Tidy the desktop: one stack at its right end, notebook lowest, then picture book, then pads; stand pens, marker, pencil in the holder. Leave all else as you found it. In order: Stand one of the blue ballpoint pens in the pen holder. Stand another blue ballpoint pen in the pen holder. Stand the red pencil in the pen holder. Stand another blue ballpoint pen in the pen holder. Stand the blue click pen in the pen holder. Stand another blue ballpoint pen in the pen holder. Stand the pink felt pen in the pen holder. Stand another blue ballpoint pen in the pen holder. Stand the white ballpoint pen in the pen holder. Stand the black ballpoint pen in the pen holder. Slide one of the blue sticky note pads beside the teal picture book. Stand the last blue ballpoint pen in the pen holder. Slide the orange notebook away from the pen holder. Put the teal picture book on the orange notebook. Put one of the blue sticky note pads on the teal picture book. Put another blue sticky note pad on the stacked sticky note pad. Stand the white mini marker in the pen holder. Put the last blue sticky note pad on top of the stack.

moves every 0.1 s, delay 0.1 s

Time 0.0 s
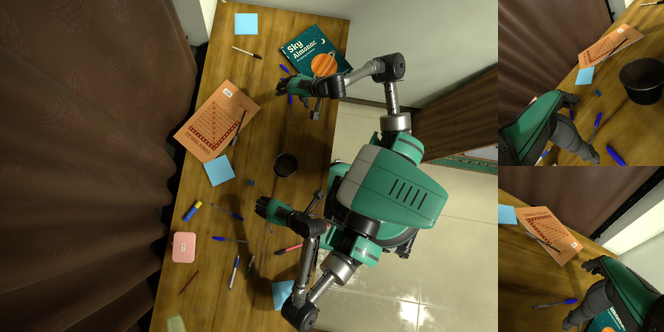C582 R543758350501600499410501544096t515488623i521606624m504606625r487607622l472604602e628752378 L527766253500600499590500456096t515512623i521394624m504394625r487393622l472396602e545758167

hold
R501497500 L501497500
R502492499e499497499 L502492499e498498502
R502485499500500501500e499492499 L502486499e497494502
R502479498e501485497 L502481499501500501500e499487502
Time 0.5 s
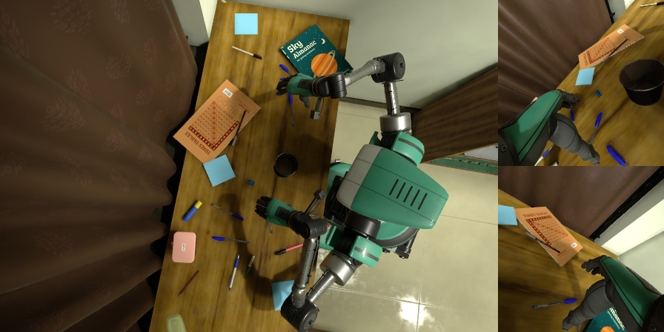C582 R543756350501600499410501544096t515488623i521606624m504606625r487607622l472604602e628751377 L527764253500600499590500456096t515512623i521394624m504394625r487393622l472396602e545757167

R502475498501500501500e502479496 L502476499e501482501
R502474499e502477495 L502473499e501479502
R501470500e503473494 L500470500e502475503
R501473501e504473494 L500473500e504475501
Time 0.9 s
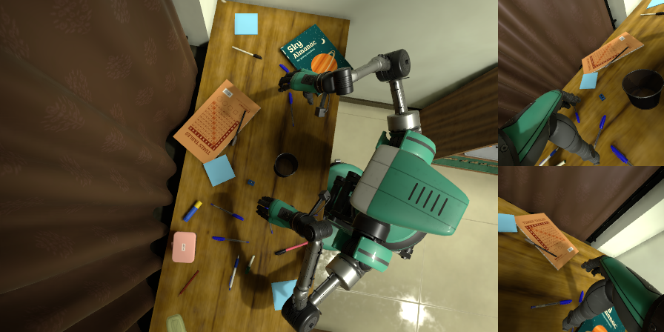C582 R544745349499600500410499544096t515488623i521606624m504606625r487607622l472604602e628744376 L528754252499600500590501456096t515512623i521394624m504394625r487393622l472396602e544751168

R500476500e504475495 L501476500e504477500
R500477500e504475495 L500476500e504477500
R500475500e505473494 L500476500e505476500
R500477500e505475495 L500478500e505478499
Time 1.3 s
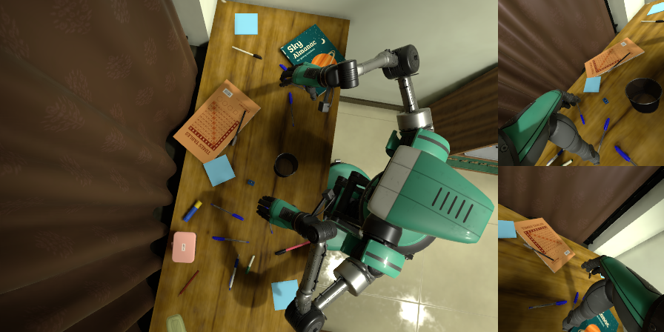C582 R544735349499600500410499544096t515488623i521606624m504606625r487607622l472604602e630733373 L528743252499600500590501456096t515512623i521394624m504394625r487393622l472396602e546741169

R500479500e505476495 L500479500e505479499
R500479500e504477495 L499478500e504479500
R500481500e504478496 L500480500e504480500
R499479500e504477495 L500479500e505479500
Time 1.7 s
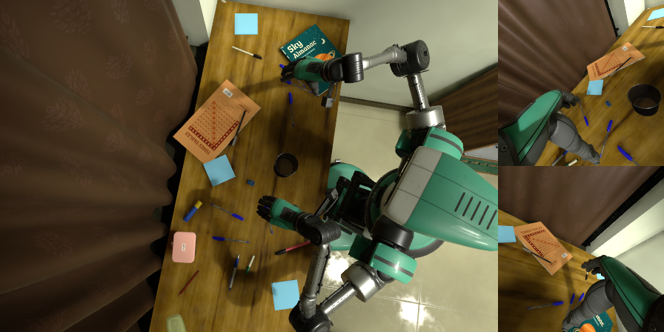C582 R544726349500600500410499545096t515488623i521606624m504606625r487607622l472604602e632723371 L528735252499600500590501456096t515512623i521394624m504394625r487393622l472396602e548732169

R500481500e504478496 L500481500e505480499
R500480500e503478495 L500480500e504481501
R500481500e504479496 L500481501e504482501
R499480501e503478495 L500480501e504481502
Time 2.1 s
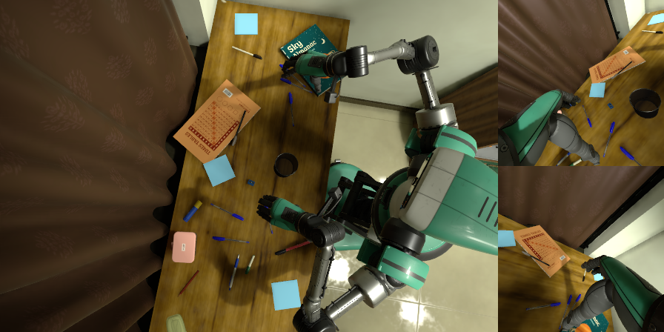C582 R544718349499600500410499545096t515488623i521606624m504606625r487607622l472604602e633714369 L528726252499600500590501456096t515512623i521394624m504394625r487393622l472396602e550724169

R499478501e503477495 L499478500e503480502
R500481500e502478495 L499480500e503483502
R500483500e502481496 L499482500e503484502
R499480500e502478495 L499480500e503483503
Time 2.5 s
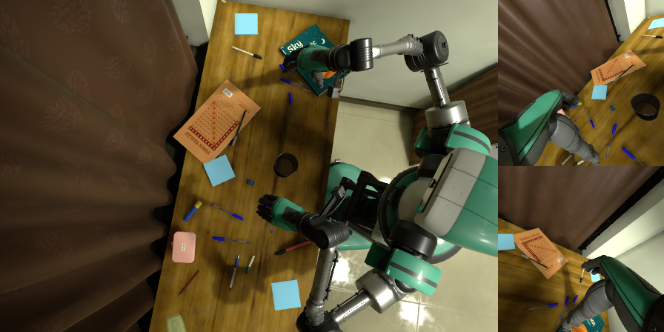C582 R544710350500600500410500544096t515488623i521606624m504606625r487607622l472604602e634705367 L527719252499600500590501456096t515512623i521394624m504394625r487393622l472396602e551717170

R499479501500500500500e501478495 L500480500500500499500e502483503
R500483500500500499500e501481496 L500483500e501486504
R499488501e502484497 L499487501e502488502
R499493500e502489498 L499492501e501494503
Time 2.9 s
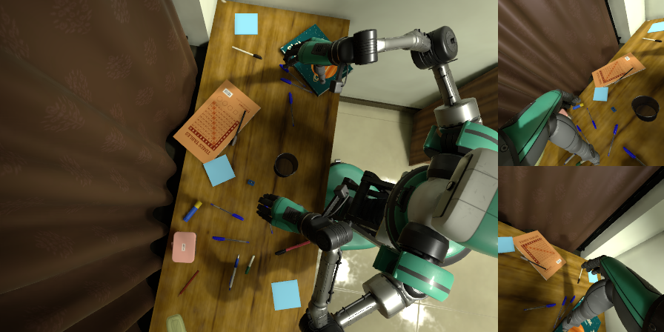C582 R544703350500600500410500544096t515488623i521606624m504606625r487607622l472604602e635697365 L527711252500600500590500456096t515512623i521394624m504394625r487393622l472396602e552710171

R499499501 L499498500e499502504
R500500500499500500500 L500500500499500500500e498504504
Le499500502
hold
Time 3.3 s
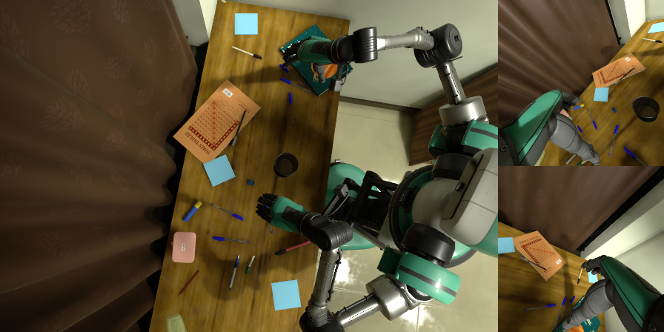C582 R543703350501600499410501544096t515488623i521606624m504606625r487607622l472604602e636694365 L527711253500600499590500455096t515512623i521394624m504394625r487393622l472396602e552710172

hold
hold
B500505501
R500499500 L500499500 B501517502
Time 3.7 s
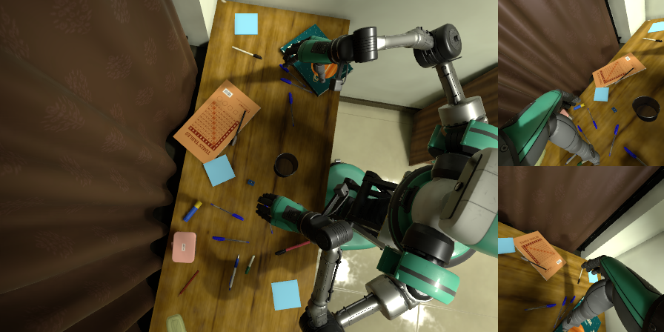C582 R543702350500600499410501544096t515488623i521606624m504606625r487607622l472604602e635694365 L527710253500600499590500456096t515512623i521394624m504394625r487393622l472396602e551709172

B503532504
B504545506
B505552507
B505554507
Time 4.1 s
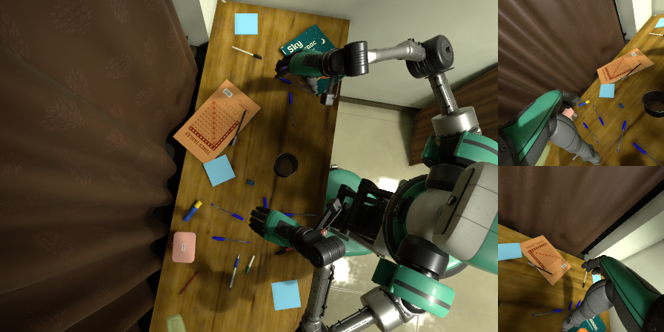C582 R535702338500600499410501543096t515488623i521606624m504606625r487607622l472604602e629694356 L520710240499600498590500457096t515512623i521394624m504394625r487393622l472396602e547709162

B505549506
B503539505
B502525503
hold
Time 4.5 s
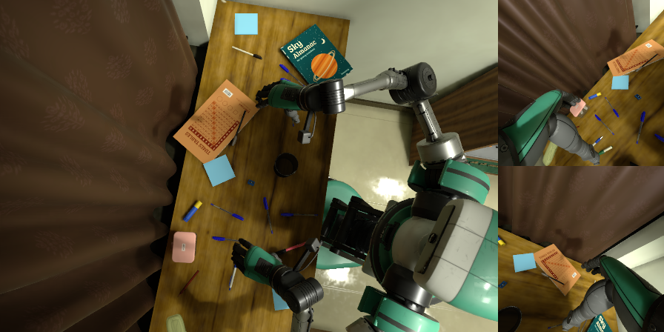C582 R523702318501600500409501542096t515488623i521606624m504606625r487607622l472604602e616694338 L510711221500600499591500458096t515512623i521394624m504394625r487393622l472396602e538709143

hold
hold
hold
hold
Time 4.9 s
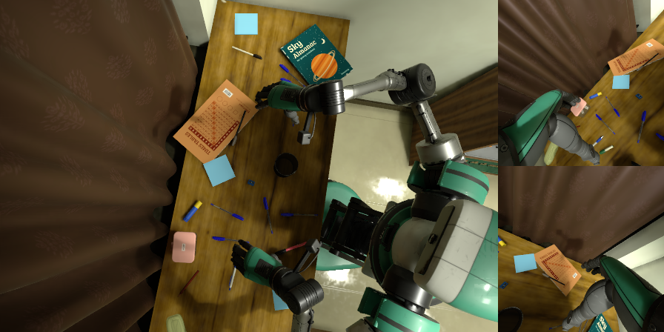C582 R524702319500600499409501542096t515488623i521606624m504606625r487607622l472604602e615694336 L510710222500600499591500458096t515512623i521394624m504394625r487393622l472396602e537709141

hold
hold
hold
hold
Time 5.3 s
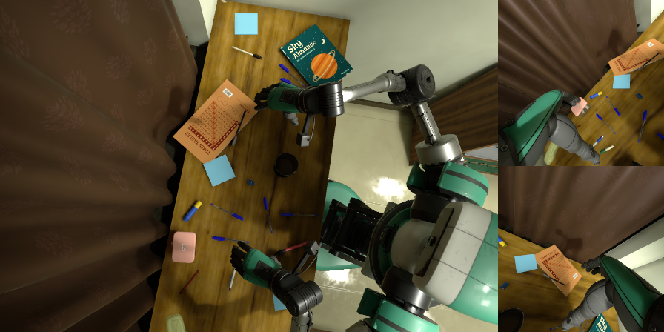C582 R523702318500600499409501542096t515488623i521606624m504606625r487607622l472604602e615694336 L510710220500600499591500458096t515512623i521394624m504394625r487393622l472396602e537709140

hold
hold
Lm500503500
Li498500500m500520498r500513502l500503502
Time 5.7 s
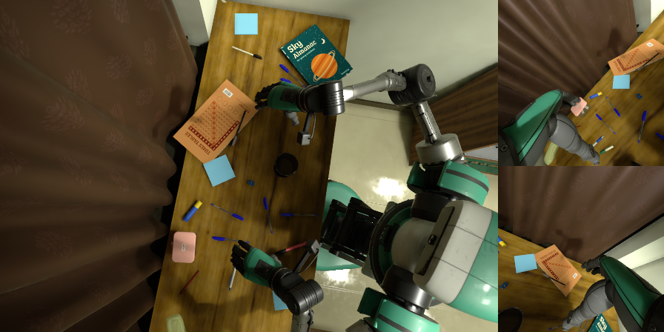C582 R523702318500600499409501542096t515488623i521606624m504606625r487607622l472604602e615694336 L510710221500600499591500458096t515512623i521394624m504394625r487393622l472396602e537709141

Li496500500m500547483r500540494l502524507
Li495500500m502556459r502561468l506556494
Lm502540454r503552450l507561465
Li498500500m502516466r502526453l504539454
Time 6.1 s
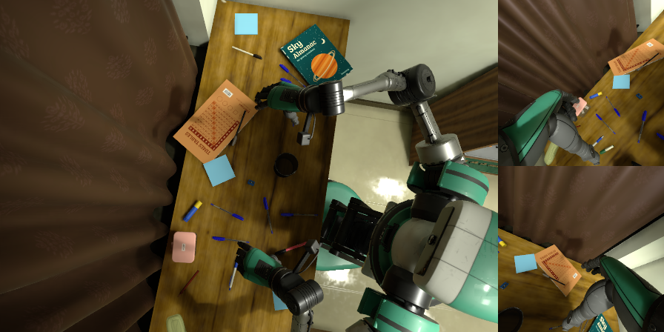C582 R523702318500600499409501542096t515488623i521606624m504606625r487607622l472604602e615694336 L510710221500600499591500458075t515512623i517395624m505449598r488447605l475438606e537709141

Lr501505474l502511464
Ll500500488
L500500500t500499500i500501500r500500496l501499494
L498509503500506500500t500494501i500507501r500500498
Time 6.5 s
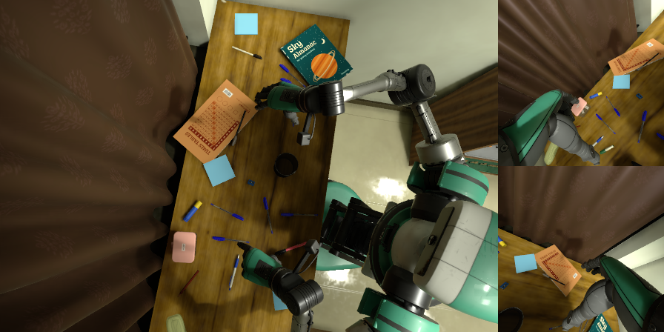C582 R523702318500600499409501542096t515488623i521606624m504606625r487607622l472604602e615694336 L510710221500600499591500458072t515512623i516395624m506456575r490460568l478462563e537709141

L494522507500514500500t500488501i500511501
L489536511500522500500t500486501i499514499
L486545513501527500500t500487496i500514492
L485549515501531500500t500488489i500514484
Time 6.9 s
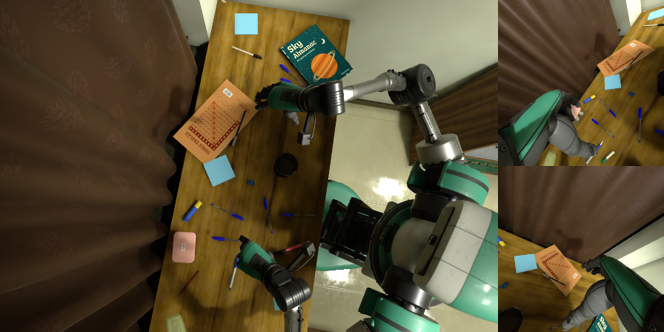C582 R523702318500600499409501542096t515488623i521606624m504606625r487607622l472604602e615694336 L507720224500600498580499440051t515499624i515409624m506456575r490460566l479461560e538714138

L486550516501532500500t500488483i501511485
L486550516501531501500t500491486i501510490
L486550516501531501500t501489492i501510497e500518504
L485550516501531500500t501489497i501507499e497518510
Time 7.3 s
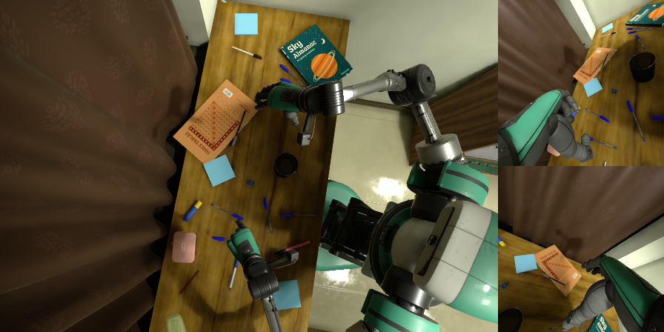C582 R523702318500600499409501542096t515488623i521606624m504606625r487607622l472604602e615694336 L501740230500600499547499412029t516485608i516425608m506456575r490460566l479461560e540723136

L485550516501532500500t501490499i500505500e494519518
R500500500 L486551516501531500500t500498499i500503500
L486550516501531501500
L486550516501531501500t500502500
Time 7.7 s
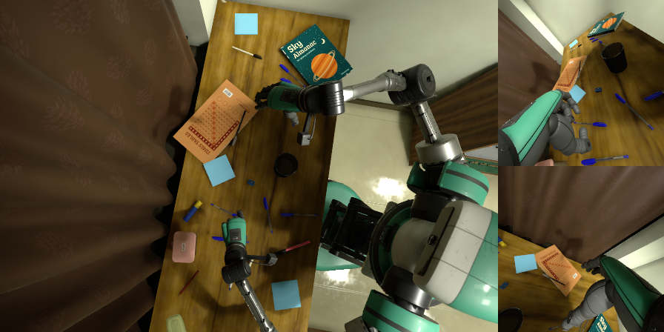C582 R523702318500600499409501542096t515488623i521606624m504606625r487607622l472604602e615694336 L496761236501600499505499400016t517475606i517432608m506456574r490460566l479461560e537730143

L487549516501531501500t500501500
L489544514500528501500t500496499i501506498m500500498r500500499l500500499
L491535511500523501500t500497500i500501500m500501500r500500501l500500501
L494521507500514501500t501496499i501504499m500500499r500500499l500500499
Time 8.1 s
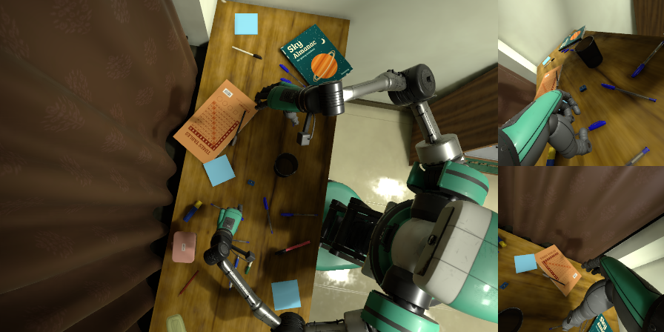C582 R523702318500600499409501542096t515488623i521606624m504606625r487607622l472604602e615694336 L491780242501600500465500406015t517475606i518435607m506456573r490460565l479461559e534738158

L497509503500506501500t501499501i500497501m500500501r500500501l500500501
hold
hold
hold
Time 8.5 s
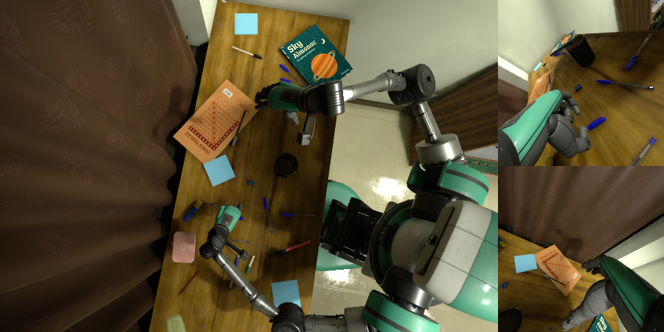C582 R523702318500600499409501542096t515488623i521606624m504606625r487607622l472604602e615694336 L489783244500600500457500410013t518473607i518433608m506456574r490460566l478461560e533739165

hold
L503510498500501500500
L506520496
L507526495
L505524497501501500500e503507496
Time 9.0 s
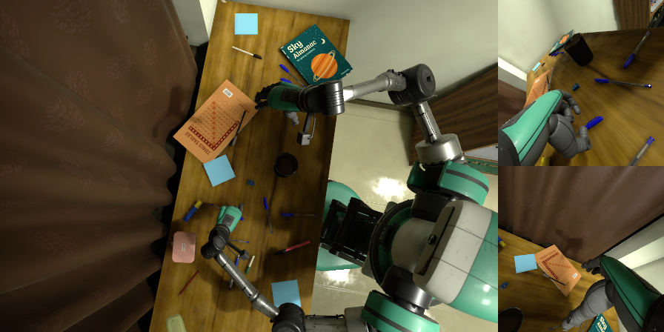C582 R523702318500600499409501542096t515488623i521606624m504606625r487607622l472604602e615694336 L490787243500600500456500410014t518473607i518432608m506456574r490460566l478461560e534740164

L503522499
L501518500
L501510500
L500504500
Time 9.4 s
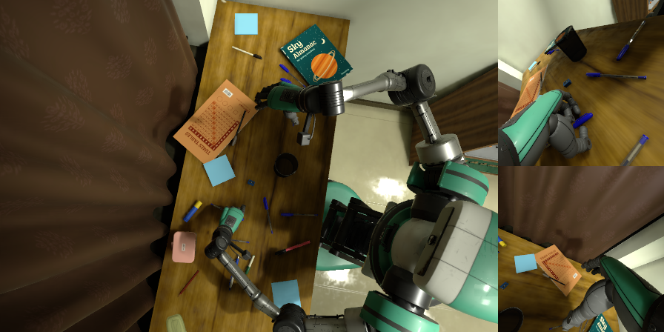C582 R523702318500600499409501542096t515488623i521606624m504606625r487607622l472604602e615694336 L492796242500600500455500411014t518473607i518432608m506456574r490460566l478461560e535743163

hold
hold
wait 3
L500502499
L500504499
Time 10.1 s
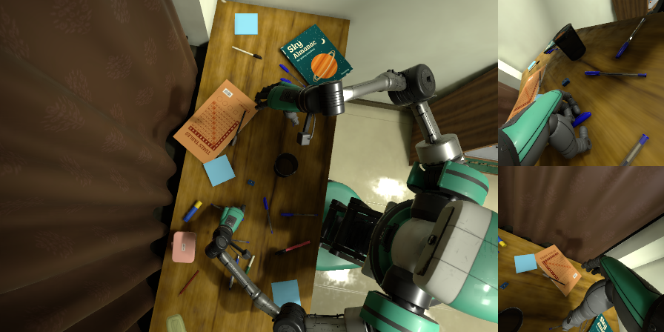C582 R523702318500600499409501542096t515488623i521606624m504606625r487607622l472604602e615694336 L492797242500600501455500411014t518473607i518432608m506456574r490460566l478461560e536744163

L500506500
L501506501
L500499500
Lt499501500i499500500
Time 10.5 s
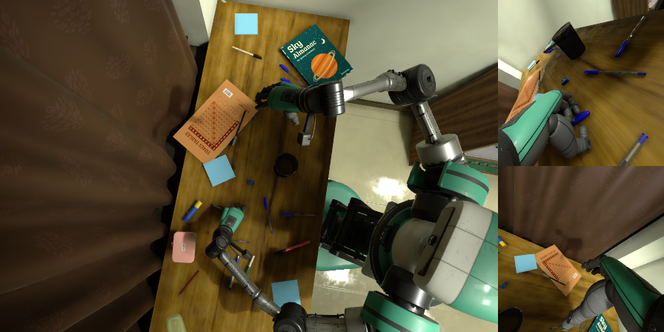C582 R523702318500600499409501542096t515488623i521606624m504606625r487607622l472604602e615694336 L492798242500600501456501410013t518473606i518433607m506456574r490460566l478461560e536744164

hold
hold
L501500500
hold
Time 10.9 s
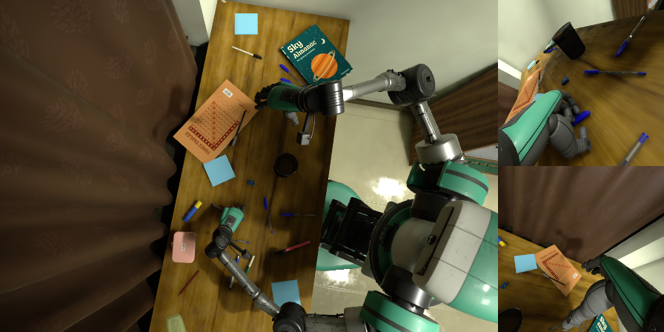C582 R523702318500600499409501542096t515488623i521606624m504606625r487607622l472604602e615694336 L492798242500600500455500411015t517474606i517433608m506456574r490460566l478461560e536744164

Lt501497500i501503500
Lt501495500i501505500
hold
Li500505500
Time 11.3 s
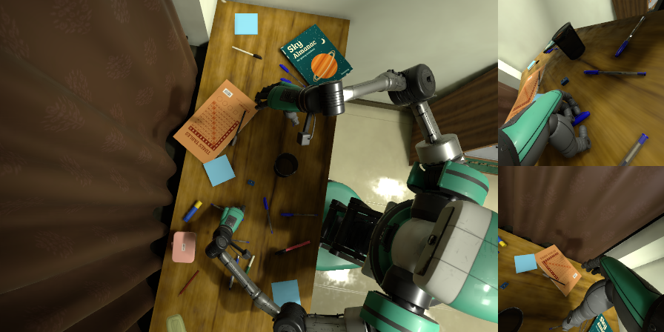C582 R523702318500600499409501542096t515488623i521606624m504606625r487607622l472604602e615694336 L492798242500600501455500411010t518471606i518436608m506456574r490460566l478461560e536744164

Lt500498500i500505500
hold
Lt500498500i501505500
Lt500497500i501505500
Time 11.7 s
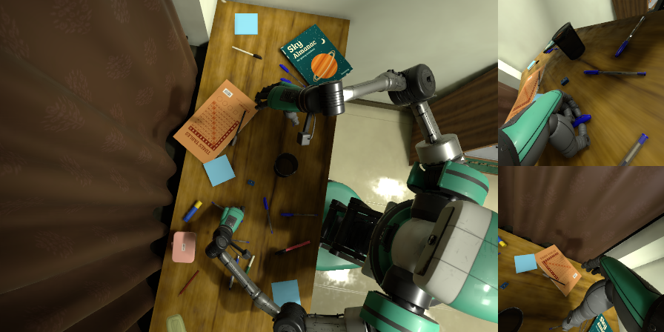C582 R523702318500600499409501542096t515488623i521606624m504606625r487607622l472604602e615694336 L492798242500600501455500411005t518468606i518441608m506456574r490460566l478461560e536744164

Lt500501500i500501500l500500499
Lt500498498i500502498m500500499r500500498
Lt500496497i500503497m500500497r500500497l501500497
Lt501494497i501505497
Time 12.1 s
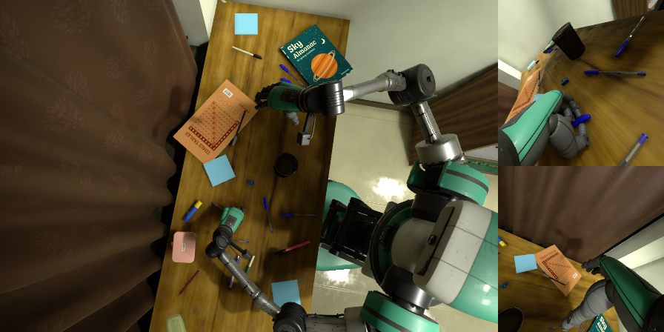C582 R523702318500600499409501542096t515488623i521606624m504606625r487607622l472604602e615694336 L492798242500600500455500411003t518468606i519443607m506456574r490460565l478461559e536744164

Lt501494498i501506498m500500497r500500497l501499497
Lm500500497r500500497l501499497
Li501506498m500500497
Lt500494498i501506497m500500497r500500497l500500498
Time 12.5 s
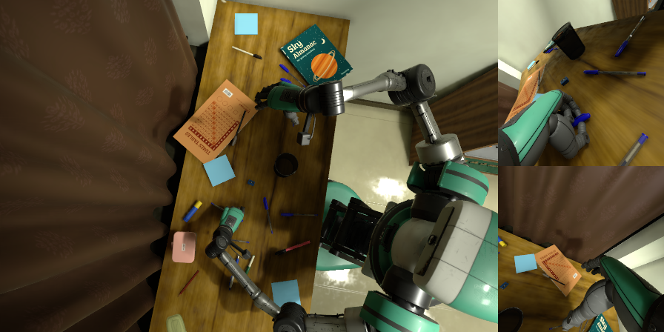C582 R523702318500600499409501542096t515488623i521606624m504606625r487607622l472604602e615694336 L492798242500600500455500411001t518466605i519444607m506456570r490460562l479460556e536744164

Lm500500497l500500498
hold
Lm500500497r500499497l500499498
hold
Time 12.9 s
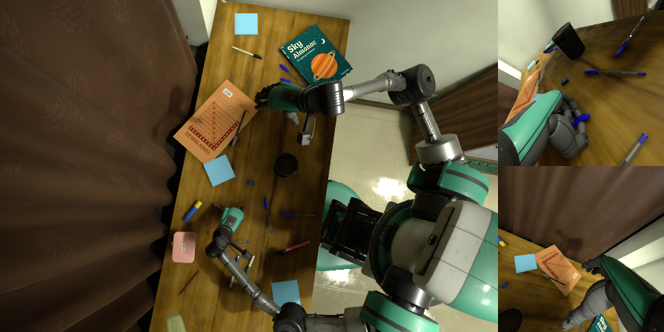C582 R523702318500600499409501542096t515488623i521606624m504606625r487607622l472604602e615694336 L492798242500600501455500411001t518466606i519444607m506456566r490460559l479460553e536744164

L500493500
L500484500m500499498r500499499l500499498
L502473502500499498500
L506467506499497494500
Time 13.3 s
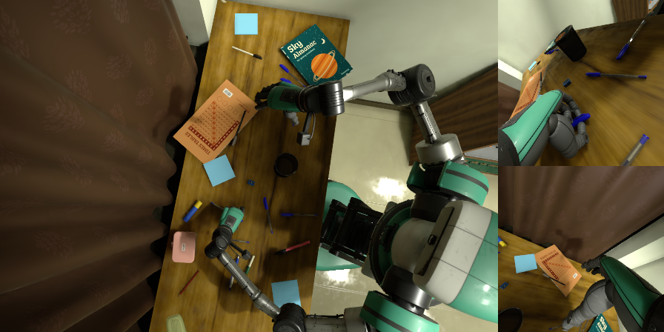C582 R523702318500600499409501542096t515488623i521606624m504606625r487607622l472604602e615694336 L492793242501600500456501410001t517466606i519444607m506455563r490459557l478458551e535743163

L512460514499494487500r499499499
L517455522499491480500
L521451526498489476500
L523449528498488474500e494487520
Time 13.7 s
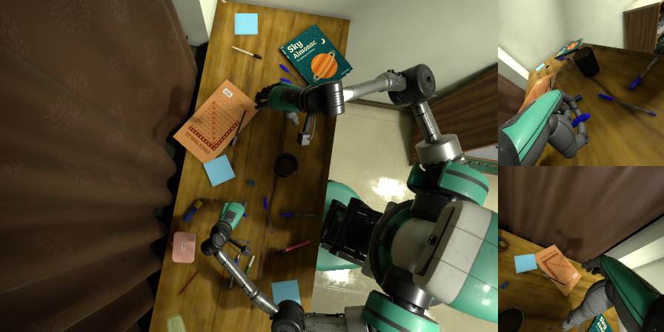C582 R523702318500600499409501542096t515488623i521606624m504606625r487607622l472604602e615694336 L497778248520598500465507407001t517466606i519444607m506455563r490458556l478458551e533740166

L524448528498488473500
L524449528498488473500
L525451528498488473500
L525455528498488473500
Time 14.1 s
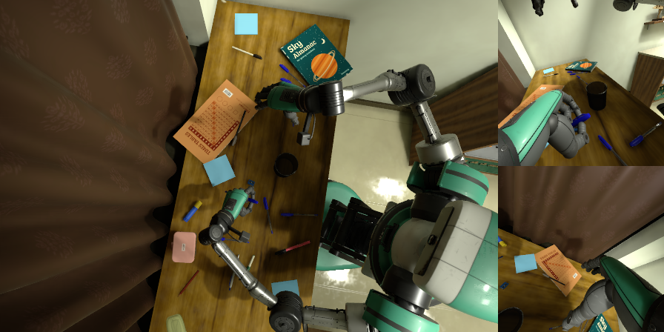C582 R523702318500600499409501542096t515488623i521606624m504606625r487607622l472604602e615694336 L508757260553585504486514402001t517466606i519444607m506455563r490458556l478458551e532735174

L525462527498487473500
L524468527498487473500e502505503
L525475527498487473500
L525481527498487473500
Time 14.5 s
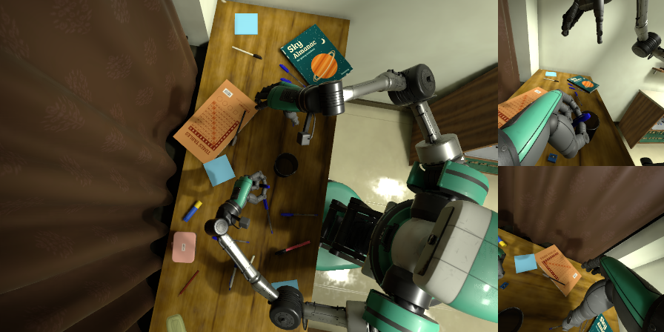C582 R523702318500600499409501542096t515488623i521606624m504606625r487607622l472604602e615694336 L520740273581557515511511401001t517466606i519444607m506455563r490458556l478458551e532737178

L526488527498487473500
L526493528499487473500
L527496528499487473500
L527497527498487473500e510522494
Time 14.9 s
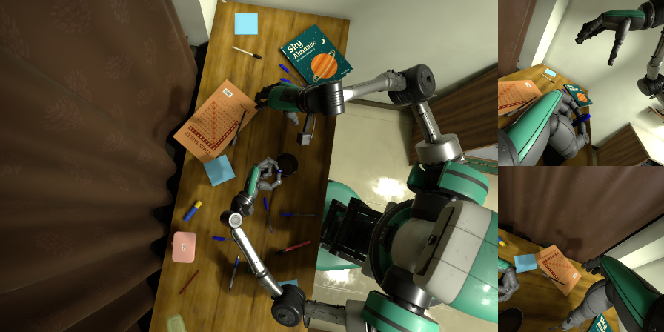C582 R523702318500600499409501542096t515488623i521606624m504606625r487607622l472604602e615694336 L530736284591529528529503404001t517466606i519444607m506455563r490458556l478458551e534743177

L524498523498489476500e508517494
L520499519498491480500
L513499512499494487500
hold
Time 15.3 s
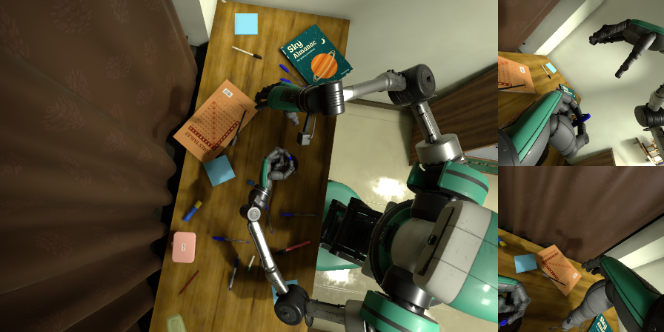C582 R523702318500600499409501542096t515488623i521606624m504606625r487607622l472604602e615694336 L539734293591501541541490409001t517466606i519444607m506455563r490458556l478458551e538750176

hold
L499500500500499500500
L500500500
hold
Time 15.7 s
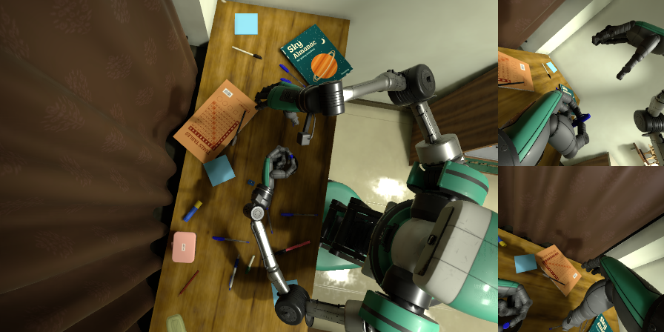C582 R523702318500600499409501542096t515488623i521606624m504606625r487607622l472604602e615694336 L540734294590499543543489410001t517466606i519444607m506455563r490458556l478458551e539751175

L501502499
L500512499
L501524498
L504532498
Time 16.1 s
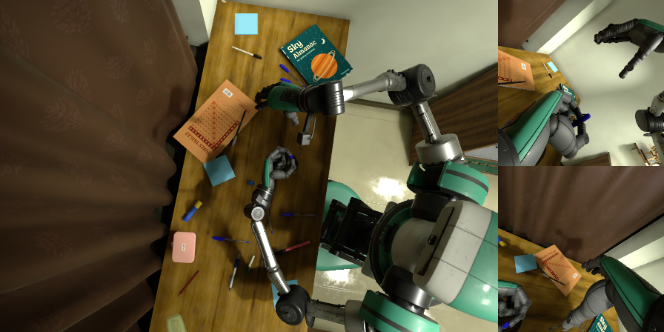C582 R523702318500600499409501542096t515488623i521606624m504606625r487607622l472604602e615694336 L540738293590499543543489410001t517466606i519444607m506455563r490458556l478458551e540754175

L507534498500500501500
L507533499
L504531499
L502528499e507509501
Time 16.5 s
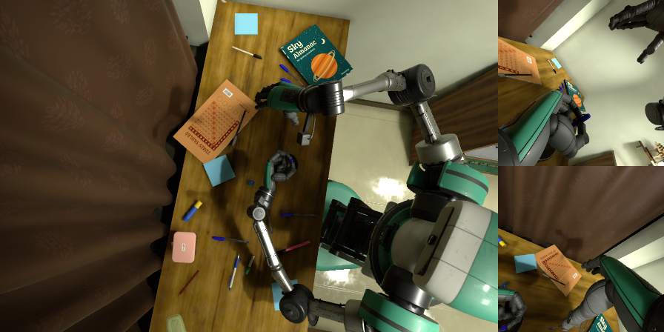C582 R523702318500600499409501542096t515488623i521606624m504606625r487607622l472604602e615694336 L542750293590499543543489410001t517466606i519444607m506455563r490458556l478458551e543758174

L501524500e505506501
L500514500
hold
L500500500500500500500
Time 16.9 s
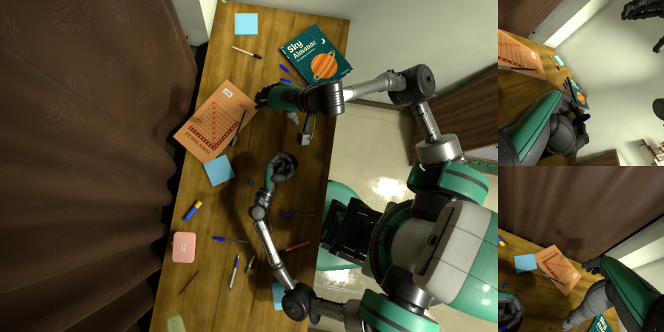C582 R523702318500600499409501542096t515488623i521606624m504606625r487607622l472604602e615694336 L542758293590499543543489410001t517466606i519444607m506455563r490458556l478458550e546761175

hold
Lt500495498r500499500
hold
Lt500498499i500503499
L500498500t501500500i500500501r500501500
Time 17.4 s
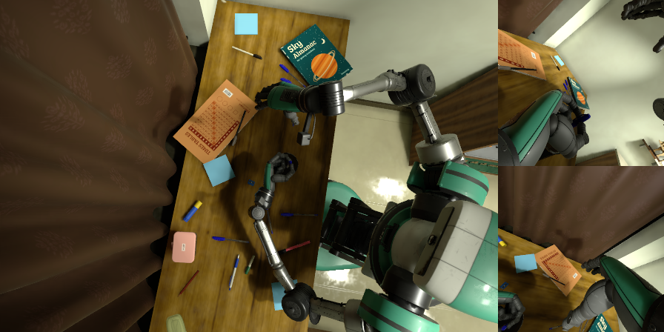C582 R523702318500600499409501542096t515488623i521606624m504606625r487607622l472604602e615694336 L542758293590499543543489410001t517466606i519444608m506455563r490457556l478458550e545761175

L500497500t500501500i500499500
Lt500502500i500499499
L496491498t500503500i500498499
L490481495t500504500i500497499
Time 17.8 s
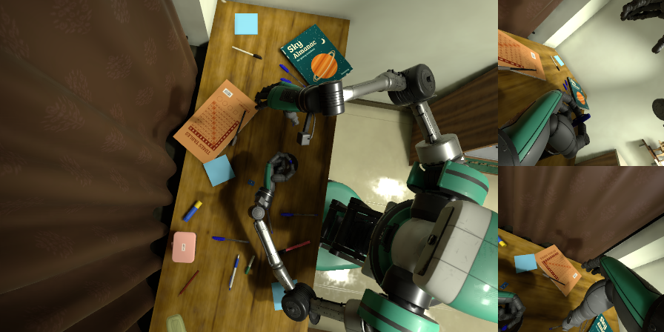C582 R523702318500600499409501542096t515488623i521606624m504606625r487607622l472604602e615694336 L542757293590499543543489410004t517467606i518442608m506455563r490458556l478458550e545761175

L482476487500502504500t500509500i499489500m500501505r500502502l500501501
L476481477499504511500t499512501i498485500m500500506r500501506l501502505
L472493467498506519500t499511502i498487500m500500506r500501505l500502504
L473506461498508524500t499506500m500500506r500500504l501501506
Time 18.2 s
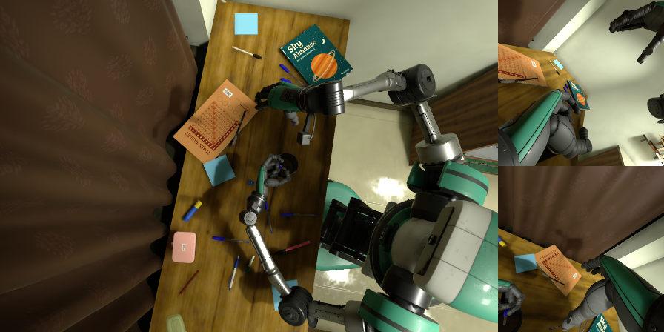C582 R523702318500600499409501542096t515488623i521606624m504606625r487607622l472604602e615694336 L535750286591508540541492409020t517478607i517429608m506456568r490460560l478460553e542757173

L474515458497509527500m500501505r500500502e489480482
L475517458497509528500i500499500m500501504r500500502l501500504
L475517458497509529500r500500502l500500502
L476517458497509529500r500500502
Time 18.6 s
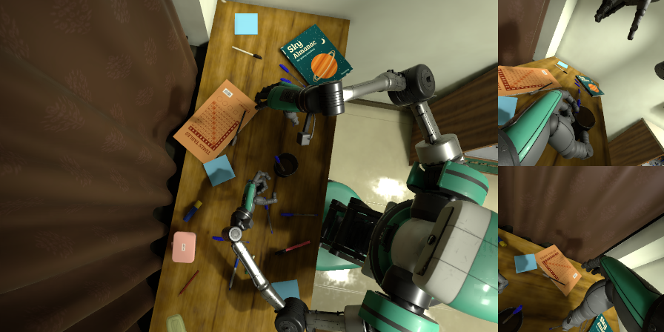C582 R523702318500600499409501542096t515488623i521606624m504606625r487607622l472604602e615694336 L524757269586543528531502405026t516482606i516425607m506457574r490460563l479461558e538749166

L476518458497509529500r500500502l500500501
L476518458497509528500r500500502
L476519458496509528500e500486478
L477518458496509528500
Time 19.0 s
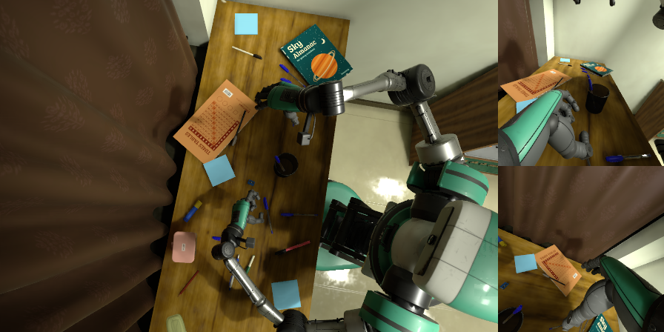C582 R523702318500600499409501542096t515488623i521606624m504606625r487607622l472604602e615694336 L513766252565574516517507402026t516482606i516425607m506457574r490460565l478461559e537744158

L477518458496510529500
L478520457497509528500
L477520458497509528500
L478520458497509528500
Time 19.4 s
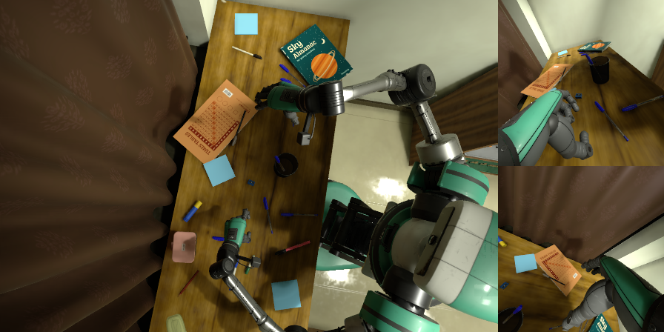C582 R523702318500600499409501542096t515488623i521606624m504606625r487607622l472604602e615694336 L503774234533594506501506400026t516482606i516425607m506457574r490460566l478461560e539740147

L481517464497508525500
L485515471497506519500
L491509482498504512500
L496504492
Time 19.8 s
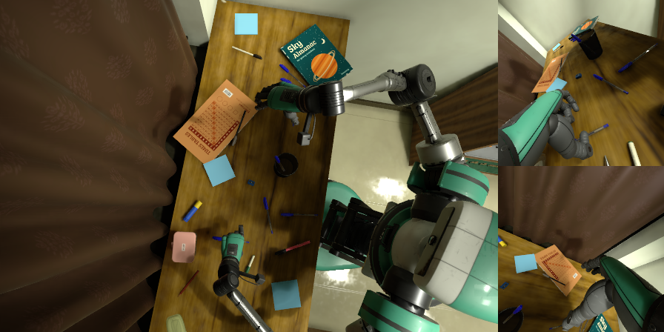C582 R523702318500600499409501542096t515488623i521606624m504606625r487607622l472604602e615694336 L494781220503600500490500401026t516482606i516425607m506457574r490460566l478461560e543738137

hold
hold
hold
L504512498t500497500i500503500e503499495
L507526496501499500500t500495500i500505500
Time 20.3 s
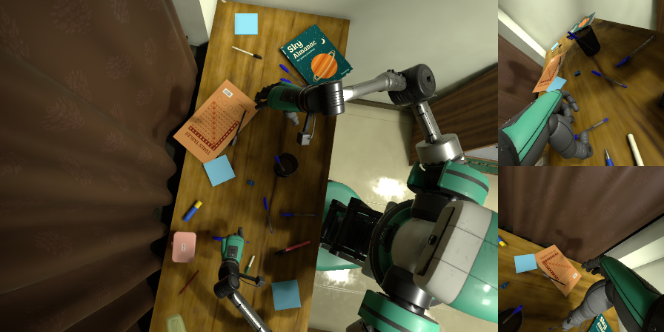C582 R523702318500600499409501542096t515488623i521606624m504606625r487607622l472604602e615694336 L494781219500600499489499401026t516482606i516425607m506457574r490460566l478461560e544738135

L509535495
L508533496i501505500
L506529498i501505500
L503523499i501505500
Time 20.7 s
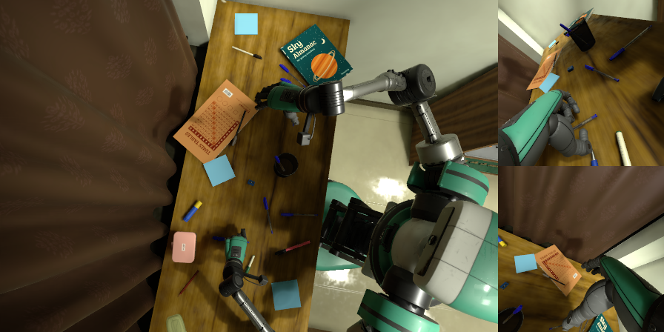C582 R523702318500600499409501542096t515488623i521606624m504606625r487607622l472604602e615694336 L497795218501600500490500401018t516477606i517431607m506457574r490460566l478461560e547741133

L501513500t501497500i500505500
L500504500500500501500t501496500i500505500
Li500504501
Lt501496501i501504501
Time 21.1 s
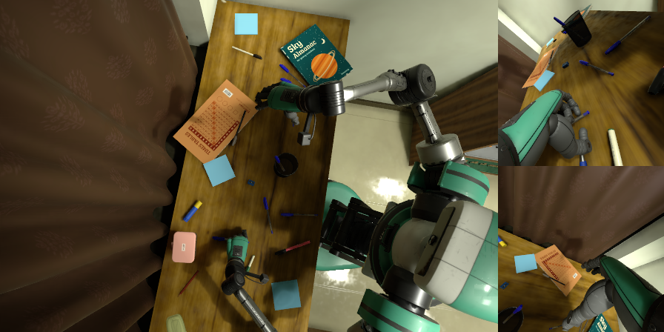C582 R523702318500600499409501542096t515488623i521606624m504606625r487607622l472604602e615694336 L498798217500600500490500401014t517475606i518436607m506457574r490460566l478461560e547742133

Lt501496501i501504501
Lt500496500i500505500
Lt500496500i500505500
Lt500496500i500505500
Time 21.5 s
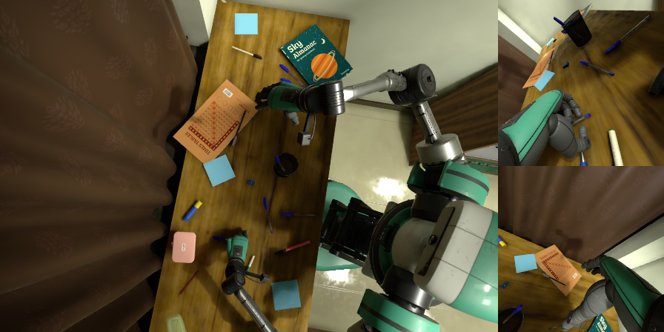C582 R523702318500600499409501542096t515488623i521606624m504606625r487607622l472604602e615694336 L497798218500600501490500401007t517471606i519441608m506457574r490460566l478461560e547742133

Lt500496501
Lt500496501i500504501
Lt500496500i500504500
Lt500496500
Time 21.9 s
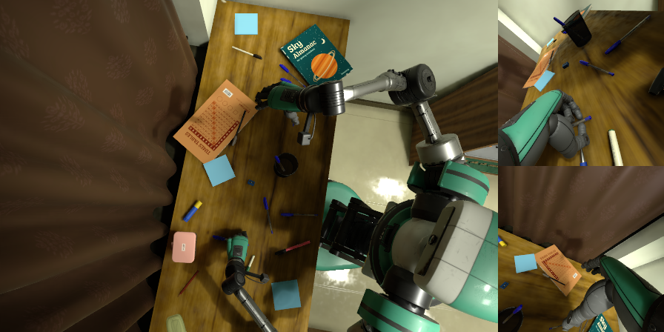C582 R523702318500600499409501542096t515488623i521606624m504606625r487607622l472604602e615694336 L498798218500600501490501401001t517467606i519445607m506457574r490460566l478461560e547742133

Lt501500500i500501500
Lt501498499i501503499m500500499r500500499l500500499
L500504499t501495497i501505497m500500497r500500497l501500497
Lt501494497i501506497
Lt501494497i501506497m500500497r500500497
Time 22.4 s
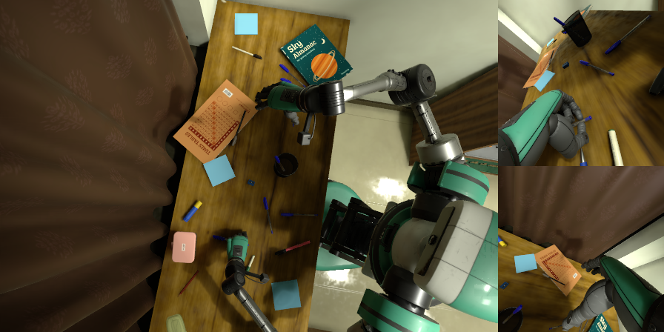C582 R523702318500600499409501542096t515488623i521606624m504606625r487607622l472604602e615694336 L497798218500600501490501401000t518465605i519447607m507457572r490460564l479461558e547742133

Li501506498m500500497r500500497l501500498
Lm500500497l500500498
Lm500500497r500500497l500500498
L500501499m500500497r500500497l500500498
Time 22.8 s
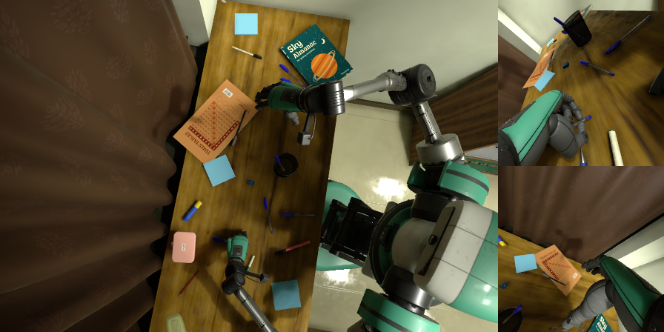C582 R523702318500600499409501542096t515488623i521606624m504606625r487607622l472604602e615694336 L497798218500600501490501401000t518464605i519447607m507457569r490460561l479460555e547742133

L500493499
L501482500i501506497m500500497r500499498l500499498
L503470505500499497500
L506463511501498493500t500494498i501507496m500499498r500499498l500499498
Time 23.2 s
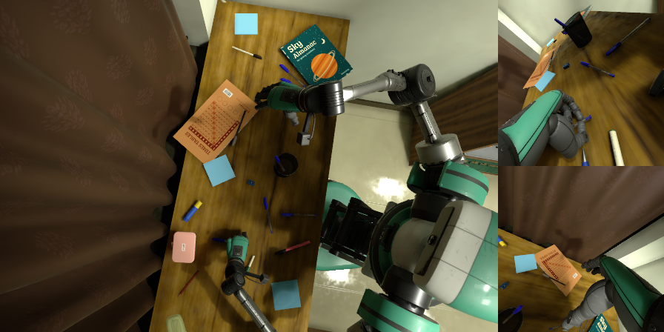C582 R523702318500600499409501542096t515488623i521606624m504606625r487607622l472604602e615694336 L497796218500600500490500401000t518464605i519447608m507457566r490460558l479460553e547741133

L511457522502497486500
L515451530503495481500
L518449535503494478500m500499499r499498499l500499499e483494523
L518448535503494478500
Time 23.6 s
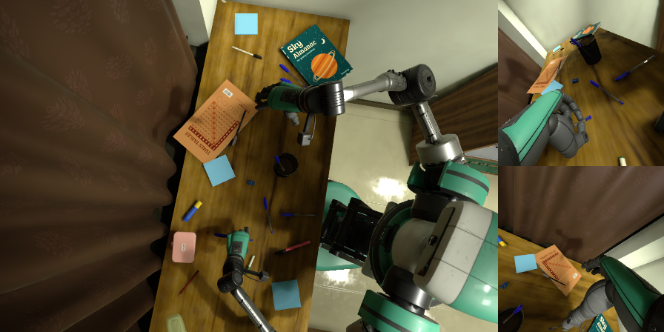C582 R523702318500600499409501542096t515488623i521606624m504606625r487607622l472604602e615694336 L502779226516599503495504400000t517464606i519448608m507456564r490459557l478459551e543739137

L519448535503495478500
L519448535504494478500
L520449535504494477500
L519450536504494477500
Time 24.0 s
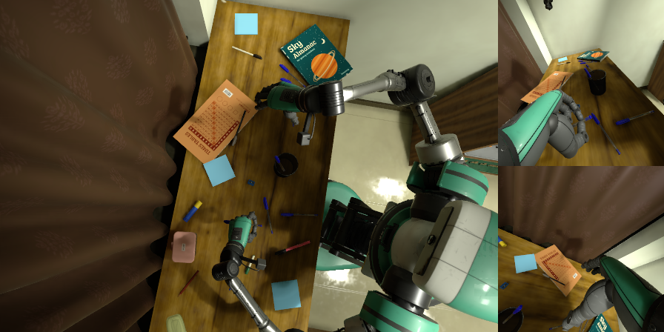C582 R523702318500600499409501542096t515488623i521606624m504606625r487607622l472604602e615694336 L510758240544589510505509401000t517464606i519448608m507455563r490457556l478458551e537737147

L520453539504493476500
L522459541504493474500e494499525
L525467543504492472500e496503523
L526475544504492471500
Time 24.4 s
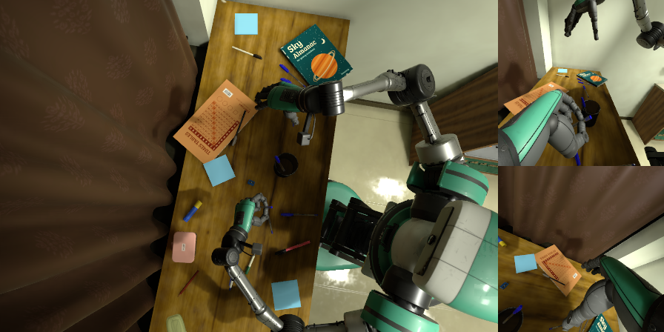C582 R523702318500600499409501542096t515488623i521606624m504606625r487607622l472604602e615694336 L519739256569569520518510402000t517464606i519448608m507455563r490457556l478458551e534736158

L526485546504492471500
L526490546504492471500
L527495546504491471500
L526497544504491472500t501494498i502508495e510523517
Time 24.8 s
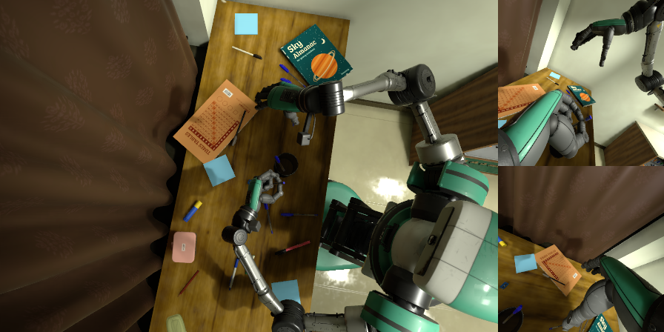C582 R523702318500600499409501542096t515488623i521606624m504606625r487607622l472604602e615694336 L530730275588536531532505405000t517464606i519448608m507455563r490457556l478458551e534742167

L522499537504493476500e509519515
L517499528503494482500
L510500515502496490500
hold
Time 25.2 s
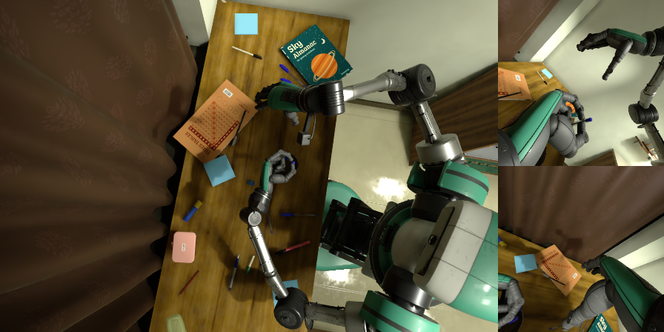C582 R523702318500600499409501542096t515488623i521606624m504606625r487607622l472604602e615694336 L540728290591504541541498409000t517464606i522449608m507455563r490457556l478458551e537749174

hold
hold
hold
L501509495
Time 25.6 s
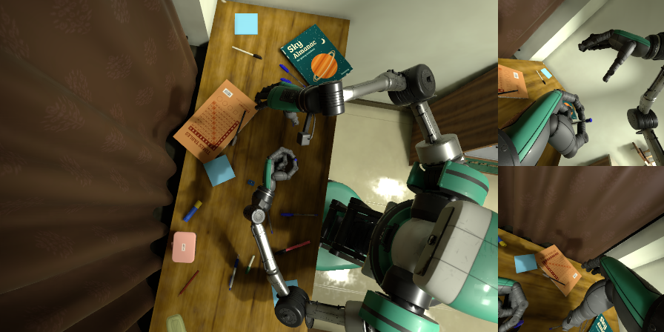C582 R523702318500600499409501542096t515488623i521606624m504606625r487607622l472604602e615694336 L540727292590501543543497410000t517464606i523449608m507455563r490457556l478458551e538750174

L501520491
L499532493
L497537499t502493497i498508494
L496538506499500500500
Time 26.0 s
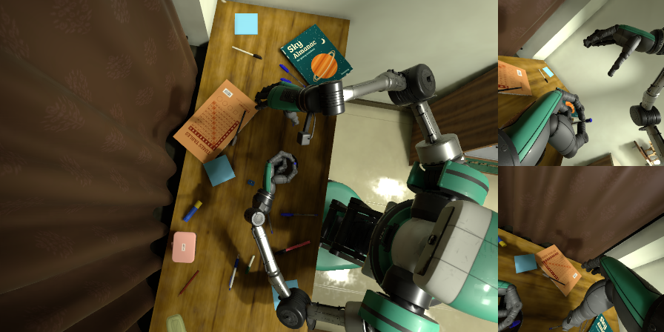C582 R523702318500600499409501542096t515488623i521606624m504606625r487607622l472604602e615694336 L540736289590501543543497410000t517464606i523449608m507455563r490457556l478458551e541756172

L495535509
L496529507
L498524503
L499513500t503493498
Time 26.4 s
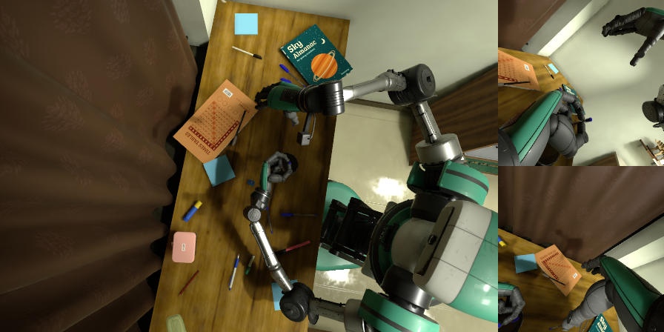C582 R523702318500600499409501542096t515488623i521606624m504606625r487607622l472604602e615694336 L539748292590501543543497410000t517464606i522449608m507455563r490457556l478458551e544759176

L500505499
hold
hold
hold
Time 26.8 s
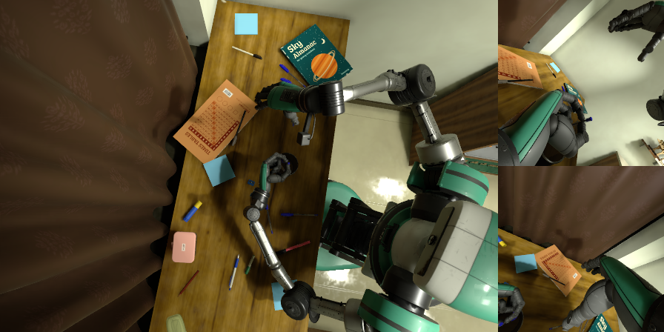C582 R523702318500600499409501542096t515488623i521606624m504606625r487607622l472604602e615694336 L538752292590501543543497410000t518464606i522448608m507455563r490457556l478458551e545760176

L500499500t501497499i499505497
Lt500500499i500501500
L500499500t500501500i500499500
Lt500502500i501498500
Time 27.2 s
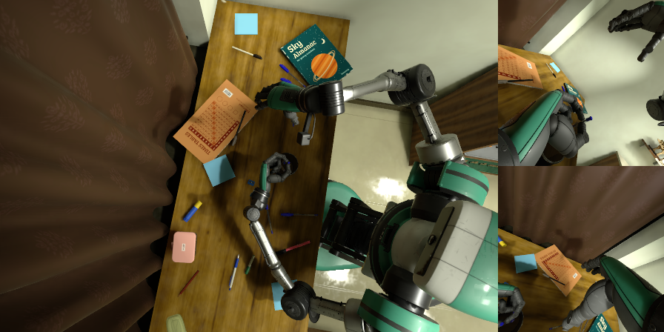C582 R523702318500600499409501542096t515488623i521606624m504606625r487607622l472604602e615694336 L538752292590501543543497410000t518465606i522448608m507455563r490457556l478458551e545760176

Lt500502500i500497500
Lt500503501i500497500m500500501
Lt500508500i499489500m500501505r500502503l500501501
Lt499512501i497485500m500502507r500502506l501502505
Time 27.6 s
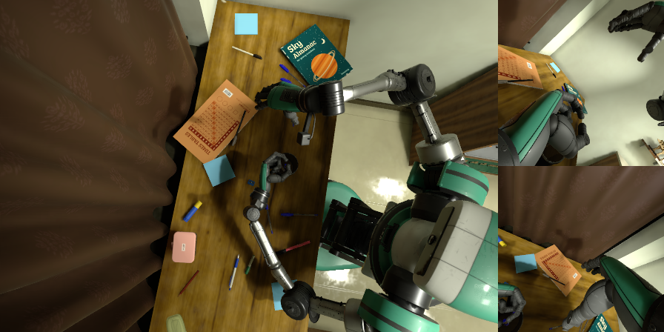C582 R523702318500600499409501542096t515488623i521606624m504606625r487607622l472604602e615694336 L538752292590501543543497410003t518468607i522445608m507455563r490457556l478458551e545760176

Lt498515500i497482499m500502508r500501505l500502504
Lt498510500i496487499m500500506r500500503l501501506
Lt500504499i497493499m500500504r500500502
Lr500500502l501500504
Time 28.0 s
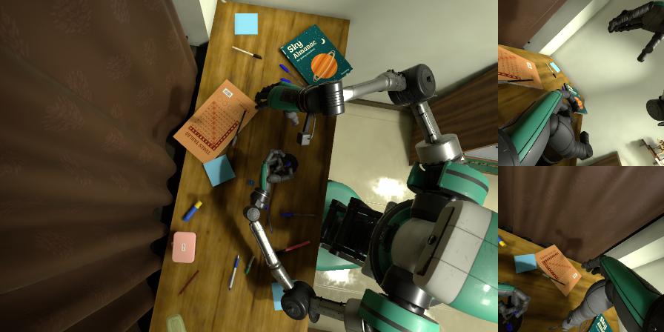C582 R523702318500600499409501542096t515488623i521606624m504606625r487607622l472604602e615694336 L538752292590501543543497410027t516483607i518425608m507457572r490459562l478461556e545760176

L500499500t500499500r500500502
Lt500499500r500500502e498497498
L497492498m500500501r500500502
L492482495
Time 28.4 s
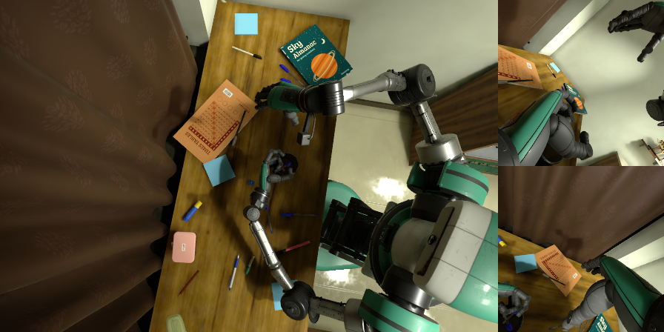C582 R523702318500600499409501542096t515488623i521606624m504606625r487607622l472604602e615694336 L538752292590501543543497410026t516482607i517424607m507457574r490459564l479461559e544760176

L487475490500501505500r500500501
L486477483498503512500
L490485477496505519500
L496497474495506525500
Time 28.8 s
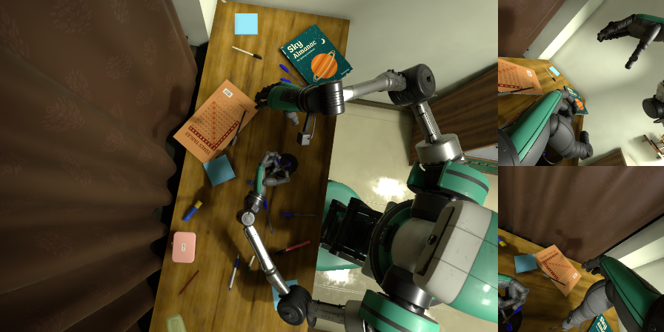C582 R523702318500600499409501542096t515488623i521606624m504606625r487607622l472604602e615694336 L533744287591511540541499409026t516482607i517424607m507457574r490459565l479461560e541755174

L501506474495507528500
L502510475494507529500
L503510475494507528500e492480480
L503510475494507528500
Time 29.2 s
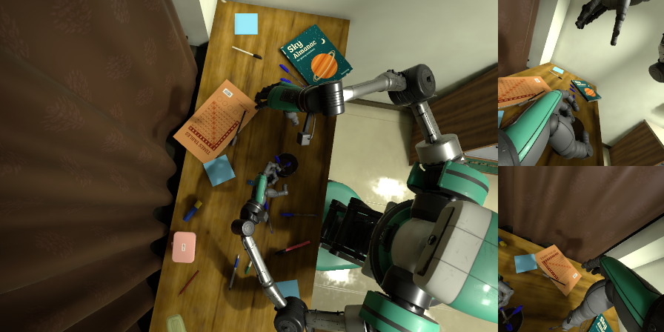C582 R523702318500600499409501542096t515488623i521606624m504606625r487607622l472604602e615694336 L533748275581552529530506405026t516482607i517424607m507457574r490459565l479461560e536745165

L503511475494507529500
L504511475494507529500
L505512474494507529500
L505513474494507528500
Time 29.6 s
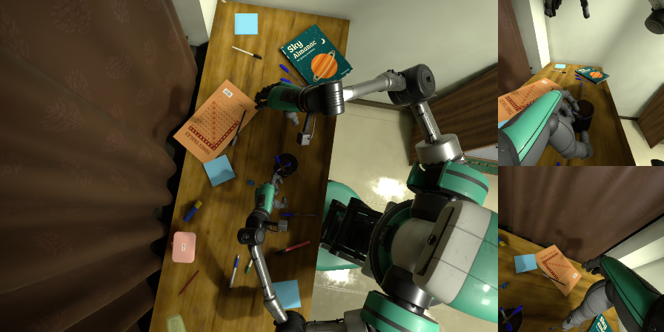C582 R523702318500600499409501542096t515488623i521606624m504606625r487607622l472604602e615694336 L534754264556581516518508402026t516482607i517424607m507457574r490459565l479461560e535739156

L504520474494507528500
L504529473494507528500
L505540472494507527500
L505547473495506524500
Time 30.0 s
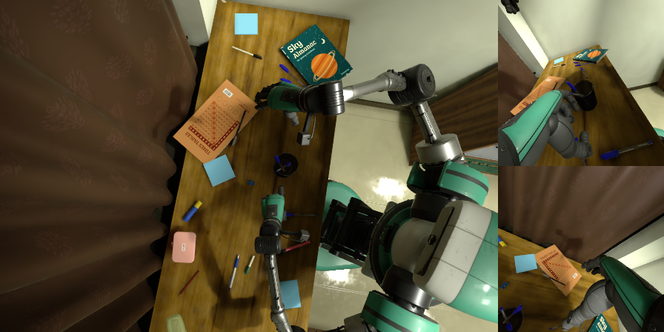C582 R523702318500600499409501542096t515488623i521606624m504606625r487607622l472604602e615694336 L534763254526596506507505400026t516482607i517424607m507457574r490459565l479461560e537736149

L504546476496505520500e512501476
L503536482497504515500
L501522489498502509500
L501510496
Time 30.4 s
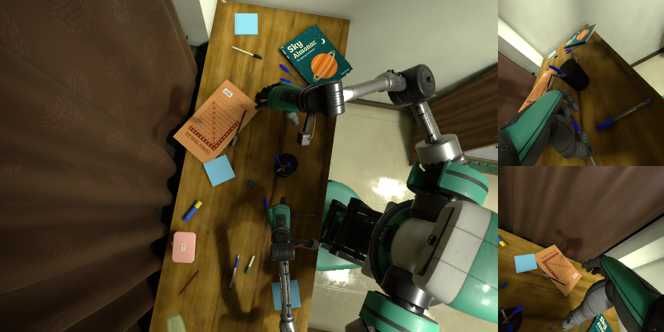C582 R523702318500600499409501542096t515488623i521606624m504606625r487607622l472604602e615694336 L535780246501600501500501400026t516482607i517424607m507457574r490459565l479461560e541737139

L500503499
L500500500500500500500
hold
L501501500t500497500i500503500
L503513499t500495500i500505501
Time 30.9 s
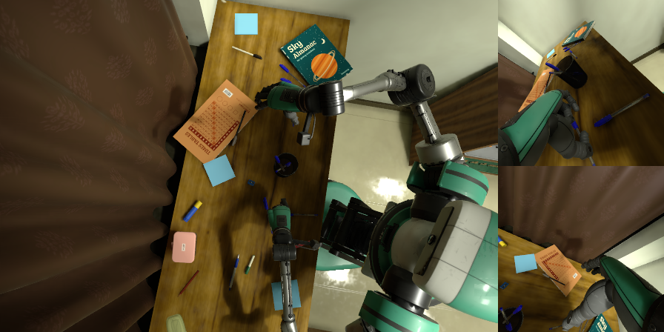C582 R523702318500600499409501542096t515488623i521606624m504606625r487607622l472604602e615694336 L535781245500600500499500400026t516481607i517424607m507457574r490459565l479461560e542737138

L507525498500501500500i500505500
L509534496i500505500
L508534497500501500500i501505500
L505530498i501505500
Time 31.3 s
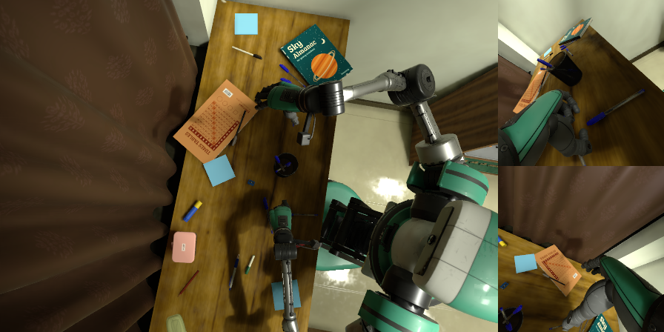C582 R523702318500600499409501542096t515488623i521606624m504606625r487607622l472604602e615694336 L537791244500600500499500400018t516477607i517431608m507457574r490459565l479461560e544741137

L502522499t501497500i501505500
L500513500t501496500i500505500
L500505500t501496500i500505500
Lt500496500i500504500
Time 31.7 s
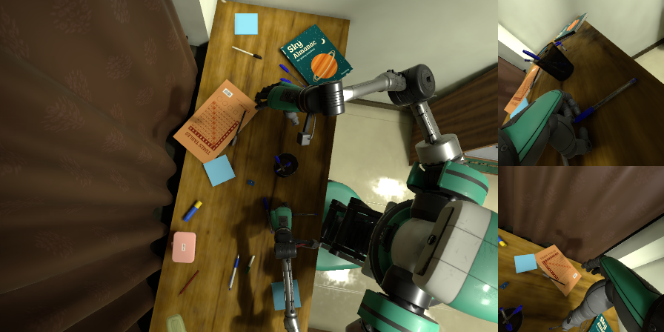C582 R523702318500600499409501542096t515488623i521606624m504606625r487607622l472604602e615694336 L538798244500600500498500400012t517474606i518437607m507457574r490459565l479461560e545743137

Lt501496500i501504500
Lt501496501i501504501
Lt500496501i500504501
Lt500496501i500504501
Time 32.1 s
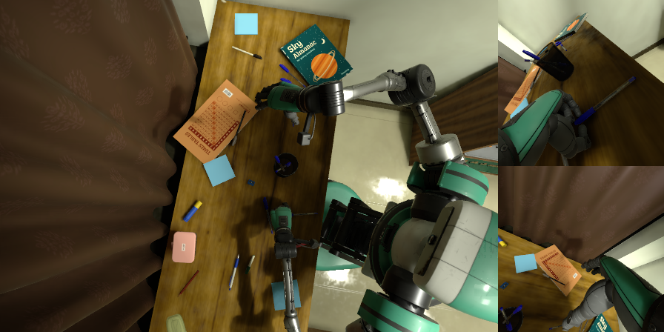C582 R523702318500600499409501542096t515488623i521606624m504606625r487607622l472604602e615694336 L538798244500600500498500400007t517471606i519440607m507457574r490459565l479461560e545743137

Lt500496500i500504500
Lt500499499i500501499
Lt501497498i501504498m500500498r500500498l500500498
Lt501495497i501506497m500500497r500500497
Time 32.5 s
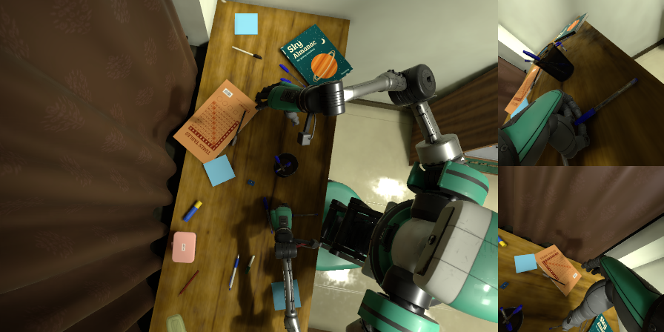C582 R523702318500600499409501542096t515488623i521606624m504606625r487607622l472604602e615694336 L538798244500600501498501400003t517468606i518442608m507457574r490459565l479461560e545743137

Lm500500497l501500497
Lt501495498i501506498m500500497r500500497
Lt500496499m500500497r500500497l501499498
L500496499i501506499m500500497l500500498
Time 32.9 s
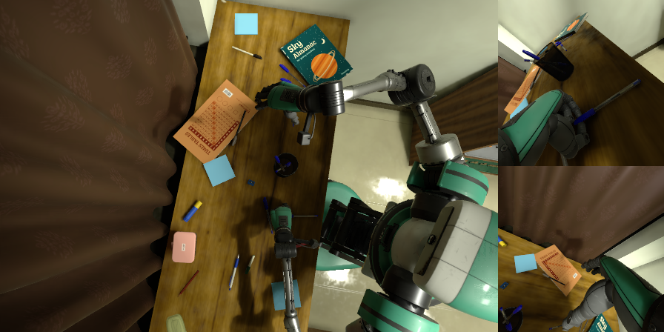C582 R523702318500600499409501542096t515488623i521606624m504606625r487607622l472604602e615694336 L538798244500600501498501400000t518466605i519444606m507457571r490459562l479460557e545743137

L500486500500500500500t500496499m500500497r500499497l500500498
L500473502501501502500
L500465505503502504500i501506497m500500497r500499497l500499498
L502458511506505509500
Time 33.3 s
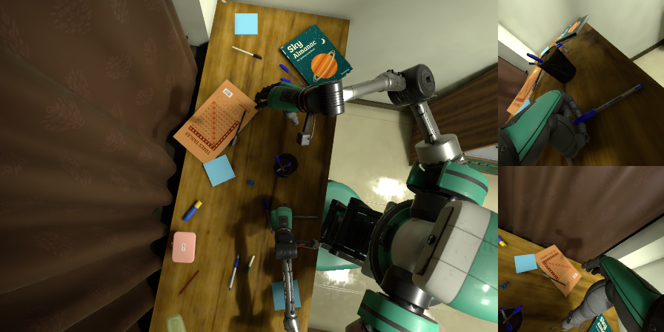C582 R523702318500600499409501542096t515488623i521606624m504606625r487607622l472604602e615694336 L538794244499600501498501400000t518465606i519444608m507457567r490459559l479460554e545742137

L503451517509509514500m500500497r500499498l500499498e493487504
L503445522511511518500
L502442525513512520500
L503442525513512521500m500499499r500499499l500499499
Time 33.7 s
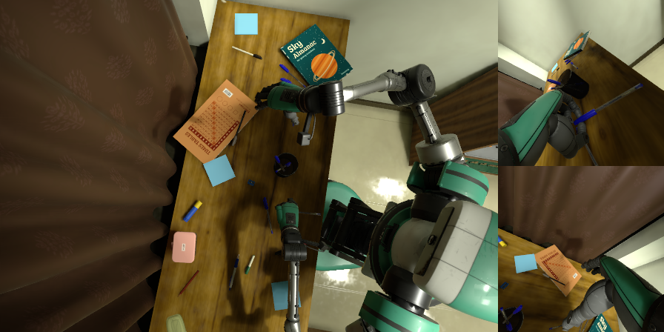C582 R523702318500600499409501542096t515488623i521606624m504606625r487607622l472604602e615694336 L538775251483598513486511401000t518465606i519444608m507457564r490458557l478459552e542737138

L503442525513512521500
L503443525514512521500
L502445525514512521500
L502451525514513522500
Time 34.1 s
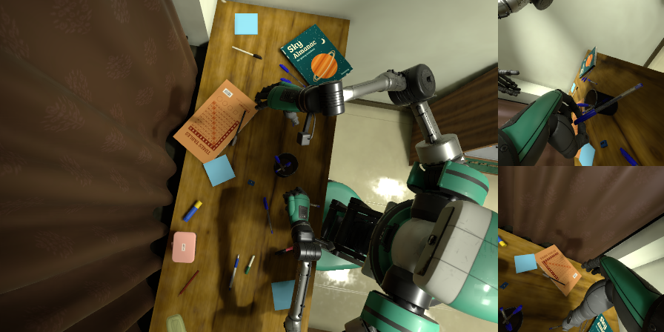C582 R523702318500600499409501542096t515488623i521606624m504606625r487607622l472604602e615694336 L538751262460585534466521408001t518465606i519444608m507456563r490457556l478458551e538734143

L501458526514513522500e493494513
L500468526514513522500e495497511
L500476527515513522500e496501511
L500485527515513522500
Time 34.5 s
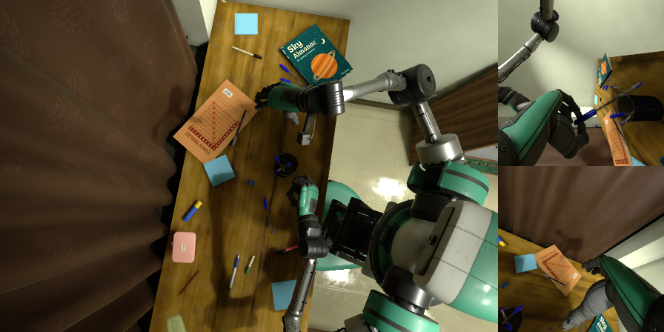C582 R523702318500600499409501542096t515488623i521606624m504606625r487607622l472604602e615694336 L538733273445561557443523421001t518465606i519444608m507456563r490457556l478458551e535731149

L499491527515513523500
L499494527515513523500
L499497527514512522500
L499497525513511520500
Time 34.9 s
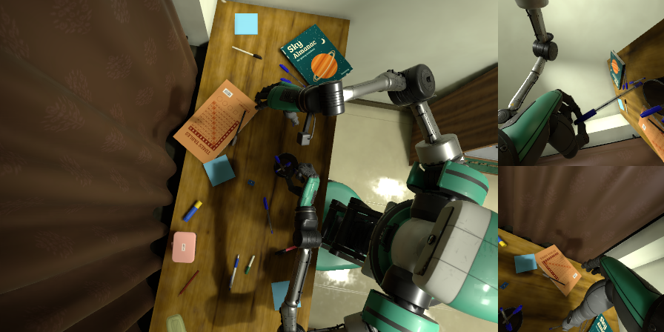C582 R523702318500600499409501542096t515488623i521606624m504606625r487607622l472604602e615694336 L537727285444530577424516438001t518465606i519444608m507456563r490457556l478458551e534733153

L499498520511510517500
L499498513507507511500
L499499506503503505500
Li501507496m500499499
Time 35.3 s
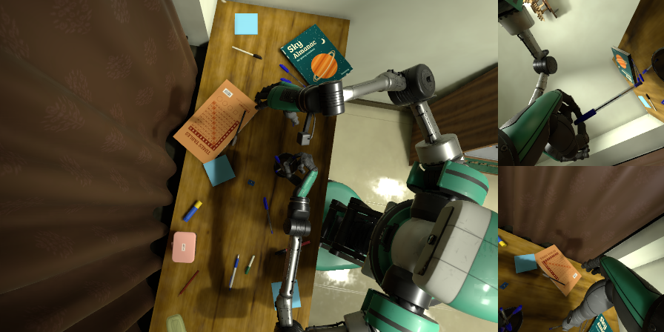C582 R523702318500600499409501542096t515488623i521606624m504606625r487607622l472604602e615694336 L537725294450505587413506450001t518465606i519444608m507456563r490457556l478458551e532728157

hold
hold
hold
L500512498
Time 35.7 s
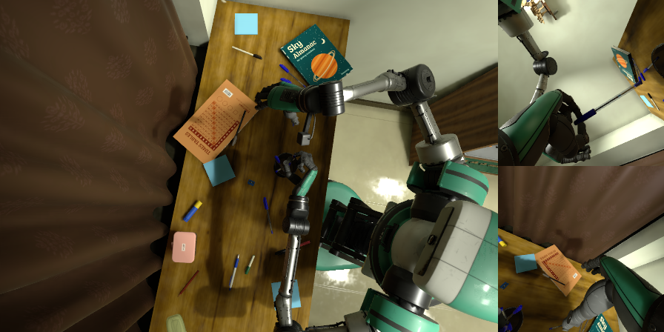C582 R523702318500600499409501542096t515488623i521606624m504606625r487607622l472604602e615694336 L537725294451504587413505451001t518466606i519444607m507455562r490457556l478458551e531727158

L500525495
L500537492
L500539491
L500539489
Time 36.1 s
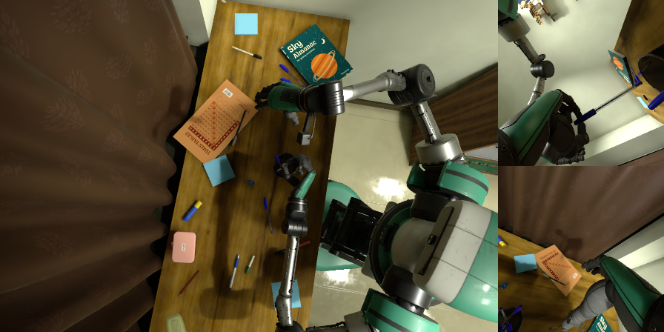C582 R523702318500600499409501542096t515488623i521606624m504606625r487607622l472604602e615694336 L537733292451505587413505451001t518466606i519444607m507455562r490457556l478458551e533731156

L499536489500500501500
L499534493
L499532497
L500528500
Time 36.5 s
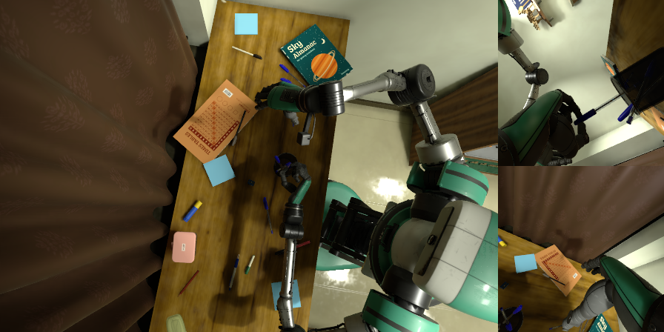C582 R523702318500600499409501542096t515488623i521606624m504606625r487607622l472604602e615694336 L537750288451504587413505451001t518466606i519444607m507455562r490457556l478458551e535737152

L500525500
L500515500
hold
L501500500
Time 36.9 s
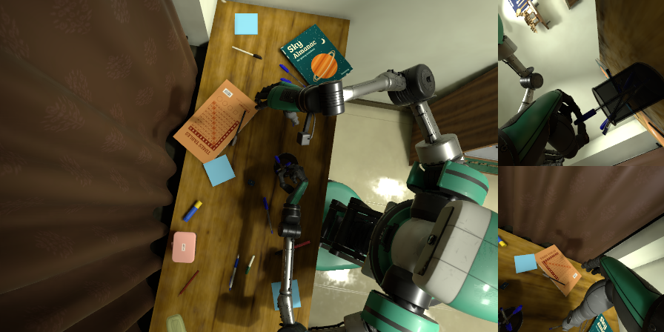C582 R523702318500600499409501542096t515488623i521606624m504606625r487607622l472604602e615694336 L537758288451504587413505451001t518466606i519444607m507455562r490457556l478458551e536739153

hold
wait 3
L500499500t500498499i501503498
Lt501500500i500501500
L500499500t500501500i500499500
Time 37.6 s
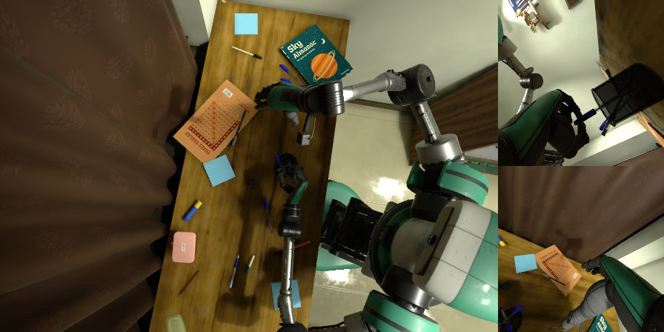C582 R523702318500600499409501542096t515488623i521606624m504606625r487607622l472604602e615694336 L537758288451504587413505451001t518466606i519444607m507455562r490457556l478458551e536740153

Lt500502500i500499500
Lt500503500i500498499
Lt500503500i500498499
Lt499509501i498490500m500501504r500501504l501502502
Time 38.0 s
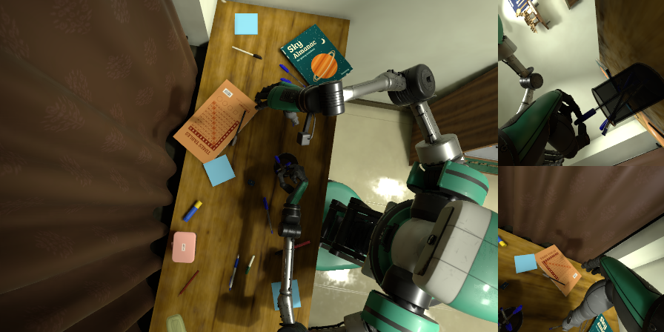C582 R523702318500600499409501542096t515488623i521606624m504606625r487607622l472604602e615694336 L537758288451504587413505451004t518468606i519442608m507455562r490457556l478458551e536740153

Lt499511499i498485500m500502507l500501503
Lt499510500i498486500m500502508r500502507l501502505
Li499492500m499501507
Lm499500505r500500503
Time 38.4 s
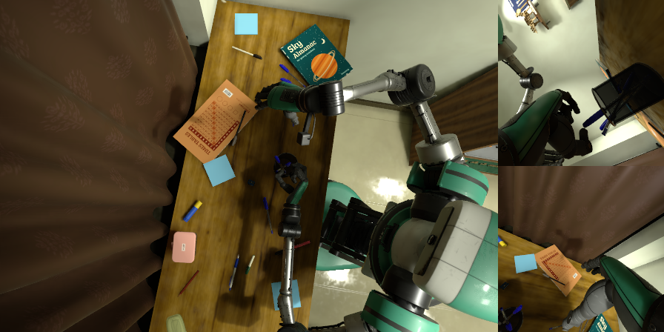C582 R523702318500600499409501542096t515488623i521606624m504606625r487607622l472604602e615694336 L537758288451504587413505451022t517480606i517427607m507457570r490459562l478460555e536740153

Lr500500502l500500502
Lr500500502
L500499500l500500502
L502492497r500500502
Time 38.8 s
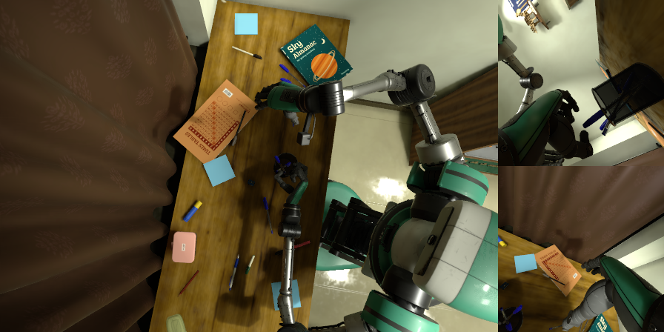C582 R523702318500600499409501542096t515488623i521606624m504606625r487607622l472604602e615694336 L537758288451504587413505451024t517481606i516426607m506457574r490459565l478460558e536740153

L505481491m500500501r500501501
L502474481500497497500l500500501
L494474471499493493500
L482483461499489487500
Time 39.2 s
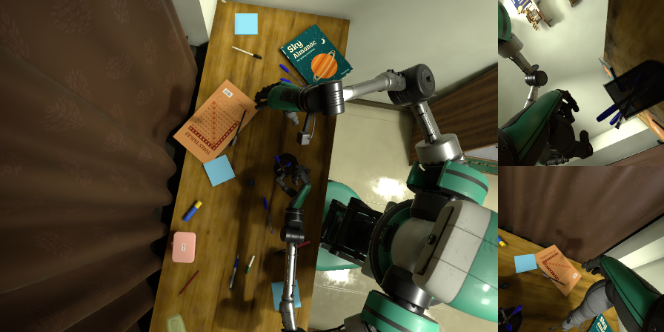C582 R523702318500600499409501542096t515488623i521606624m504606625r487607622l472604602e615694336 L537751284449506586414507449024t517481606i516426607m506457574r490460566l478461559e537739149

L468493455499485481500
L459502452498482478500
L456504452498480477500
L455505451498480477500
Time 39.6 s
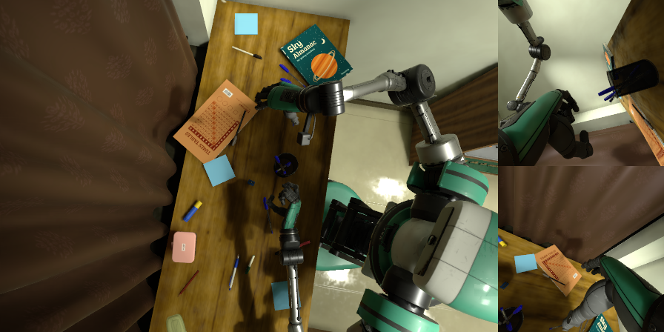C582 R523702318500600499409501542096t515488623i521606624m504606625r487607622l472604602e615694336 L525749265436523573431525432024t517481606i516425607m506457574r490460566l478461559e548743133

L454505451498479477500e527504476
L453504451497480477500e521497479
L453504451497480477500e516492482
L453504452498480477500e510485484
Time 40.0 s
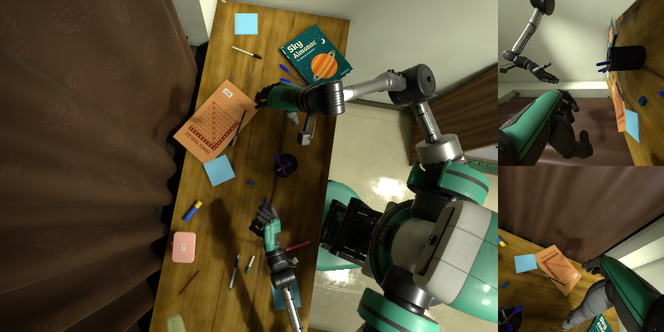C582 R523702318500600499409501542096t515488623i521606624m504606625r487607622l472604602e615694336 L504752243430550551467540415024t517481606i516425607m506457574r490460566l478461559e560742121

L453504452498479477500e505481487
L453504452497479477500e501481491
L453504452497480477500
L453503453498480477500
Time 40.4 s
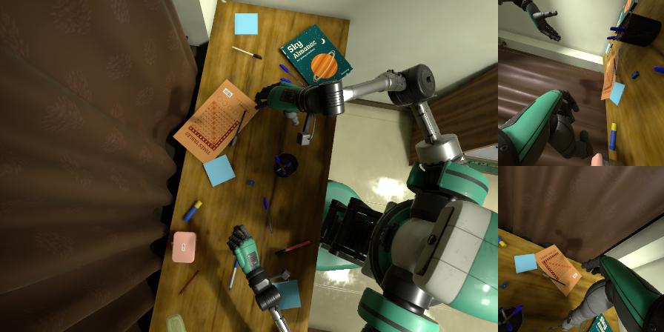C582 R523702318500600499409501542096t515488623i521606624m504606625r487607622l472604602e615694336 L488754226437570532500542409024t517481606i516425607m506457574r490460566l478461559e561736117

L453505452498480477500
L453508453497481477500
L454511453497482478500
L455516454497483480500
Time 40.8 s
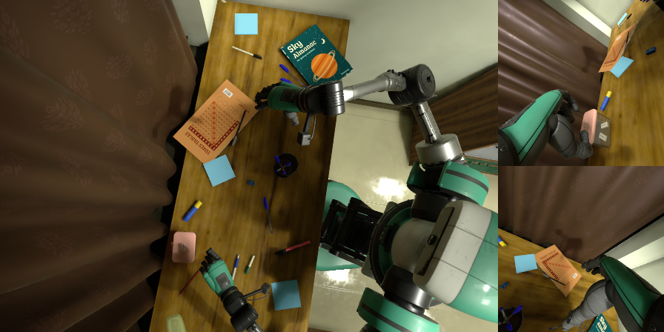C582 R523702318500600499409501542096t515488623i521606624m504606625r487607622l472604602e615694336 L470758206456589515537533413024t517481606i516425607m506457574r490460566l478461559e558734118

L455520455497484481500
L456525456498485482500
L457529457498486484500
L459532458497487486500
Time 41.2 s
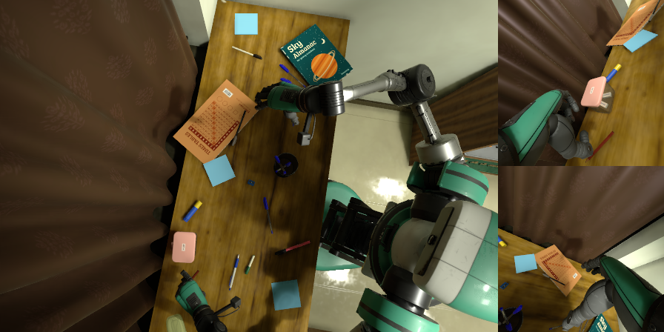C582 R523702318500600499409501542096t515488623i521606624m504606625r487607622l472604602e615694336 L451768184482598505564516425024t517481606i516425607m506457574r490460566l478461559e549739130

L460532461497488487500
L466529467497489488500
L474523475497492491500
L484514484498495495500
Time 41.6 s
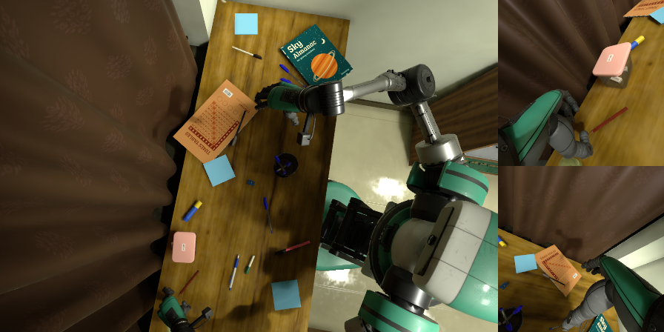C582 R523702318500600499409501542096t515488623i521606624m504606625r487607622l472604602e615694336 L438779170499600501576501436024t517481606i516425607m506457574r490460566l478461559e538737145

L492506492
hold
hold
hold
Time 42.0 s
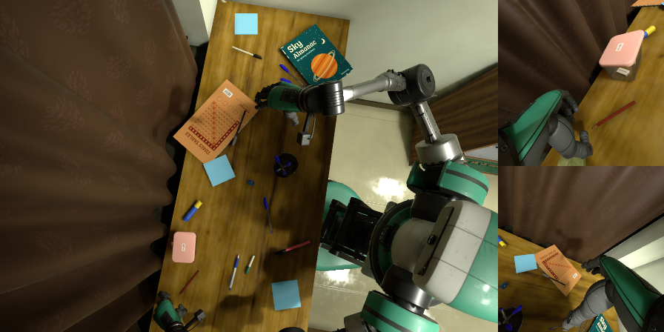C582 R523702318500600499409501542096t515488623i521606624m504606625r487607622l472604602e615694336 L436781168501600500578500437024t517481606i516425607m506457574r490460566l478461559e536735149

L503513503t500498500i500503500
L506526506499500500500t500496500i500505500
L508534508
L507533507499500501500t500497500i500505500
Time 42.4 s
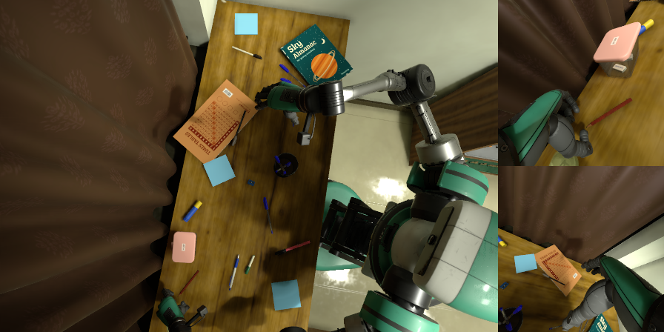C582 R523702318500600499409501542096t515488623i521606624m504606625r487607622l472604602e615694336 L438788170501600499578499437020t517478606i517429607m506457574r490460566l478461559e537737148

L505530504i500505500
L502523501t500497500
L500513500i501505500
Lt501497500i501505500
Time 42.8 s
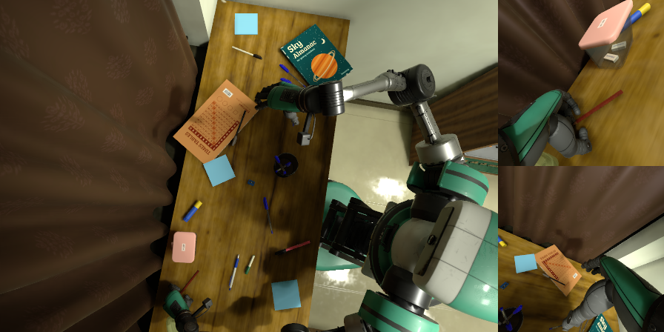C582 R523702318500600499409501542096t515488623i521606624m504606625r487607622l472604602e615694336 L439798171499600499578500437015t517476606i517434607m506457574r490460566l478461559e539743148

L501505500t501496501
Li500504501
Lt501496501i500504501
Lt501496500i500504500
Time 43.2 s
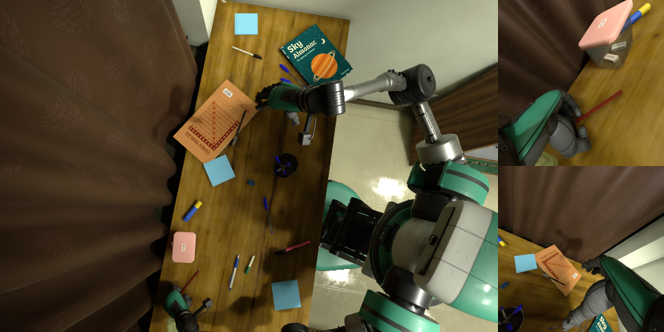C582 R523702318500600499409501542096t515488623i521606624m504606625r487607622l472604602e615694336 L439798171499600499578500437010t517473606i518439607m506457574r490460566l478461559e539743149

Lt500496500i500504500
Lt500496500i500504500
Lt500496501i500504501
Lt500496500i500504501
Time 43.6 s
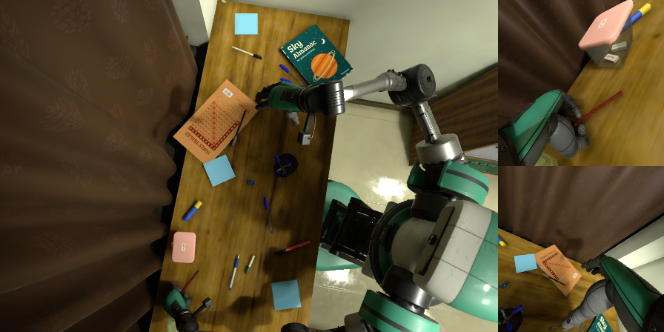C582 R523702318500600499409501542096t515488623i521606624m504606625r487607622l472604602e615694336 L439798171499600499578500437003t517468606i518442607m506457574r490460566l478461559e539743149

Lt500496500i500504501
Li500504500
Lt500497500i500504500
Lt500501500i500501500
Lt501498499i501502499m500499499r500500499l501500499
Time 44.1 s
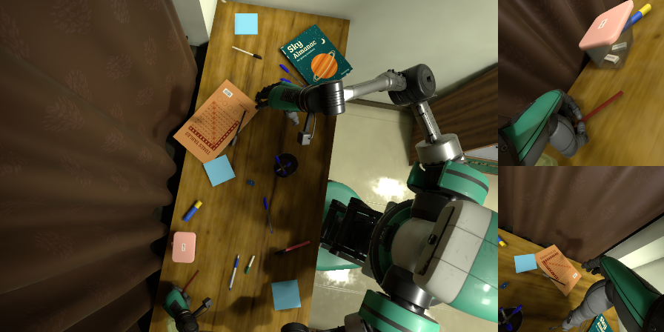C582 R523702318500600499409501542096t515488623i521606624m504606625r487607622l472604602e615694336 L439798172499600500578501437000t517464606i519445607m506457574r490460566l478461559e539743149

Lt501498498i501503498m500500497r500500497l501500498
Lt501497499
Li500503500m500500497r500500497l500500497
Lm500500497
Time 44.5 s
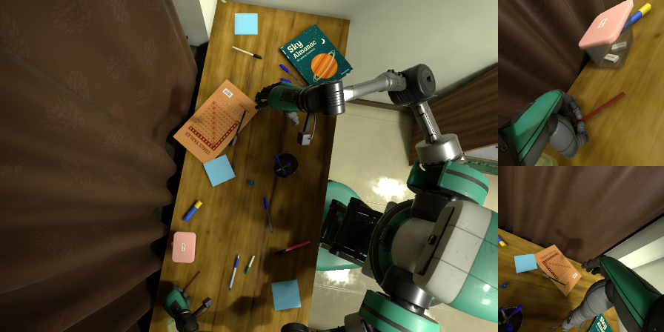C582 R523702318500600499409501542096t515488623i521606624m504606625r487607622l472604602e615694336 L439798171499600499578500437000t517464605i519446606m506457572r490460564l479460558e539743149

Lr500499498
L501503499
L501495499m500499498l500499499
L502484500
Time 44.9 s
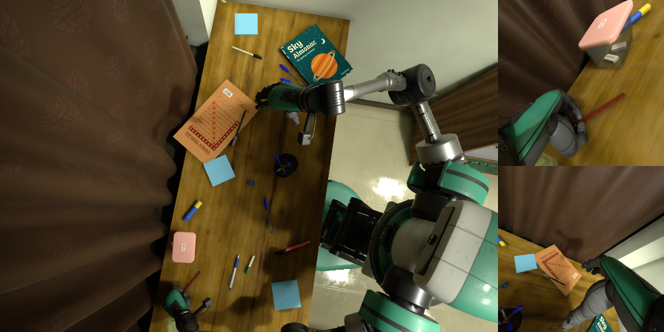C582 R523702318500600499409501542096t515488623i521606624m504606625r487607622l472604602e615694336 L439798172499600499578500437000t518464606i519446607m506457569r490460561l479460556e539743149

L506473505501502503500t500497499i500504499r499499499
L512467513501505506500t500496498i501505498r499499498l500500499e515500473
L523466525502508511500t500495498i501505497m500500499e522502463
L531466535502511515500t500494498i501506497m500500498r500499498l500500498e527501460
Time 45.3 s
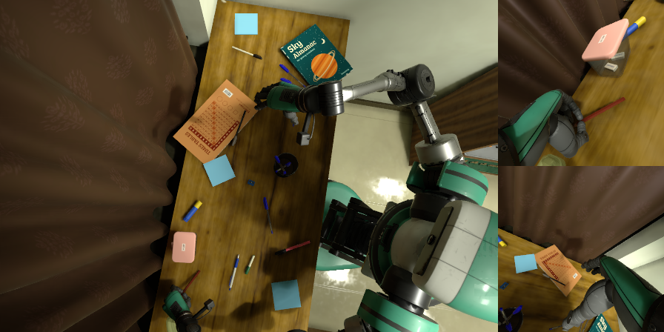C582 R523702318500600499409501542096t515488623i521606624m504606625r487607622l472604602e615694336 L441789174496600500576503435000t518464606i519447608m506456567r490459560l478459555e542743142

L538467541503514517500t500493497i501507496m500500497r500499498e528499461
L539465542503515518500t501493497r500499498l501499498
L538465543503515518500m500499498r500499498
L538465543503515518500
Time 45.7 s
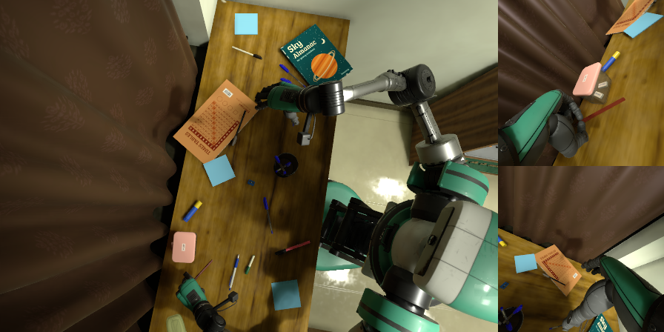C582 R523702318500600499409501542096t515488623i521606624m504606625r487607622l472604602e615694336 L454776189474596505560520423000t517463606i519447608m506456565r490458558l478459553e552742127

L537465543504515518500
L537465542504515518500m500500499r500500499l500500499
L537466542503514518500
L537467543503514518500
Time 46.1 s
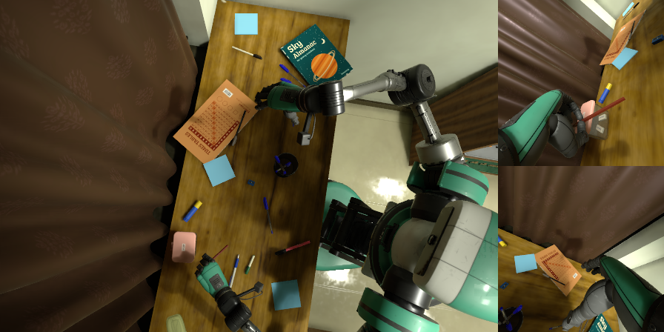C582 R523702318500600499409501542096t515488623i521606624m504606625r487607622l472604602e615694336 L469762207453587517536536414000t518463606i519447608m506455564r490457557l479459552e558738120

L537468543503515519500
L537470544503516519500
L538473545503516519500
L539477546504516519500
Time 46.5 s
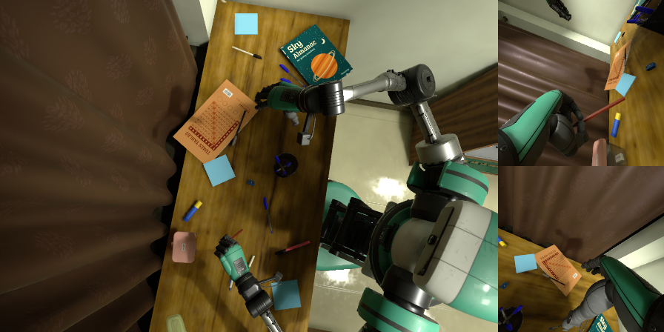C582 R523702318500600499409501542096t515488623i521606624m504606625r487607622l472604602e615694336 L483749225437571531507545411000t518463606i519447608m506455563r490457556l478459551e559739120

L540481547504516520500
L541484548503516520500
L541487549503517521500
L541491549503517521500
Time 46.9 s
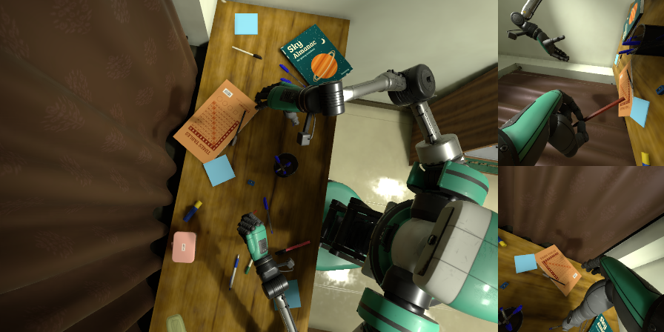C582 R523702318500600499409501542096t515488623i521606624m504606625r487607622l472604602e615694336 L499740245429551548475546415000t518463606i519447608m506455563r490457556l478459551e556746126

L541495550504517521500
L541496550504517521500
L541497550503518521500
L540498550503518521500
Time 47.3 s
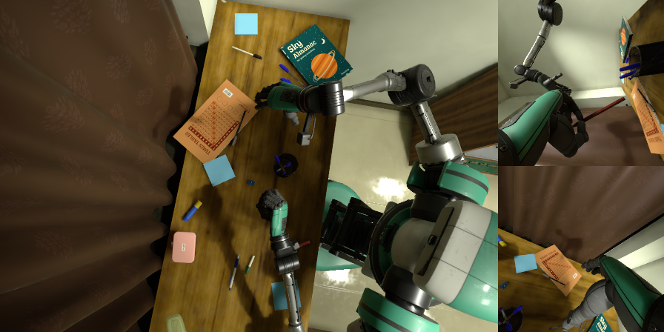C582 R523702318500600499409501542096t515488623i521606624m504606625r487607622l472604602e615694336 L515736265431527567444538426000t518463606i519447608m506455563r490457556l478459551e551752137

L539499549503517521500
L536499546503515519500
L529498537502512515500
L520499526501509511500
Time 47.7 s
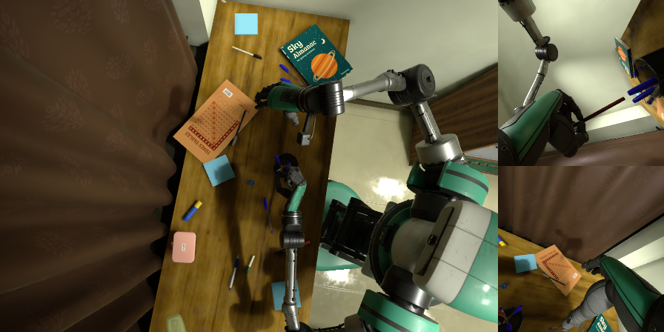C582 R523702318500600499409501542096t515488623i521606624m504606625r487607622l472604602e615694336 L531734285443506582420521443000t518463606i519447608m506455563r490457556l478459551e540746150

L510500513500505506500
L504500504
L500500500500501500500t500494497i502508495
hold
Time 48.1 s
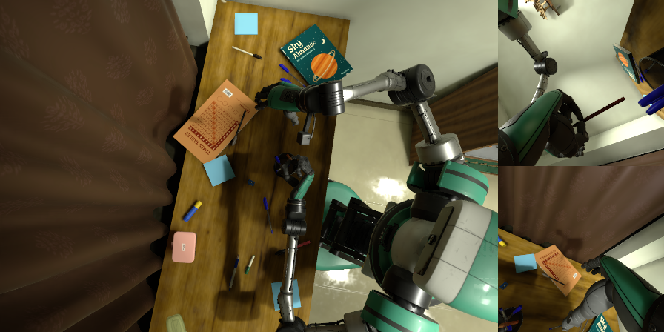C582 R523702318500600499409501542096t515488623i521606624m504606625r487607622l472604602e615694336 L537734293450499587414513450000t518463606i519447608m506455563r490457556l478459551e535739156

hold
hold
L506509499
L510520499
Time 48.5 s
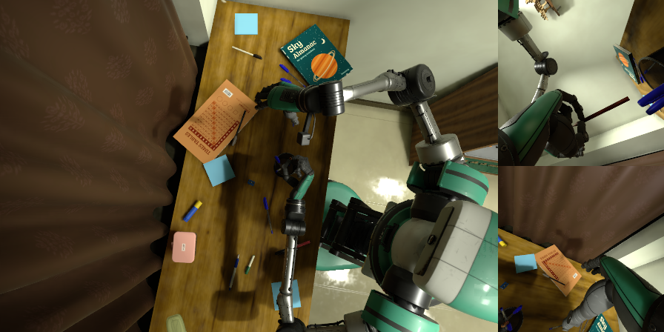C582 R523702318500600499409501542096t515488623i521606624m504606625r487607622l472604602e615694336 L537734293450499587414513451000t518463606i521447608m506455563r490457556l478459551e535738156

L511532501
L507537504
L507539507
L509535508
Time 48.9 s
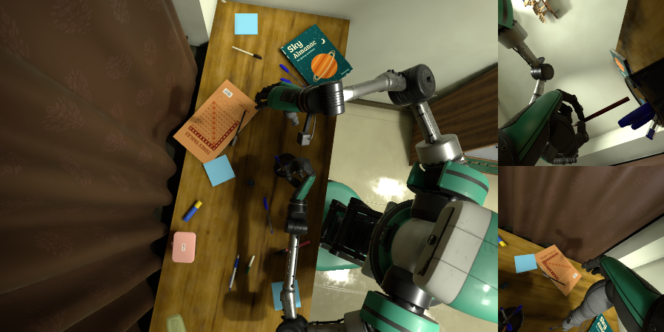C582 R523702318500600499409501542096t515488623i521606624m504606625r487607622l472604602e615694336 L540744293450499587414513451000t518464606i522447608m506455563r490457556l478459551e538746156

L507530506
L504523503e502504504
L501514500e499498502
Le499498501
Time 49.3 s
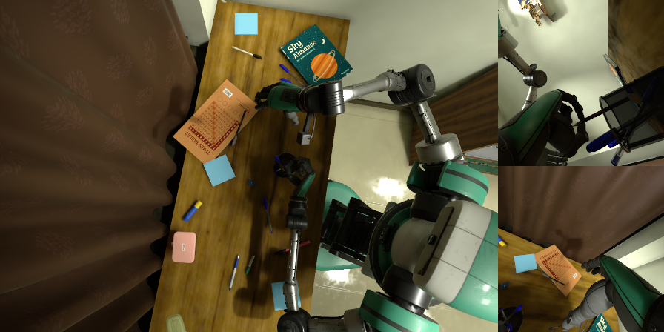C582 R523702318500600499409501542096t515488623i521606624m504606625r487607622l472604602e615694336 L543757295451499587414513451000t518464606i522447608m506455563r490457556l478459551e540751159

hold
hold
hold
hold
Lt501495498i499506496
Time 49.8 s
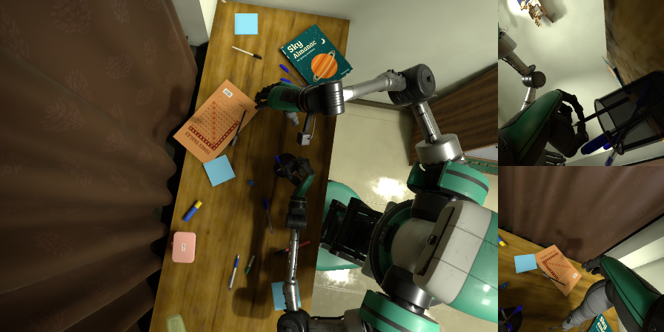C582 R523702318500600499409501542096t515488623i521606624m504606625r487607622l472604602e615694336 L543758295451499587414513451000t518464606i522447608m506455563r490457556l478459551e540751159

Lt500498499i499502499
L500499500t500501500i500499500
Lt500502500
Lt500502500i501498500
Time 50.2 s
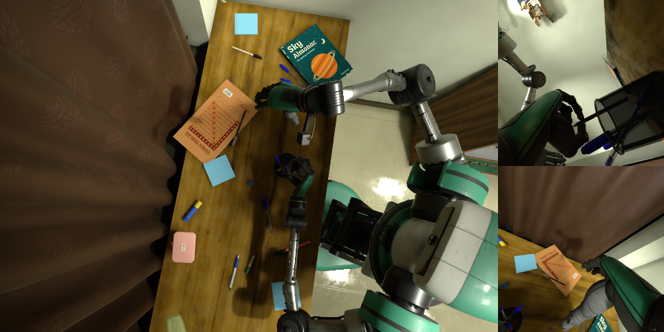C582 R523702318500600499409501542096t515488623i521606624m504606625r487607622l472604602e615694336 L543758295451499587414513451000t518464607i521447608m506455563r490457556l478459551e540751159

Lt500503500i501497500
Lt500506500i500491500m500501504r500502502l500501502
Lt499511501i498487500m500502507r500501504l500502505
Lt499514502i497484500m500502508l500501504
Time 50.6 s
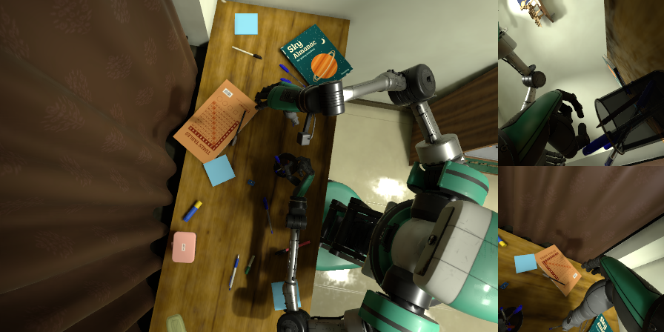C582 R523702318500600499409501542096t515488623i521606624m504606625r487607622l472604602e615694336 L543758295451499587414513451006t518469606i522441608m506456565r490458557l478459552e540751159

Lt498512501i497486500m500500506r500501506
Lt499506499i497491499m500499504l500500502
Lm500499503r500501505
Lm500500502r500500502
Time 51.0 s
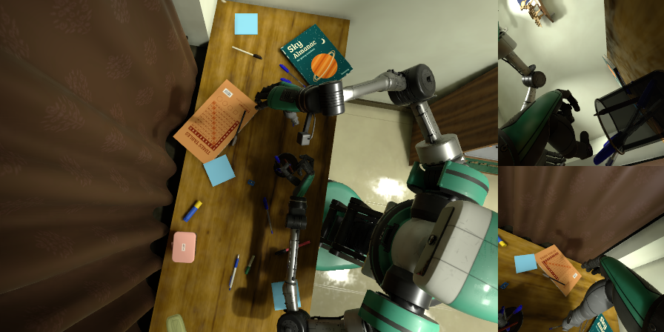C582 R523702318500600499409501542096t515488623i521606624m504606625r487607622l472604602e615694336 L543758295451499587414513451026t516482607i518425608m506456573r490460564l478460556e540751159

Li499500500r500500502l501500502
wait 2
L501497499l500500501
L504487494
L506475488
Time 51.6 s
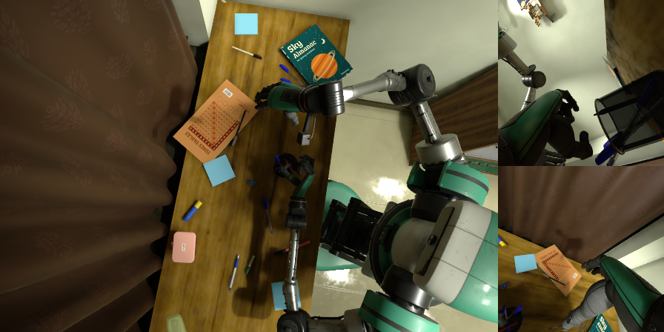C582 R523702318500600499409501542096t515488623i521606624m504606625r487607622l472604602e615694336 L543758295451499587414513451026t516482606i516424608m506456574r490460566l479460558e540751159

L504463483496501499500l500501501
L501454481491502497500
L493448482484504495500e479446487
L488448484479505493500e479440493
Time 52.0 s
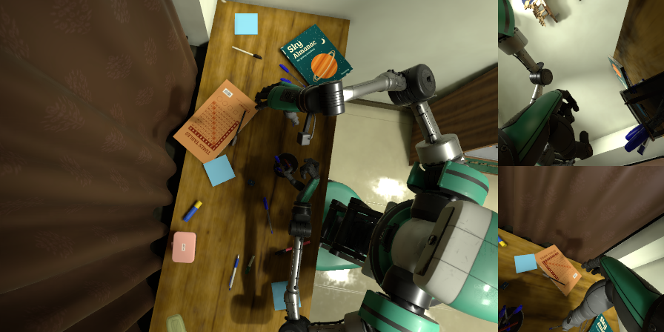C582 R523702318500600499409501542096t515488623i521606624m504606625r487607622l472604602e615694336 L544745289452505587413512451026t516482606i516424608m506456574r490460566l478461560e540747153

L484451485476506492500e484449500
L485458484474506491500
L485469484472507490500
L484480484471507490500
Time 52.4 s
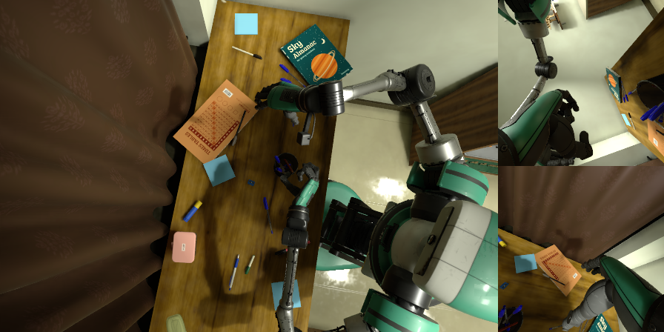C582 R523702318500600499409501542096t515488623i521606624m504606625r487607622l472604602e615694336 L538726282461541582411505455026t516482606i516424608m506456574r490460566l478461560e532724154

L483490485471507490500
L483495486471506491500
L483501486470506491500
L482508486470506491500
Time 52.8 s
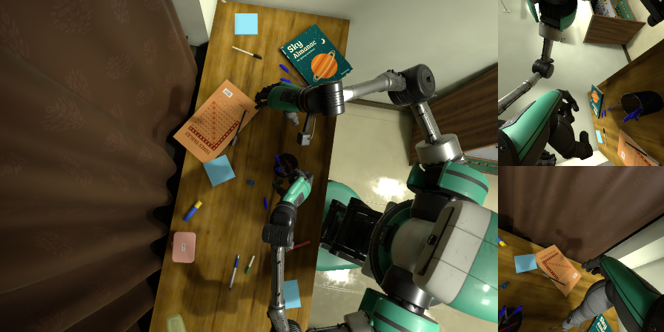C582 R523702318500600499409501542096t515488623i521606624m504606625r487607622l472604602e615694336 L532723276474571565408501462026t516482606i516424608m506456574r490460566l478461560e530717161

L482521486471506491500e499484531
L482535486472506492500
L483550488476505493500
L486560490481504495500
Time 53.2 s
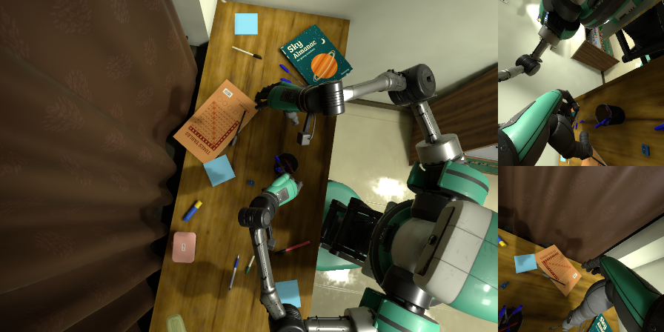C582 R523702318500600499409501542096t515488623i521606624m504606625r487607622l472604602e615694336 L525734268490595530404499471026t516482606i516424608m506456574r490460566l478461560e529711177

L489566492486503496500e501520512
L491567493489502497500e501520510
L491565493490502498500e502521512
L492563494490502498500e504522515
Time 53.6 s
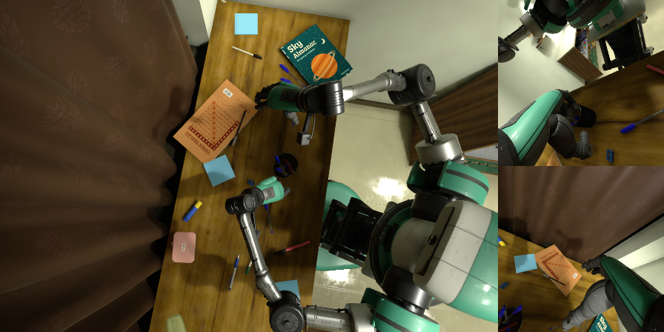C582 R523702318500600499409501542096t515488623i521606624m504606625r487607622l472604602e615694336 L521757265497599513403500474026t516482606i516424608m506456574r490460566l478461560e529717181

L494553495492502498500e504519515
L496541496494501499500e504514512
L497524497
L499510499499500500500
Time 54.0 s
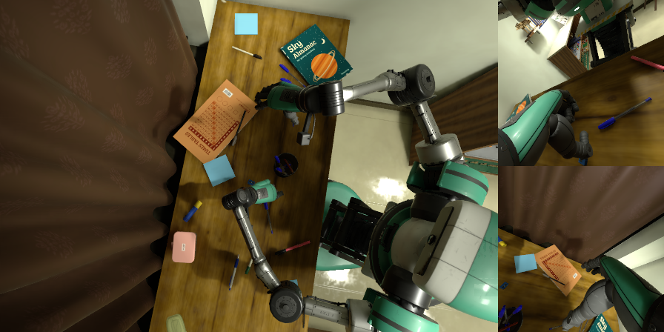C582 R523702318500600499409501542096t515488623i521606624m504606625r487607622l472604602e615694336 L518780262500600501403500477026t516482606i516424608m506456574r490460566l478461560e531726187

hold
L501499500
hold
hold
L500501499
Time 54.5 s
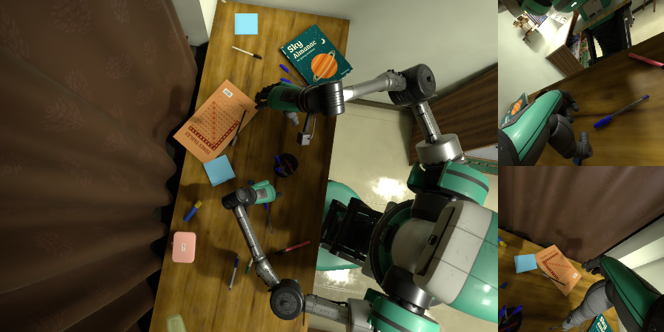C582 R523702318500600499409501542096t515488623i521606624m504606625r487607622l472604602e615694336 L518781261500600501403500477026t516482606i516424608m506456574r490460566l478461560e531726187

L499512497499501500500t501495500i501505500
L498525494
L498534492i501505500
L497534492500501501500i500505500
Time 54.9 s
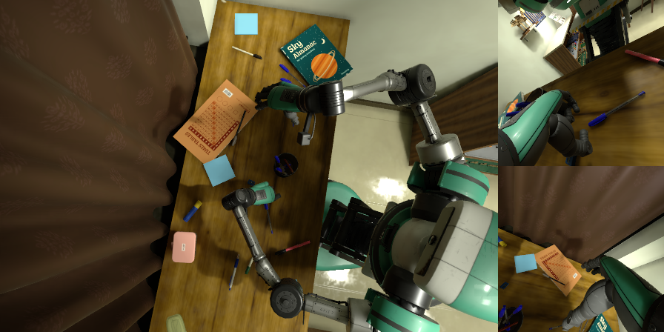C582 R523702318500600499409501542096t515488623i521606624m504606625r487607622l472604602e615694336 L518788260500600500402500478020t517478606i517429608m506456574r490460566l478461560e531728187

L499529495i500505500
L500522498t499503500i500505500
L500512499500500500500t499505500i500505500
L500505500i501505500
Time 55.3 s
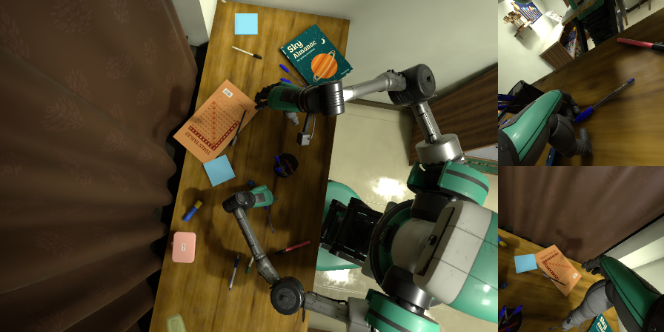C582 R523702318500600499409501542096t515488623i521606624m504606625r487607622l472604602e615694336 L517798258500600500402500479017t517478606i517434607m506456574r490460566l478461560e533734187

hold
Li500504500
Li500504500
Li500504501
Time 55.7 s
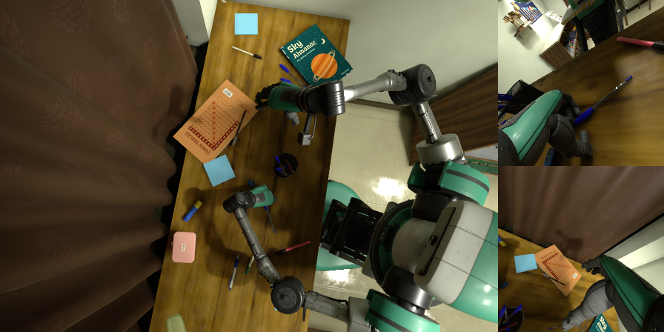C582 R523702318500600499409501542096t515488623i521606624m504606625r487607622l472604602e615694336 L517799258500600500402500479017t516480606i518439607m506457574r490460566l478461560e533734188

Li500504501
Li500504501
Li500504500
Li500505500
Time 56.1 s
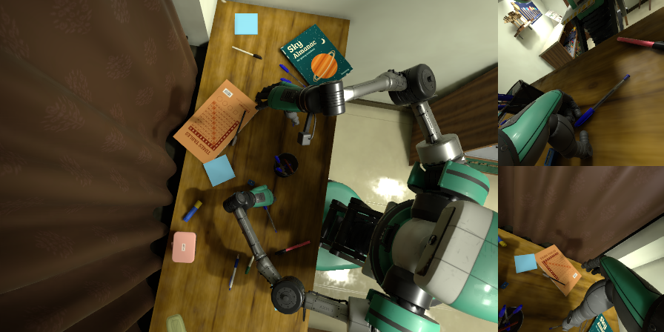C582 R523702318500600499409501542096t515488623i521606624m504606625r487607622l472604602e615694336 L517798258500600500402500479016t516481606i519443608m506457574r490460566l478461560e533734188

hold
Li500504501
Lt500498500i500501500
Lt501495499i501502499m500500499r500500498l501499499
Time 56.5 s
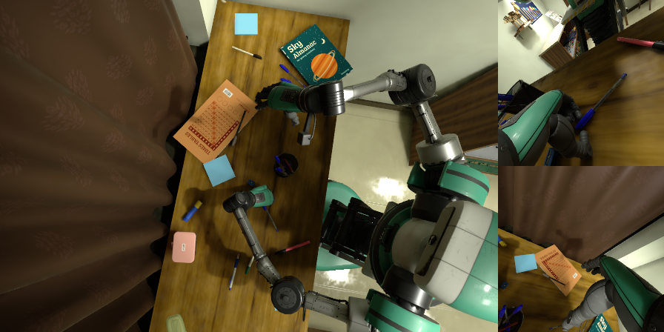C582 R523702318500600499409501542096t515488623i521606624m504606625r487607622l472604602e615694336 L517798258500600500402500479014t516481606i519447607m506457574r490460566l478461560e533734188

Lt501492498i501505497m500500497r500500497l501500497
Lt501493498
Lt501494499i501506498m500500497r500500497l501500497
Li501506498m500500497r500500497l501500497
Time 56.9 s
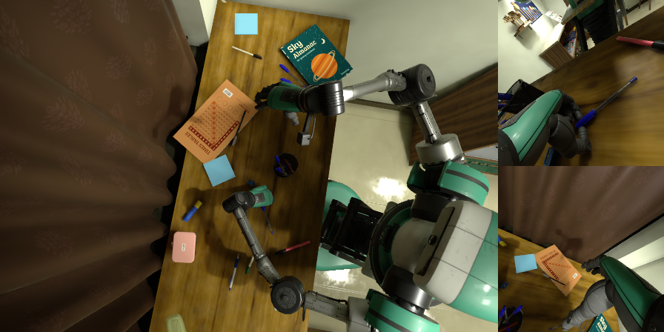C582 R523702318500600499409501542096t515488623i521606624m504606625r487607622l472604602e615694336 L517799258500600500402500479006t517474605i520449606m506457571r490460563l479461557e533734188

Lt501496500i501506499m500500497
Lt500496500i500506498m500500497r500500497l500500498
Lt500496499m500500497l500500498
Li499507496m500500497r500499497l500500498
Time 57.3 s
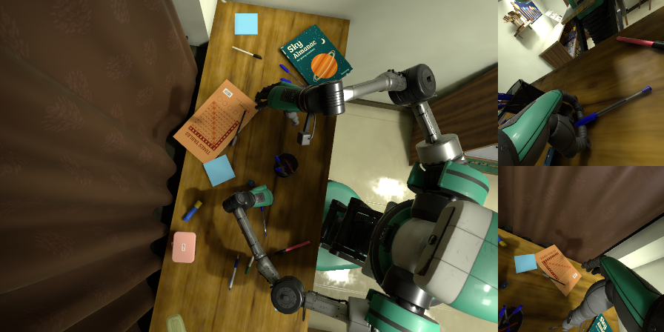C582 R523702318500600499409501542096t515488623i521606624m504606625r487607622l472604602e615694336 L517799258500600500402500479002t517471606i522450607m506456567r490460560l479461554e533734188

hold
Lm500500497l500499499
L500494500m500499498r499499498l500499499
L501483500e496490496
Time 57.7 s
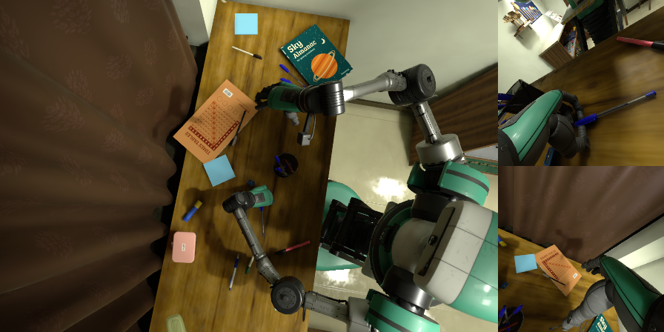C582 R523702318500600499409501542096t515488623i521606624m504606625r487607622l472604602e615694336 L517799258500600500402500479002t516470606i522450607m506456564r490459558l479460552e533734188

L502470502503500501500e494485489
L504462504507499502500t502497498m500499499r500498499l500499499e493485482
L507453508513498504500e494486472
L511444512519496506500e494485465
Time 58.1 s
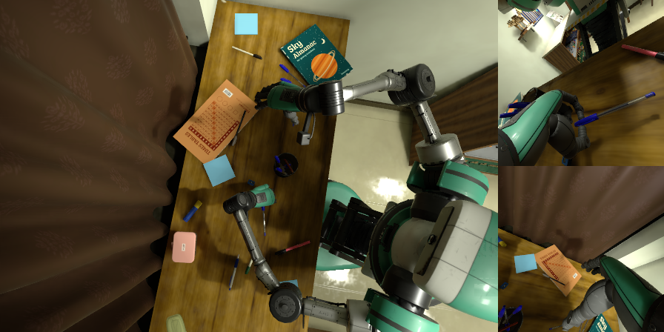C582 R523702318500600499409501542096t515488623i521606624m504606625r487607622l472604602e615694336 L518787260498600506402499478003t517470606i522450608m506455563r490458556l478459551e531730184

L513438515523496508500e496485463
L514437516525496509500e499489464
L515437517525496509500e500490471
L515437518525495508500e501492475
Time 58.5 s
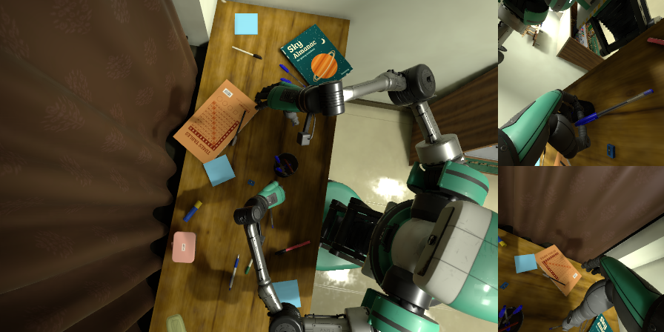C582 R523702318500600499409501542096t515488623i521606624m504606625r487607622l472604602e615694336 L523762267485592536404495472003t517470606i522450608m506455562r490457556l478459551e529724170

L515440518526496508500e502494478
L515445519527496509500e503498480
L515454520528495509500e504503482
L516465521529495510500e504509484
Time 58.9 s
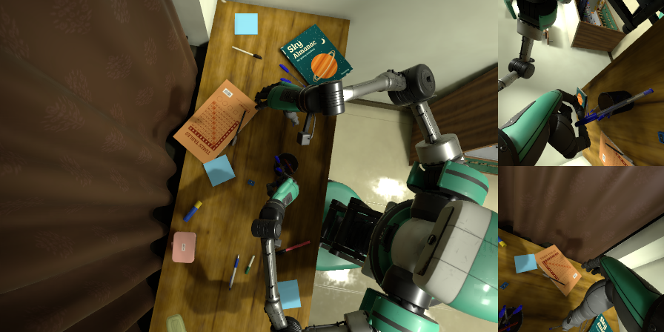C582 R523702318500600499409501542096t515488623i521606624m504606625r487607622l472604602e615694336 L528738276471571564407495464003t517470606i522450608m506455562r490457556l478459551e530721161

L515477521529495510500e505514486
L515486522530495510500e505519490
L514492523530495510500
L514498524529495511500
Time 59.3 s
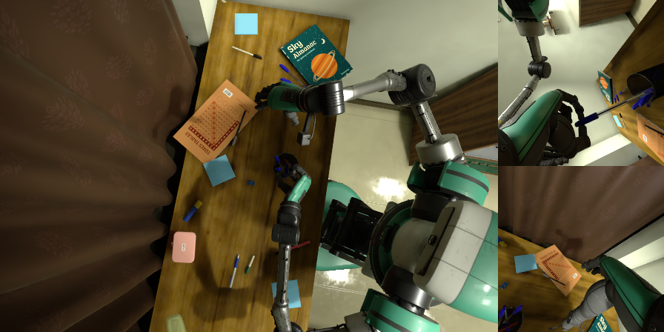C582 R523702318500600499409501542096t515488623i521606624m504606625r487607622l472604602e615694336 L534727285458536584410498456003t517470606i522450608m506455562r490457556l478459551e532725156

L513498521526495510500
L512499517521497507500
L509499510513498504500
L503500504506499502500
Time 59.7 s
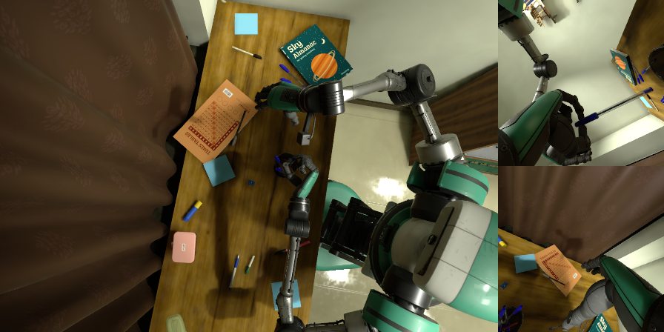C582 R523702318500600499409501542096t515488623i521606624m504606625r487607622l472604602e615694336 L538725293452502588413503452003t517470606i522450608m506455562r490457556l478459551e533735157

hold
L499499500
hold
hold
hold
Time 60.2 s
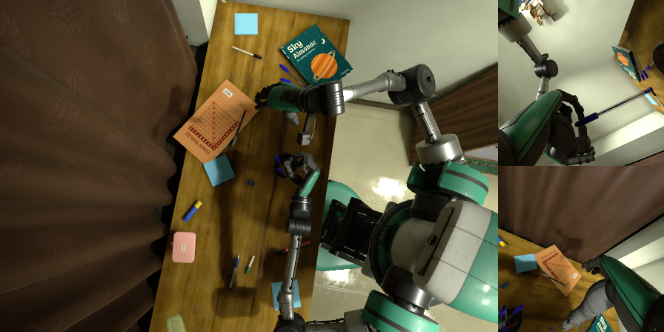C582 R523702318500600499409501542096t515488623i521606624m504606625r487607622l472604602e615694336 L539725294451499587413504451003t517470606i522450608m506455562r490457556l478459551e534739159

L504512498t502498498i499508494l500499500
L507524497
L503536498
L496540500500500501500
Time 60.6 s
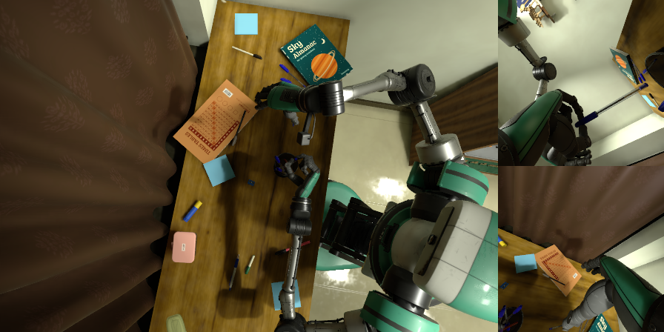C582 R523702318500600499409501542096t515488623i521606624m504606625r487607622l472604602e615694336 L541731293451499587413504451003t518471606i521450607m506455562r490457556l478458551e536741158

L489540500
L487536500
L490533500
L496532500
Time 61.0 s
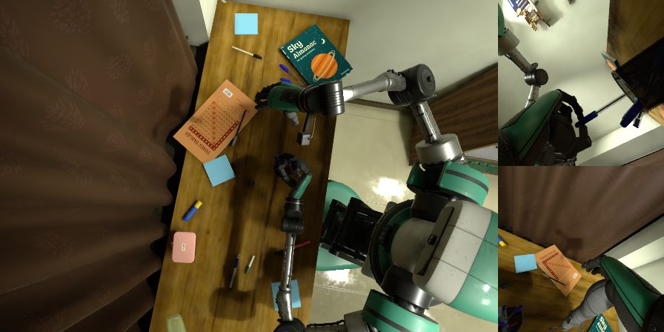C582 R523702318500600499409501542096t515488623i521606624m504606625r487607622l472604602e615694336 L537746293451499587413503451003t519471606i521450607m506455562r490457556l478458551e534736157

L500530500
L500525500
L501515500
L500506500
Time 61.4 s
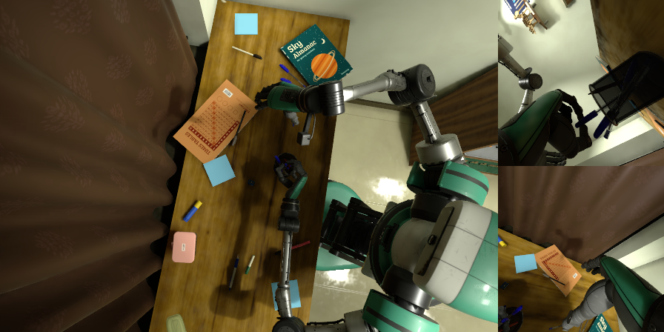C582 R523702318500600499409501542096t515488623i521606624m504606625r487607622l472604602e615694336 L536758293451499587413503451003t519471606i521450607m506455562r490457556l478458551e534737158

hold
hold
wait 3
L500499500
hold
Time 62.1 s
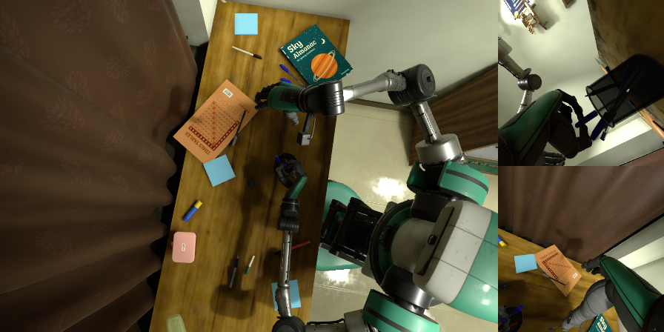C582 R523702318500600499409501542096t515488623i521606624m504606625r487607622l472604602e615694336 L536758293451499587413503451003t519471606i521450607m506455562r490457556l478458551e534738158

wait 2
Lt500499499i500504498
L500499500t499500500i500501500
Lt500501500i500499500
Lt500502500i500499500
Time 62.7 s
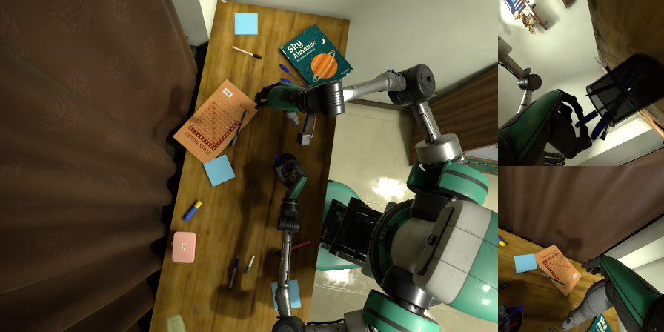C582 R523702318500600499409501542096t515488623i521606624m504606625r487607622l472604602e615694336 L536758293451499587413503451005t519471607i521449608m506455562r490457556l478458551e534737158

L501499499t500502500i500498500
Lt500503500i500498500
Lt499509501i500487500m500501504r500501504l500501503
Lt497512502i498480500m500502507
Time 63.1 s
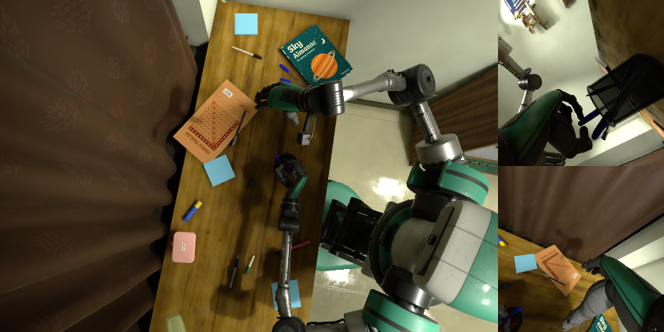C582 R523702318500600499409501542096t515488623i521606624m504606625r487607622l472604602e615694336 L536758293451499587413503451009t519475607i521446608m506455562r490457556l478458551e534737158

Lt496514508i496478500m500501508r500502507l501502506
Lt496508505m500501507r500500504l501501503
Lt499503501i497494499m500500505r500499503l501502503
Lt500498496r500500502l501501503
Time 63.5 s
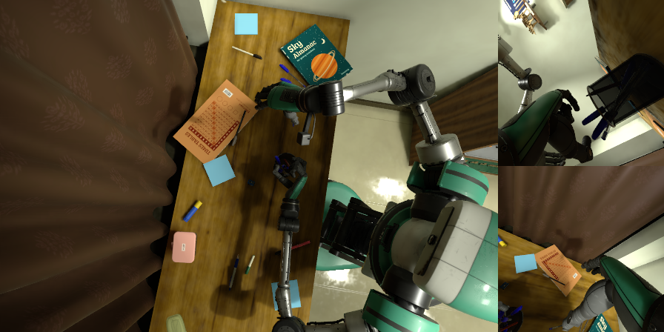C582 R523702318500600499409501542096t515488623i521606624m504606625r487607622l472604602e615694336 L536758293451499587413503451033t515489613i517423608m506457572r490458563l478460556e534738158

Lt501496495
L500499500t501496496m500500501
L502493497r500501501l500500501
L505482492r500501501
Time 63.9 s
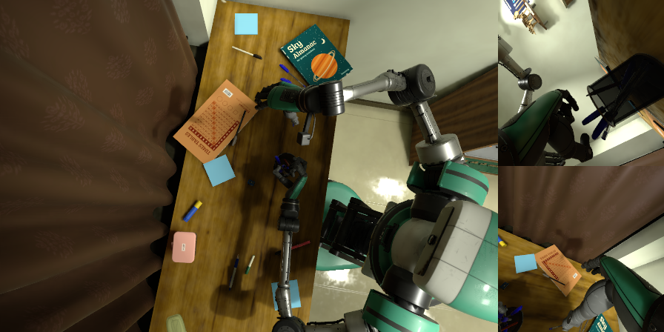C582 R523702318500600499409501542096t515488623i521606624m504606625r487607622l472604602e615694336 L536758293451499587413503451029t516484608i516423607m506457574r490459564l479461559e534737158

L507475487
L508473486r500500501
L506480489r500500501
L503489495
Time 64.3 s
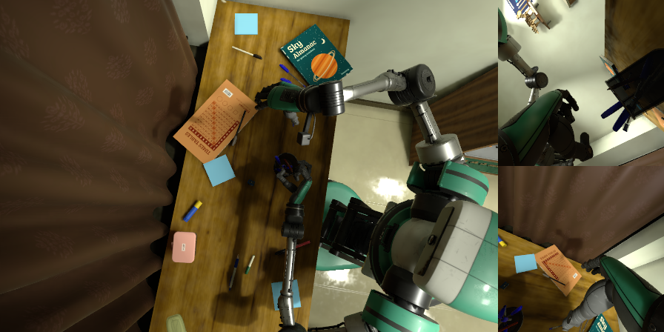C582 R523702318500600499409501542096t515488623i521606624m504606625r487607622l472604602e615694336 L539748288451499587413503451029t516484607i516423607m506457574r490460566l479461559e535737153

hold
hold
hold
hold
L500500499500499500500
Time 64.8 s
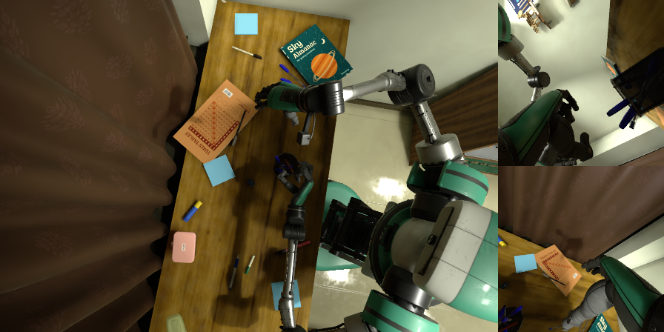C582 R523702318500600499409501542096t515488623i521606624m504606625r487607622l472604602e615694336 L539747288451499587413503451029t516484607i516423607m506457574r490460566l479461560e536737151

L497500499499499498500
L494499499497498495500
L489498498496497492500
L486499496495495489500
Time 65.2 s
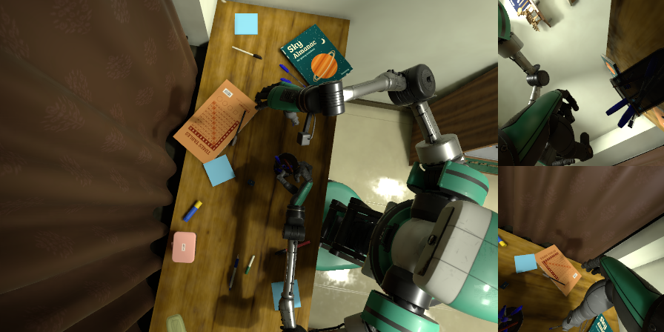C582 R523702318500600499409501542096t515488623i521606624m504606625r487607622l472604602e615694336 L538747288450502587414505450029t516484607i516423607m506457574r490460566l479461560e536738151

L480500493495493486500e507512494
L476501489494492484500e508512493
L470501485493489481500e509511491
L465504479492487478500e512516490
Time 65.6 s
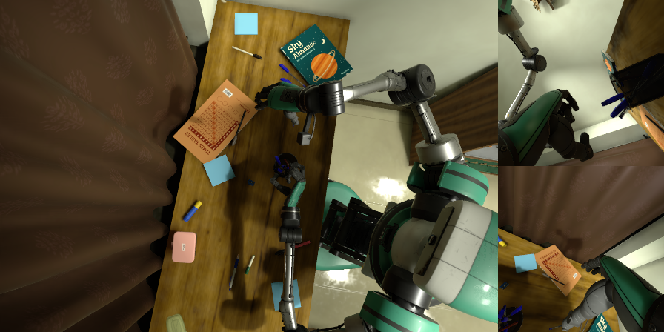C582 R523702318500600499409501542096t515488623i521606624m504606625r487607622l472604602e615694336 L530747285444517581420516442029t516484607i516423607m506457574r490460566l479461560e539742149

L459505473491483476500e514517489
L456508465491481474500e515518488
L454510458492477472500e517517487
L453513449493474471500e518516485
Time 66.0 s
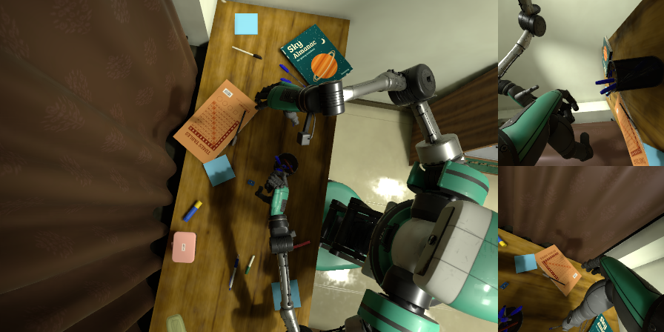C582 R523702318500600499409501542096t515488623i521606624m504606625r487607622l472604602e615694336 L512751272439550562447532422029t516484607i516423607m506457574r490460566l479461560e546750143

L453514441493471470500e520514484
L455516433494468469500e520513484
L459516427495466470500e521511483
L465517422496464471500e521510483
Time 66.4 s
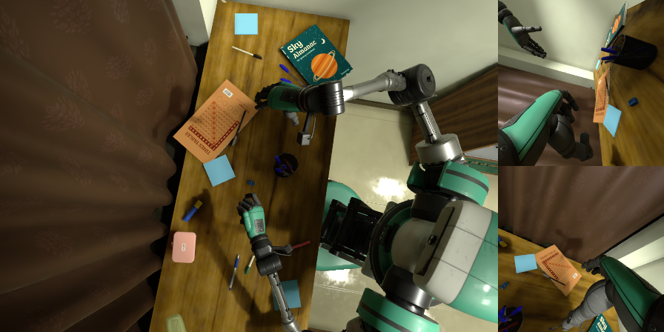C582 R523702318500600499409501542096t515488623i521606624m504606625r487607622l472604602e615694336 L497757250445575536490537408029t516484607i516423607m506457574r490460566l479461560e552754138

L471516419497463472500e521508483
L478515419498462474500e520506484
L484512421499463477500e519503485
L490509425499464480500e517501486
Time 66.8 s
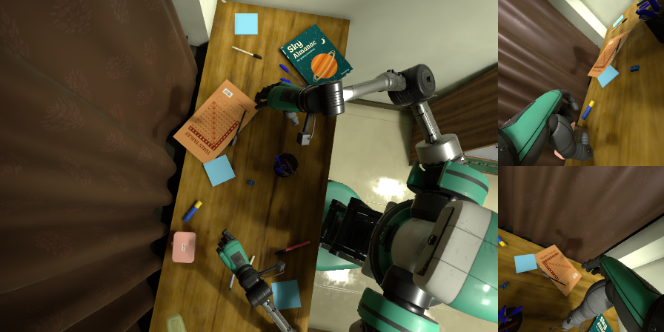C582 R523702318500600499409501542096t515488623i521606624m504606625r487607622l472604602e615694336 L485765218467594511549527417029t516484607i516423607m506457574r490460566l479461560e560757131

L495507430500467482500e516500487
L499505437500470485500e513499489
L501503446499473488500e511498490
L502502457499478490500
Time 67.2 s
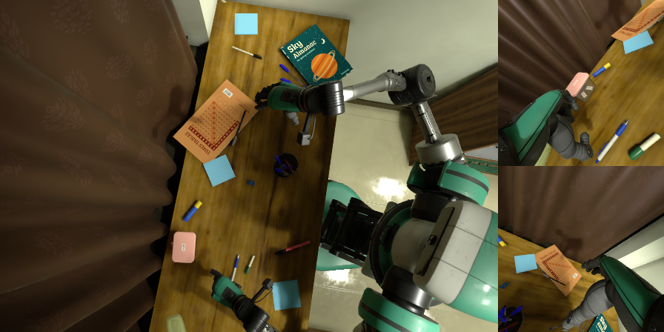C582 R523702318500600499409501542096t515488623i521606624m504606625r487607622l472604602e615694336 L483768189489599502585511449029t516484607i516423607m506457574r490460566l479461560e567758126

L503501467499483493500
L503500478499488495500
L502499488499493498500
hold
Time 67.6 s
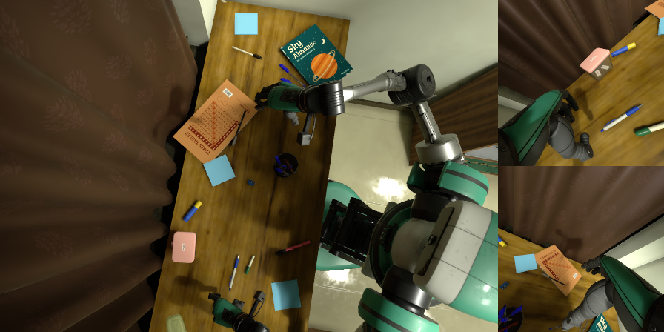C582 R523702318500600499409501542096t515488623i521606624m504606625r487607622l472604602e615694336 L485769175499600500596501473029t516484607i516423607m506457574r490460566l479461560e570757123

L500500499
hold
L500500500
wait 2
L501510502t501495499i500504500
L502522504i500505500
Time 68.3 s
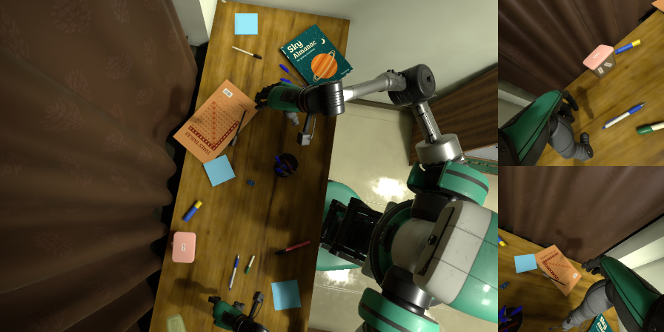C582 R523702318500600499409501542096t515488623i521606624m504606625r487607622l472604602e615694336 L485768173500600500597500475029t516484607i516423607m506457574r490460566l479461560e571757123

L503533506500501499500t500498499i500501500
L503537507t500497499i500502499m500500499r500500499l500500499
L503540507500501500500t500501500i500501500m500499500r499500500l500499500
L503539506t500501500r499500500
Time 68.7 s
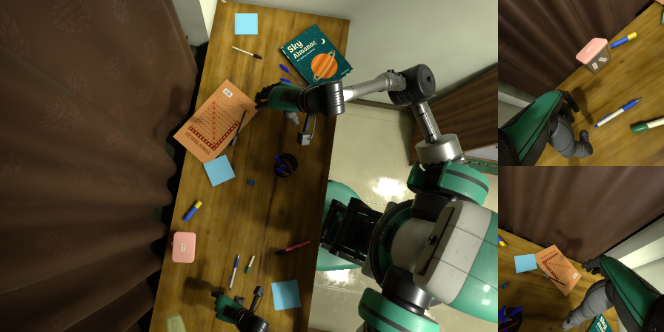C582 R523702318500600499409501542096t515488623i521606624m504606625r487607622l472604602e615694336 L486780175501600500597499474023t516480606i516426607m506457574r490460566l479461559e574761124

L502534505t500498500i500504500m500500499r500500499l500500499
L502528504t500499500i500500501m500501500r501500500l500501500
L501523502i500501500
L501518501i500499500m500500501r500500501
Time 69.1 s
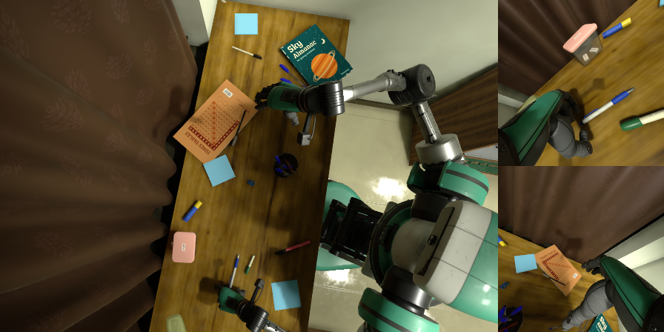C582 R523702318500600499409501542096t515488623i521606624m504606625r487607622l472604602e615694336 L487794178500600500596500473020t516478606i517429607m506456573r490460565l478461559e579765126

L500510500i500499500
L501505500
Lt500500501
hold
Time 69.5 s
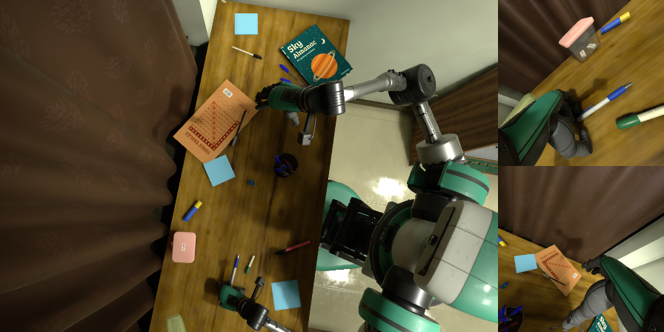C582 R523702318500600499409501542096t515488623i521606624m504606625r487607622l472604602e615694336 L487797178499600500596501473020t516478605i517429606m506457574r490460566l478462559e580766126

Li499498502
Lt501496501i500503502
hold
Li501504501
Lt501497500i501504501
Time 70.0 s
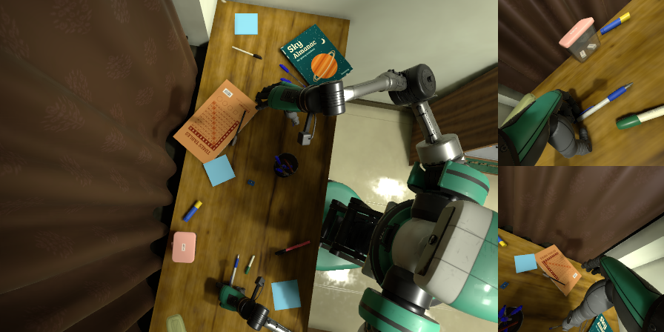C582 R523702318500600499409501542096t515488623i521606624m504606625r487607622l472604602e615694336 L487797178499600500596501473017t517476606i517431607m506457574r490460566l478462559e580766126

Li500504501
Lt500497501i500504501
Lt500497501i500504501
Lt500497501i500504501
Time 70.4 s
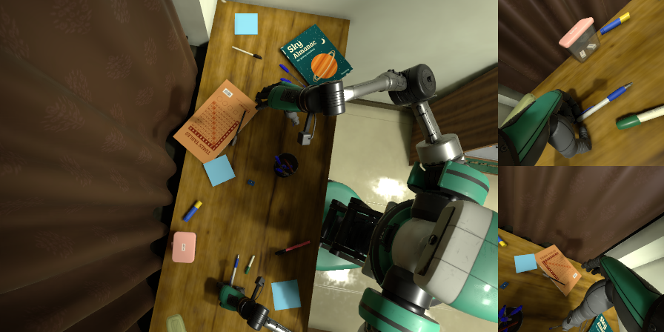C582 R523702318500600499409501542096t515488623i521606624m504606625r487607622l472604602e615694336 L487797178499600500596501473012t517474606i518435607m506457574r490460566l478462559e580766126

Lt501496500i501504501
Lt501496500i501504501
Li501504501
Lt500497500i500504500
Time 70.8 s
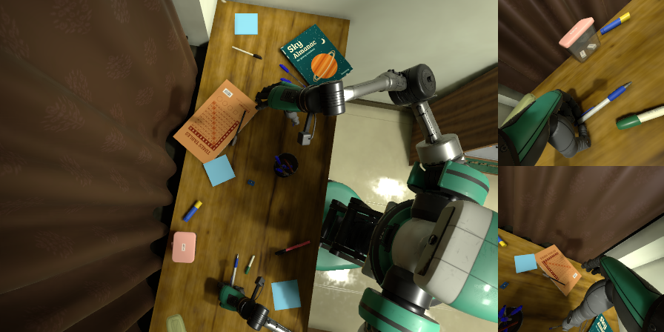C582 R523702318500600499409501542096t515488623i521606624m504606625r487607622l472604602e615694336 L486797178499600500596501473007t517470606i519439607m506457574r490460566l478462559e580766126

Lt500497500i500504500
Lt500497501i500504501
Lt500496500i500504501
Lt501500500i500500501
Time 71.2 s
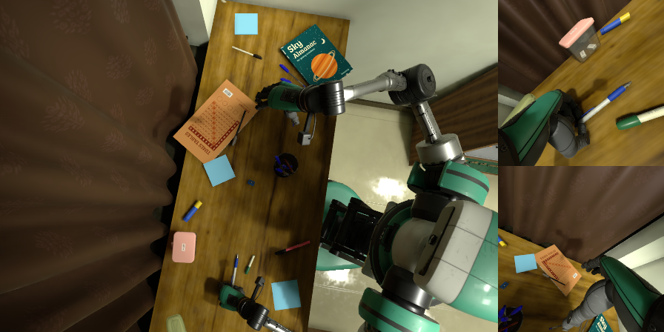C582 R523702318500600499409501542096t515488623i521606624m504606625r487607622l472604602e615694336 L486797178499600500596501473003t517467606i519442607m506457574r490460566l478462559e580766126

Lt500498498i500502498m500500498r500500498l501499499
Lt501495497i501504497m500500497r500500497l501499497
Li501505498m500500497
Lt501495498i501505499m500500497r500500497l501500497
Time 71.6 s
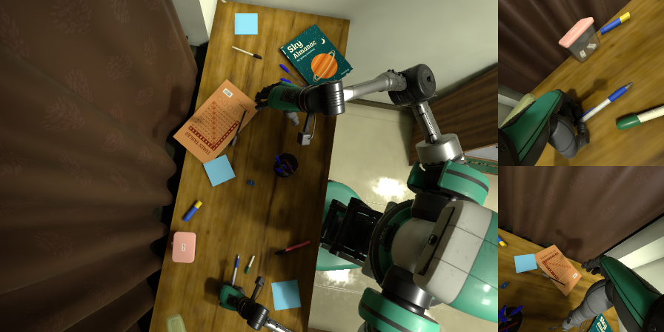C582 R523702318500600499409501542096t515488623i521606624m504606625r487607622l472604602e615694336 L487798178499600500596501473000t518465604i519444605m506456572r490460564l479461557e580766126

Lm500500497r500500497l501500498
Lt500496499i500504500m500500497l500500498
Lm500500497r500500497l500500498
L501502500t500495499m500500497l500500498
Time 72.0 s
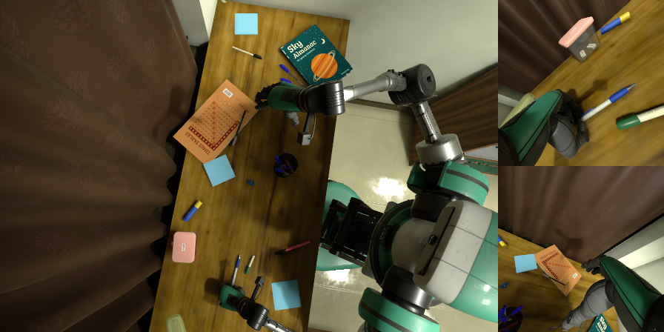C582 R523702318500600499409501542096t515488623i521606624m504606625r487607622l472604602e615694336 L486798178499600500596501473000t518464605i519445605m507456569r490460561l479461555e580766126

L501493499
L501483501i501505499m500500497r500499497l500499498
L503472507498502502500
L507466516496504505500t501494498i501506498m500499497
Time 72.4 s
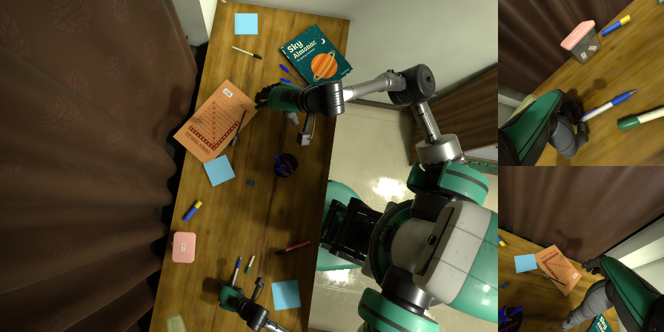C582 R523702318500600499409501542096t515488623i521606624m504606625r487607622l472604602e615694336 L487794178500600500596500473000t517464605i519445607m507456565r490459558l479460552e579765126

L514462529493508509500
L518459540491510513500i501506497r499499499l500499499
L521458547489511515500
L522457549489512515500
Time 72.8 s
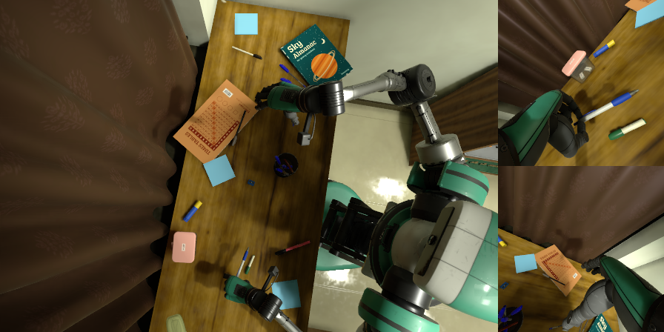C582 R523702318500600499409501542096t515488623i521606624m504606625r487607622l472604602e615694336 L492778190485598491592510462000t517464606i519445607m507455563r490459556l478459551e575763126

L523458549489512515500t501493497r500498499
L523458548489512515500
L523458549489512515500
L523458549489512515500
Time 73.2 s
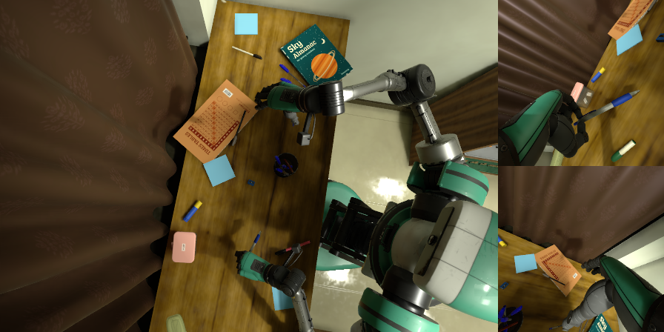C582 R523702318500600499409501542096t515488623i521606624m504606625r487607622l472604602e615694336 L500761209462590480581522446000t517464606i519445607m507455563r490457556l478459551e563761132

L523460549489513516500
L523461550488513516500
L524464552488513517500
L525468553488514517500
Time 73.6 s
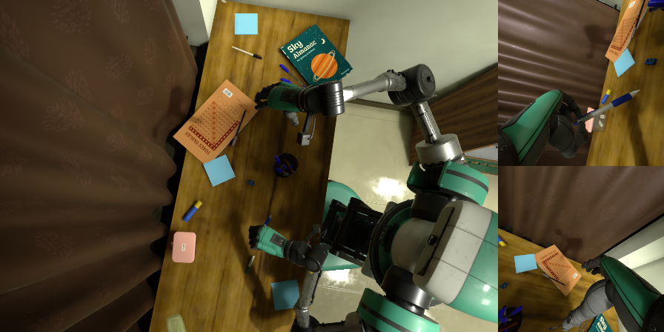C582 R523702318500600499409501542096t515488623i521606624m504606625r487607622l472604602e615694336 L508745228440576474565528429000t517464606i519445607m507455563r490457556l478459551e549759149

L527474555487514518500
L527478556486515519500
L528483558486515520500
L528488558486516520500
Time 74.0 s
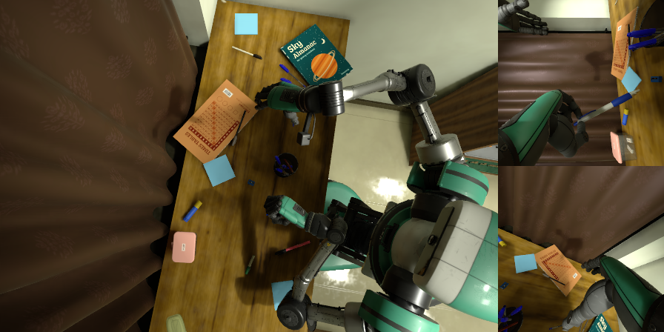C582 R523702318500600499409501542096t515488623i521606624m504606625r487607622l472604602e615694336 L518734251418553476543527414000t517464606i519445607m507455563r490457556l478459551e540754171

L528493559486516520500
L527496559486516519500e498484537
L526498557487515519500e499483535
L524498553487515518500
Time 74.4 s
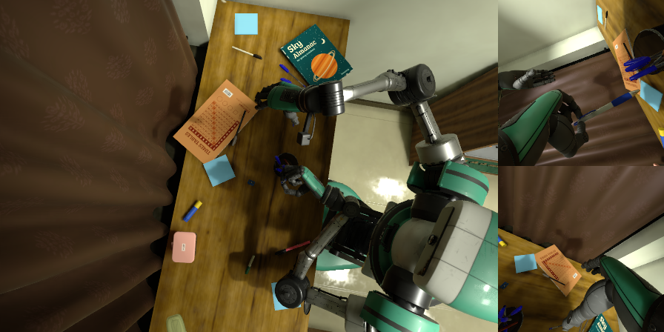C582 R523702318500600499409501542096t515488623i521606624m504606625r487607622l472604602e615694336 L528730275404524487517516403000t517464606i519445607m507455563r490457556l478459551e539748188

L519499543490512514500
L513498531493509510500
L506500516496505505500
L502500505
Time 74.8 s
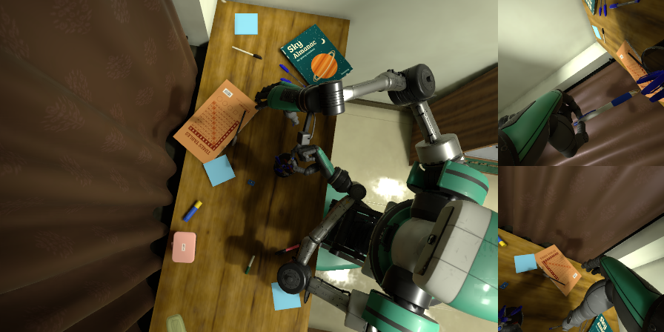C582 R523702318500600499409501542096t515488623i521606624m504606625r487607622l472604602e615694336 L535728291400504499501505400000t517464606i519445607m507455563r490457556l478459551e539743199

hold
hold
hold
hold
L508507500501501500500
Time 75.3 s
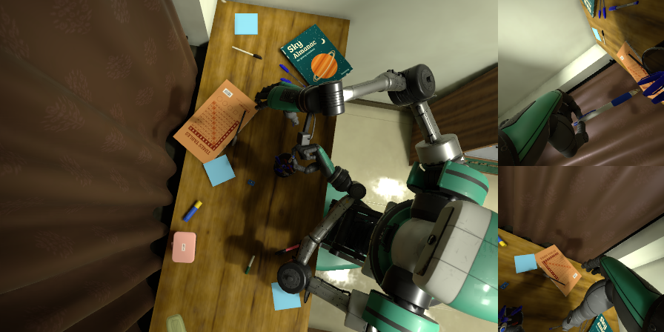C582 R523702318500600499409501542096t515488623i521606624m504606625r487607622l472604602e615694336 L535728292400504500500504400000t517464606i519445607m507455563r490457556l478459551e539743200

L515517500501502500500
L515530499
L510537497e505513495
L509539493e504513492
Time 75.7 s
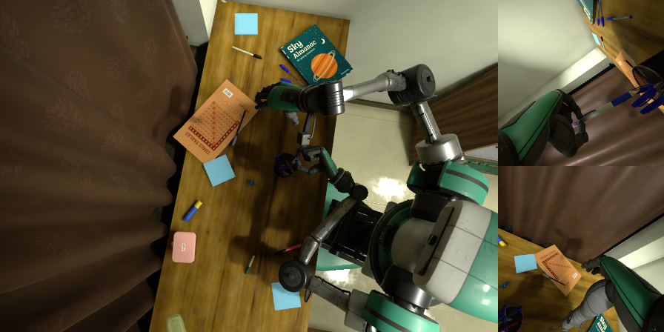C582 R523702318500600499409501542096t515488623i521606624m504606625r487607622l472604602e615694336 L540736291400504502498505400000t517464606i519445607m507455563r490457556l478459551e541746199

L510535491e504512492
L508532492
L505530495
L502527498
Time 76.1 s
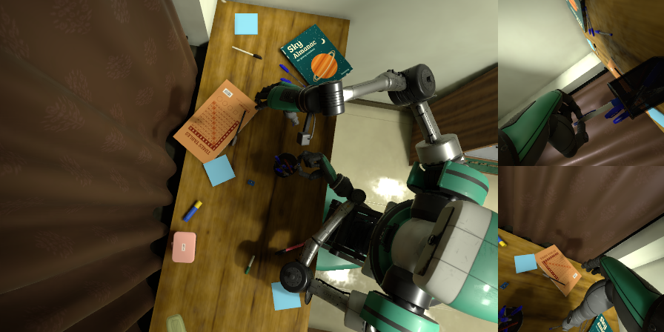C582 R523702318500600499409501542096t515488623i521606624m504606625r487607622l472604602e615694336 L543750289400504502498505400000t517464606i519445607m507455563r490457556l478459551e542751196

L500523499
L500514500
hold
hold
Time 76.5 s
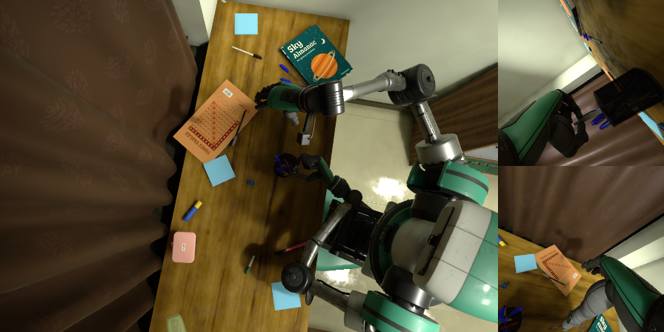C582 R523702318500600499409501542096t515488623i521606624m504606625r487607622l472604602e615694336 L544758288400504502498505400000t517464606i519445607m507455563r490457556l478459551e544754194

hold
Rm500499500
Ri498500500m500485500r500492501l500499501
Ri496500500m500453485r500462496l502480507
Ri495500500m501444465r502437471l505448498
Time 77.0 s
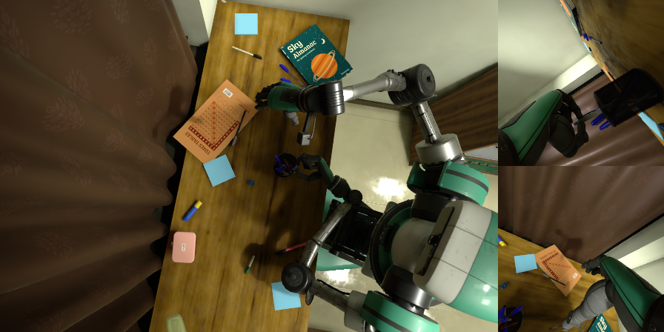C582 R523702318500600499409501542096t515488623i520606624m504597625r487602622l472603603e615694336 L544758288400504502498505400000t517464606i519445607m507455563r490457556l478459551e544755195

Rm502457453r502446450l507437471
Ri498500500m502481463r502472451l505457452
Rr501495472l502486460
Rl500500481 Lt502494497
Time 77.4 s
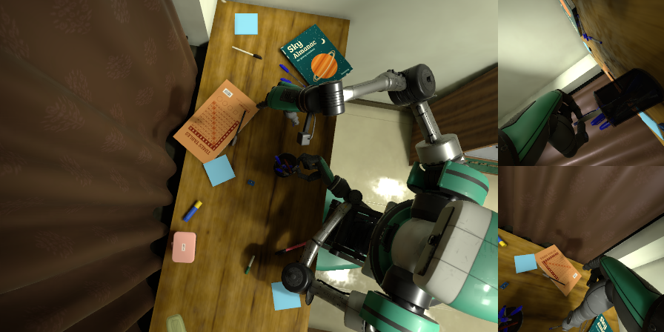C582 R523702318500600499409501542072t515488623i516604624m506544577r489540572l479537570e615694336 L544758288400504502498505400000t517464606i519445607m507455563r490457556l478459551e544755195

Rr500501497
Rt500505501i499495501r500500498l501500498 Lt501497499i500503499
R500498500t500511501i499489501 Lt499500500i500501500
Rt500512501i500488501 L499499500t499501500i500499500
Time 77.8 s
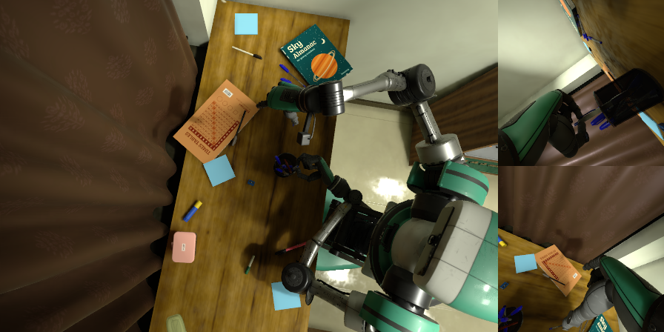C582 R523702318500600499409501542064t515493624i515600625m506543575r490540566l479539560e615694336 L544758288400504502498505400000t518465607i519445608m507455563r490457556l478459551e544755195

Rt500511500i500487496 Lt499501500i500498500
Rt500510494i500487488 L503492500t500502499i500497499
Rt500512487i501487483 L511481499t500503500i500497499
Rt500512483i501490486 L511472496503498497500t500508501i499490500m500501504r500502504l500500502e500495509
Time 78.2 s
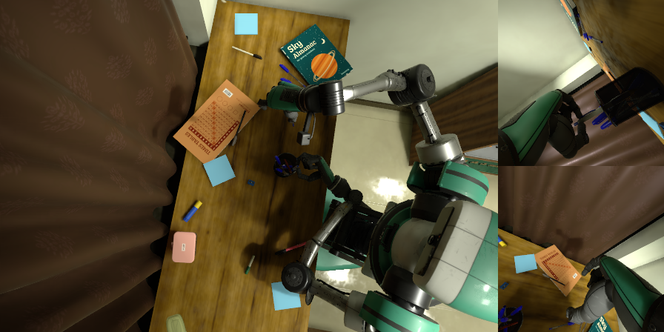C582 R523702318500600499409501542042t515506622i515583618m506543575r490540566l479539559e615694336 L544756288400504502498505400002t517466606i519442607m507455563r490457556l478459551e544754195

Rt501509487i501497493 L503471489509496492500t500507500m500502507l500501503e499497502
Ri500498498 L490476482516494486500m500501509r500502507l501502506e498503490
Rt500502499i500499500 L478485477520492482500i499497500r500500504l500501503e498509479
Rt500508498i501491498m500500497r500500498l500501498 L471492475522491481500m500499504r500500504e499511473
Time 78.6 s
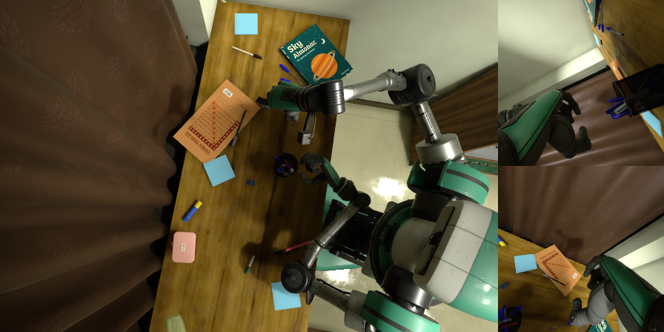C582 R523702319500600499409501542028t516517607i516577607m506543575r490540566l479539559e615694336 L544747283402518498506519402013t517474606i518433608m507457571r490459561l478460555e544754195

R500499499t500503499i500498500m500500499r500500499l500501500 L469495474523491481500r500500502l500500502e500511470
Rt500500499i500501501m500501500r500500501l500500501 L469495474523491481500m500500502r500500502e501510469
Ri499504501m500500502r500500501 L469495474523492481500r500500502e502510470
L469494474523492481500l501500502e503509470
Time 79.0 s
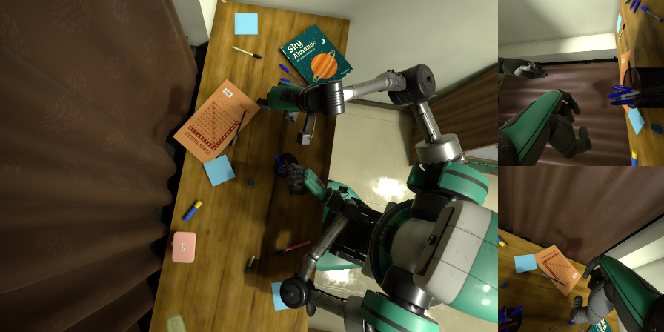C582 R523702318500600499409501542024t516520606i516574608m506544574r490540566l479539559e615694336 L532745273411545496526544414014t517474606i517432607m507457574r490459564l478460557e544758184

Ri500501500 L468495473522491480500r500501501e505509471
L468495473522491480500r500501501e506507472
L468496473522491481500
L469496473522492481500
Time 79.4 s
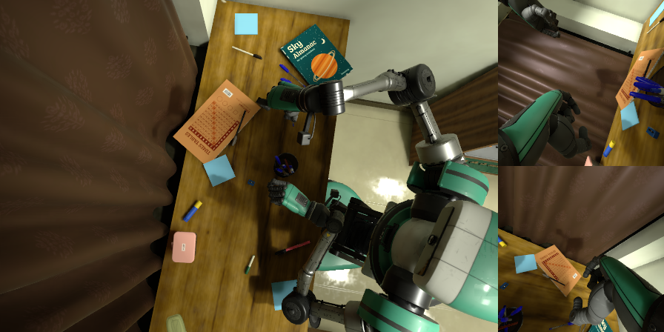C582 R523702318500600499409501542026t516519606i516575608m506543575r490540566l479539560e615694336 L520744262426568505549558435014t517474606i517432607m507457574r490460566l479460559e546761172

L468496473522492481500
L471496475521492483500
L476497479517493486500
L485498486511495491500
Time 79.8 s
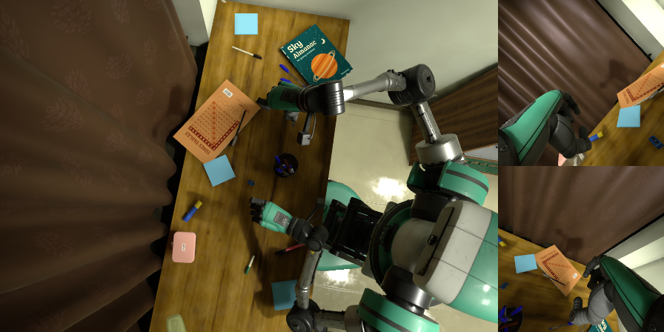C582 R523702318500600499409501542026t516519606i516575608m506543575r490540566l479539560e615694336 L508743253444580520570559459014t517474606i517432607m507457574r490460566l479460559e549764162

L493499493505498496500
hold
L500499500500500500500
hold
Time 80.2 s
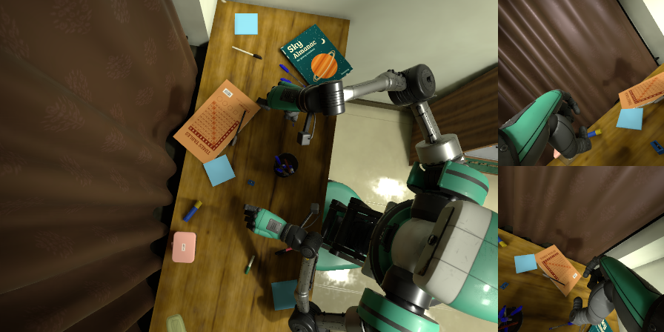C582 R523702318500600499409501542026t516519606i516575608m506543575r490540566l479539560e615694336 L506743250448582524574557465014t517474606i517432607m507457574r490460566l479460559e551765159

hold
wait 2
R499500500498502501500
R498500499497504501500
R497501499495506502500
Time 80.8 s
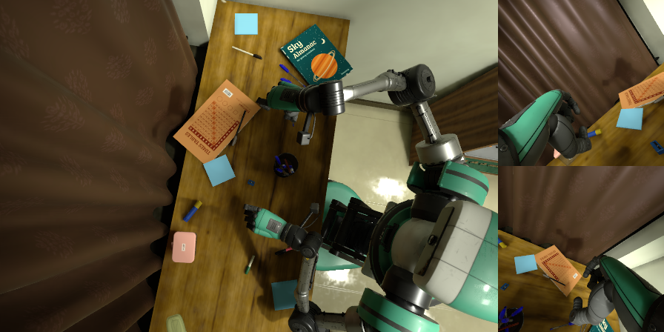C582 R523702318500600498410501543026t516519606i516575608m506543575r490540566l479539560e615694336 L506743250448582524574557465014t517474606i517432607m507457574r490460566l479460559e551765159

R496502499493507503500
R496502499491510504500
R495502499489512505500e496508501
R493502498487514505500e496511501
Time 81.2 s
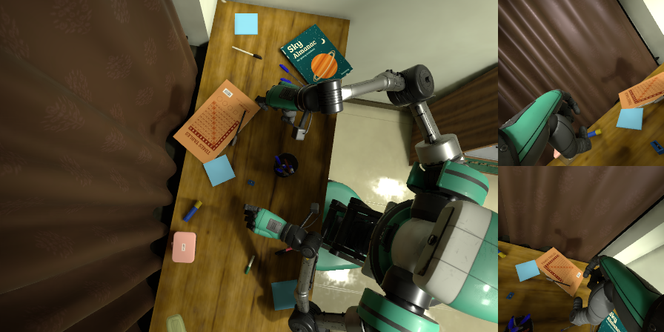C582 R521703317495599488415502553026t516519606i516575608m506543575r490540566l479539560e615695336 L506743250448582524574557465014t517474606i517432607m507457574r490460566l479460559e551765159

R492503499485516505500e497512502
R491503500483518506500e497511501
R490503501482520506500e497512501 Le498498499
R490504502480521506500e497512501
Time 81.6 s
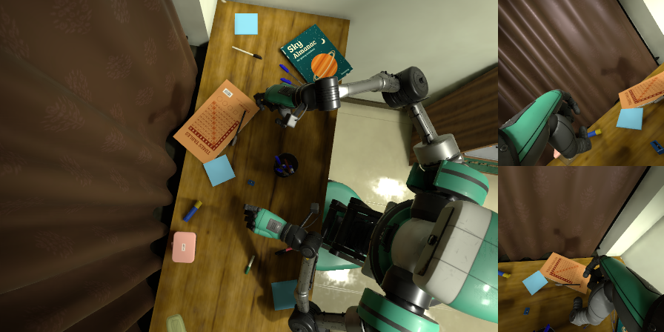C582 R517704316483594469429510570026t516519606i516575608m506543575r490540566l479539560e613699337 L506743250448582524574557465014t517474606i517432607m507457574r490460566l479460559e551765159

R490503503478523506500e497515501
R490504506476525506500e497517501
R489505508475527506500e498516501
R489505510474529506500e499515501
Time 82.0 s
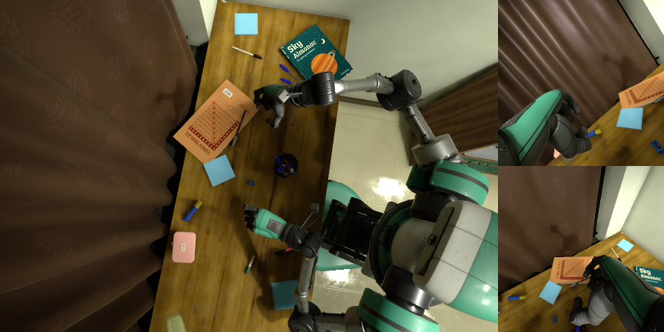C582 R512705317462579451454529584026t516519606i516575608m506543575r490540566l479539560e612705337 L506743250448582524574557465014t517474606i517432607m507457574r490460566l479460559e551765159

R490507512472531505500e499516501
R491509515470532505500e499519501
R491510518469534504500e499520500
R493512521469535503500e499521499
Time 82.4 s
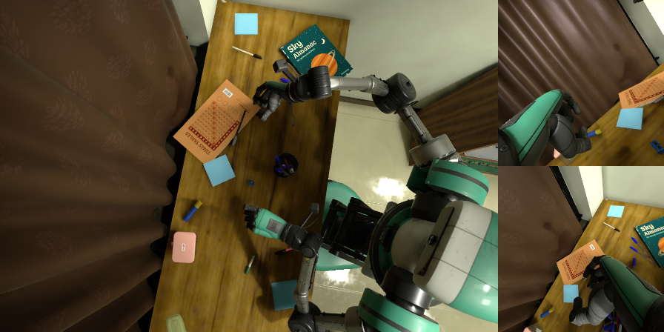C582 R507707322435555447487560579026t516519606i516575608m506543575r490540566l479539560e612712338 L506743250448582524574557465014t517474606i517432607m507457574r490460566l479460559e551765159

R495514523468536503500e499521499
R497516525467537503500e502521500
R500520527466538502500e503521500
R502522529465539501500e503521499
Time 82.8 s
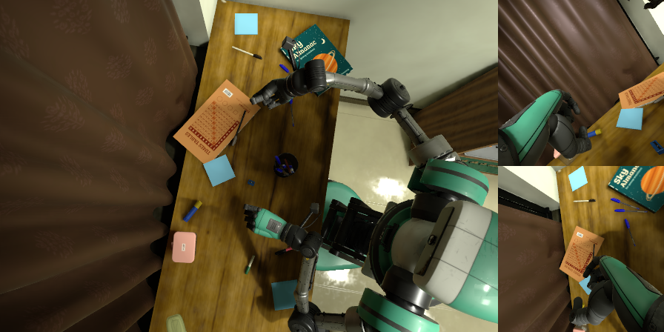C582 R504713334409530471519591537026t516519606i516575608m506543575r490540566l479539560e612722337 L506743250448582524574557465014t517474606i517432607m507457574r490460566l479460559e551765159

R505525529465539500500e504522498
R507528529465540499500e504522498
R510530529465540499500e506521498
R512532528465540498500e506520498
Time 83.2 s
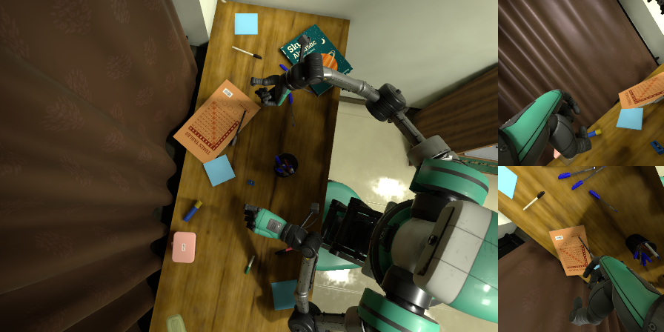C582 R506722346404526506525596485026t516519606i516575608m506543575r490540566l479539560e613729337 L506743250448582524574557465014t517474606i517432607m507457574r490460566l479460559e551765159

R515534527465540498500e508521497
R518537525466540497500e508522497
R519536522466540497500e509521497
R520536520467539497500e509519497
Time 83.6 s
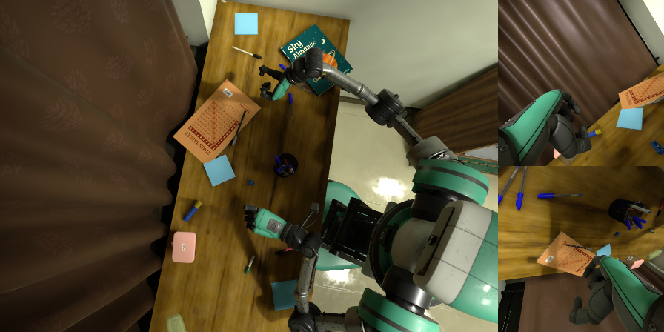C582 R512736358418541541504575434026t516519606i516575608m506543575r490540566l479539560e616737336 L506743250448582524574557465014t517474606i517432607m507457574r490460566l479460559e551765159

R521536518468538496500e509518496
R521535516469537496500e509517496
R522534514470537496500e510517496
R522533512472536496500e510516496
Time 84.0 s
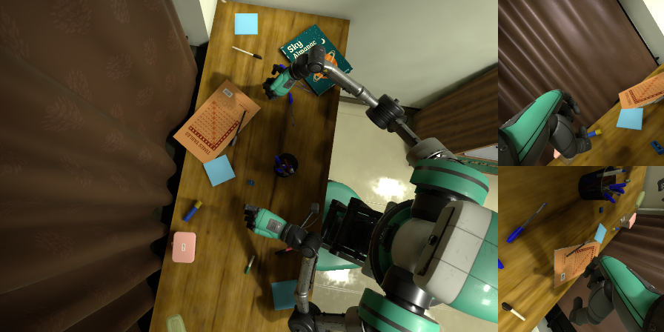C582 R522752366447566553466540415026t516519606i516575608m506543575r490540566l479539560e620745334 L506743250448582524574557465014t517474606i517432607m507457574r490460566l479460559e551765159

R521531510474534496500
R520529508475532496500
R520526507476531496500
R519524507478529496500
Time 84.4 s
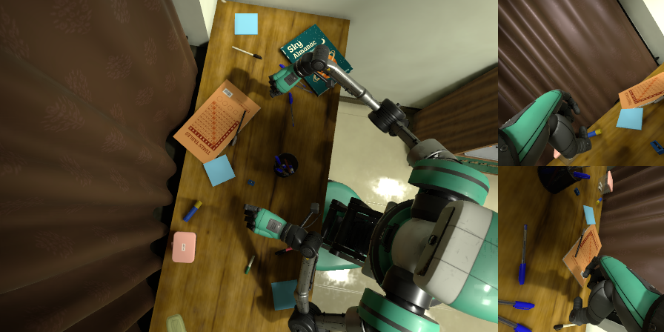C582 R531765369474587543430514430026t516519606i516575608m506543575r490540566l479539560e624751333 L506743250448582524574557465014t517474606i517432607m507457574r490460566l479460559e551764159

R517523506480527496500
R516521505481525497500
R515518504483523497500
R513516504485521497500
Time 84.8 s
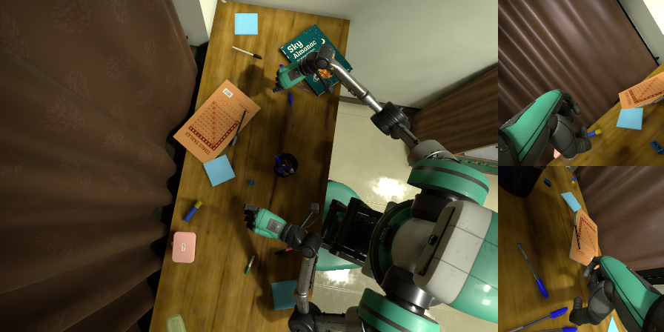C582 R540775371493598520408501461026t516519606i516575608m506543575r490540566l479539560e629756331 L506743250448582524574557465014t517474606i517432607m507457574r490460566l479460559e551764159

R511513504487518497500
R510512503489516498500
R508509502491513498500
R507508501493510499500
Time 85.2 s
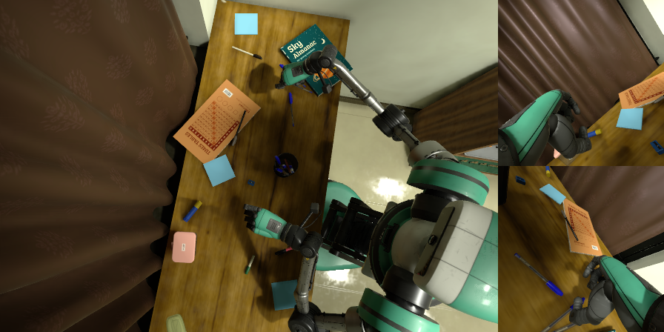C582 R543780372498600507402500481026t516519606i516575608m506543575r490540566l479539560e630758330 L506743250448582524574557465014t517474606i517432607m507457574r490460566l479460559e551764159

R505505501495507499500
R503504501497505499500
R501501501
hold
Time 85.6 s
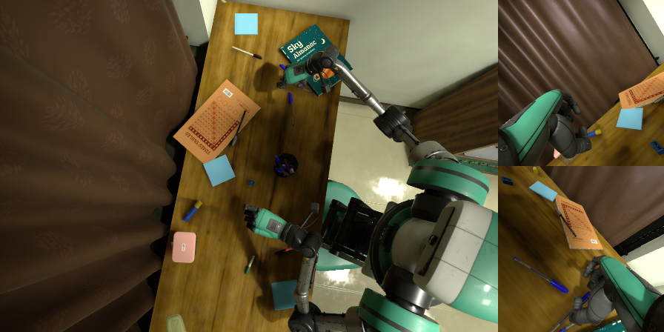C582 R545782372500600500400500490026t516519606i516575608m506543575r490540566l479539560e632759330 L506743250448582524574557465014t517474606i517432607m507457574r490460566l479460559e551764159

hold
R500512496t501504500i501495500
R500525492
R500534490i500495500
R500533492t500502500i500495500
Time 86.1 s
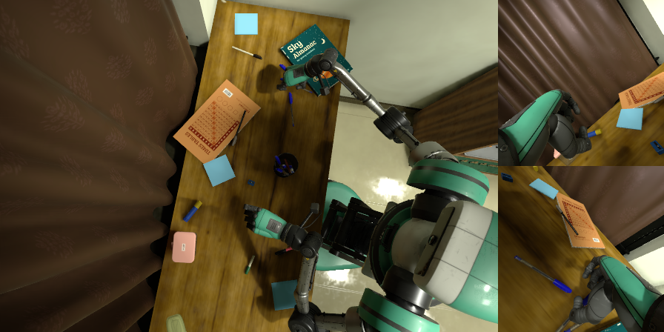C582 R545788370500600500400500490021t517522606i517571608m506543575r490540566l479539560e634762328 L506743250448582524574557465014t517474606i517432607m507457574r490460566l479460559e551764159

R500529494i500495500
R501523497t500501500i501495500
R500512499t500503500i500495500
Rt500504500i500496501
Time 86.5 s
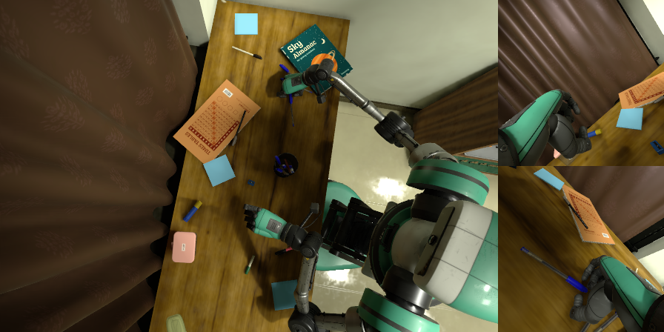C582 R545797369500600500400500490017t517523606i517566607m506543575r490540566l479539560e635764326 L506743250448582524574557465014t517474606i517432607m507457574r490460566l479460559e551764159

R501508500i500496501
Rt501504501i500496501
Rt501504501
Rt501504501i500496501
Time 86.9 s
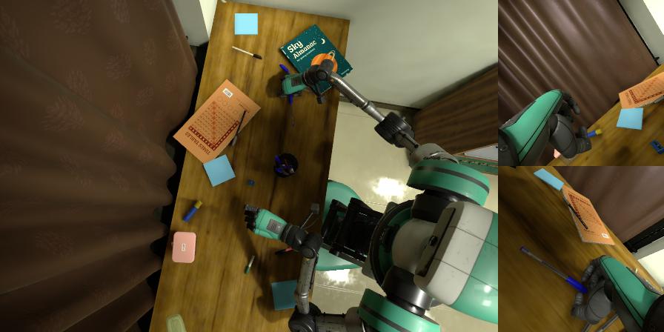C582 R545797369499600500400499491012t517527606i518563607m506543575r490540566l479539560e635764326 L506743250448582524574557465014t517474606i517432607m507457574r490460566l479460559e551764159

Rt500504501i500496501
Rt500504500
Rt500504500i500496501
Rt500504500i500496501
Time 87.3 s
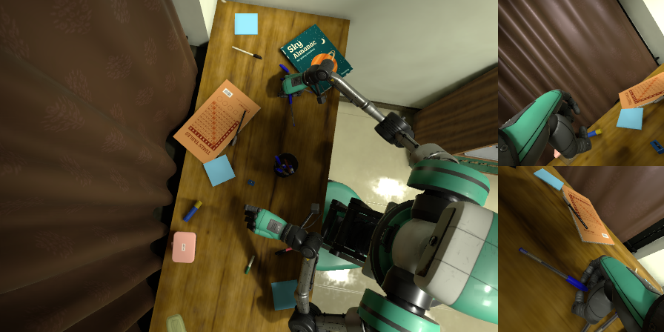C582 R545797369499600501400499491006t517530606i518560607m506543575r490540566l479539560e635764326 L506743250448582524574557465014t517474606i517432607m507457574r490460566l479460559e551764159

hold
Rt501501500i500499500m500500499l500500499
Rt501503499i501497499m500500497r500500497l500500498
Rt501505497i501495497l501500497
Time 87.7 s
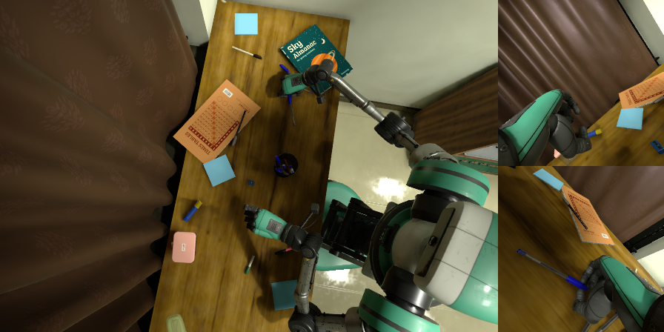C582 R545797369499600500400499491003t517533606i518559607m506543574r490540566l478539559e635765326 L506743250448582524574557465014t517474606i517432607m507457574r490460566l479460559e551764159

Ri501495498m500500497r500500497
Rt501505499i501494499m500500497r500500497l501501497
R502505499m500500497r500500497
R502503499
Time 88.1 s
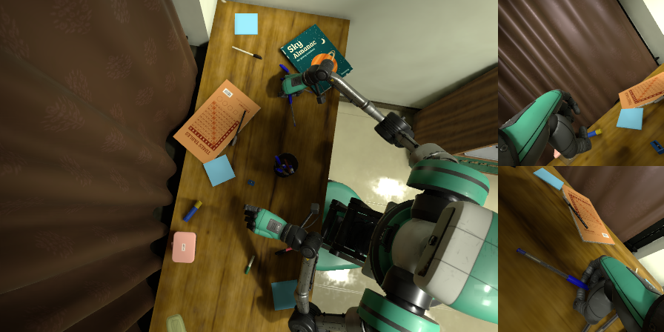C582 R545798369499600500400499491000t518535604i519557605m506543570r490540562l479540556e635765326 L506743250448582524574557465014t517474606i517432607m507457574r490460566l479460559e551764159

R502502499m500500497r500500497l500500498
hold
Rt500505498i500494499m500500497r500501497l500501498
hold
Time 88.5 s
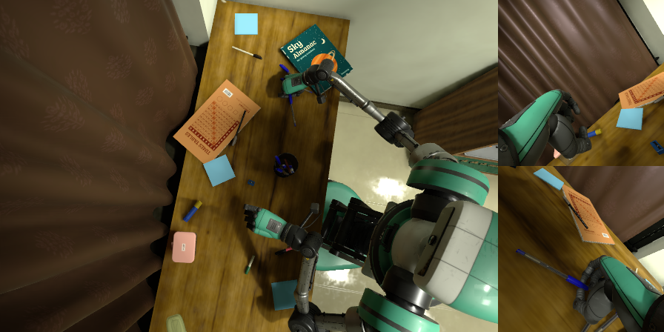C582 R545797369500600500400500491000t518535605i519557606m506543567r490540559l479540554e635765326 L506743250448582524574557465014t517474606i517432607m507457574r490460566l479460559e551764159

R501503500t501506498m500500497r500501498l500501498
hold
hold
Ri501494498m500501499r500501499l500501499
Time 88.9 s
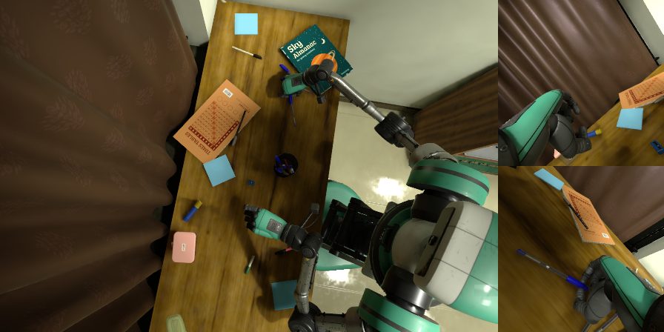C582 R545797368500600500400500490000t517535606i519557607m506543564r490541557l478541552e635764326 L506743250448582524574557465014t517474606i517432607m507457574r490460566l479460559e551764159

R501499500
R501490500
R501478498500499501500m500501499r499502499
R500468493502497504500e503500501
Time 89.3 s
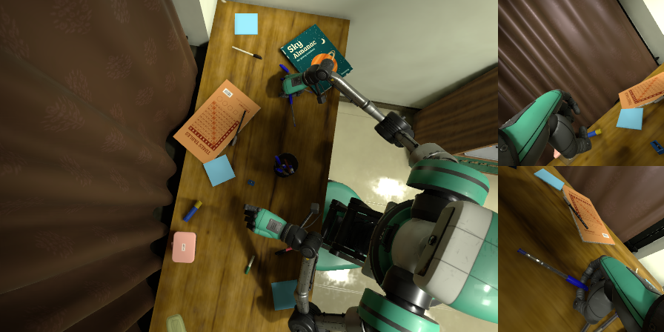C582 R545796368500600500400500491000t518535606i519557607m506544563r490542556l478542551e635764326 L506743250448582524574557465014t517474606i517432607m507457574r490460566l479460559e551764159

R500462484505493508500e508505498
R499458474508488513500
R499454467510484518500
R499452463511482520500
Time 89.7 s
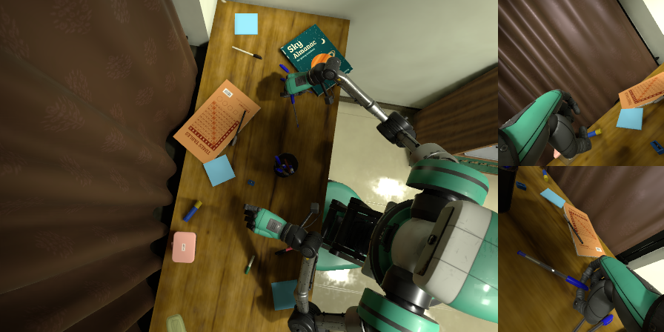C582 R545782363489599506402491481001t518535606i519557607m506545562r490543556l478542551e638766326 L506743250448582524574557465014t517474606i517432607m507457574r490460566l479460559e551765159

R499452462512481520500
R498452462512481519500
R498453463511481519500e501507492
R498453464511481520500
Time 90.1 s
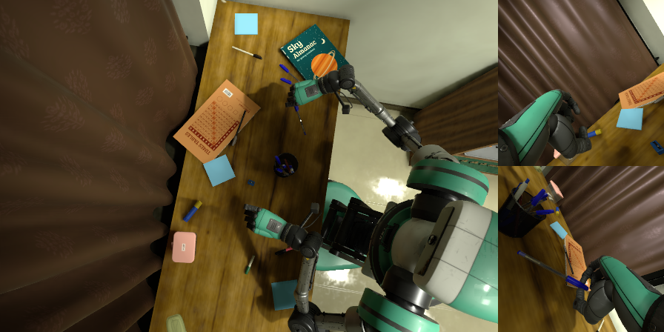C582 R543763348460590516416471454001t518535606i519557607m506545562r489543556l478542551e644769323 L506743250448582524574557465014t517474606i517432607m507457574r490460566l479460559e551765159

R498456464511481520500
R498459464512481520500
R497465464511481520500
R497470465511482520500
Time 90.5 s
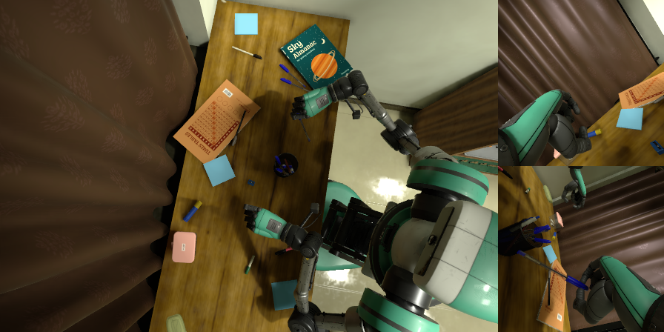C582 R542744334434573515441461430001t518535606i519557607m506545562r489543556l478542551e643771320 L506743250448582524574557465014t517474606i517432607m507457574r490460566l479460559e551765159

R497476465511482519500
R497480465512481519500
R497485464512481520500e488508486
R496489465512481520500e488509484
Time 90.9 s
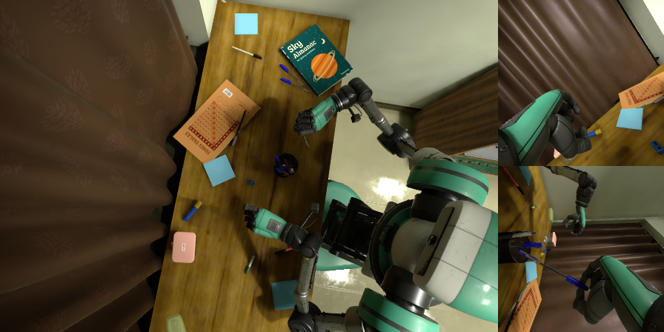C582 R540733319414551506472462412001t518535606i519557607m506545562r489543556l478542551e640773317 L506743250448582524574557465014t517474606i517432607m507457574r490460566l479460559e551765159

R496493465511481520500e488508484
R495495466512481520500e488506486
R495498465512481519500e487505487
R495497466512482519500
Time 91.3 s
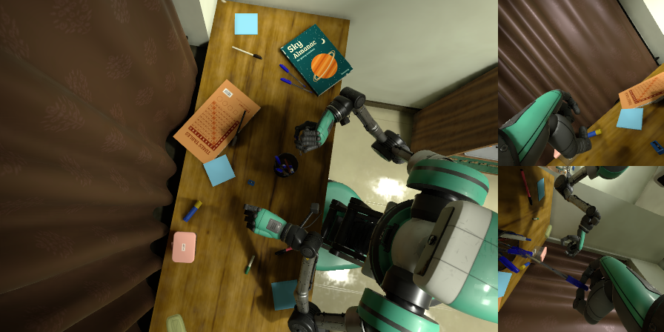C582 R538728302404522485509476403001t518535606i519557607m506545562r489543556l478542551e634777309 L506743250448582524574557465014t517474606i517432607m507457574r490460566l479460559e551765159

R496498469511483518500
R496498475509486515500
R497498482506490510500
hold
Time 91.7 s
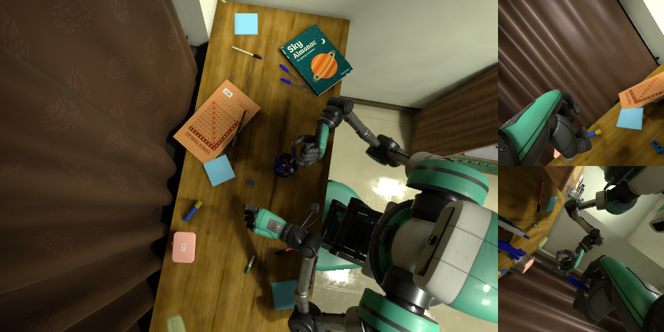C582 R536727291405505468532493405001t518535606i519557607m506545562r489543556l478542551e630777307 L506743250448582524574557465014t517474606i517432607m507457574r490460566l479460559e551765159

hold
R501500500500500500500
Rt500505498i501493496
R500500500
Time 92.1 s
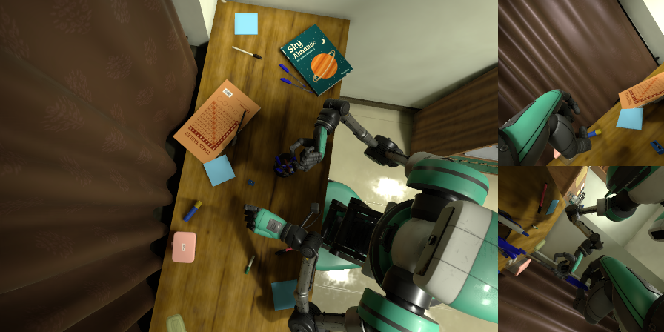C582 R536727289407502464536496407001t518535606i519557607m506545562r489543556l478542551e629777307 L506743250448582524574557465014t517474606i517432607m507457574r490460566l479460559e551765159

hold
hold
hold
R506510502
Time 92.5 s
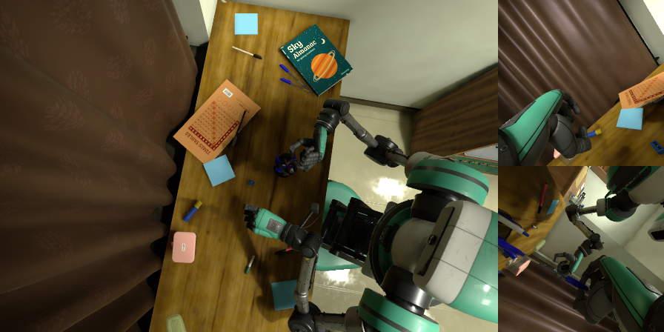C582 R536727289407502464536496407001t517535606i519556607m506545562r489543556l478542551e629777307 L506743250448582524574557465014t517474606i517432607m507457574r490460566l479460559e551765159

R511521504501500501500
R510534507e520511488
R504539509e516510487
R500540512
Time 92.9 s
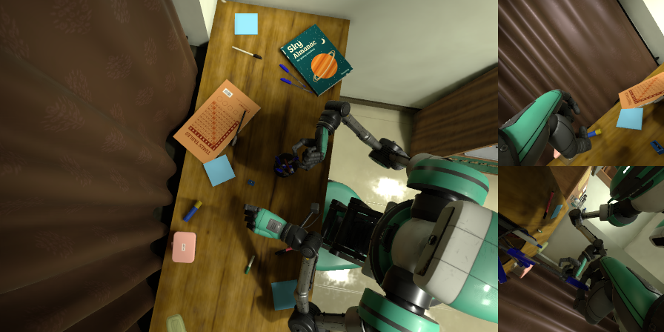C582 R539736291407501464536498407001t517535606i519556607m506545562r489543556l478542551e634780305 L506743250448582524574557465014t517474606i517432607m507457574r490460566l479460559e551765159

R498536514
R499534511
R500532505
R501529500
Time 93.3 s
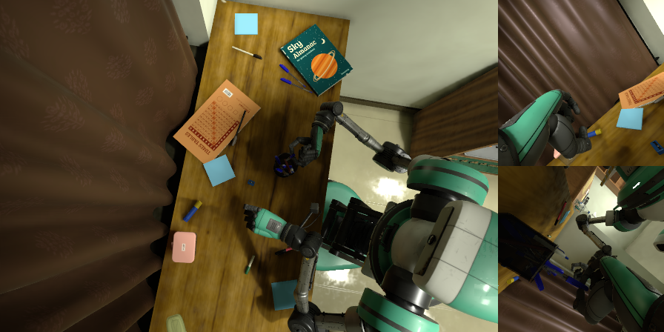C582 R539751295407501464536497407001t517535606i519556607m506545562r489543556l478542551e639782302 L506743250448582524574557465014t517474606i517432607m507457574r490460566l479460559e551765159

R500525499
R500516499e502502494
R500506500
hold
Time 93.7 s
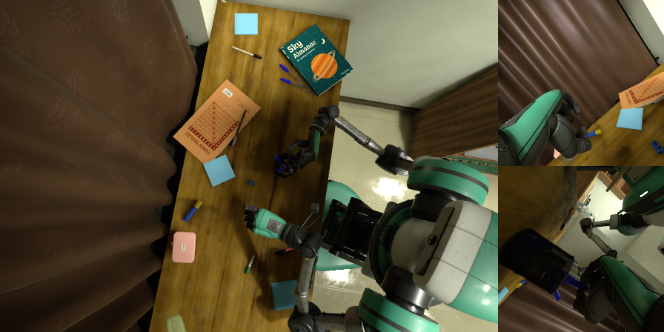C582 R539759295407501464536497407001t517534606i519556607m506545562r489543556l478542551e642783299 L506743250448582524574557465014t517474606i517432607m507457574r490460566l479460559e551765159

hold
hold
R500499500t501503499i501497499 L494505489498502497500
Rt501500500i500499500 L487510476495505494500
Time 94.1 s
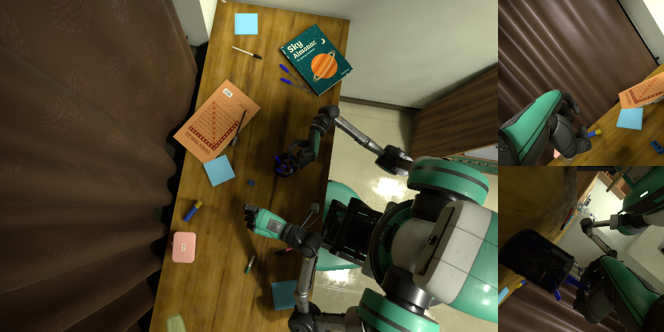C582 R539759295407501464536497407001t517534606i519556607m506545562r489543556l478542551e642783299 L506743250448582524574557465014t517474606i517432607m507457574r490460566l479460559e551765159

R500498499t500499500i500501500 L479517460492509490500
R501496499t500498500i500501500 L475521451491511487500
R506487502t500497500i500502499 L473523445490512486500e510471444
R511476503500500499500t500497500i500503499 L472523445490512486500
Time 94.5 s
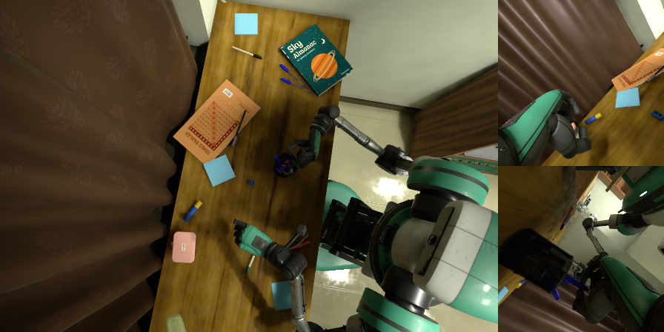C582 R539758295407501464536497407004t517533606i519558608m506545562r489543556l478542551e641783299 L498751234464591519576541450014t517474606i517432607m507457574r490460566l479460559e553760143

R512467493502500494500t499491501i498510500m500499504r500498504l501498502 L472523445490513486500
R508464477505500487500t499488500i498514500m500498507r500499503l500499502 L472523446490513485500
R500469459508500480500t498487501i498516500m500498508r500498507l500499504e486488521 L473522447490512486500
R492475446509500475500i499511500m500499507r500500504l500499503e472484523 L475522451490511487500
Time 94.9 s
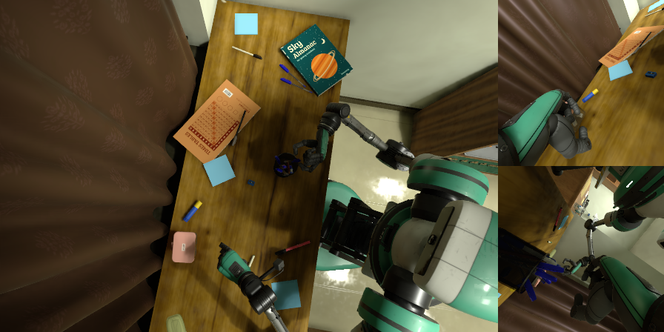C582 R543746290408514465535498407019t516522607i517569607m506543567r490542559l478541553e642781304 L487761212485598510572517432014t517474606i517432607m507457574r490460566l479460559e557748126

R488482441509500472500t499496500m500501505r500499503l501497504e458479522 L480518461492510489500
R488487441510500471500r500500502l501498503e448474518 L486514473494507492500
R488491442510500471500t501500499m500501502r500500502l501500504e441471509 L493507486497504496500
R488493442510500472500r500500502e437468498 L498502495
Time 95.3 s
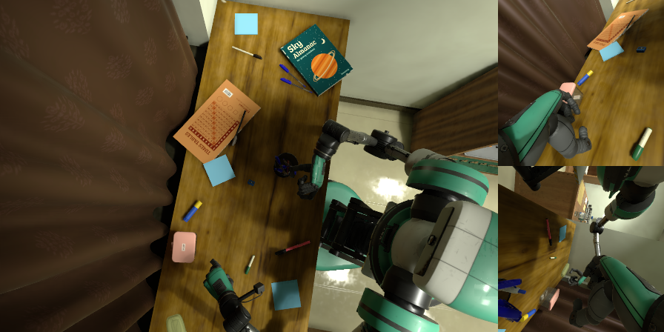C582 R539741267420552470534497406029t515516607i516577607m506544573r490541563l478538557e627773312 L480768197500600500565501424014t517474606i517432607m507457574r490460566l479460559e556743125

R488497442510500471500r500500502l500500502e437465489
R488499441510500471500l500500501e440456490
R487507440511500471500r500499501e447448493 L500500500
R486516440510500472500e453444492
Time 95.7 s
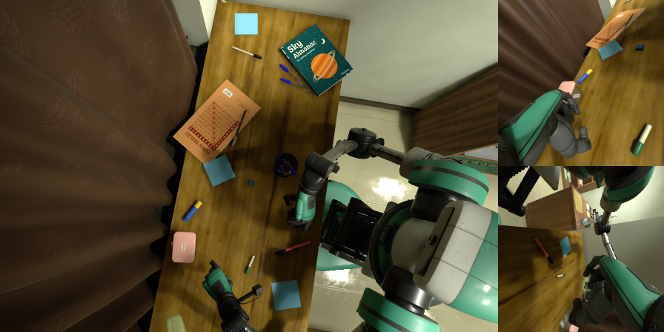C582 R535741245447583480533498405029t516517607i516577607m506544574r490541565l478539560e602759310 L480768196500600500564500423014t517474606i517432607m507457574r490460566l479460559e555743125

R486528444509501474500e462457479
R487538448508501477500e470477465
R490548454506500481500
R492554460505500485500e486496467
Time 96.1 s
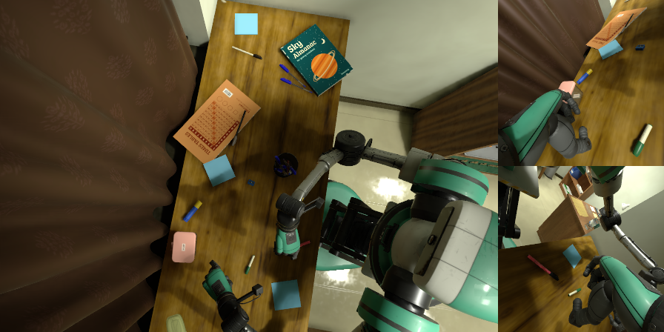C582 R531757221482598493531499405029t516517607i516577607m506544574r490540566l478539560e584742298 L480768196500600500564500423014t517474606i517432607m507457574r490460566l479460559e555743125

R492556465504500488500e488490474
R493552470503500490500e487485475
R494544476502500492500e490489476
R496531483502500494500e494492480
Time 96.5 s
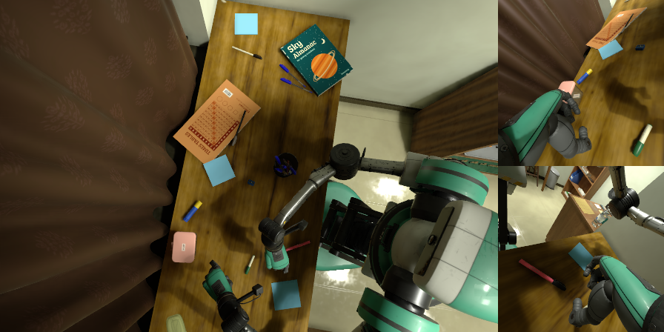C582 R529775210496600499531500405029t516517607i516577607m506544574r490540566l478539560e581738290 L480768196500600500564500423014t517474606i517432607m507457574r490460566l479460559e555743125

R498517490e497496488
hold
hold
hold
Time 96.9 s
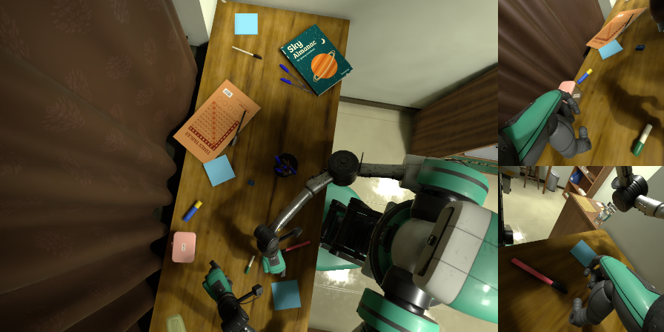C582 R529782207500600500531500405029t516517607i516577607m506544574r490540566l478539560e579736284 L480768196500600500564500423014t517474606i517432607m507457574r490460566l479460559e555743125

hold
hold
L500501500
hold
hold
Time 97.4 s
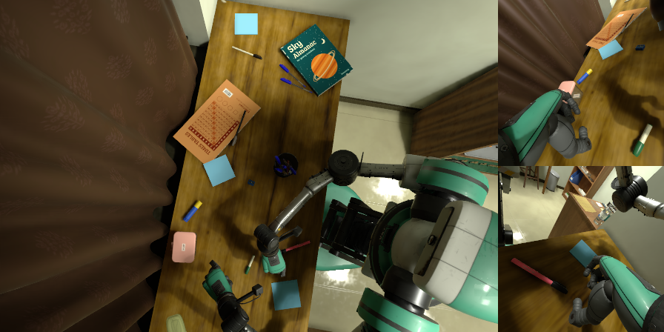C582 R528782207500600500531500405029t516517607i516577607m506544574r490540566l478539560e579736284 L480768196500600500564500423014t517474606i517432607m507457574r490460566l479460559e555743125

hold
R503513502t500502500i500497500e501500505
R506526503t500505500i500495501e502500509
R508534505e502502509
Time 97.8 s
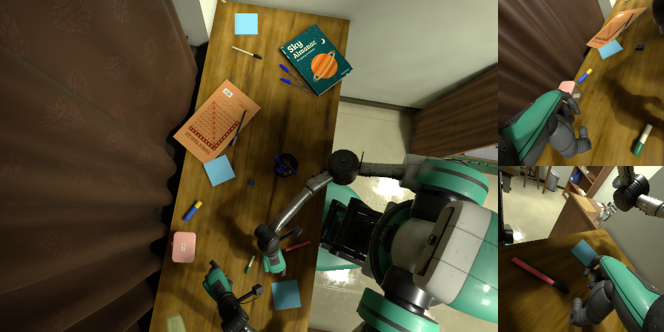C582 R529785207500600500531500405028t516517607i516576607m506544574r490540566l478539560e579736285 L480768196500600500564500423014t517474606i517432607m507457574r490460566l479460559e556743125

R507533504t501504500i501495500
R505529503i501495500
R502523501t501502500i501495500
R501513500i500495500
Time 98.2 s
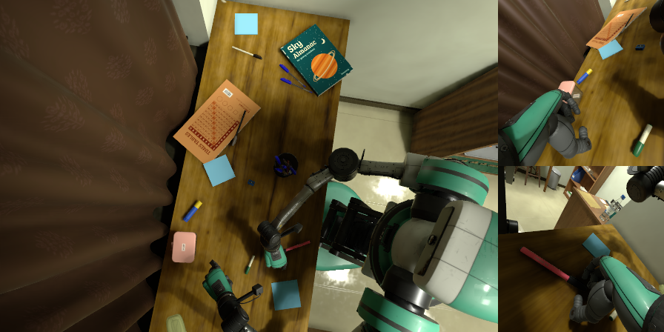C582 R532797209500600500531500405020t517522607i517570608m506544574r490540566l478539560e580739287 L480768196500600500564500423014t517474606i517432607m507457574r490460566l479460559e556743125

Rt500503500i500496501
Rt500504500i500496501
Rt500505500i500496501
hold
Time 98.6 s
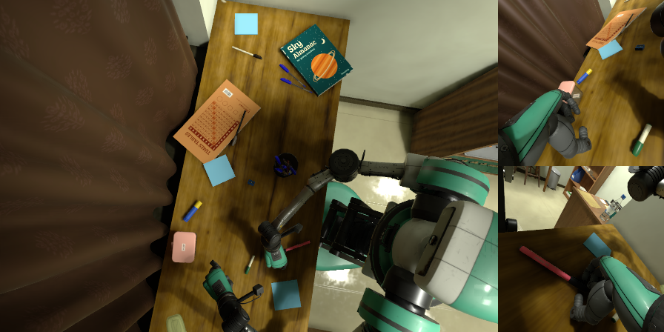C582 R532798208500600499531499405016t517524606i518566606m506544574r490540566l478539560e580739287 L480768196500600500564500423014t517474606i517432607m507457574r490460566l479460559e556743125

Rt501504501
Rt501504501i500497502
L499500500
R499507502t501504500i500496501
hold
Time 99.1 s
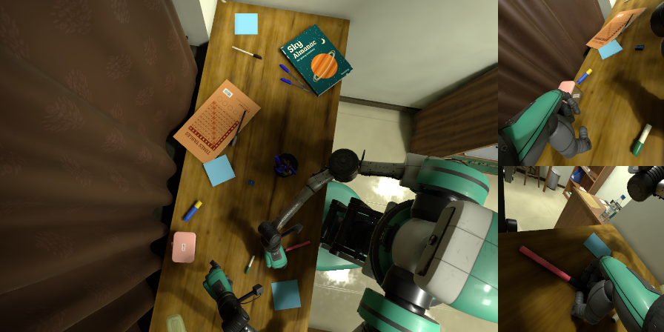C582 R532798208500600499531499405011t517528606i518564607m506544574r490540566l478539560e581739287 L480768196500600500564500423014t517474606i517432607m507457574r490460566l479460559e556743125

Rt500503500i500496501
Rt500503501 L499500500
Rt500503501
Rt500503501i500497502
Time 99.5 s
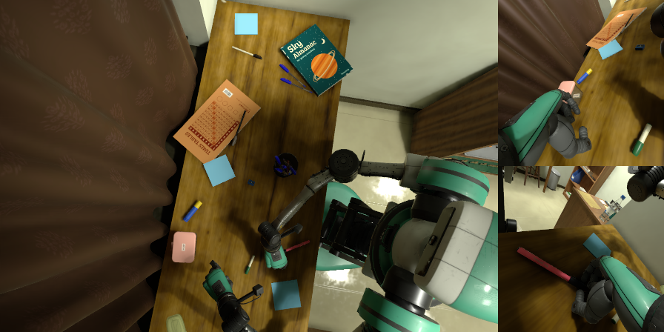C582 R532798208500600499531499405006t517532606i518562606m506544574r490540566l478539560e580740286 L480768196500600500564500423014t517474606i517432607m507457574r490460566l479460559e556743125

Ri500496501
Rt500503500
Rt500499500i500500501
Rt500502499i500498500m500500499r500500499l501500498
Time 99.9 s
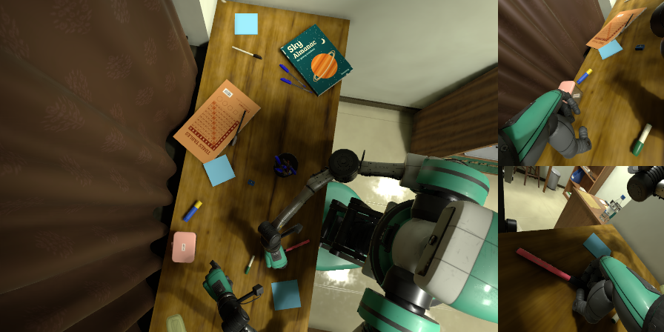C582 R532798208500600499531499405003t517534606i518560607m506544574r490540566l478539560e580740286 L480768196500600500564500423014t517474606i517432607m507457574r490460566l479460559e556743125

Rt501505498i501496499m500500497r500500497l501500497
Ri501495499
Rm500500497r500500497l501500497
Rm500500497r500500497
Rm500500497l501500498
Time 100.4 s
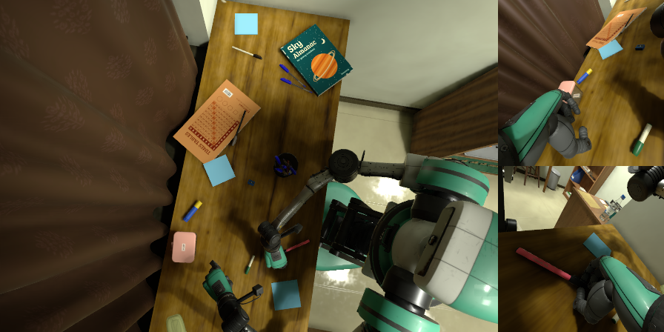C582 R532798208500600499531499405001t518535605i519560605m506544571r490540563l479539557e580740286 L480768196500600500564500423014t517474606i517432607m507457574r490460566l479460559e556743125

Rm500500497r500500497l500500498
Rm500500497l500500498
hold
R500504503i500495500m500500497r500501498l500501498
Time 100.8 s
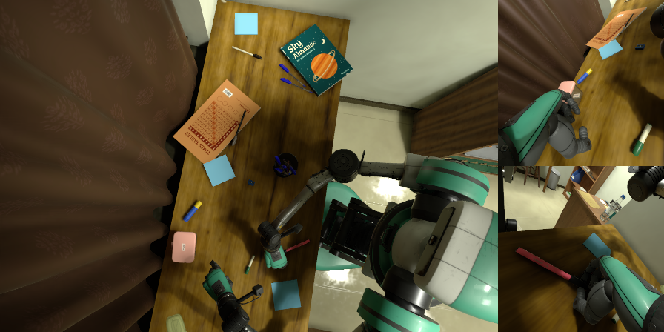C582 R532798208500600499531499405001t518536605i519560605m507544566r490540559l479539554e580740286 L480768196500600500564500423014t517474606i517432607m507457574r490460566l479460559e556743125

R499502503
R499501503
R499502503t501504498i501495499m500501498r500501499l500501499
hold
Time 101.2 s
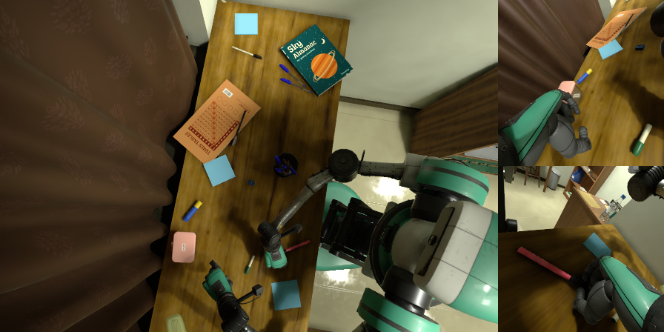C582 R532798208500600499531499405001t518535605i518559606m507544564r490541558l479540552e580739287 L480768196500600500564500423014t517474606i517432607m507457574r490460566l479460559e556743125

hold
Ri501494499r500501499l500501499
hold
hold
hold
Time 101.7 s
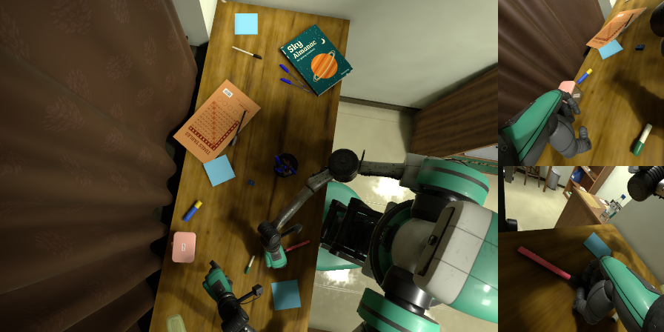C582 R532798208500600499531499405002t518535605i519559606m507545563r490542556l478542551e580739287 L480768196500600500564500423014t517474606i517432607m507457574r490460566l479460559e556743125

R500492502t500506498r499501499
R500482503
R500470506498499503500
R502464512496499506500i501493497e502484527
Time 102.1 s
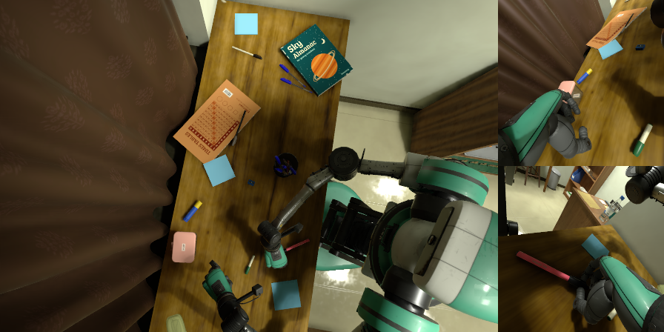C582 R532793209500600500531500405001t518536605i519559608m507545563r490543556l478542551e580738288 L480768196500600500564500423014t517474606i517432607m507457574r490460566l479460559e556743125

R503456524493498511500
R504451533491497515500
R505448540489497518500
R505447541488496518500
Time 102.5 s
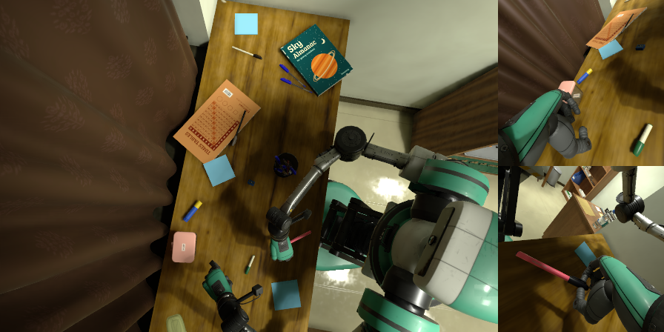C582 R532776218483598489535496406001t517535605i519558608m507545563r490543556l478542551e583732303 L480768196500600500564500423014t517474606i517432607m507457574r490460566l479460559e556743125

R504447541488496518500
R504448541488496518500
R504448541488497518500
R504449542488496519500
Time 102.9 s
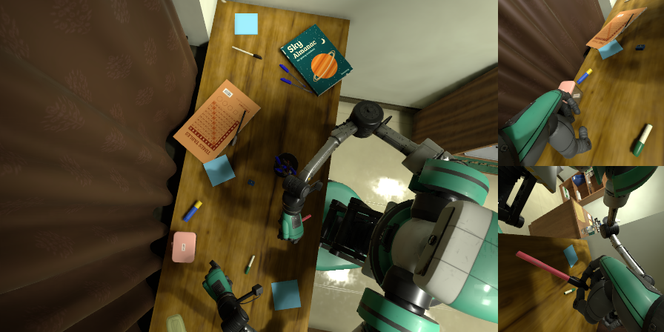C582 R533751236457585470542489410001t517535605i519558608m507545563r490543556l478542551e600730327 L480768196500600500564500423014t517474606i517432607m507457574r490460566l479460559e556743125

R504451544488496520500
R504456547487496521500
R504465551485496523500
R504474553484495524500
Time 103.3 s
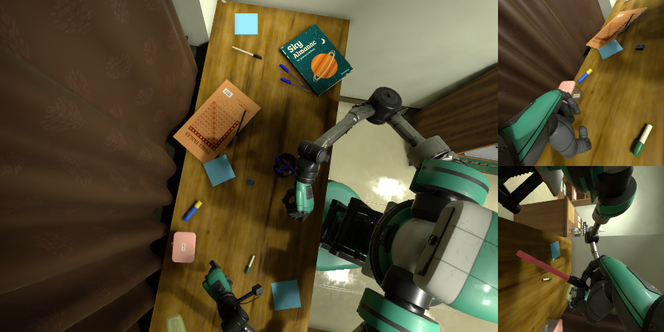C582 R534734252439566456549487413001t517535605i519558608m507545563r490543556l478542551e611731335 L480768196500600500564500423014t517474606i517432607m507457574r490460566l479460559e556743125

R503484554484495525500
R502491555484495525500
R502496554484495525500
R502498552485496524500
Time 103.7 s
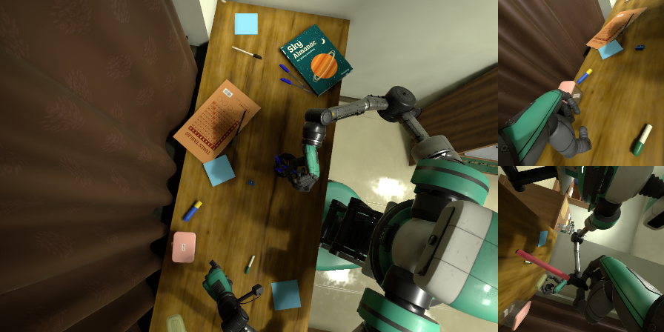C582 R535726272426531441559488420001t517535605i519558608m507545563r490543556l478542551e627740339 L480768196500600500564500423014t517474606i517432607m507457574r490460566l479460559e556743125

R501499544487496521500
R500500534489497516500
R499500519493498510500
R499501507
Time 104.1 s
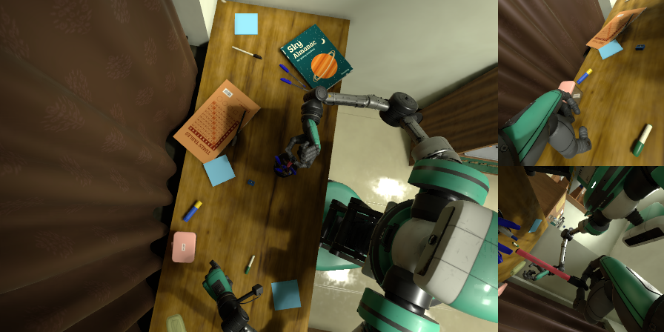C582 R536724288424500435565491425001t517535605i519558608m507545563r490543556l478542551e633748337 L480768196500600500564500423014t517474606i517432607m507457574r490460566l479460559e556743125

hold
Rt501505499i501493496
hold
hold
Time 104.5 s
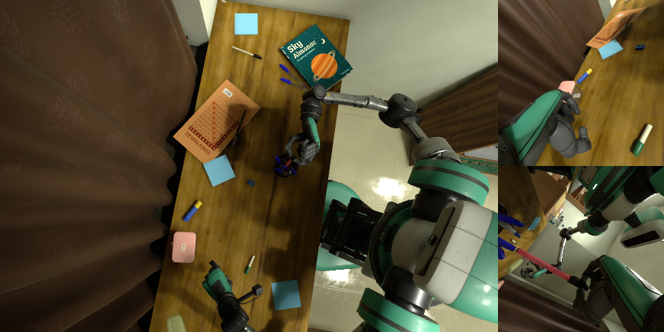C582 R535724289425498434566491425002t518535606i518558607m507545563r490543556l478542551e633749337 L480768196500600500564500423014t517474606i517432607m507457574r490460566l479460559e556743125

hold
hold
R501512499500500499500t500507497
R501525498
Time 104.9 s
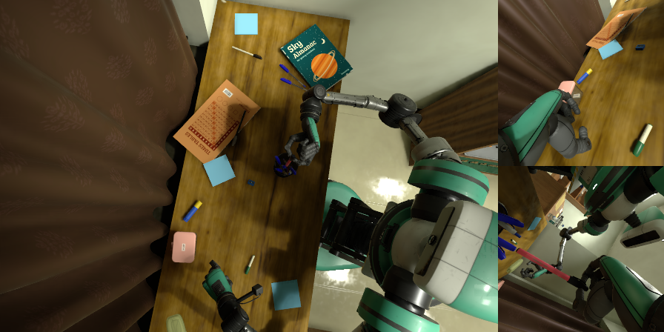C582 R535726289425499434566491425002t518534607i518558607m507545563r490543556l478542551e633749337 L480768196500600500564500423014t517474606i517432607m507457574r490460566l479460559e556743125

R500537496
R498540493
R494539490
R492535489
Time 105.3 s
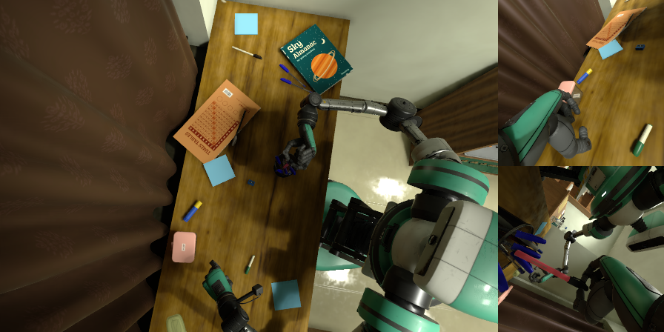C582 R535739287425499434565491425002t517535607i518558607m507545563r490543556l478542551e635753335 L480768196500600500564500423014t517474606i517432607m507457574r490460566l479460559e556743125

R494532492
R498531496501500499500
R500528499
R501524500
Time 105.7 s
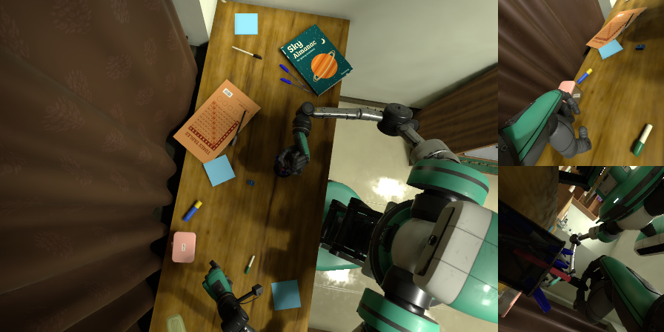C582 R533753284425499434565491425002t517535607i519558607m507545563r490543556l478542551e634758331 L480768196500600500564500423014t517474606i517432607m507457574r490460566l479460559e556743125

R500515500
R500506500
hold
hold
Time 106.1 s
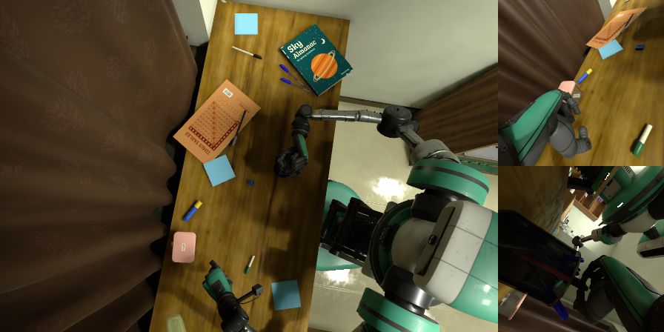C582 R533757284425500434566491425002t517535607i519558607m507545563r490543556l478542551e634759330 L480768196500600500564500423014t517474606i517432607m507457574r490460566l479460559e556743125

hold
hold
R500499500
R500498500t502507497i501494497
hold
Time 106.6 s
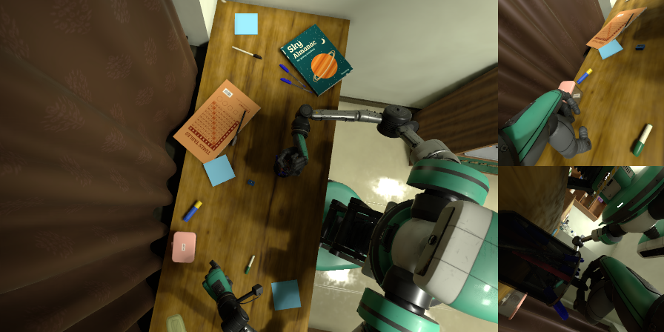C582 R533757284425500434565491425002t517535607i519558607m507545563r490543556l478542551e634759330 L480768196500600500564500423014t517474606i517432607m507457574r490460566l479460559e556743125

hold
hold
Rt502505498i501496498
Rt500502499i500498499
R500499500t500499500i500501500
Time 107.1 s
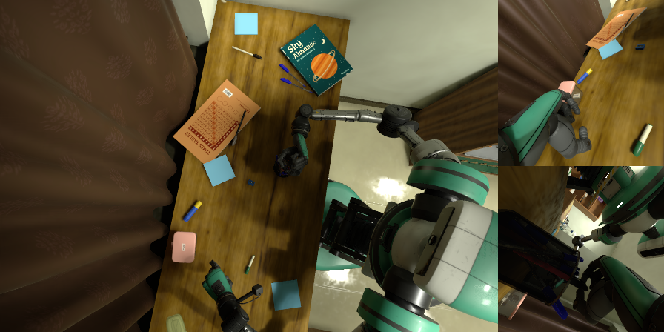C582 R533757284425500434565491425002t517534607i518558607m507545563r490543556l478542551e634759330 L480768196500600500564500423014t517474606i517432607m507457574r490460566l479460559e556743125

Rt500499500i500501500
Rt500498500i500502500
Rt500497501i500502500
Rt500494500i499506500m500499502r500499501l500499501
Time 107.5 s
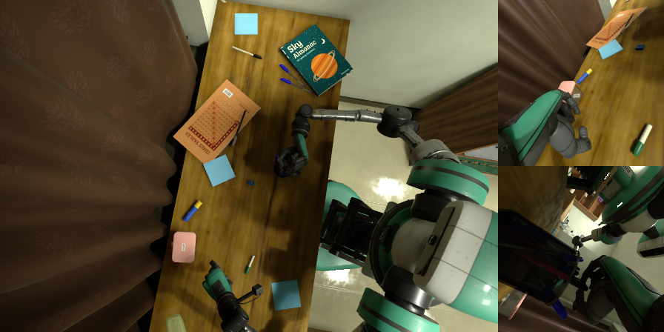C582 R533757284425500434565491425005t517533607i518560607m507545563r490543556l478542551e634759330 L480768196500600500564500423014t517474606i517432607m507457574r490460566l479460559e556743125

Rt500494500i499507500m500499505r500499502
Rm500498507r500500505l501498505
Rm500499507r500499504l501499504
Rm500500506r500499507l501499506
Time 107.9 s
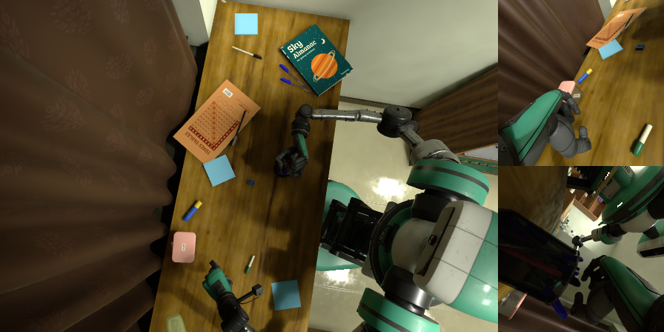C582 R533757284425500434565491425014t517526607i517566607m507544567r490542558l478541552e634759330 L480768196500600500564500423014t517474606i517432607m507457574r490460566l479460559e556743125

hold
R501497500m500501503r500499505l501499504
R504490503r500500502l500500502
R508481507
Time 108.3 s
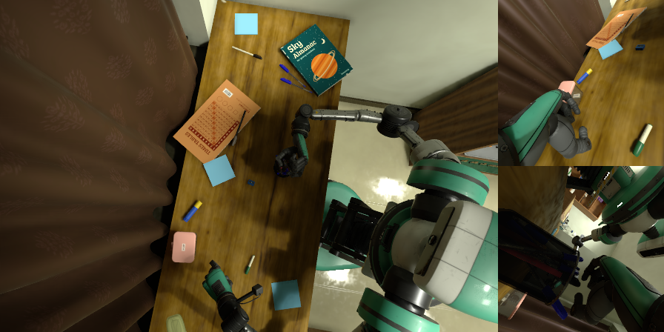C582 R533757284425500434565491425015t517526607i517567607m507544573r490541565l479539558e634759330 L480768196500600500564500423014t517474606i517432607m507457574r490460566l479460559e556743125

R511473510
R512469510
R509470507l501500500
R504476503
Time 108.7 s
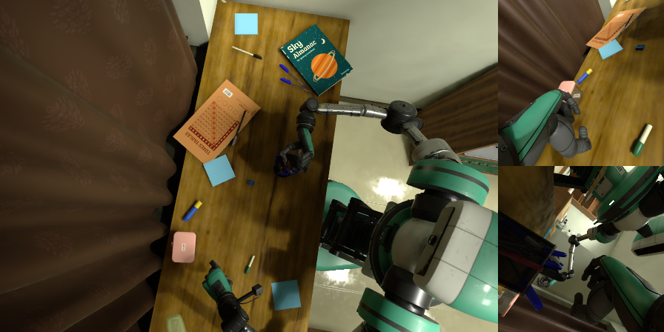C582 R537746288425500434565491425015t517526607i517567607m507544574r490541566l478539560e638755334 L480768196500600500564500423014t517474606i517432607m507457574r490460566l479460559e556743125

R501486500
hold
R500499500
hold
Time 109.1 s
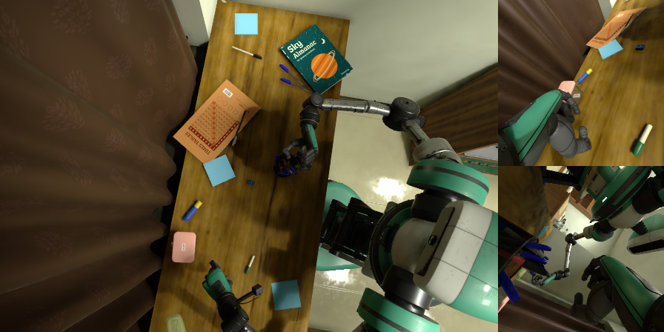C582 R538741288425500434565491425015t517526607i517567607m507544574r490541566l479539560e638754335 L480768196500600500564500423014t517474606i517432607m507457574r490460566l479460559e556743125

hold
B500498503
B499491511
B497481524
B496469538
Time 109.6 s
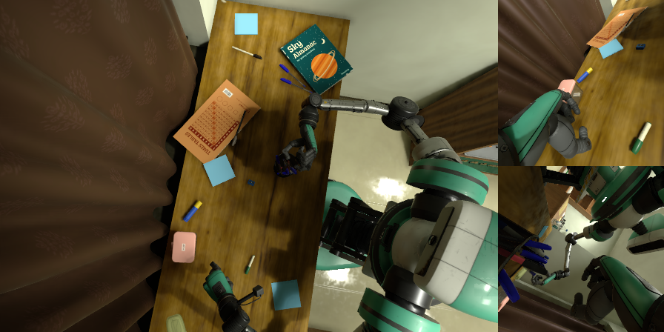C582 R537741287427500432568491427015t517526607i517567607m507544574r490541566l479539560e636754338 L482769194500600500566500425014t517474606i517432607m507457574r490460566l479460559e560743125

B495460549
B495452559
B495447566
B495443571
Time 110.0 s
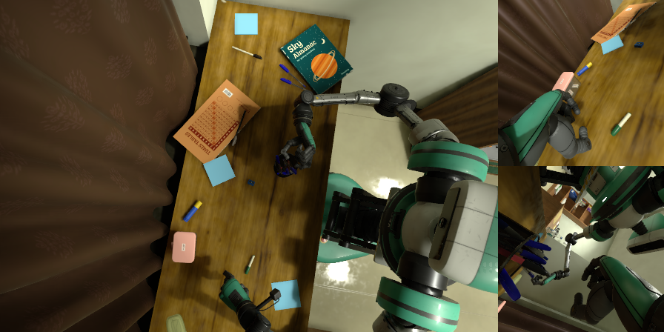C582 R537741288436500423577491436015t517526607i517567607m507544574r490541566l479539560e630754348 L495768188500600500576500434014t517474606i517432607m507457574r490460566l479460559e577743129

B495442573
B495442573
B496445570
B495449563
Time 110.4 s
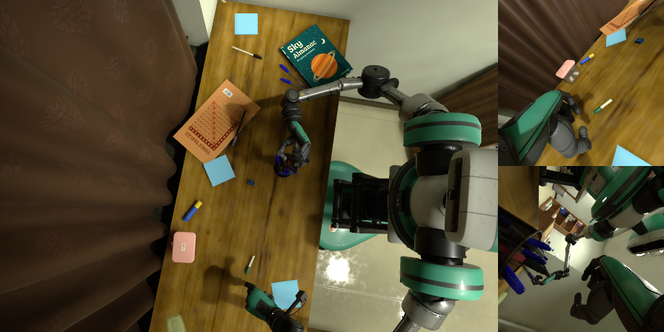C582 R536741288453500412588491453015t517526607i517567607m507544574r490541566l479539560e615754365 L515768182500600500587500451014t517474606i517432607m507457574r490460566l479460559e608743140

B496456555
B496464545
B497474533
B497484520
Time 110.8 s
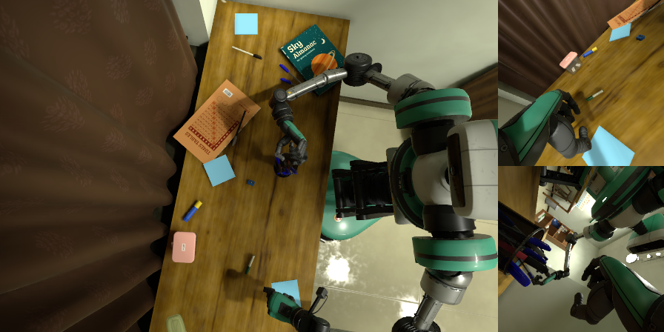C582 R535741288466500406594491467015t517526607i517567607m507544574r490541566l479539560e601754377 L530768180500600500593500464014t517474606i517432607m507457574r490460566l479460559e629743153

hold
hold
hold
hold
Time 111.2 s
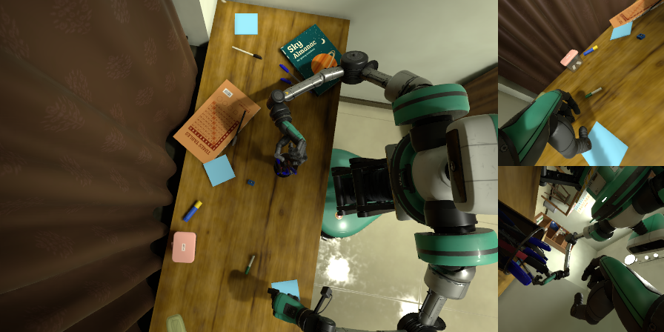C582 R535741288469500405595491469015t517526607i517567607m507544574r490541566l479539560e598754379 L533768179500600500594500466014t517474606i517432607m507457574r490460566l479460559e634743156

hold
hold
hold
hold
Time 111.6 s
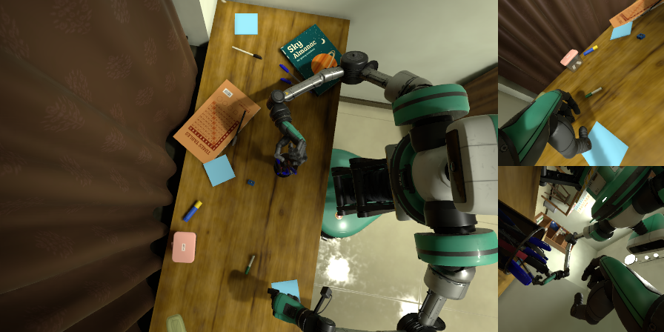C582 R535741288469500405595491469015t517526607i517567607m507544574r490541566l479539560e598754379 L533768179500600500594500466014t517474606i517432607m507457574r490460566l479460559e634743156

R500499499t500499499i500502500
R500498500t499493500i499508500
Rt499492500
Rt499494500
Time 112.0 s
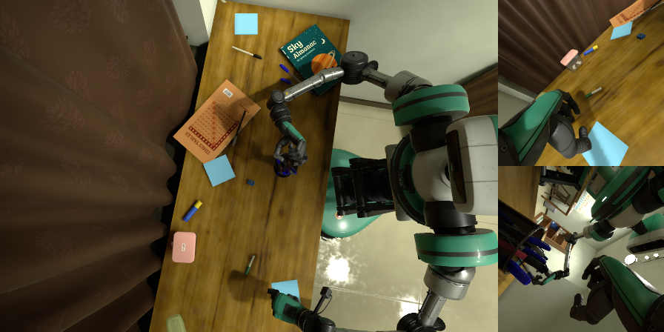C582 R535740288469500405595491469021t517522607i517572607m507544574r490541566l479539560e598753379 L533768179500600500594500466014t517474606i517432607m507457574r490460566l479460559e634743156

hold
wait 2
R500500501
R499502505502501498500
R496507512506503495500e504500503
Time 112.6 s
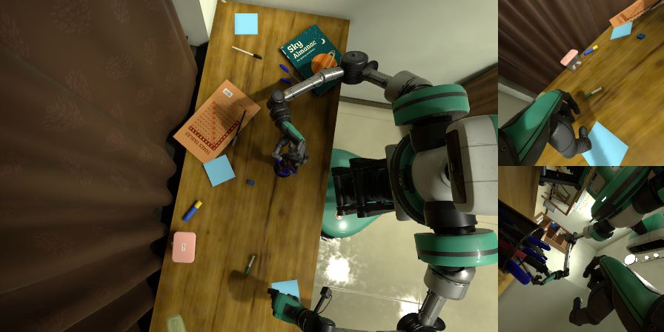C582 R535740288469500405595491469027t516518606i516575607m507544574r490541566l479539560e598753379 L533768179500600500594500466014t517474606i517432607m507457574r490460566l479460559e634743156

R492513520510505490500e506500505
R489518530514507486500e509500507
R487523540518510482500e511498510
R487526550521514478500e514497512
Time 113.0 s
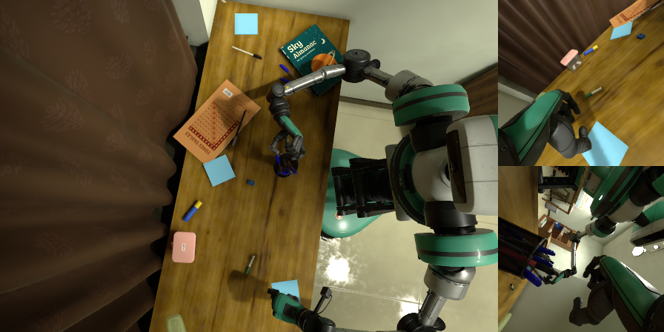C582 R532746295464516408591484461027t516518606i516575607m507544574r490541566l479539560e600753381 L533768179500600500594500466014t517474606i517432607m507457574r490460566l479460559e634743156

R488528559523518473500e516496513
R490527567524522470500e517495514
R492526573524526468500e517493514
R496523578524529467500e517492514
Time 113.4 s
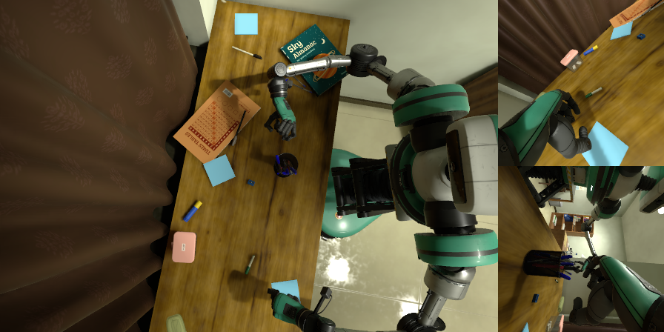C582 R527760323457561433566471431027t516518606i516575607m507544574r490541566l479539560e608751387 L533768179500600500594500466014t517474606i517432607m507457574r490460566l479460559e634743156

R500518580522532467500e516491514
R505513578520534468500e516490513
R508509574517535470500e515489512
R510503568515535473500e513489511
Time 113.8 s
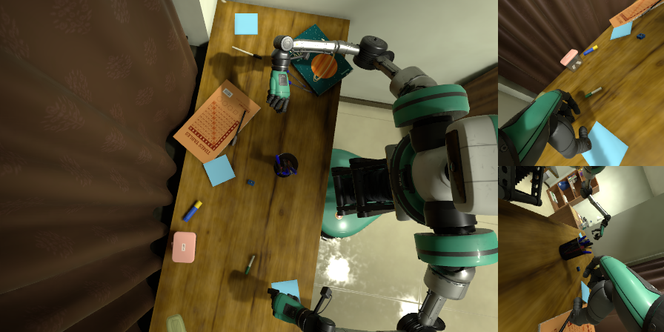C582 R527768355471592472516476404027t516518606i516575607m507544574r490541566l479539560e614747392 L533768179500600500594500466014t517474606i517432607m507457574r490460566l479460559e634743156

R511501559513532477500e511490509
R510498549510528482500e509491508
R509496538508523486500e507492506
R507497526506517490500e505495504
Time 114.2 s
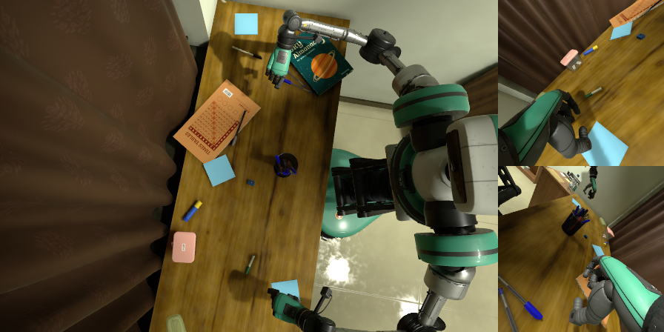C582 R531768377491599494474492404027t516518606i516575607m507544574r490541566l479539560e617745395 L533768179500600500594500466014t517474606i517432607m507457574r490460566l479460559e634743156

R504497514503509495500
R502499505501503498500
hold
hold
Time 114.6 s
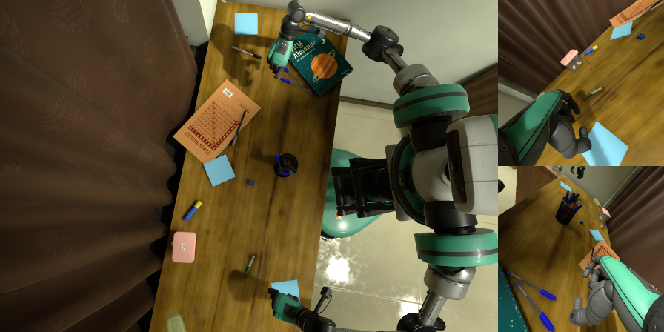C582 R534768385500600500458500409027t516518606i516575607m507544574r490541566l479539560e619743396 L533768179500600500594500466014t517474606i517432607m507457574r490460566l479460559e634743156

R500501500
R502511500t501505500i501495500
R505522501
R508532501
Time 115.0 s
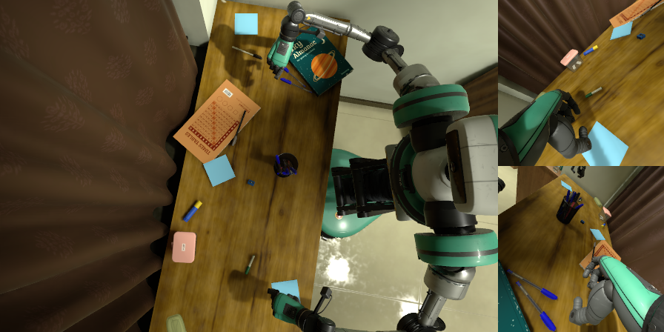C582 R534770385500600500458500409023t516520606i517573607m507544574r490541566l479539560e619743396 L533768179500600500594500466014t517474606i517432607m507457574r490460566l479460559e634743156

R509537501i500496500
R509540501501501500500
R508540501t500498500i499500500e512517493
R507535501t500500499i501497499m500500499e509515493
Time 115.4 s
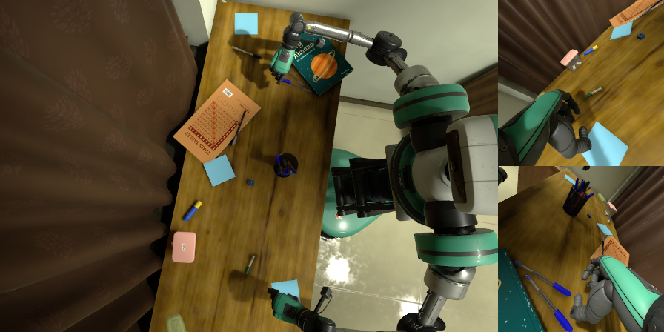C582 R538787385500600500458500409018t517523606i517568607m507544574r490541566l479539560e625750394 L533768179500600500594500466014t517474606i517432607m507457574r490460566l479460559e634743156

R505529500t500501500i500499500m500499500e506512494
R503523500t500501500i500499500
R501518500t500504500i500497500m500500499r500500499l500500499
R500511500t500502500i500500501m499500500r500499500l500499500
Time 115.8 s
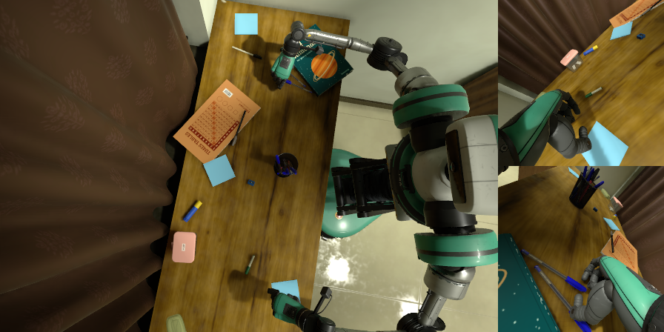C582 R539795385500600500457500410016t517524606i517567607m507543574r490541566l479539559e627754393 L533768179500600500594500466014t517474606i517432607m507457574r490460566l479460559e634743156

Rt500502500i500498499m500500499l500500499
Rt501501500i500502500m500500501r500500501l500500501
hold
Rt501501501
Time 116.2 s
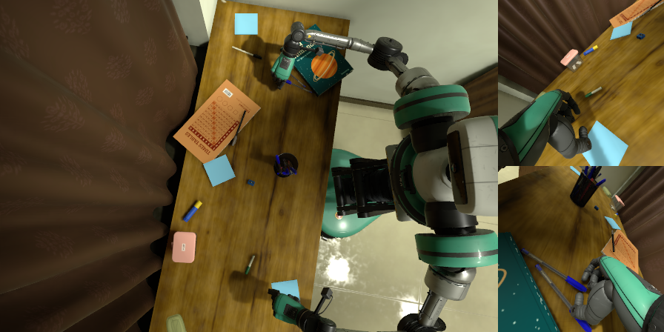C582 R539796385500600502457502410014t517526606i517566607m506543574r490540566l478539559e626753393 L533768179500600500594500466014t517474606i517432607m507457574r490460566l479460559e634743156

R501510500
Rt501505501i500496501
Rt501505500
Ri500495500
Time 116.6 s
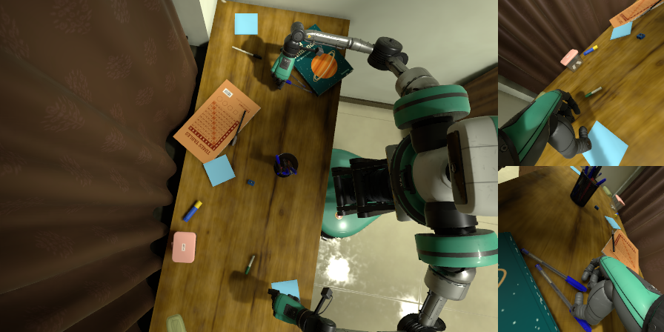C582 R539796385500600503457503410013t516527607i517566608m506543574r490540566l478539560e626753393 L533768179500600500594500466014t517474606i517432607m507457574r490460566l479460559e634743156

Ri501495500
Ri501495500
Rt501505500i500495500
Rt501505500i500495500
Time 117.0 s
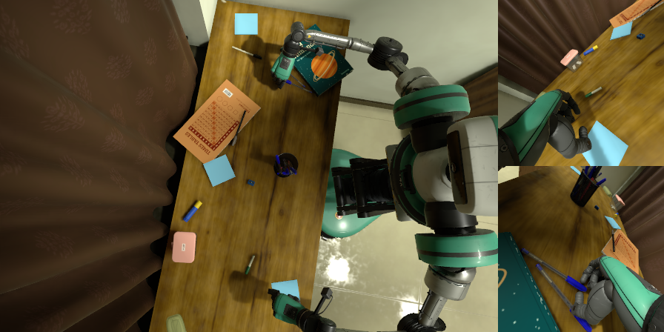C582 R539796385500600503457503410009t516528607i518560608m506543574r490540566l478539560e627753393 L533768179500600500594500466014t517474606i517432607m507457574r490460566l479460559e634743156

Rt501505500i500495500
Rt502505500i501495500
Rt502506499i501494499
Rt502503498i501498498l501500499
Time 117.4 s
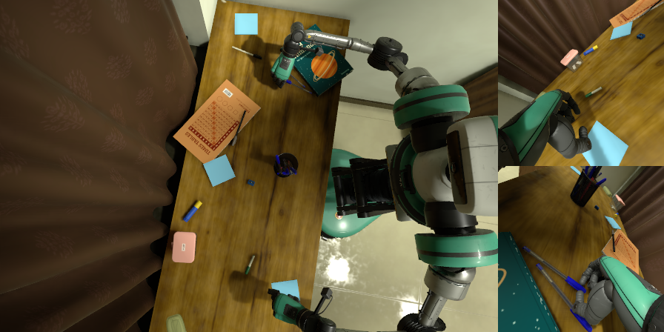C582 R539796385500600503458502410004t516531607i519556609m506543574r490540566l478539560e627753393 L533768179500600500594500466014t517474606i517432607m507457574r490460566l479460559e634743156

Rt502504497i501496497m500500498r500500498l501500498
Rm500500497r500500497l501500497
Rt502501499
R501508500498500500500m500500497r500500497l500500498
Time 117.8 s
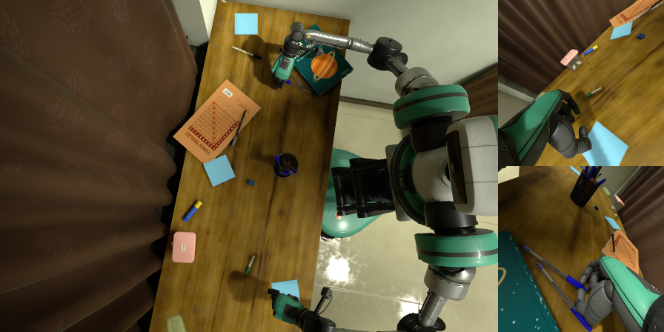C582 R539796385500600502458502409001t516534605i519557609m506544572r490540564l479539558e626754393 L533768179500600500594500466014t517474606i517432607m507457574r490460566l479460559e634743156

hold
Rt502500501m500500497r500501498l500501498
R501507500
R501498500
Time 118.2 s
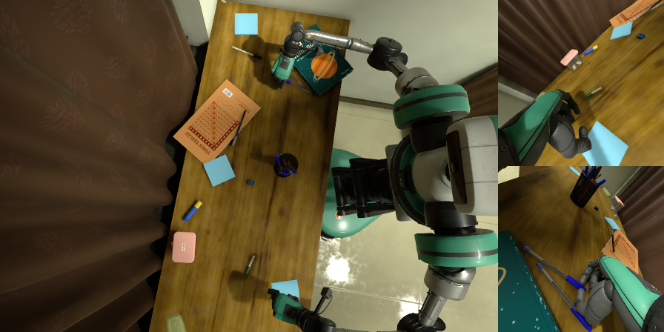C582 R539796385499600502458501409001t516534605i519557609m506544569r490541562l479540556e626754393 L533768179500600500594500466014t517474606i517432607m507457574r490460566l479460559e634743156

R501488499498500500500i501494496m500500499r500501499
R501474493497498503500
R501464485497495507500t500501499i501494496m500501498r500501498l500500499
R502458473495491513500t499500499i500495497r500500498l500501498
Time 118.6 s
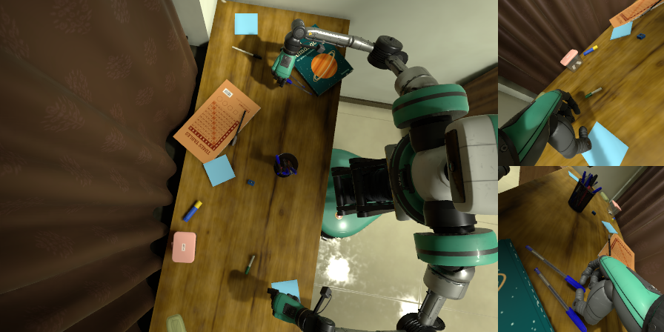C582 R539790384497600499460498409002t518533606i519556608m506544568r490542561l479540555e627753393 L533768179500600500594500466014t517474606i517432607m507457574r490460566l479460559e634743156

R501454463493488517500e506512493
R501452457492486519500m500500499
R501451456491485520500t499502500i501494497m500500499r500501499
R501451456491485520500t499503499i501494496m500500498r500501498l500500499
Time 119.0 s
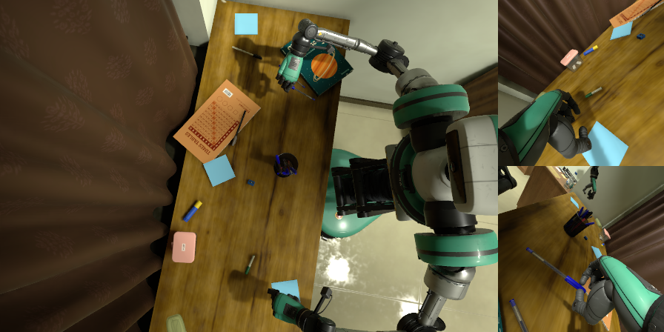C582 R539771368475596488478483404003t518532606i519556608m507544566r490542559l478541553e630756391 L533768179500600500594500466014t517474606i517432607m507457574r490460566l479460559e634743156

R501452456491485520500i501493496m500500498
R500452456491485520500t500504498i502492495m500500498r499501498l500500498
R500453455491484521500t500504498e483510488
R500456454491484521500i502491494l500501499
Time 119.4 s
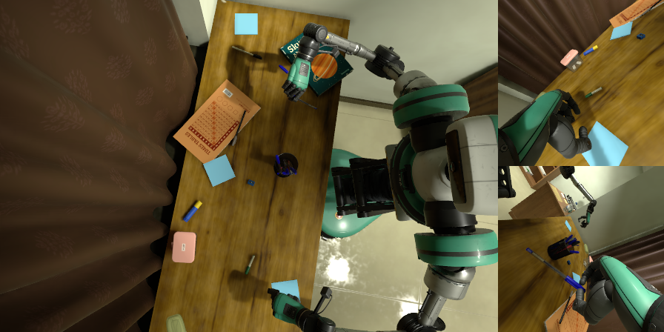C582 R538749348452582468509468406002t518533606i519556609m507544564r490543557l478541551e625761387 L533768179500600500594500466014t517474606i517432607m507457574r490460566l479460559e634743156

R499460452490484522500m500501499r500500499
R499466451490483522500
R499472450490482523500
R499480449490483524500e478517472
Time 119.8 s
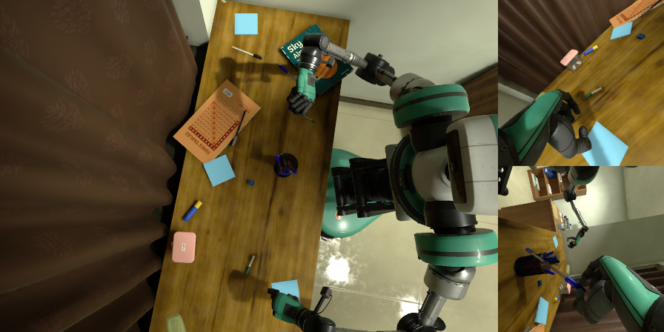C582 R538735330441562448536463414002t518533606i519556609m507545563r490543556l478542551e619763383 L533768179500600500594500466014t517474606i517432607m507457574r490460566l479460559e634743156

R498486449490483524500e479519468
R498492448490483523500e479517466
R498495449490482523500e480514466
R498497449490482523500t499502499i502492495e480512463
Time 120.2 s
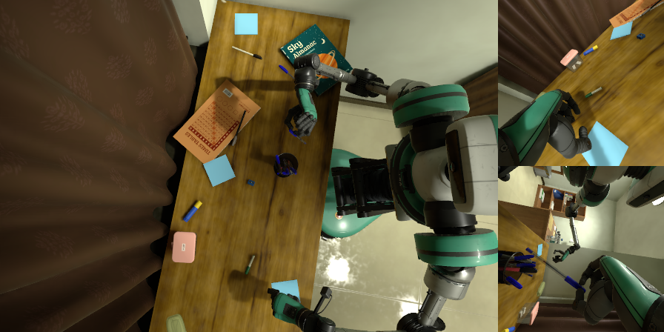C582 R537729306442531425570471434002t518533606i519556609m507545563r490543556l478542551e608771368 L533768179500600500594500466014t517474606i517432607m507457574r490460566l479460559e634743156

R497497451490483523500t499501499i501494496
R497497457492486520500t499500499i501495496m500499501r500500501l501499501
R498498467494490515500m500499502r500499502
R499499482497494508500l501499502
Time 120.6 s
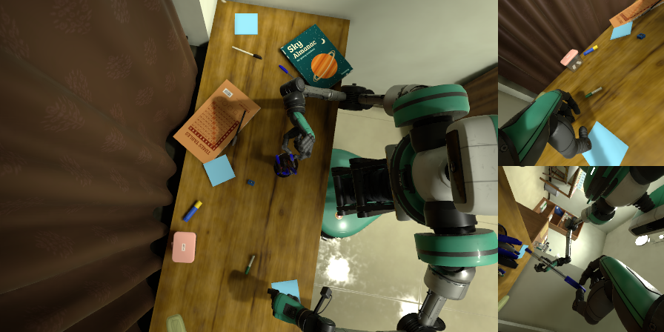C582 R537727290452508413586485451003t517533606i519556608m507545563r490543556l478542551e602773357 L533768179500600500594500466014t517474606i517432607m507457574r490460566l479460559e634743156

R500500494499498503500m500500502
Ri500496497r500500501
R501500501
hold
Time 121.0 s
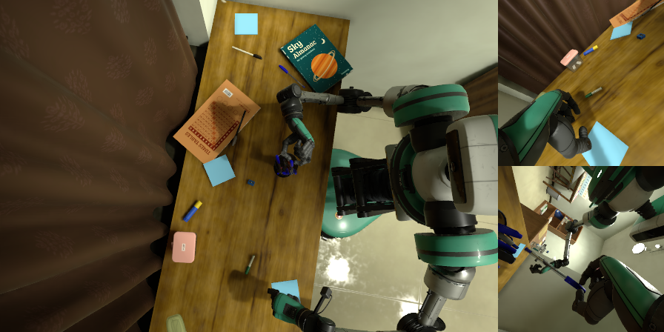C582 R537727287455504411588488455003t517532606i519556608m507545565r490542558l478541553e600773354 L533768179500600500594500466014t517474606i517432607m507457574r490460566l479460559e634743156

hold
hold
R496509503499501500500
R494519505
R498530505
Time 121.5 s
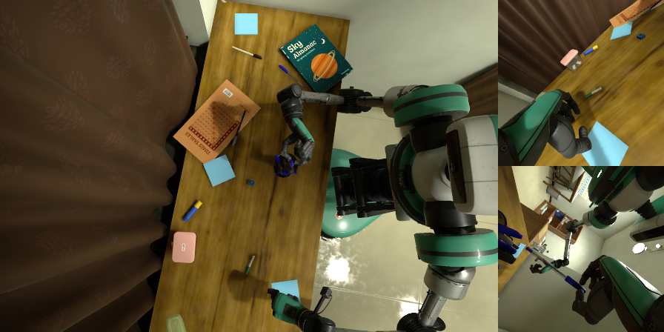C582 R536729287454504411588488454003t517532606i519556608m507545565r490542559l478541553e602774354 L533768179500600500594500466014t517474606i517432607m507457574r490460566l479460559e634743156

R505536504500501500500e522513498
R512537503
R515535502i501495497
R511531501i501495498
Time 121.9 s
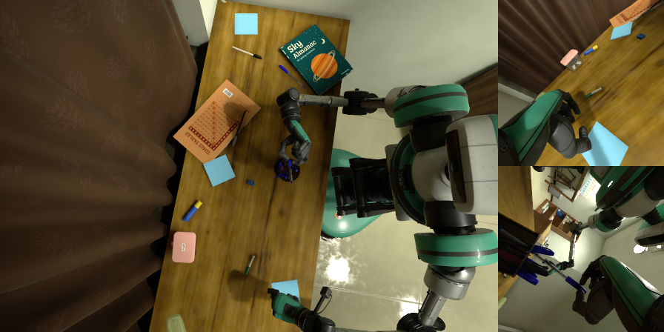C582 R537741289453503412587487453003t517533606i519556608m507545565r490542559l478541553e609778354 L533768179500600500594500466014t517474606i517432607m507457574r490460566l479460559e634743156

R505530501
R501528500
R500523500
R500515500
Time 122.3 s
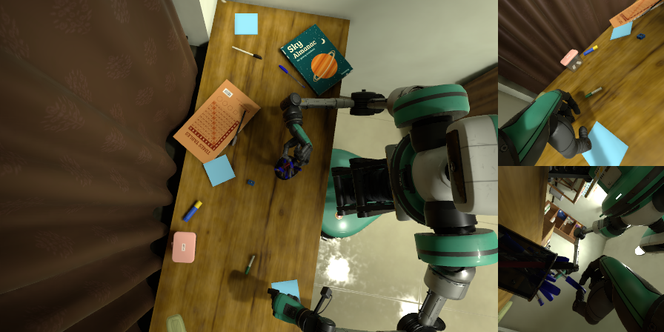C582 R540753289453503412587488453003t517533606i519556608m507545565r490542559l478541553e616780354 L533768179500600500594500466014t517474606i517432607m507457574r490460566l479460559e634743156

hold
hold
hold
R500499500i501498499
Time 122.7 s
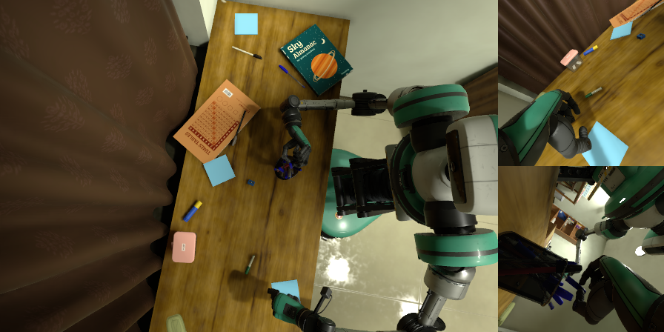C582 R540757289453503412587488453003t517533606i519556608m507545565r490542559l478541553e617781354 L533768179500600500594500466014t517474606i517432607m507457574r490460566l479460559e634743156

Rt501500500i500499500
Rt500499500i500501500
R500499500t500498500i499502500
Rt500497500i500503499
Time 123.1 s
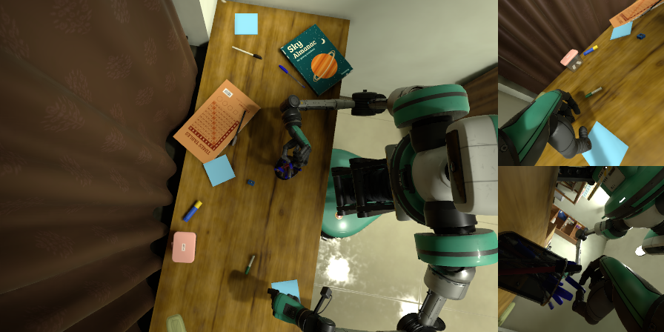C582 R540757289453503412587488453004t517532606i519556609m507545565r490542559l478541553e617781354 L533768179500600500594500466014t517474606i517432607m507457574r490460566l479460559e634743156

Rt499495500i499506499m500500501r500500501l500500501
Rt499491500i498512499m500499505r500498503l500498503
Rt498488502i498516500m500500506r500498504
Rt499490501m500500506r500498504l501499503
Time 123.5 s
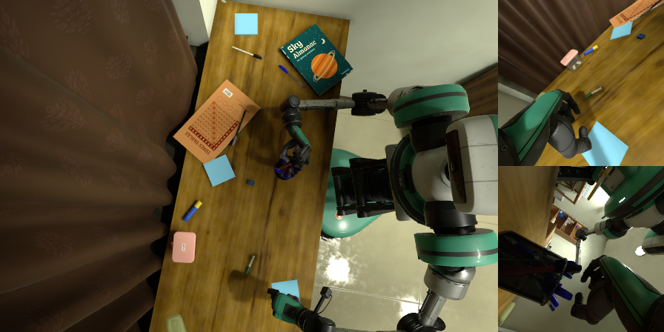C582 R540757289453503412587488453015t516525606i517566608m507544568r490541560l478540555e617781354 L533768179500600500594500466014t517474606i517432607m507457574r490460566l479460559e634743156

Rt500495500i499507500m500500504r500499503l501499502
Rt501500499r500500502l501500502
Rr500500502l500500502
Rm500500501
R500499500r500500502l500500502
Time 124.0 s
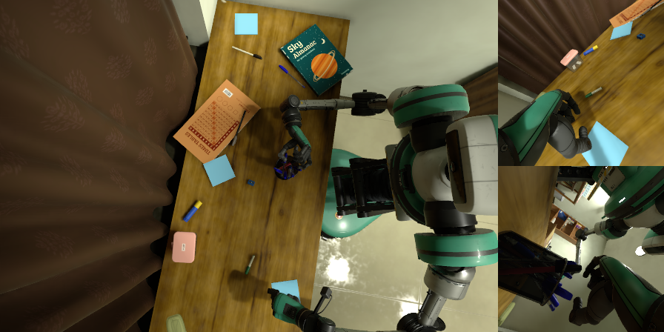C582 R540757289453503412587488453026t516518607i516575608m507544573r490540565l479539558e617781354 L533768179500600500594500466014t517474606i517432607m507457574r490460566l479460559e634743156

R502492503e499500499
R505480510e498498503
R505475521503497502500e491493512
R501478535508492504500e480483523
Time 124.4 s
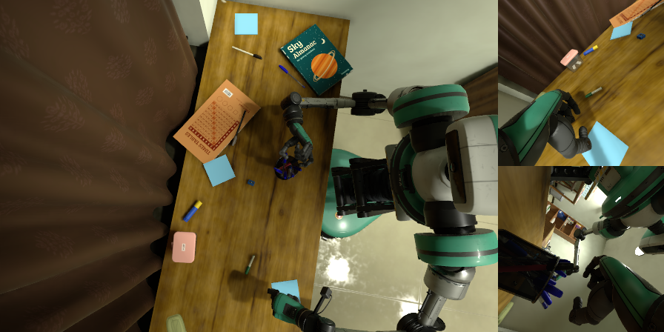C582 R541752291453504412588488453026t516519606i516575608m507544574r490540566l478539560e617781354 L533768179500600500594500466014t517474606i517432607m507457574r490460566l479460559e634743156

R495490546514487506500e470471536
R488502553519483508500e466455547
R484512556522481509500e465445549
R483513557523480510500e467441541
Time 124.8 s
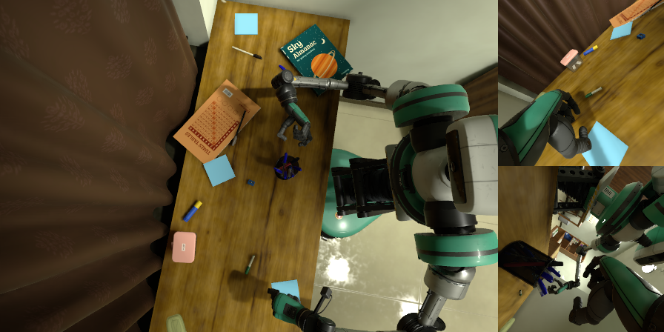C582 R539750310470519407595505470026t516519606i516576608m507544574r490540566l478539560e606770368 L533768179500600500594500466014t517474606i517432607m507457574r490460566l479460559e634743156

R485513551521482509500e473444531
R488509540517486508500e481446526
R491508531514489506500e487447522
R492507529513490505500e489447518
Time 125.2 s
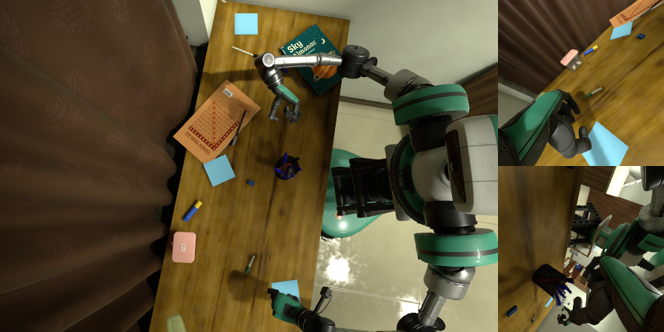C582 R534756328488540409598521496026t516519606i516576608m507544574r490540566l478539560e595747381 L533768179500600500594500466014t517474606i517432607m507457574r490460566l479460559e634743156

R492507529513490505500e490447512
R492508529512490505500e488452505
R492507528512490505500e490455500
R493508528513490505500e489462496
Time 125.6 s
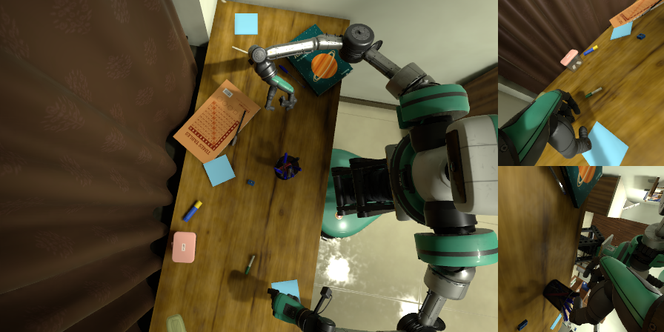C582 R531759340497553415595527513026t516519606i516576608m507544574r490540566l478539560e591727387 L533768179500600500594500466014t517474606i517432607m507457574r490460566l479460559e634743156

R491509533515488507500e488463492
R489511539518485508500e488469488
R488512546521484508500e486475486
R487513550523482508500e490486487
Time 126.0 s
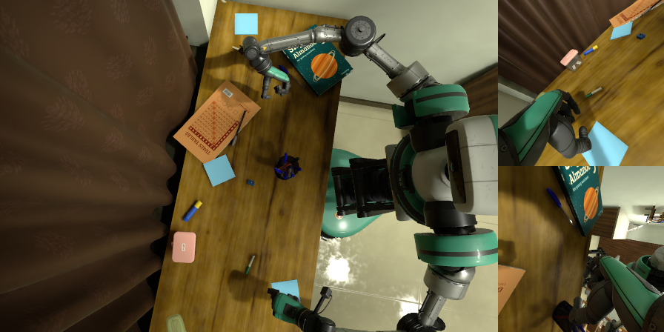C582 R527764355505569428588531536026t516519606i516576608m507544574r490540566l478539560e586712384 L533768179500600500594500466014t517474606i517432607m507457574r490460566l479460559e634743156

R486515552523481509500e493491490
R486516552524480510500
R486517553524480510500
R486516552524479510500
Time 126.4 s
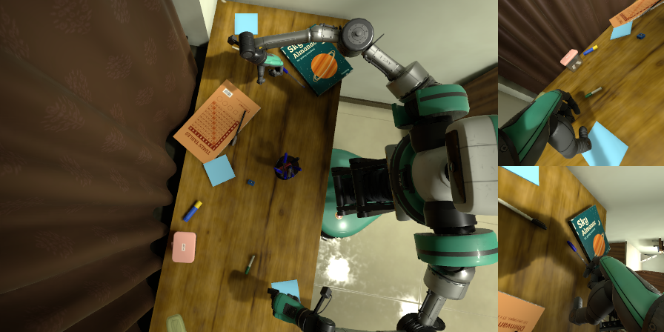C582 R521771379510590458568525569026t516519606i516576608m507544574r490540566l478539560e583708380 L533768179500600500594500466014t517474606i517432607m507457574r490460566l479460559e634743156

R487517552524480510500
R487517550524480510500
R489516546522482509500
R491514537518485508500
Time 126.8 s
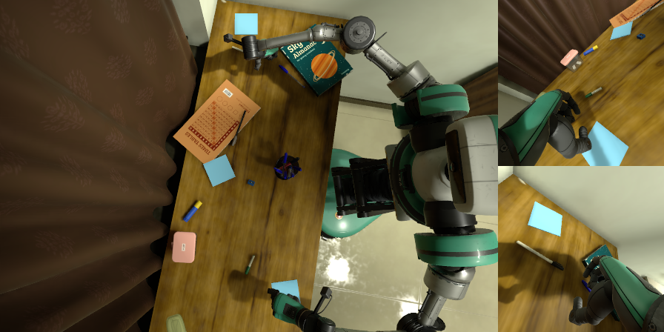C582 R516777399506599486547510587026t516519606i516576608m507544574r490540566l479539560e585708382 L533768179500600500594500466014t517474606i517432607m507457574r490460566l479460559e634743156

R493510525512490506500
R496506511506495503500
hold
R500501499
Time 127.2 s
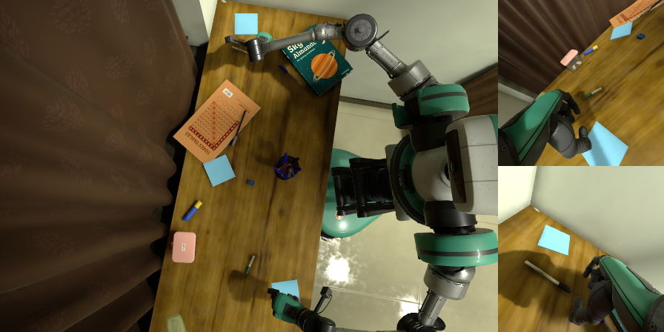C582 R514780408500600500536500593026t516519606i516576608m507544574r490540566l479539560e587709384 L533768179500600500594500466014t517474606i517432607m507457574r490460566l479460559e634743156

hold
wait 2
R501501500
hold
hold
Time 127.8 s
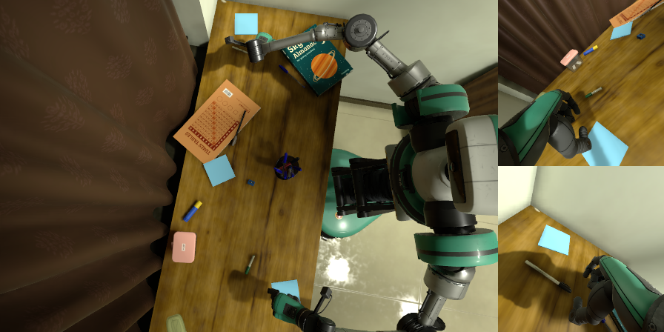C582 R514780408500600500536500593026t516519606i516576608m507544574r490540566l478539560e587709384 L533768179500600500594500466014t517474606i517432607m507457574r490460566l479460559e634743156

hold
R499513502500502500500t501505500i501495500
R498526503500504501500
R497535504500504500500t500504500i500495500
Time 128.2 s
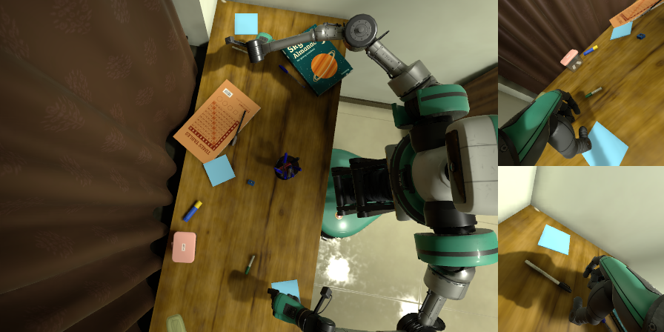C582 R514782408500600500537500593025t517519606i516575608m507544574r490540566l479539560e586709384 L533768179500600500594500466014t517474606i517432607m507457574r490460566l479460559e634743156

R496533504500503500500i501495500
R498529502500502500500i501495500
R499522501t500501500i500495500
R500512500t500503500i500495500
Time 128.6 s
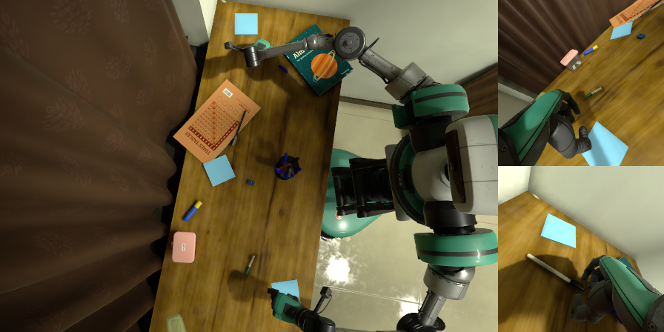C582 R513795410500600500541500591017t517524607i518568608m507544574r490540566l479539560e582716379 L533768179500600500594500466014t517474606i517432607m507457574r490460566l479460559e634743156

Rt501504500i501495500
Rt501504500i501495500
Rt501504500i501495500
Rt500504500i500495500
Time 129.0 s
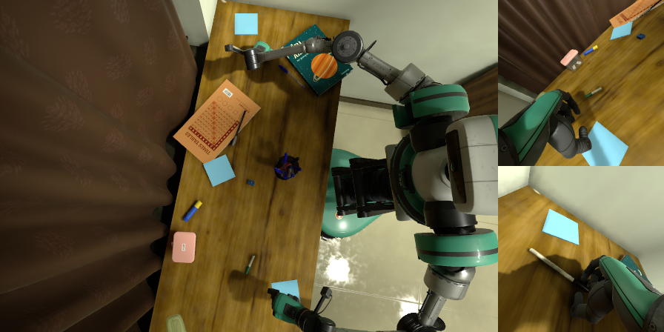C582 R513798410500600500542500591011t517527607i518562608m507544574r490540566l479539560e581718378 L533768179500600500594500466014t517474606i517432607m507457574r490460566l479460559e634743156

Rt500504500i500495500
Rt500504500i500495500
Rt500504500i500495500
Rt500500499i500499499
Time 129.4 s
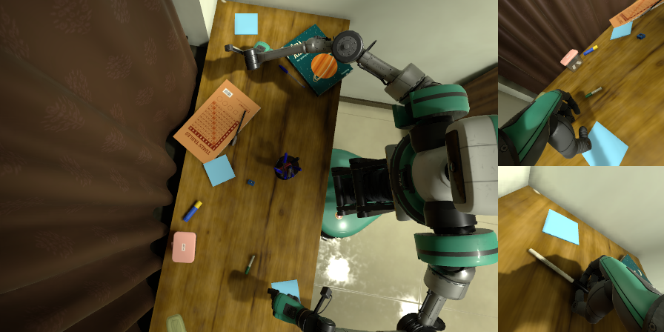C582 R513798410500600500542500591004t517532607i519556608m507544574r490540566l478539560e581718378 L533768179500600500594500466014t517474606i517432607m507457574r490460566l479460559e634743156

Rt501503498i501497498m500500498r500501498l500501498
Rt501505496i501495496m500500497r500500497l501500497
Rt501506497m500500497l501501497
Rt500506497i501493497m500500497r500500497l501501497
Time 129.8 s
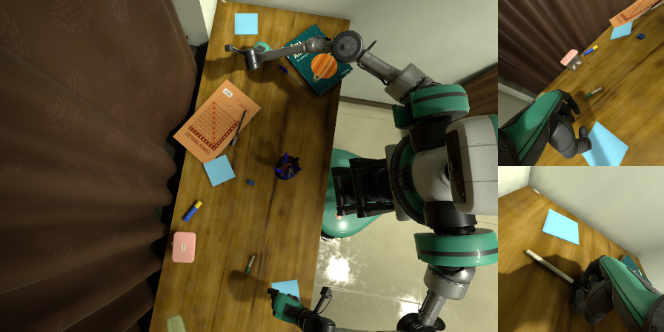C582 R513798410500600500542500591002t518533606i519555607m507544573r490540565l478539558e581718378 L533768179500600500594500466014t517474606i517432607m507457574r490460566l479460559e634743156

Rm500500497r500500497
R501494500m500500497r500500497l500500498
R501485500m500500497r500500497l500500498
R501474496498502500500
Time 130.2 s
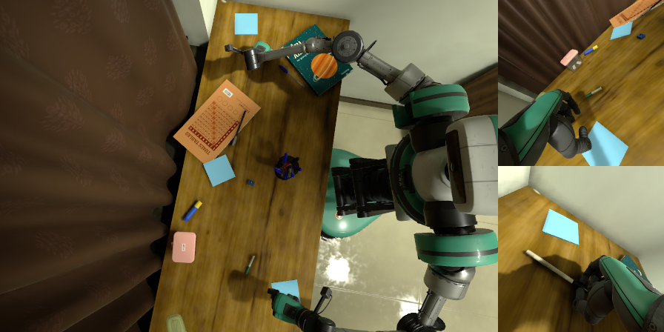C582 R513798409500600500542500591000t518534606i519555608m507544569r490540561l479540555e581718378 L533768179500600500594500466014t517474606i517432607m507457574r490460566l479460559e634743156

R502468488495504499500m500500497r500501497l500501498
R505463477491508497500
R508461464486511495500m500500497r500501498l500501498
R509458455482514493500
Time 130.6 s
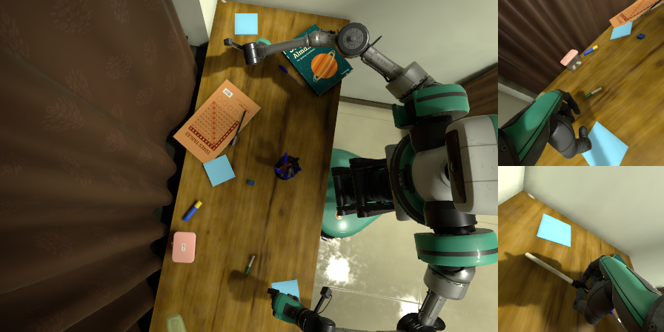C582 R514786405501600494547505588000t518534606i519555608m507544566r490541558l478541553e583712381 L533768179500600500594500466014t517474606i517432607m507457574r490460566l479460559e634743156

R510457451479515493500m500501498r500501498
R511457450479516493500
R511457450479515493500e498486496
R511457450479515492500r499502499e498477493
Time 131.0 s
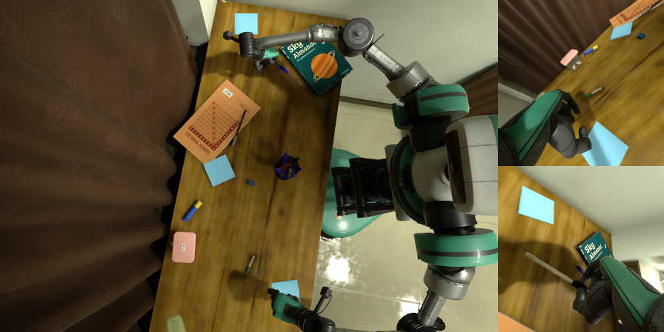C582 R518769385506595468564521574001t518534606i519555608m507545563r490542556l478541551e583707380 L533768179500600500594500466014t517474606i517432607m507457574r490460566l479460559e634743156

R511457450479515493500e499469491 Le500499500
R511458450479516493500e504467493
R512459448479516493500e506473497
R512462447478516492500e510485503
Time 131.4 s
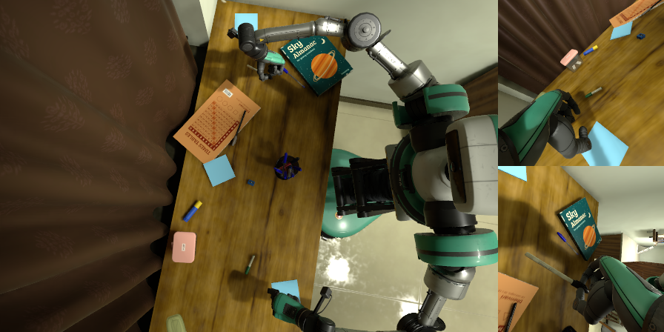C582 R522752365505582443580531552001t518534606i519555608m507545563r490543556l478541551e584696378 L533768179500600500594500466014t517474606i517432607m507457574r490460566l479460559e634743156

R513467444477517492500e511494510
R513472443476518491500e515508518
R514477441475518491500e516513521
R515482440474519492500e519515523
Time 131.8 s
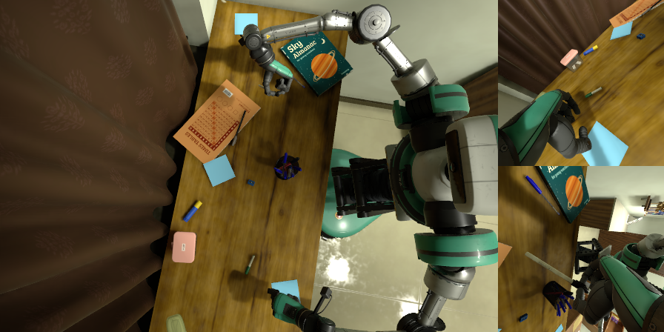C582 R527737342497562421592533522001t518534606i519555608m507545563r490543556l478541551e588693381 L533768179500600500594500466014t517474606i517432607m507457574r490460566l479460559e634743156

R515487438474519492500e520513521
R515491438474519491500
R515494437475519491500
R515497438475519492500
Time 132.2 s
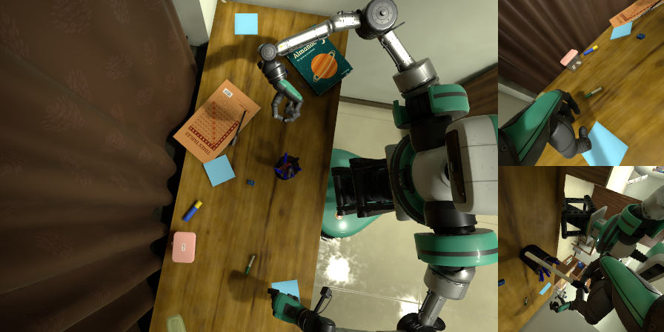C582 R533730317480534408596523488001t518534606i519555608m507545563r490543556l478541551e595698389 L533768179500600500594500466014t517474606i517432607m507457574r490460566l479460559e634743156

R515498439475518492500e511517510
R513499446478516493500e506513506
R511499457483513494500
R507500472489509496500
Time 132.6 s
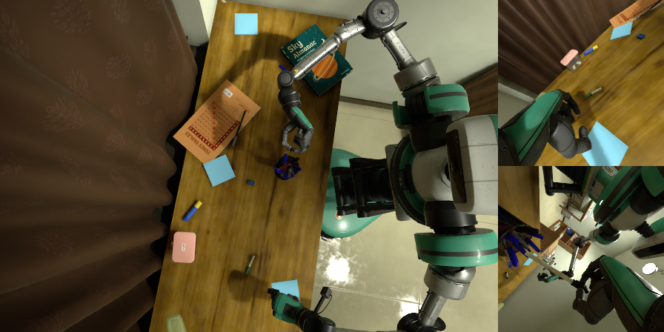C582 R538728293460508408592504461001t518534606i519555608m507545563r490543556l478541551e600705394 L533768179500600500594500466014t517474606i517432607m507457574r490460566l479460559e634743156

hold
R500501497
Rt500505498i501492496
hold
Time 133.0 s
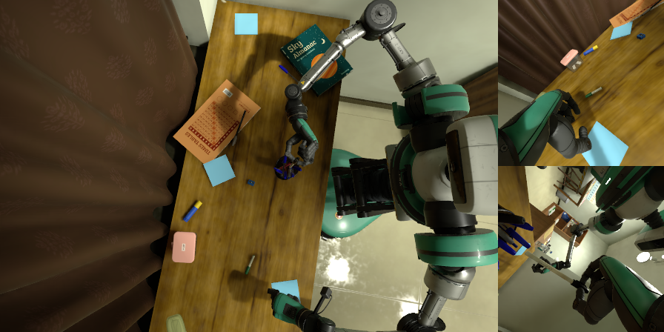C582 R539728286454501411588497454001t518534606i519555608m507545563r490543556l478541551e600707394 L533768179500600500594500466014t517474606i517432607m507457574r490460566l479460559e634743156

hold
hold
R499514502
R497529504499501501500
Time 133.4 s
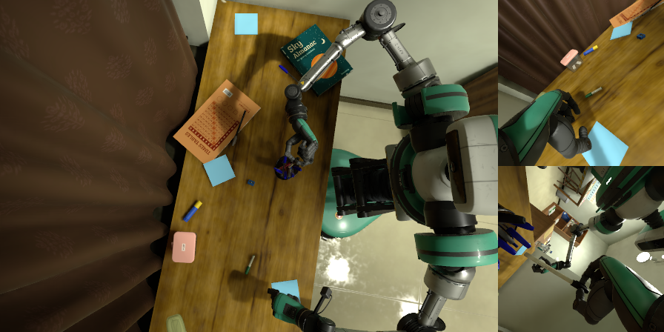C582 R539728286454501411588497453001t517534607i519555608m507545563r490543556l478541551e600707394 L533768179500600500594500466014t517474606i517432607m507457574r490460566l479460559e634743156

R494540506
R491542507
R489540507e486508491
R490537507
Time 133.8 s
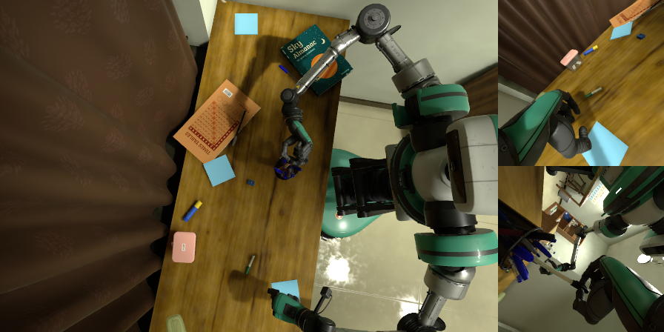C582 R537743288453500412588497453001t517534607i519555608m507545563r490543556l478541551e596712392 L533768179500600500594500466014t517474606i517432607m507457574r490460566l479460559e634743156

R494532504
R498528502
R500517500
hold
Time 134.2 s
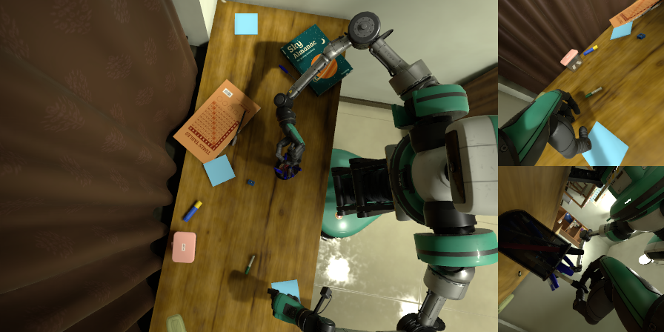C582 R534755290453499412588497453001t517534607i519555608m507545563r490543556l478541551e593715389 L533768179500600500594500466014t517474606i517432607m507457574r490460566l479460559e634743156

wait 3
Rt501504498i501494497
Rt500501499i500498499
Rt500499500i500501500
R500499500t500499500i500501500
Rt500498500i500502500
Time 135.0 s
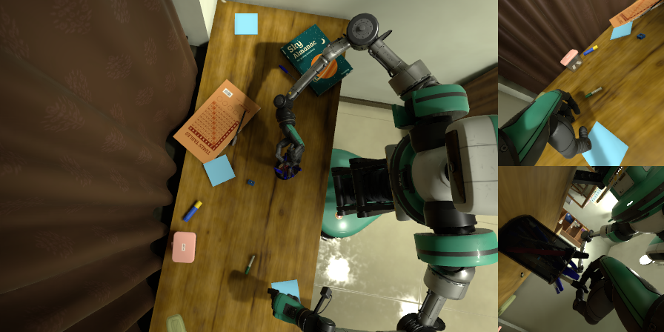C582 R534756290453500412588497453003t517533607i518556608m507545563r490543556l478541551e592715389 L533768179500600500594500466014t517474606i517432607m507457574r490460566l479460559e634743156

Rt500497500i500502500
Rt500494500i499507499m500499502r500499501l500499501
Rt500492501i499510499m500499505l500499504
Rt500496500m500498507r500498506l500499503
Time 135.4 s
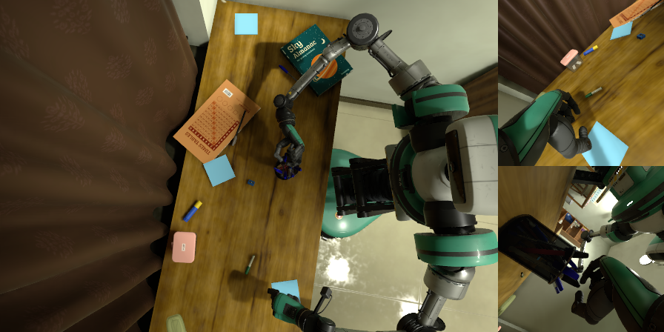C582 R534756290453500412588497453009t517528607i518561608m507544564r490543556l478541552e592715389 L533768179500600500594500466014t517474606i517432607m507457574r490460566l479460559e634743156

Rm500499507r500499504l501499506
Rt500501499m499500506r500498507
Rr500499505l501499504
R501498501r500499504
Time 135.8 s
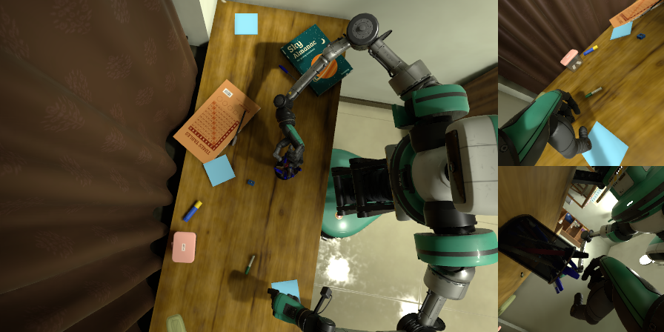C582 R534756290453500412588497453015t517526607i517568607m506543572r490540563l478539558e592715389 L533768179500600500594500466014t517474606i517432607m507457574r490460566l479460559e634743156

R503490505m500500501r500500502
R505481509
R507472513
R508469513
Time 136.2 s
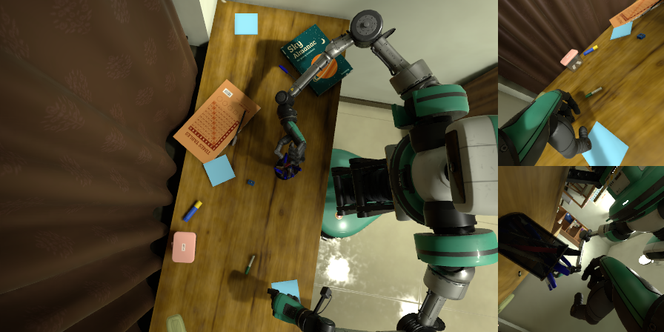C582 R535752292452500412588497452015t517526606i517568607m506543574r490540566l479539559e595714391 L533768179500600500594500466014t517474606i517432607m507457574r490460566l479460559e634743156

R505471510
R502476504
R500486500
R500494500
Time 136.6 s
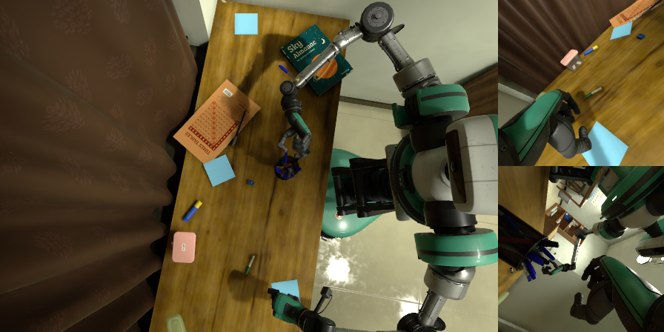C582 R537741295453500412588497453015t517526606i517568607m506543574r490540566l479539559e601712395 L533768179500600500594500466014t517474606i517432607m507457574r490460566l479460559e634743156

hold
hold
R500500500
B500500497
B500500487
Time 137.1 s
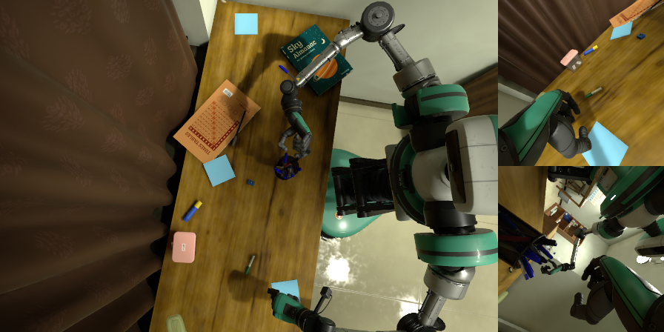C582 R537740295453500412588497453015t517526606i517568607m506543574r490540566l479539559e601712395 L533768179500600500594500466014t517474606i517432607m507457574r490460566l479460559e634743156

B500501471
B499501455
B499501443
B499501433
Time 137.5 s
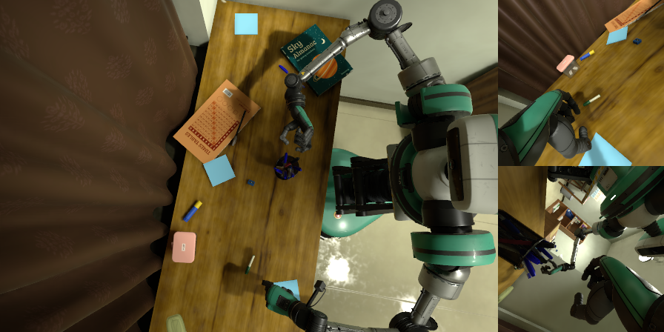C582 R539740303447500415585497447015t517526606i517568607m506543574r490540566l479539559e610712398 L526768187500600500592500460014t517474606i517432607m507457574r490460566l479460559e626743157

B499502426
B499502422
B499502422
B499502425
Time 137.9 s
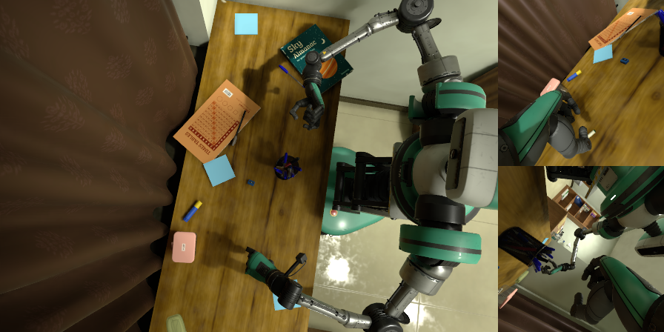C582 R548740327429500430570497429015t517526606i517568607m506543574r490540566l479539559e642712405 L510768218500600500580500440014t517474606i517432607m507457574r490460566l479460559e597743167

B499502431
B499501441
B500501454
B500501469
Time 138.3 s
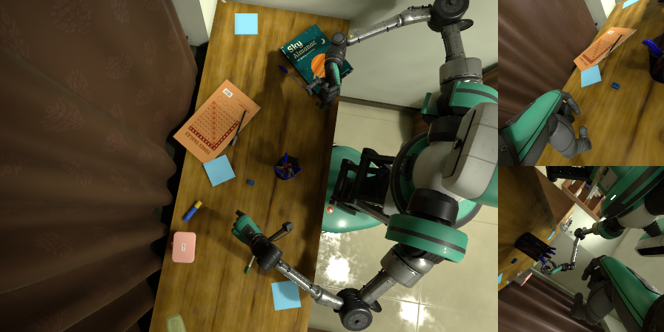C582 R558740344418500442558497418015t517526606i517568607m506543574r490540566l479539559e660712404 L502768242500600500569500428014t517474606i517432607m507457574r490460566l479460559e582743176

B500501485
hold
hold
hold
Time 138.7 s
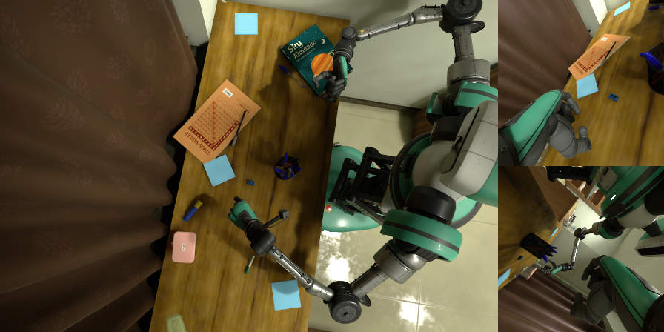C582 R562740349415500447553497415015t517526606i517568607m506543574r490540566l479539559e667712404 L500768250500600500565500424014t517474606i517432607m507457574r490460566l479460559e577743180

hold
R495493500496505496500t500498500i500502500
R488485499493511491500t499493500i499507500
R483477499489516487500t499493500i499507500
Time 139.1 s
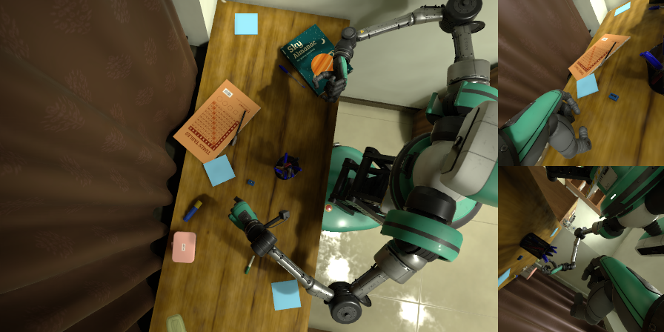C582 R561740349414500449551495414015t517526606i517568607m506543574r490540566l479539559e668712403 L500768250500600500565500424014t517474606i517432607m507457574r490460566l479460559e577743179

R480474499488519485500
R478473499487520484500
R477475499486521483500
R477478499486521483500
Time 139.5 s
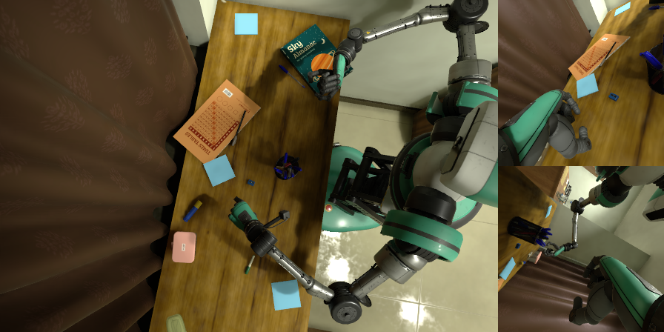C582 R553731349406513470526473407025t516519606i517575607m506543574r490540566l479539559e670710403 L500768250500600500565500424014t517474606i517432607m507457574r490460566l479460559e577743179

R477482499486521483500
R477486499486521484500
R478490499486521484500
R478495499487520483500
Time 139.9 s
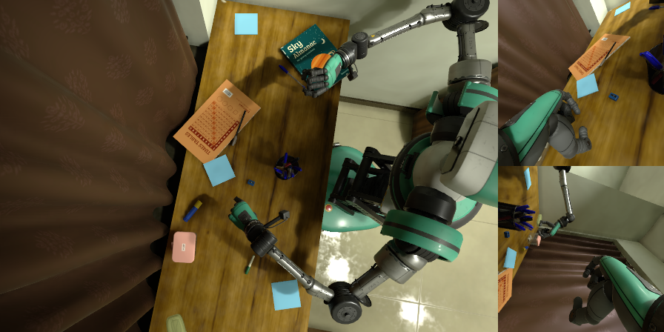C582 R542724349406535495487452413026t516519606i517575607m506543574r490540566l479539559e667709403 L500768250500600500565500424014t517474606i517432607m507457574r490460566l479460559e577743179

R478497500487520483500
R477497500486521483500
R477496501486522483500
R476495501486521484500
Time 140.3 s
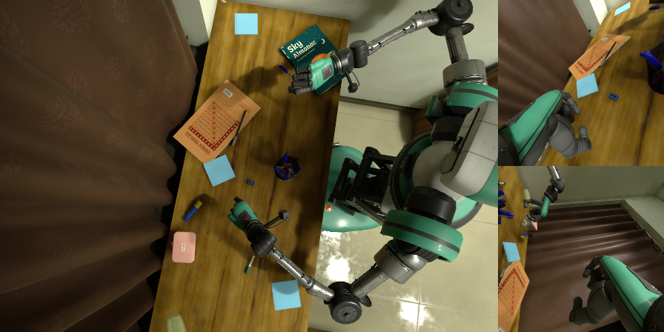C582 R535724350417554510456446428026t516519606i517575607m506543574r490540566l479539559e659715403 L500768250500600500565500424014t517474606i517432607m507457574r490460566l479460559e577743179

R476497501487521484500
R476500501487521484500
R475503501487521483500e458490485
R474509501486521483500e458490482
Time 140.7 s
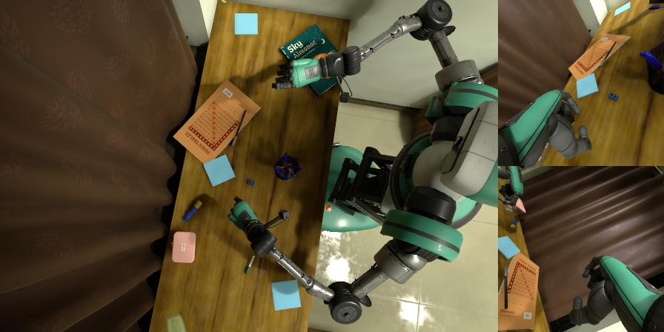C582 R526724351436575519427449455026t516519606i517575607m506543574r490540566l479539559e644715400 L500768250500600500565500424014t517474606i517432607m507457574r490460566l479460559e577743179

R474516501487521483500e460493480
R474526501487521483500e462499478
R473536502487520484500e462503475
R473547502488519485500e467509475
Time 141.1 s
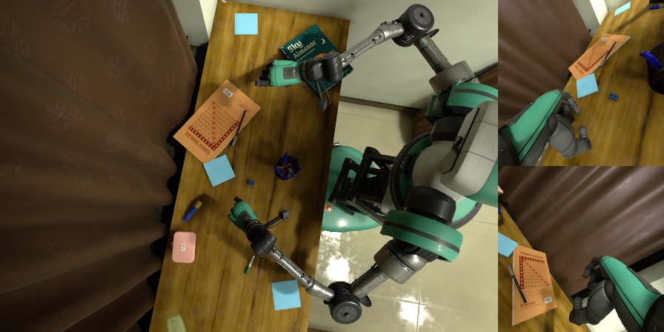C582 R517731351462591518408464488026t516519606i517575607m506543574r490540566l479539559e627712392 L500768250500600500565500424014t517474606i517432607m507457574r490460566l479460559e577743179

R475556503489517486500e469515474
R478561503491515488500e474519475
R480563503492513490500e477521475
R482561502493511491500e479520474
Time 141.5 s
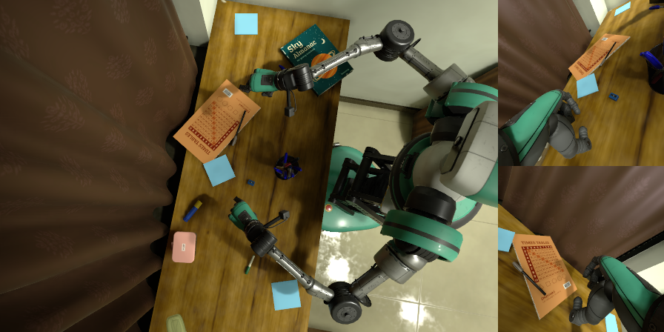C582 R507755352487599509403486518026t516519606i517575607m506543574r490540566l479539559e613720379 L500768250500600500565500424014t517474606i517432607m507457574r490460566l479460559e577743179

R483557502494510492500
R486546502495508494500
R490534501496506496500
R495518501498503498500
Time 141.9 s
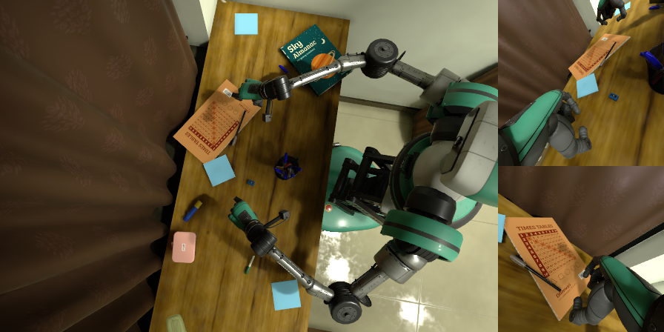C582 R501774352498600502405498530026t516519606i517575607m506543574r490540566l479539559e607725371 L500768250500600500565500424014t517474606i517432607m507457574r490460566l479460559e577743179

hold
hold
hold
hold
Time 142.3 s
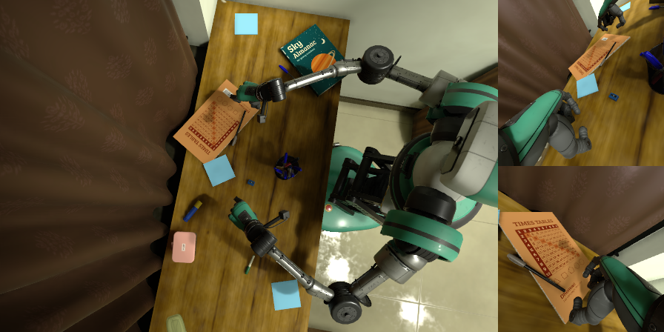C582 R500779352500600500405500533026t516519606i517575607m506543574r490540566l479539559e606727368 L500768250500600500565500424014t517474606i517432607m507457574r490460566l479460559e577743180

R498513495500501500500t500505500i500495500
R496526491
R495535487500501500500
R495533490i501495500
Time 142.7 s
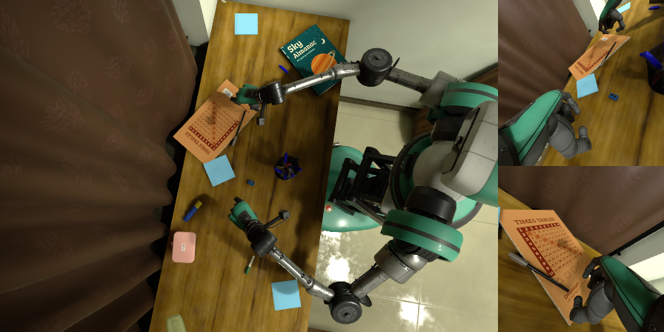C582 R500784350500600500406500533021t516522606i517571607m506543574r490540566l479539559e605729365 L500768250500600500565500424014t517474606i517432607m507457574r490460566l479460559e577743180

R497529493500501500500i501495500
R499523497t501501500
R500513499t501503500i500495500
Rt501504500i500495500
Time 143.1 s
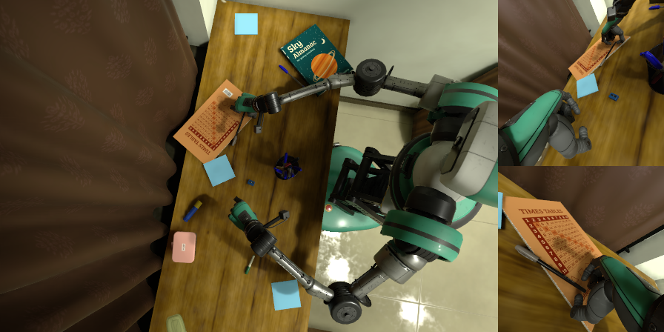C582 R498795347500600500406500534016t516524606i518566607m506543574r490540566l479539559e603734359 L500768250500600500565500424014t517474606i517432607m507457574r490460566l479460559e577743180

Rt501504500
Rt501504500i501496501
Rt500504500i500496501
Rt500504500
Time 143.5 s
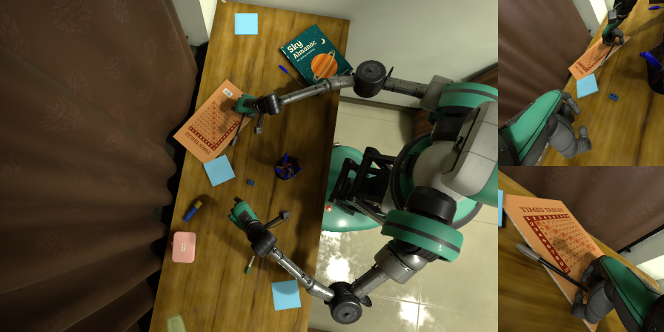C582 R498796347500600500406500534010t517528606i518562607m506543574r490540566l479539559e603734359 L501768250500600500565500424014t517474606i517432607m507457574r490460566l479460559e577743180

Rt500504500i500496500
Rt500504500i500495500
hold
Rt500503500i500496501
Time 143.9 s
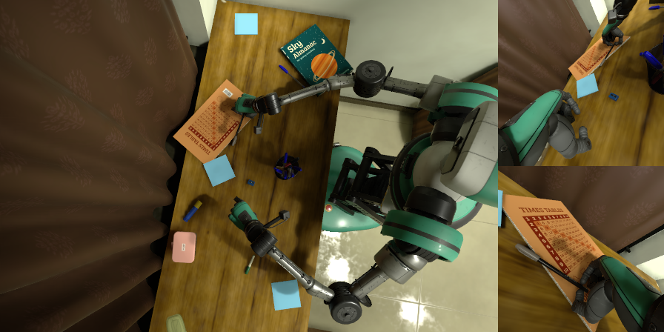C582 R498796347500600500406500534003t517533606i518558607m506543574r490540566l479539559e603734359 L500768250500600500565500424014t517474606i517432607m507457574r490460566l479460559e577743180

Rt500503500i500496501
Rt500503500
Rt500499500i500499500
Rt500501498i500498498
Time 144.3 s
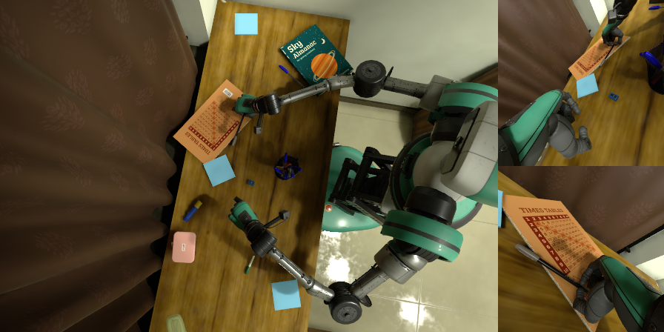C582 R498796347500600500406500534000t517536607i519555608m506543574r490540566l479539559e603734359 L500768250500600500565500424014t517474606i517432607m507457574r490460566l479460559e577743180

Rt501504497i501496497m500500497r500500497l501500498
Rt501506497i501494497
Ri501495498m500500497r500500497l501500497
Ri501494498m500500497r500500497l501500497
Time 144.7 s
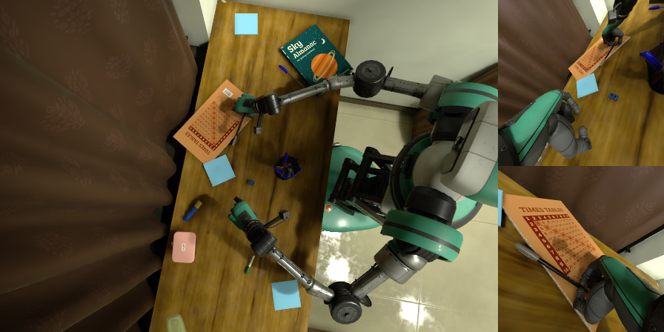C582 R498796347500600500406500535000t518536605i519554606m506543572r490540564l479539558e603734359 L500768250500600500565500424014t517474606i517432607m507457574r490460566l479460559e577743180

Rt501506498m500500497
Rm500500497r500500497l500500498
R501501500m500500497r500501497l500500498
R501493500
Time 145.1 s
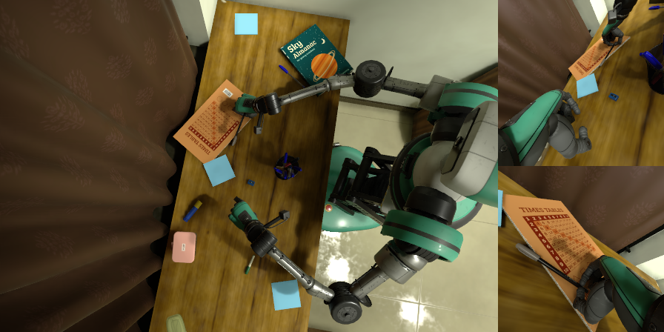C582 R498796347500600500406500534000t518536605i519554607m506543568r490540560l479539555e603734359 L500768250500600500565500424014t517474606i517432607m507457574r490460566l479460559e577743180

R502482500501500500500m500500497r500501498l500501498e501489509
R503470497503498502500
R506463491506495503500i501494496m500501498r500501498
R512456482512491506500t500506497i501493496m500501498l500501499
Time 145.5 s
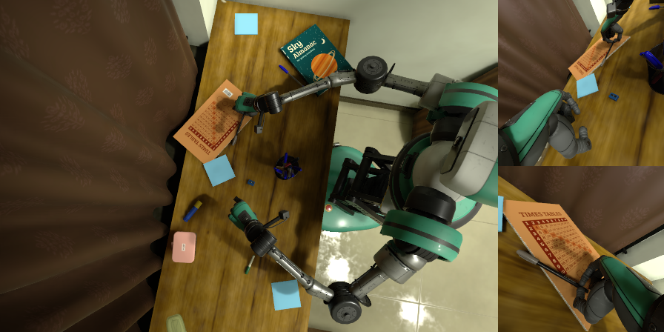C582 R498790347499600501406498534000t518536606i519554608m506544565r490541558l479540553e604731362 L500768250500600500565500424014t517474606i517432607m507457574r490460566l479460559e577743179

R517450474517487509500
R520446469520484511500m500501499r499501499l500501499e509476521
R521445468521483511500e507473516
R522444469522483511500e506473512
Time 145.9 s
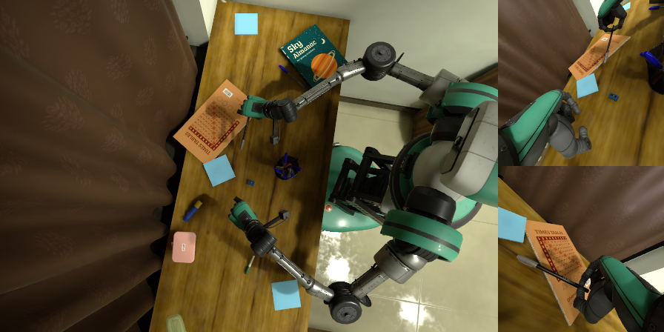C582 R505768337483596524403479512000t518536606i519554608m506545563r490542556l478541551e608721372 L500768250500600500565500424014t517474606i517432607m507457574r490460566l479460559e577743179

R522445469522484511500e505474508
R522447469521484511500e504474506
R521449469521483511500e503473503
R521455470521483511500
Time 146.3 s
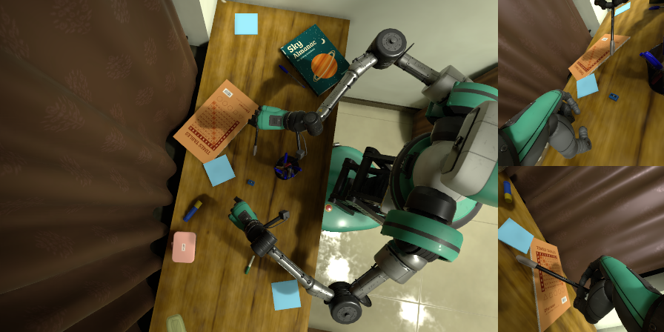C582 R512749327463583542407466486000t518537606i519554608m506545563r490542556l478541551e609713375 L500768250500600500565500424014t517474606i517432607m507457574r490460566l479460559e577743180

R521460470522484511500
R522470470522484511500
R522475470522483511500
R521482471521483511500e504484501
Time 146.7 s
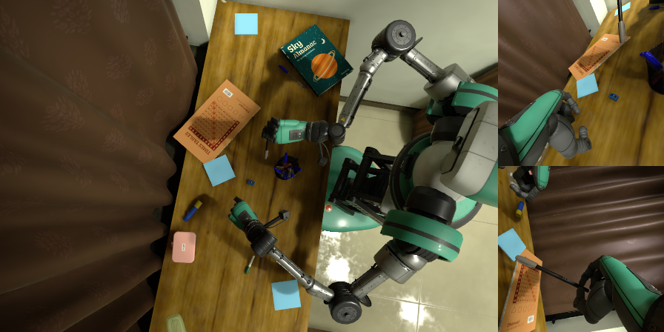C582 R520732316441561553420461455000t518537606i519554608m506545563r490542556l478541551e611705376 L500768250500600500565500424014t517474606i517432607m507457574r490460566l479460559e577743180

R521487472521483512500e504486501
R521493472521483512500e503488500
R521495473521484511500e502490499
R520497473521484511500e502491498
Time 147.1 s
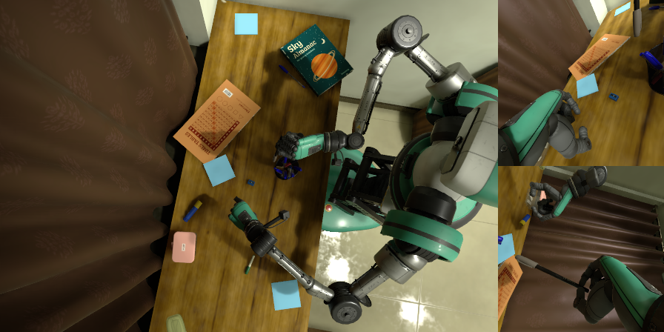C582 R529725303418530549443468424000t518537606i519554608m506545563r490542556l478541551e612698376 L500768250500600500565500424014t517474606i517432607m507457574r490460566l479460559e577743180

R519497474521484511500e502490499
R517498478518486510500e502491499
R513499483514489507500e502493500
R507499491507494504500e501494498
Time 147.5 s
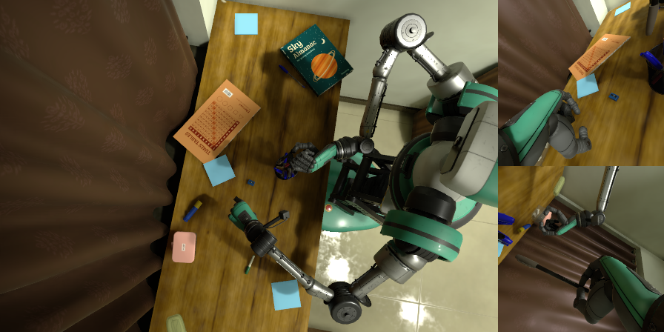C582 R535723294407508537462483409000t518537606i519554608m506545563r490542556l478541551e613695375 L500768250500600500565500424014t517474606i517432607m507457574r490460566l479460559e577743179

Re501498501
R500501500
hold
hold
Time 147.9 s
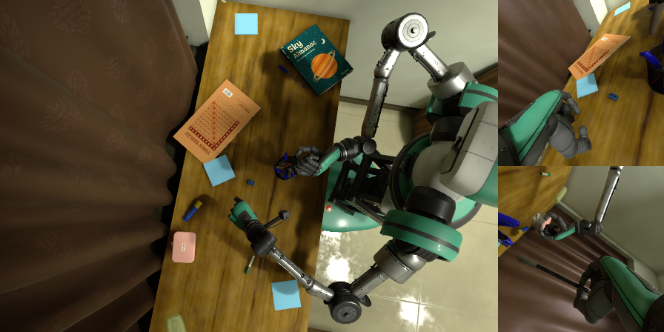C582 R537723291405502532468487406000t518537606i519554608m506545563r490542556l478541551e613694375 L500768250500600500565500424014t517474606i517432607m507457574r490460566l479460559e577743179

hold
R502512495
R503524491501500499500t501506498i502492495r500501500l500501500
R503537488e485520489
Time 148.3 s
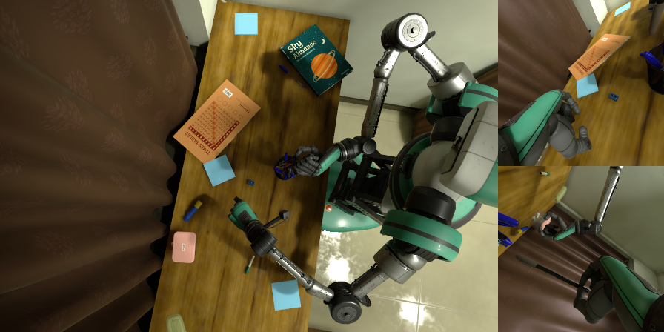C582 R537724291405502532468487406000t518537606i519554608m506545563r490542556l478541551e612695374 L500768250500600500565500424014t517474606i517432607m507457574r490460566l479460559e577743179

R503540489e485522487
R504540487e485524486
R504536487e488533489
R503534490e492537493
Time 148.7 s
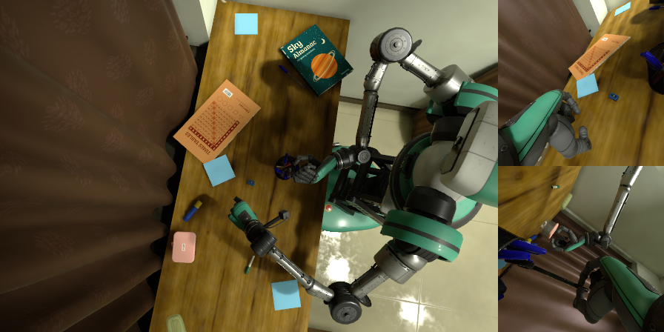C582 R538739286405503532467488406000t518536606i521553608m506545563r490543556l478542551e606704369 L500768250500600500565500424014t517474606i517432607m507457574r490460566l479460559e577743180

R501533496e498539499
R500530500e502536502
R500525501
R501516500
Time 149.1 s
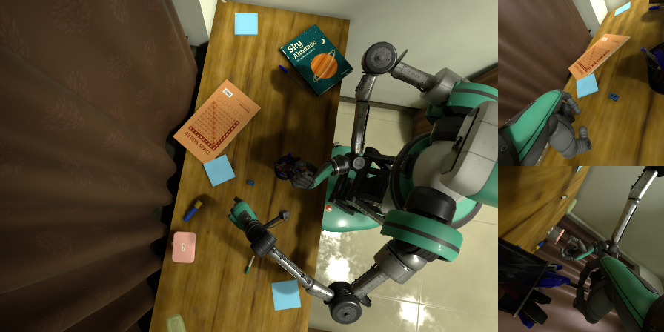C582 R539752283405503533467488406000t518536607i521553608m506545563r490543556l478542551e605719368 L500768250500600500565500424014t517474606i517432607m507457574r490460566l479460559e577743180

hold
hold
hold
hold
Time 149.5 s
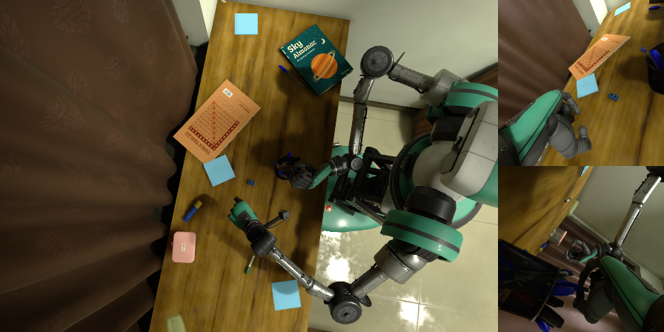C582 R539756283405503532467488406000t518536607i521553608m506545563r490543556l478542551e605722367 L500768250500600500565500424014t517474606i517432607m507457574r490460566l479460559e577743180

hold
hold
R500499501
hold
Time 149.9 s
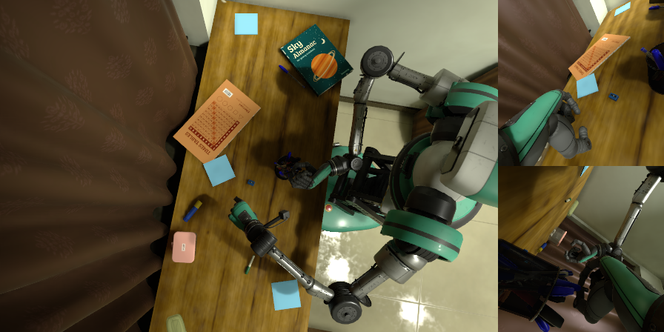C582 R539756283405503532467488406000t518536607i521553608m506545563r490543556l478542551e605722368 L500768250500600500565500424014t517474606i517432607m507457574r490460566l479460559e577743179

hold
hold
R500499500t501503499i499496498
Rt501500500i500499500
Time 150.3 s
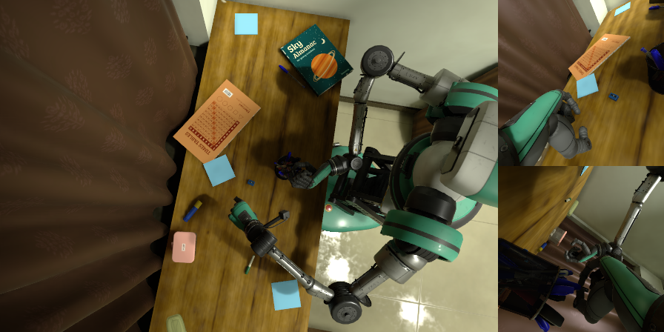C582 R539756284405503532467488406000t518536607i521553608m506545563r490543556l478542551e605722368 L500768250500600500565500424014t517474606i517432607m507457574r490460566l479460559e577743179

Rt500499500i500501500
Rt500498500i501502500
Rt500497500i501503500
Rt500497500i501503500
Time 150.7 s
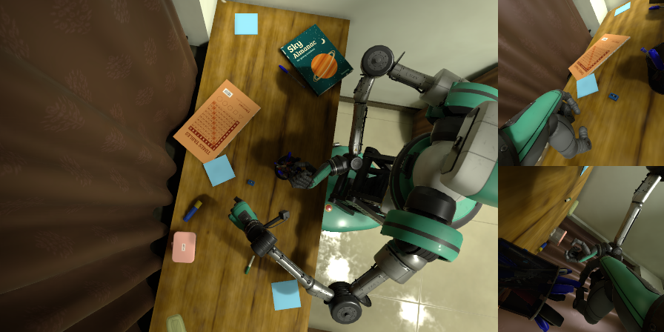C582 R539756284405503532467488406000t518535607i521554608m506545563r490543556l478542551e605722368 L500768250500600500565500424014t517474606i517432607m507457574r490460566l479460559e577743180

Rt500492501i499510500m500499504r500498503l501498502
Rt499491501i498512500m500498507r500497504l500499503
Rt499495501i497510500m500498507r500498506l501498505
Rt499499499i497505500m500500507r500500504l500499503
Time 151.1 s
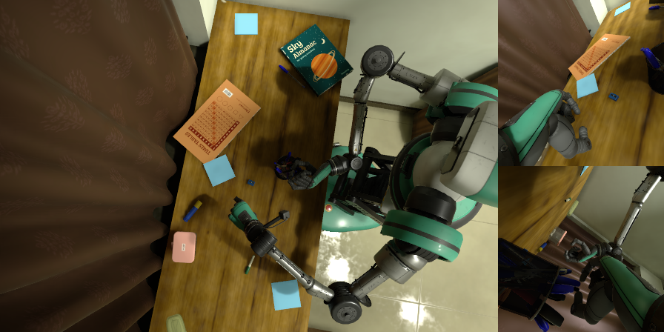C582 R539756284405503532467488406014t517526608i520566608m506543569r490540560l478541554e605722368 L500768250500600500565500424014t517474606i517432607m507457574r490460566l479460559e577743180

Rr500500503
Rt500500499m500500503r500500502l500500502
R500499500m500500502r500500502
Rr500500502
R503492499r500500502l501500502
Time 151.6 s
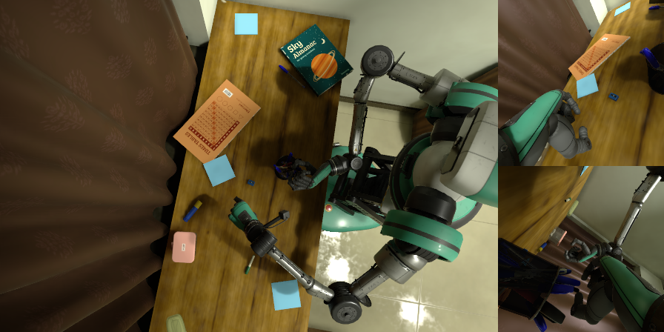C582 R539756284405503532467488406014t517526607i518568608m506543574r490540564l478540557e605722368 L500768250500600500565500424014t517474606i517432607m507457574r490460566l479460559e577743180

R510482496r500500502
R514474495
R515472495l500499501e500486502
R511479496e499488500
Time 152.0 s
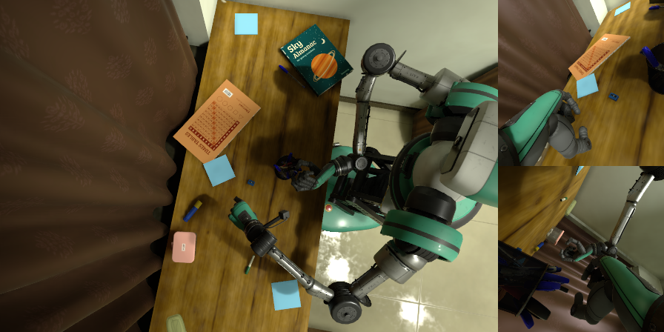C582 R542750282405503532468488406015t517526607i518568608m506544574r490540566l479540559e605720368 L500768250500600500565500424014t517474606i517432607m507457574r490460566l479460559e577743180

R506489498
hold
Rl501500500
hold
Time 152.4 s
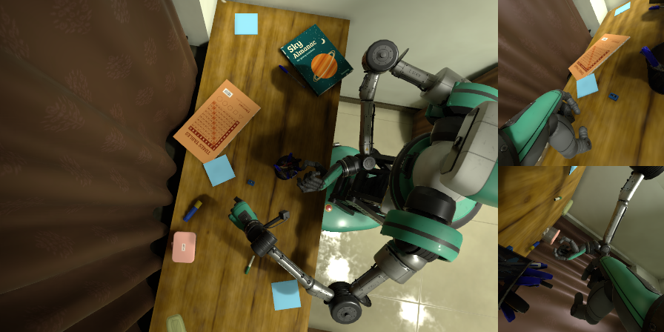C582 R545745281405503532468488406015t517526607i518568608m506544574r490540566l478539560e605717369 L500768250500600500565500424014t517474606i517432607m507457574r490460566l479460559e577743179

hold
Rt501498504i499504506m500500504r500500501
Rt501488513i499515514m499501520r500496511l500499504
Rt501474517i501529516m498522542r498511540l501500525
Rt499468513i503532509m498555545r496539554l497523546
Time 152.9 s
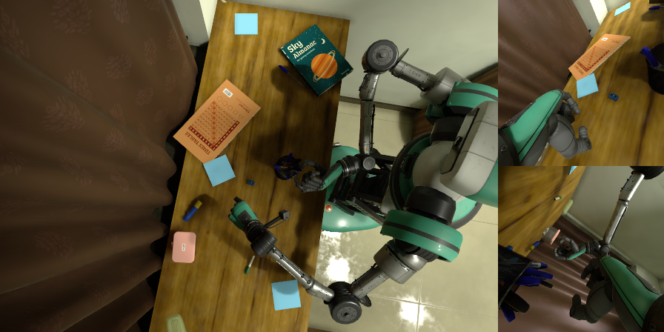C582 R545745281405503532468488406026t518520615i516578619m506543587r490538573l479538562e605717369 L500768250500600500565500424014t517474606i517432607m507457574r490460566l479460559e577743179

Rt500474504i505521502m499554530r498565542l492558540
Rt497487499i503509499m500540510r499557517l492561519
Rt498494498m500519500l496539499
Rr500512498l500515494
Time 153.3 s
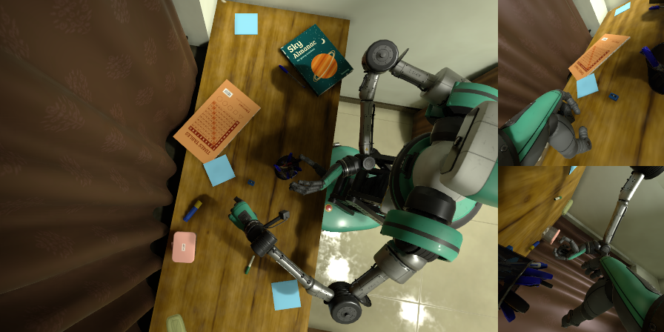C582 R545745281405503532468488406096t517490624i521606624m504600626r487600623l472594607e605717369 L500768250500600500565500424014t517474606i517432607m507457574r490460566l479460559e577743179

Rl500508496
Rr500502499l500505497
hold
Rt500504501i500499500m500499500r500499500
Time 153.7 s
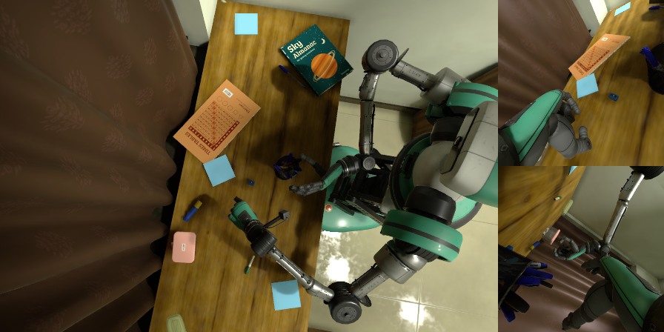C582 R545745281405503532468488406096t515488623i521606624m504606625r487607622l472603603e605717369 L500768250500600500565500424014t517474606i517432607m507457574r490460566l479460559e577743179

R500499500t500512502i500494501m500493500r500493500l500497502
R500498500t500517502i500489501m500488500r500488500l500493504
Rt500514501i500486501m500488500r500489500
Rt500504500i500488500m500488500r500489500l501495503
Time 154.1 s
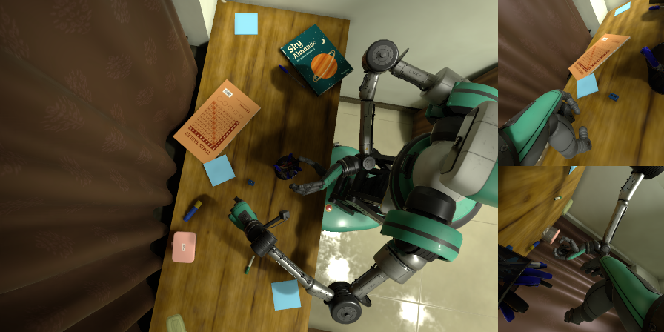C582 R544744281405503532468488406081t515501625i521597625m504598625r487598622l472599605e605717369 L500768250500600500565500424014t517474606i517432607m507457574r490460566l479460559e577743179

R500499500t500503500i500496500m500495500r500495500l501494503
Ri500497500m500495500r500495500l501493503
Rt500505500i500499500m500501500r500497500l500495502
Rt500501500m500498500l500499500
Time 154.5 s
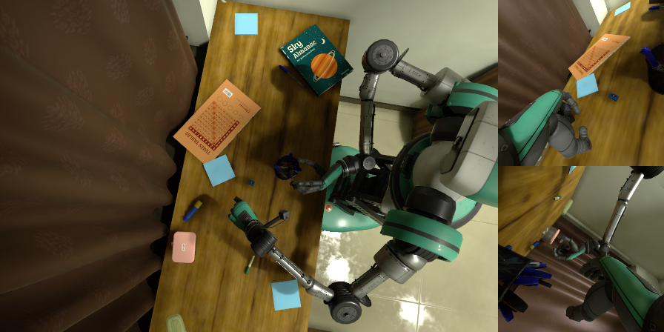C582 R544744281405503532468488406069t515505625i521589626m504589625r487590622l473591608e605716369 L500768250500600500565500424014t517474606i517432607m507457574r490460566l479460559e577743179

R497498503500501500500t500502500i500498500l500499500
R491496508500504499500t500498500i501500500m500499500e502503503
R482493517501508498500t500501500i500499500e504506506
R473492527501512496500t500499500i500501500m500499500e505509507
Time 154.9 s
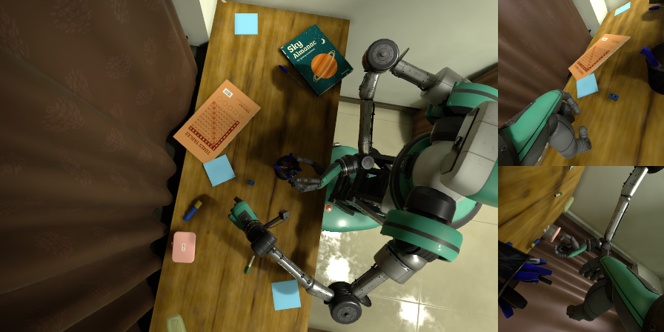C582 R542743284407504536464488407066t515507625i521587625m504588625r487588622l473586610e605717369 L500768250500600500565500424014t517474606i517432607m507457574r490460566l479460559e577743179

R466490537501516494500i500500499e506511508
R462490548500519491500i501500500e508514510
R460490561500521489500i501500500e511516512
R461494573499521485500i500500501e514518514
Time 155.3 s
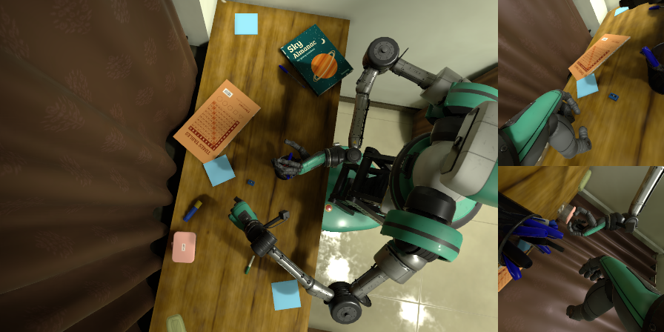C582 R528740300418512556443494418066t515506625i521587625m504588625r487588622l473586610e608721372 L500768250500600500565500424014t517474606i517432607m507457574r490460566l479460559e577743179

R465498585497521482500e516519515
R472504595494521479500e518520516
R480510602491519477500e520520516
R490516605488516477500e522520516
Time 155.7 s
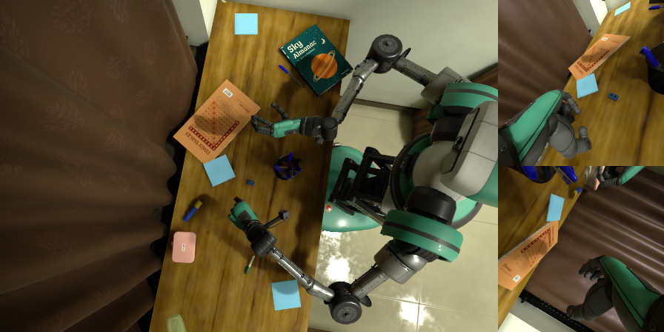C582 R516741336443534575422509438066t515506625i521587626m504588625r487588622l473586610e614728378 L500769250500600500565500424014t517474606i517432607m507457574r490460566l479460559e577743179

R501521605485513478500e525519517
R511524602482510480500e526518516
R519524597480507483500e527516515
R526523591479504487500e527514513
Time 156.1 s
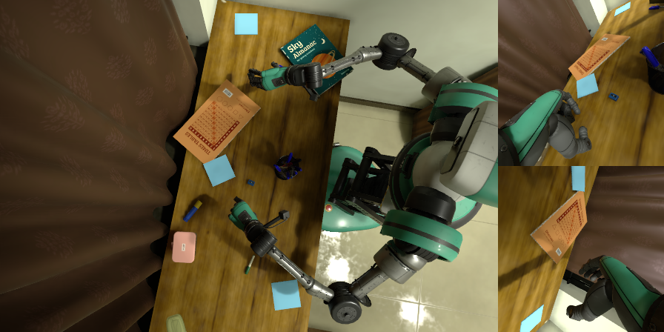C582 R518751377470563572417521448066t515506625i521587626m504588625r487588622l473586610e623736385 L500768250500600500565500424014t517474606i517432607m507457574r490460566l479460559e577743179

R531521583479503492500e527512512
R533518574480502496500e526510511
R533515565481501500500e524508510
R532511556484501502500e522506508
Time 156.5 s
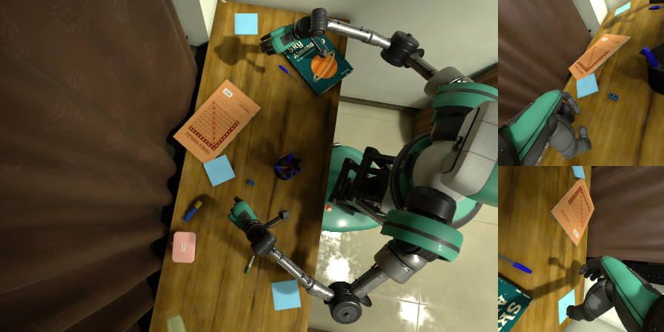C582 R530760409480584551418514445066t515506625i521587626m504588625r487588622l473586610e634741390 L500768250500600500565500424014t517474606i517432607m507457574r490460566l479460559e577743179

R529507547487501504500e519504507
R525505537490501504500e516503505
R520503528493501504500e512503504
R513500518496501503500
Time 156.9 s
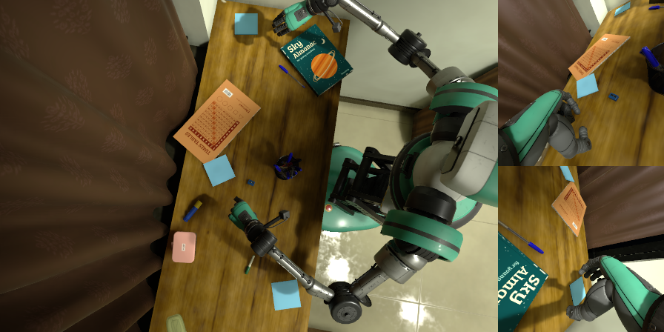C582 R541763426476590536417500445066t515506625i521587626m504588625r487588622l473586610e642743393 L500768250500600500565500424014t517474606i517432607m507457574r490460566l479460559e577743179

R507501509
hold
R500500500500500500500
hold
hold
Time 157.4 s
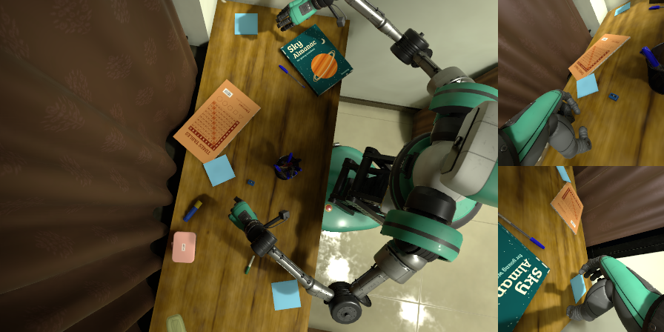C582 R543763430474591534416497445066t515506625i521587626m504588625r487588622l473586610e644744394 L500768250500600500565500424014t517474606i517432607m507457574r490460566l479460559e577743179

R500513500
R500528500
R500542500
R499545500
R499545499
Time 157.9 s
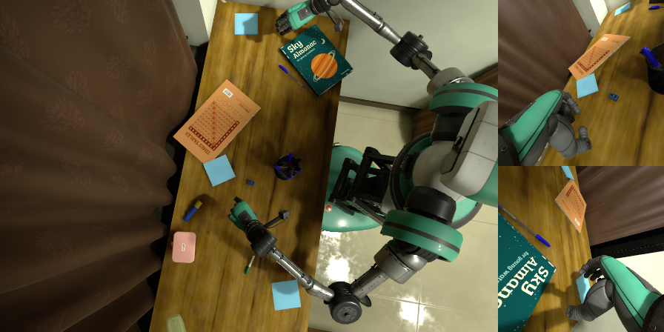C582 R543775430474591534416497445066t515506625i521587626m504588625r487588622l473586610e646748391 L500768250500600500565500424014t517474606i517432607m507457574r490460566l479460559e577743179

R500540499
R501532500
R500524500500500500500
R500513500
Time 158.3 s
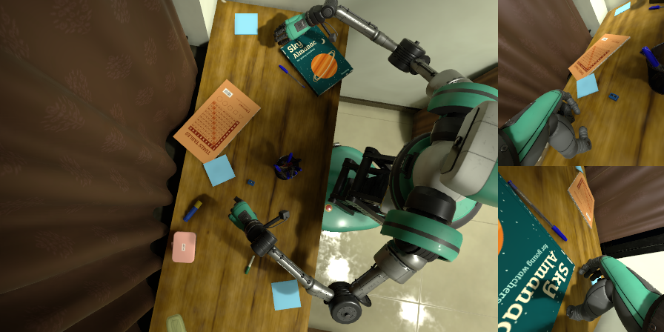C582 R543789430474591534416497445066t515506625i521587626m504588625r487588622l473586610e646752389 L500768250500600500565500424014t517474606i517432607m507457574r490460566l479460559e577743179

R500505500
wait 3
R500501500
R500503499
R500506499
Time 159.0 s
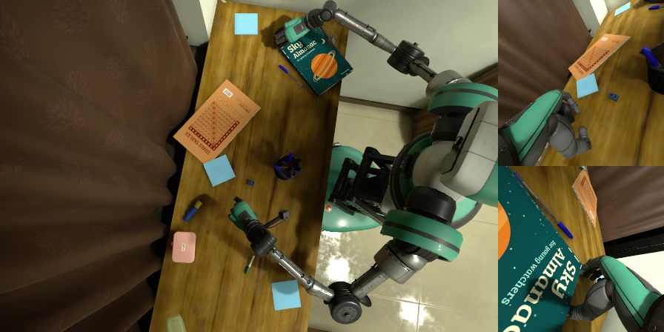C582 R543792430474591534416497445066t515506625i521587626m504588625r487588622l473586610e646753389 L500768250500600500565500424014t517474606i517432607m507457574r490460566l479460559e577743179

R500500500t500503500m500499500
Rt501508500i500498500m500497500
Rt501513500i500495500m500496500
Rt500512499i500494499
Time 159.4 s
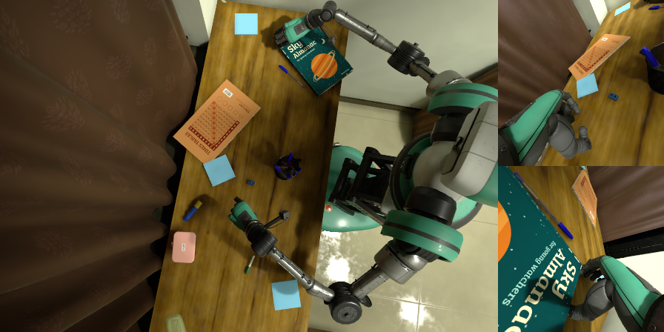C582 R543792430474591534416497445063t515509625i521587626m504587625r487588622l473586610e646753389 L500768250500600500565500424014t517474606i517432607m507457574r490460566l479460559e577743179

Ri500494499
hold
Rt500490500i501503500m500501500r500497500l500498500
Rt500486501i501508501m500504500r500500499l499504499
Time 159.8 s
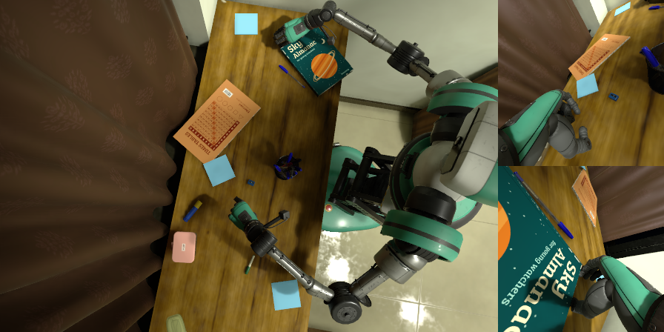C582 R543792430475591534416497445047t515520624i520580625m504584625r487588622l473586610e646753389 L500768250500600500565500424014t517474606i517432607m507457574r490460566l479460559e577743179

Ri501509501r500501500l499504499
R501500499t500494500i500508500l499506498
R505501494
R510502490500501500500
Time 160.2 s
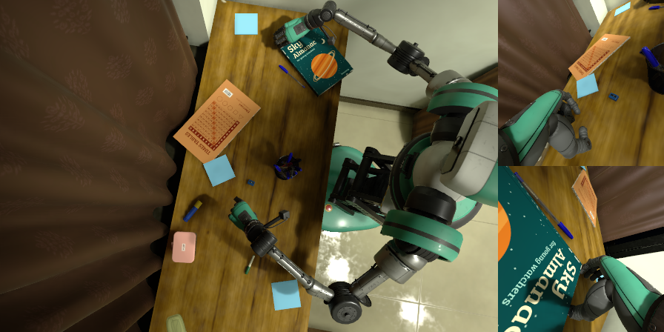C582 R543792430474591534416497445067t515507625i521590626m504587625r487588622l473588610e646753389 L500768250500600500565500424014t517474606i517432607m507457574r490460566l479460559e577743180

R518502490500507500500i500499500r500499500
R526501491500514499500i501498500l499504499
R531501492500518499500i501496500l499504499
R532501493500519500500t503498500
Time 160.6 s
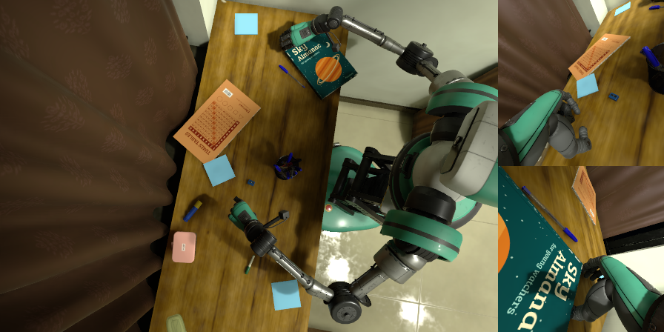C582 R551792426479591537410497456067t513508624i520591625m504587625r487588622l473588610e655756390 L500768250500600500565500424014t517474606i517432607m507457574r490460566l479460559e577743180

R531502495500519500500t504498500i501496500
R529502496500519500500i501496500
R524501497500516499500t504497500
R518501498500512499500t504497500
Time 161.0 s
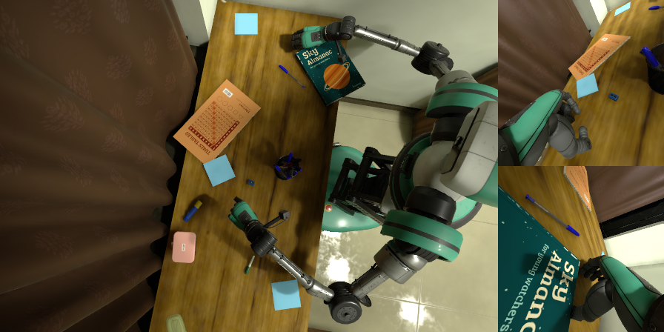C582 R562792424488590541402496480065t513508624i521588625m504587625r487588622l473590609e670757390 L500768250500600500565500424014t517474606i517432607m507457574r490460566l479460559e577743179

R511501499t504497500
Rt504497500i500498501
hold
Rt504497500
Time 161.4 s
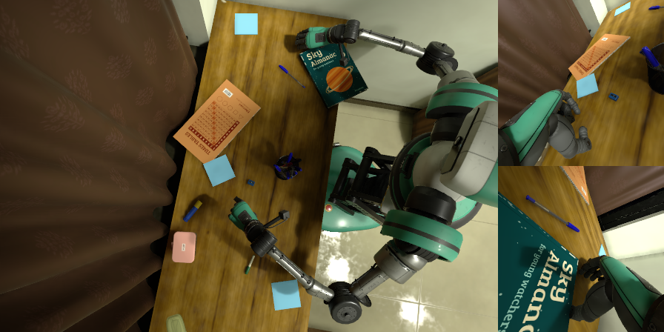C582 R566792424491590542401497487065t515507624i521587626m504587625r487588622l473590609e675757390 L500768250500600500565500424014t517474606i517432607m507457574r490460566l479460559e577743180

R501502500t504497500
R503502499
R506502496t503497500
R509502494
R510502494i501499500
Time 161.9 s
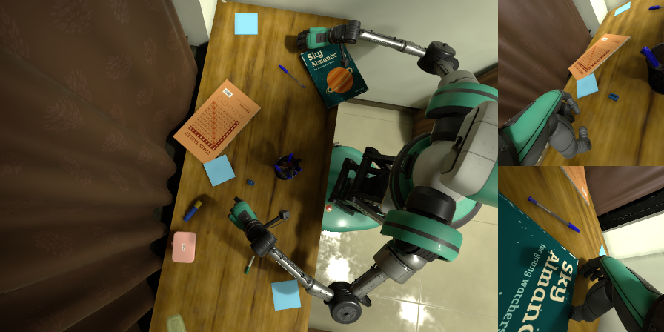C582 R567792423492590542401497487066t515506624i521587626m504587625r487588622l473590609e676756390 L500768250500600500565500424014t517474606i517432607m507457574r490460566l479460559e577743180

R508502495
hold
R499501501
R492499505
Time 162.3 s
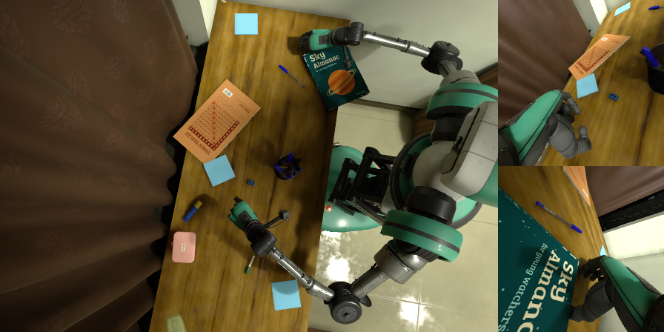C582 R569792421491590542401497487067t515505624i521587626m504587625r487588622l473590609e679756390 L500768250500600500565500424014t517474606i517432607m507457574r490460566l479460559e577743180

R489493508t502499500
R489484507t499501500i500501499
R493474506t497502500
R495469504
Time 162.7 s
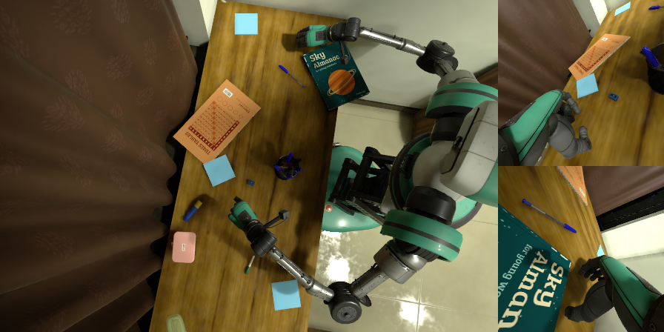C582 R565787424492591542401497487067t517505624i522586625m504587625r487588622l473590609e673755391 L500768250500600500565500424014t517474606i517432607m507457574r490460566l479460559e577743179

R497468502i499501500
R498472501
R499481501
R500491501
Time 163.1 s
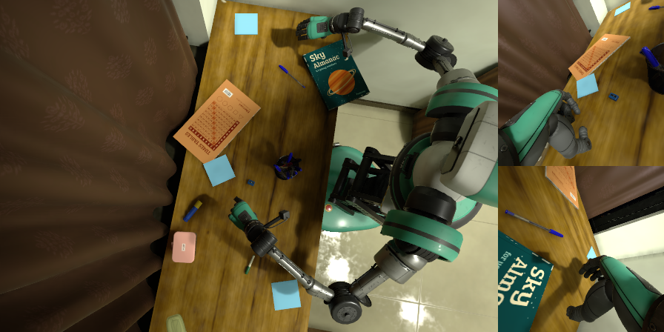C582 R564776425492591542401497487067t515506624i521587625m504587625r487588622l473590609e671752393 L500768250500600500565500424014t517474606i517432607m507457574r490460566l479460559e577743179

hold
hold
hold
B500498505
B502492518
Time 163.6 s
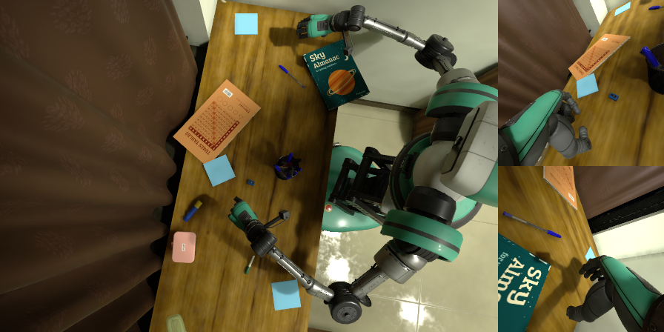C582 R564776425492591542401497487067t515506624i521587625m504587625r487588622l473590609e671752393 L500768250500600500565500424014t517474606i517432607m507457574r490460566l479460559e577743179

B504484537
B506477553
B506474562
B507474561
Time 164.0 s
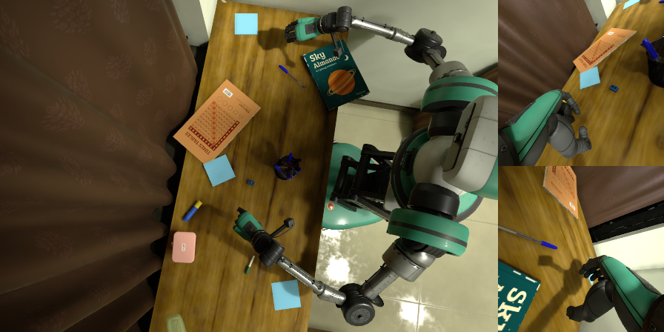C582 R550775421488590541403497476067t515506624i521587625m504587625r487588622l473590609e662752400 L505768240500600500573500432014t517474606i517432607m507457574r490460566l479460559e586743178

B506478553
B504484537
B501493518
hold
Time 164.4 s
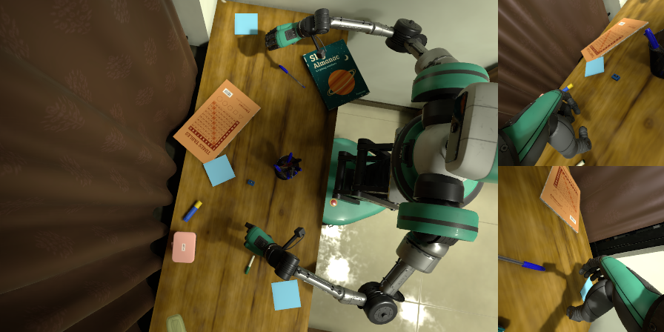C582 R533776415483591538407497464067t515506624i521587625m504587625r487588622l473590609e645752409 L512768230500600500581500442014t517474606i517432607m507457574r490460566l479460559e603743179

R501498498
hold
hold
hold
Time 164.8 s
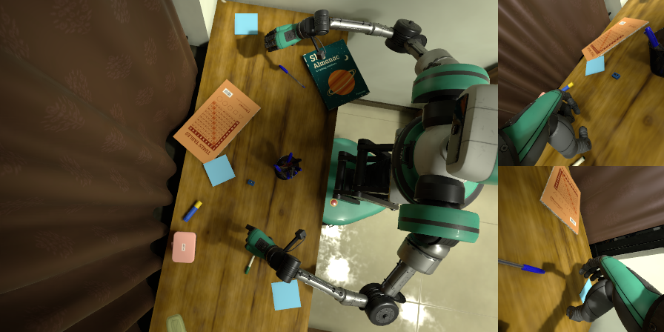C582 R533775414482590539407497464067t515506624i521587625m504587625r487588622l473590609e644752409 L513768229500600500581500442014t517474606i517432607m507457574r490460566l479460559e604743179

hold
hold
hold
Rt505503501i500504500
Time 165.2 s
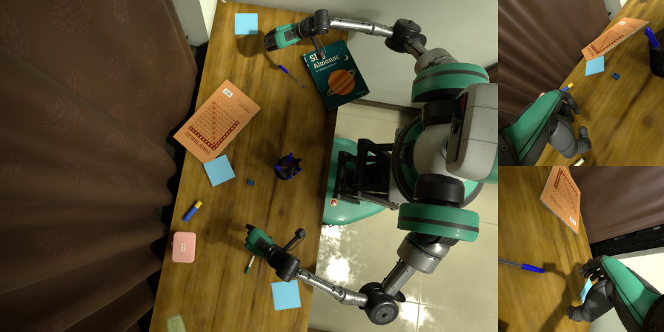C582 R533776414482591539407497464067t515506624i521587625m504587625r487588622l473590609e644752409 L513768229500600500581500442014t517474606i517432607m507457574r490460566l479460559e604743179

Rt529518500i501514499m500510501r500504500
Rt551543487i503537488m500528500r499516498l498503499
Rt551565469i505546477m500551488r497535493l493518491
Rt522575455i505537477m500552478r496549479l489530479
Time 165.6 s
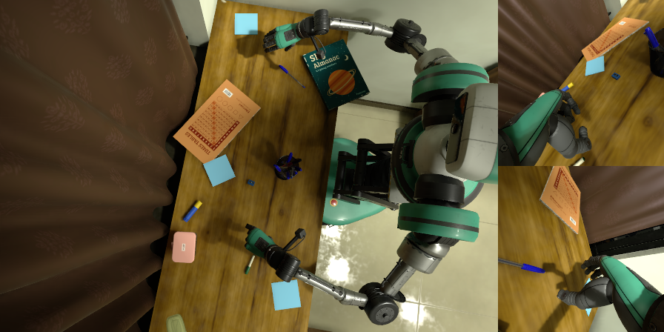C582 R533776414482591539407497464063t555531621i523612620m504606627r487598621l472591609e644752409 L513768229500600500581500442014t517474606i517432607m507457574r490460566l479460559e604743179

Rt491561459i503518486m500536478r496539478l490528479
Rt482535477i501509491l493518483
Rt485514492m500506494r499508492l497507492
Rt493504499l499503496
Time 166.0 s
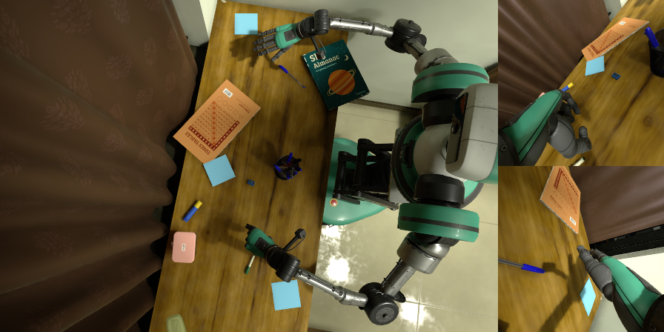C582 R533776414482591539407497464030t559602575i526642598m504652603r482644599l461621588e644752409 L513768229500600500581500442014t517474606i517432607m507457574r490460566l479460559e604743179

R498502506497503500500t496502500
R495507517492509501500t501500500
R491513529487515501500t501500499
R488518538483519501500
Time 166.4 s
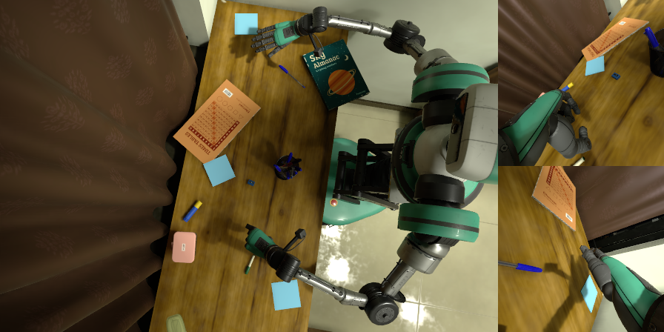C582 R532777418485593534404495471030t557603575i526643597m504653602r482645597l461621588e643752408 L513768229500600500581500442014t517474606i517432607m507457574r490460566l479460559e604743179

R486519543481521501500
R486520544480522502500t498501500
R487518540483520502500
R490515532486517502500
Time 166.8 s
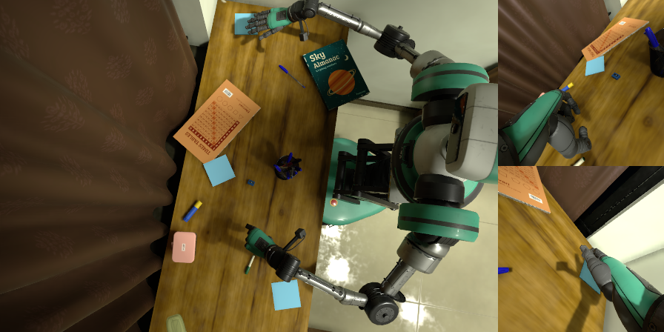C582 R526786436490599509401490505029t556604574i526643597m504653602r482645597l461621588e632754404 L513768229500600500581500442014t517474606i517432607m507457574r490460566l479460559e604743179

R494509521491511501500t500499500
R497504510t501499500
Rt500500501
hold
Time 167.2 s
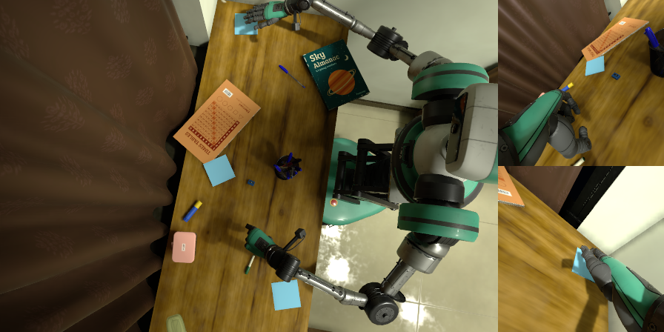C582 R524789441490599501402490516030t556604574i526643597m504653602r482645597l461621588e627753403 L513768229500600500581500442014t517474606i517432607m507457574r490460566l479460559e604743179

hold
R502509503500501500500
R503518505
R503523504
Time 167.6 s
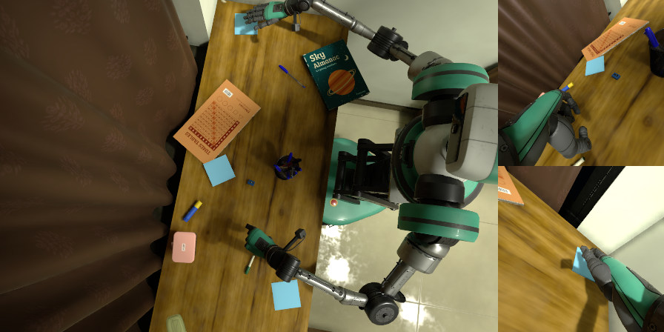C582 R524791442490599502402490517029t555604575i526643597m504653602r482645597l461621587e628753403 L513768229500600500581500442014t517474606i517432607m507457574r490460566l479460559e604743179

R501520502
R500518500
R500515499
R500510499
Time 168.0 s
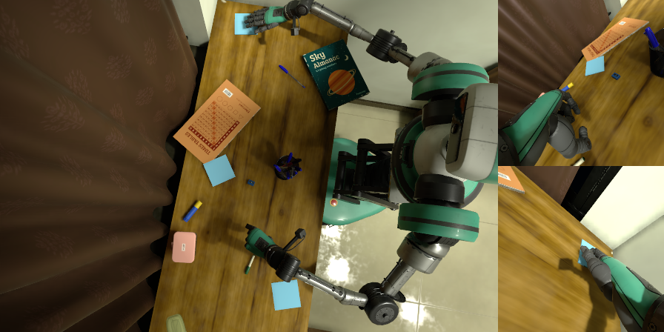C582 R524800443490599502402490517029t555604575i526643597m504653602r482645597l461621587e627755401 L513768229500600500581500442014t517474606i517432607m507457574r490460566l479460559e604743179

hold
hold
R501500500500500500500
hold
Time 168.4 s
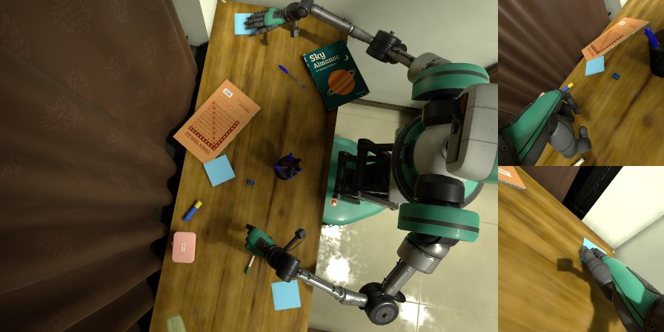C582 R524801443489599502402489517030t555604575i526643597m504654601r482645597l461621587e627756401 L513768229500600500581500442014t517474606i517432607m507457574r490460566l479460559e604743179

hold
R502501500
R505502500m501499501
R509504499
R512503499
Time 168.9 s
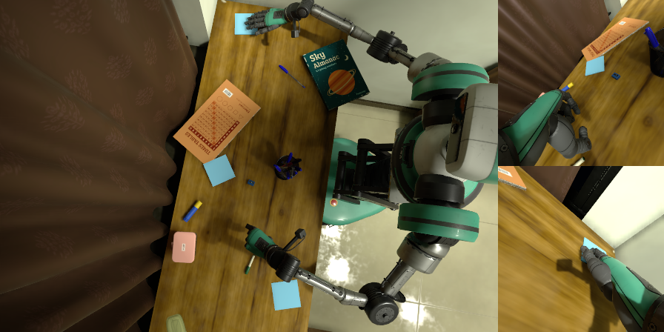C582 R526801442489599502402489517030t555604575i526643597m505655600r482645597l461621587e630756401 L513768229500600500581500442014t517474606i517432607m507457574r490460566l479460559e604743179

R514503498m500497503
R515503498m500496504
R516504498m500495505
R517504498i501500500m500496505
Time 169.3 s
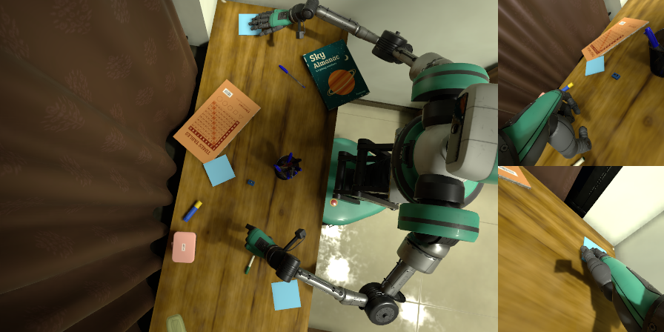C582 R531802442489599502402488517031t555604575i526643597m505656599r482645597l461621587e637758403 L513768229500600500581500442014t517474606i517432607m507457574r490460566l479460559e604743179

R517504498m500496504
R517505498m499496505r500499501
R517505498
R518505497i500499501
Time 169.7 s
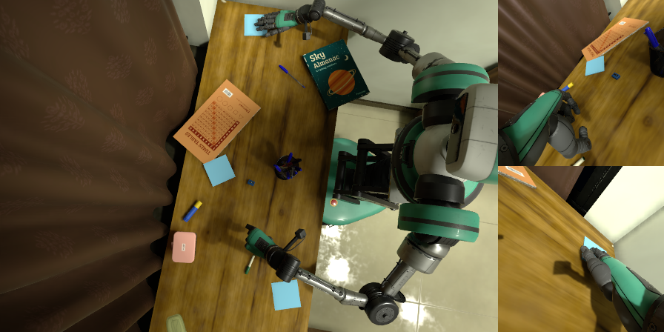C582 R536802441488599502402488517031t555604575i527644596m505656598r482646597l461622587e642759404 L513768229500600500581500442014t517474606i517432607m507457574r490460566l479460559e604743179

R518505497i500499502m499495507
R518505498m499494507l499502497
R517505498i500498503m499492509r500498502
R518506498i500499501m499493509r500498503
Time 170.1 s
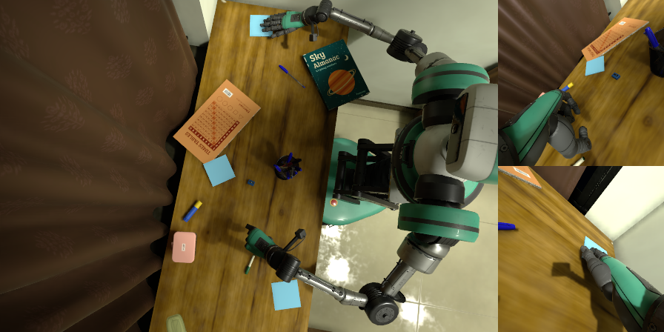C582 R543803440487599503402487516032t555604575i527645595m504657598r482646596l460622587e650760404 L513768229500600500581500442014t517474606i517432607m507457574r490460566l479460559e604743179

R518506497i500499501m500491510l500502498
R518506497
R518506498m500489511r500498502
R518507498i500498502m500489511r500499501l500502498
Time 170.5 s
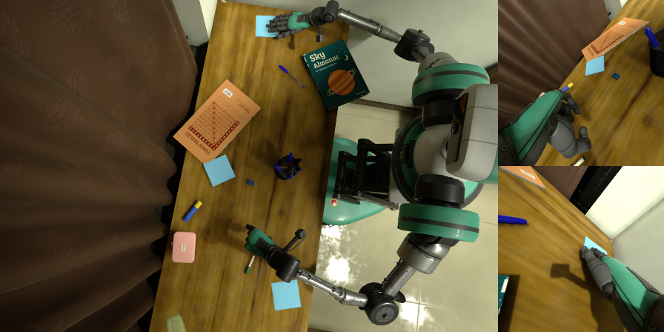C582 R549802439487599503402487516032t555604575i527645596m504656599r482646597l460623586e657760405 L513768229500600500581500442014t517474606i517432607m507457574r490460566l479460559e604743179

R518507497m500489512
R519507497i500498502m500490511r500498502
R519507498i500498503m500489511
R519507498m500488513r500497503
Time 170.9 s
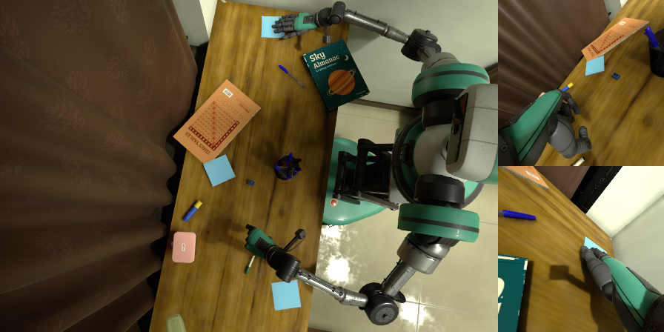C582 R555803438486599503402486516031t555604575i527644596m504656599r482645597l460624585e663759404 L513768229500600500581500442014t517474606i517432607m507457574r490460566l479460559e604743179

R519507497i500497503m500487513
R519508497i500498502
R519508497m500487513
R519508497
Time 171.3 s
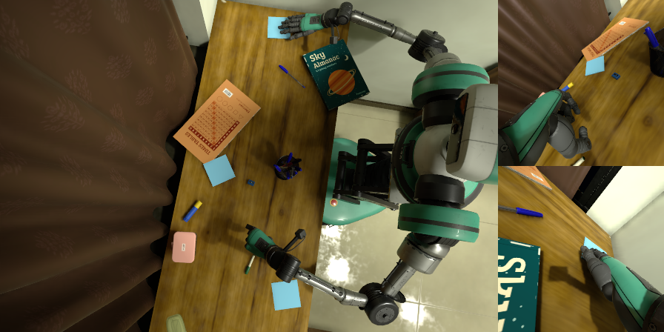C582 R562802438486599503402486516030t555604575i527643597m504655600r482644598l460624585e670759403 L513768229500600500581500442014t517474606i517432607m507457574r490460566l479460559e604743179

R519508497i500498502m500487513
R519508497r501499501
R519508497m500486514
R519508497i500498501
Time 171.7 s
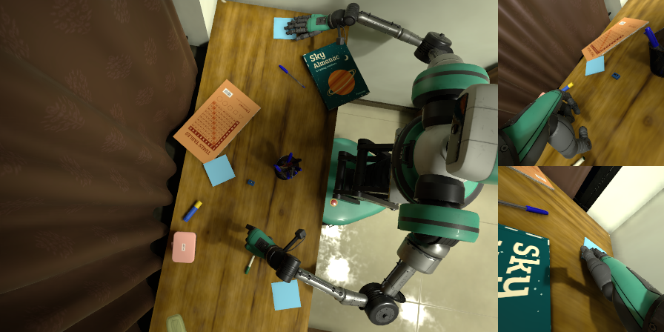C582 R568802437486599503402485516030t555604575i527643597m504655600r482644598l460624585e676760401 L513768229500600500581500442014t517474606i517432607m507457574r490460566l479460559e604743179

R519508497
R519508498r500499502
R519508498i500498503m500485514
R520507498i500498502m500485515r500499501
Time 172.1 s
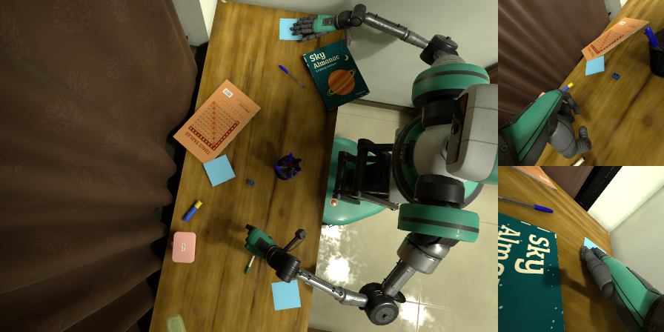C582 R574802436486599503402485516030t555604575i527642597m504655600r483644598l460624585e681760398 L513768229500600500581500442014t517474606i517432607m507457574r490460566l479460559e604743179

R520508497i500498503r500500501
R519508497m500485515
R519508497
R519507498i500499501m500485514
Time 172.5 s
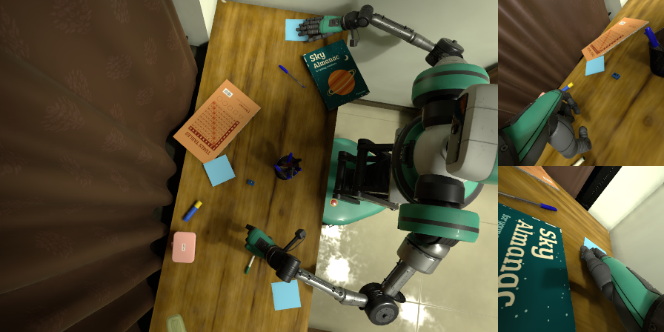C582 R581802435486599503402485516030t555604575i527643598m504655601r482645598l460624585e687760395 L513768229500600500581500442014t517474606i517432607m507457574r490460566l479460559e604743179

R518507498i500500501r500499501
R517508498
R513508498m500484515r500501499
Ri500499500
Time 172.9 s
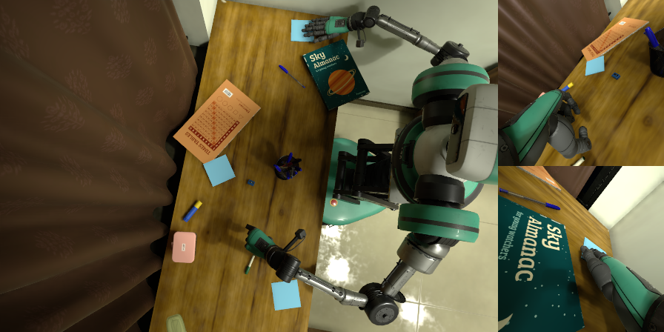C582 R587802434486599503402485516030t555604575i527643598m504654601r482644598l460624585e692760391 L513768229500600500581500442014t517474606i517432607m507457574r490460566l479460559e604743179

R504508500r500500499
Ri499496504r500501498
Ri500501498m500484515r500500499
R503506500
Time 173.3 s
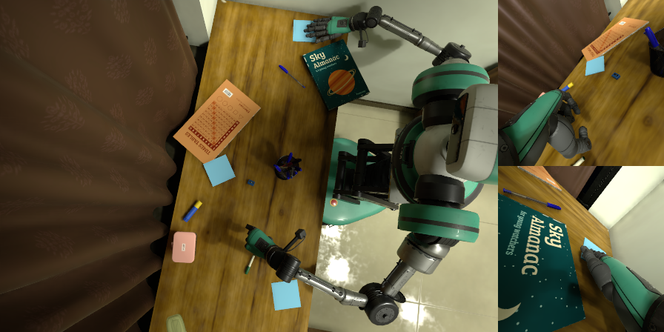C582 R588802434486599503402485516029t555604575i527642599m504654602r482645598l460624585e692760391 L513768229500600500581500442014t517474606i517432607m507457574r490460566l479460559e604743179

R503496500i500502496m500484514r500499501
R503483500i500501496
R502468500i500499499
R501459500i500501498m500491507
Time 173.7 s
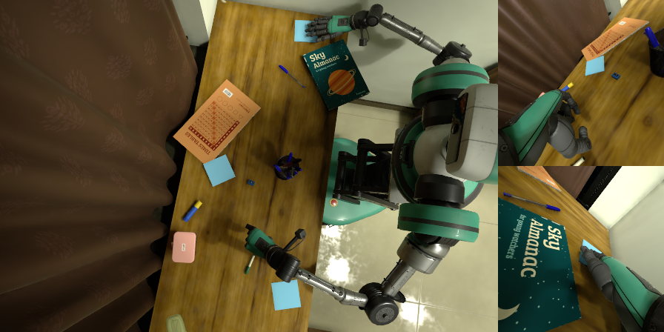C582 R589799434487599503402487516025t555604575i526642599m504645610r482645597l460624585e692759392 L513768229500600500581500442014t517474606i517432607m507457574r490460566l479460559e604743179

R500459500m500504497
R500469500i500501500m500512490
R500483500i500501500m500513489
Rm500510491
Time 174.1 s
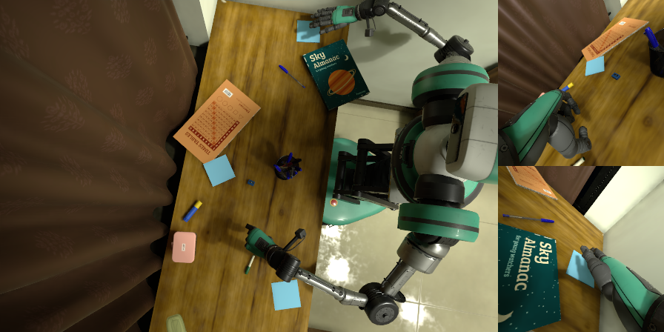C582 R589784434489599502402489516024t555604575i527643597m504643612r482645597l460624585e692756395 L513768229500600500581500442014t517474606i517432607m507457574r490460566l479460559e604743179

R500499501m500505494
Ri500501499m500503497
Ri500501498
Rt503498500i499499500m500499501
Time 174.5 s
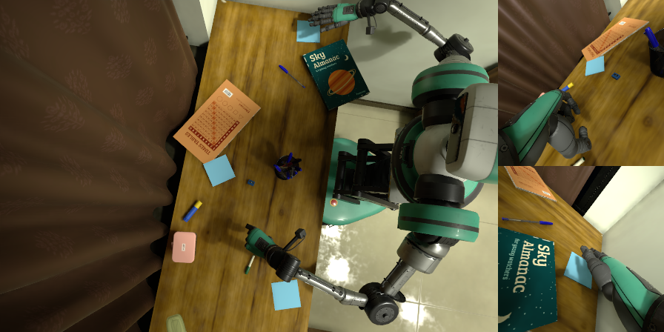C582 R589783434490599502402490516030t555604575i527644596m504653603r482645597l460624585e692755396 L513768229500600500581500442014t517474606i517432607m507457574r490460566l479460559e604743179

Rt518482511i496491510m499477517r500491509l500499500
Rt522454529i492478519m499429521r502451523l502480515
Rt502425544i491469521m501399489r506409504l511438515
Rt459409541i493476515m503417459r507409465l517420485
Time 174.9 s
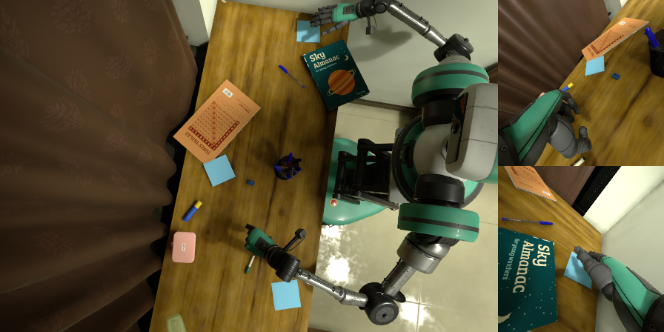C582 R589783434490599502402490516026t576577592i521629611m503606625r483616616l462613595e691755396 L513768229500600500581500442014t517474606i517432607m507457574r490460566l479460559e604743179

Rt444427523i496485507m502459455r505445447l514440461
Rt456456506i499492504l510476460
Rt481482498m501498493l505498481
Rt491491497i500497501m500500495r500500496
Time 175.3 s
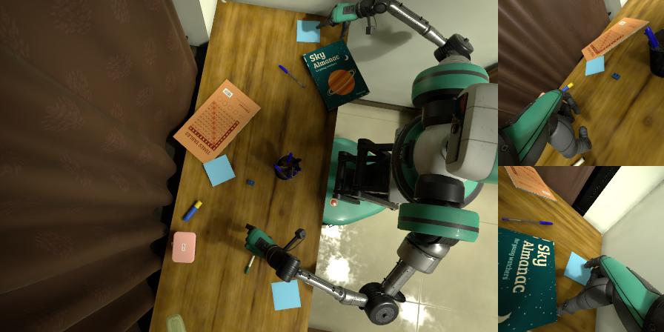C582 R589783434490599502402490516067t523494625i515608623m506543579r490540568l478539563e692755396 L513768229500600500581500442014t517474606i517432607m507457574r490460566l479460559e604743179

Rt493496498r500500499l501500498
hold
hold
R488499493500494500500t499508502i500492502
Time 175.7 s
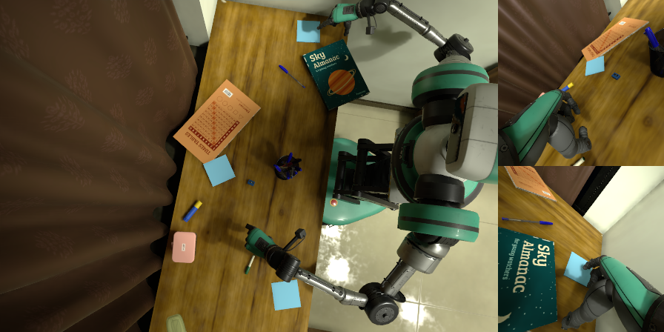C582 R589783434490599502402490516071t516488623i515605623m506544574r490540566l479539560e692755396 L513768229500600500581500442014t517474606i517432607m507457574r490460566l479460559e604743179

R475499486501487499500t500514502i500485502
R460498478501480498500t500516500i500482496
R451497473501475497500t500512495i500487492
R447496470501473497500t500510488i500489484e456468537
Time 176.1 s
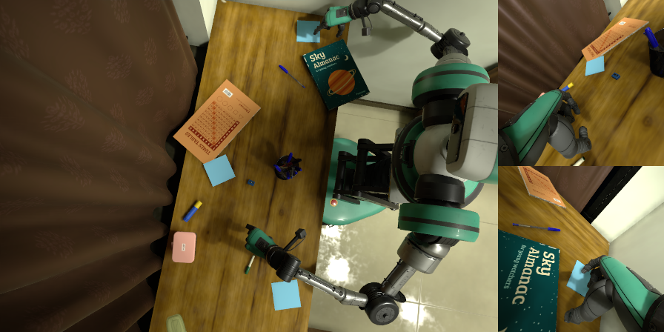C582 R580783429491600501400491501052t515501625i515591625m506544574r490540566l479539560e686753402 L513768229500600500581500442014t517474606i517432607m507457574r490460566l479460559e604743179

R448497470501473498500t501511484i501490487e452460535
R457498475500477499500t501510487i500496493
R467497482500483499500t500506493i500496497
R475498487500487499500t499500500i500501500
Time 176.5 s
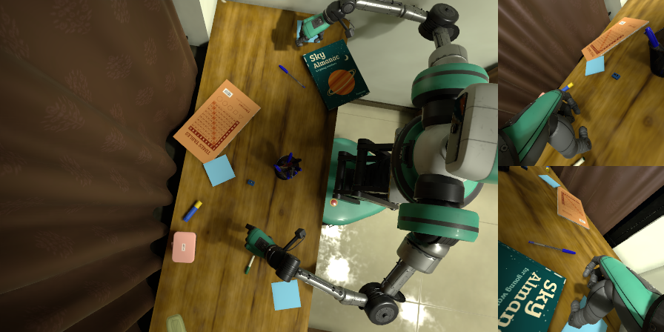C582 R561782417495600500406496466031t517515609i516577609m506544574r490540566l479539560e667738415 L513768229500600500581500442014t517474606i517432607m507457574r490460566l479460559e604743179

R476498487500488500500t500503499i501496498m500500498r500500498l500500498e468513498
R471499484500485500500t500501499i500499499m501500500r500500499l501500500e459535488
R462499477500480499500t500502498i500498499e442540480
R457498474501478498500i500501500m500500501r500500501l500500501e433528477
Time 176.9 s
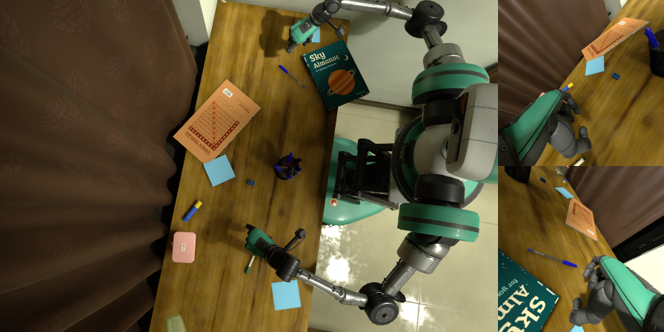C582 R551781412497600499414497449026t516518607i516575607m506544573r490540565l479539559e654741415 L513768229500600500581500442014t517474606i517432607m507457574r490460566l479460559e604743179

R461497476501480498500e441512480
R472497483501486499500
R487498492501493500500
R497498498500498500500
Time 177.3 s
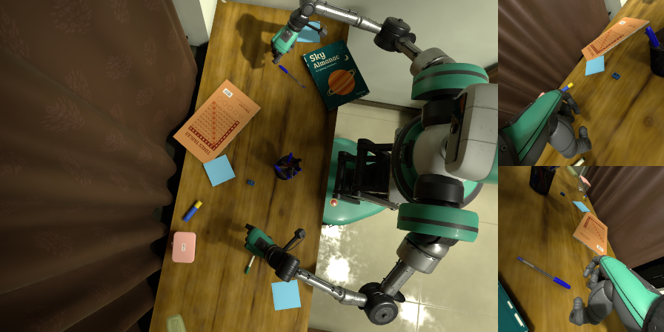C582 R536781403500600500431500428026t516518606i516576607m506544574r490540566l478539560e630748407 L512769229500600500581500442014t517474606i517432607m507457574r490460566l479460559e604743179

hold
hold
R501513496i500499500
R503526493t501504500i500495500
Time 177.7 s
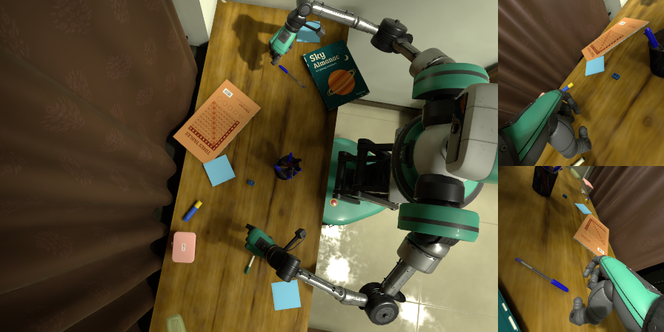C582 R535781403500600500432500427026t516518606i516576607m506544574r490540566l478539560e629748407 L513768229500600500581500442014t517474606i517432607m507457574r490460566l479460559e604743179

R505535491501500500500
R505533493t501504500i501495500
R503529496i500495500
R501522498i500495500
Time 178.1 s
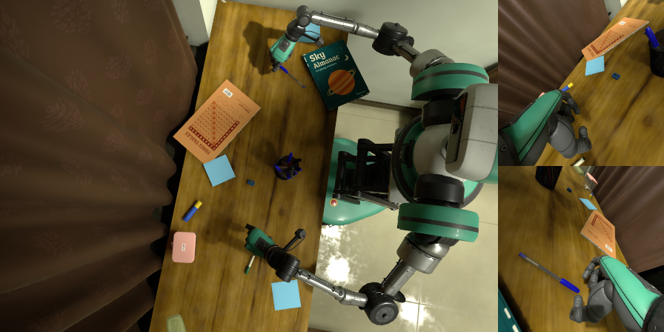C582 R537794399500600500432500427020t517522606i517570607m506544574r490540566l478539560e632753405 L513768229500600500581500442014t517474606i517432607m507457574r490460566l479460559e604743179

R500512499t499496500i500495500
R501505500i500495500
Ri500496501
Ri500496501
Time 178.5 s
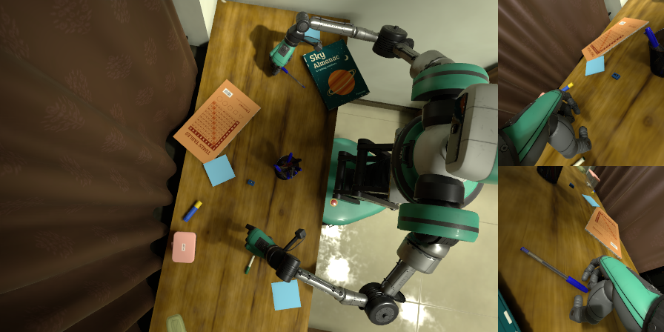C582 R537797399499600500432500427019t516521606i518565607m506543574r490540566l478539560e632754405 L513768229500600500581500442014t517474606i517432607m507457574r490460566l479460559e604743179

R501504501i500496501
Ri500496501
Ri500496501
Ri500496500
Ri500496500
Ri500496501
Ri500496501
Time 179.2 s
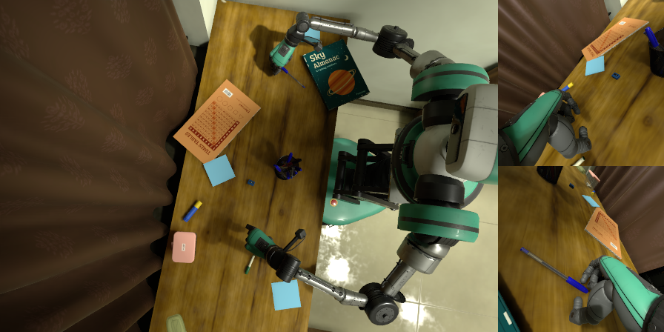C582 R537797399499600500432500427017t516519606i518559607m506543574r490540566l478539560e632754405 L513768229500600500581500442014t517474606i517432607m507457574r490460566l479460559e604743179

Ri500496501
Ri500496500
Ri500496500
Ri500496501
Ri500496501
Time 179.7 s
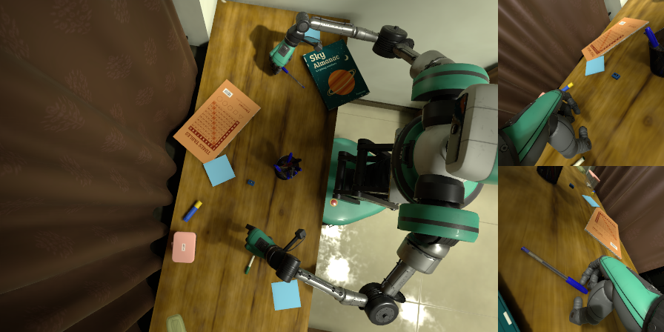C582 R537797399499600500432500427015t516519606i519554607m506543574r490540566l478539560e632754405 L513768229500600500581500442014t517474606i517432607m507457574r490460566l479460559e604743179

Rt500503500i500499500l501500499
Rt501506499i501497498m500500497r500500497l501500497
Rt501508498i501496497
Rt501507499i501495498m500500497r500500497
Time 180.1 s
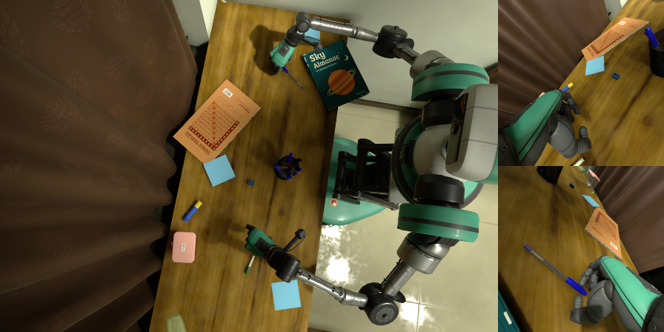C582 R537798399499600500432500427011t516522606i519552606m506543574r490540565l479539559e632754405 L513768229500600500581500442014t517474606i517432607m507457574r490460566l479460559e604743179

Rt501505500i501496499m500500497r500500497l501500497
Rt501504500i501495499m500500497
Rt501504499i501494498m500500497r500500497
R501502500t501504499i500493497m500500497r500500497l500500498
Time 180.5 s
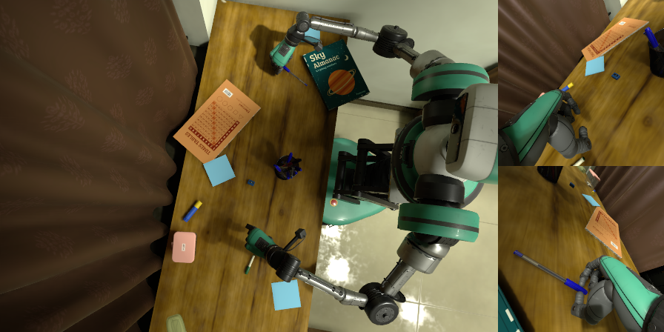C582 R537798399500600501432500427003t517529605i522549606m506543569r490540561l479539555e632754405 L513768229500600500581500442014t517474606i517432607m507457574r490460566l479460559e604743179

R501493500m500500497l500500498
R500483499500500500500
R499471493502500503500m500500497r500501498l500501498
R500465484504500505500
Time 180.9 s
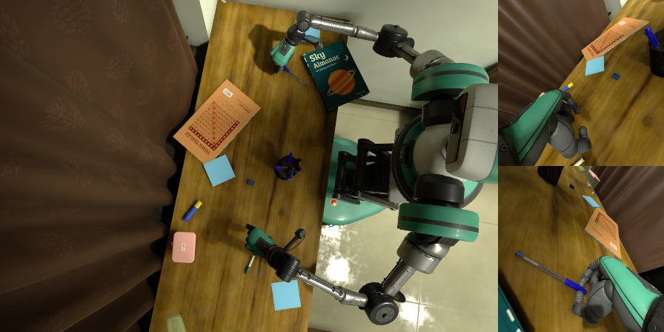C582 R537795399500600501432500427003t517529606i519550607m506544566r490540559l479539553e633753405 L513768229500600500581500442014t517474606i517432607m507457574r490460566l479460559e604743179

R501459471507500509500
R501455459510500512500t500503498m500501499r499501499l500501499
R502453452512499514500
R502453450513499515500
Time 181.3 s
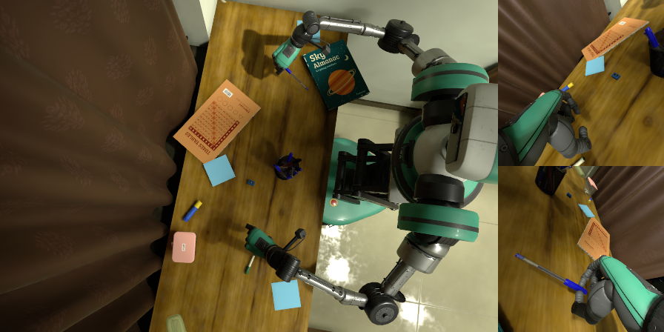C582 R537779389488599510432499427003t517529606i519550607m506544564r490541557l479540552e637750408 L513768229500600500581500442014t517474606i517432607m507457574r490460566l479460559e604743179

R501452449513499515500r500502499l500501500
R500452449512500515500
R500453449512499515500
R501453449512499515500
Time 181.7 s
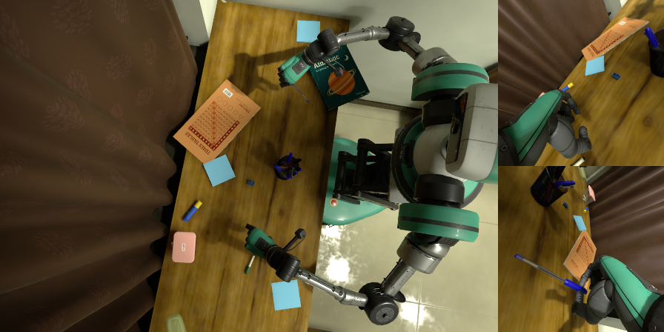C582 R537760370469591527433499426003t517529606i519550607m506544563r490543556l478542551e635748409 L513768229500600500581500442014t517474606i517432607m507457574r490460566l479460559e604743179

R501454448513499516500
R501457447513499517500
R501463443515499517500
R501467440516500518500
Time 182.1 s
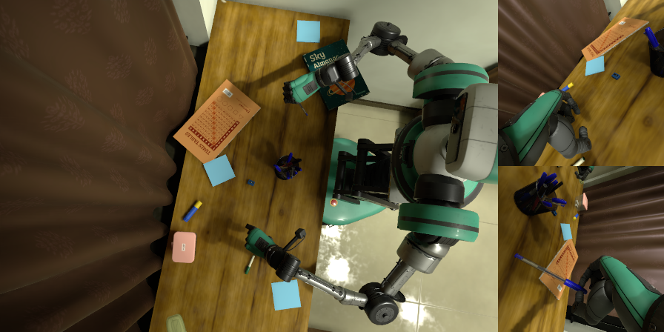C582 R536742349449576541434497425003t517529606i519550607m506544563r490543556l478542551e621748403 L513768229500600500581500442014t517474606i517432607m507457574r490460566l479460559e604743179

R500474436516500519500
R500480434517499520500
R500487432518499521500
R500492432518499522500
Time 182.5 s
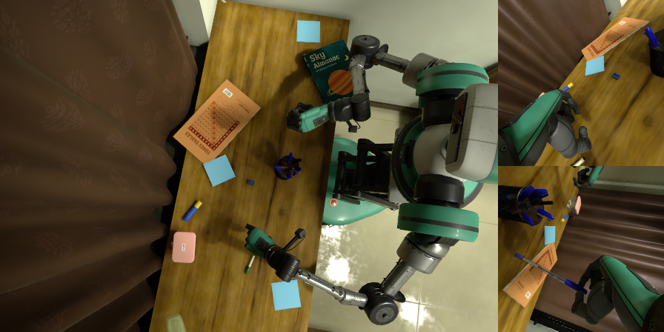C582 R536729322431545556436497424003t517530606i519550607m506544563r490543556l478542551e599744382 L513768229500600500581500442014t517474606i517432607m507457574r490460566l479460559e604743179

R500496434518499521500
R500497438517499520500
R500498449514499517500
R500498462510499513500e489490471
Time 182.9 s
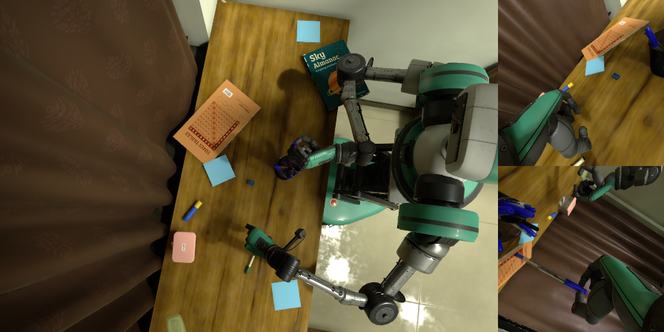C582 R536726299423514562437497423003t517530606i519550607m506545563r490543556l478542551e590742367 L513768229500600500581500442014t517474606i517432607m507457574r490460566l479460559e604743179

R500499480505499507500
hold
R500500501
hold
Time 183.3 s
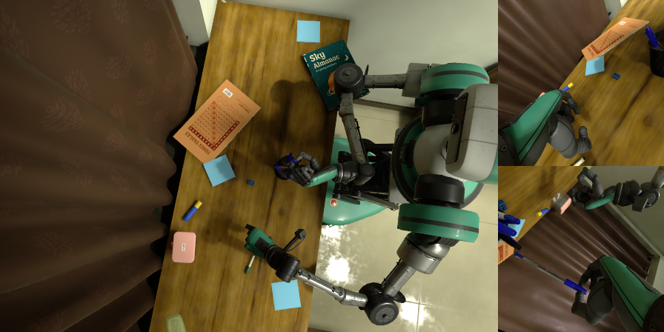C582 R536725288422499563438497422003t517530606i519550607m506545563r490543556l478542551e587739359 L513768229500600500581500442014t517474606i517432607m507457574r490460566l479460559e604743179

hold
Rt499502498i502492494
R501505500
R502515501
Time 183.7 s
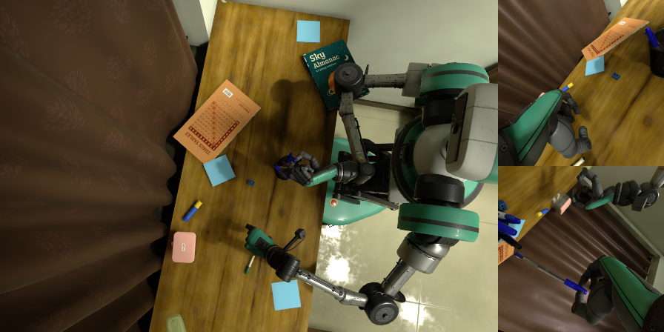C582 R535725289422499562438497422003t517530606i519550607m506545563r490543556l478542551e587739359 L513768229500600500581500442014t517474606i517432607m507457574r490460566l479460559e604743179

R503527503501500500500
R504535505
R505537507
R507535511
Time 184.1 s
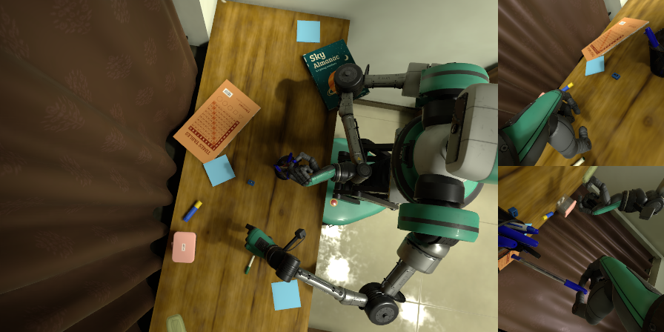C582 R536734290422499562438497422003t516529606i519550607m506545563r490543556l478542551e589743361 L513768229500600500581500442014t517474606i517432607m507457574r490460566l479460559e604743179

R507531512e508509514
R505530509
R502527504
R500526501
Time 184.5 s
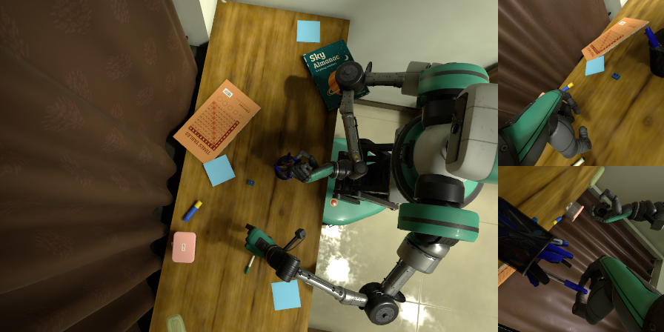C582 R539749294422499562438497422003t516529606i519550607m506545563r490543556l478542551e594749366 L513768229500600500581500442014t517474606i517432607m507457574r490460566l479460559e604743179

R500519500
R500510500
hold
hold
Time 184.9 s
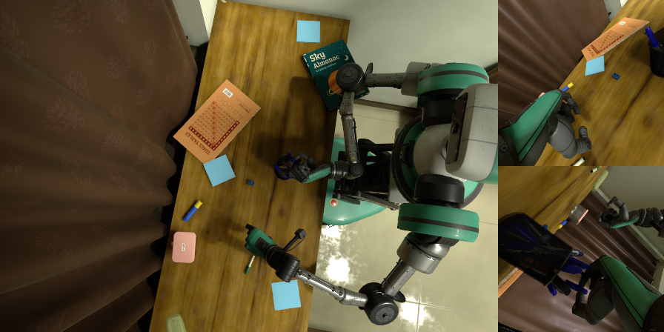C582 R539755294422499562438497422003t516529606i520550607m506545563r490543556l478542551e595751366 L513768229500600500581500442014t517474606i517432607m507457574r490460566l479460559e604743179

hold
Rt500501499i501495497
R500499500t500501500i500499500
R500498500t500499500i500501500
Rt500498500i500502500
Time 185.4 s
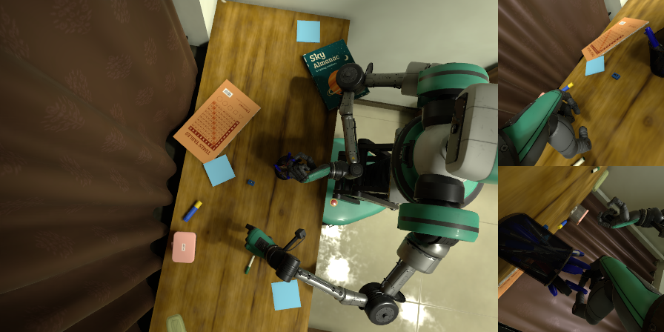C582 R539755294422499562438498422004t516529607i519551608m506545563r490543556l478542551e595751366 L513768229500600500581500442014t517474606i517432607m507457574r490460566l479460559e604743179

Rt500497500
Rt500497500i500502500
Rt499492501i498511500m500499504r500499502l500499501
Rt500493500i498515500m500499507r500498506l501498505
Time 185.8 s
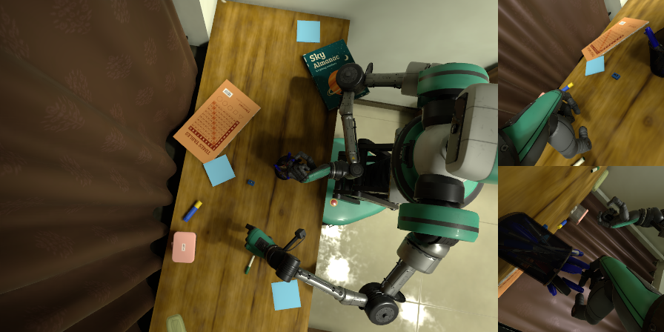C582 R539755294422499562438497422011t515524607i519555607m506544564r490543556l478542551e595751366 L513768229500600500581500442014t517474606i517432607m507457574r490460566l479460559e604743179

Rt501497499m500498507r500499505l500499504
Rt501502499m500500506r500499503l501498504
Rt502504500m500500504r500500502l501498503
Rt501504500m500501503r500500502l501499503
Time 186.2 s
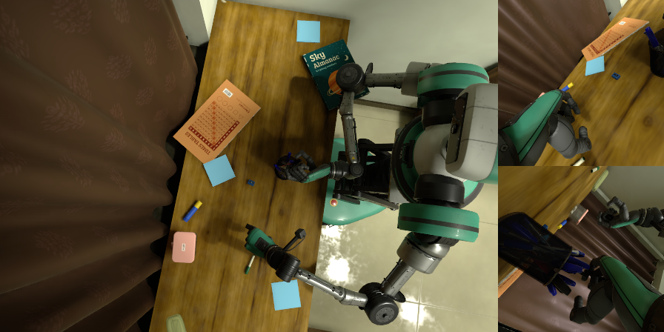C582 R539755294422499562438497422019t516521606i517567607m506543571r490541561l478539556e595751366 L513768229500600500581500442014t517474606i517432607m507457574r490460566l479460559e604743179

R502495499t501504500r500500502
R506487496r500500502
R510477492m500500501r500500502l500500501
R513471490r500500502l500500501e492491489
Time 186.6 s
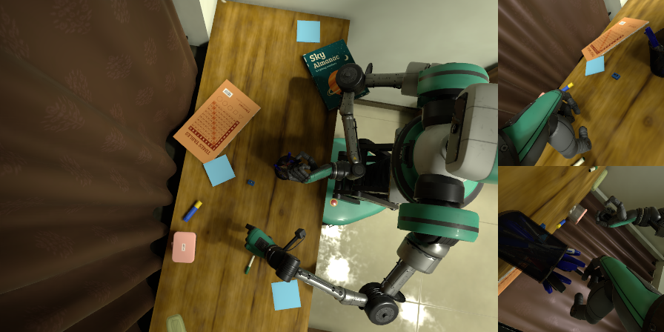C582 R540752293422499562438498422015t517526606i517567607m506544574r490541564l479539558e594751366 L513768229500600500581500442014t517474606i517432607m507457574r490460566l479460559e604743179

R511469491
R507472494r500499501
R502480498
R501490500
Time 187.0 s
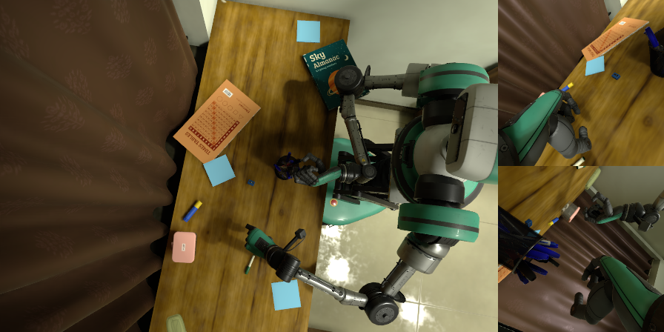C582 R544741290422499562438498422014t517526606i517567607m506543574r490541566l478539559e592747362 L513768229500600500581500442014t517474606i517432607m507457574r490460566l479460559e604743179

hold
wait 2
B500500497
B502499488
B504497473
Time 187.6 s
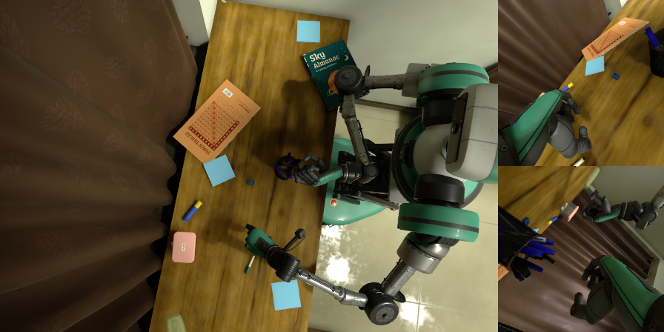C582 R544739290422499562438498422014t517526606i517567607m506543574r490540566l478539559e591747361 L513768229500600500581500442014t517474606i517432607m507457574r490460566l479460559e603743179

B506496458
R498500503 B507495444
B508494433
B509492425
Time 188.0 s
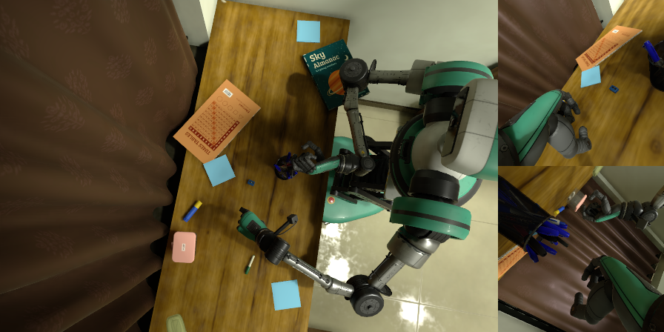C582 R543739303429499570430498429014t517526606i517567607m506543574r490540566l478539559e597747369 L505768246500600500575500434014t517474606i517432607m507457574r490460566l479460559e590743187

B510492422
B510492421
B510492424
B509493430
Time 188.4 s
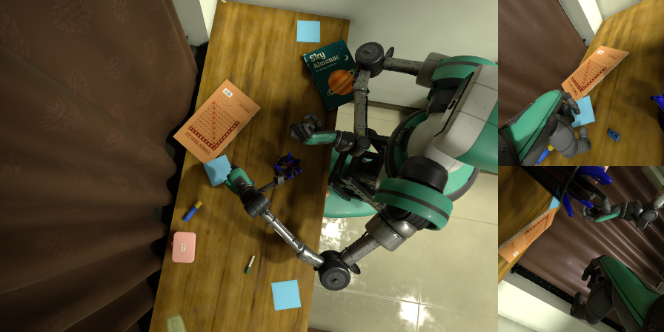C582 R545739335448499585415498448014t517526606i517567607m506543574r490540566l478539559e616746387 L495768288500600500557500418014t517474606i517432607m507457574r490460566l479460559e561743212

B508494439
B506496451
B504497466
B502498482
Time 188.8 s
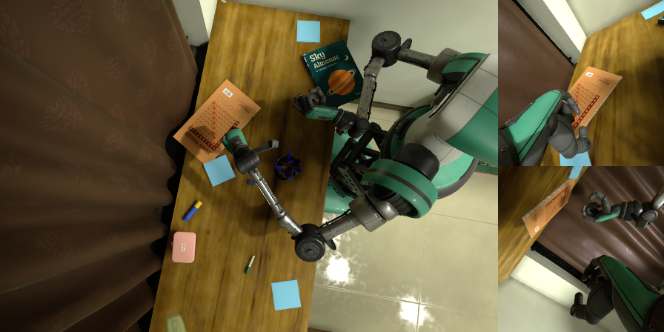C582 R551739355462499592408497462014t517526606i517567607m506543574r490540566l478539559e628746394 L494768316500600500543500410014t517474606i517432607m507457574r490460566l479460559e549743229

hold
hold
hold
hold
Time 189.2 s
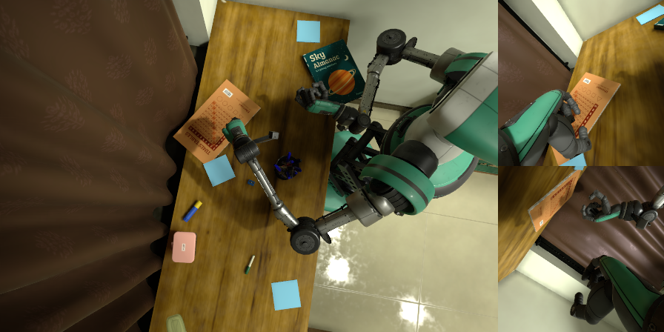C582 R553739357464499593407497464014t517526606i517567607m506543574r490540566l478539559e629746395 L495768320500600500541500409014t517474606i517432607m507457574r490460566l479460559e548743231

R500500500
hold
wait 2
Lt500501502i500499503m500500501
Lt501507510i500490512m499498513
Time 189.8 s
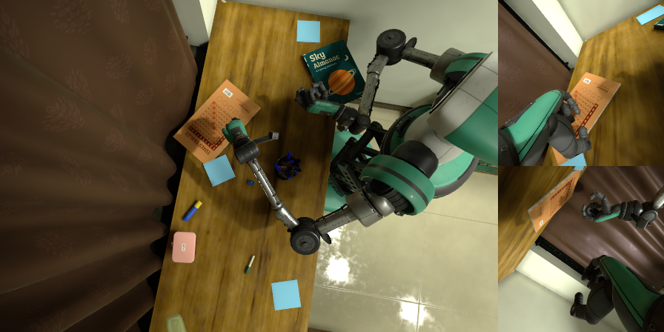C582 R553739357464499593407498464014t517526606i517567607m506543574r490540566l478539559e629747394 L495768320500600500541500409014t517474606i517432607m507457574r490460566l479460559e548743230

Lt502521517i502476517m498484535
Lt501531515i502467512m499453547
Lt499531507i505474504m501442536
Lt497519500i506487500m502460516
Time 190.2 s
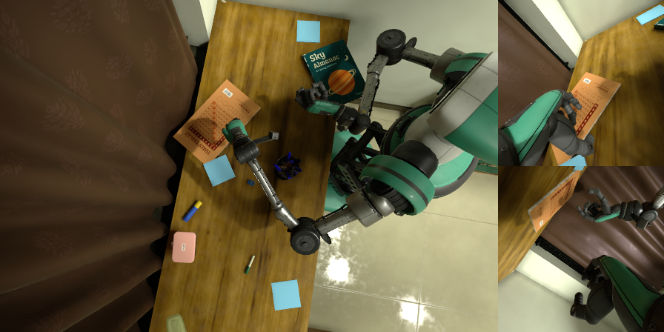C582 R552739357464499593407498464014t517526606i517567607m506543574r490540566l478539559e629747394 L495768320500600500541500409052t519493623i518408625m505442610r490460566l479460559e548743230

Lt497509499i504495500m501476502
hold
hold
R501500501499500500500 Lt500499501i500501501m500499500
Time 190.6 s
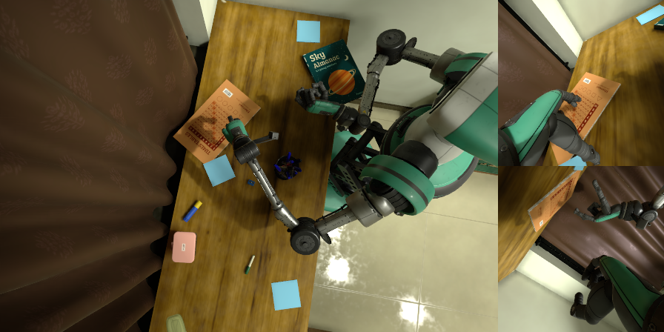C582 R552739357464499593407498464014t517526606i517567607m506543574r490540566l478539559e629747394 L495768320500600500541500409096t516513623i523394624m506396626r490460566l479460559e548743230

R502503507493502500500 L500499500t500493502i500506501m500507500
R504507515486504499500 L500498500t500488502i500511501m500512500
R505510523478507499500 Lt500486501i500513500m500511499
R506512527474508498500 Li501511500m500511500
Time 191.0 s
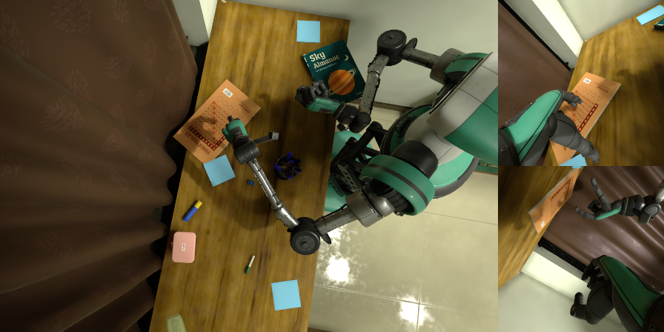C582 R553741359466508594406495466014t517526606i517567607m506543574r490540566l478539559e631748395 L495768319500600500541500409091t515507624i523401626m506401626r490460566l479460559e548743230

R507514529472508498500 Lt500494500i501510500m500512500
R508514529472508499500 Li500505500m500511500
R508514530472509499500 Lt500498498i500504500m500505500
R507514531472509498500 Lt500493499i500503500m500503500
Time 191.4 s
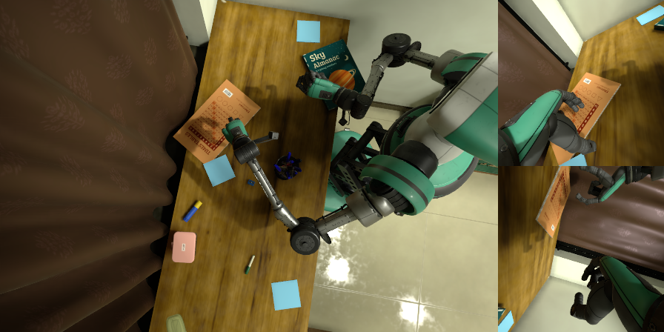C582 R556748370477543587403487480014t517526606i517567607m506543574r490540566l478539559e639755396 L495768320500600500541500409066t515496625i524415626m506415625r490460566l479460559e548743231

R507514531472508498500e520511504 Lt500499500m500502500
R507514531472508499500e521510504 Lt499500500m500501500
R507515532472509499500 Lt500497500
R507515532472509498500 Lt500494500i500502500m500502500
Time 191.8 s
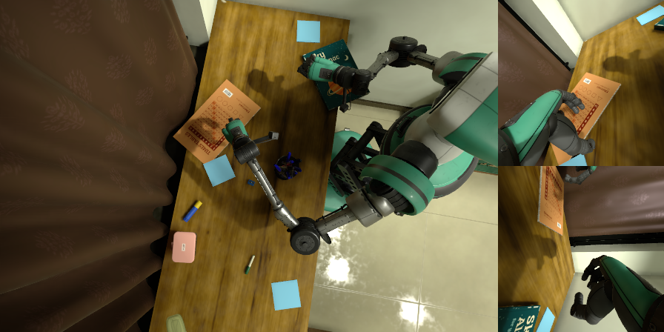C582 R559754382487574566401486497014t517526606i517567607m506543574r490540566l478539559e647760398 L495768320500600500541500409061t515493625i524417626m506418625r490460566l479460559e548743230

R508516532473508498500 Lt500499500i500501500m501500500
R508515532473508499500 Lt500499500
R508516533473509499500 Li500499500m500499500
R507516532473508498500
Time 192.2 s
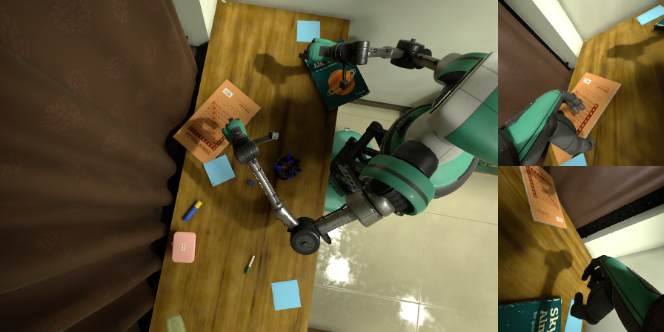C582 R563762393496594534401491514014t517526606i517567607m506543574r490540566l478539559e654765398 L495768320500600500541500409056t515490625i524419626m507419625r490460566l479460559e548743230

R506514526477507499500 Lt500499500
R505511519483505499500
R503505510491503500500
R501502504
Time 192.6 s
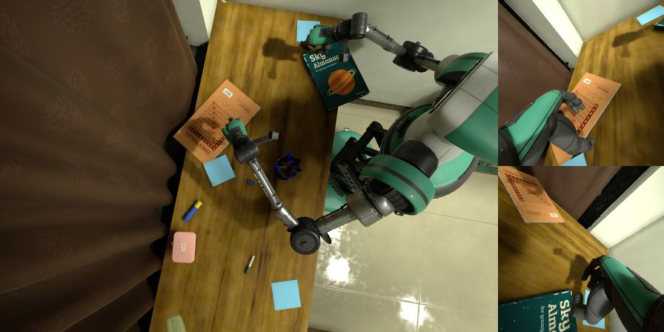C582 R565768403500600503403499525014t517526606i517567607m506543574r490540566l478539559e658767397 L495768320500600500541500409056t515489625i524418626m506418625r490460566l479460559e548743231

hold
hold
hold
hold
L499500501
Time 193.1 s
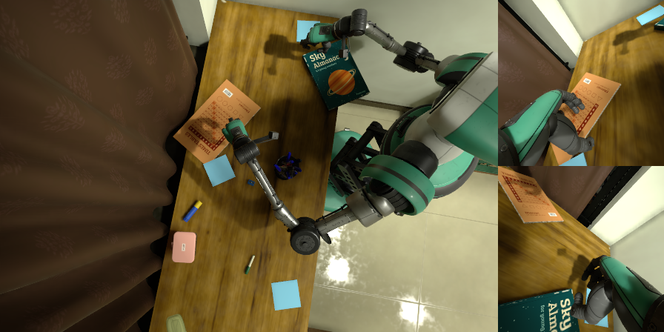C582 R565768404500600500404500526014t517526606i517567607m506543574r490540566l478539559e658767397 L495768320500600500541500409056t515489625i524418626m506418625r490460566l479460559e548743231

L497503503499498500500e497498503
L494506505499497500500e495496504
L490508507498496500500e494494506
R500499500 L488510508498495501500e493493508
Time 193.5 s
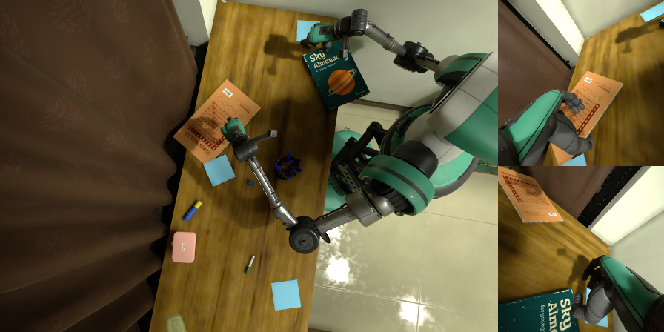C582 R565768404500600501404500526014t517526606i517567607m506543574r490540566l478539559e658767397 L493770321500600499544499410056t515489625i524418626m506418625r490460566l479460559e547742231

L485512509497493502500e492491509
L482515507496492503500e491490509
L478514505496492504500e490488510
L474514501495491505500e491486509
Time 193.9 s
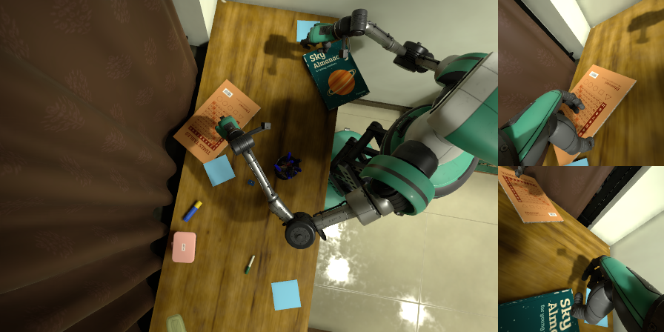C582 R565768404500600501404500526014t517526606i517567607m506543574r490540566l478539559e658767397 L486775324498600494552496415056t515489625i524418626m506418625r490460566l479460559e544739235

L471513497495490506500e491484509
L468511493495489507500e491483509
L466509489495489508500e492482507
L464506484494489509500e493482507
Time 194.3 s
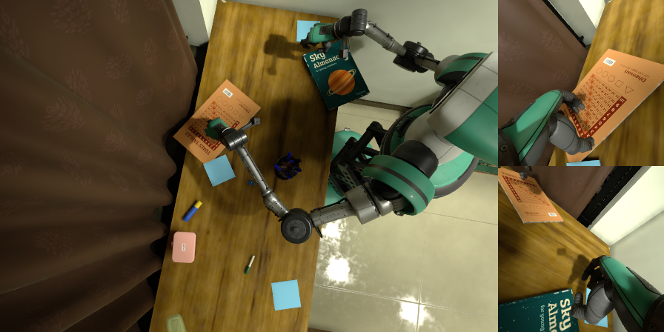C582 R565768404500600501404500526014t517526606i517567607m506543574r490540566l478539559e658767397 L474780322492599486564495423056t515489625i524418626m506418625r490460566l479460559e540733239

L464503480494490510500e495481504
L464500477495490510500e496482503
L466497474495491510500e497484502
L469495474495492510500e498486501
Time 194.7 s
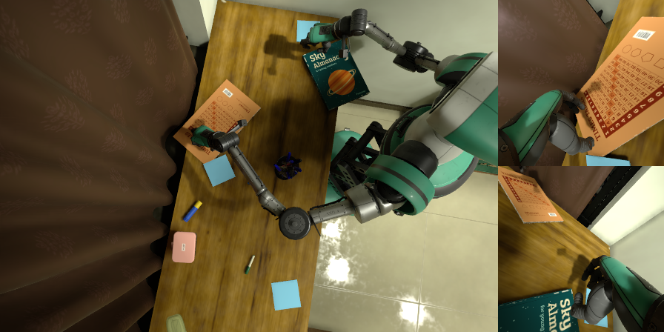C582 R565768404500600501404500526014t517526606i517567607m506543574r490540566l478539559e658767397 L459781313482596477575498433056t515489625i524418626m506418625r490460566l479460559e538726241

L473493476496493509500e498487501
L477494478497494507500e499489500
L482494482498495506500e499492500
L488495487498497504500e500494499
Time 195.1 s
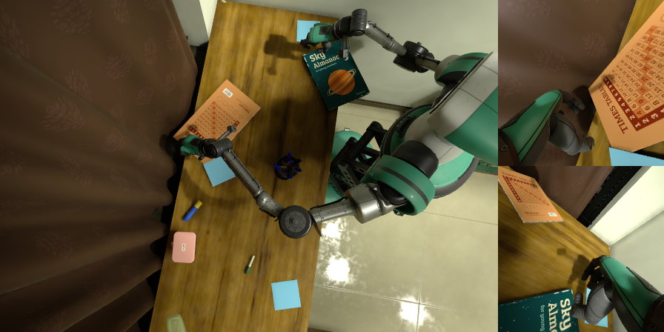C582 R565768404500600500404500526014t517526606i517567607m506543574r490540566l478539559e658767397 L448779303474592470580503440056t515489625i524418626m506418625r490460566l479460559e537721242

L494497493
L497498497499499501500
hold
hold
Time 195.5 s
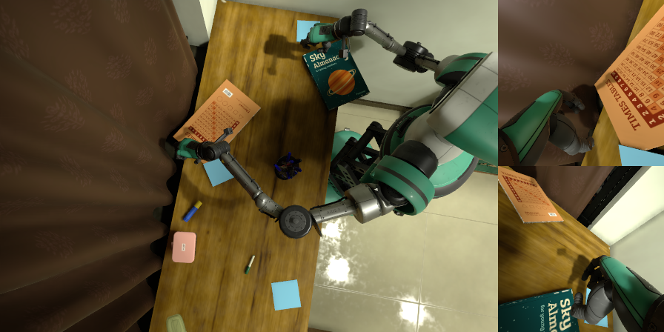C582 R565768404500600501404500526014t517526606i517567607m506543574r490540566l478539559e658767397 L446778301472591468582505442056t515489625i524418626m506418625r490460566l479460559e537719242

L501500500
hold
L501508498
L502518496
L502526495
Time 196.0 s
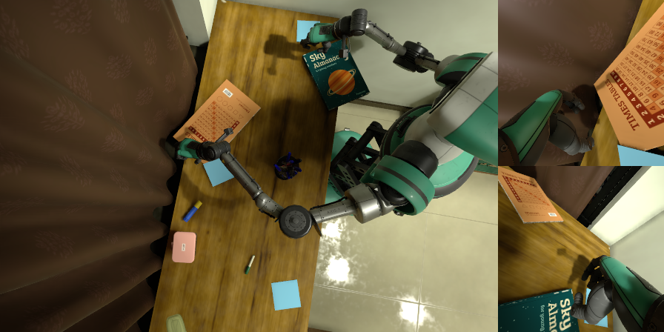C582 R565768404500600500404499526014t517526606i517567607m506543574r490540566l478539559e658767397 L446780300472591468582505442056t515489625i524418626m506418625r490460566l479460559e537719242

L502528496501501500500
L501526497
L501521498
L501512500
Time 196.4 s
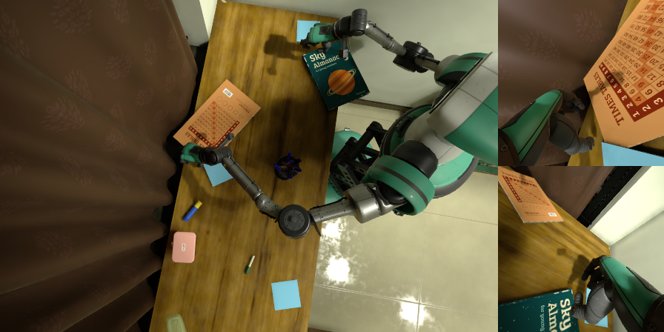C582 R565768404500600500404500526014t517526606i517567607m506543574r490540566l478539559e658767397 L447790299472591469581505442056t515489625i524418626m506418625r490460566l479460559e537723242

L501505500
hold
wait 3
L500500500
L500502500
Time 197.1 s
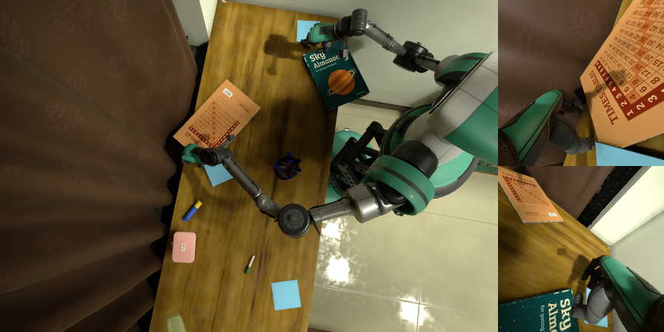C582 R565768404500600500404500526014t517526606i517567607m506543574r490540566l478539559e658767397 L447793299472591469581505442056t515489625i524418626m506418625r490460566l479460559e537724242

L500505500
L500506500
L500499499
Lt502499500
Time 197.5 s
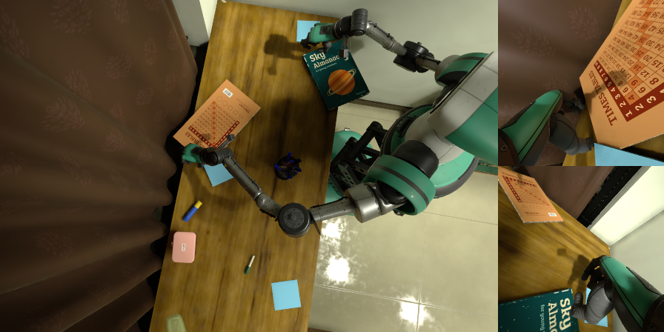C582 R566768404499600500404499526014t517526606i517567607m506543574r490540566l478539559e658767397 L447793299472591469581505442056t513489624i524418626m506418625r490460566l479460559e537724243

hold
hold
hold
hold
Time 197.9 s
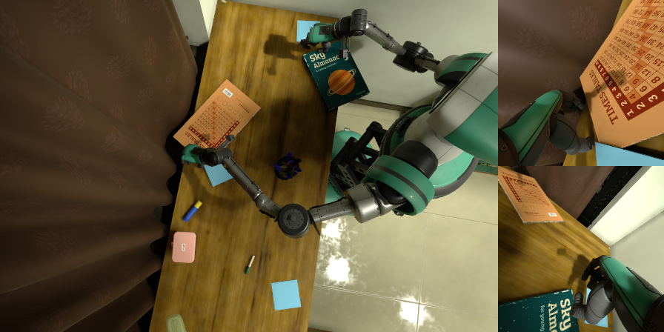C582 R565768404500600500404500526014t517526606i517567607m506543574r490540566l478539559e658767397 L447793299472591469581505442056t515489624i524418626m506418625r490460566l479460559e537724242

L504501506
L509503512499499501500
L515502520499497501500
L518502524500495500500
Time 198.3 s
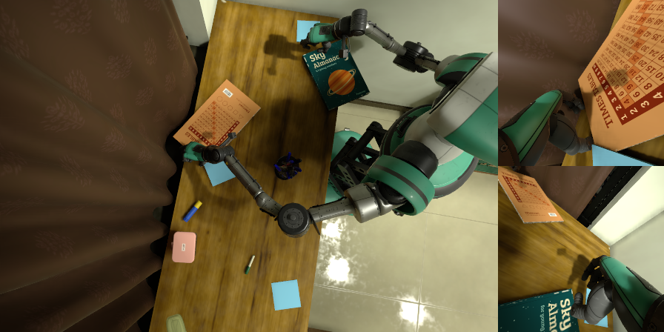C582 R565768404500600501404499526014t517526606i517567607m506543574r490540566l478539559e658767397 L449793301471590468582506442055t513488624i524417626m506418625r490460566l479460559e537724243

L522502530500494499500
L525502533500493499500t503501500
L527502535500493500500t504501500
L527502534500493500500e496502522
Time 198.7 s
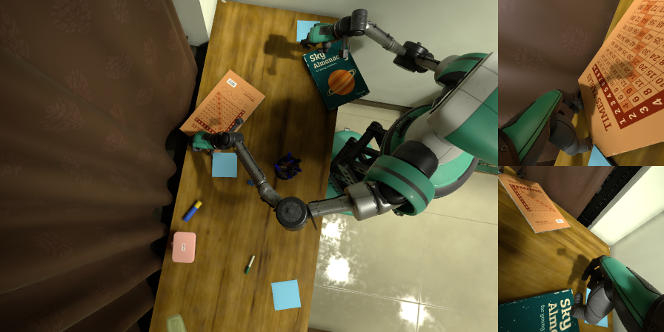C582 R565768404500600501404500526014t517526606i517567607m506543574r490540566l478539559e658767397 L457793313474591466586506450056t513489624i523417626m506418625r490460566l479460559e536726248

L527502533500493499500t505500500e496501524
L527502533500493499500
L527502533500493499500i501501499
L528502534500493500500t505500501
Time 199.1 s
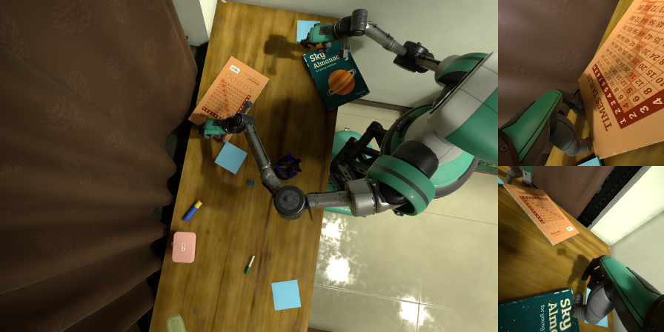C582 R565768404500600501404499526014t517526606i517567607m506543574r490540566l478539559e658767397 L467793325477591464591506458056t513489624i523417626m506418625r490460566l479460559e534726256

L528502533500493500500t506500501
L528502533499493500500
L528502532500492499500e502503533
L529502532500492499500t507501500i500500501e503503533
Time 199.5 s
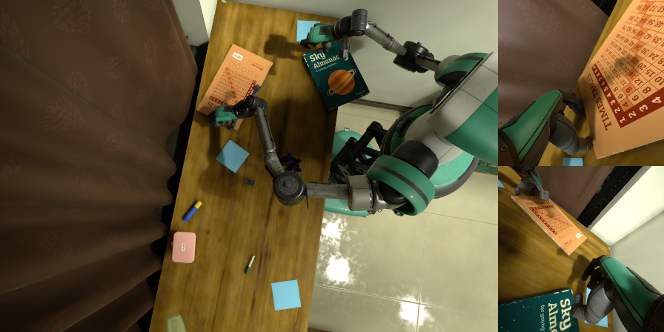C582 R565768404500600501404500526014t517526606i517567607m506543574r490540566l478539559e658767397 L478793338481590462594506467055t513488625i524418625m506418625r490460566l479460559e534729267

L529502531500493500500e505504533
L530502532500493500500e507505534
L530503531500493500500t507502500
L529503531500493500500
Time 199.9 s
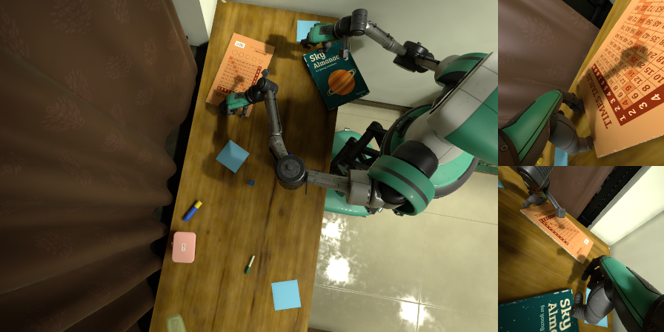C582 R565768404500600501404499526014t517526606i517567607m506543574r490540566l478539559e658767397 L489793350485591460597506476055t515488624i524417626m506418625r490460566l479460559e536730280

L526503533500494500500
L522503535500495500500
L516503538t506503501
L511503539
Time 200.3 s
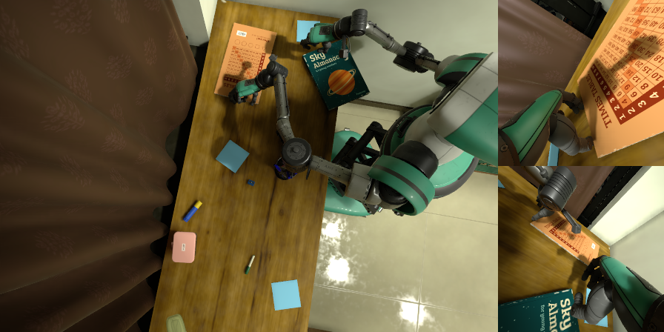C582 R565768404500600501404499526014t517526606i517567607m506543574r490540566l478539559e658767397 L498793362488590459599506484055t515488624i524418626m506418625r490460566l479460559e541732294

L507503538
L505503534
L504503527t503497500i500502500m500501500
L503503520t501491499i500504499m500504499r500500498l500500499
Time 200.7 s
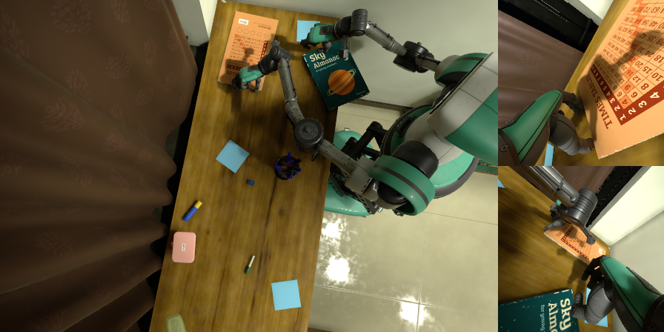C582 R566768404500600501404499526014t517526606i517567607m506543574r490540566l478539559e658767397 L500793376488590459599505484058t515491625i523418626m506418625r490460566l479460559e551732310

L502503511501500500500t501486499i500506500m500506499r500500497l500500497
Lt502487499
Lt501496500i501501500m500500501r500500497l501499497
Lt500508500i501497500m500495501r500500497l501499498
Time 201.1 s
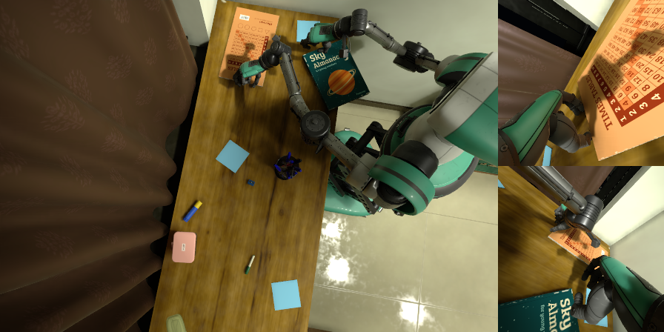C582 R565768404500600501404499526014t517526606i517567607m506543574r490540566l478539559e658767397 L501793380488591459599506485041t515479624i522422625m506424624r490460563l479460556e556732316

Lr500499498l500500499
L500500497r500499500l500501501
L499495491r500500502l500501502
L498485488r500500503l500501502
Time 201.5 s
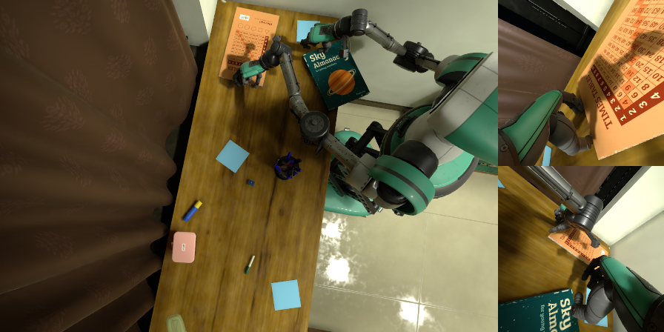C582 R566768404500600500404499526014t517526606i517567607m506543574r490540566l478539559e658767397 L501793379488591459599506484053t514487624i523419625m506419625r490459561l479460556e556732315

L498474490t501502500i500499500m500499500r500499503l500500503e483485485
L499469494r500500502l500500502
L500471497r500500502
L501480499l500500501
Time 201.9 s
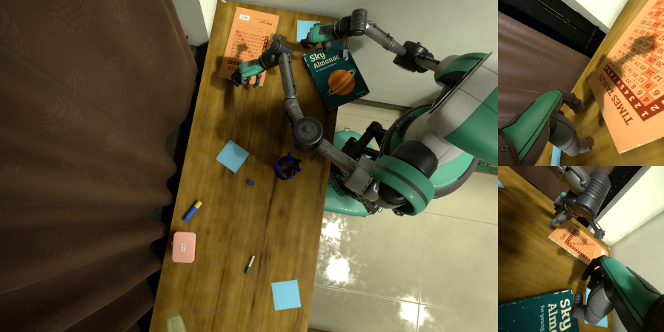C582 R565768404500600501404499526014t517526606i517567607m506543574r490540566l478539559e658767397 L500783376488591460599506484055t515489624i523418625m506418625r490459565l478461559e549727309

L500489500
hold
hold
hold
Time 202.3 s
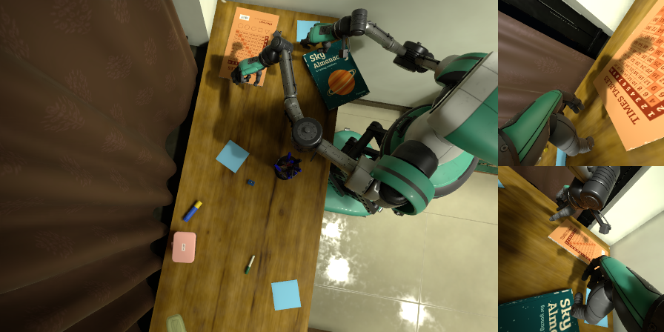C582 R565768404500600500404500526014t517526606i517567607m506543574r490540566l478539559e658767397 L500779376489591459599506484056t515489624i523418625m506418625r490459566l478461559e548725308

B499500500
B492503500
B478508500
B462514500
B450517500
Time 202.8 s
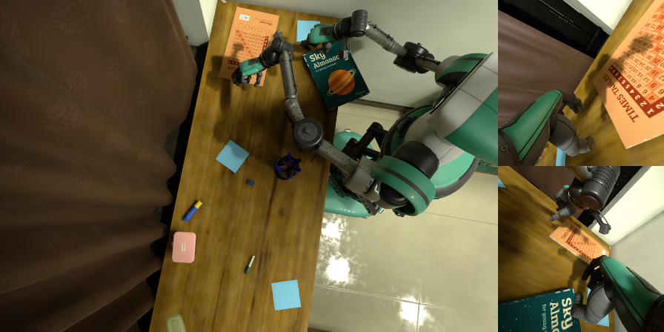C582 R567769401500600500404500526014t517526606i517567607m506543574r490540566l478539559e662767390 L502781373489590459599505484056t515489624i523418625m506418625r490459566l478461559e552725302

B445519501
B447518501
B457516500
B471511500
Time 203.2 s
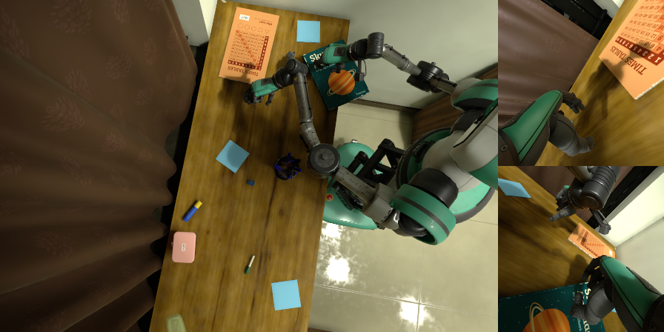C582 R580767379499600501403499526014t517526606i517567607m506543574r490540566l478539559e673767371 L515778351488591460599506485056t515489624i523418625m506418625r490459566l478461559e563725282

B487505500
hold
hold
hold
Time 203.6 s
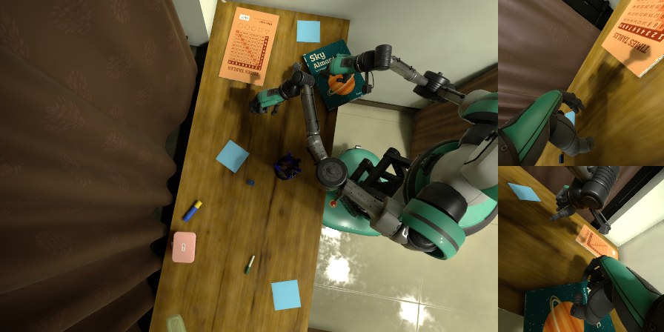C582 R582768374499600501403499526014t517526606i517567607m506543574r490540566l478539559e675767368 L517779346488591460599506485056t515489624i523418625m506418625r490459566l478461559e565725279

hold
hold
hold
hold
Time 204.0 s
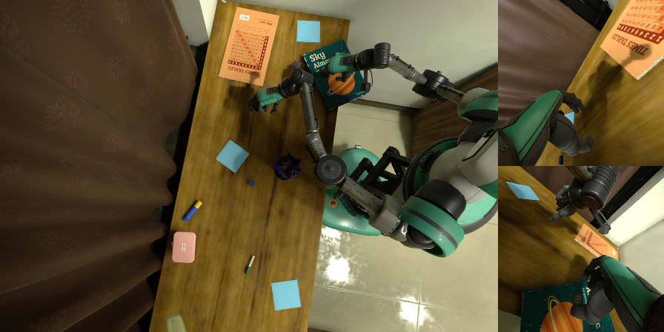C582 R582768375500600501403499526014t517526606i517567607m506543574r490540566l478539559e675767368 L517779347489591459599506485056t515489624i523418625m506418625r490459566l478461559e565725280

hold
hold
hold
Rt500499502i500502503m500500501
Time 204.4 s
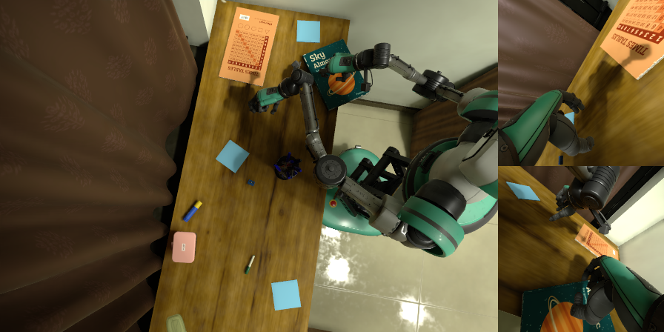C582 R582768375500600500403500526014t517526606i517567607m506543574r490540566l478539559e675767368 L517779347489591459599506485056t515489624i523418625m506418625r490459566l478461559e565725279

Rt501494509i499509511m499501511r500499505l501500501
Rt500481517i500523518m498510532r499501525l501498514
Rt499469516i502530514m498538547r497526550l499510538
Rt500469508i504525506m498559538r497554550l493541547
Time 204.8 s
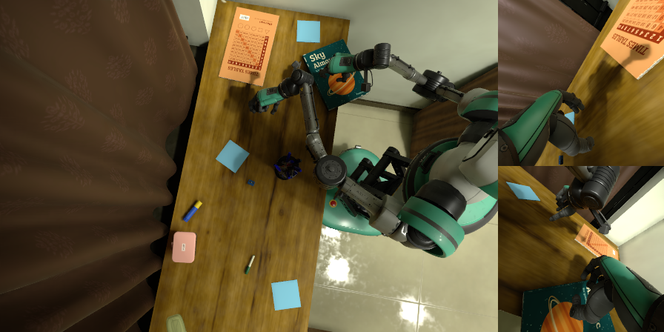C582 R582768375500600500403500526026t518520616i516578619m506544587r490538573l479538562e675767368 L517779347489591459599506485056t515489624i523418625m506418625r490459566l478461559e565725279

Rt498481500i504512500m499553519r498564530l492562530
Rt498491498i503506498m500527502r500538508l494552507
Rm500510499r501518498l498529494
Rr500508498l500511495
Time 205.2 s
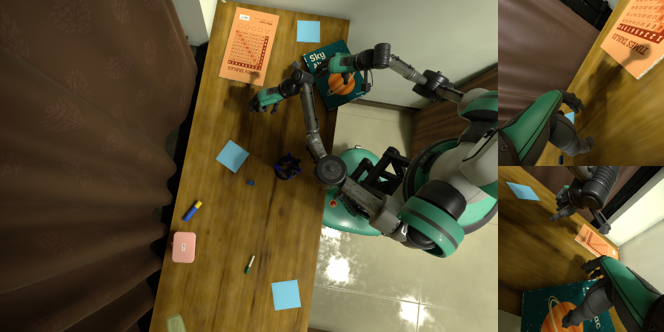C582 R582768375500600500403500526096t516490624i521602625m504603626r487599623l472593608e675767368 L517779347489591459599506485056t515489624i523418625m506418625r490459566l478461559e565725279

Ri500504499l500506497
R507501502500499504500t500505501i500497500m500492500r500495500l501493503 L507497498502502499500
R518505507500497511500t500511501i500491500m500488500r500488500l501493504 L518493494506505497500
R531508512501495518500t500515501m500488500r500488500l501493504 L533488489511508495500
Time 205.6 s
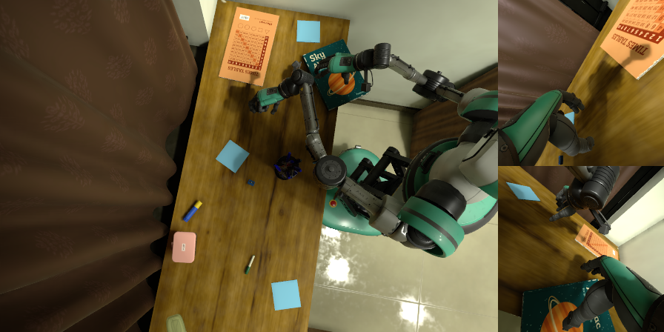C582 R583768375498600500403498526096t515489623i521602626m504604625r487605622l472602603e676768368 L518779347489591460599505484056t515489624i523418625m506418625r490459566l478461559e564725278

R540510515501494523500t500513500i500494498m500488500r500489500l500495502 L546483485515511493500
R545511516501493526500t500512500i500493499m500488500r500488500l500491503 L554481482518512492500e478502446
R547513517501493527500t500512500i500489500m500488500r500488500l500488502e583508462 L556480481518513491500e483502448
R547513518502493527500t500506500i500488500m500495500r500495500l500496500e574502457 L550483483516512492500e489502456
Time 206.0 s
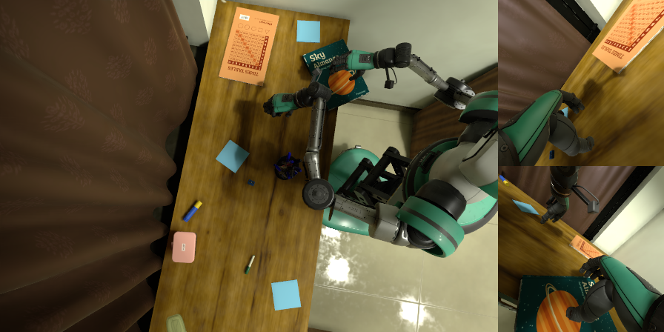C582 R596772380469595500406470518069t515506624i521590625m504588625r488589622l473590609e704774362 L534774342492598480596502471056t515489624i523418625m506418625r490459566l478461559e555726260

R546514518502493527500t500504500i500495500m500495500r500495500e559498457 L539487487513510493500
R544514520501493527500t500499500i500501500m500499500l499498499e539501455 L526491492509507495500
R544516521500494527500t500504500i500499500m500498500e514510452 L513496496
R543517520500494528500t500502500m500499500l500497500e490518454
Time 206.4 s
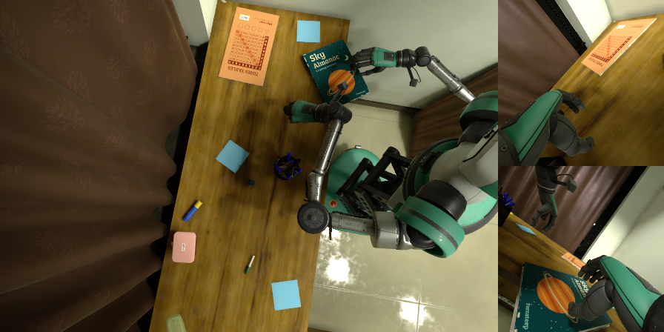C582 R612776387437577497423437508053t515512624i521581625m504580625r488581622l473585609e729775345 L551768337498600499591501458056t515489624i523418625m506418625r490459566l478461559e551727245

R537521516501493529500t500504500
R528524512502492529500t500501500 L499500501500500499500
R516530507501492529500
R507531503501493527500 L500500500
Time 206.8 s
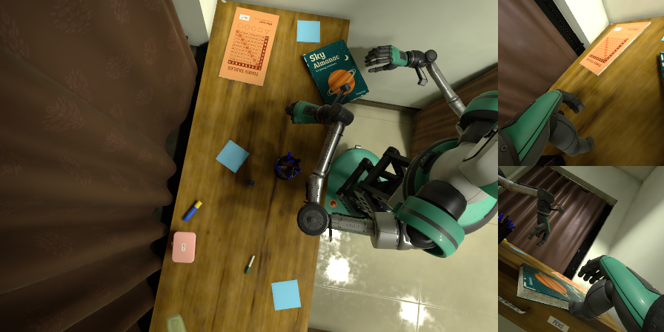C582 R627782394413548491451413501049t515515624i521579625m504579625r488580622l473582609e722782330 L552768337500600500590500457056t515489624i523418625m506418625r490459566l478461559e551727244

R501528500501494522500
R499520499501496516500
R499511499500497508500
hold
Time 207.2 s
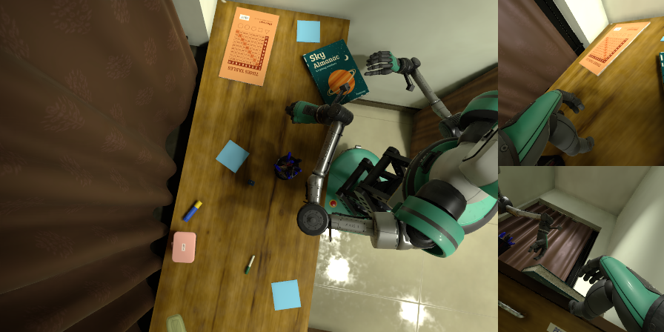C582 R629792395403519485481402497049t515515624i521579625m504579625r488580622l473582609e708785333 L552768337500600500590500457056t515489624i523418625m506418625r490459566l478461559e551727244

hold
hold
hold
R491500498t500504500i500496500m500496500r500495500l500495500
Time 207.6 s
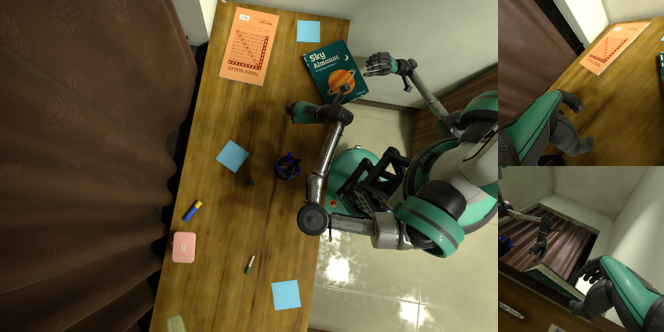C582 R629793395403517483483402497049t515515624i521579625m504579625r488580622l473582609e707785334 L552768337500600500590500457056t515489624i523418625m506418625r490459566l478461559e551727244

R482499496i500495500m500495500
R476499495t500504500i500495500m500495500r500495500l500495500
R475500495t500504500i500495500m500495500r500495500l500495500
R475500496t500504500i500495500m500495500r500495500l500495500e494500504
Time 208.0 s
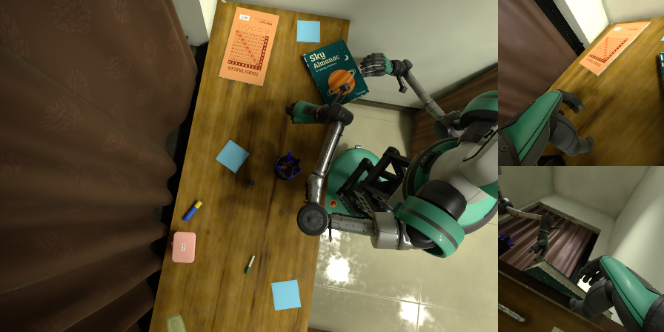C582 R622793393403517483483402497040t515519624i521574625m504574625r488574622l473576609e704786334 L552768337500600500590500457056t515489624i523418625m506418625r490459566l478461559e551727244

R476500496t500504500i500495500m500495500r500495500l500495500e499499507
R479500497t500504500i500495500m500495500r500495500l500495500e498499506
R482500497t500504500i500495500m500495500r500495500l500495500
R489499498t500504500i500495500m500495500r500495500l500495500 L500499500
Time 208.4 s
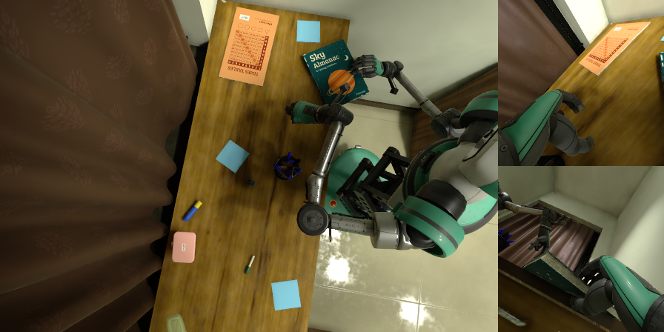C582 R612793392403517483483402497029t515524624i521568625m504568625r488568622l472570609e702786336 L552768337500600500590500457056t515489624i523418625m506418625r490459566l478461559e551727244

Rt500505500i500495500m500495500r500494500l500495500
Rt499505500i500495500m500495500r500494500l500495500
R501500500t499505500i500495500m500495500r500494500l500495500
Rt500505500i500495500m500495500r500494500l500495500
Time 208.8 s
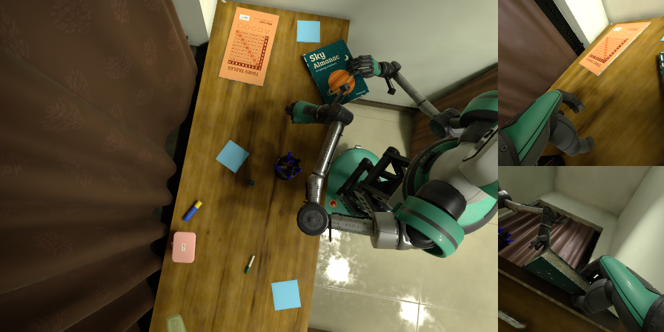C582 R610793392403517483483402497018t515529625i521562626m504562626r488561622l472563609e700786336 L552768337500600500590500457056t515489624i523418625m506418625r490459566l478461559e551727244

Rt500502500i500499500m500499500r500499499l500495500
Rt501513496i500494498m500497498r500497499
Rt502525491i499488495m501494497r500495498
Rt503531486i499484493m501492496
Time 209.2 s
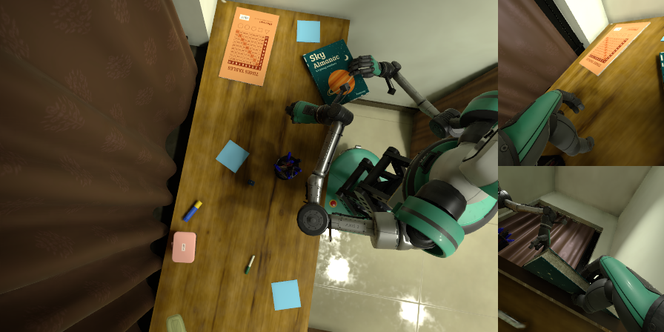C582 R610793392403517483483402497015t515531624i521560626m504561625r487560622l472558609e700786336 L552768337500600500590500457056t515489624i523418625m506418625r490459566l478461559e551727244

Rt503530487r501494498l501498500
Rt503531487i499483494m500490496
hold
Rl500498499
R500499500
R501493500
R503485499
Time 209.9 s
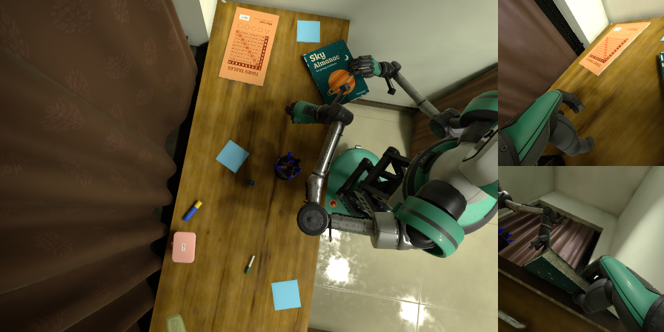C582 R611793392403517483483402497014t515531624i520559625m504560625r488559622l472557609e700786336 L552768337500600500590500457056t515489624i523418625m506418625r490459566l478461559e551727244

R505475499
R507468499500500501500
R507462499499501504500
R506459499499501507500e505500495
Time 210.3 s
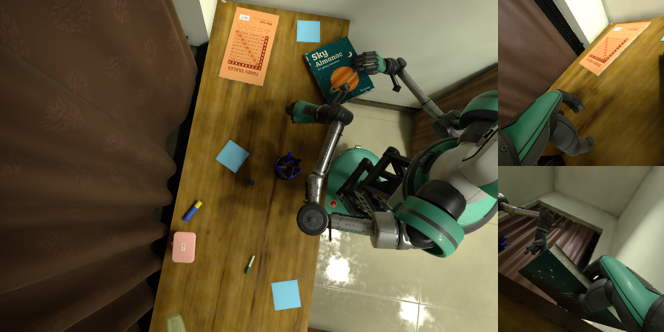C582 R613781391403517483484401497013t516532624i520560626m504559625r488558622l472557609e704786333 L552768337500600500590500457056t515489624i523418625m506418625r490459566l478461559e551727244

R504458499498500509500
R503461500498500509500t501529488i500481492
R502470499499500510500i500479491
R502480499499500509500t498527489i501477490
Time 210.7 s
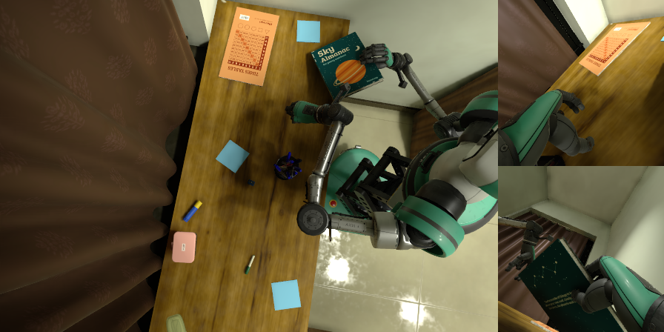C582 R614767391402507483493400499012t519534623i519563627m503559625r488557621l472556608e704786332 L552768338500600500590500457056t515489624i523418625m506418625r490459566l478461559e551727244

R501490499499500506500
hold
Rt497527489i498479491
hold
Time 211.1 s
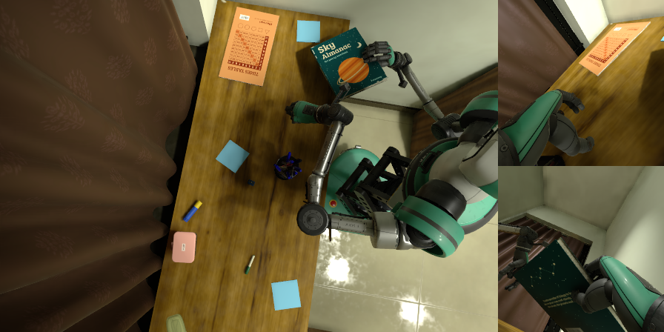C582 R614764391401502483498400500013t519533624i523562626m504559625r488557621l472557609e702786331 L552768337500600500590500457056t515489624i523418625m506418625r490459566l478461559e551727244

hold
Rt496528488l502499500
hold
hold
R501498499
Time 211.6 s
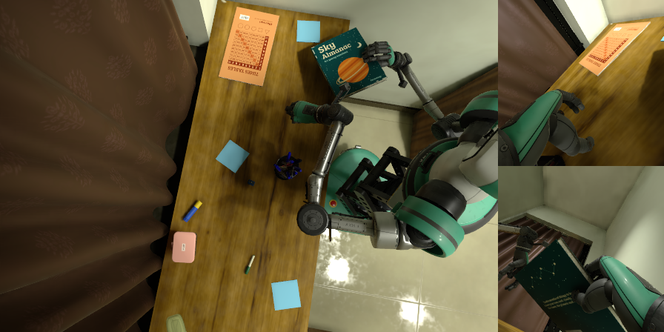C582 R614764391401502483498400500013t518533624i522562626m504559625r488557621l473557609e702786331 L552768337500600500590500457056t515489624i523418625m506418625r490459566l478461559e551727244

Rt495528488
hold
hold
B502504500
B507515500
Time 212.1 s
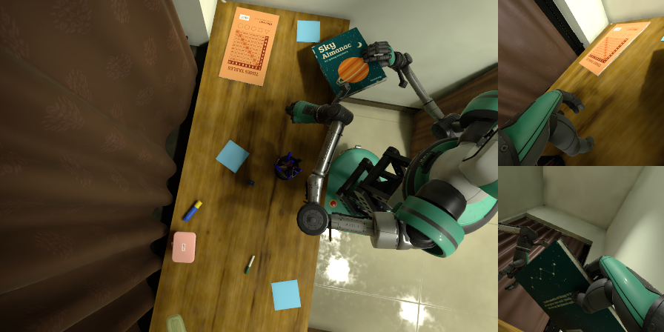C582 R614764391401502483498400500013t518533624i522562626m504559625r488557621l473557609e702786331 L552768337500600500590500457056t515489624i523418625m506418625r490459566l478461559e551727244

Rt494527488 B515529500
B521542499
B525549499
R495499497 B524548500
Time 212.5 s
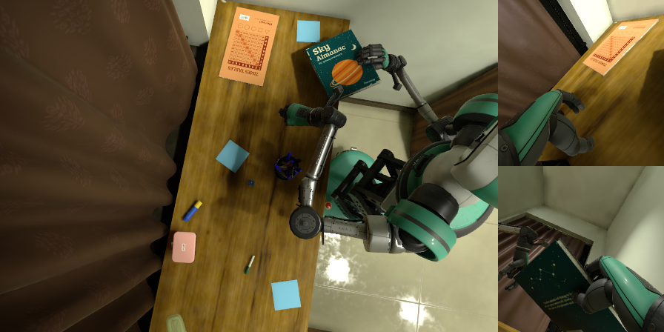C582 R606764387401501483499400500013t517532624i522561626m503559625r488557621l473557609e693786327 L543768334500600500590500457056t515489624i523418625m506418625r490459566l478461559e541727240

R500498499500500502500 B520539500
B512524500
hold
hold
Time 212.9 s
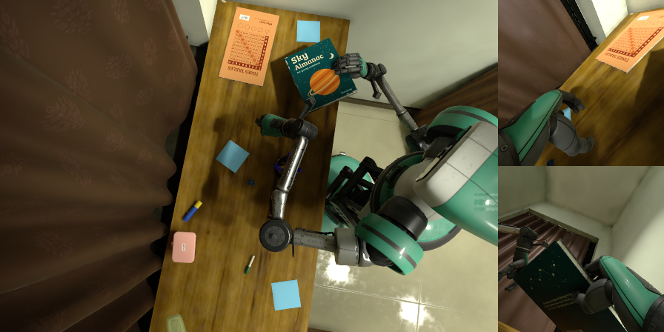C582 R586764379401502483498400500013t517532624i522561626m503559625r488557621l473557609e675787320 L524769326501600500590499457056t515489624i523418625m506418625r490459566l478461559e525727233

R505499501
Rt494528489
hold
R497498498
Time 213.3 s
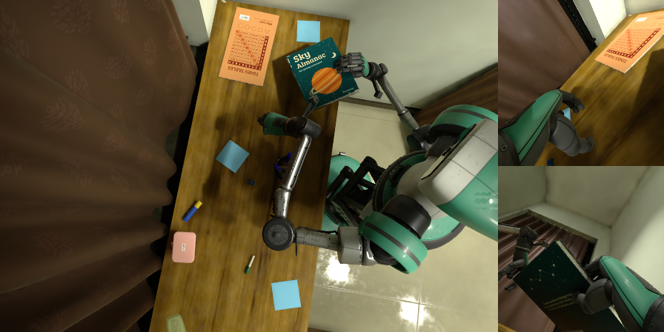C582 R589764380401501484499400500013t517532624i522561626m503559625r488557621l473557609e676787320 L526768327500600500590500457056t515489624i523418625m506418625r490459566l478461559e525727233

R500498499500500502500
hold
hold
hold
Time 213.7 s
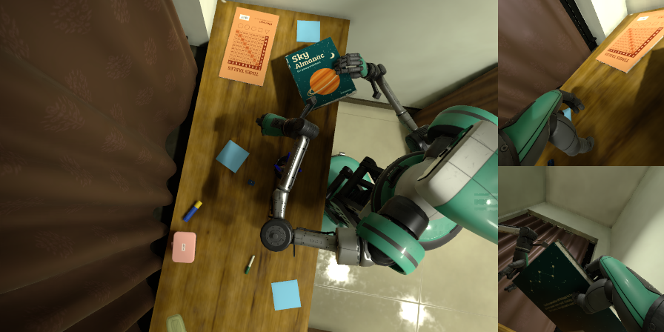C582 R588764379401500483500400500013t516531624i522561626m503559625r488557621l473557609e675787319 L525768326500600500590500457056t515489624i523418625m506418625r490459566l478461559e525727233

R490498504500502500500
R478497509500505498500
R466495515500507496500e485499511
R459495518500509495500e488497518
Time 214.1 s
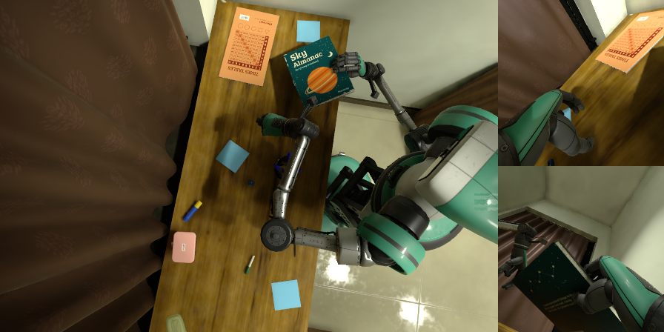C582 R584764381401502486498400501014t516531624i522561626m503559625r488557621l473557609e673787320 L525768326500600500590500457056t515489624i523418625m506418625r490459566l478461559e525727233

R454495522500511495500m501493497r500498499e484496520
R451495523500512494500e478496519
R450494523500512494500e477494521
R449494522501511493500
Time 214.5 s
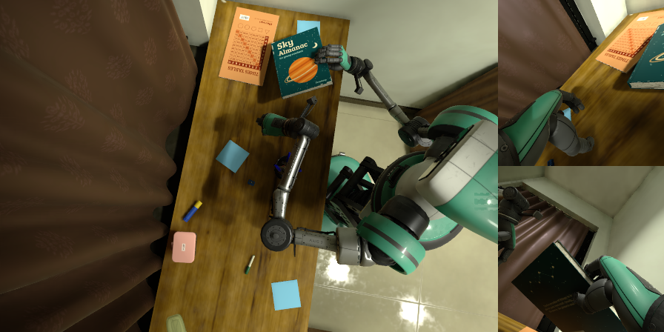C582 R566763390401510500490401502014t515531624i522560626m504559625r488558622l473558609e667785328 L525768326500600500590500457056t515489624i523418625m506418625r490459566l478461559e525727233

R450494523501512493500
R449493523500512494500
R449493523500512494500
R448493522501511494500e462482516
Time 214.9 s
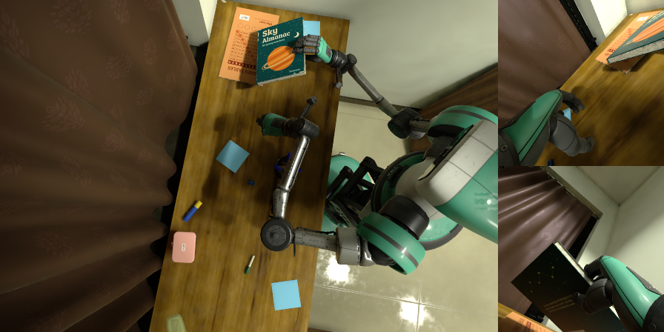C582 R546762400403520515480402505014t515531624i522560626m504559625r487558622l472558609e654782335 L525768326500600500590500457056t515489624i523418625m506418625r490459566l478461559e525727233

R449493522501512493500e461479515
R451494522501512494500e458476511
R457498519501510495500e457475505
R466504515500508495500e463476502
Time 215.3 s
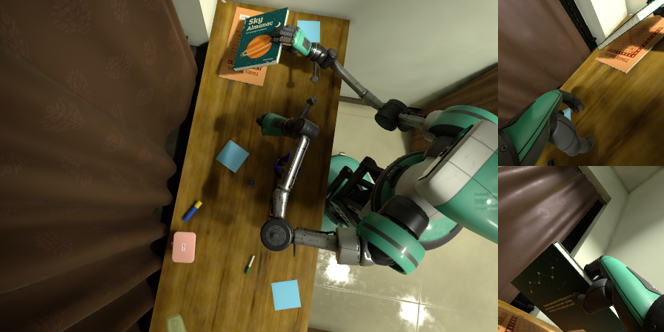C582 R525761410409530529472404508014t515531624i522560626m504559625r487558622l472558609e638773341 L525768326500600500590500457056t515489624i523418625m506418625r490459566l478461559e525727233

R480513507500505496500
R494521501500502497500
R505524498499501495500l502497499
R509522498498500492500
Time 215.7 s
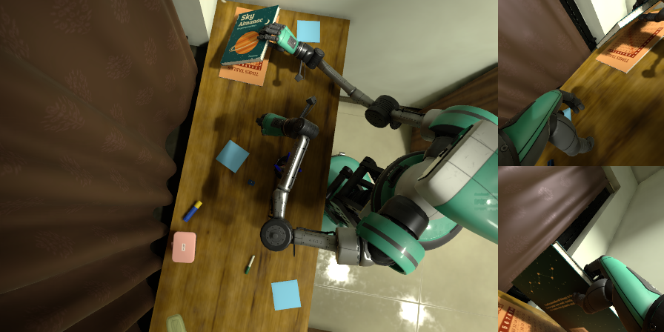C582 R516767415414536536466407511014t514530624i522559625m504559625r487558622l472558609e628767342 L525768326500600500590500457056t515489624i523418625m506418625r490459566l478461559e525727233

R510521498497500489500t498531488i498485494m500494497
R511521498497500489500
R510519498497500490500t501533487i499488495m500496498r501498500l501497499
R508517499497500492500
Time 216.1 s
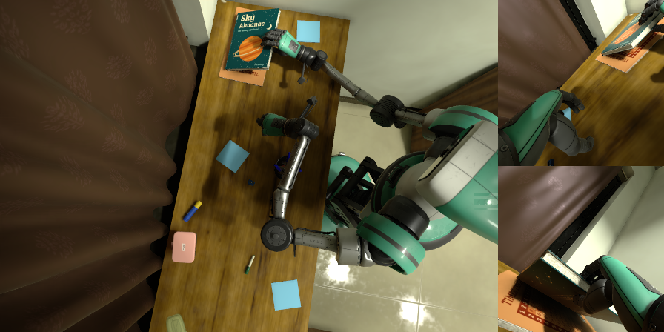C582 R519776414419548534454412514013t511528625i520556624m504557624r487558621l473556609e635770344 L525768326500600500590500457056t515489624i523418625m506418625r490459566l478461559e525727233

R505511499498500494500t502533487i500487494m501495498l499501500
hold
hold
Rt503532488r500496499
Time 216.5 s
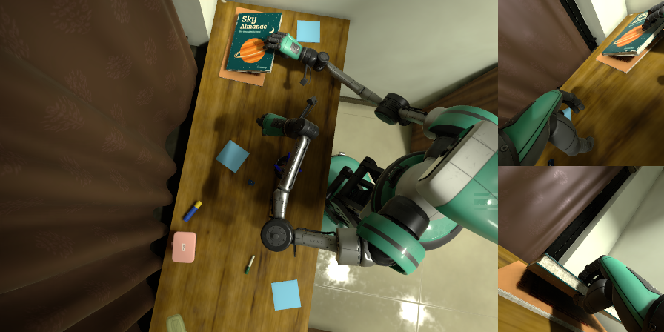C582 R522780413422553534449415516015t511529625i520558624m504559624r488559622l473556609e639771345 L525768326500600500590500457056t515489624i523418625m506418625r490459566l478461559e525727233

R500503501
R499502501
R496500502
R493499503t504532488
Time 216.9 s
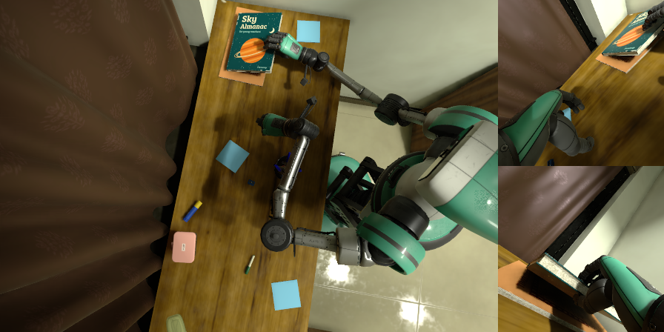C582 R522780413422553534449415516015t512529625i520558624m504559624r488559622l473556609e639771345 L525768326500600500590500457056t515489624i523418625m506418625r490459566l478461559e525727233

R490501504
R489504505
R490506504t505532487i500485495m500494498
hold
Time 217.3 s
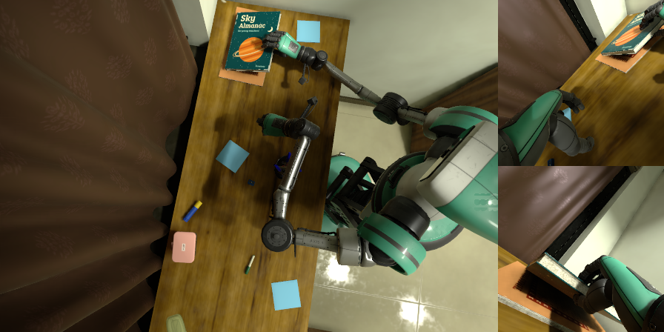C582 R520779414422553534449415516014t512529625i520558624m504559624r488558622l473556609e636769346 L526768326500600500590500457056t515489624i523418625m506418625r490459566l478461559e525727233

R496505501
hold
hold
Rt505532487
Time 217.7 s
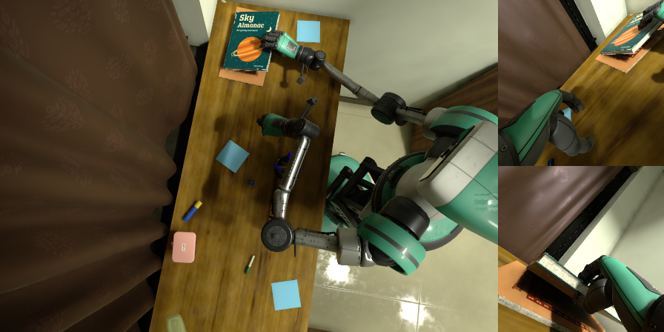C582 R519780415422553534449415516014t513529625i521558624m504559624r488558622l473556609e634768346 L526768326500600500590500457056t515489624i523418625m506418625r490459566l478461559e525727233

R496505501498500496500t504525492i499489496m500496499r500497499
R493505502496500493500t501509498i500496499m500498500r500499500
R490505504494500490500t500499500i500501500m500501500r500501500
R489506506494500489500m500501500r500502500l500502500
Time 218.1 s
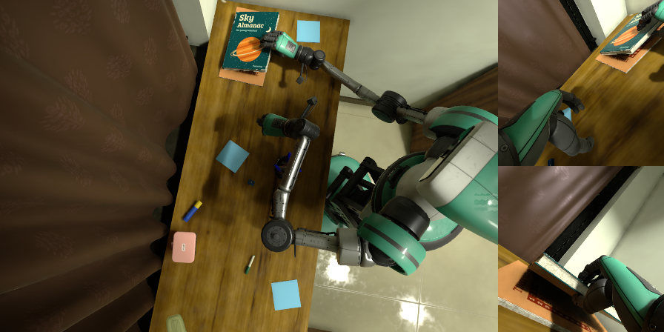C582 R517780414424556533446417517017t513528625i521559625m504560624r488559622l473556609e634768347 L526768326500600500590500457056t515489624i523418625m506418625r490459566l478461559e525727233

R489506506494501490500t499500500i500501500m500502500r500502500l500503500
R488502503494500491500t499502499i500501500m500502500r500502500l500504500
R491502504495500491500t500501499i500504500m500505500r500506500l500508500e500455538
R492500503495500492500t501497499i500511500m500511500r501510499l499514501e497450535
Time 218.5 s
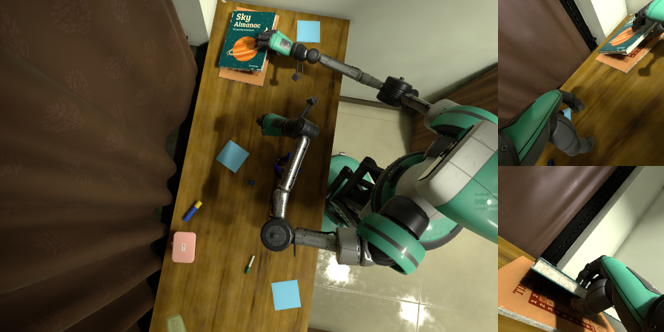C582 R513781415431567529437426523027t513521625i521563625m504564625r488562622l473560609e636759358 L525768326500600500590500457056t515489624i523418625m506418625r490459566l478461559e525727233

R499503505495501492500t501491498i500519499m500517500r501516499l500516501e496450528
R502503504496501492500t502487498i500519499m500516500r500516499l500516500e495458519
R504503504496501492500t502489499i500510500m500509500r499512500e494465512
R504501498496499492500t501493500l500507500e495467510
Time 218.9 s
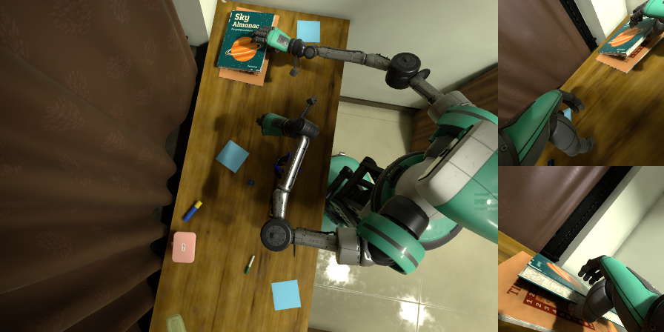C582 R513783417439575526431434528057t515509623i521583624m504581625r488579621l473579609e636741370 L525768326500600500590500457056t515489624i523418625m506418625r490459566l478461559e525727233

R512499495497499492500t501499501i500499501l500505500e503461514
R520500492497500492500e510457515
R525503490497500492500t500504500e511459513
R523499490497500493500t499505500e510463509
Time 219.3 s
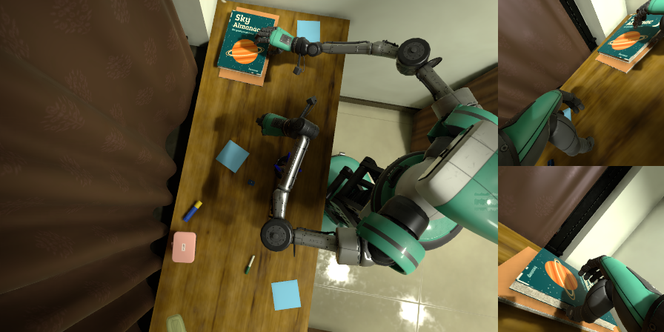C582 R519783414446581522425442531062t516506624i521583625m504582625r487583622l473585609e637727375 L525768326500600500590500457056t515489624i523418625m506418625r490459566l478461559e525727233

R518487493498500495500
R514475491499499498500t499503501
R518472482500496499500
R525477471500494500500
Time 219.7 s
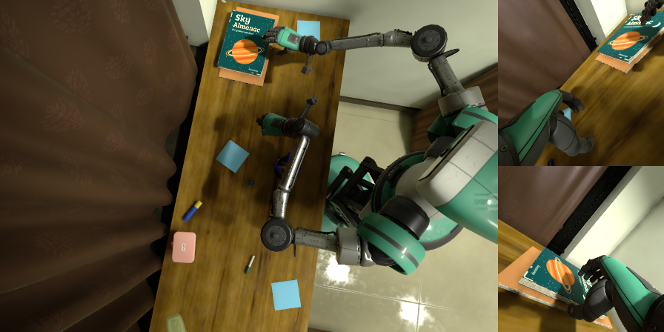C582 R526777411450584520422446532058t515510624i521583625m504582625r487583622l473585609e642713378 L525768326500600500590500457056t515489624i523418625m506418625r490459566l478461559e525727233

R531485459500491500500t500501500
R534493451500488501500
R535497447500487501500
R535497446500487501500
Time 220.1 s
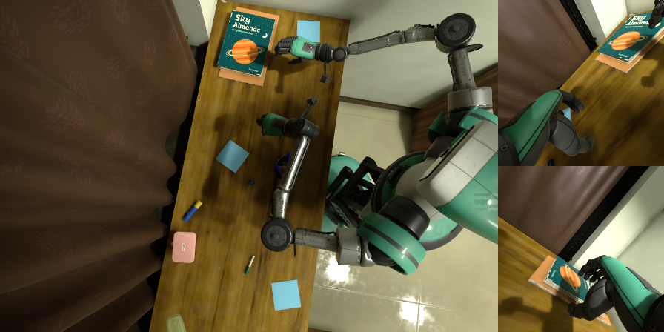C582 R539772394447584514419446522056t515511625i521583625m504582625r487583622l473585609e656704381 L525768326500600500590500457056t515489624i523418625m506418625r490459566l478461559e525727233

R535496446500487501500
R535496447500487501500
R535496447500487501500
R534496448500487501500
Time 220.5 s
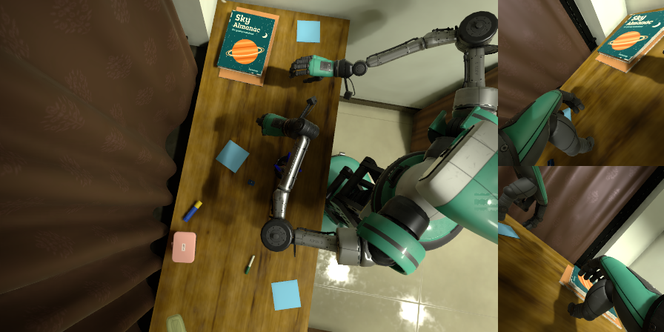C582 R553770373444583506418444508056t515511625i521583625m504582625r487583622l473585609e672704382 L525768326500600500590500457056t515489624i523418625m506418625r490459566l478461559e525727233

R533497450500488501500
R529496456500489501500
R523497466500491500500
R514498478500494500500
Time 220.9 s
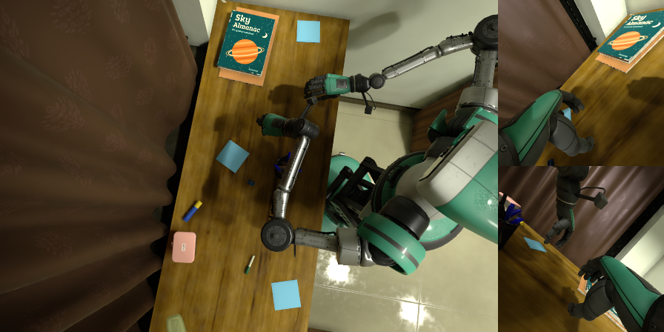C582 R566768354443582497418443496056t515511625i521583625m504582625r487583622l473585609e685706380 L525768326500600500590500457056t515489624i523418625m506418625r490459566l478461559e525727233

R506500489
hold
hold
hold
hold
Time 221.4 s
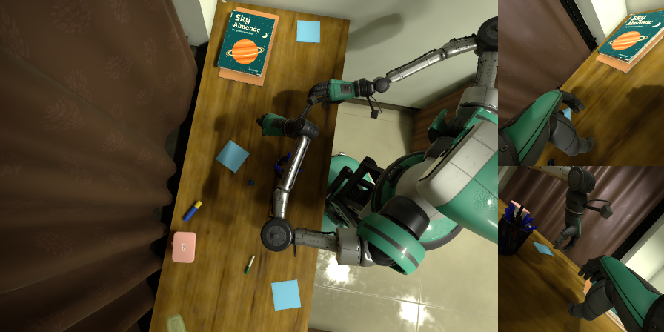C582 R568768350443582495418443493056t515511625i521583625m504582625r487583622l473585609e688707380 L525768326500600500590500457056t515489624i523418625m506418625r490459566l478461559e525727233

hold
hold
R500500501
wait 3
B500498497
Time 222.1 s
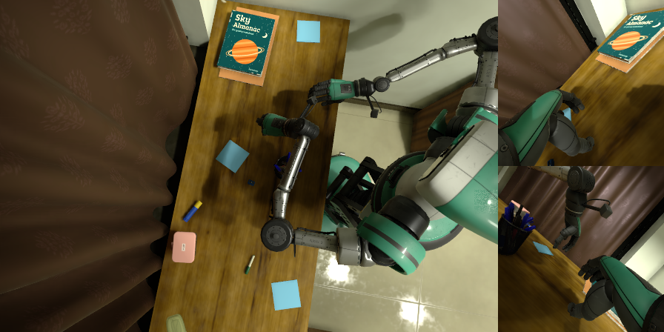C582 R568768350443582495418443493056t515511625i521583625m504582625r487583622l473585609e688707379 L525768326500600500590500457056t515489624i523418625m506418625r490459566l478461559e525727233

B501491488
B502480473
B503467458
B503457444
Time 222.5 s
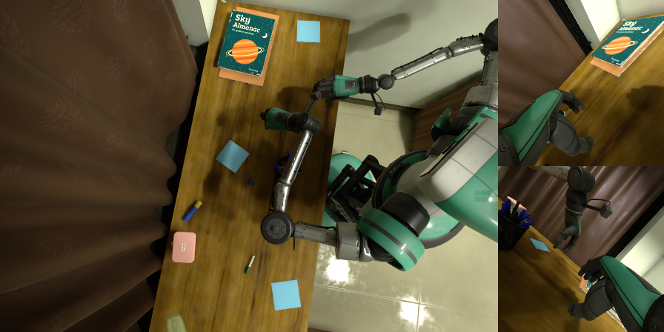C582 R575768356443582498418443496056t515511625i521583625m504582625r487583622l473585609e694707381 L530768334501600501588500453056t515489624i523418625m506418625r490459566l478461559e526727240

B503448434
B503443426
B503440422
B503440421
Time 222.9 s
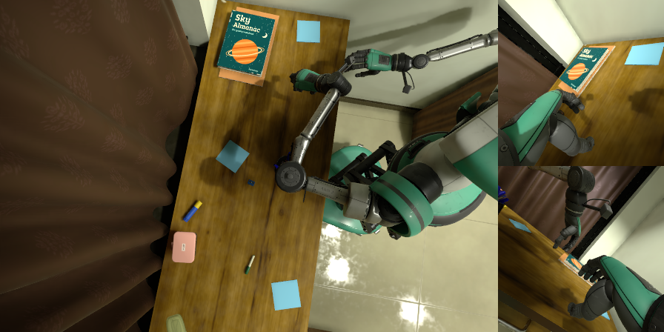C582 R608768384443582508419443512056t515511625i521583625m504582625r487583622l473585609e726707385 L560768371500600500578500437056t515489624i523418625m506418625r490459566l478461559e536727275

B503441423
B503446429
B502453438
B502462451
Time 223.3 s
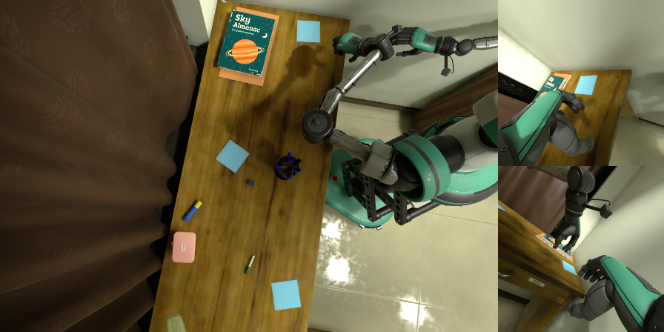C582 R653768408446582521424443530056t515511625i521583625m504582625r487583622l473585609e773707380 L604768406500600500562500421056t515489624i523418625m506418625r490459566l478461559e561727322

B502473465
B502485480
hold
hold
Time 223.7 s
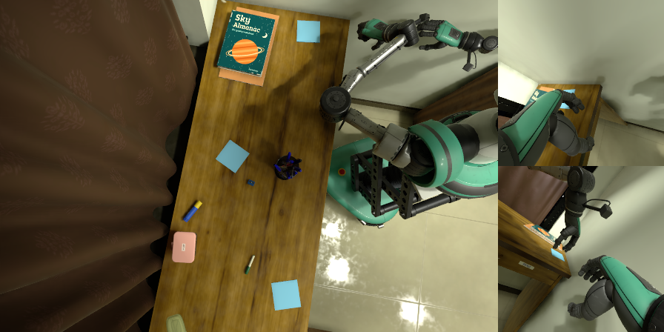C582 R668768412448582525426442535056t515511625i521583625m504582625r487583622l473585609e785707377 L619768414500600500556500417056t515489624i523418625m506418625r490459566l478461559e570727333

hold
hold
hold
hold
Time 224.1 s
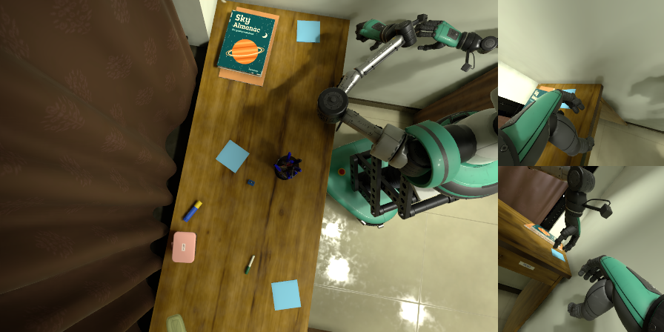C582 R666768412448582525426443535056t515511625i521583625m504582625r487583622l473585609e785707377 L617768413500600500556500417056t515489624i523418625m506418625r490459566l478461559e570727333

hold
hold
hold
hold
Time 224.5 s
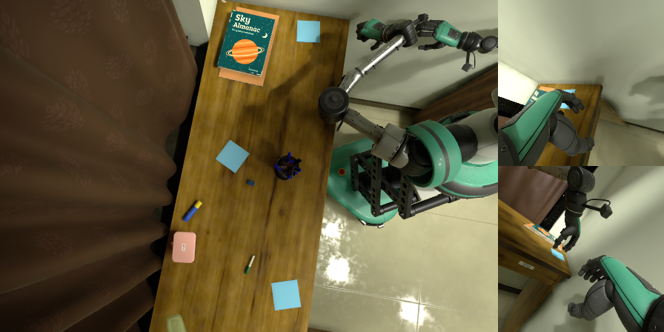C582 R667768412448582525426443535056t515511625i521583625m504582625r487583622l473585609e785707377 L617768413500600500556500417056t515489624i523418625m506418625r490459566l478461559e570727334

L490502505500503502500t500497500i500503500m500503500
L477504511499505505500t500491500i500508500m500508500
L462506518499508507500t500498500i500501500m500502500
L454507523499511509500t500494500i500502500m500502500r500500499l501500499
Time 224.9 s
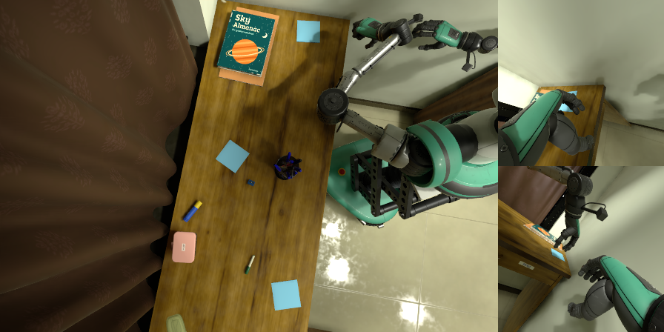C582 R667768412448582525426443535056t515511625i521583625m504582625r487583622l473585609e785707377 L612769416496600499552501415046t515484624i523423625m506422625r490459566l478461559e569727332

L448509525499512510500t500499500i500502500m500502500r500501500l501500500
L447510526499513511500t500496500i500505500m500505500
L446510526499513511500t500497500i500505500m500505500r500500501e496496495
L446510526500513511500t500496500i500505500m500505500e498496498
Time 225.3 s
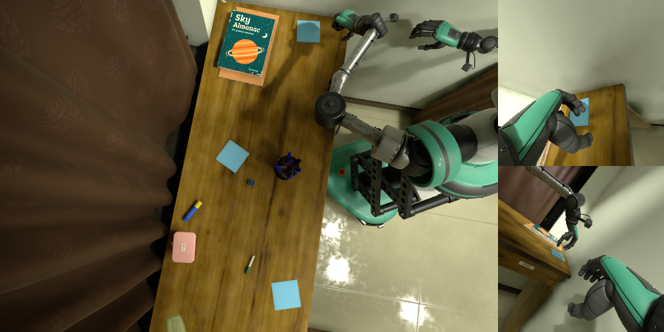C582 R667768412448582525426443535056t515511625i521583625m504582625r487583622l473585609e785707377 L591773426482598498536505407041t515482624i523425625m506425625r490460566l479461559e567726329

L445510526500513511500m500503500e500497501
L446510526500513511500
L448509525499512511500t500493499i500504499m500504499r500500498l500500499
L453508523500511510500t500501500i501500500m500501500r499500500l500501500
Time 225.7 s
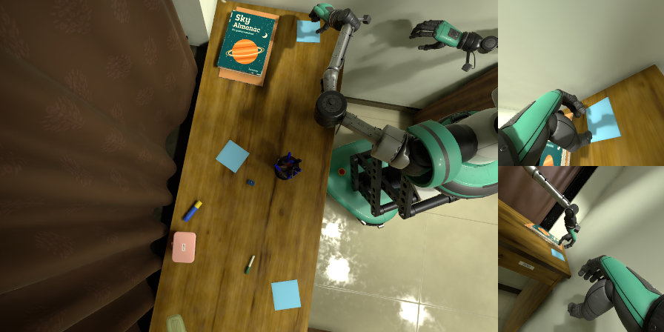C582 R667768412448582525426443535056t515511625i521583625m504582625r487583622l473585609e785707377 L568777436468595501518507402034t516478624i523430625m506429625r490460566l479461559e567725330

L462507519500509508500t500496500i500502500m500502500r500500499l500500499
L473506513500507506500t499502501i500498501m500498501r500500501l500500501
L486503507i500499500m500498500
L495501502501502502500
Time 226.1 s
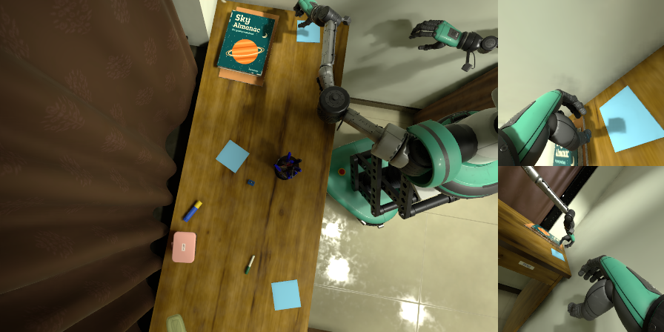C582 R667768412448582525426443535056t515511625i521583625m504582625r487583622l473585609e785707377 L553780443458591504506507400031t515477624i523430626m506430625r490460566l479461559e570726334

hold
hold
hold
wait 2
L501499500
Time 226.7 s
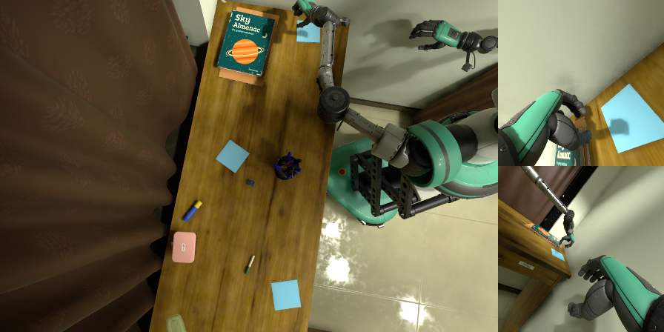C582 R667768412448582525426443535056t515511625i521583625m504582625r487583622l473585609e785707377 L553780443458590505505508400033t515477625i524430625m506429625r490460566l479461560e570726333

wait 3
L495509497500498499500
L490518493500496499500
L488525490499495500500
L489524492499495500500
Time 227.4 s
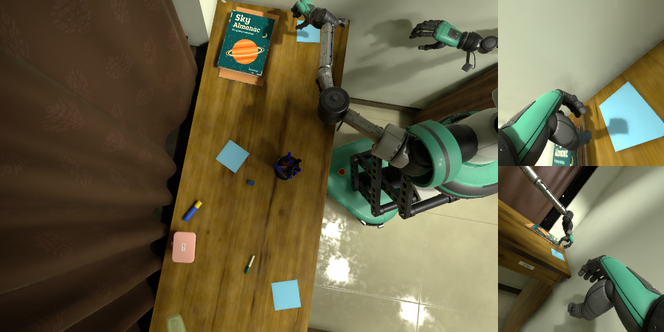C582 R667768412448582525426443535056t515511625i521583625m504582625r487583622l473585609e785707377 L552783442458591504508508401033t515477625i524430625m506429625r490460566l479461560e570727333

L494522495
L498518498
L500511499
Le500498501
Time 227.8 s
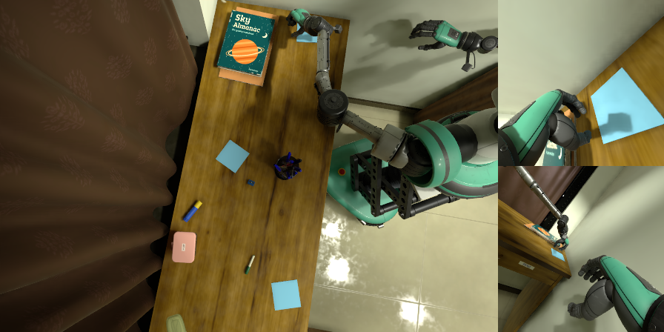C582 R667768412448582525426443535056t515511625i521583625m504582625r487583622l473585609e785707377 L549792440458591501512507401033t515477625i524430625m506429625r490460566l479461560e570731333

hold
L500499500
hold
L500501500
L500503500
L500505500
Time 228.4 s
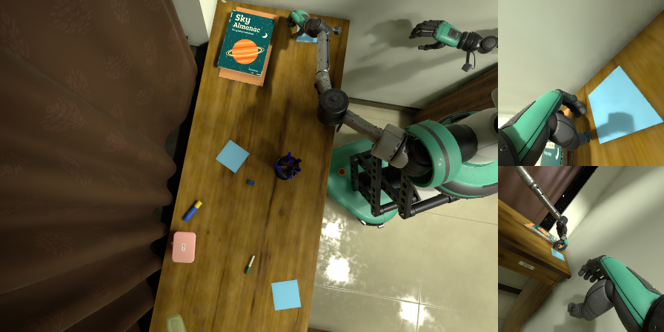C582 R667768412448582525426443535056t515511625i521583625m504582625r487583622l473585609e785707377 L549793440458591501512507401033t514477625i524430625m506429625r490460566l479461560e570730333

L500499500t501500500
hold
Lt502500500
hold
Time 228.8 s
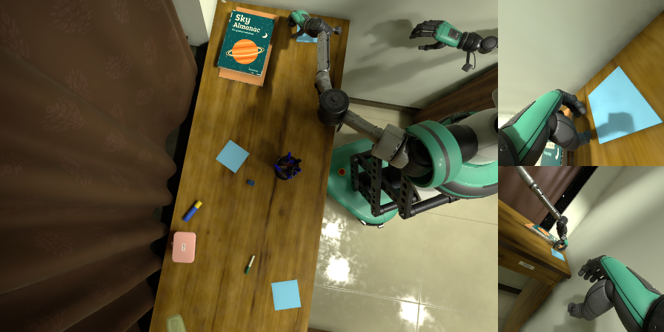C582 R667768412448582525426443535056t515511625i521583625m504582625r487583622l473585609e785707377 L549793440458591501512507401033t515477625i524430625m506429625r490460566l479461560e571730333

hold
hold
L506502499501500501500
L513503498
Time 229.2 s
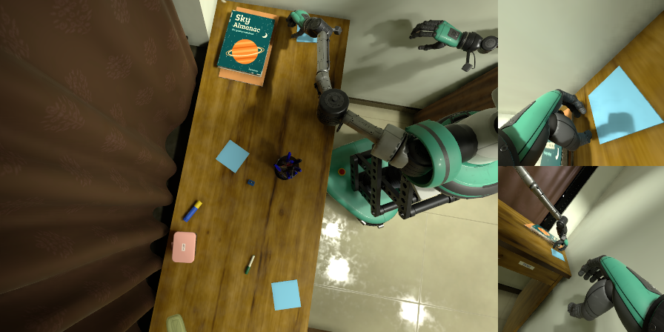C582 R667768412448582525426443535056t515511625i521583625m504582625r487583622l473585609e785707377 L549793440458591501512507401033t515477625i524430625m506429625r490460566l479461560e571730333

L522503496
L527502494500502500500t502501500
L533502493500503500500
L536502493500504500500
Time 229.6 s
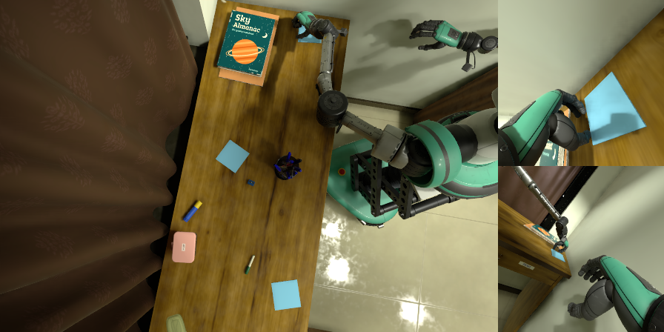C582 R667768412448582525426443535056t515511625i521583625m504582625r487583622l473585609e785707377 L556793439457590503511508401032t513476624i524430625m506429625r490460566l479461560e570731332

L539502493500504500500t503502500
L539502492500504500500i500499500
L539502492499504500500t504502501e500500500
L538502492499504499500e501499502
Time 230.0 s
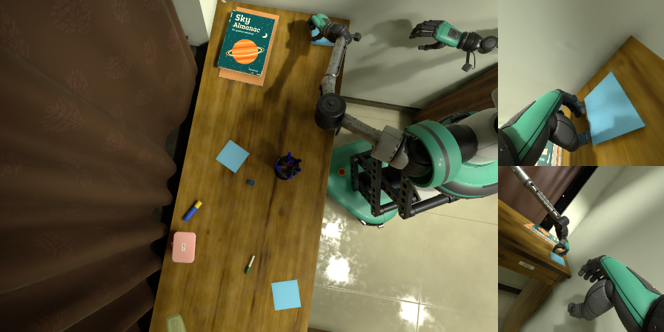C582 R667768412448582525426443535056t515511625i521583625m504582625r487583622l473585609e785707377 L571793436457590506506509401032t513477624i524429625m506429625r490460566l479461560e569732330

L535502493499504499500
L531502494t505501501
L524503495500501500500
L518503496i500501500
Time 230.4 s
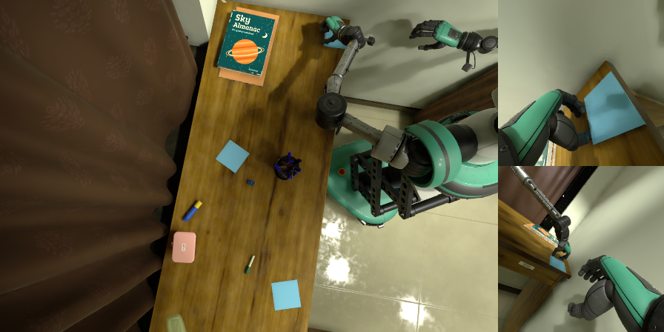C582 R667768412448582525426443535056t515511625i521583625m504582625r487583622l473585609e785707377 L584793434458590507501508400033t513477624i524429625m506429625r490460566l479461560e569732331

L510503497t506501500
Lt506502500
hold
Lt506502500
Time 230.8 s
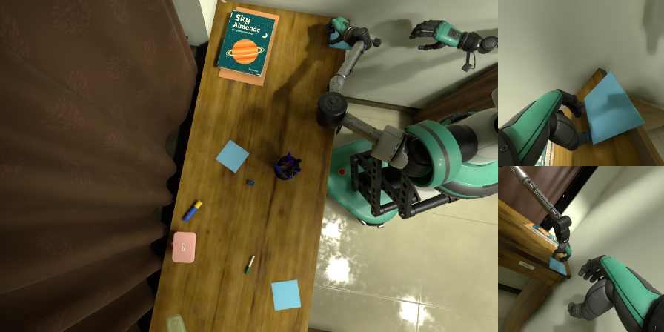C582 R667768412448582525426443535056t515511625i521583625m504582625r487583622l473585609e785707377 L589793433458590508501509400032t514477624i524429625m506429625r490460566l479461560e570733331

hold
L503503499t507502500
L506503499
L509503498t506502501
L510503498t506502501
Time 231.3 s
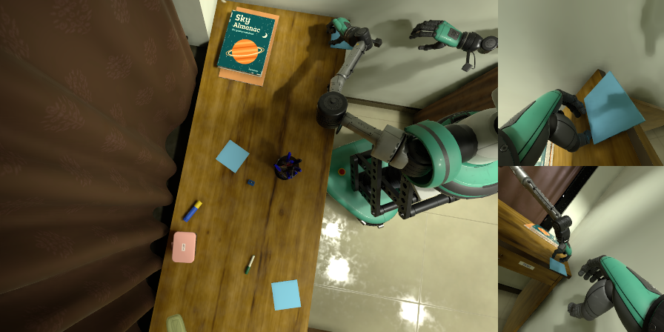C582 R667768412448582525426443535056t515511625i521583625m504582625r487583622l473585609e785707377 L590793433458590507501508400033t515477624i524430625m506429625r490460566l479461560e570733332

L508503498t502498500i500501500m500502500
L505503499t501493499i500504499m500504499r500500498l500500498
L499499500t501490498i500505499m500505499r500500497
L493491501t501501500i500499500m500499500r499500500l501500500
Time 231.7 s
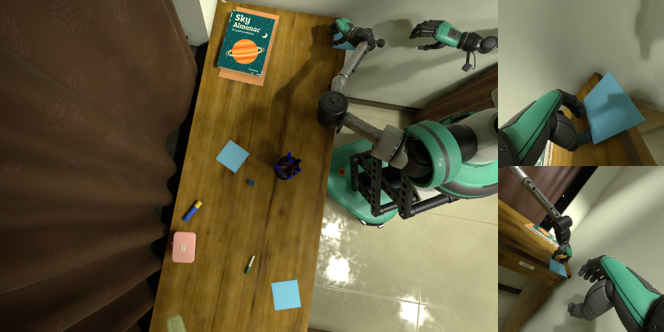C582 R667768412448582525426443535056t515511625i521583625m504582625r487583622l473585609e785707377 L593793432458590507501508400028t514474624i523431625m506432625r490460565l479461559e571734332

L494482498504499499500t500505501i500496501m500497501r500500502l500500501
L505477489510498499500i500496501r500500502
L520482478517497498500e487503479
L531490470524495498500e490512477
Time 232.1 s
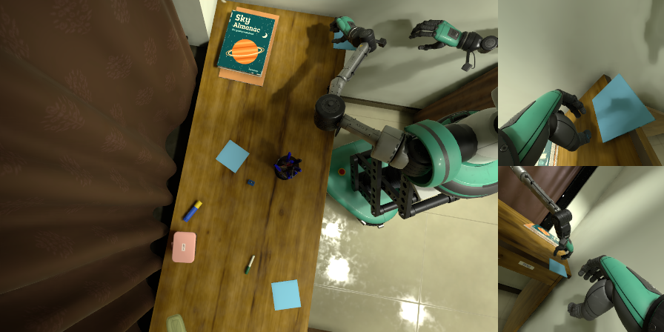C582 R667768412448582525426443535056t515511625i521583625m504582625r487583622l473585609e785707377 L593786430459590514502517401032t515476624i523429625m506430625r490460566l478461559e568732329

L538497465528494498500e495521479
L541499464529494497500e502527483
L540500465529494497500e507530489
L539501466530494497500e513532495
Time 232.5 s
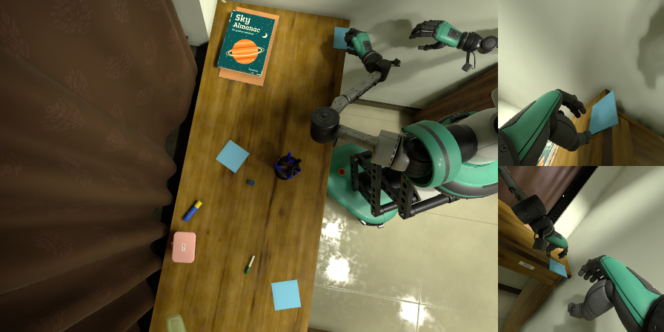C582 R667768412448582525426443535056t515511625i521583625m504582625r487583622l473585609e785707377 L608784418460581544511552415033t515477624i523429625m506430625r490460566l478461559e566739321

L534510471530494497500
L525522479530494497500
L514531487527495497500
L507532493522496498500
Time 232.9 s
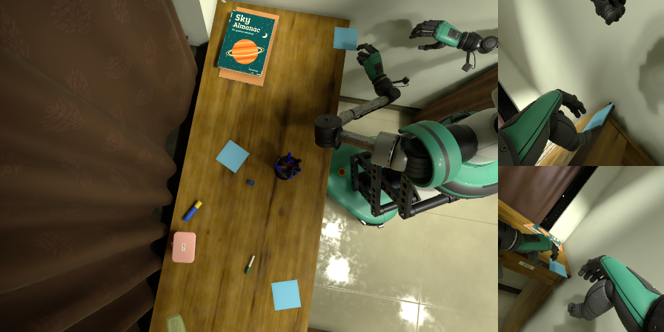C582 R667768412448582525426443535056t515511625i521583625m504582625r487583622l473585609e785707377 L619788408459559569520580444033t515477624i523429625m506429625r490460566l478461559e572753319

L502524498515497499500
L501512499
L500503500502500500500
hold
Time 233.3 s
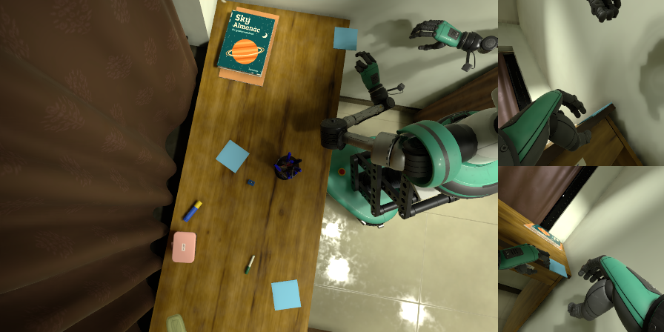C582 R667768412448582525426443535056t515511625i521583625m504582625r487583622l473585609e785707377 L620795408457546578523589459033t515477624i523429625m506429625r490460566l478461559e580761319

hold
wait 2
L502489501504500502500e500496505
L503480501508500505500
L504485503512500507500
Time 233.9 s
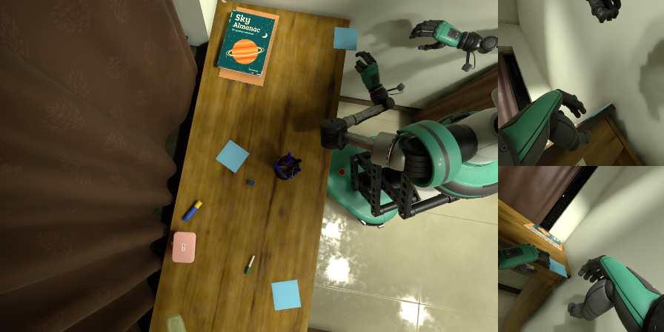C582 R667768412448582525426443535056t515511625i521583625m504582625r487583622l473585609e785707377 L621794408457545578522589461033t515477624i523429625m506429625r490460566l478461559e580761320

L504500502513500507500
L503514502510500505500
L502519500506500503500
L500514500
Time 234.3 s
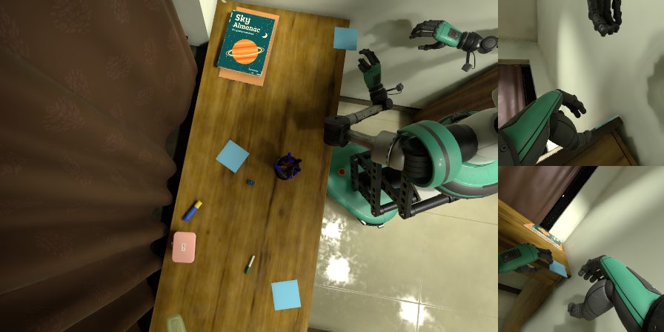C582 R667768412448582525426443535056t515511625i521583625m504582625r487583622l473585609e785707377 L622792409454528584514596475033t515477624i523429625m506429625r490460566l478461559e584763322

L500506499
hold
hold
L495500509t500495500i500505500m500505500
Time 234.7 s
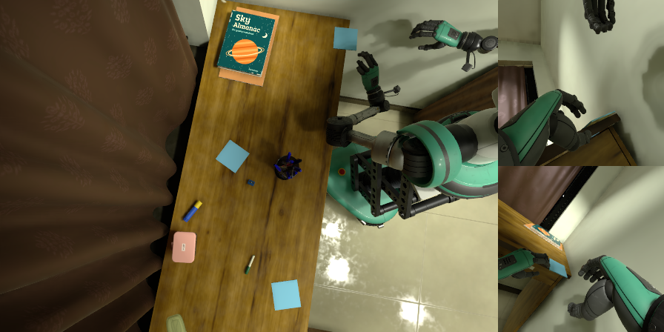C582 R667768412448582525426443535056t515511625i521583625m504582625r487583622l473585609e785707377 L622796409454526585513597477033t515477624i523429625m506429625r490460566l478461559e586765323

L490500518
L486499525t500495500i500505500m500505500e501494510
L487500524t500496500i500505500m500505500
L488500522t500496500i500505500m500505500
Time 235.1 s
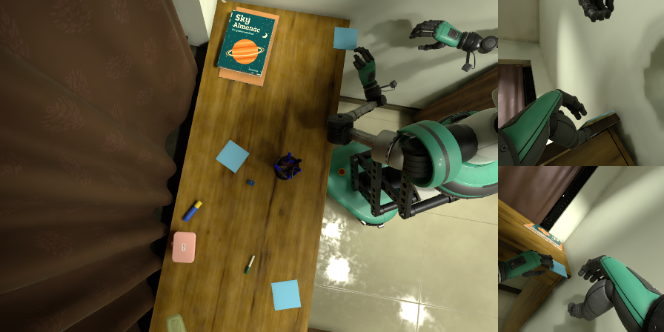C582 R667768412448582525426443535056t515511625i521583625m504582625r487583622l473585609e785707377 L618796416454526585513597477022t515472624i523434626m506435625r490460566l478461559e586764325

L490500518t500496500i500506500m500505500
L494499511t500496500i500506500m500505500
Lt500496500i500506500m500505500
Lt500496500i500506500m500505500
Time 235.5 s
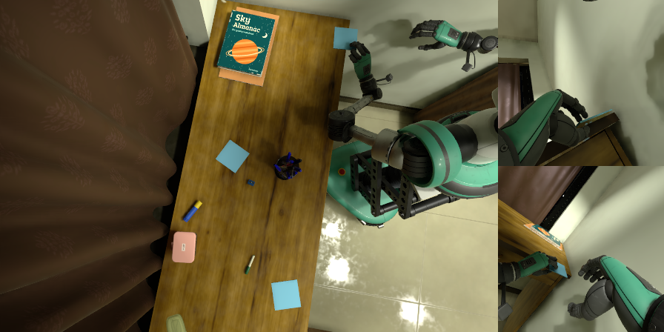C582 R667768412448582525426443535056t515511625i521583625m504582625r487583622l473585609e785707377 L615796422454526585513597477011t515467624i524441626m506441626r490460566l478461559e587763327

Lt500496500i500506500m500506500
Lt500496500i500506500m500506500
Lt500495500
Lt500496498i499503498m500502498
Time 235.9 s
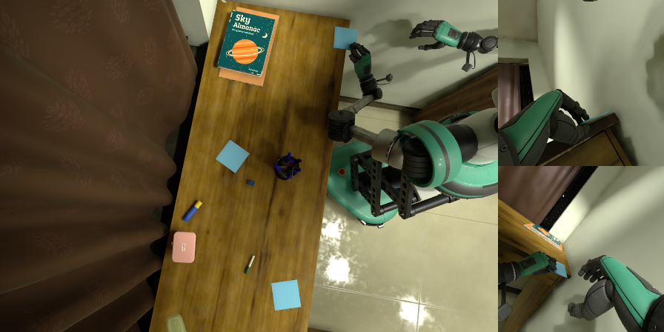C582 R667768412448582525426443535056t515511625i521583625m504582625r487583622l473585609e785707377 L615796422454526585513597477002t515464625i524447626m506446626r490460566l478461559e587763327

Lt501488495i498506497m500505496r500500498l501500498
Lt502481492i497509495m499508494r500500497
Lt502481493i498510496m499509496l501500497
L500500500m499508496r500500497
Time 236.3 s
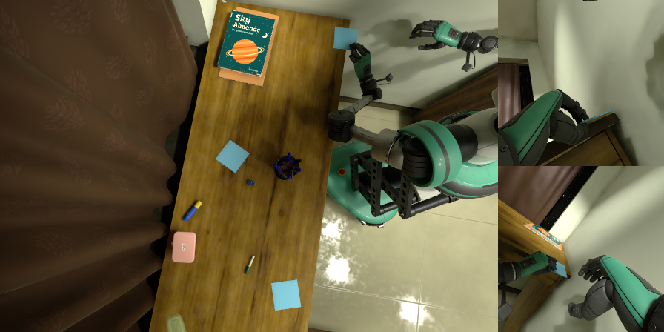C582 R667768412448582525426443535056t515511625i521583625m504582625r487583622l473585609e785707377 L615796422454526585512597477000t515462624i523448625m506447625r490460564l479461558e587763327

L500499500r500500497l501500498
L502492500l500500498
L503484499r500500497l500500498
L505475499
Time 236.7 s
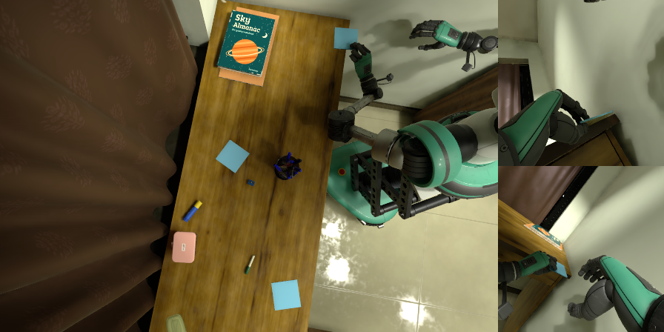C582 R667768412448582525426443535056t515511625i521583625m504582625r487583622l473585609e785707377 L615794422454526585513597477000t515462624i524448625m506447625r490460561l479461555e587762327

L506468499501500501500r500499497l500499498e489488502
L505461499503500502500e488486504
L498459500504500503500e486484502
L478468506502501502500m499509495r499499498l500499498
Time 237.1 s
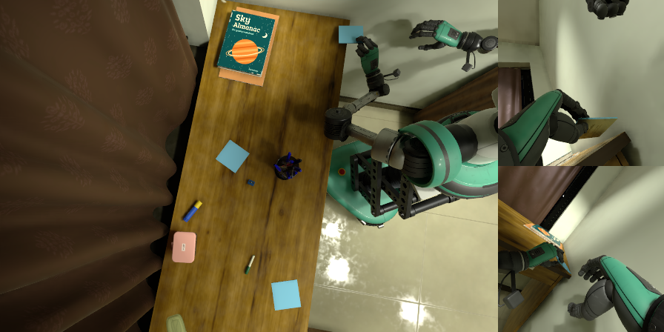C582 R667768412448582525426443535056t515511625i521583625m504582625r487583622l473585609e785707377 L617781422454523585511597479000t515461624i524448625m506447625r490459558l479460553e583758328

L456479512499502502500
L441489515496503501500
L437493516494503501500r500498499l500499499e472475482
L436495516494503500500e476475484
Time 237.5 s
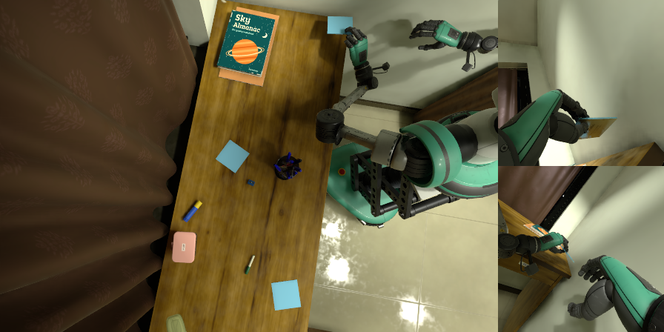C582 R667768412448582525426443535056t515511625i521583625m504582625r487583622l473585609e785707377 L600773426455525586508597476000t515461624i524448625m505447625r490459556l478459551e573750323

L436495517494502500500e481477485
L436496516494502500500e485480486
L436495516493503500500e487481489
L436496516493503500500e490484493
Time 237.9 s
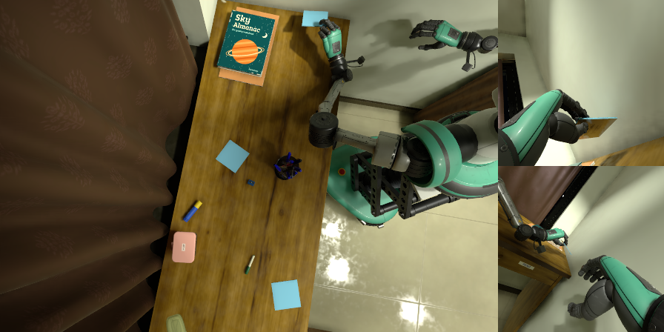C582 R667768412448582525426443535056t515511625i521583625m504582625r487583622l473585609e785707377 L574772433458532585507594468000t515461624i524448625m505447625r490457556l478458551e565741317

L436495517494503500500i496510495e493486497
L437496516494502501500e497489502
L440496515494502501500e500491506
L447496514495502500500e502493509
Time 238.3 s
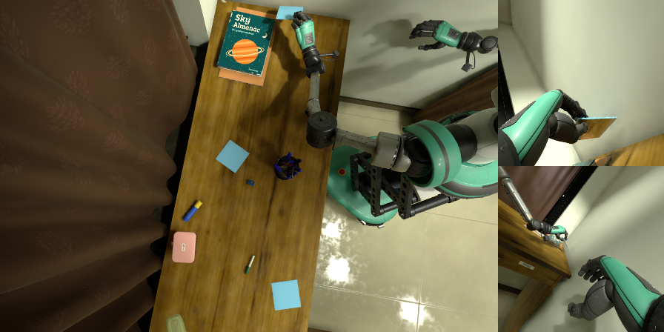C582 R667768412448582525426443535056t515511625i521583625m504582625r487583622l473585609e785707377 L549771440461539583505591459000t514461623i523448625m505447625r490457556l478458551e562735316

L455496512495502500500
L465498510496501500500
L475497507497501500500
L487499504
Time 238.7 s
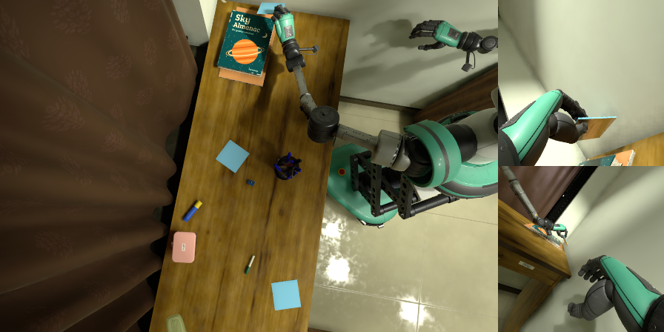C582 R667768412448582525426443535056t515511625i521583625m504582625r487583622l473585609e785707377 L531770444463545582504588453000t514461623i522448625m505447625r490457556l478458551e563733320

hold
hold
hold
hold
B498502500
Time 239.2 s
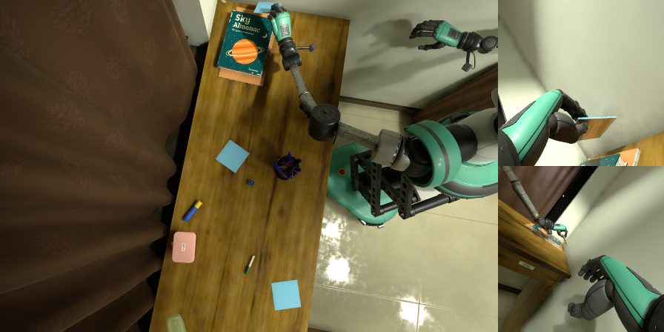C582 R667768412448582525426443535056t515511625i521583625m504582625r487583622l473585609e785707377 L529770445463545581504588453000t514461623i522448625m505447625r490457556l478458551e564733321

B494508500
B487518499
B480527498
L497499496501500500500 B474534498
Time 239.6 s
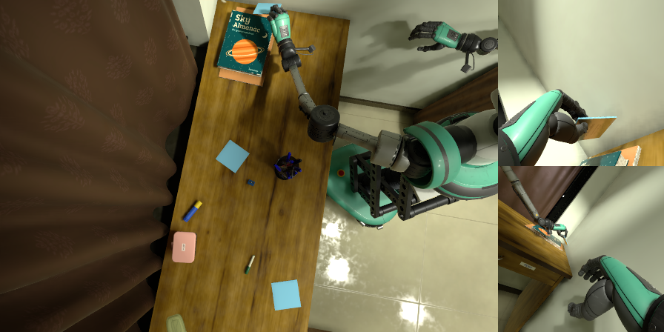C582 R665769409448582524426443536056t515511625i521583625m504582625r487583622l473585609e781707370 L527770442463546581503588452000t514461623i522448625m505447625r490457556l478458551e560733315

B471538499
L500499498 B470539499
B472536498
B476531498
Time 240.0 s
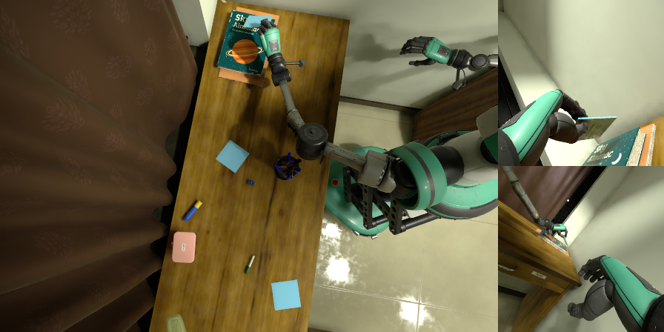C582 R655768394448582525426443535056t515511625i521583625m504582625r487583622l473585609e773707358 L518770427464545582503588453000t514461623i522448625m505447625r490457556l478458551e552733304

B482524499
B488516499
hold
hold
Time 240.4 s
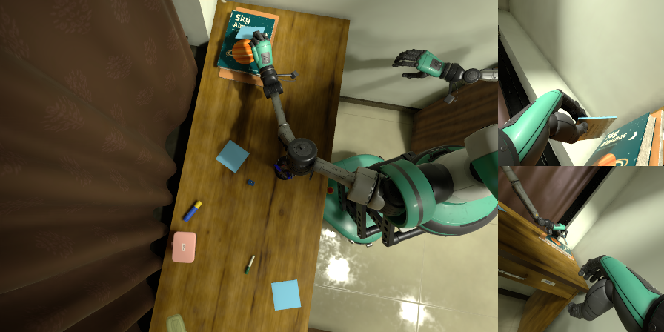C582 R648768382449582525426443536056t515511625i521583625m504582625r487583622l473585609e766707347 L511770416464545582503588453000t514461623i522448625m505447625r490457556l478458551e545733293

hold
hold
hold
hold
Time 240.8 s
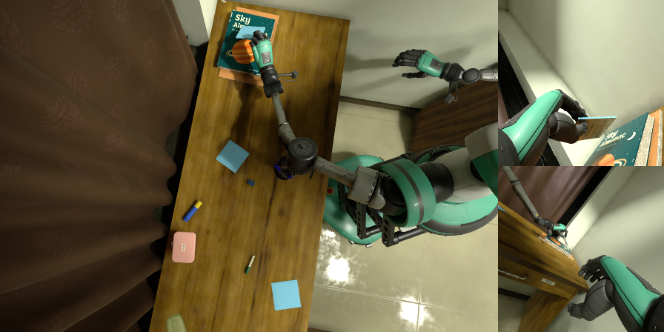C582 R649768383448582525426443536056t515511625i521583625m504582625r487583622l473585609e766707346 L512770417464545582503588453000t514461623i522448625m505447625r490457556l478458551e545733293

hold
hold
hold
L497497508496496500500
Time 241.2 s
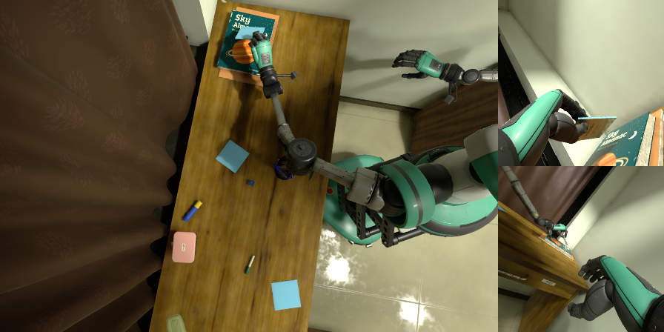C582 R648768383449582525426443536056t515511625i521583625m504582625r487583622l473585609e766707346 L511770417464545582503588453000t514461623i522448625m505447625r490457556l478458551e545733293

L495496514492492499500
L495501514490491498500t502485494i499511496
L497511508490493498500
L497518502492496499500
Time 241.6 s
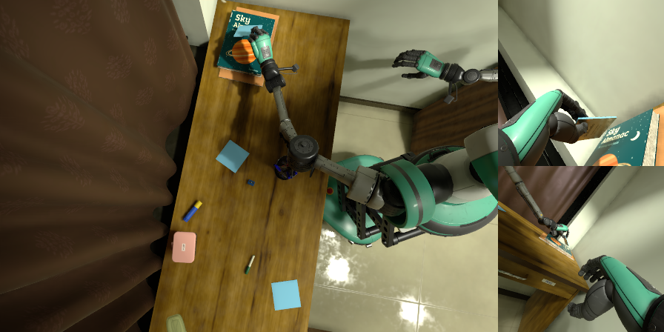C582 R648768383449582525426443536056t515511625i521583625m504582625r487583622l473585609e766707346 L509770421458552574508584446000t514461623i523448625m505447625r490457556l478458551e546733296

L498520497494499499500
L499520495495500499500
L499516495496500499500
L500510498497500500500
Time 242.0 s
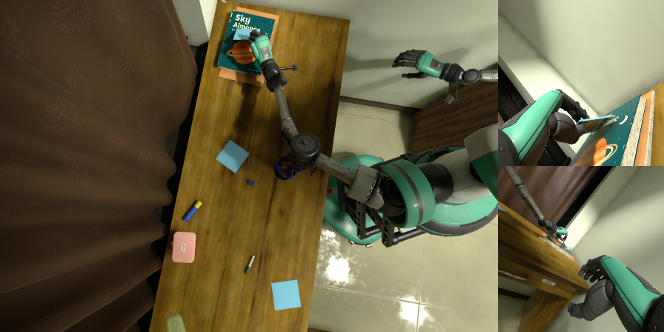C582 R648768383449582525426443536056t515511625i521583625m504582625r487583622l473585609e766707346 L508777420457559568511578439000t514462624i524449625m505447625r490457556l478458551e547734297

hold
L500501500t502482493i497508496m500508496
hold
hold
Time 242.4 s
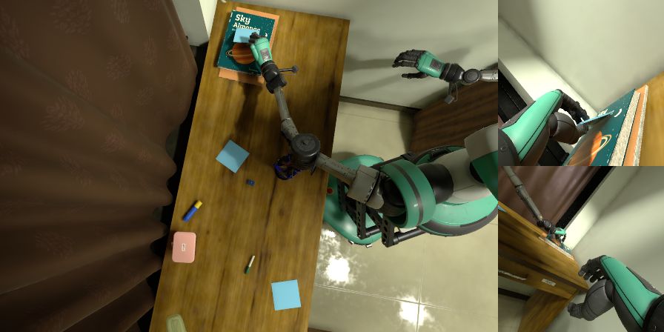C582 R648768383449582525426443536056t515511625i521583625m504582625r487583622l473585609e766707346 L508780420457561566511577437000t514463624i524449625m505448624r490457556l478458551e548735297

hold
hold
L499500500
hold
hold
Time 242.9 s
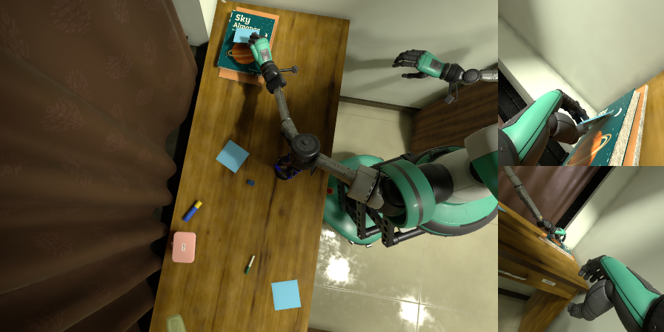C582 R648768383449582525426443536056t515511625i521583625m504582625r487583622l473585609e766707346 L508780420457561566511577437000t514462624i523449625m506448624r490457556l478458551e548735297

hold
L499500501499499496500t501491497i499505498m500504498
L498501503497497493500t499500500i500501500m500501500
L496501505496496489500t500501500i500499500m500499500
L496502506495496487500t500501500i500498500m500498500
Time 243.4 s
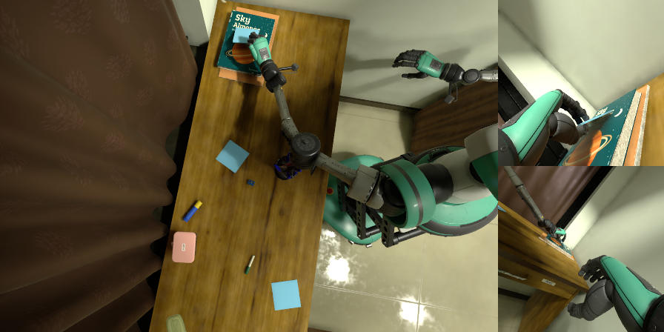C582 R648768383449582525426443536056t515511625i521583625m504582625r487583622l473585609e766707346 L508781420459565564517574435002t514465624i524448625m506447625r490457556l478458551e548734298

L495502505495495485500t500501500i500497500m500497500
L497502503494496486500t500501499i500497500m500497500
L502501495493497489500t501508499i500488499m500489500r500502504l500501503
L508499486492499492500t501510499i500484499m500486500r500501504e488473492
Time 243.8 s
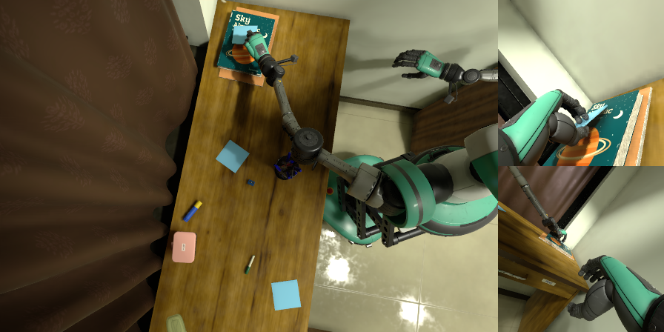C582 R648768383449582525426443536056t515511625i521583625m504582625r487583622l473585609e766707346 L507782421470577556536563431011t514468624i524443625m506442625r490457556l478458551e548730301

L510500480491499494500t501509500i500488500r500502507l501502506
L509499479492499495500t500504501i500496501m500496501l501501503
L508492484494500497500t500499501r500500504
L505481489t500497500r500500502l500500502
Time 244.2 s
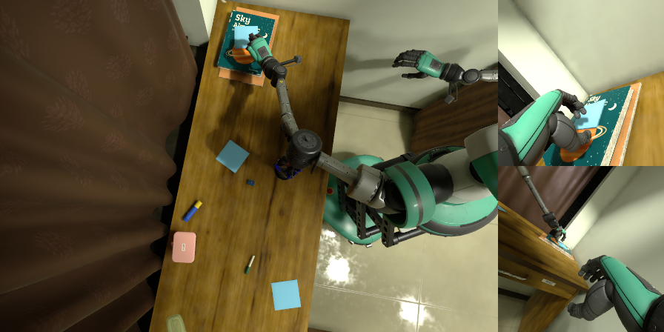C582 R648768383449582525426443536056t515511625i521583625m504582625r487583622l473585609e766707346 L511782414474584548540554426030t515477624i524431625m506431625r490459563l478460556e544722297

L505471491t500497500r500500502
L505468491
L503469494r500500502l500500502e495480490
L501476497r500501501e498484495
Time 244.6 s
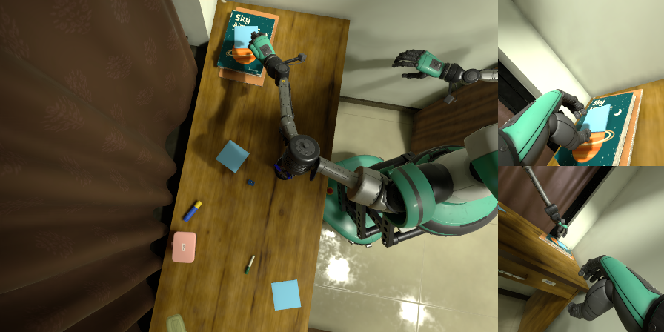C582 R648768383449582525426443536056t515511625i521583625m504582625r487583622l473585609e766707346 L513772410475585546540553425026t515474624i524432626m506432625r490459565l478460558e541714291

L500486500e500490498
Ll501501501
hold
hold
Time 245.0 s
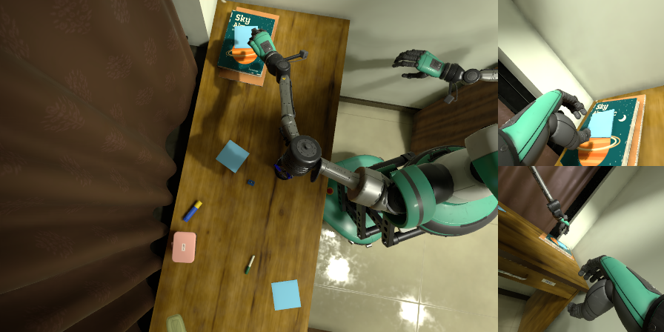C582 R648768383449582525426443536056t515511625i521583625m504582625r487583622l473585609e766707346 L513767410475585546540553425026t515474624i524432626m506432625r490460566l479461560e540710290

hold
B498500505
B491499518
B482497537
B473495553
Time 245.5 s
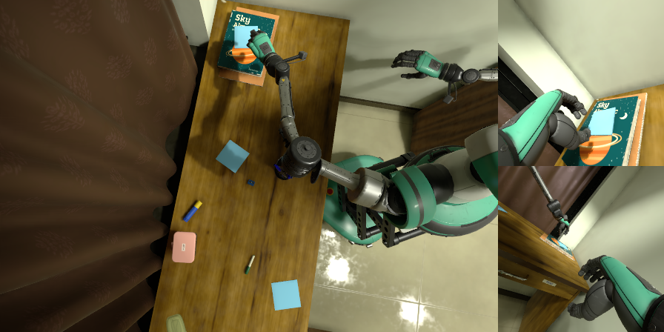C582 R646769381448582523425443534056t515511625i521583625m504582625r487583622l473585609e764707348 L509768404474585545543552426026t515474624i524432626m506432625r490460566l479461560e541710281

B469494563
B468494563
B472495557
B479496542
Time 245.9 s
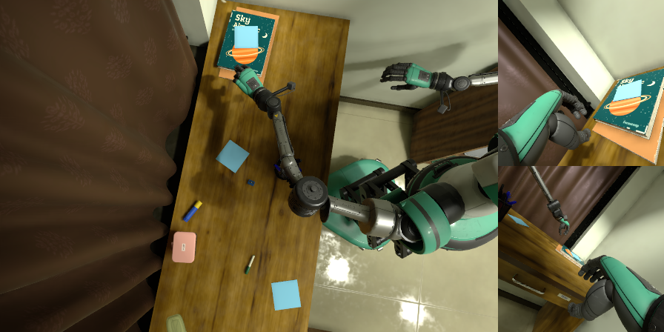C582 R634768365445582515421443521056t515511625i521583625m504582625r487583622l473585609e755707353 L496766364466585541554553435026t515474624i524432626m506432625r490460566l479461560e547710249

B490498523
hold
hold
hold
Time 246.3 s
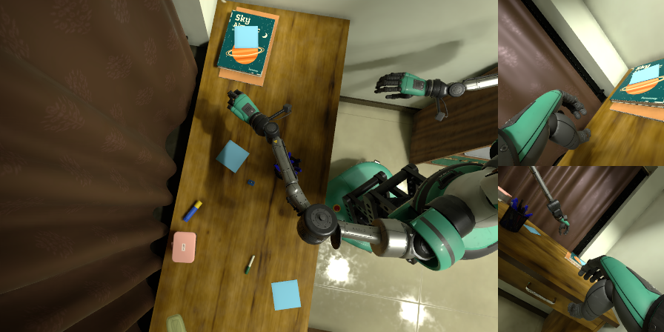C582 R631768359444582511420443516056t515511625i521583625m504582625r487583622l473585609e753707355 L493766351464585539558553438026t515474624i524433626m506432625r490460566l479461560e550710242

hold
hold
hold
hold
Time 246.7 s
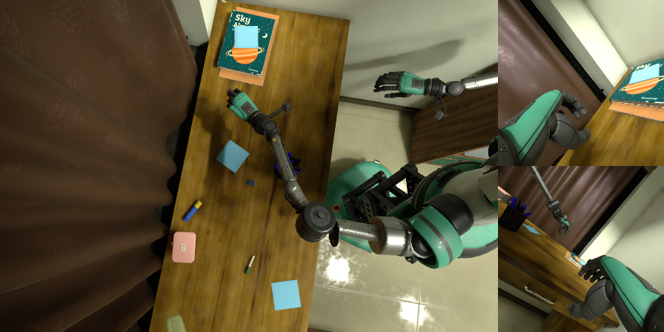C582 R630768360444582511420443516056t515511625i521583625m504582625r487583622l473585609e753707355 L492767352464585539558553438026t515474624i524433626m506432625r490460566l479461560e549710243

hold
L500499500t500504500i500497500m500497500
hold
L500497499t500503500
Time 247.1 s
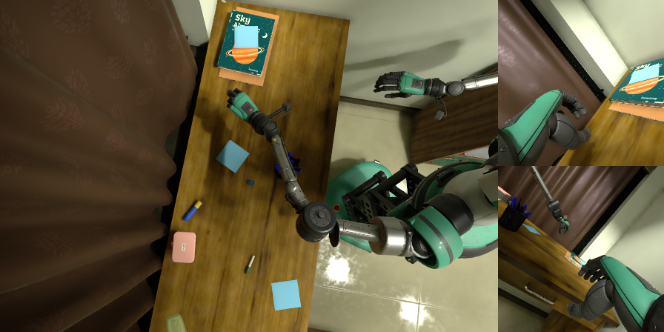C582 R630768360444582511420443516056t515511625i521583625m504582625r487583622l473585609e753707355 L492767352464585538558553438027t515474624i524432626m506432626r490460566l479461560e550710242

hold
hold
hold
L499500499
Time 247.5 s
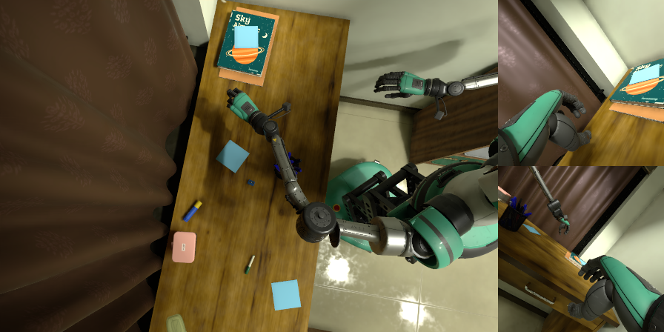C582 R630768360444582511420443516056t515511625i521583625m504582625r487583622l473585609e753707355 L492766352464585538558553438033t515477624i524430626m506429626r490460566l479461560e550710242

L494501493499497499500
L484503481497493498500e499502492
L473505467495489496500e498505486
L466510453493486494500e498507480
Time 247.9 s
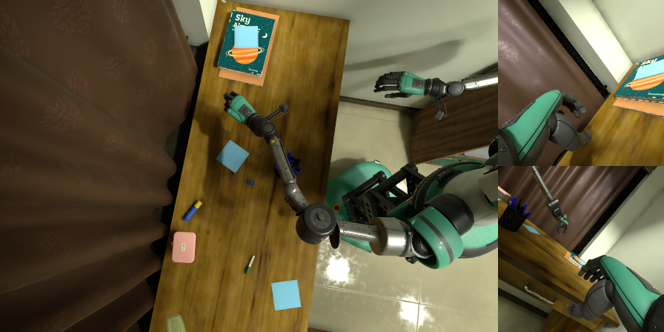C582 R630768360444582511420443516056t515511625i521583625m504582625r487583622l473585609e753707355 L488767347463587534563550440033t515477624i524430626m506429626r490460566l479461560e549710241

L464514441491484491500e498505478
L467517432489484488500e499505474
L473519428488486485500e500507472
L482518430489489483500e501507471
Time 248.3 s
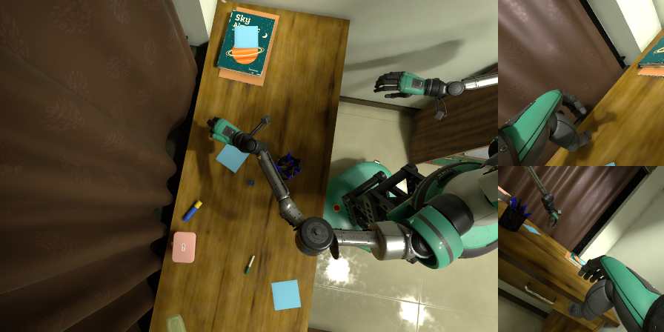C582 R630768360444582511420443516056t515511625i521583625m504582625r487583622l473585609e753707355 L475773322470594515580533450033t515477624i524430626m506429626r490460566l479461560e549712232

L491516436491493482500e502504473
L497513446493496483500e503505476
L501508458495498486500e503502481
L503506471497500489500
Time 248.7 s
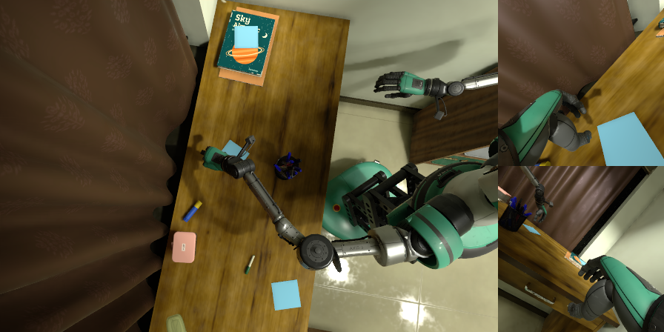C582 R630768360444582511420443516056t515511625i521583625m504582625r487583622l473585609e753707355 L472779297492600502589508456033t515477624i524430626m506429626r490460566l479461560e549714221

L502501484
L501500494499500497500
L501500499
hold
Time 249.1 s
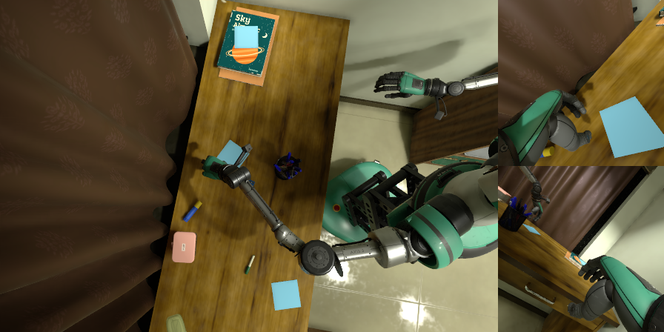C582 R630768360444582511420443516056t515511625i521583625m504582625r487583622l473585609e753707355 L473780291500600500590500456033t515477624i524430626m506429626r490460566l479461560e550715218

hold
L501501499
L503508495
L506517491500498501500
L507523489
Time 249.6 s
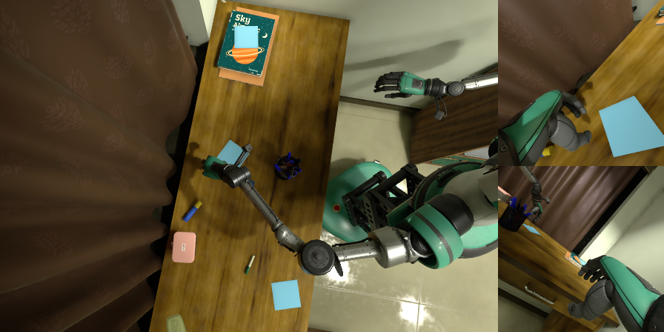C582 R630768360444582511420443516056t515511625i521583625m504582625r487583622l473585609e753707355 L474782290500600500590500456033t515477624i524430626m506429626r490460566l479461560e550715216

L507524491500498500500
L504522494
L502518498500499500500
L500510500
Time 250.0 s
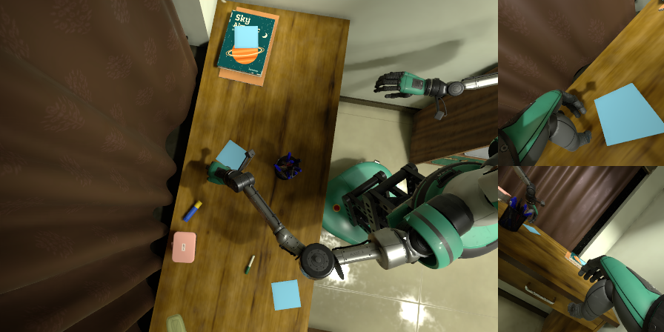C582 R630768360444582511420443516056t515511625i521583625m504582625r487583622l473585609e753707355 L476791287500600500591500458033t515477624i524430626m506429626r490460566l479461560e551717215

hold
hold
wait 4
L501499500
hold
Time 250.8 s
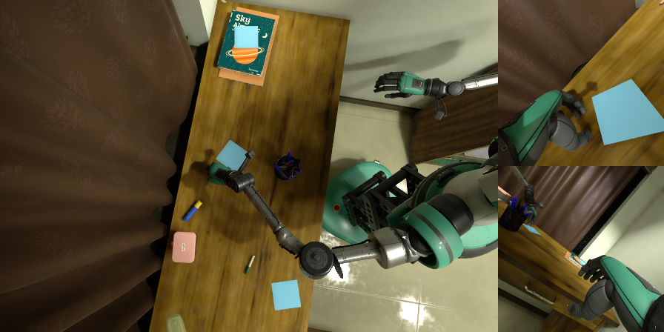C582 R630768360444582511420443516056t515511625i521583625m504582625r487583622l473585609e753707355 L476793287500600500591500459033t515477624i524430626m506429626r490460566l479461560e551717215

hold
hold
L500501500
L500503500
L500506500
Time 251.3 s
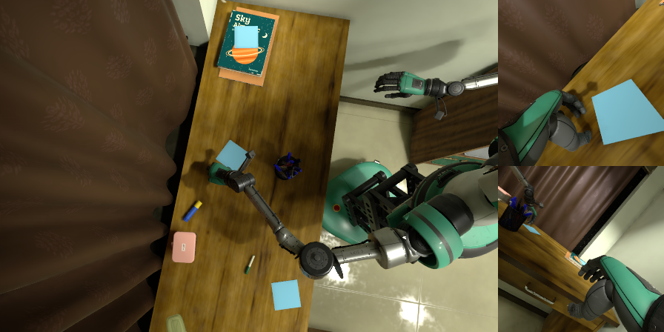C582 R630768360444582511420443516056t515511625i521583625m504582625r487583622l473585609e753707355 L477793287500600500591500459033t515477624i524430626m506429626r490460566l479461560e551717215

L500506500
L500500500
hold
Lt501500500
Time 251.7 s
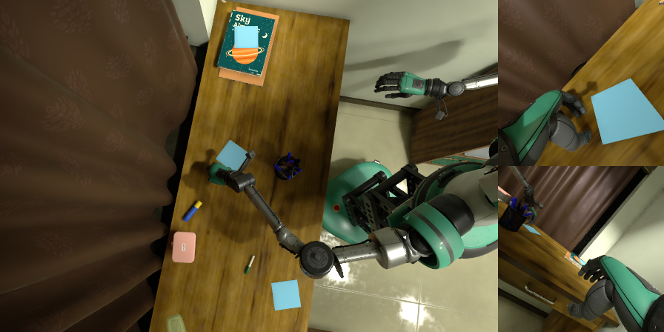C582 R630768360444582511420443516056t515511625i521583625m504582625r487583622l473585609e753707355 L477794287500600500591500459033t515477624i524430626m506429625r490460566l479461560e551718216

L500500499
hold
hold
L504501506
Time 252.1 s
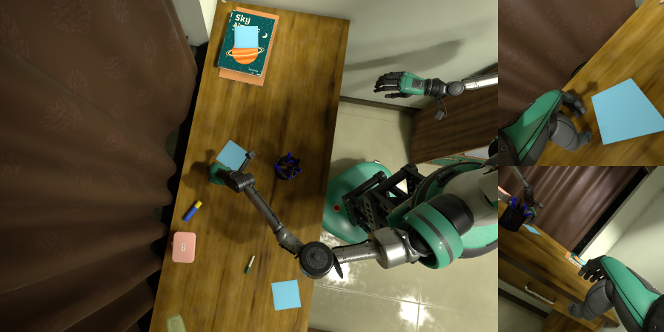C582 R630768360444582511420443516056t515511625i521583625m504582625r487583622l473585609e753707355 L476794287500600500591500459033t515477624i524430626m506429625r490460566l479461560e551718215

L509502513
L516502522
L519502528m501500500
L521502535500499499500
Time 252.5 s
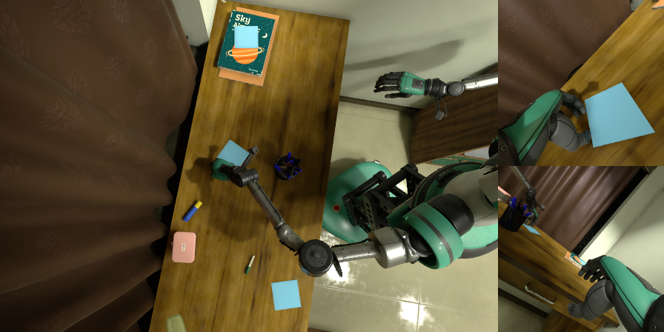C582 R630768360444582511420443516056t515511625i521583625m504582625r487583622l473585609e753707355 L480794292500600500591500459032t514476624i524430626m506429625r490460566l479461560e550718217

L521502538500497499500t501501501
L521502540500496500500
L521502540500496500500
L522503540t502501500e499499529
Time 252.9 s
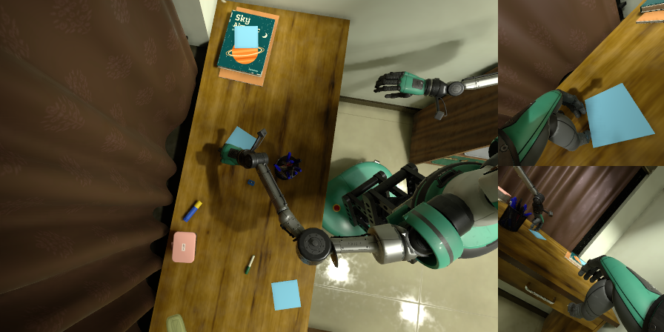C582 R630768360444582511420443516056t515511625i521583625m504582625r487583622l473585609e753707355 L488794307500600500593500462032t513477625i524430626m507429625r490460566l479461560e549718225

L523503540t503501500
L523502539500503500500
L523502538500506500500t503502500m499500500
L524502537500510500500t503501500
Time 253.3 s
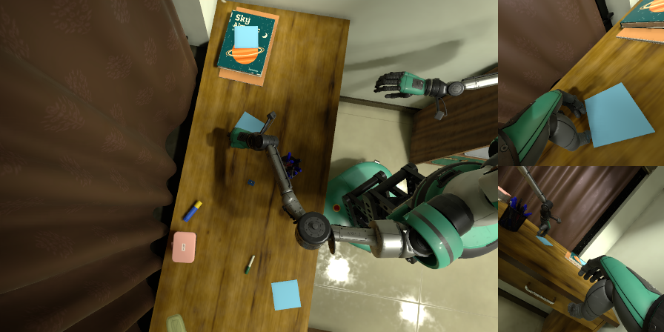C582 R630768360444582511420443516056t515511625i521583625m504582625r487583622l473585609e753707355 L498794324500600500592500460032t515477624i524430626m507430625r490460566l479461560e549719238

L526502537500511500500t502501500
L528502536500512500500m500499500e504500520
L529502535500512500500e504499521
L530502534500514500500i500499500e504500520
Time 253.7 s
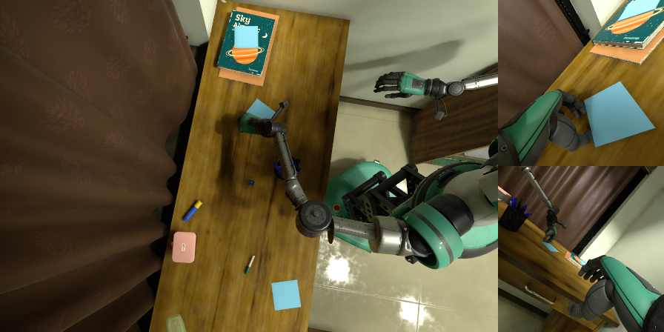C582 R630768360444582511420443516056t515511625i521583625m504582625r487583622l473585609e753707355 L508794338500600500584500446033t516478624i524430625m506429625r490460566l479461560e550719247

L531502532500514500500e504502519
L533502531501514500500e505502516
L534502529501514500500t500500501e505502516
L536502528500514500500
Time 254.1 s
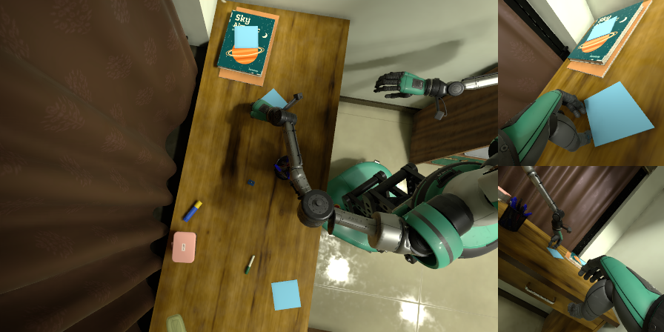C582 R630768360444582511420443516056t515511625i521583625m504582625r487583622l473585609e753707355 L519794349500600500574500433033t516477624i524429625m506429625r490460566l479461560e552719252

L537502526500513500500
L539502524500512500500
L539502521500511500500t502501500
L540503519500511500500e505499514
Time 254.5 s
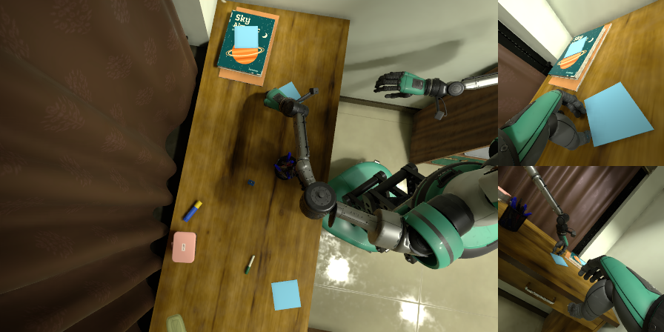C582 R630768360444582511420443516056t515511625i521583625m504582625r487583622l473585609e753707355 L535794360500600500560500420033t514477625i524429625m506429625r490460566l479461560e554720259

L541503518500510500500
L543502517500508500500
L543502516500507500500t503502500
L543502515500507500500i500501500
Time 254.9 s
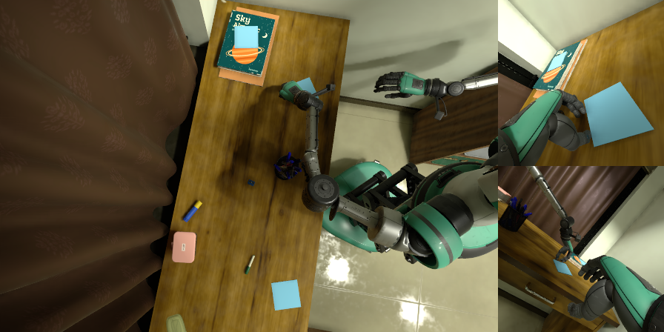C582 R630768360444582511420443516056t515511625i521583625m504582625r487583622l473585609e753707355 L549794366500600500551500414033t514477625i524429625m506429625r490460566l479461560e556720263

L543502514500506500500e509500516
L543502512500505500500e509499515
L543502511500505500500e509500515
L540502510500504500500e509502514
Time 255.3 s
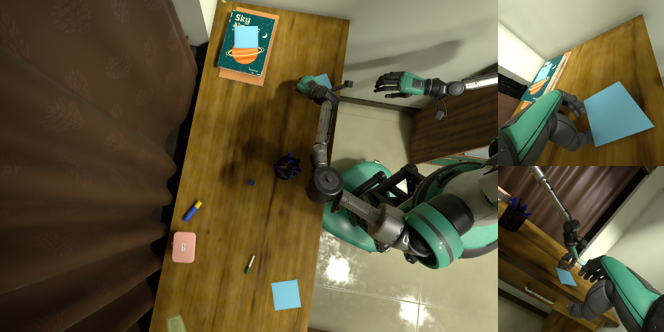C582 R630768360444582511420443516056t515511625i521583625m504582625r487583622l473585609e753707355 L565794372500600500544500410033t516478624i524430625m506429625r490460566l479461560e559720269

L537502509500503500500e509502513
L529502506500502500500i500499500e508502511
L521502504500502500500t501500500e506502508
L512502502
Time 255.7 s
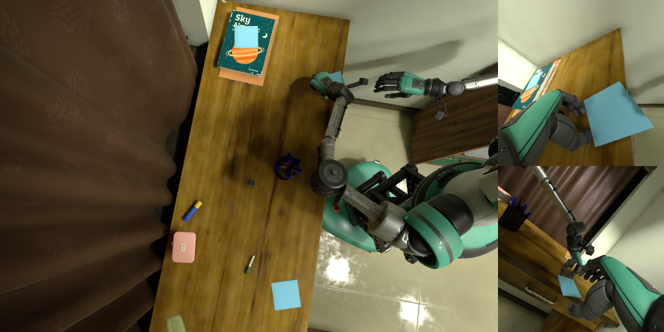C582 R630768360444582511420443516056t515511625i521583625m504582625r487583622l473585609e753707355 L578794375500600500540500408033t516478624i523430625m506429625r490460566l479461560e562720274

hold
hold
Lt500501501i501500500
hold
Rt500499500i500501500
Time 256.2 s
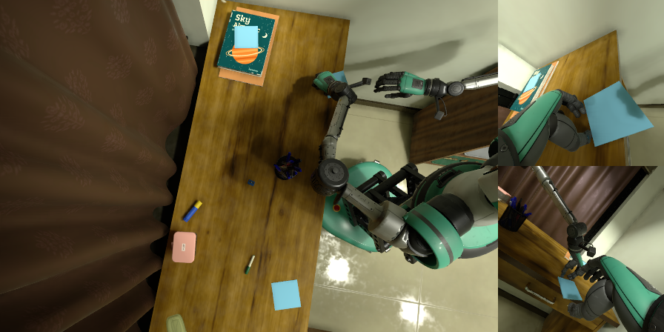C582 R630768360444582511420443516056t515511625i521583625m504582625r487583622l473585609e753707355 L580794375500600500539500408033t515477624i524429625m506429625r490460566l479461560e563721275

Rt500494501i501507501m500504501r500493499l500499500
Rt500486501i502515501m501512502r501474488l502482499 Lt501501500i499500500
Rt500481499i502517500m502519501r502461469l506460485
Rt500483498i502515498m502519500r502465455l506457464
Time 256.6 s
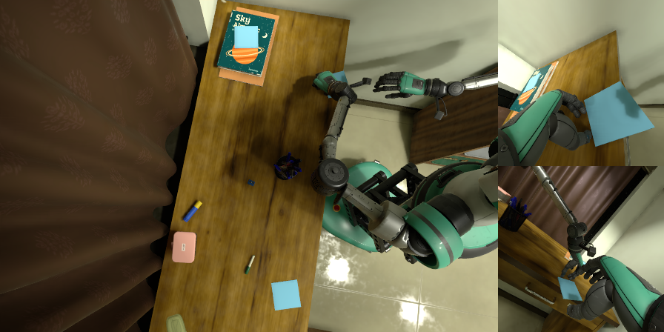C582 R630768360444582511420443516069t515505626i522590627m504587626r488574619l473581609e753707355 L580794375500600500539500408033t515477625i524429625m506429625r490460566l479461560e563721275

Ri501509498m501513499r501483458l503474454
Rr501496475
Rl501500487
Rt500499500l501500498
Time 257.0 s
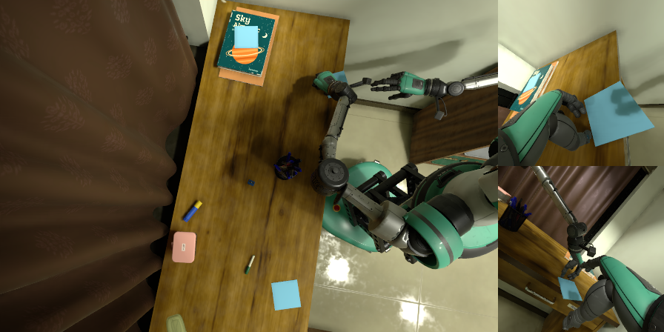C582 R630768360444582511420443516096t515489623i524604625m506606626r489540569l478539565e753707355 L580794375500600500539500408033t515477624i523429625m506429625r490460566l479461560e563721275

Rr500500499l501500498
Rr500500499
Rl500500498
R497502503500499503500t500505502i500494501m500495500 L501503500
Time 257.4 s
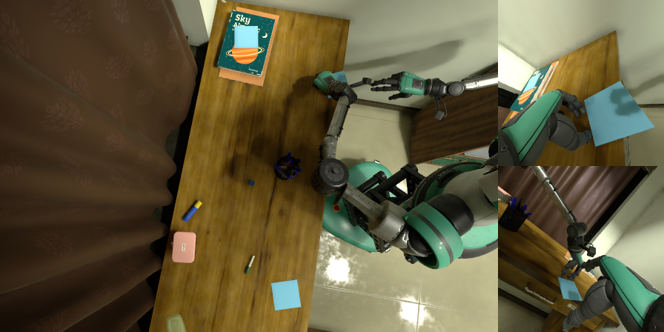C582 R630768360444582511420443516096t515488623i524604625m506606626r490540566l479539561e753707355 L580794375500600500539500408033t515477624i523429625m506429625r490460566l479461560e563721275

R494507509501498508500t500511502i500489501m500489500l500500499 L502503500
R492513516501497512500t500511501i500490500m500489500 L503503500t501502500
R493516519501497513500t500512500m500489500 L503503500t502502500
R493516519502497513500t500510500i500494499m500489500
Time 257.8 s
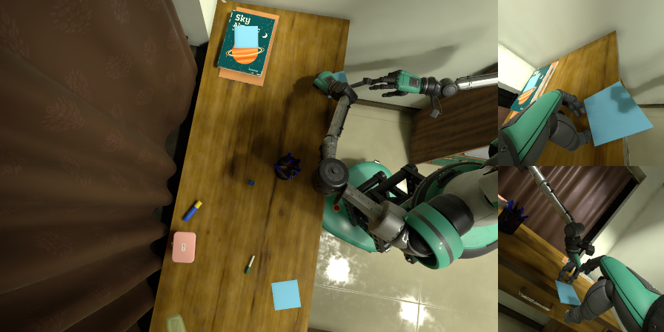C582 R627771364435575511426434513081t515499625i523592626m506596626r490540566l479539560e754716355 L581794375500600500539500408032t514477624i523429625m506429625r490460566l479461560e563721275

R491515516502496514500t500511500i500489500m500489500
R489515517502496515500t500512500i500489500m500488500 L500500500t503502501
R487521522502494519500t500510500i500489500m500488500 L495494499
R486528526502493523500t500510500i500489500m500488500 L490484497500499500500
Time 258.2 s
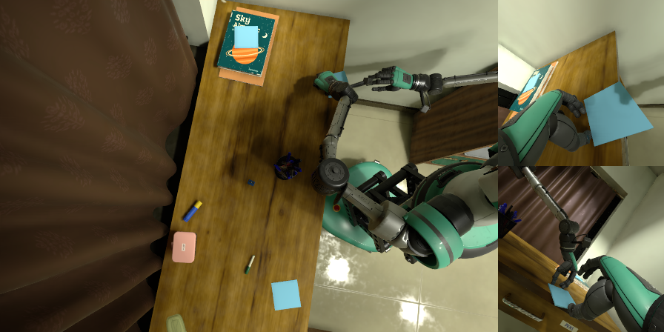C582 R622778373418557508443418507052t515514625i523580626m506580626r490540566l479539560e745726358 L581793375500600500539500408034t516479625i523429625m506429625r490460566l479461560e563720275

R488537520502493523500t500509500i500493500m500494500 L490470493500497500500t500499500
R492539512502494521500t500502500i500495500m500495500 L495459487500494500500t499498500e490479487
R497535505502496517500t500503500i500497500 L501450477500490500500e489473483
R501526502502498512500t500503499i500497499m500497499 L503445469500486500500e489472480
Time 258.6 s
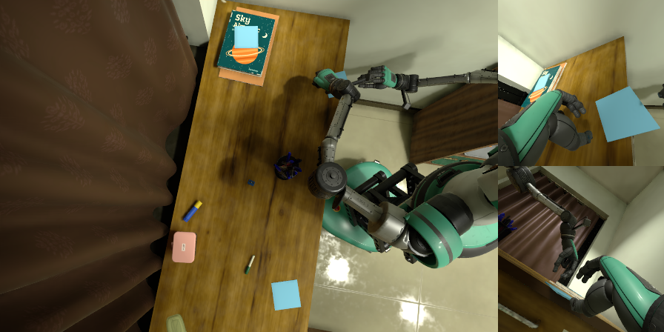C582 R618790379406533501467406502038t515520625i523573626m506572626r490540566l479539560e730738361 L578781372500600501544500410034t516478625i523429625m506429625r490460566l479461560e560716272

R501514500t501514497i500492498m500493497r500500498l500500498 L504441465500483499500e491471480
R501505500501500502500t500503499i500498499m500498499r500500499l500500499 L504442465499483499500
Rt500498501i500501501m501502501r500500501l501500500 L504444466499484500500
Rr500500501l500500501 L504448469499485500500
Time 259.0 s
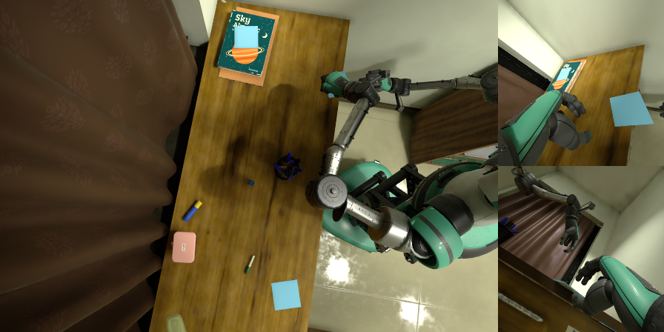C582 R619795379403526500474403500025t515528623i523567624m506568624r490540565l478539559e722746358 L580759358500600501563501422033t516477625i523429625m506429625r490460566l479461560e556705263

Rt500497501 L503459475499487500500
R500500500 L503471482498491500500e501485494
L502485491e501490497
L500494497
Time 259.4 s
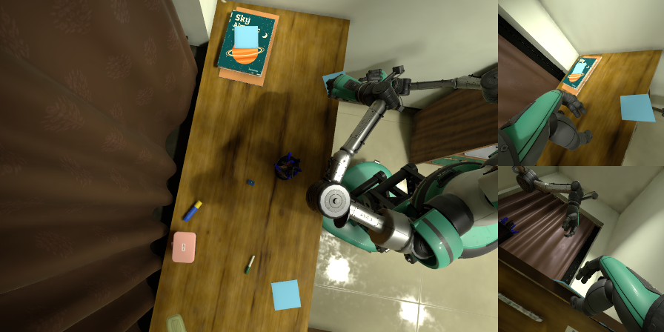C582 R619795379403526501474403500033t515523625i523570626m507571626r490540566l478539560e721746358 L581743349500600501574501433033t516477625i523429625m506429625r490460566l479461560e556697258

hold
hold
R498499500t500502500i500498500m500499500
R491499500t500506500i500494500m500494500
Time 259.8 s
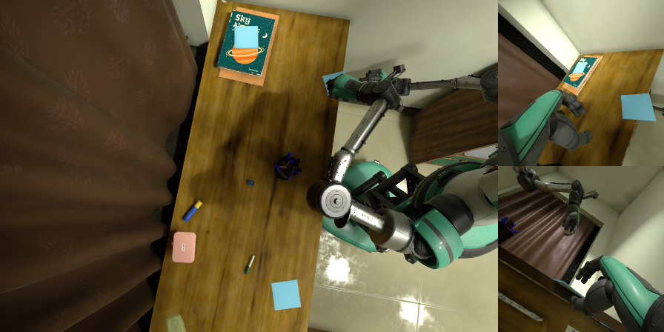C582 R619795379403526501474403500033t515523625i523570626m507571626r490540566l478539560e721746358 L581743349500600500574500433033t516477625i523429625m506429625r490460566l479461560e556697258

R483499500
R477499500t500506500i500494500m500494500
R476499500t500505500i500494500m500494500
R478499500t500504500i500494500m500494500
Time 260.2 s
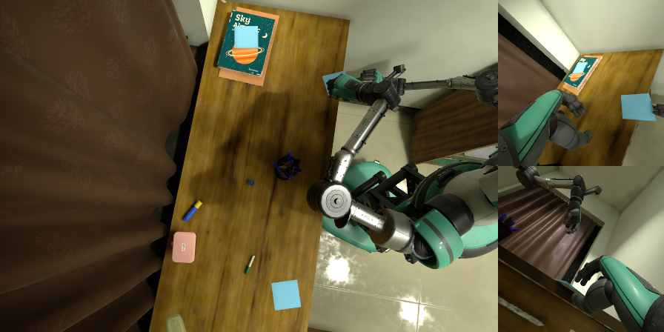C582 R612795379403526500474403500020t515529625i523564626m507565626r490540566l478539560e717748358 L581743349500600500574500433033t516477625i523429625m506429625r490460566l479461560e556697259

R483499499t500505500i500494500m500494500
R490499500t500505500i500493500m500494500
Rt500505500i500493500m500494500
Rt500505500i500493500m500494500
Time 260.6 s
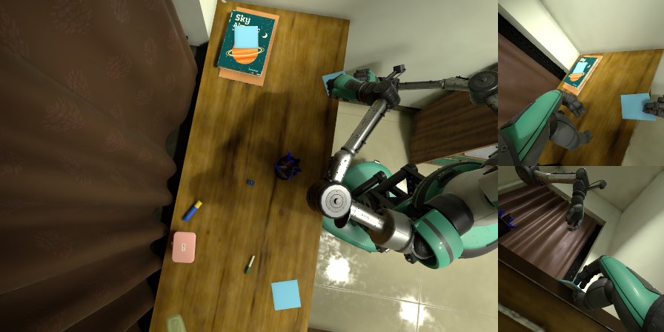C582 R606795379403526501474403500007t515535625i524556626m507557626r490540566l478539560e712749357 L581743349500600500574500433033t516477625i523429625m506429625r490460566l479461560e556697259

R500500499t500505499m500494499
Rt500505498i499496498m499498498
Rt501513495i498493497m499496497r500501498l501501498
Rt502520492i498490496m499493496r500500497
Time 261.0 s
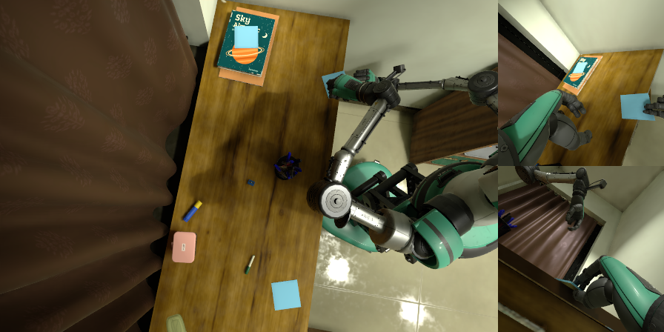C582 R606795379403526501474403500001t515536625i524552626m506553625r490540566l478539560e712749357 L581743349500600500574500433033t516477625i523429625m506429625r490460566l479461560e556697259

Rt502520492i498490495r500500497l501501497
Ri497489495m499492496r500500497
Rr500500497l500500498
Rr500500497l500500498
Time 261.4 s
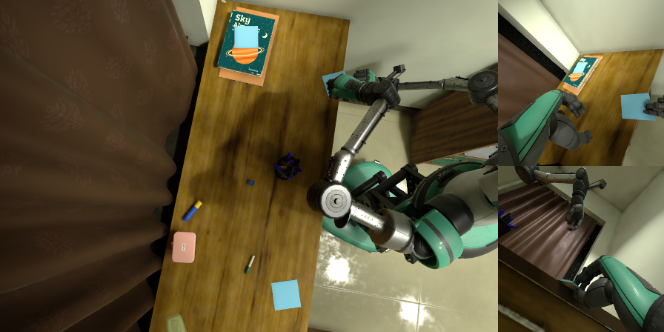C582 R606795379403526501474403500000t515538624i524552625m506552625r490540562l479540556e712749357 L581743349500600500574500433033t516477625i523429625m506429625r490460566l479461560e556697259

R500498500r500500497l500500498e500496502
R502492500e505491505
R504484500r500501497l500501498e511487507
R505475499500500499500
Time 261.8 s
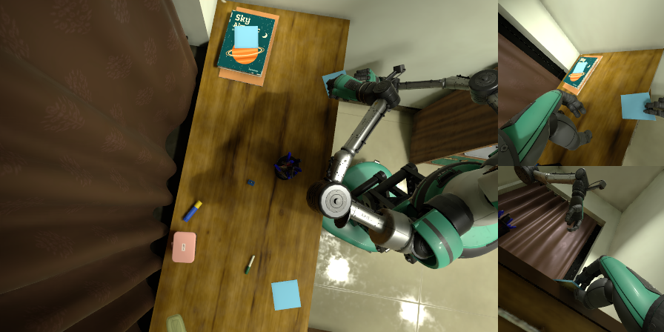C582 R606792379403526501474403500000t515539624i523552625m505552625r490540559l479540554e713747359 L581743349500600500574500433033t516477625i523429625m506429625r490460566l479461560e556697259

R505468499499500498500
R505460500500500495500i497489496r500501498l500501498
R504454500500500493500
R502449500500500491500e530461507
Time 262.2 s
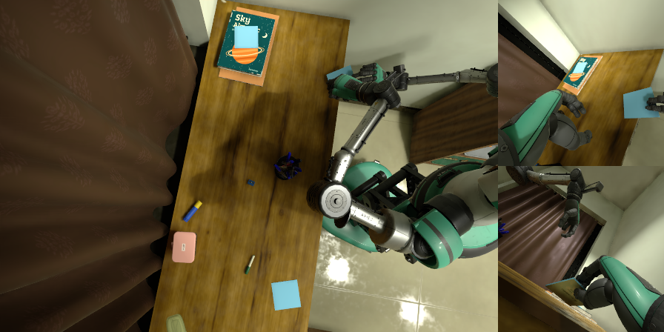C582 R608780379405530501470405500000t515539624i523553626m505553625r490541557l478542552e721740361 L581743349500600500574500433033t516477625i523429625m506429625r490460566l479461560e556697259

R501448499499500489500i498488495r499502499e528460504
R501446499500500489500e526462501
R501445500500500489500e524465498
R502446501500500489500e522467496
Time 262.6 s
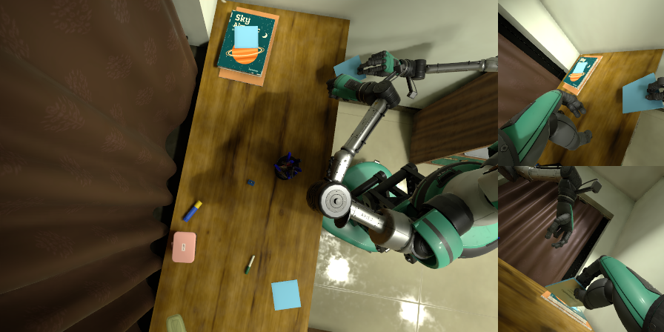C582 R608759379410544501456410501000t515539624i523552626m505553625r490543556l478542551e733724363 L581743349500600500574500433033t516477625i523429625m506429625r490460566l479461560e556697259

R505446503499501489500e521468494
R513451509499505489500e524470491
R522457517499509489500
R532471527499514491500
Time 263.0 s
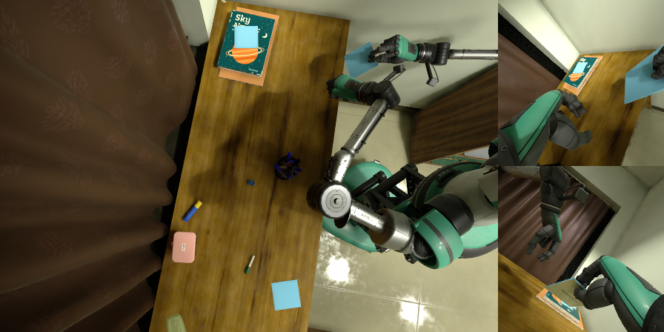C582 R612740381418558504442418504000t515539624i523552626m505553625r490543556l478542551e742712361 L581743349500600500574500433033t516477625i523429625m506429625r490460566l479461560e556697259

R538482533499517494500 L501498500
R533494527499514496500
R521497518499509497500
R514499512499506498500
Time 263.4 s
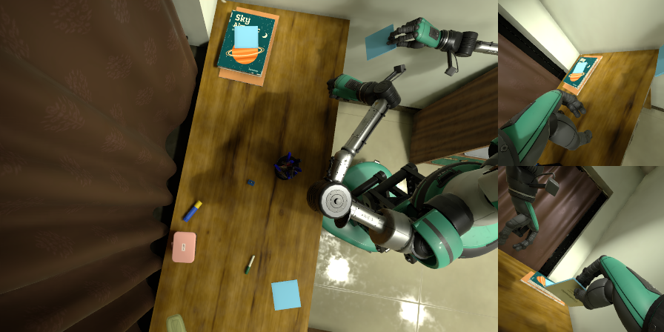C582 R625734392426564518438424516000t515539624i523552626m505553625r490543556l478542551e754711354 L581743349500600500574500433033t516477625i523429625m506429625r490460566l479461560e556697259

R513499511500506498500
R515499512500507499500e509530491
R516499514500508499500e508530492
R517500515500508499500
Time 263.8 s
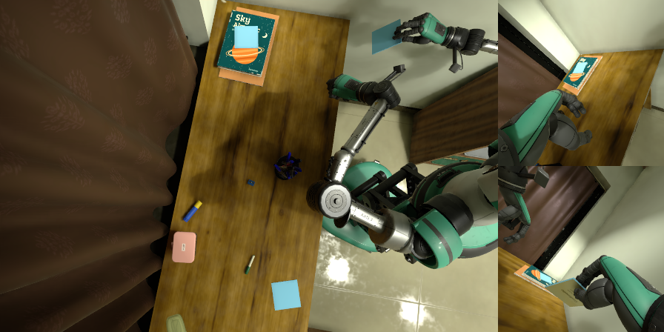C582 R630733396429566523437425521000t515539624i523552626m505553625r490543556l478542551e758716352 L581743349500600500574500433033t516477625i523429625m506429625r490460566l479461560e556697259

hold
hold
hold
hold
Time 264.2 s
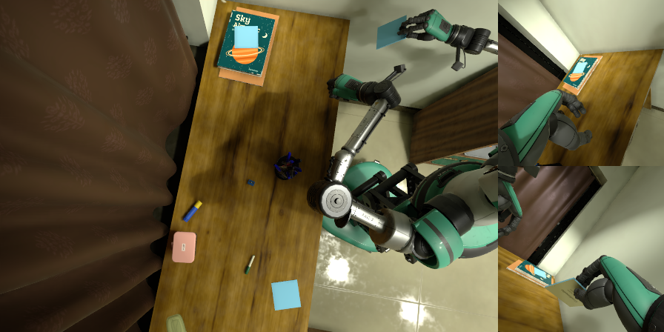C582 R634733400431567527438426525000t515539624i523552626m505553625r490543556l478542551e760721350 L581743349500600500574500433033t516477625i523429625m506429625r490460566l479461560e556697259

hold
Ri497487494 B501500502
B502500509
B505499521
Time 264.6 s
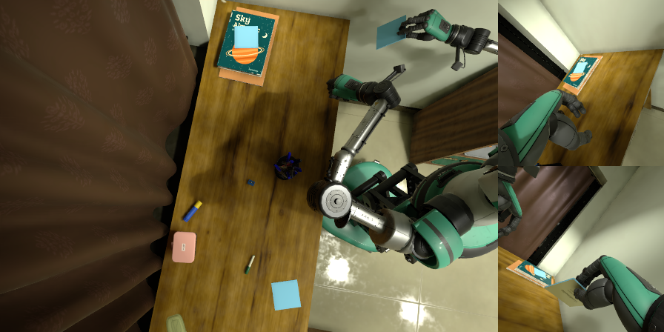C582 R633733400431567527438426524000t515539624i524551626m505553625r490543556l478542551e760721350 L581743349500600500575500433033t516477625i523429625m506429625r490460566l479461560e556697259

B508499534
B512499545
B514499555
B516498564
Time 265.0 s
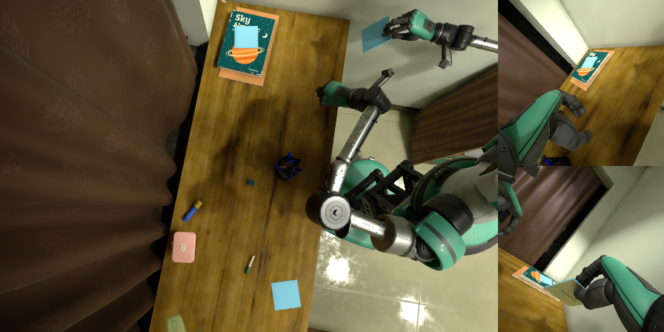C582 R617733399428567520436426518000t515539624i524551625m505553625r490543556l478542551e750721360 L570743342500600500581500441033t516477625i523429625m506429625r490460566l479461560e555697251

B517498572
B519498578
B521499582
B521499584
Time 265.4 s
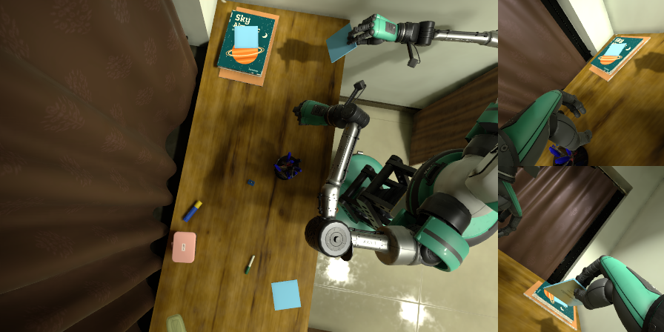C582 R586733391426567505433426505000t515539624i524551625m505553625r490543556l478542551e725721378 L551743326500600500591500459033t516477625i523429625m506429625r490460566l479461560e554697235

B521499585
B521498584
B520498580
B519499575
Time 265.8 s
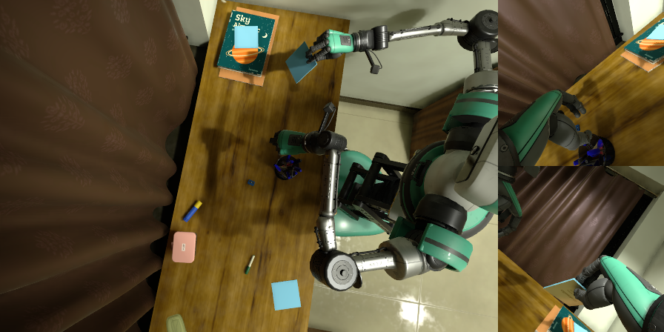C582 R551733373427567488434426489000t515539624i524551625m505553625r490543556l478542551e690721394 L533743302500600500598500481033t516477625i523429625m506429625r490460566l479461560e557697214

B517499568
B515499560
B512498550
B510499540
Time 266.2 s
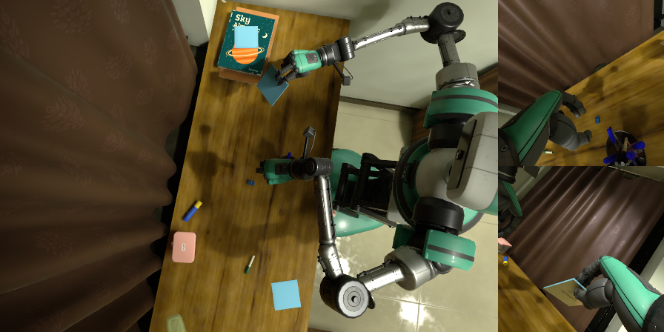C582 R528734355430567475437426477000t515539624i524551625m505553625r490543556l478542551e659721401 L523743281500600500600500500033t516477625i523429625m506429625r490460566l479461560e564697199

B507499528
B504500515
hold
hold
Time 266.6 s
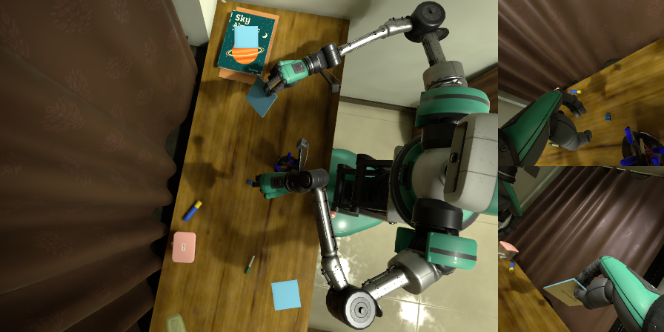C582 R520733347432567470439426473000t515539624i524551625m505553625r490543556l478542551e645721402 L520743273500600500600500506033t516477625i523429625m506429625r490460566l479461560e568697192

hold
R499505510500503502500
R497511520500507503500
R496517529500509504500
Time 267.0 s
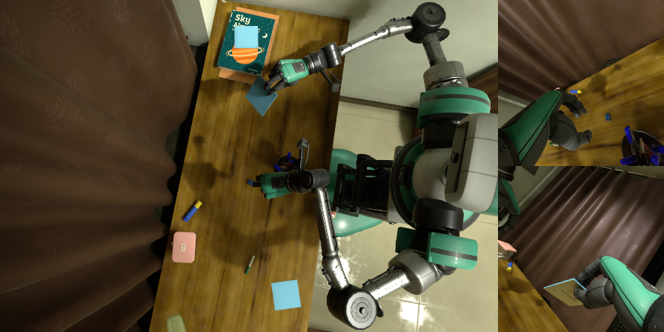C582 R520734349430566472439425474000t515539624i524551625m505553625r490543556l478542551e645722402 L520743273500600500600500506033t516477625i523429625m506429625r490460566l479461560e568697192

R496516533501510505500e511528496
R496519537501512506500t503517494i496487494e511536492
R495522542501514508500
R494526548501516508500
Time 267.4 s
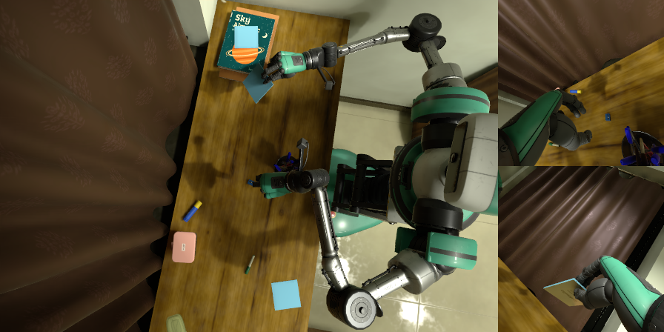C582 R518741363422561483442421483000t515539624i523551625m505553625r490543556l478542551e649733400 L520743273500600500600500506033t516477625i523429625m506429625r490460566l479461560e568697192

R494528551501517508500
R493527551501517508500
R493527550501517508500
R493527549502516508500
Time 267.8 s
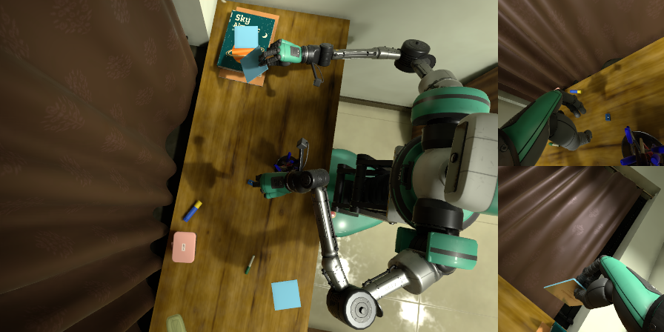C582 R515752387414550504449414496000t514539624i523551625m505553625r490543556l478542551e652759387 L520743273500600500600500506033t516477625i523429625m506429625r490460566l479461560e568697192

R492527548502516508500
R492526547502516509500
R491526547501517509500
R491525545501516508500
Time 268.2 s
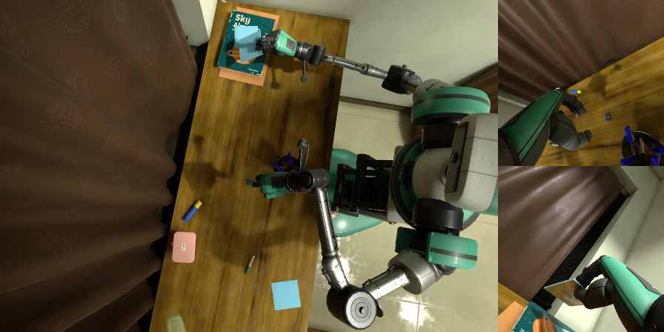C582 R512762405412541522458409503000t514539624i523551625m505553625r490543556l478542551e647771375 L520743273500600500600500506033t516477625i523429625m506429625r490460566l479461560e568697192

R492523540501514507500
R494521531501511504500
R496521520500508500500
R498520511499505496500
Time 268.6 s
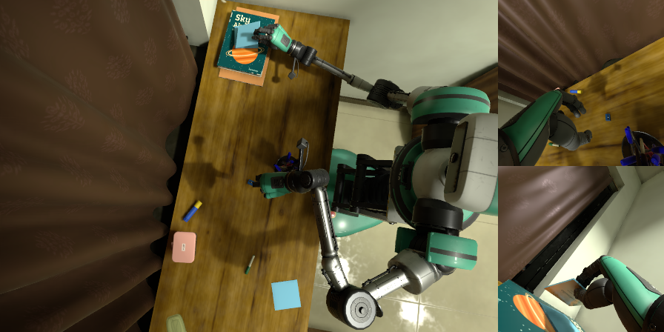C582 R510771421414535538466406509000t514539624i523551625m505553625r490543556l478542551e634776363 L520743273500600500600500506033t516477625i523429625m506429625r490460566l479461560e568697192

R500519505498502494500
R501514502498501495500
R501507500499500497500
hold
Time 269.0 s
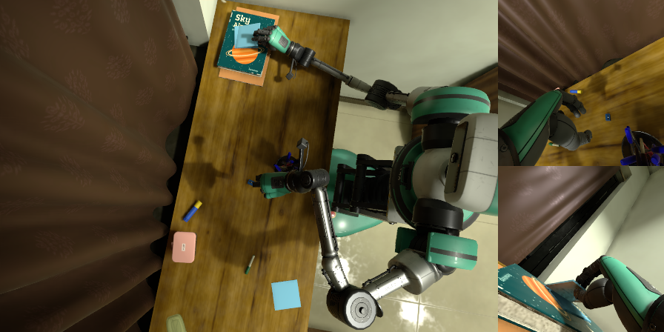C582 R510778423418541540461409512000t514539624i523551625m505553625r490543556l478542551e632776362 L520743273500600500600500506033t516477625i523429625m506429625r490460566l479461560e568697192

hold
hold
R500500500
R499500500499500499500t501510497i499493497m500496498
R496500500497500496500t500501500i500499500m500499500
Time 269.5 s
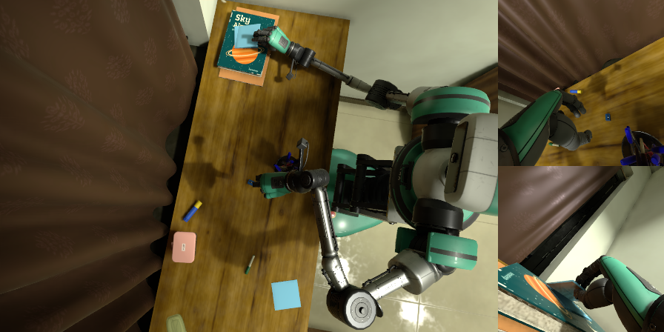C582 R510779423418542539460409512000t514539624i523551625m505553625r490543556l478542551e632776362 L520743273500600500600500506033t516477625i523429625m506429625r490460566l479461560e568697192

R495499501495501492500t500499500i500501500m500501500
R495499503493501489500t500499500i500502500m500502500
R496499503492501488500t500499499i500502499m500502499
R495499504492501487500t500498500i500503500m500503500
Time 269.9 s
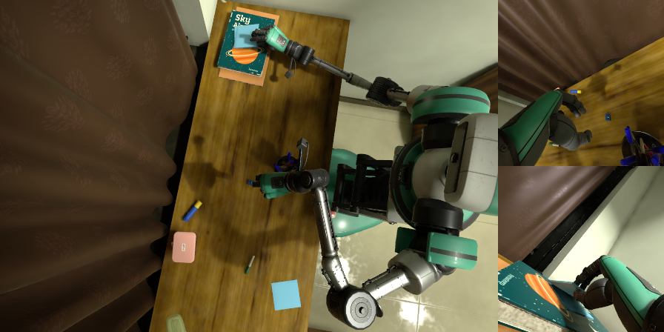C582 R508779423423551537452414518003t514536625i523553626m506554625r490543556l478542551e633774366 L520743273500600500600500506033t516477625i523429625m506429625r490460566l479461560e568697192

R495499503491501486500t501492499i500510500m500508500r500499502l500499501
R495499504491501485500t501488500i500513501m500512501r500498506l501498505
R499500502491501486500t501491500i500511500r500499504l500499503
R506499499492501486500m501506500r500497504l501498505e506473528
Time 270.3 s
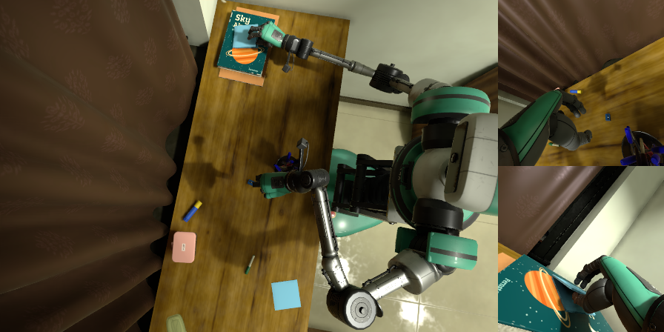C582 R506780424435569531437428528017t515529624i523561625m506562625r490542558l478541553e633766377 L520743273500600500600500506033t516477625i523429625m506429625r490460566l479461560e568697192

R513500495493500487500r500498504l501499504
R518499493495500488500l501499504
R518497491496499491500
R514487493t500502500r500500502
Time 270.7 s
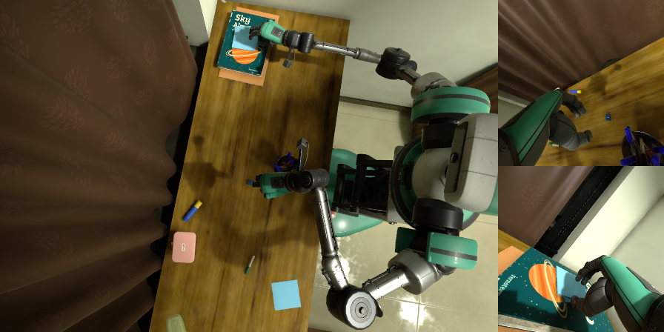C582 R511781422449582524425443535028t515524624i523567625m506567625r490539563l479539558e637757386 L520743273500600500600500506033t516477625i523429625m506429625r490460566l479461560e568697192

R510477495l500500501
R509469496r500501502
R507466497
R505471498
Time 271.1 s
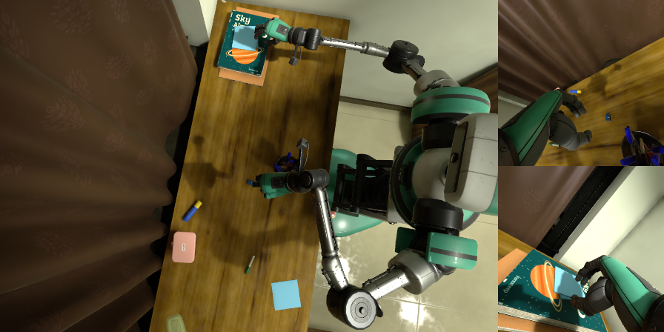C582 R516774420452585522423447535027t515526624i523567625m507567625r490540565l478539559e642753390 L520743273500600500600500506033t516477625i523429625m506429625r490460566l479461560e568697192

R502480499
R500490500
hold
hold
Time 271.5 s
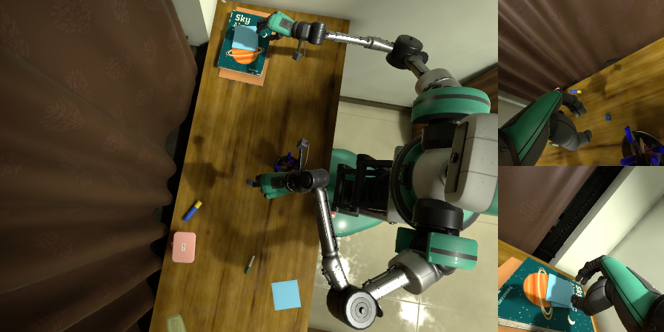C582 R517765419452585522423447535026t515526624i523567625m507567625r490540566l478539560e643750392 L520743273500600500600500506033t516477625i523429625m506429625r490460566l479461560e568697192

hold
hold
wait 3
B500503501
B500512501
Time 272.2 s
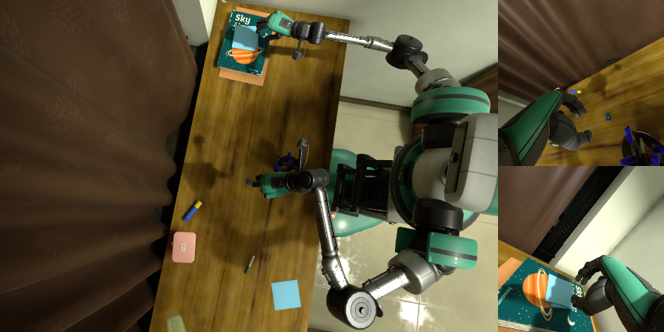C582 R517765419452585522423447535026t515526624i523567625m507567625r490540566l478539560e643750392 L520743273500600500600500506033t516477625i523429625m506429625r490460566l479461560e568697192

B500525502
R499497496500501500500 B500539502
B500550503
B500558503
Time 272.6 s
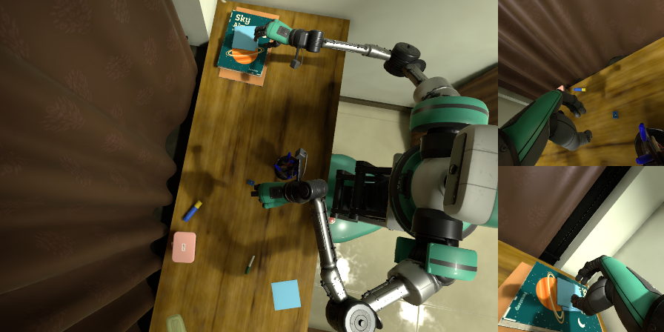C582 R514766409452585521423447536026t515526624i523567625m507567625r490540566l478539560e640750384 L518743263500600499600500507033t516477625i523429625m506429625r490460566l479461560e566697183

B499560503
B499557503
B500549503
R501501502 B500539502
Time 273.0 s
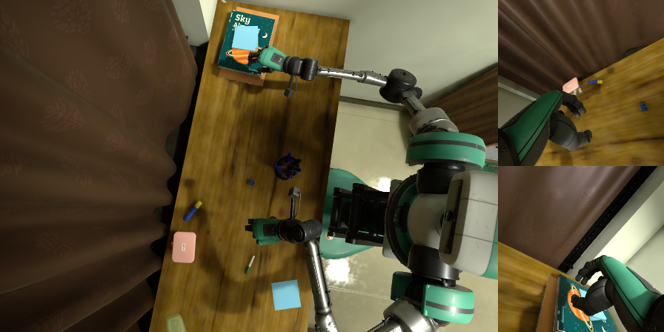C582 R509765383452585522423447535026t515526624i523567625m507567625r490540566l478539560e635750360 L514743237500600500600500508033t516477625i523429625m506429625r490460566l479461560e563697160

B500526501
hold
hold
hold
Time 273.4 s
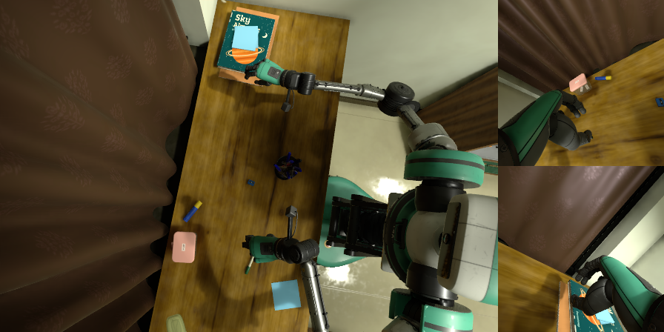C582 R506765373452585522423447535026t515526624i523567625m507567625r490540566l478539560e633750349 L512743228500600500600500508033t516477625i523429625m506429625r490460566l479461560e561697148

hold
hold
hold
hold
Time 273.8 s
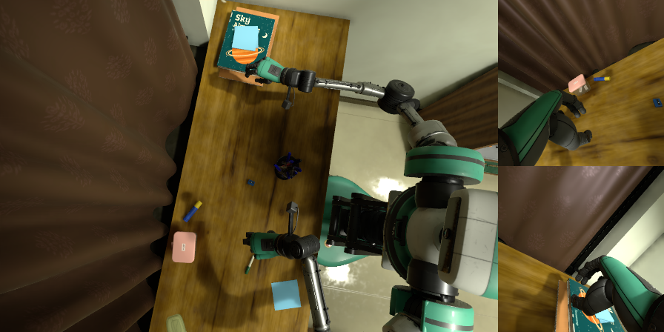C582 R507765374452585521423447535026t515526624i523567625m507567625r490540566l478539560e633750349 L513743229500600500600500508033t516477625i523429625m506429625r490460566l479461560e561697148

hold
hold
hold
hold
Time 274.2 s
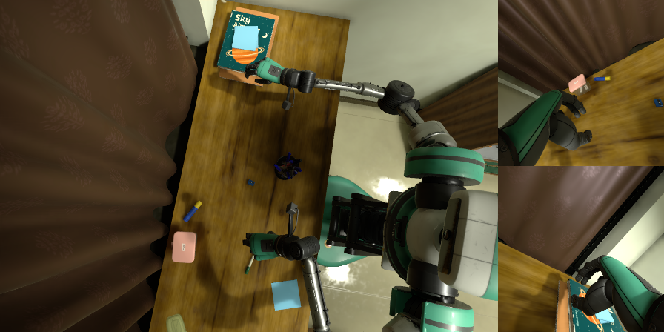C582 R507765374452585521423447535026t515526624i523567625m507567625r490540566l478539560e633750349 L513743229500600500600500508033t516477625i523429625m506429625r490460566l479461560e561697148

Lt499501500i500498501m500501500
Lt499508501i499490502m500508496
Lt499521501i496478501m499524477
Lt500530499i495471498m500525462
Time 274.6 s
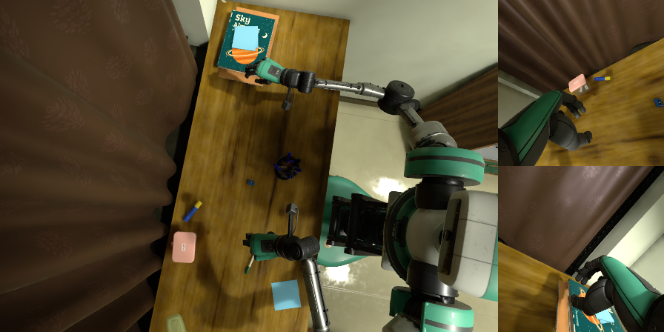C582 R507765374452585521423447535026t515526624i523567625m507567625r490540566l478539560e633750349 L513743228500600500600500508038t515481625i523423627m506434623r490460566l479461560e561697148

Lt500527497i494476496m500516461
Li498486497m501505472
Li497495498m501501487
Lm500501494
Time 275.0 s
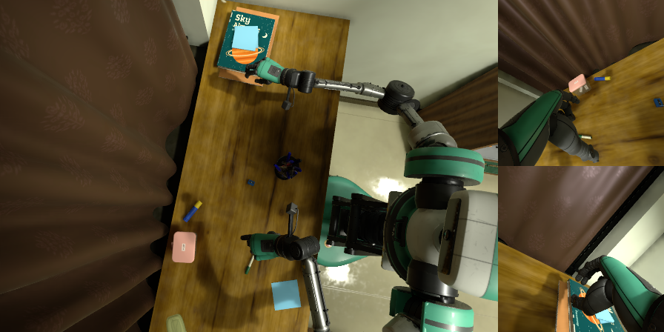C582 R507765374452585521423447535026t515526624i523567625m507567625r490540566l478539560e633750349 L513743229500600500600500508070t515510623i517395624m506456578r490460566l479461560e561697148

Li498500500
hold
Lm500500499
hold
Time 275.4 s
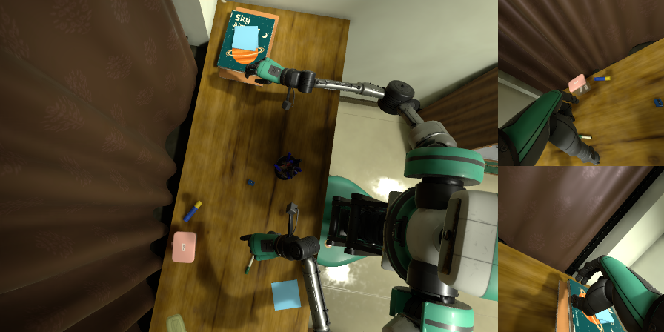C582 R507765374452585521423447535026t515526624i523567625m507567625r490540566l478539560e633750349 L513743229500600500600500508071t515512623i515394624m506456575r490460566l479461560e561697148

L500501498500501500500t500492502i499509502
L497508491500503500500t500486502i499514502
L494518481500507500500t501485500i500516498
L490528469500510500500t500488496i500511494
L488535461500513500500t500491490i500510486
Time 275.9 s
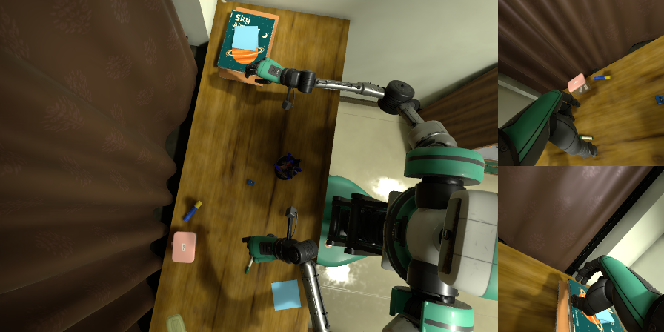C582 R507765374452585521423447535026t515526624i523567625m507567625r490540566l478539560e633750349 L511746225500600500600500504052t515499625i515408625m506456574r490460566l479461560e563699144

L486538457500515500500t501489484i501510485
L486540456500516500500t501491486i500504492e526519463
L485540456500516501500t500495492i501503495e526517468
L486540456501515501500t499499499i500501500e525515473
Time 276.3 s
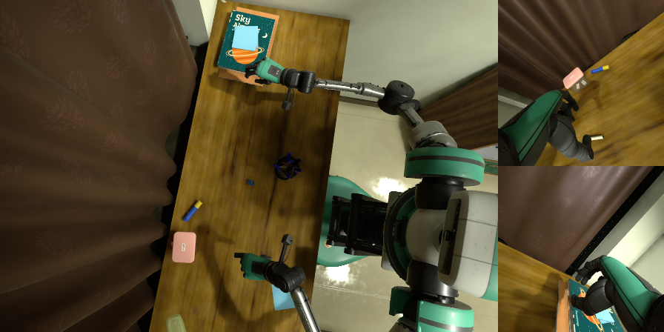C582 R507765374452585521423447535026t515526624i523567625m507567625r490540566l478539560e633750349 L507761209500600500599500484032t516486610i516421610m506456574r490460566l479461560e571707130

L487538458500515500500t500496500i501506498m500500498r500499498l500500498
L488534462500514500500t500499500i500501500m501500500r500499500l500500499
L490527470500511500500t501495498i501504498m500500498r500499499l500500499
L493519478500507501500t500501499i500498499m500500501r500500501l500500501
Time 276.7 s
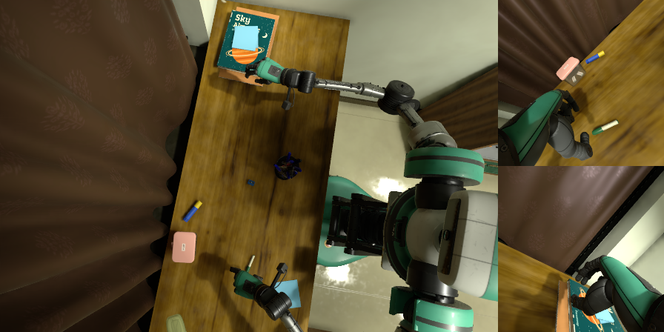C582 R507765374452585521423447535026t515526624i523567625m507567625r490540566l478539560e633750349 L501778191501600500592499461027t516482608i516424608m506456573r490459565l479461559e580714120

L496509489500504501500
L499503496
hold
hold
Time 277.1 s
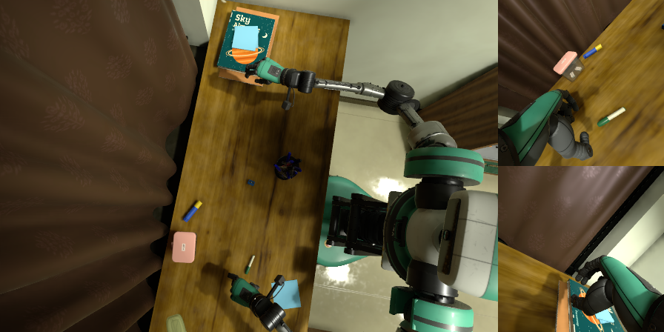C582 R507765374452585521423447535026t515526624i523567625m507567625r490540566l478539560e633750349 L500782187500600500590500457028t516483607i516423607m506456574r490460566l479461559e581715119

L504512504t501496499i500503500
L507525508t501494499i500505500
L509535510500501499500
L507533508i500505500
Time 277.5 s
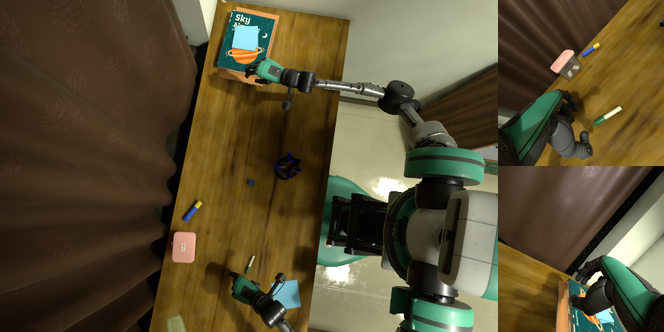C582 R507765374452585521423447535026t515526624i523567625m507567625r490540566l478539560e633750349 L501788189500600500590500457022t517479606i516426607m506456574r490460566l479461560e580717121

L505529505i501505500e495507505
L502522502i501505500e496504504
L500512500t500504500i501505500e498502502
L500505500i500505500e499502501
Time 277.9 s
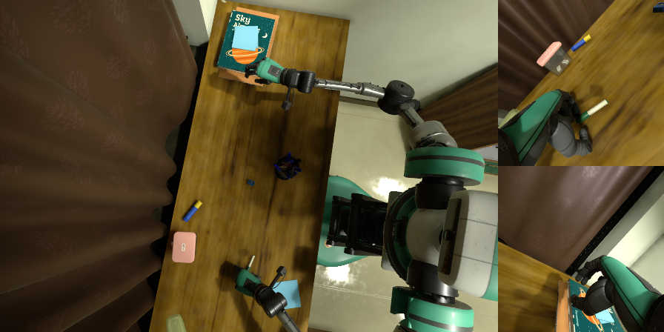C582 R507765374451585521423447535026t515526624i523567625m507567625r490540566l478539560e633750349 L503799191500600500590500456018t517477606i517432607m506456574r490460566l479461560e578719122

Li500504501
Li500504501
Li501504501
Li501504501
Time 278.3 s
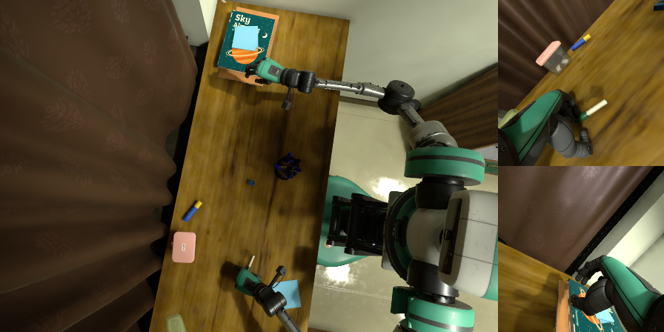C582 R507765374452585521423447535026t515526624i523567625m507567625r490540566l478539560e633750349 L503799191500600500590500456018t517480606i518437607m506456574r490460566l479461560e578719122

Li500504501
Li500504500
Li500505500
hold
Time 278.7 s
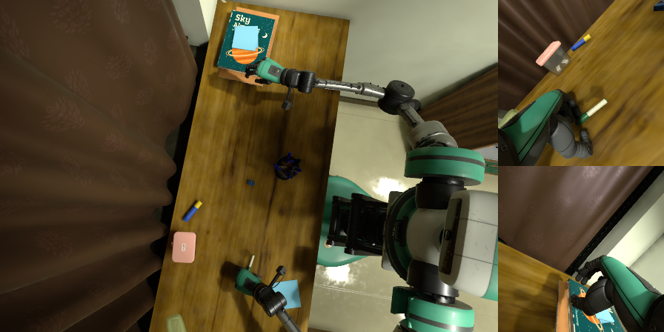C582 R507765374452585521423447535026t515526624i523567625m507567625r490540566l478539560e633750349 L503798191500600500590500456017t517481606i518441607m506456574r490460566l479461560e578719122

Li501504501
Li500504501
Li500504501
Li500504500
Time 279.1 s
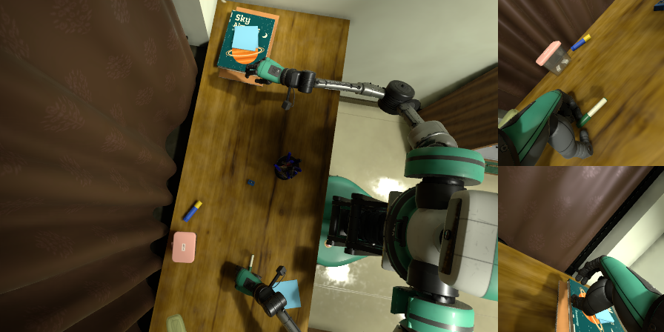C582 R507765374452585521423447535026t515526624i523567625m507567625r490540566l478539560e633750349 L503798191500600500590500456015t517481606i519446607m506456574r490460566l479461560e578719122

Lt500497500i501501499
Lt500494499i501503498m500500497r500500497l500500498
Lt500492499i501505497l501500497
Lt500494499m500500497r500500497
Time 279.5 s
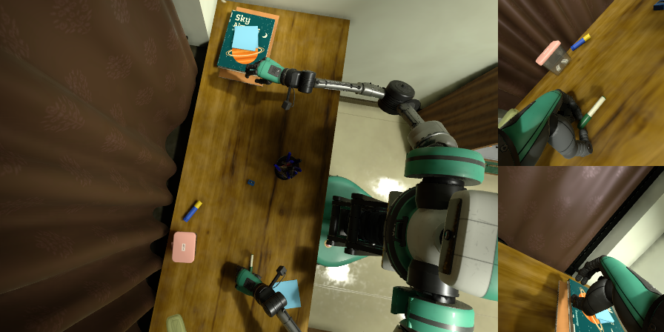C582 R507765374452585521423447535026t515526624i523567625m507567625r490540566l478539560e633750349 L503799191500600500590500456009t517477605i520448606m506456573r490460564l479461559e578719122

Lt501495499i501505498m500500497r500500497l501499497
Lt501496500i501506499m500500497r500500497
Li501506498m500500497l500500498
Lm500500497r500500497l500500498
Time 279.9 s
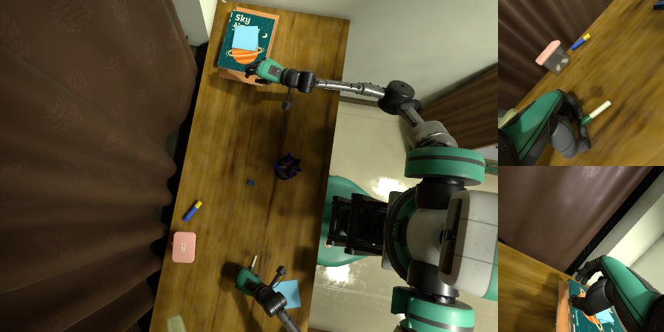C582 R507765374452585521423447535026t515526624i523567625m507567625r490540566l478539560e633750349 L503799191500600500590500456004t517472606i521450607m506456569r490460561l479460555e578719122

Lm500500497l500500498
hold
Lt501497498m500500497r500499498l500499498
hold
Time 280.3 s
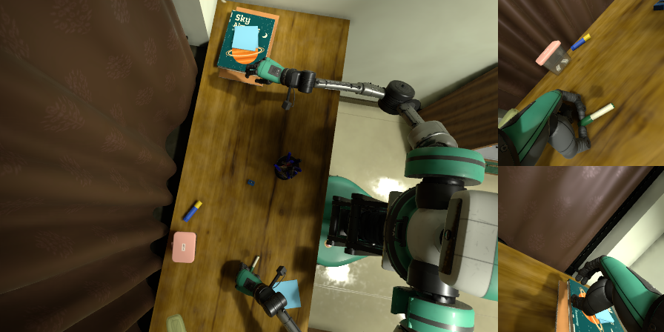C582 R507765374452585521423447535026t515526624i523567625m507567625r490540566l478539560e633750349 L503799191500600500590500456004t517472606i524450607m506456566r490460558l479460553e578719122

L501494499
L501483500500501500500i497506496m500499499r499499499l500499499
L503472507501504504500t502498499
L507467515502509509500t502501499i497505497m500499499r499499499
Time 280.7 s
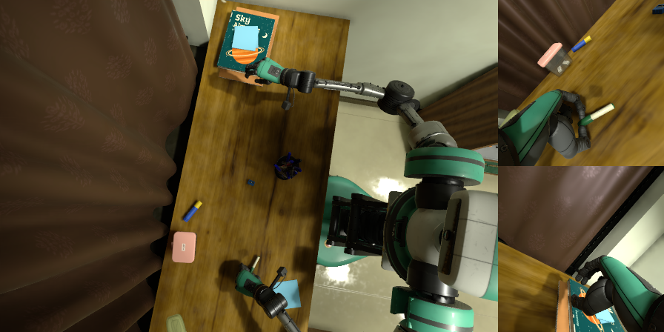C582 R507765374452585521423447535026t515526624i523567625m507567625r490540566l478539560e633750349 L503795191500600500590500455004t517471606i523449607m506456563r490459557l478459551e579718122

L513467524504515514500t502502500i498504498m500500501r500499500
L515468531505519518500m500500502r500499501l501500501
L517470535506521520500
L517471536506522520500t500498499r500500501
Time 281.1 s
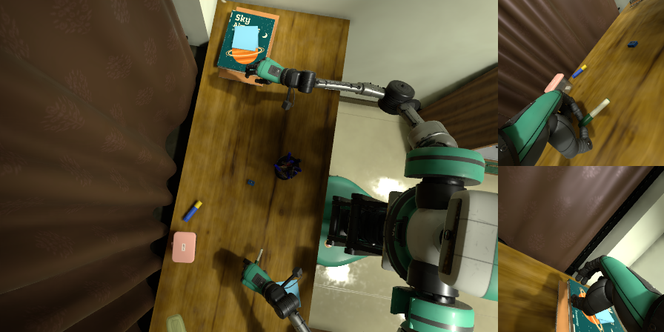C582 R507765374452585521423447535026t515526624i523567625m507567625r490540566l478539560e633750349 L507782201480598507576520438006t518474607i520450607m506455564r490458557l478458552e584717118

L517471536506522521500t500497499i501504498
L517471536506522521500t500496498i501505497m500500499r500500499
L517471536507522521500t500496498i501506496l500500499
L517472535507523520500t500496498m500500498
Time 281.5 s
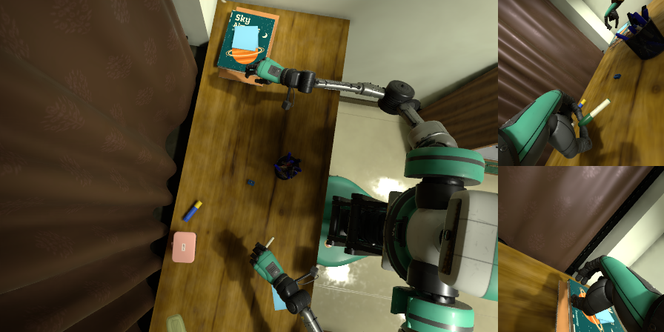C582 R507765374452585521423447535026t515526624i523567625m507567625r490540566l478539560e633750349 L513769217458587525545544422005t518473606i520450608m506455564r490458557l479458552e587718116

L516473536507523520500r500499499
L515473536506522521500
L515476536506522521500t499497498
L515478535507522521500
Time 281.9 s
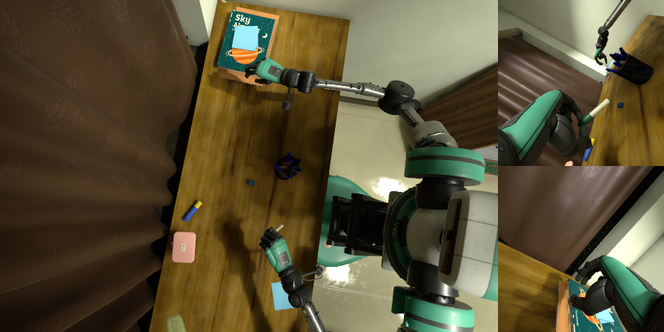C582 R507765374452585521423447535026t515526624i523567625m507567625r490540566l478539560e633750349 L519758232446570547505558418004t518472606i519449608m506455563r490457556l478458551e585720117

L514480535507522521500
L514483535506522521500e481514518
L514485536506522521500e478513522
L514488537506522520500
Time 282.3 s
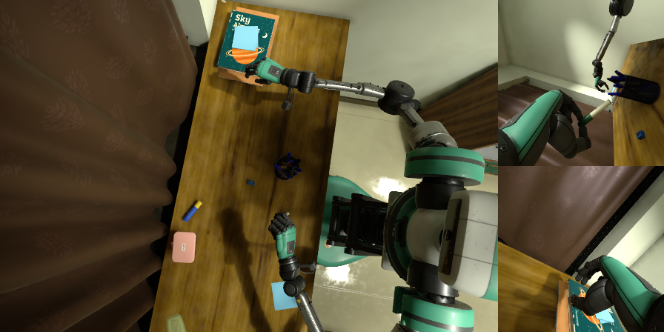C582 R507765374452585521423447535026t515526624i523567625m507567625r490540566l478539560e633750349 L525749247447549569463559429004t518472606i519449608m506455563r490457556l478458551e578724123

L513489537507522520500
L512492536506522521500
L512495536506522521500
L512495537506522521500
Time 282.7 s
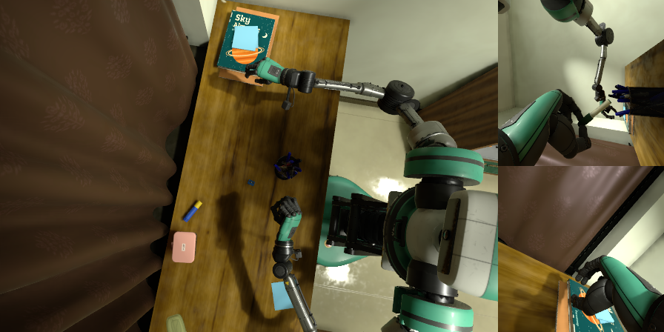C582 R507765374452585521423447535026t515526624i523567625m507567625r490540566l478539560e633750349 L530745262460529587428549450004t518472606i519449608m506455563r490457556l478458551e569728134

L513496538506522520500
L512496538506522521500
L512496537506521521500t499500499i501506496
L512496537506521520500t499502499i501504497
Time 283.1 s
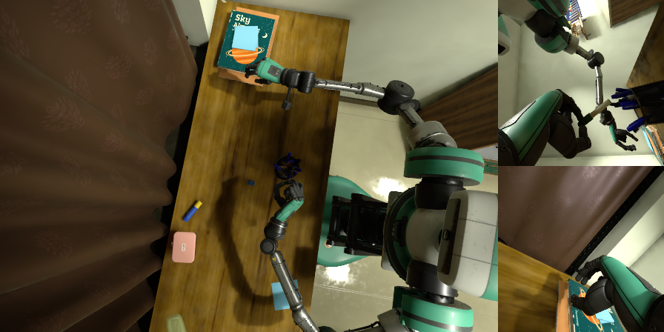C582 R507765374452585521423447535026t515526624i523567625m507567625r490540566l478539560e633750349 L536743278483512598406527480004t518472606i519449608m506455563r490457556l478458551e559730152

L511497532505519518500m500500502r500501501l500500501e489493551
L509497526504515514500e493492543
L505498515503509509500m500500502r500501502l500501502e497494526
L503500506
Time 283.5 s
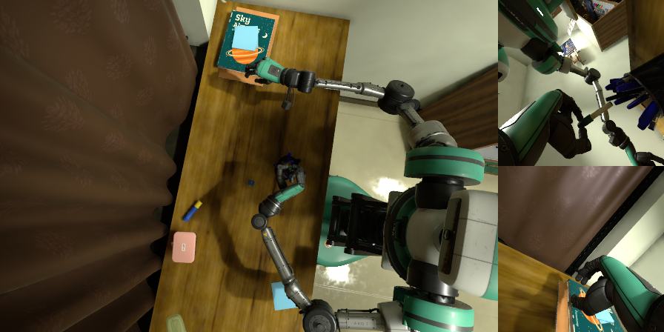C582 R507765374452585521423447535026t515526624i523567625m507567625r490540566l478539560e633750349 L540742290505504600400506505006t517474606i520450606m506455564r490458557l478459552e554728172

hold
hold
hold
hold
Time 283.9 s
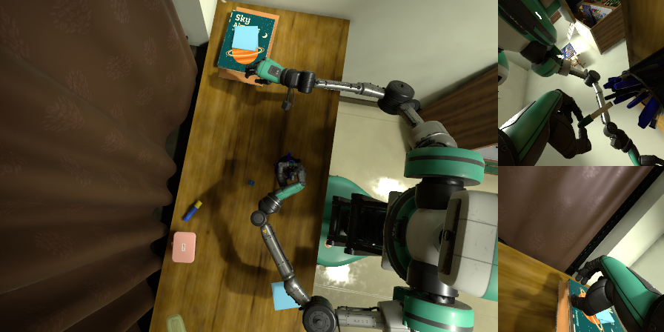C582 R507765374452585521423447535026t515526624i523567625m507567625r490540566l478539560e633750349 L541742290507503600400504506006t517474606i520450606m506455565r490458558l478459553e554728174

L493506497
L487513493
L487521493
L492526495
L496526498
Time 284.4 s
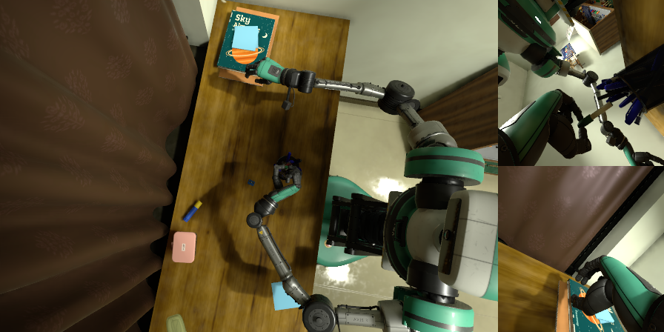C582 R507765374452585521423447535026t515526624i523567625m507567625r490540566l478539560e633750349 L537746289506503600400504506006t517474606i520450606m506455565r490458558l478459553e554730176

L498522499
L500518500
L500516500
L500510500
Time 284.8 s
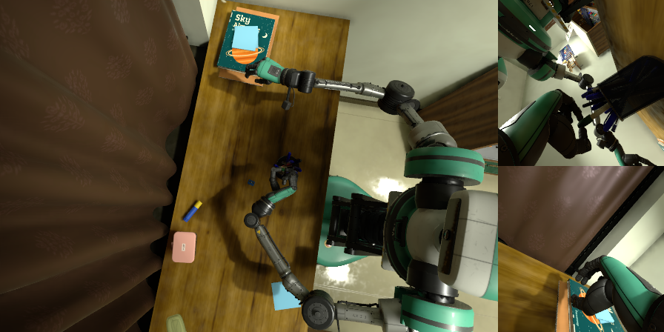C582 R507765374452585521423447535026t515526624i523567625m507567625r490540566l478539560e633750349 L536755288507503600400504507006t517474606i520450606m506455565r490458558l478459553e555734178

hold
hold
hold
Li500501500
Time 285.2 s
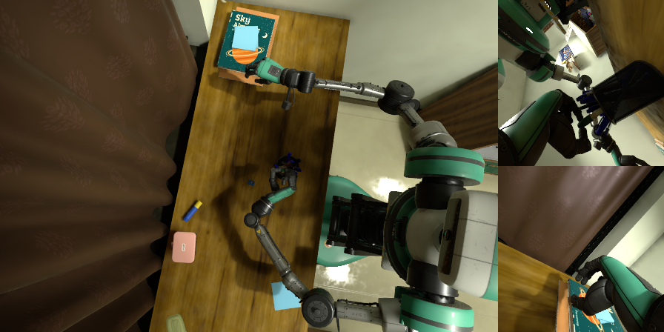C582 R507765374452585521423447535026t515526624i523567625m507567625r490540566l478539560e633750349 L536758288507503600400504506006t517474606i520450606m506455565r490458558l478459553e556735178

Lt501500500i500501500
Lt500501500i500499500
Lt500502500i500498500
Lt499503500i500498500
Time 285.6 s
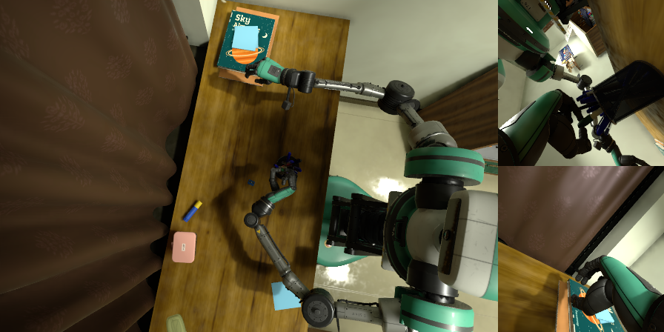C582 R507765374452585521423447535026t515526624i523567625m507567625r490540566l478539560e633750349 L536758288507503600400504506007t517475606i520450607m506455565r490458558l478459553e556735178

Lt499503500i500497500
L500499500t499506500i499489500m500501503r500500502l500500502
Lt500503500i498485500m500501506
Lt501501500m500500506
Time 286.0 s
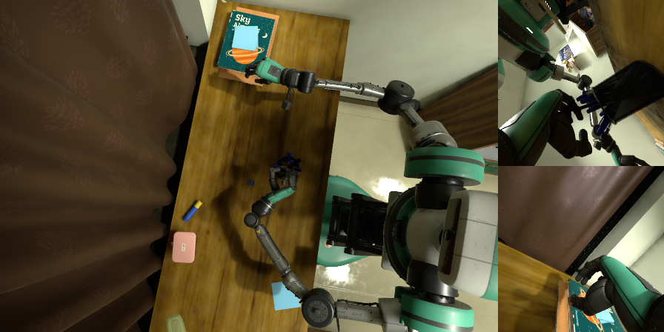C582 R507765374452585521423447535026t515526624i523567625m507567625r490540566l478539560e633750349 L536758288507503600400504506013t516479606i519445607m506456565r490458559l478459553e556735178

Lt501498501m500500506r500500502l500500502
Lt501496501i499498501
L501499500t500495500r500500502
L501494497t501495500m500500501r500500502l500500502
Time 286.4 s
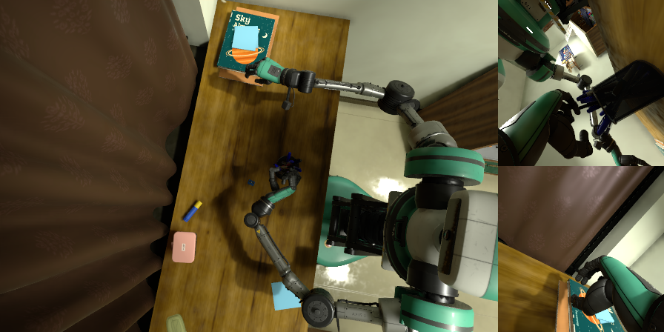C582 R507765374452585521423447535026t515526624i523567625m507567625r490540566l478539560e633750349 L536758288507503600400504506018t517478607i517433608m506456573r490458562l478460556e556735178

L500485492
L499476487t500498500r500500502
L499469484l501500501
L499469486r500501501
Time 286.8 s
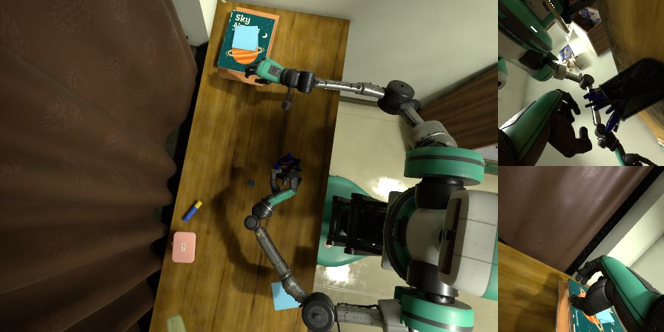C582 R507765374452585521423447535026t515526624i523567625m507567625r490540566l478539560e633750349 L536751285506504600400504506014t517474607i517433608m506456574r490458564l478460558e555732172

L500472492r500501501l501501501
L500481497e498488495
L500490500500500500500r500501501
Ll500501501
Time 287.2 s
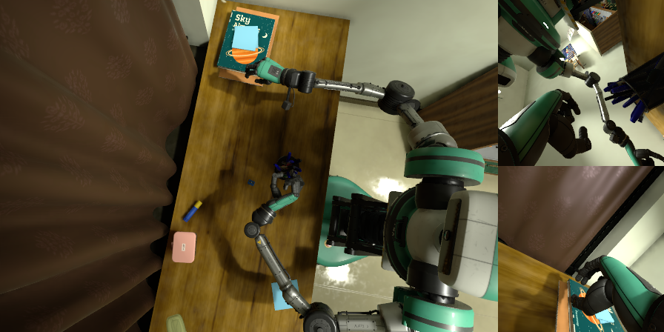C582 R507765374452585521423447535026t515526624i523567625m507567625r490540566l478539560e633750349 L536742282506504600400504506014t517474607i517433608m506456574r490459565l479460559e554728169

hold
hold
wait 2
B497501506
B492503516
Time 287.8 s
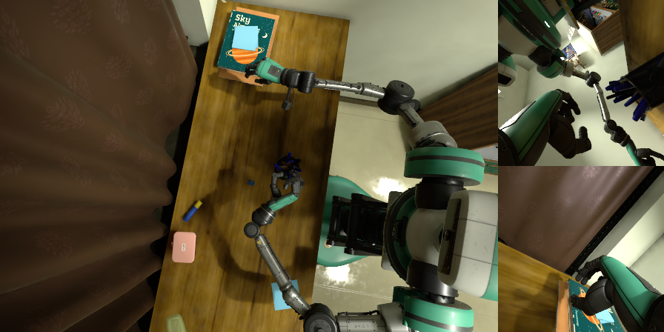C582 R507765374452585521423447535026t515526624i523567625m507567625r490540566l478539560e633750349 L535742282506504600400504506014t517474607i517433608m506456574r490460566l478461560e554727169

B486505529
B480507541
B475509552
B470510561
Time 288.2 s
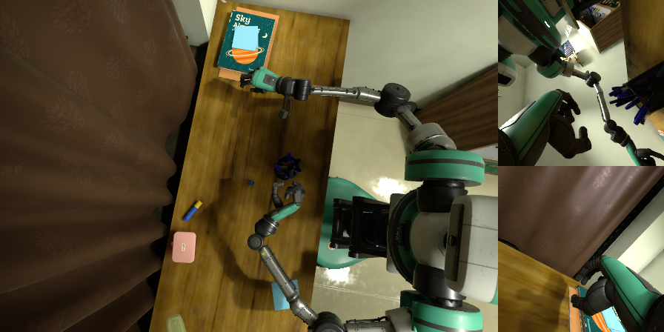C582 R501765362450585518420447529026t515526624i523567625m507567625r490540566l478539560e629750346 L536742272499504600400504499014t517474607i517433608m506456574r490460566l478461560e563727161

B466511569
B463511576
L502499500 B461512581
B459512584
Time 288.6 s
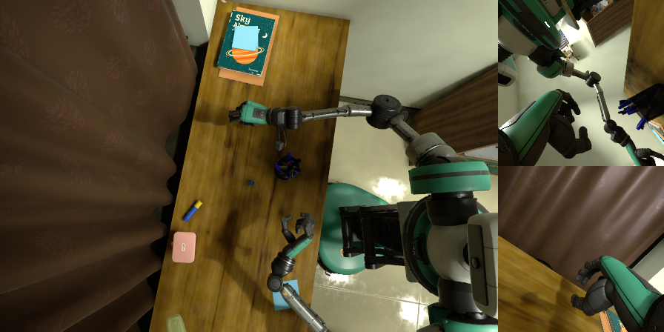C582 R492765327448585508416447514026t515526624i523567625m507567625r490540566l478539560e620750334 L543742245481504598402504480014t517474607i517433608m506456574r490460566l478461560e590727141

B458512585
B459512584
B461512581
B463512577
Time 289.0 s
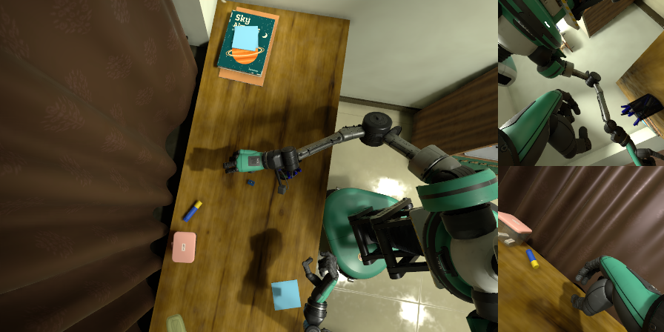C582 R490765275447585495416447492026t515526624i523567625m507567625r490540566l478539560e611750315 L561742210456504590411504456014t517474607i517433608m506456574r490460566l478461560e638727120

B466511570
B470509562
B475508552
B481507541
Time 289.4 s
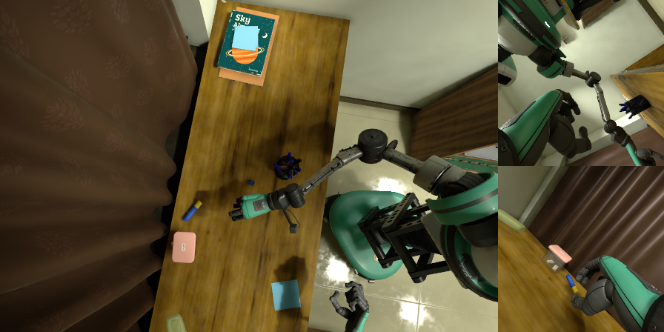C582 R496765243449585486418447477026t515526624i523567625m507567625r490540566l478539560e608750304 L577741190441503581419504441014t517474607i517433608m506456574r490460566l478461560e663727116

B486505529
B492503517
hold
hold
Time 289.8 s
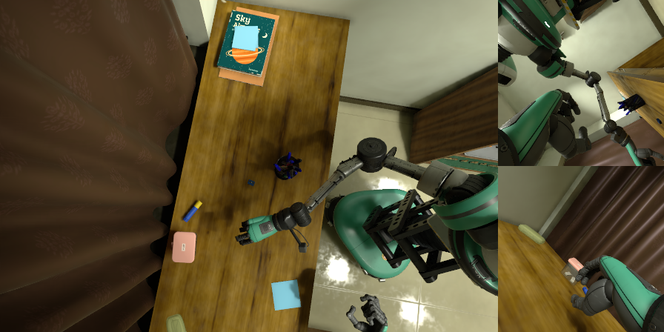C582 R501765226450585481421447470026t515526624i523567625m507567625r490540566l478539560e608750297 L587742181434503575425504434014t517474607i517433608m506456574r490460566l478461560e679727115

hold
hold
hold
hold
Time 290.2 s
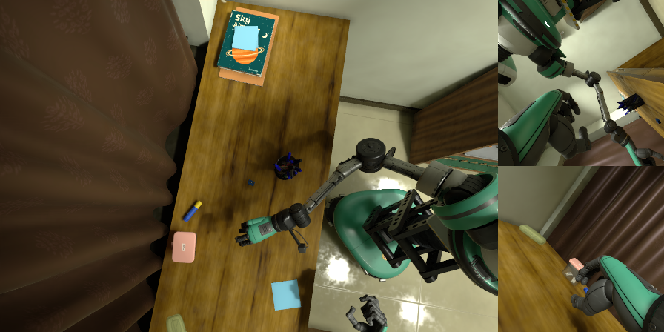C582 R501765226451585481421447470026t515526624i523567625m507567625r490540566l478539560e608750297 L586742181434504575425504434014t517474607i517433608m506456574r490460566l478461560e679727115

hold
hold
R503502488504494500500t500497500i500503500m500503500
R508505474507488501500
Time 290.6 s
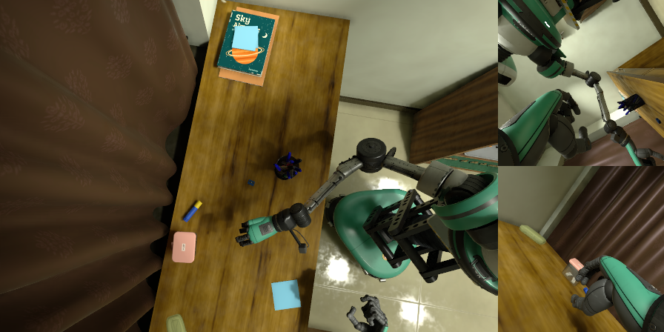C582 R501765226451585481421447470026t515526624i523567625m507567625r490540566l478539560e608750297 L587742181434504575425504434014t517474607i517433608m506456574r490460566l478461560e679727115

R513507460511482502500
R515510451514478502500
R516510447516476502500t500499500
R517511446516475501500
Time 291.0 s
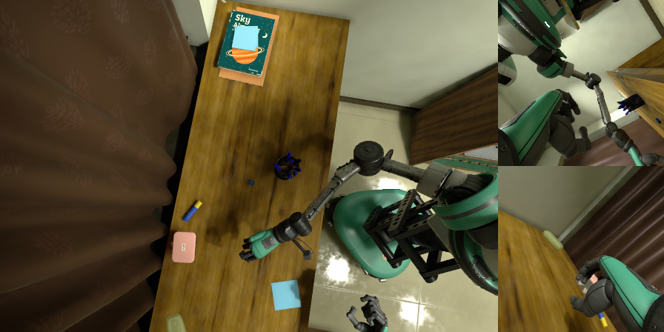C582 R505768212453586482431451446032t515523624i523570625m507570625r490540566l478539560e604748293 L587742181434504575425504434014t517474607i517433608m506456574r490460566l478461560e679727115

R517511446515475501500
R517510445515475501500
R517510445515475502500
R517510446516475502500
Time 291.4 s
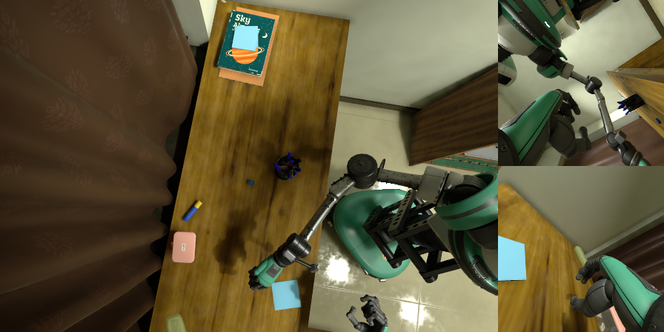C582 R512773191457589486455465417033t515523624i523570625m507570625r490540566l478539560e597746281 L587742181434504575425504434014t517474607i517433608m506456574r490460566l478461560e679727115

R517510447515475502500
R516509450514476502500
R514508459512480501500
R510506470509486501500
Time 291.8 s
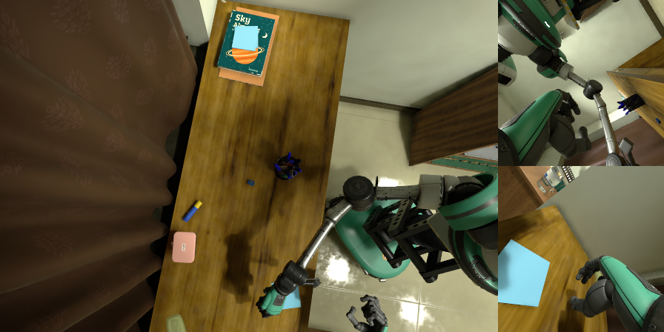C582 R519777169458590490487484402033t515523624i523570625m507570625r490540566l478539560e593743262 L587742181434504575425504434014t517474607i517433608m506456574r490460566l478461560e679727115

R506503484505492501500
R502501494
hold
hold
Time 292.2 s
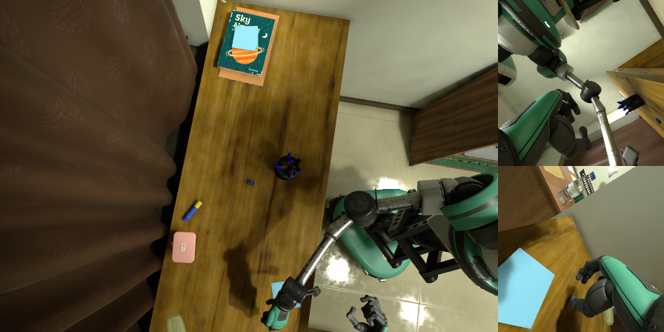C582 R522779161458591493501493400033t515523624i523570625m507570625r490540566l478539560e593741252 L587742181434504575425504434014t517474607i517433608m506456574r490460566l478461560e679727115

hold
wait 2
R501499501
hold
R500500501
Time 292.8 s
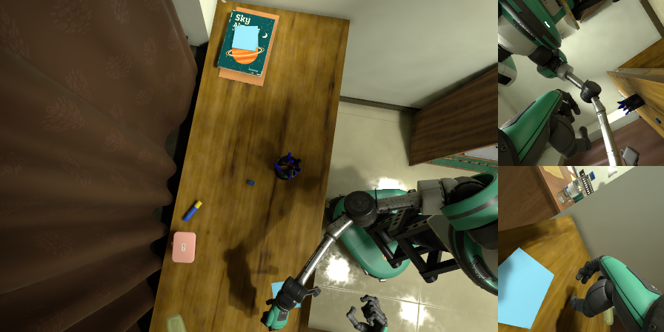C582 R522779161458591492501492400033t515523624i523570625m507570625r490540566l478539560e593741252 L587742181434504575425504434014t517474607i517433608m506456574r490460566l478461560e679727115

hold
hold
hold
R500508507500501500500
R499517512500502500500
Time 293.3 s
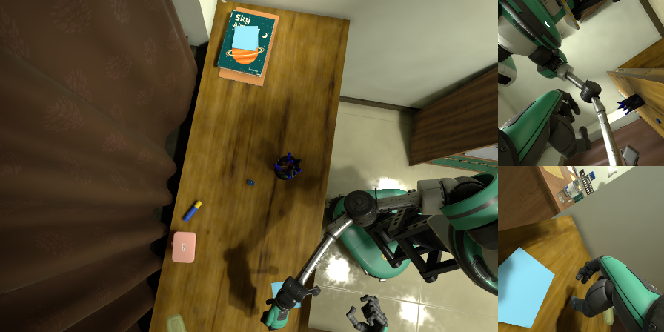C582 R521779161458591492501492400033t515523624i523570625m507570625r490540566l478539560e593741252 L587742181434504575425504434014t517474607i517433608m506456574r490460566l478461560e679727115

R499524515500503500500
R499524512500503500500
R500522508
R500517504
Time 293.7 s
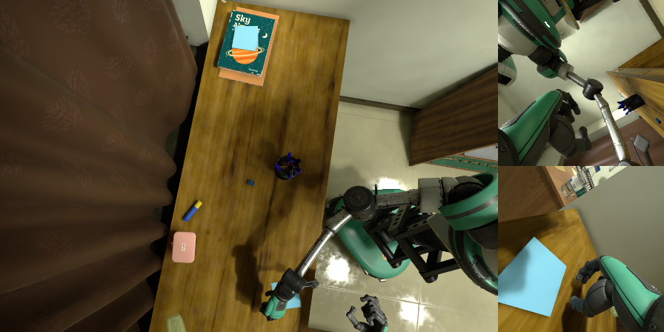C582 R521788167458591494497492400033t515523624i523570625m507570625r490540566l478539560e594745256 L587742181434504575425504434014t517474607i517433608m506456574r490460566l478461560e679727115

R500510501
R500504500
hold
hold
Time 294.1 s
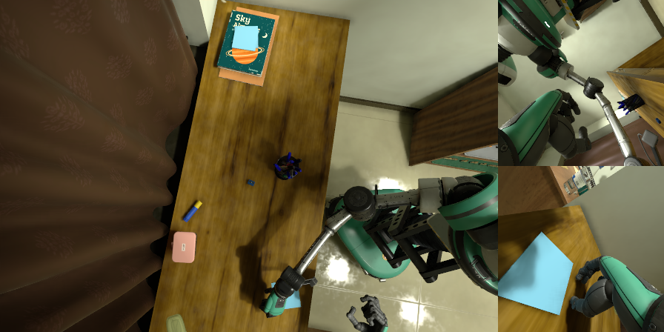C582 R521792167458591494497492400033t515523624i523570625m507570625r490540566l478539560e595746256 L587742181434504575425504434014t517474607i517433608m506456574r490460566l478461560e679727115

R501500500
R501503500
R500505500
R500500500
Ri501501500
hold
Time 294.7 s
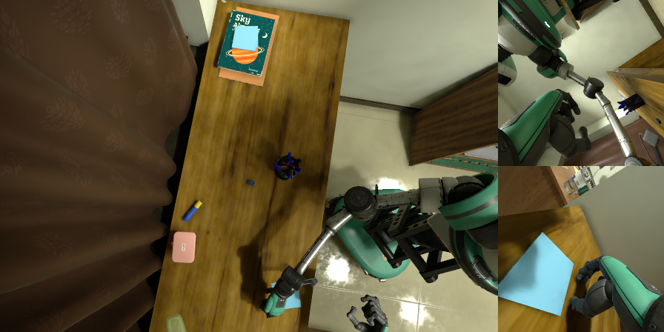C582 R521792167458591494497492400033t515523624i523570625m507570625r490540566l478539560e595746256 L587741181434504575425504434014t517474607i517433608m506456574r490460566l478461560e679727115

hold
hold
hold
R507501501
R515502502
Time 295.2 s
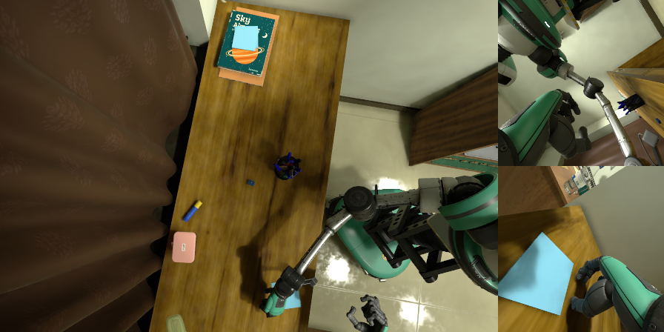C582 R521792167458591494497492400033t515523624i524570625m507570625r490540566l478539560e595746256 L587742181434504575425504434014t517474607i517433608m506456574r490460566l478461560e679727115

R524502504500505500500
R530502505500510500500
R533501506500514500500
R532501505501514500500
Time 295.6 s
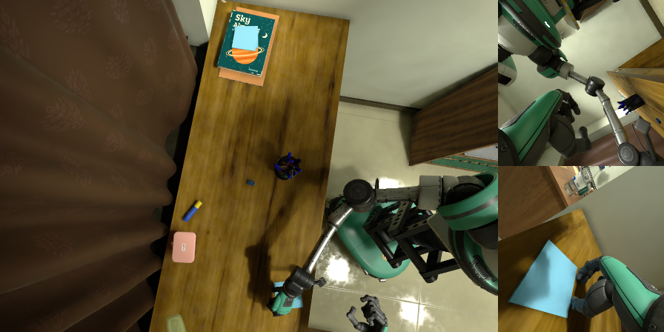C582 R529792168458590496491492401033t514523624i524571625m507570625r490540566l478539560e596749264 L587742181434504575425504434014t517474607i517433608m506456574r490460566l478461560e679727115

R526501504501511500500
R519502503501507499500
R510502503500504499500
Rt501500500
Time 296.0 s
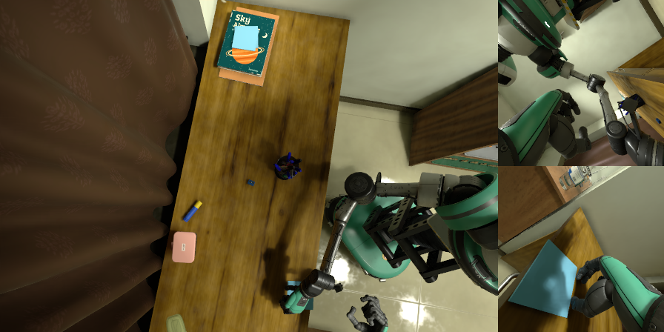C582 R540792170458591503475492403033t514523624i524571625m507570625r490540566l478539560e599753269 L587742181434504575425504434014t517474607i517433608m506456574r490460566l478461560e679727115

hold
R500501500501500500500
hold
Rt502500500
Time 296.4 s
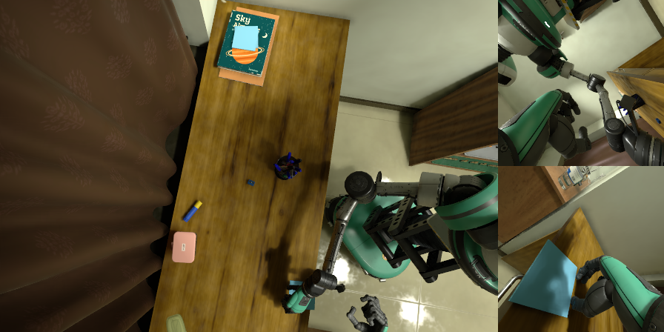C582 R541792171458591504475492404033t515523624i524571625m507570625r490540566l478539560e599753269 L587742181434504575425504434014t517474607i517433608m506456574r490460566l478461560e679727115

R502502501t502500501 L502500497501497497500
R506502501 L504500493503492493500
R509502502i500499501 L507500488506487488500
R511502501 L509499484508483484500
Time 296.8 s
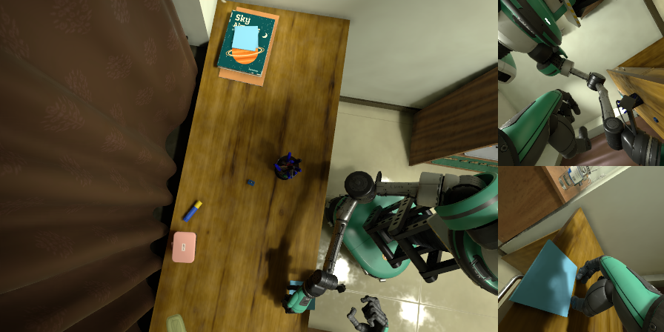C582 R542792171458590504475492404032t514524625i524571625m507570625r490540566l478539560e599753270 L587742179429506570430510429014t517474607i517433608m506456574r490460566l478461560e685728111

R509502501 L510499482509480482500
Rt502499500i500499500 L510499482509479481500
R498498501t502499500 L509499482509479481500
R492490500i500499499 L509499482509480481500
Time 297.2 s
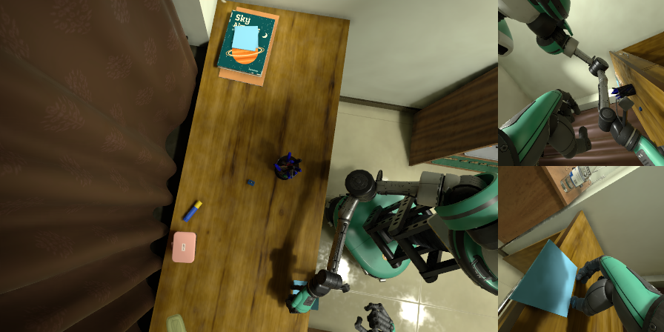C582 R545792171457590504475492404032t515523625i523571626m507570625r490540566l478539560e600754271 L590742173417516553454531417014t517474607i517433608m506456574r490460566l478461560e696728105

R496481499498503501500t501498500 L509499482509480481500
R511473497494507504500t499500499i500500499 L509498482509480481500
R532476496490513508500i500501500 L509498482509479481500
R547480495486518512500 L508497482508479481500
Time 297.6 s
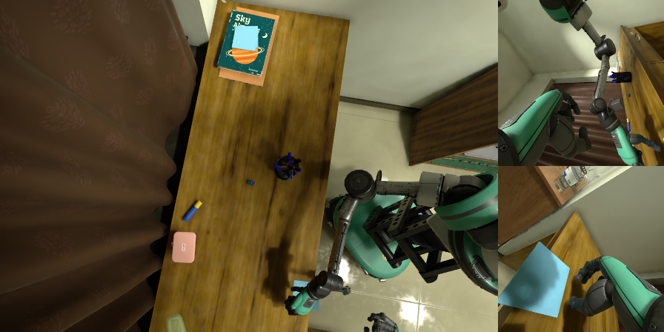C582 R545786170456590503471489405033t516522625i523570625m507570625r490540566l478539560e599753271 L593742164411535531489550414014t517474607i517433608m506456574r490460566l478461560e709725100

R556485495483520513500t499500500 L508498482508479481500
R558486494481521514500 L507497482508479481500
R557487493481522514500 L507498482509479481500
R557488493482522514500e532533474 L506498482509480481500
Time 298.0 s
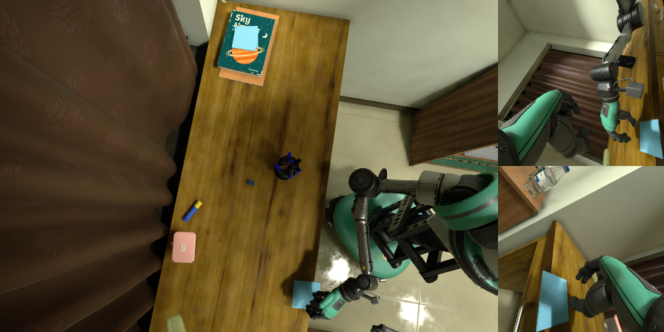C582 R564779169442581497452463420033t515523624i523571625m507570625r490540566l478539560e608764273 L597742157417555511528557423014t517474607i517433608m506456574r490460566l478461560e718717098

R551492494482522514500e531527471 L506498482509480481500
R541500495482522514500e530523471 L506498481508479480500
R526511497482522514500 L505498481508479480500
R511523498482522513500 L505499481508479480500e497457512
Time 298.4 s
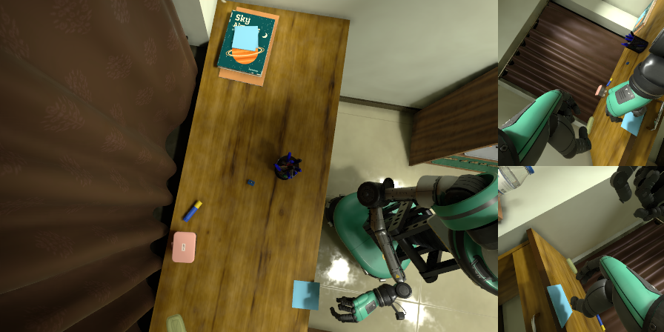C582 R583775167427569497442436450033t515523624i523571625m507570625r490540566l478539560e621776263 L600742149434575498562554443014t517474607i517433608m506456574r490460566l478461560e720701099

R499532499482522513500 L505498481508479481500e497464512
R491538499483521514500 L505498481508479481500e496473510
R489536500484519513500 L505497480508479481500e495483507
R490530501487516510500 L505499481509479480500e492488506
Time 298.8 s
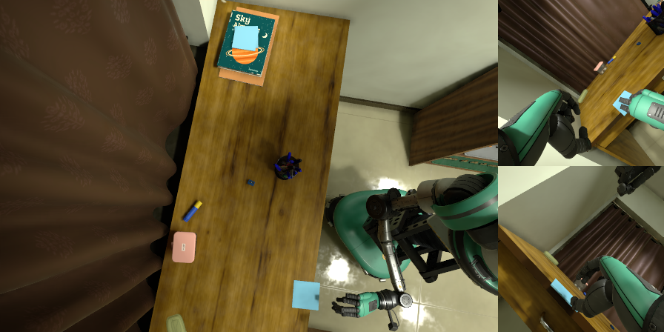C582 R584786167416554506445417487033t515523624i523571625m507570625r490540566l478539560e630780253 L603743140457590491588539471014t517474607i517433608m506456574r490460566l478461560e719686104

R493520501491511506500 L505500481509480480500e490487507
L504499482509480481500
L504499483508482483500
R500500500 L504499486506485486500
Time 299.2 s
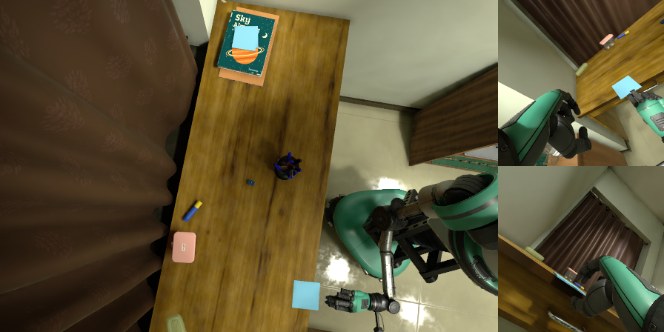C582 R581794167413547513454412506033t515523624i523571625m507570625r490540566l478539560e635780244 L606743131489599496599512505014t517474607i517433608m506456574r490460566l478461560e714680107

L503500491504490491500
R500500500500500500500 L501500495502495495500
hold
hold
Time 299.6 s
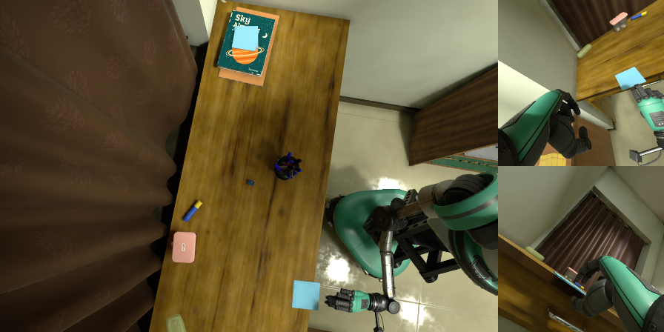C582 R581795167413547513453412506033t515523624i523571625m507570625r490540566l478539560e635780243 L608743128500600500599500517014t517474607i517433608m506456574r490460566l478461560e712680108

hold
R492500501t500504500i500495500m500495500
R483500503
R477500504t500504500i500495500
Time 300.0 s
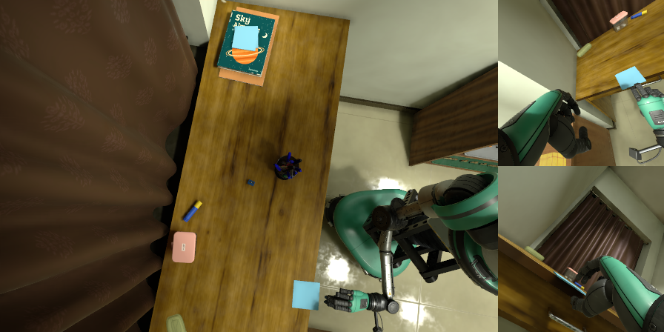C582 R579795167413547513453412507029t515524624i523568625m507568625r490540566l478539560e634780244 L608743128500600500599500517014t517474607i517433608m506456574r490460566l478461560e712680108

R477501504t500504500i500495500m500495500
R479501503t500504500i500495500m500495500
R483500503499500500500t500504500i500495500m500495500
R490500501t500504500i500495500m500495500
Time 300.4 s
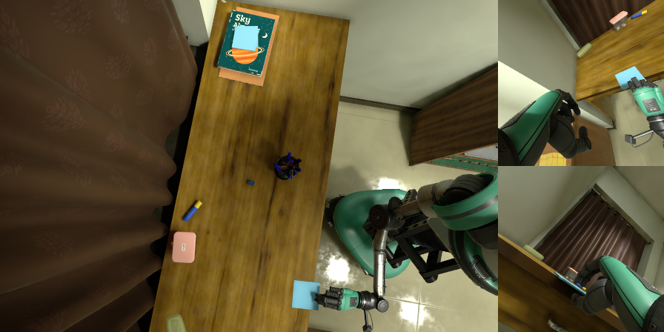C582 R569795169413547513453412507017t515530624i523561626m507561625r490540566l478539560e631779245 L608743128500600500599500517014t517474607i517433608m506456574r490460566l478461560e712680108

Rt500504500i500495500m500495500
Rt500504500i500494500m500495500
Rt500504500i500494500m500495500
Rt500504500i500494500m500495500
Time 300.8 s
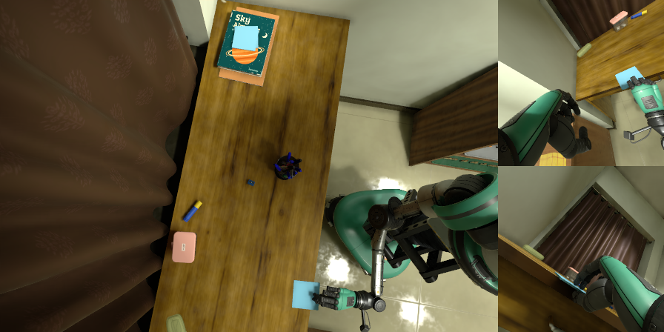C582 R568795169413547513453412507007t515534624i524556626m507556625r490540566l478539560e630778244 L608743128500600500599500517014t517474607i517433608m506456574r490460566l478461560e712680108

Rt500504500i500499499m500495500
Rt500504499i499497499m500498499
R500500501t501512496i498494497m499495497r500500497l501500498
Rt502519492i498490496m499492494
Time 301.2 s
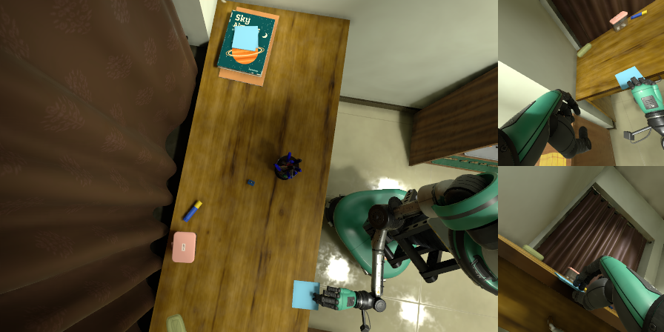C582 R568795169413547513454412507004t515535625i524554626m507554626r490540566l478539560e630778244 L608743128500600500599500517014t517474607i517433608m506456574r490460566l478461560e712680108

Ri498490496m499491495r500500497l501500497
Rt502519493i498489496m499489495r500500497l501500497
R501499500r500500497
R502493500r500500497l501500498
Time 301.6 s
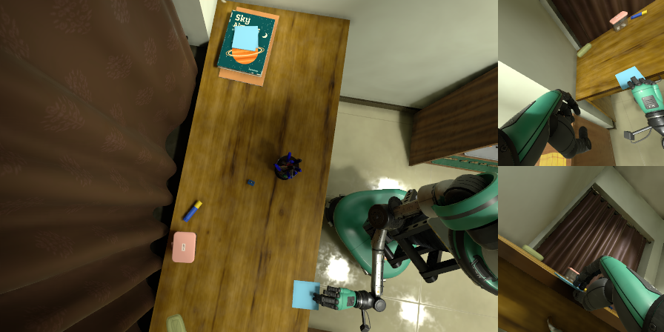C582 R568795169412547513454412507002t515537624i524553625m507554625r490540562l479539556e630778245 L608743128500600500599500517014t517474607i517433608m506456574r490460566l478461560e712680108

R504484499r500500497l500500498
R505475499500500499500
R505467499500500498500r500501497l500500498
R504458500500500496500e491497503
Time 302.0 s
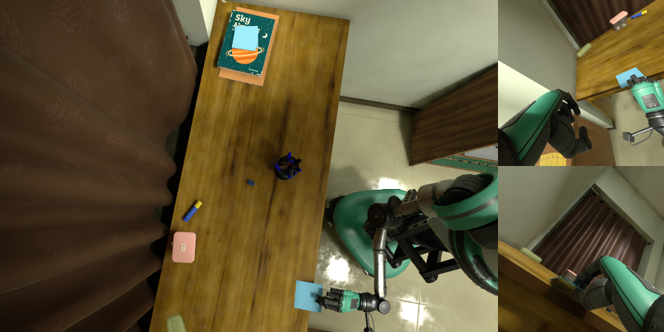C582 R570788169413547513453412507000t515539624i524552625m506553625r490540559l479539554e630778246 L608743128500600500599500517014t517474607i517433608m506456574r490460566l478461560e712680108

R503452500499500494500e489495500
R502448500498500493500t502515494m499490494r500501498l500501499
R501446501498500492500
R497446505499499492500
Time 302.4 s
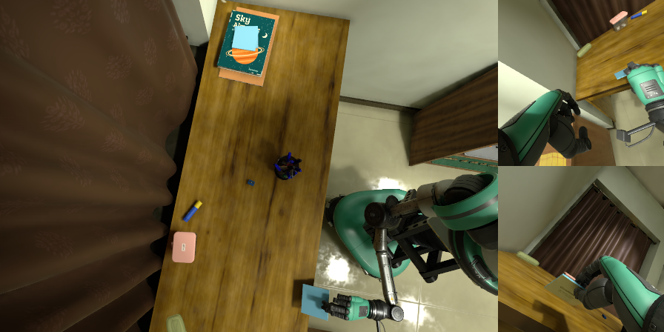C582 R571766169418556511444417508000t515540623i524553626m507553625r490541557l479540552e626776245 L608743128500600500599500517014t517474607i517433608m506456574r490460566l478461560e712680108

R491449513499499492500r499502499l500501499
R479461527500498494500e483493515
R468474539500496496500e481495533
R460486548500495498500e483496549
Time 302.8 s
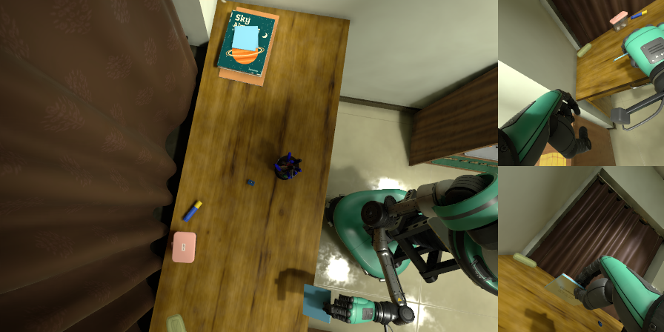C582 R564750178423564508437423506000t515540623i524553626m507553625r490543556l478541551e620774250 L608743128500600500599500517014t517474607i517433608m506456574r490460566l478461560e712680108

R458494552499495499500e488496556
R458497553500495500500e492492560
R458498553500495500500e495488560
R457497553500495499500e497483559
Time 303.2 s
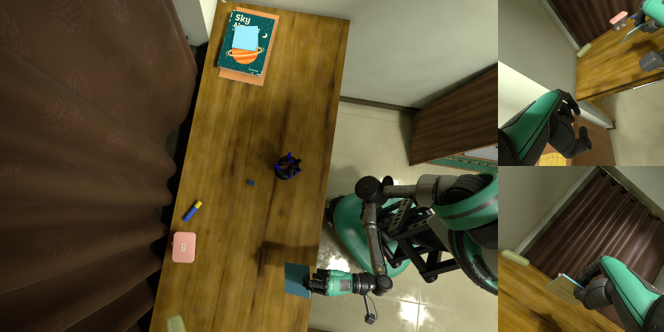C582 R547748198424564503436423502000t515540623i524553626m507553625r490543556l478541551e616771273 L608743128500600500599500517014t517474607i517433608m506456574r490460566l478461560e712680108

R457498553500495499500e499480557
R457498553500495499500e502476555
R458498553499495500500e504473552
R458497553500495500500
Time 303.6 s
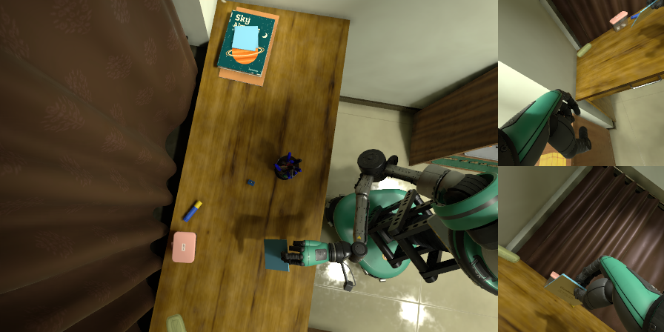C582 R529748219424565497435424497000t515540623i524553626m507553625r490543556l478541551e616761295 L608743128500600500599500517014t517474607i517433608m506456574r490460566l478461560e712680108

R458498553500495499500
R457497553500494499500
R458497553500494499500e506471530
R458497553500495500500e504472524
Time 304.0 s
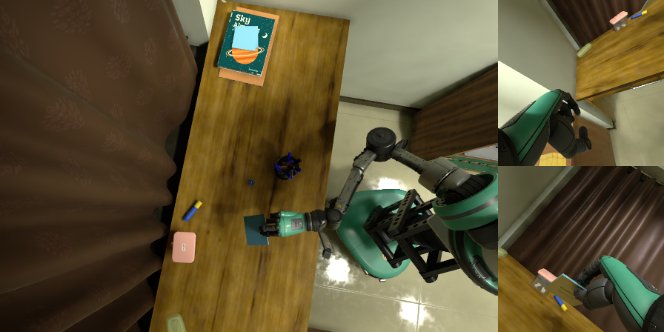C582 R512747239426567490434425491000t515540623i524553626m507553625r490543556l478541551e618750310 L608743128500600500599500517014t517474607i517433608m506456574r490460566l478461560e712680108

R460497551500495500500e501474517
R464498545500496500500t502514495i497489495m499489493l500501500e498477511
R469498539500496500500
R476498530500497500500
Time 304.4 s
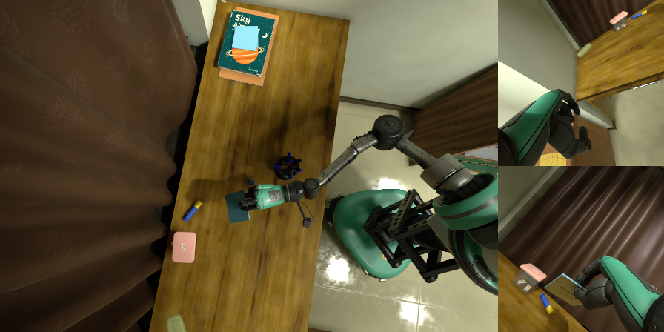C582 R499746255427567486434426488000t516539623i524552625m508553625r490543556l478542551e618742315 L608743128500600500599500517014t517474607i517433608m506456574r490460566l478461560e712680108

R483498522
R492499512
R497499504500500500500
hold
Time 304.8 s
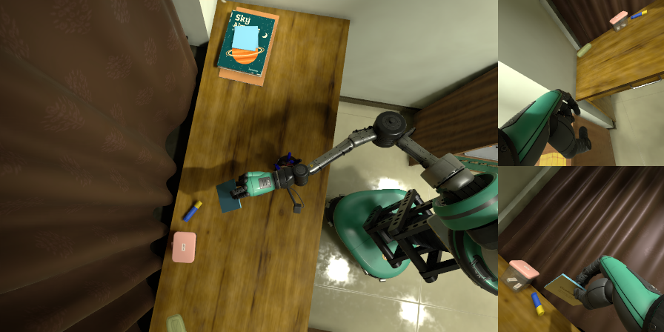C582 R493746263427567484435426486000t516539623i523552625m509552625r490543556l478542551e617737316 L608743128500600500599500517014t517474607i517433608m506456574r490460566l478461560e712680108

hold
hold
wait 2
B501495495
B502486487
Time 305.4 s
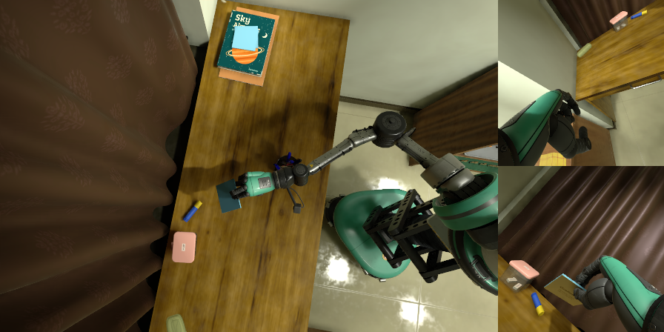C582 R492746263427567484435426486000t516539623i523552625m509552625r490543556l478542551e617736316 L608743128500600500599500517014t517474607i517433608m506456574r490460566l478461560e712680108

B503475477
L497499505499500500500 B503465468
Ri498490496 B504456459
B504449451
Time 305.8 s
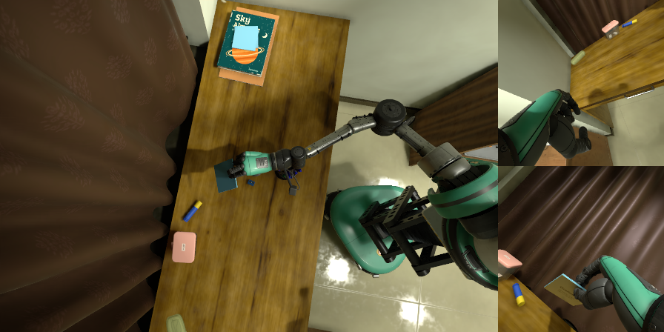C582 R489745285426567490434426491000t516539623i523552625m509552625r490543556l478542551e617736327 L595743142500600500599500510014t517474607i517433608m506456574r490460566l478461560e700680113

B505443446
B504439442
B505437441
B504437440
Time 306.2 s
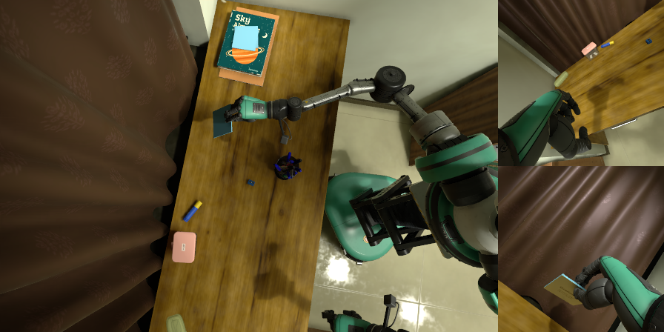C582 R487746342426567502433426502000t516539623i525552625m509552625r490543556l478542551e621736364 L566743183500600500600500493014t517474607i517433608m506456574r490460566l478461560e663680138

B505438441
B504441444
Rt502515494i497491496m496489493 B505446449
B504452455
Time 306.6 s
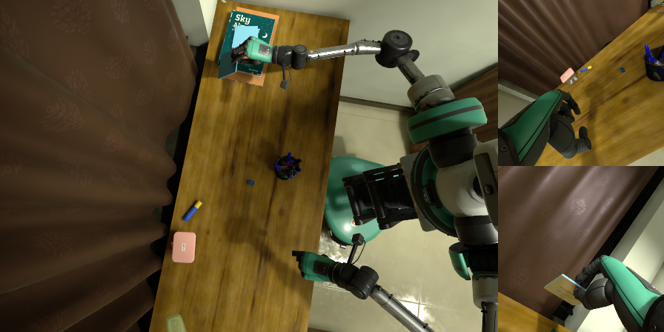C582 R492746388427567512434426512000t516539623i524552625m509552625r490543556l478542551e627736387 L549743220500600500598500479014t517474607i517433608m506456574r490460566l478461560e641680158

R502498498 B504461462
Ri497490496m501491495 L501500497 B503470471
B502481481
B501491492
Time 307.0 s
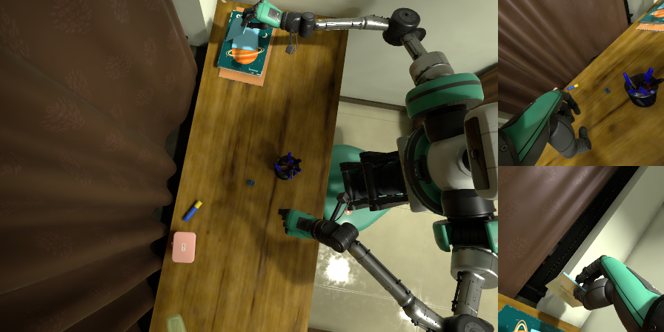C582 R500746420428567519436426519000t516539623i524553626m504551624r490543556l478542551e635736407 L540743247500600499595500469014t517474607i517433608m506456574r490460566l478461560e624680178

hold
hold
hold
hold
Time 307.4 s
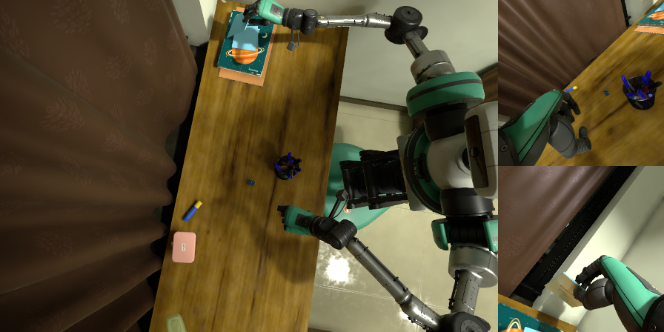C582 R501745420428567521436426518000t516539623i524553626m505551624r490543556l478542551e636736409 L540743247500600500595500469014t517474607i517433608m506456574r490460566l478461560e622680180

hold
Rt501514494i497489495
hold
hold
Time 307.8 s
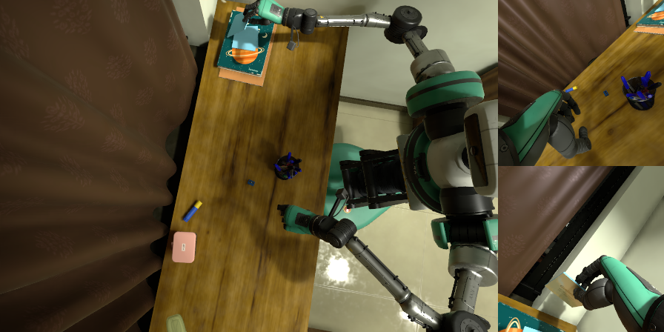C582 R501746421429567520436426519000t516539623i523552625m505551624r490543556l478542551e636736409 L539743248500600500595500469014t517474607i517433608m506456574r490460566l478461560e622680180

R503509501501500503500
R505520503502499506500t500515495m500492496
R508533506503498509500
R510538506504498511500
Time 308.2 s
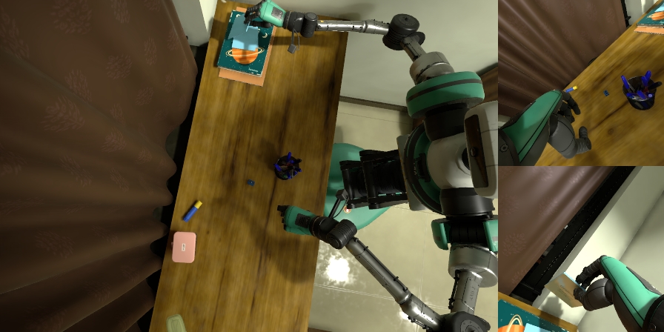C582 R502750422425563521440422517000t516538623i523552625m505551624r490543556l478542551e637743407 L539743248500600500595500469014t517474607i517433608m506456574r490460566l478461560e622680180

R510541505504498511500
R509538503504498509500
R507532501
R506527500
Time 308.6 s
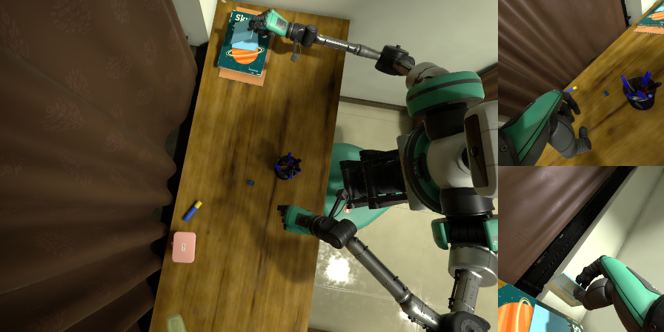C582 R506765424417551522450414511000t516539623i523552625m505551624r490543556l478542551e639765392 L539743248500600500595500469014t517474607i517433608m506456574r490460566l478461560e622680180

R505522501499500499500
R504521500499500496500
R503518500499500495500
R503515499499500496500
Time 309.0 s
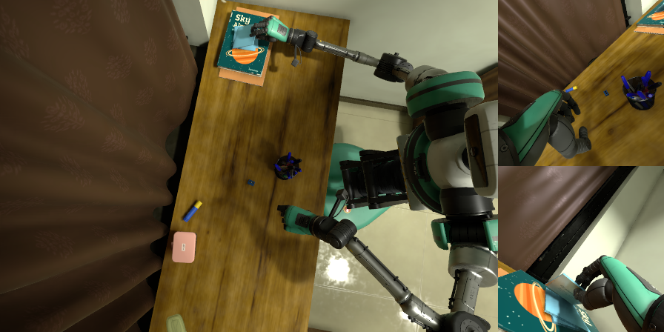C582 R508774424418553521448415511000t516538623i523552625m505551624r490543556l478542551e639770387 L539743248500600500595500469014t517474607i517433608m506456574r490460566l478461560e622680180

R502509500
hold
R500500500500500499500
Rt500516494m500493496
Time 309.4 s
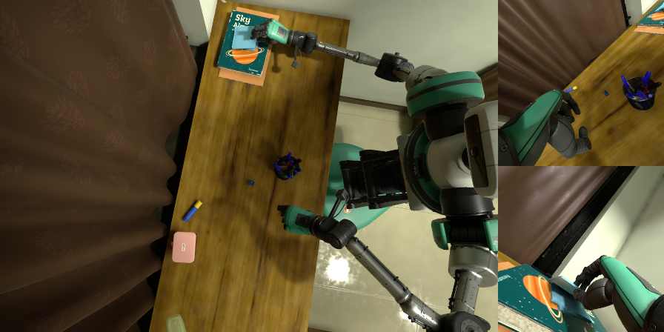C582 R508778424420556521446417512000t515537624i523552625m505551624r490543556l478542551e640770388 L539743248500600500595500469014t517474607i517433608m506456574r490460566l478461560e622680180

hold
R500500500
R499500501499500499500t500508497i499495498m500496498
R497501502498500496500t501500500i500499500m499500500
R496501503497500493500t500499500i500501500m500501500
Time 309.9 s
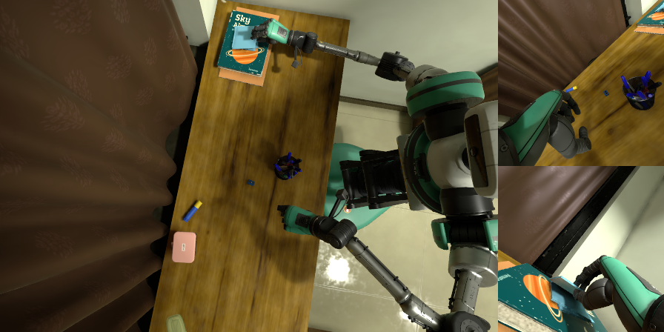C582 R508778424420556521445417512000t515537624i523552625m506551624r490543556l478542551e640769389 L539743248500600500595500469014t517474607i517433608m506456574r490460566l478461560e622680180

R495501504497501490500t500499500i500502500m500502500
R494500503496501488500t500499500i500503500m500502500
R493500502496500486500t500498500i500503500m500503500
R498500502496500485500t500492500i500511500m500512501r500498504l501498502
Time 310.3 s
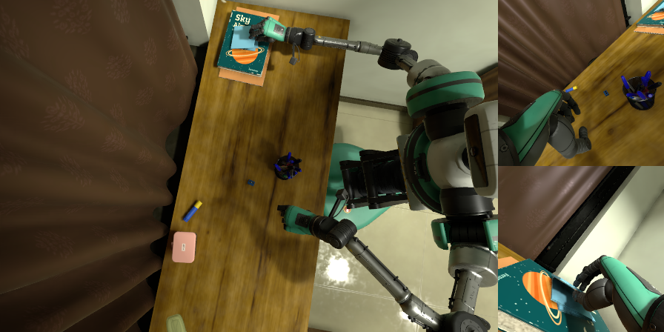C582 R506779425428567519435425516005t515534624i523554625m506553624r490543556l478542551e639759398 L539743248500600500595500469014t517474607i517433608m506456574r490460566l478461560e622680180

R506500501496500486500t500488500i500512500m500514501r500499503l500499503
R514500498496500487500t500492500m500510501r500498507l501498506
R518500496497500489500r500500504l500499504
R518493496498500491500t500501500r500500504
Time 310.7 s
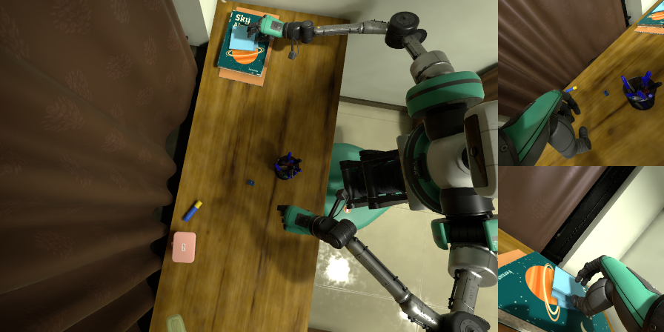C582 R509780425444581514421442520027t515524624i523566625m506567625r490541561l478540555e639735410 L539743248500600500595500469014t517474607i517433608m506456574r490460566l478461560e622680180

R514482496t500502500r500500502l501500502
R510471490r500500502l501500502
R510466481500498500500r500500502
R509467468500495501500l500500501
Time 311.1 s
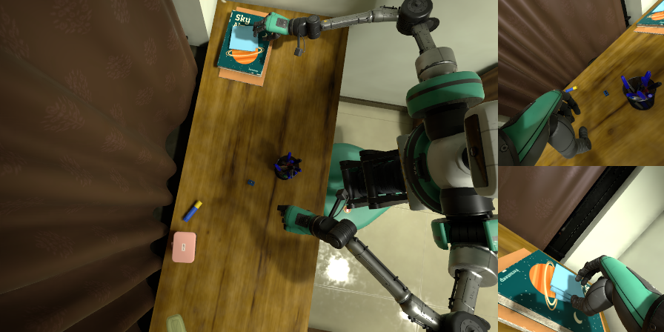C582 R514775422448585513418447521026t515526624i523567625m506567625r490541564l478539558e642727413 L539743248500600500595500469014t517474607i517433608m506456574r490460566l478461560e622680180

R505471454500493501500r500499501l500500501
R502475445500491501500e502499500
R501477441500491501500r500499501e499495501
R502478440500491501500
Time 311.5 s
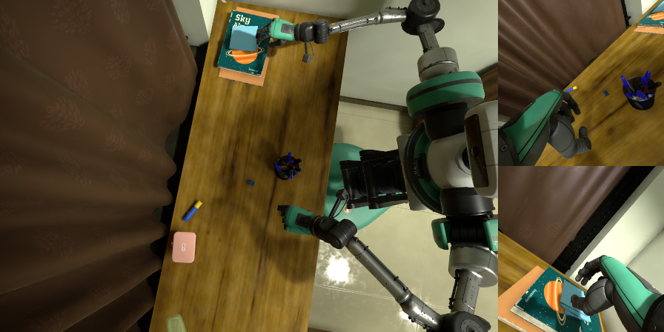C582 R517763405447584509417446514026t515526624i523567625m506567625r490541565l478539559e646728413 L540743248500600500595500469014t517474607i517433608m506456574r490460566l478461560e622680180

R502478440500491501500
R501476440500490502500
R501477441500490502500
R502478442500491501500
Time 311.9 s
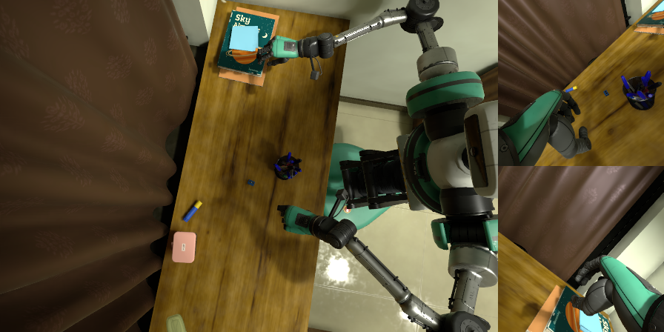C582 R518754381444583502417444503026t515526624i523567625m506567625r490540566l478539559e644725413 L539743248500600500595500469014t517474607i517433608m506456574r490460566l478461560e622680180

R502478444500491501500
R501482452499492501500
R501485463499494501500
R501491477
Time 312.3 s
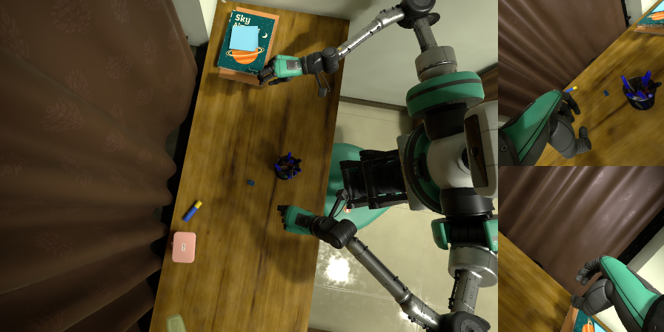C582 R519745359443582495418443493026t515526624i523567625m506567625r490540566l478539559e636718413 L539743248500600500595500469014t517474607i517433608m506456574r490460566l478461560e622680181

R501495489500498500500
R500499498
hold
hold
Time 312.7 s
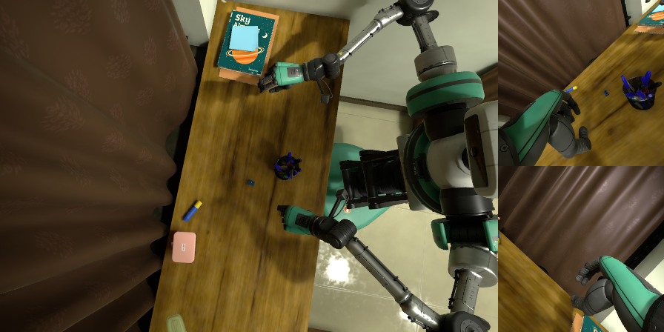C582 R519743353443582493418443490026t515526624i523567625m506567625r490540566l478539559e633714412 L539743248500600500595500469014t517474607i517433608m506456574r490460566l478461560e622680180

hold
hold
hold
hold
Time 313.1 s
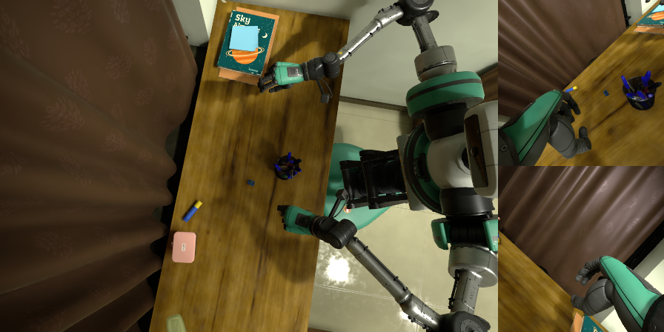C582 R519743353443582493418443490026t515526624i523567625m506567625r490540566l478539559e633715412 L539743248500600500595500469014t517474607i517433608m506456574r490460566l478461560e622680180

hold
hold
hold
hold
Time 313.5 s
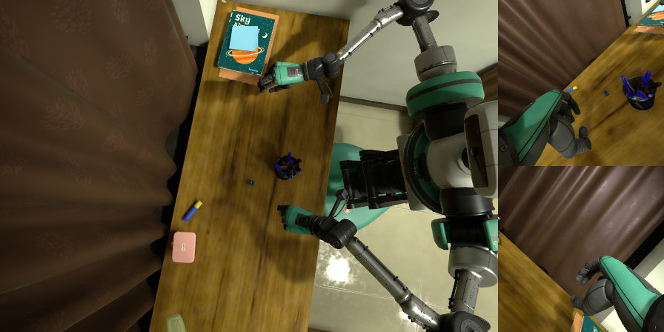C582 R519743353443582493418443490026t515526624i523567625m506567625r490540566l478539559e633715412 L539743248500600500595500469014t517474607i517433608m506456574r490460566l478461560e622680180

done
